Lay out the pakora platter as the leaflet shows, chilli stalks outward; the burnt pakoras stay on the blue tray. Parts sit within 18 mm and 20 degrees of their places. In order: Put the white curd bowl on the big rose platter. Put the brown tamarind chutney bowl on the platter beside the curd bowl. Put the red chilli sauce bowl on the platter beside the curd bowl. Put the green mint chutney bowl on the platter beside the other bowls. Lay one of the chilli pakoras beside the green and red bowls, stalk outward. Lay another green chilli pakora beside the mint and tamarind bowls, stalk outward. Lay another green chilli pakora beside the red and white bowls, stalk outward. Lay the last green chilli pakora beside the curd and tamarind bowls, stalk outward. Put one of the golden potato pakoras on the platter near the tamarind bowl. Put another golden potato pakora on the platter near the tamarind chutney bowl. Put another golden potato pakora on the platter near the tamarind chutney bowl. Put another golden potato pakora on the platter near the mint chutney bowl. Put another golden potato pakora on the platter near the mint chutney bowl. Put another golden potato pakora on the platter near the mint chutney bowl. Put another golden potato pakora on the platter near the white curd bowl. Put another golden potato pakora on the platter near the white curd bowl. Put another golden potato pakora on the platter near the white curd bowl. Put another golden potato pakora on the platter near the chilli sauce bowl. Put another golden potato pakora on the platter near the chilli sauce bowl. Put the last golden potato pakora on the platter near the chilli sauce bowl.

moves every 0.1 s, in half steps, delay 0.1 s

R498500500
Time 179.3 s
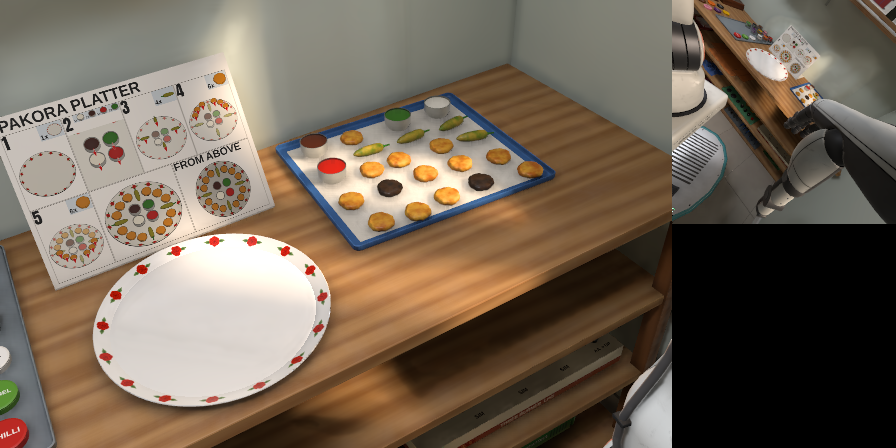C539 R631640382499600500422500563136t521485675i530648677m506649678r482650673l460647646e565555332

hold
Ri501500500m501500500r500485502l500497502
Ri503500500m502500500r501441491l502469509
Ri503500500m503500500r502416458l509424494
Rr503430425l510414454
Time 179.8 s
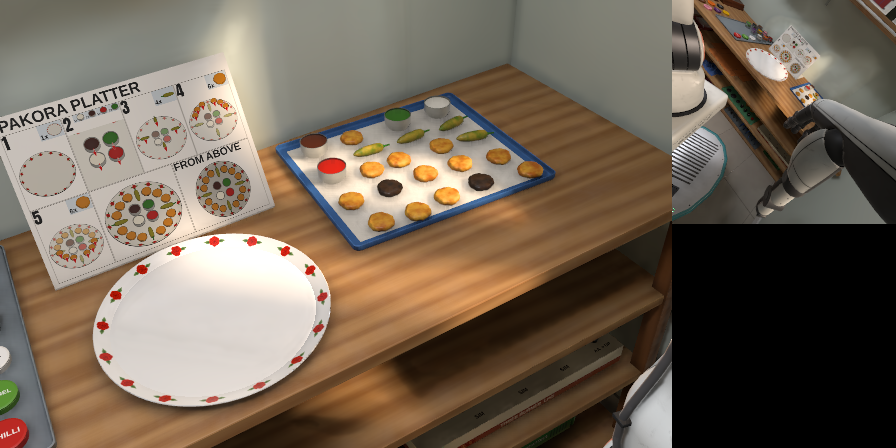C539 R631641382499600500422500563136t521485675i532648677m507649678r483607670l462626654e565555332

Rr502470440l506446436
Rr501494471l501487452
Ri501500500r501500495l500502479
Rr501500497l501500495
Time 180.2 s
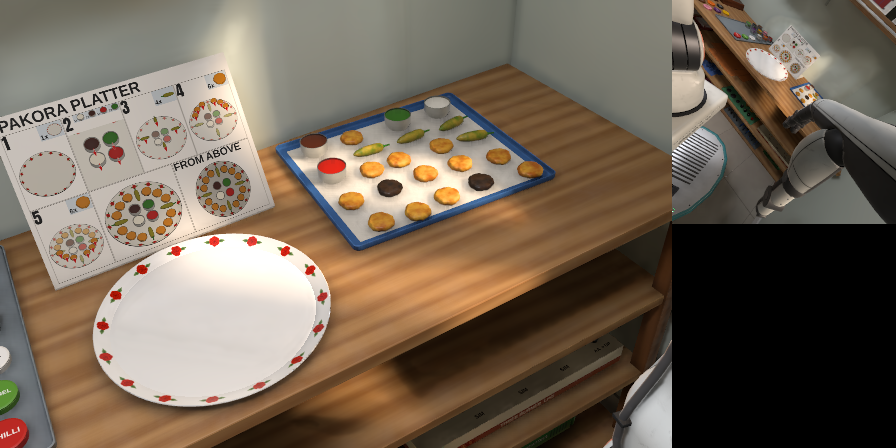C539 R631640382499600500422499563136t521484675i533648677m509649678r485557601l469554593e565555332

R498504500r500500497l501499496
R498516500r500501495l501500497e500518500
R498532500r500500497e500536500
R498546500r500500497l500501499e500544500
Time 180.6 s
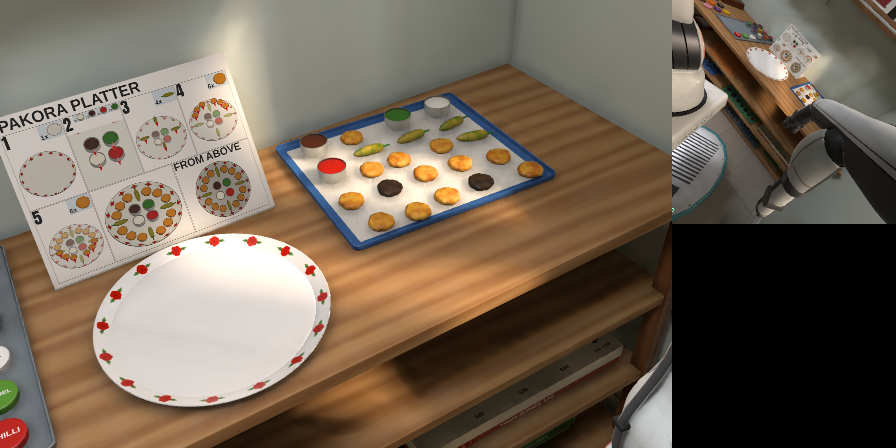C539 R631643382499600500422499563136t521484675i534648677m509649678r486557596l470555585e565556332

R498550500e502542500
R498548500e500542500
R498542500e500542500
R498540500e500542500
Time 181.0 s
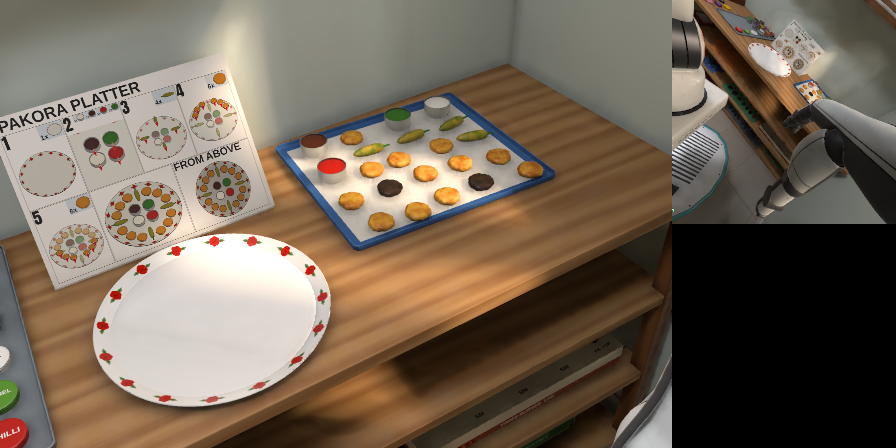C539 R631653382499600500422499563136t521484675i534648677m509649678r486557594l470555585e565566332

R498540500e500542500
R498536502e498542500
R498524502e496540499
R498510500
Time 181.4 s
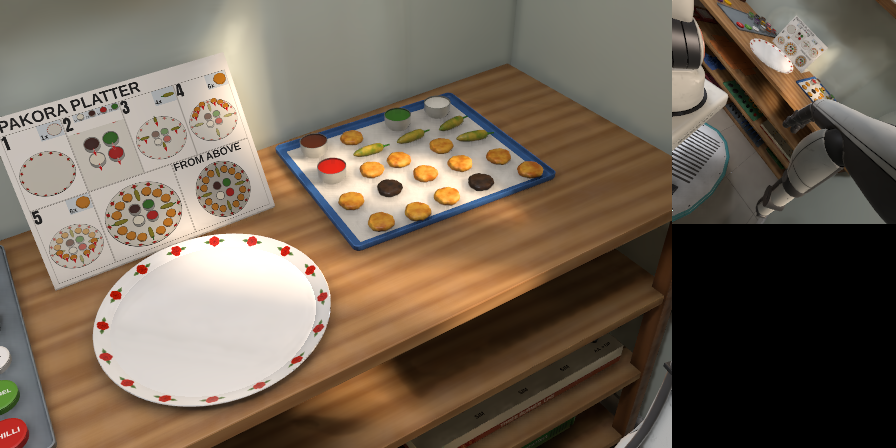C539 R631662382499600500422499563136t521484675i534648677m509649678r486557594l470556585e565575332

hold
hold
hold
hold
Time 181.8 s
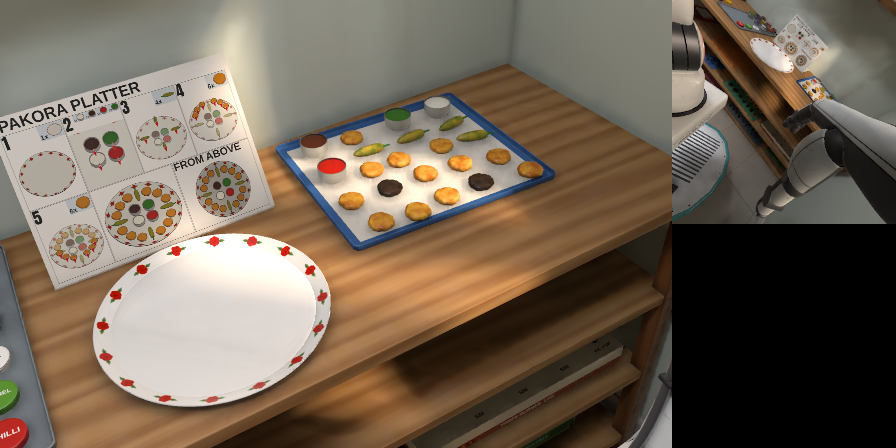C539 R631663382499600500422500563136t521484675i534648677m509649678r486557594l470556585e565577332

R489500511t500504501i500493501m500496500
R479500525500502498500t500509501i500488501m500491500
R461498545t500511501i500486500m500488500
R448498565502502498500t500513500i500489500m500488500
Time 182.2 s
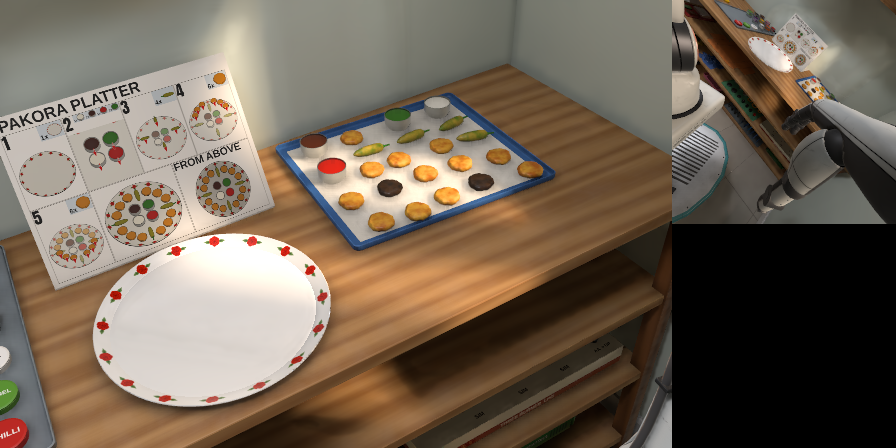C539 R629663385500600500423500564132t521489676i534640678m509645678r486557594l470556585e564577332

R432498587502504500500t500512500i500489500m500488500
R422500598502506500500t500512500i500487500m500488500
R414498605504508500500t500513500i500488500m500488500
R414498605504510500500t500513500i500488500m500488500
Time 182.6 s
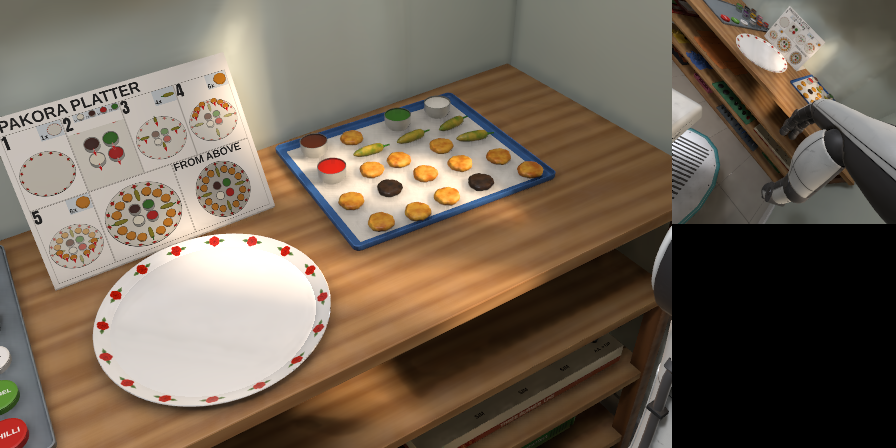C539 R613663405501600498425502566096t522506677i534622678m509627678r486557594l470556585e559577329

R414498605506512501500t500511500i500495500m500488500
R413498608506514501500t500509500i500495500m500495500
R415498607508518501500t500503500i500497500m500495500
R414496605508520501500t500503500m500496500
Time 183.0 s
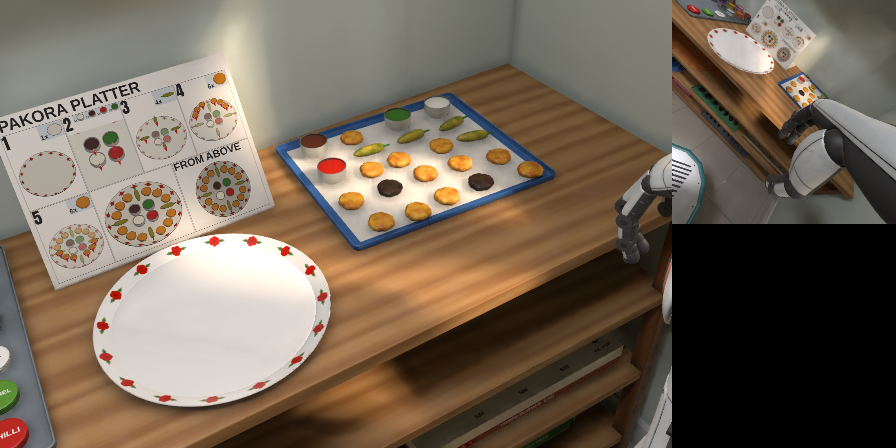C539 R595663427501600497432503573072t522520677i534613678m509615678r486557594l470556585e559578328

R414496605508522501500t500504500i500497500r500500499l500500499
R416498605508524501500t500501500i500499500l501500500
R416500605508526501500
R415502607506528501500
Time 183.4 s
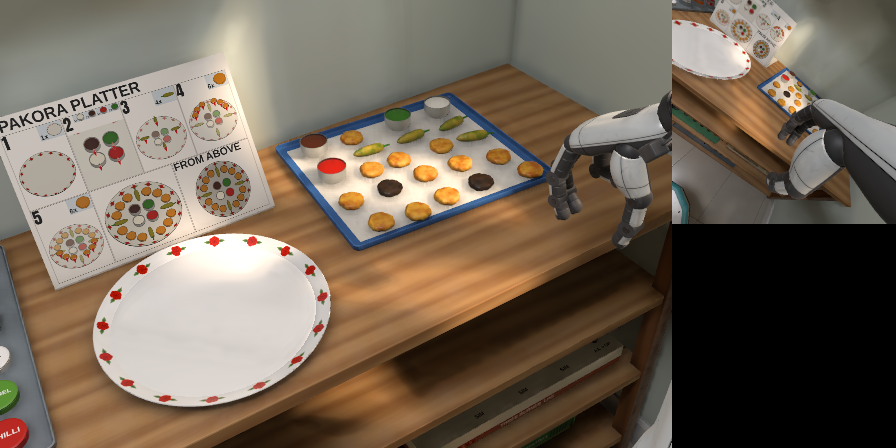C539 R579663447501600497443503582066t522523677i534610678m509611678r486557594l470556584e562577331

R413508608506530501500
R415516607508532499500
R418524603508532499500
R420528601508532501500
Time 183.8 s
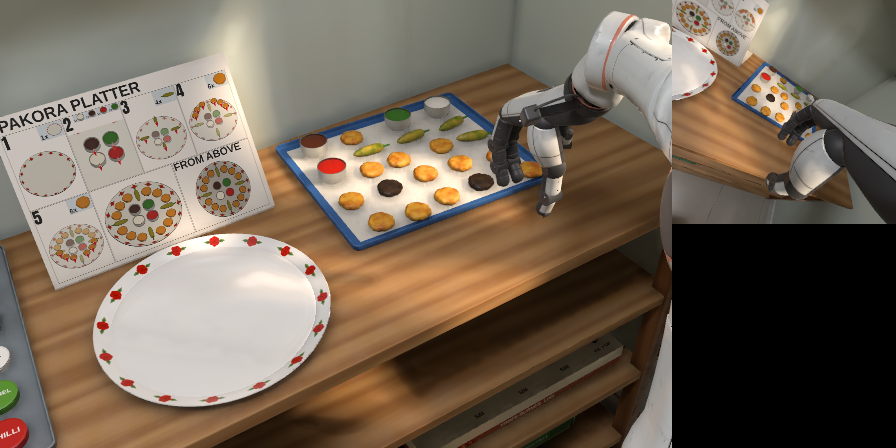C539 R558666473501600497466503594067t522522677i534611678m509611678r486557594l470556585e564578343

R422532598506532501500
R423534596506532501500
R425538594506534499500
R425540594506534499500
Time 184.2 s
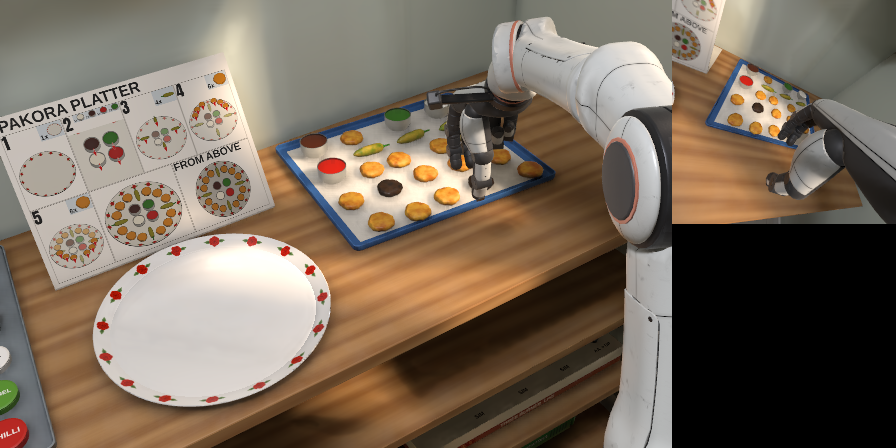C539 R541674494500600497489503599068t522522677i534611678m509611678r486557594l470556585e560582361

R422542598506536499500
R425542596506536499500
R427540594506536499500
R432538587506534499500
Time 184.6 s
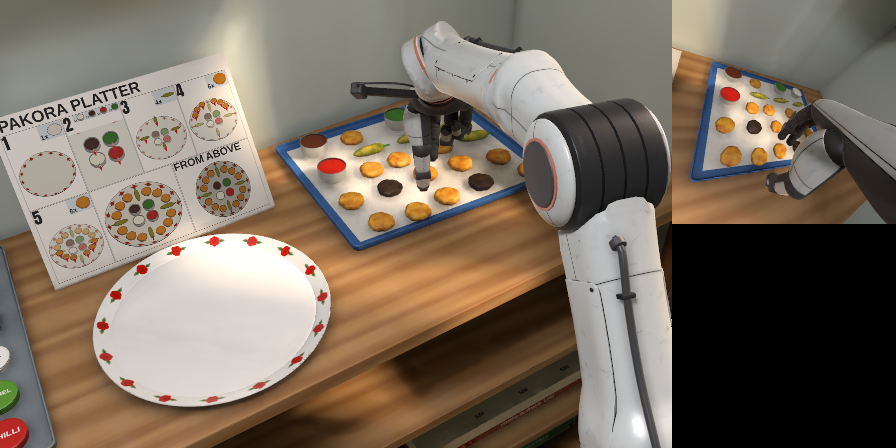C539 R524683514500600498516502599068t522522677i534611678m509611678r486557594l470556585e551594381

R439536578504530498500
R452530565504524498500
R464526549504520500500
R476516533504514500500
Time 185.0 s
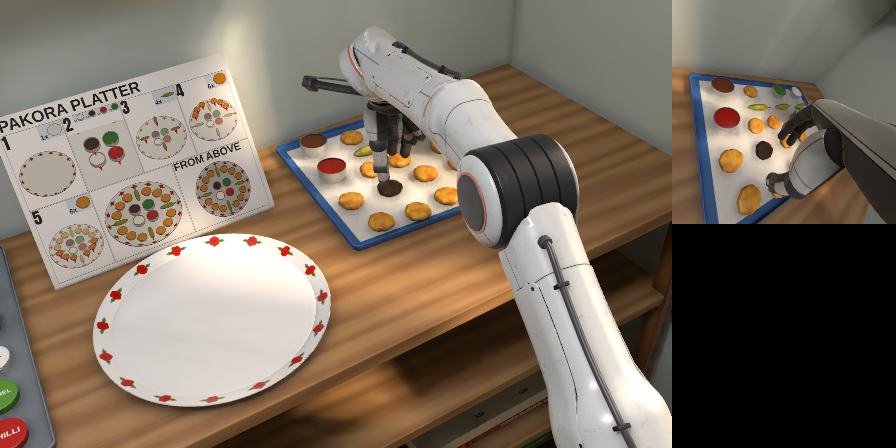C539 R512691530500600498536502593068t522522677i534611678m509611678r486557594l470556585e540613399

R486510520504508500500
R495502507
R498500500
hold
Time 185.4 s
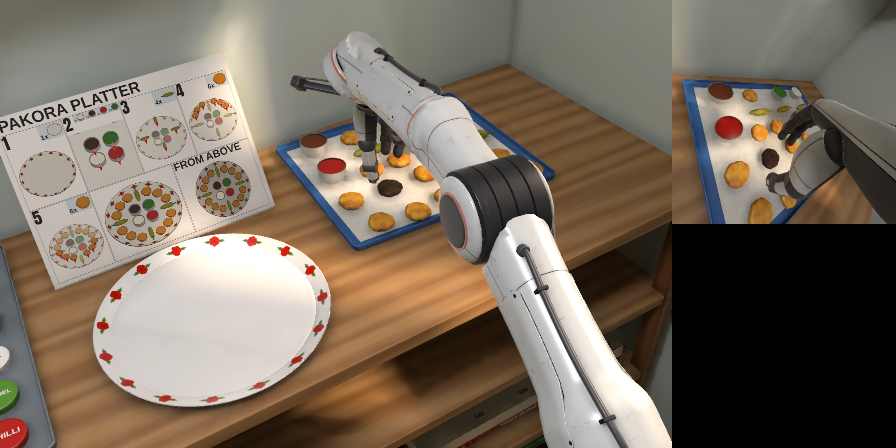C539 R509694534500600499542500591068t522522677i534611678m509611678r486557594l470556585e536623404

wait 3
R500494496
hold
hold
R501496496
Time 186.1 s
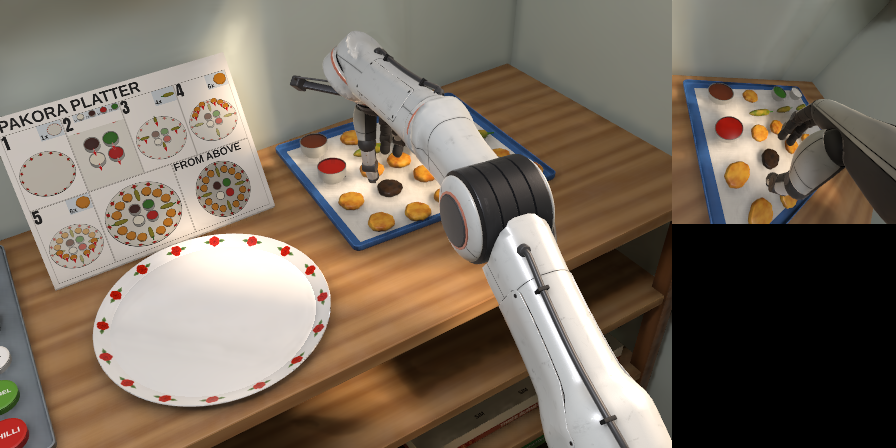C539 R509693534500600500541500591068t522522677i534611678m509611678r486557594l470556585e536622404

hold
hold
B501497500
R500498498 B503489500
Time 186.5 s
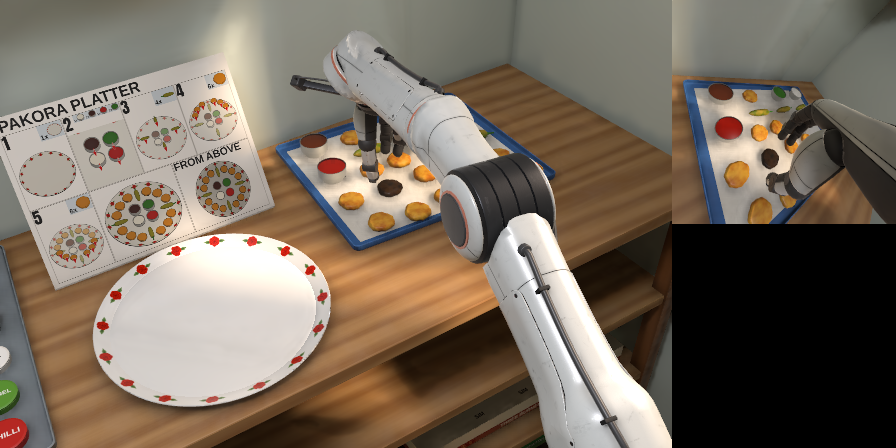C539 R509693533500600500541500591068t522522677i534611678m509611678r486557594l470556585e536622404

B506477500
B509466500
B511457500
B513449500
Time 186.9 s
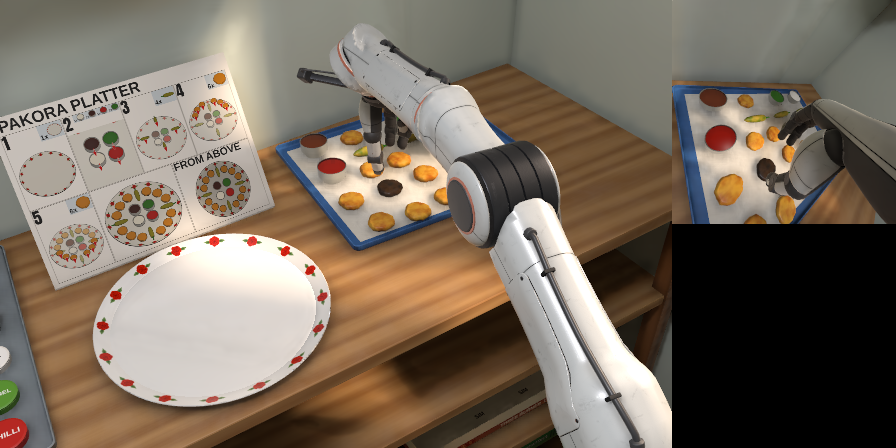C539 R512693542500600500541500591068t522522677i534611678m509611678r486557594l470556585e540622412

B515444501
B516439501
B517437500
B517437500
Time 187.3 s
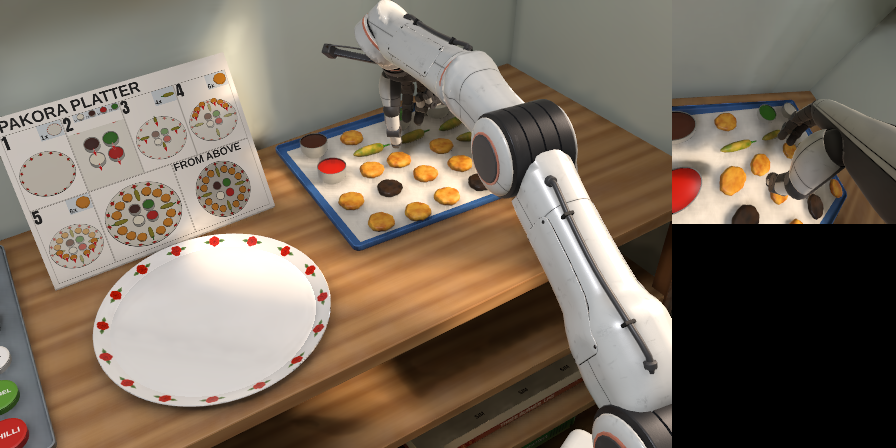C539 R522693564500600500541500591068t522522677i534611678m509611678r486557594l470556585e550622435

B516439500
B514444500
B513450500
B511457500
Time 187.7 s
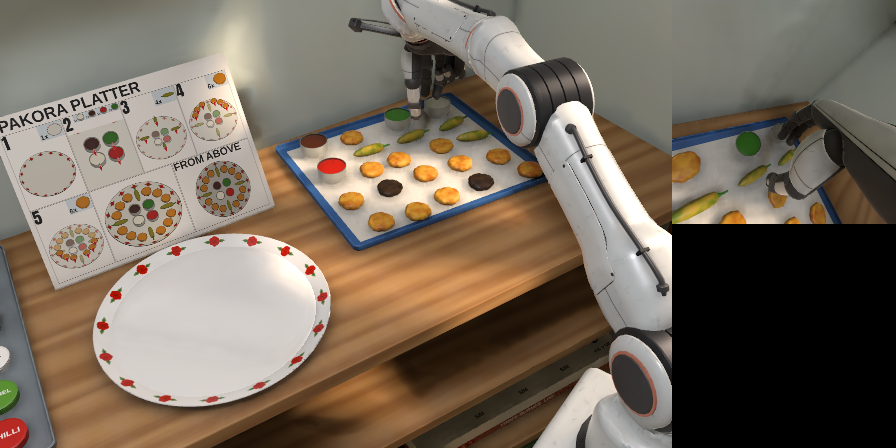C539 R534693589500600500541500591068t522522677i534611678m509611678r486557594l470556585e562622460

B509467500
B506478500
B503490500
hold
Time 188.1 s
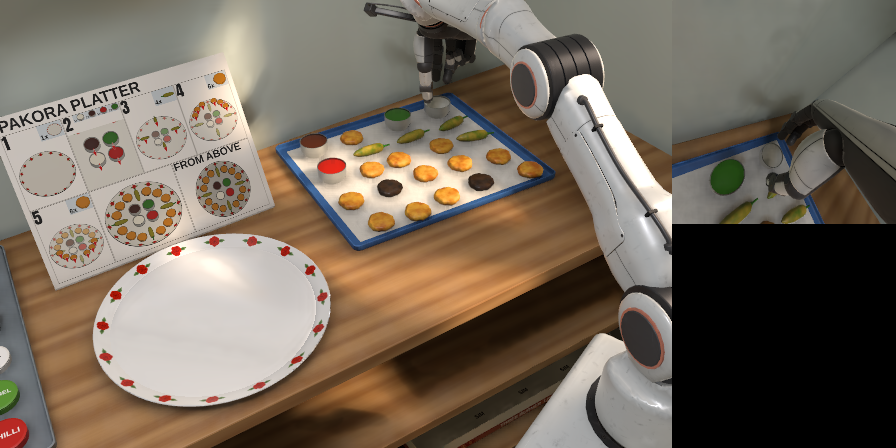C539 R540693603500600500541500591068t522522677i534611678m509611678r486557594l470556585e568622474

hold
hold
hold
R502506500
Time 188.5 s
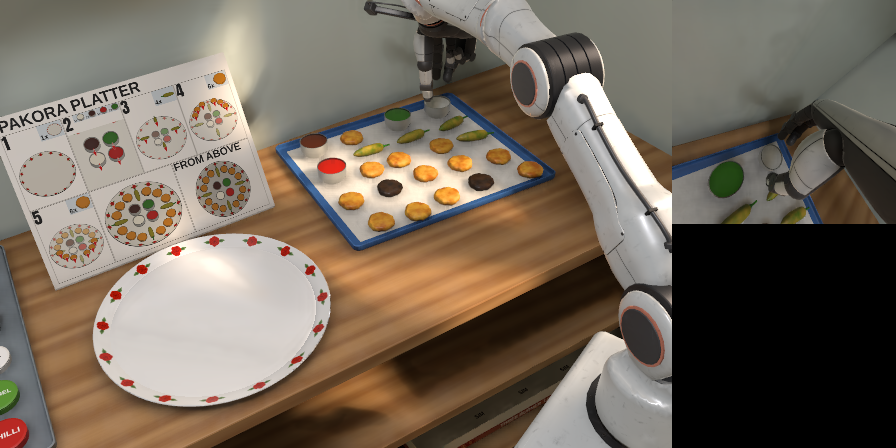C539 R540693604500600500541500591068t522522677i534611678m509611678r486557594l470556585e568622474

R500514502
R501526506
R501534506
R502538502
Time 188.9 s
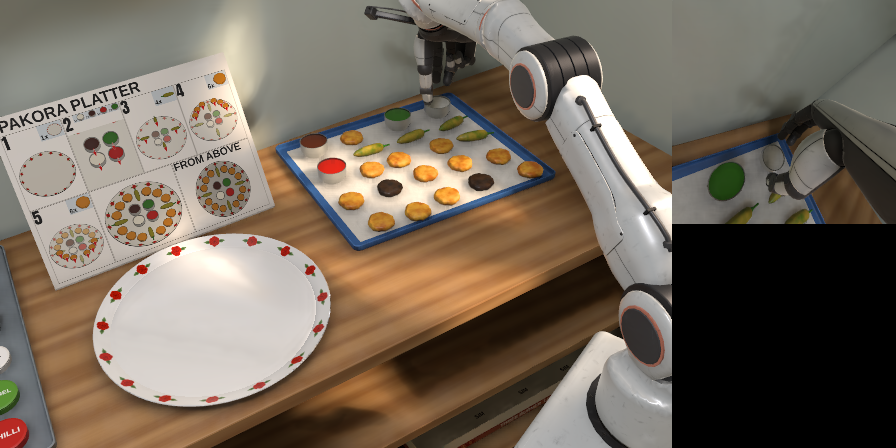C539 R541696605500600500541500591068t522522677i534611678m509611678r486557594l470556585e568624475

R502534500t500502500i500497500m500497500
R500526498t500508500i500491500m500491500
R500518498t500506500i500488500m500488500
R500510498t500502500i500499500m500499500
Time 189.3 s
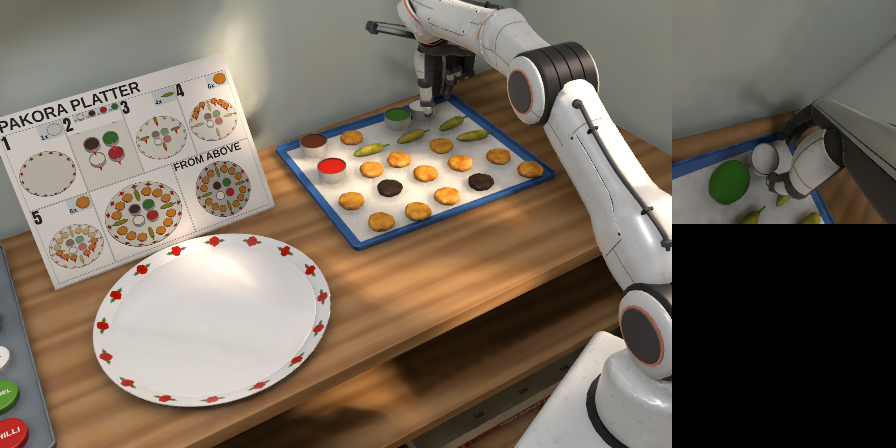C539 R541704605500600500541500591065t521522677i534609678m509609678r486557594l470556585e568626477

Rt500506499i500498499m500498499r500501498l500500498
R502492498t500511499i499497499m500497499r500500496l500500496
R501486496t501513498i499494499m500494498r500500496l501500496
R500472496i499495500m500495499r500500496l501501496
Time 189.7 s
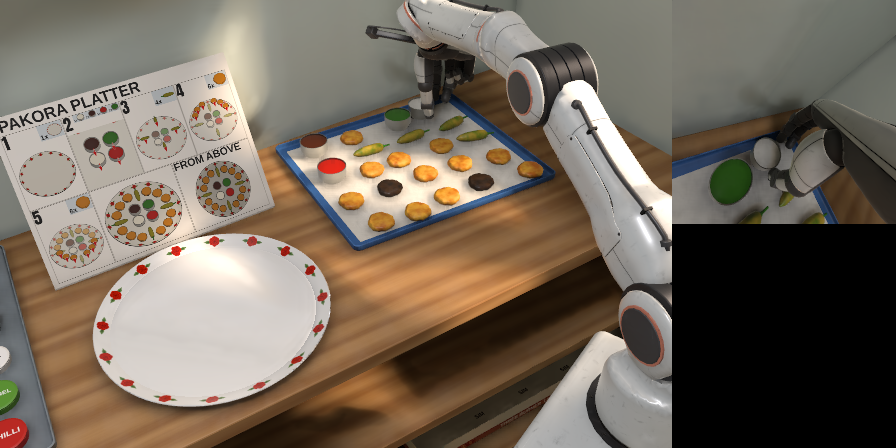C539 R541706605500600500541500591047t521532676i534601677m509601677r486557592l470556583e568627477

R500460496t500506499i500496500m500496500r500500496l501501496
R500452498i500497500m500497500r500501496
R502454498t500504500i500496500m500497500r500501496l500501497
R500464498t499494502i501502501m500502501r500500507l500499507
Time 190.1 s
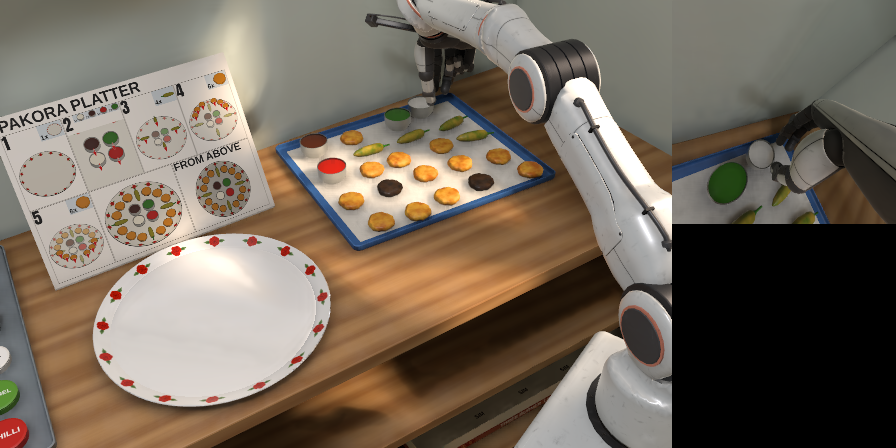C539 R541698605500600500541500591032t522542675i533595677m509595677r486557586l470557578e568625476

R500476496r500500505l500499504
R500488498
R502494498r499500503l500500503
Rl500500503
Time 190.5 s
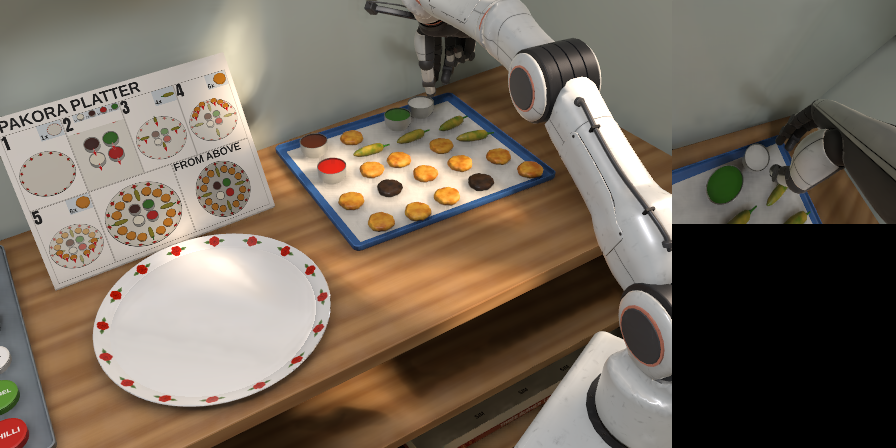C539 R541693605500600500541500591039t521536676i534597678m509597677r486557591l470556581e568625476

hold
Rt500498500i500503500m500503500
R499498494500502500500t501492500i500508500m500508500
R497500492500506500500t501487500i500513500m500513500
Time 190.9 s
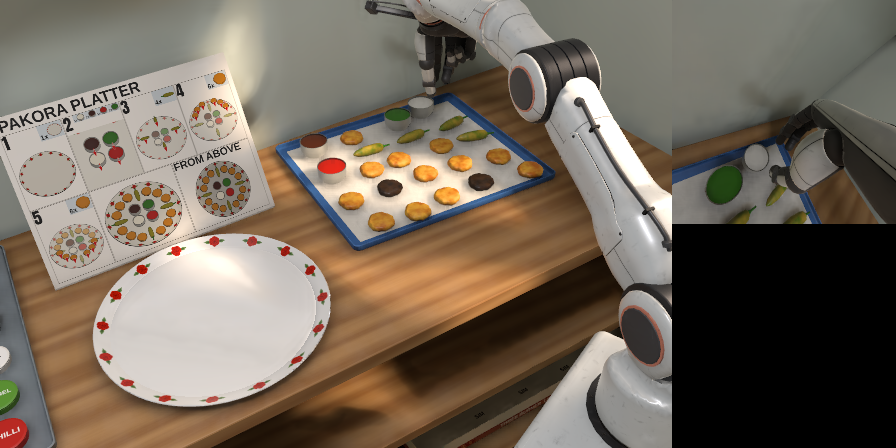C539 R541693605500600500541500591042t521535677i534598678m509599678r486557594l469556584e568625476

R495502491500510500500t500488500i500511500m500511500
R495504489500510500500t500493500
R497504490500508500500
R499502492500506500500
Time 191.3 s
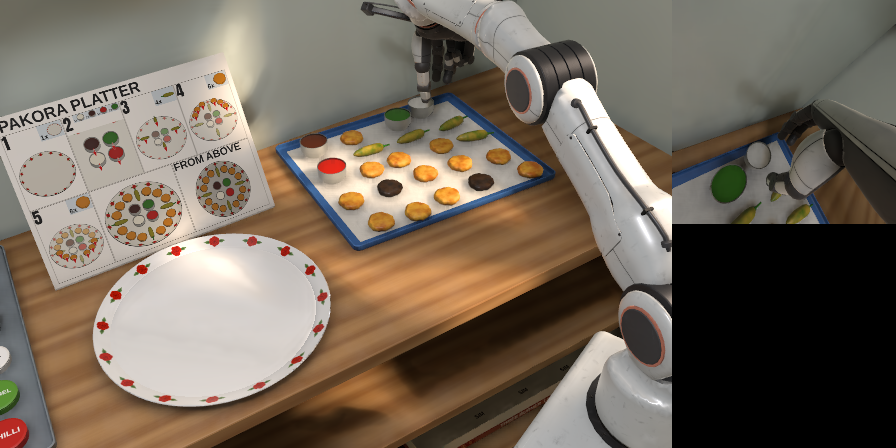C539 R540694604500600500547500588067t521522677i534611678m509611678r486557594l469556584e567625476

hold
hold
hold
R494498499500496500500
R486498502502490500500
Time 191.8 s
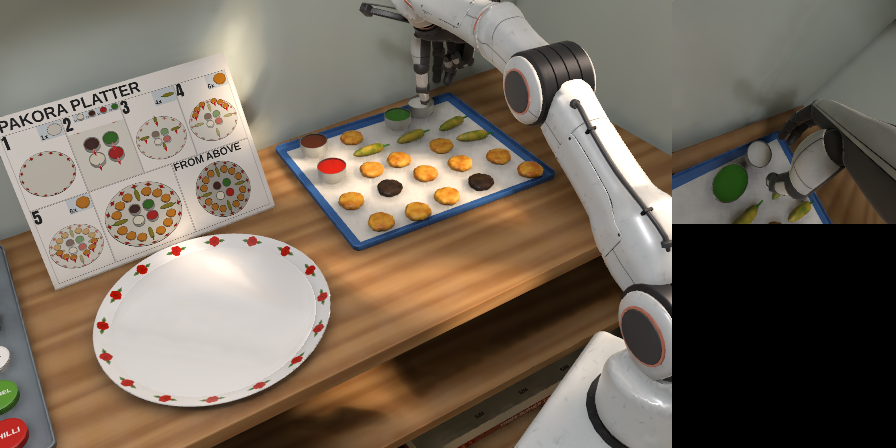C539 R539695603500600500549500587068t521522677i534611678m509611678r486557594l469556584e566626476

R476504505502484500500
R473512507500482500500
R473522507500484500500
R478528505500486500500
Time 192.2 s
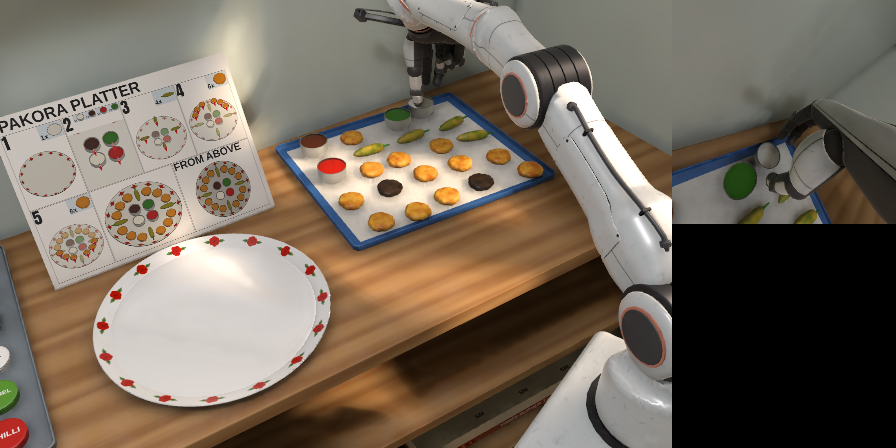C539 R534697605500600500538500592068t521522677i534611678m509611678r486557594l469556584e566627476

R486530502502490502500
R496528500t500505500i500497500m500498500
R500522498t500511500i500491500m500492500
R500526496t502513500i500488500m500489500
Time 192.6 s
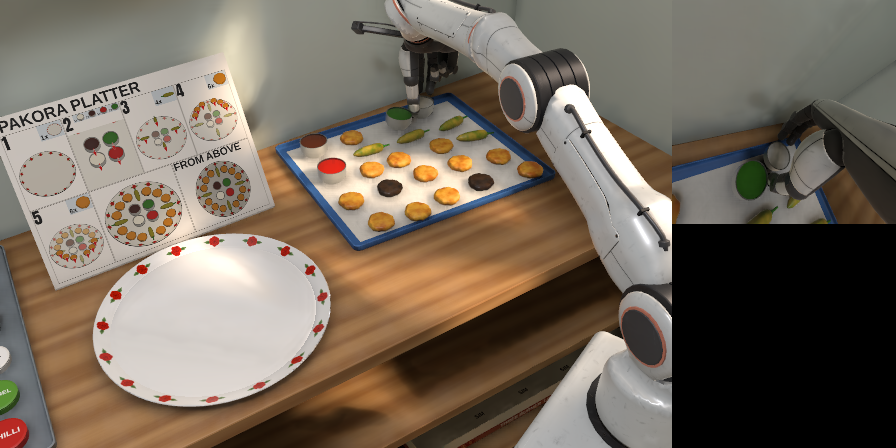C539 R532702606500600500533500595067t519522676i534611678m509611678r486557594l469556584e565629477

Rt502504500i500494500m500493500
Rt501501500i499500500m500501500r500500499
R500492498t501506499i499499499m500499499r500501496l501500497
R500486498t500509498i499498499r500500496l501501496
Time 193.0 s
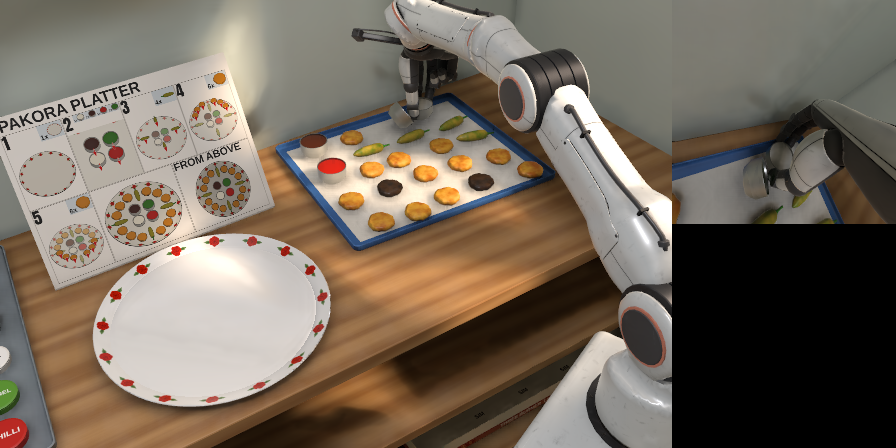C539 R532706606500600500533500594053t521530677i534603678m509605678r486557593l469556584e565629477

R502472498t500511498i500494499m500495499r500500496
R502458498500500500500m500494499r500500496l501501496
R502450498i500493499r500501496
R500454496i499494499r500501496l501501497
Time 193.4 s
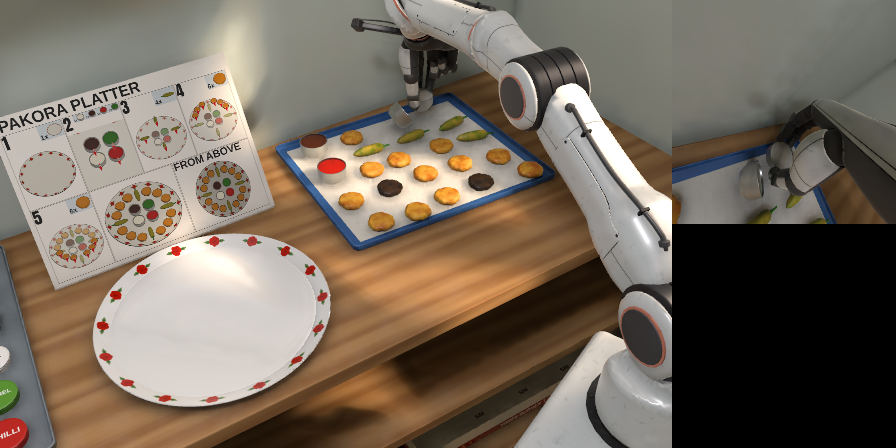C539 R532699606500600500533500594050t521532676i534603678m509604678r486557588l470557579e565628476

R500464496r500501496l500501497
R500476496r500501496l500501497
R502488498
Rr500501497l500501497
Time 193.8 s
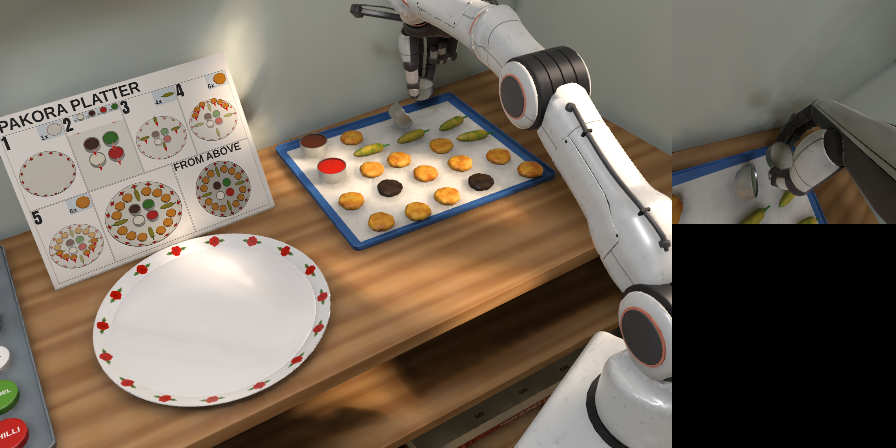C539 R532693606500600500533500594050t521532676i534602678m509604678r486558583l469558575e565628476

hold
Rr499502498
R499496494
R494496487
R485496474
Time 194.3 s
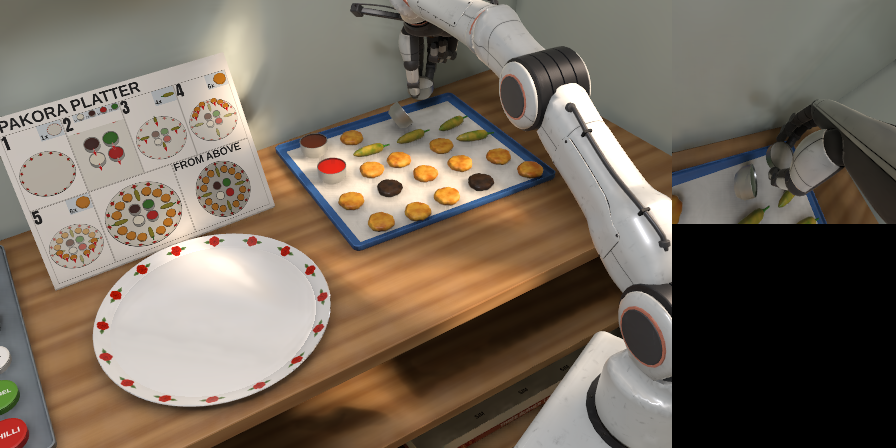C539 R532693606500600500533500594050t521532676i534602678m509604678r486560580l469559573e565628476

R470496451500498500500
R457494429
R444492408500496500500
R436492395500494500500
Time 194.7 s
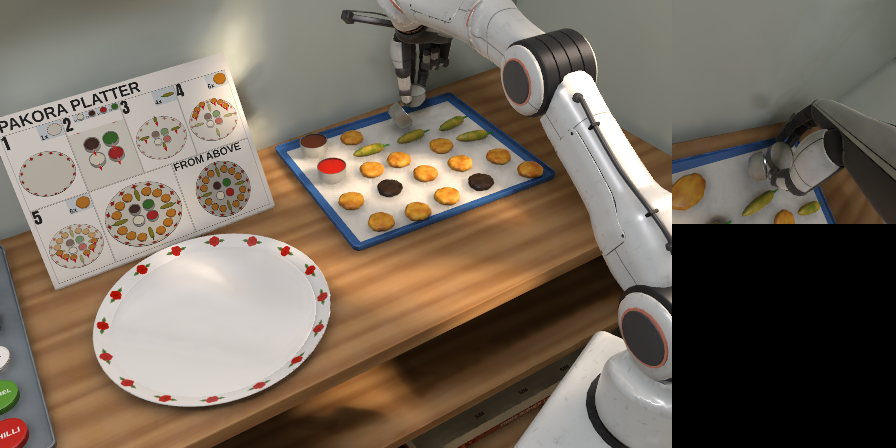C539 R526693596500600500532500595050t521532676i534602678m509604678r485560580l469559573e564617469

R430494388500494498500
R430494388498494498500
R430496390496494500500
R432494388496492500500
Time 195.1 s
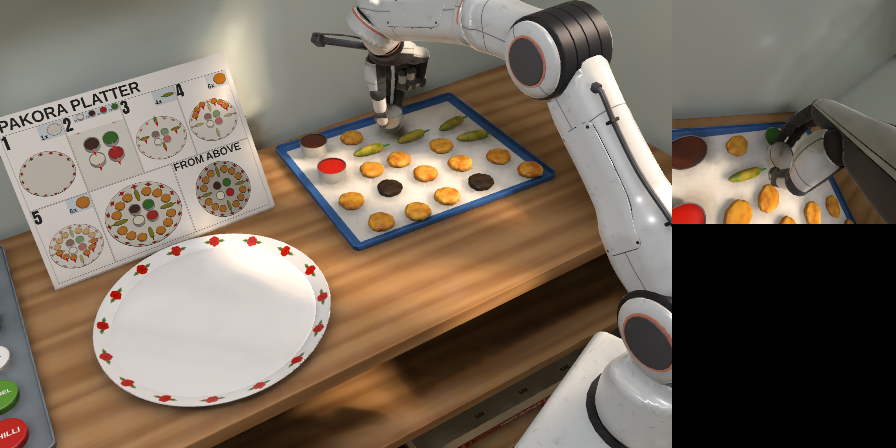C539 R512692573500600501528499596050t521532676i534602678m509604678r485560580l469559573e562602454

R432494388498490498500
R430494390498490498500
R430494390496490500500
R432494392496490500500
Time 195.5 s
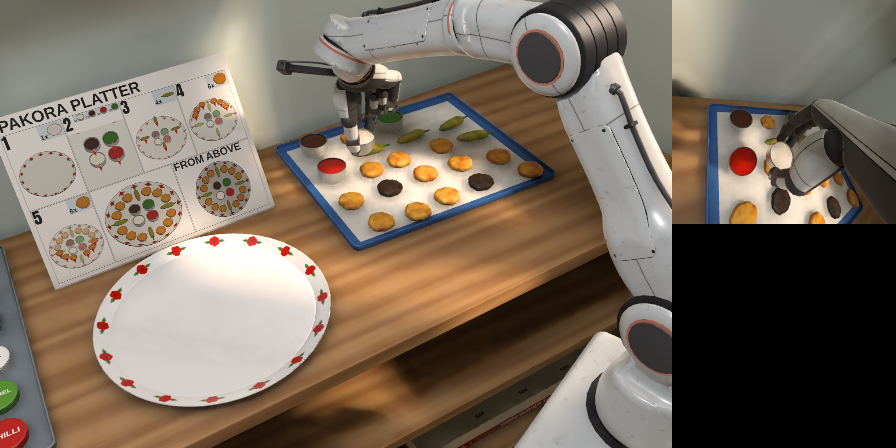C539 R497691549500600502522498598050t521532676i534602678m509604678r485560580l469559573e560594441

R432494390498490500500
R430496388498488500500
R430496390496488500500
R430496390496488500500
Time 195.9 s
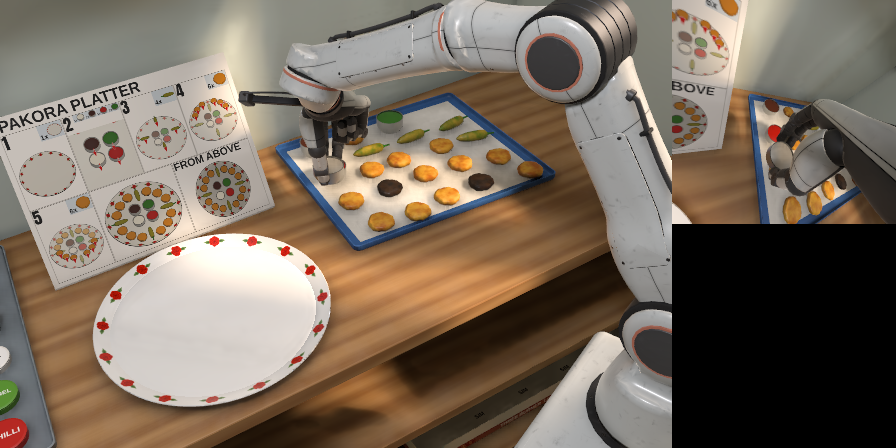C539 R482690524500600502514498599050t521532676i534602678m509604678r485560580l469559573e559590430

R430498392496486500500t499510498m500494498r500501499
R430498390498486500500
R430498390498486500500
R430498390496486500500
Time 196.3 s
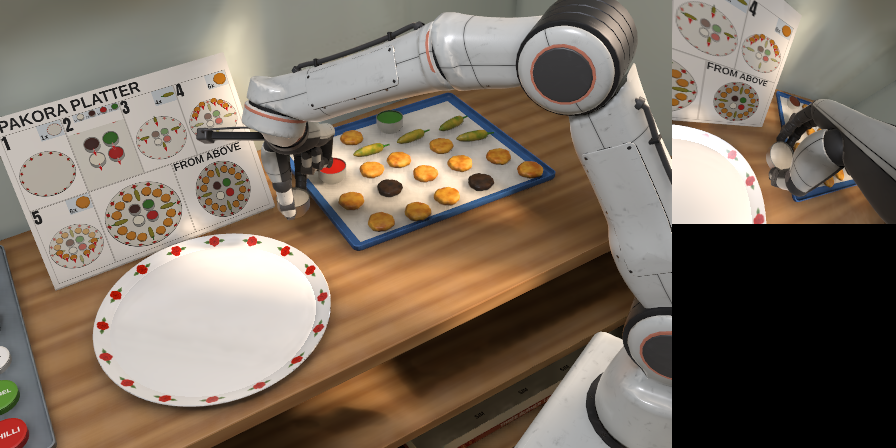C539 R467690500500600501504499600050t520531676i534602678m509604678r486561580l469559572e557588422

R430498390496486500500
R430498390498486500500
R430498390498486500500
R430498394498486500500
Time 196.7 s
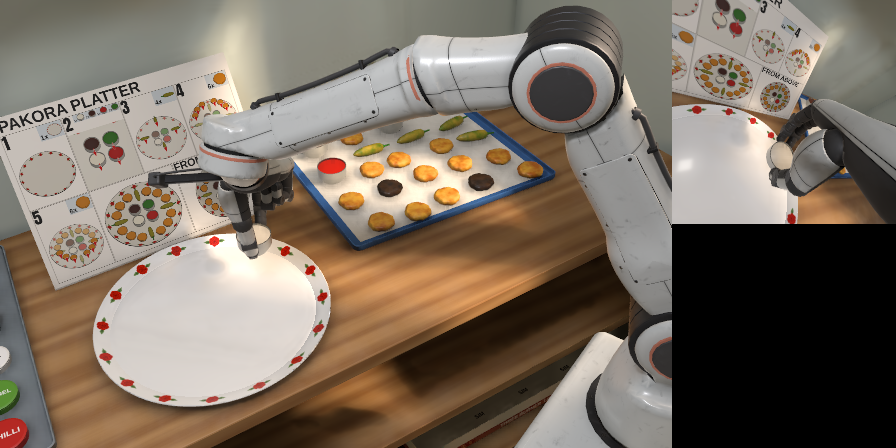C539 R452690476500600501494499600050t520531676i534602678m509604678r486561580l469559572e553589415

R440500405496488500500
R447502416496490500500
R455510431498490502500
R465520446498492502500
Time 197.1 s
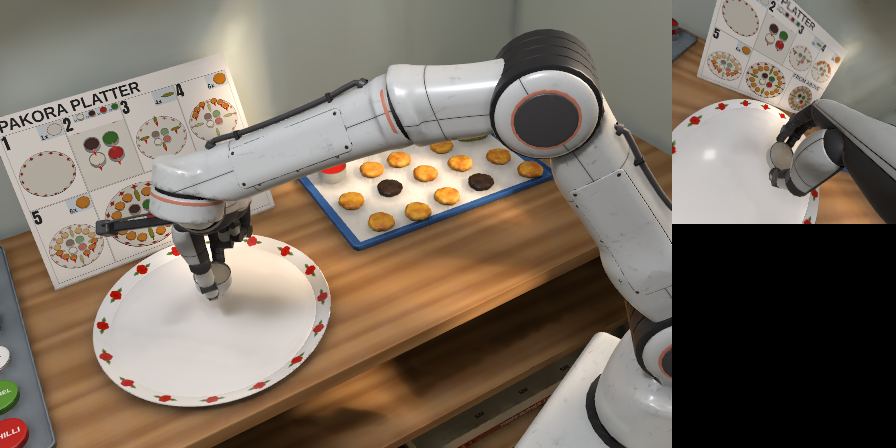C539 R439691455501600501486499599050t520531676i534602678m509604678r486561580l469559572e546592409

R479528464
R490532481498498500500t502511498i500496499
R495536493
R500534498
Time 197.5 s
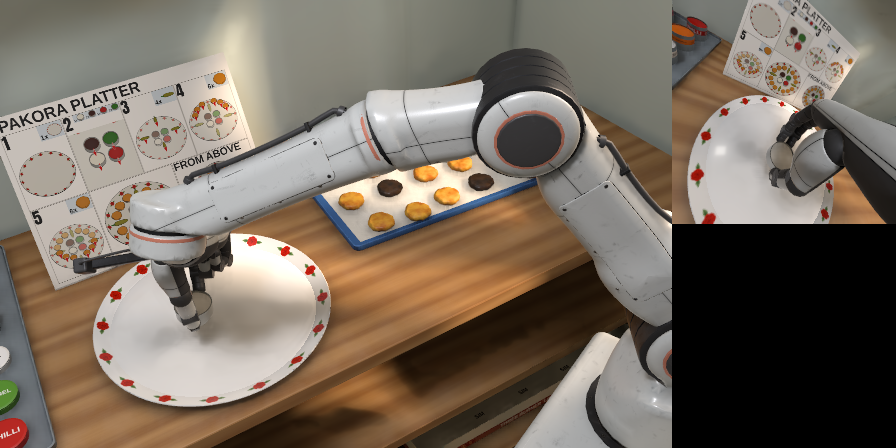C539 R434696446500600501482499598050t520531676i534602678m509604678r486561580l469559572e541595406

R502528500
R504522501
R502514502
R502508500t500508499i499496500m500496499
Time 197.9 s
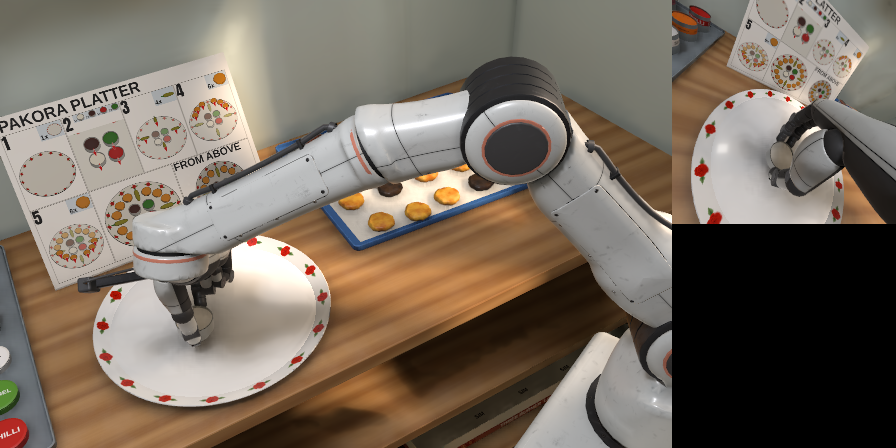C539 R433704446501600500482500598050t521532676i534602678m509604678r486561580l469559572e539597407

Rt500503500i500499500m500499500
R504496500t500499500i500501500m500501500
Rt500499500m500501500
Rt500498500i500502500m500502500
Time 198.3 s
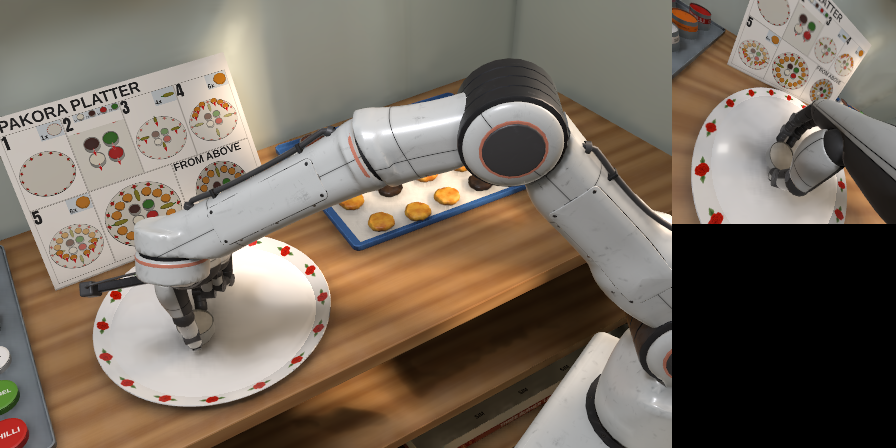C539 R433705445500600500482500598052t520530677i534603678m509605678r486561580l469559572e539597407

R502496502t500498500i500503500m500502500
Rt500494500i500506500m500505500r500499502l500499502
Rm500504500r500496505l500500504
Rt501496500m500502500r500497509l500499505
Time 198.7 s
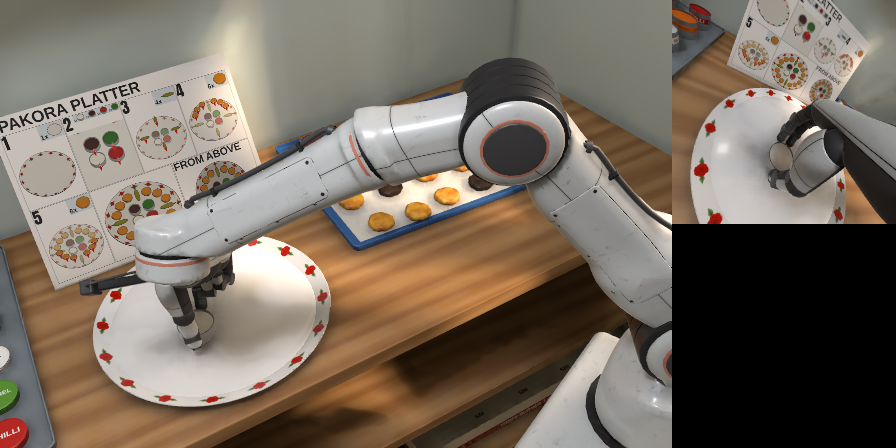C539 R433705446500600500482500598057t520528677i534605678m509607678r486561580l469559572e539597407

Rt501498500r500499506l501497508
R504500501r500500504
Rr500500503l501499503
Rr500499504l501500502
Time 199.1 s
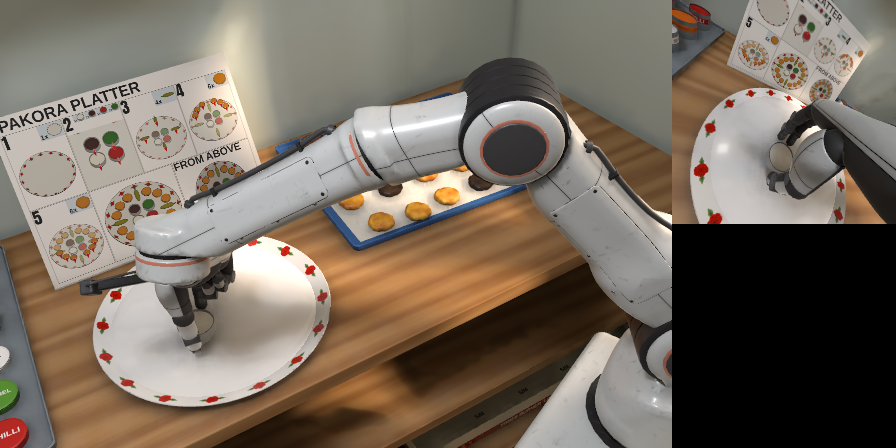C539 R433705446500600500482500598065t521523677i534610678m509610678r486558588l469557580e539597407

Rr500500503l501500502
Rr500500503
R502492500l500499502
R502482500
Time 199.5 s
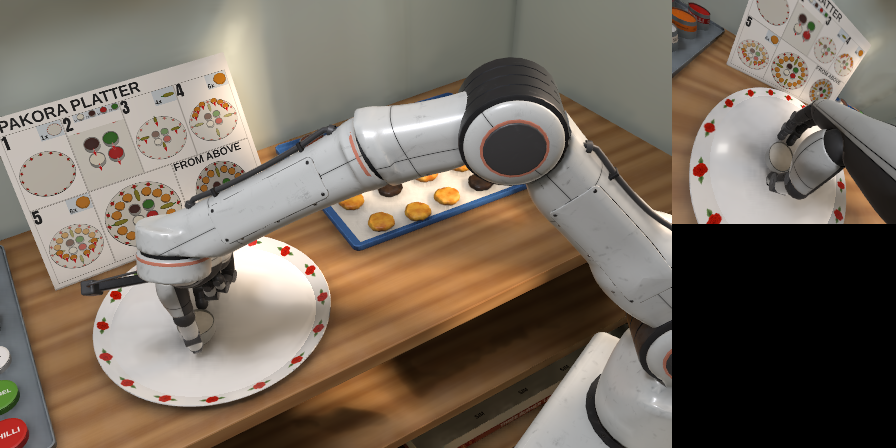C539 R433705446500600500482500598065t521523677i534610678m509610678r486557592l470556583e539597407

R504470501
R504458501500500502500
R509452511500502502500t500499500i499501500m500501500
R517450526498504502500
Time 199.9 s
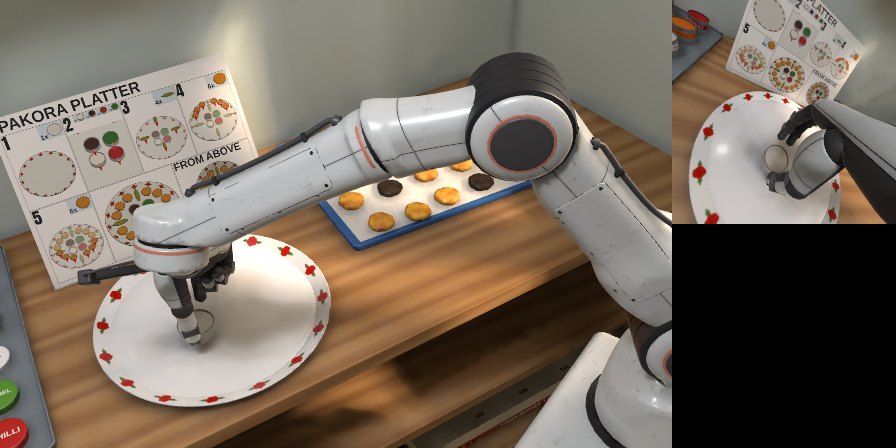C539 R433699446500600500482500598065t521523677i534610678m509610678r486557593l469555585e541595407

R528460549499508504500
R539472572499512506500i500501500
R547486589499516508500
R553492604499518510500
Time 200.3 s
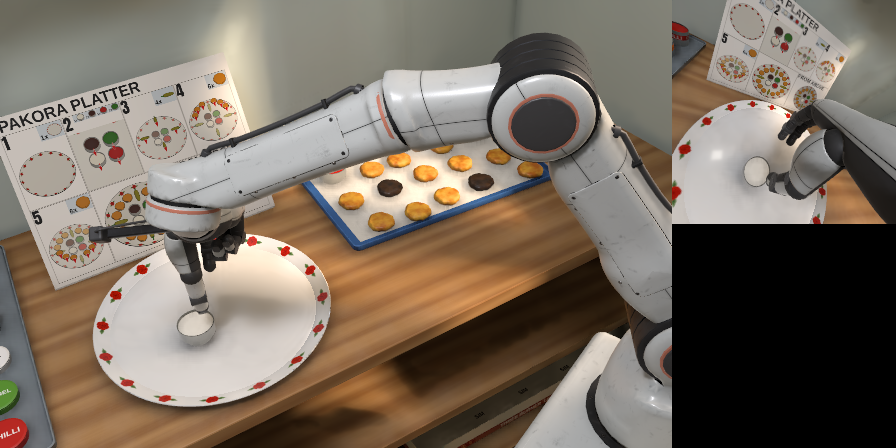C539 R438691456497600499487500599067t521522677i533610678m509611678r486557593l469555585e547592409

R556498612501520510500
R555498614501520512500
R552498612501520512500
R550498613503520512500
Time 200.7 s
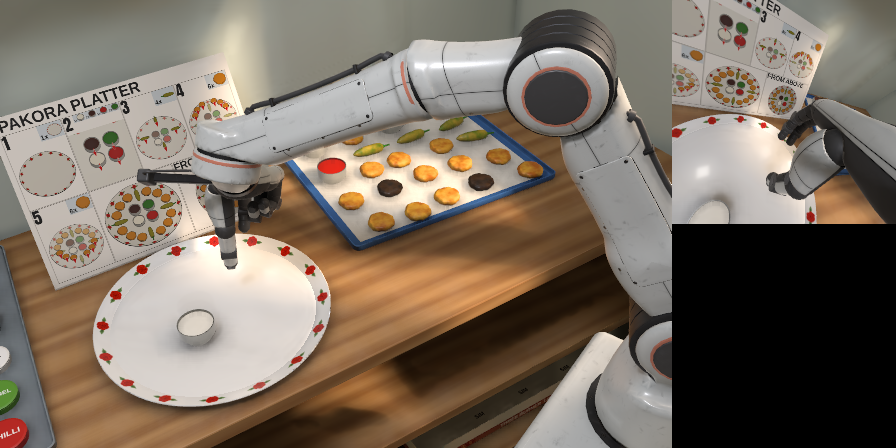C539 R448691480489599500501501600067t521522677i533611678m509611678r486557593l469555585e553589416

R549498615503520510500
R547498617503518510500
R545498621503518510500
R543498622505518509500
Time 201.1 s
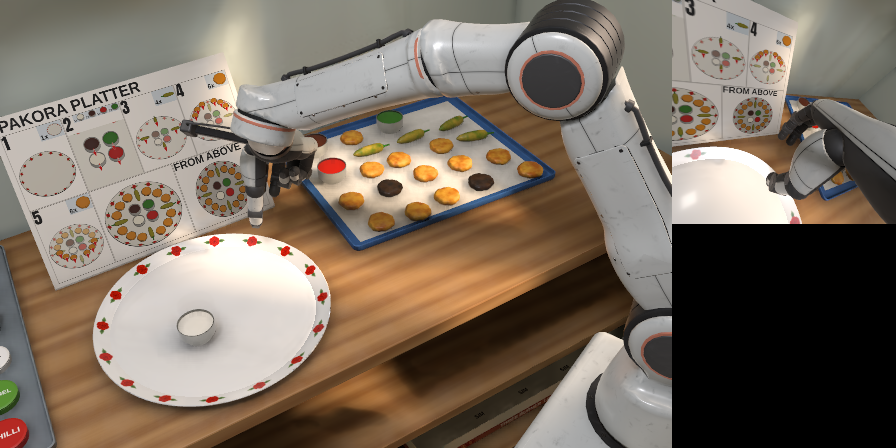C539 R458691505481598502515501599067t521522677i533611678m509611678r486557593l469555585e555590424

R541498620505518507500
R539498622505518505500
R535500623504516503500
R534504623504516501500
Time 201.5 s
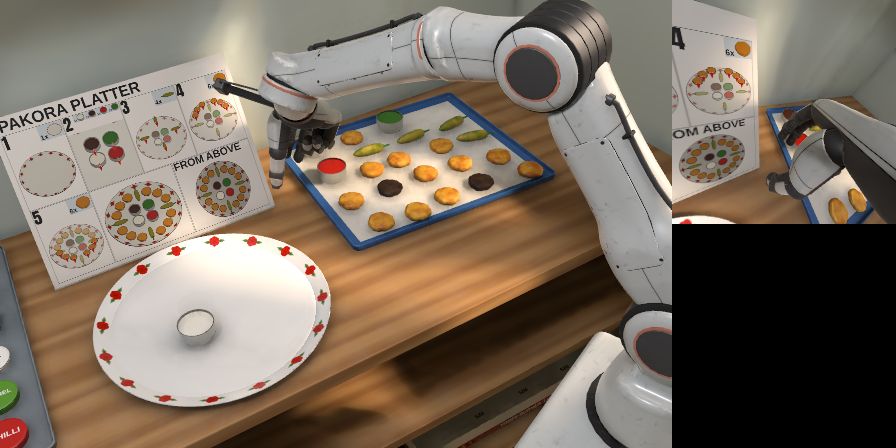C539 R466691532476597506528501596067t521522677i533611678m509611678r486557593l469555585e554594434

R531506617504514501500
R526510608502512502500
R521510590502510500500
R517510572504508500500
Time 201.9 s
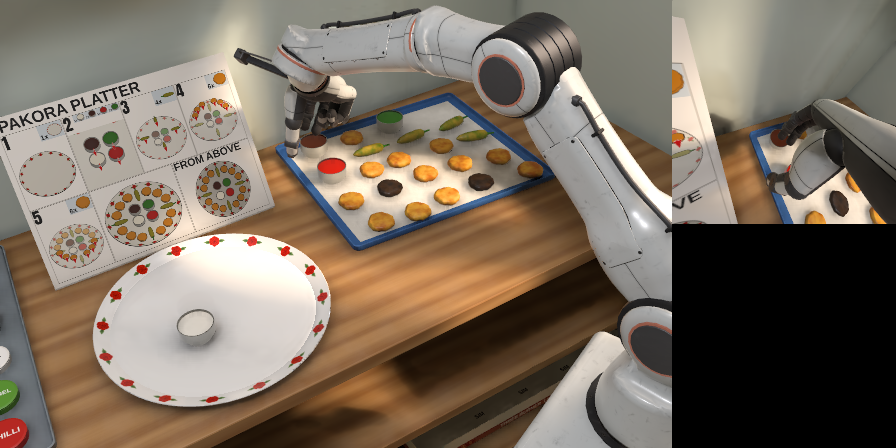C539 R472692557476597508537501593067t521522677i533611678m509611678r486557593l469555585e550604448

R510508551
R506506533504504500500
R502502516
hold
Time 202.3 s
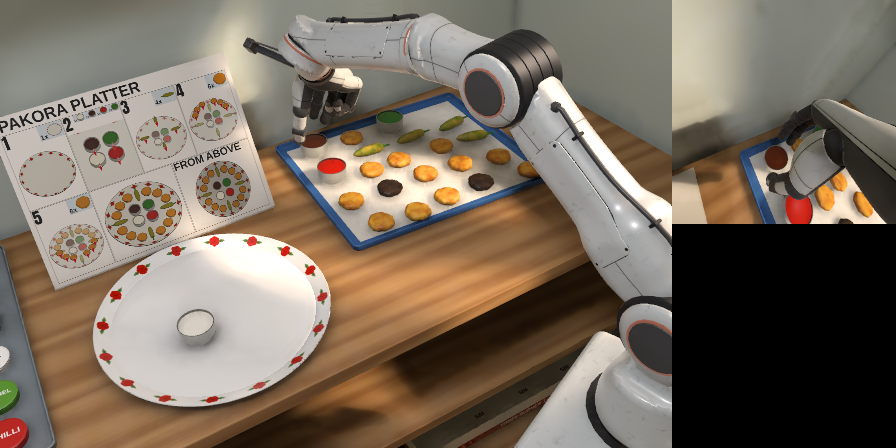C539 R474695569476597510540501591067t521522677i533611678m509611678r486557593l469555585e548612455

R500498500
hold
hold
hold
hold
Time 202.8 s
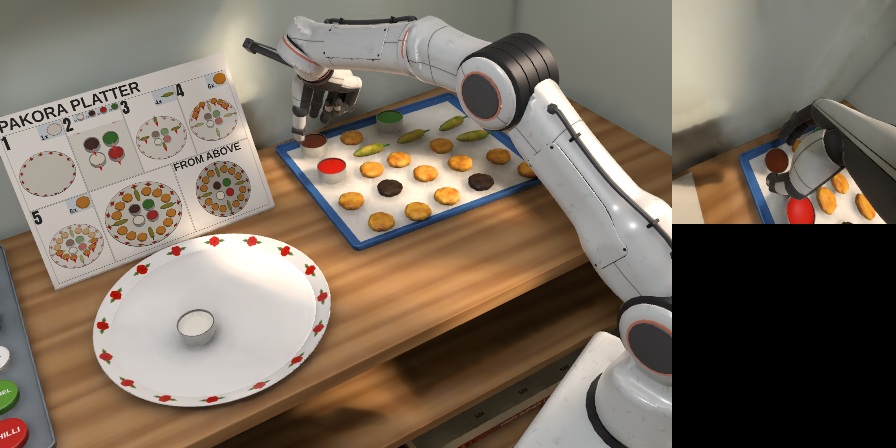C539 R474695571477597511542500591067t521522677i533611678m509611678r486557593l469555585e548613456

R500496496
hold
hold
hold
R502506500t500497500i500503500m500503500
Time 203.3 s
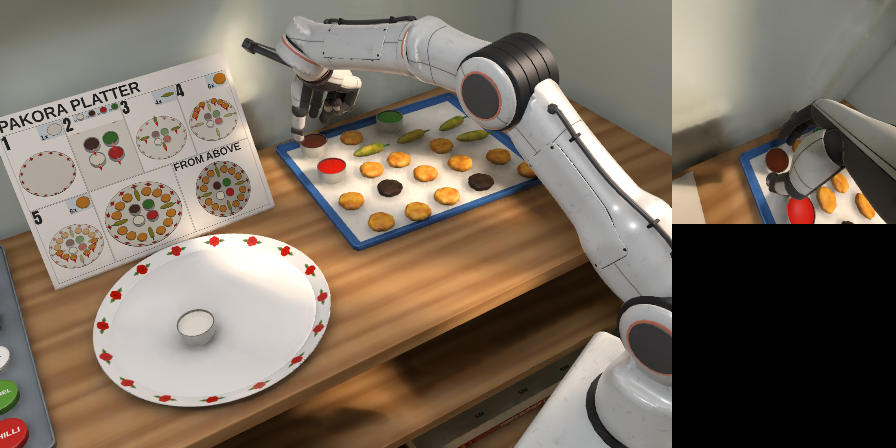C539 R474695571477597511542500591067t521522677i533611678m509611678r486557593l469555585e548613455

R502516502
R504526503t500497500
R505532505500500502500
R502534504
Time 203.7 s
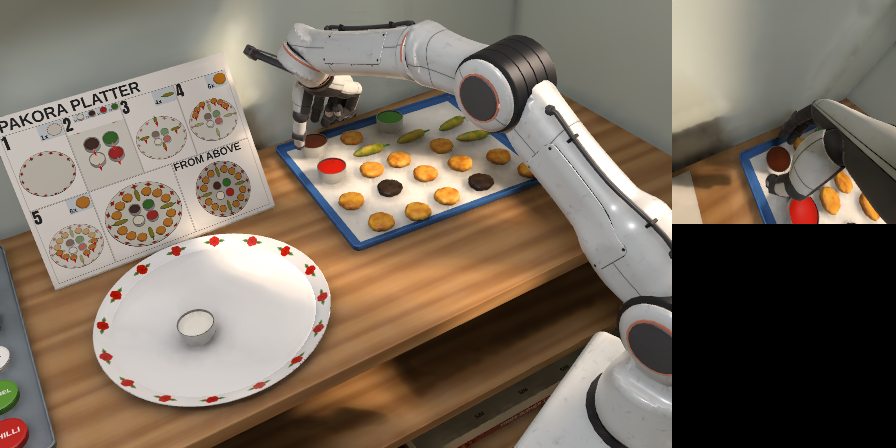C539 R474698571477597511541500591073t521520677i533614678m509614678r486557593l469555585e547614456

R502532500t500504500i500497500m500497500
R502524498t500509500i500492500m500492500
R502516498t500512500i500488500m500488500
R502508500t500511500i500488500m500488500
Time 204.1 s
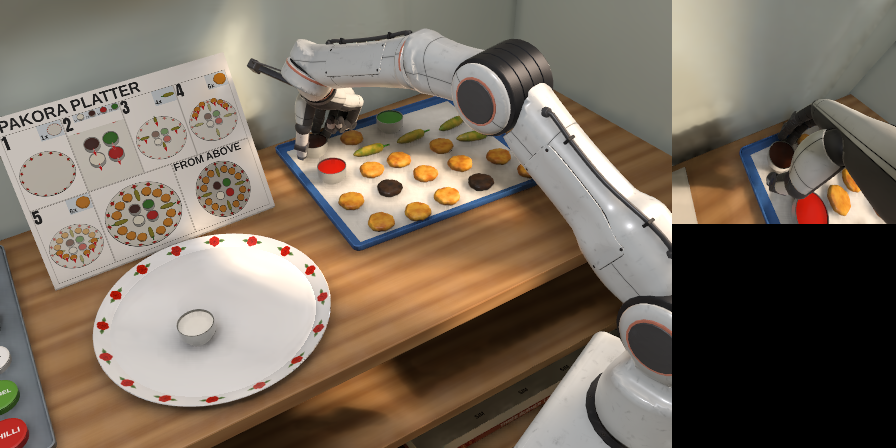C539 R475706572476597511541500591062t521525677i533608678m509608678r486557593l469555585e547616457

Rt500499500i500499500m500499500
R502496498t501502499i500501499m500500499r500500499l501501498
R500490498t501508498i500499499m500498498r500500496l501501496
R500474498t501512498i500494499m500494498
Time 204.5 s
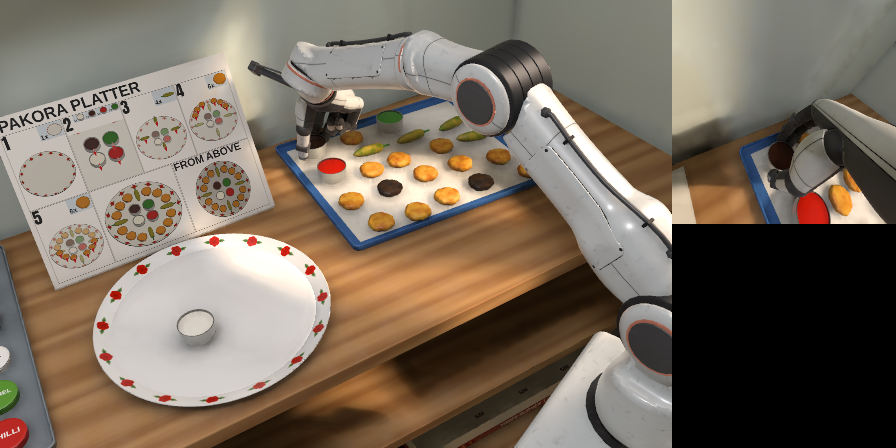C539 R475706572476596511542500591054t521528677i534604678m509604678r486557593l469555585e547616458

R502458498m500494499r500500496l501501496
R502450498t500509499r500500496l501501496
R502452498r500501496
R502464500r500501496l500501497
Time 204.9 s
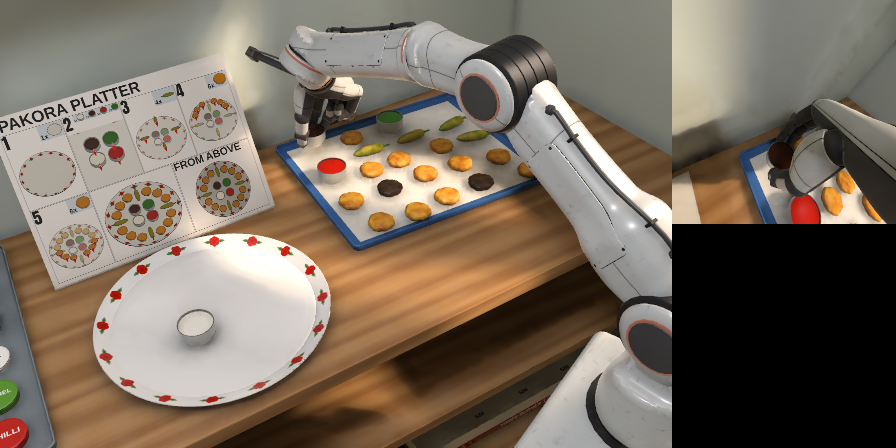C539 R474698572476596511542500591050t521530676i534602677m509603678r486557587l470557579e548614456

R502476500r500501496l500501497
hold
Rr500501496l500501497
hold
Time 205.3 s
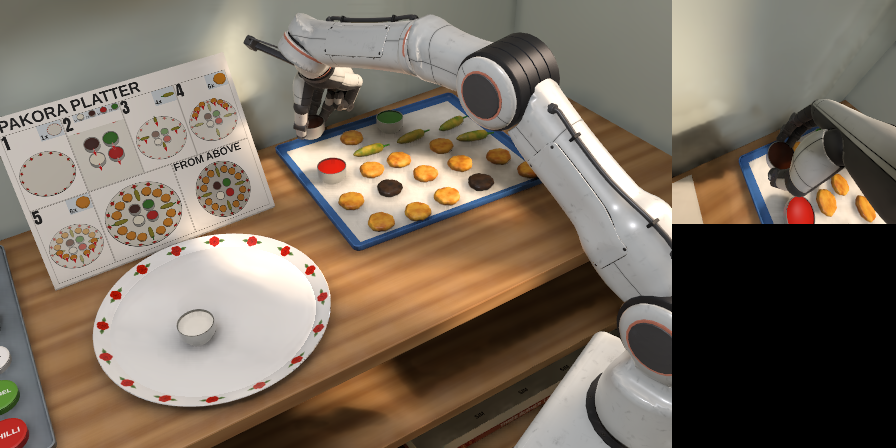C539 R475694572476597511542500591050t521530676i534602677m509603678r486558583l470558575e548613456

R502496498
Rr499502499l500501499
hold
R501498492
R499498478r500502499
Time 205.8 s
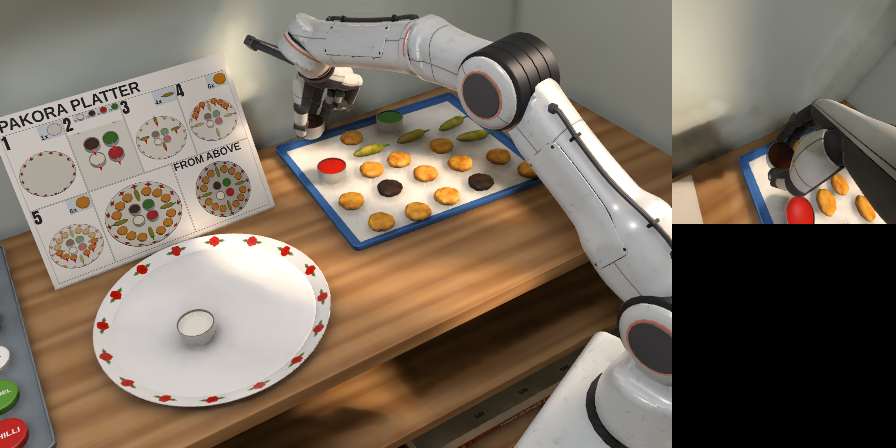C539 R475694572476596511542500591050t521530676i534602677m509603678r486560580l469560573e548613456

R494494452
R486492423
R479492394
R474494372
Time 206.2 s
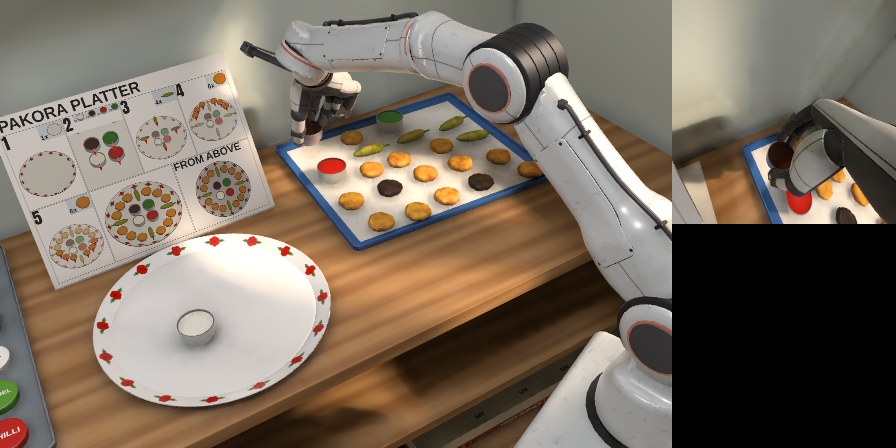C539 R474694565476596511541500591050t521530676i534602677m509603678r486561579l469560573e549607450

R467494365498500498500
R460494360
R457494362498498498500
R455494369498496498500
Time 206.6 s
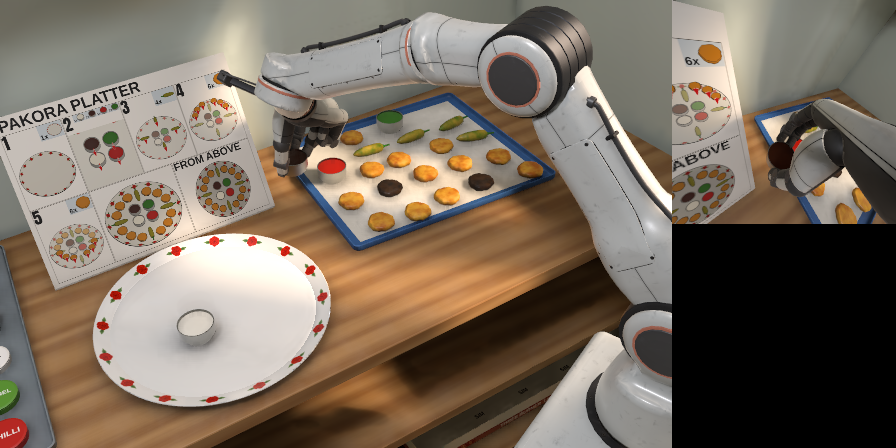C539 R466692534476596512542499591050t521530676i534602677m509603678r486561579l469560573e551596435

R450494373496496499500
R446496376496496499500
R441496380496494499500
R437498383496494500500
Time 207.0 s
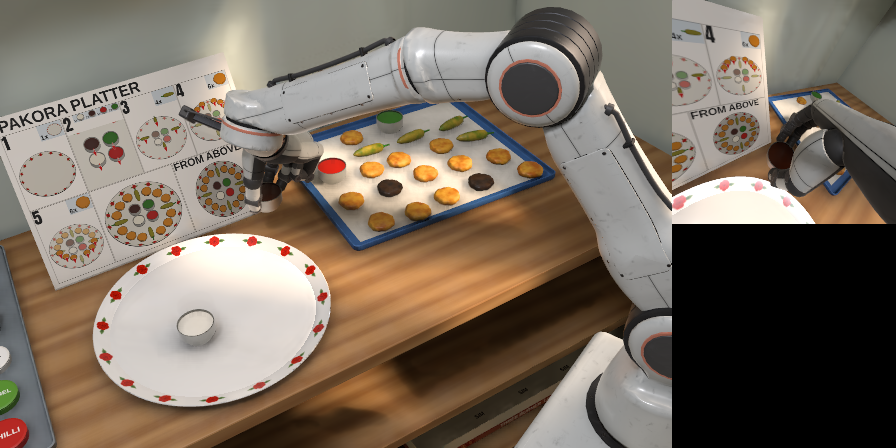C539 R457691509476596512540499592050t521530676i534602677m509603678r486561579l469560573e550593424

R432498388498494500500
R430498390498494500500
R429500398496494500500
R433500412
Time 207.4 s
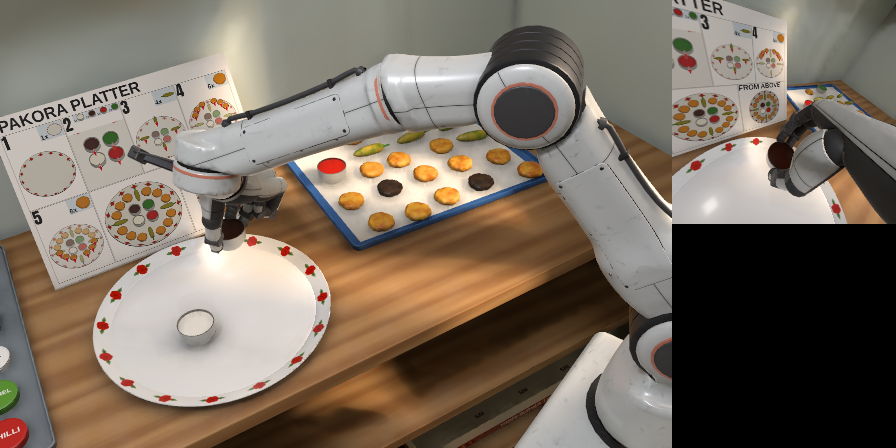C539 R442691481476596511536499593050t521530676i534602677m509603678r486561579l469560573e544594416

R441508429498496500500
R453516443
R467526460
R479532476
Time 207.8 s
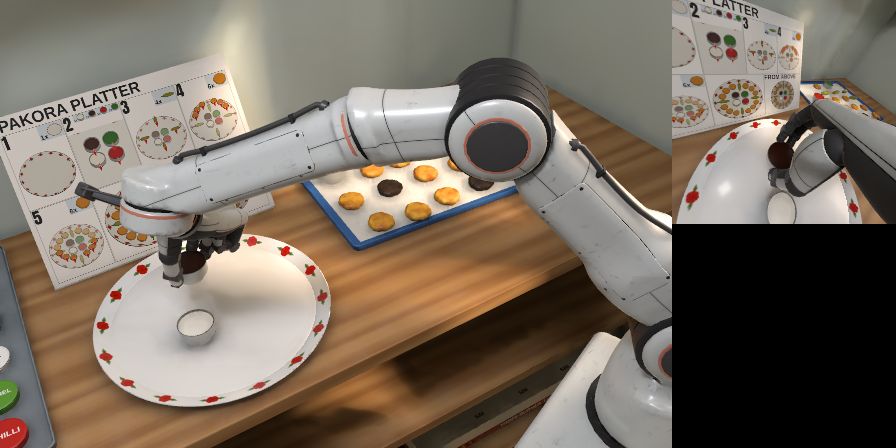C539 R429693465476597510534499594050t521530676i534602677m509603678r486561579l469560573e536600411

R490534487
R498534496
R502530500
R502528502
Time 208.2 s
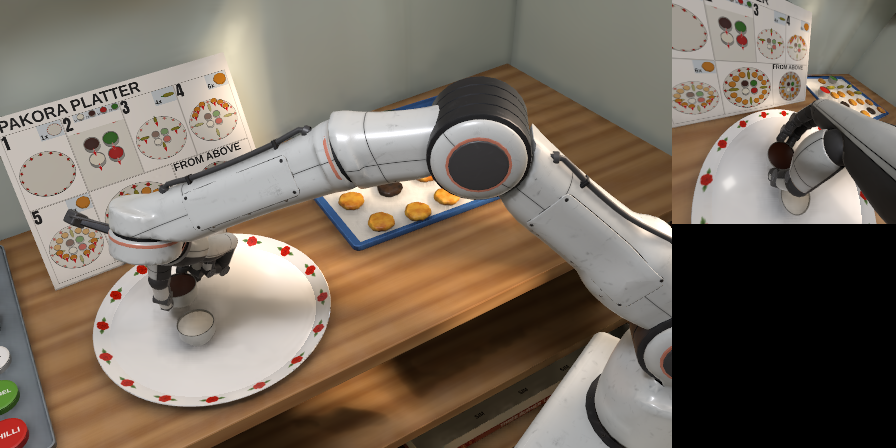C539 R426701461476597509534499594050t521530676i534602677m509603678r486561579l469560573e532604410

R502520500
R502510500
R504502500t501505500i499498500m500498500
Rt501500500i500500501m500499500
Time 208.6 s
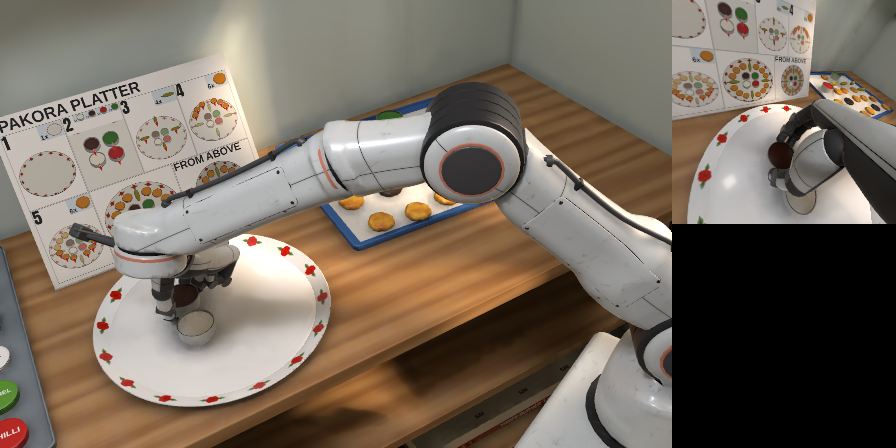C539 R426706461476597509534500594050t521530676i534602677m509603678r486561579l469560573e530605411

R502496502t500499500i500501500m500501500
Rt500498500i500502500m500502500
Rt499498500m500503500
Rt500498500i500503500m500503500
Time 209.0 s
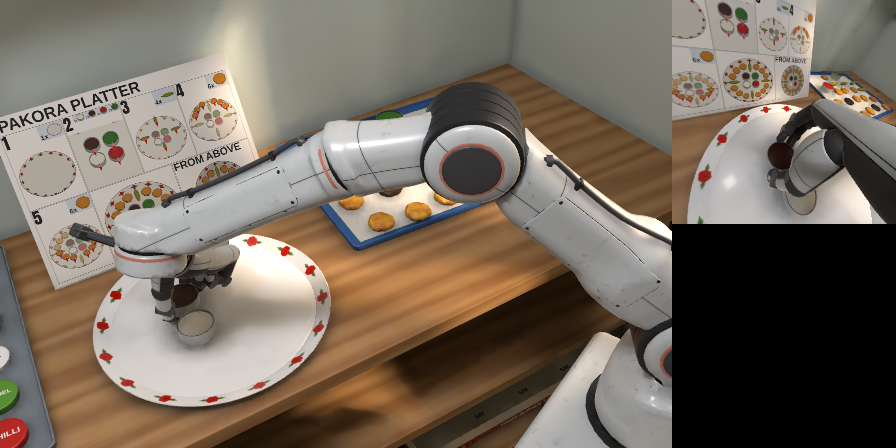C539 R426706461476597509534500594055t522528677i534604678m509604678r486561579l469560573e530605411

Rt500495500i500505500m500505500r500497504l501497503
Ri500505500r500496505l500498504
Rr500497510l501497508
R504498501l500499505
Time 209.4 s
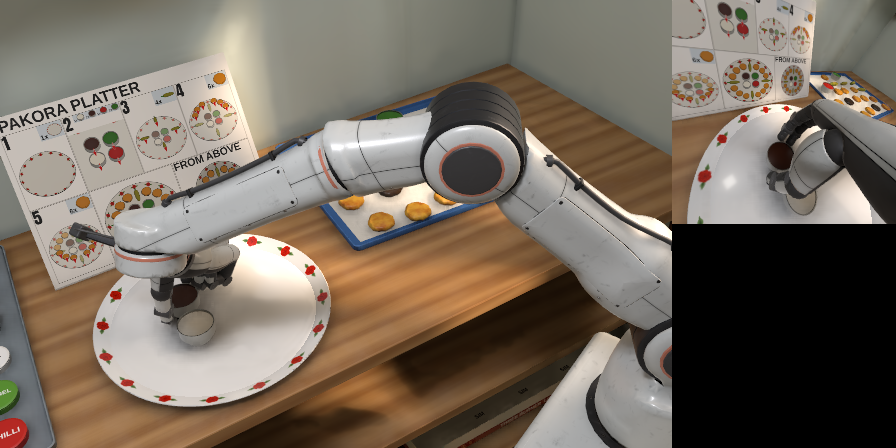C539 R426706461476597509534500594064t521523677i534609678m509610678r486558584l469557576e530605411

Rr500499505
Rr500500503l501500502
Rr500500503l501500502
Rr500500503l501500502
R504496500l500500502
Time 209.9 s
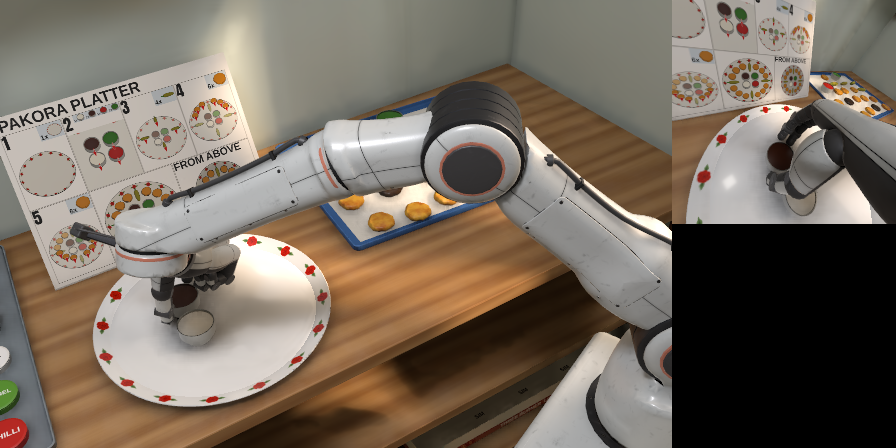C539 R426706461476597509534500594065t521523677i534609678m509610678r486557592l470556582e530605411

R504488500
R504478500l500499502
R502464502500498500500
R505454505t500497500i500503500m500503500
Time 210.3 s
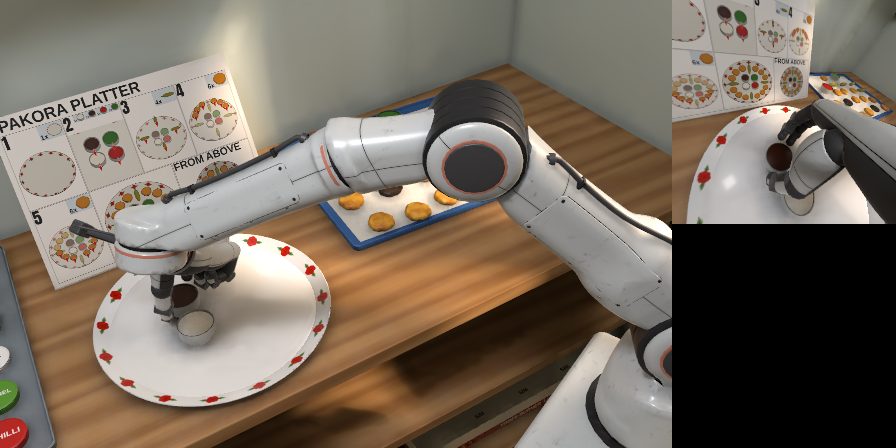C539 R426704461476597509534500594065t521523677i534609678m509610678r486557594l469556584e531604411

R514450518498496496500t500496500i500505500m500504500l501500500
R527456535497490494500i500504500
R542468559497482492500
R556480578497478490500
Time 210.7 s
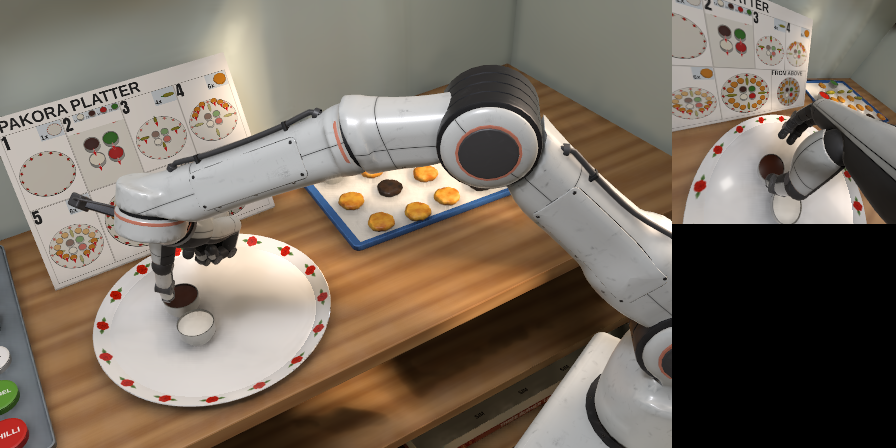C539 R428694465478597507530500596072t521520677i534614678m509613678r486557594l470555585e536600412

R568488594499474488500
R573494602499472488500
R575498603499470488500
R576498605500470488500
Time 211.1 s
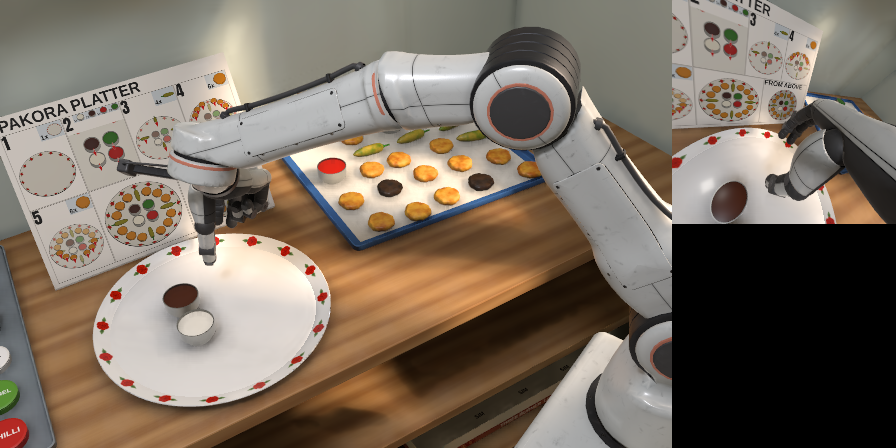C539 R442692484485599501510500599073t521519677i534614678m509614678r486557594l470555584e546594419

R575496603502472488500
R575496603502472488500
R576498605503470490500
R575500603503472492500
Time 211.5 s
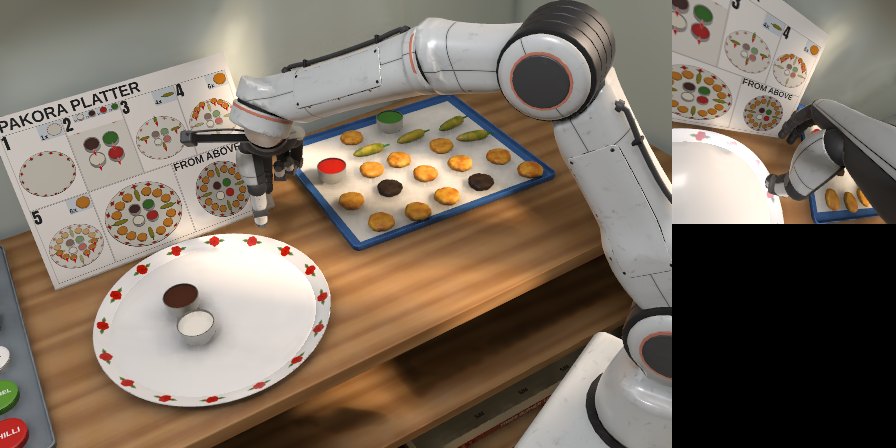C539 R458692507495600499487501599073t521519677i534614678m509614678r486557594l470555584e554591426

R575502601503472496500
R573506600504472498500
R570508594502474500500
R561510583502476500500
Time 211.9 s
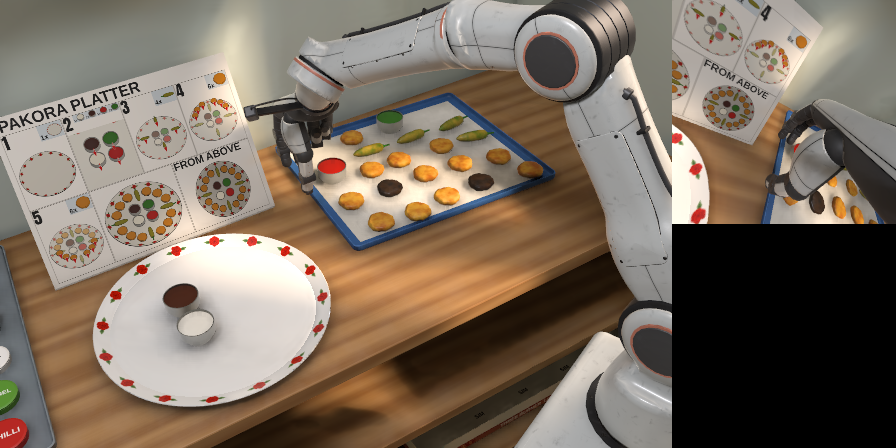C539 R471693527500600499468501595073t521519677i534614678m509614678r486557594l470555584e560591434

R551510566502480502500
R538510550502486502500
R526506533502492502500
R514504518502494502500
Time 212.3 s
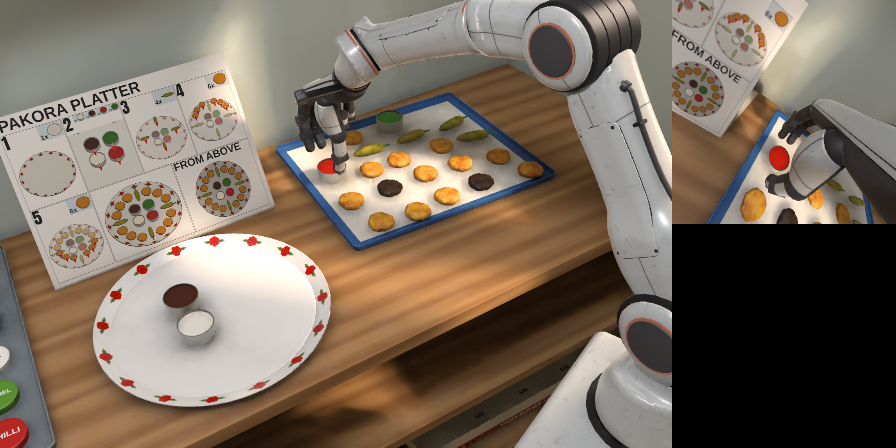C539 R484695545500600500451501587073t521519677i534614678m509614678r486557594l470555584e564593442

R507500507
R502500502500500500500
hold
hold
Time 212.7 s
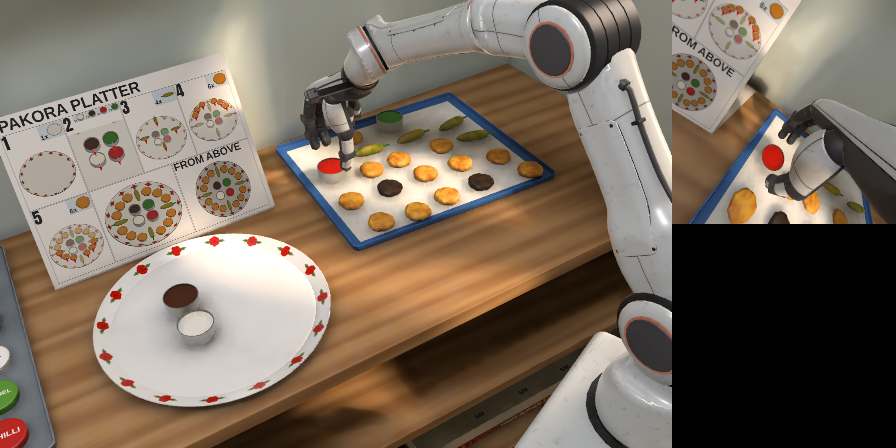C539 R486696548500600500449500586073t521519677i534614678m509614678r486557594l470555584e565594444

R502498498
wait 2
R500498496
hold
R502498498
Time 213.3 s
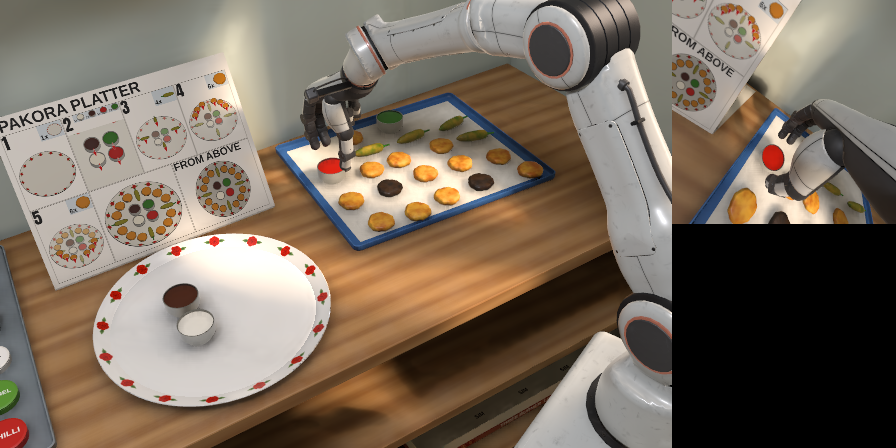C539 R486696547500600500449500586073t521519677i534614678m509614678r486557594l470555584e565594444

hold
hold
R500504500
R498512502
R497524504
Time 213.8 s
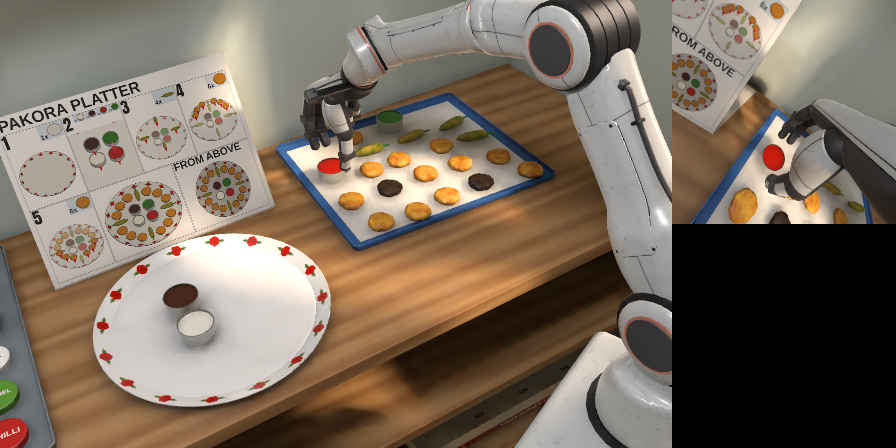C539 R486697547500600500449500586073t521519677i534614678m509614678r486557594l470555584e564594444

R497530506
R498532502
R500528500t500504500i500497500m500497500
R502524498t500510500i500492500m500491500
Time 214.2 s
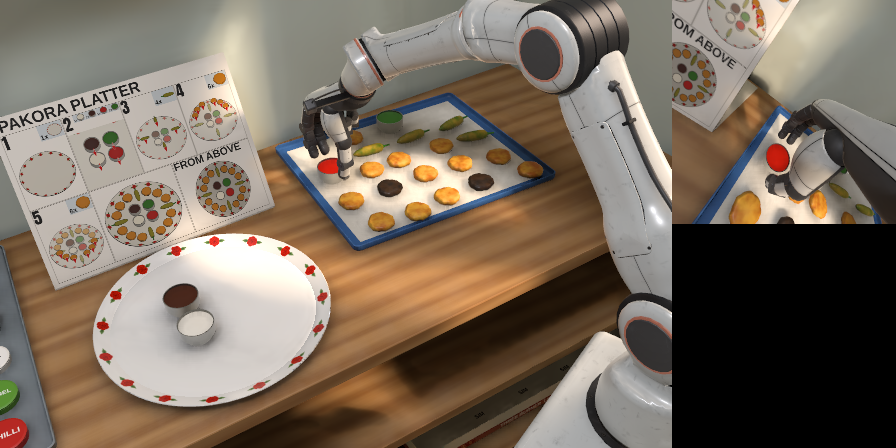C539 R485703549500600500449500586073t521519677i534614678m509614678r486557594l470555584e563596446

R502516500t500513500i500488500m500488500
Rt500511500i500488500m500488500
Rt500499500i500499500m500499500
R502494498t500502499i499501500m500499499r500501499l500500499
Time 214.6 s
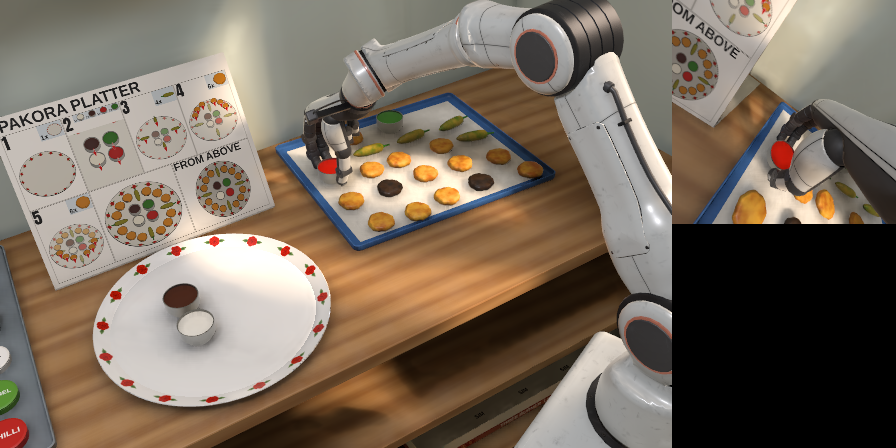C539 R485707549500600500449500586052t522530677i534603678m509603678r486557594l470555584e562597447

R500488498t501508498i499500499m500498498r500500496l500500496
R500474498t501510498i499497499m500496498l501501496
R502460498t500510498i500494499m500494498r500500496l501501496
R502450500t500509499r500500496l501501496
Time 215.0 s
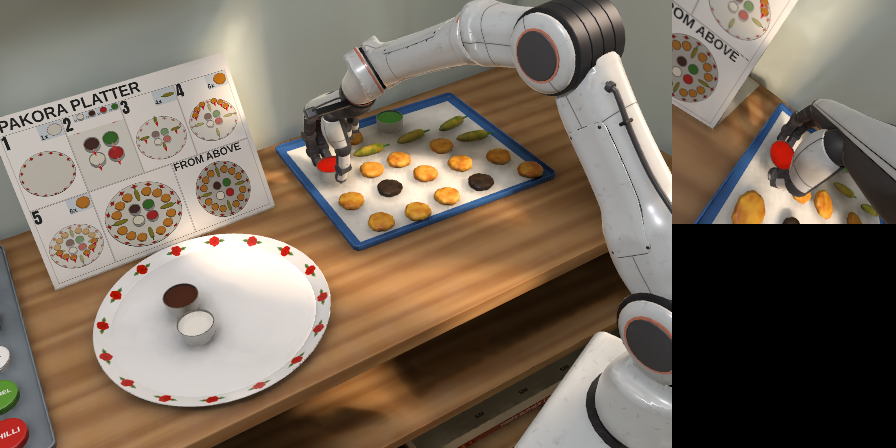C539 R485705549500600500449500586051t522531676i533604678m509604677r486557590l470556581e562597447

R502452500m500494499r500500496
R502464498r499501496l500501497
R502478498r499501496l500501497
R500488500
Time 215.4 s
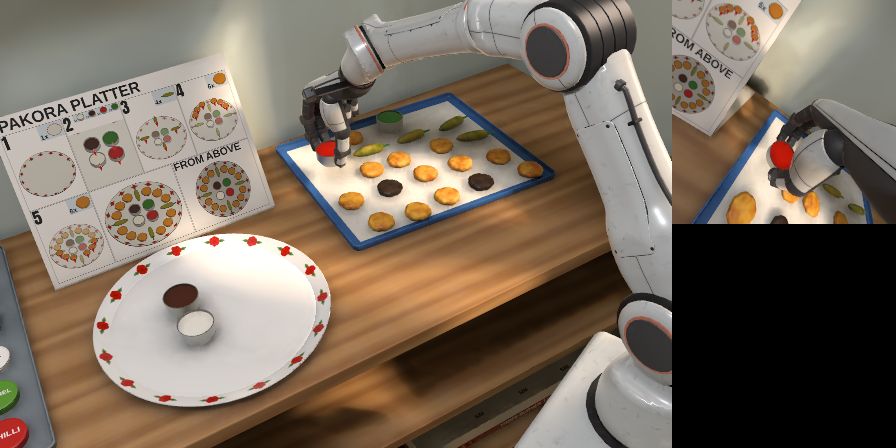C539 R485696549500600500449500586051t522530676i534602678m509603677r486557586l470557577e564594444

Ri499496500r500501496l500501497
hold
hold
R498498486t500510498r500502499l500501499
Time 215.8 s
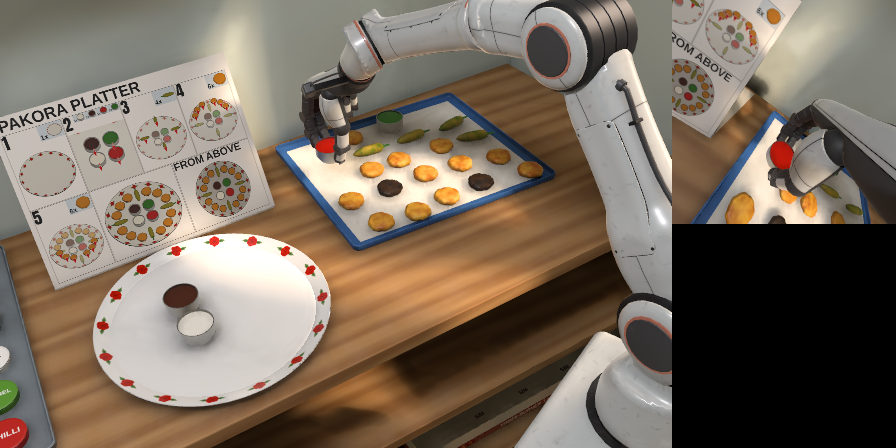C539 R485694549500600500449500586051t522530676i533602678m509603678r486558581l469559573e564594444

R492496471
R481494448500502500500
R473494427500504500500i500496499r499502499
R464494402
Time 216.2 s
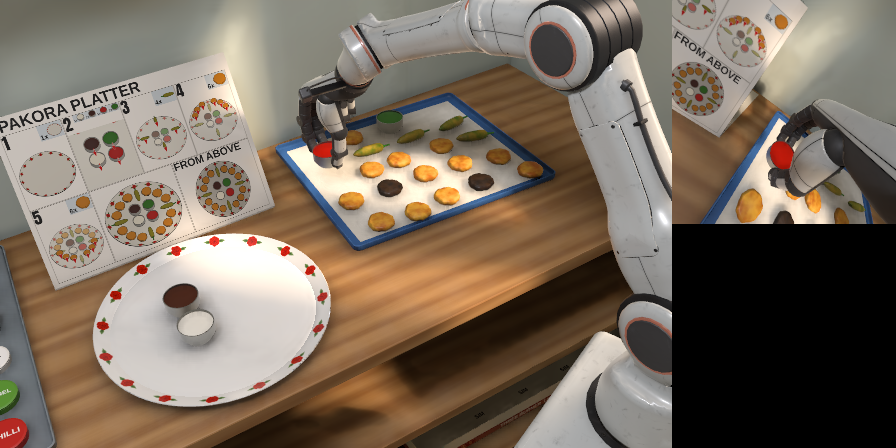C539 R483694543500600500450500586051t521531676i533603678m509603678r486560580l469560573e564592441

R458492386
R455492383500502498500
R455494381
R455494379
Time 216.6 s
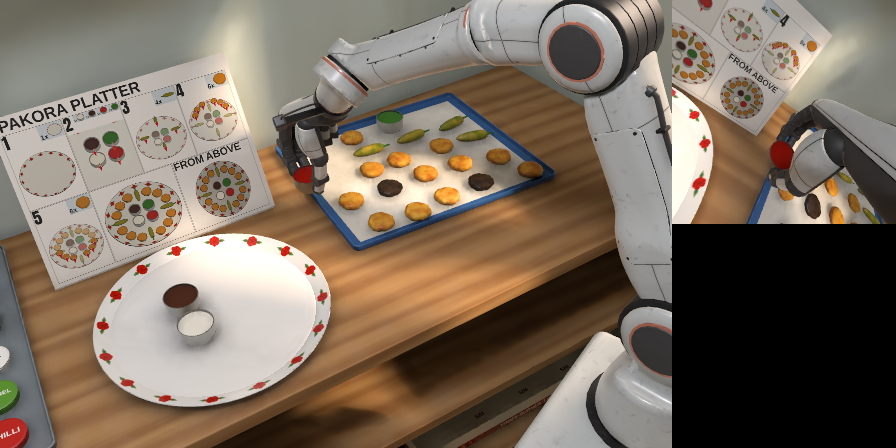C539 R474693520500600501451499587051t521531676i534602678m509603678r485561579l469560572e565587429

R455494379498500500500
R455494379
R457496380
R457498380498496498500
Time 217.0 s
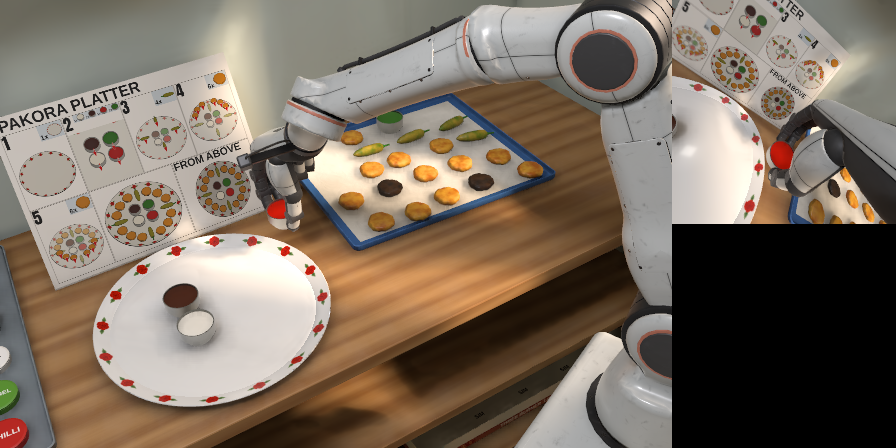C539 R465692494500600501452499588051t521531676i534602678m509603678r485561579l469560572e566584419

R457498382
R460500390496498500500
R464504406496498500500
R472512423
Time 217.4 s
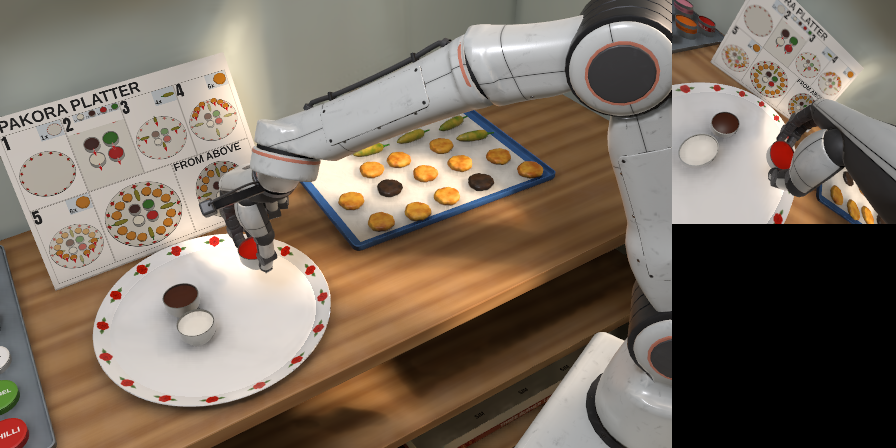C539 R456692469500600501450499587051t521531676i534602678m509603678r485561579l469560572e565583412

R478520440
R487530459498498500500
R493534477t502510499
R499536490
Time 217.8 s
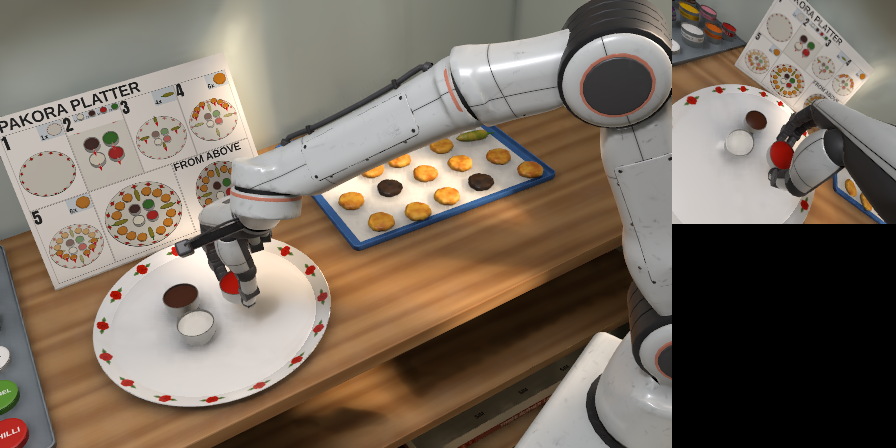C539 R450696455500600501450499586051t521531676i534602678m509603678r485561579l469560572e562584409

R500534498
R502530500
R504524500
R504514501
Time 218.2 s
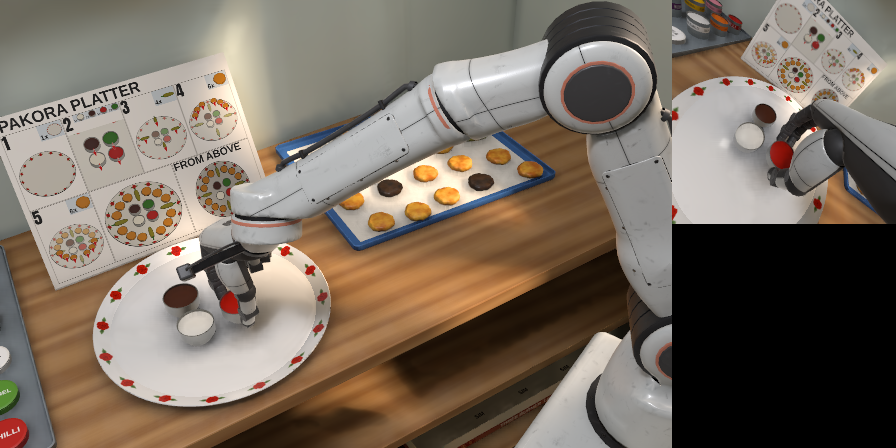C539 R450704454500600500449500586051t522531677i534603678m509603678r485561579l469560572e558586410

R502508502t500507498i499497499m500496499
Rt500502500i500499500m500499500
R504498500t500499500i500501500m500501500
Rt500499500i500502500
R502498500t500498500i500502500m500502500
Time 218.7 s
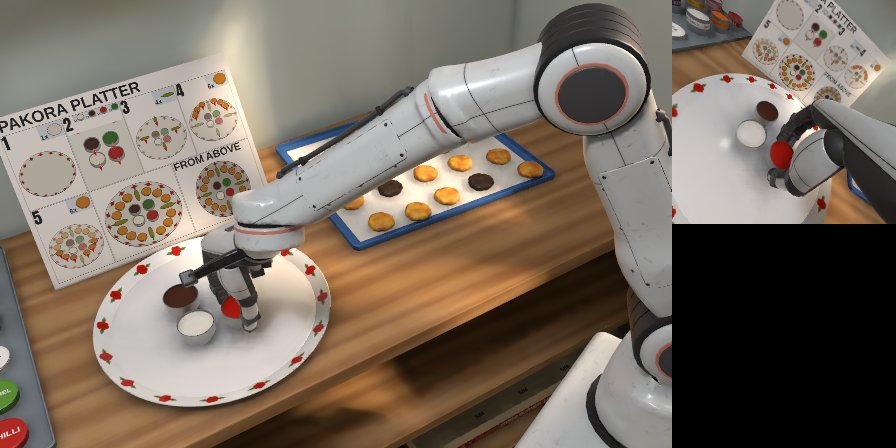C539 R450706454500600500449500586053t522529677i534604678m509604678r485561579l469560572e557586410

Rt500498500i500503500m500503500
Rt500494500i500505500m500506500r500499502l500499502
Rm500504500r500500505l500500504
Ri500503500r500498505l500498505
R504498501t499499500r500497509l502497508
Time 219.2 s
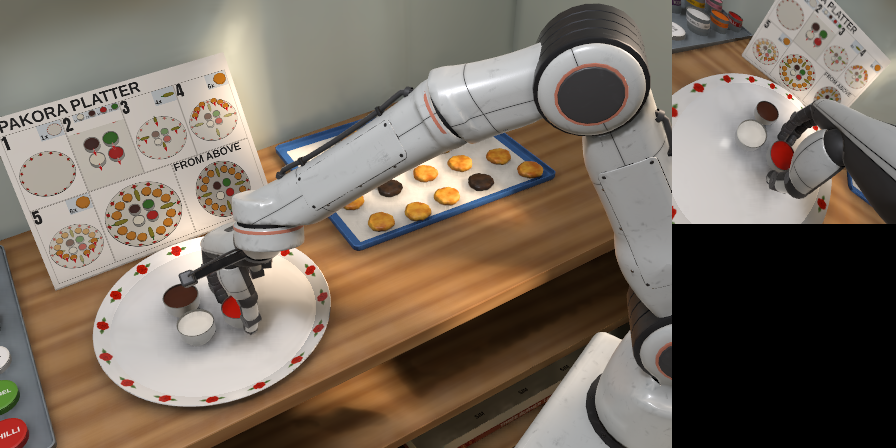C539 R450706454500600500449500586064t522524677i534609678m509610678r486560582l468559574e557586410

hold
R504496501r500501505l501500504
R502496502r500500503l500500503
Rr500500503
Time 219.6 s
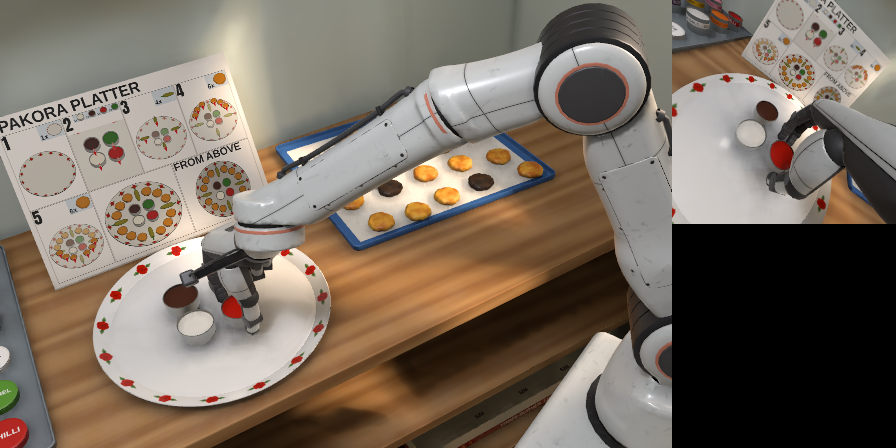C539 R450706454500600500449500586065t521523676i534610678m509610678r486558591l470556582e557586410

Rr500499502
R504494500r500499501l501499501
R504484500
R502470500
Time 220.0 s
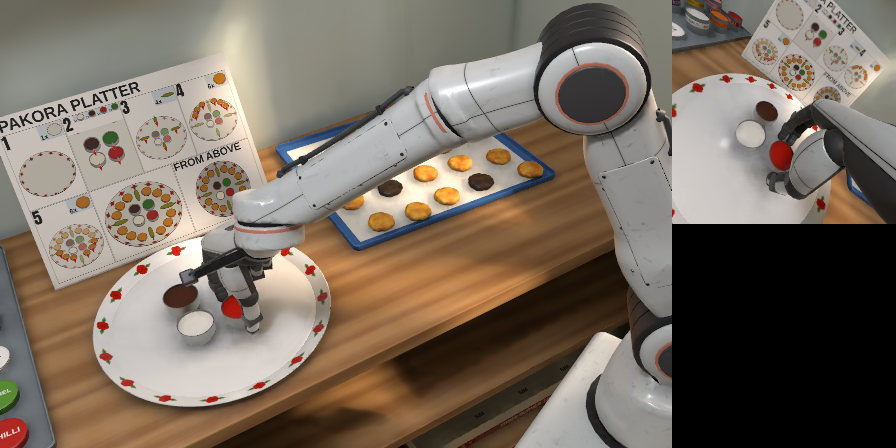C539 R450706454500600500449500586065t521523676i534610678m509610678r486557593l469556585e557586410

R502458502
R509450511500502500500t500499500i500501500m500502500
R518450528500508500500
R527460553498514500500
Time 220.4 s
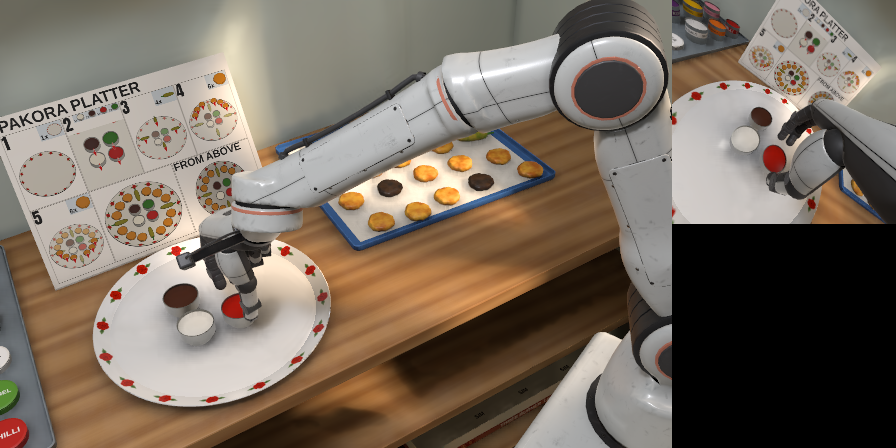C539 R451698455500600501450499586066t521523677i534610678m509610678r486557594l470555585e561584409

R540474578498520500500
R551486598500524500500
R556494610500528500500
R561496617502530500500
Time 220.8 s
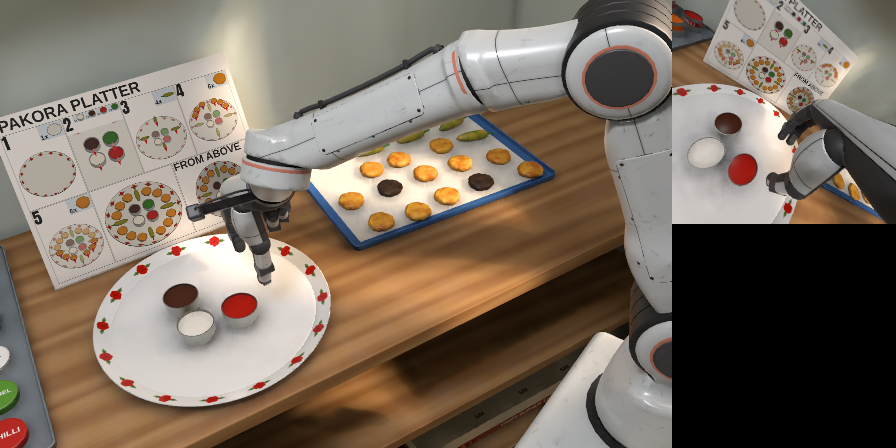C539 R458692471499600500462500593067t521522676i534611678m509612678r486557594l470555585e565583412

R561498619502530500500
R559498618502530498500
R562500621502530498500
R561500619502530500500
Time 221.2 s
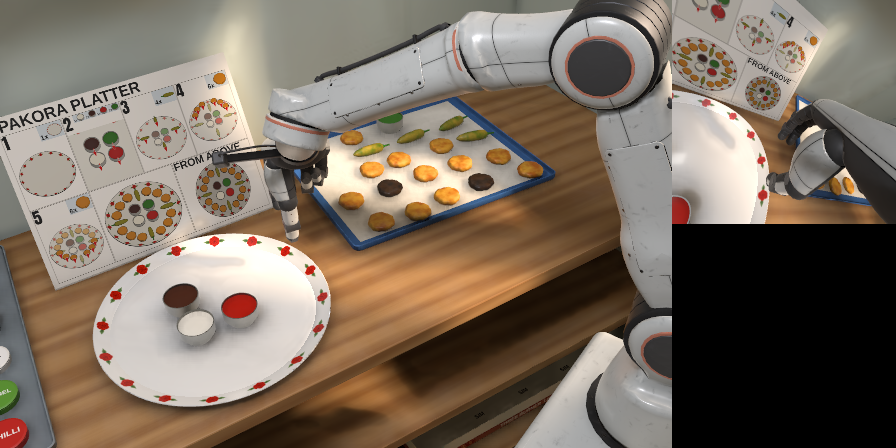C539 R470692496500600499483501599067t521522676i534611678m509612678r486557594l470555585e564585419

R561498617504528500500
R561498619504528500500
R561498617504528500500
R561498619504526500500
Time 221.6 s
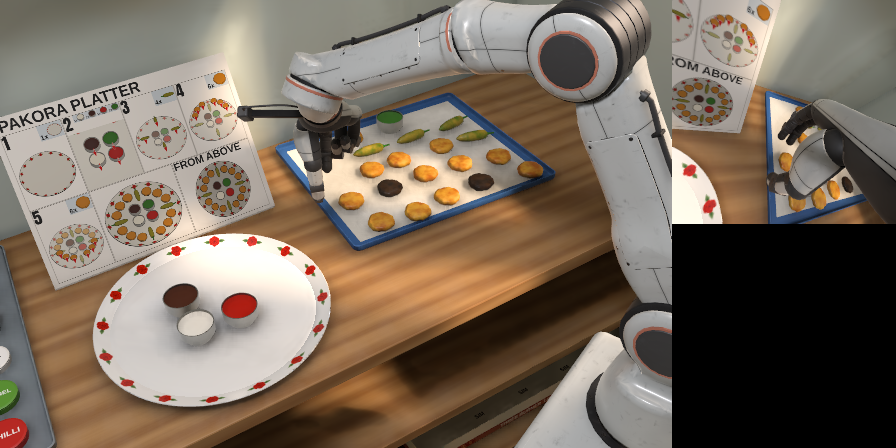C539 R482692522499600499505501600068t521522677i534611678m509612678r486557594l470555585e561588429

R559498618504526498500
R559500618502526498500
R559500620502524500500
R559502620504522500500
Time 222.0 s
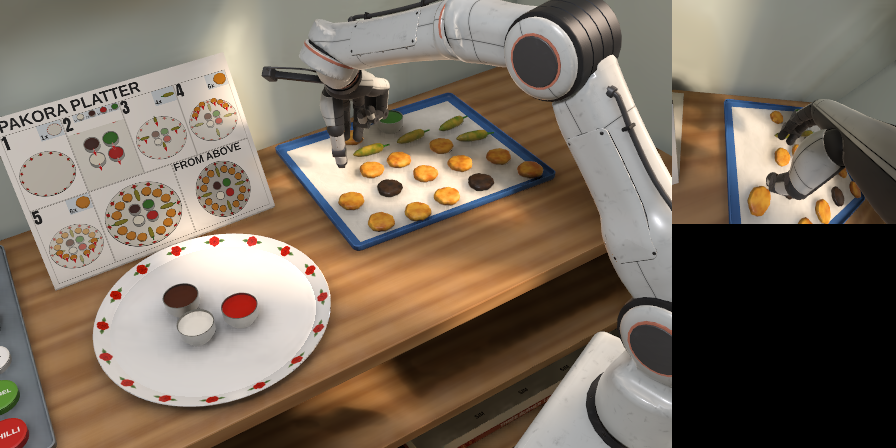C539 R494692548500600498524502597068t521522676i534611678m509612678r486557594l470555585e558596442

R559504618504522500500
R556508612504522500500
R551510600504518500500
R541512584504514500500
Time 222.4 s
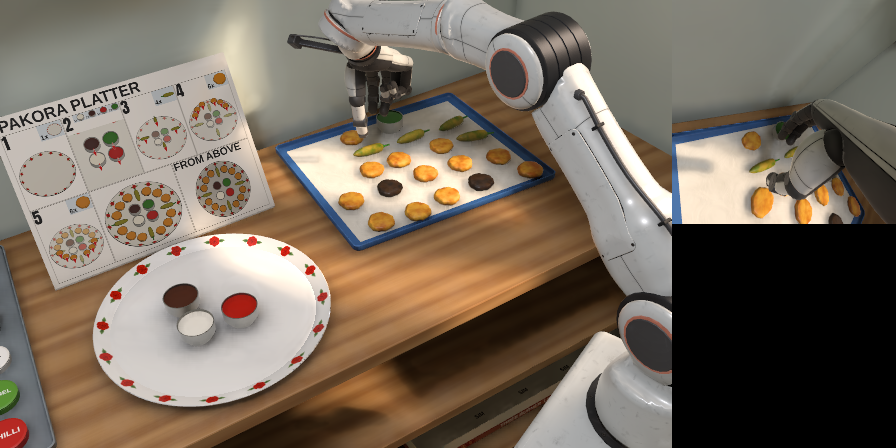C539 R506693574499600498540502592068t521522676i534611678m509612678r486557594l470555585e557609458

R533510566504512500500
R524508549504508500500
R514506529504504500500
R508502513
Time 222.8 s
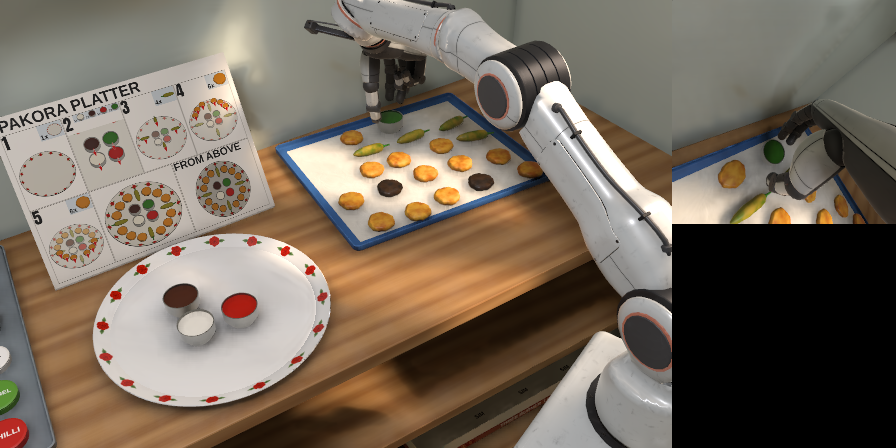C539 R514696589500600499548501588068t521522676i534611678m509612678r486557594l470555585e556623469

R502500504502502500500
hold
hold
R502498498
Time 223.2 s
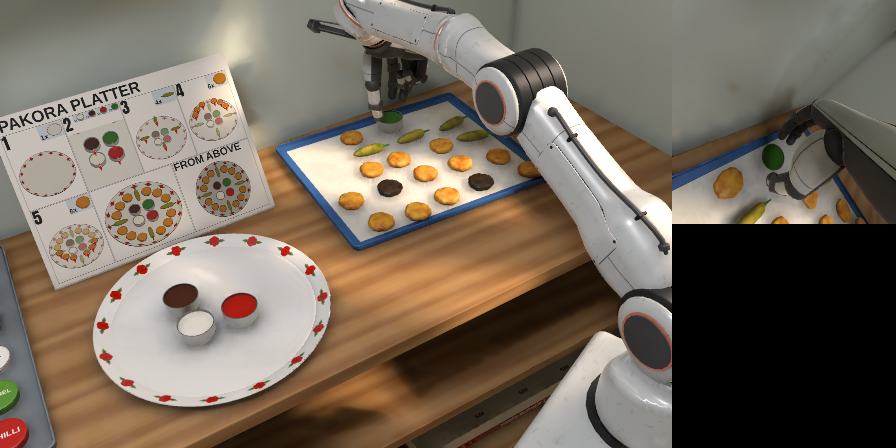C539 R515696591500600500549500587068t521522676i534611678m509612678r486557594l470555585e556625470

hold
hold
R500496498
hold
hold
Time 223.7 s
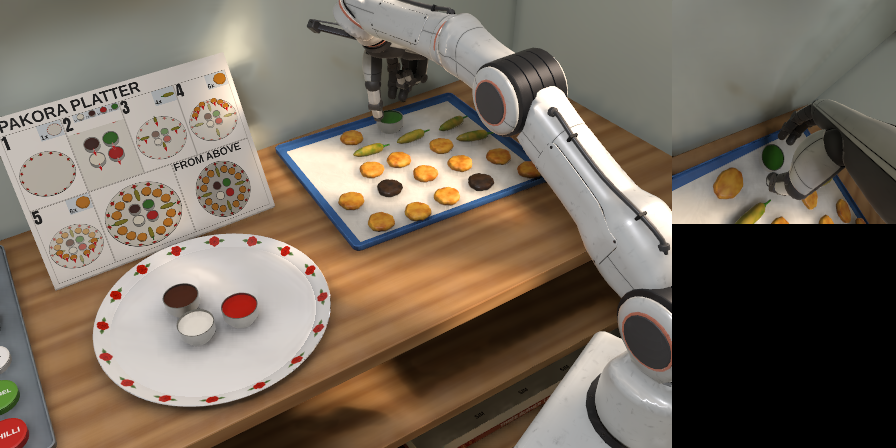C539 R514696591500600500549500587068t521522676i534611678m509612678r486557594l470555585e556625470

hold
R502506500
R502514504
R503522506
R503528506
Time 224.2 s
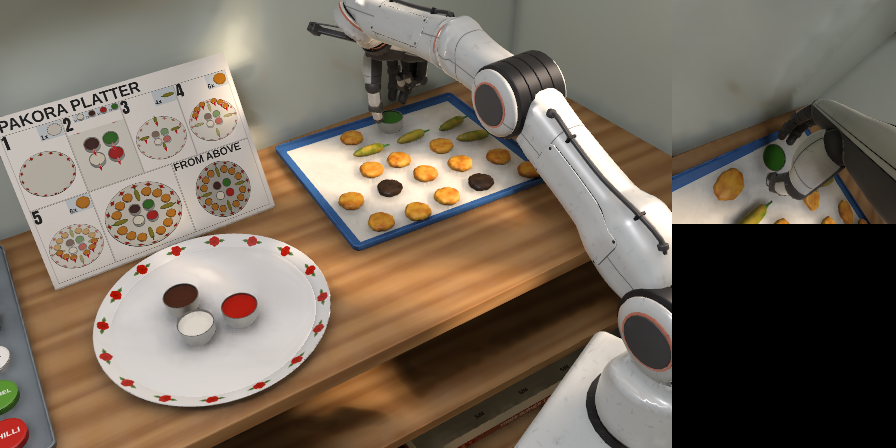C539 R515698592500600500549500587068t521522676i534611678m509612678r486557594l470555585e555626471

R502532504
R502530500t500503500i500498500m500497500
R502522498t500509500i500492500m500491500
R500514498t500512500i500489500m500488500
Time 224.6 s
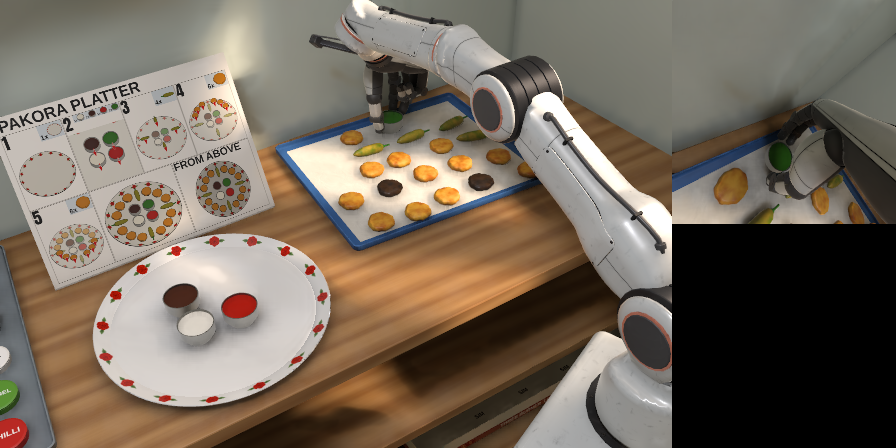C539 R515705593500600500549500587065t521523677i534610678m509610678r486557594l470555585e555629472

R500506498t500506500i500494500m500493500
Ri500501500m500500499r500500499l500500499
R500496496t501506499i499500500m499498499r500501496l500501497
R500490498t501510498i499497499m499496498r500500496l501501496
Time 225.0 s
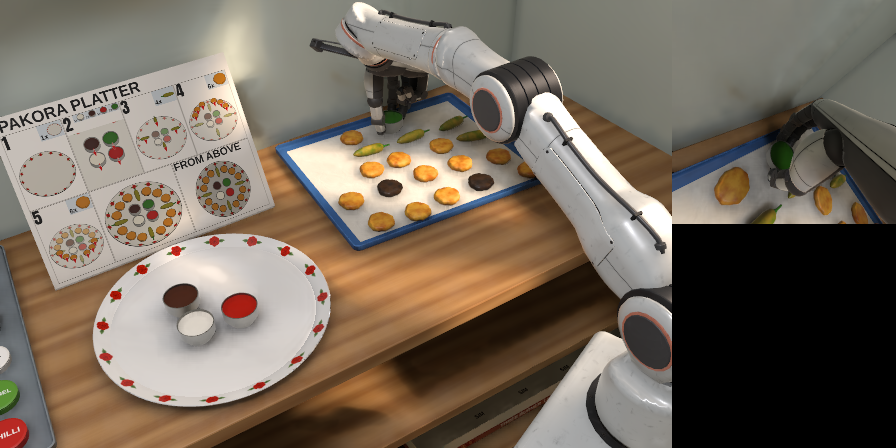C539 R515707593500600500549500587053t521529677i534604678m509604678r486557593l470555584e555629472

R502474498t501509498r500500496l501501496
R502458498t500510498i500494499m500493498r500500496l501501496
R502450498m500493499r500501496
R502452498r500501496l501501497
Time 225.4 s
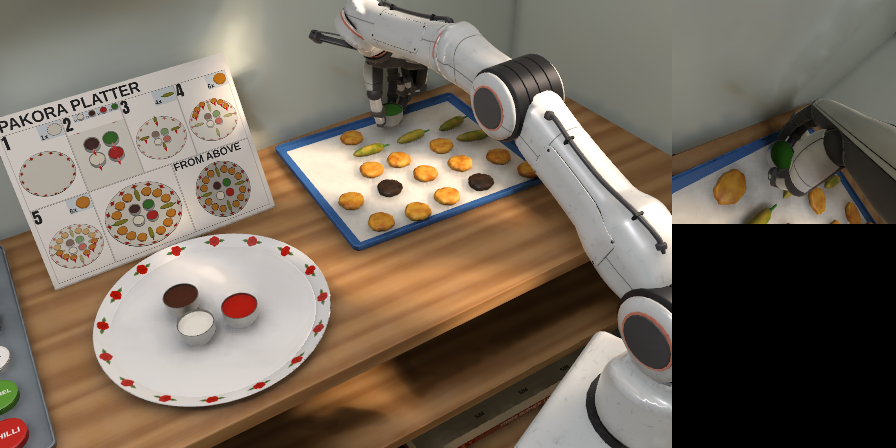C539 R515702593500600500549500587051t522531676i533603678m508604677r486557588l470556580e555628472

R502464498r500501496l500501497
R502474498
Rr500501496l500501497
hold
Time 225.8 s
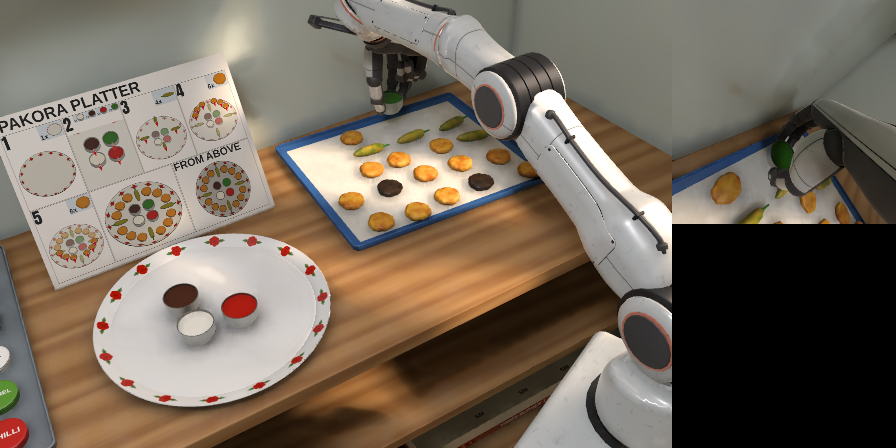C539 R515695593500600500549500587050t522531676i534602678m509603678r486558583l470558576e555628472

Rr499501497l500501497
hold
R500496496r499502499
R494496487
R487496473
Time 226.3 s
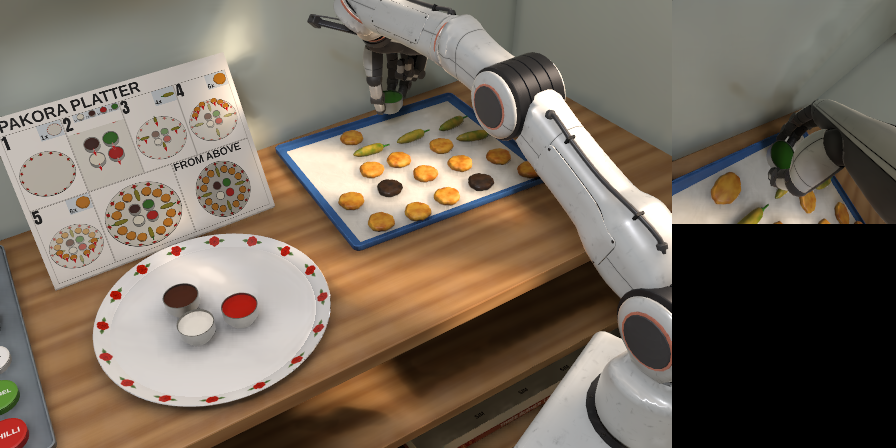C539 R515695593500600500549500587050t522531676i534602678m509603678r486560580l469559572e555628472

R472494451
R459494431500498498500
R444492408
R439494397500496500500
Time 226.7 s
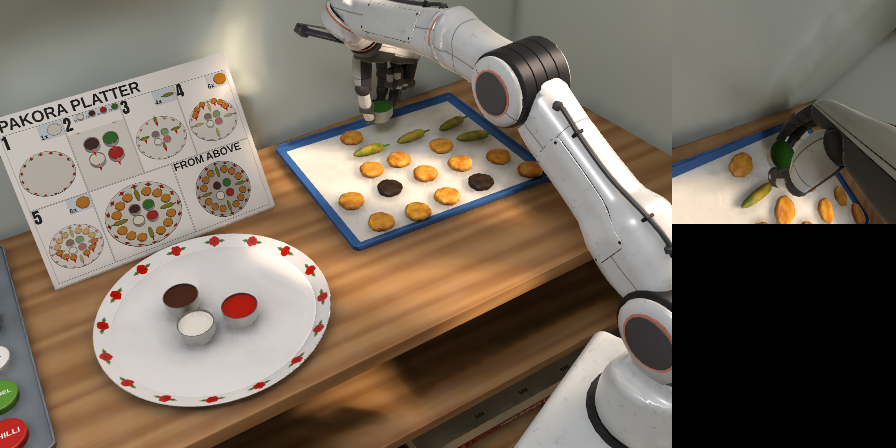C539 R509694583500600500549500587050t522531676i534602678m509603678r485560580l469559572e554619465

R434494389
R434492387498496500500
R432492388498494498500
R432494388498494498500t499510498r500501499
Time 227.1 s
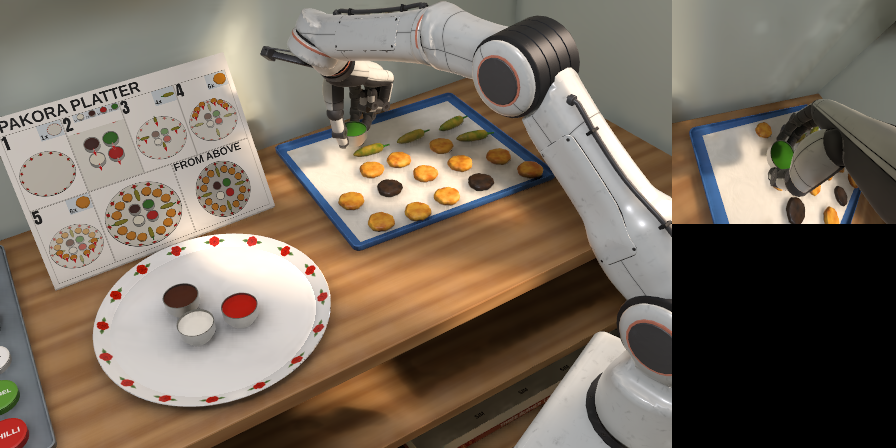C539 R494693557500600501546499589050t522531676i534602678m509603678r485560580l469559572e552606451

R432494390496494500500
R432494388496494500500
R434494391498494500500
R434496389498492500500
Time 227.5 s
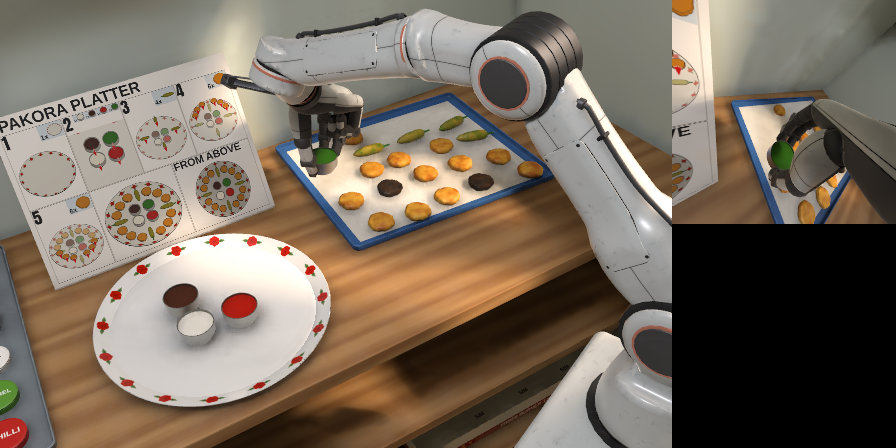C539 R479692533500600501542499591050t521531676i534602678m509603678r486561579l469559572e549600440

R434496389496492500500
R432496390496492500500
R432498390496490500500
R434500389498490500500
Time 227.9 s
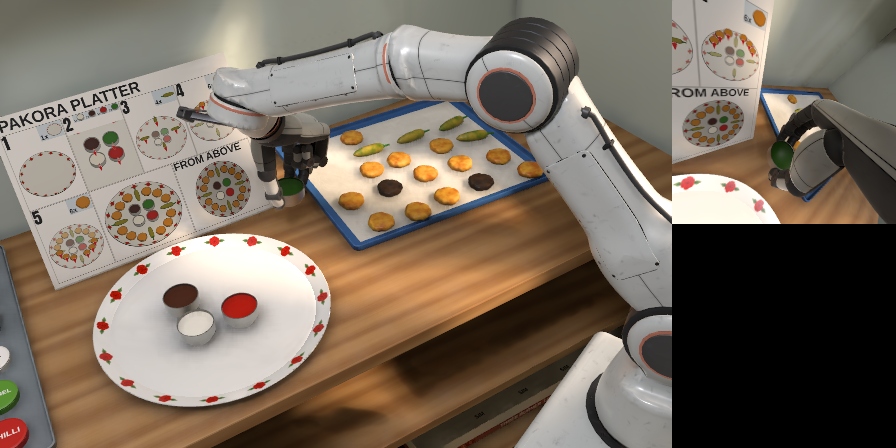C539 R465692509500600501536499593050t520531676i534602678m509603678r486561579l469559572e546597430

R434498391498490500500
R434498391498490500500
R441500403496492500500
R447504414496492500500
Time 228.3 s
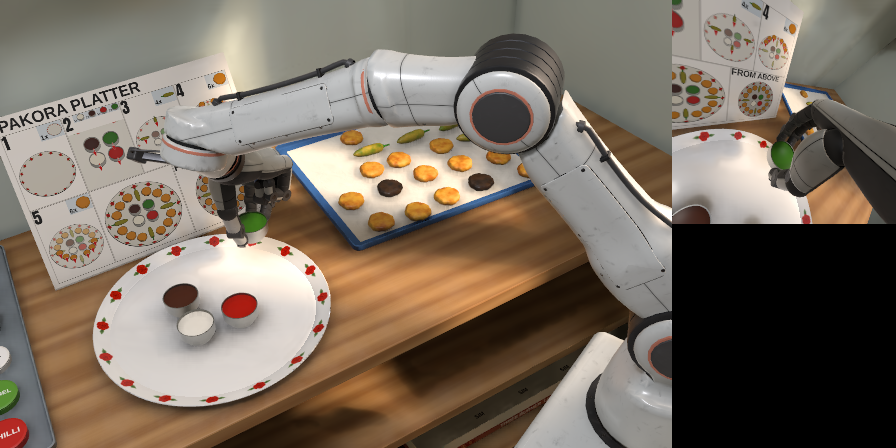C539 R451692485500600501529499596050t520531676i534602678m509603678r486561579l469559572e541598421

R459512433498494500500
R467520448498496500500
R480530466
R489534479498498502500
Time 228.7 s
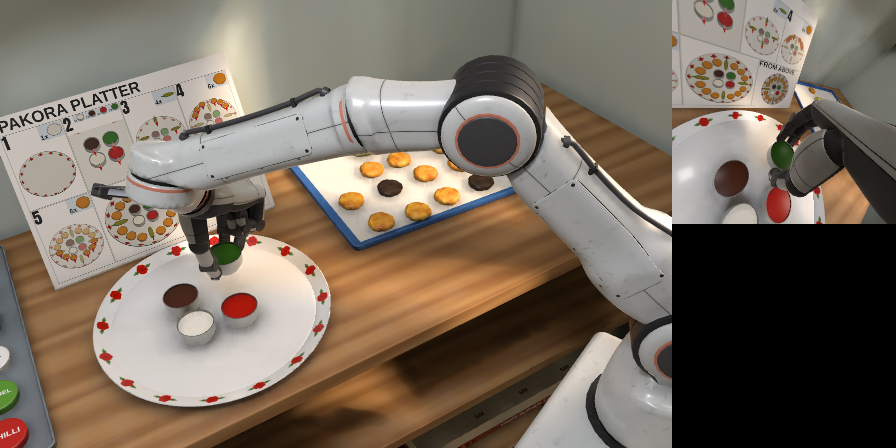C539 R443694472501600501526499597050t520531676i534602678m509603678r486561579l469559572e536601416

R497534490498498502500
R500532498
R502530500
R504524501
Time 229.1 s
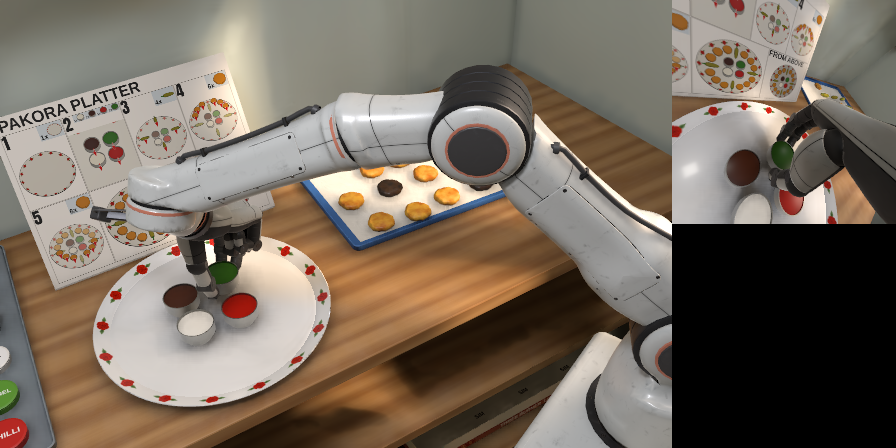C539 R441703469500600500525500597050t520531676i534602678m509603678r486561579l469559572e533603415

R504514501
R502506502t501508499i499497500m500495499
R502500500t500503500i500499500m500498500
R502496500t500499500i500501500m500501500
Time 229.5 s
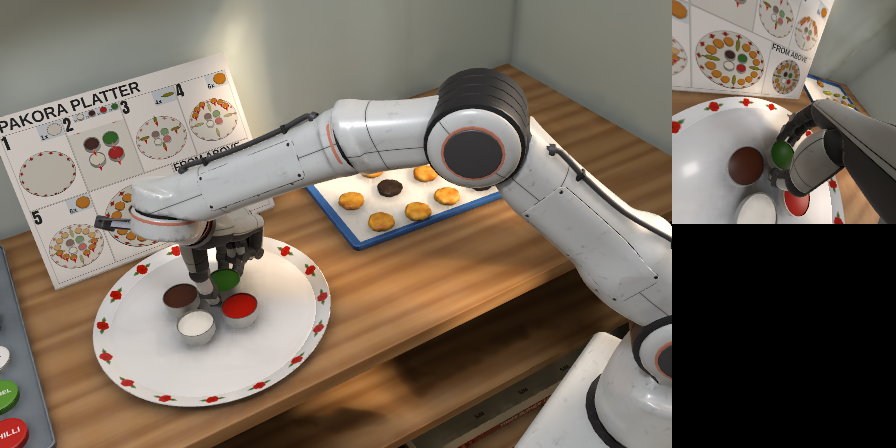C539 R441706469500600500525500597051t521530676i534602678m509603678r486561579l469559572e532604416

Rt500499500i500501500m500501500
Rt500498500i500502500m500502500
Rt500498500i500503500m500503500
Rt500495500i500506500m500506500r500499502l500499502
hold
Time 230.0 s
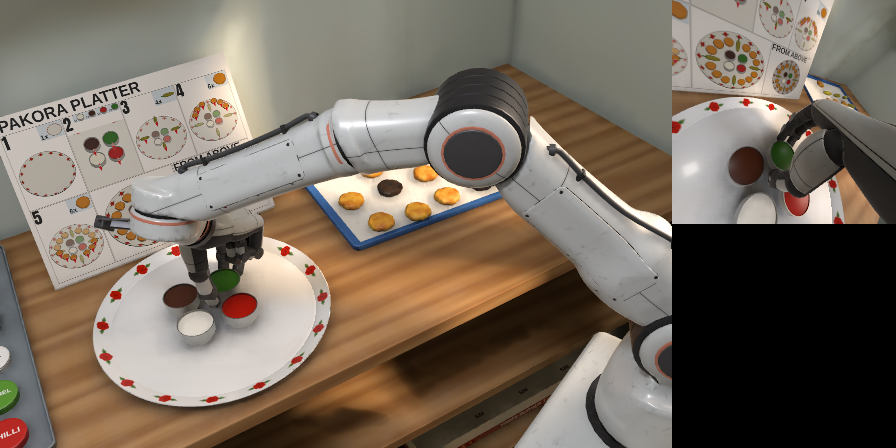C539 R441706469500600500525500597055t520528676i534604678m509605678r486561579l469559572e532604416

Rt501496500r500497508l501497507
Rr500498506l501498505
R504498501i500501500l502497505
Rr500500503l501499506
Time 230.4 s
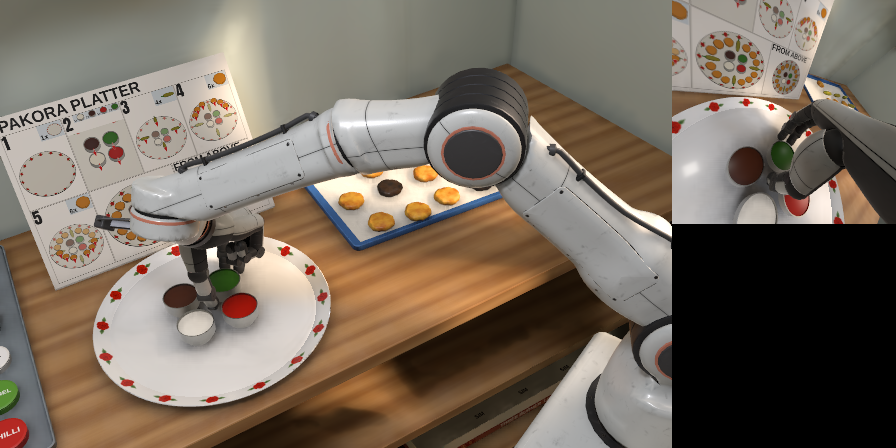C539 R441706469500600500525500597065t521523676i534609678m509611678r486558586l469556578e532604416

Rr500500503
Rr500500503l500501504
Rr500500503
R502492500r500500503
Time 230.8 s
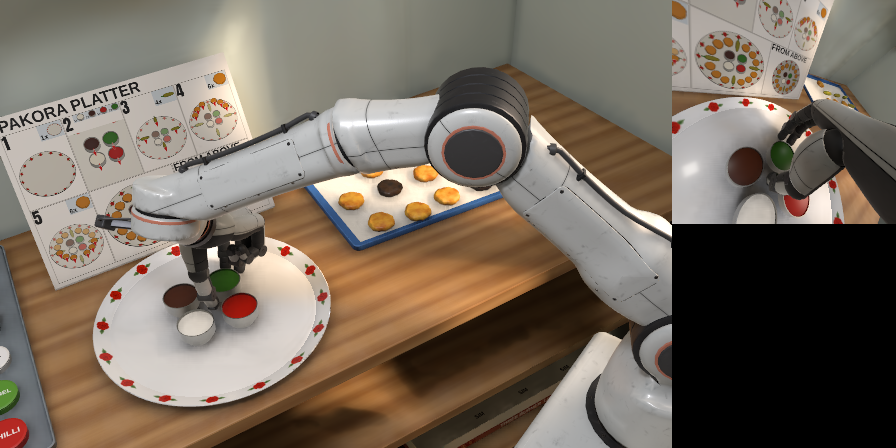C539 R441706469500600500525500597066t521523676i534610678m509611678r486558590l470555583e533604416

R502484500
R502470502r500499502
R504458501
R513452510500498500500t500505500i500495500m500494500
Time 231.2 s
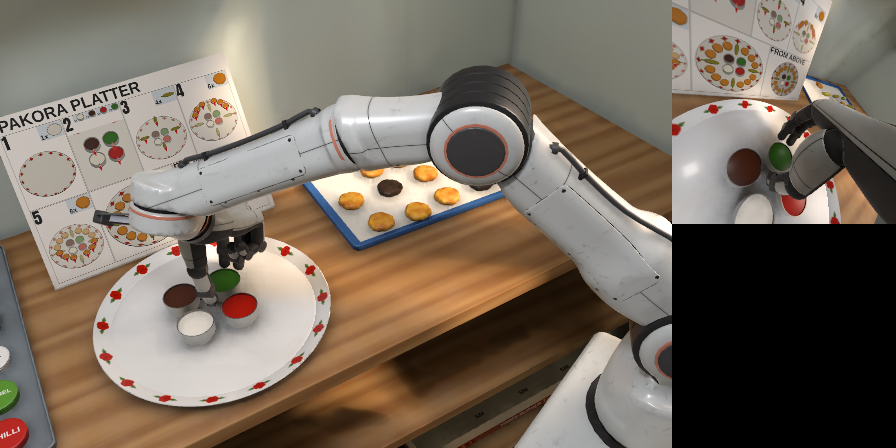C539 R441703470500600500525500597066t521523676i534610678m509611678r486558593l470556585e533603416

R523450525500494500500t500511500i500489500m500488500
R542458545500490500500t500512500i500488500m500487500
R559472567500484500500t500510500i500490500m500494499
R575486583500480500500t500502500i500495500m500495499
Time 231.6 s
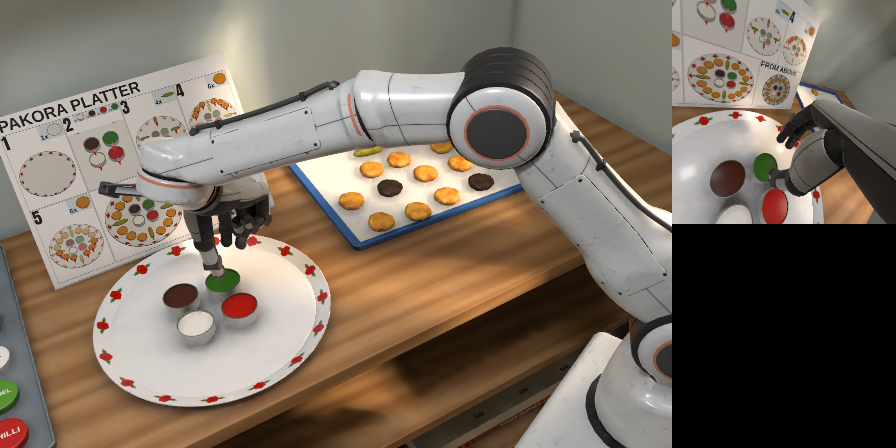C539 R445694475500600500521500598047t521532676i534600678m509600678r486557594l470556585e540598417

R585494596500480500500t500502500i500497500m500497500
R589496602500480500500t500498500i499500500m500501500
R591496601500478500500t500504500i500498500m500499500r500500499l501500499
R589496602502478500500t500501500i500499500r500501500l501500500
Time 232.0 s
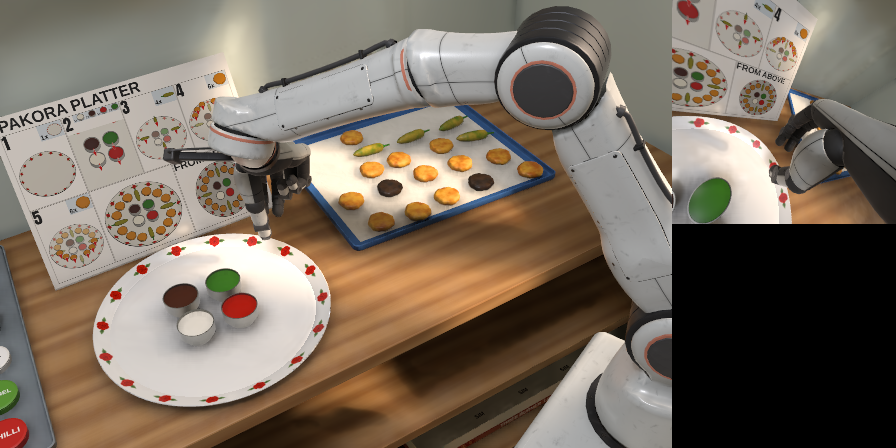C539 R462692495500600499505501600038t521535677i534595678m509596678r486557594l470556585e553590421

R590498604502478500500t500502500m500499500
R589498602502478500500t500506499i500497499m500497499r500500498l500500498
R591498601502480502500t500501500i500499500m501500500r500499500l500499500
R592498603502480502500i500501500r500500501l500500501
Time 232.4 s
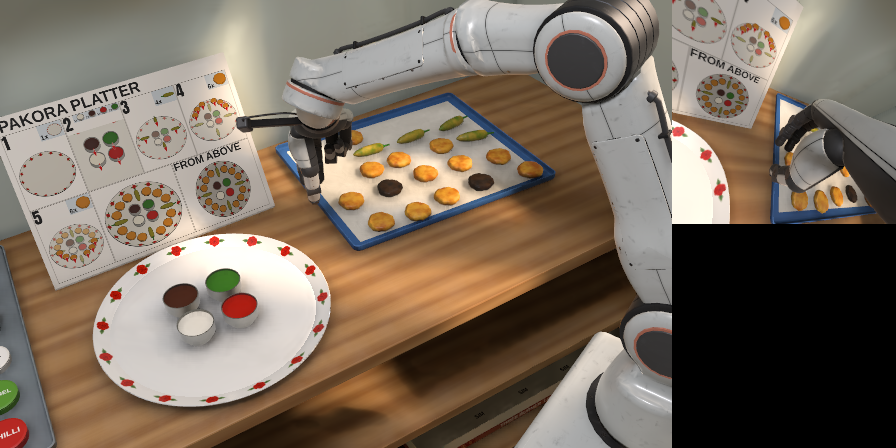C539 R480692517501600499488501599034t522538676i534593678m509595677r486557593l470556584e564587426

R589498602502478502500m500501501
R587498600502478500500
R585498596504478500500
R582500595504478501500
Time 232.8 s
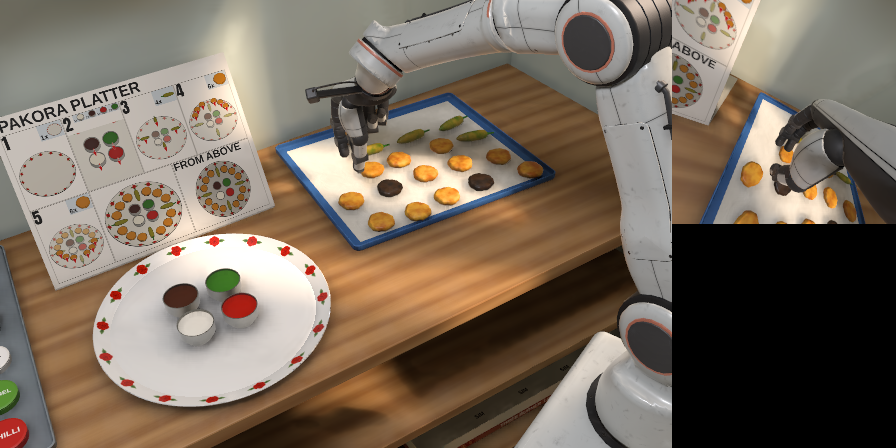C539 R499692539501600499472502596035t521538676i534594678m509595678r486557594l470556585e571587434

R580504591502478502500
R577506587502480502500
R575510585502480502500
R568514576502480502500
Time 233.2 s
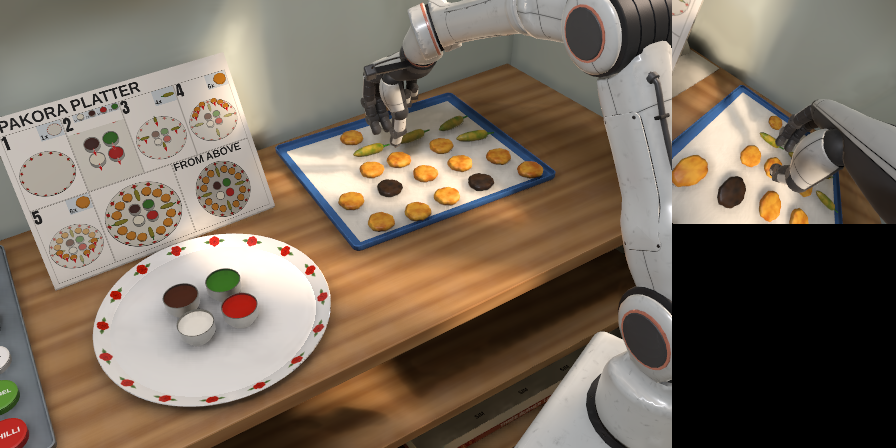C539 R515693560501600499456501590035t521538676i534594678m509595678r486557594l470556585e575591445

R556516563502484500500
R542514549502488500500
R528510531502492502500
R516506516500496502500
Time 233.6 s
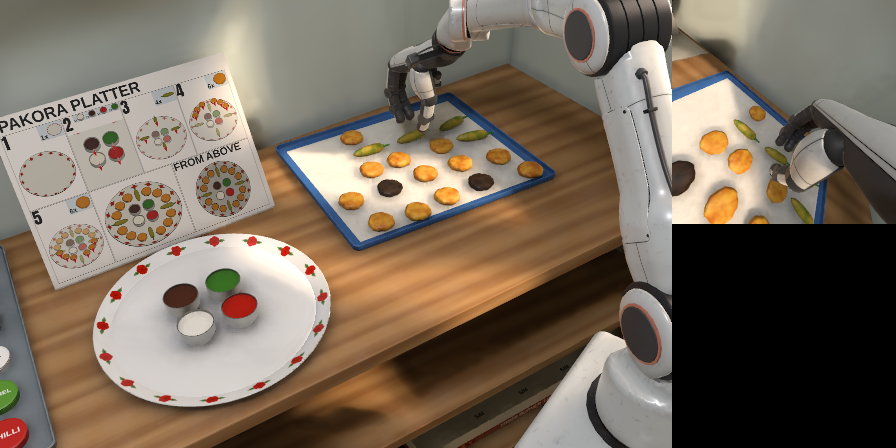C539 R528697575501600500444501583035t521538676i534594678m509595678r486557594l470556585e579598456

R507500507
hold
R500498498502500500500
hold
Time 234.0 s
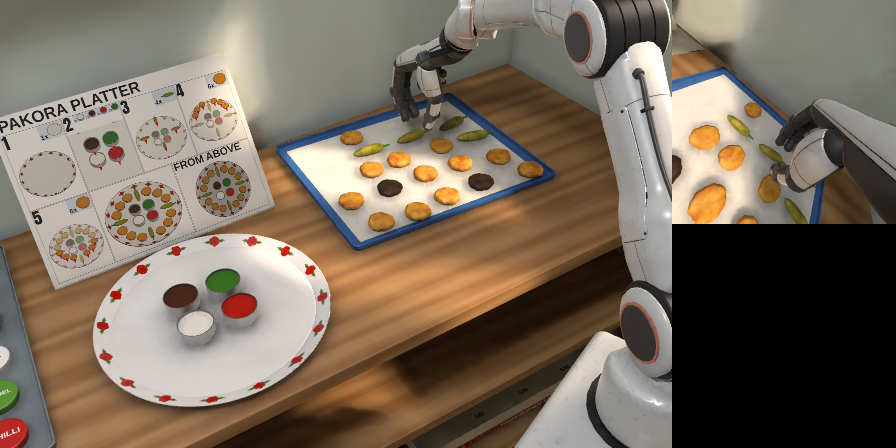C539 R530698577500600499443501582035t521538676i534594678m509595678r486557594l470556585e579600459

hold
R496504502500504500500
R491514509500508500500
R490524513500510500500
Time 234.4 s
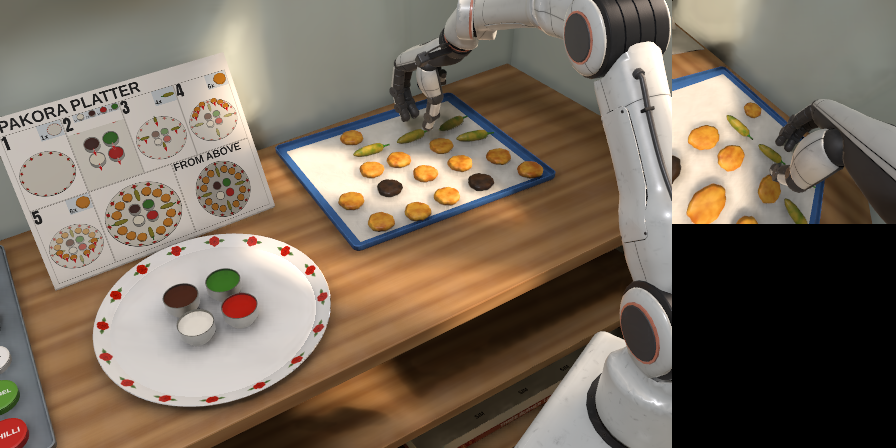C539 R529698578500600500444500583035t521538677i534594678m509595678r486557594l470556585e579600459

R490530513502510500500
R495534507502506500500
R496532502
R500524498
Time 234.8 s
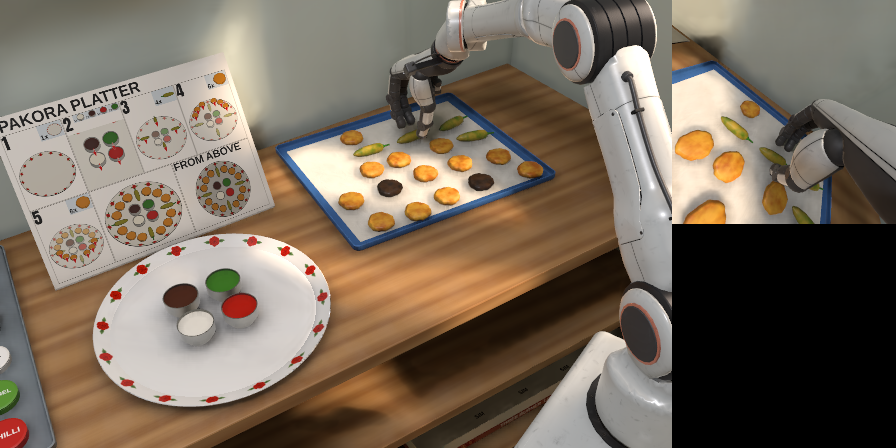C539 R527704581500600500449500586035t521538677i534594678m509595678r486557594l470556585e577603462

R500516498
R502506498
hold
hold
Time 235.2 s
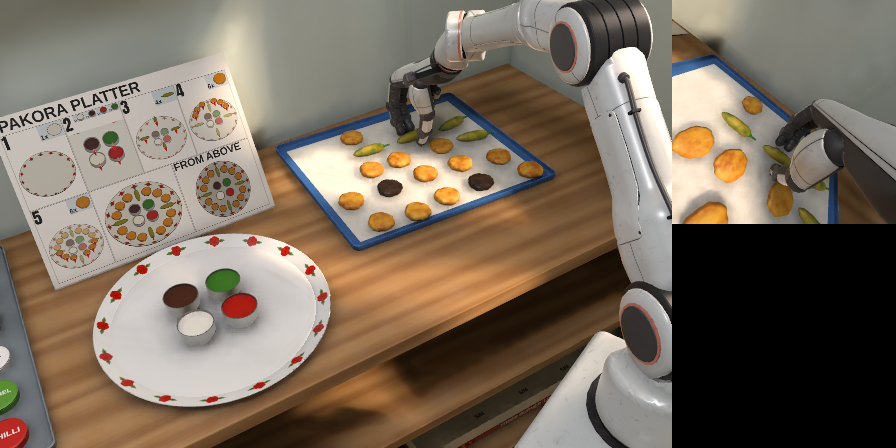C539 R527709581500600500449500586035t522538676i534594678m509595678r486557594l470556585e577605463

Rt500503500i500498500m500497500
R500502496t500508500i500493500m500491500
Rt500505500i500496500m500496500
Rt500505499i500499500m500498499r500500498l500500498
Rt501509498i500497499m500497498r500500496l501500496
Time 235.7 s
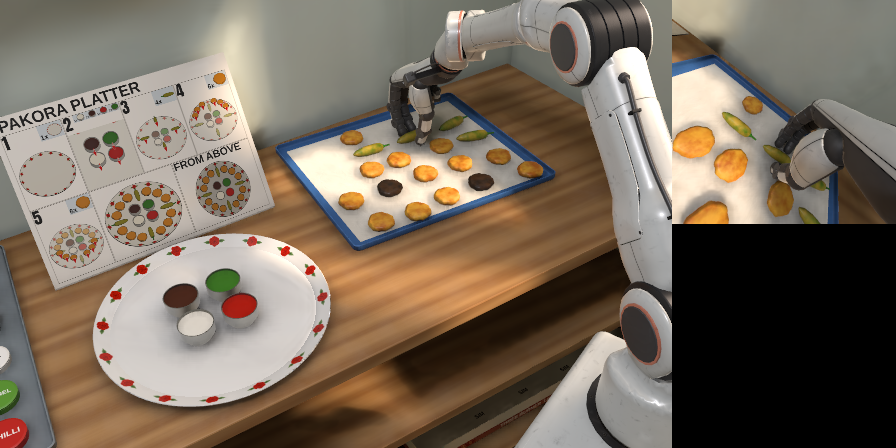C539 R527709581500600500449500586025t521542677i534589678m509588678r486557594l470556585e577605463

Rt501510498r500500496
Rr500500496l501501496
Rt500505499r500500496l501501496
Ri499497500m500498500r500500496
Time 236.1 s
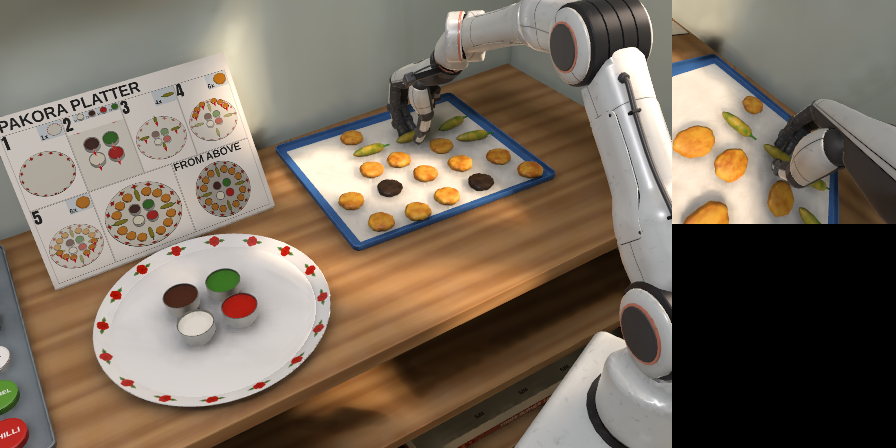C539 R527709581500600500449500586018t522548676i534588677m509587677r486557590l470556581e577605463

Rm500497500r500501496l500501497
Rt500505499r499501496l500501497
Rt500506499i500497499m500497499r499501496l500501497
Rr499501496l500501497
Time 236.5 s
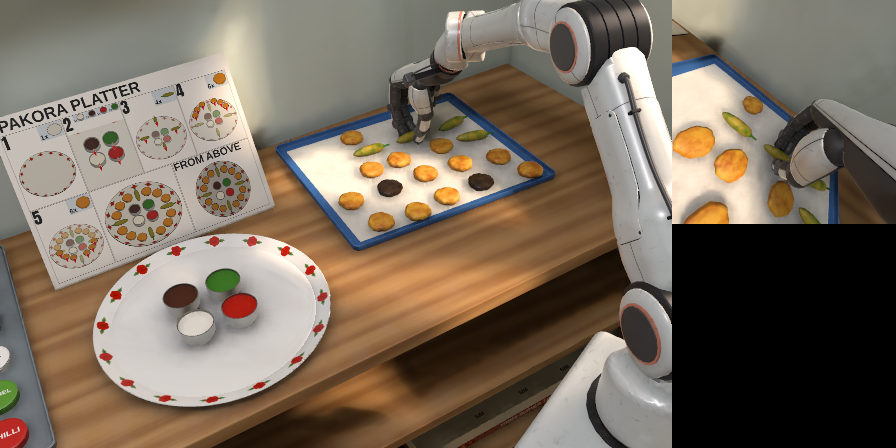C539 R527709581500600500449500586017t522548676i533587678m509586677r486558585l470558576e577605463

R502498498m500497499l500501497
R502492498r500502498l500501498
R502476498t500506498
R502458498i499497499m500497499r500502499
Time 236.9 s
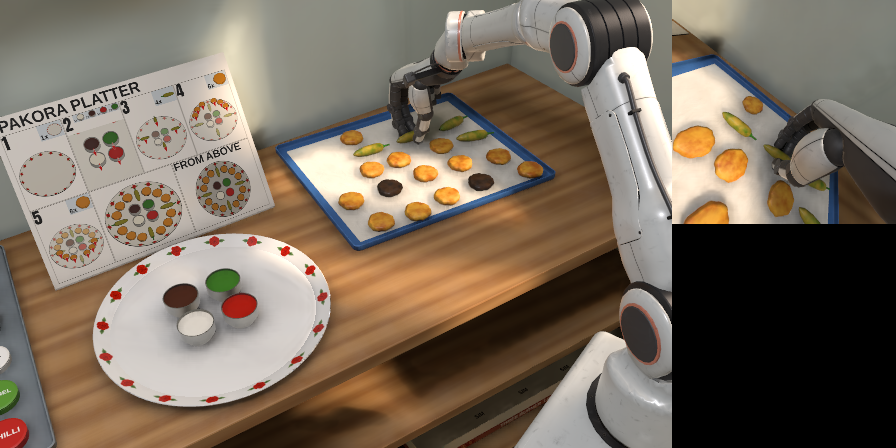C539 R527709581500600500449500586016t522549676i534586677m509586677r486559581l469559573e577604463

R500450498r499502499
R500454496
R500466496
R500476498
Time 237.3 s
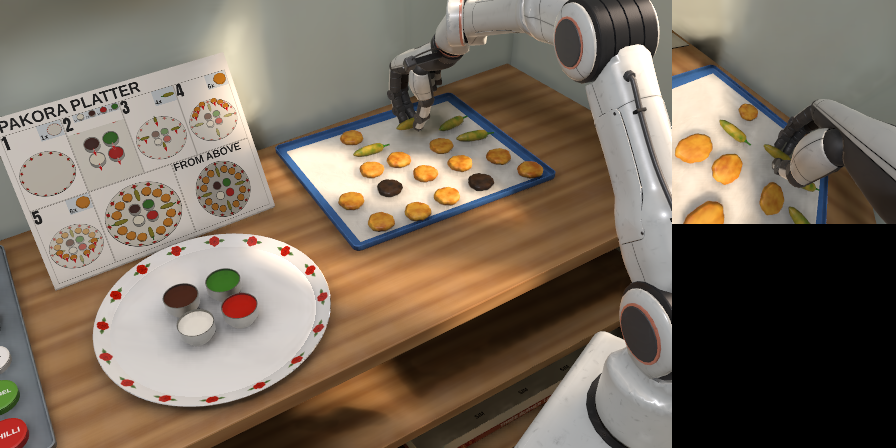C539 R527700581500600500449500586015t522549676i533586677m509585677r485561580l469559572e577602460

R500490498
R502494498
hold
R502498498
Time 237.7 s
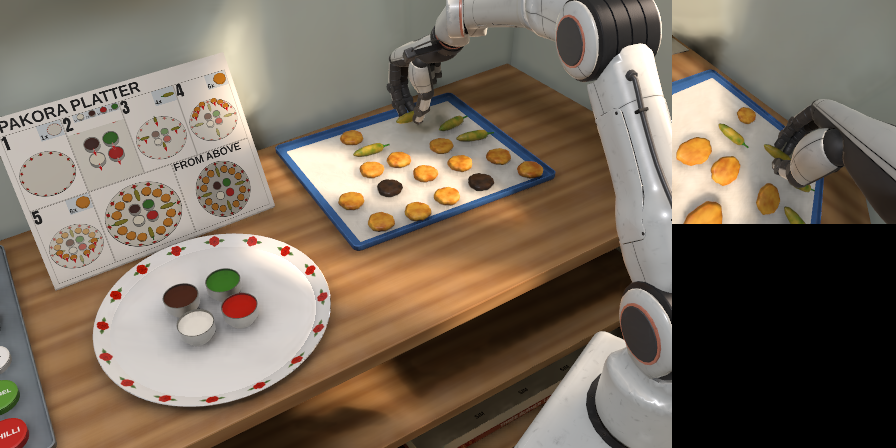C539 R527697581500600500449500586015t522549676i533586677m509585677r485561580l469559572e578601460

hold
hold
R500498496
R498498496
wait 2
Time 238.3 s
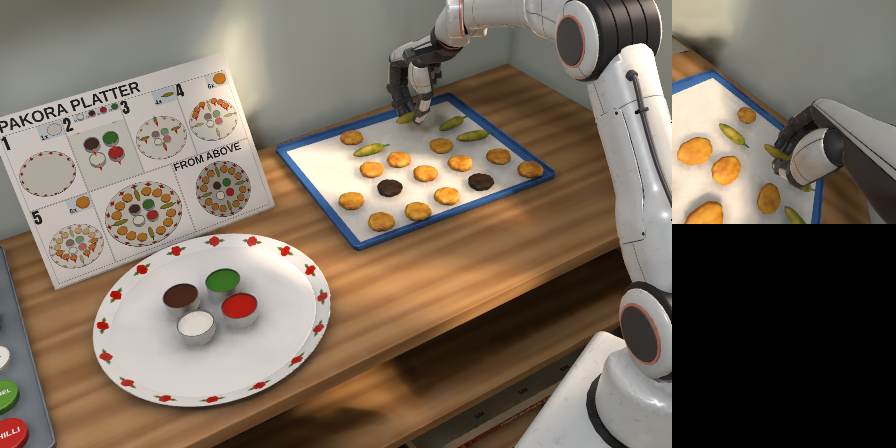C539 R527697580500600500449500586015t522549676i533586677m509585677r485561580l469559572e578601460

hold
R494498487
R486496471500502500500
R471494449500504500500
R459492429500504500500
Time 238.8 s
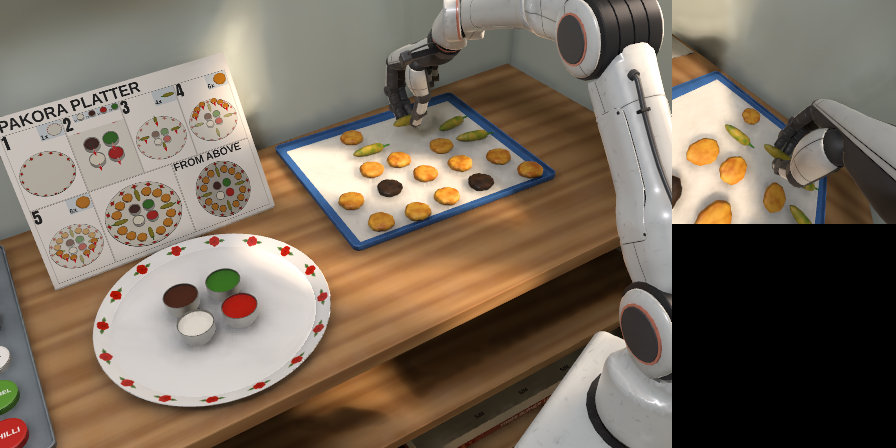C539 R525697578500600500449500586015t522549676i533586677m509585677r485561580l469559572e577600458

R446492406500504500500
R438490391500504500500
R433492385
R431492384498502498500
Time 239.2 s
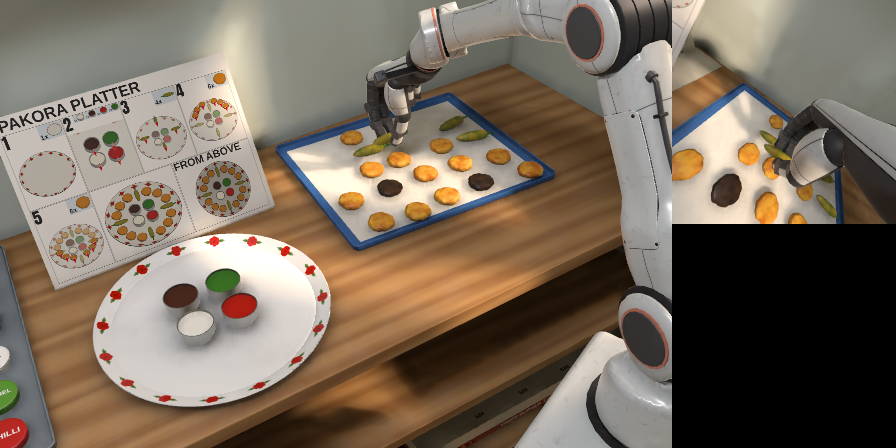C539 R513695556499600501453499588015t522549675i533586677m509585677r485561580l469559572e575591445

R431492384498502498500
R433492385t501505499i500498500m499496499
R435494387
R433494383
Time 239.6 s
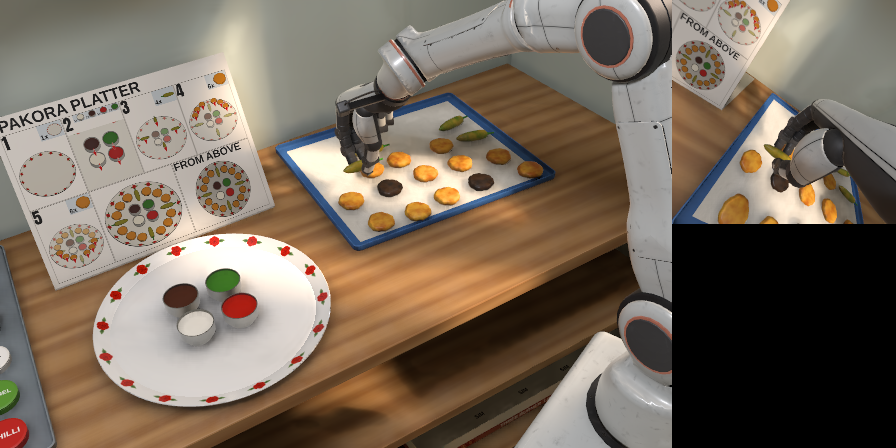C539 R499694531500600501454499589015t522549676i533586678m509585677r485561580l469559572e575585430

R431496386
R431498384
R433498383496498500500
R434498387498496500500
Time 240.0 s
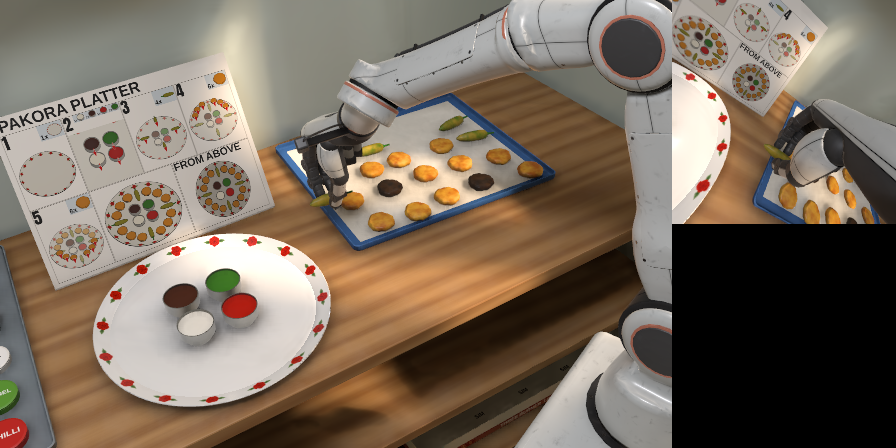C539 R486694509500600501454499589015t522549676i533586678m508584677r485561580l469559572e574582420

R436502393498496500500
R439504397t500506498i500497499
R451512413496496500500
R461522430
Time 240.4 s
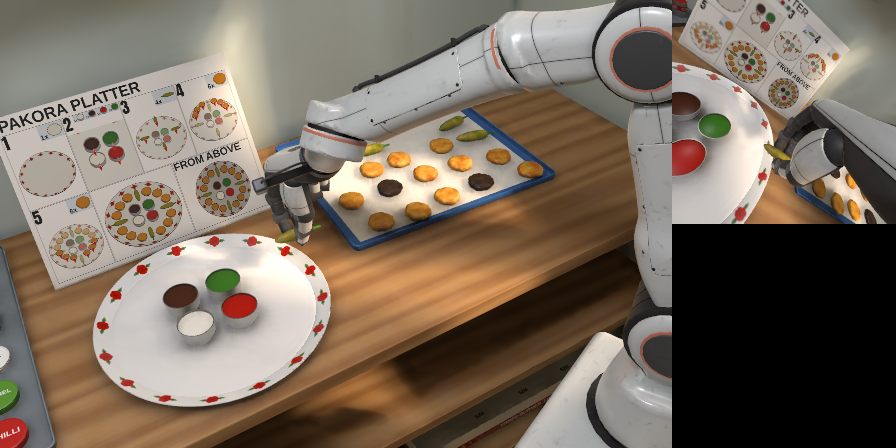C539 R471694483500600502452499588015t522549676i534586678m508584677r485561580l469559572e573581414

R471532449
R479536464
R490536481
R497536492
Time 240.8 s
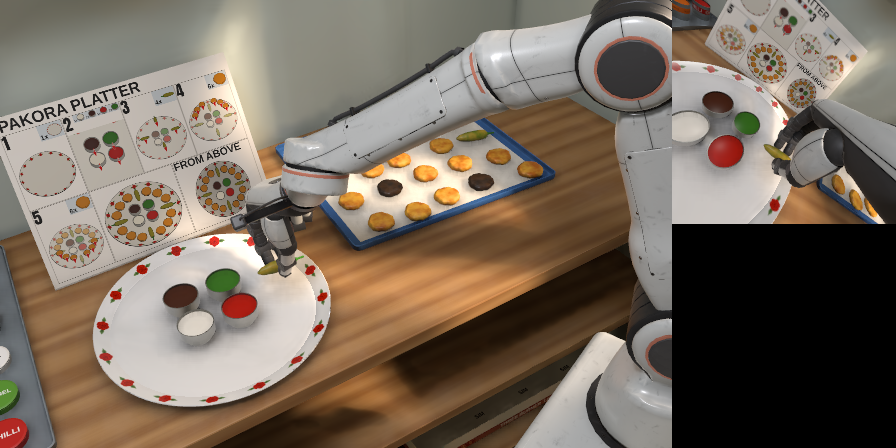C539 R465701473500600500451500587015t522549676i534586678m508584677r485561580l469559572e568582413

R502530500
R502526502
R502514502
R504508500t500505499i500498500m500498499
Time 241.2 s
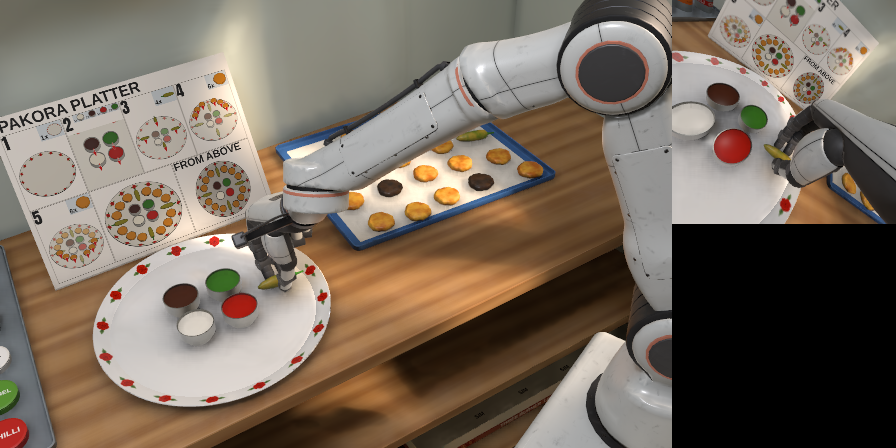C539 R465708472500600500451500587015t522549676i534586678m508584677r485561580l469559572e564584414

Rt500502500i500499500m500499500
R502496500t500499500i500501500m500501500
Rt500499500m500501500
Rt500498500i500502500m500502500
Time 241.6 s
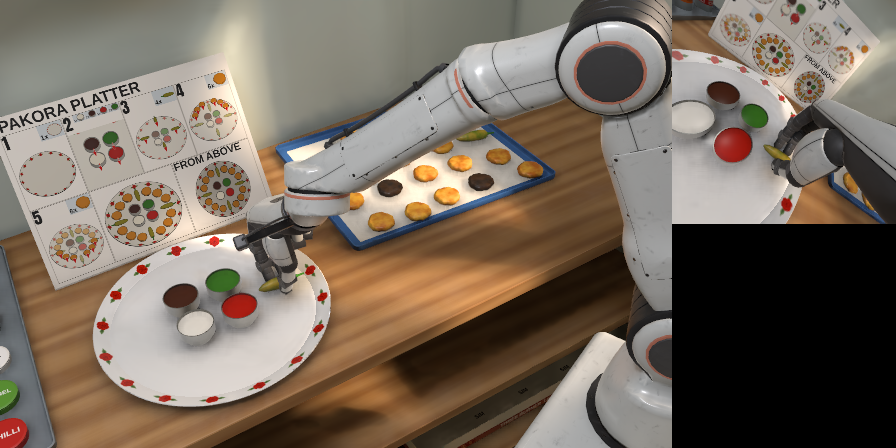C539 R465708472500600500451500587017t522548676i534587678m508585678r485561580l469559572e564584414

Rt500498500i500503500m500503500
Rt500494500i500506500m500507500r500499502l500499502
Rt500494500r500500505l500500504
Rt500495500i500504500m500505500r500498505l501497507
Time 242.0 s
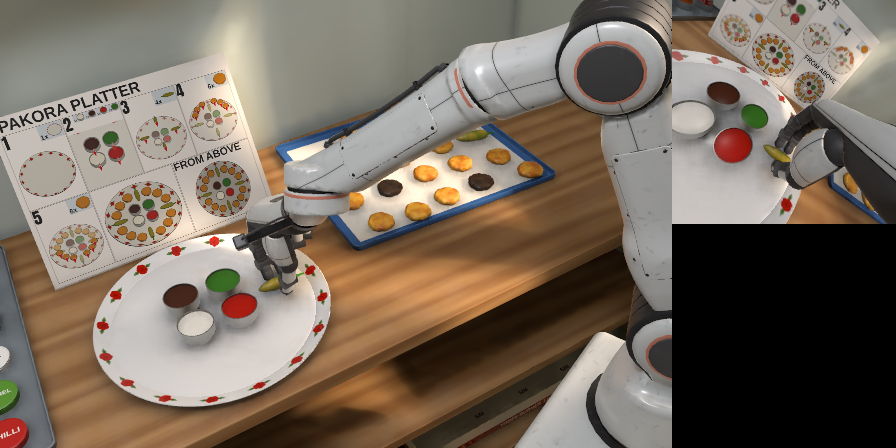C539 R465708472500600500451500587026t522543676i534591678m508591677r485560581l468559573e564584414

R504498501t500497500r501496506l501499504
Rr501497506l501498506
Rr500498505l501499505
Rl501498504
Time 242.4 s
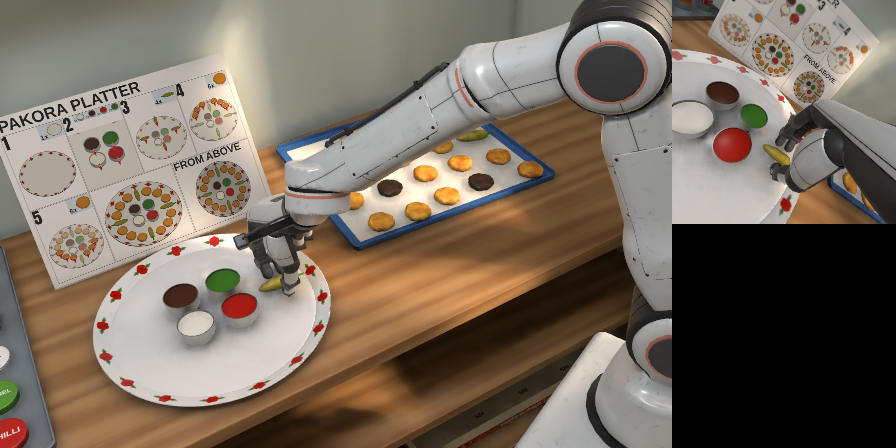C539 R465708473500600500450500587033t522540676i534594678m509594677r486557589l469557581e564584414

Rr500500503l500500502
Rl500500502
R502492500r500501502
R502482500
R504468503r500500501
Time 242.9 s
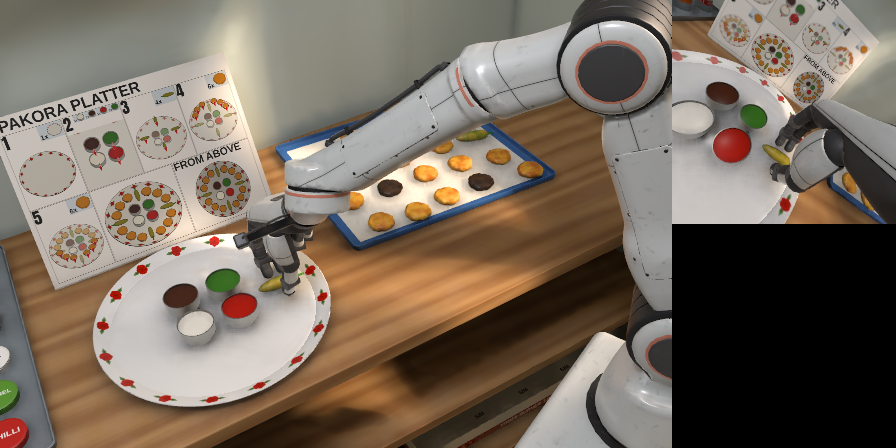C539 R465708473500600500451500587033t522539676i534594678m509594677r486557593l469556585e565584414

R509456507500498500500
R519446522t500496500i500503500m500503500
R533446540
R552456564
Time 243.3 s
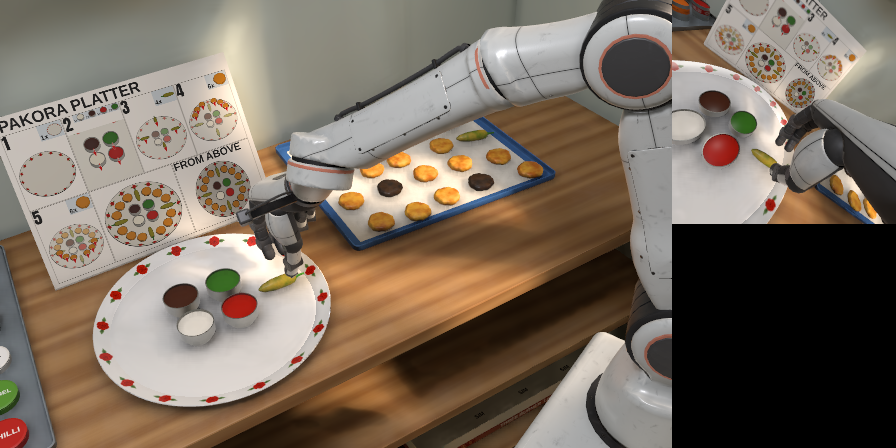C539 R467698476500600500450500586037t522537676i534595678m509596677r486557594l469556585e569582413

R569472584
R579486599500498500500
R584492604
R586498604
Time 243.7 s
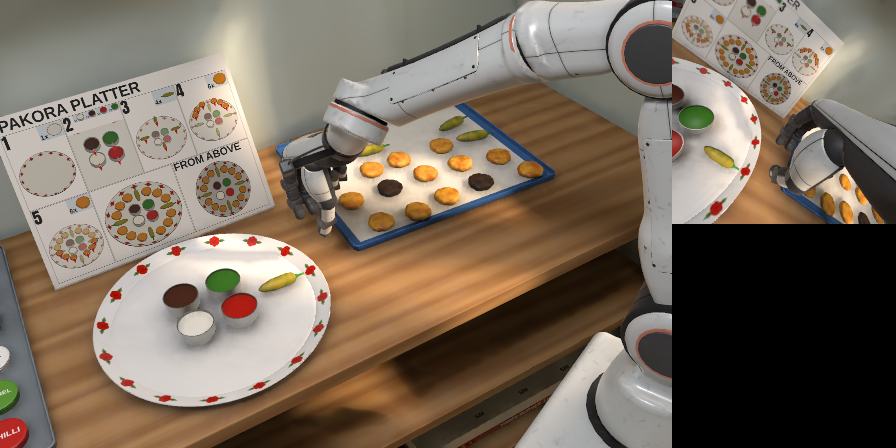C539 R482693495500600499449500586040t521536676i534597678m509597678r486557594l469556585e577580414

R586498606502498500500
R584498606
R586498606502498498500
R586498604502496498500
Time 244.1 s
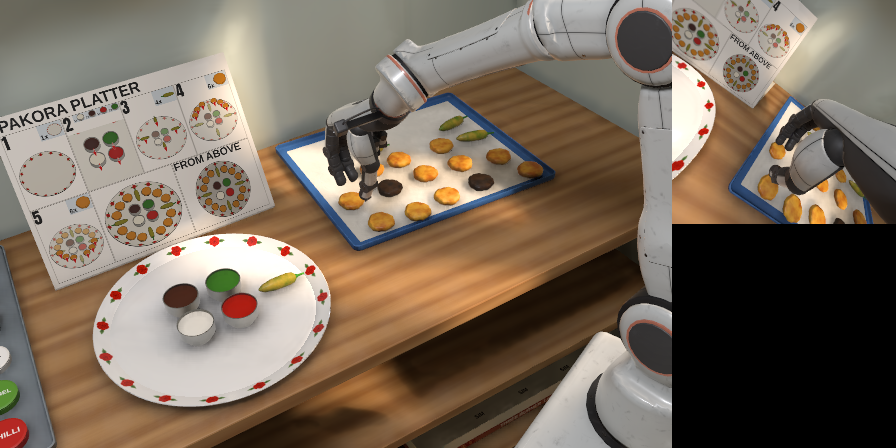C539 R499693518499600499448500585040t521535676i534597678m509597678r486557594l469556585e579581420

R586498606502496500500
R584498604502496500500
R583498602504494500500
R586498604504494500500
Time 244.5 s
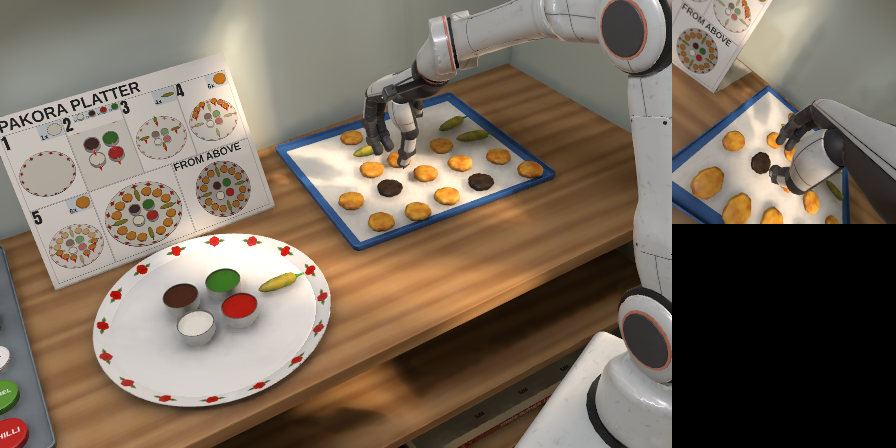C539 R517692542500600499445501583040t521535676i534597678m509597678r486557594l469556585e580584431

R586500604502494500500
R583502602502492500500
R581506603502492500500
R579510599502492500500
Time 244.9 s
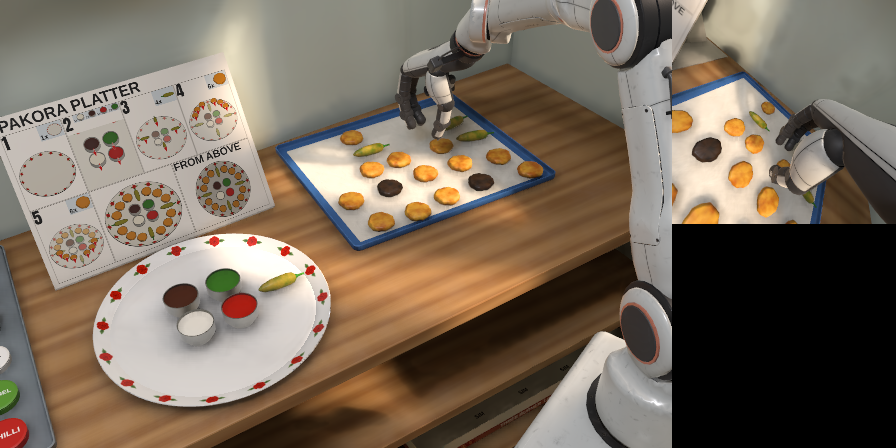C539 R534693565500600499440501580040t521535676i534597678m509597678r486557594l469556585e583590446

R571514588502492500500
R560514573504492500500
R548512559504494500500
R533510540
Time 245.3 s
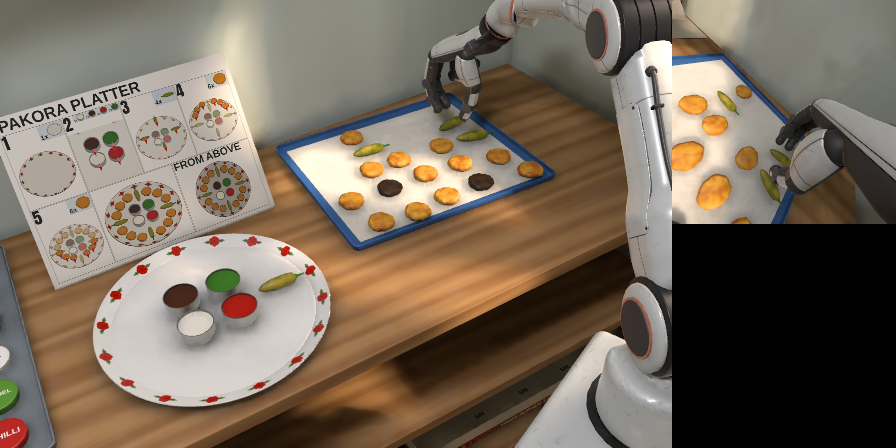C539 R547696582500600499435501576040t521535676i534597678m509597678r486557594l469556585e587602462

R521506524502498500500
R509504511
hold
hold
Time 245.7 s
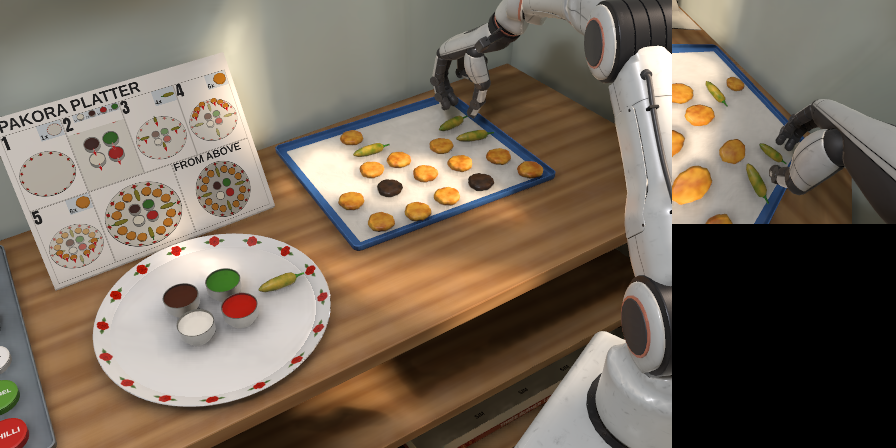C539 R553698589500600499433501574040t521535676i534597678m509597678r486557594l469556585e589607468

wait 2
R500496496
R499494494
R497496494
hold
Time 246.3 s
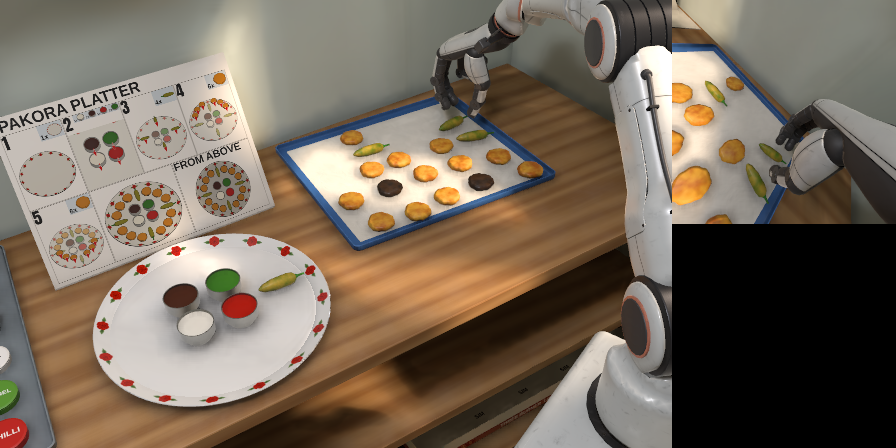C539 R552698589500600500433500575040t521535676i534597678m509597678r486557594l469556585e589607468

hold
hold
R494504503500502502500
R489512507500506502500
R485522510500508500500
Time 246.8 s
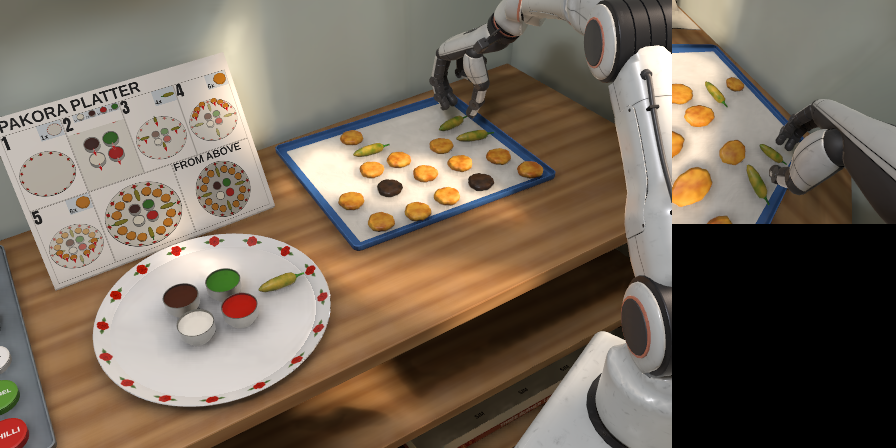C539 R552699589500600500434500575040t521535676i534597678m509597678r486557594l469556585e588607468

R485528512502508500500
R489530507
R496530500t500502500i500498500m500498500
R502522498t500508500i500492500m500492500
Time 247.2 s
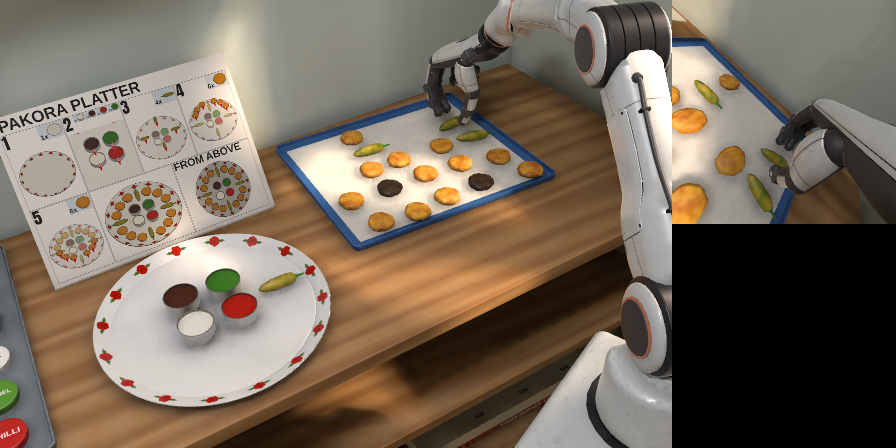C539 R549705592500600500438500578040t521535676i534597678m509597678r486557594l469556585e587611471

R502516498t500511500i500489500m500489500
R502506498t500510500i500489500m500489500
Rt500507500i500495500m500496500
Rt500498500i499500500
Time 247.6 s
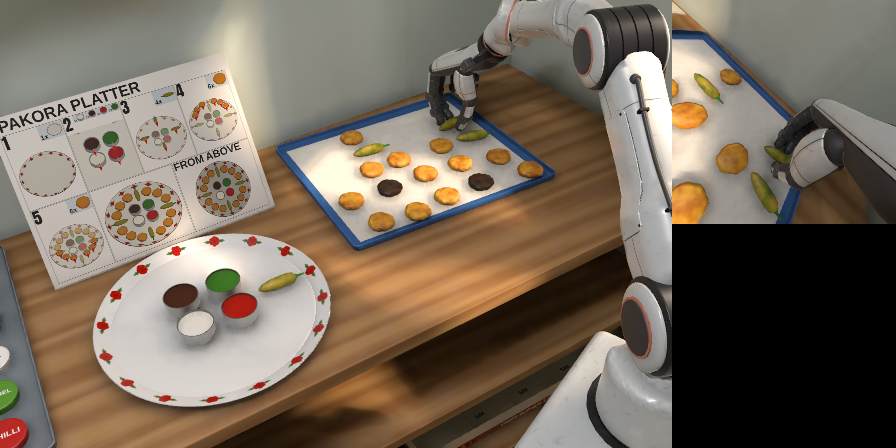C539 R549709592500600500438500578020t522545676i534586678m509586678r486557594l469556585e587612471

Rt500501499i499499499m500500499r500501499l501500499
R500498498t500505498i499497499m500497499r500500496l501500496
R500490496t500506499i500496499m500497499
R500474496t501506499m500497499r500500496l501501496
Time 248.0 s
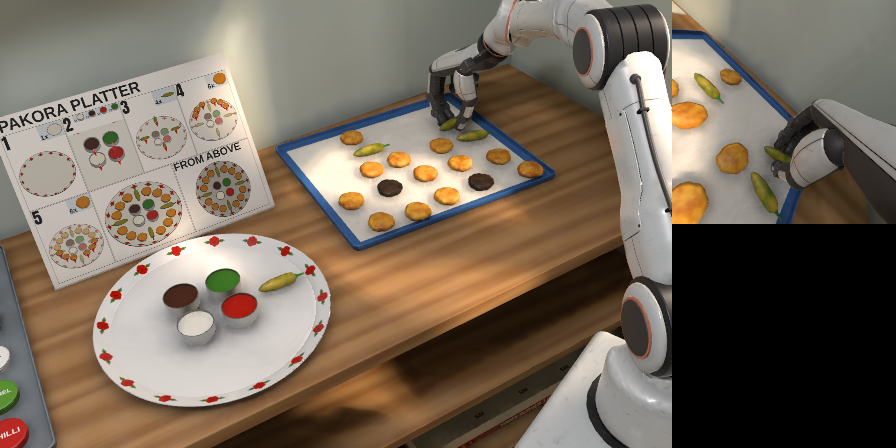C539 R549709592500600500438500578018t521546676i533585678m509585677r486557591l470556583e587612471

R500458498t501506499i500496499m500497499r500500496l501501496
R502450498t501507498m500496499r500500496
R502454498i499496499r499501496l500501497
R500464498r499501496l500501497
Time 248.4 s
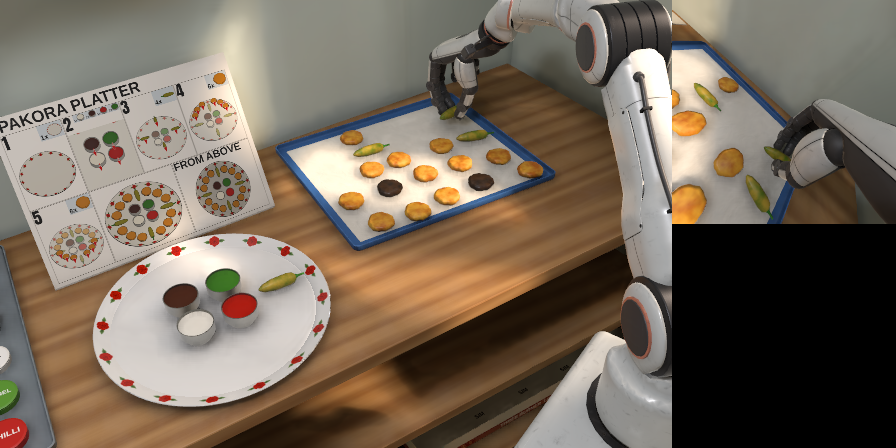C539 R549701592500600501438499578016t522547676i534584678m509584677r487557586l470557578e587609469

R500476498r500501496l500501497
R500488496r500501496l500501497
R501494496
Rm500497499r499502498l500501498
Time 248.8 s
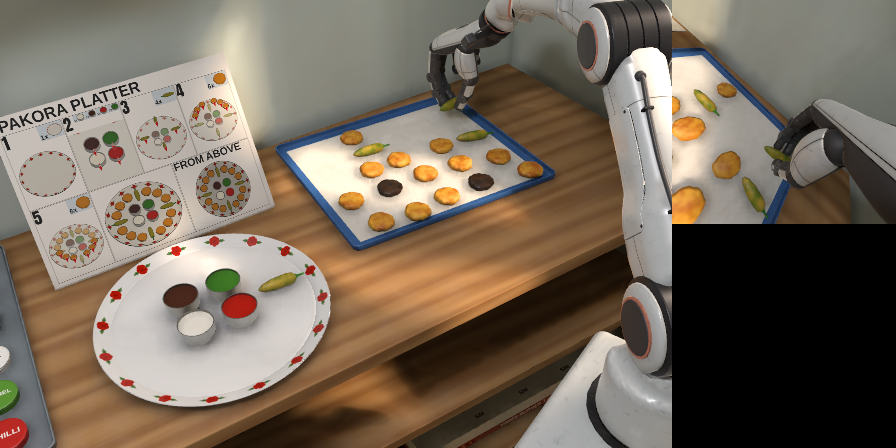C539 R549697592500600500438500578015t522547676i533584678m509583677r486558581l469558574e587608469

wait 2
Rr500502499l500500499
R497496490
R490496481500496500500
R475496461500492500500
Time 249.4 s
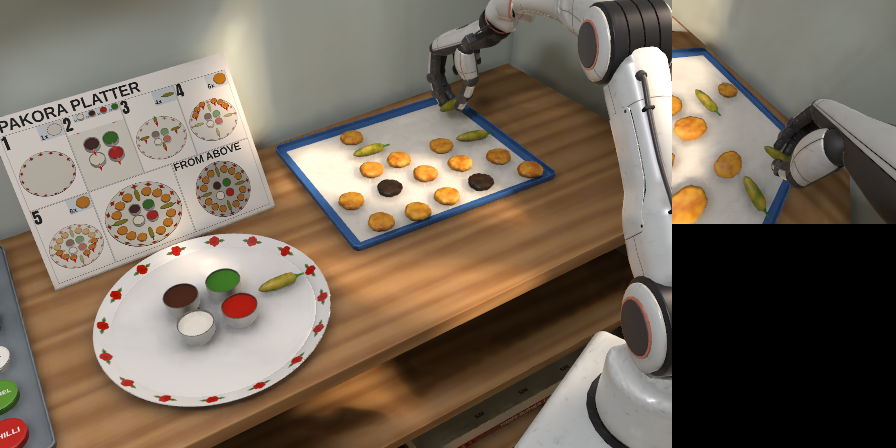C539 R549697591500600500438500578015t522547676i533584678m509583677r486561579l469559572e587608468

R460496436500486498500
R445494414500480498500
R433492398500474500500
R424494391498472500500
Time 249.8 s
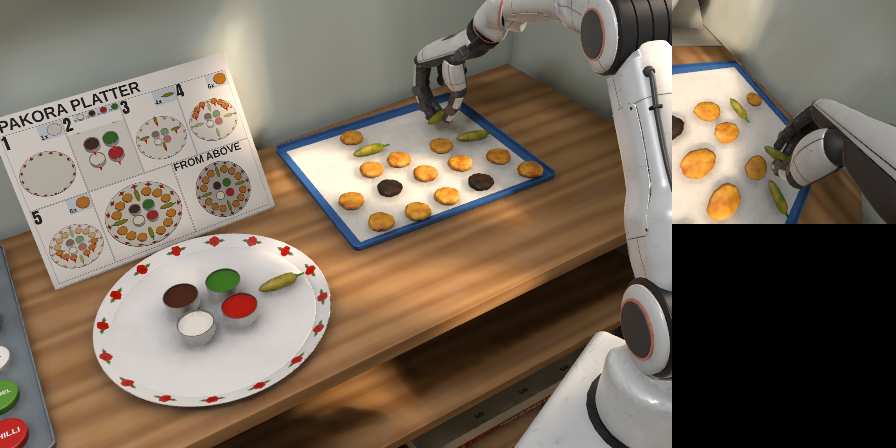C539 R539696576500600501428500570015t522547676i533584678m509583677r486561579l468559572e585600461

R418494391498470500500
R414494394496468500500
R412492396496466500500
R411492398496466500500
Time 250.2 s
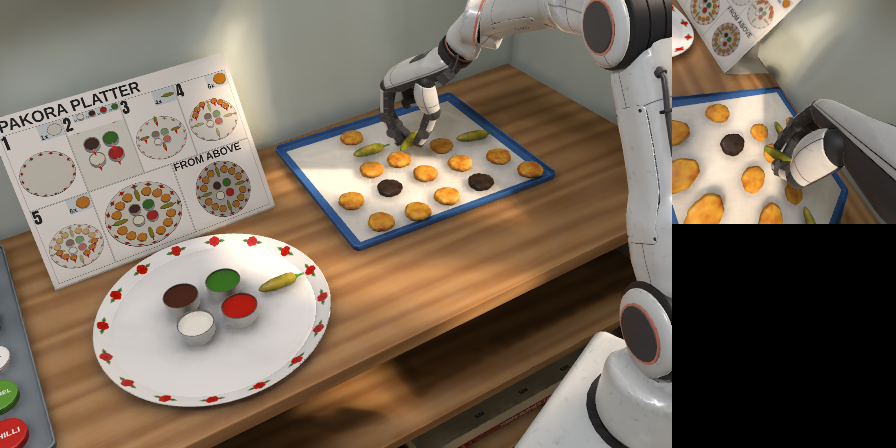C539 R521695553501600501414500552015t522547676i533584678m509583677r486561579l468559572e581592449

R409494403496464500500
R406494407496464502500
R402494409498464502500
R398494412498464502500
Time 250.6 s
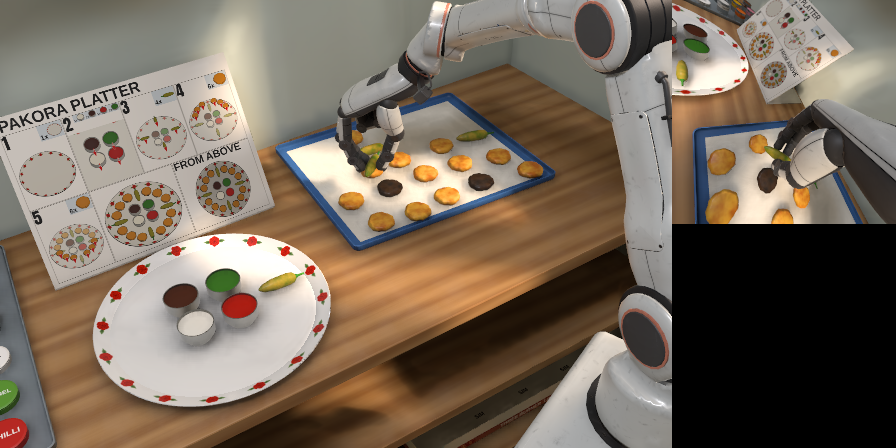C539 R502694532501600501404500528015t522547676i533584678m509583677r486561579l468559572e577589442

R397496416496464500500
R395496418496464500500
R394496423498464502500
R390498427498464502500
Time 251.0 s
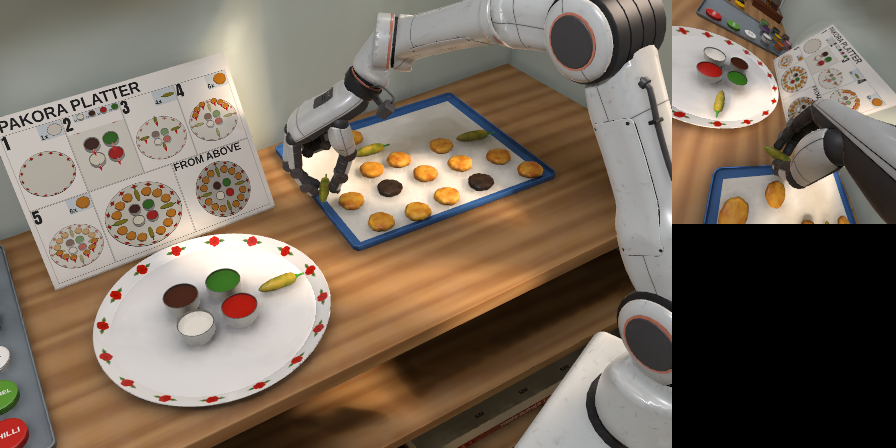C539 R479693514501600501400501501015t522547676i533584678m509583677r486561579l468559572e569590440

R386498430498466502500
R385498432498468502500
R383498436498468502500
R384498442498470502500m500496498
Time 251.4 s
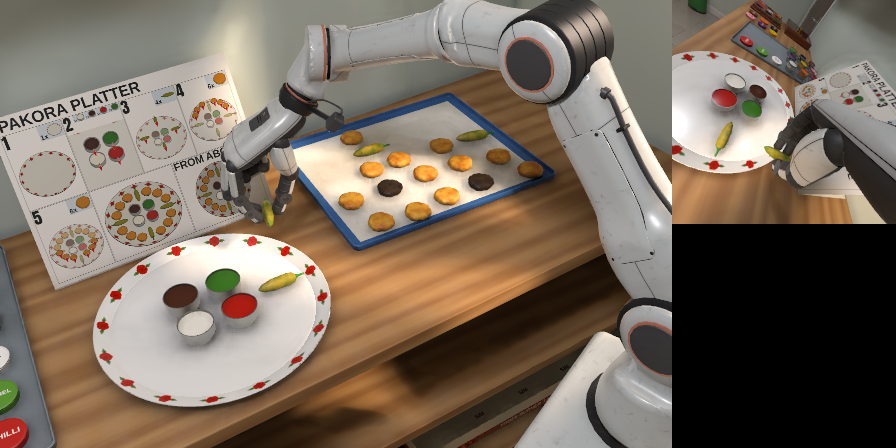C539 R455693498501600501403502476015t522547676i533584678m509583677r486561579l468559572e557596441

R386502446499472504500
R400508454499476504500
R415516464498480502500
R432524474500486502500
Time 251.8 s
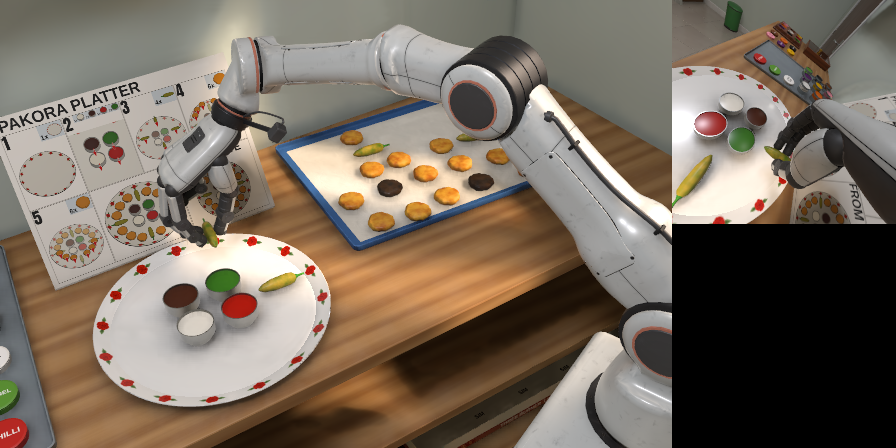C539 R432695487501600500410501456014t522547676i533583678m509583677r486561579l468559572e542609444

R451532482500490504500
R473534491499494504500
R488536498
R498534500500500502500
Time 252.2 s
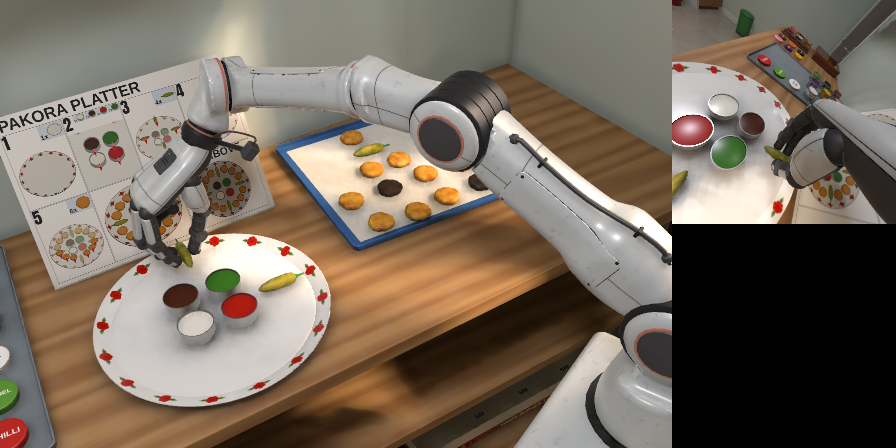C539 R422702484501600500413501450014t522547676i533583678m509583677r486561579l468559572e533620446

R502528500
R502518500
R502512502
Rt500503500i500499500m500498500
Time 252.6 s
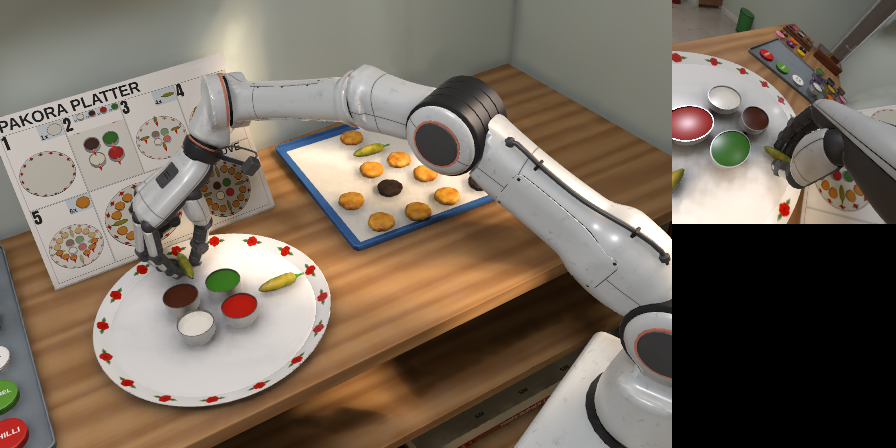C539 R422708483501600500413501450014t522547676i533583678m509583677r486561579l468559572e532622447

R502498500t499500500i500499500m500499500
R502494500t500499500i500501500m500501500
Rt500499500i500502500m500502500
Rt500498500i500503500m500503500
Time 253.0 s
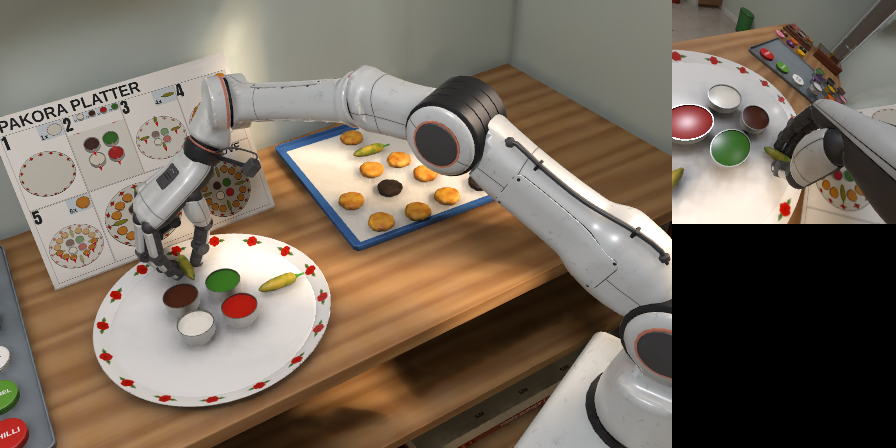C539 R422708484500600500413500450017t522545676i533584678m509584677r486561579l468559572e532622447

Rt500497500i500503500m500503500
Rt500494500i500508500m500508500r500498505l501498504
Rt500496500m500508500
Rr500496506l501497508
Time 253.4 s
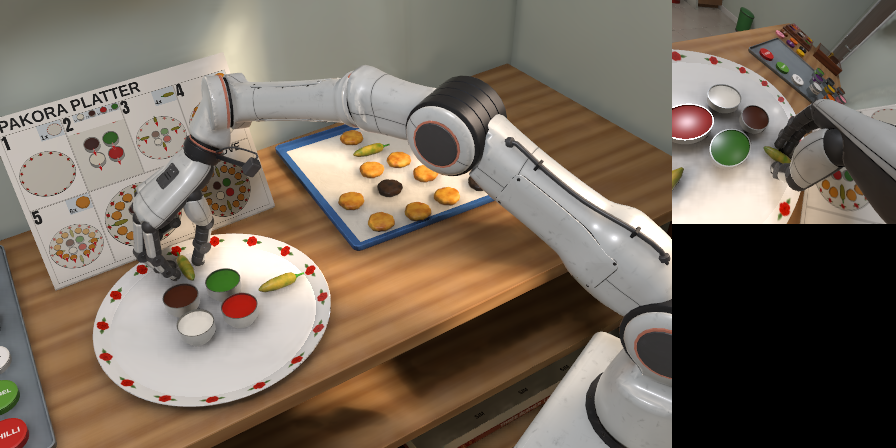C539 R422708484500600500413500450028t521541676i533590678m509590677r486559582l469558574e532622447

R506498501t500499500r500498507l500499505
Ri500501500r500499506l500500505
Rr500500506l501500502
Rr500500503l501500502
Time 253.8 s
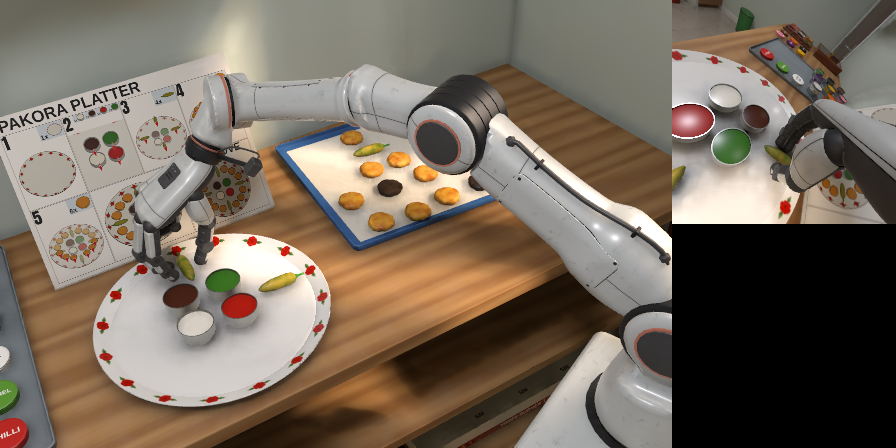C539 R423708484500600500413500450033t521540676i533594678m509594677r486557590l469556581e532622447

Rr500500503l501500502
R502496500l500500502
R502488500
R504476500l500499501
R508460501500502500500l501499501
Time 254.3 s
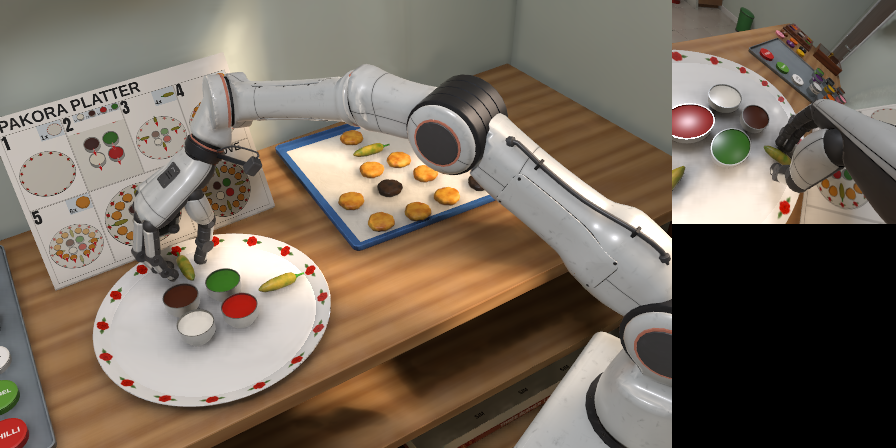C539 R422707484500600500413500450033t521539676i533594678m509594677r486557594l469556584e532622447

R519450504500506500500t500501500i500499500m500499500
R542446511500514500500t500502500r500500499l501500500
R565450522500522500500t500500501r499500500
R589462535500532500500t500501500
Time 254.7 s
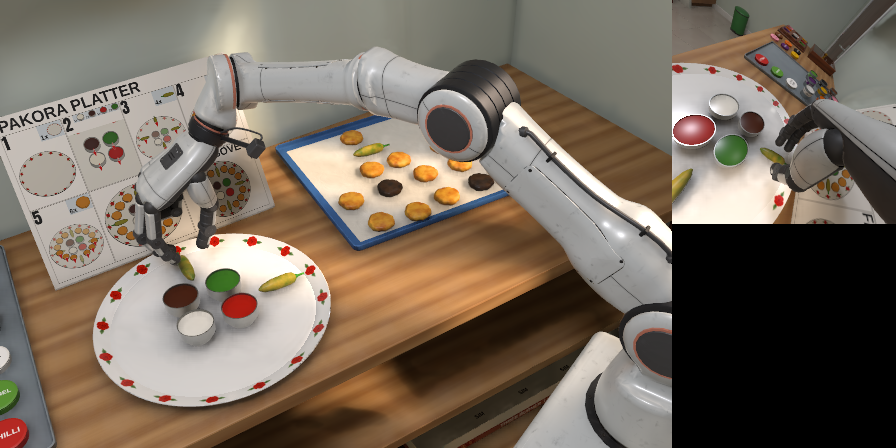C539 R426698485500600500411500455031t521540676i533593678m509593677r486557594l470555585e537614445

R606478543500540500500t500505499i500497500m500498500r500501497l500501497
R615488552500546500500t500501500i500499500m500500501r501500500l500500501
R612496557500548500500t500499500r500500501l500500501
R609500563500550498500r500500502
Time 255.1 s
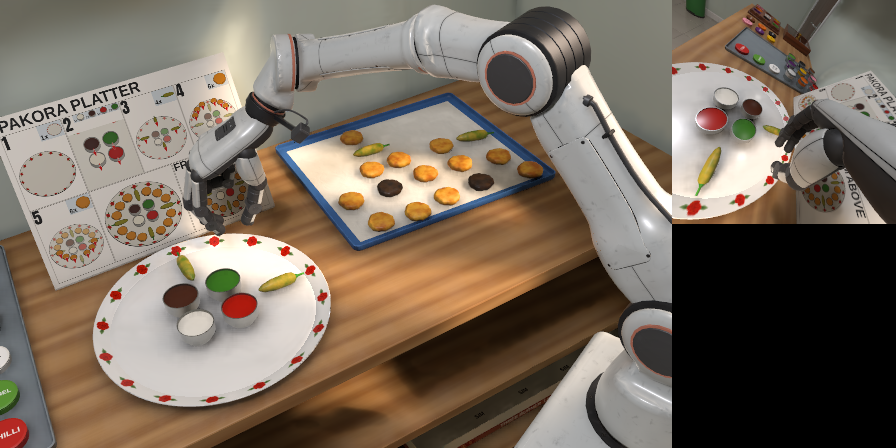C539 R448693495499600500402499482027t521543676i533591678m509592678r486557592l470556583e554597440

R603500568500552498500
R598498572500552498500
R592498577502550498500
R589498584501550496500
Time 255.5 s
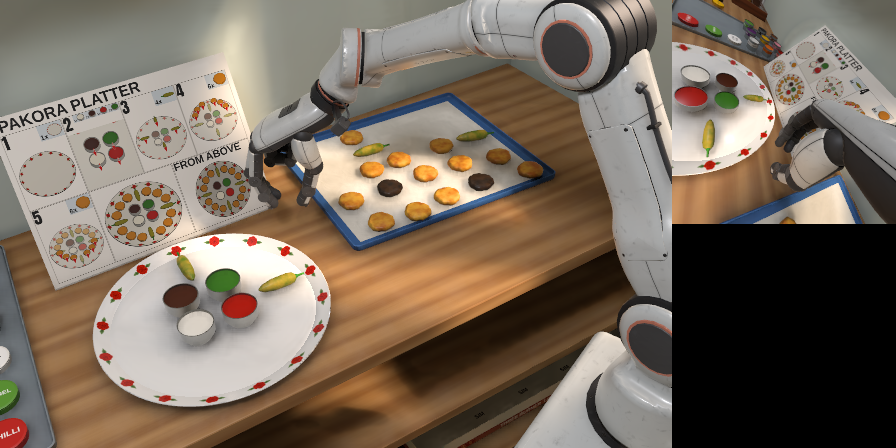C539 R470693509499600499402499521030t521541676i533592678m509593678r486557594l470556585e567589435

R581498587501552496500
R578498595502552498500
R573500598504550498500
R567504602504550498500
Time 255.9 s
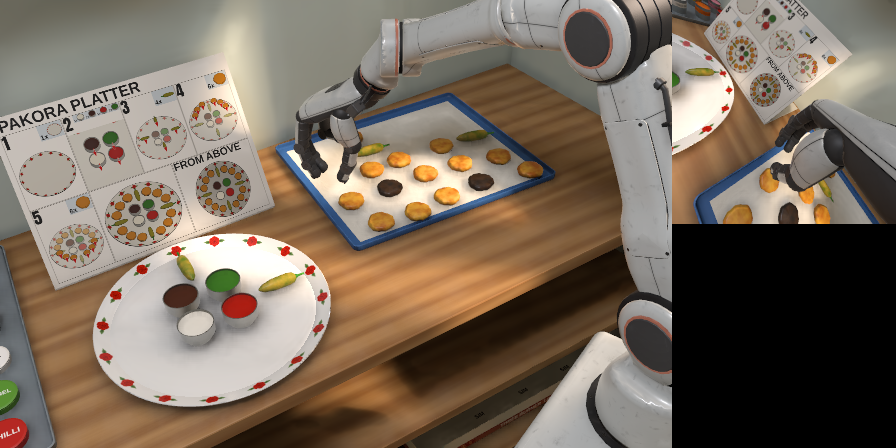C539 R488693529499600499418500557030t521541676i533592678m509593678r486557594l470556585e572587436

R562508605504550498500
R553512600502544498500
R544514593504538498500
R532514579504530498500
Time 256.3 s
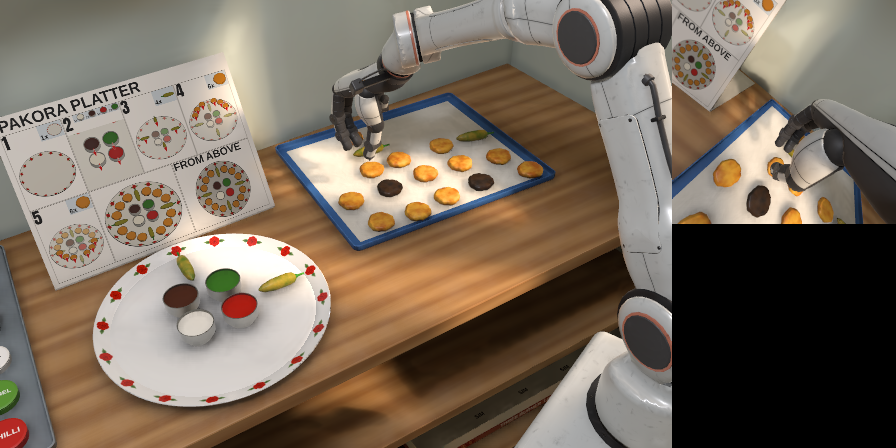C539 R501695551499600498443501582030t521541676i533592678m509593678r486557594l470556585e572591443

R524512562504524498500
R515510542504516498500
R507506525504510498500
R503502512
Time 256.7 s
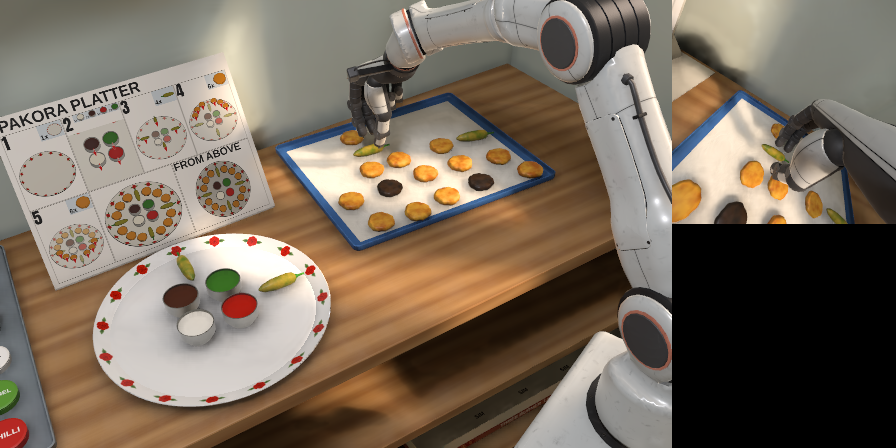C539 R506698564499600499459501591030t521541676i533592678m509593678r486557594l470556585e570596451

hold
hold
hold
hold
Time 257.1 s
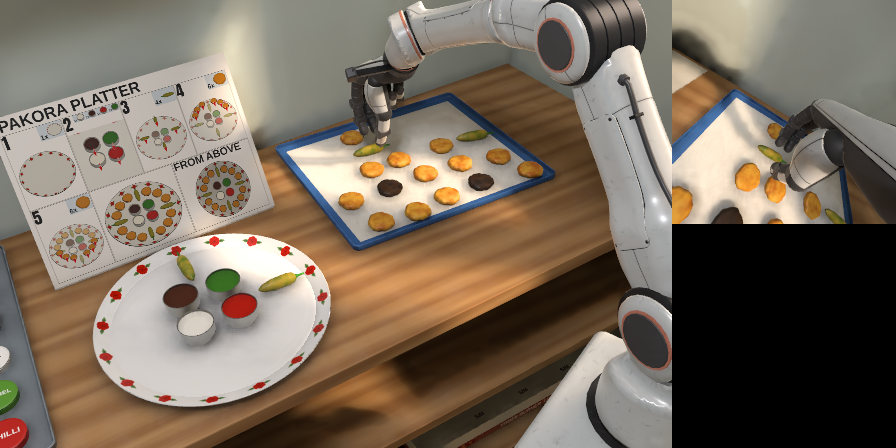C539 R507698566500600500461500592030t521541676i533592678m509593678r486557594l470556585e569597452

R500498498
R498498498
R498498496
hold
hold
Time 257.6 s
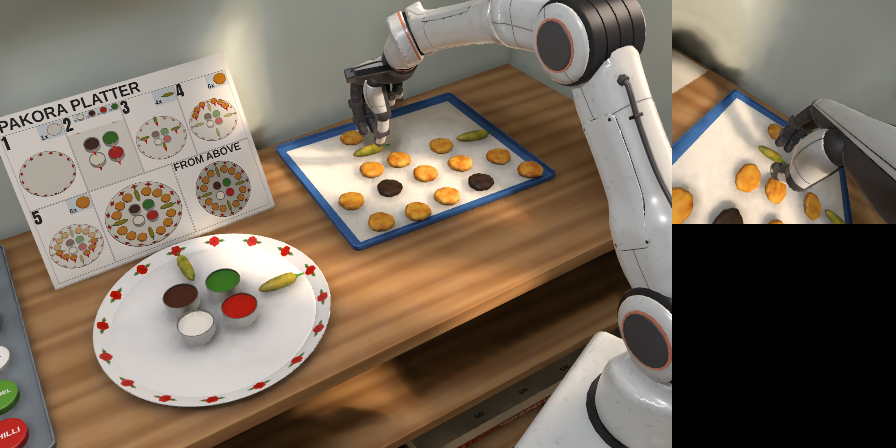C539 R506698566500600500461500592030t521541676i533592678m509593678r486557594l470556585e569597452

hold
R499506504
R495514511500498500500
R494524515500496500500
R494528515
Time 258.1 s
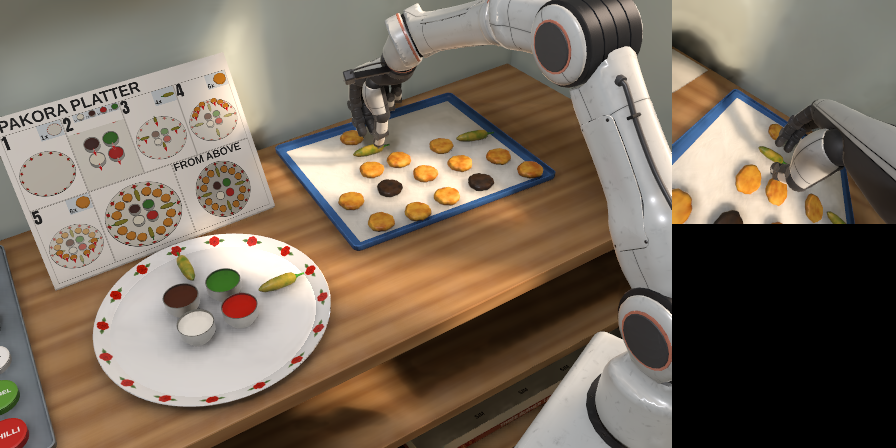C539 R505700567500600500461500592030t521541676i533592678m509593678r486557594l470556585e568598453

R495532509
R498530502t500501500i500498500m500496499
R500524498t500507500i500496500m500494499
R502516498t500509501m500495500
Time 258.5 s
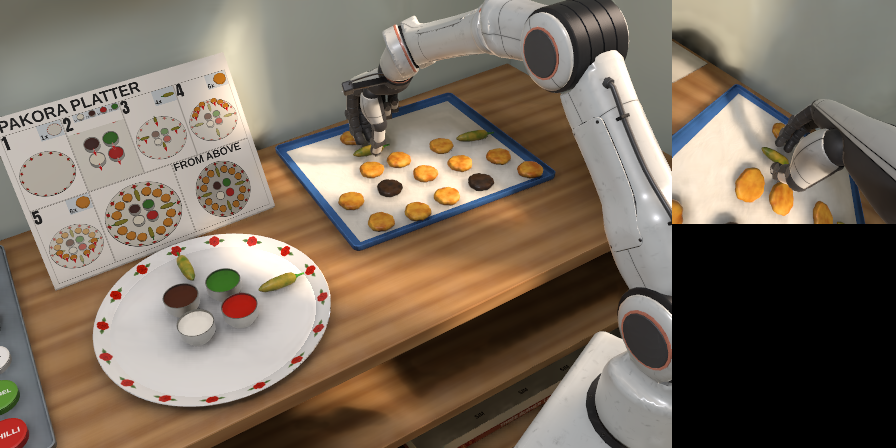C539 R504707569500600499459501591029t521541676i533592678m509592678r486557594l470556585e567602457

Rt500503500i500496500m500496500
R502504498t500504500i500496500m500496500
Rt500500499i500496500m499500500
R502504498500498500500t500503500i500501500m499500500
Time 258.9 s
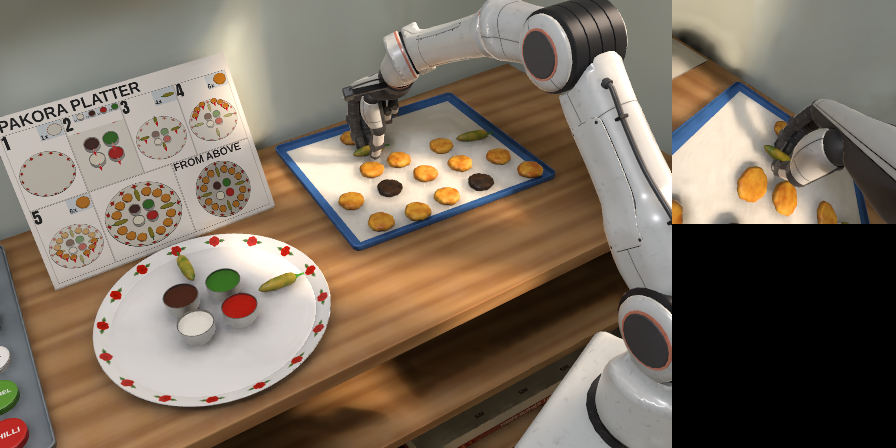C539 R504709569500600500460500591020t521546677i534588678m509587678r486557594l470556585e567603457

R502500498t501507498i500500499m500498499r500500497l501500498
R502494498t501510498i499498499m500496499r500500496l501501496
R502478498m500496498r500500496
R502460498i499496499m500495498r500500496l501501496
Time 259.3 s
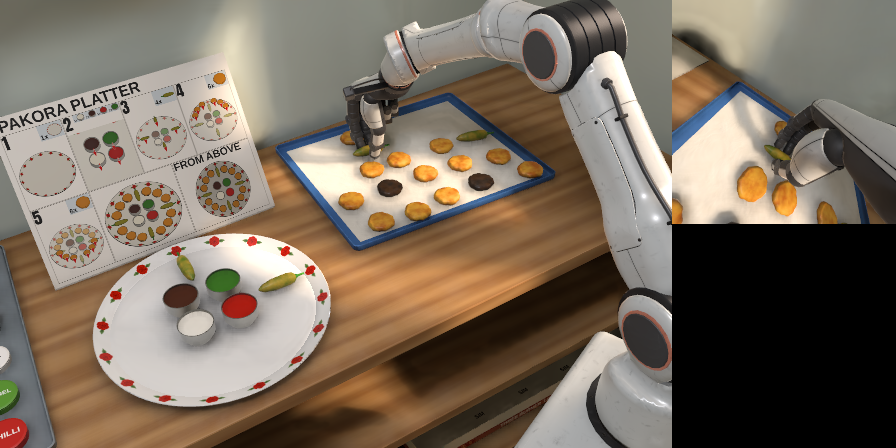C539 R504709569500600500459501591017t522548676i534587678m509586678r486557591l470556583e567603457

R502448498i500495499r500500496l501501497
R502452498r500500496l501501497
R502464498r500501496l500501497
R502478498
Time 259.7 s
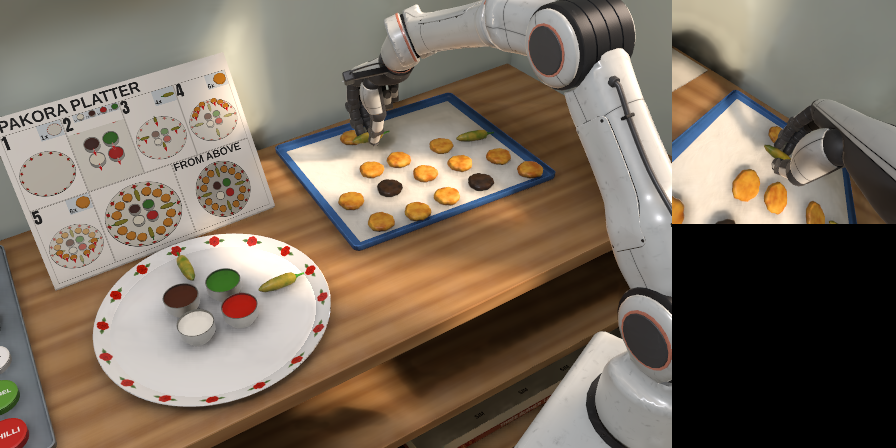C539 R504700569500600500459500591015t522549676i534586678m509585677r486557587l470557578e568600454

R500490498t500508498r499501496l500501497
hold
Rr499501497l500501497
hold
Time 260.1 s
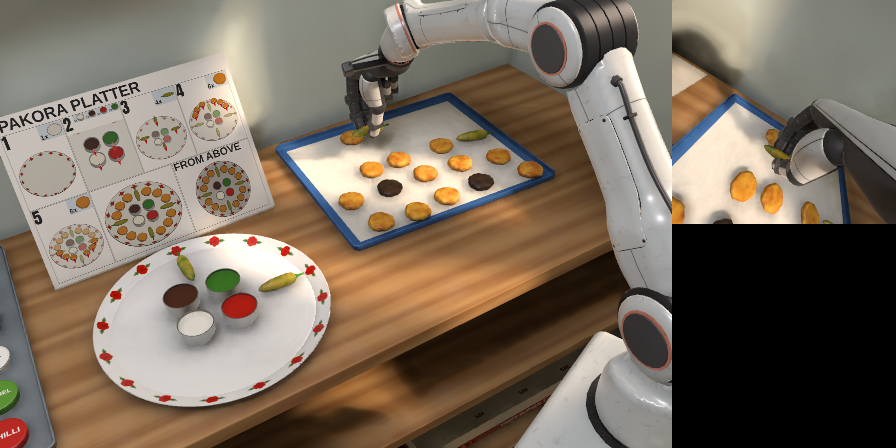C539 R504697569500600500459500591014t522549676i534586678m509585677r486558582l469559575e568599454

R501498496500502500500i499496499r500502498
R496498486500506500500
R490496471500510500500
R481494444502518500500r500502499l500500499
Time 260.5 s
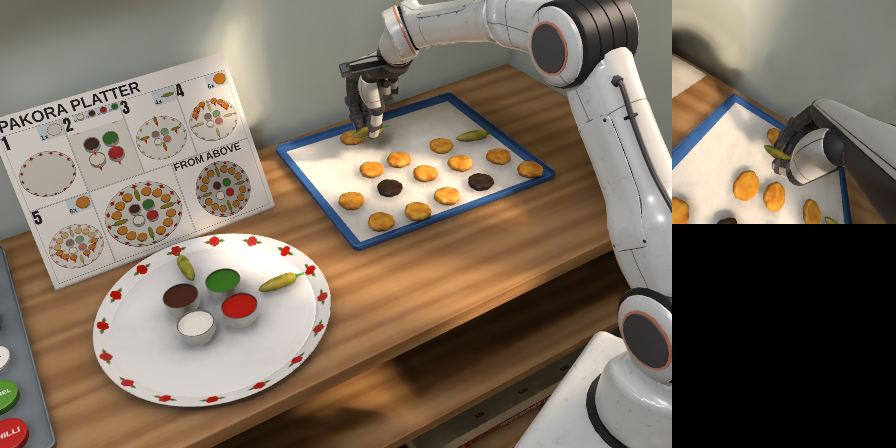C539 R504697568500600500462500592014t521550676i533585678m509585677r486560580l469559573e568599453

R472494423502526500500
R465494410500532500500
R462494402500534498500
R459494394500536498500
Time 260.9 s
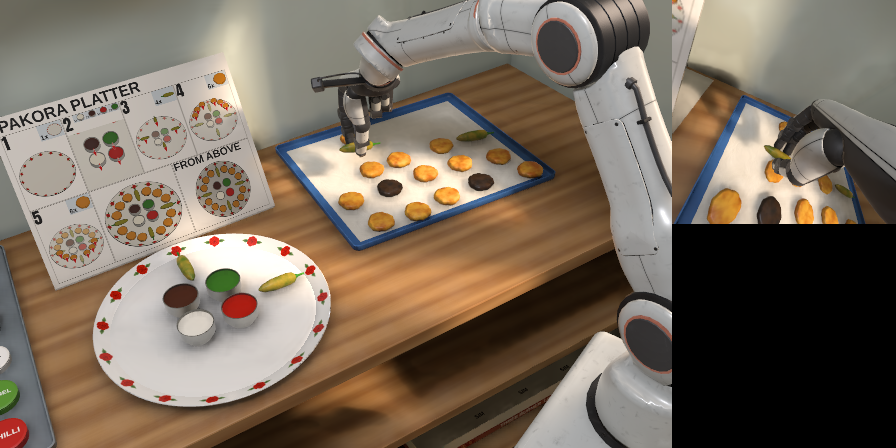C539 R498696551499600500481499598014t521550676i533585678m509585677r486561579l469559572e567593443

R453494381498540498500
R452492371498542498500
R449492367498542498500
R449494367498540498500
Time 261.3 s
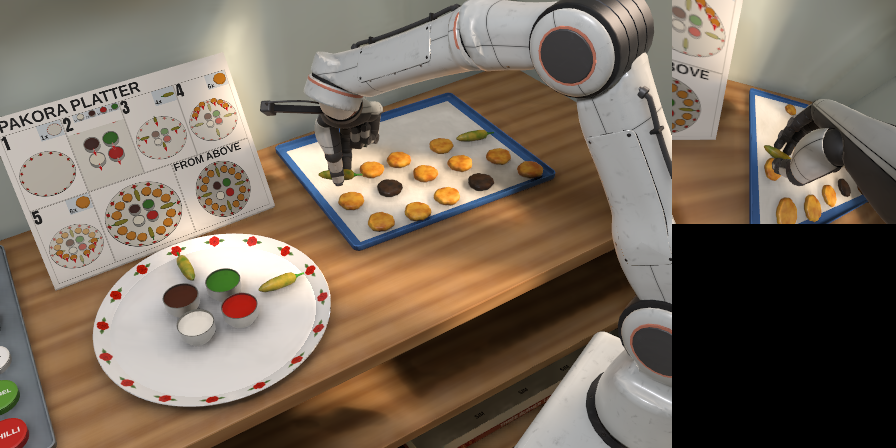C539 R488695525499600501512499599014t521550676i533585678m509585677r486561579l469559572e563588431

R449496367496540499500
R449496365496540499500
R451498367496538497500
R449500365496538499500
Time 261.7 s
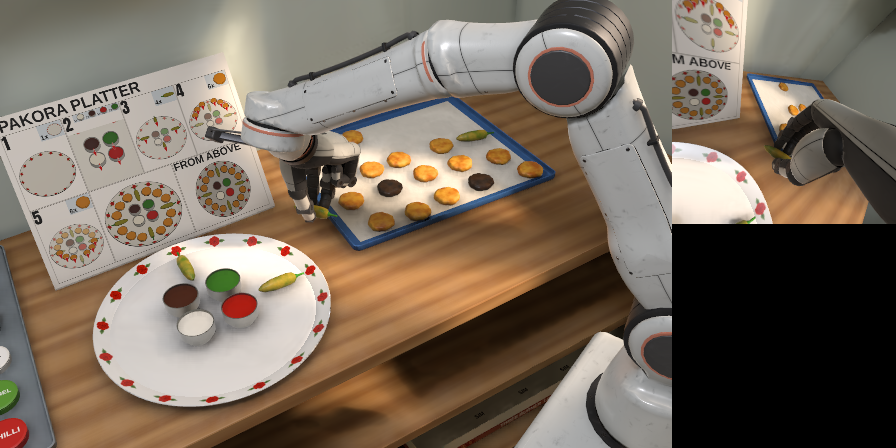C539 R479694500499600502537499593014t521550676i533585678m509585677r486561579l469559572e557588422

R449500365494538499500
R451500367494536499500
R451500367494536499500
R451502369496536500500
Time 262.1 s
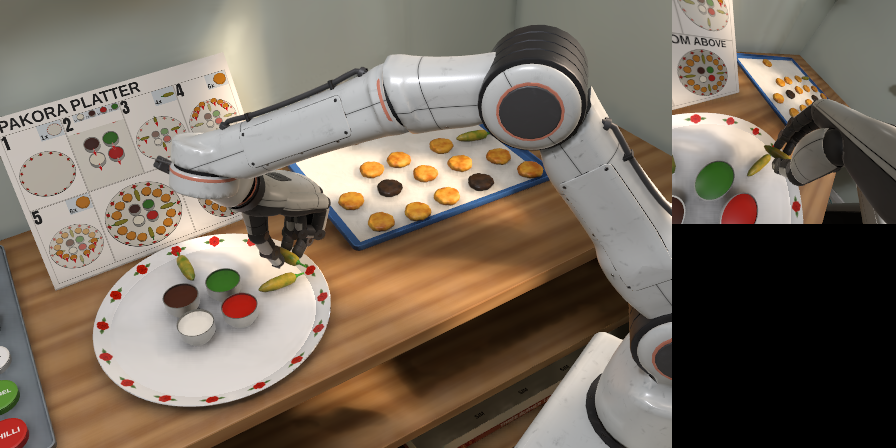C539 R467693468500600502565499576014t521550676i533585678m509585677r486561579l469559572e546593415

R452504375496534500500
R460508386494530501500
R466516404494524501500
R472526425496520500500
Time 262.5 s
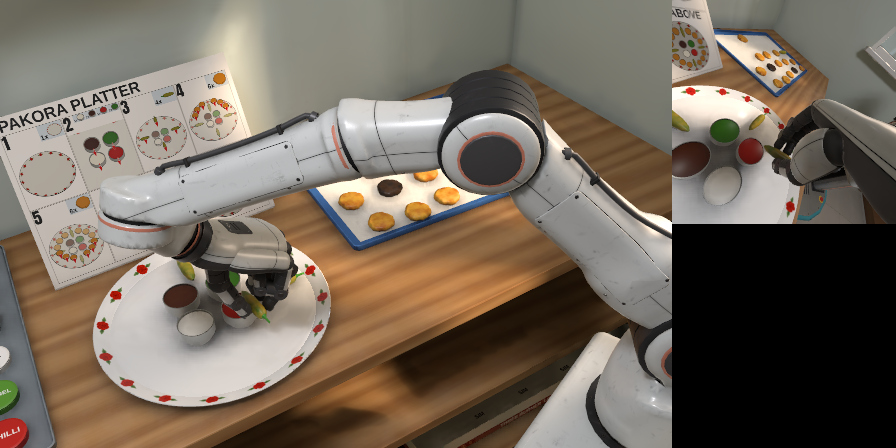C539 R458694445500600502580499560014t521550676i533585678m509585677r486561579l469559572e534601409

R479532444496514500500
R487536463496510500500
R496536482
R501536494
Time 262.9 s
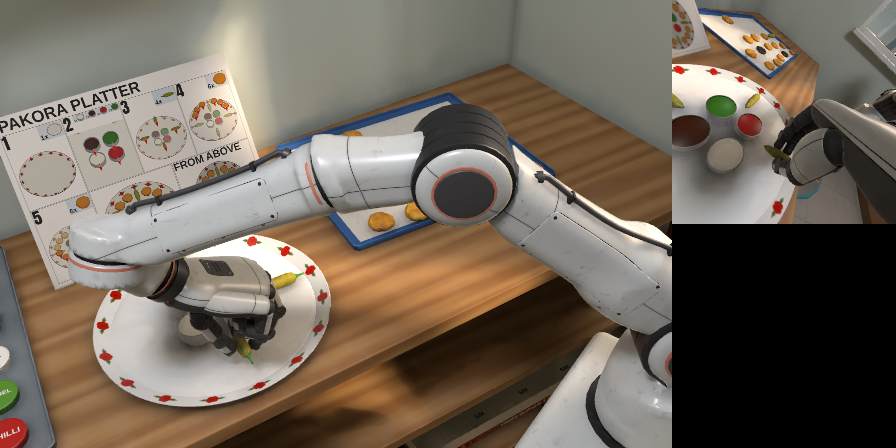C539 R453702431501600501587499550014t521550676i533585678m509585677r486561579l469559572e527608406

R502528500
R502520500
R502512500t502507498
R504506500t501504499i500498500m500498500
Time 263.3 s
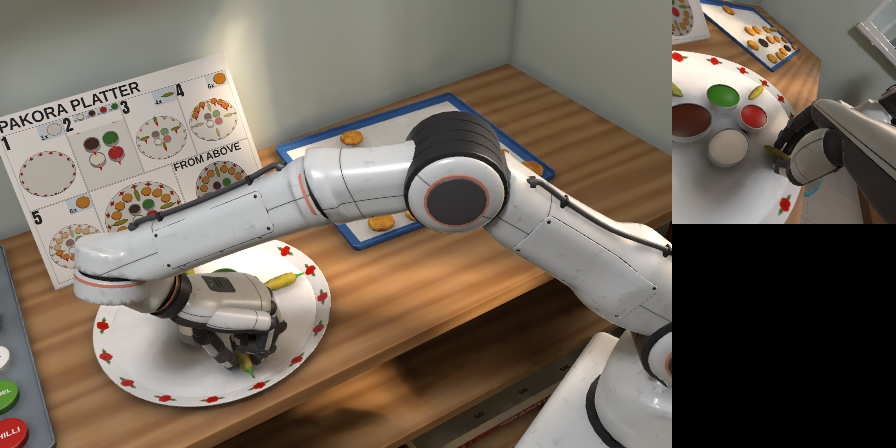C539 R453708431500600501587499550014t521550676i533585678m509585677r486561579l469559572e525611406

R502500500t500501500i500499500m500499500
R502498500t500499500i500501500m500501500
Rt500498500i500502500m500502500
Rt500498500i500502500
Rt500497500i500503500m500503500
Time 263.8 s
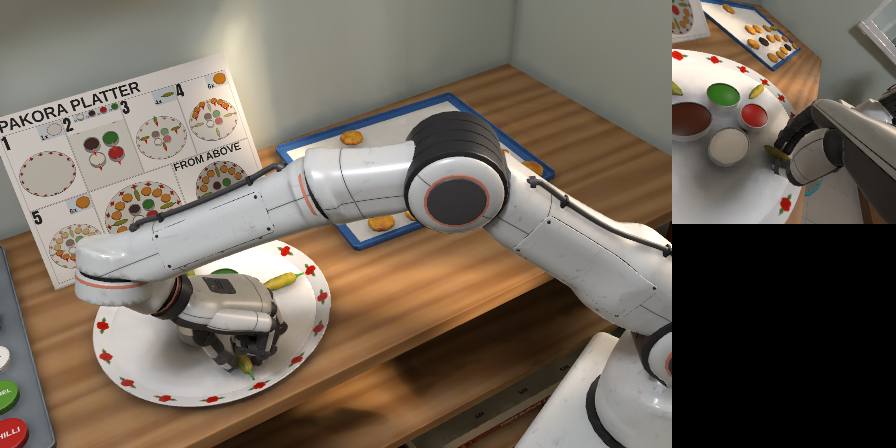C539 R453708431500600500587500550018t522548677i534587678m509587678r486561579l469559572e525611406

Rt500491500i500507500m500507500r500498503l501498503
Rt500490500r500499505l500498505
Rt500490500i500504500r500497510l501497508
R506498501t500493500l501498507
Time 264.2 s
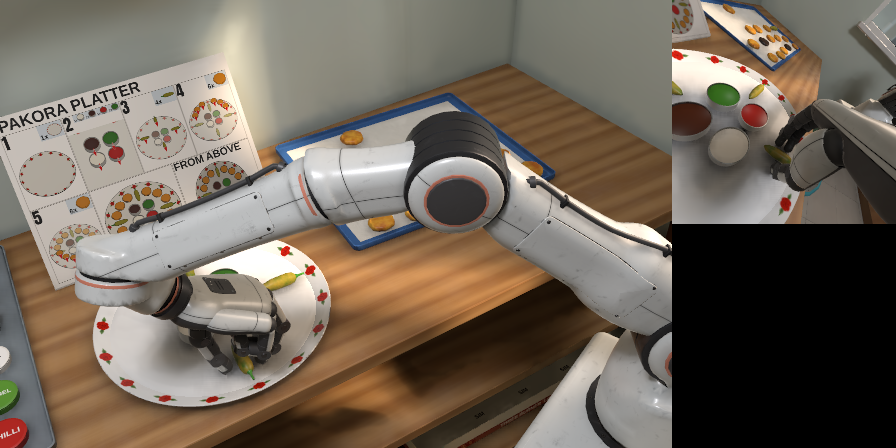C539 R453708431500600500587500550033t521539676i534594678m509593678r486560583l469557576e525611406

R506498503r499501505l501500504
Rt500499500r500500503l501500502
Rt500503500r500500503l501500503
Rt500504500r500498503l500500502
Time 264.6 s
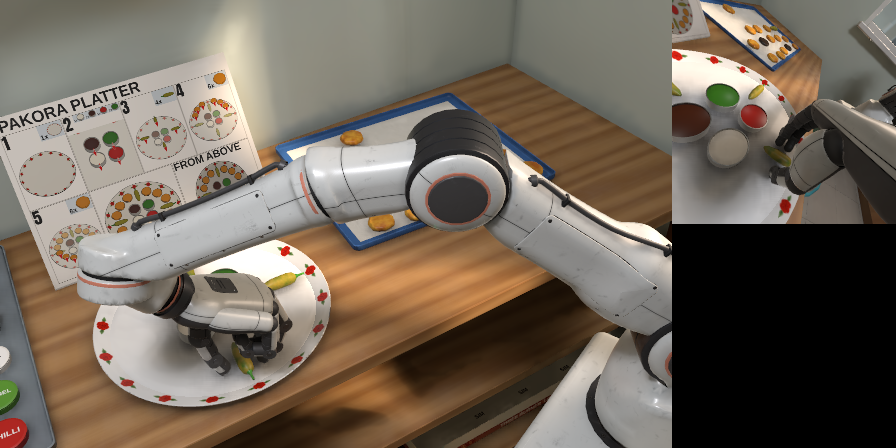C539 R454708431500600500587500550038t521534676i534594678m509594678r486559591l470556582e526610406

R502496500t500501500r500499502l500500502
R502488500t500504499i500498499m500498499r500499500
R502478500t500501500i500500499m499500500r500500501
R506464503i500501500m500501500
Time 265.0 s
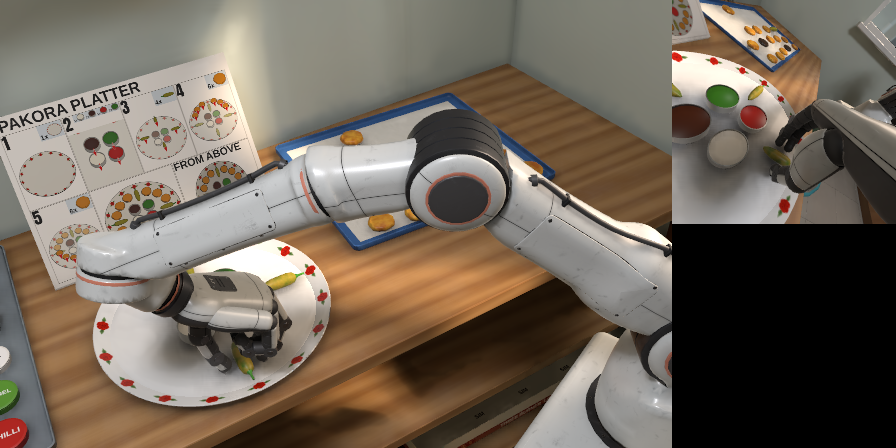C539 R453707431500600500587500550033t522538676i534593678m509593678r486557593l469556584e526610406

R511454511500498500500t500497501i500504501m500504501
R526448529500492500500m500504500
R540448547500488500500
R560460573500482500500i500501500m500501500
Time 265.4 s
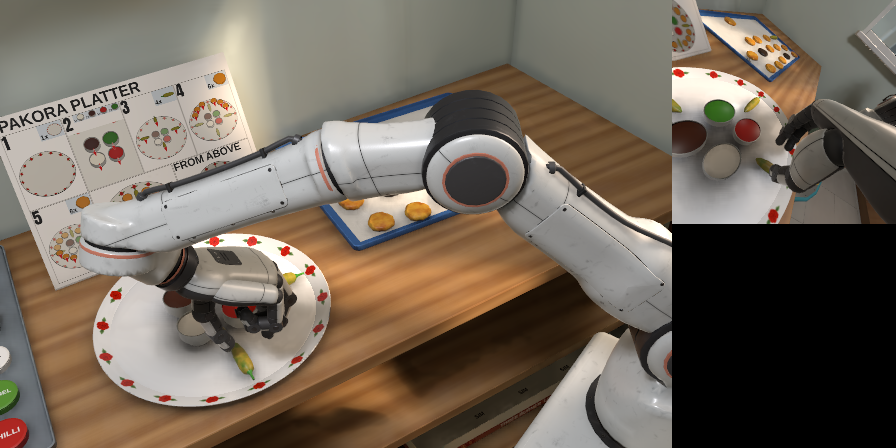C539 R457697435500600500584500554039t521536677i534596678m509597678r486557594l469556584e530605406

R572474592500478498500
R581488603502476498500
R586494606502476500500
R588498608502476500500
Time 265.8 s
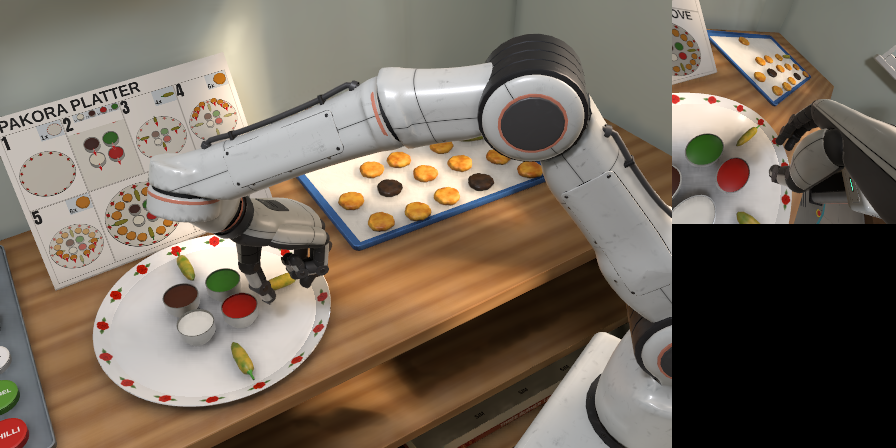C539 R469693453500600499576501565040t521536677i534597678m509597678r486557594l469556584e544593411

R588496610504476498500
R586498608504478498500
R586498608504478500500
R588498608504476500500
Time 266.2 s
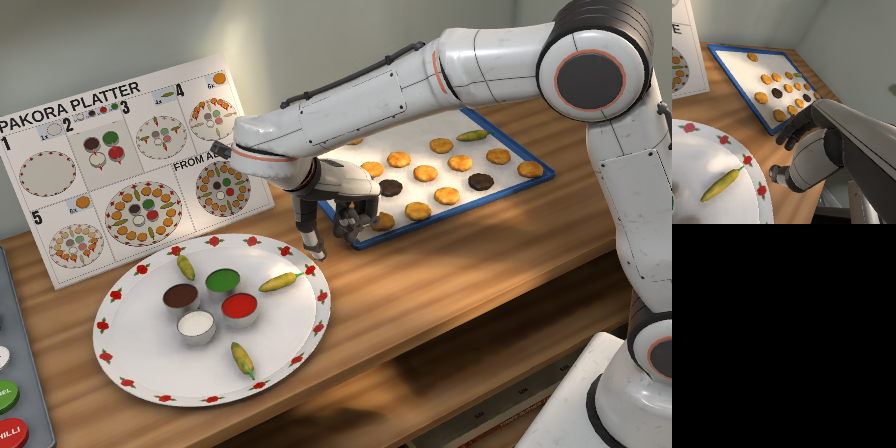C539 R489693479500600499561501579040t521536677i534597678m509597678r486557594l469556584e560586415

R586496608504476500500
R586498608504478500500
R586498608504476498500
R586496606504476500500
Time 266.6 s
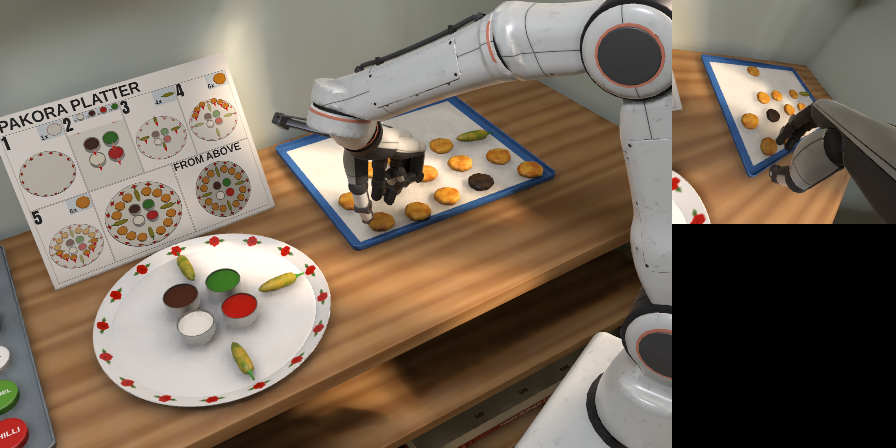C539 R505693500499600498547502588040t521536677i534597678m509597678r486557594l469556584e572582417

R586498608504476500500
R586498608504474500500
R586498610504472500500
R588498610506470499500
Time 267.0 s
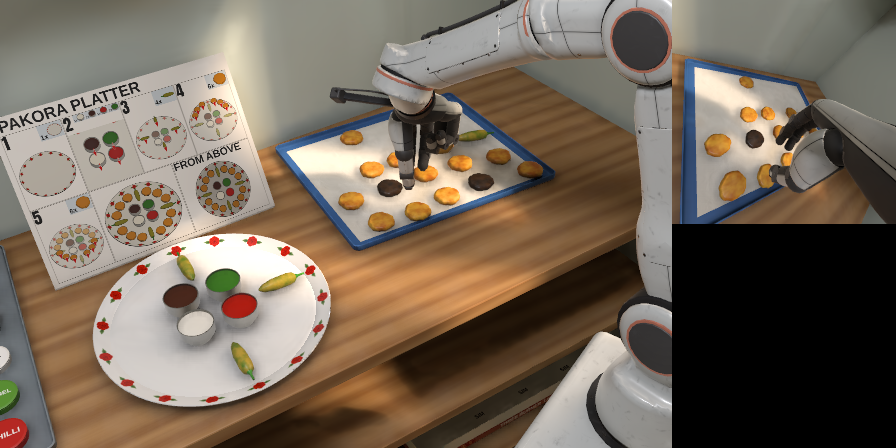C539 R525693526500600498526502596040t521536677i534597678m509597678r486557594l469556584e578581421

R588498610506470499500
R581502603504472501500
R574506595504474501500
R572508590504474500500
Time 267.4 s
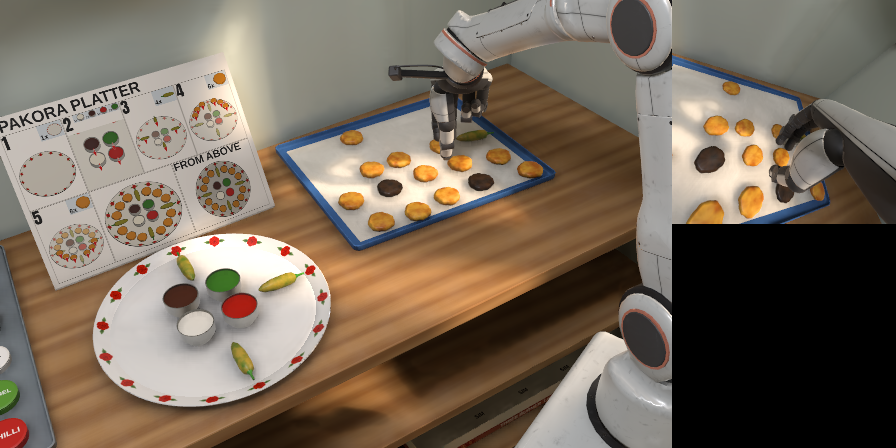C539 R542694549500600498504502600040t521536677i534597678m509597678r486557594l469556584e582583430

R565508581504476500500
R557510571504478501500
R550512562504480501500
R543514551504484501500
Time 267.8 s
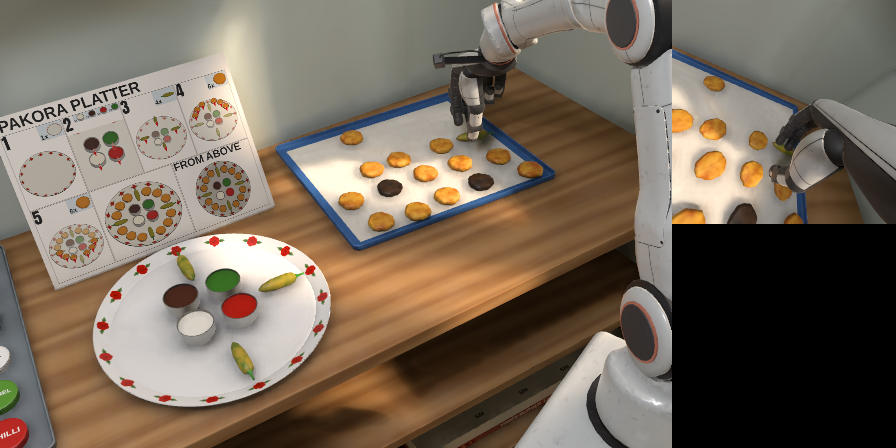C539 R553696564500600498488502599040t521536677i534597678m509597678r486557594l469556584e585587442

R529510535504490501500
R517506520504494500500
R507502509502498500500
hold
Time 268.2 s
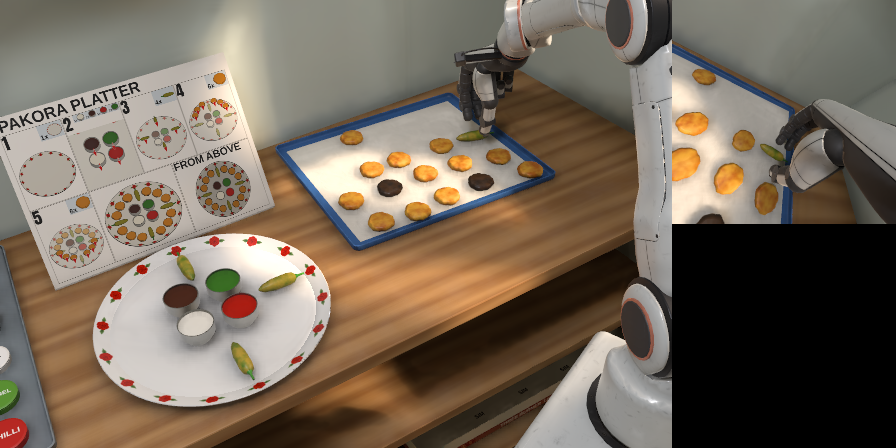C539 R560698573500600500478500598040t521536677i534597678m509597678r486557594l469556584e587591448

R500498498
hold
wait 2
R498498496
hold
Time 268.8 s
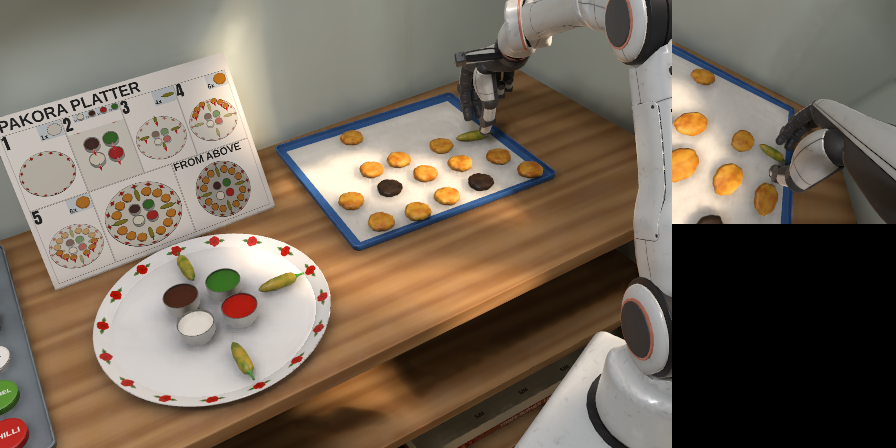C539 R560698573500600500479500598040t521536677i534597678m509597678r486557594l469556584e587591449

hold
R500500498
R499506504
R498512512
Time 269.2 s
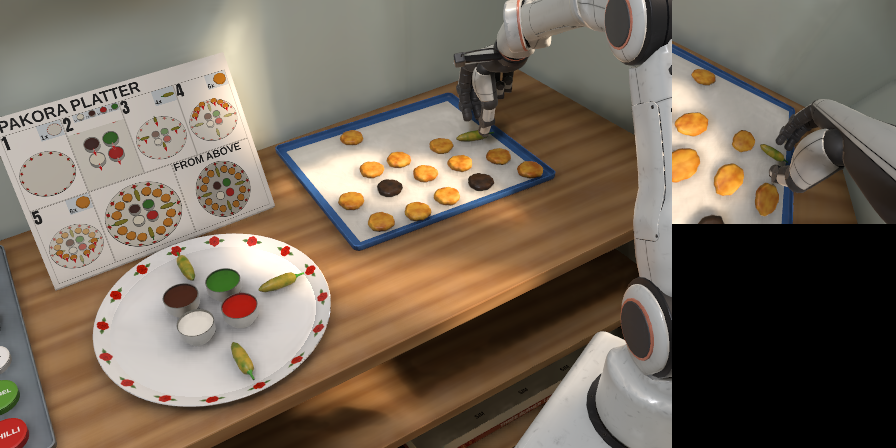C539 R560699573500600500479500598040t521536677i534597678m509597678r486557594l469556584e587591449

R496522519500498500500
R495528521
R498532512
R498530502t500504500i500497500m500497500
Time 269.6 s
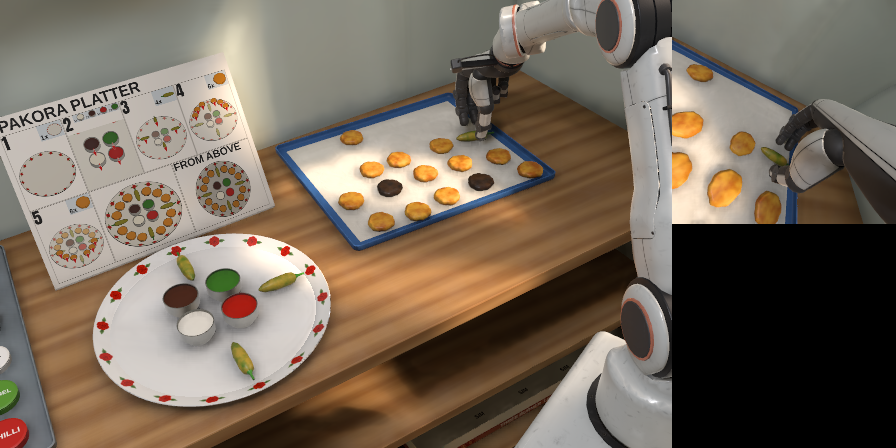C539 R558704578500600499478501597040t521536677i534597678m509597678r486557594l469556584e587595454

R502524498t500510500i500491500m500491500
R500516496t500513500i500488500m500488500
R500506498t500502499i500499499m500499499
Rt500507498i500497499m500497499r500500498l501500499
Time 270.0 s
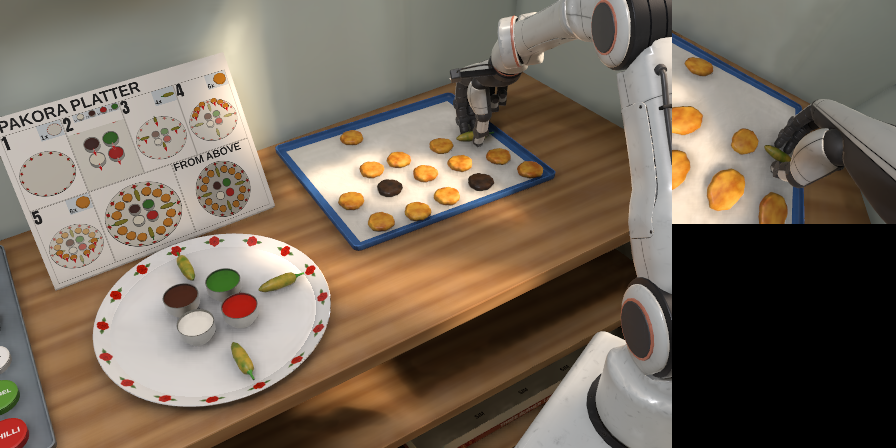C539 R558709578500600500478500598021t521545677i534587678m509588678r486557594l469556584e586596456

Rt501511497i499495499m500496498r500500496l501501496
Rm500493499r500500496
R502500498r500500496l501501496
R501494496r500500496l501501497
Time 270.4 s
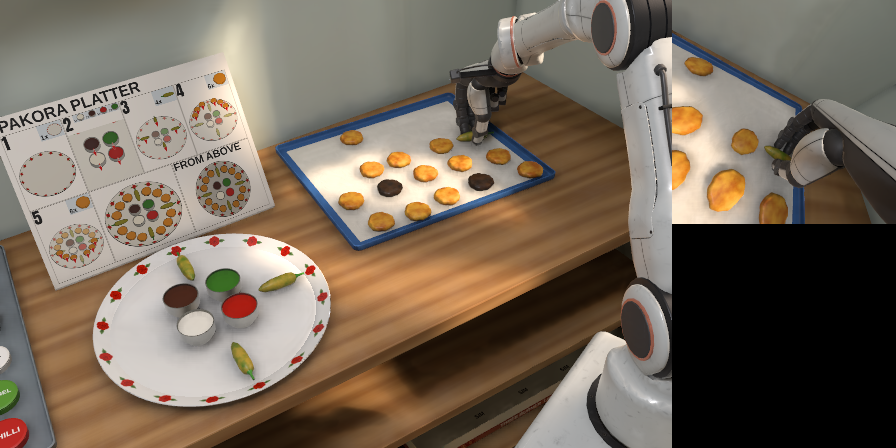C539 R558709578500600500478500598017t521548676i533586678m509586677r486557590l470557581e586596456

R501478496r500500496l501501497
R500460498r500501496l500501497
R500450498
R500452496r500501496l500501497
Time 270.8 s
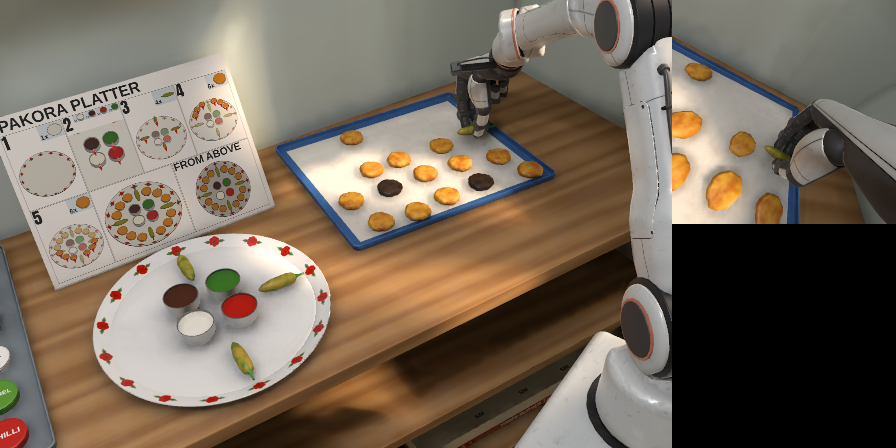C539 R559705578500600500478500598015t521549676i533586678m509586677r486558586l470558577e586595454

R502464498
R500476498r499501496l500501497
R500488498
hold
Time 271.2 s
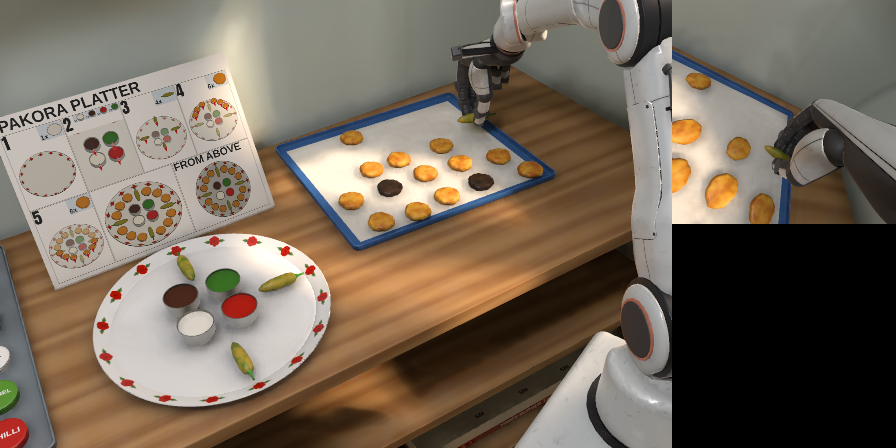C539 R558697578500600500478500598015t522549676i533586678m509586677r486559581l469559573e587593452

Rr500502499l500500499
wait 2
R497496492500506500500
R490496483500514500500
R483494474502522500500
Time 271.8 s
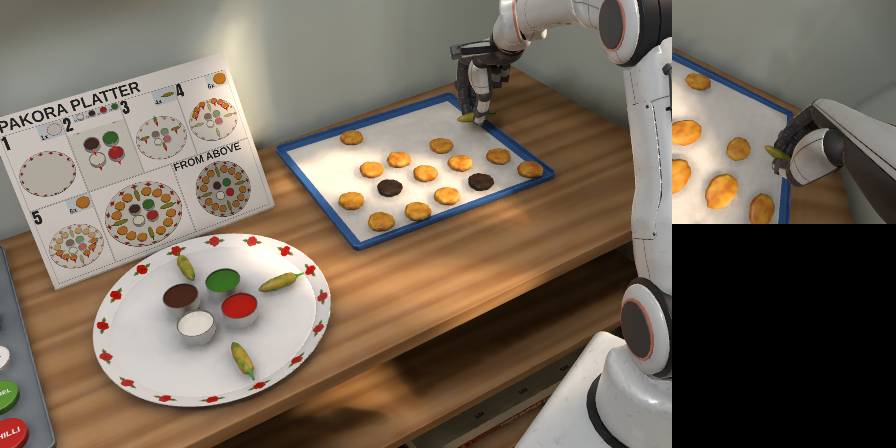C539 R558697577500600500480500598015t522549676i533586678m509586677r486560580l469559572e587593451

R478494468500528500500
R475494465500534500500
R473496461500538498500
R470494457500540498500
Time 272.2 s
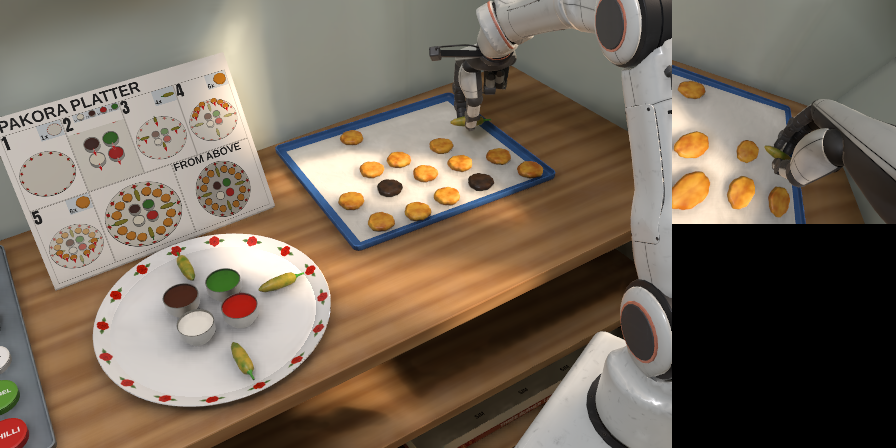C539 R554696571499600500500500600015t522549676i533586678m509586677r486560580l469559572e584590446

R468494456500542498500
R461494446500550498500
R454492437500560498500
R451492434498564498500
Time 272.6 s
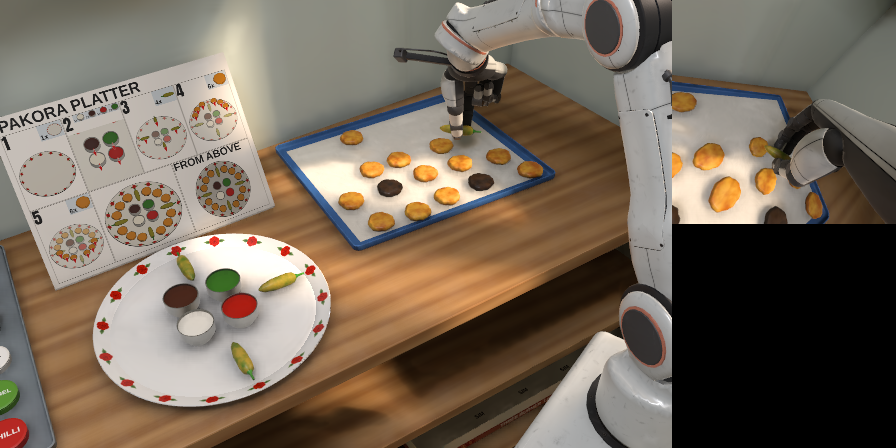C539 R547695562499600501533500595015t522549676i533586678m509586677r486560580l469559572e578588441

R451492434498564498500
R451496434496562499500
R451496432496562500500
R451496432496564500500
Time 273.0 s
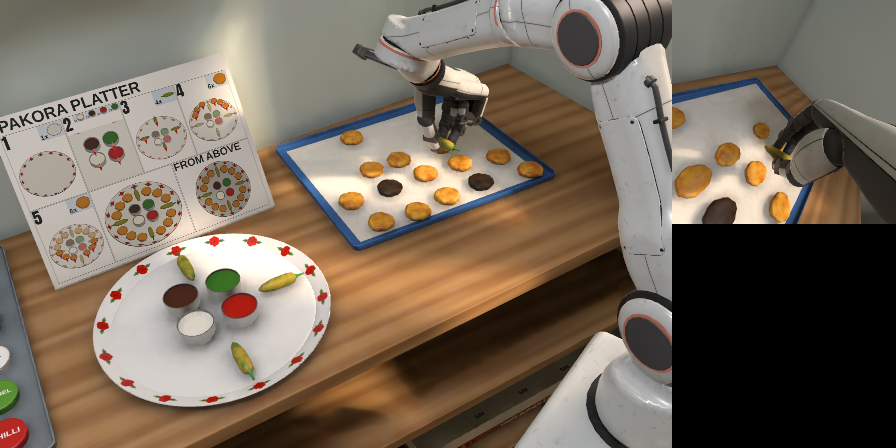C539 R537694548499600502572499569015t522549676i533586678m509586677r486560580l469559572e570590440

R451498432496562499500
R451500432496560499500
R451502432496560500500
R451502432494562503500t499506499i500496499
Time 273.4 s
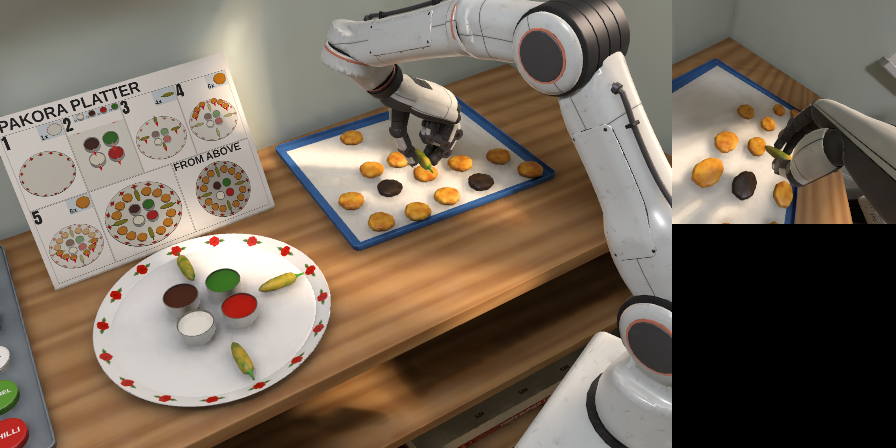C539 R527693534500600502596499529015t522549676i533586678m509586677r486560580l469559572e560595443

R451502434494562503500
R451500434496560500500
R453502433496560500500t501508498m500496499
R451502432496560502500
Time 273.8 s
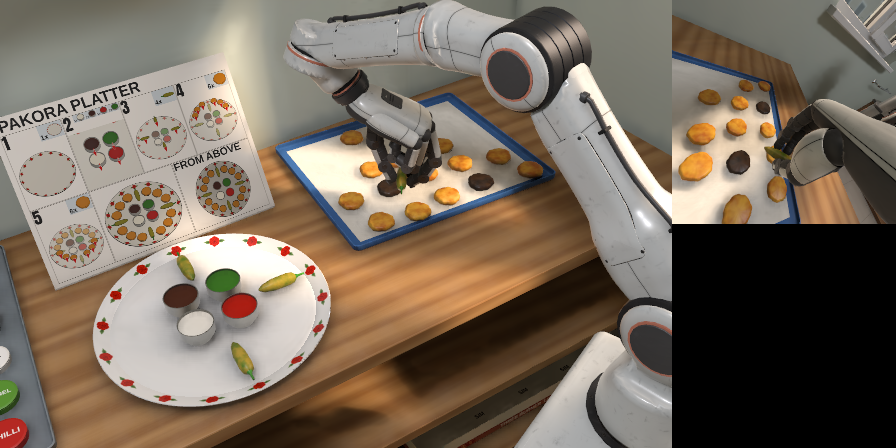C539 R516693519501600502599500484015t520549676i534584678m509586677r486560580l469559572e552602446

R451502432496560502500
R453500433496558502500
R456500435497556504500
R458498441497552504500
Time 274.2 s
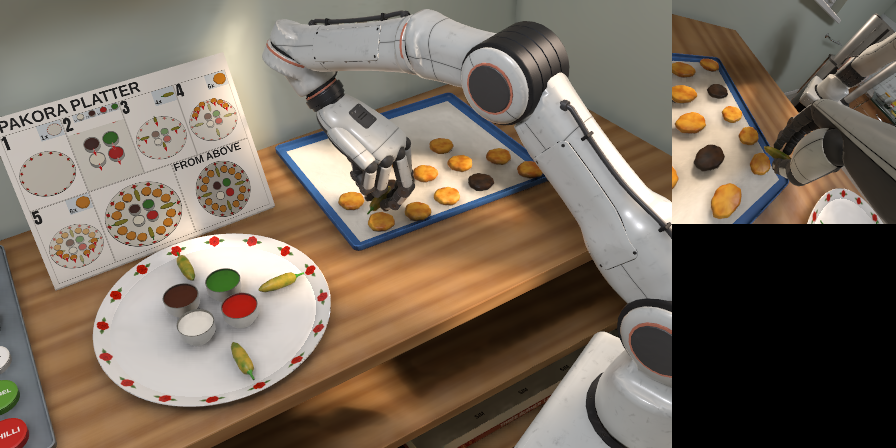C539 R506694505501600502582500443014t521549676i534585678m509585678r486560580l469559572e548607448

R463498448496546502500
R470498457496536502500
R478498467497528504500
R485498476499518504500
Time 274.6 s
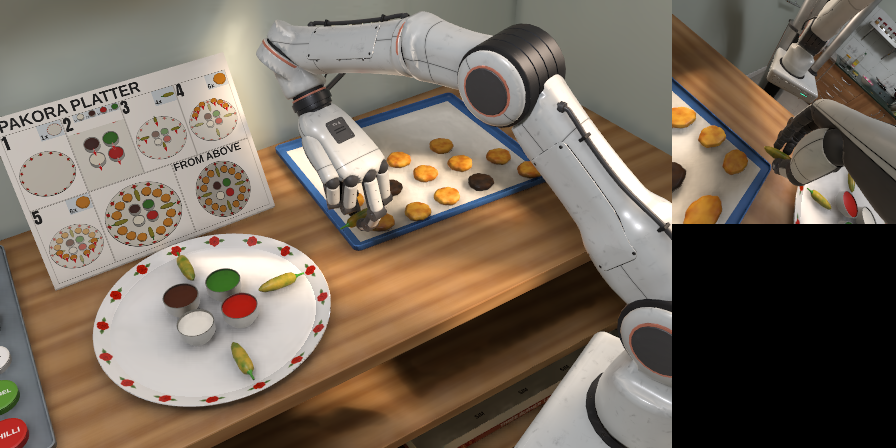C539 R498694494502600501558500419014t521549676i534585678m509585678r486560580l469559572e547607448

R492498487498512502500
R497498492
hold
hold
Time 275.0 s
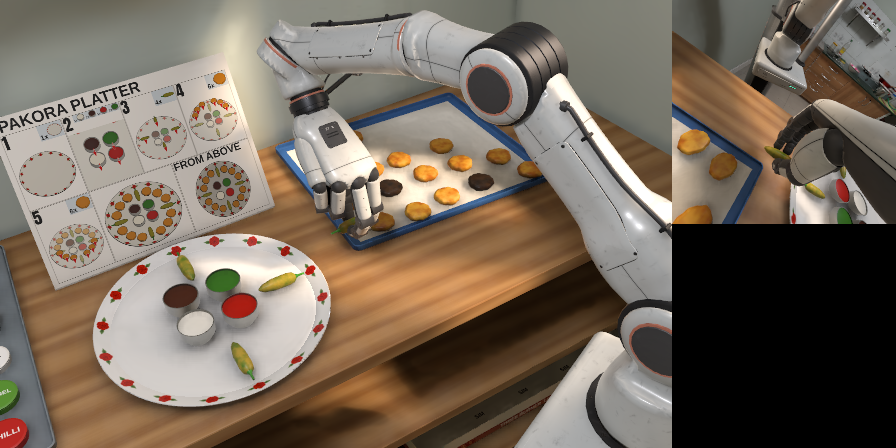C539 R496694491501600501550500413014t521549676i534585678m509585678r486560580l469559572e548606447

hold
R502498500500500502500
B500501500
B502506500
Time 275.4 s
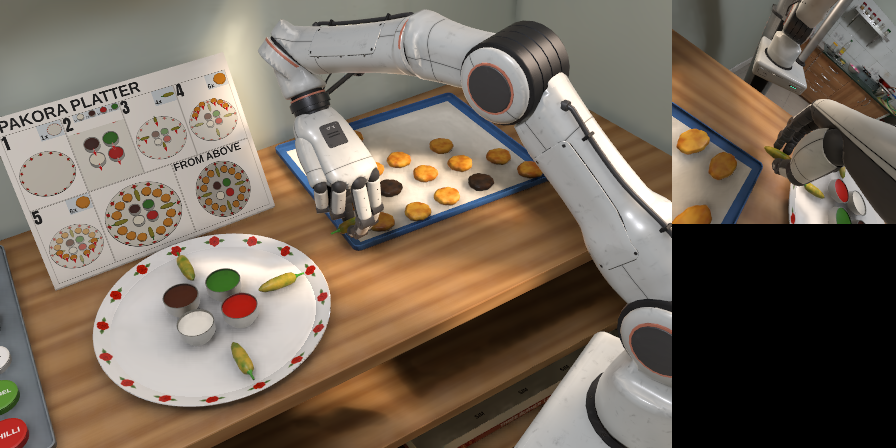C539 R496694491500600500550500413014t521549676i534585678m509585678r486560580l469559572e548606447

B505514500
B509523500
B513532500
B516541500
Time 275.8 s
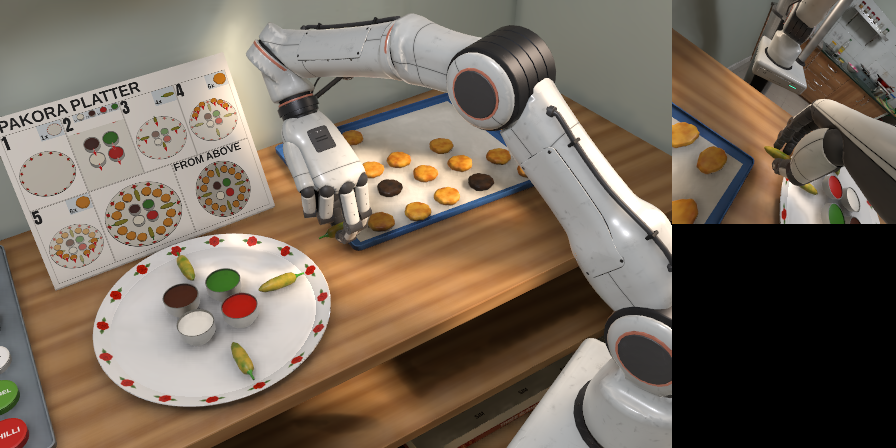C539 R489694487500600500550500413014t521549676i534585678m509585678r486560580l469559572e543606444

B518548500
B520553500
B522558500
B524561500
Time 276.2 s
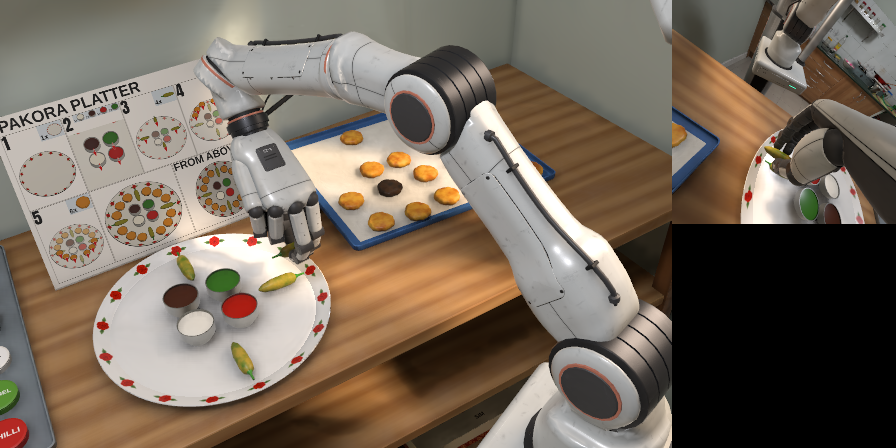C539 R469693475500600500550500413014t521549676i534585678m509585678r486560580l469559572e524606433

B525563500
B524563501
Rt502508498 B523562501
B523561500
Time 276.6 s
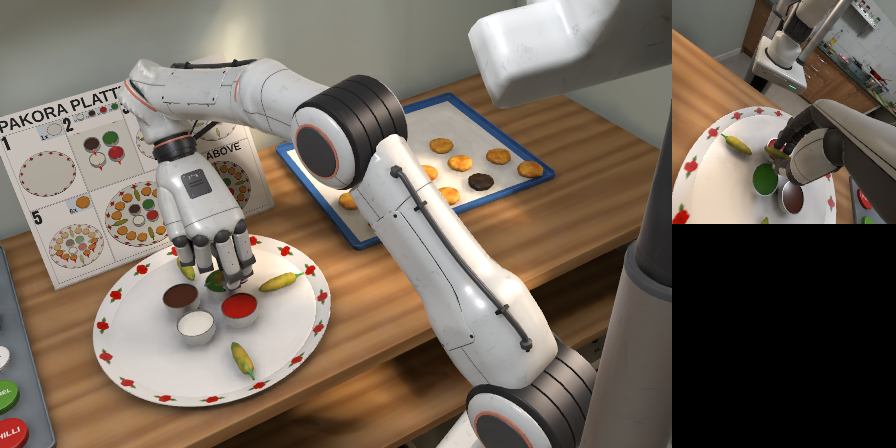C539 R443694461500600500550500413014t521549676i534585678m509585678r486560580l469559572e499606419

B522557500
B519550500
B517545500
B514536500
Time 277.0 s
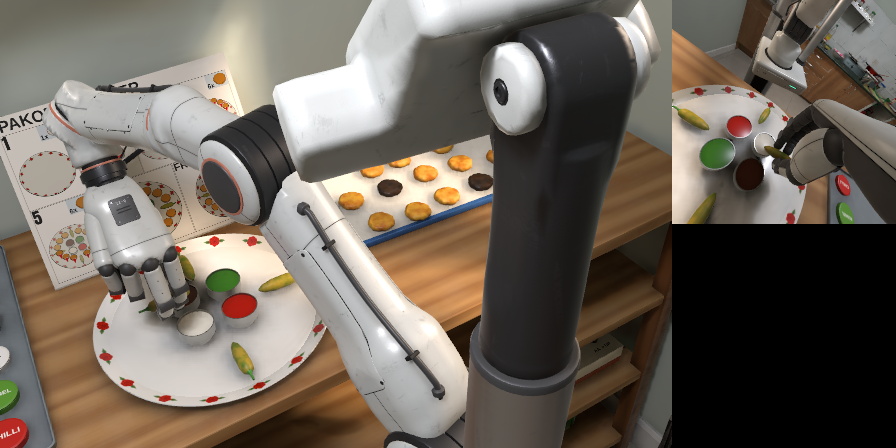C539 R421694448500600501550500413014t522549677i534585678m509585678r486560580l469559572e476605406

B511528500
B507519500
B504510500
hold
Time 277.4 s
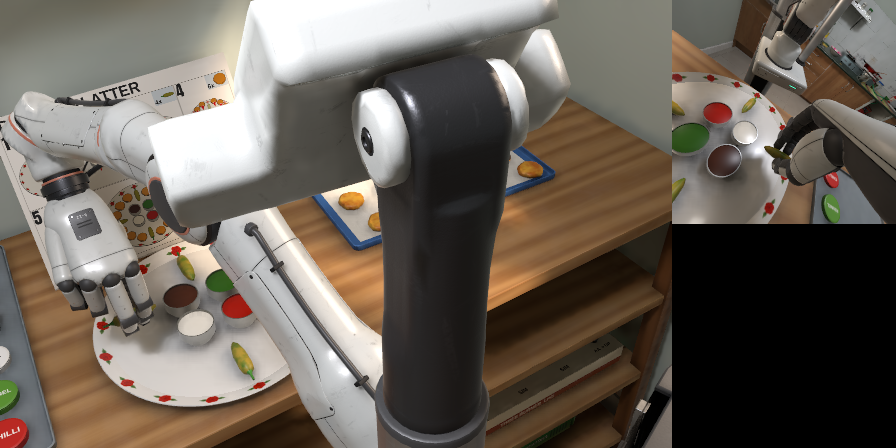C539 R411694442500600501550500413014t522549676i534585678m509585678r486560580l469559572e464605399

hold
hold
hold
R502508500
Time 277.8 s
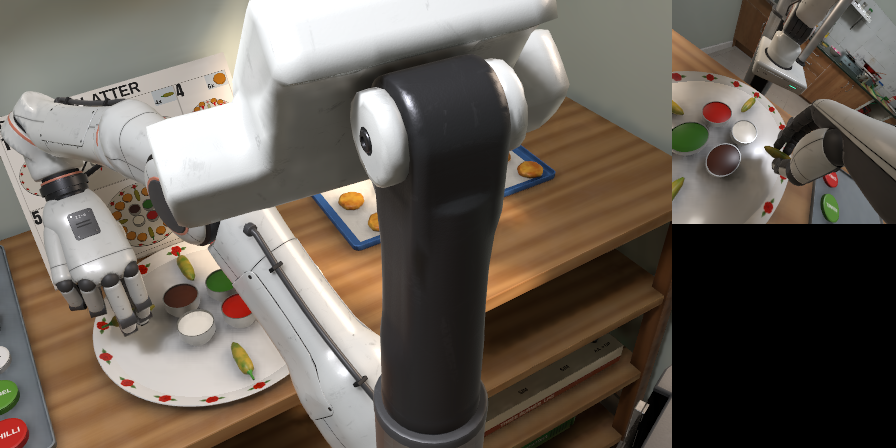C539 R411693442500600500550500413014t522549677i534585678m509585678r486560580l469559572e464605399

R502520500
R504532500
R504540500
R502544500
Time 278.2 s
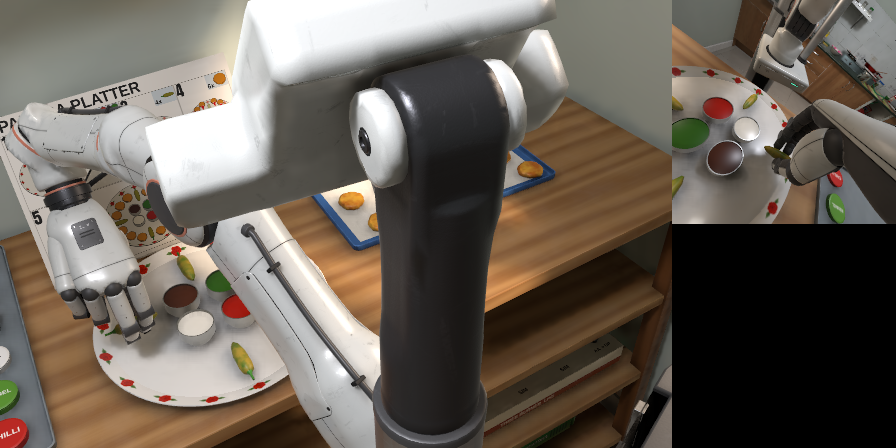C539 R411699442500600500550500413014t522549677i534585678m509585678r486560580l469559572e463607399

R502542500
R502534500
R502522500t500506498i500497499m499497499
Rt500502500i500499500m500499500
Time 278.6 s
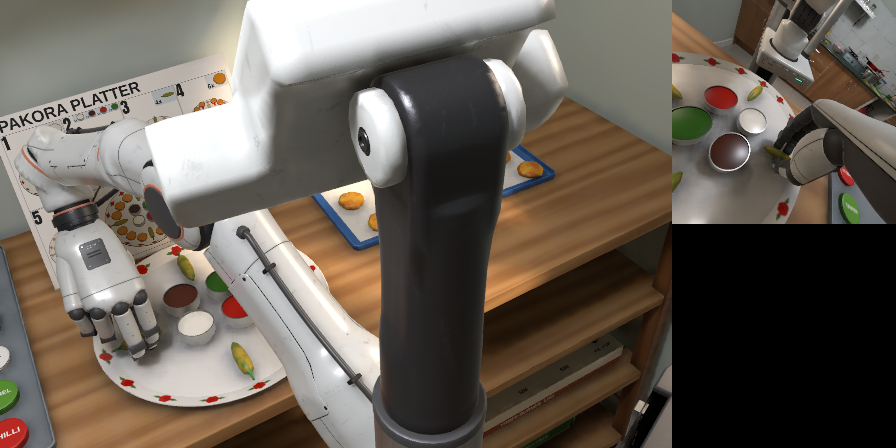C539 R411708442500600500550500413014t522549677i534585678m509585678r486560580l469559572e461609401

R502498500t500499500i500501500m500501500
Rt500499500i500502500m500501500
Rt500498500i500502500m500502500
Rt500498500i500503500m500503500
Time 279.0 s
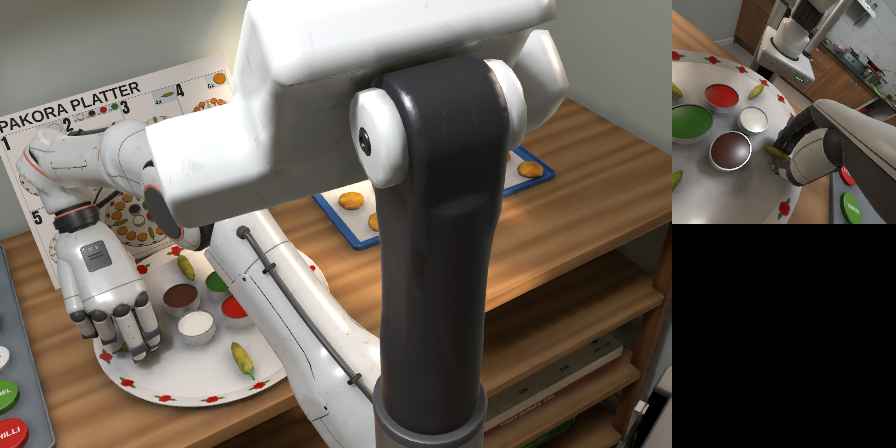C539 R411708442500600500550500413017t521547677i534586678m509586678r486560580l469559572e461609401

Rt500494500i500505500m500506500r500499502l500499502
Rt500492500i500506500m500507500r500496504
Rm500505500r500498508l501497507
R504498500i500503500r500499506l501499504
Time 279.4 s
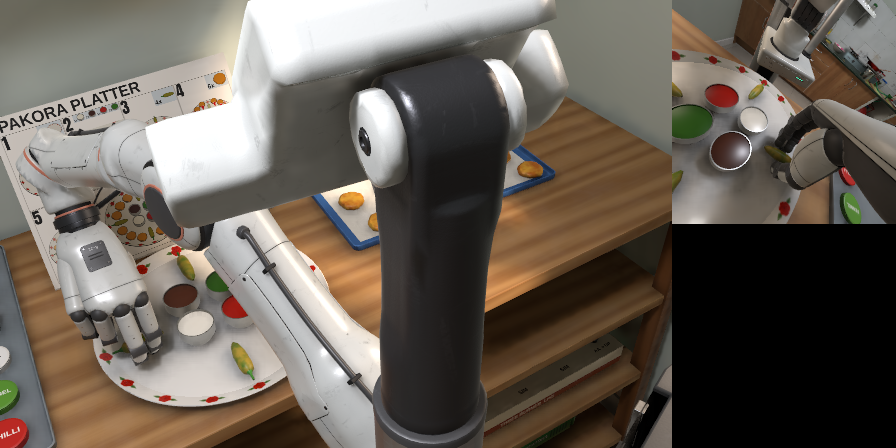C539 R411708442500600500550500413031t521541677i534592678m509593678r486558583l468558574e461609401

Rr500500504l501498507
Rr500500503l501499506
Rr500500503
Rr500500503
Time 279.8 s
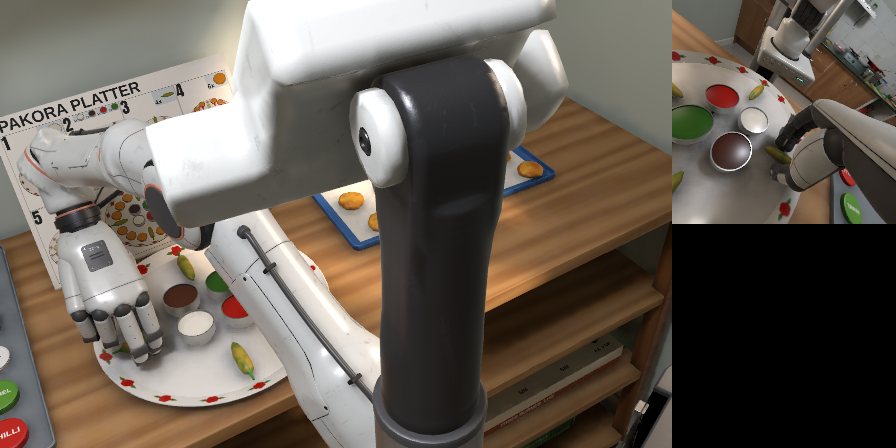C539 R412708442500600500550500413034t521539677i534594678m509594678r486557589l469556583e462609401

Rr500500503
R502494500r500500503
R502484500
R502472500500498500500
R502462502500496500500l500500501
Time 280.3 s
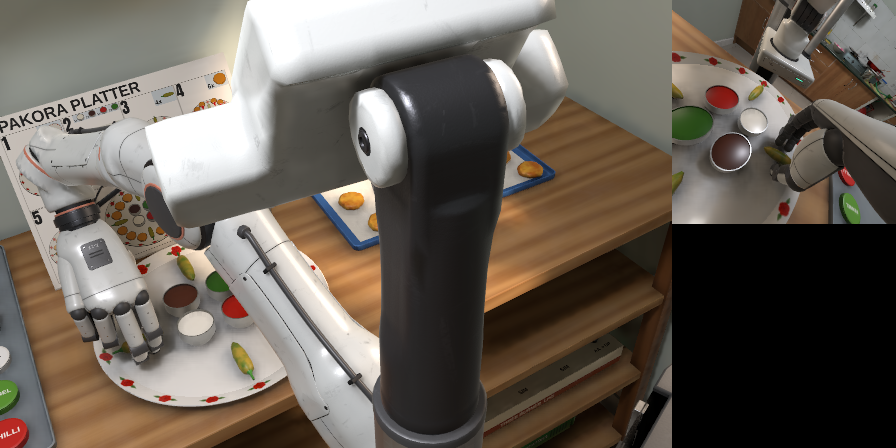C539 R412707443500600500550500413034t521539677i534594678m509594678r486557593l470556584e462609401

R503458506500488500500t500495500i500505500m500505500
R503458512500476500500t500489500i500511500m500511500
R502466518500462498500t500488500i500512500m500512500
R503476526500448498500
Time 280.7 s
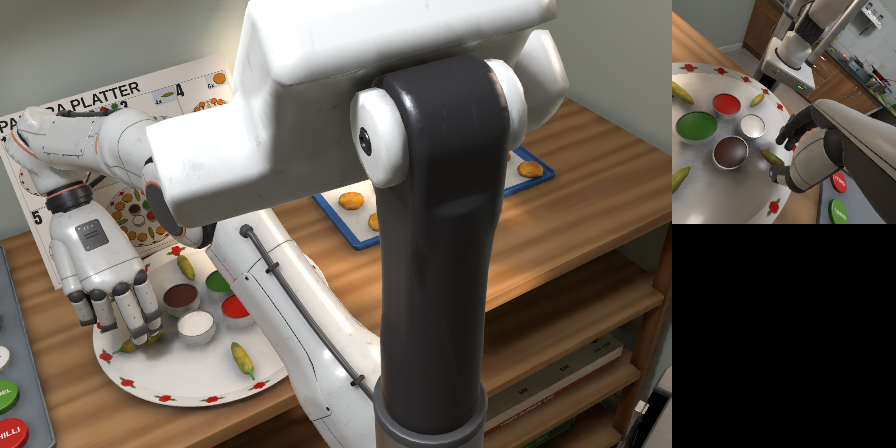C539 R412698444499600500558501419044t521534677i534599678m509599678r486557594l469556585e462607399

R503490528500440498500
R506496530502436498500
R506500532502434498500
R504498532502436498500
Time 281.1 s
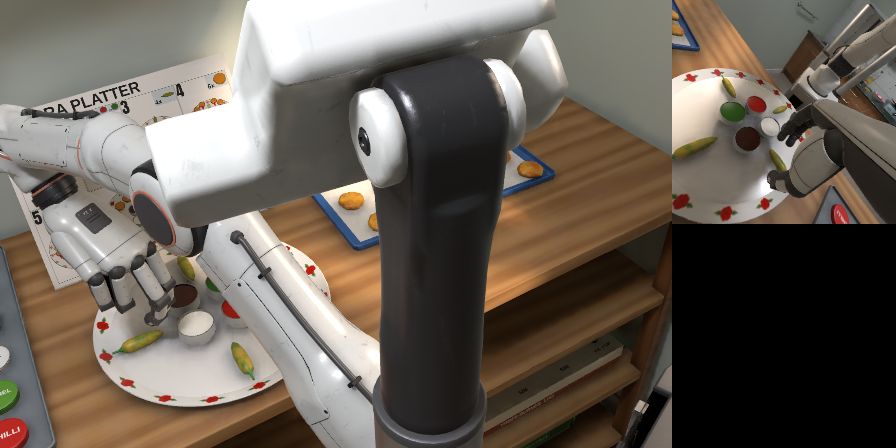C539 R412695450499600499587501450060t521526677i534607678m509607678r486557594l469556585e459608397

R504500534502436498500
R504498534504434500500
R506498532504434500500
R506498532502434500500
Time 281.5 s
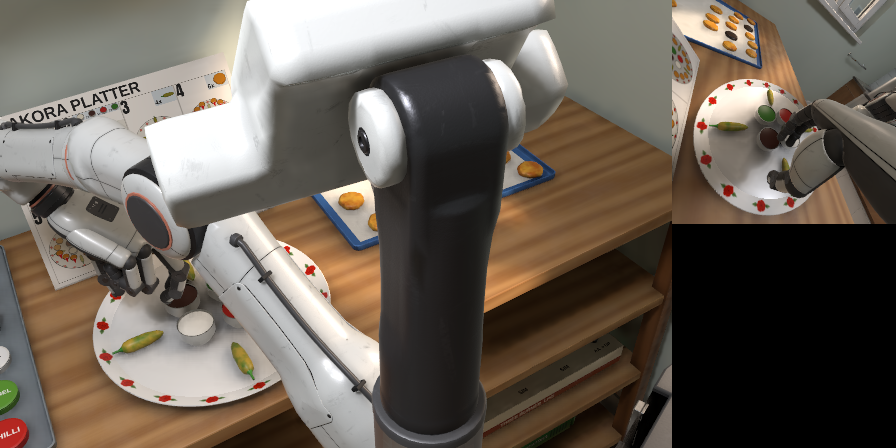C539 R413695457500600499600500491060t521526677i534607678m509607678r486557594l469556585e460604393

R506498532502434500500
R504498532502434500500
R504498532504432500500
R506498533504432500500
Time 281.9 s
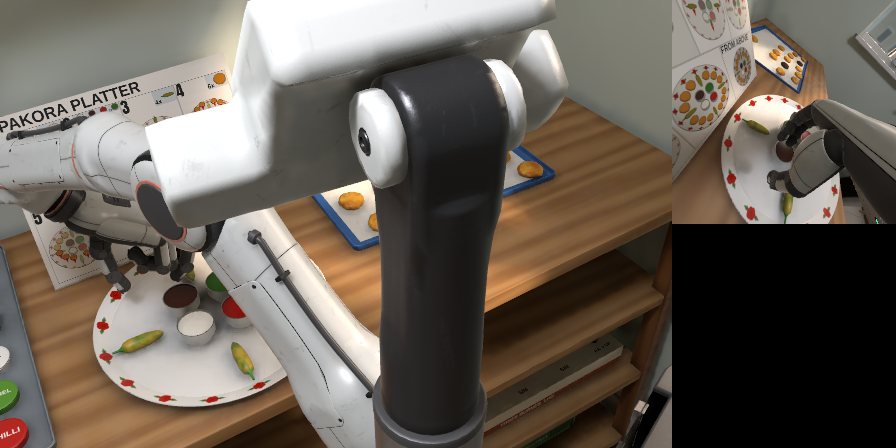C539 R414695465500600499589501545060t521526677i534607678m509607678r486557594l469556585e466597387

R506498532502434500500
R506498532502434502500
R506498532502434502500
R506498532502436502500
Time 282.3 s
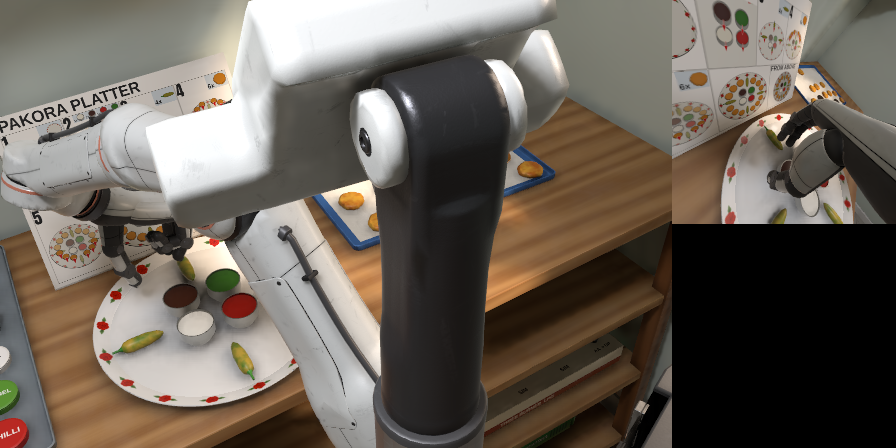C539 R414695472501600499556500583060t521526677i534607678m509607678r486557594l469556585e474590383

R506498530502438502500
R505498526502444502500
R505496522502452502500
R504496518502462504500
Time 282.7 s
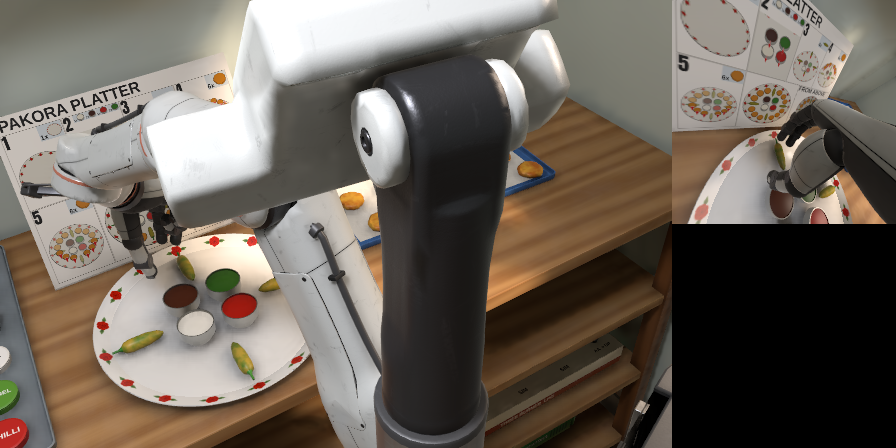C539 R415695478501600499518501598060t521526677i534607678m509607678r486558594l469556585e483586380

R504498514502474504500
R503498508502484502500
R502498504500490502500
R502498502500496502500
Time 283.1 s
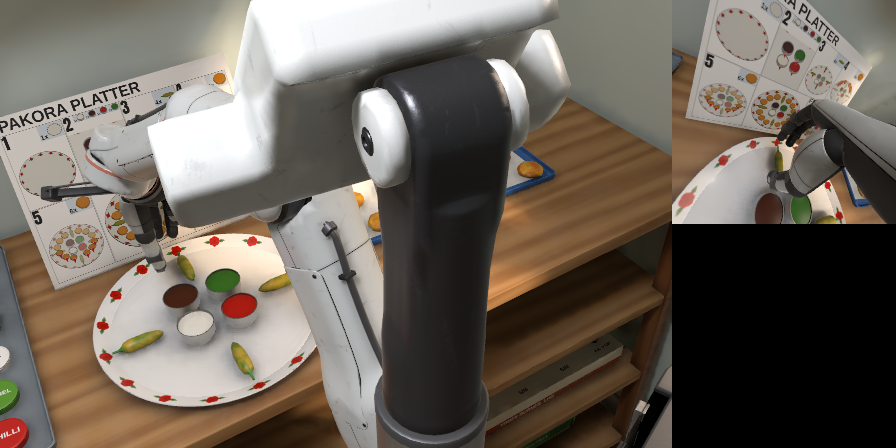C539 R415695482501600500492500600060t521526677i534607678m509607678r486557594l469556585e486585380

hold
hold
hold
B498495500
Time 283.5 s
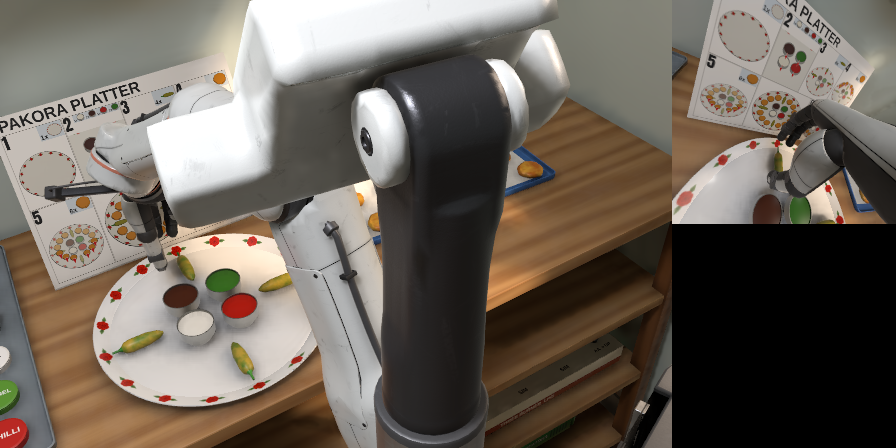C539 R415695482500600500490500600060t521526677i534607678m509607678r486557594l469556585e486585380

B495486500
B491476500
B487467500
B484459500
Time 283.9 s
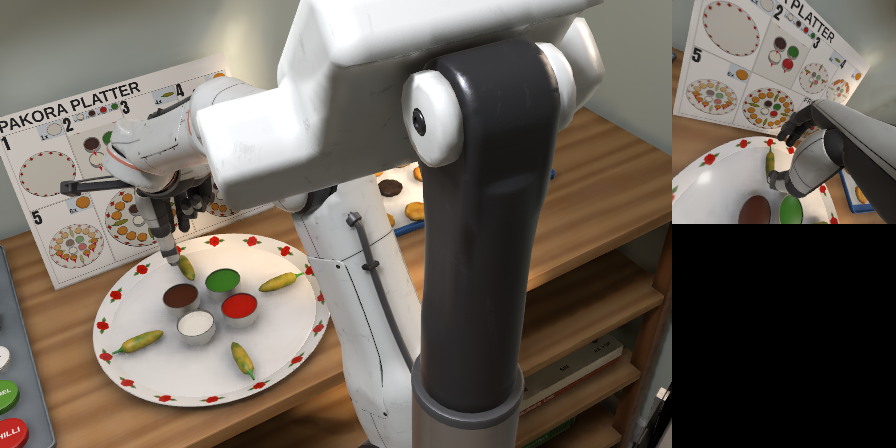C539 R422695486500600500490500600060t521526677i534607678m509607678r486557594l469556585e491585383

B481451501
B479444501
B477440500
B476439500
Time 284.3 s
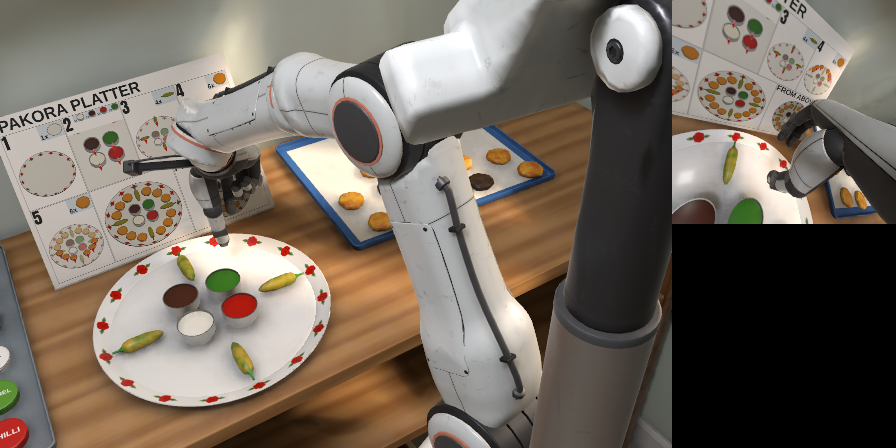C539 R442695497500600500490500600060t521526677i534607678m509607678r486557594l469556585e510585394

B476437500
B476438500
B476438500
R502498498 B478442500
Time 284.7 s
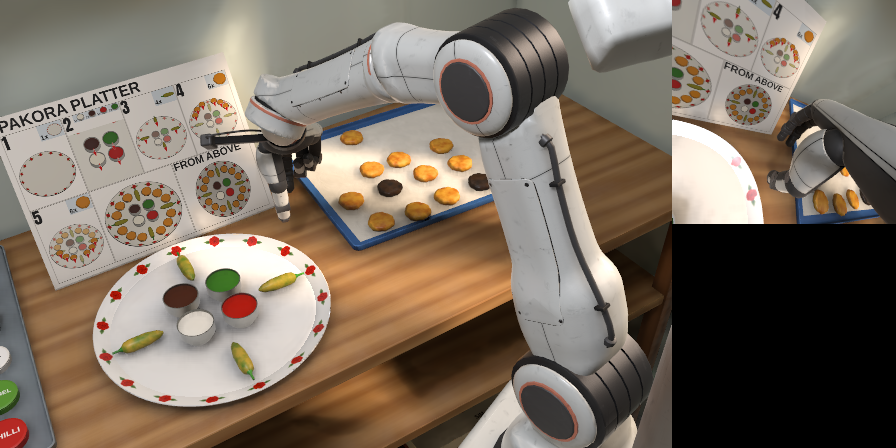C539 R467695512500600500490500600060t521526677i534607678m509607678r486557594l469556585e535585408

B480447500
B483456500
B485463501
B489471501
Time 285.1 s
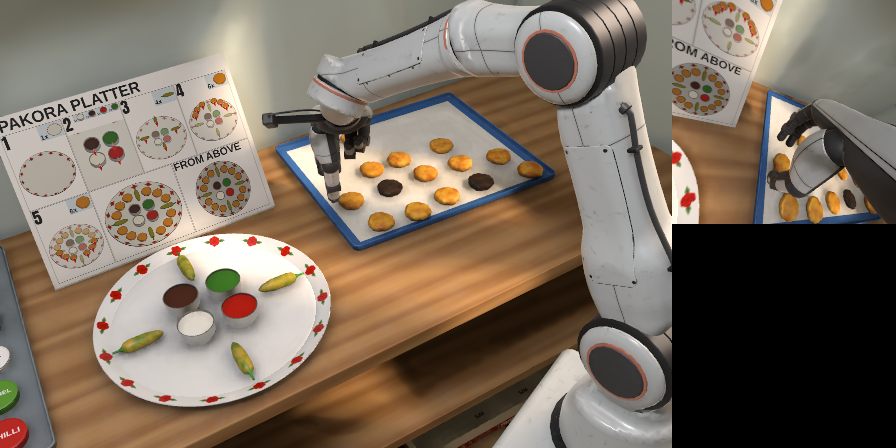C539 R486695522499600500490500600060t521526677i534607678m509607678r486558594l469556585e557585421

B493481500
B496490500
hold
hold
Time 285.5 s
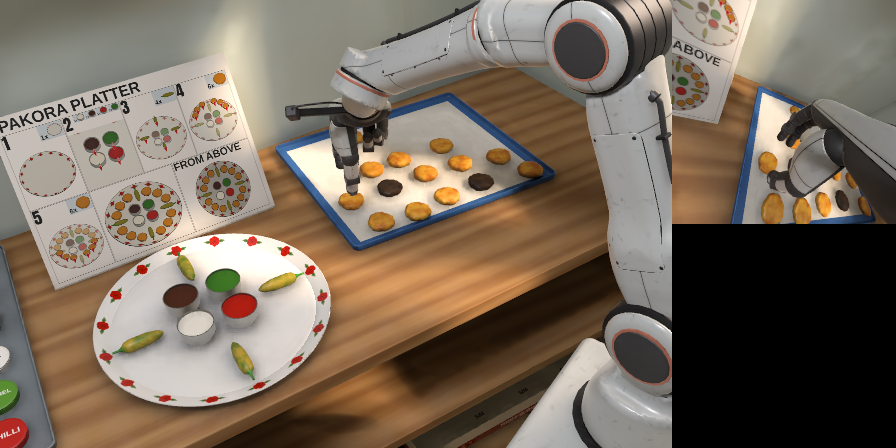C539 R494695527499600500490500599060t521526677i534607678m509607678r486557594l469556585e565585425

hold
hold
R502508500
R502518502
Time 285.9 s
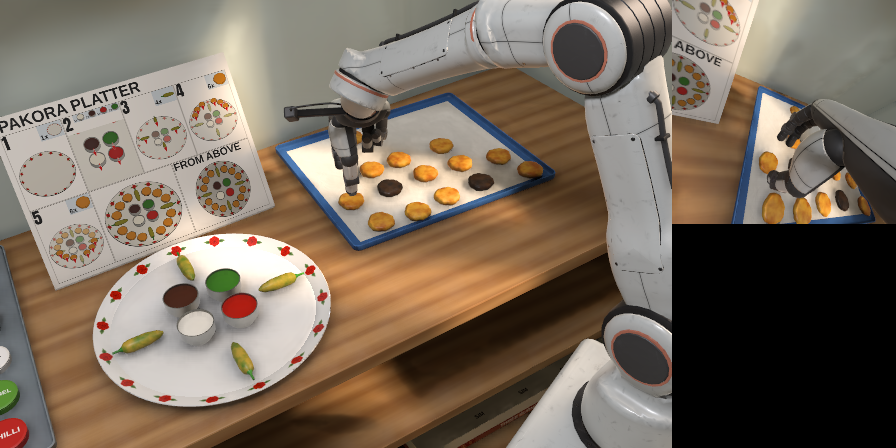C539 R494695527500600500490500599060t521526677i534607678m509607678r486557594l469556585e565585425

R502532502
R502538502
R502544502
R502542500
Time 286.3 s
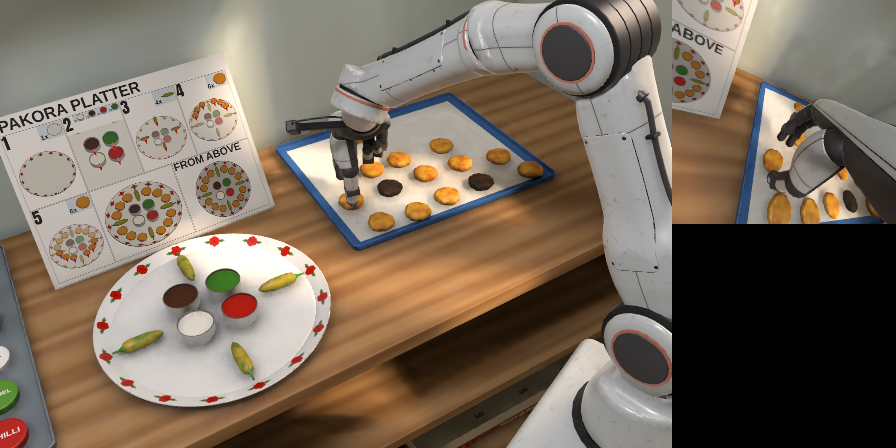C539 R494703527500600500490500599060t521526677i534607678m509607678r486557594l469556585e563586428

R502532498
R502522498
hold
hold
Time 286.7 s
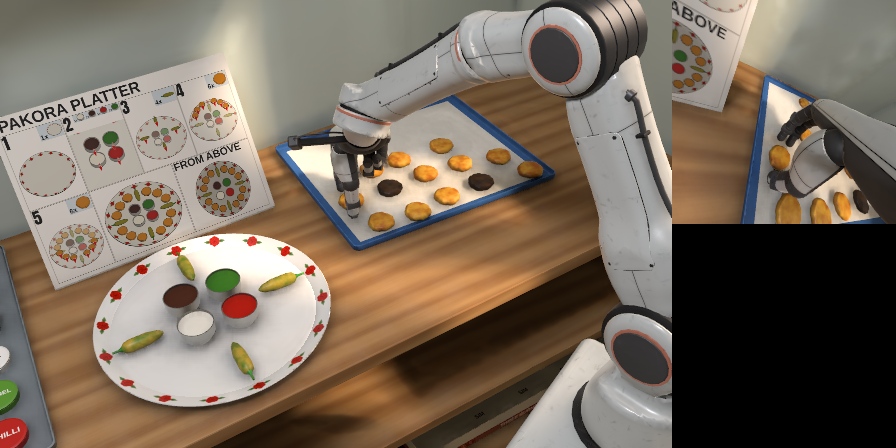C539 R494709527500600500490500599060t521526677i534607678m509607678r486557594l469556585e561588430

hold
R502504500500500500500
R502504500498500500500t501500500
hold
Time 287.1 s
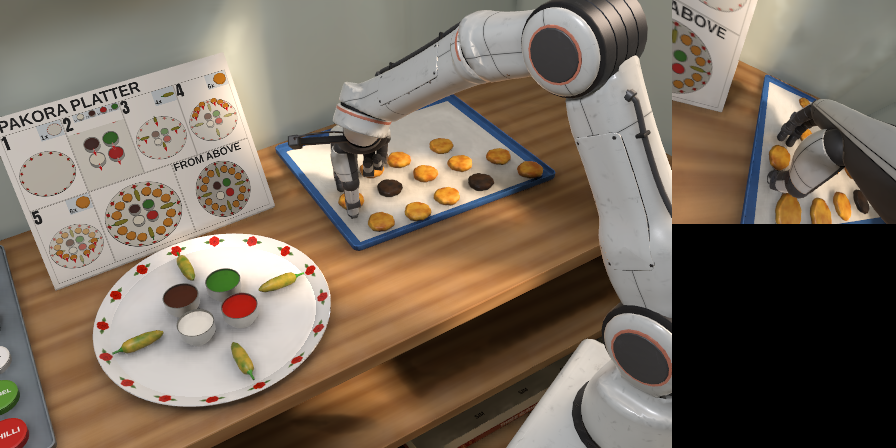C539 R494709527500600499490501599060t521526677i534607678m509607678r486557594l469556585e561588430

hold
hold
hold
R503504496502500500500i499501500
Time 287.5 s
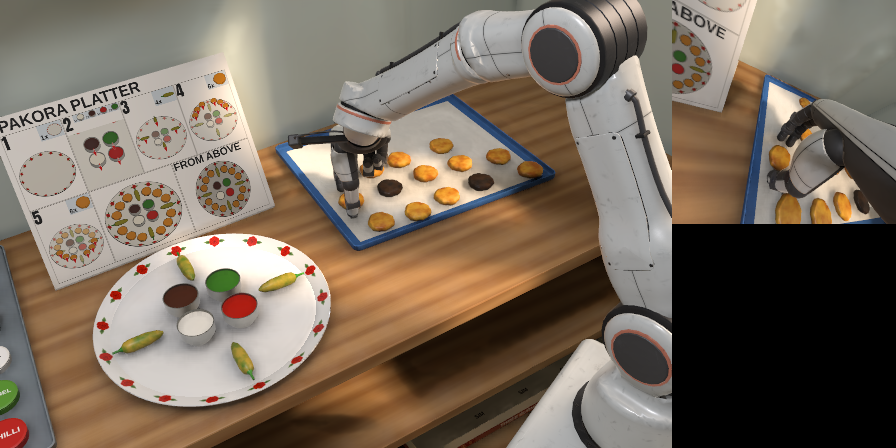C539 R494709528499600499490501599059t521526677i534607678m509607678r486557594l469556585e561588431

hold
Rt500499500
hold
Ri501499500
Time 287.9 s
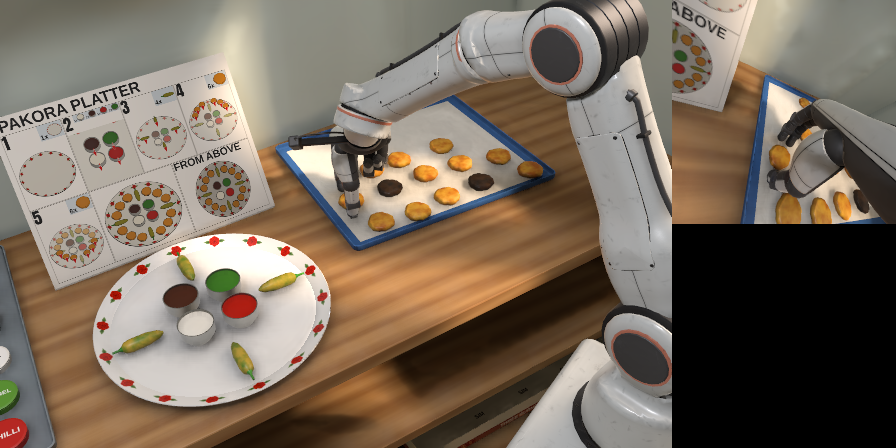C539 R494709527499600500490500599059t522527676i533608678m509607678r486557594l469556585e561588430

Rt499502500i501498500m500497500
Rt500508500i500492500m500492500
Rt500511500i500488500m500488500
R502504500t500511500i500488500m500488500
Rt500511500i500490500m500495500
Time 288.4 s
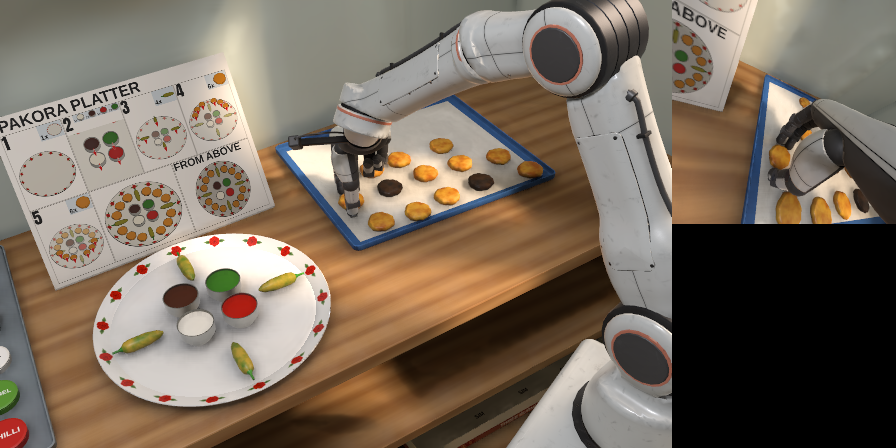C539 R494709527499600499490501599044t522532677i534598678m509598678r486557594l469556585e561588430

R502502502t500499500i500495500m500501500
R504496500t500503499i500500499m500498499r500500499l501500499
R504480500t500507498i499499499m500496498r500500496l501500496
R502462500i499500499m500497499
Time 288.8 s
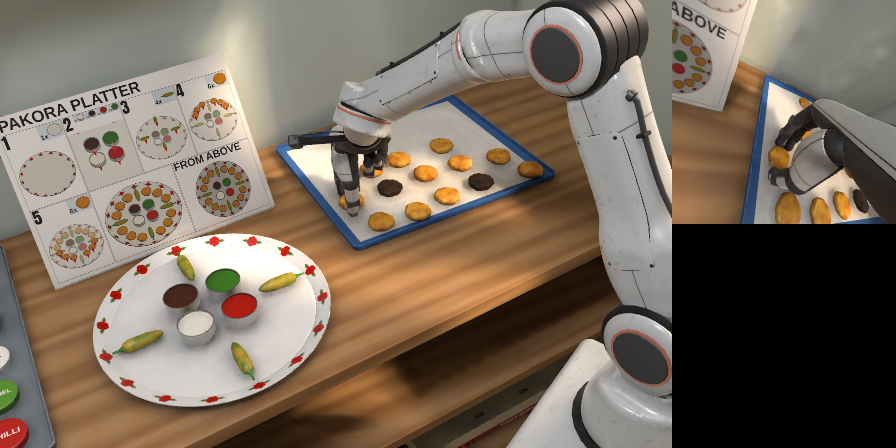C539 R494708527500600499490501599041t521532677i534594678m509596678r486557593l470556584e561588430

R502450500t500506499i499498500m500497500r500500496l501501496
R502454498r500500496l501501496
R502464498t500506499i500496499m500496499r500500496
R502478498i500496499r500501496l500501497
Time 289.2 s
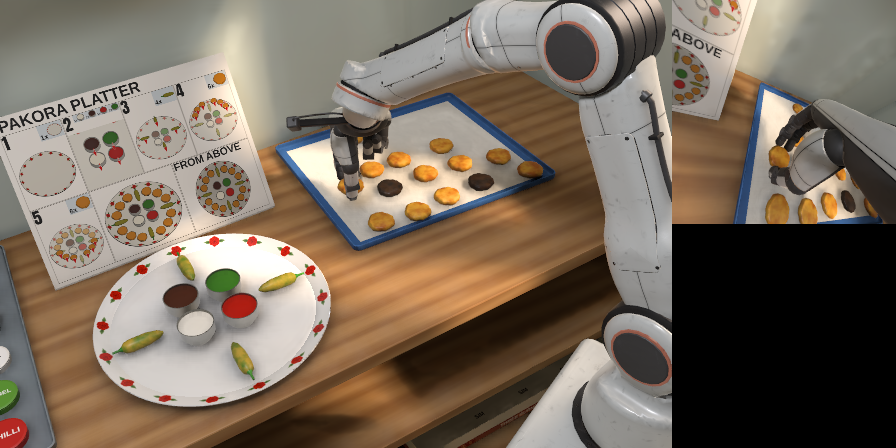C539 R494699527499600500490500599039t521534676i533594678m509595678r486557587l470557579e564586427

R502490500m500496498r499501497l500501497
Rr499501497
Rt500507499r499501497l500501498
Rm499497500r500502498
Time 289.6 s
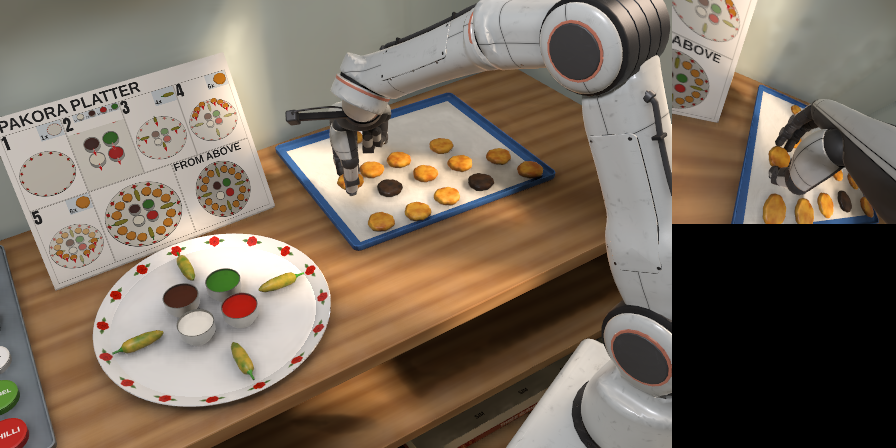C539 R494697527500600500490500599038t521534676i534593678m509594677r486558583l470558576e565585426

R500498498i500498500
R491496493
R476496485500498500500
R452494472500496498500i500497499m500495498r499501499
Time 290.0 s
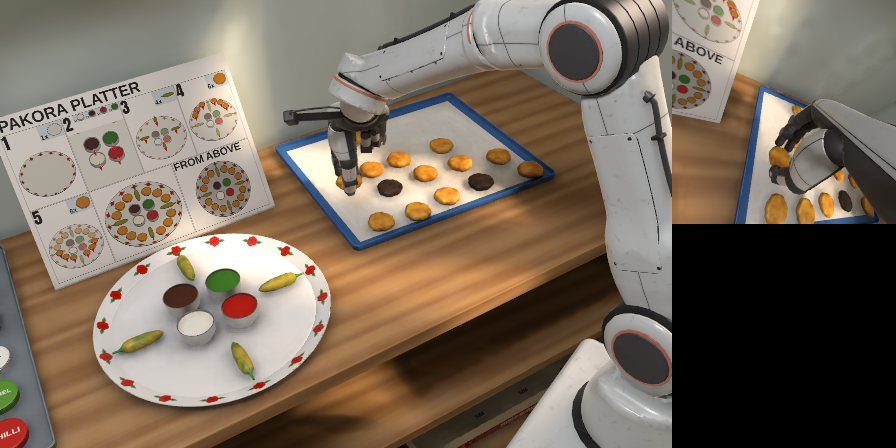C539 R492697527500600500490500599037t521535676i534593678m508594678r486560582l469559575e564585426

R430492458500494498500
R410490445500492500500
R398490438500490502500
R389490435500490502500
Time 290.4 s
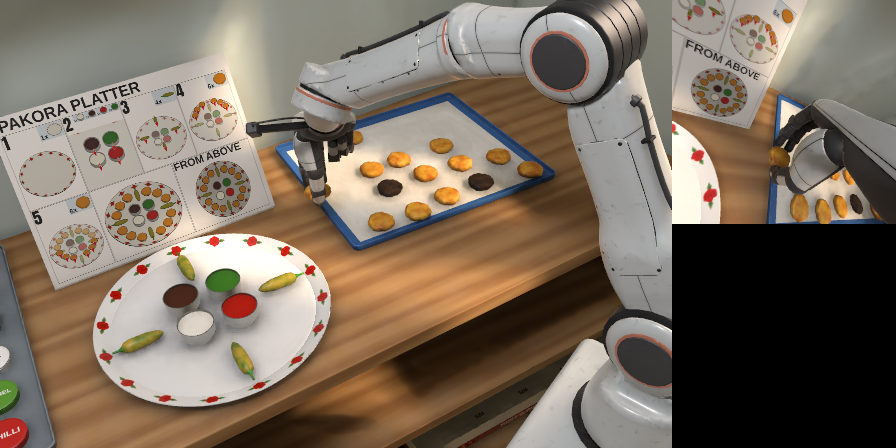C539 R476696517500600500485500599036t521535676i534592677m509593678r485560582l469559574e559587425

R387492436500492500500
R387490434498492500500
R389492433498492502500
R389494435498492502500
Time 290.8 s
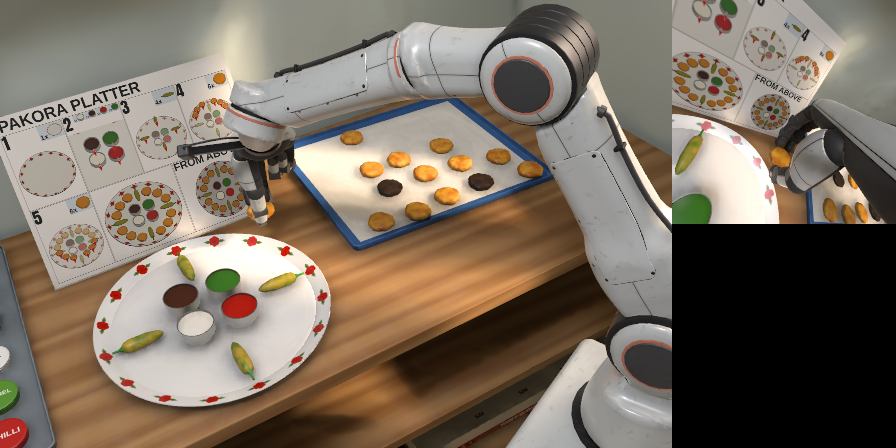C539 R451694502501600500479500598036t521535676i534592677m509593678r485560582l469559574e549591423

R389496435500494502500
R391498437500494502500
R402502442
R417510452498496502500
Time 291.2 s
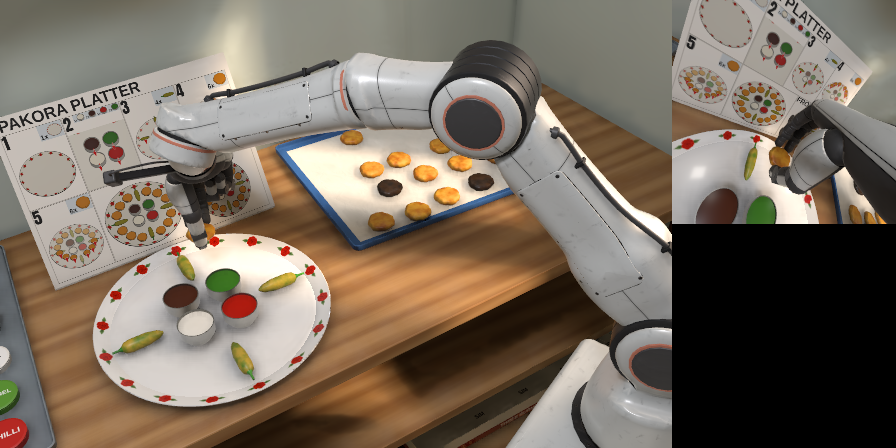C539 R428694488501600500475500597036t521535676i534592677m509593678r485560582l469559574e535599421

R431520460
R452528474
R468534482
R485534492
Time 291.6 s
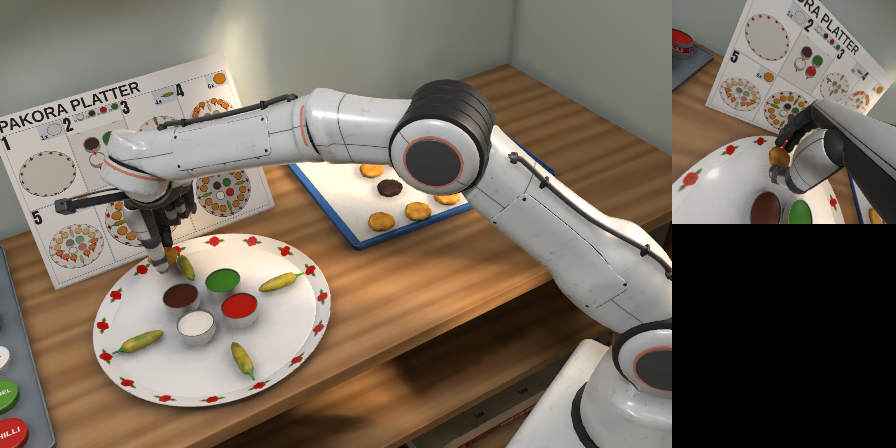C539 R414699480501600500474501596036t521535676i534592677m509593678r485560582l469559574e524609420

R496534497
R502528500500498502500
R502524500
R502514500
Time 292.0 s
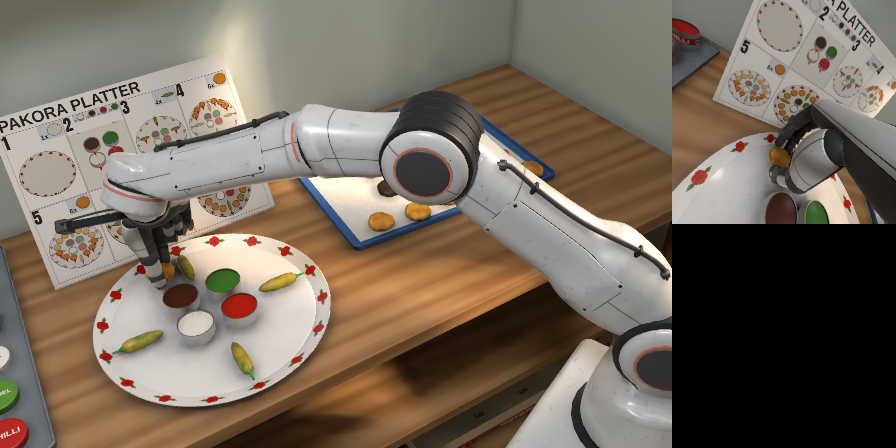C539 R412706479501600500473501596036t521535676i534592677m509593678r485560582l469559574e521612420

R504508500t500505499m500498499
Rt500502500i500499500m500499500
R502496502t500499500i500501500m500501500
R502494502t500498500i500502500m500501500
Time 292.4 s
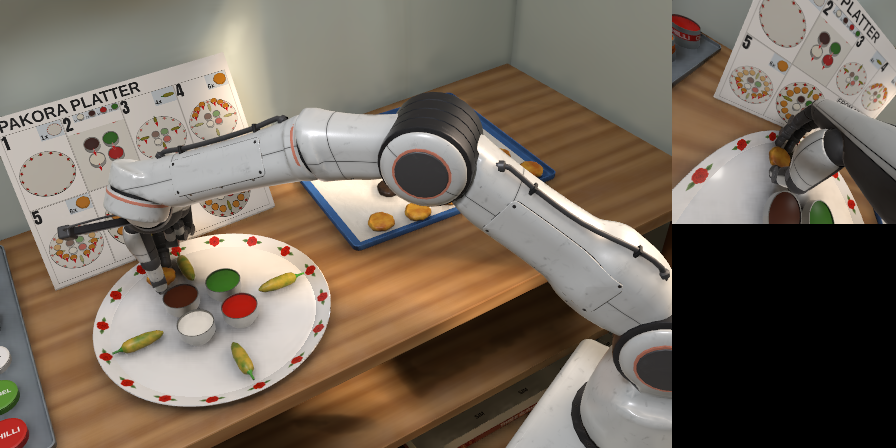C539 R412708479500600500473500596036t521535677i534592677m509593678r485560582l469559574e521613420

Rt500498500i500502500m500502500
Rt500498500i500503500m500503500
Rt500495500i500508500m500508500r500499502l500499502
R502498500i500509500m500509500r500500505
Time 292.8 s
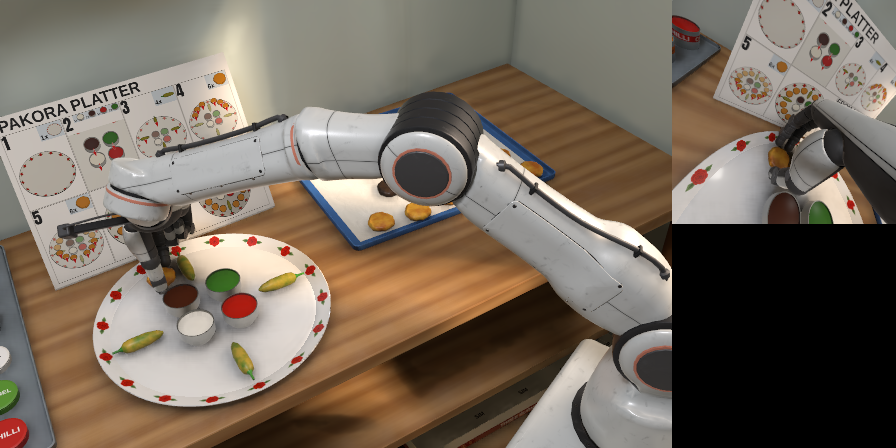C539 R412708479500600500473500596042t521532677i534595677m509596678r485560582l469559575e521613420

Rt500497500r500500506l501497505
R502494500i500504501r500500505l501498505
R502484500l500499503
R506472501i500503501r500500503l501500502
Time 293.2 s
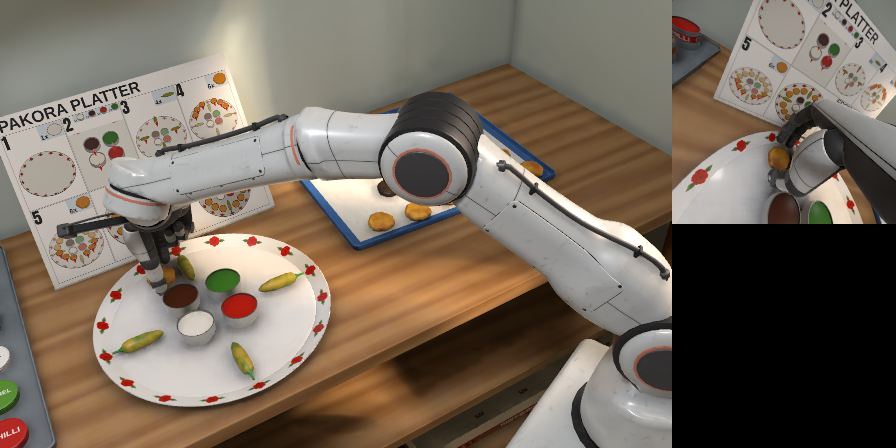C539 R412707479500600500473500596054t521529677i534603678m509604678r485560588l469556580e521613420

R513458504i499500500r500500503l501500502
R526448513500496500500t500497500i500503500m500503500l501500502
R545446525500490500500r500499502l500500503
R571452539500484500500
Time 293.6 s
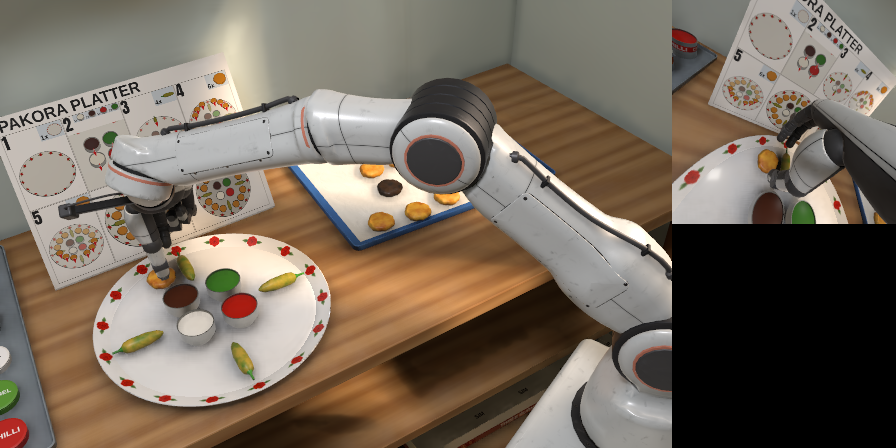C539 R414700480500600500472500596055t521528677i533605678m509605678r486559591l470556582e525609420

R597466554500478500500r500499501
R613480566500474500500r500499501
R620492574498472500500r500499501
R620498576498474500500r500499501l501500500
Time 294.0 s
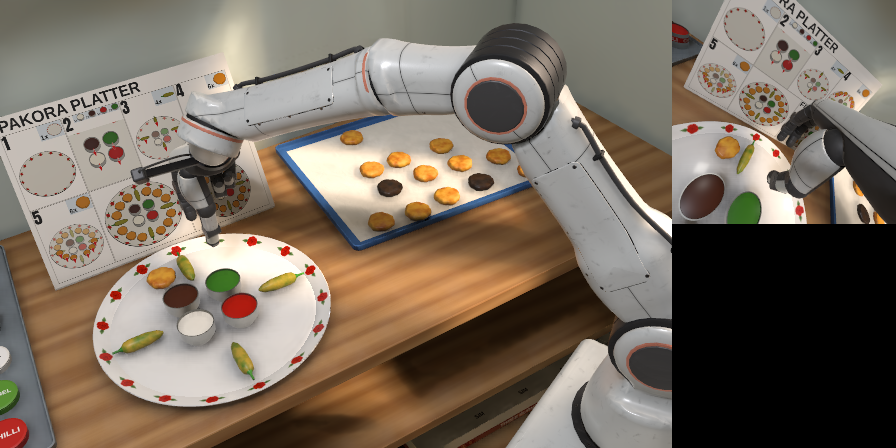C539 R436692493500600500454500589060t521526677i534607678m509607678r486558593l469556584e541595422

R618498576500476500500
R612498577500476500500
R600498572500478498500
R593500569500480498500
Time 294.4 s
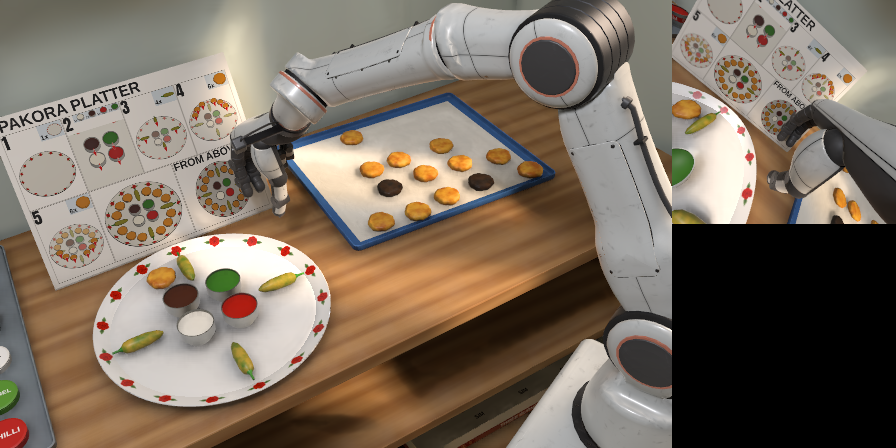C539 R457692508499600500440500580060t521526677i534607678m509607678r486557594l470556584e557588425

R587498568500482500500
R587500568500482500500
R588502572500480500500
R588506574500480500500
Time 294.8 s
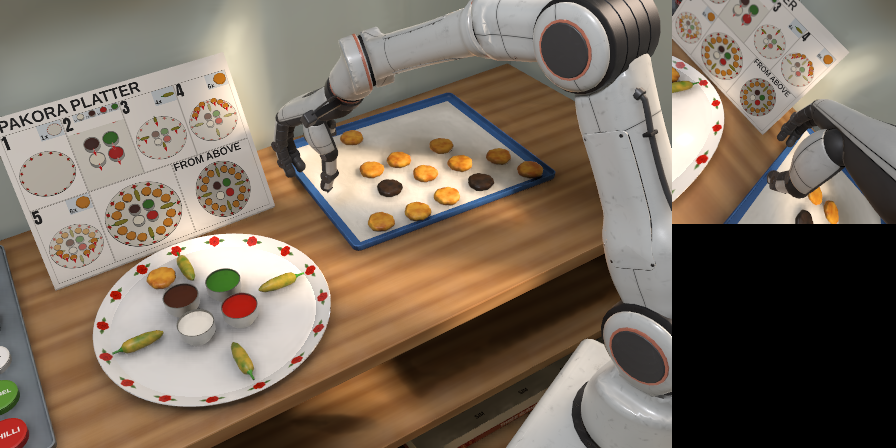C539 R479693526500600500427500569060t521526677i534607678m509607678r486557594l470556584e564587430

R586510576500480500500
R582512574500480500500
R577518569500480498500
R564518559500484500500
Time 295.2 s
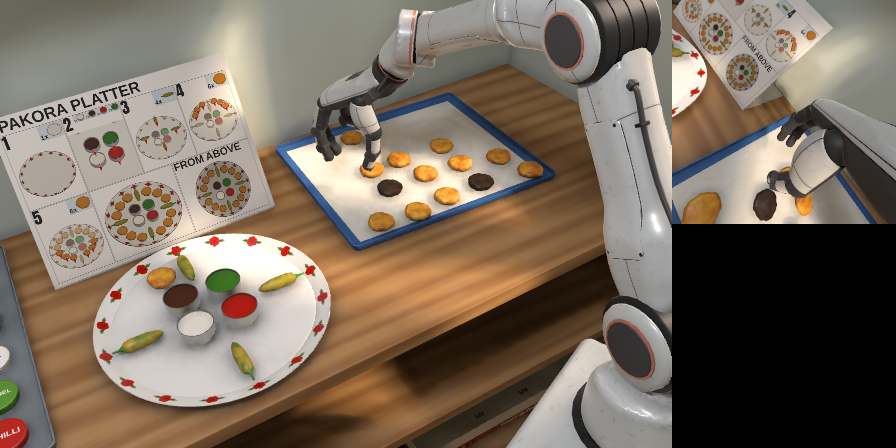C539 R496695543500600500418500557060t521526677i534607678m509607678r486557594l470556584e568591440

R548516546500488500500
R532512530502492500500
R518508516502496500500
R509502505
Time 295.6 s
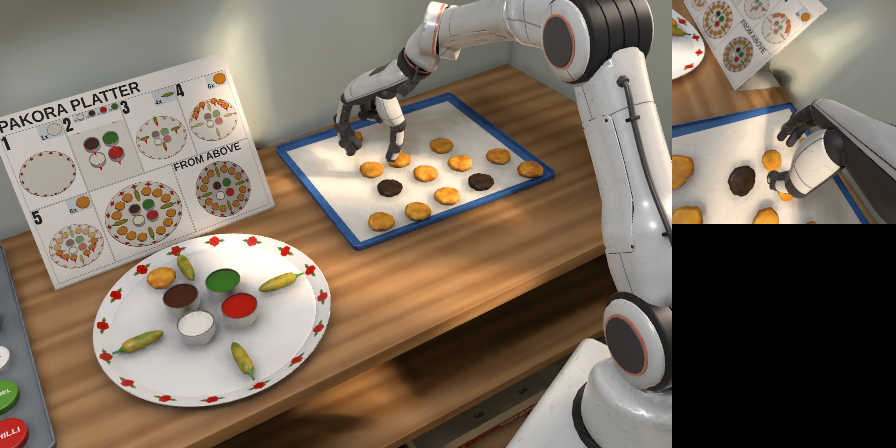C539 R505699552500600500413500549060t521526677i534607678m509607678r486557594l470556584e571596450

hold
hold
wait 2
R498504498
R496512500
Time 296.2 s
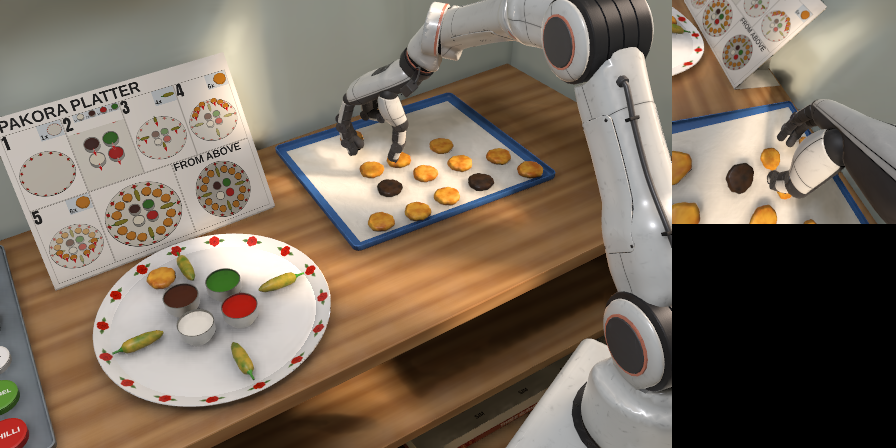C539 R506699552500600500413500549060t521526677i534607678m509607678r486557594l470556584e571596450

R494522501
R494526501
R496530499500500500500
R500530498t500503500i500496500m500497500
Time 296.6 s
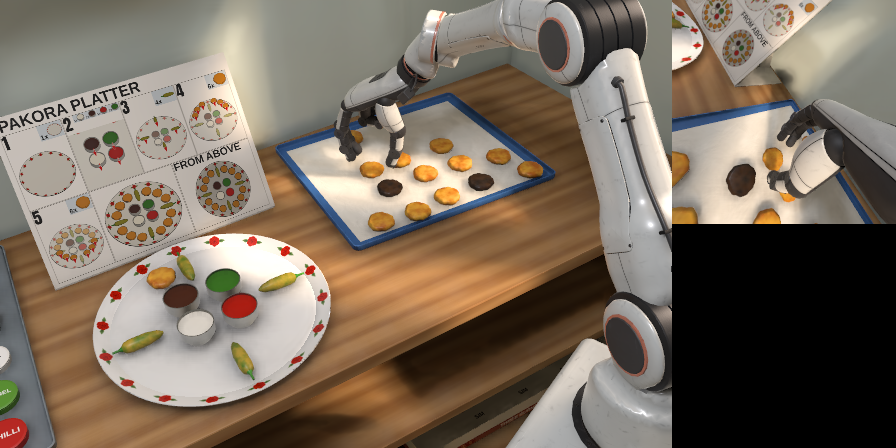C539 R505704553500600500413500549060t521526677i534607678m509607678r486557594l470556584e570598452

R502522498t500508500i500490500m500492500
R502514498t500512500i500487500m500488500
R500506498t500511500i500487500m500488500
Rt500510500i499493499m500495500
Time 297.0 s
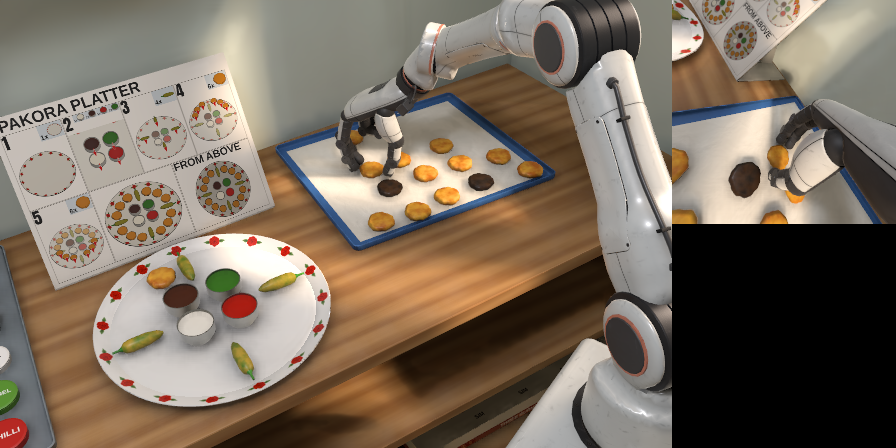C539 R504709553500600500413500549045t521533677i534599679m509600678r486557594l470556584e569599454

R502502498t500501499i499497499m500500499
R502496498t501505499i499497499m500499499r500500498l500500498
R502480498t501505498i499496499m500498499r500500496l501500496
R502462498t501507499i499495499m500497500r500500496
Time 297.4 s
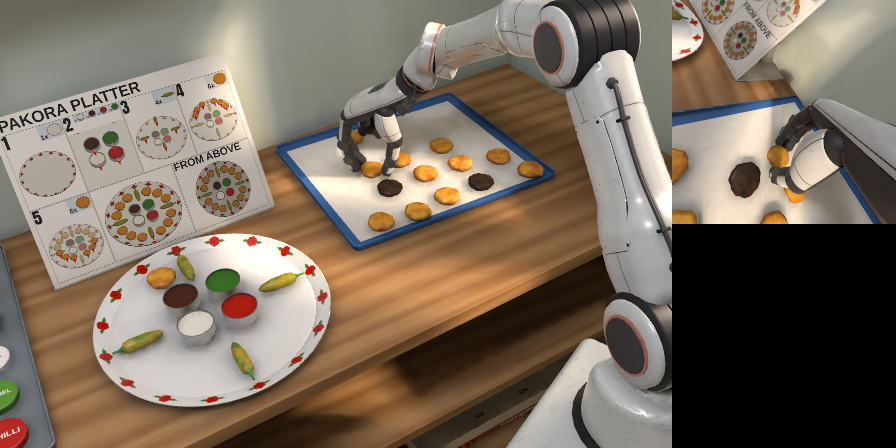C539 R504709553500600500413501549041t521534677i534596679m509596678r486557593l470556584e569600454

R502450498r500500496l501501496
R502452498i500495499r500500496l501501496
R500464496m500498499r500501496
R500476498t500506499r500501496l500501497
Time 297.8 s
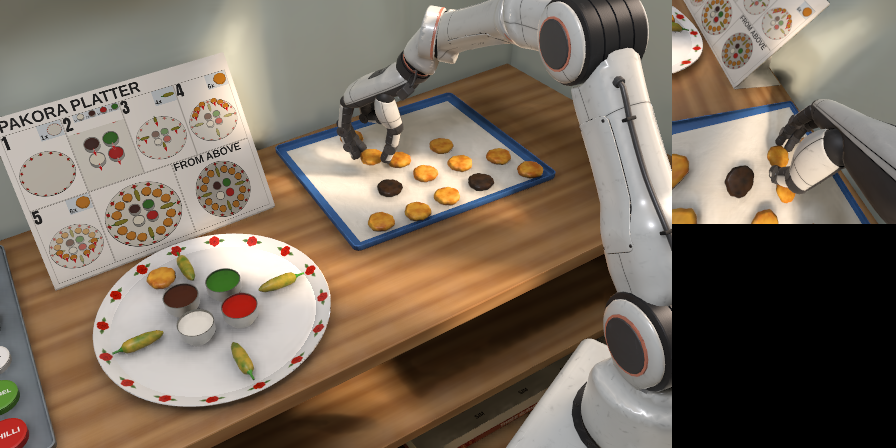C539 R505700553500600500413500549038t521535677i534595678m509595678r486557588l470556579e570597451

R500488498
Rr500501497l500501498
hold
Rr499502499
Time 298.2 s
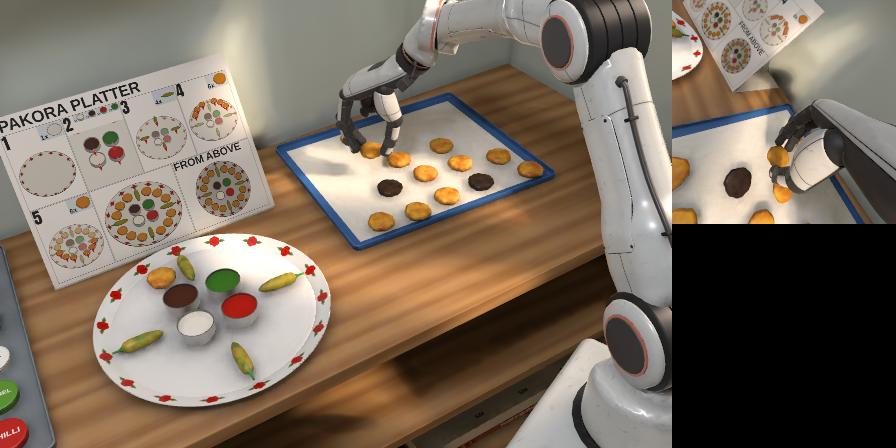C539 R504697553500600500413500549038t521535677i534594678m509595678r486558583l469558575e570596450

hold
R495496489
R487496475500502500500
R472494455500504500500
R458494435500504500500t501507499m500497500
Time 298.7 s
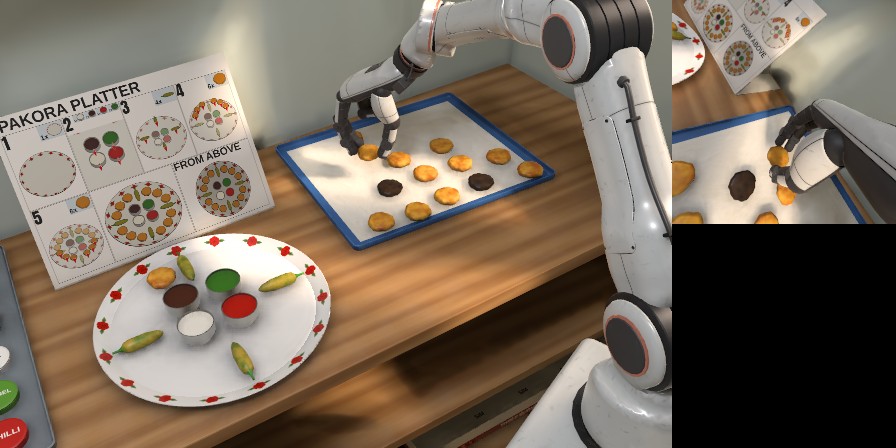C539 R502697549500600499413500550037t521536677i534594678m509595678r486560583l469558575e570595449

R441492417502506500500r500501499
R432492406500506500500i499496499l500500499
R423492401500506500500m500497499
R422492405500506498500
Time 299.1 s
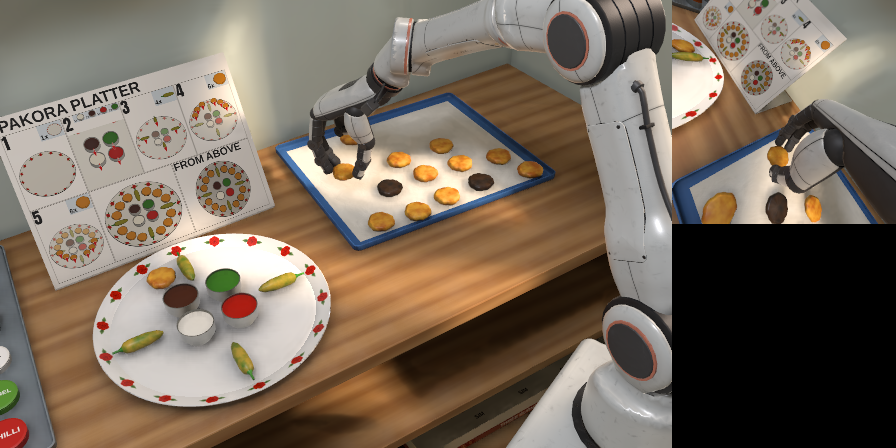C539 R489696531500600500416500554036t521536677i534594678m509594678r486560582l469558574e568589437

R418492407
R416492412498504500500
R412492412498504502500
R409492415498504502500
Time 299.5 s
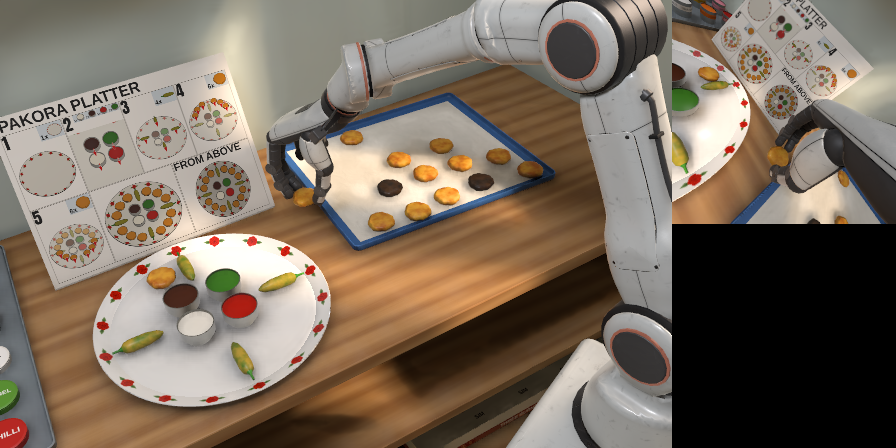C539 R471694511501600500418501557036t521536677i534594678m509594678r486560582l469558574e565586428

R405494417500504502500
R403494421500506502500
R402496424498506500500
R398496426498506502500
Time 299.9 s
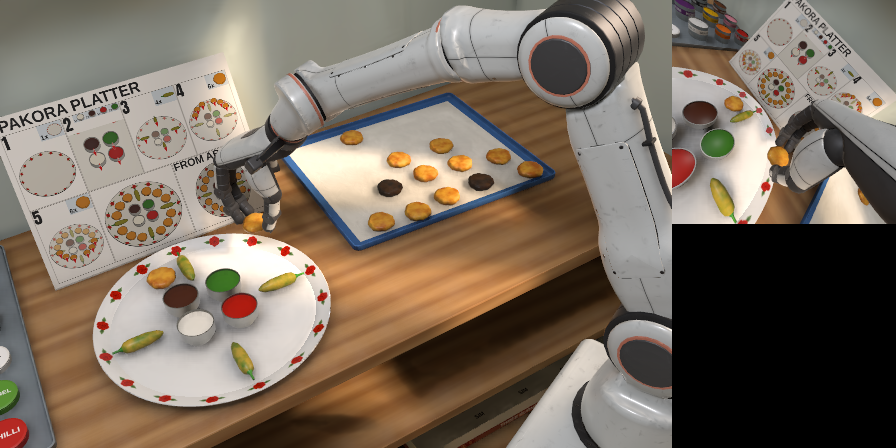C539 R451694493501600500420501560036t521536677i534594678m509594678r486560582l469558574e558586423

R394498429500508502500
R395496433500508502500
R393498437500508502500
R400502444500508502500
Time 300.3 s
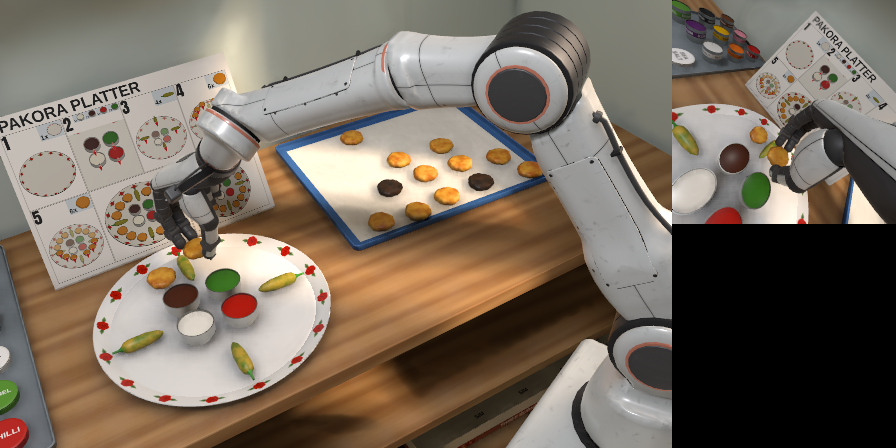C539 R428694478501600499424501565036t521537677i534594678m509593678r486560582l469558574e546592420

R413512452500508502500
R431520464500506502500
R448528474500504504500
R466532484500502504500
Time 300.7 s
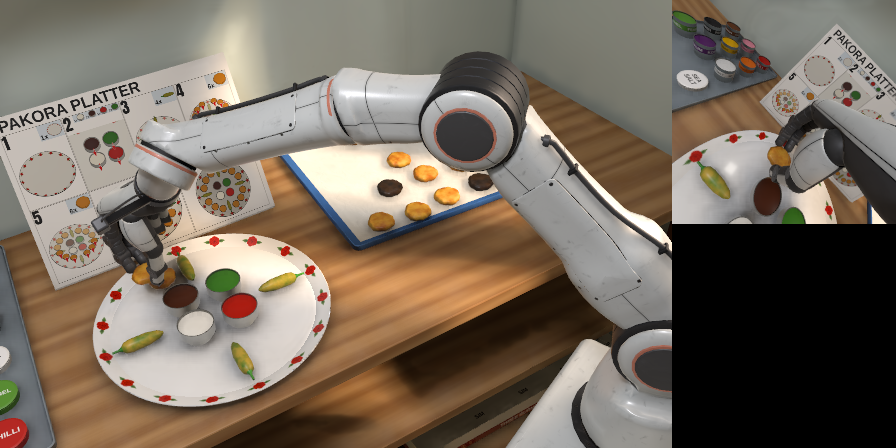C539 R410697468502600499428502569035t521537677i534594678m509593678r486560582l469558574e532601419

R483534492
R496534499
R500528500500500502500
R502524500
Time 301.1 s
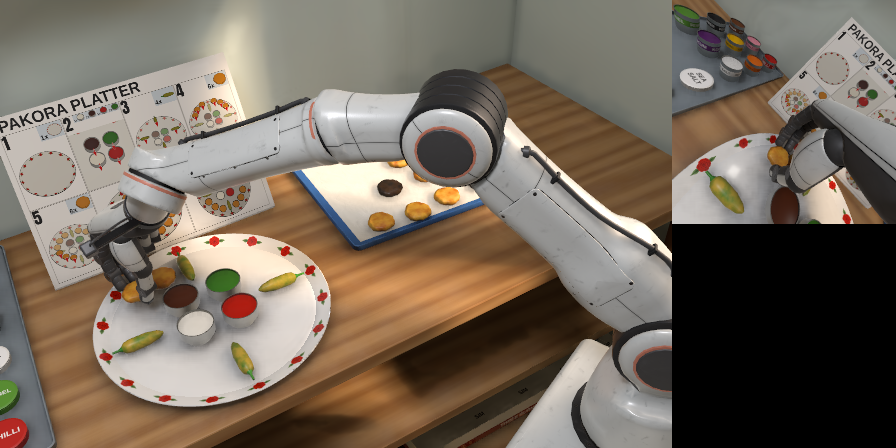C539 R406705466501600499428501569035t521537677i534594678m509593678r486560582l469558574e527606419

R502516500
R504508501t500505499i500497500m500498499
R504500501t500502500i500499500m500499500
Rt500499500i500501500m500501500
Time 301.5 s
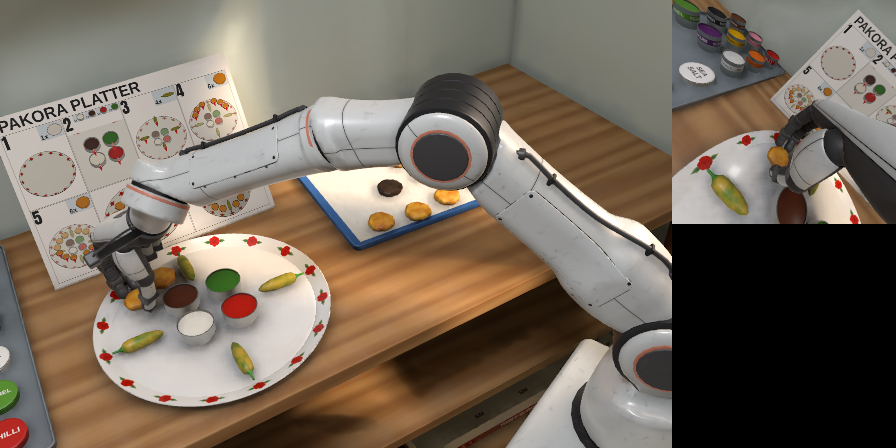C539 R406708466500600499428501570035t521536677i534593678m509593678r486560582l469558574e526607419

R502496500500502500500t500499500i500502500m500502500
Rt500498500i500502500m500502500
R502496500t500498500i500503500m500503500
Rt500495500i500506500m500507500r500499502l500499502
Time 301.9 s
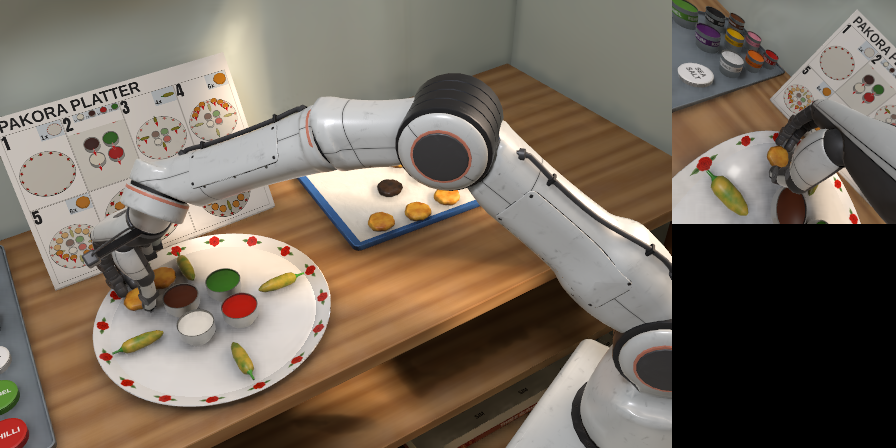C539 R406708466500600500429501570040t521534677i534596678m509596678r486560582l469558574e526607419

Rt500494500i500509500m500508500
Rr500496505l502497505
Rt501498500i500507500r500496506l502497505
R504498501i500506500
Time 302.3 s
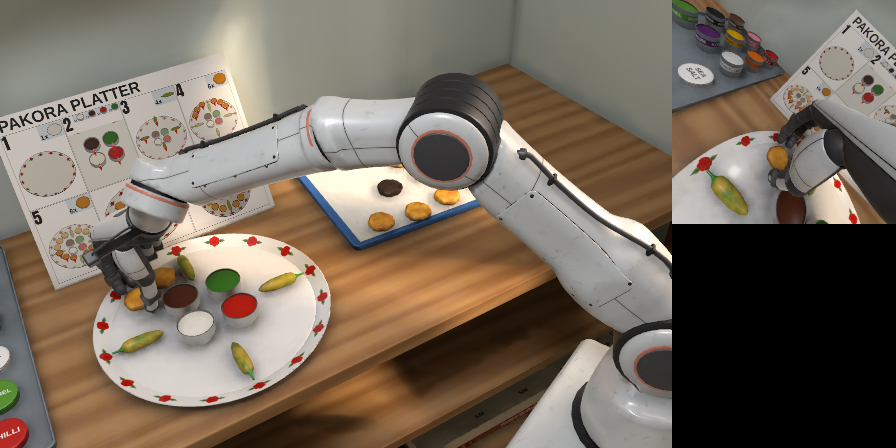C539 R406708466500600499429501570052t521529677i533601678m509604678r486557586l470555578e526607419

Ri500506500r500500503l500500503
Ri500506501r500500503
R502500502i501505501l500500502
Rr500501502l501500502
R502494502r500501502l501501502
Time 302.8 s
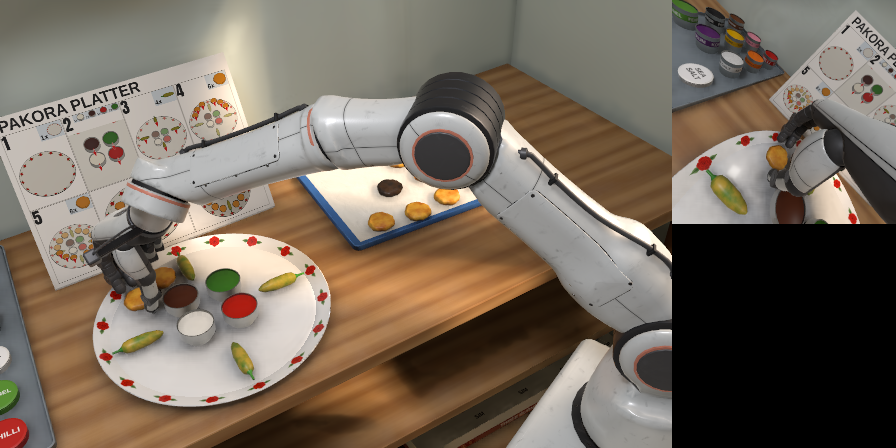C539 R406708466500600499429500570054t522528677i533604678m509604678r486556592l470554583e526607419

R502484500r500501502
R504470501l500501501
R510454503500498500500i500498500
R528446511500494500500t500497500i500499500m500503500
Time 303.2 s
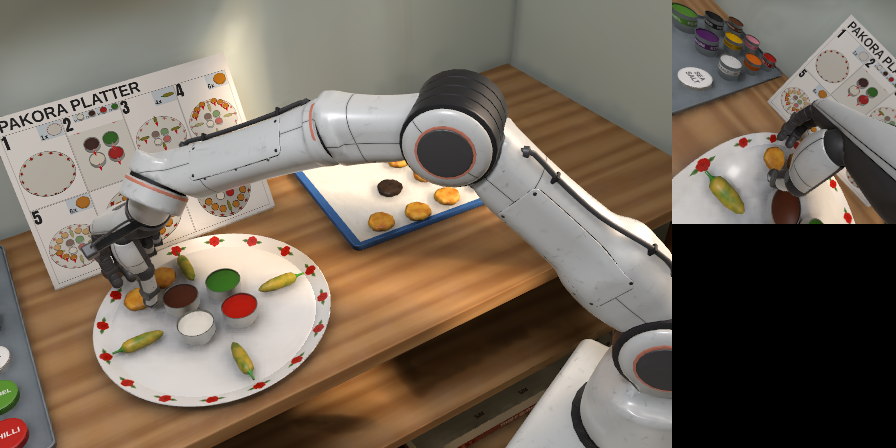C539 R406705467500600499429501570056t522528677i534608678m509604678r486557594l470555584e527606419

R551446520500488500500
R574456531500484500500
R598470540500480500500m500501500
R613484546500478498500
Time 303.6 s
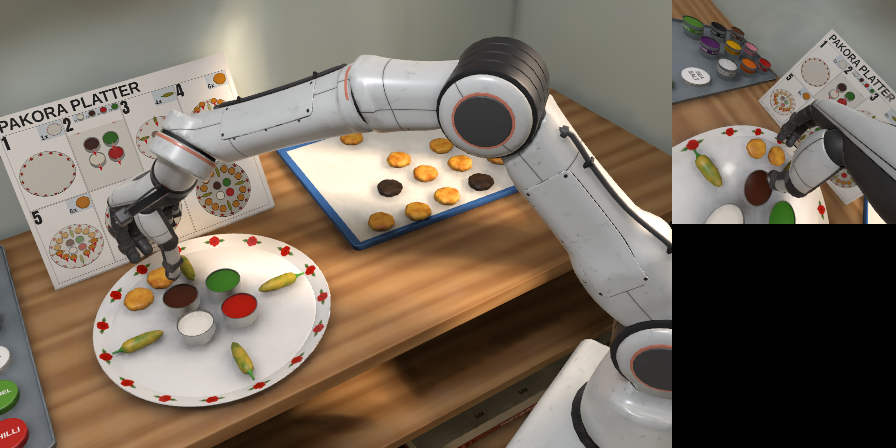C539 R418694472500600500422500563060t521526677i534607678m509607678r486557594l470556585e537597419

R619492548498478498500
R617498546498478498500
R617500548498478498500
R615500546498480498500
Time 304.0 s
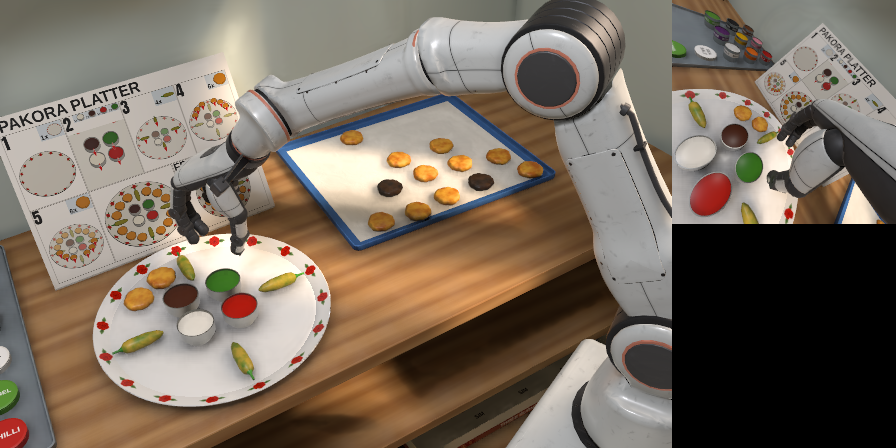C539 R442692482500600501413500549060t521526677i534607678m509607678r486557594l470556585e553588420

R615498546498482498500
R619500548498480498500
R621500549498480498500
R621504549498482498500
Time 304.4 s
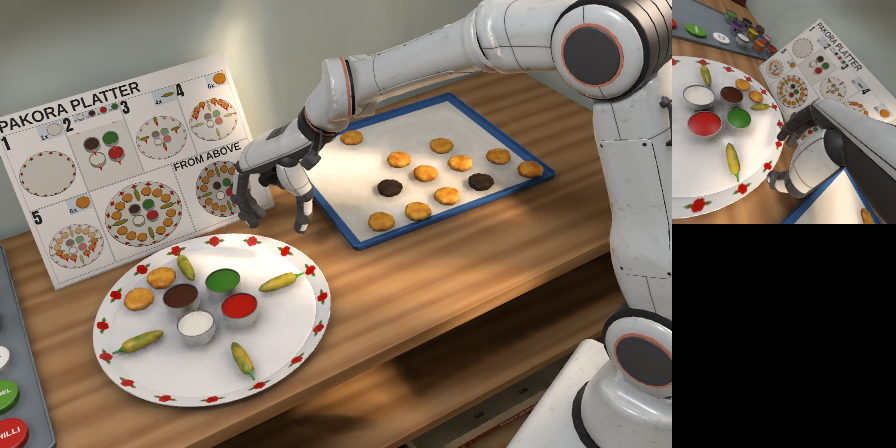C539 R467692493500600500406499535060t521526677i534607678m509607678r486557594l470556585e566583420

R623508551500484498500
R621514549500484498500
R610516545498486496500
R595520536498488496500
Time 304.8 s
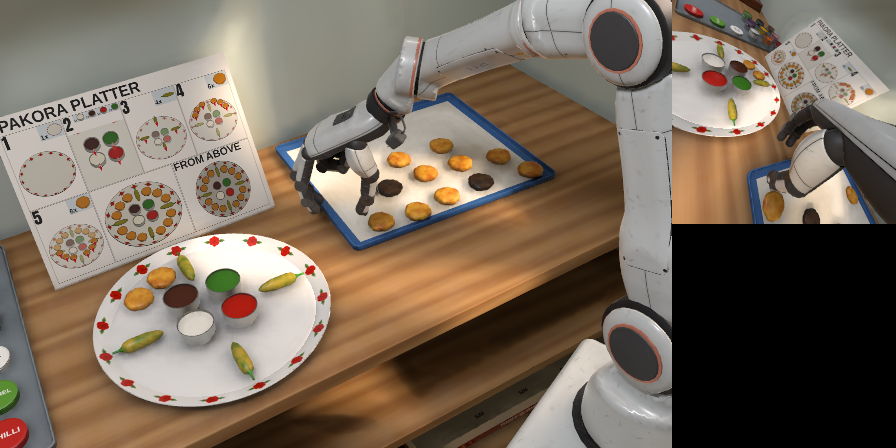C539 R492694504499600501403499523060t521526677i534607678m509607678r486557594l470556585e574582422

R578520531498490496500
R559518523500494498500
R540514517500496498500
R525510509
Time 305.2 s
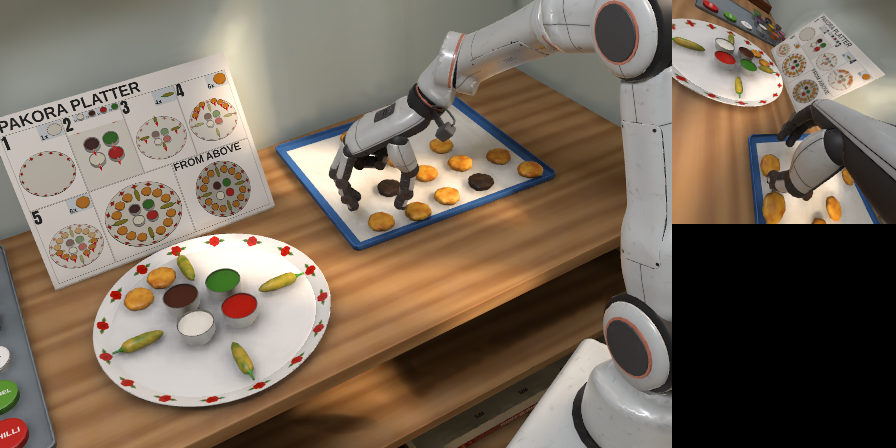C539 R507698510499600501401499517060t521526677i534607678m509607678r486557594l470556585e577583426

hold
hold
R500498498500500498500
hold
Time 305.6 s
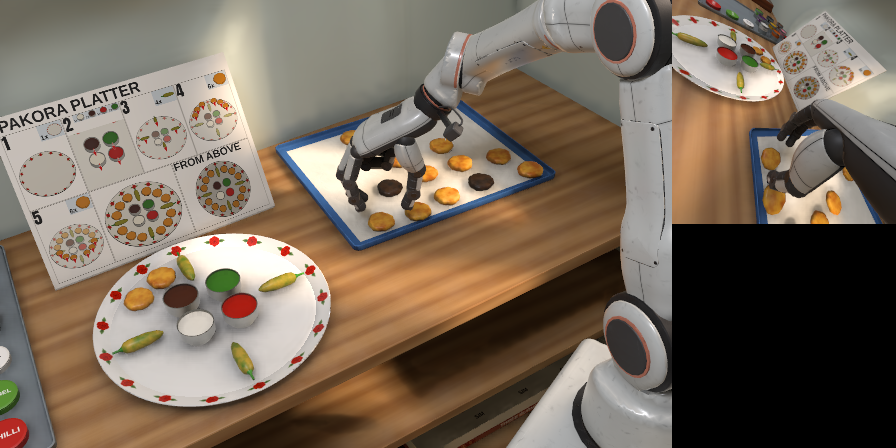C539 R509699511500600500401500517060t521526677i534607678m509607678r486557594l470556585e577583428

hold
R498506500
R496514500
R494524499
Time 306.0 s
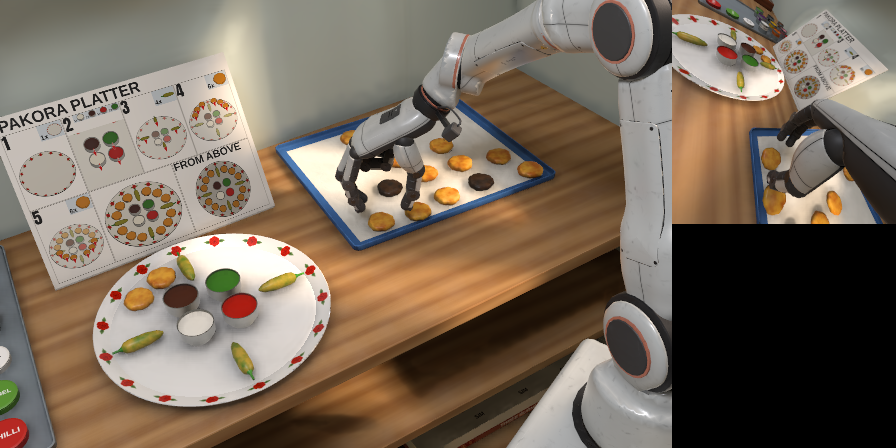C539 R509700511500600500401500516060t521526677i534607678m509607678r486557594l470556585e577583428

R494528499
R498530498
R500528500t500504500i500495500m500496500
R502524498t500510500i500490500m500491500
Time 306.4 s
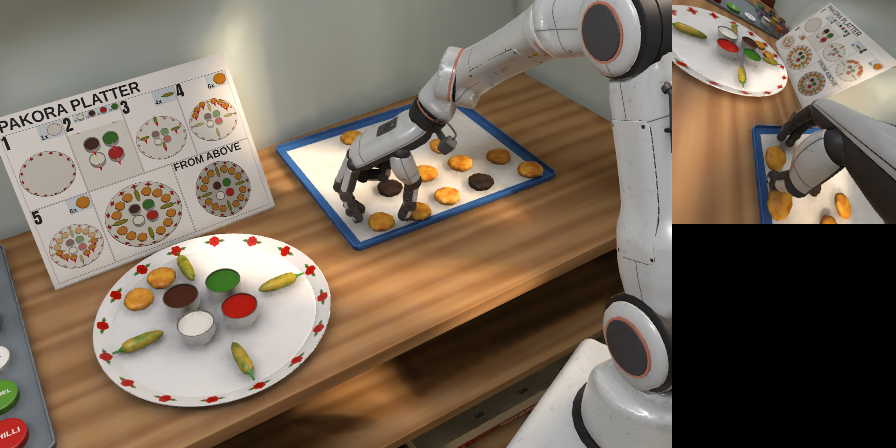C539 R508706511501600500401501516060t521526677i534607678m509607678r486557594l470556585e575585431

R502514498t500513500i500487500m500488500
R502506498t500512500i499487500m500488500
Rt500505500i499492500m500495500
R502504498t500503499i499497499m500500499r500500499
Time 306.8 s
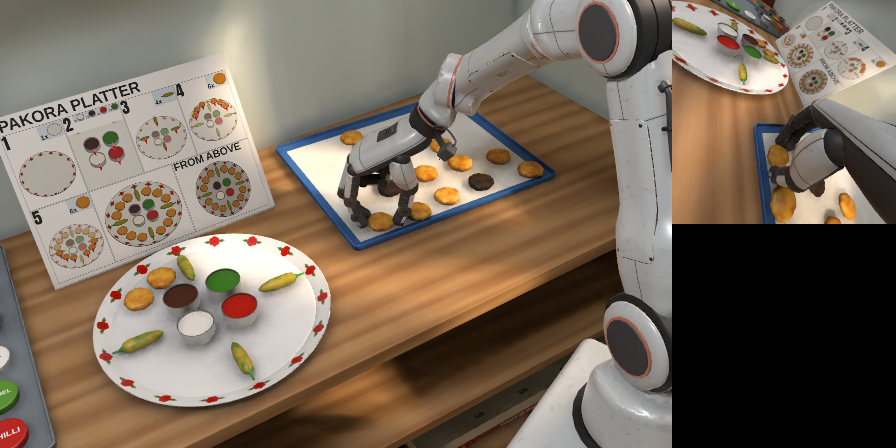C539 R507708511500600500401500517040t521534678i534596679m509596679r486557594l470556585e575585433

R504498500t501507498i499497498m500499498r500500496l500501497
R504480500l501501496
R502462498t501509498i500494499m500496499r500500496
R502450498r500500496l501501497
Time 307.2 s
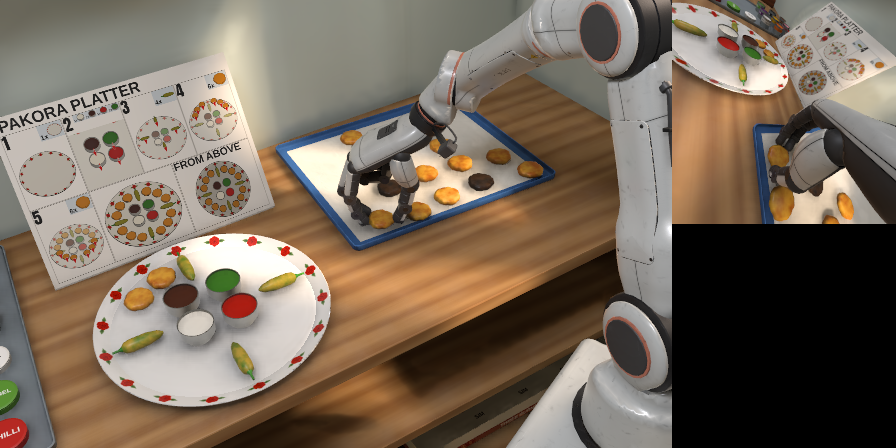C539 R508706511500600500401500516039t522535677i534596678m509596677r486557590l470556581e575585432

R502454498r500500496l500501497
R500464500t500507499i499495499r500501496l500501497
R500480498r500501496l500501497
hold
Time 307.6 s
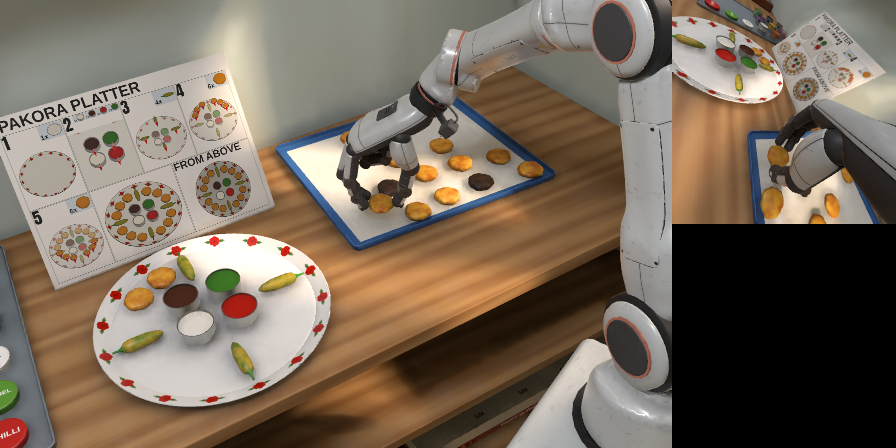C539 R508698511500600500401500517038t521536677i534595679m509595678r486557586l470558578e577583427

R502496500t501508499r500501497l500501497
hold
Rr499502498
hold
hold
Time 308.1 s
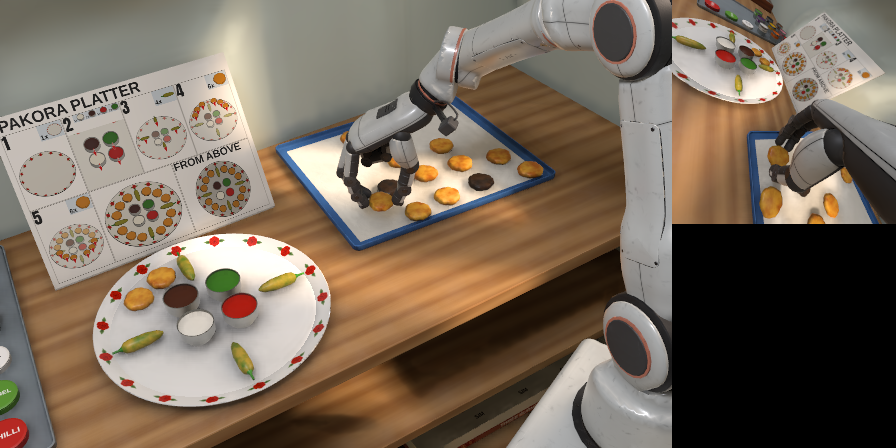C539 R508697511500600500401501516036t522537677i534595678m509595678r486559581l469559574e577583427

R500498498
R500498496
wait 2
R498500498
R489498493500498500500
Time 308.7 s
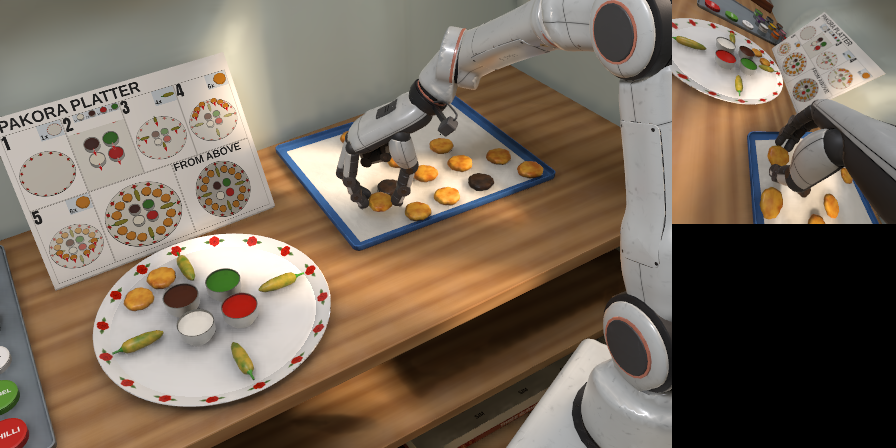C539 R507697511500600500401500516036t522537677i534595678m509595678r486559581l469559574e577583427

R474496485
R450494470500496500500
R424494455500492500500
R402492444502490500500
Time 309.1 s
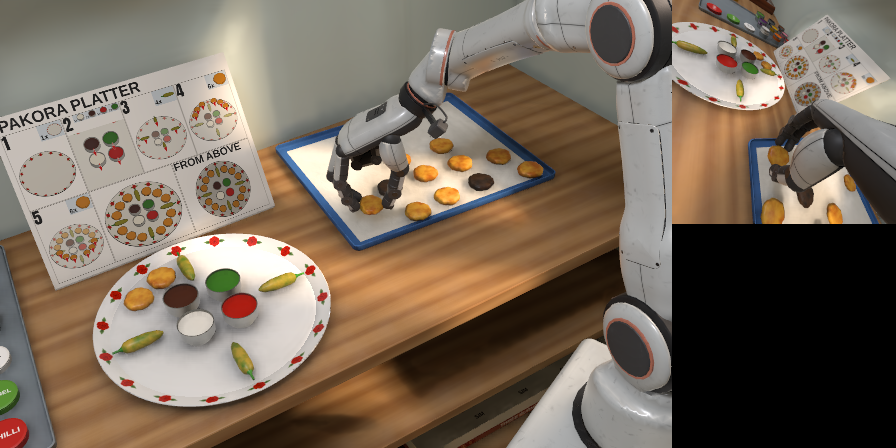C539 R501697508501600499401501515036t522537677i534595678m509595678r486559581l469559574e575583426

R385490436500490502500
R378490431500490502500
R378492431500490502500
R378492429500492504500
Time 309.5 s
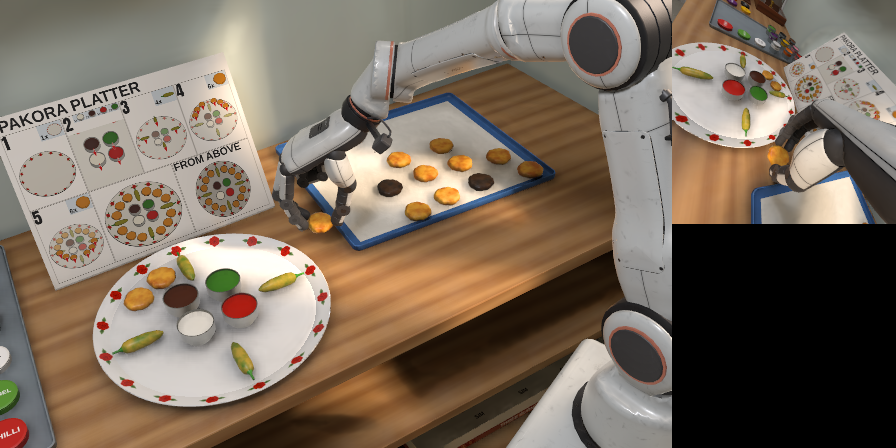C539 R478695494502600500400502507036t522537677i534594678m509595678r486559581l469559574e568584425

R376490429500492504500
R378492431500494504500
R378494431500496504500
R378496431500496504500
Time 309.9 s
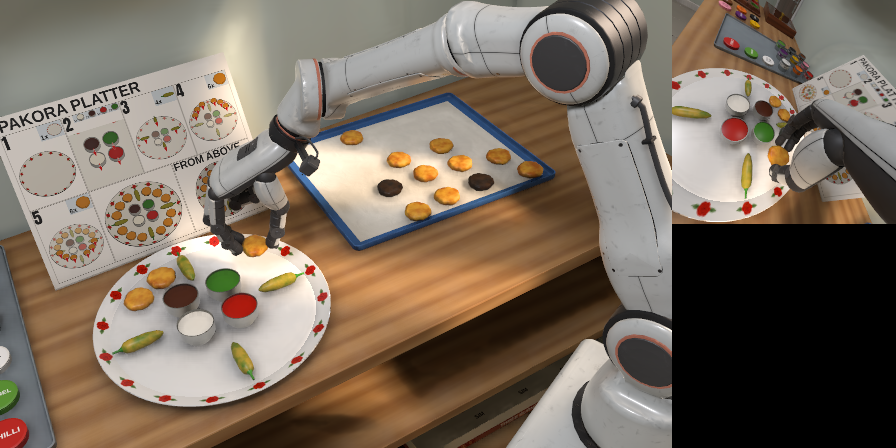C539 R451694479502600500400502501036t522537677i534594678m509595678r486559581l469559574e558587424

R378496431500496504500
R385498436
R392500441t500506498
R407510449
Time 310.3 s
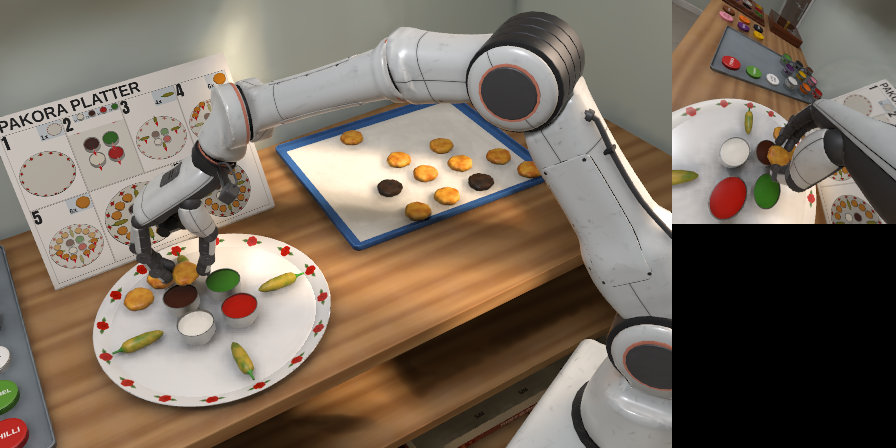C539 R425694464502600500400502499036t522537677i534594678m509595678r486559581l469559574e544594423

R424520457
R448530470
R463534480
R483536490
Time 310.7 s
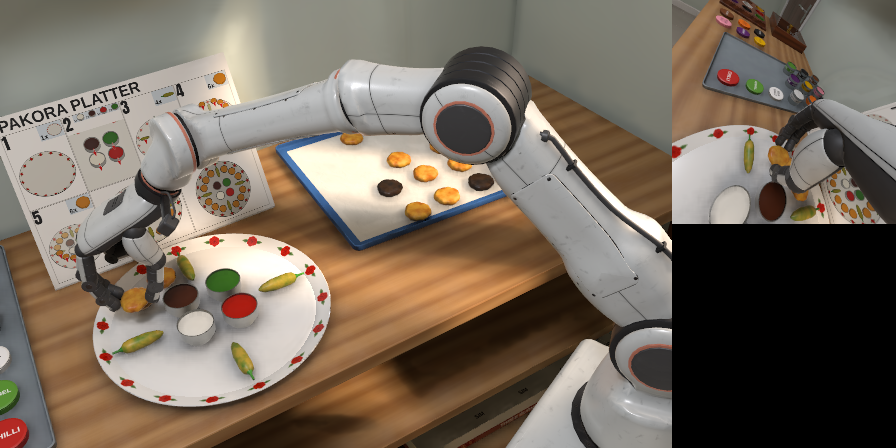C539 R409697454502600500400502499036t521537676i534594678m509595678r486559581l469559574e532602422

R494534499
R502530502
R502524502
R502516502
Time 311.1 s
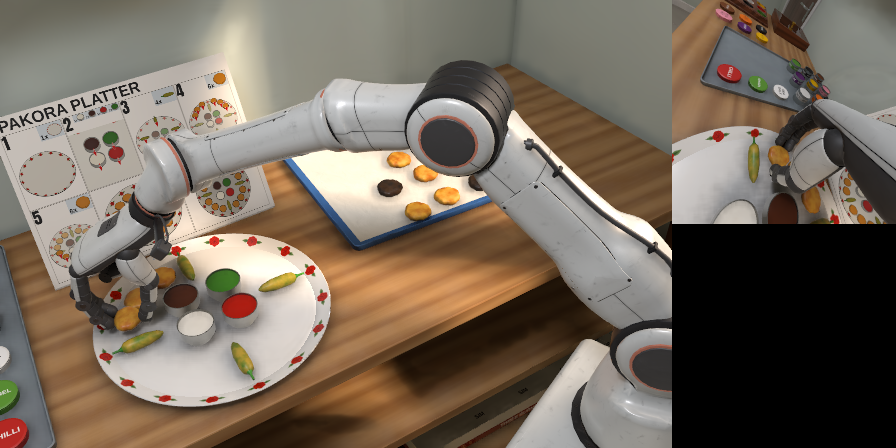C539 R405705452501600500400501499036t521537676i534594678m509595678r486559581l469559574e529605423

R502508502t500504499i500497499
Rt500501500i500499500m500499500
R504496500t500499500i500501500m500501500
Rt500499500i500502500m500502500
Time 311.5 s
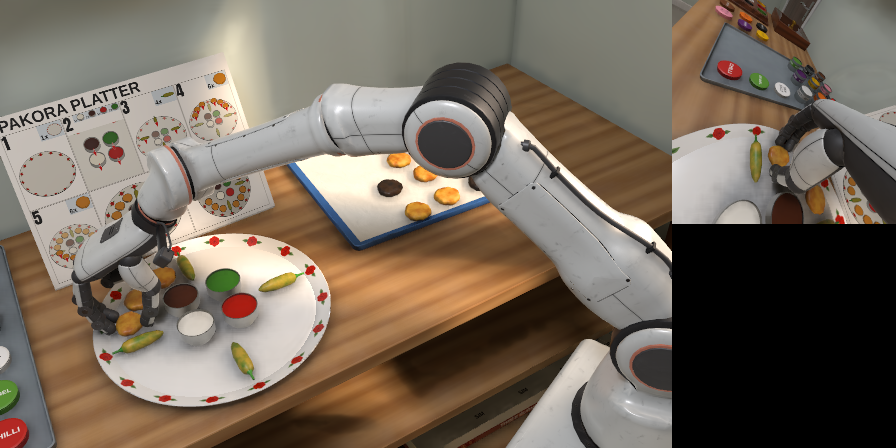C539 R405708452500600500400500499036t521537676i534594678m509594678r486559581l469559574e528606423

Rt500498500i500503500m500503500
Rt500498500i500503500m500503500
Rt500495500i500507500m500505500r500499502l500499502
Rt500494500i500509500m500506500l501498505
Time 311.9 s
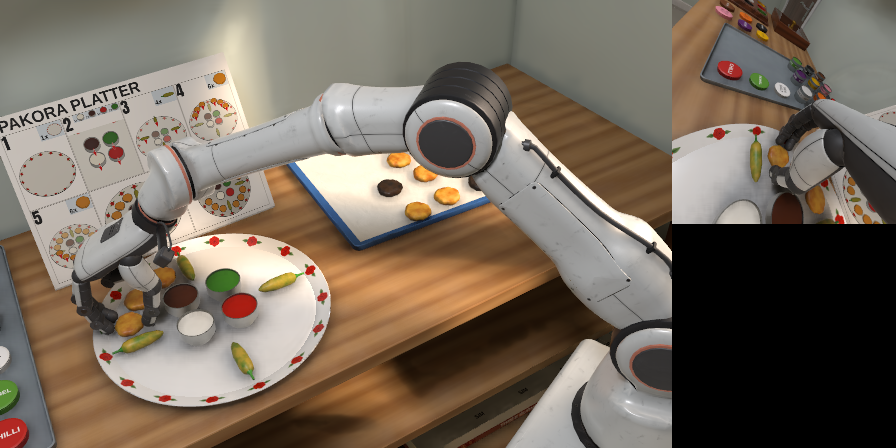C539 R405708452500600500400500499041t521535676i534597678m509598678r486559581l469559574e529606423

Ri500509500m500505500r500498509l500499505
R502496502i500508500l501498506
R502488502i500507500l501498505
R502476502i500506500r500500503l501498504
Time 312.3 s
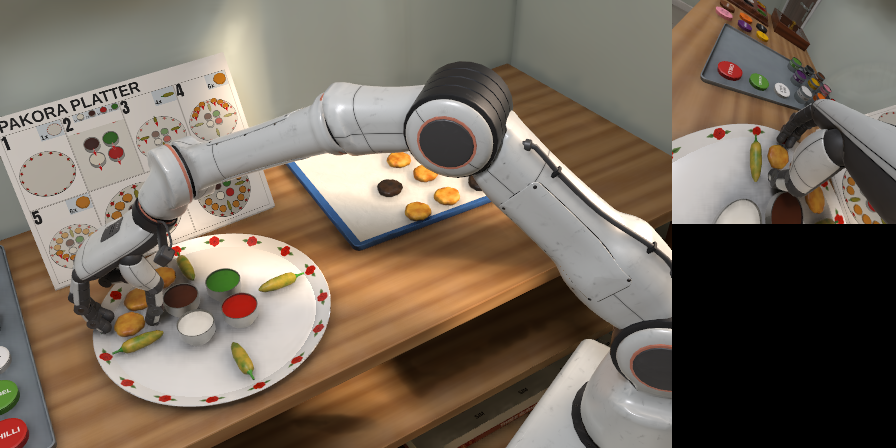C539 R405708452500600500400500499053t521529676i534603678m509604678r486557589l469557580e529606423

R509460505i500501500r500500503l500500502
R518448512t500497500m500503500l500500502
R536444528500502500500
R556450545498506500500
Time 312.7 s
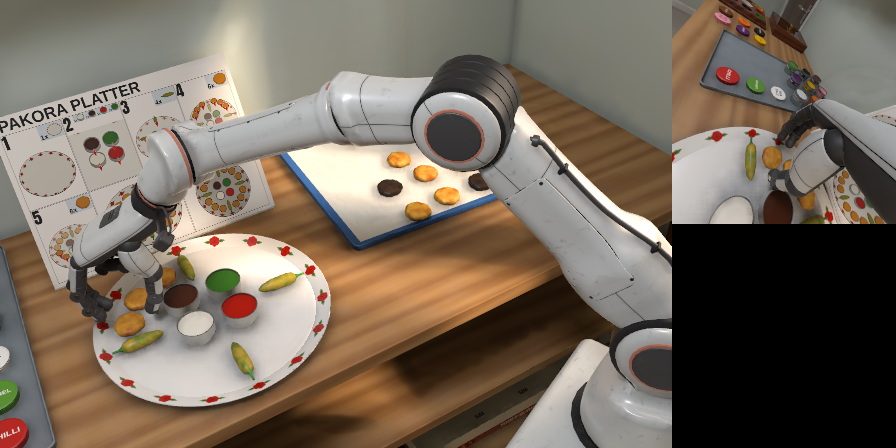C539 R407701454500600501400500499056t521528676i534608678m509604678r486557593l469555584e531603422

R581464564498508498500l501500500
R597480579500508498500
R606492588500510498500
R610496589500512498500
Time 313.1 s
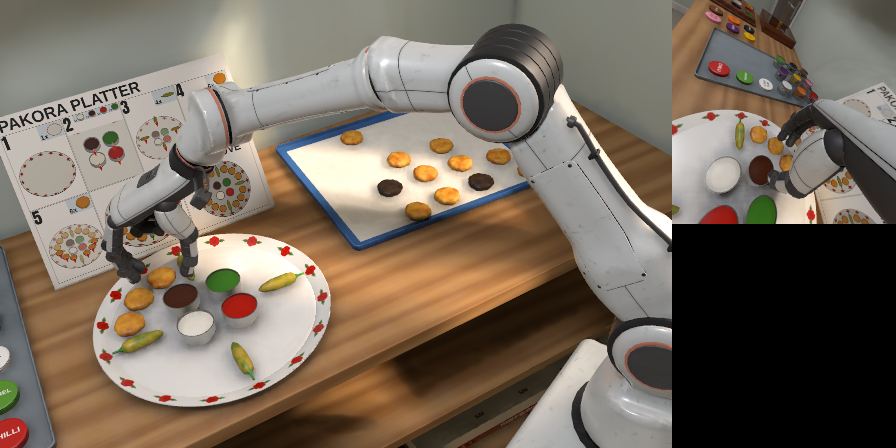C539 R422693467500600500400500504059t521526676i534607678m509607678r486557594l470555585e542595424

R610498589500512498500
R610500589500512498500
R610500589500512498500
R610500589500514498500
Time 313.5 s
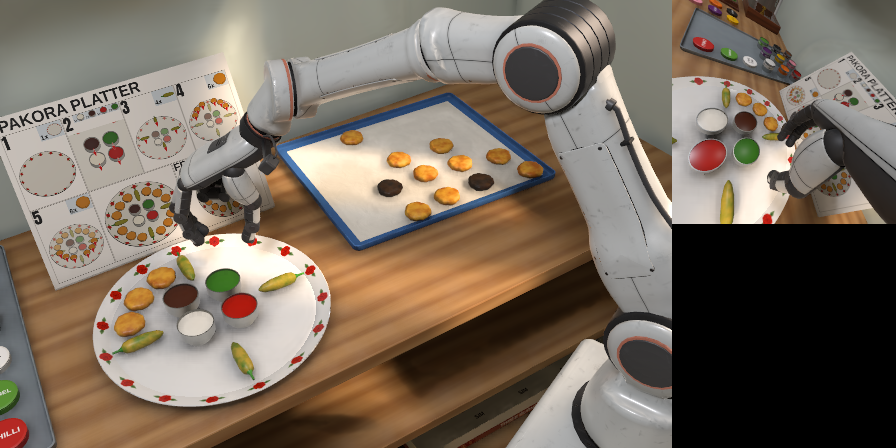C539 R445692486499600500401499513059t521526676i534607678m509607678r486557594l470555585e554590427

R608500589500516496500
R610500589500516496500
R608498587502514498500
R610498589502514498500
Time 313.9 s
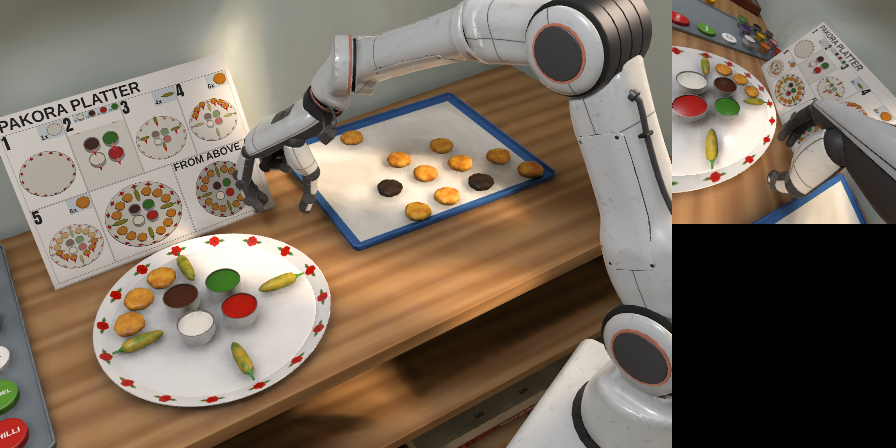C539 R468693506499600499403500524059t521526676i534607678m509607678r486557594l470555585e563587430

R610500589500516496500
R608502589500516496500
R608500589502516498500
R608498587502516498500
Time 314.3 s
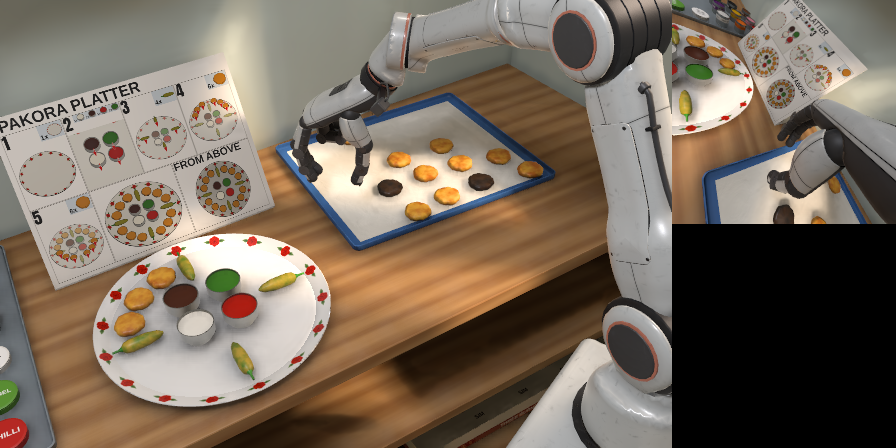C539 R491693526500600499406500535059t521526676i534607678m509607678r486557594l470555585e569588436

R610500587502516498500
R608502589502516498500
R608506587500514498500
R605512584500512498500
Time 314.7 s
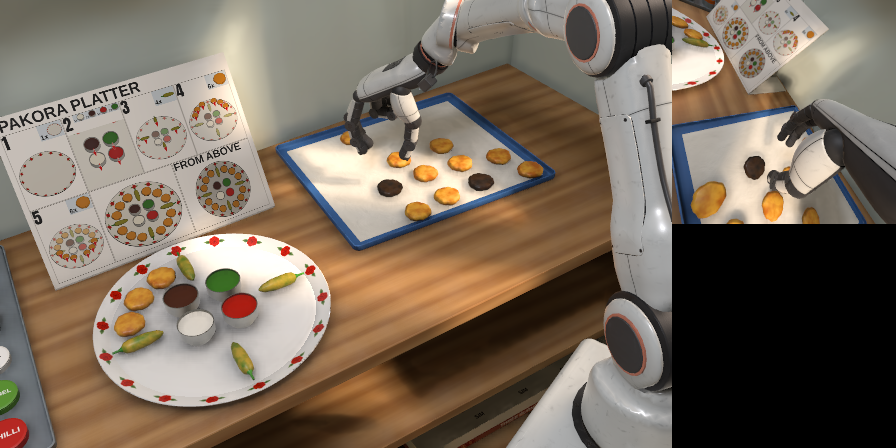C539 R511693543500600500411500545059t521526676i534607678m509607678r486557594l470555585e575591443

R596516577502512498500
R581516566504510500500
R565516552502508500500
R551516540502506498500
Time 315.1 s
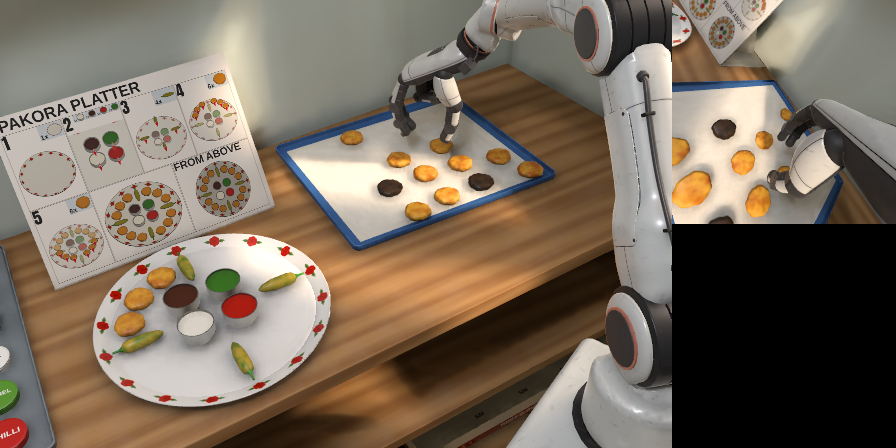C539 R532696561500600499415501553059t521526676i534607678m509607678r486557594l470555585e581597454

R533512526502504498500
R520506514
R506500503502502500500
hold
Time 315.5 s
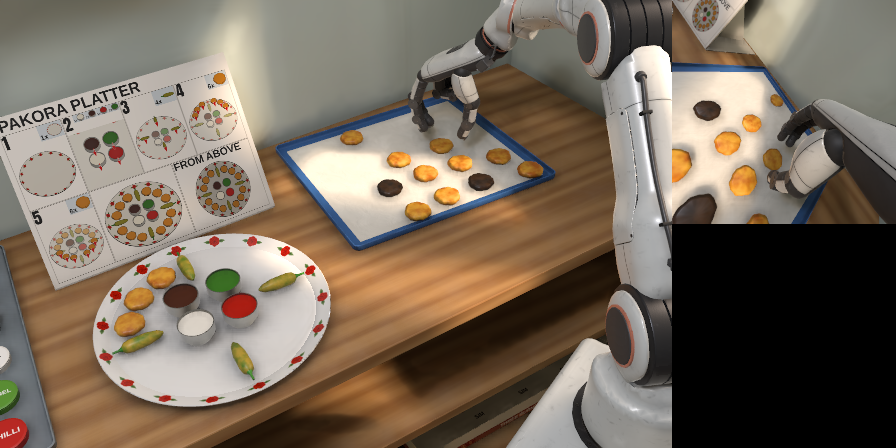C539 R542699570500600499417501556059t521526676i534607678m509607678r486557594l470555585e583601459

R500498498
hold
R500500498
R498504498
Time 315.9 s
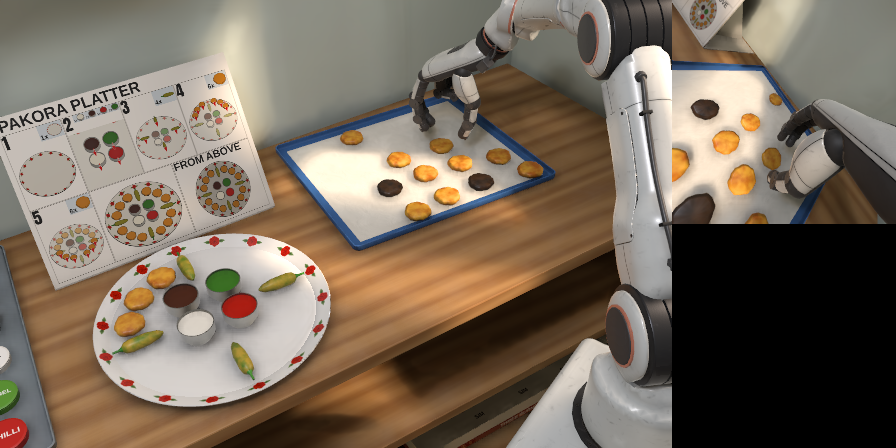C539 R542699570500600499417500557059t521526676i534607678m509607678r486557594l470555585e583601459

R494512503
R493522505
R495528505
R496528502502500500500
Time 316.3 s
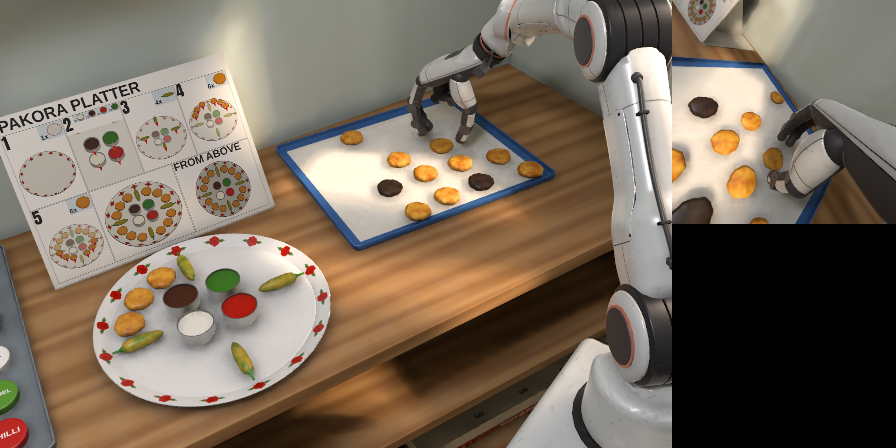C539 R541704571500600499417501556059t521526676i534607678m509607678r486557594l470555585e583603460

R498526500t500503500i500498500m500497500
R500522498t500509500i500492500m500491500
R501514496t500512500i500489500m500488500
Rt500511500i500489500m500488500
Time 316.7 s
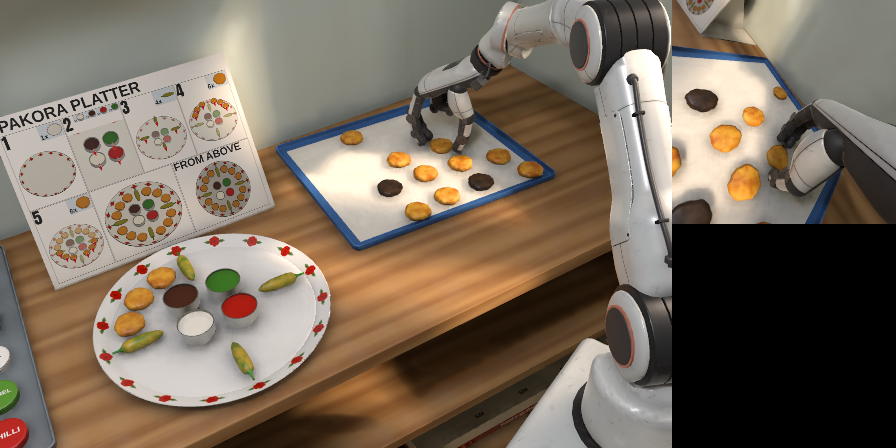C539 R541709572500600500417500556050t521531676i534603678m509601678r486557594l470555585e582605462

Rt500511500i500490500m500495500
R498502498t501501499i500501500m500500499
R500496498t501505498i499501499m499499498r500501497l500501497
R500478498r500500496l501500496
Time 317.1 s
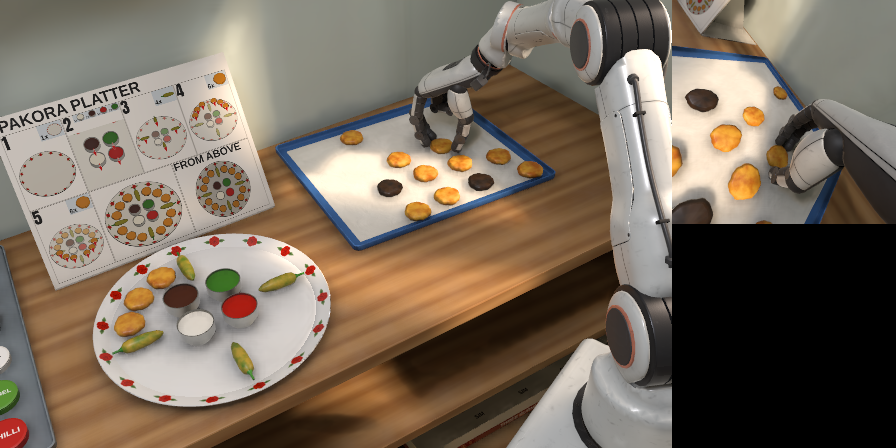C539 R541709572501600500418501557042t521533677i534596678m509596678r486557594l470555585e582605462

R500460498t500507499i500497500m500495500r500500496l501501496
R500450496i500496500r500500496l501501496
R501454496r500500496
R500464498r500501496l500501497
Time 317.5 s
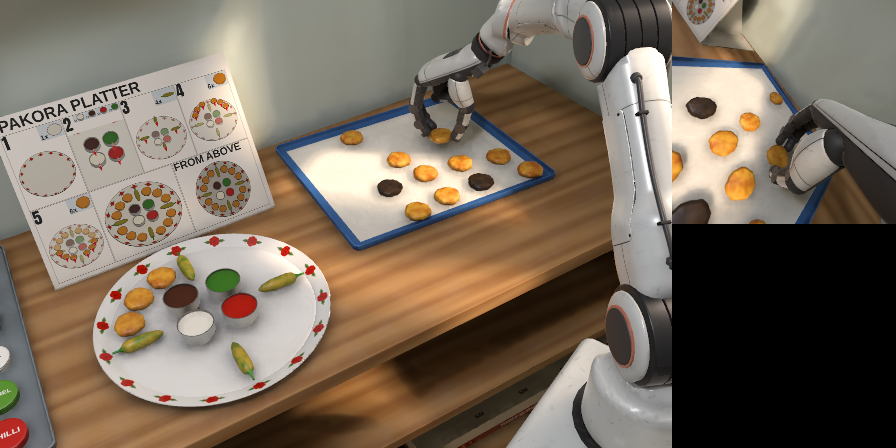C539 R541701572500600500417500557040t521535676i534596678m509595678r486557588l470557579e583603460

R500476498t500504500i500499500m500498499r500501496l500501497
R500490498
Rr500501499
Rt499505499i500497499m500496499
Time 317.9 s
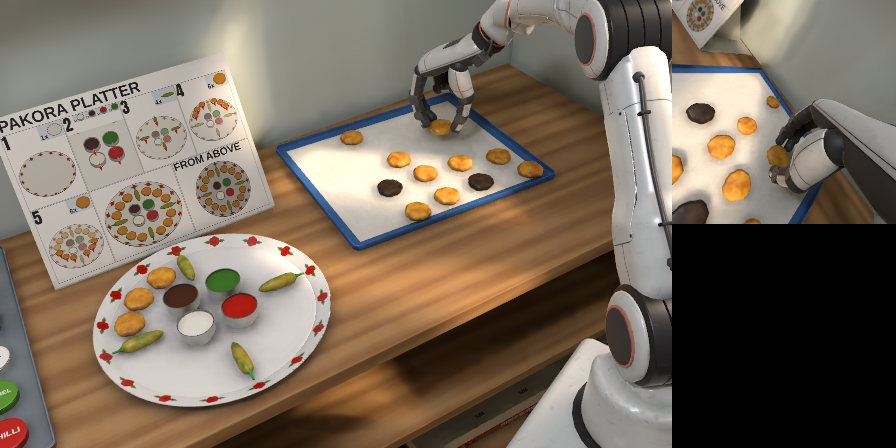C539 R541697572500600500417500556039t521535677i534596678m509595678r486558584l470558576e583602459

hold
R499496494
R492496487500498500500
R479496476500496500500
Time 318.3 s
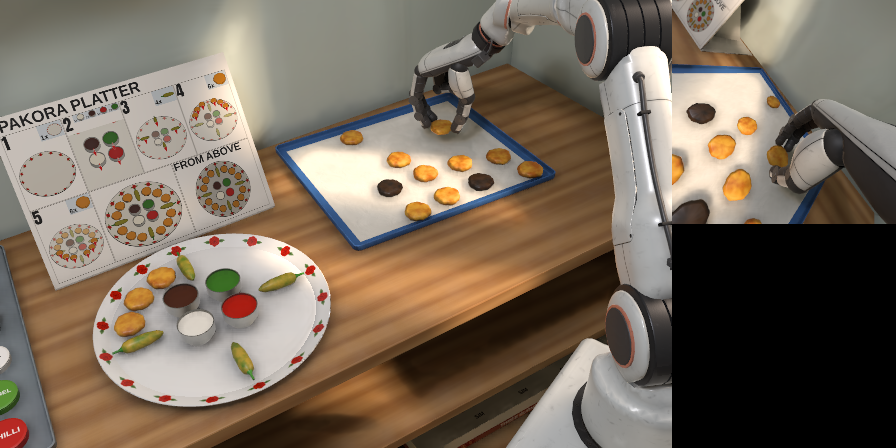C539 R541697572500600500417500556038t521535677i534595678m509594678r486559584l470558576e583601459

R460494457500494500500
R444492438500490500500
R428490422500486500500
R418492409500484500500t501506499l500500501
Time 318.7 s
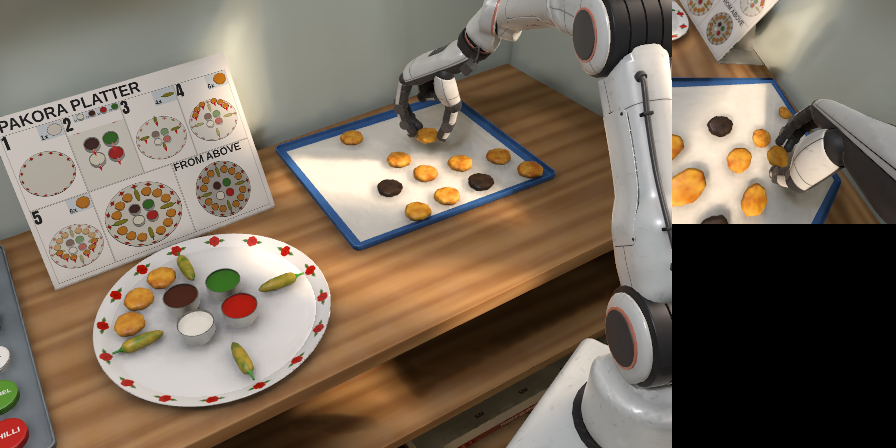C539 R531697561500600500414500551038t521535677i534595677m509594678r486559584l470558576e580597454

R411490404500484500500
R411490404498484500500m499496499
R414490406498482500500t500507499r499501499l501500499
R414492406498480500500i500498500r499501498l501500498
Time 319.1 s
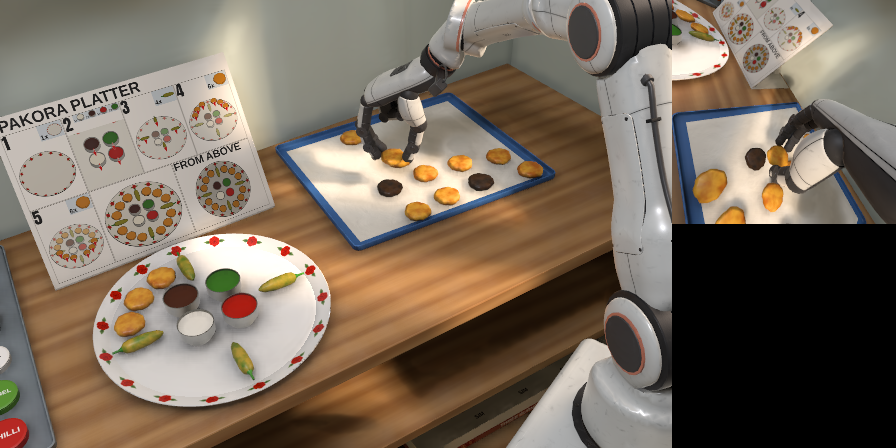C539 R512695541501600501409501541037t521536677i534595677m509594678r486559584l469558577e576590443

R411492404498480500500
R412494406498480502500t500506499
R414494408498480502500i499497500r500501499
R412496406498480502500
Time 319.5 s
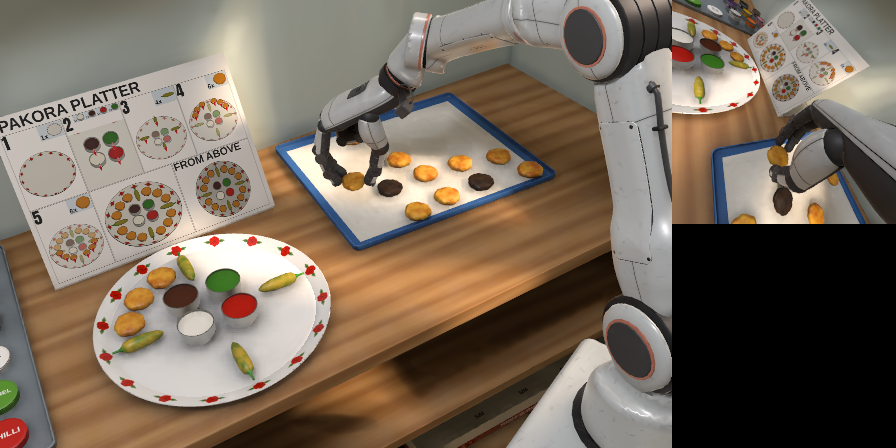C539 R494694521501600501404501526036t521536677i534595678m509594678r486559582l469558575e571587434

R412496406498480502500
R414498406498480500500i500498499l500501499
R416500410498480500500
R423502419498482502500
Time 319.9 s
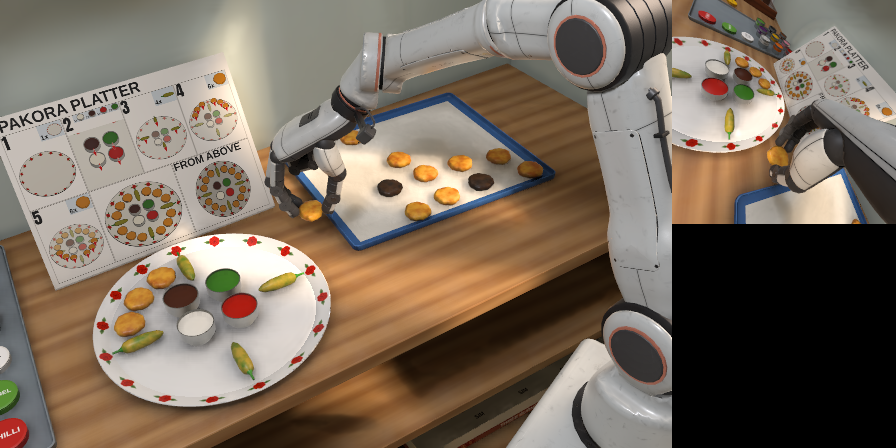C539 R475694500502600501401502512036t521536677i533594678m509593678r486560582l469559574e567585428

R435512432498484502500
R449522444498488502500
R463530460498492502500
R474534473499494504500
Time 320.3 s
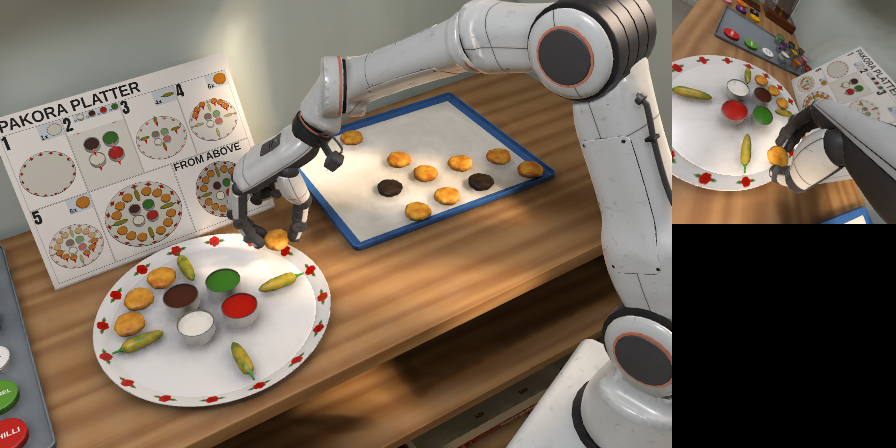C539 R462698486502600501400502501036t521536677i534594678m509593678r486560582l469559574e562586426

R488536487
R498534496
R502528502
R502524500t499506499
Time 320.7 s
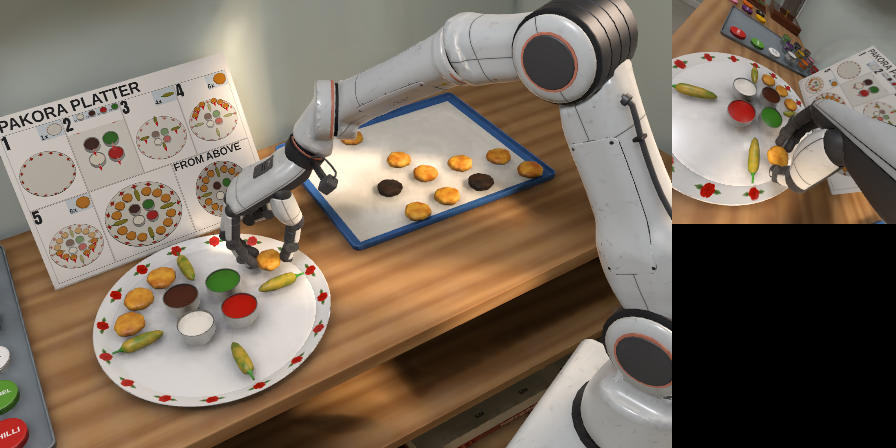C539 R459705483501600500400501499036t521536677i534594678m509593678r486560582l469559574e558588428

R502516500
R502508500t499504499i500499500m500497499
Rt500501500m500499500
R502498500t501499500i500501500m500501500
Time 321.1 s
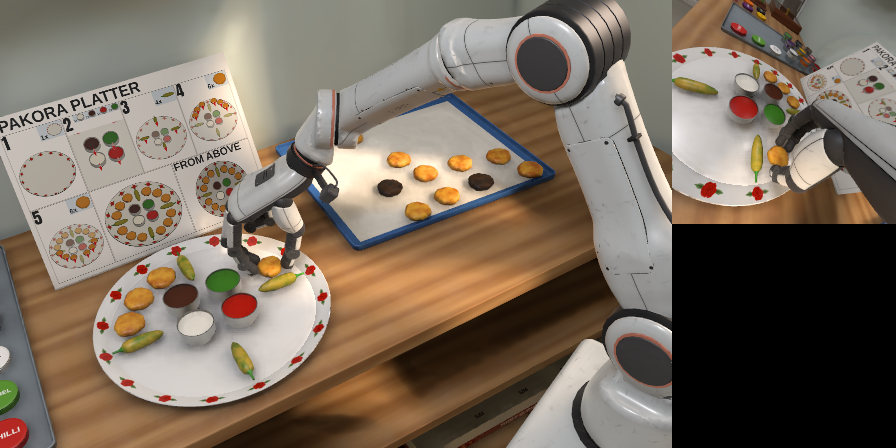C539 R459708483500600500400500499036t521537677i534595678m509593678r486560582l469559574e557589429

Rt501498500i500501500m500501500
Rt500497500i500502500m500502500
Rt500497500i500503500m500503500
Rt500494500i500506500m500508500r500499502l500499502
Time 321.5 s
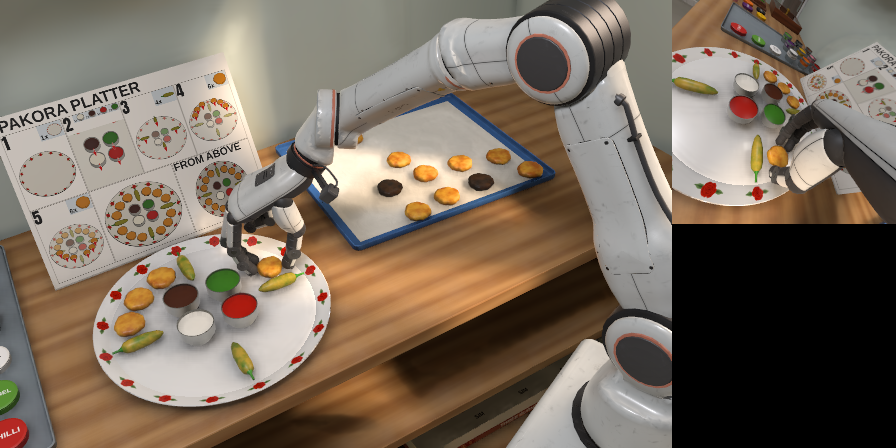C539 R459708483500600500400500499039t521535677i534596678m509595678r486560582l469559574e557589429

R502496500t500492500i500507500m500508500r500497505
R502488500t500492500r500496505l501497505
R502478500t500498500r500497505l501499504
R504464503500502500500t500502500m500501499r500498504
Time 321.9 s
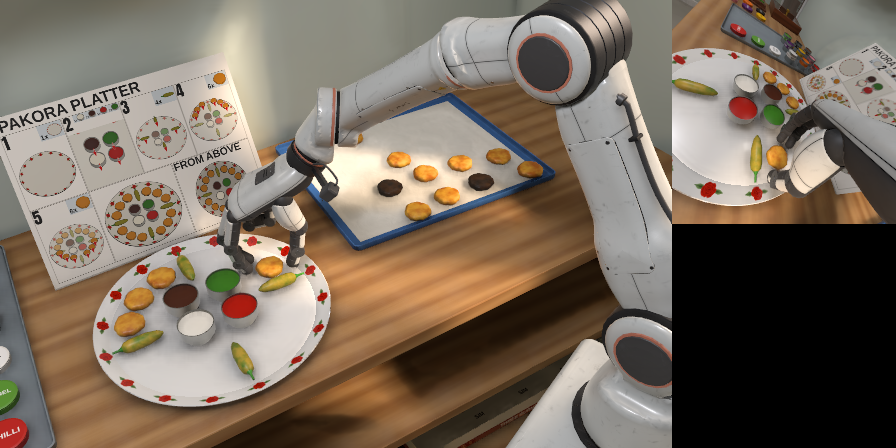C539 R459707483500600500400500499056t521526677i534604678m509604679r486556587l469556578e557589429

R509452509500504500500t500501500i500502500m500502499r500500503l500500502
R523448525500514500500t500499500i500503500m500503500r500500503l500500502
R538448544500524500500l500500502
R554462564500536500500r500501502l501500502
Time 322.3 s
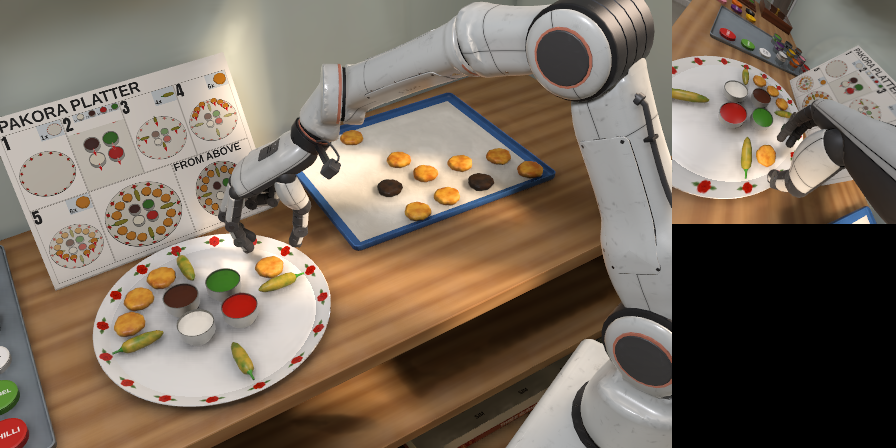C539 R462697487500600500400500507058t521527677i534606678m509606678r486556591l469557581e561586426

R569476582500546498500r500501502l501500502
R578488593500552498500r500501502
R581494597500552500500l500499502
R583498598502554500500
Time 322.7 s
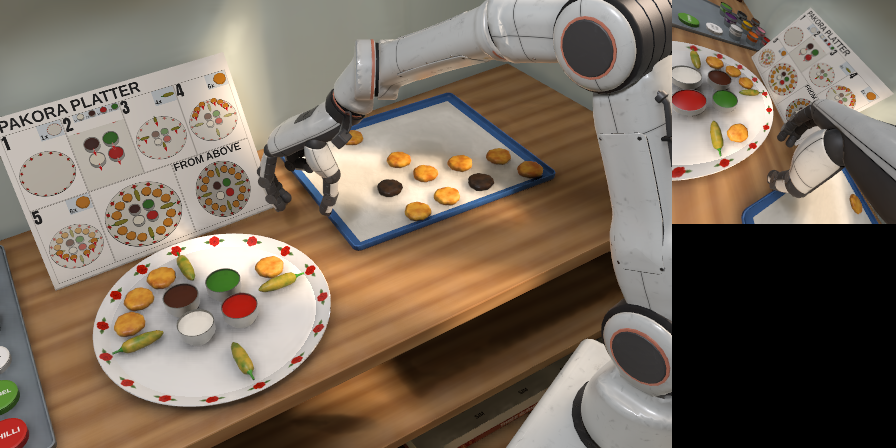C539 R476693505500600499408500540059t521526677i534607678m509607678r486557593l470557583e568584425

R583500600502554498500
R581500599504552498500
R583500598504554498500l501500500
R581504597504552498500
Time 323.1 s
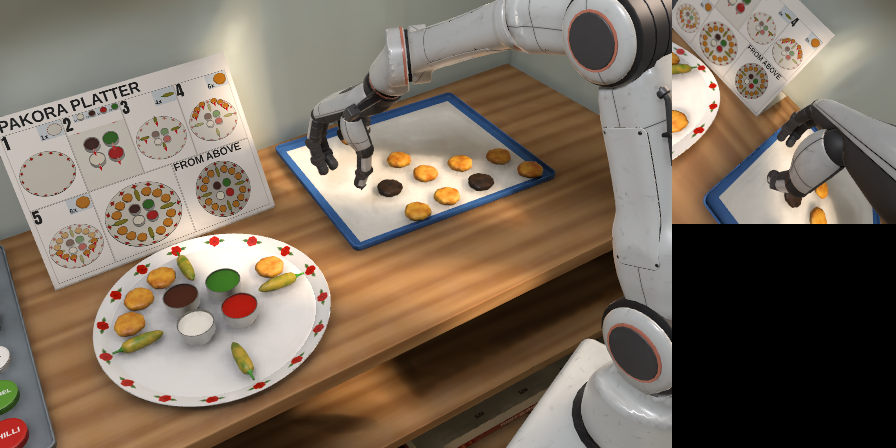C539 R491693525499600498428501570059t521526677i534607678m509607678r486557594l469556584e571584428

R581510599503552496500
R576514591503548496500
R566516580504542498500
R555518566504534498500
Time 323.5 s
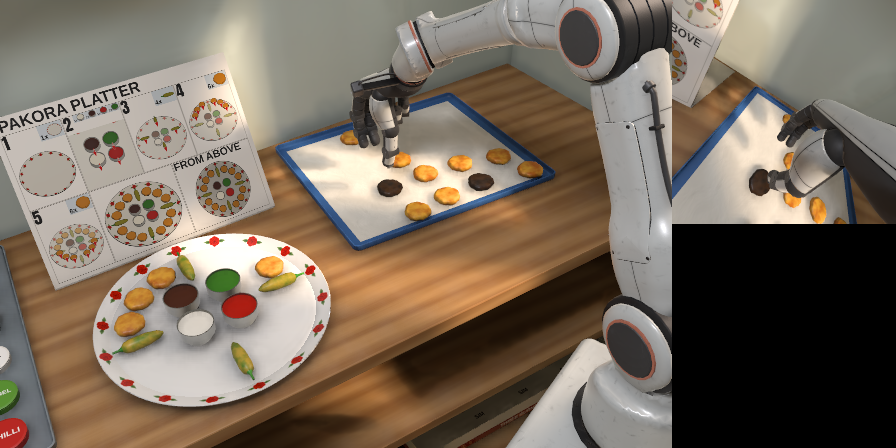C539 R510695548499600498463501593059t521526677i534607678m509607678r486557594l470556584e571587435

R545518553504526498500
R531514534504518498500
R519510522504512498500
R507502509
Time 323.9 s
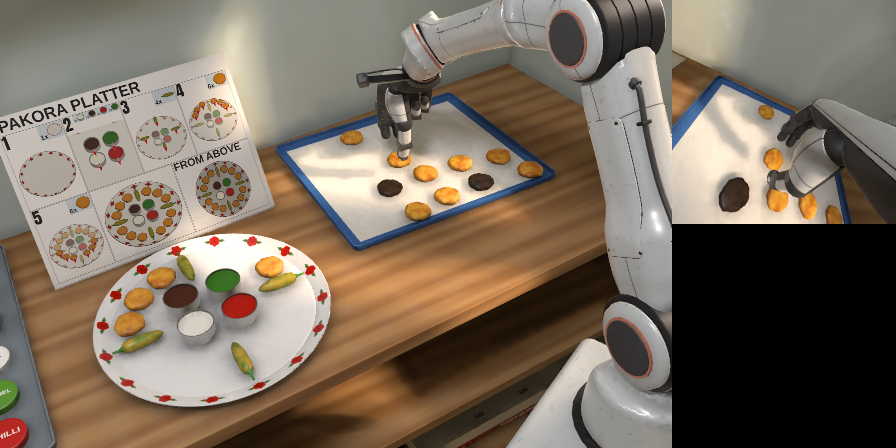C539 R518699558499600499480501598059t521526677i534607678m509607678r486557594l470556584e570591441

hold
hold
hold
R502506500500504500500
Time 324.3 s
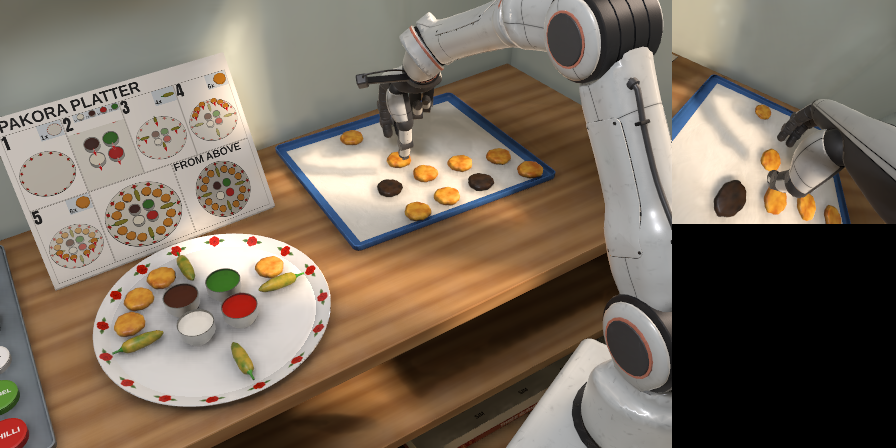C539 R518699559500600500481500598059t521526677i534607678m509607678r486557594l470556584e569591442

R502514504500508500500
R503522506500512500500
R503528506500512500500
R502530502
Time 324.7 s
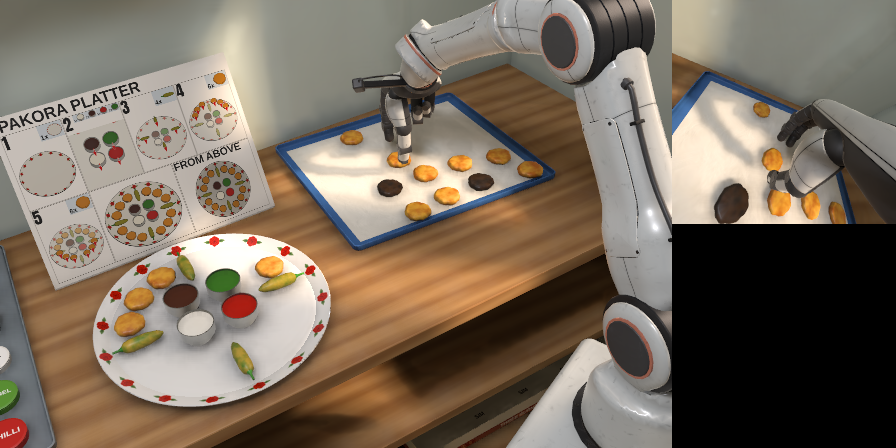C539 R519703560500600499488501599059t521526677i534607678m509607678r486557594l470556584e568593444

R500528500502502498500t500503500i500497500m500497500
R502520498t500509500i500492500m500491500
R502516498t500512500i500488500m500487500
R502508498t500511500i500488500m500487500
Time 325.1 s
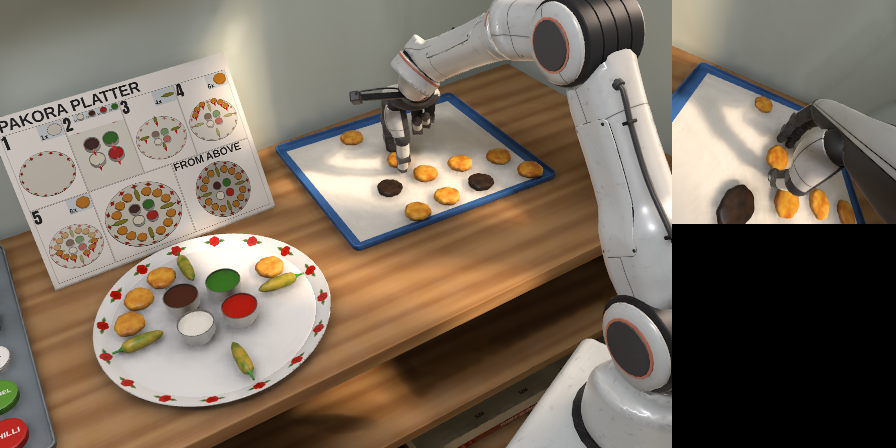C539 R519709561501600500490500599049t521531677i534601678m509601678r486557594l470556584e567595446

Rt500510500i500495500m500494500
R502504498t501503499i500500499m500499499
R502498498t501507498i499499499m500498498r500501497l500500497
R502482500r500500496l501500496
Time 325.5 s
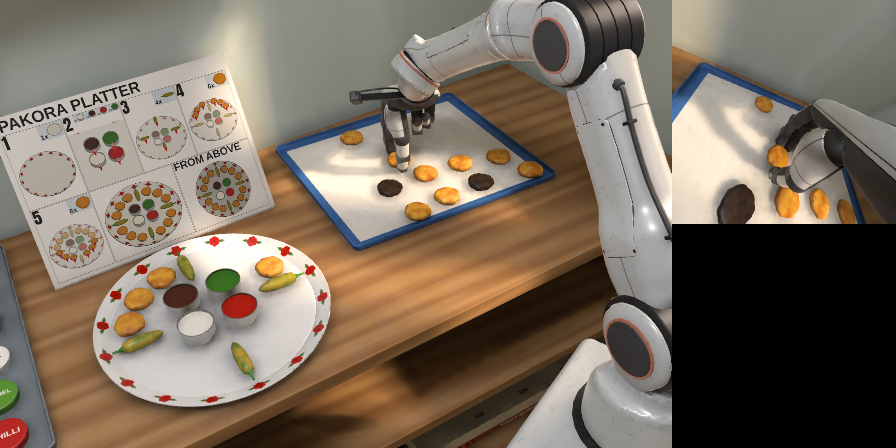C539 R519709561501600499490501599041t521533677i534597678m509596679r486557594l470556584e567595446

R502462500t501507499i499496500m500496499r500500496
R502450498t500505499r500500496l501501496
R502452498r500500496
R500464498i500497499r500501497l500501497
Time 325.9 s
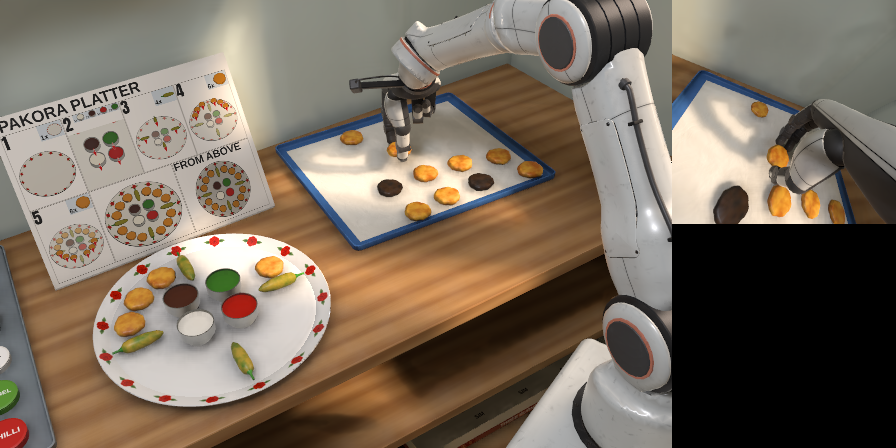C539 R519701561501600500490500599039t521534677i533596678m509595678r486557588l470556579e568593444

R500478498r499501498
R500488498
Rr499502498
hold
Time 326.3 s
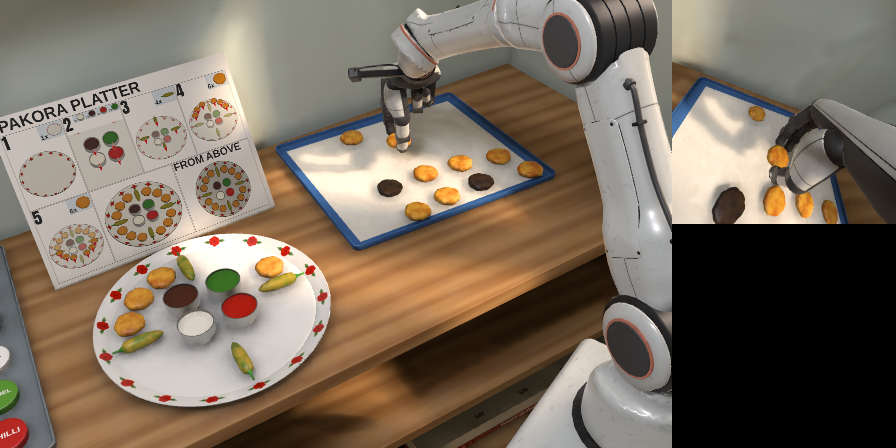C539 R519697561501600500490500599039t521534677i533595678m509594678r486557586l470557577e568592442

R502498498
R500496496
R493496489
R479496478
R459494459500498500500
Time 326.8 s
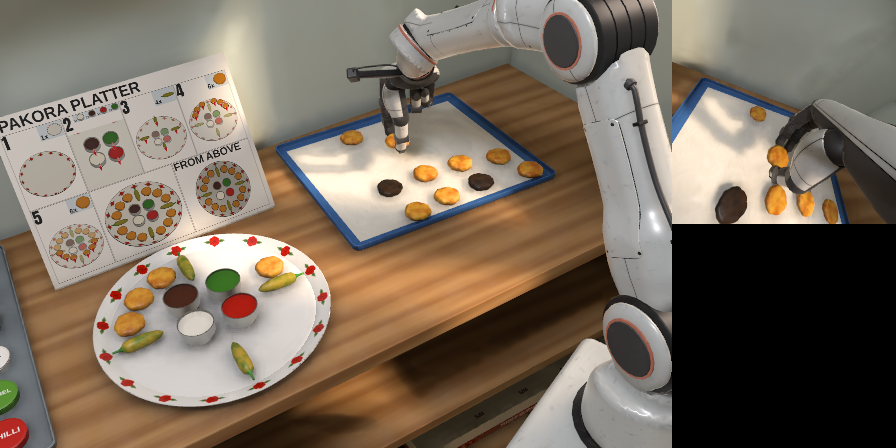C539 R517697559501600500490500599038t521535677i533595678m509594678r485559585l470557577e568591442

R440492439
R422490421500496500500
R406490409498494500500t500506499
R399492404498492500500m500497499l500501499
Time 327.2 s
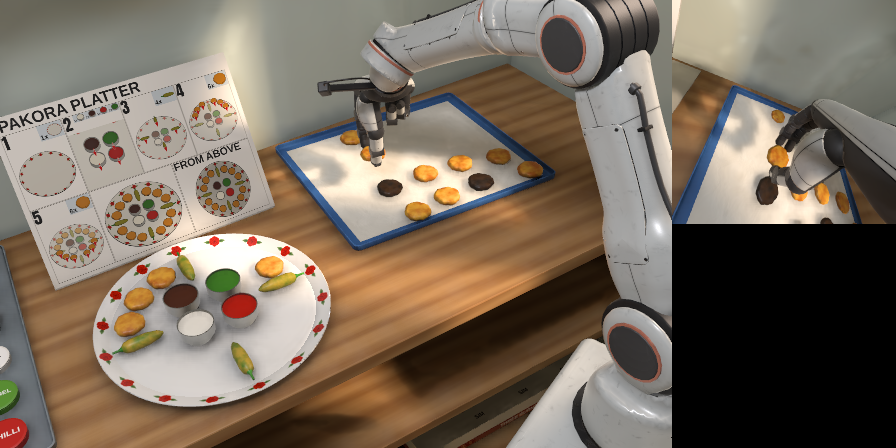C539 R506696548500600500488500599038t521535677i533595678m509594678r485559585l470557577e566589436

R399492402498492500500t500507499r500501498
R401492402498492500500i500497500l500501498
R399490402498492500500r500501498
R399494402498492500500m500496499
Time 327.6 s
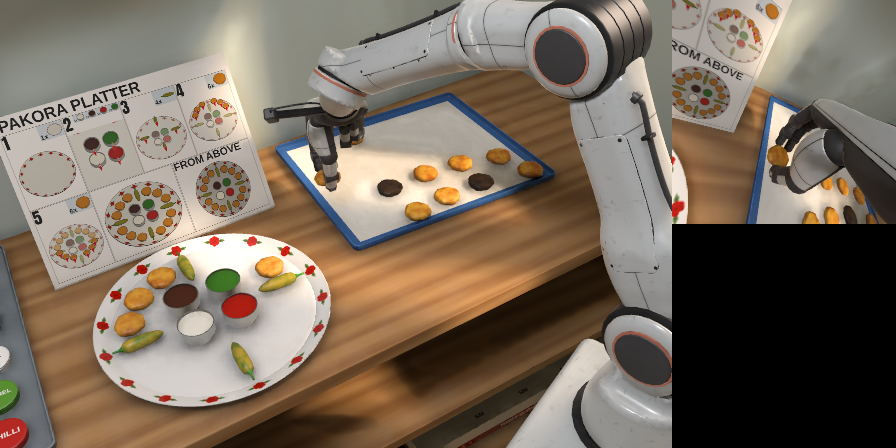C539 R481694524501600500482500598037t521536677i534595678m509594678r486560583l469558575e561587427

R402496405498492502500
R404500407498492502500
R413504414498492500500
R426512427498494500500
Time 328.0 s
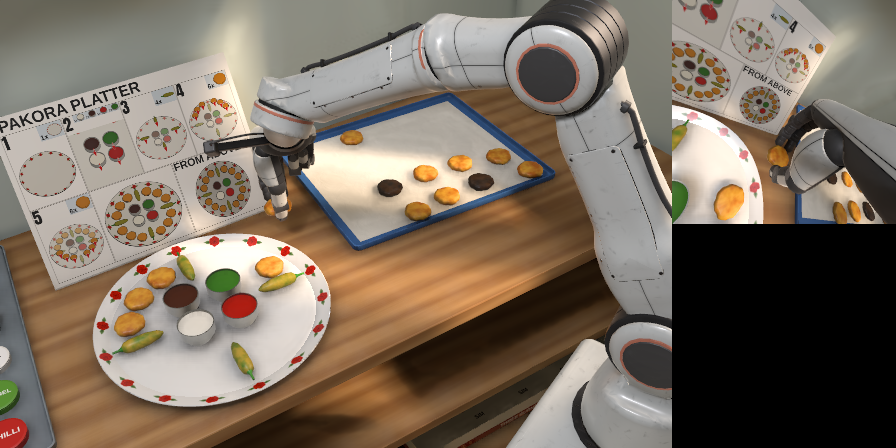C539 R463694506500600501478499597037t521536677i534594678m509593678r486560582l469558575e554588422

R438520441498494502500
R456530457
R470534471
R486536486498498502500
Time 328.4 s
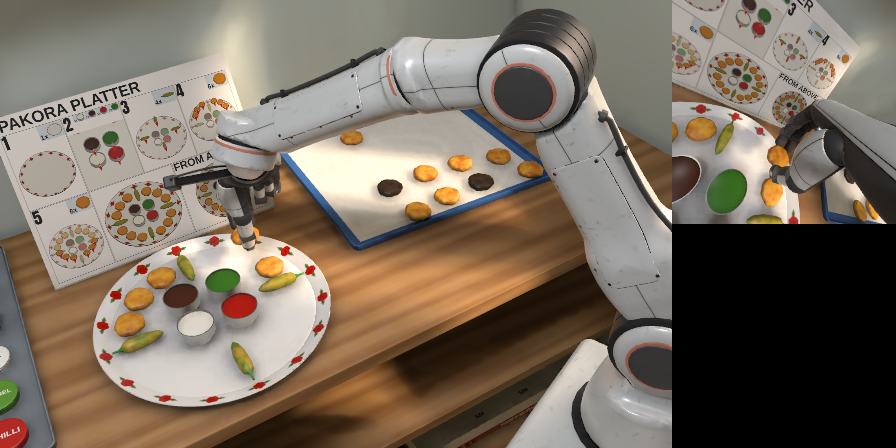C539 R448699492501600501474500597036t521536677i534594678m509593678r486560582l469558575e547591420

R495536495t501505499i500498499m500498499r500500499
R502530500t501504499r500500501
R502524500l501499501
R504516500
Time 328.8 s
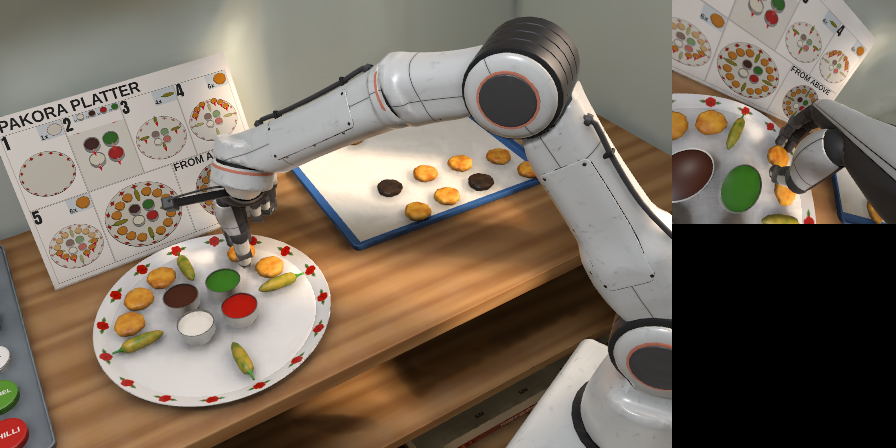C539 R446707490500600500473500596036t521536676i534594678m509593678r486560583l469558575e544593420

R502508500t500503500i500499500m500499500r500500501
Rt500501500r500500499l500501500
R502496500t500499500i500501500m500501500r500500499l500501499
Rt500499500i500501500m500501500
Rt500498500i500502500m500502500
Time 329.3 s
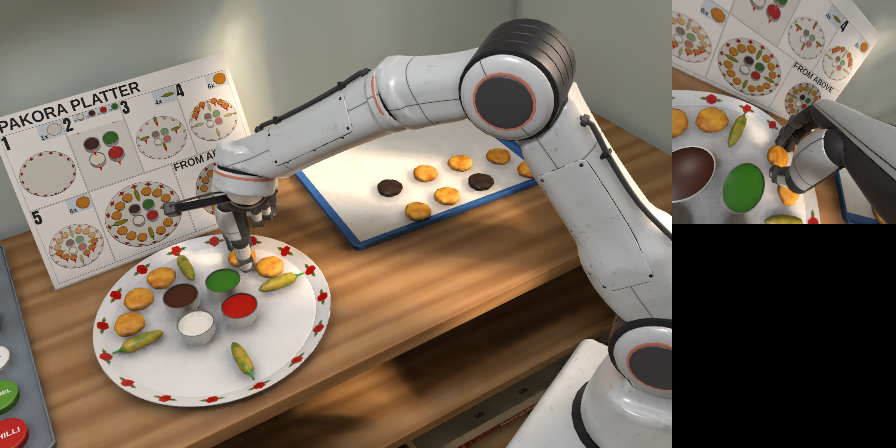C539 R447708490500600500473500596038t521535677i534595678m509594678r486560583l469558575e543594421

Rt500498500i500503500m500503500
Rt500495500i500506500m500507500r500499502l500499502
Rt500494500i500507500m500508500r500497504
Rt500497500r500496505l502497505
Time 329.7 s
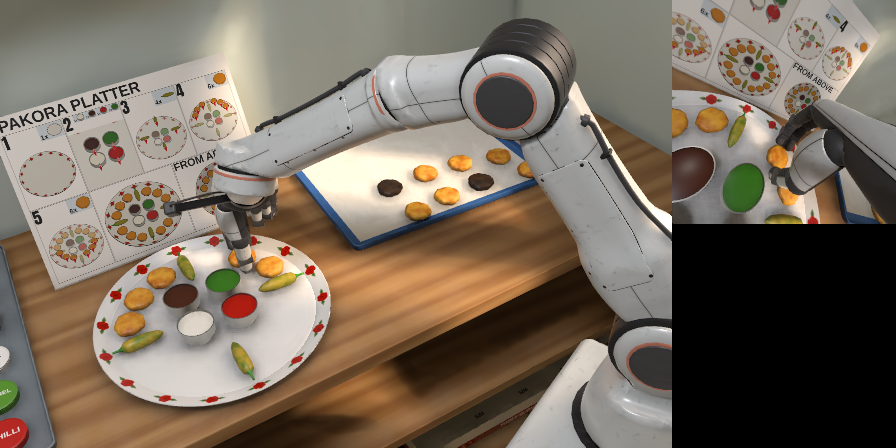C539 R447708490500600500473500596045t521532677i534599678m509598678r486559583l469558575e543594421

R504498501m500504500r500497505l502498505
Rm500503500r500500503l501498504
R504498501m500503500r500500503l500500503
Rr500500503l500500503
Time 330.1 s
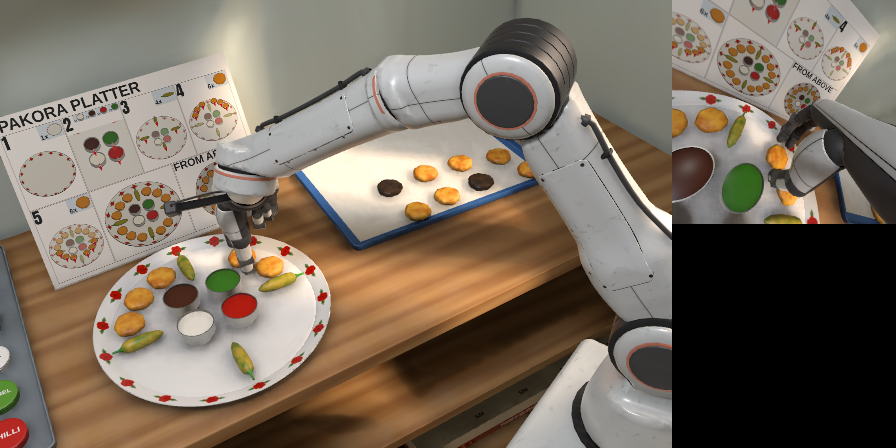C539 R447708490500600500473500596053t521529677i534604678m509603678r486555589l470555580e543593421

Rm500503501r500500503
Rr500501502l500500502
R502492500r500501502
R502484500r500501501
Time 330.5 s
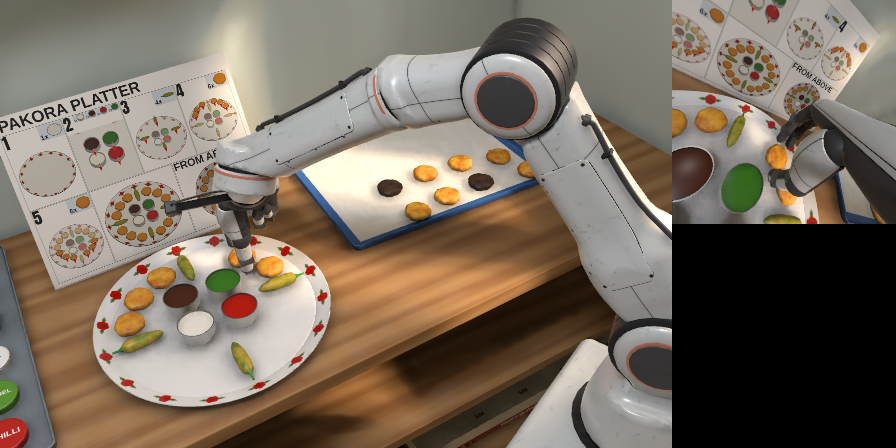C539 R447708490500600500473500596053t521529677i534604678m509604678r486556593l470555584e543593421

R504468501
R511454505m500499500
R526446515500502500500t501497500i499503500m500501500
R546448529500504500500
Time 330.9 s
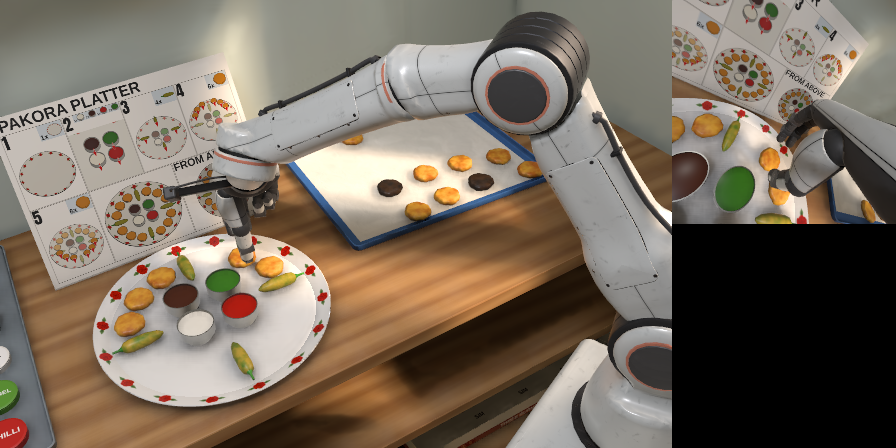C539 R448701491500600500473500596054t521529677i534604678m509605678r486557594l469555584e546592420

R568458542498504500500i500503500
R592472557498506498500t500499500
R605484565500508498500
R612494571500510500500
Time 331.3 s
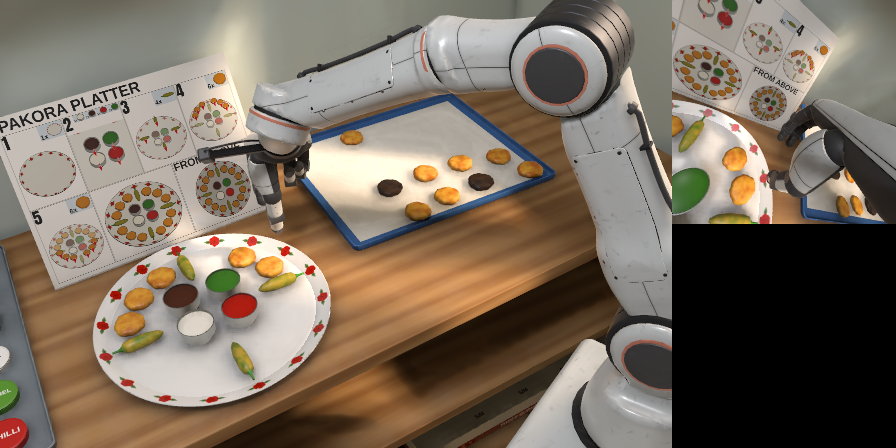C539 R464693502500600500477500597059t522526677i534607678m509607678r486557594l469555584e555587420

R612498571500510500500
R616498572502510498500
R614498570502512498500
R613498568502512500500
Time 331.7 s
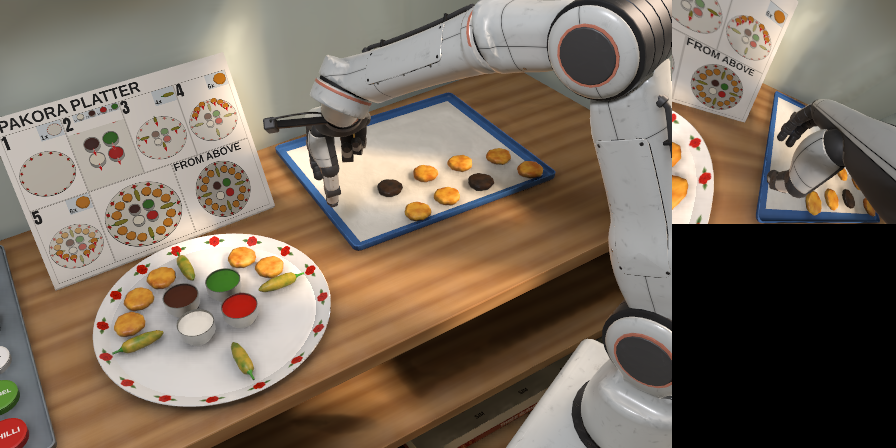C539 R488693518500600499484501599059t522526677i534607678m509607678r486557594l469555584e565584421

R612502571502512500500
R614508570502512498500
R605514565500510498500
R596516561502510498500
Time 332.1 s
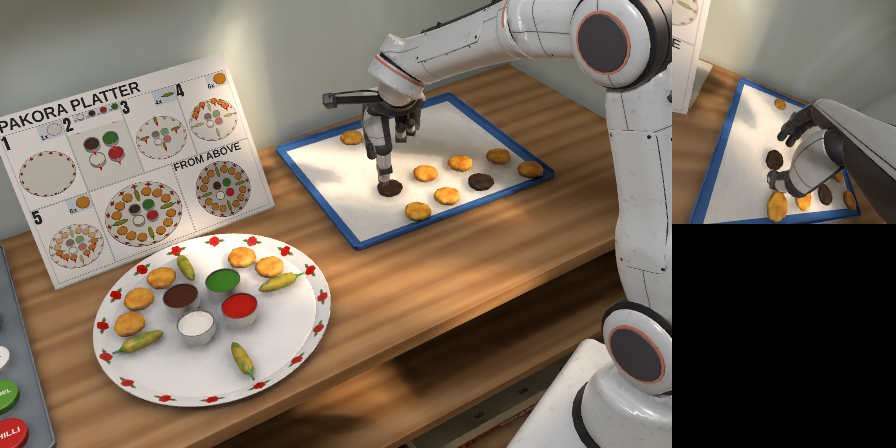C539 R512694533500600499493501600059t522526677i534607678m509607678r486557594l469555584e571583424

R581516550502508498500
R563516538502506498500
R546514529502506498500
R529510519
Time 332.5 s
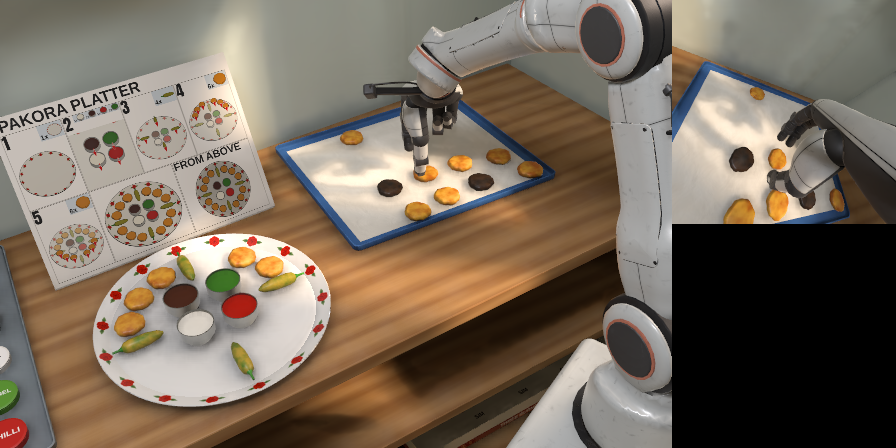C539 R528698544500600499498501600059t522526677i534607678m509607678r486557594l469555584e574584429

R515504508
hold
R502498498502500500500
R500498498
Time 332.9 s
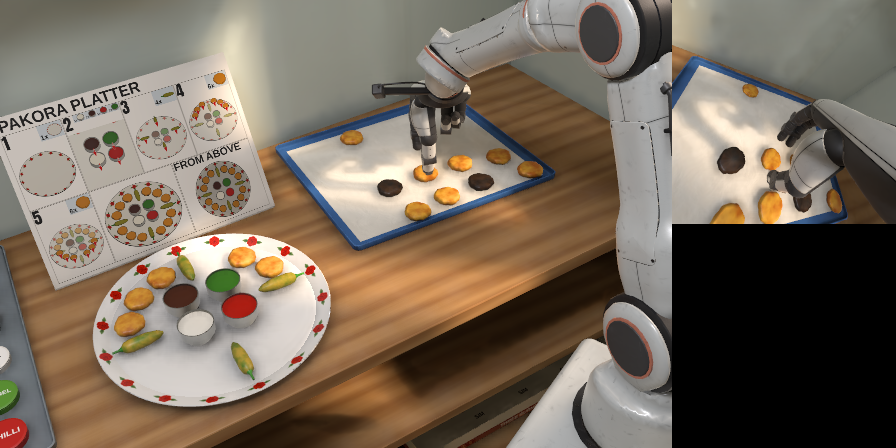C539 R531699546500600499499501600059t522526677i534607678m509607678r486557594l469555584e574585431

hold
hold
hold
R498498498
hold
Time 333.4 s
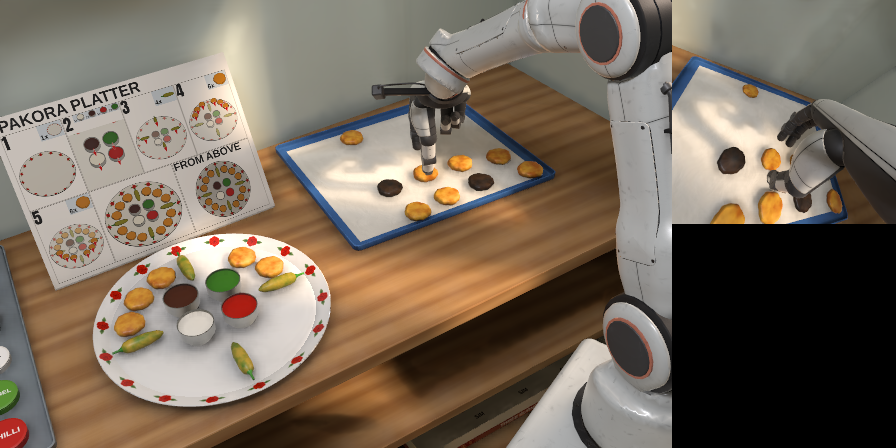C539 R531699546500600500499500600059t522526677i534607678m509607678r486557594l469555584e574585431

hold
hold
R502506500
R502514502
R500522504
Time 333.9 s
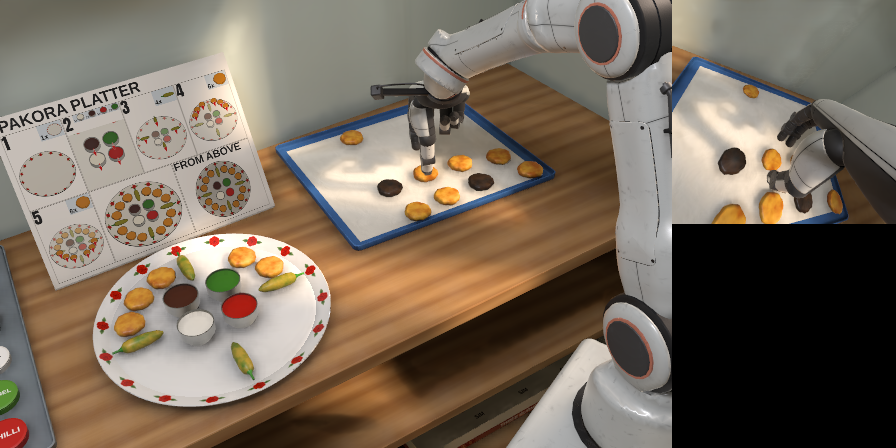C539 R530700546500600500499500600059t522526677i534607678m509607678r486557594l469555584e574585431

R501528506
R500530504
R502530500t500503500i500497500m500496500
R502522498t500509500i500492500m500491500
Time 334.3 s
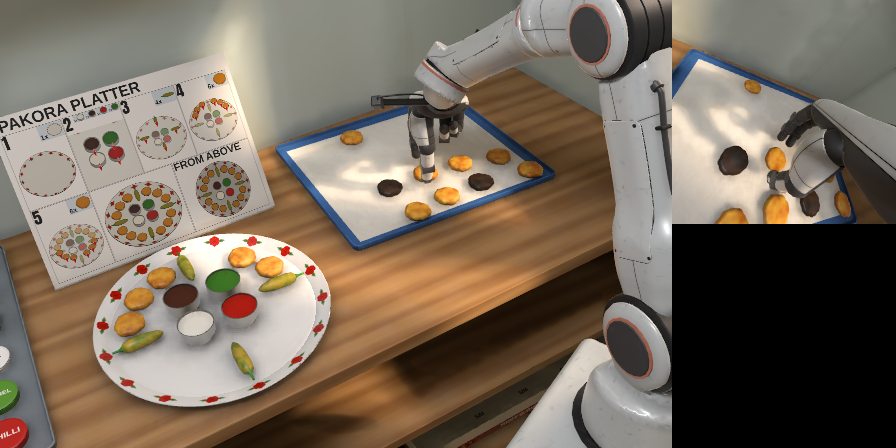C539 R530706547500600499499501600059t522526677i534607678m509607678r486557594l469555584e573587434

R502514498t500512500i500488500m500487500
R500506498t500511500i500488500m500488500
Rt500511500i500495500m500494500
R502504500t500499499i500495500m500500499
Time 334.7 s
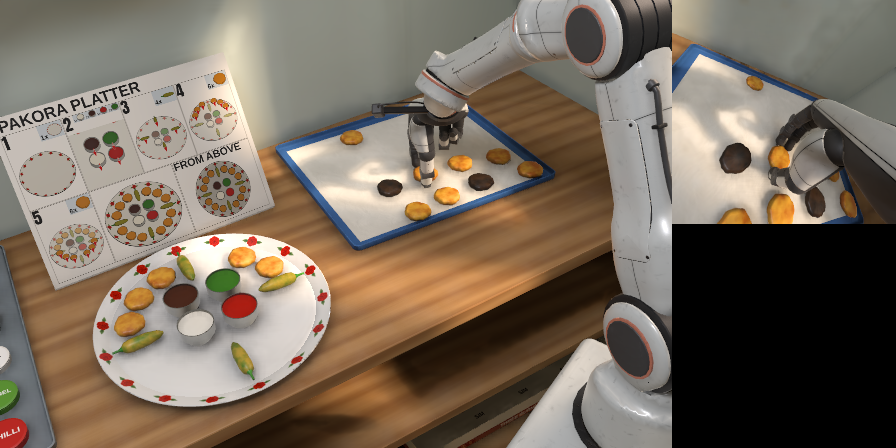C539 R530709547500600499499501600043t521532677i534597678m509597679r486557594l469555584e572587436

R502498498t500505498i499499499m500496498r500500499
R502482498t501508498i499497499m500494498r500500496l501501497
R500462498m500495499l501501496
R500450500r500500496
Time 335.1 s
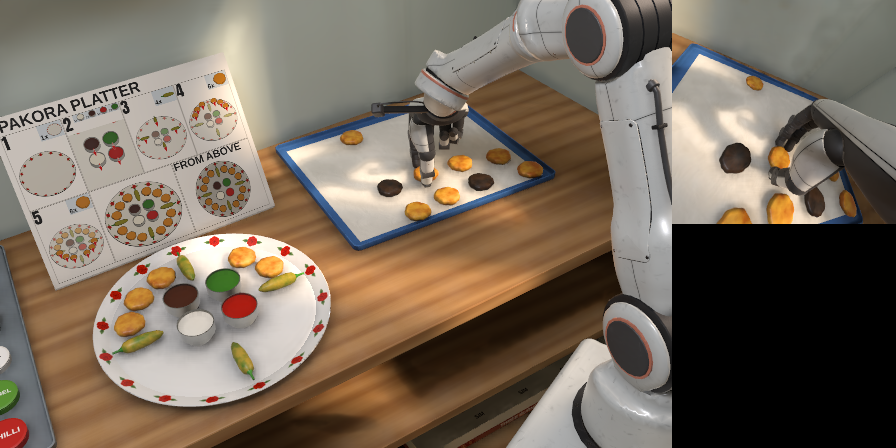C539 R530708547500600499499501600040t521533677i533594678m509595678r486557592l470555584e573587435

R502452498t500507499r500500496l501501496
R502464498r500500496
R502478498r500501496l500501497
R500488500r500501496l500501497
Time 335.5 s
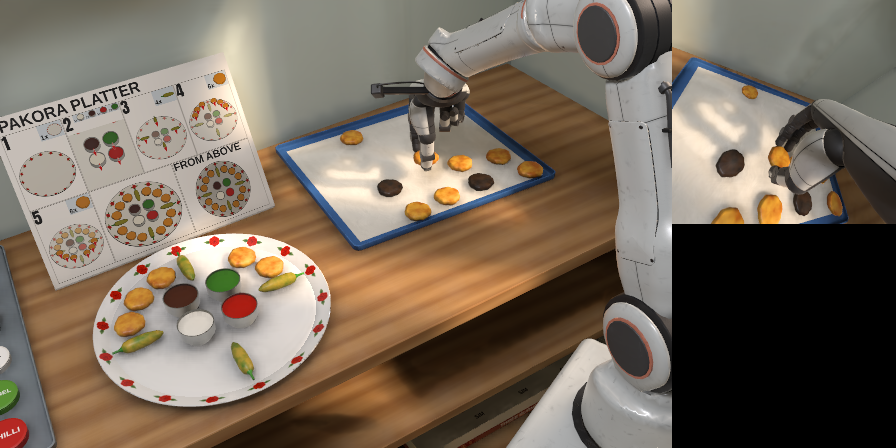C539 R530698547500600500499500600038t522534677i533594678m509594678r486557587l470557578e574585431

hold
Rr499501498l500501497
R502500498
R500498496t500507499i500497500m500495499r499502499
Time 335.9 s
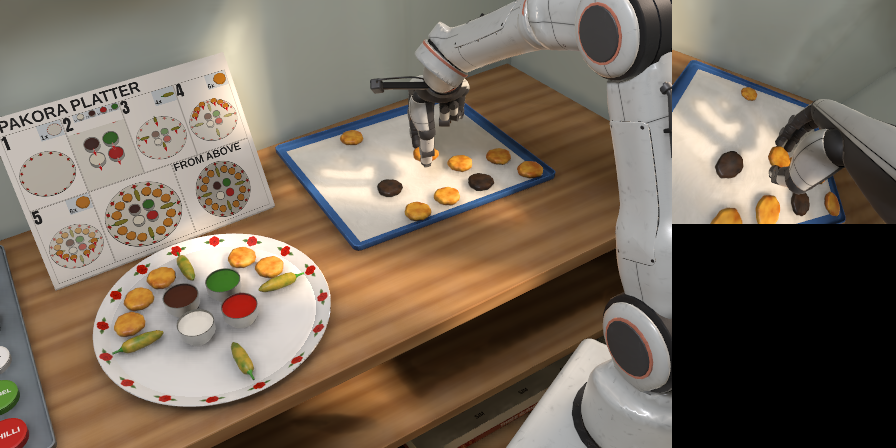C539 R530697547500600500499500600037t522535677i533593678m509594678r486558583l469558575e574585431

R491498491
R476496485
R452494472
R428492459
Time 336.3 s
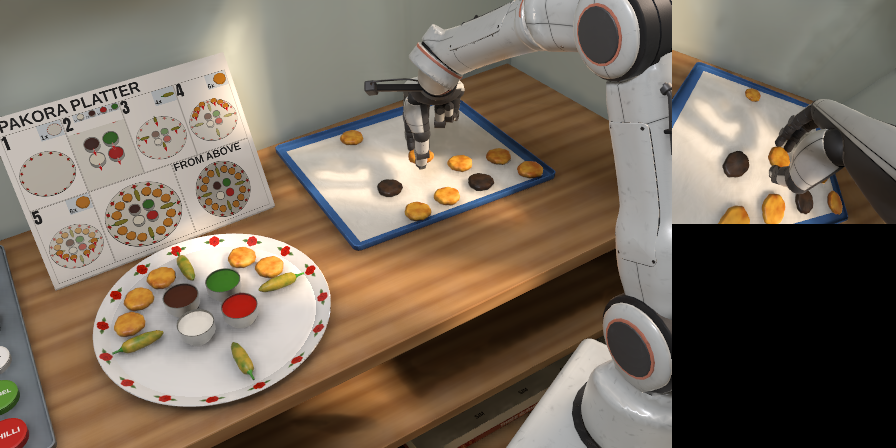C539 R526697545500600500499500600036t522535677i534593678m509593679r486559582l469558574e574585430

R404492445
R389492437500498500500
R385492434
R383492432
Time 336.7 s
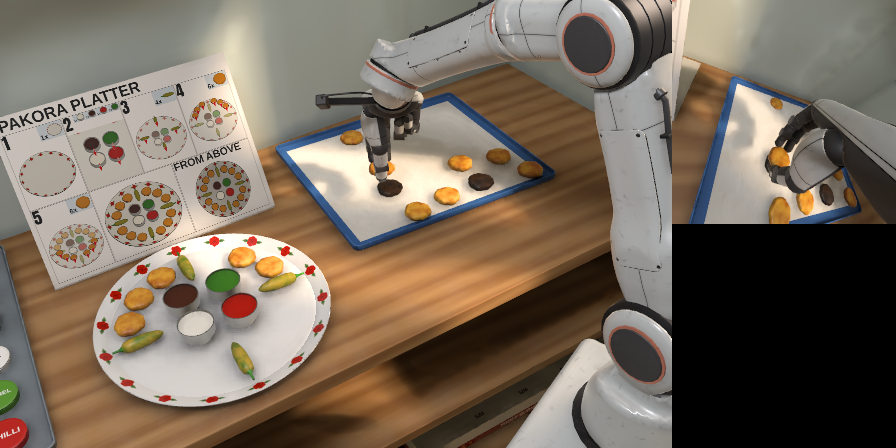C539 R505695533500600500498500600036t522535677i534592678m509593679r486559582l469558574e569584427

R383492434498498502500
R383492434
R383494432
R383496432498498500500
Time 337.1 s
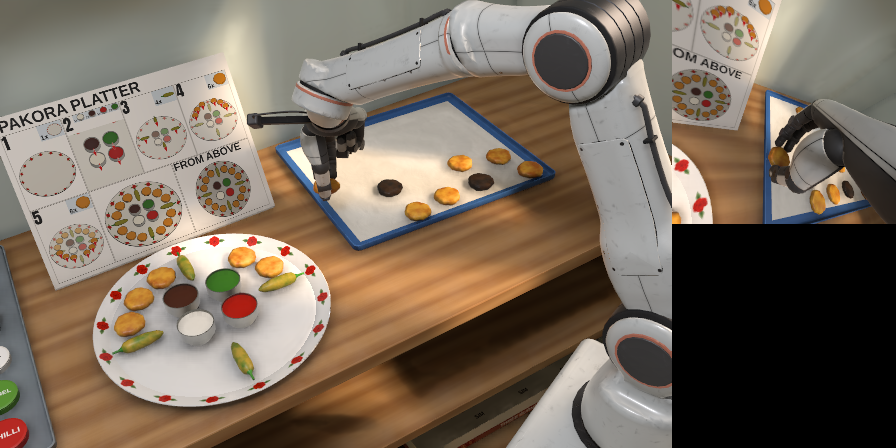C539 R483694520500600501498499600036t522536677i534592678m509593678r486559582l469558574e560586425

R383496434
R385496434
R391500437498500502500
R398504442
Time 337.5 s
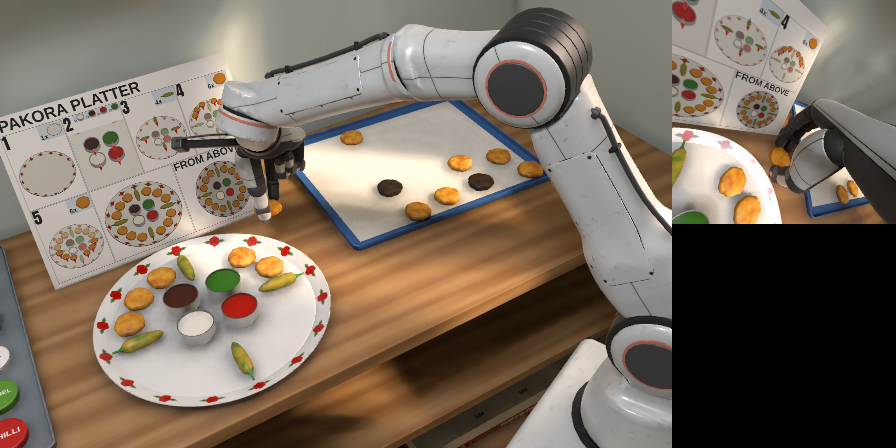C539 R454694503501600500497500600035t522536677i534592678m509593678r486559582l469558574e547592423

R411512451500502502500t499506498r500501499
R428520459
R450528470
R467534480498500502500
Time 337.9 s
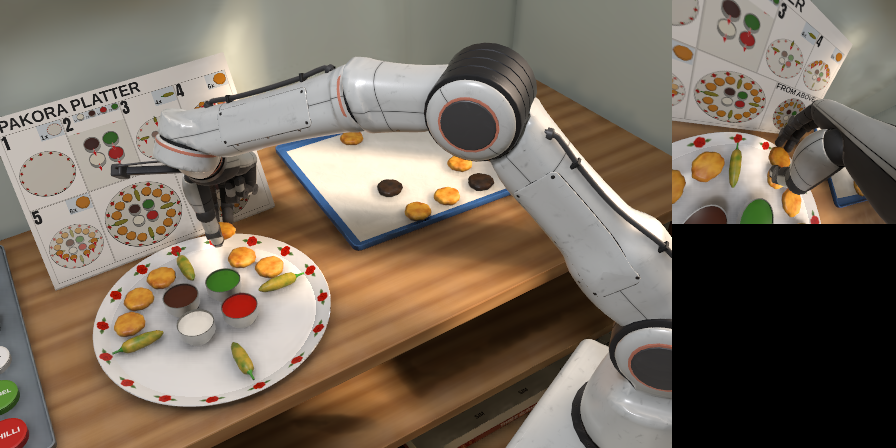C539 R436697493501600500499500600035t521536676i534592678m509593678r486560582l469558574e534600422

R483536490
R494534499
R502528500
R504524500
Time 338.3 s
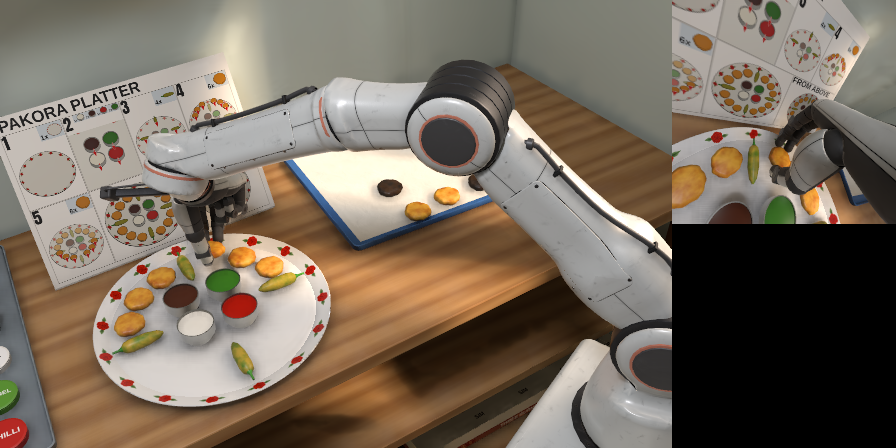C539 R433705491501600500499500600035t521536676i534592678m509593678r486560581l469558574e529605423

R502514502
R502508502t500504500m499497499
Rt500501500i500499500m500499500
R504496500t500499500i500501500m500501500
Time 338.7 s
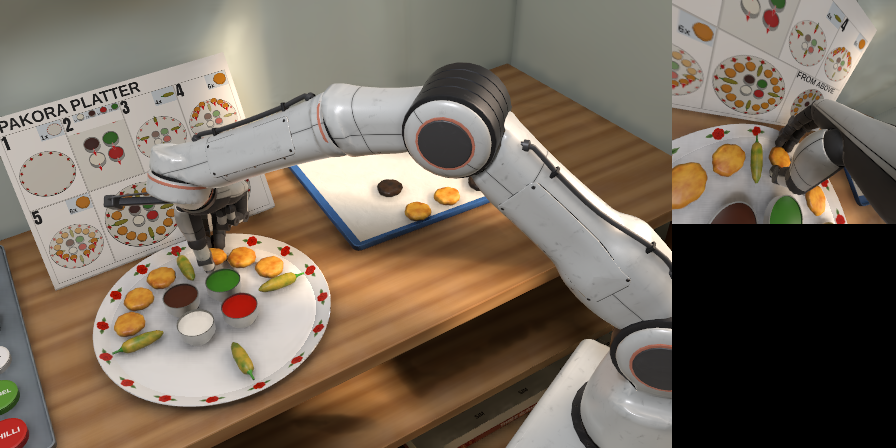C539 R432709491500600500499500600036t521535676i534592678m509593678r486560581l469558574e528606423

Ri500502500m500502500
Rt500499500i500503500m500502500
Rt500498500i500503500m500502500
Rt500494500i500507500m500507500r500499502l500499502
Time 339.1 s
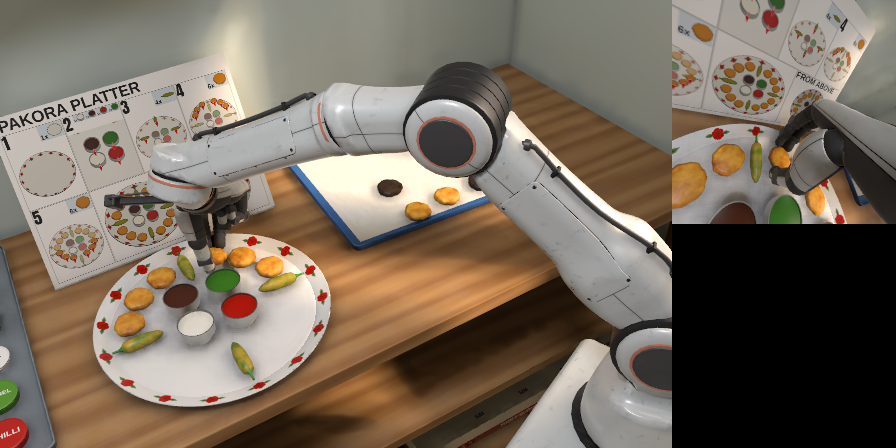C539 R433708491500600500499500600040t521534676i534594678m509595679r486560581l469558574e529606423

Rt501493500i500509500m500509499r500500504
Rr500500506l501498508
Rt501499500i500506500r500499505
R504498501t500501500i500505500r500500505l500500504
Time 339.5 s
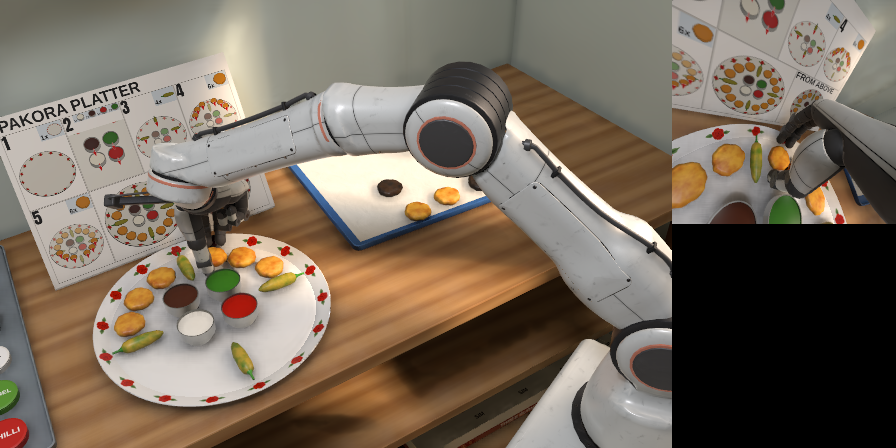C539 R433708491500600500499500600054t521527676i533601678m509604678r486560587l469556579e529606423

Rr500500503l500500503
Ri500504500r500500503
Ri501504501
Rr500499502l501499501
R502494502l501499501
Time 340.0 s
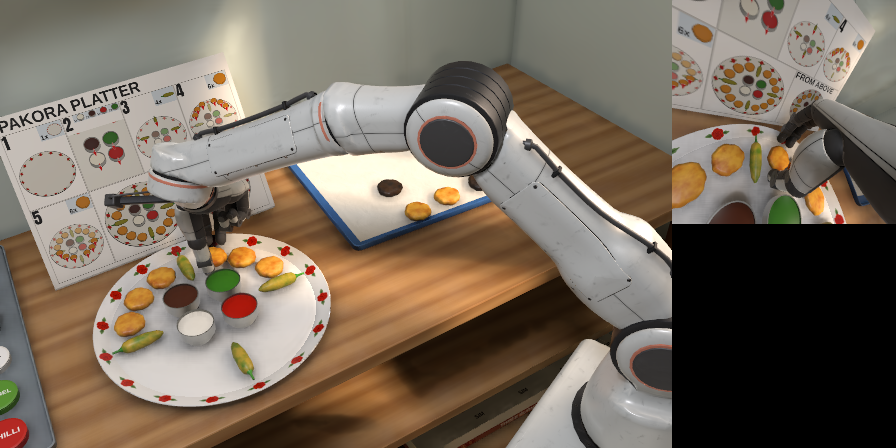C539 R433708491500600500499500600054t521528676i533603677m509605678r486559591l469556583e529605423

R502484502r500499501
R506470503i500504500r500499501
R513454504i500499500r500499501
R528446511t500497500i500501500m500503500
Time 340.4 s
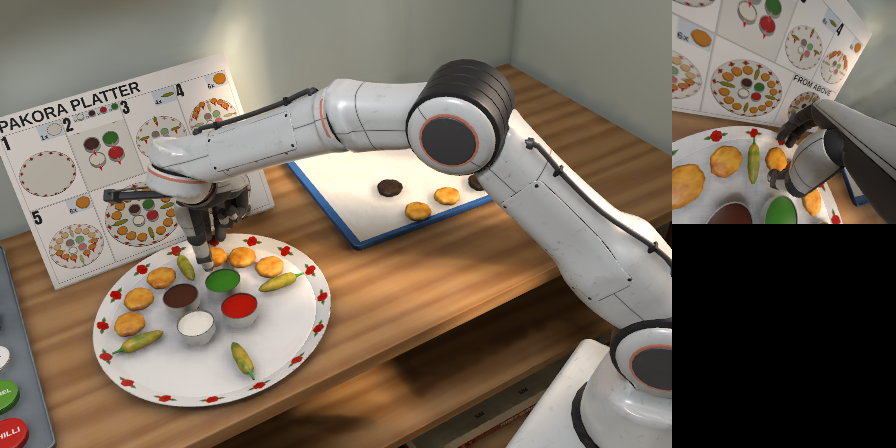C539 R433705491500600500499500600056t521528676i534607678m509605678r486558593l470555584e530605423

R547446522
R573456537500502500500i500501500
R597470550
R614484556
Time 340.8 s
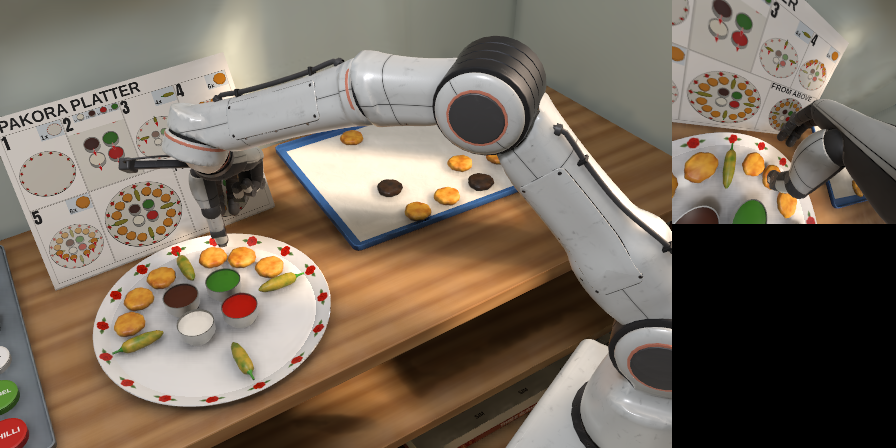C539 R442694496500600500499500600060t521526676i534608678m509607678r486557594l470555584e538597422

R621492562500504500500
R623498561
R623500561500506498500
R623498561500506498500
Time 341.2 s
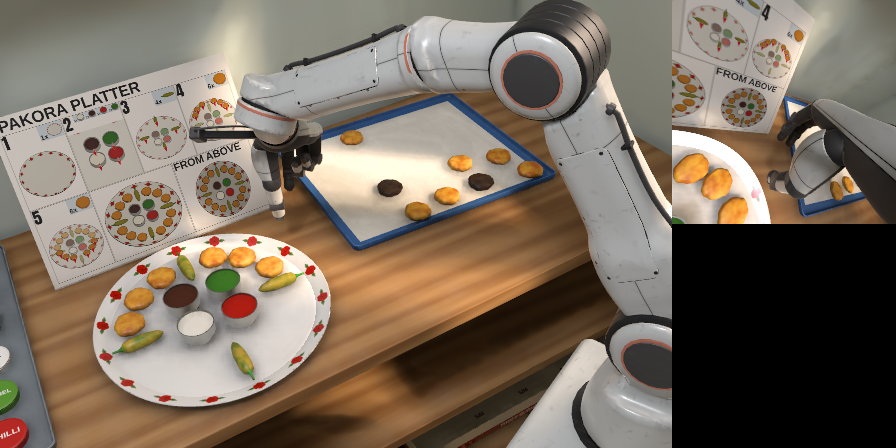C539 R467693510499600500501500600060t521526676i534607678m509607678r486557594l470555584e553589423

R621498562500506498500
R623498561502506498500
R620498560502508498500
R620498560502508500500
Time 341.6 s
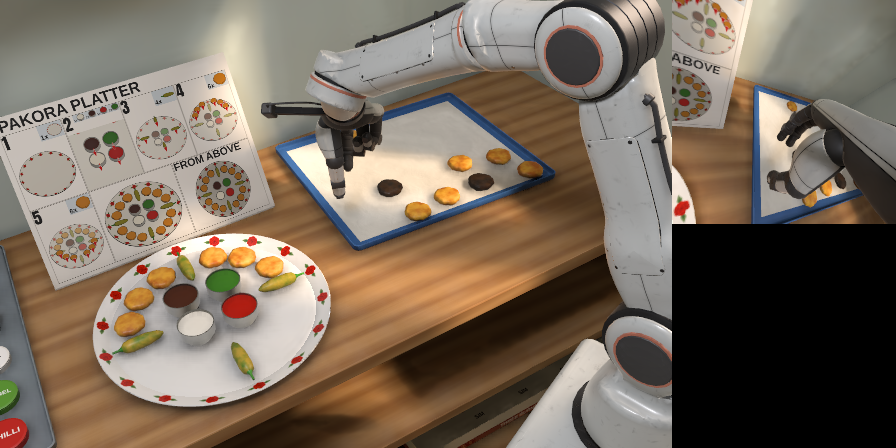C539 R490693522499600499505501600060t521526676i534607678m509607678r486557594l470555584e564585424

R620500560502508500500
R620502560502508498500
R618508560502508498500
R612512557502508498500
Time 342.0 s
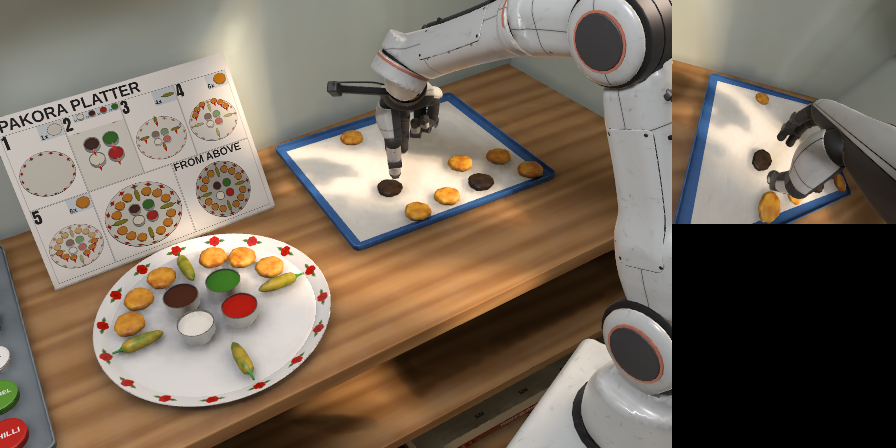C539 R519693537499600499510501599060t521526676i534607678m509607678r486557594l470555584e572583426

R603516552502506498500
R586518544502506498500
R569516534
R550512526
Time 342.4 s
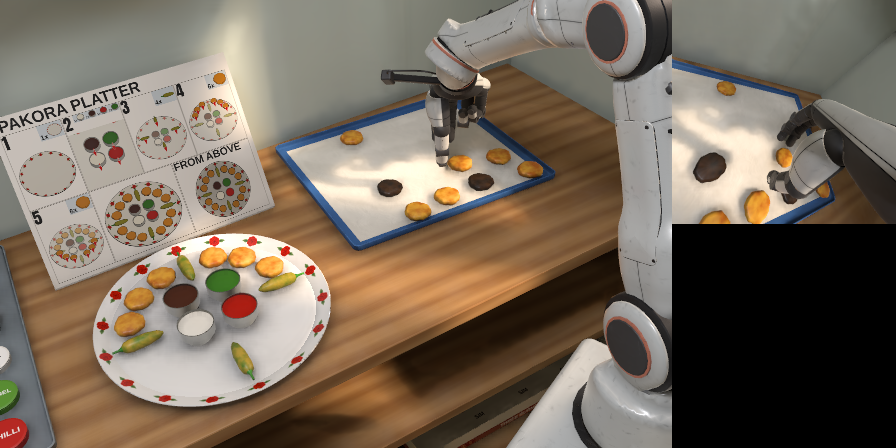C539 R539696548499600499514501599060t521526676i534607678m509608678r486557594l470555584e576584431

R530510514502502500500
R515506506
R506500501
hold
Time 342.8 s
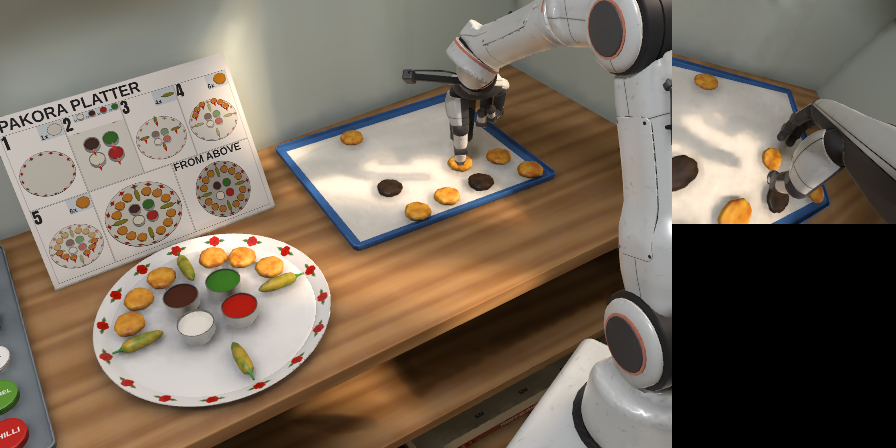C539 R548700553499600499516501599060t521526676i534607678m509607678r486557594l470555584e578585433

hold
hold
hold
hold
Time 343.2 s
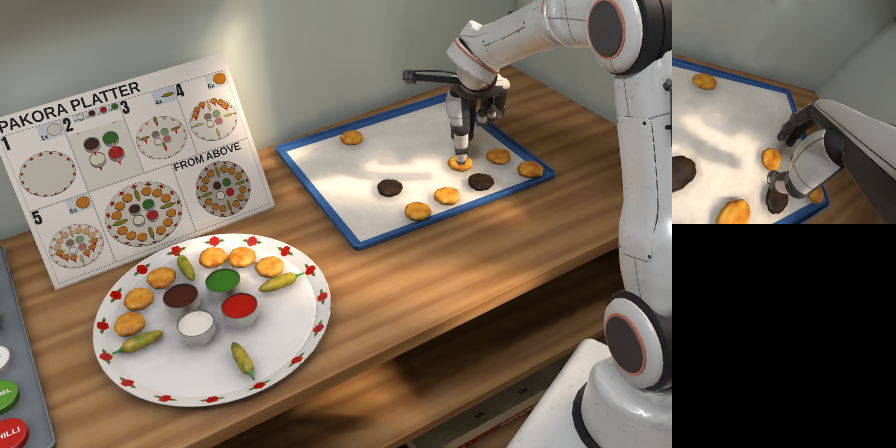C539 R549699553499600500516500599060t521526676i534607678m509608678r486557594l470555584e578585433

R498498496
hold
R500498498
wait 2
R502504500
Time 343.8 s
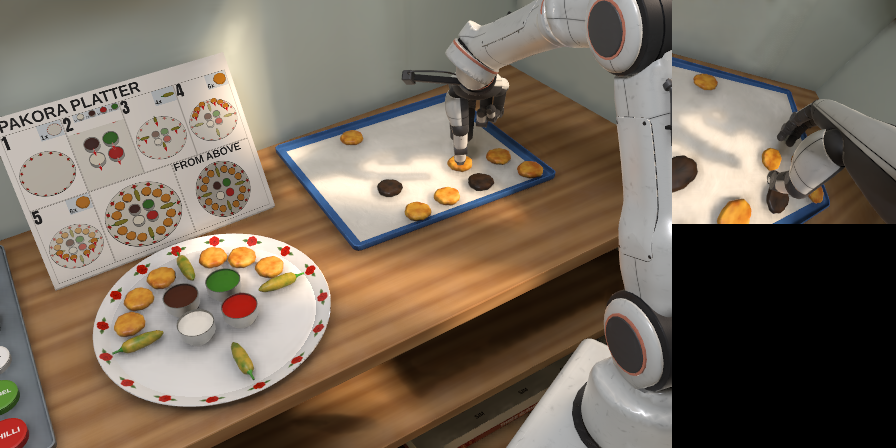C539 R548699553500600500516500599060t521526676i534607678m509608678r486557594l470555584e578585433

R502512504
R501522506
R501528506
R502532502
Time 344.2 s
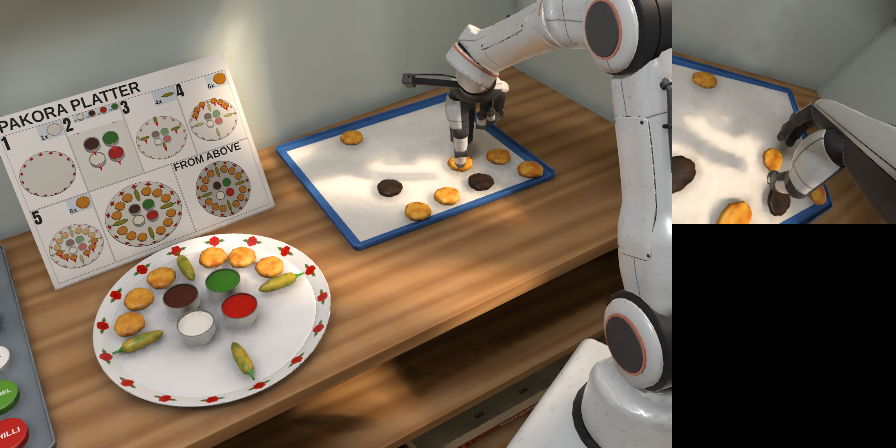C539 R548701554500600500516500599060t521526676i534607678m509608678r486557594l470555584e577586435

R502528500t500503500i499496500m500497500
R500522498t500508500i499490500m500492500
R500514498t500512500i500487500m500488500
R502506498t500511500i500487499m500488500
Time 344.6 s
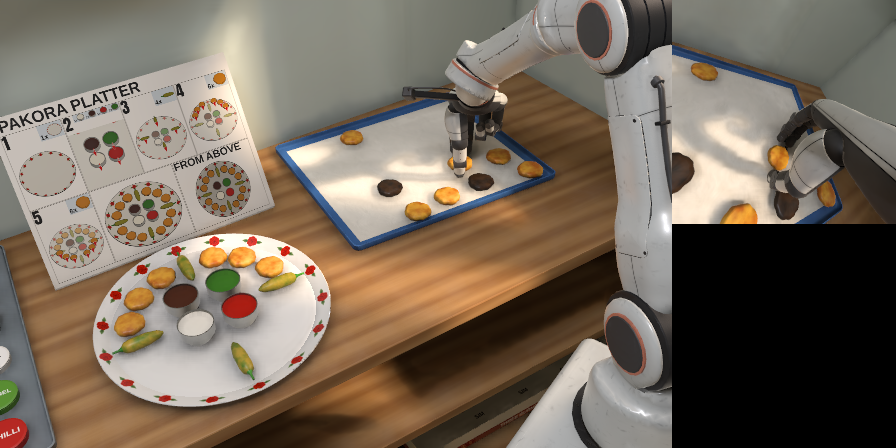C539 R548709555500600500516501599054t521529676i533603678m509604678r486557594l470555584e576588438

Rt500509500i500493499m500495500
R501502496t500500499i500499499m500499499
R501496496t500503499i499498499m499498499r500500497l500501498
R501480496500500498500t500503499i499497499r500500496l501500496
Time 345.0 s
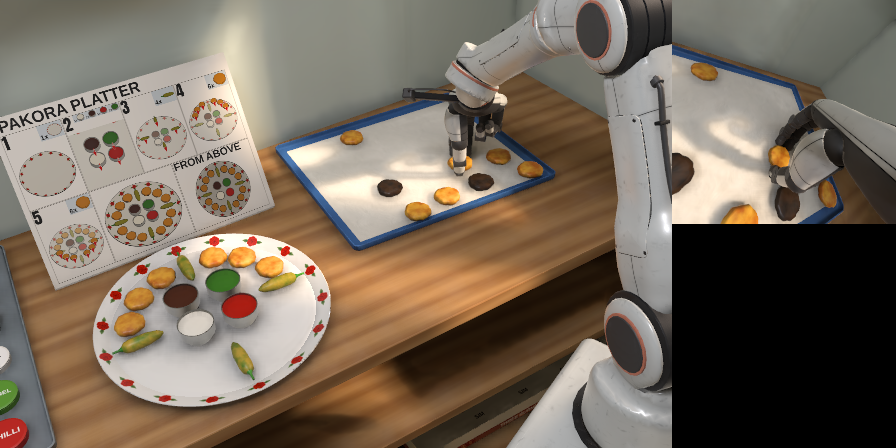C539 R548709555499600500516500599040t522535677i534596678m509597678r486557594l470555584e576588438

R500462498t500506499i499496500m500497499r500500496l501501496
R500452498r500500496l501501496
R500454498r500500496l501501496
R500462498t500506499m500497499r500501496
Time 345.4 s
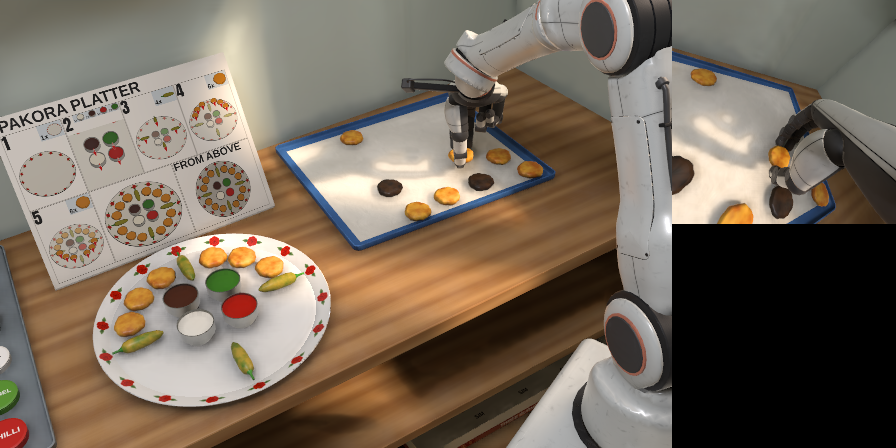C539 R549703554500600500516500599039t521535676i533595678m509596678r486557589l470556580e577586436

R500476498i500497499r500501496l500501497
R502490498r500501497l500501497
hold
Rt501506499r499502498l500501498
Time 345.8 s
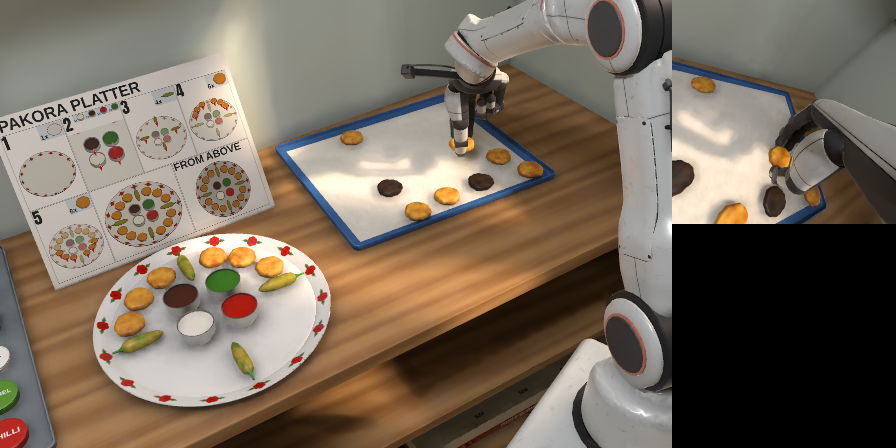C539 R548697554500600500516500599038t521535676i533594678m509596677r486558584l470557576e578585433

hold
R500498496
R493498489
R483496478
R464496456500498500500
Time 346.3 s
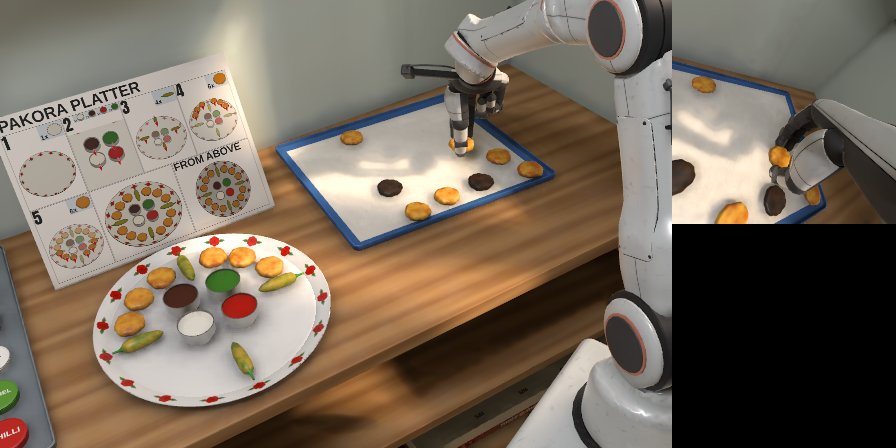C539 R548697554500600500516500599038t521536676i534594678m509595677r486560582l469559574e578585433

R448496436
R431494416500496500500
R422494405498494500500
R417494400498492500500
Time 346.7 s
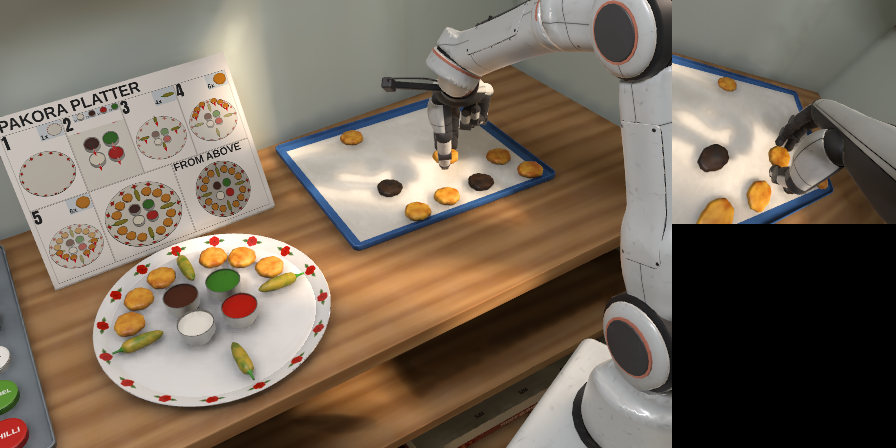C539 R537696541500600500515500599037t521536676i534594678m509595677r486560582l469559574e577582425

R415494398498492500500
R415494398498492500500
R415494398496490500500
R415494398496488502500
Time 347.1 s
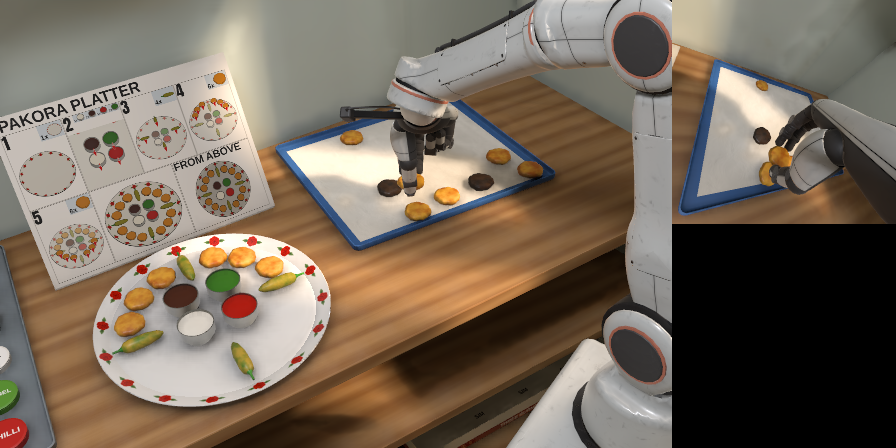C539 R522695522501600501510499599037t521536676i534594678m509595677r486560582l469559574e577580414

R415496398496488502500
R417496398496488500500
R417496400496486500500
R415496398496486500500
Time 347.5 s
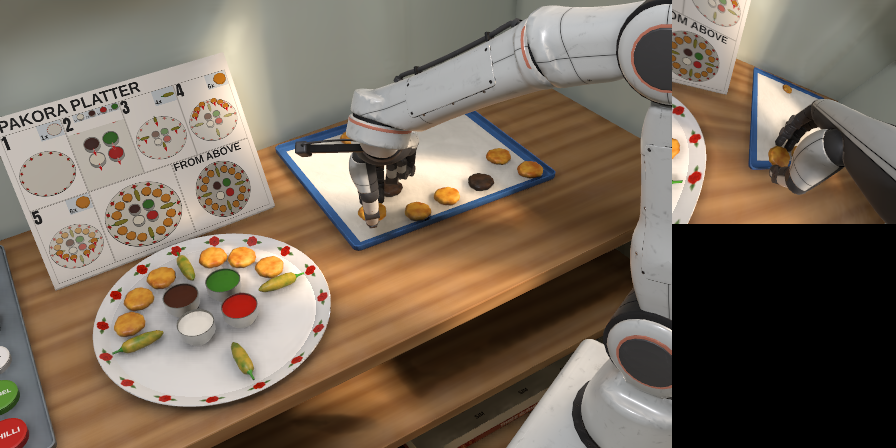C539 R501694497501600502501498600037t521536676i534594678m509595677r486560582l469559574e577579408

R415498400496486500500
R413498398496486502500
R415498398494486503500
R415500398494486501500
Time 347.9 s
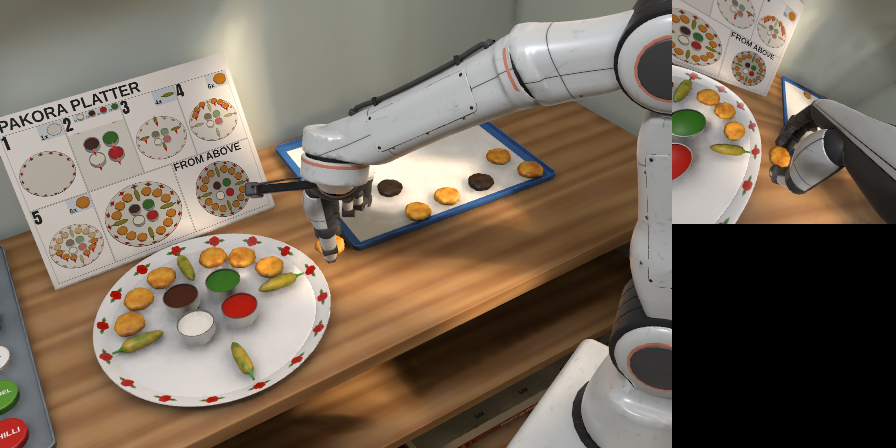C539 R483693475501600502491498600037t521536676i534594678m509595677r486560582l469559574e574579405

R413500398496486500500
R415500400496486500500
R417500400496488502500
R417502402496490502500
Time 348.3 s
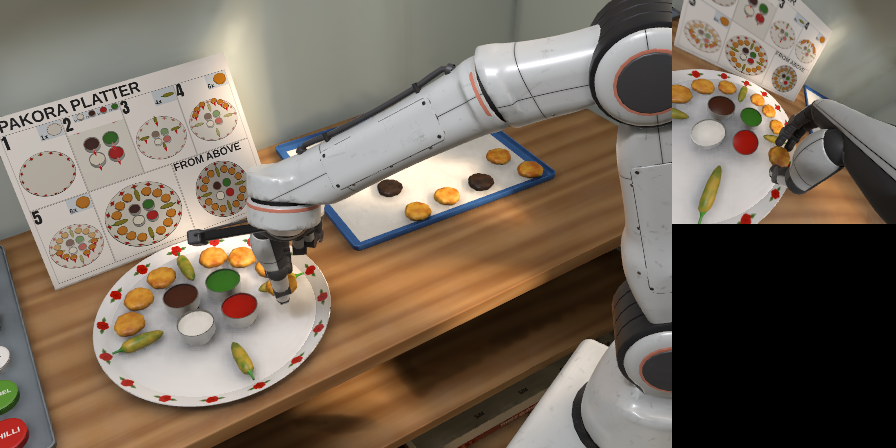C539 R465693453501600501482499598037t521536676i534594678m509595677r486560582l469559574e566580403

R424504411496490500500
R436512423496492500500
R448520436496494502500
R462530454498496502500
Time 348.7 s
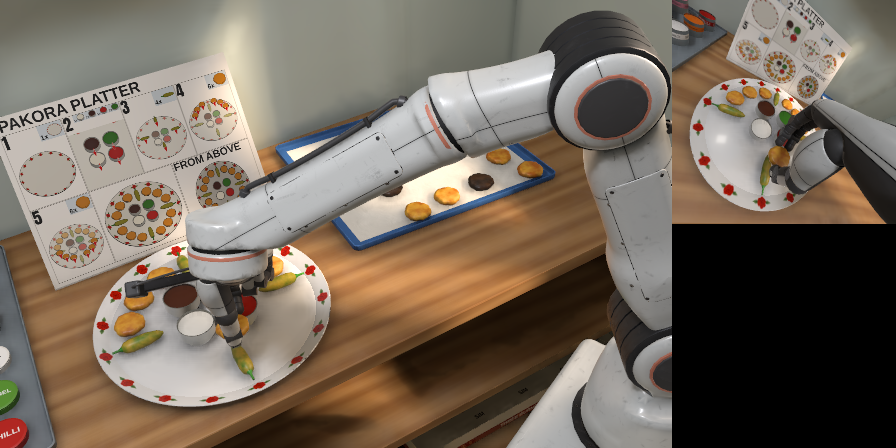C539 R449695433501600501475500597037t521536676i534594678m509595677r486560582l469559574e555584400

R474536469
R488536483
R497534494
R500530500498498502500
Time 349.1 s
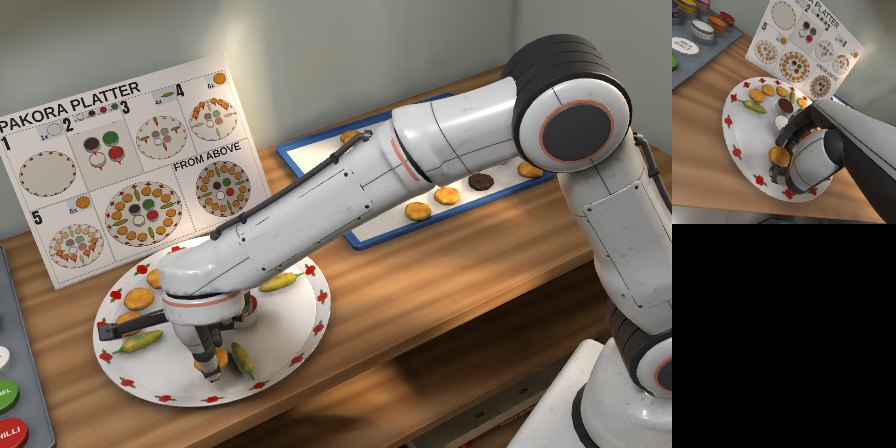C539 R443702425501600501474500597037t521536676i534594678m509595677r486560582l469559574e547588398

R502524502
R502516502
R502508502t500504500
R502500502500500500500t500501500i500499500m500499500
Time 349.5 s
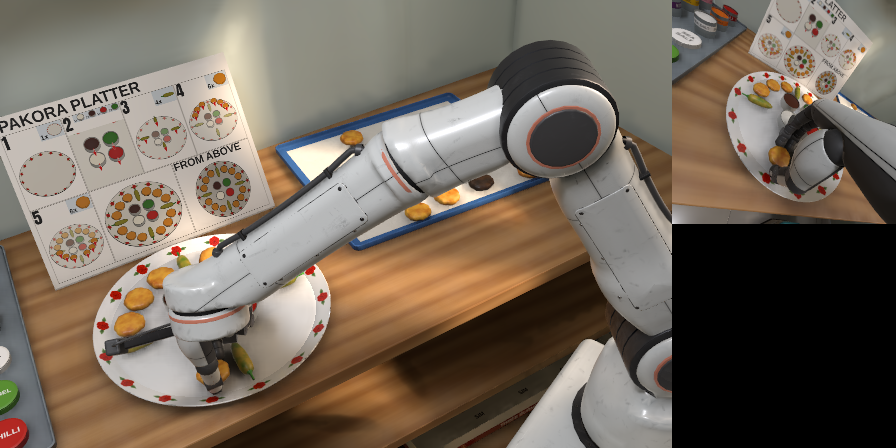C539 R443708425500600500473500596037t521536676i534594678m509595677r486560582l469559574e545589398

R502496500t500499500i500501500m500501500
Rt500498500i500502500m500502500
Rt500498500i500502500m500502500
Rt500497500i500503500m500503500
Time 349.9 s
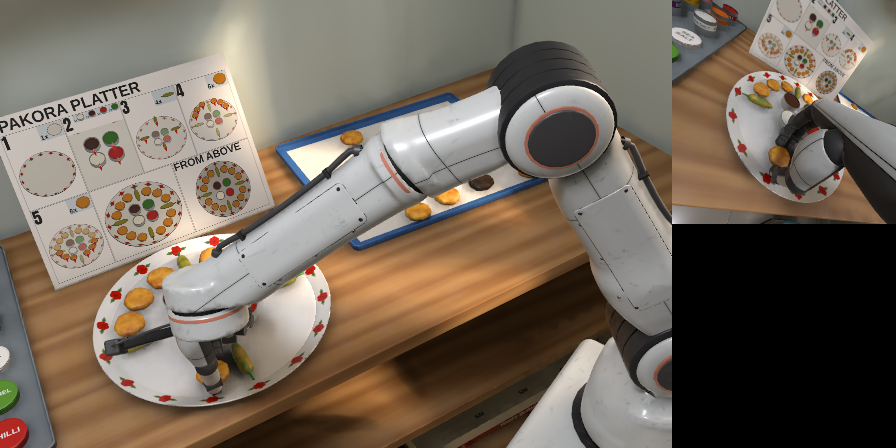C539 R443708425500600500473500596038t521535676i534595678m509596678r486560582l469559574e545589398

Rt500493500i500507500m500506500r500499502l500499502
Rt500491500i500507500m500506500r500500504
Rt500490500r500499505l501496505
R504496500t500491501i500502500r500500505l501498507
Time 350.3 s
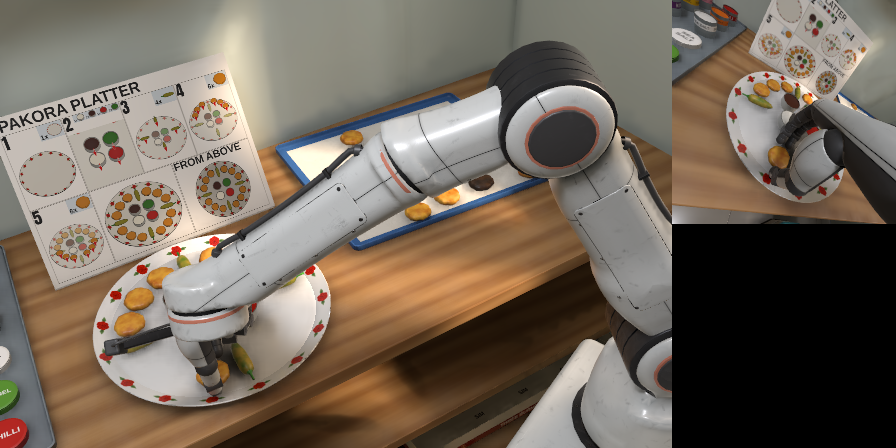C539 R442708425500600500473500596048t521532676i534602678m509602678r486559584l469558575e545589398

R504488500t500492501i500501500r500501505
R506476501t500493501r500500503l500501504
R509460505t500498501r500500503l501500503
R516448516t500501500i500503500m500504500r500499502
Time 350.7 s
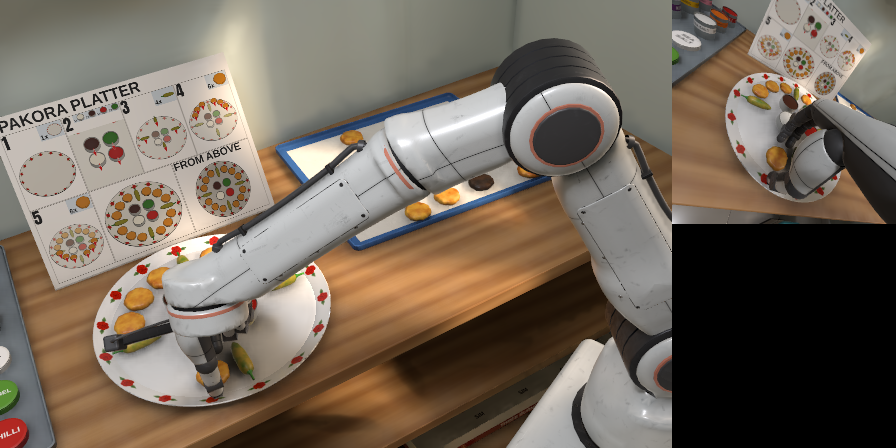C539 R443705425500600500473500596059t521523677i534604678m509604678r486559590l469556582e546588398

R534446534500498500500t500503500r500499502
R555452554
R576468575500498500500r500499501
R590480592r500499501
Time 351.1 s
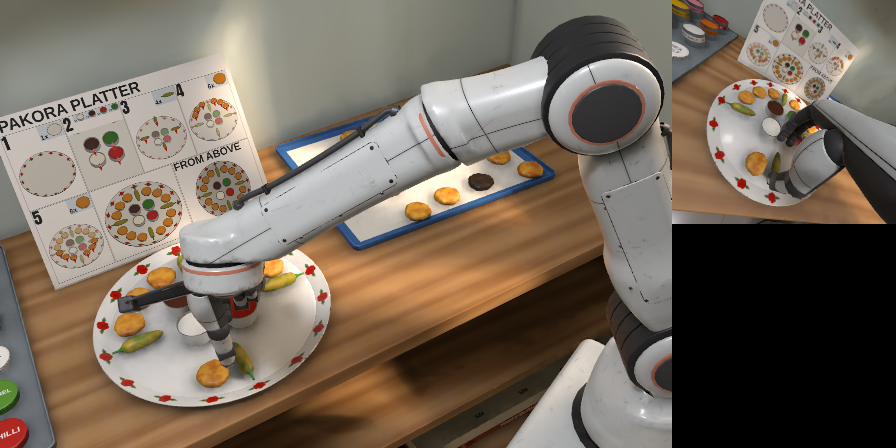C539 R449695432500600500472500596061t521525677i534607678m509607678r486558593l470555584e556584400

R599492598
R601496598
R603498600
R601498600502504498500
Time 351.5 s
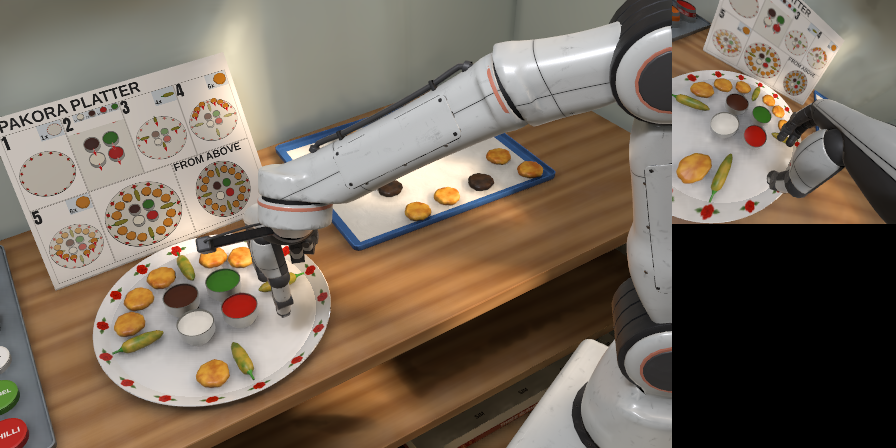C539 R466693450500600499471501596060t521525677i534607678m509607678r486557594l470555584e573579402

R601500600
R599500600502504500500
R601498602504506500500
R601498600504506498500
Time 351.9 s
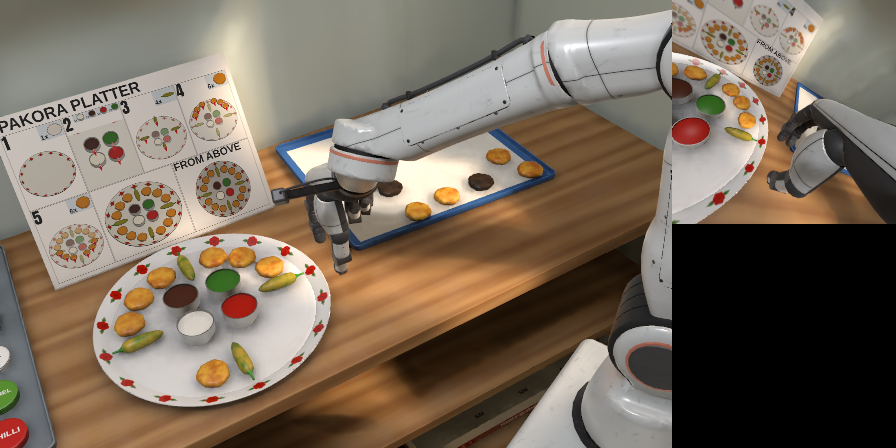C539 R490693475499600498473502596060t521525677i534607678m509607678r486557594l470555584e584578401

R599498598504506498500
R601498600502506498500
R599498600
R601498602504504498500
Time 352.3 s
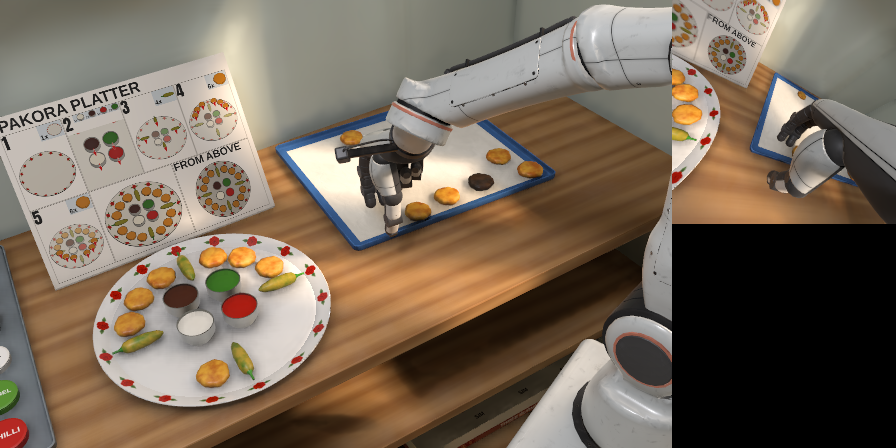C539 R511692497499600498476502597060t521525677i534607678m509607678r486557594l470555584e587577401

R601498602
R599498600504504500500
R601500602
R599502600502500498500
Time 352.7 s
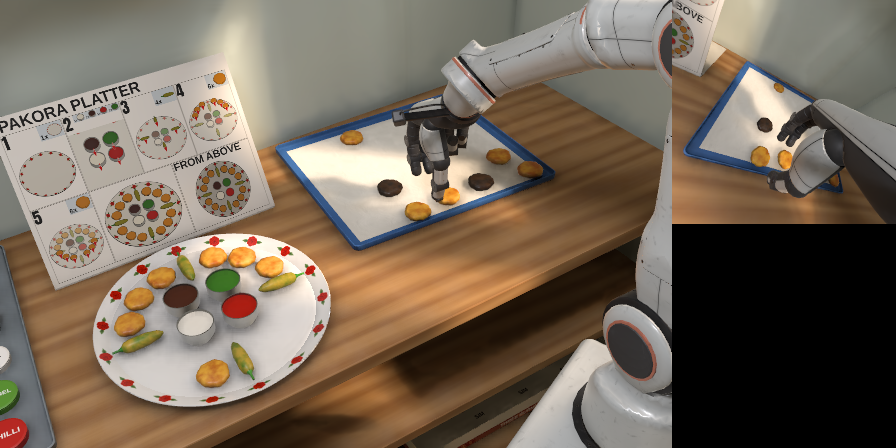C539 R532692519499600498478501598060t521525677i534607678m509607678r486557594l470555584e585578407

R601506602504498498500
R597512597504496498500
R588516590
R576518579502496500500
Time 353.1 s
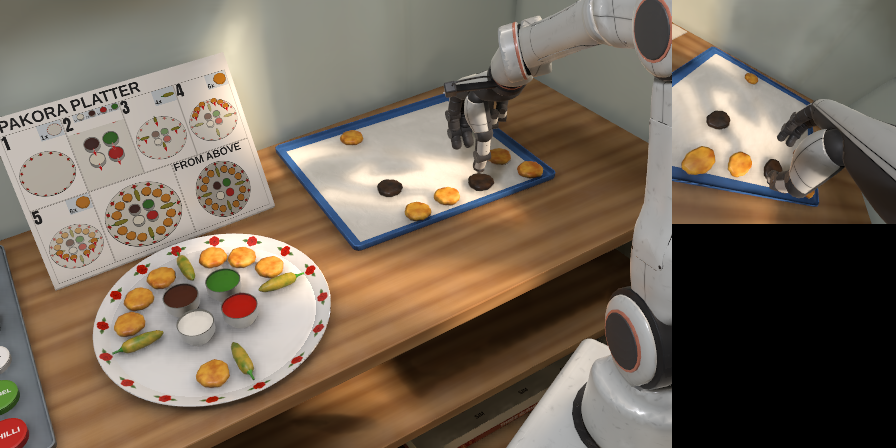C539 R551694538499600499477501597060t521525677i534607678m509608678r486557594l470555584e585580421

R560518561
R546516547504498500500
R530512531
R516508516
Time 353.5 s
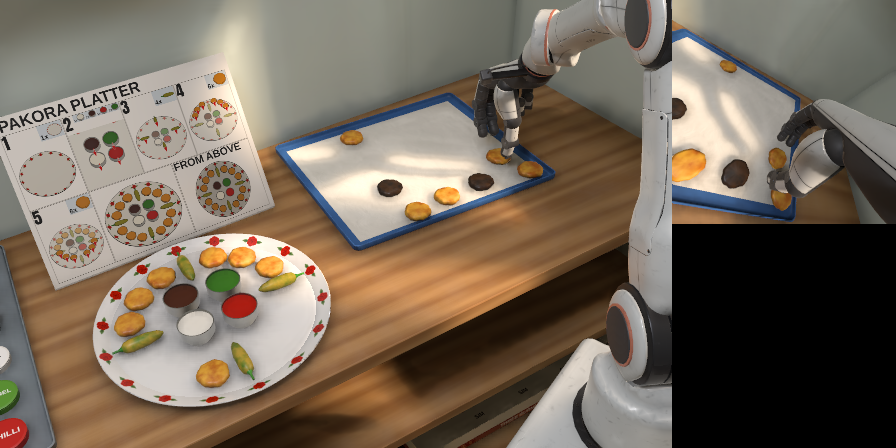C539 R567698555499600499474501597060t521525677i534607678m509608678r486557594l470555584e587585434

hold
hold
R498500498
hold
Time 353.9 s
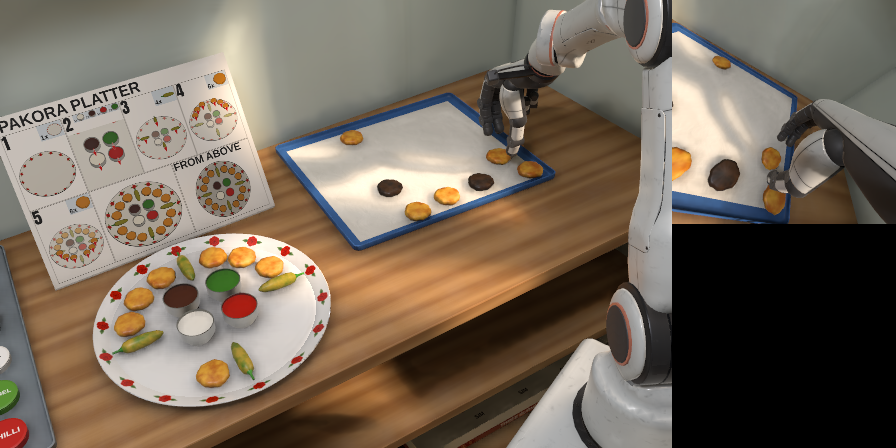C539 R569699558500600500474500597060t521525677i534607678m509608678r486557594l470555584e588586436

R500498498500498500500
R500498498
R498502500
R498510502
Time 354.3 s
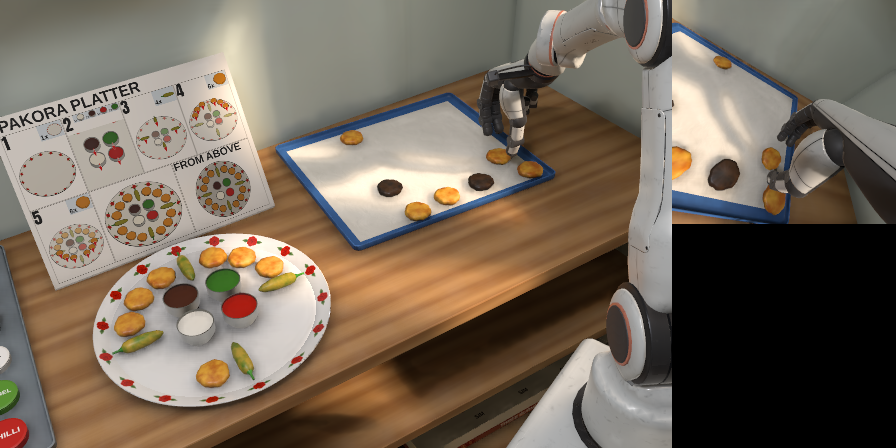C539 R569699558500600500473500596060t521525677i534607678m509608678r486557594l470555584e588586436

R497520504
R497526506
R499530504
R500530500t500502500i500499500m500499500
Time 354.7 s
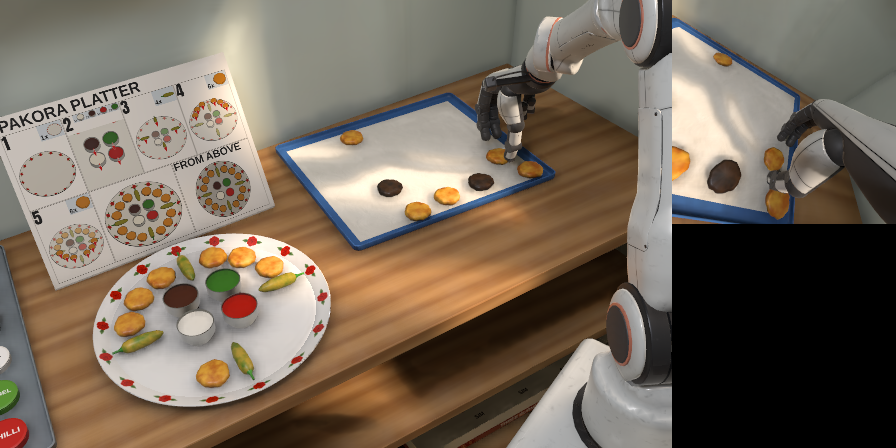C539 R568703559500600499473501596060t521525677i534607678m509608678r486557594l470555584e587587439

R500524498t500507500i500493500m500494500
R500516498t500513500i500488500m500489500
R500510498t500512500i500488500m500489500
Rt500512500i500494500m500489501
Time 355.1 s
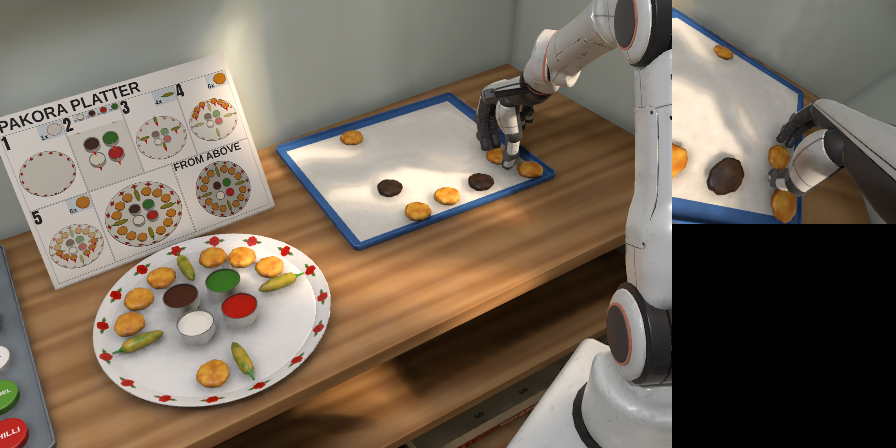C539 R568709559500600499473500596049t521530677i534600678m509602678r486557594l470555584e587589442

R500504498t500502499i500499500m499500500
R500500498t500506498i499498499m500500499r500500499l500500499
R500486498t500508498i499496499m500499498r500500496l500500496
R500468498l501500496
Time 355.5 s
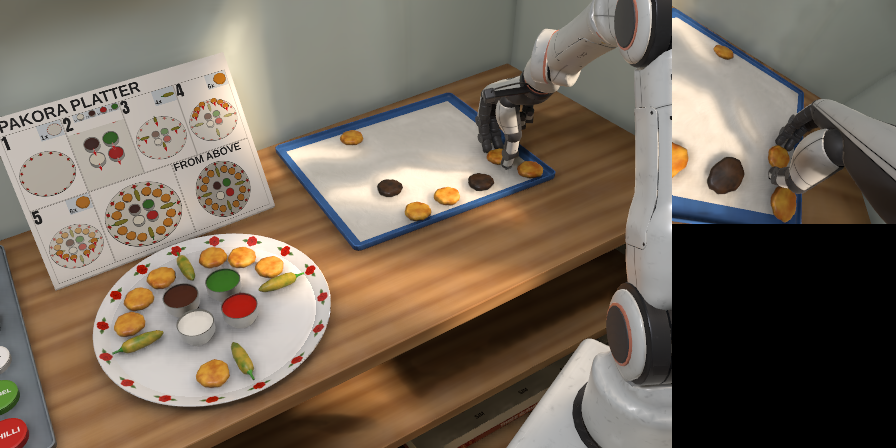C539 R568709559500600499473501596042t521533677i534596678m509597678r486557593l470555584e587589441

R500454498t501507499i500495499m500497499r500500496l501501496
R500450498t501505499i500496499r500500496l501501496
R500460498t501504499r500500496
R500472498r500501497l500501497
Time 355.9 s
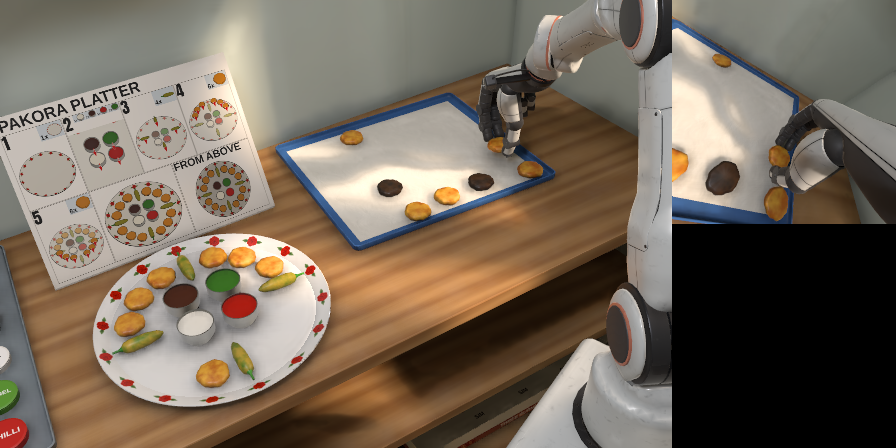C539 R568701559500600500473500596039t521535677i534595678m509596677r486557588l470556579e587587438

R500486498m500499500
Rr499502499
hold
hold
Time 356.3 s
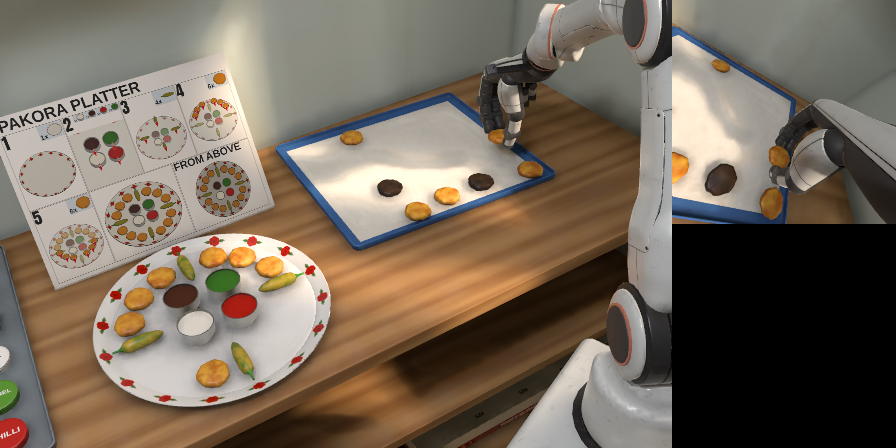C539 R568697559500600500473500596039t521535676i534594678m509596678r486558585l470557576e587586436

R491498489
R477496477
R456496457
R438494441
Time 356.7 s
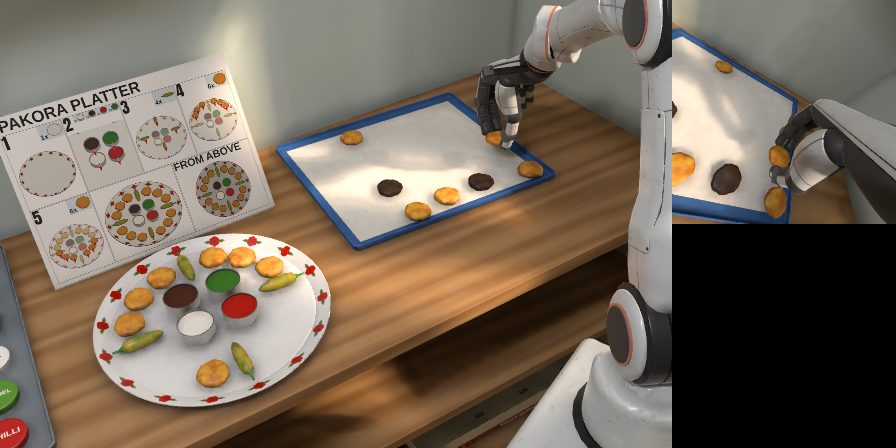C539 R566697557500600500473500596039t521535676i534594678m509596678r486559585l470557576e587585435

R416496422500498498500t501505499m500498499r500501499
R404494409500496498500l500501499
R399494404500494500500t501506499i499496499m500497499r500501498
R397494402498492500500r500501498l500501499
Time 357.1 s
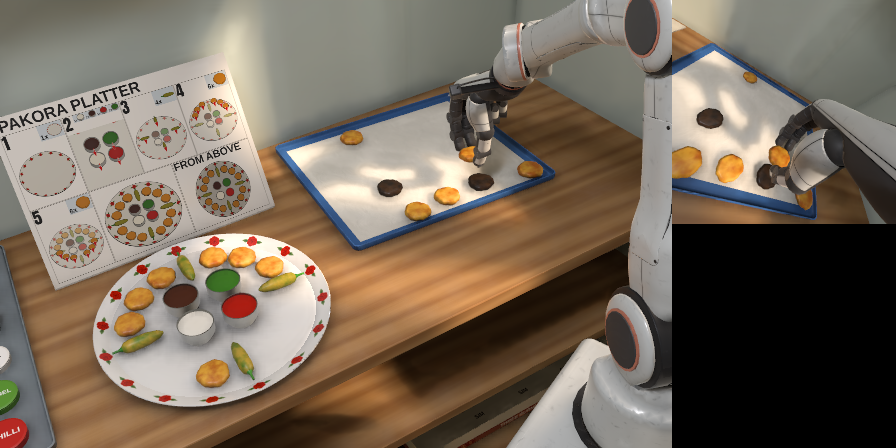C539 R550696541501600501472500596038t521536676i534594678m509596677r486559584l469557576e584581423

R397494404496492500500r500501498l501500499
R395494402496492502500
R395494402498490502500
R397496404498490500500
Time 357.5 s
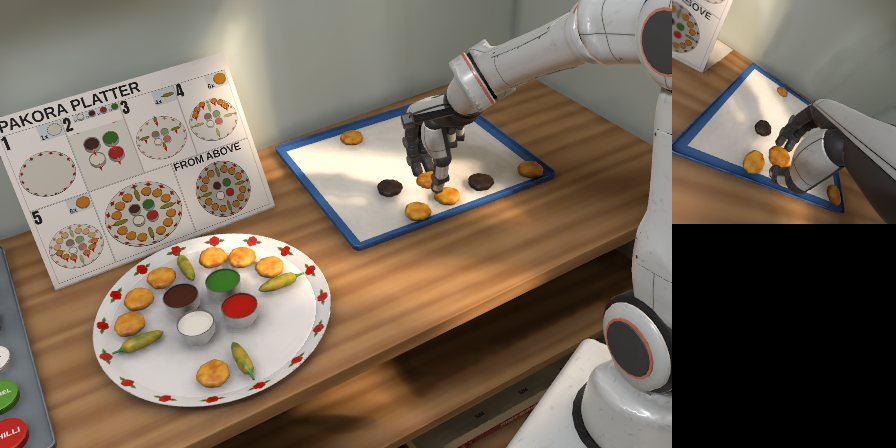C539 R527695520501600501467499594037t521536676i533594678m509595677r486560582l469558575e583578410

R397496404496490500500
R395496404496488502500
R397498402496488502500
R397498402496488502500
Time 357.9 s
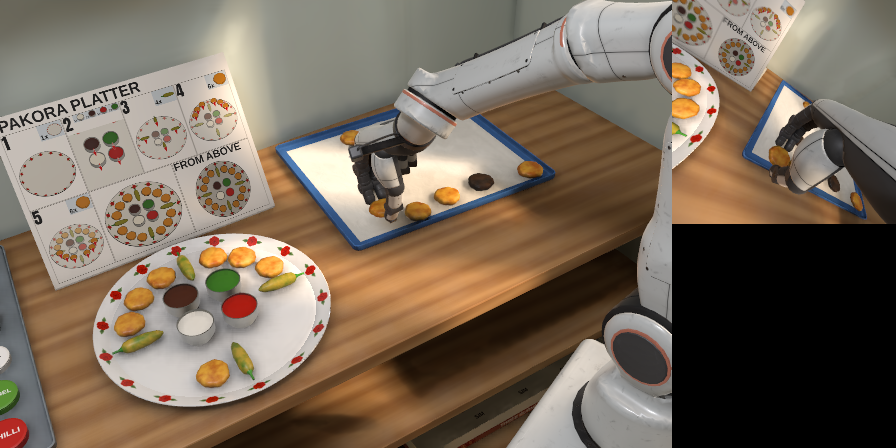C539 R505694499501600501460499591037t521536676i533594678m509595677r486560582l470558574e584578404

R395498402496488502500
R395498404496488500500
R395500404496488500500
R395500404498488502500
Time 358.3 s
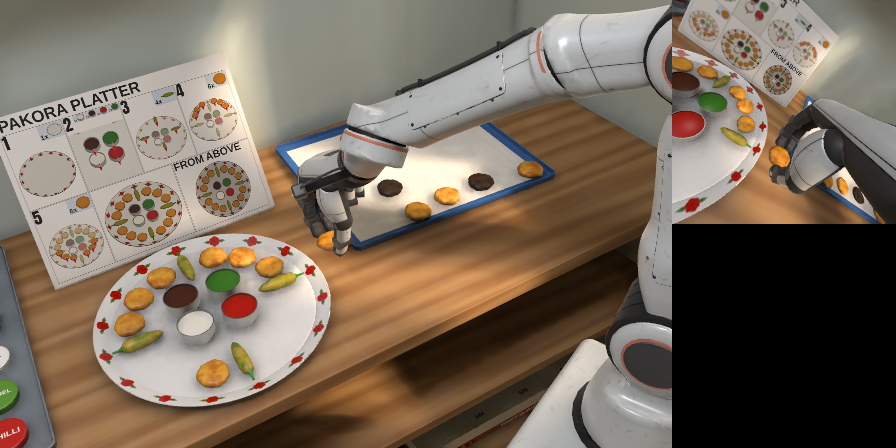C539 R484693478501600501452500588037t521536676i533594678m509595677r486560582l470558574e580578404

R397500404498490502500
R397500404496492500500
R397500404496492500500
R400500406496492502500
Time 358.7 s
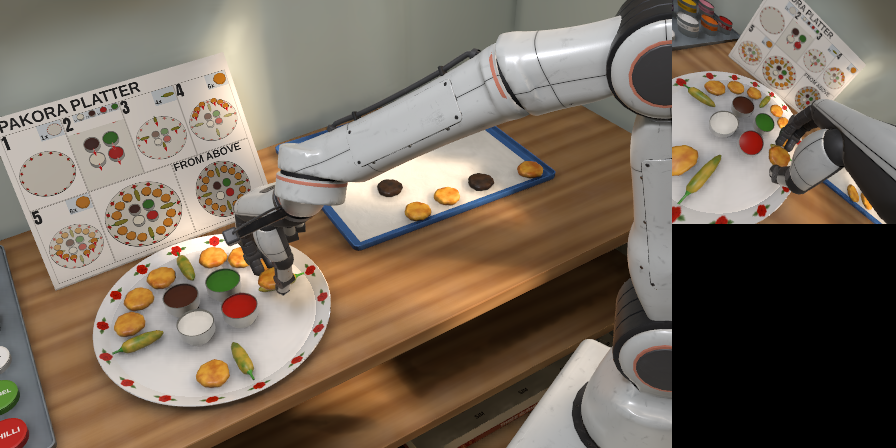C539 R461693457501600501446500584037t521536676i533594678m509595677r486560582l470558574e570580404

R404500409498494502500
R409502417498496502500
R423512429
R438522443498498502500
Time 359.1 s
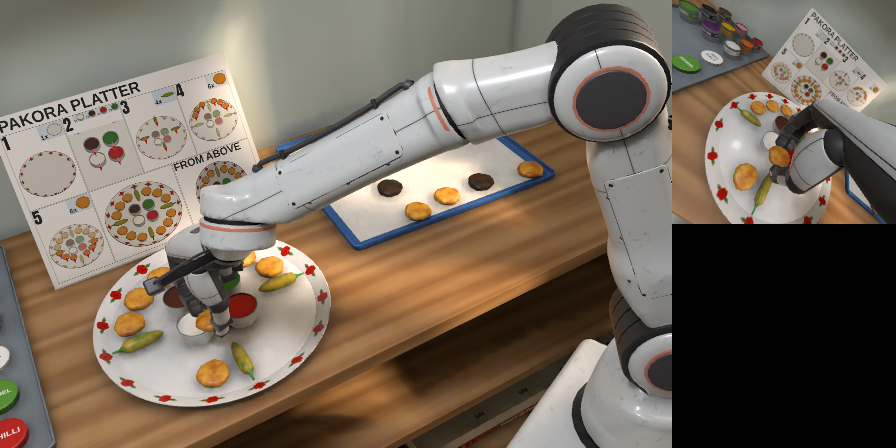C539 R440694436501600501443500582037t521536676i533594678m509595677r486560582l470558574e556584402

R456530457
R470532471498498502500
R484534486
R496534497
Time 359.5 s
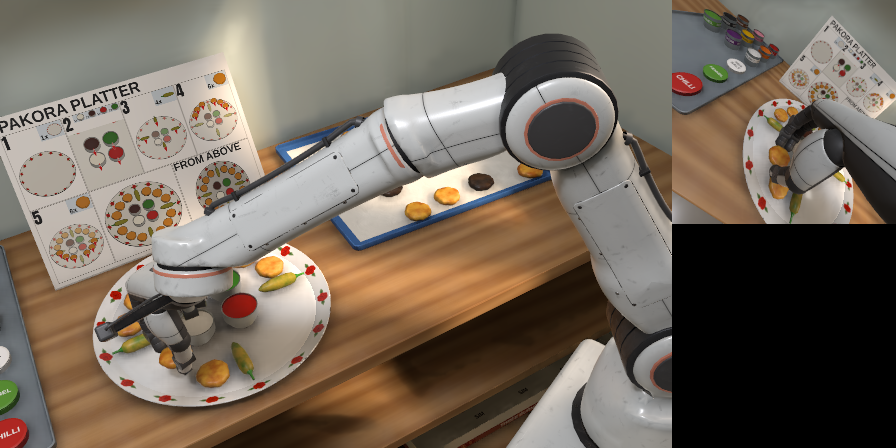C539 R430699427501600501442500582037t521536676i533594678m509595677r486560582l470558574e545589400

R502530500
R504524501
R504516501
R502508502t500503500i500498500m500499500
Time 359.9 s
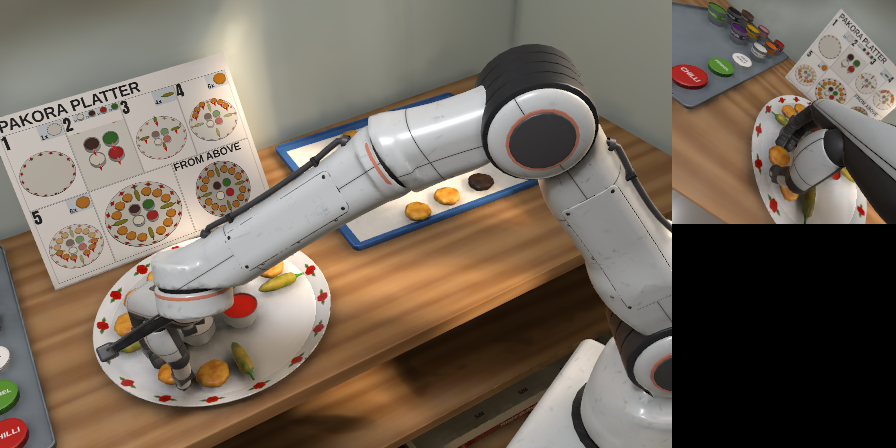C539 R429707425501600500442500581037t521536676i533594678m509595677r486560582l470558574e542591400

R502500500t500501500i500499500
R502496500t500499500i500501500m500501500
Ri500501500m500501500
Rt500498500i500502500m500502500
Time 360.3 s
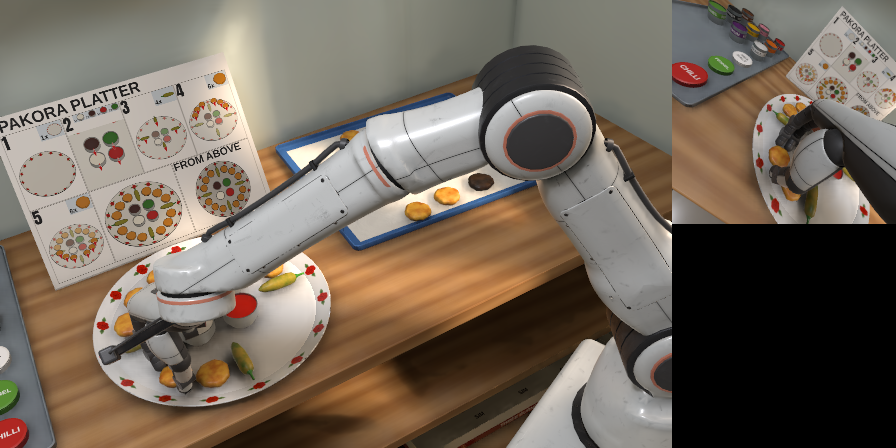C539 R429708425500600500442500581039t521535676i533595678m509595677r486560582l470558574e542591400

Rt500498500i500503500m500503500
Rt500494500i500507500m500506500r500499502l500499502
Ri500507500m500506500l500500504
Rt501497500m500505500r500496505l500499505
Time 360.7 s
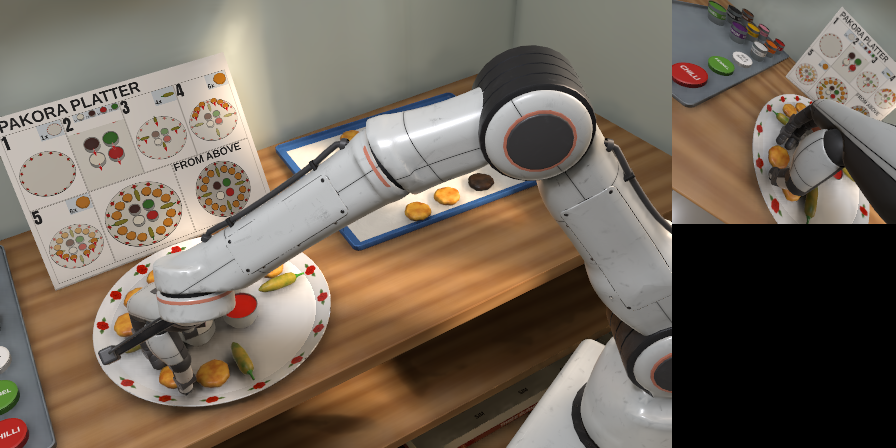C539 R429708425500600500442500581048t521531676i534600678m509600677r486560583l469558576e542591400

R504498501t501498500i500503500r500496505l500500504
Ri500501500r500497505
R504498501r500500503l500500502
Rm500500501r500500503l500500502
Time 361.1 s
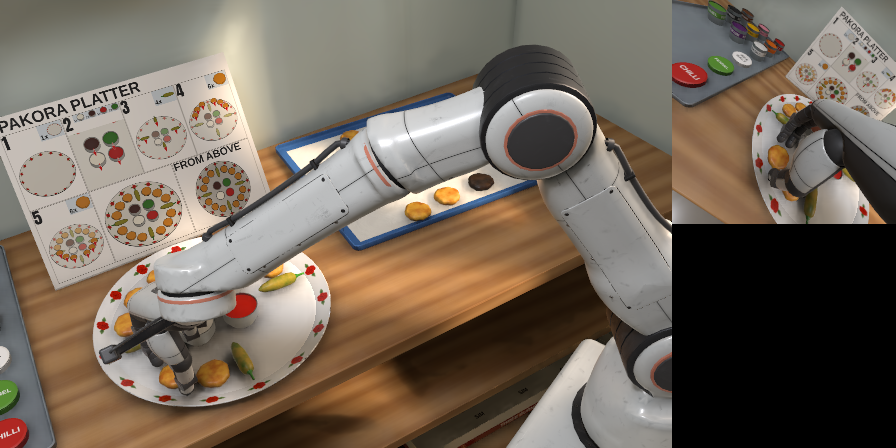C539 R429708426500600500442500581053t521530676i534604678m509604677r486555589l469557580e542591400

Rt500498501l500500502
Rr500501502
R504492500r500501502l501499501
R504482500l501499501
R504468503
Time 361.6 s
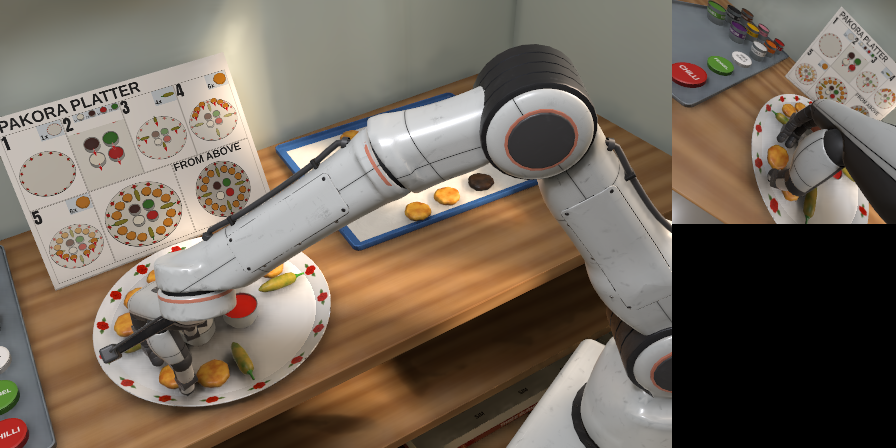C539 R429708426500600500442500581054t521528677i534604678m509604678r486556592l469557583e542591400

R509454507500498500500t500501500r500501501l501499501
R525448519500496500500t500498500i500503500m500503500
R543448537500492500500l500499501
R565456556500486500500
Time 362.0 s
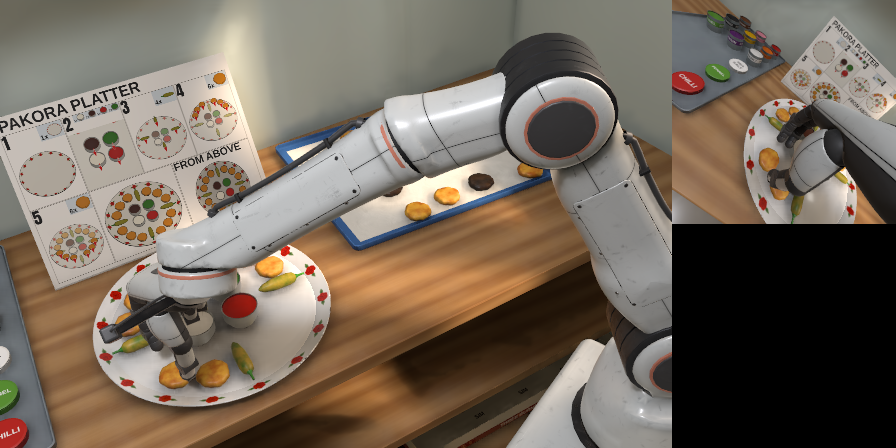C539 R431699428500600500440500580055t521528677i534604678m509604678r486557594l470556584e548588401

R586470574500482500500
R599486584498480500500
R604494590498480498500
R604496590500484498500
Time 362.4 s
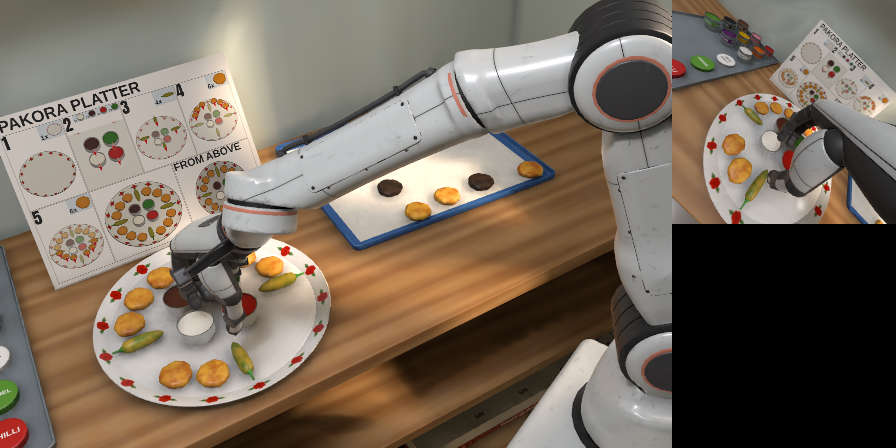C539 R448693443500600500431500572059t521526677i534607678m509607678r486557594l470555585e565581404

R597498583502486500500
R588498576502486500500
R579498569500488498500
R572498563500490498500
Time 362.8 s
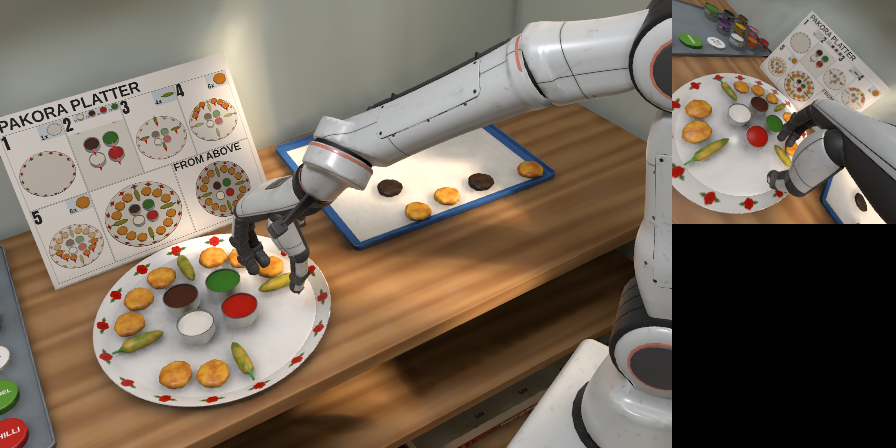C539 R468693461499600500422500563059t521526677i534607678m509607678r486557594l470555585e579578404

R568500560502492498500
R570500560502492498500
R568500560500490498500
R572498562500490498500
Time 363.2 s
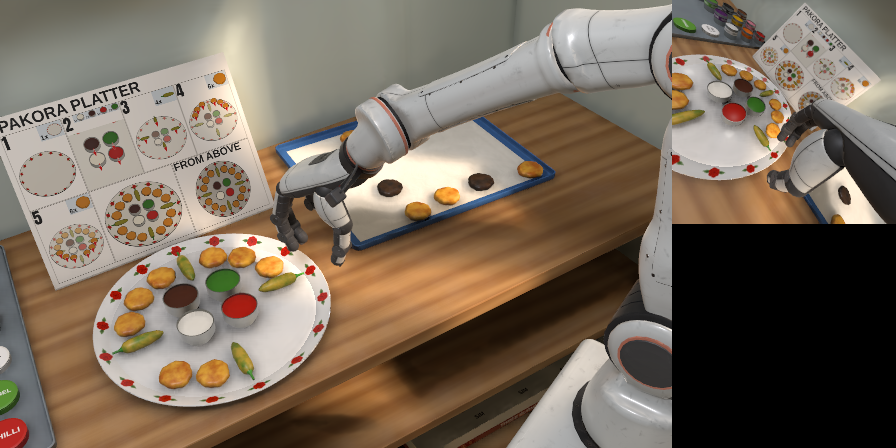C539 R481693473500600500419500558059t521526677i534607678m509607678r486557594l470555585e583578403

R577498567502490498500
R584500572502490500500
R593502581500490500500
R600502588500488498500
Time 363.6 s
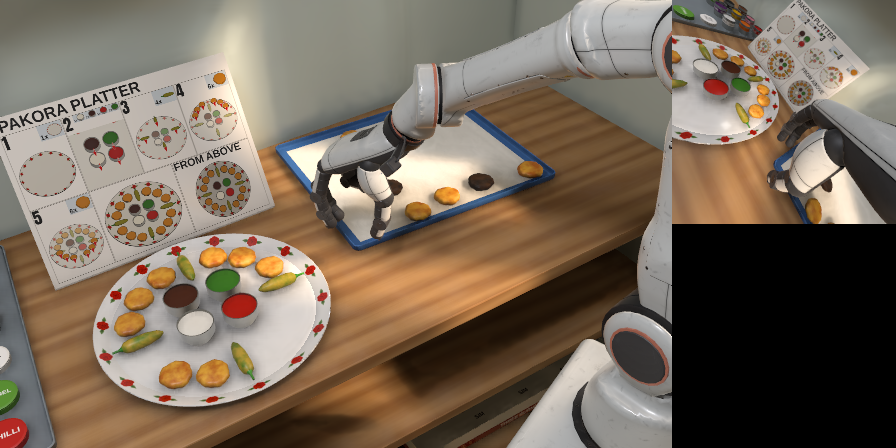C539 R499692490500600500414500551059t521526677i534607678m509607678r486557594l470555585e584578405

R604504592501486496500
R606510592501486496500
R599514586502488498500
R590518577500488498500
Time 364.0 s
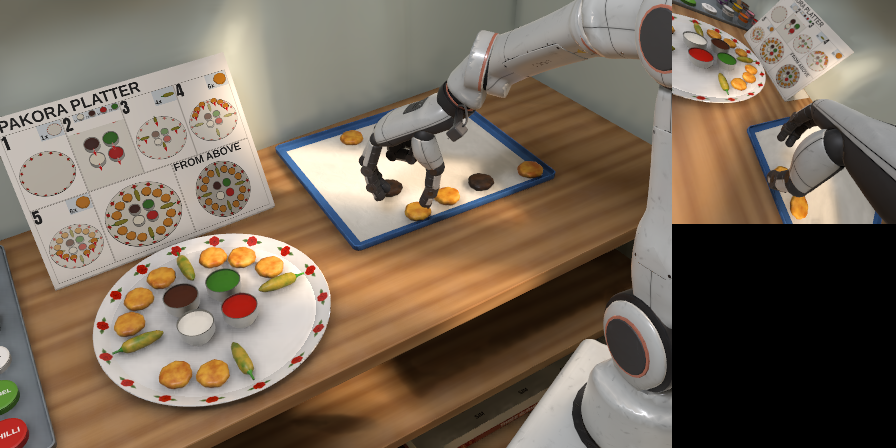C539 R520693509499600500409500542059t521526677i534607678m509607678r486557594l470555585e583579415

R575520565500490496500
R561520553501492496500
R543516535502494498500
R527512523
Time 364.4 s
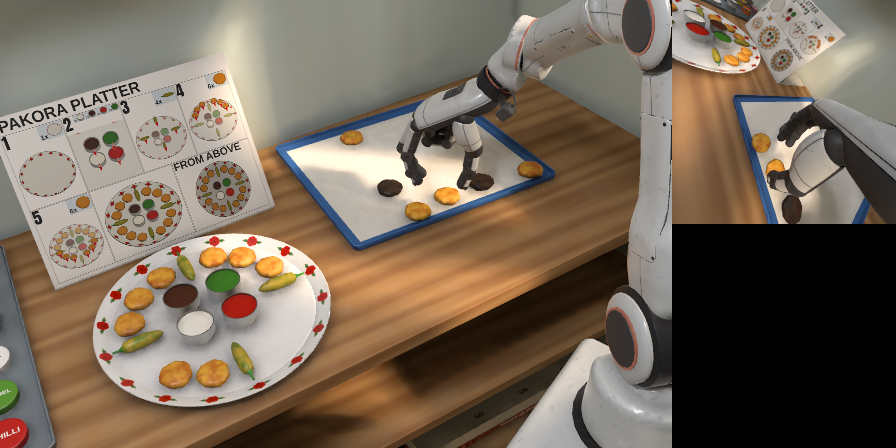C539 R537697524500600499406500535059t521526677i534607678m509607678r486557594l470555585e584583428

R513506510502498498500
hold
R502498498
R500498498500500500500
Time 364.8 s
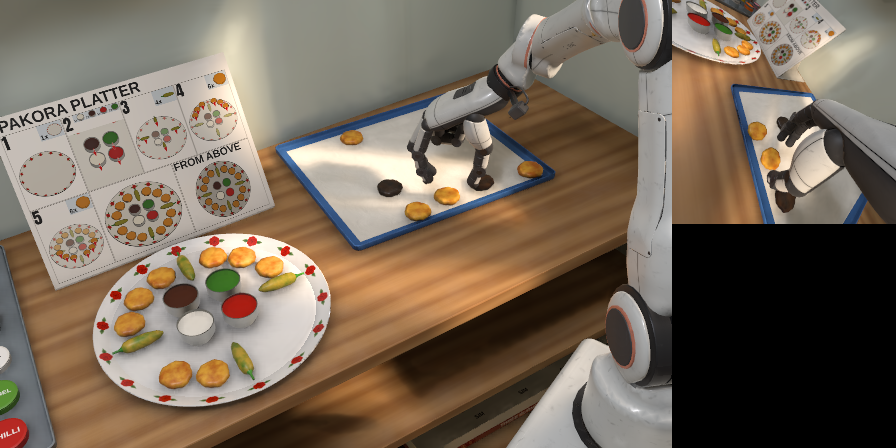C539 R541699528500600500406500533059t521526677i534607678m509607678r486557594l470555585e585584432

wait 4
R500500496
hold
hold
hold
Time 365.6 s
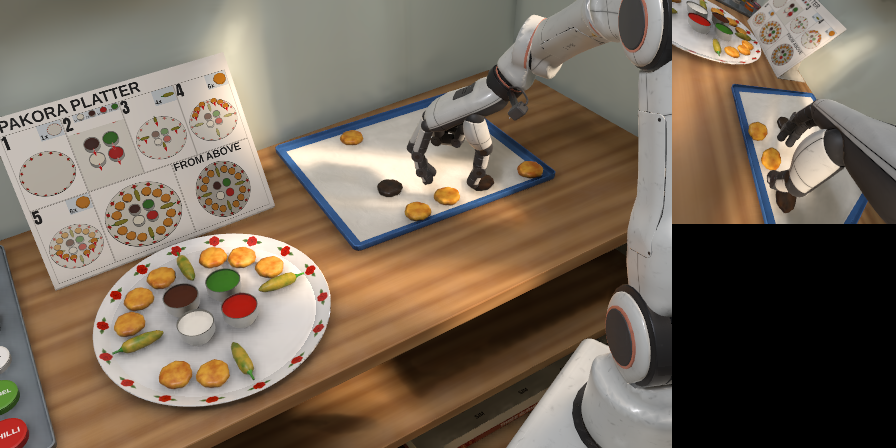C539 R541699528500600500406500533059t521526677i534607678m509607678r486557594l470555585e585584432

R498504500
R496512500
R494522499
R494528499
R496532499
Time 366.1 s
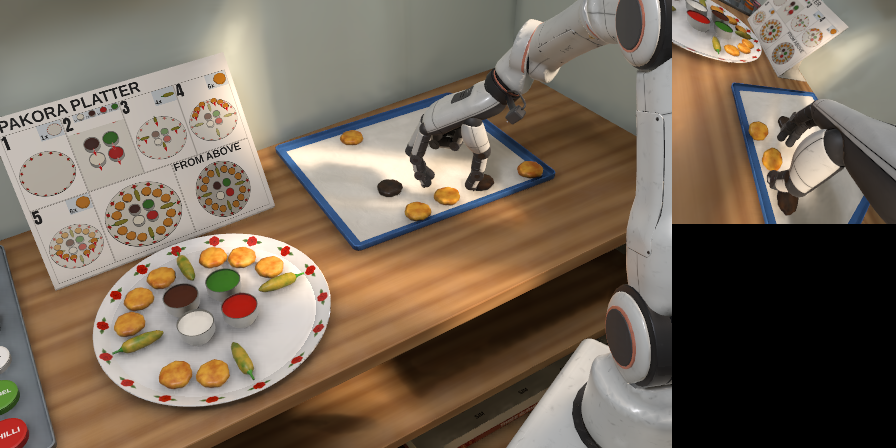C539 R540702528500600500406500533059t521526677i534607678m509607678r486557594l470555585e585585434

R498528498t500505500i500497500m500496500
R500522498t500511500i500492500m500491500
R500516498t500514500i500488500m500487500
Rt500512500i500488500m500488500
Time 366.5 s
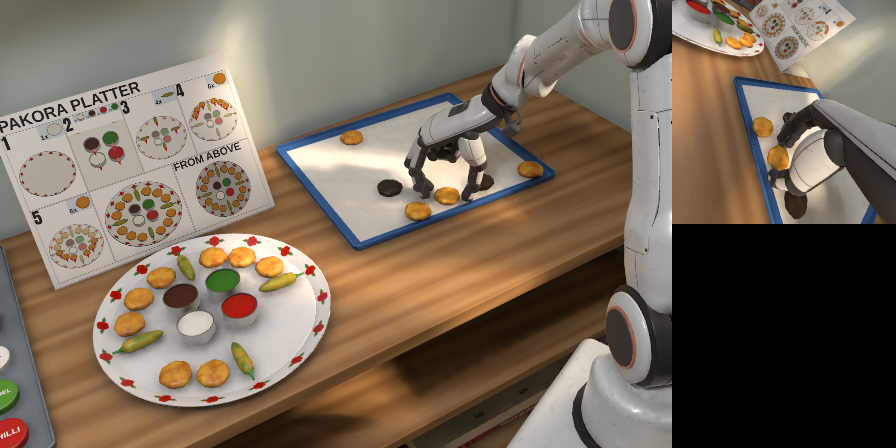C539 R539708528500600500406500533051t521531677i534603678m509603678r486557594l470555585e584586437

R500508498t500504499i500500499m500499499
R500506498t500508497i500502499m499499498r500500497l501501497
R500500498r500500496l501501496
R500482498t500510498i500497500m500496499r500500496
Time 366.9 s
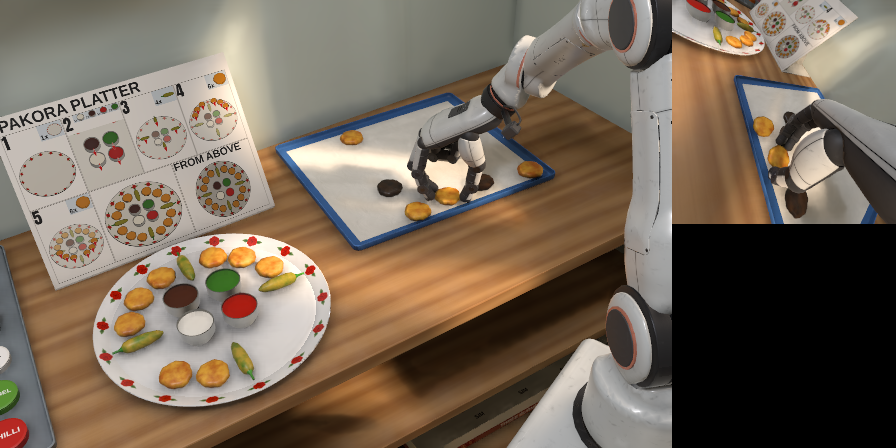C539 R539708528501600500406501533043t521533677i534598677m509597678r486557593l470555584e584586437

R500462498t500507499m500495499r500500496l501501496
R500452498r500500496
R502452500t500506499r500500496l500501497
R500464500r499501496l500501497
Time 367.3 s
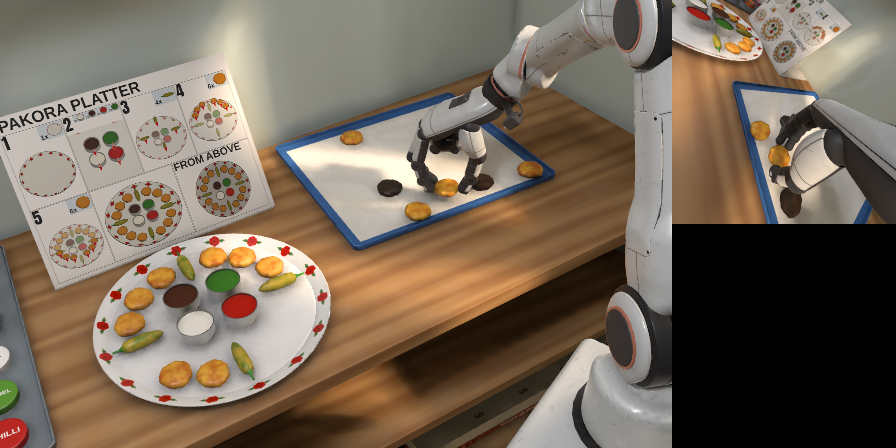C539 R539702528500600500406500533040t521536676i534597678m509597678r486557588l470557579e584585433

R500478498
R500490498r499501497l500501497
hold
Rr500502498
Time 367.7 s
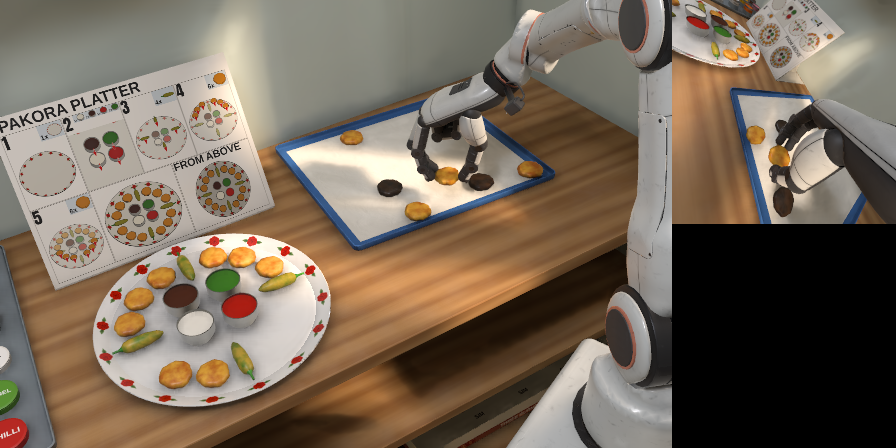C539 R539697528500600500406500533039t521536676i534596678m509596678r486558584l469558575e585584431

hold
R500498496
R491498491500498500500
R477498481500496500500
R455496465500492500500
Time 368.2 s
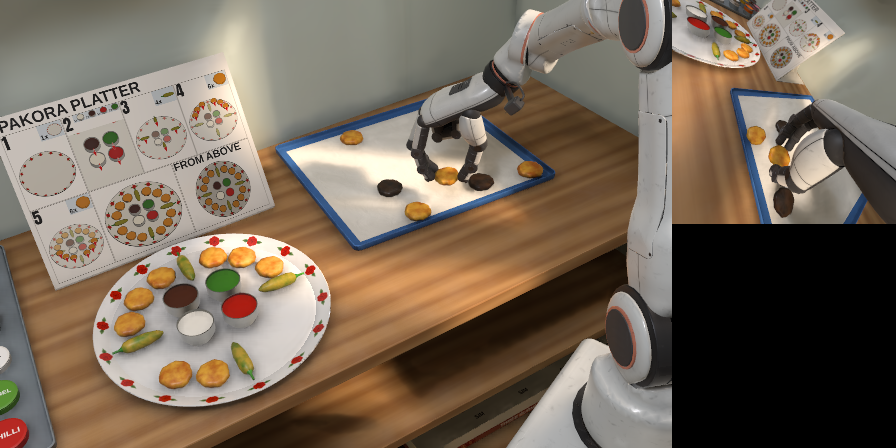C539 R539697528500600500406500533038t521537676i534596678m509596678r486559582l469559574e585584431

R435494448500488500500
R413494432500484500500
R402494422500480500500
R395492418500478500500
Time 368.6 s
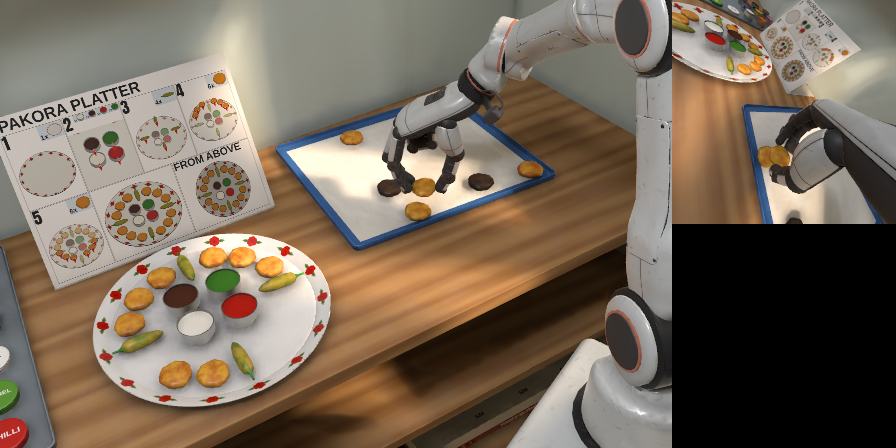C539 R528696519501600500404501526038t521537676i534596678m509596678r486559582l469559574e582582426

R393492417500478502500
R393492419500480502500
R395492416498480502500
R395494416498478502500i499497499
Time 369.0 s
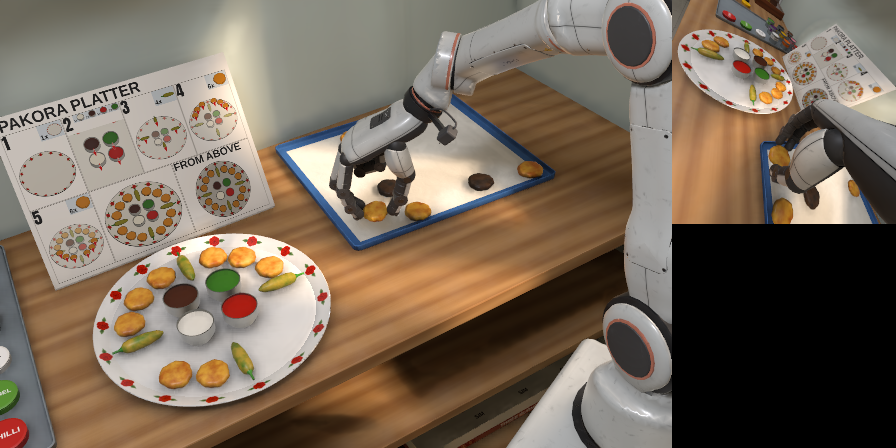C539 R505695501502600501401501511038t521537676i534596678m509596678r486559582l469559574e578581420

R395494418499480504500
R393494419499480504500
R393494417499480504500
R395494418498482502500
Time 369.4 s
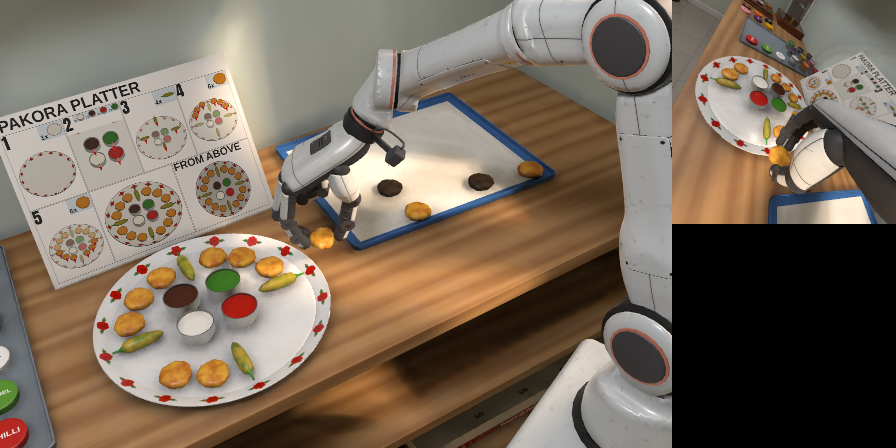C539 R479694481502600501400502493037t521537676i533595677m509596678r486559582l469559574e572581419

R393496419499482504500
R393496419499484504500
R395498418499486504500
R393496417499486504500
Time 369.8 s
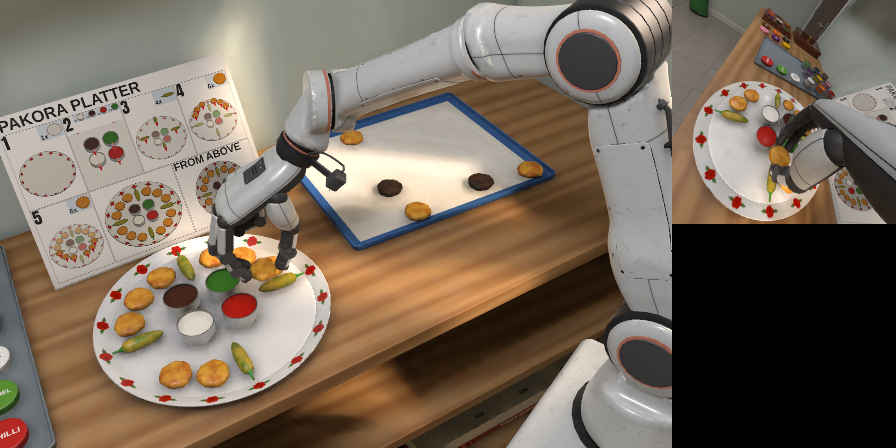C539 R457694463502600501402502480037t521537676i533595677m509596678r486559582l469559574e562584419

R395498420499486504500
R400498424499488504500
R406502427499490504500
R420510437499492504500
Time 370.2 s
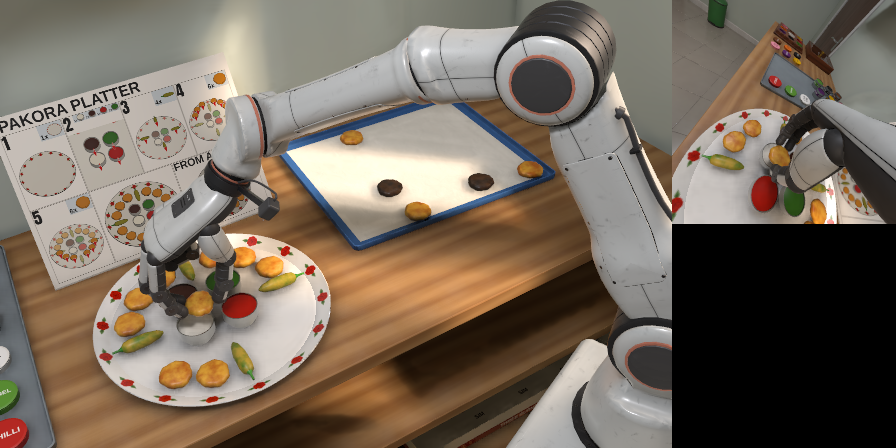C539 R434694445502600500405502470037t521537676i533595677m509596678r486559582l469559574e550589418

R433520450499494504500
R451528466
R469534478500498504500
R485534490
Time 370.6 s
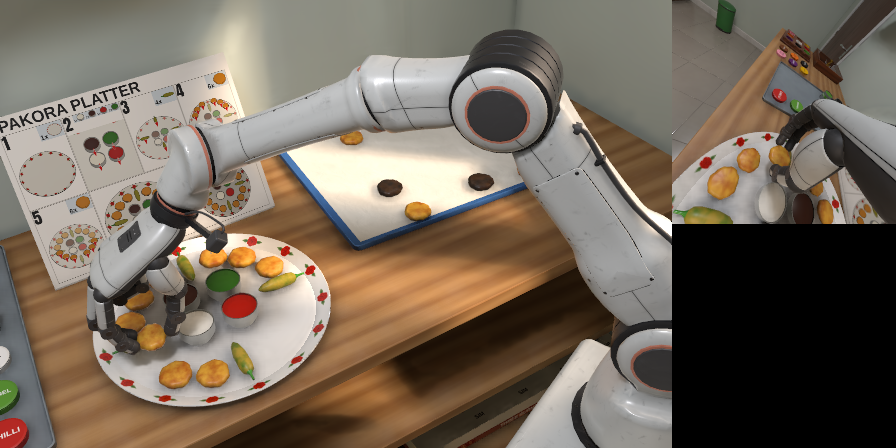C539 R419698433502600500406502465037t521537676i533595677m509595678r486559582l469559574e539595417

R496534499
R500530502
R502524502
R502516500
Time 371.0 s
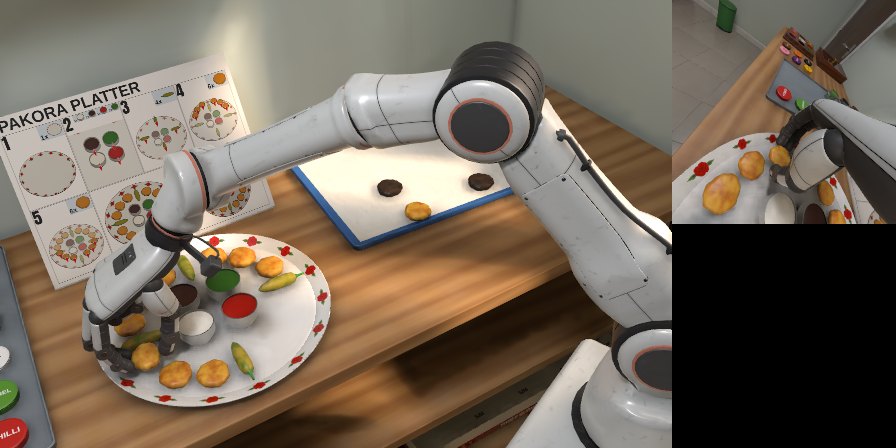C539 R417706432501600501406501465037t521537676i533595677m509595678r486559582l469559574e535598418

R502508500t500503500i500499500
Rt500501500m500499500
R504498501t500500499i500501500m500501500
Rt500499499i500503500m500502500
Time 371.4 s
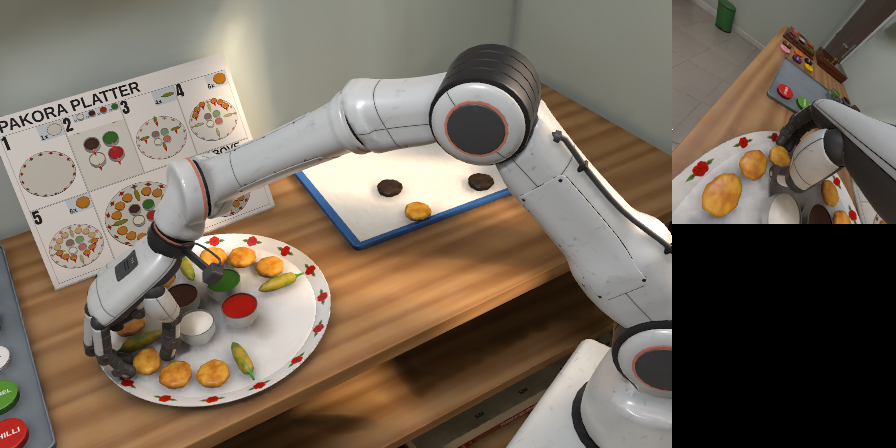C539 R417708431500600500406500465037t521536677i533594677m509595678r486559582l469559574e535599418

Rt500499500i500503500m500503500
Rt500498500i500504500m500503500
Rt500495500i500508501m500507500r500499502l500499502
Rt500495500i500510501r500498506
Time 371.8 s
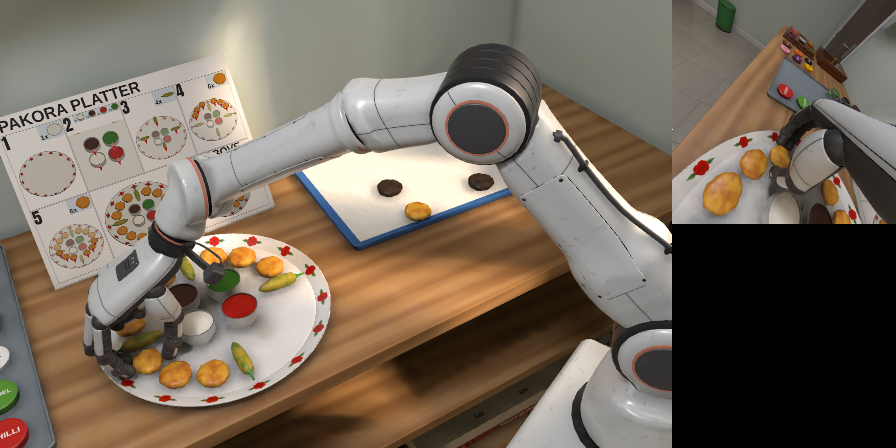C539 R417708432500600500406501465041t521534676i533596677m509598678r486559582l469559574e535598418

R502492500i501511501r500499505l501496505
R502482500i501511501r500500505l502496505
R504468501i501509501r500501505
R511454505t500498500i500502501m500501500r500500503l500500503
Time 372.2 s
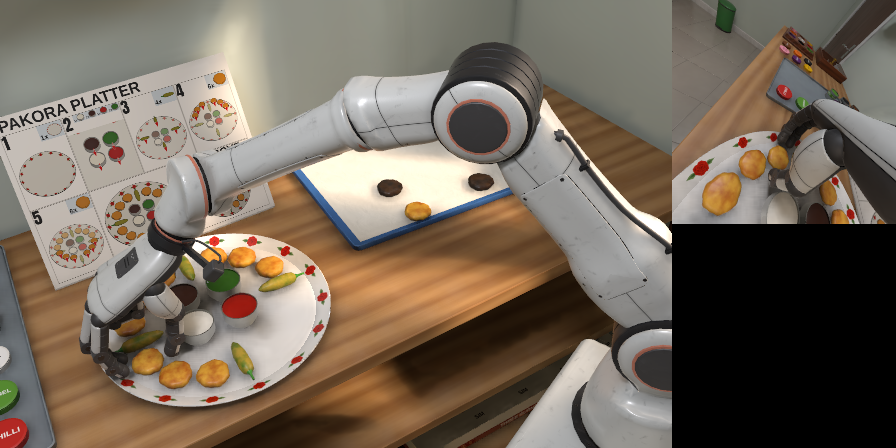C539 R417707432500600500406501465054t521530676i534607678m509604678r486558588l470555579e535598418

R526446517t500496500i500499500m500503500r500500503l500500502
R544446533i500497500r500499502l500501502
R567458550r500499502l500501502
R585472564498502498500r500499502
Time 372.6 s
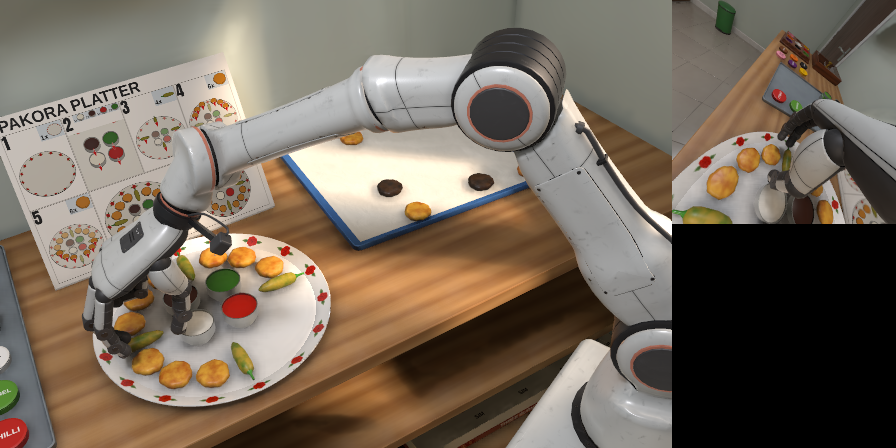C539 R420698434500600501406500465059t521527676i534609678m509606678r486558592l470554582e542593417

R598486574500504498500l500501502
R604494578500506498500
R606498577500506498500
R605500580500506498500
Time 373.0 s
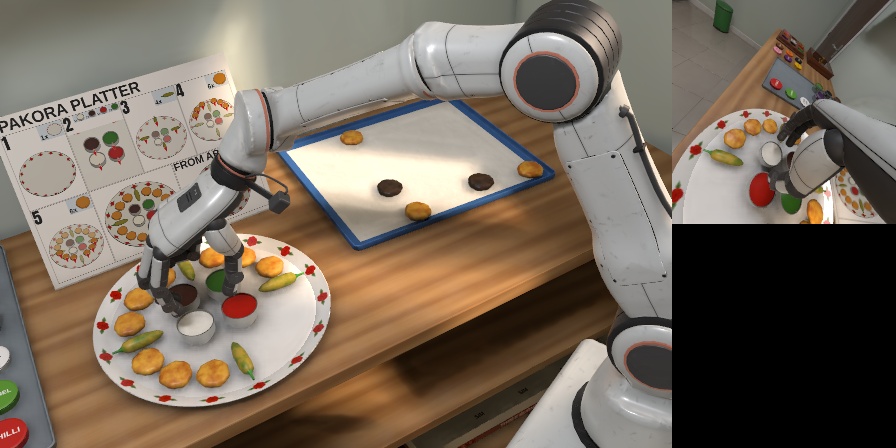C539 R441693450499600500405499468060t521526676i534607678m509607678r486557594l469555585e554587419

R604500578500506496500
R604500578500508496500
R607500579500510496500
R604500578500510496500
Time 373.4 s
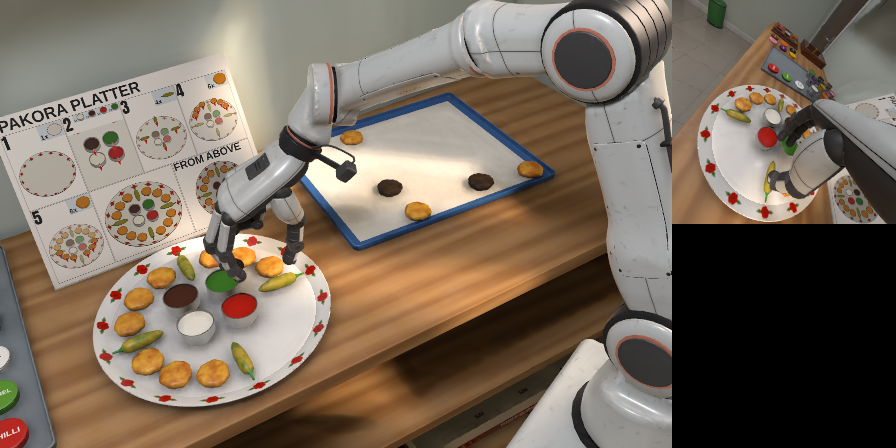C539 R460693465499600500404499472060t521526676i534607678m509607678r486557594l469556585e565584420

R607500579501510496500
R607500579501512496500
R604500576500512496500
R602500578500512498500
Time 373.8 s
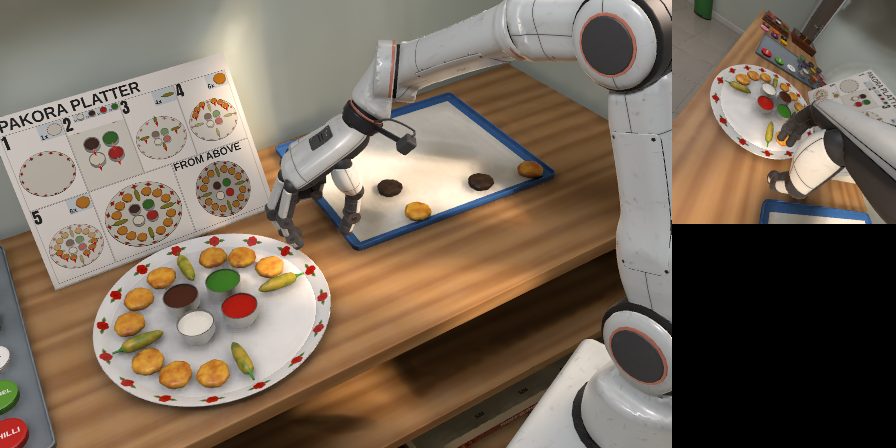C539 R485693485499600500402499481060t521526676i534607678m509607678r486557594l469556585e572582422

R607504579502512498500
R604510578501514496500
R598516572500514496500
R589520567500512496500
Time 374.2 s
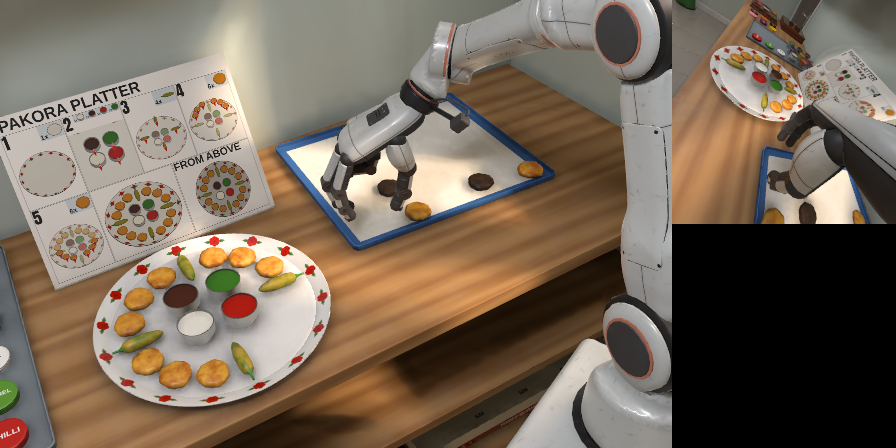C539 R507693502499600500400499490060t521526676i534607678m509607678r486557594l469556585e577583426

R573520555501508496500
R558518543502506498500
R540514529502506498500
R527512519
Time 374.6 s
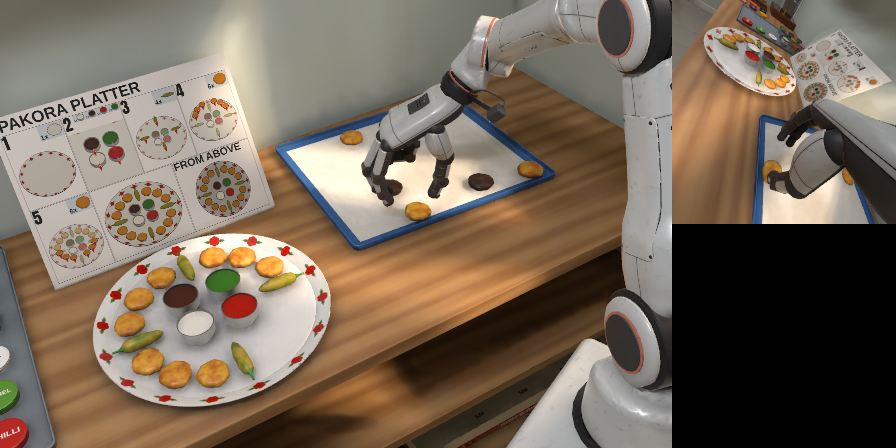C539 R522698514499600500400499497060t521526676i534607678m509607678r486557594l469556585e580585433

R513506508
hold
R502498500
hold
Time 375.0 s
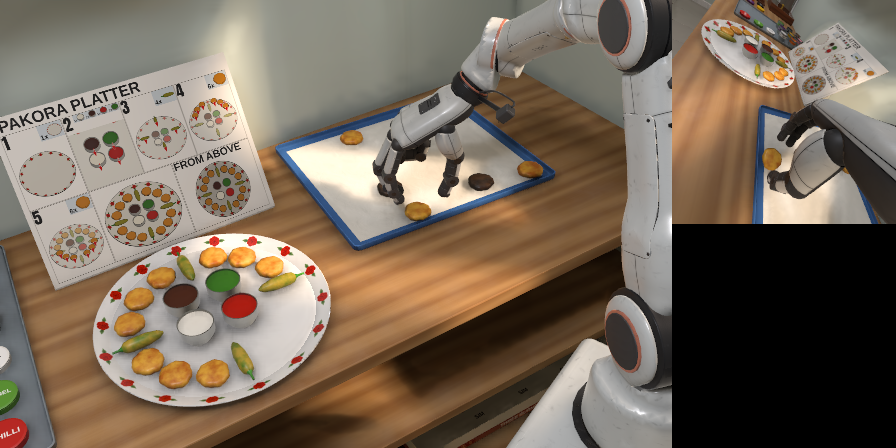C539 R526699517500600500400500499060t521526676i534607678m509607678r486557594l469556585e581585434

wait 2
R498504498
R494512501
R492522501
R494528501
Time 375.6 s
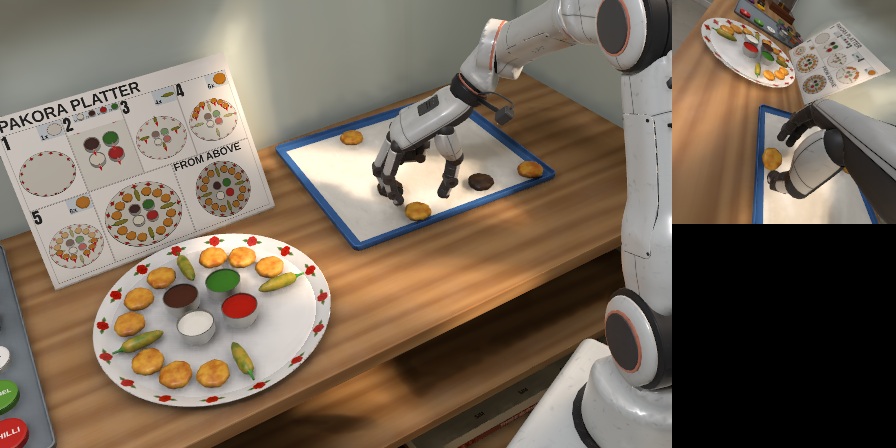C539 R526701517501600500400501499060t521526676i534607678m509607678r486557594l469556585e580586435

R496530499
R500528498t501502500i500497500m500497500
R500522498t501508500i500491500m500492500
R502516498t500511500i500488500m500488500
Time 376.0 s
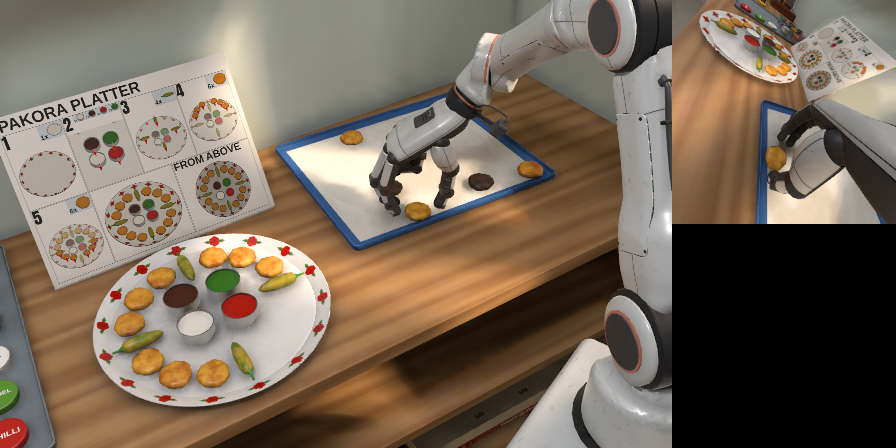C539 R524706518501600500400501499060t521526676i534607678m509607678r486557594l469556585e579587438

Rt500511500i500488500m500488500
Rt500509500i500493500m500495500
R504504498t500499500i500498500m500499500
R504498498t500502499i499498499m500498499r500500498l501500499
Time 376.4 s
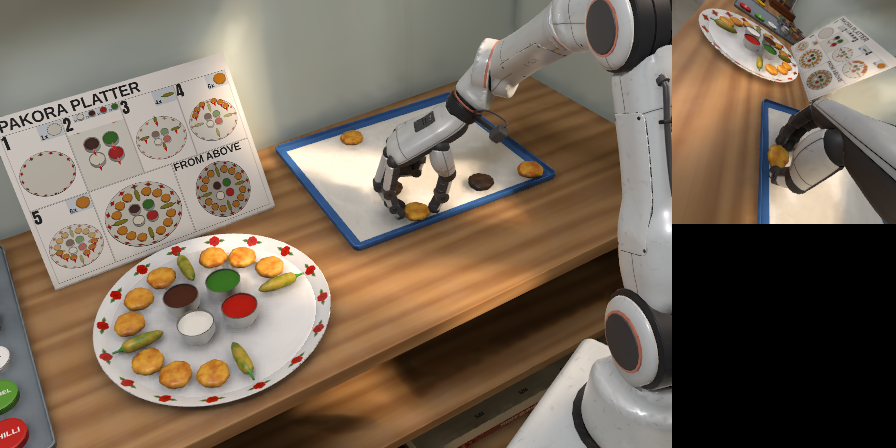C539 R524708518500600500400500499040t521535677i534597679m509596679r486557594l469556585e579588439

R504482498t500504499i499496499m500496499r500500496l501501496
R502464498i499497499m500497499r500500496
R502452500500500500500t501507499i500496499m500496499r500500496l501501496
R500454498r500500496l500501497
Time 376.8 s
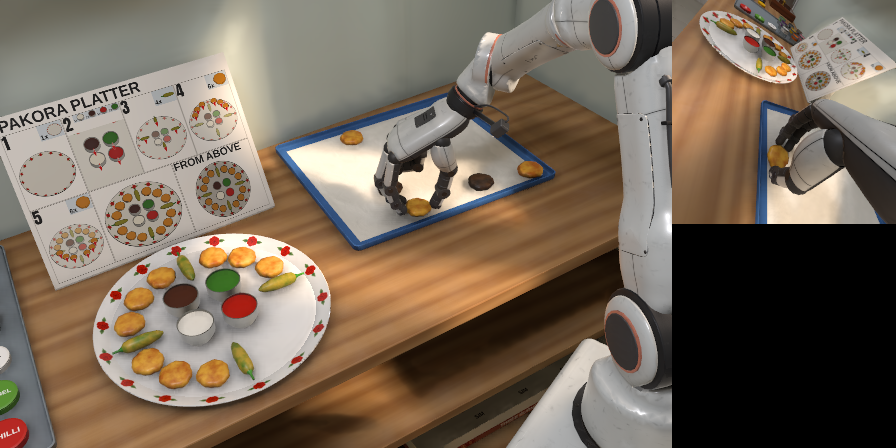C539 R525705518500600500400500499040t521534677i534596678m509595678r486557591l470556581e580587437

R500464500r500500496l500501497
R500478498r499501496l500501497
R502490498
Rt500507499r500501497l500501497
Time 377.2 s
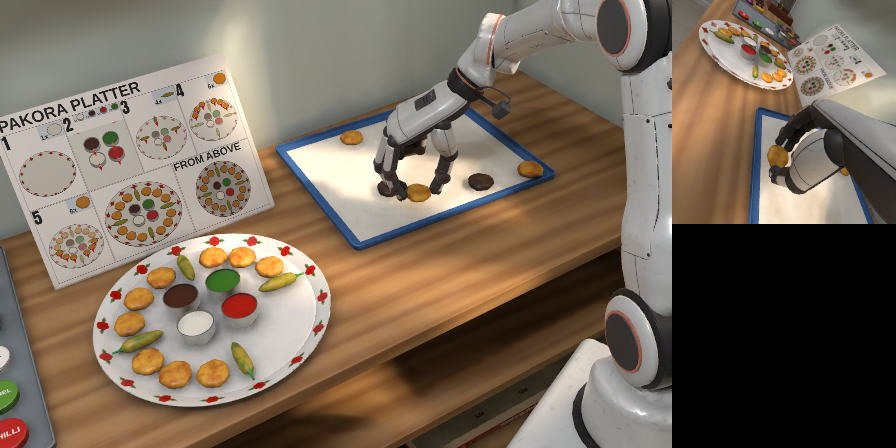C539 R524697518500600500400500499038t521535676i534595678m509594678r486557586l470558578e580585434

hold
Rr500502498l500500498
R500498498500502500500
R493496489500506500500
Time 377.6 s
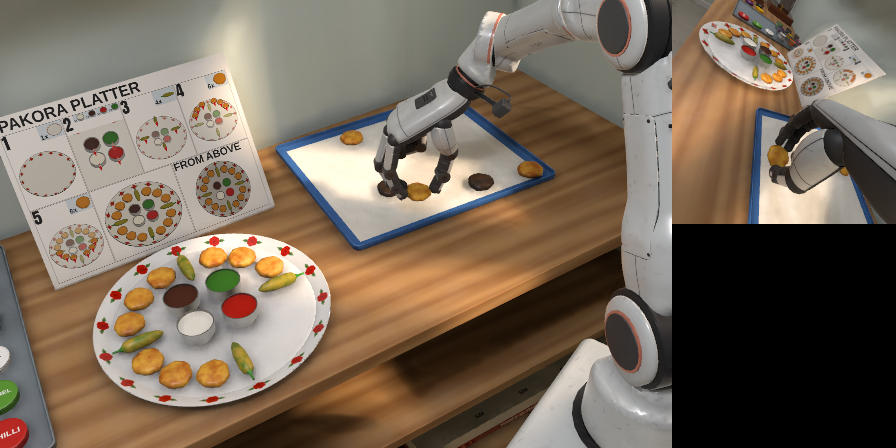C539 R525697518500600500400500499037t521536677i534595678m509594678r486559582l469558575e580585434

R481496474500512500500i499496500m500496499r499501499
R464494452500526500500
R449492432500536500500
R442490421502542500500
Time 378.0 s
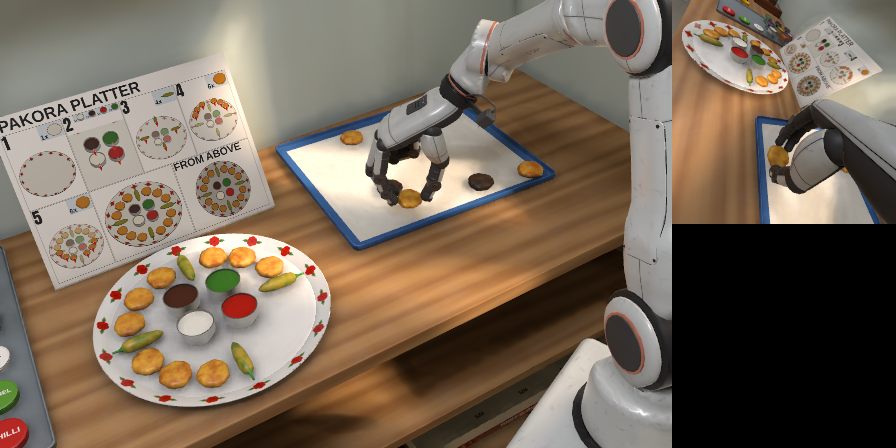C539 R519697510501600499401501514037t521536677i533594678m509593678r485560582l469558574e580583428

R439492417502544502500
R442492421502540502500
R454492439502532502500
R466494454500524502500
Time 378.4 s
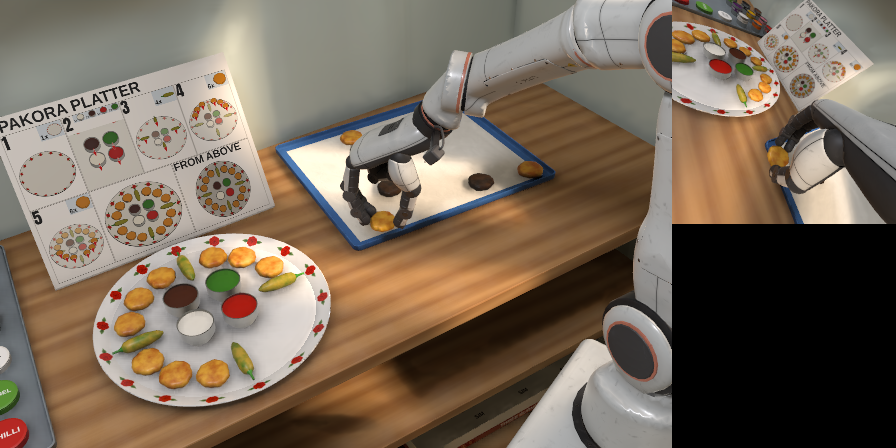C539 R507695494501600500410501543036t521536677i533594678m509593678r485560582l469558574e583578409

R470496457500520500500
R470496457500520500500t501508498i500497499
R469494460500520502500
R471494463500518502500
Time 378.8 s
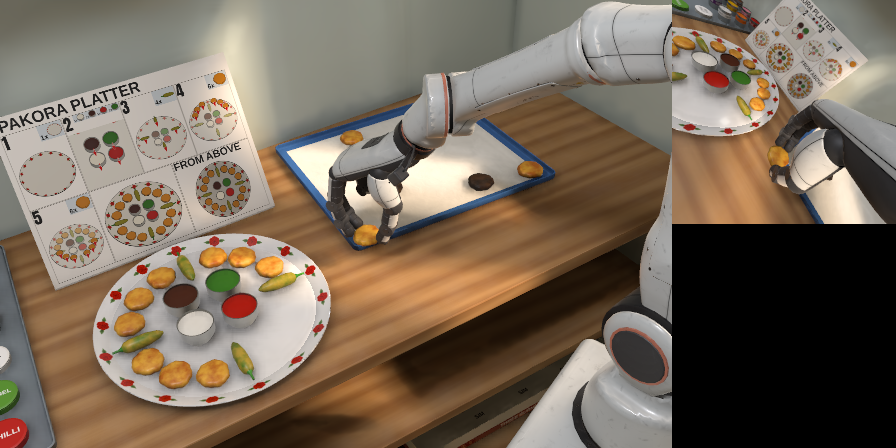C539 R500695485501600500418501557036t521536676i534594678m509593678r485560582l469558574e586577402

R473496465500516500500
R473498465500518500500
R473496465498518502500
R475496465498518502500
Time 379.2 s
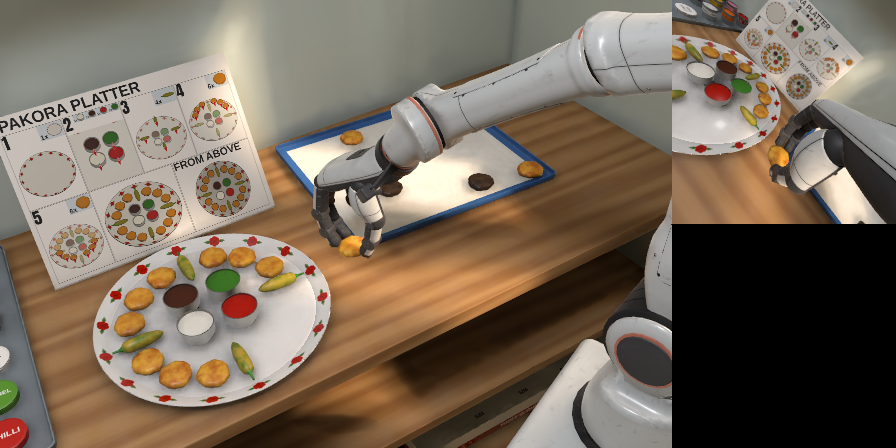C539 R494694477501600500426500568035t521537676i534594678m509593678r485560582l469558574e588577399

R476498467500518500500
R471498465500518500500
R467498458500522500500
R464498452500526500500
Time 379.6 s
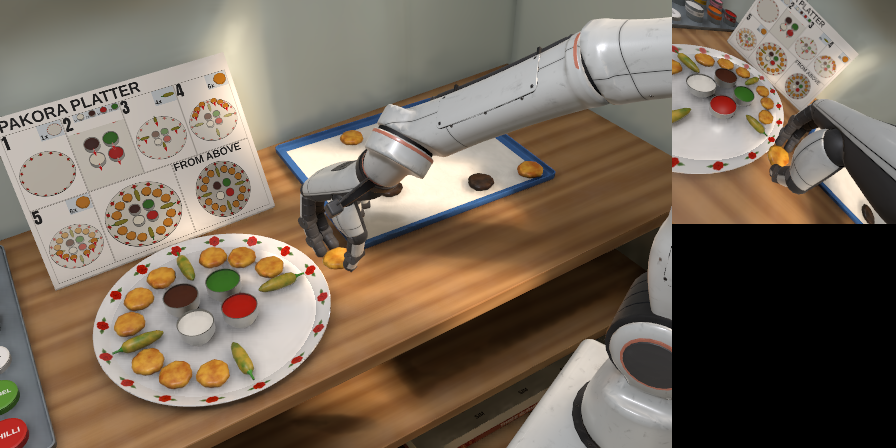C539 R488694469500600500436500577035t521537676i534594678m509593678r485560582l469558574e589577398

R462498450500526500500
R459498449498526500500
R447500434498534500500
R435504415498544500500
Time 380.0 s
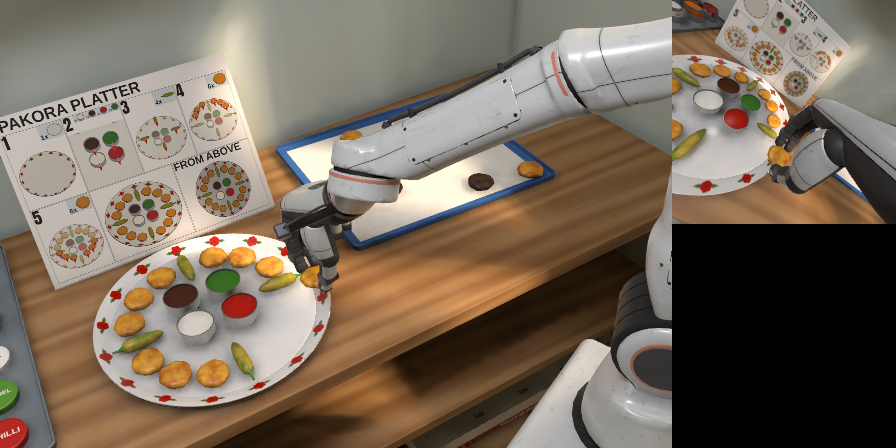C539 R480693458500600500454500589035t521537676i534594678m509593678r485560582l469558574e585577400

R435512415500544500500
R445522428498538500500
R461532446498528500500
R473536465498518498500
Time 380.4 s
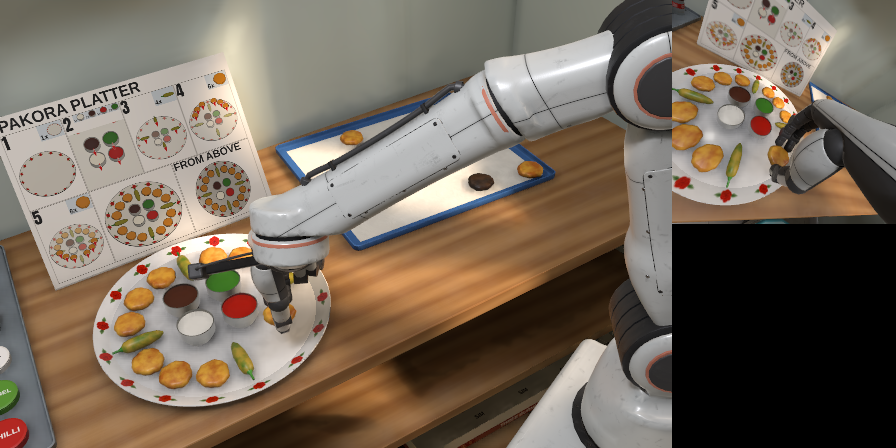C539 R467697441499600501483499599035t521537676i534594678m509593678r485560582l469558574e569580401

R486538482496510499500
R495536493496504500500
R502530498
R504524500
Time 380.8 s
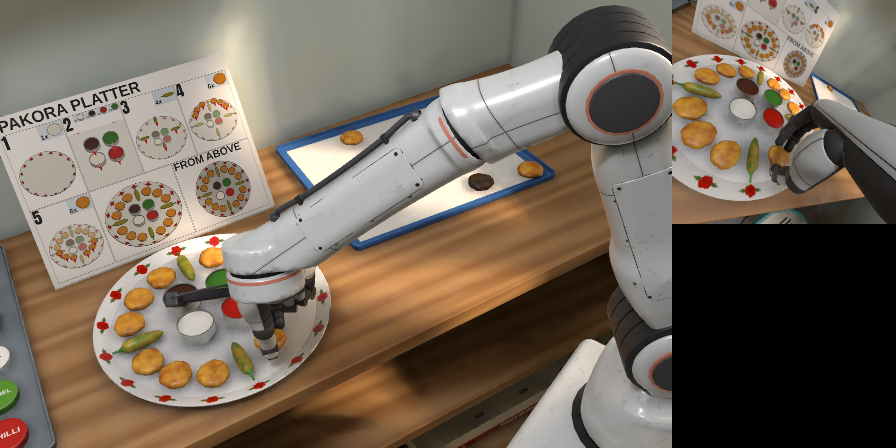C539 R464704437500600500490500600035t521537676i534594678m509593678r485560582l469558574e559583400

R504516501
R502510502t500505499
Rt500502500i500499500m500499500
R502496500t500499500i500501500m500501500
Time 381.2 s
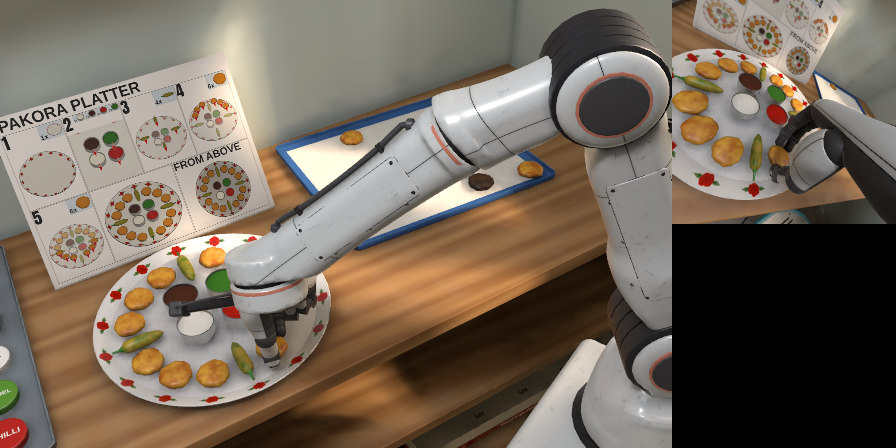C539 R464708437500600500490500599035t521537676i534594678m509593678r485560582l469558574e557583400

Rt500499500i500502500
Rt500498500i500502500m500502500
R502498502t500498500i500503500m500503500
Rt500495500i500506500m500506500r500500501l500500501
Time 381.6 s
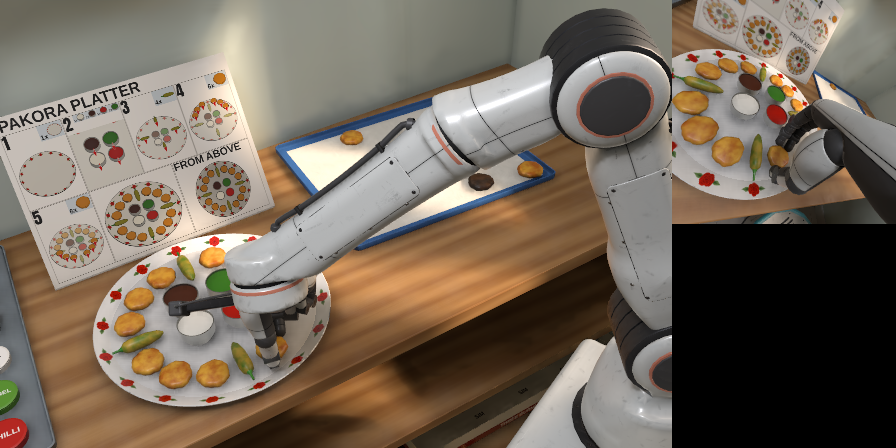C539 R464708437500600500490500599039t521535676i534596678m509595678r485560582l469558574e557583400

Rt500493500i500508500m500509500r500497504l501497504
Rr501496505l501497505
R504498501t500498500r500499508l501498505
R504498503r500500506l501499504
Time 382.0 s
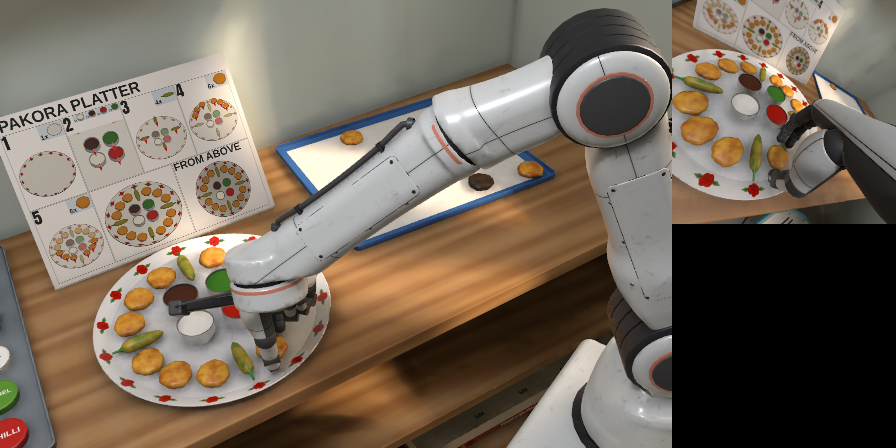C539 R464708437500600500490501599054t521528676i534604678m509604678r486556586l469555578e557583401

Rr500501505
Rr500500503l501500503
hold
Rr500500502
R502494500r500500501l500501501
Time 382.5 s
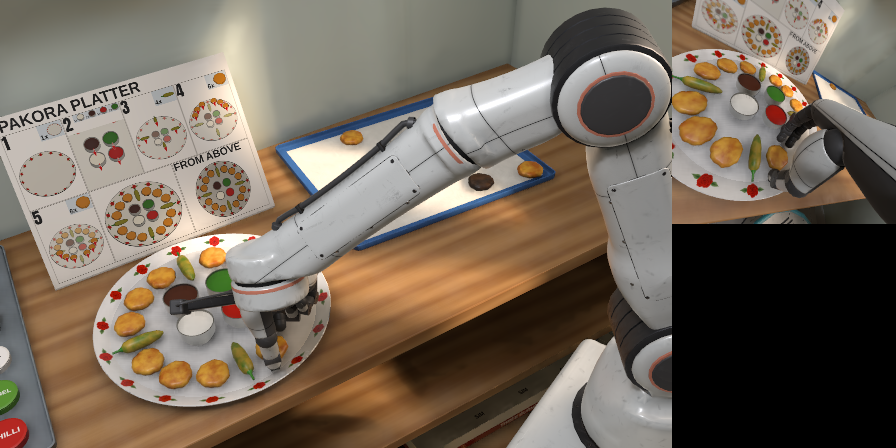C539 R464708437500600499490501599054t521529676i534604678m509604678r486557593l470555583e557583401

R504484500
R504470503500502500500l500500501
R505456509
R507448525500504500500t500499501i500501500m500501500
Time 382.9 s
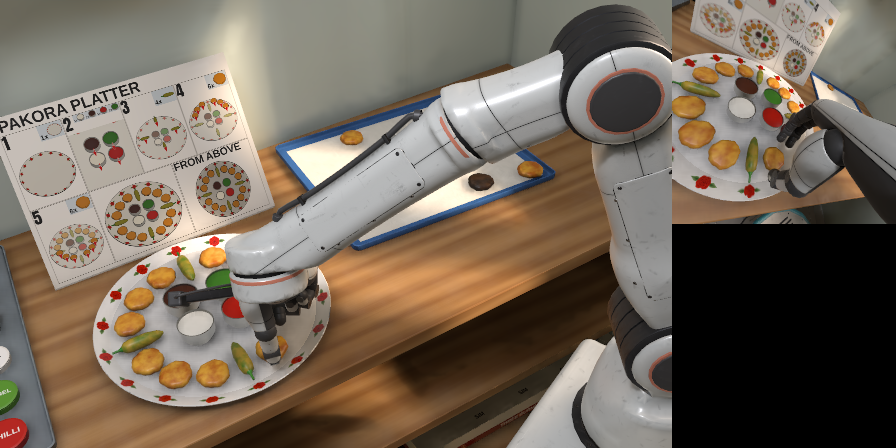C539 R464704438500600500491500600054t521529676i534604678m509604678r486557594l470555584e559583400

R514446551500508500500
R520456578500514500500t500499500
R525470604500518500500
R529484621500520500500
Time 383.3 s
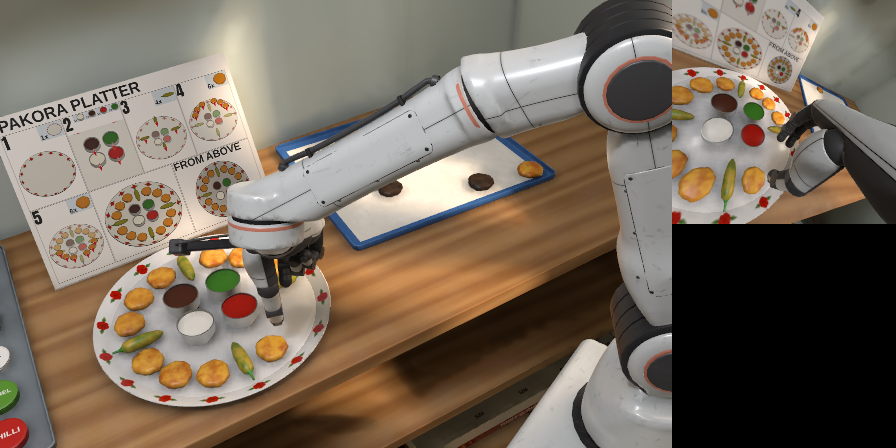C539 R467694450500600499498501600056t521528677i534605678m509605678r486557594l470555585e564581402

R531492631502520500500
R533498635502520500500
R533500633502518500500
R533500635504518500500
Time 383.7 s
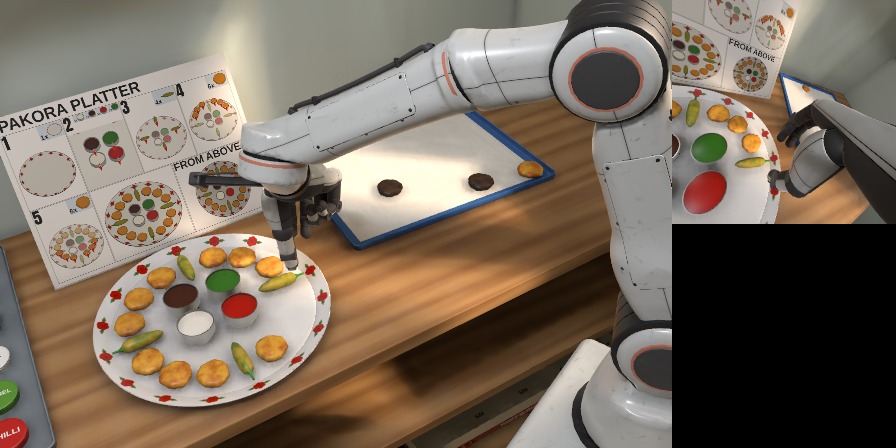C539 R473692479500600498513502599056t521527676i534605678m509605678r486557594l470555585e561583409

R533498633504518500500
R533498633504516500500
R531498631504514500500
R531500633504514500500
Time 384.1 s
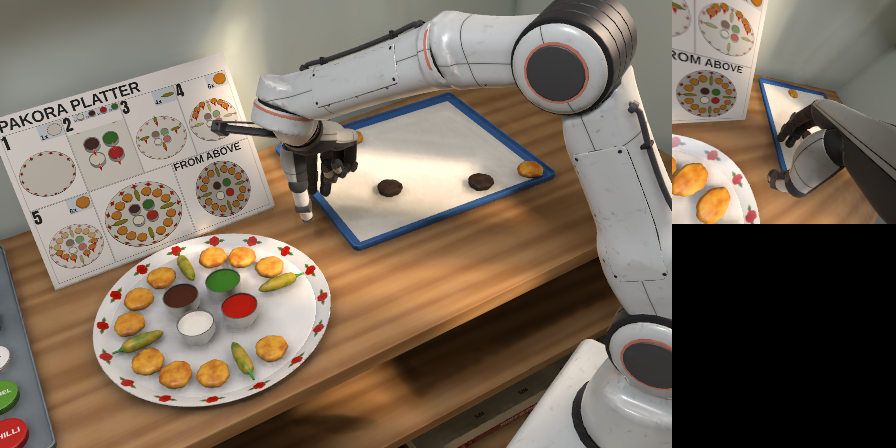C539 R479692508500600498525502597056t521527676i534605678m509605678r486557594l470555585e556587420

R531500631504512501500
R533500633504512501500
R533500633504510500500
R531502633504510500500
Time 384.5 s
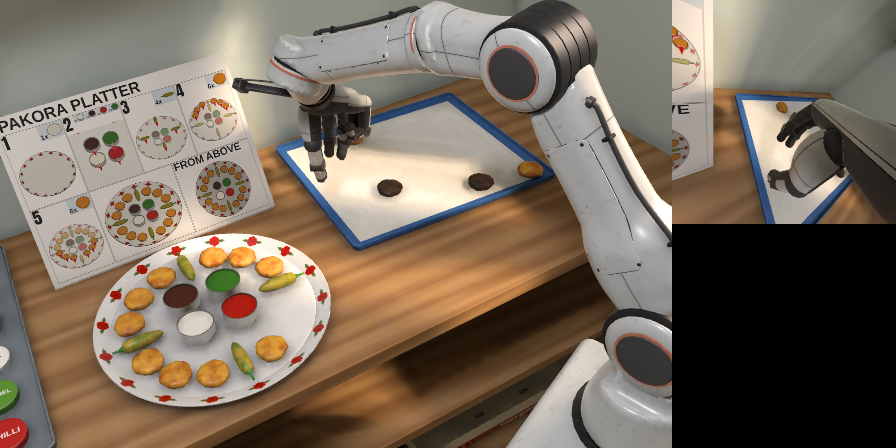C539 R484692533500600498533502594056t521527676i534605678m509605678r486557594l470555585e551595435

R531508631504508501500
R528514626504506501500
R526518614506506501500
R522518598506506501500
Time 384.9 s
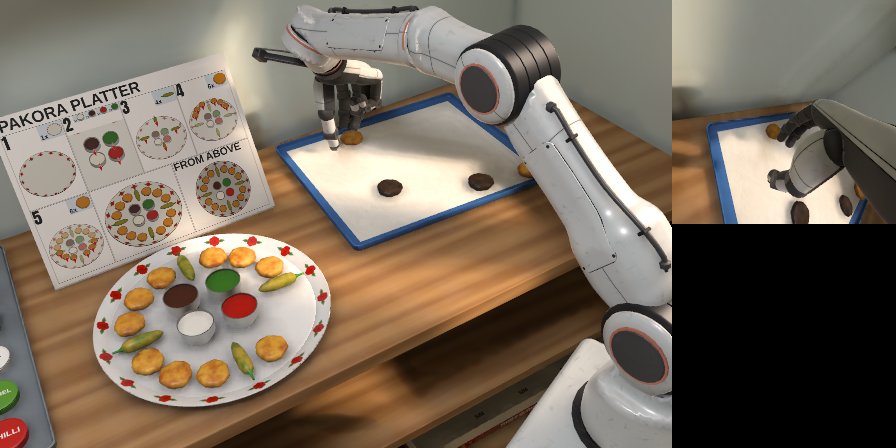C539 R491695565500600498539502592056t521527676i534605678m509605678r486557594l470555585e547609452

R518518576
R511516555504502500500
R506512535
R502506518
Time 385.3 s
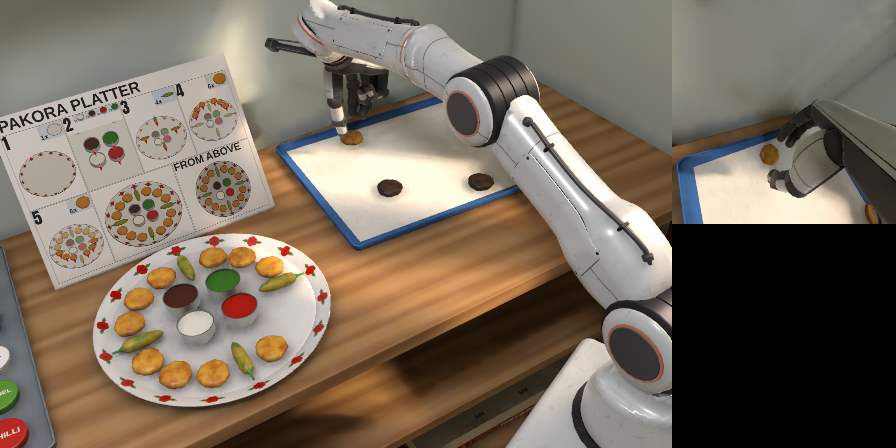C539 R494699580500600498541501591056t521527676i534605678m509605678r486557594l470555585e545624463

R501500506
hold
hold
R500498498
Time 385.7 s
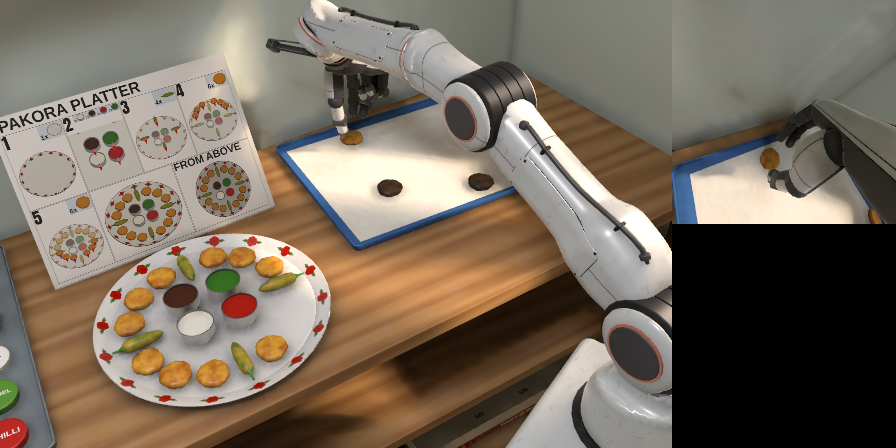C539 R495699582500600500541500591056t521527676i534605678m509605678r486557594l470555585e545627465

hold
R500502500
R500508502
R500516502
R500522504
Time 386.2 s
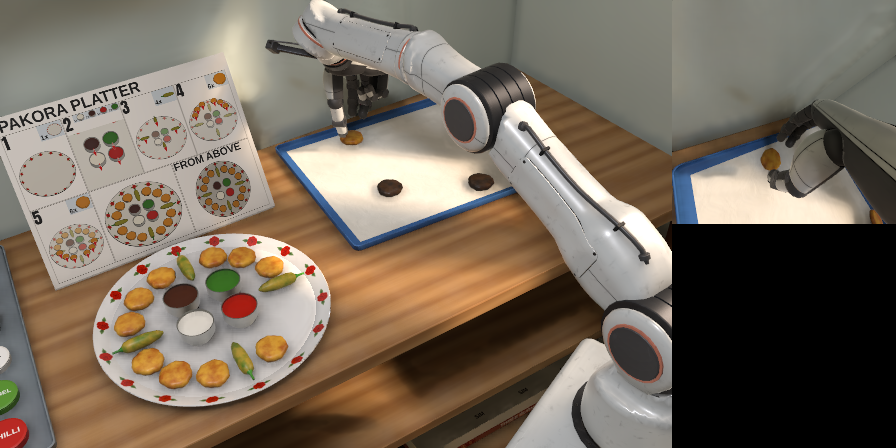C539 R494700582500600500541500591056t521527676i534605678m509605678r486557594l470555585e544628465

R502528504
R502530502
R500526498t500505500i500494500m500494500
R500518498t500511500i500489500m500489500
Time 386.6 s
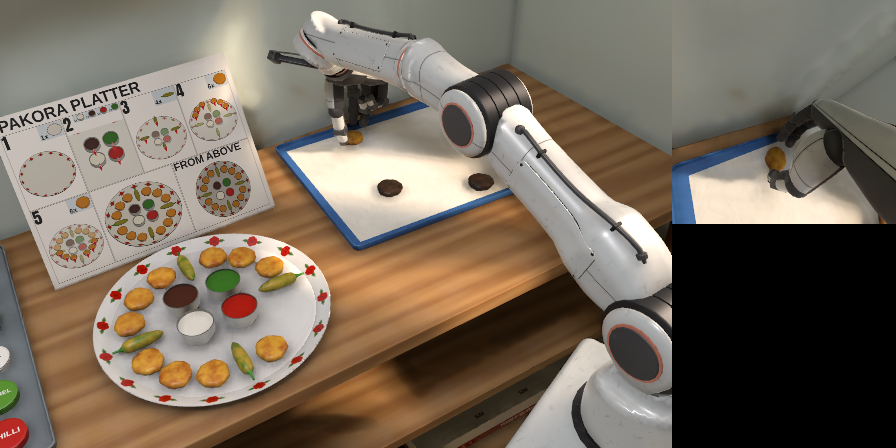C539 R494706583500600500541500591056t521527676i534605678m509605678r486557594l470555585e544630466

R502512498t500512500i500487500m500487500
R502504498t500511500i500494500m500494500
R502502498t500501500i500499500m500498499
R502500498t501504499i499498499m499497498r500500498l501501498
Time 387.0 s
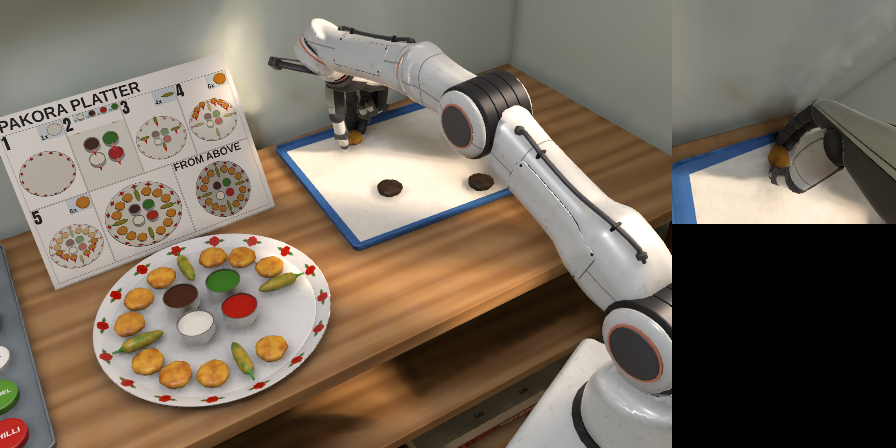C539 R494709583500600500541500591040t521534677i534595679m509597679r486557594l470555585e544631466

R502490498t501505498i499497499m499496498r500500496l501501496
R502472498t501508498i499495499m500494499r500500496
R502454498m500495499r500500496l501500496
R502448498t500508499r500500496l500501497
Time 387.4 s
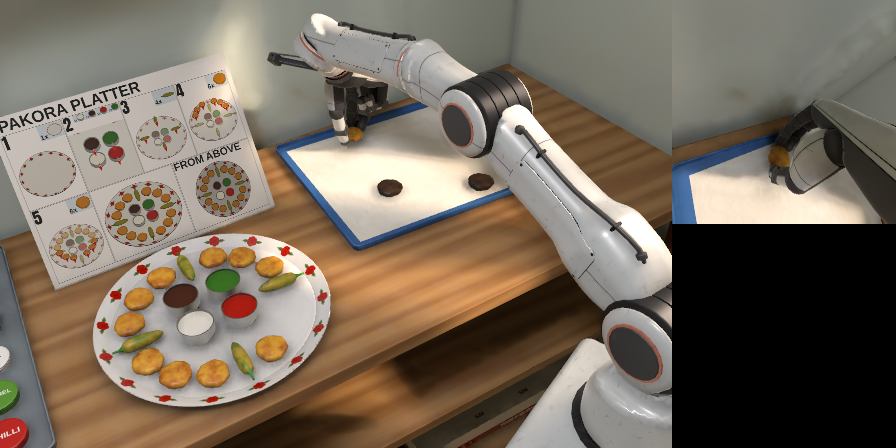C539 R494705584500600500541500591038t522535677i533594678m509595678r486557590l470556581e544630466

R502456498r500500496l500501497
R502470498r500501496l500501497
R502484498
Rr500501497l500501497
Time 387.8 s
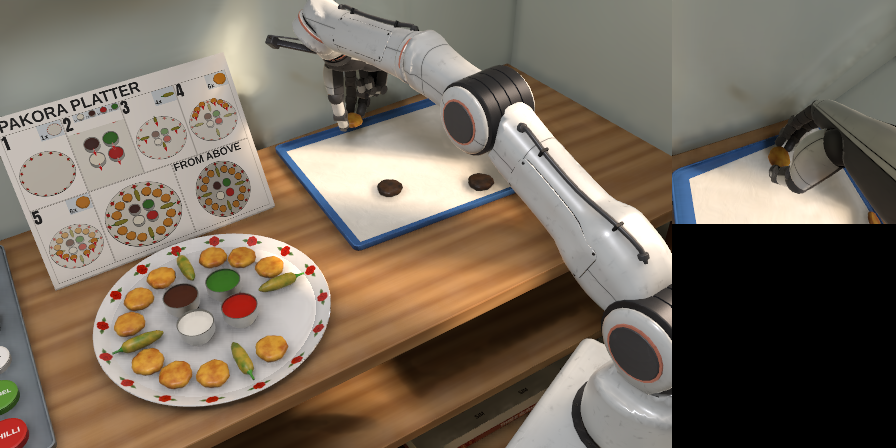C539 R494698583500600500541500591037t521536677i533593678m509595678r486557585l470557577e544629466

R502496498
Rt499506498r499502498
hold
hold
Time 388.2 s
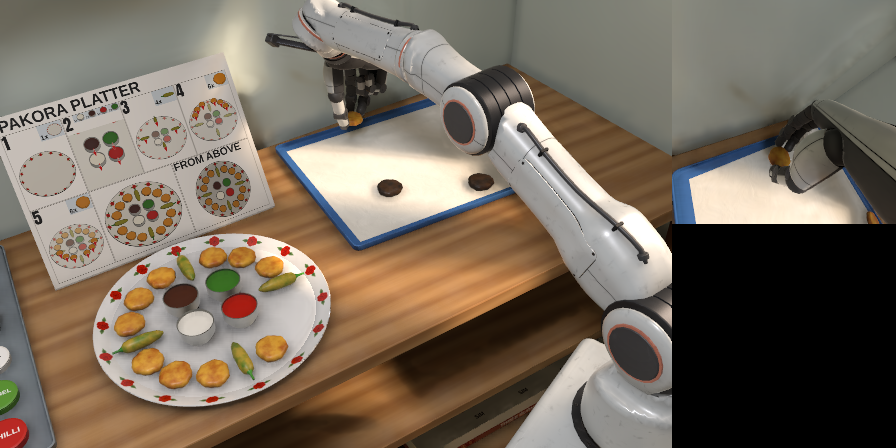C539 R494697583500600500541500591036t521536676i533593678m509594678r486559582l469558574e544629466

R500498496
hold
R500498496
hold
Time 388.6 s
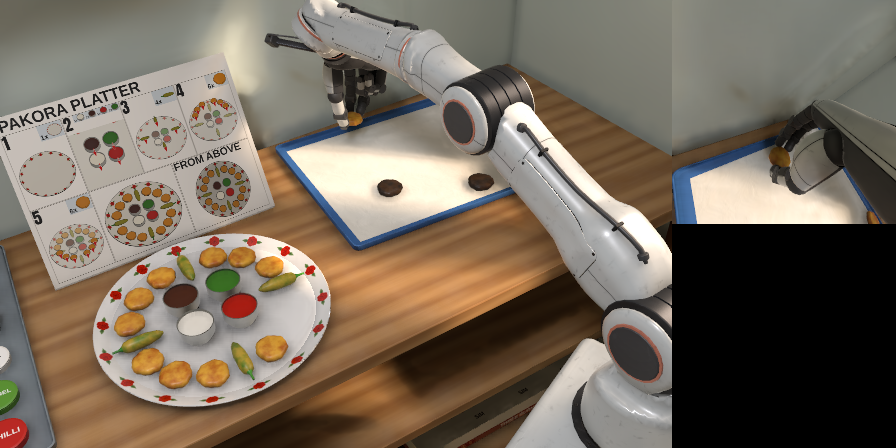C539 R494697583500600500541500591036t521536676i533593678m509594678r486559582l469558574e544629466

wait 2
R500496484
R496496468500496502500
R489492445500492502500
R487492425500490500500
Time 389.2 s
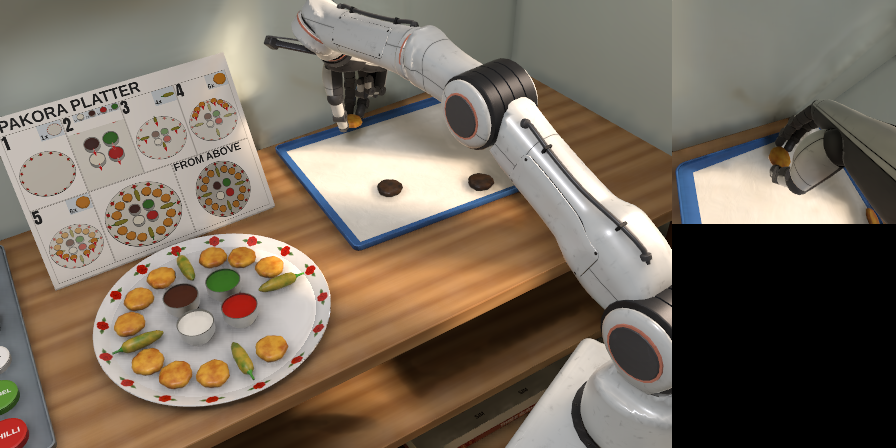C539 R494697580500600500540500592036t521536676i533593678m509594678r486559582l469558574e545624463

R482492405500488498500
R480492390500486500500
R477492380498484500500
R476492374498482498500
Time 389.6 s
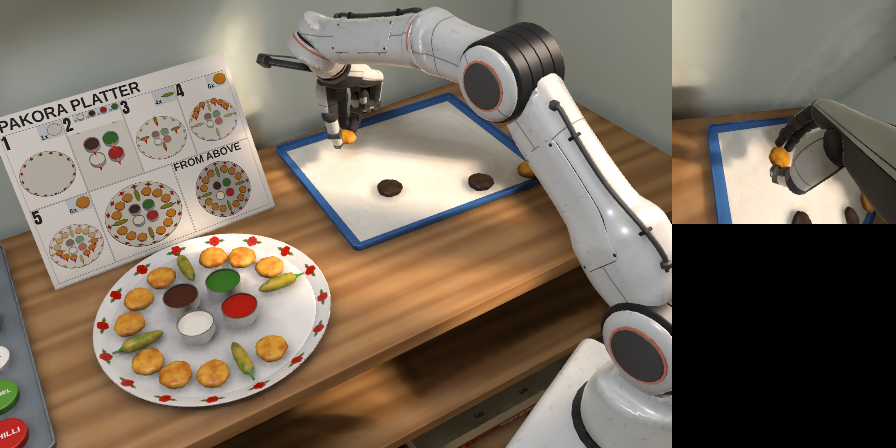C539 R490696561499600501532499595036t521536676i533593678m509594678r486559582l469558574e549605449

R476494374498482498500
R476492374498480500500
R476494374496478500500
R476494374496478499500
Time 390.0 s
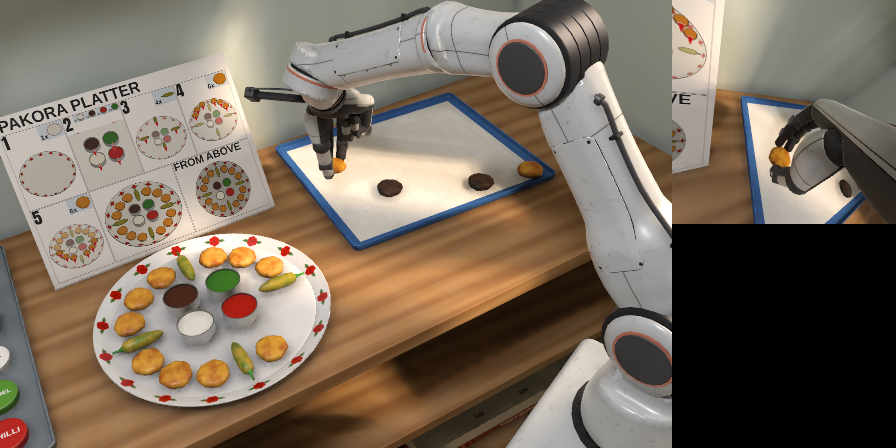C539 R485694533499600502518499598036t520536676i533592678m509594678r486559582l469558574e554592432

R476494374496478499500
R476494372496476499500
R476496370496474500500
R476498372496474500500
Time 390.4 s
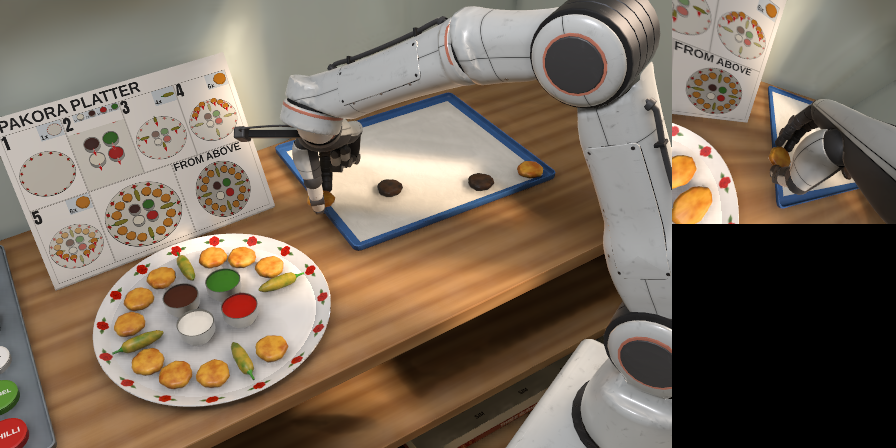C539 R480693506500600501501499600036t520536676i533592678m509594678r486559582l469558574e562584418

R476500374496474499500
R476500372496472499500
R477500378498470500500
R477502382496470500500
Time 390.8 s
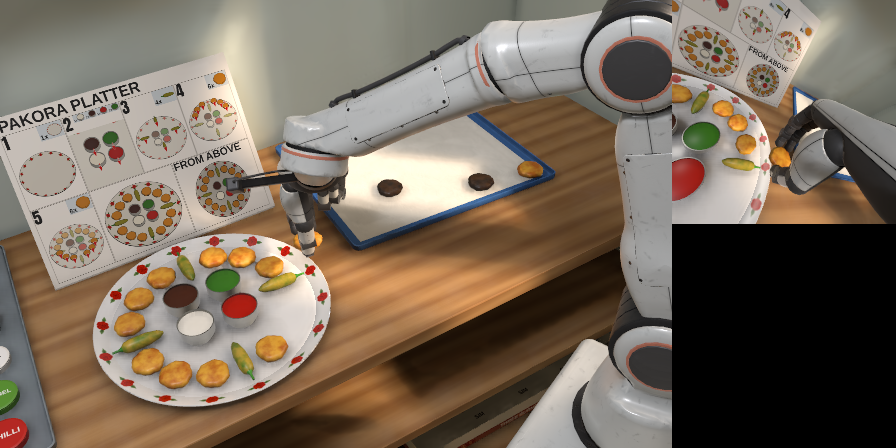C539 R475693478500600501481499598036t520536676i533592678m509594678r486559582l469558574e570580408

R479510400496476499500
R482518418496480499500
R486528439496484500500
R490532455496488500500
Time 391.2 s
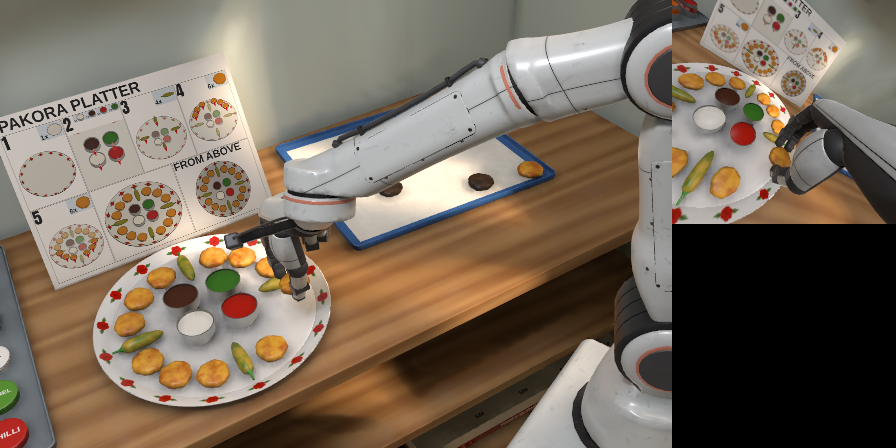C539 R471696456500600501463499593036t520536676i533592678m509594678r486559582l469558574e574579403

R495536474496492500500
R497536490
R500534498
R502526502
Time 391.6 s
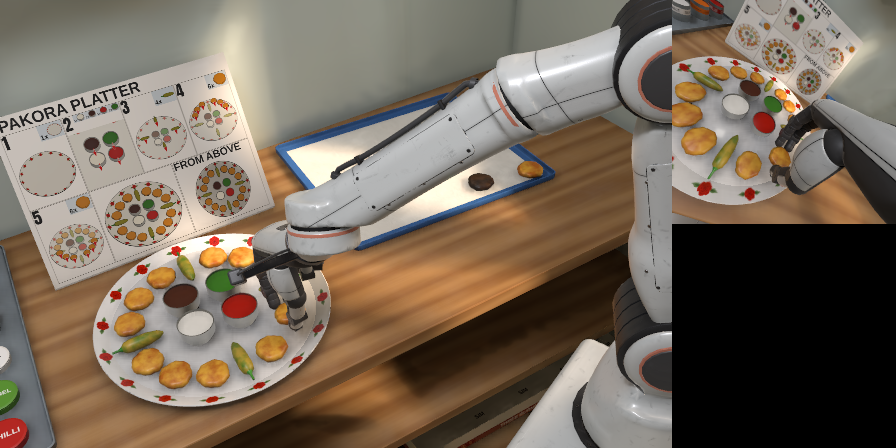C539 R470703449500600500457500590035t520536676i533592678m509594678r486559582l469558574e571579403

R502518502
R502512502i500498499r500501499
Rt500502500i500499500m500499500
R502496500t500499500i500501500m500501500r500499500
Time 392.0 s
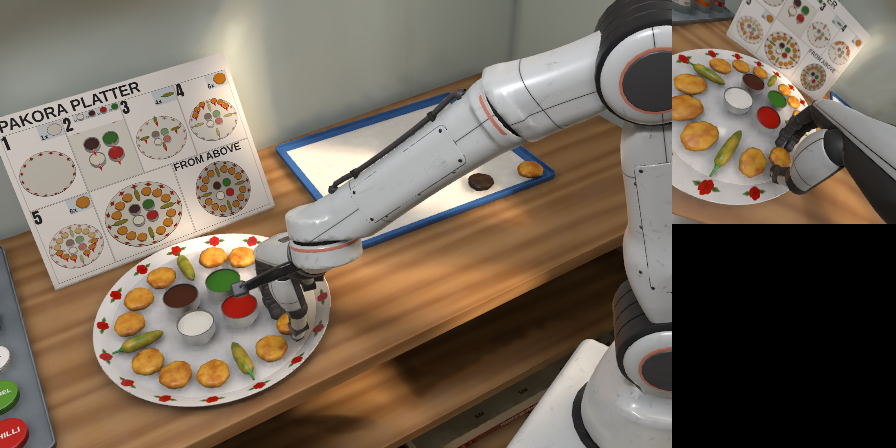C539 R470708449500600499457501590035t520536676i533592678m509594678r486559582l469558574e568580403

R502494500t500499500r500499500
Rt500498500i500502500m500502500
Rt500498500i500503500m500502500
Rt500496500i500504500m500504500
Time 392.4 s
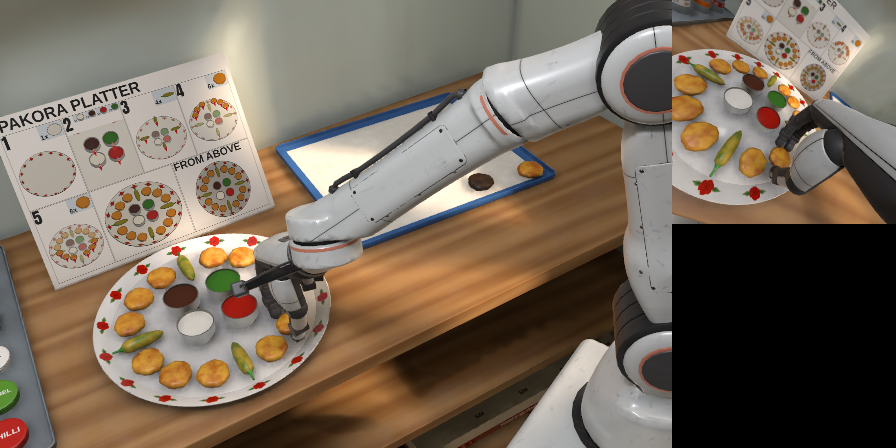C539 R470708449500600499457501590039t520534676i533594678m509596678r486559582l469558574e569580403

Rt501494500i500509500m500508500r500499505l500498505
Rt501496500r500499506
Rr500499504
R502500504r500500503l501500502
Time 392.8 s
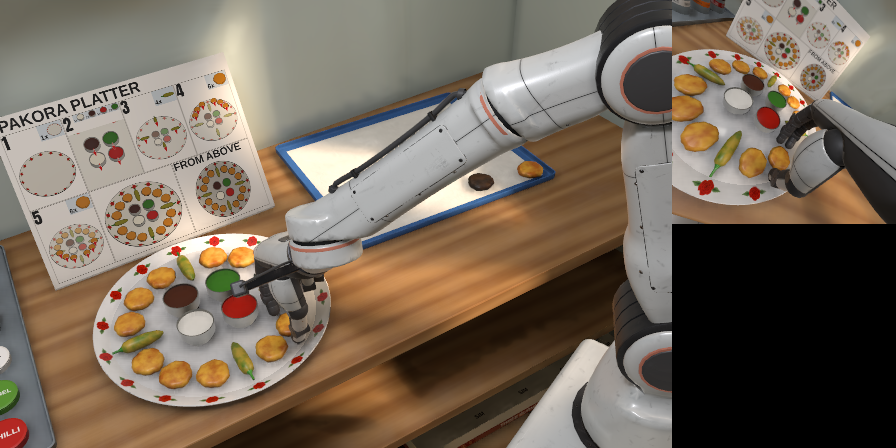C539 R470708449500600499457501590050t521530676i533601678m509602678r486558585l469557577e569580403

Rr500500503l501500502
Rl501500502
Rr500500503l500500502
Rr500500503l500500502
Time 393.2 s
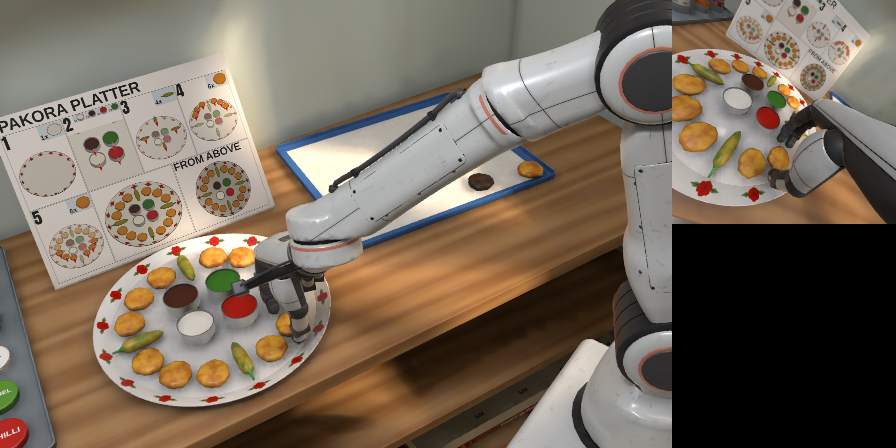C539 R470708449500600499457501590054t521529676i533604678m509604678r486558590l469556581e568580403

R502494500r500500503l500500503
R502486500r500499502
R504474501
R509458505500498500500l501499501
R516450516t500499501i500501500m500501500
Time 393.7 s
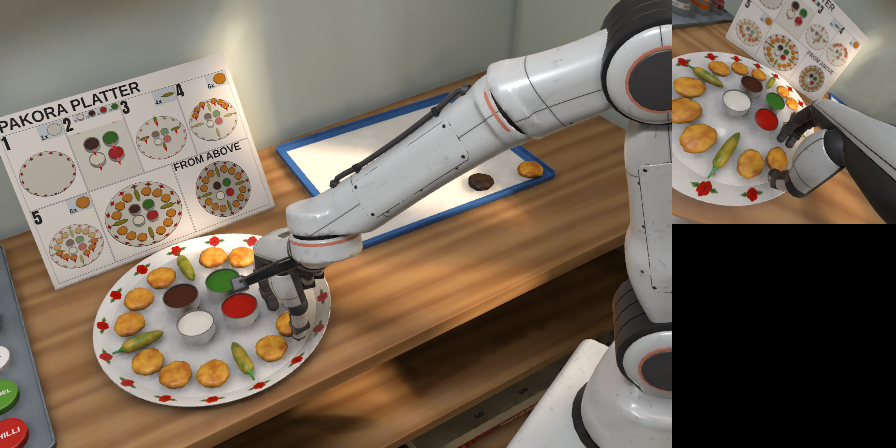C539 R470706449500600499457500590054t521529676i533604678m509604678r486557594l469556584e570579403

R533446534500494500500
R553454554500492500500
R576466575500490500500
R590482588500488498500
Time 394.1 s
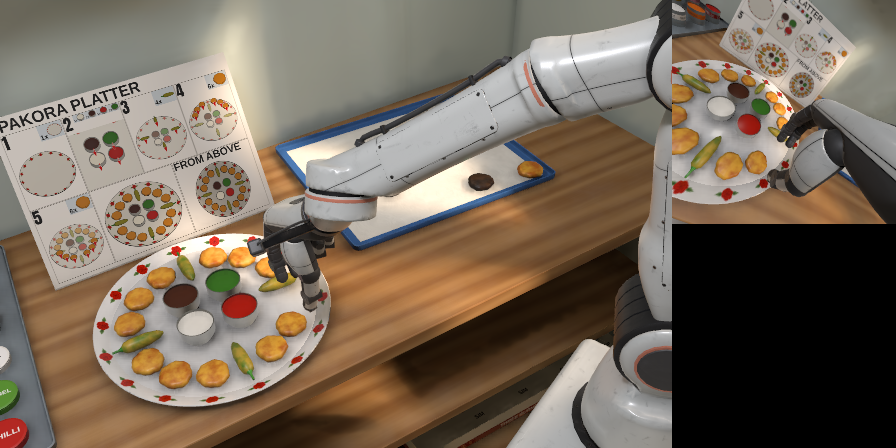C539 R476695456500600500453500588056t521528677i533605678m509605678r486557594l470555585e581578401

R596492591500486498500
R591498585502488500500
R582498576502490500500
R572498563502492500500
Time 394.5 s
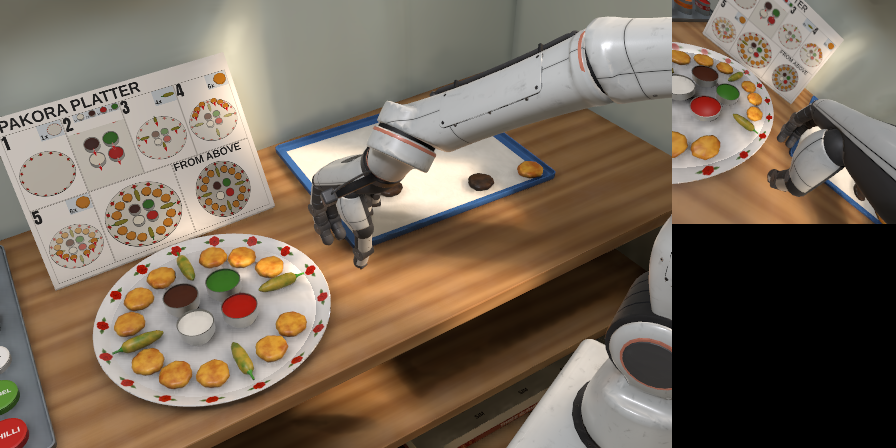C539 R495693476500600499445501583056t521528677i533605678m509605678r486557594l470555585e590577397

R566498558502492498500
R565500556502492498500
R563500555502492498500
R563500553502492500500
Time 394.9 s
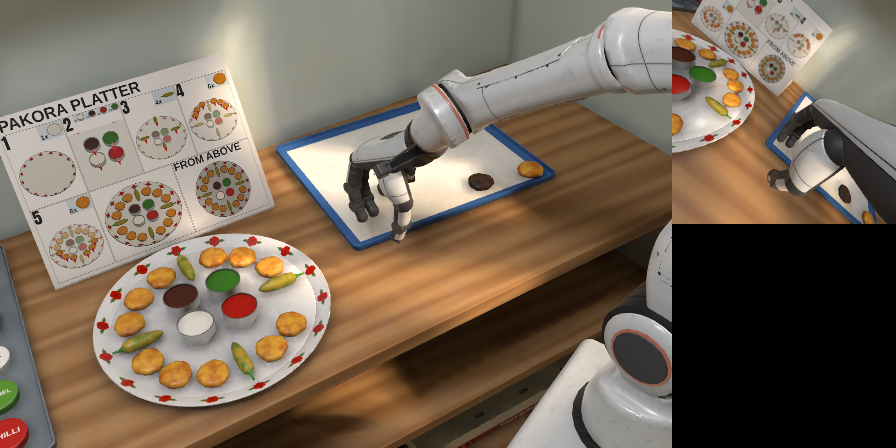C539 R509692489499600499439501580056t521528677i533605678m509605678r486557594l470555585e591577396

R565500554502492500500
R570500558502492498500
R572500558502492498500
R580500563502490498500
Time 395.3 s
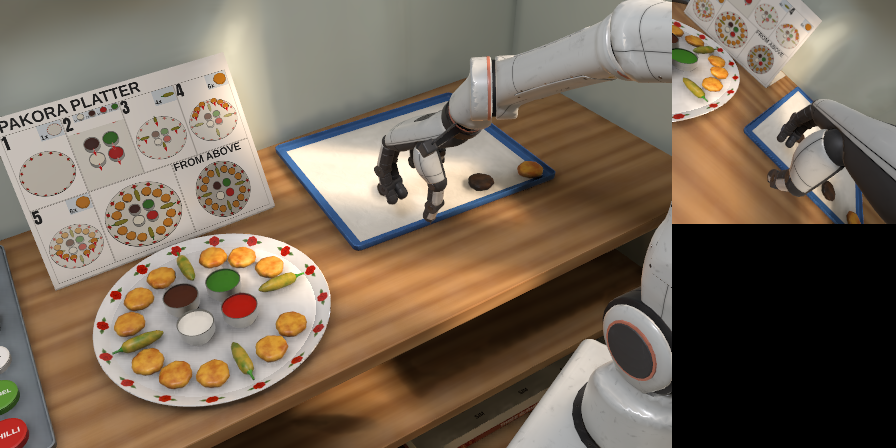C539 R523692501499600499435500576056t521528677i533605678m509605678r486557594l470555585e589577399

R596500571502486498500
R605500580502484498500
R609502581500484498500
R613504581500482498500
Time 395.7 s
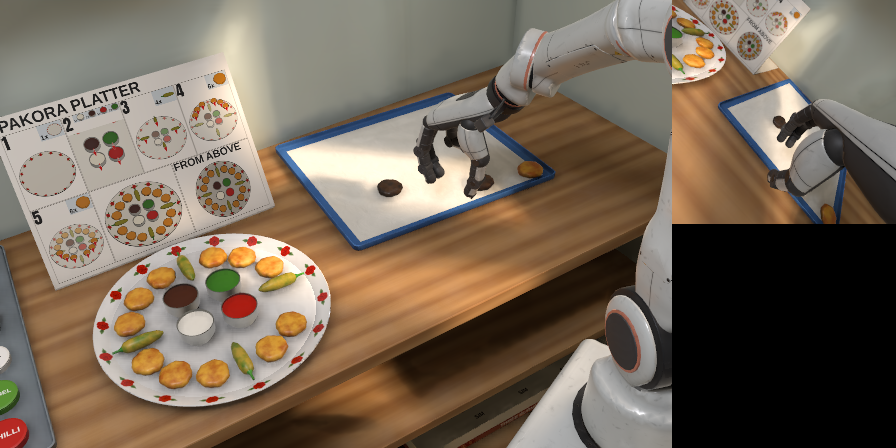C539 R542692517500600500428500569056t521528677i533605678m509605678r486557594l470555585e587578409

R613510579502482498500
R606514571502482498500
R597518564500484498500
R583518552500486498500
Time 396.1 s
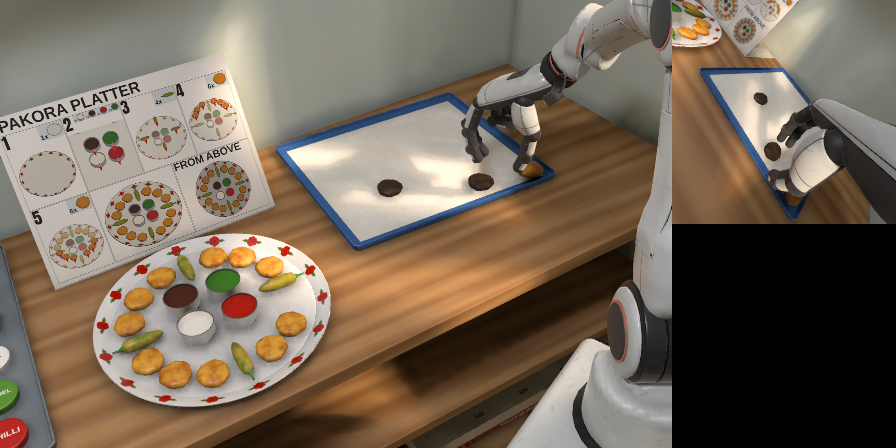C539 R566694534500600500419500558056t521528677i533605678m509605678r486557594l470555585e591582427

R568518542500488498500
R548516528502492498500
R530510516502496498500
R515506508502498500500
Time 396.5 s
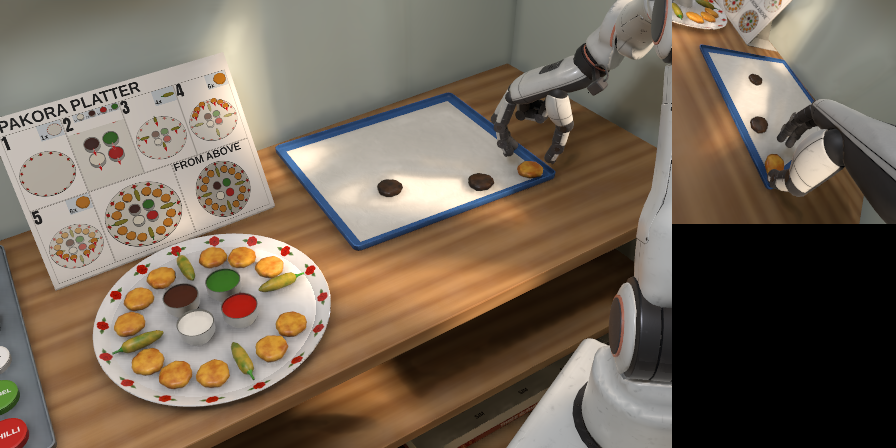C539 R581698544500600499414500550056t521528677i533605678m509605678r486557594l470555585e597588440

R506500503
R500498498500500498500
R500498498
hold
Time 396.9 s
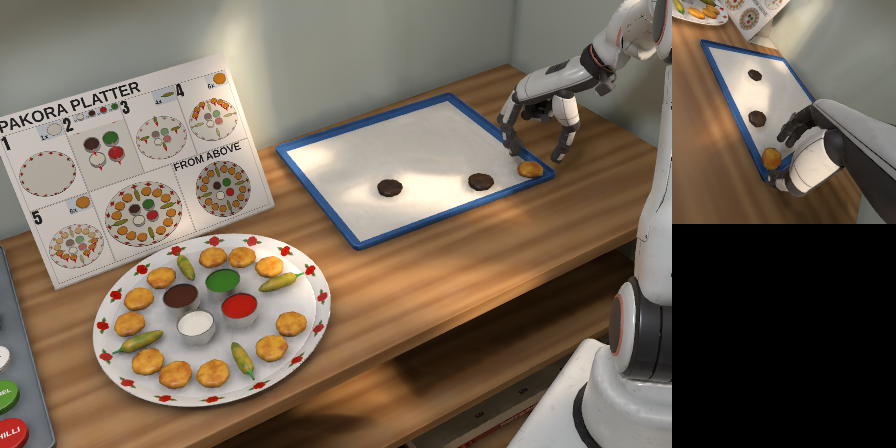C539 R583699546500600500413500549056t521528677i533605678m509605678r486557594l470555585e598589442

R498498498500498500500
R496498499500494500500
R494500501500488500500
R492506503500482500500
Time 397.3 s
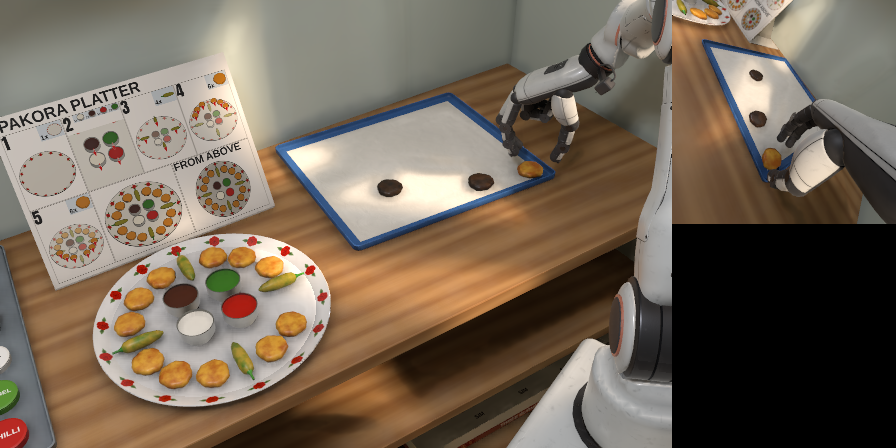C539 R583699546500600500412500548056t521528677i533605678m509605678r486557594l470555585e598590443

R491512505500482500500
R490518503500484500500
R494522501500488500500
R498522500
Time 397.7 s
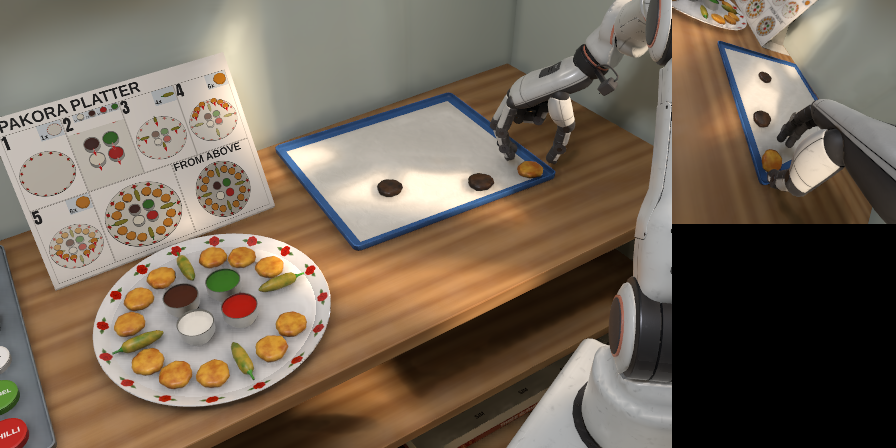C539 R581702547501600500407501536056t521528677i533605678m509605678r486557594l470555585e598593448

R498520498
R498516498
R498510498
R496502500
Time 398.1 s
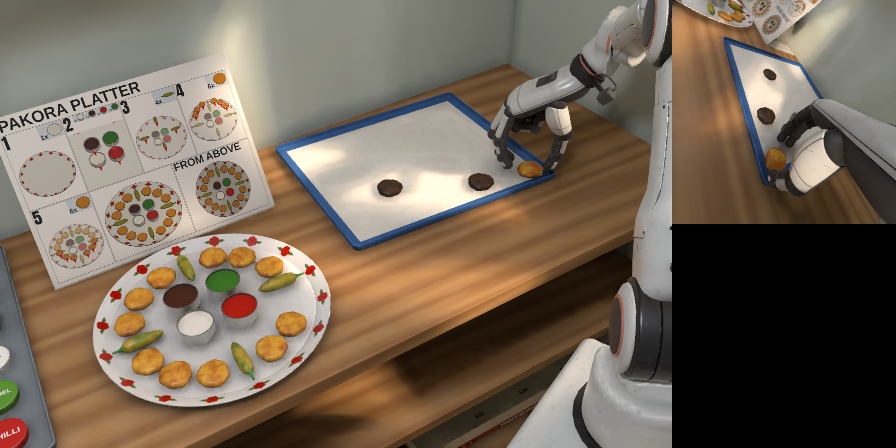C539 R580707547500600499406500534056t521528677i533605678m509605678r486557594l470555585e598595450

R492500501
R488498501
R490498501
R494498501
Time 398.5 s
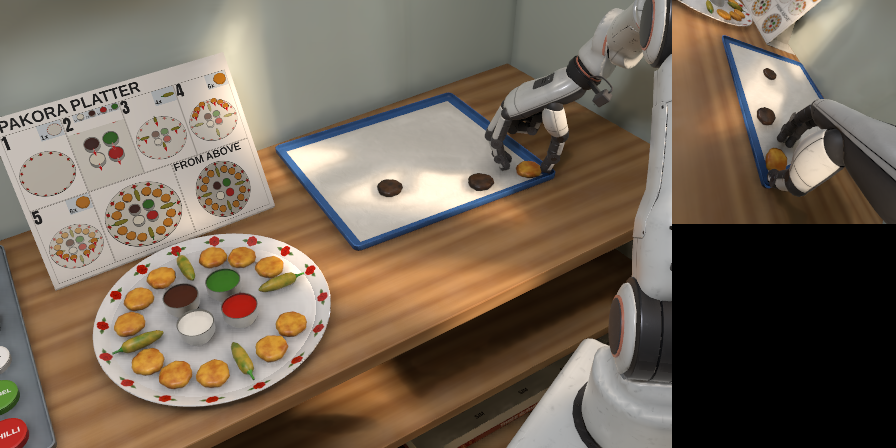C539 R579707547500600499406501534056t521528677i533605678m509605678r486557594l470555585e598595451

R500500498
R505500495
R507502495
R505504495
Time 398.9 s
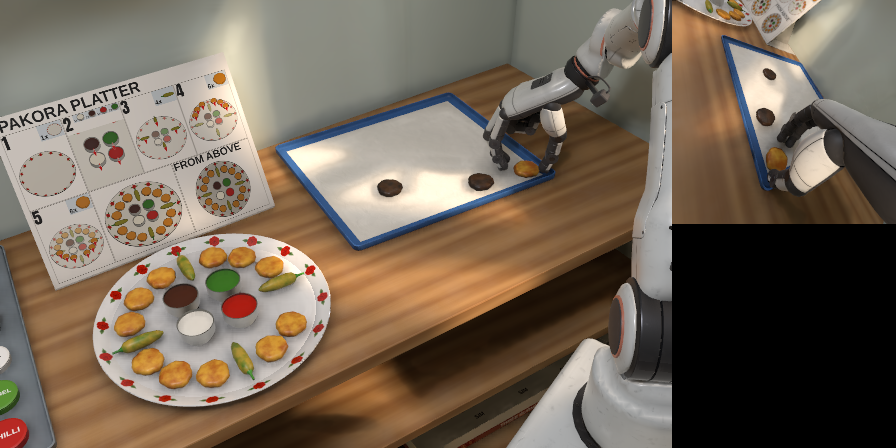C539 R579708548501600500406501534056t521528677i533605678m509605678r486557594l470555585e598595451

R501506496
R500506498
R500506498500498500500
Ri500501500
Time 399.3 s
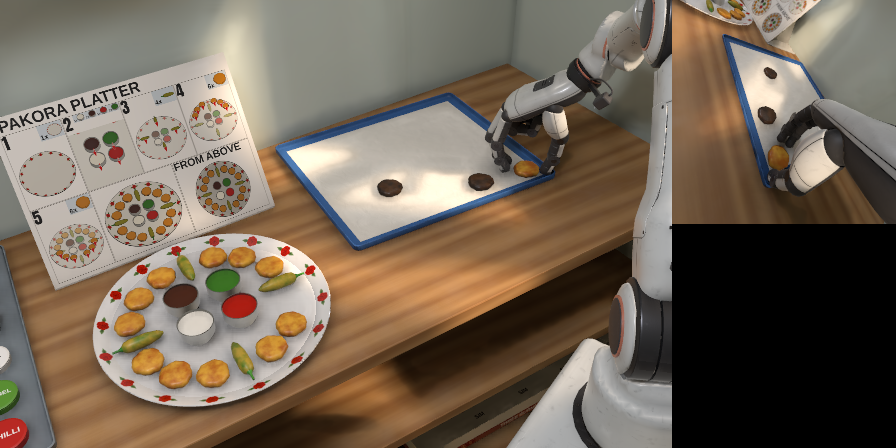C539 R579709547500600500406500534055t521528677i533605678m509605678r486557594l470555585e598595451

Rt500499499
Rt499499499
Rm500500499
Rt499505500i500496500m500495500
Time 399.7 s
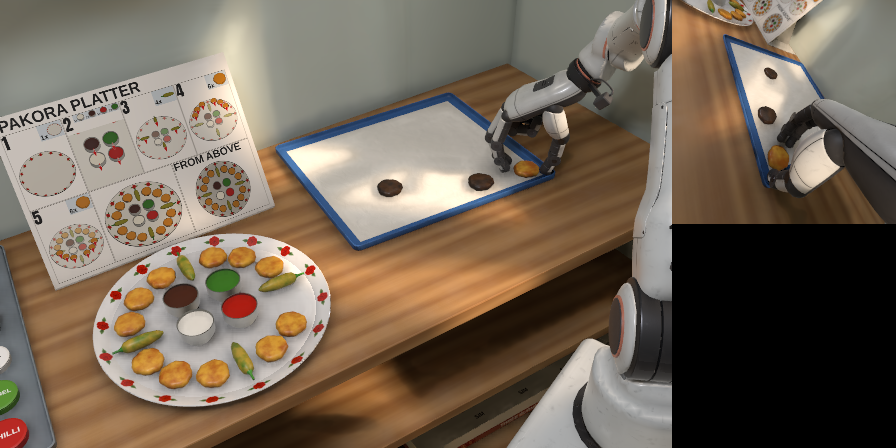C539 R579709547500600500406500533055t522528676i533604678m509605678r486557594l470555585e598595451

R500504498500500500500t500511500i500490500m500489500
Ri500489500m500489500
Rt500511500i500489500m500494500
Rt500501500i500500499m500500499
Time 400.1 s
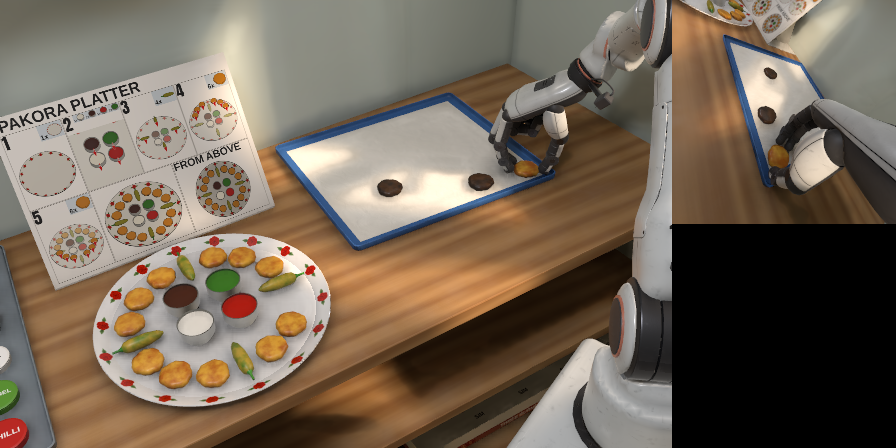C539 R580709547500600500406500533042t521533677i534597678m509596678r486557594l470555585e598595451

R500500498t500504499i500500499m500499499r500501497l500501498
R500490498t500505498i499500499m500498499r500500496l501500496
R500472498502500502500t500507499i500496500m500496500r500500496l501501496
R500456498t500506499m500496499r500500496l501501496
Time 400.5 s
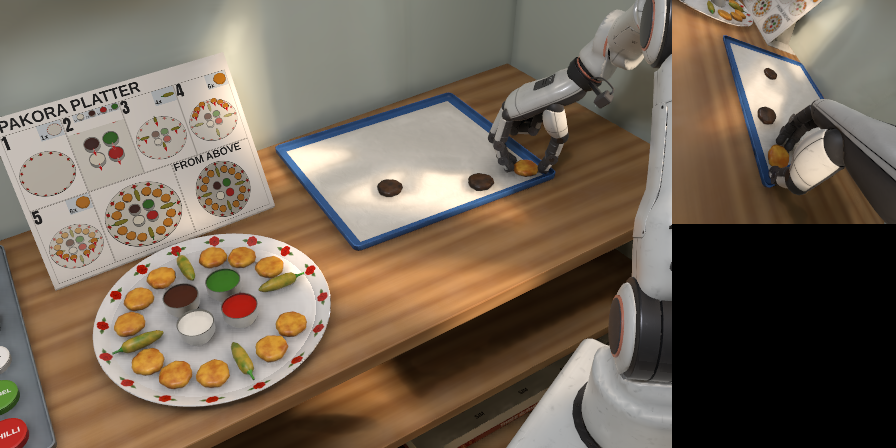C539 R579707547500600500406500533041t521534676i533597678m509596678r486557591l470556582e598595451

R500452496r500500496l501501496
R498460496m500496499r500501496
R500470498i499497499r500501496l500501497
R500482498t501507499r499501496l500501497
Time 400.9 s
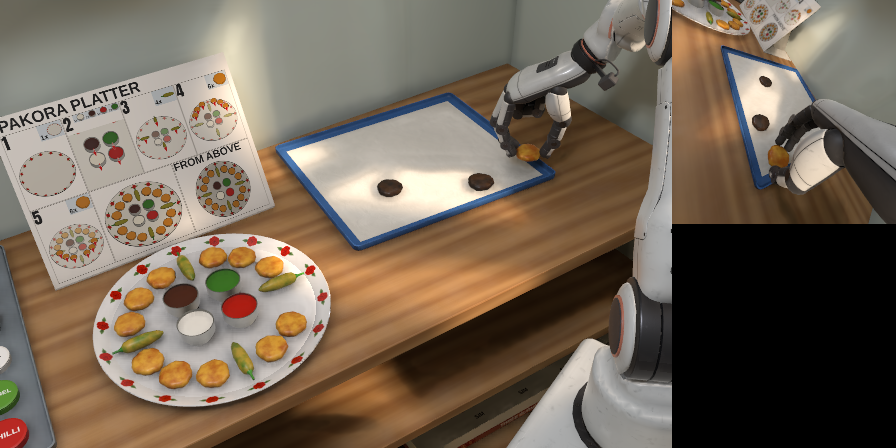C539 R579698547499600501406499533039t521534676i534595678m509595678r486557586l470557578e598592447

hold
Rr499502498l500501498
hold
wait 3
R498498496
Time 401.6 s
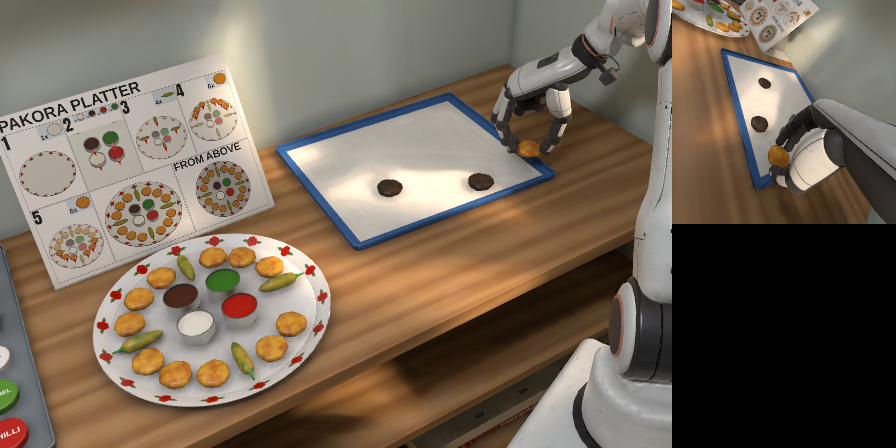C539 R579697547499600500406499533038t522536676i533595678m509594678r486559582l469559574e598592447

hold
R498498496
hold
hold
R489498491
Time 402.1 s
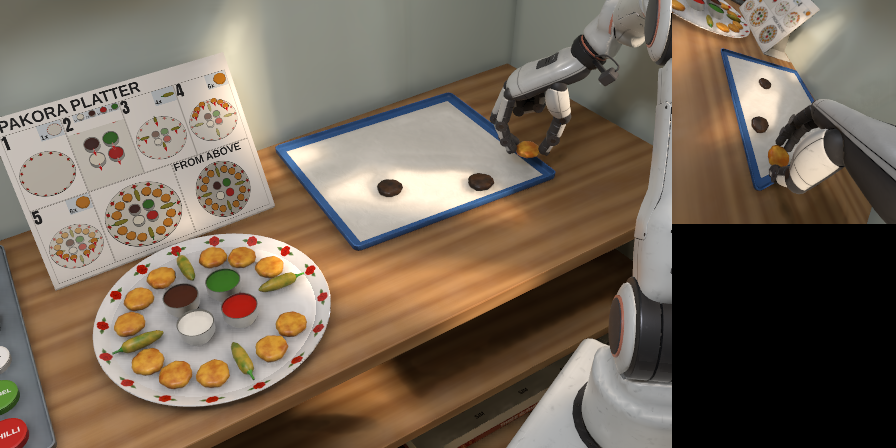C539 R579697547499600500406499533037t522536676i533595678m509594678r486559582l469559574e597592447

R475496481500498498500
R455494463500496498500
R435494450500494500500
R415494434500492500500t499505499i500497500m500496499r500501499
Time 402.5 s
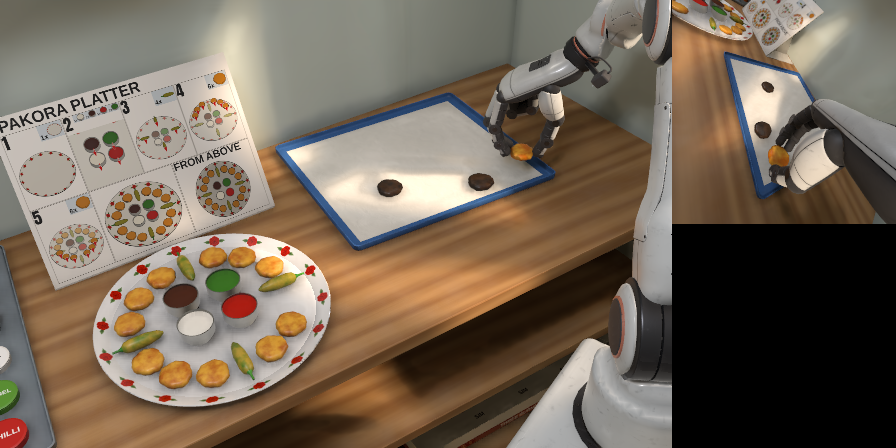C539 R574697543500600500405500532037t522536676i533595678m509594678r486559582l469559574e595590443

R402492426500490500500
R395492420500488500500
R393492419498486500500
R395492418498486502500
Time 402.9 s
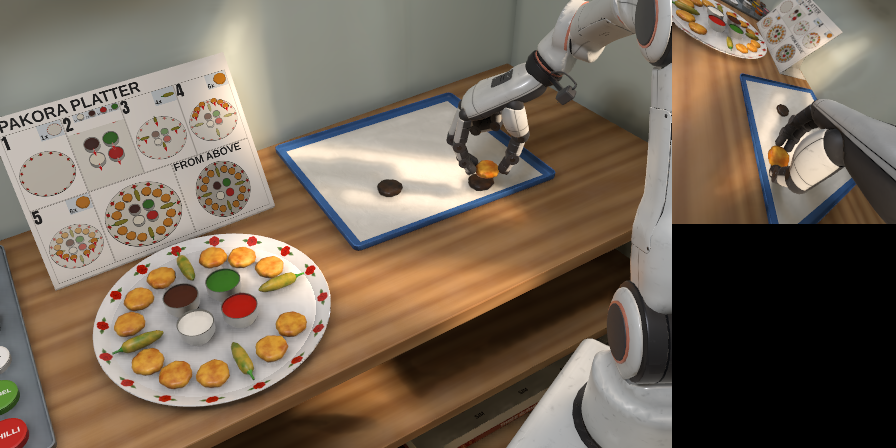C539 R554695528501600501403501525037t521536676i533594678m509594678r486560581l469559574e589584432

R397492420498486502500
R395492420498484502500
R395492420500482502500
R395494420498482502500
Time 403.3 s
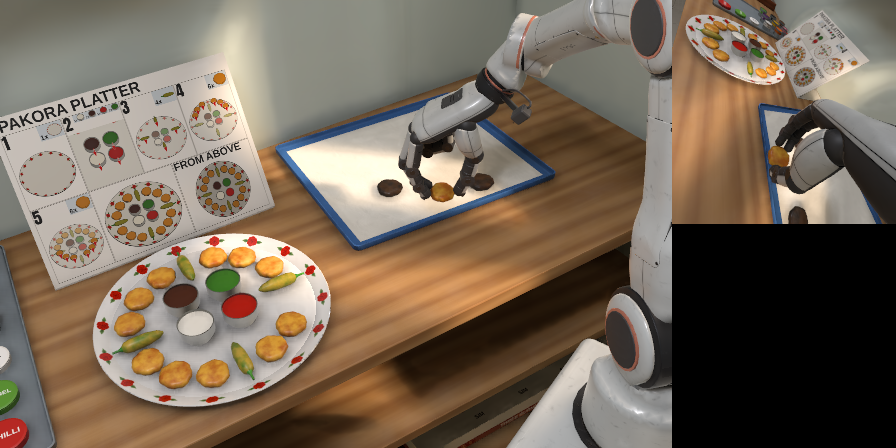C539 R532694510501600500401501514036t521536676i533594678m509593678r486560581l469559574e584581421

R395494418499484504500t500507499
R398496422499484504500
R398498422498482502500
R394498423498482502500
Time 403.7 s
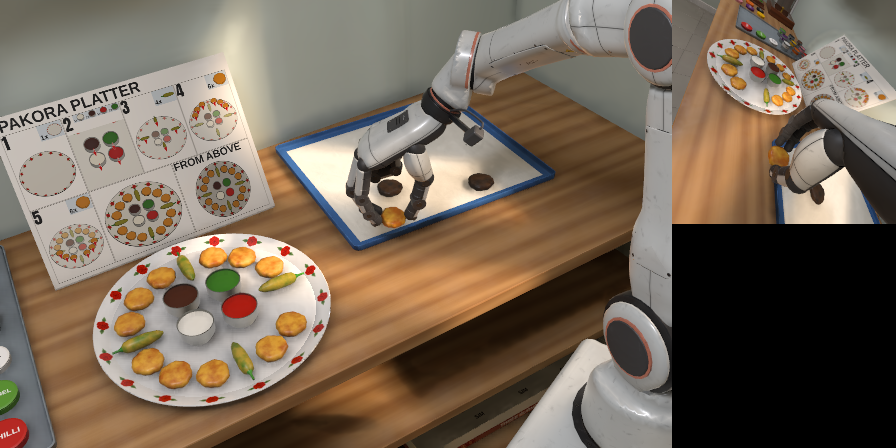C539 R509693493502600500400502502036t521536677i533594678m509593678r486560581l469559574e581579415

R395496420499484504500
R402498426499486504500
R406502429499486504500
R420512441499488504500
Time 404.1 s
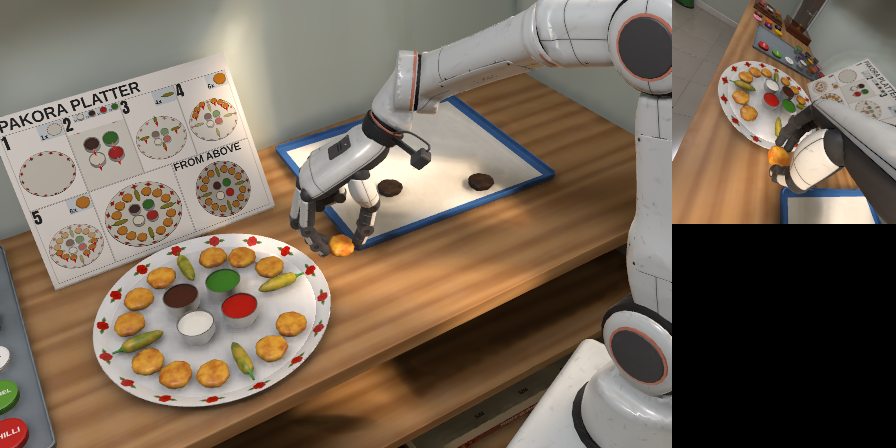C539 R487693475502600500401502490036t521537677i533594678m509593678r486560581l469559574e577580414

R436520454500492504500
R453528466499494504500
R467534474499496504500
R482536488
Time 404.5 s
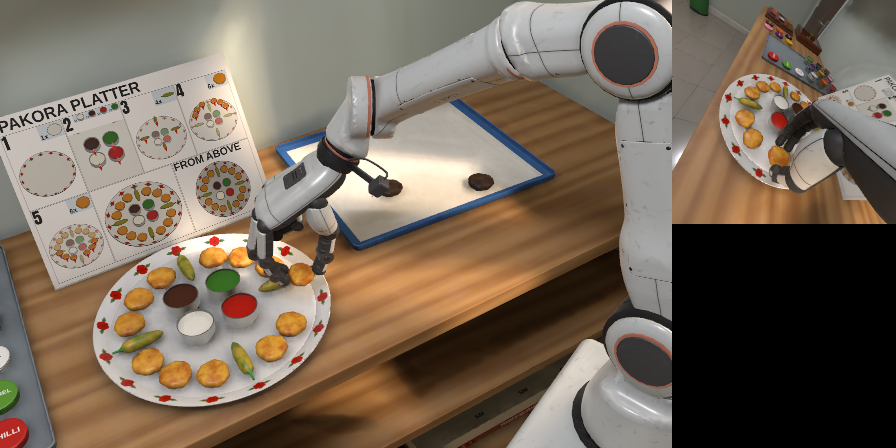C539 R473698464502600500402502482036t521537677i533594678m509593678r486560581l469559574e570581415

R496534497
R502532502
R502526502
R500516500
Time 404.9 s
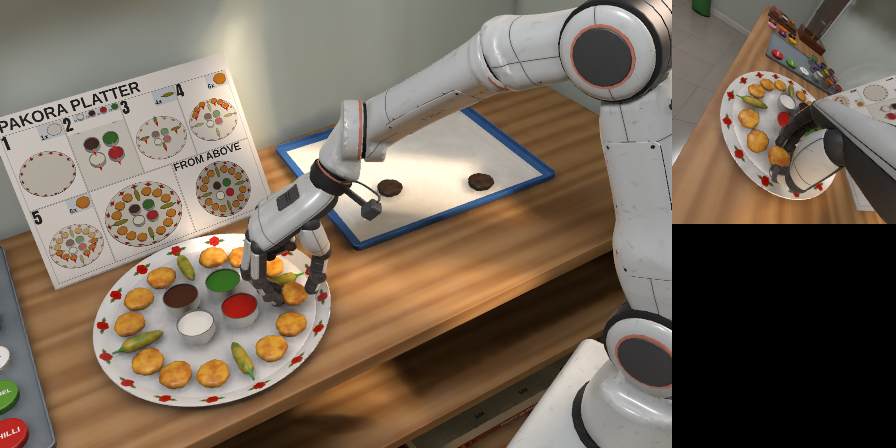C539 R471706462501600500402501482036t521537677i533594678m509593678r486560581l469559574e567582418

R502508500t500504499
R502500500t500501500i500499500m500499500
R502496502t500499500i500501500m500501500
Rt500498500i500502500m500501500
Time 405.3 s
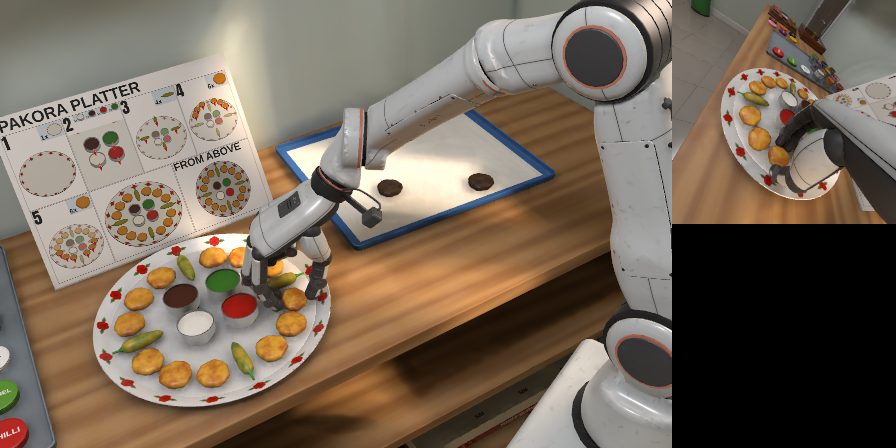C539 R470708462500600500402500482036t521536676i533594678m509594678r486560581l469559574e566583419

Rt500498500i500502500m500502500
Rt500497500i500503500m500503500
Rt500494500i500506500m500507500r500499502l500499502
Rt500491500i500507500m500508500l500500504
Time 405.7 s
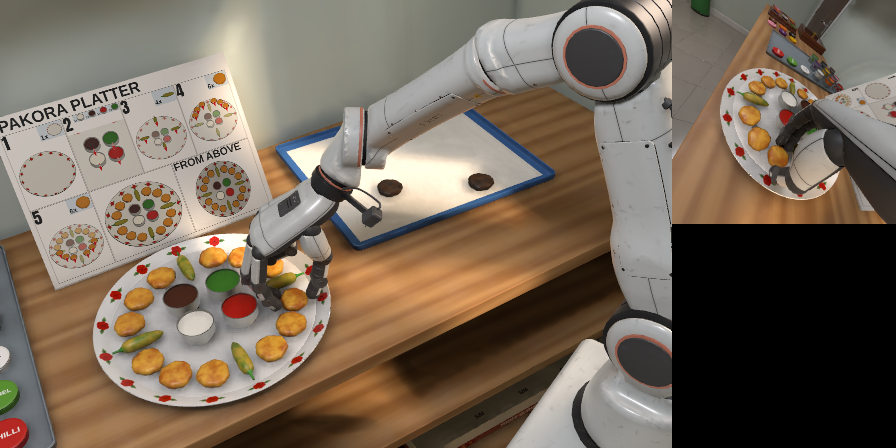C539 R470708463500600500402500482040t521535676i534597678m509596678r486560581l469559574e566583419

Rt500491500r500496505l500500505
R504490498t500491500i500503500r500498508l500500504
R504470498l501497505
R504440500r500501505l501497505
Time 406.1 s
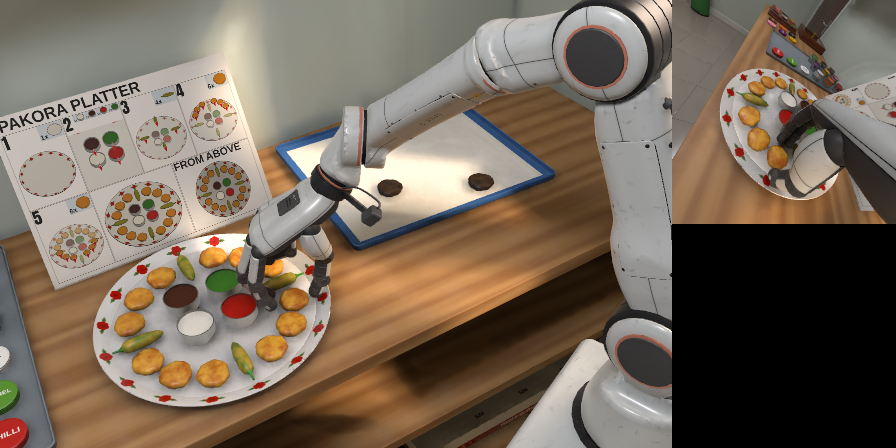C539 R470707463501600500402501482055t521527676i534604678m509604678r486556587l469558579e566583419

R508406503t500503501r500500503l501498504
R519388510500504500500t500499501i500506500m499506500r500500503
R541382519500508500500t500494500i500511500m499511500
R562398531500512498500t500487500i500515500m500516500
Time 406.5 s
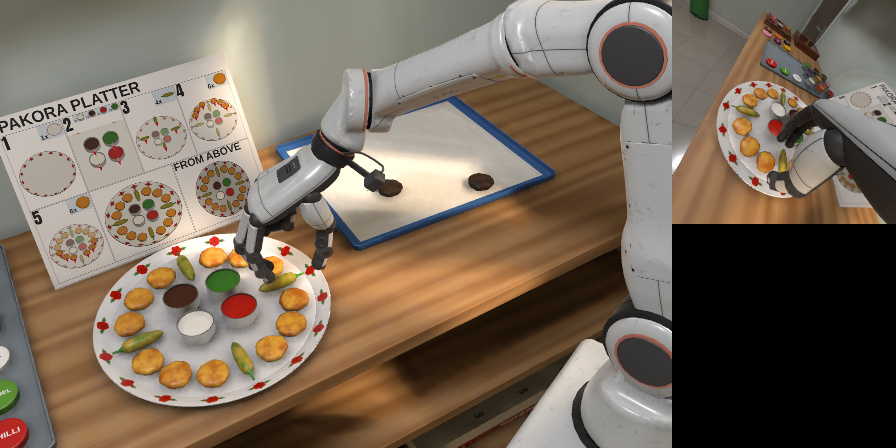C539 R472689464500600500401500483059t521525677i534606678m509605678r486557593l470555584e574580412

R584428542498518498500t500484500i500517500m500517500
R597462546498522498500t500487500
R595486547498522498500
R584496542500520496500
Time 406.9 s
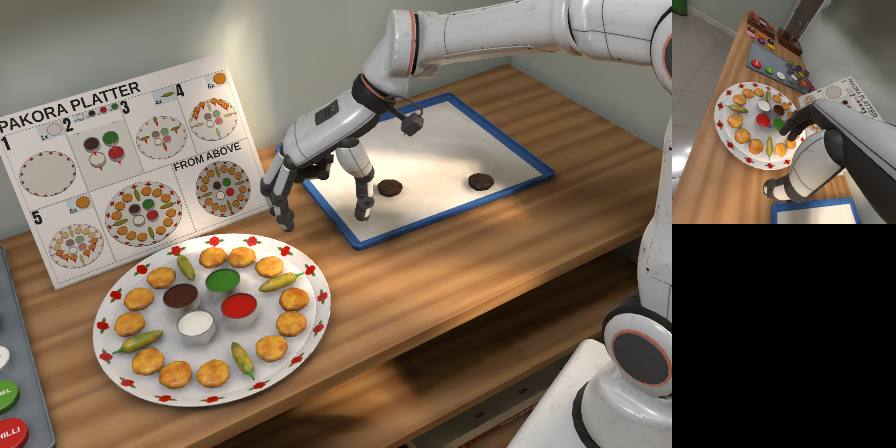C539 R488673472499600500400499495095t521508677i534625678m509625678r486557594l470555584e585578403

R567500534500516496500
R551500524500512496500
R534500516501508496500
R519502510
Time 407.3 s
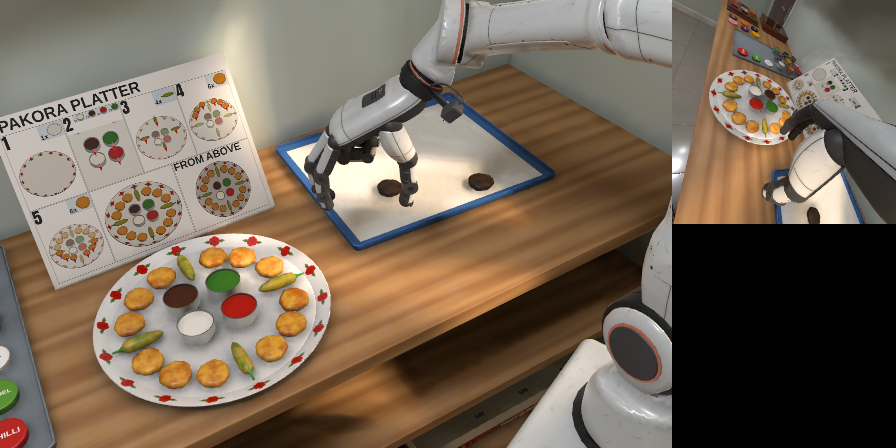C539 R501673479499600500400499507100t521505677i534627678m509627678r486557594l470555584e589577398

hold
hold
hold
R502498500
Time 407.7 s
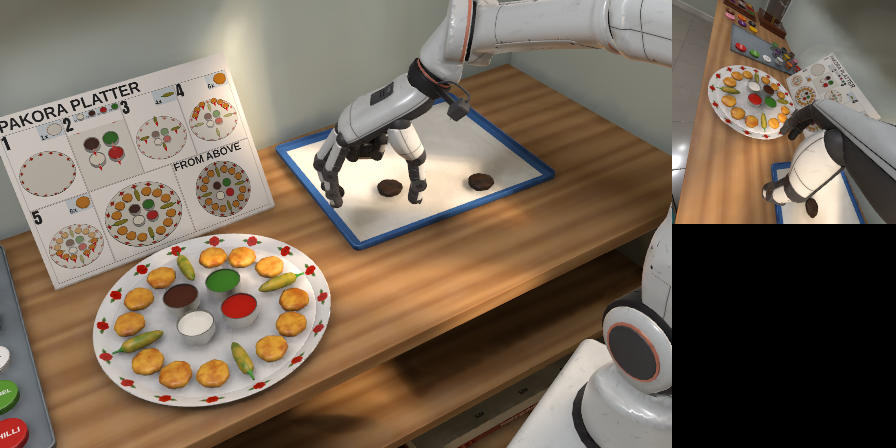C539 R505673481500600500400500509100t521505677i534627678m509627678r486557594l470555584e589577398

hold
hold
hold
hold
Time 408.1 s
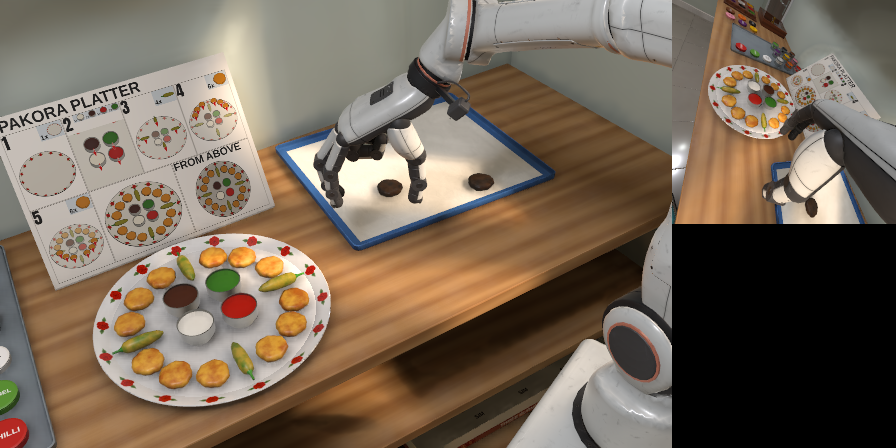C539 R505673481500600500400500509100t521505677i534627678m509627678r486557594l470555584e589577398

hold
hold
hold
hold
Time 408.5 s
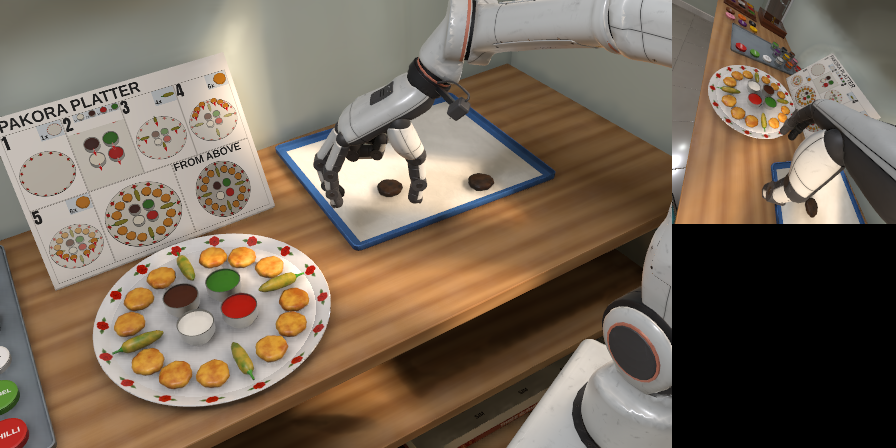C539 R505673481500600500400500509100t521505677i534627678m509627678r486557594l470555584e589577398

done
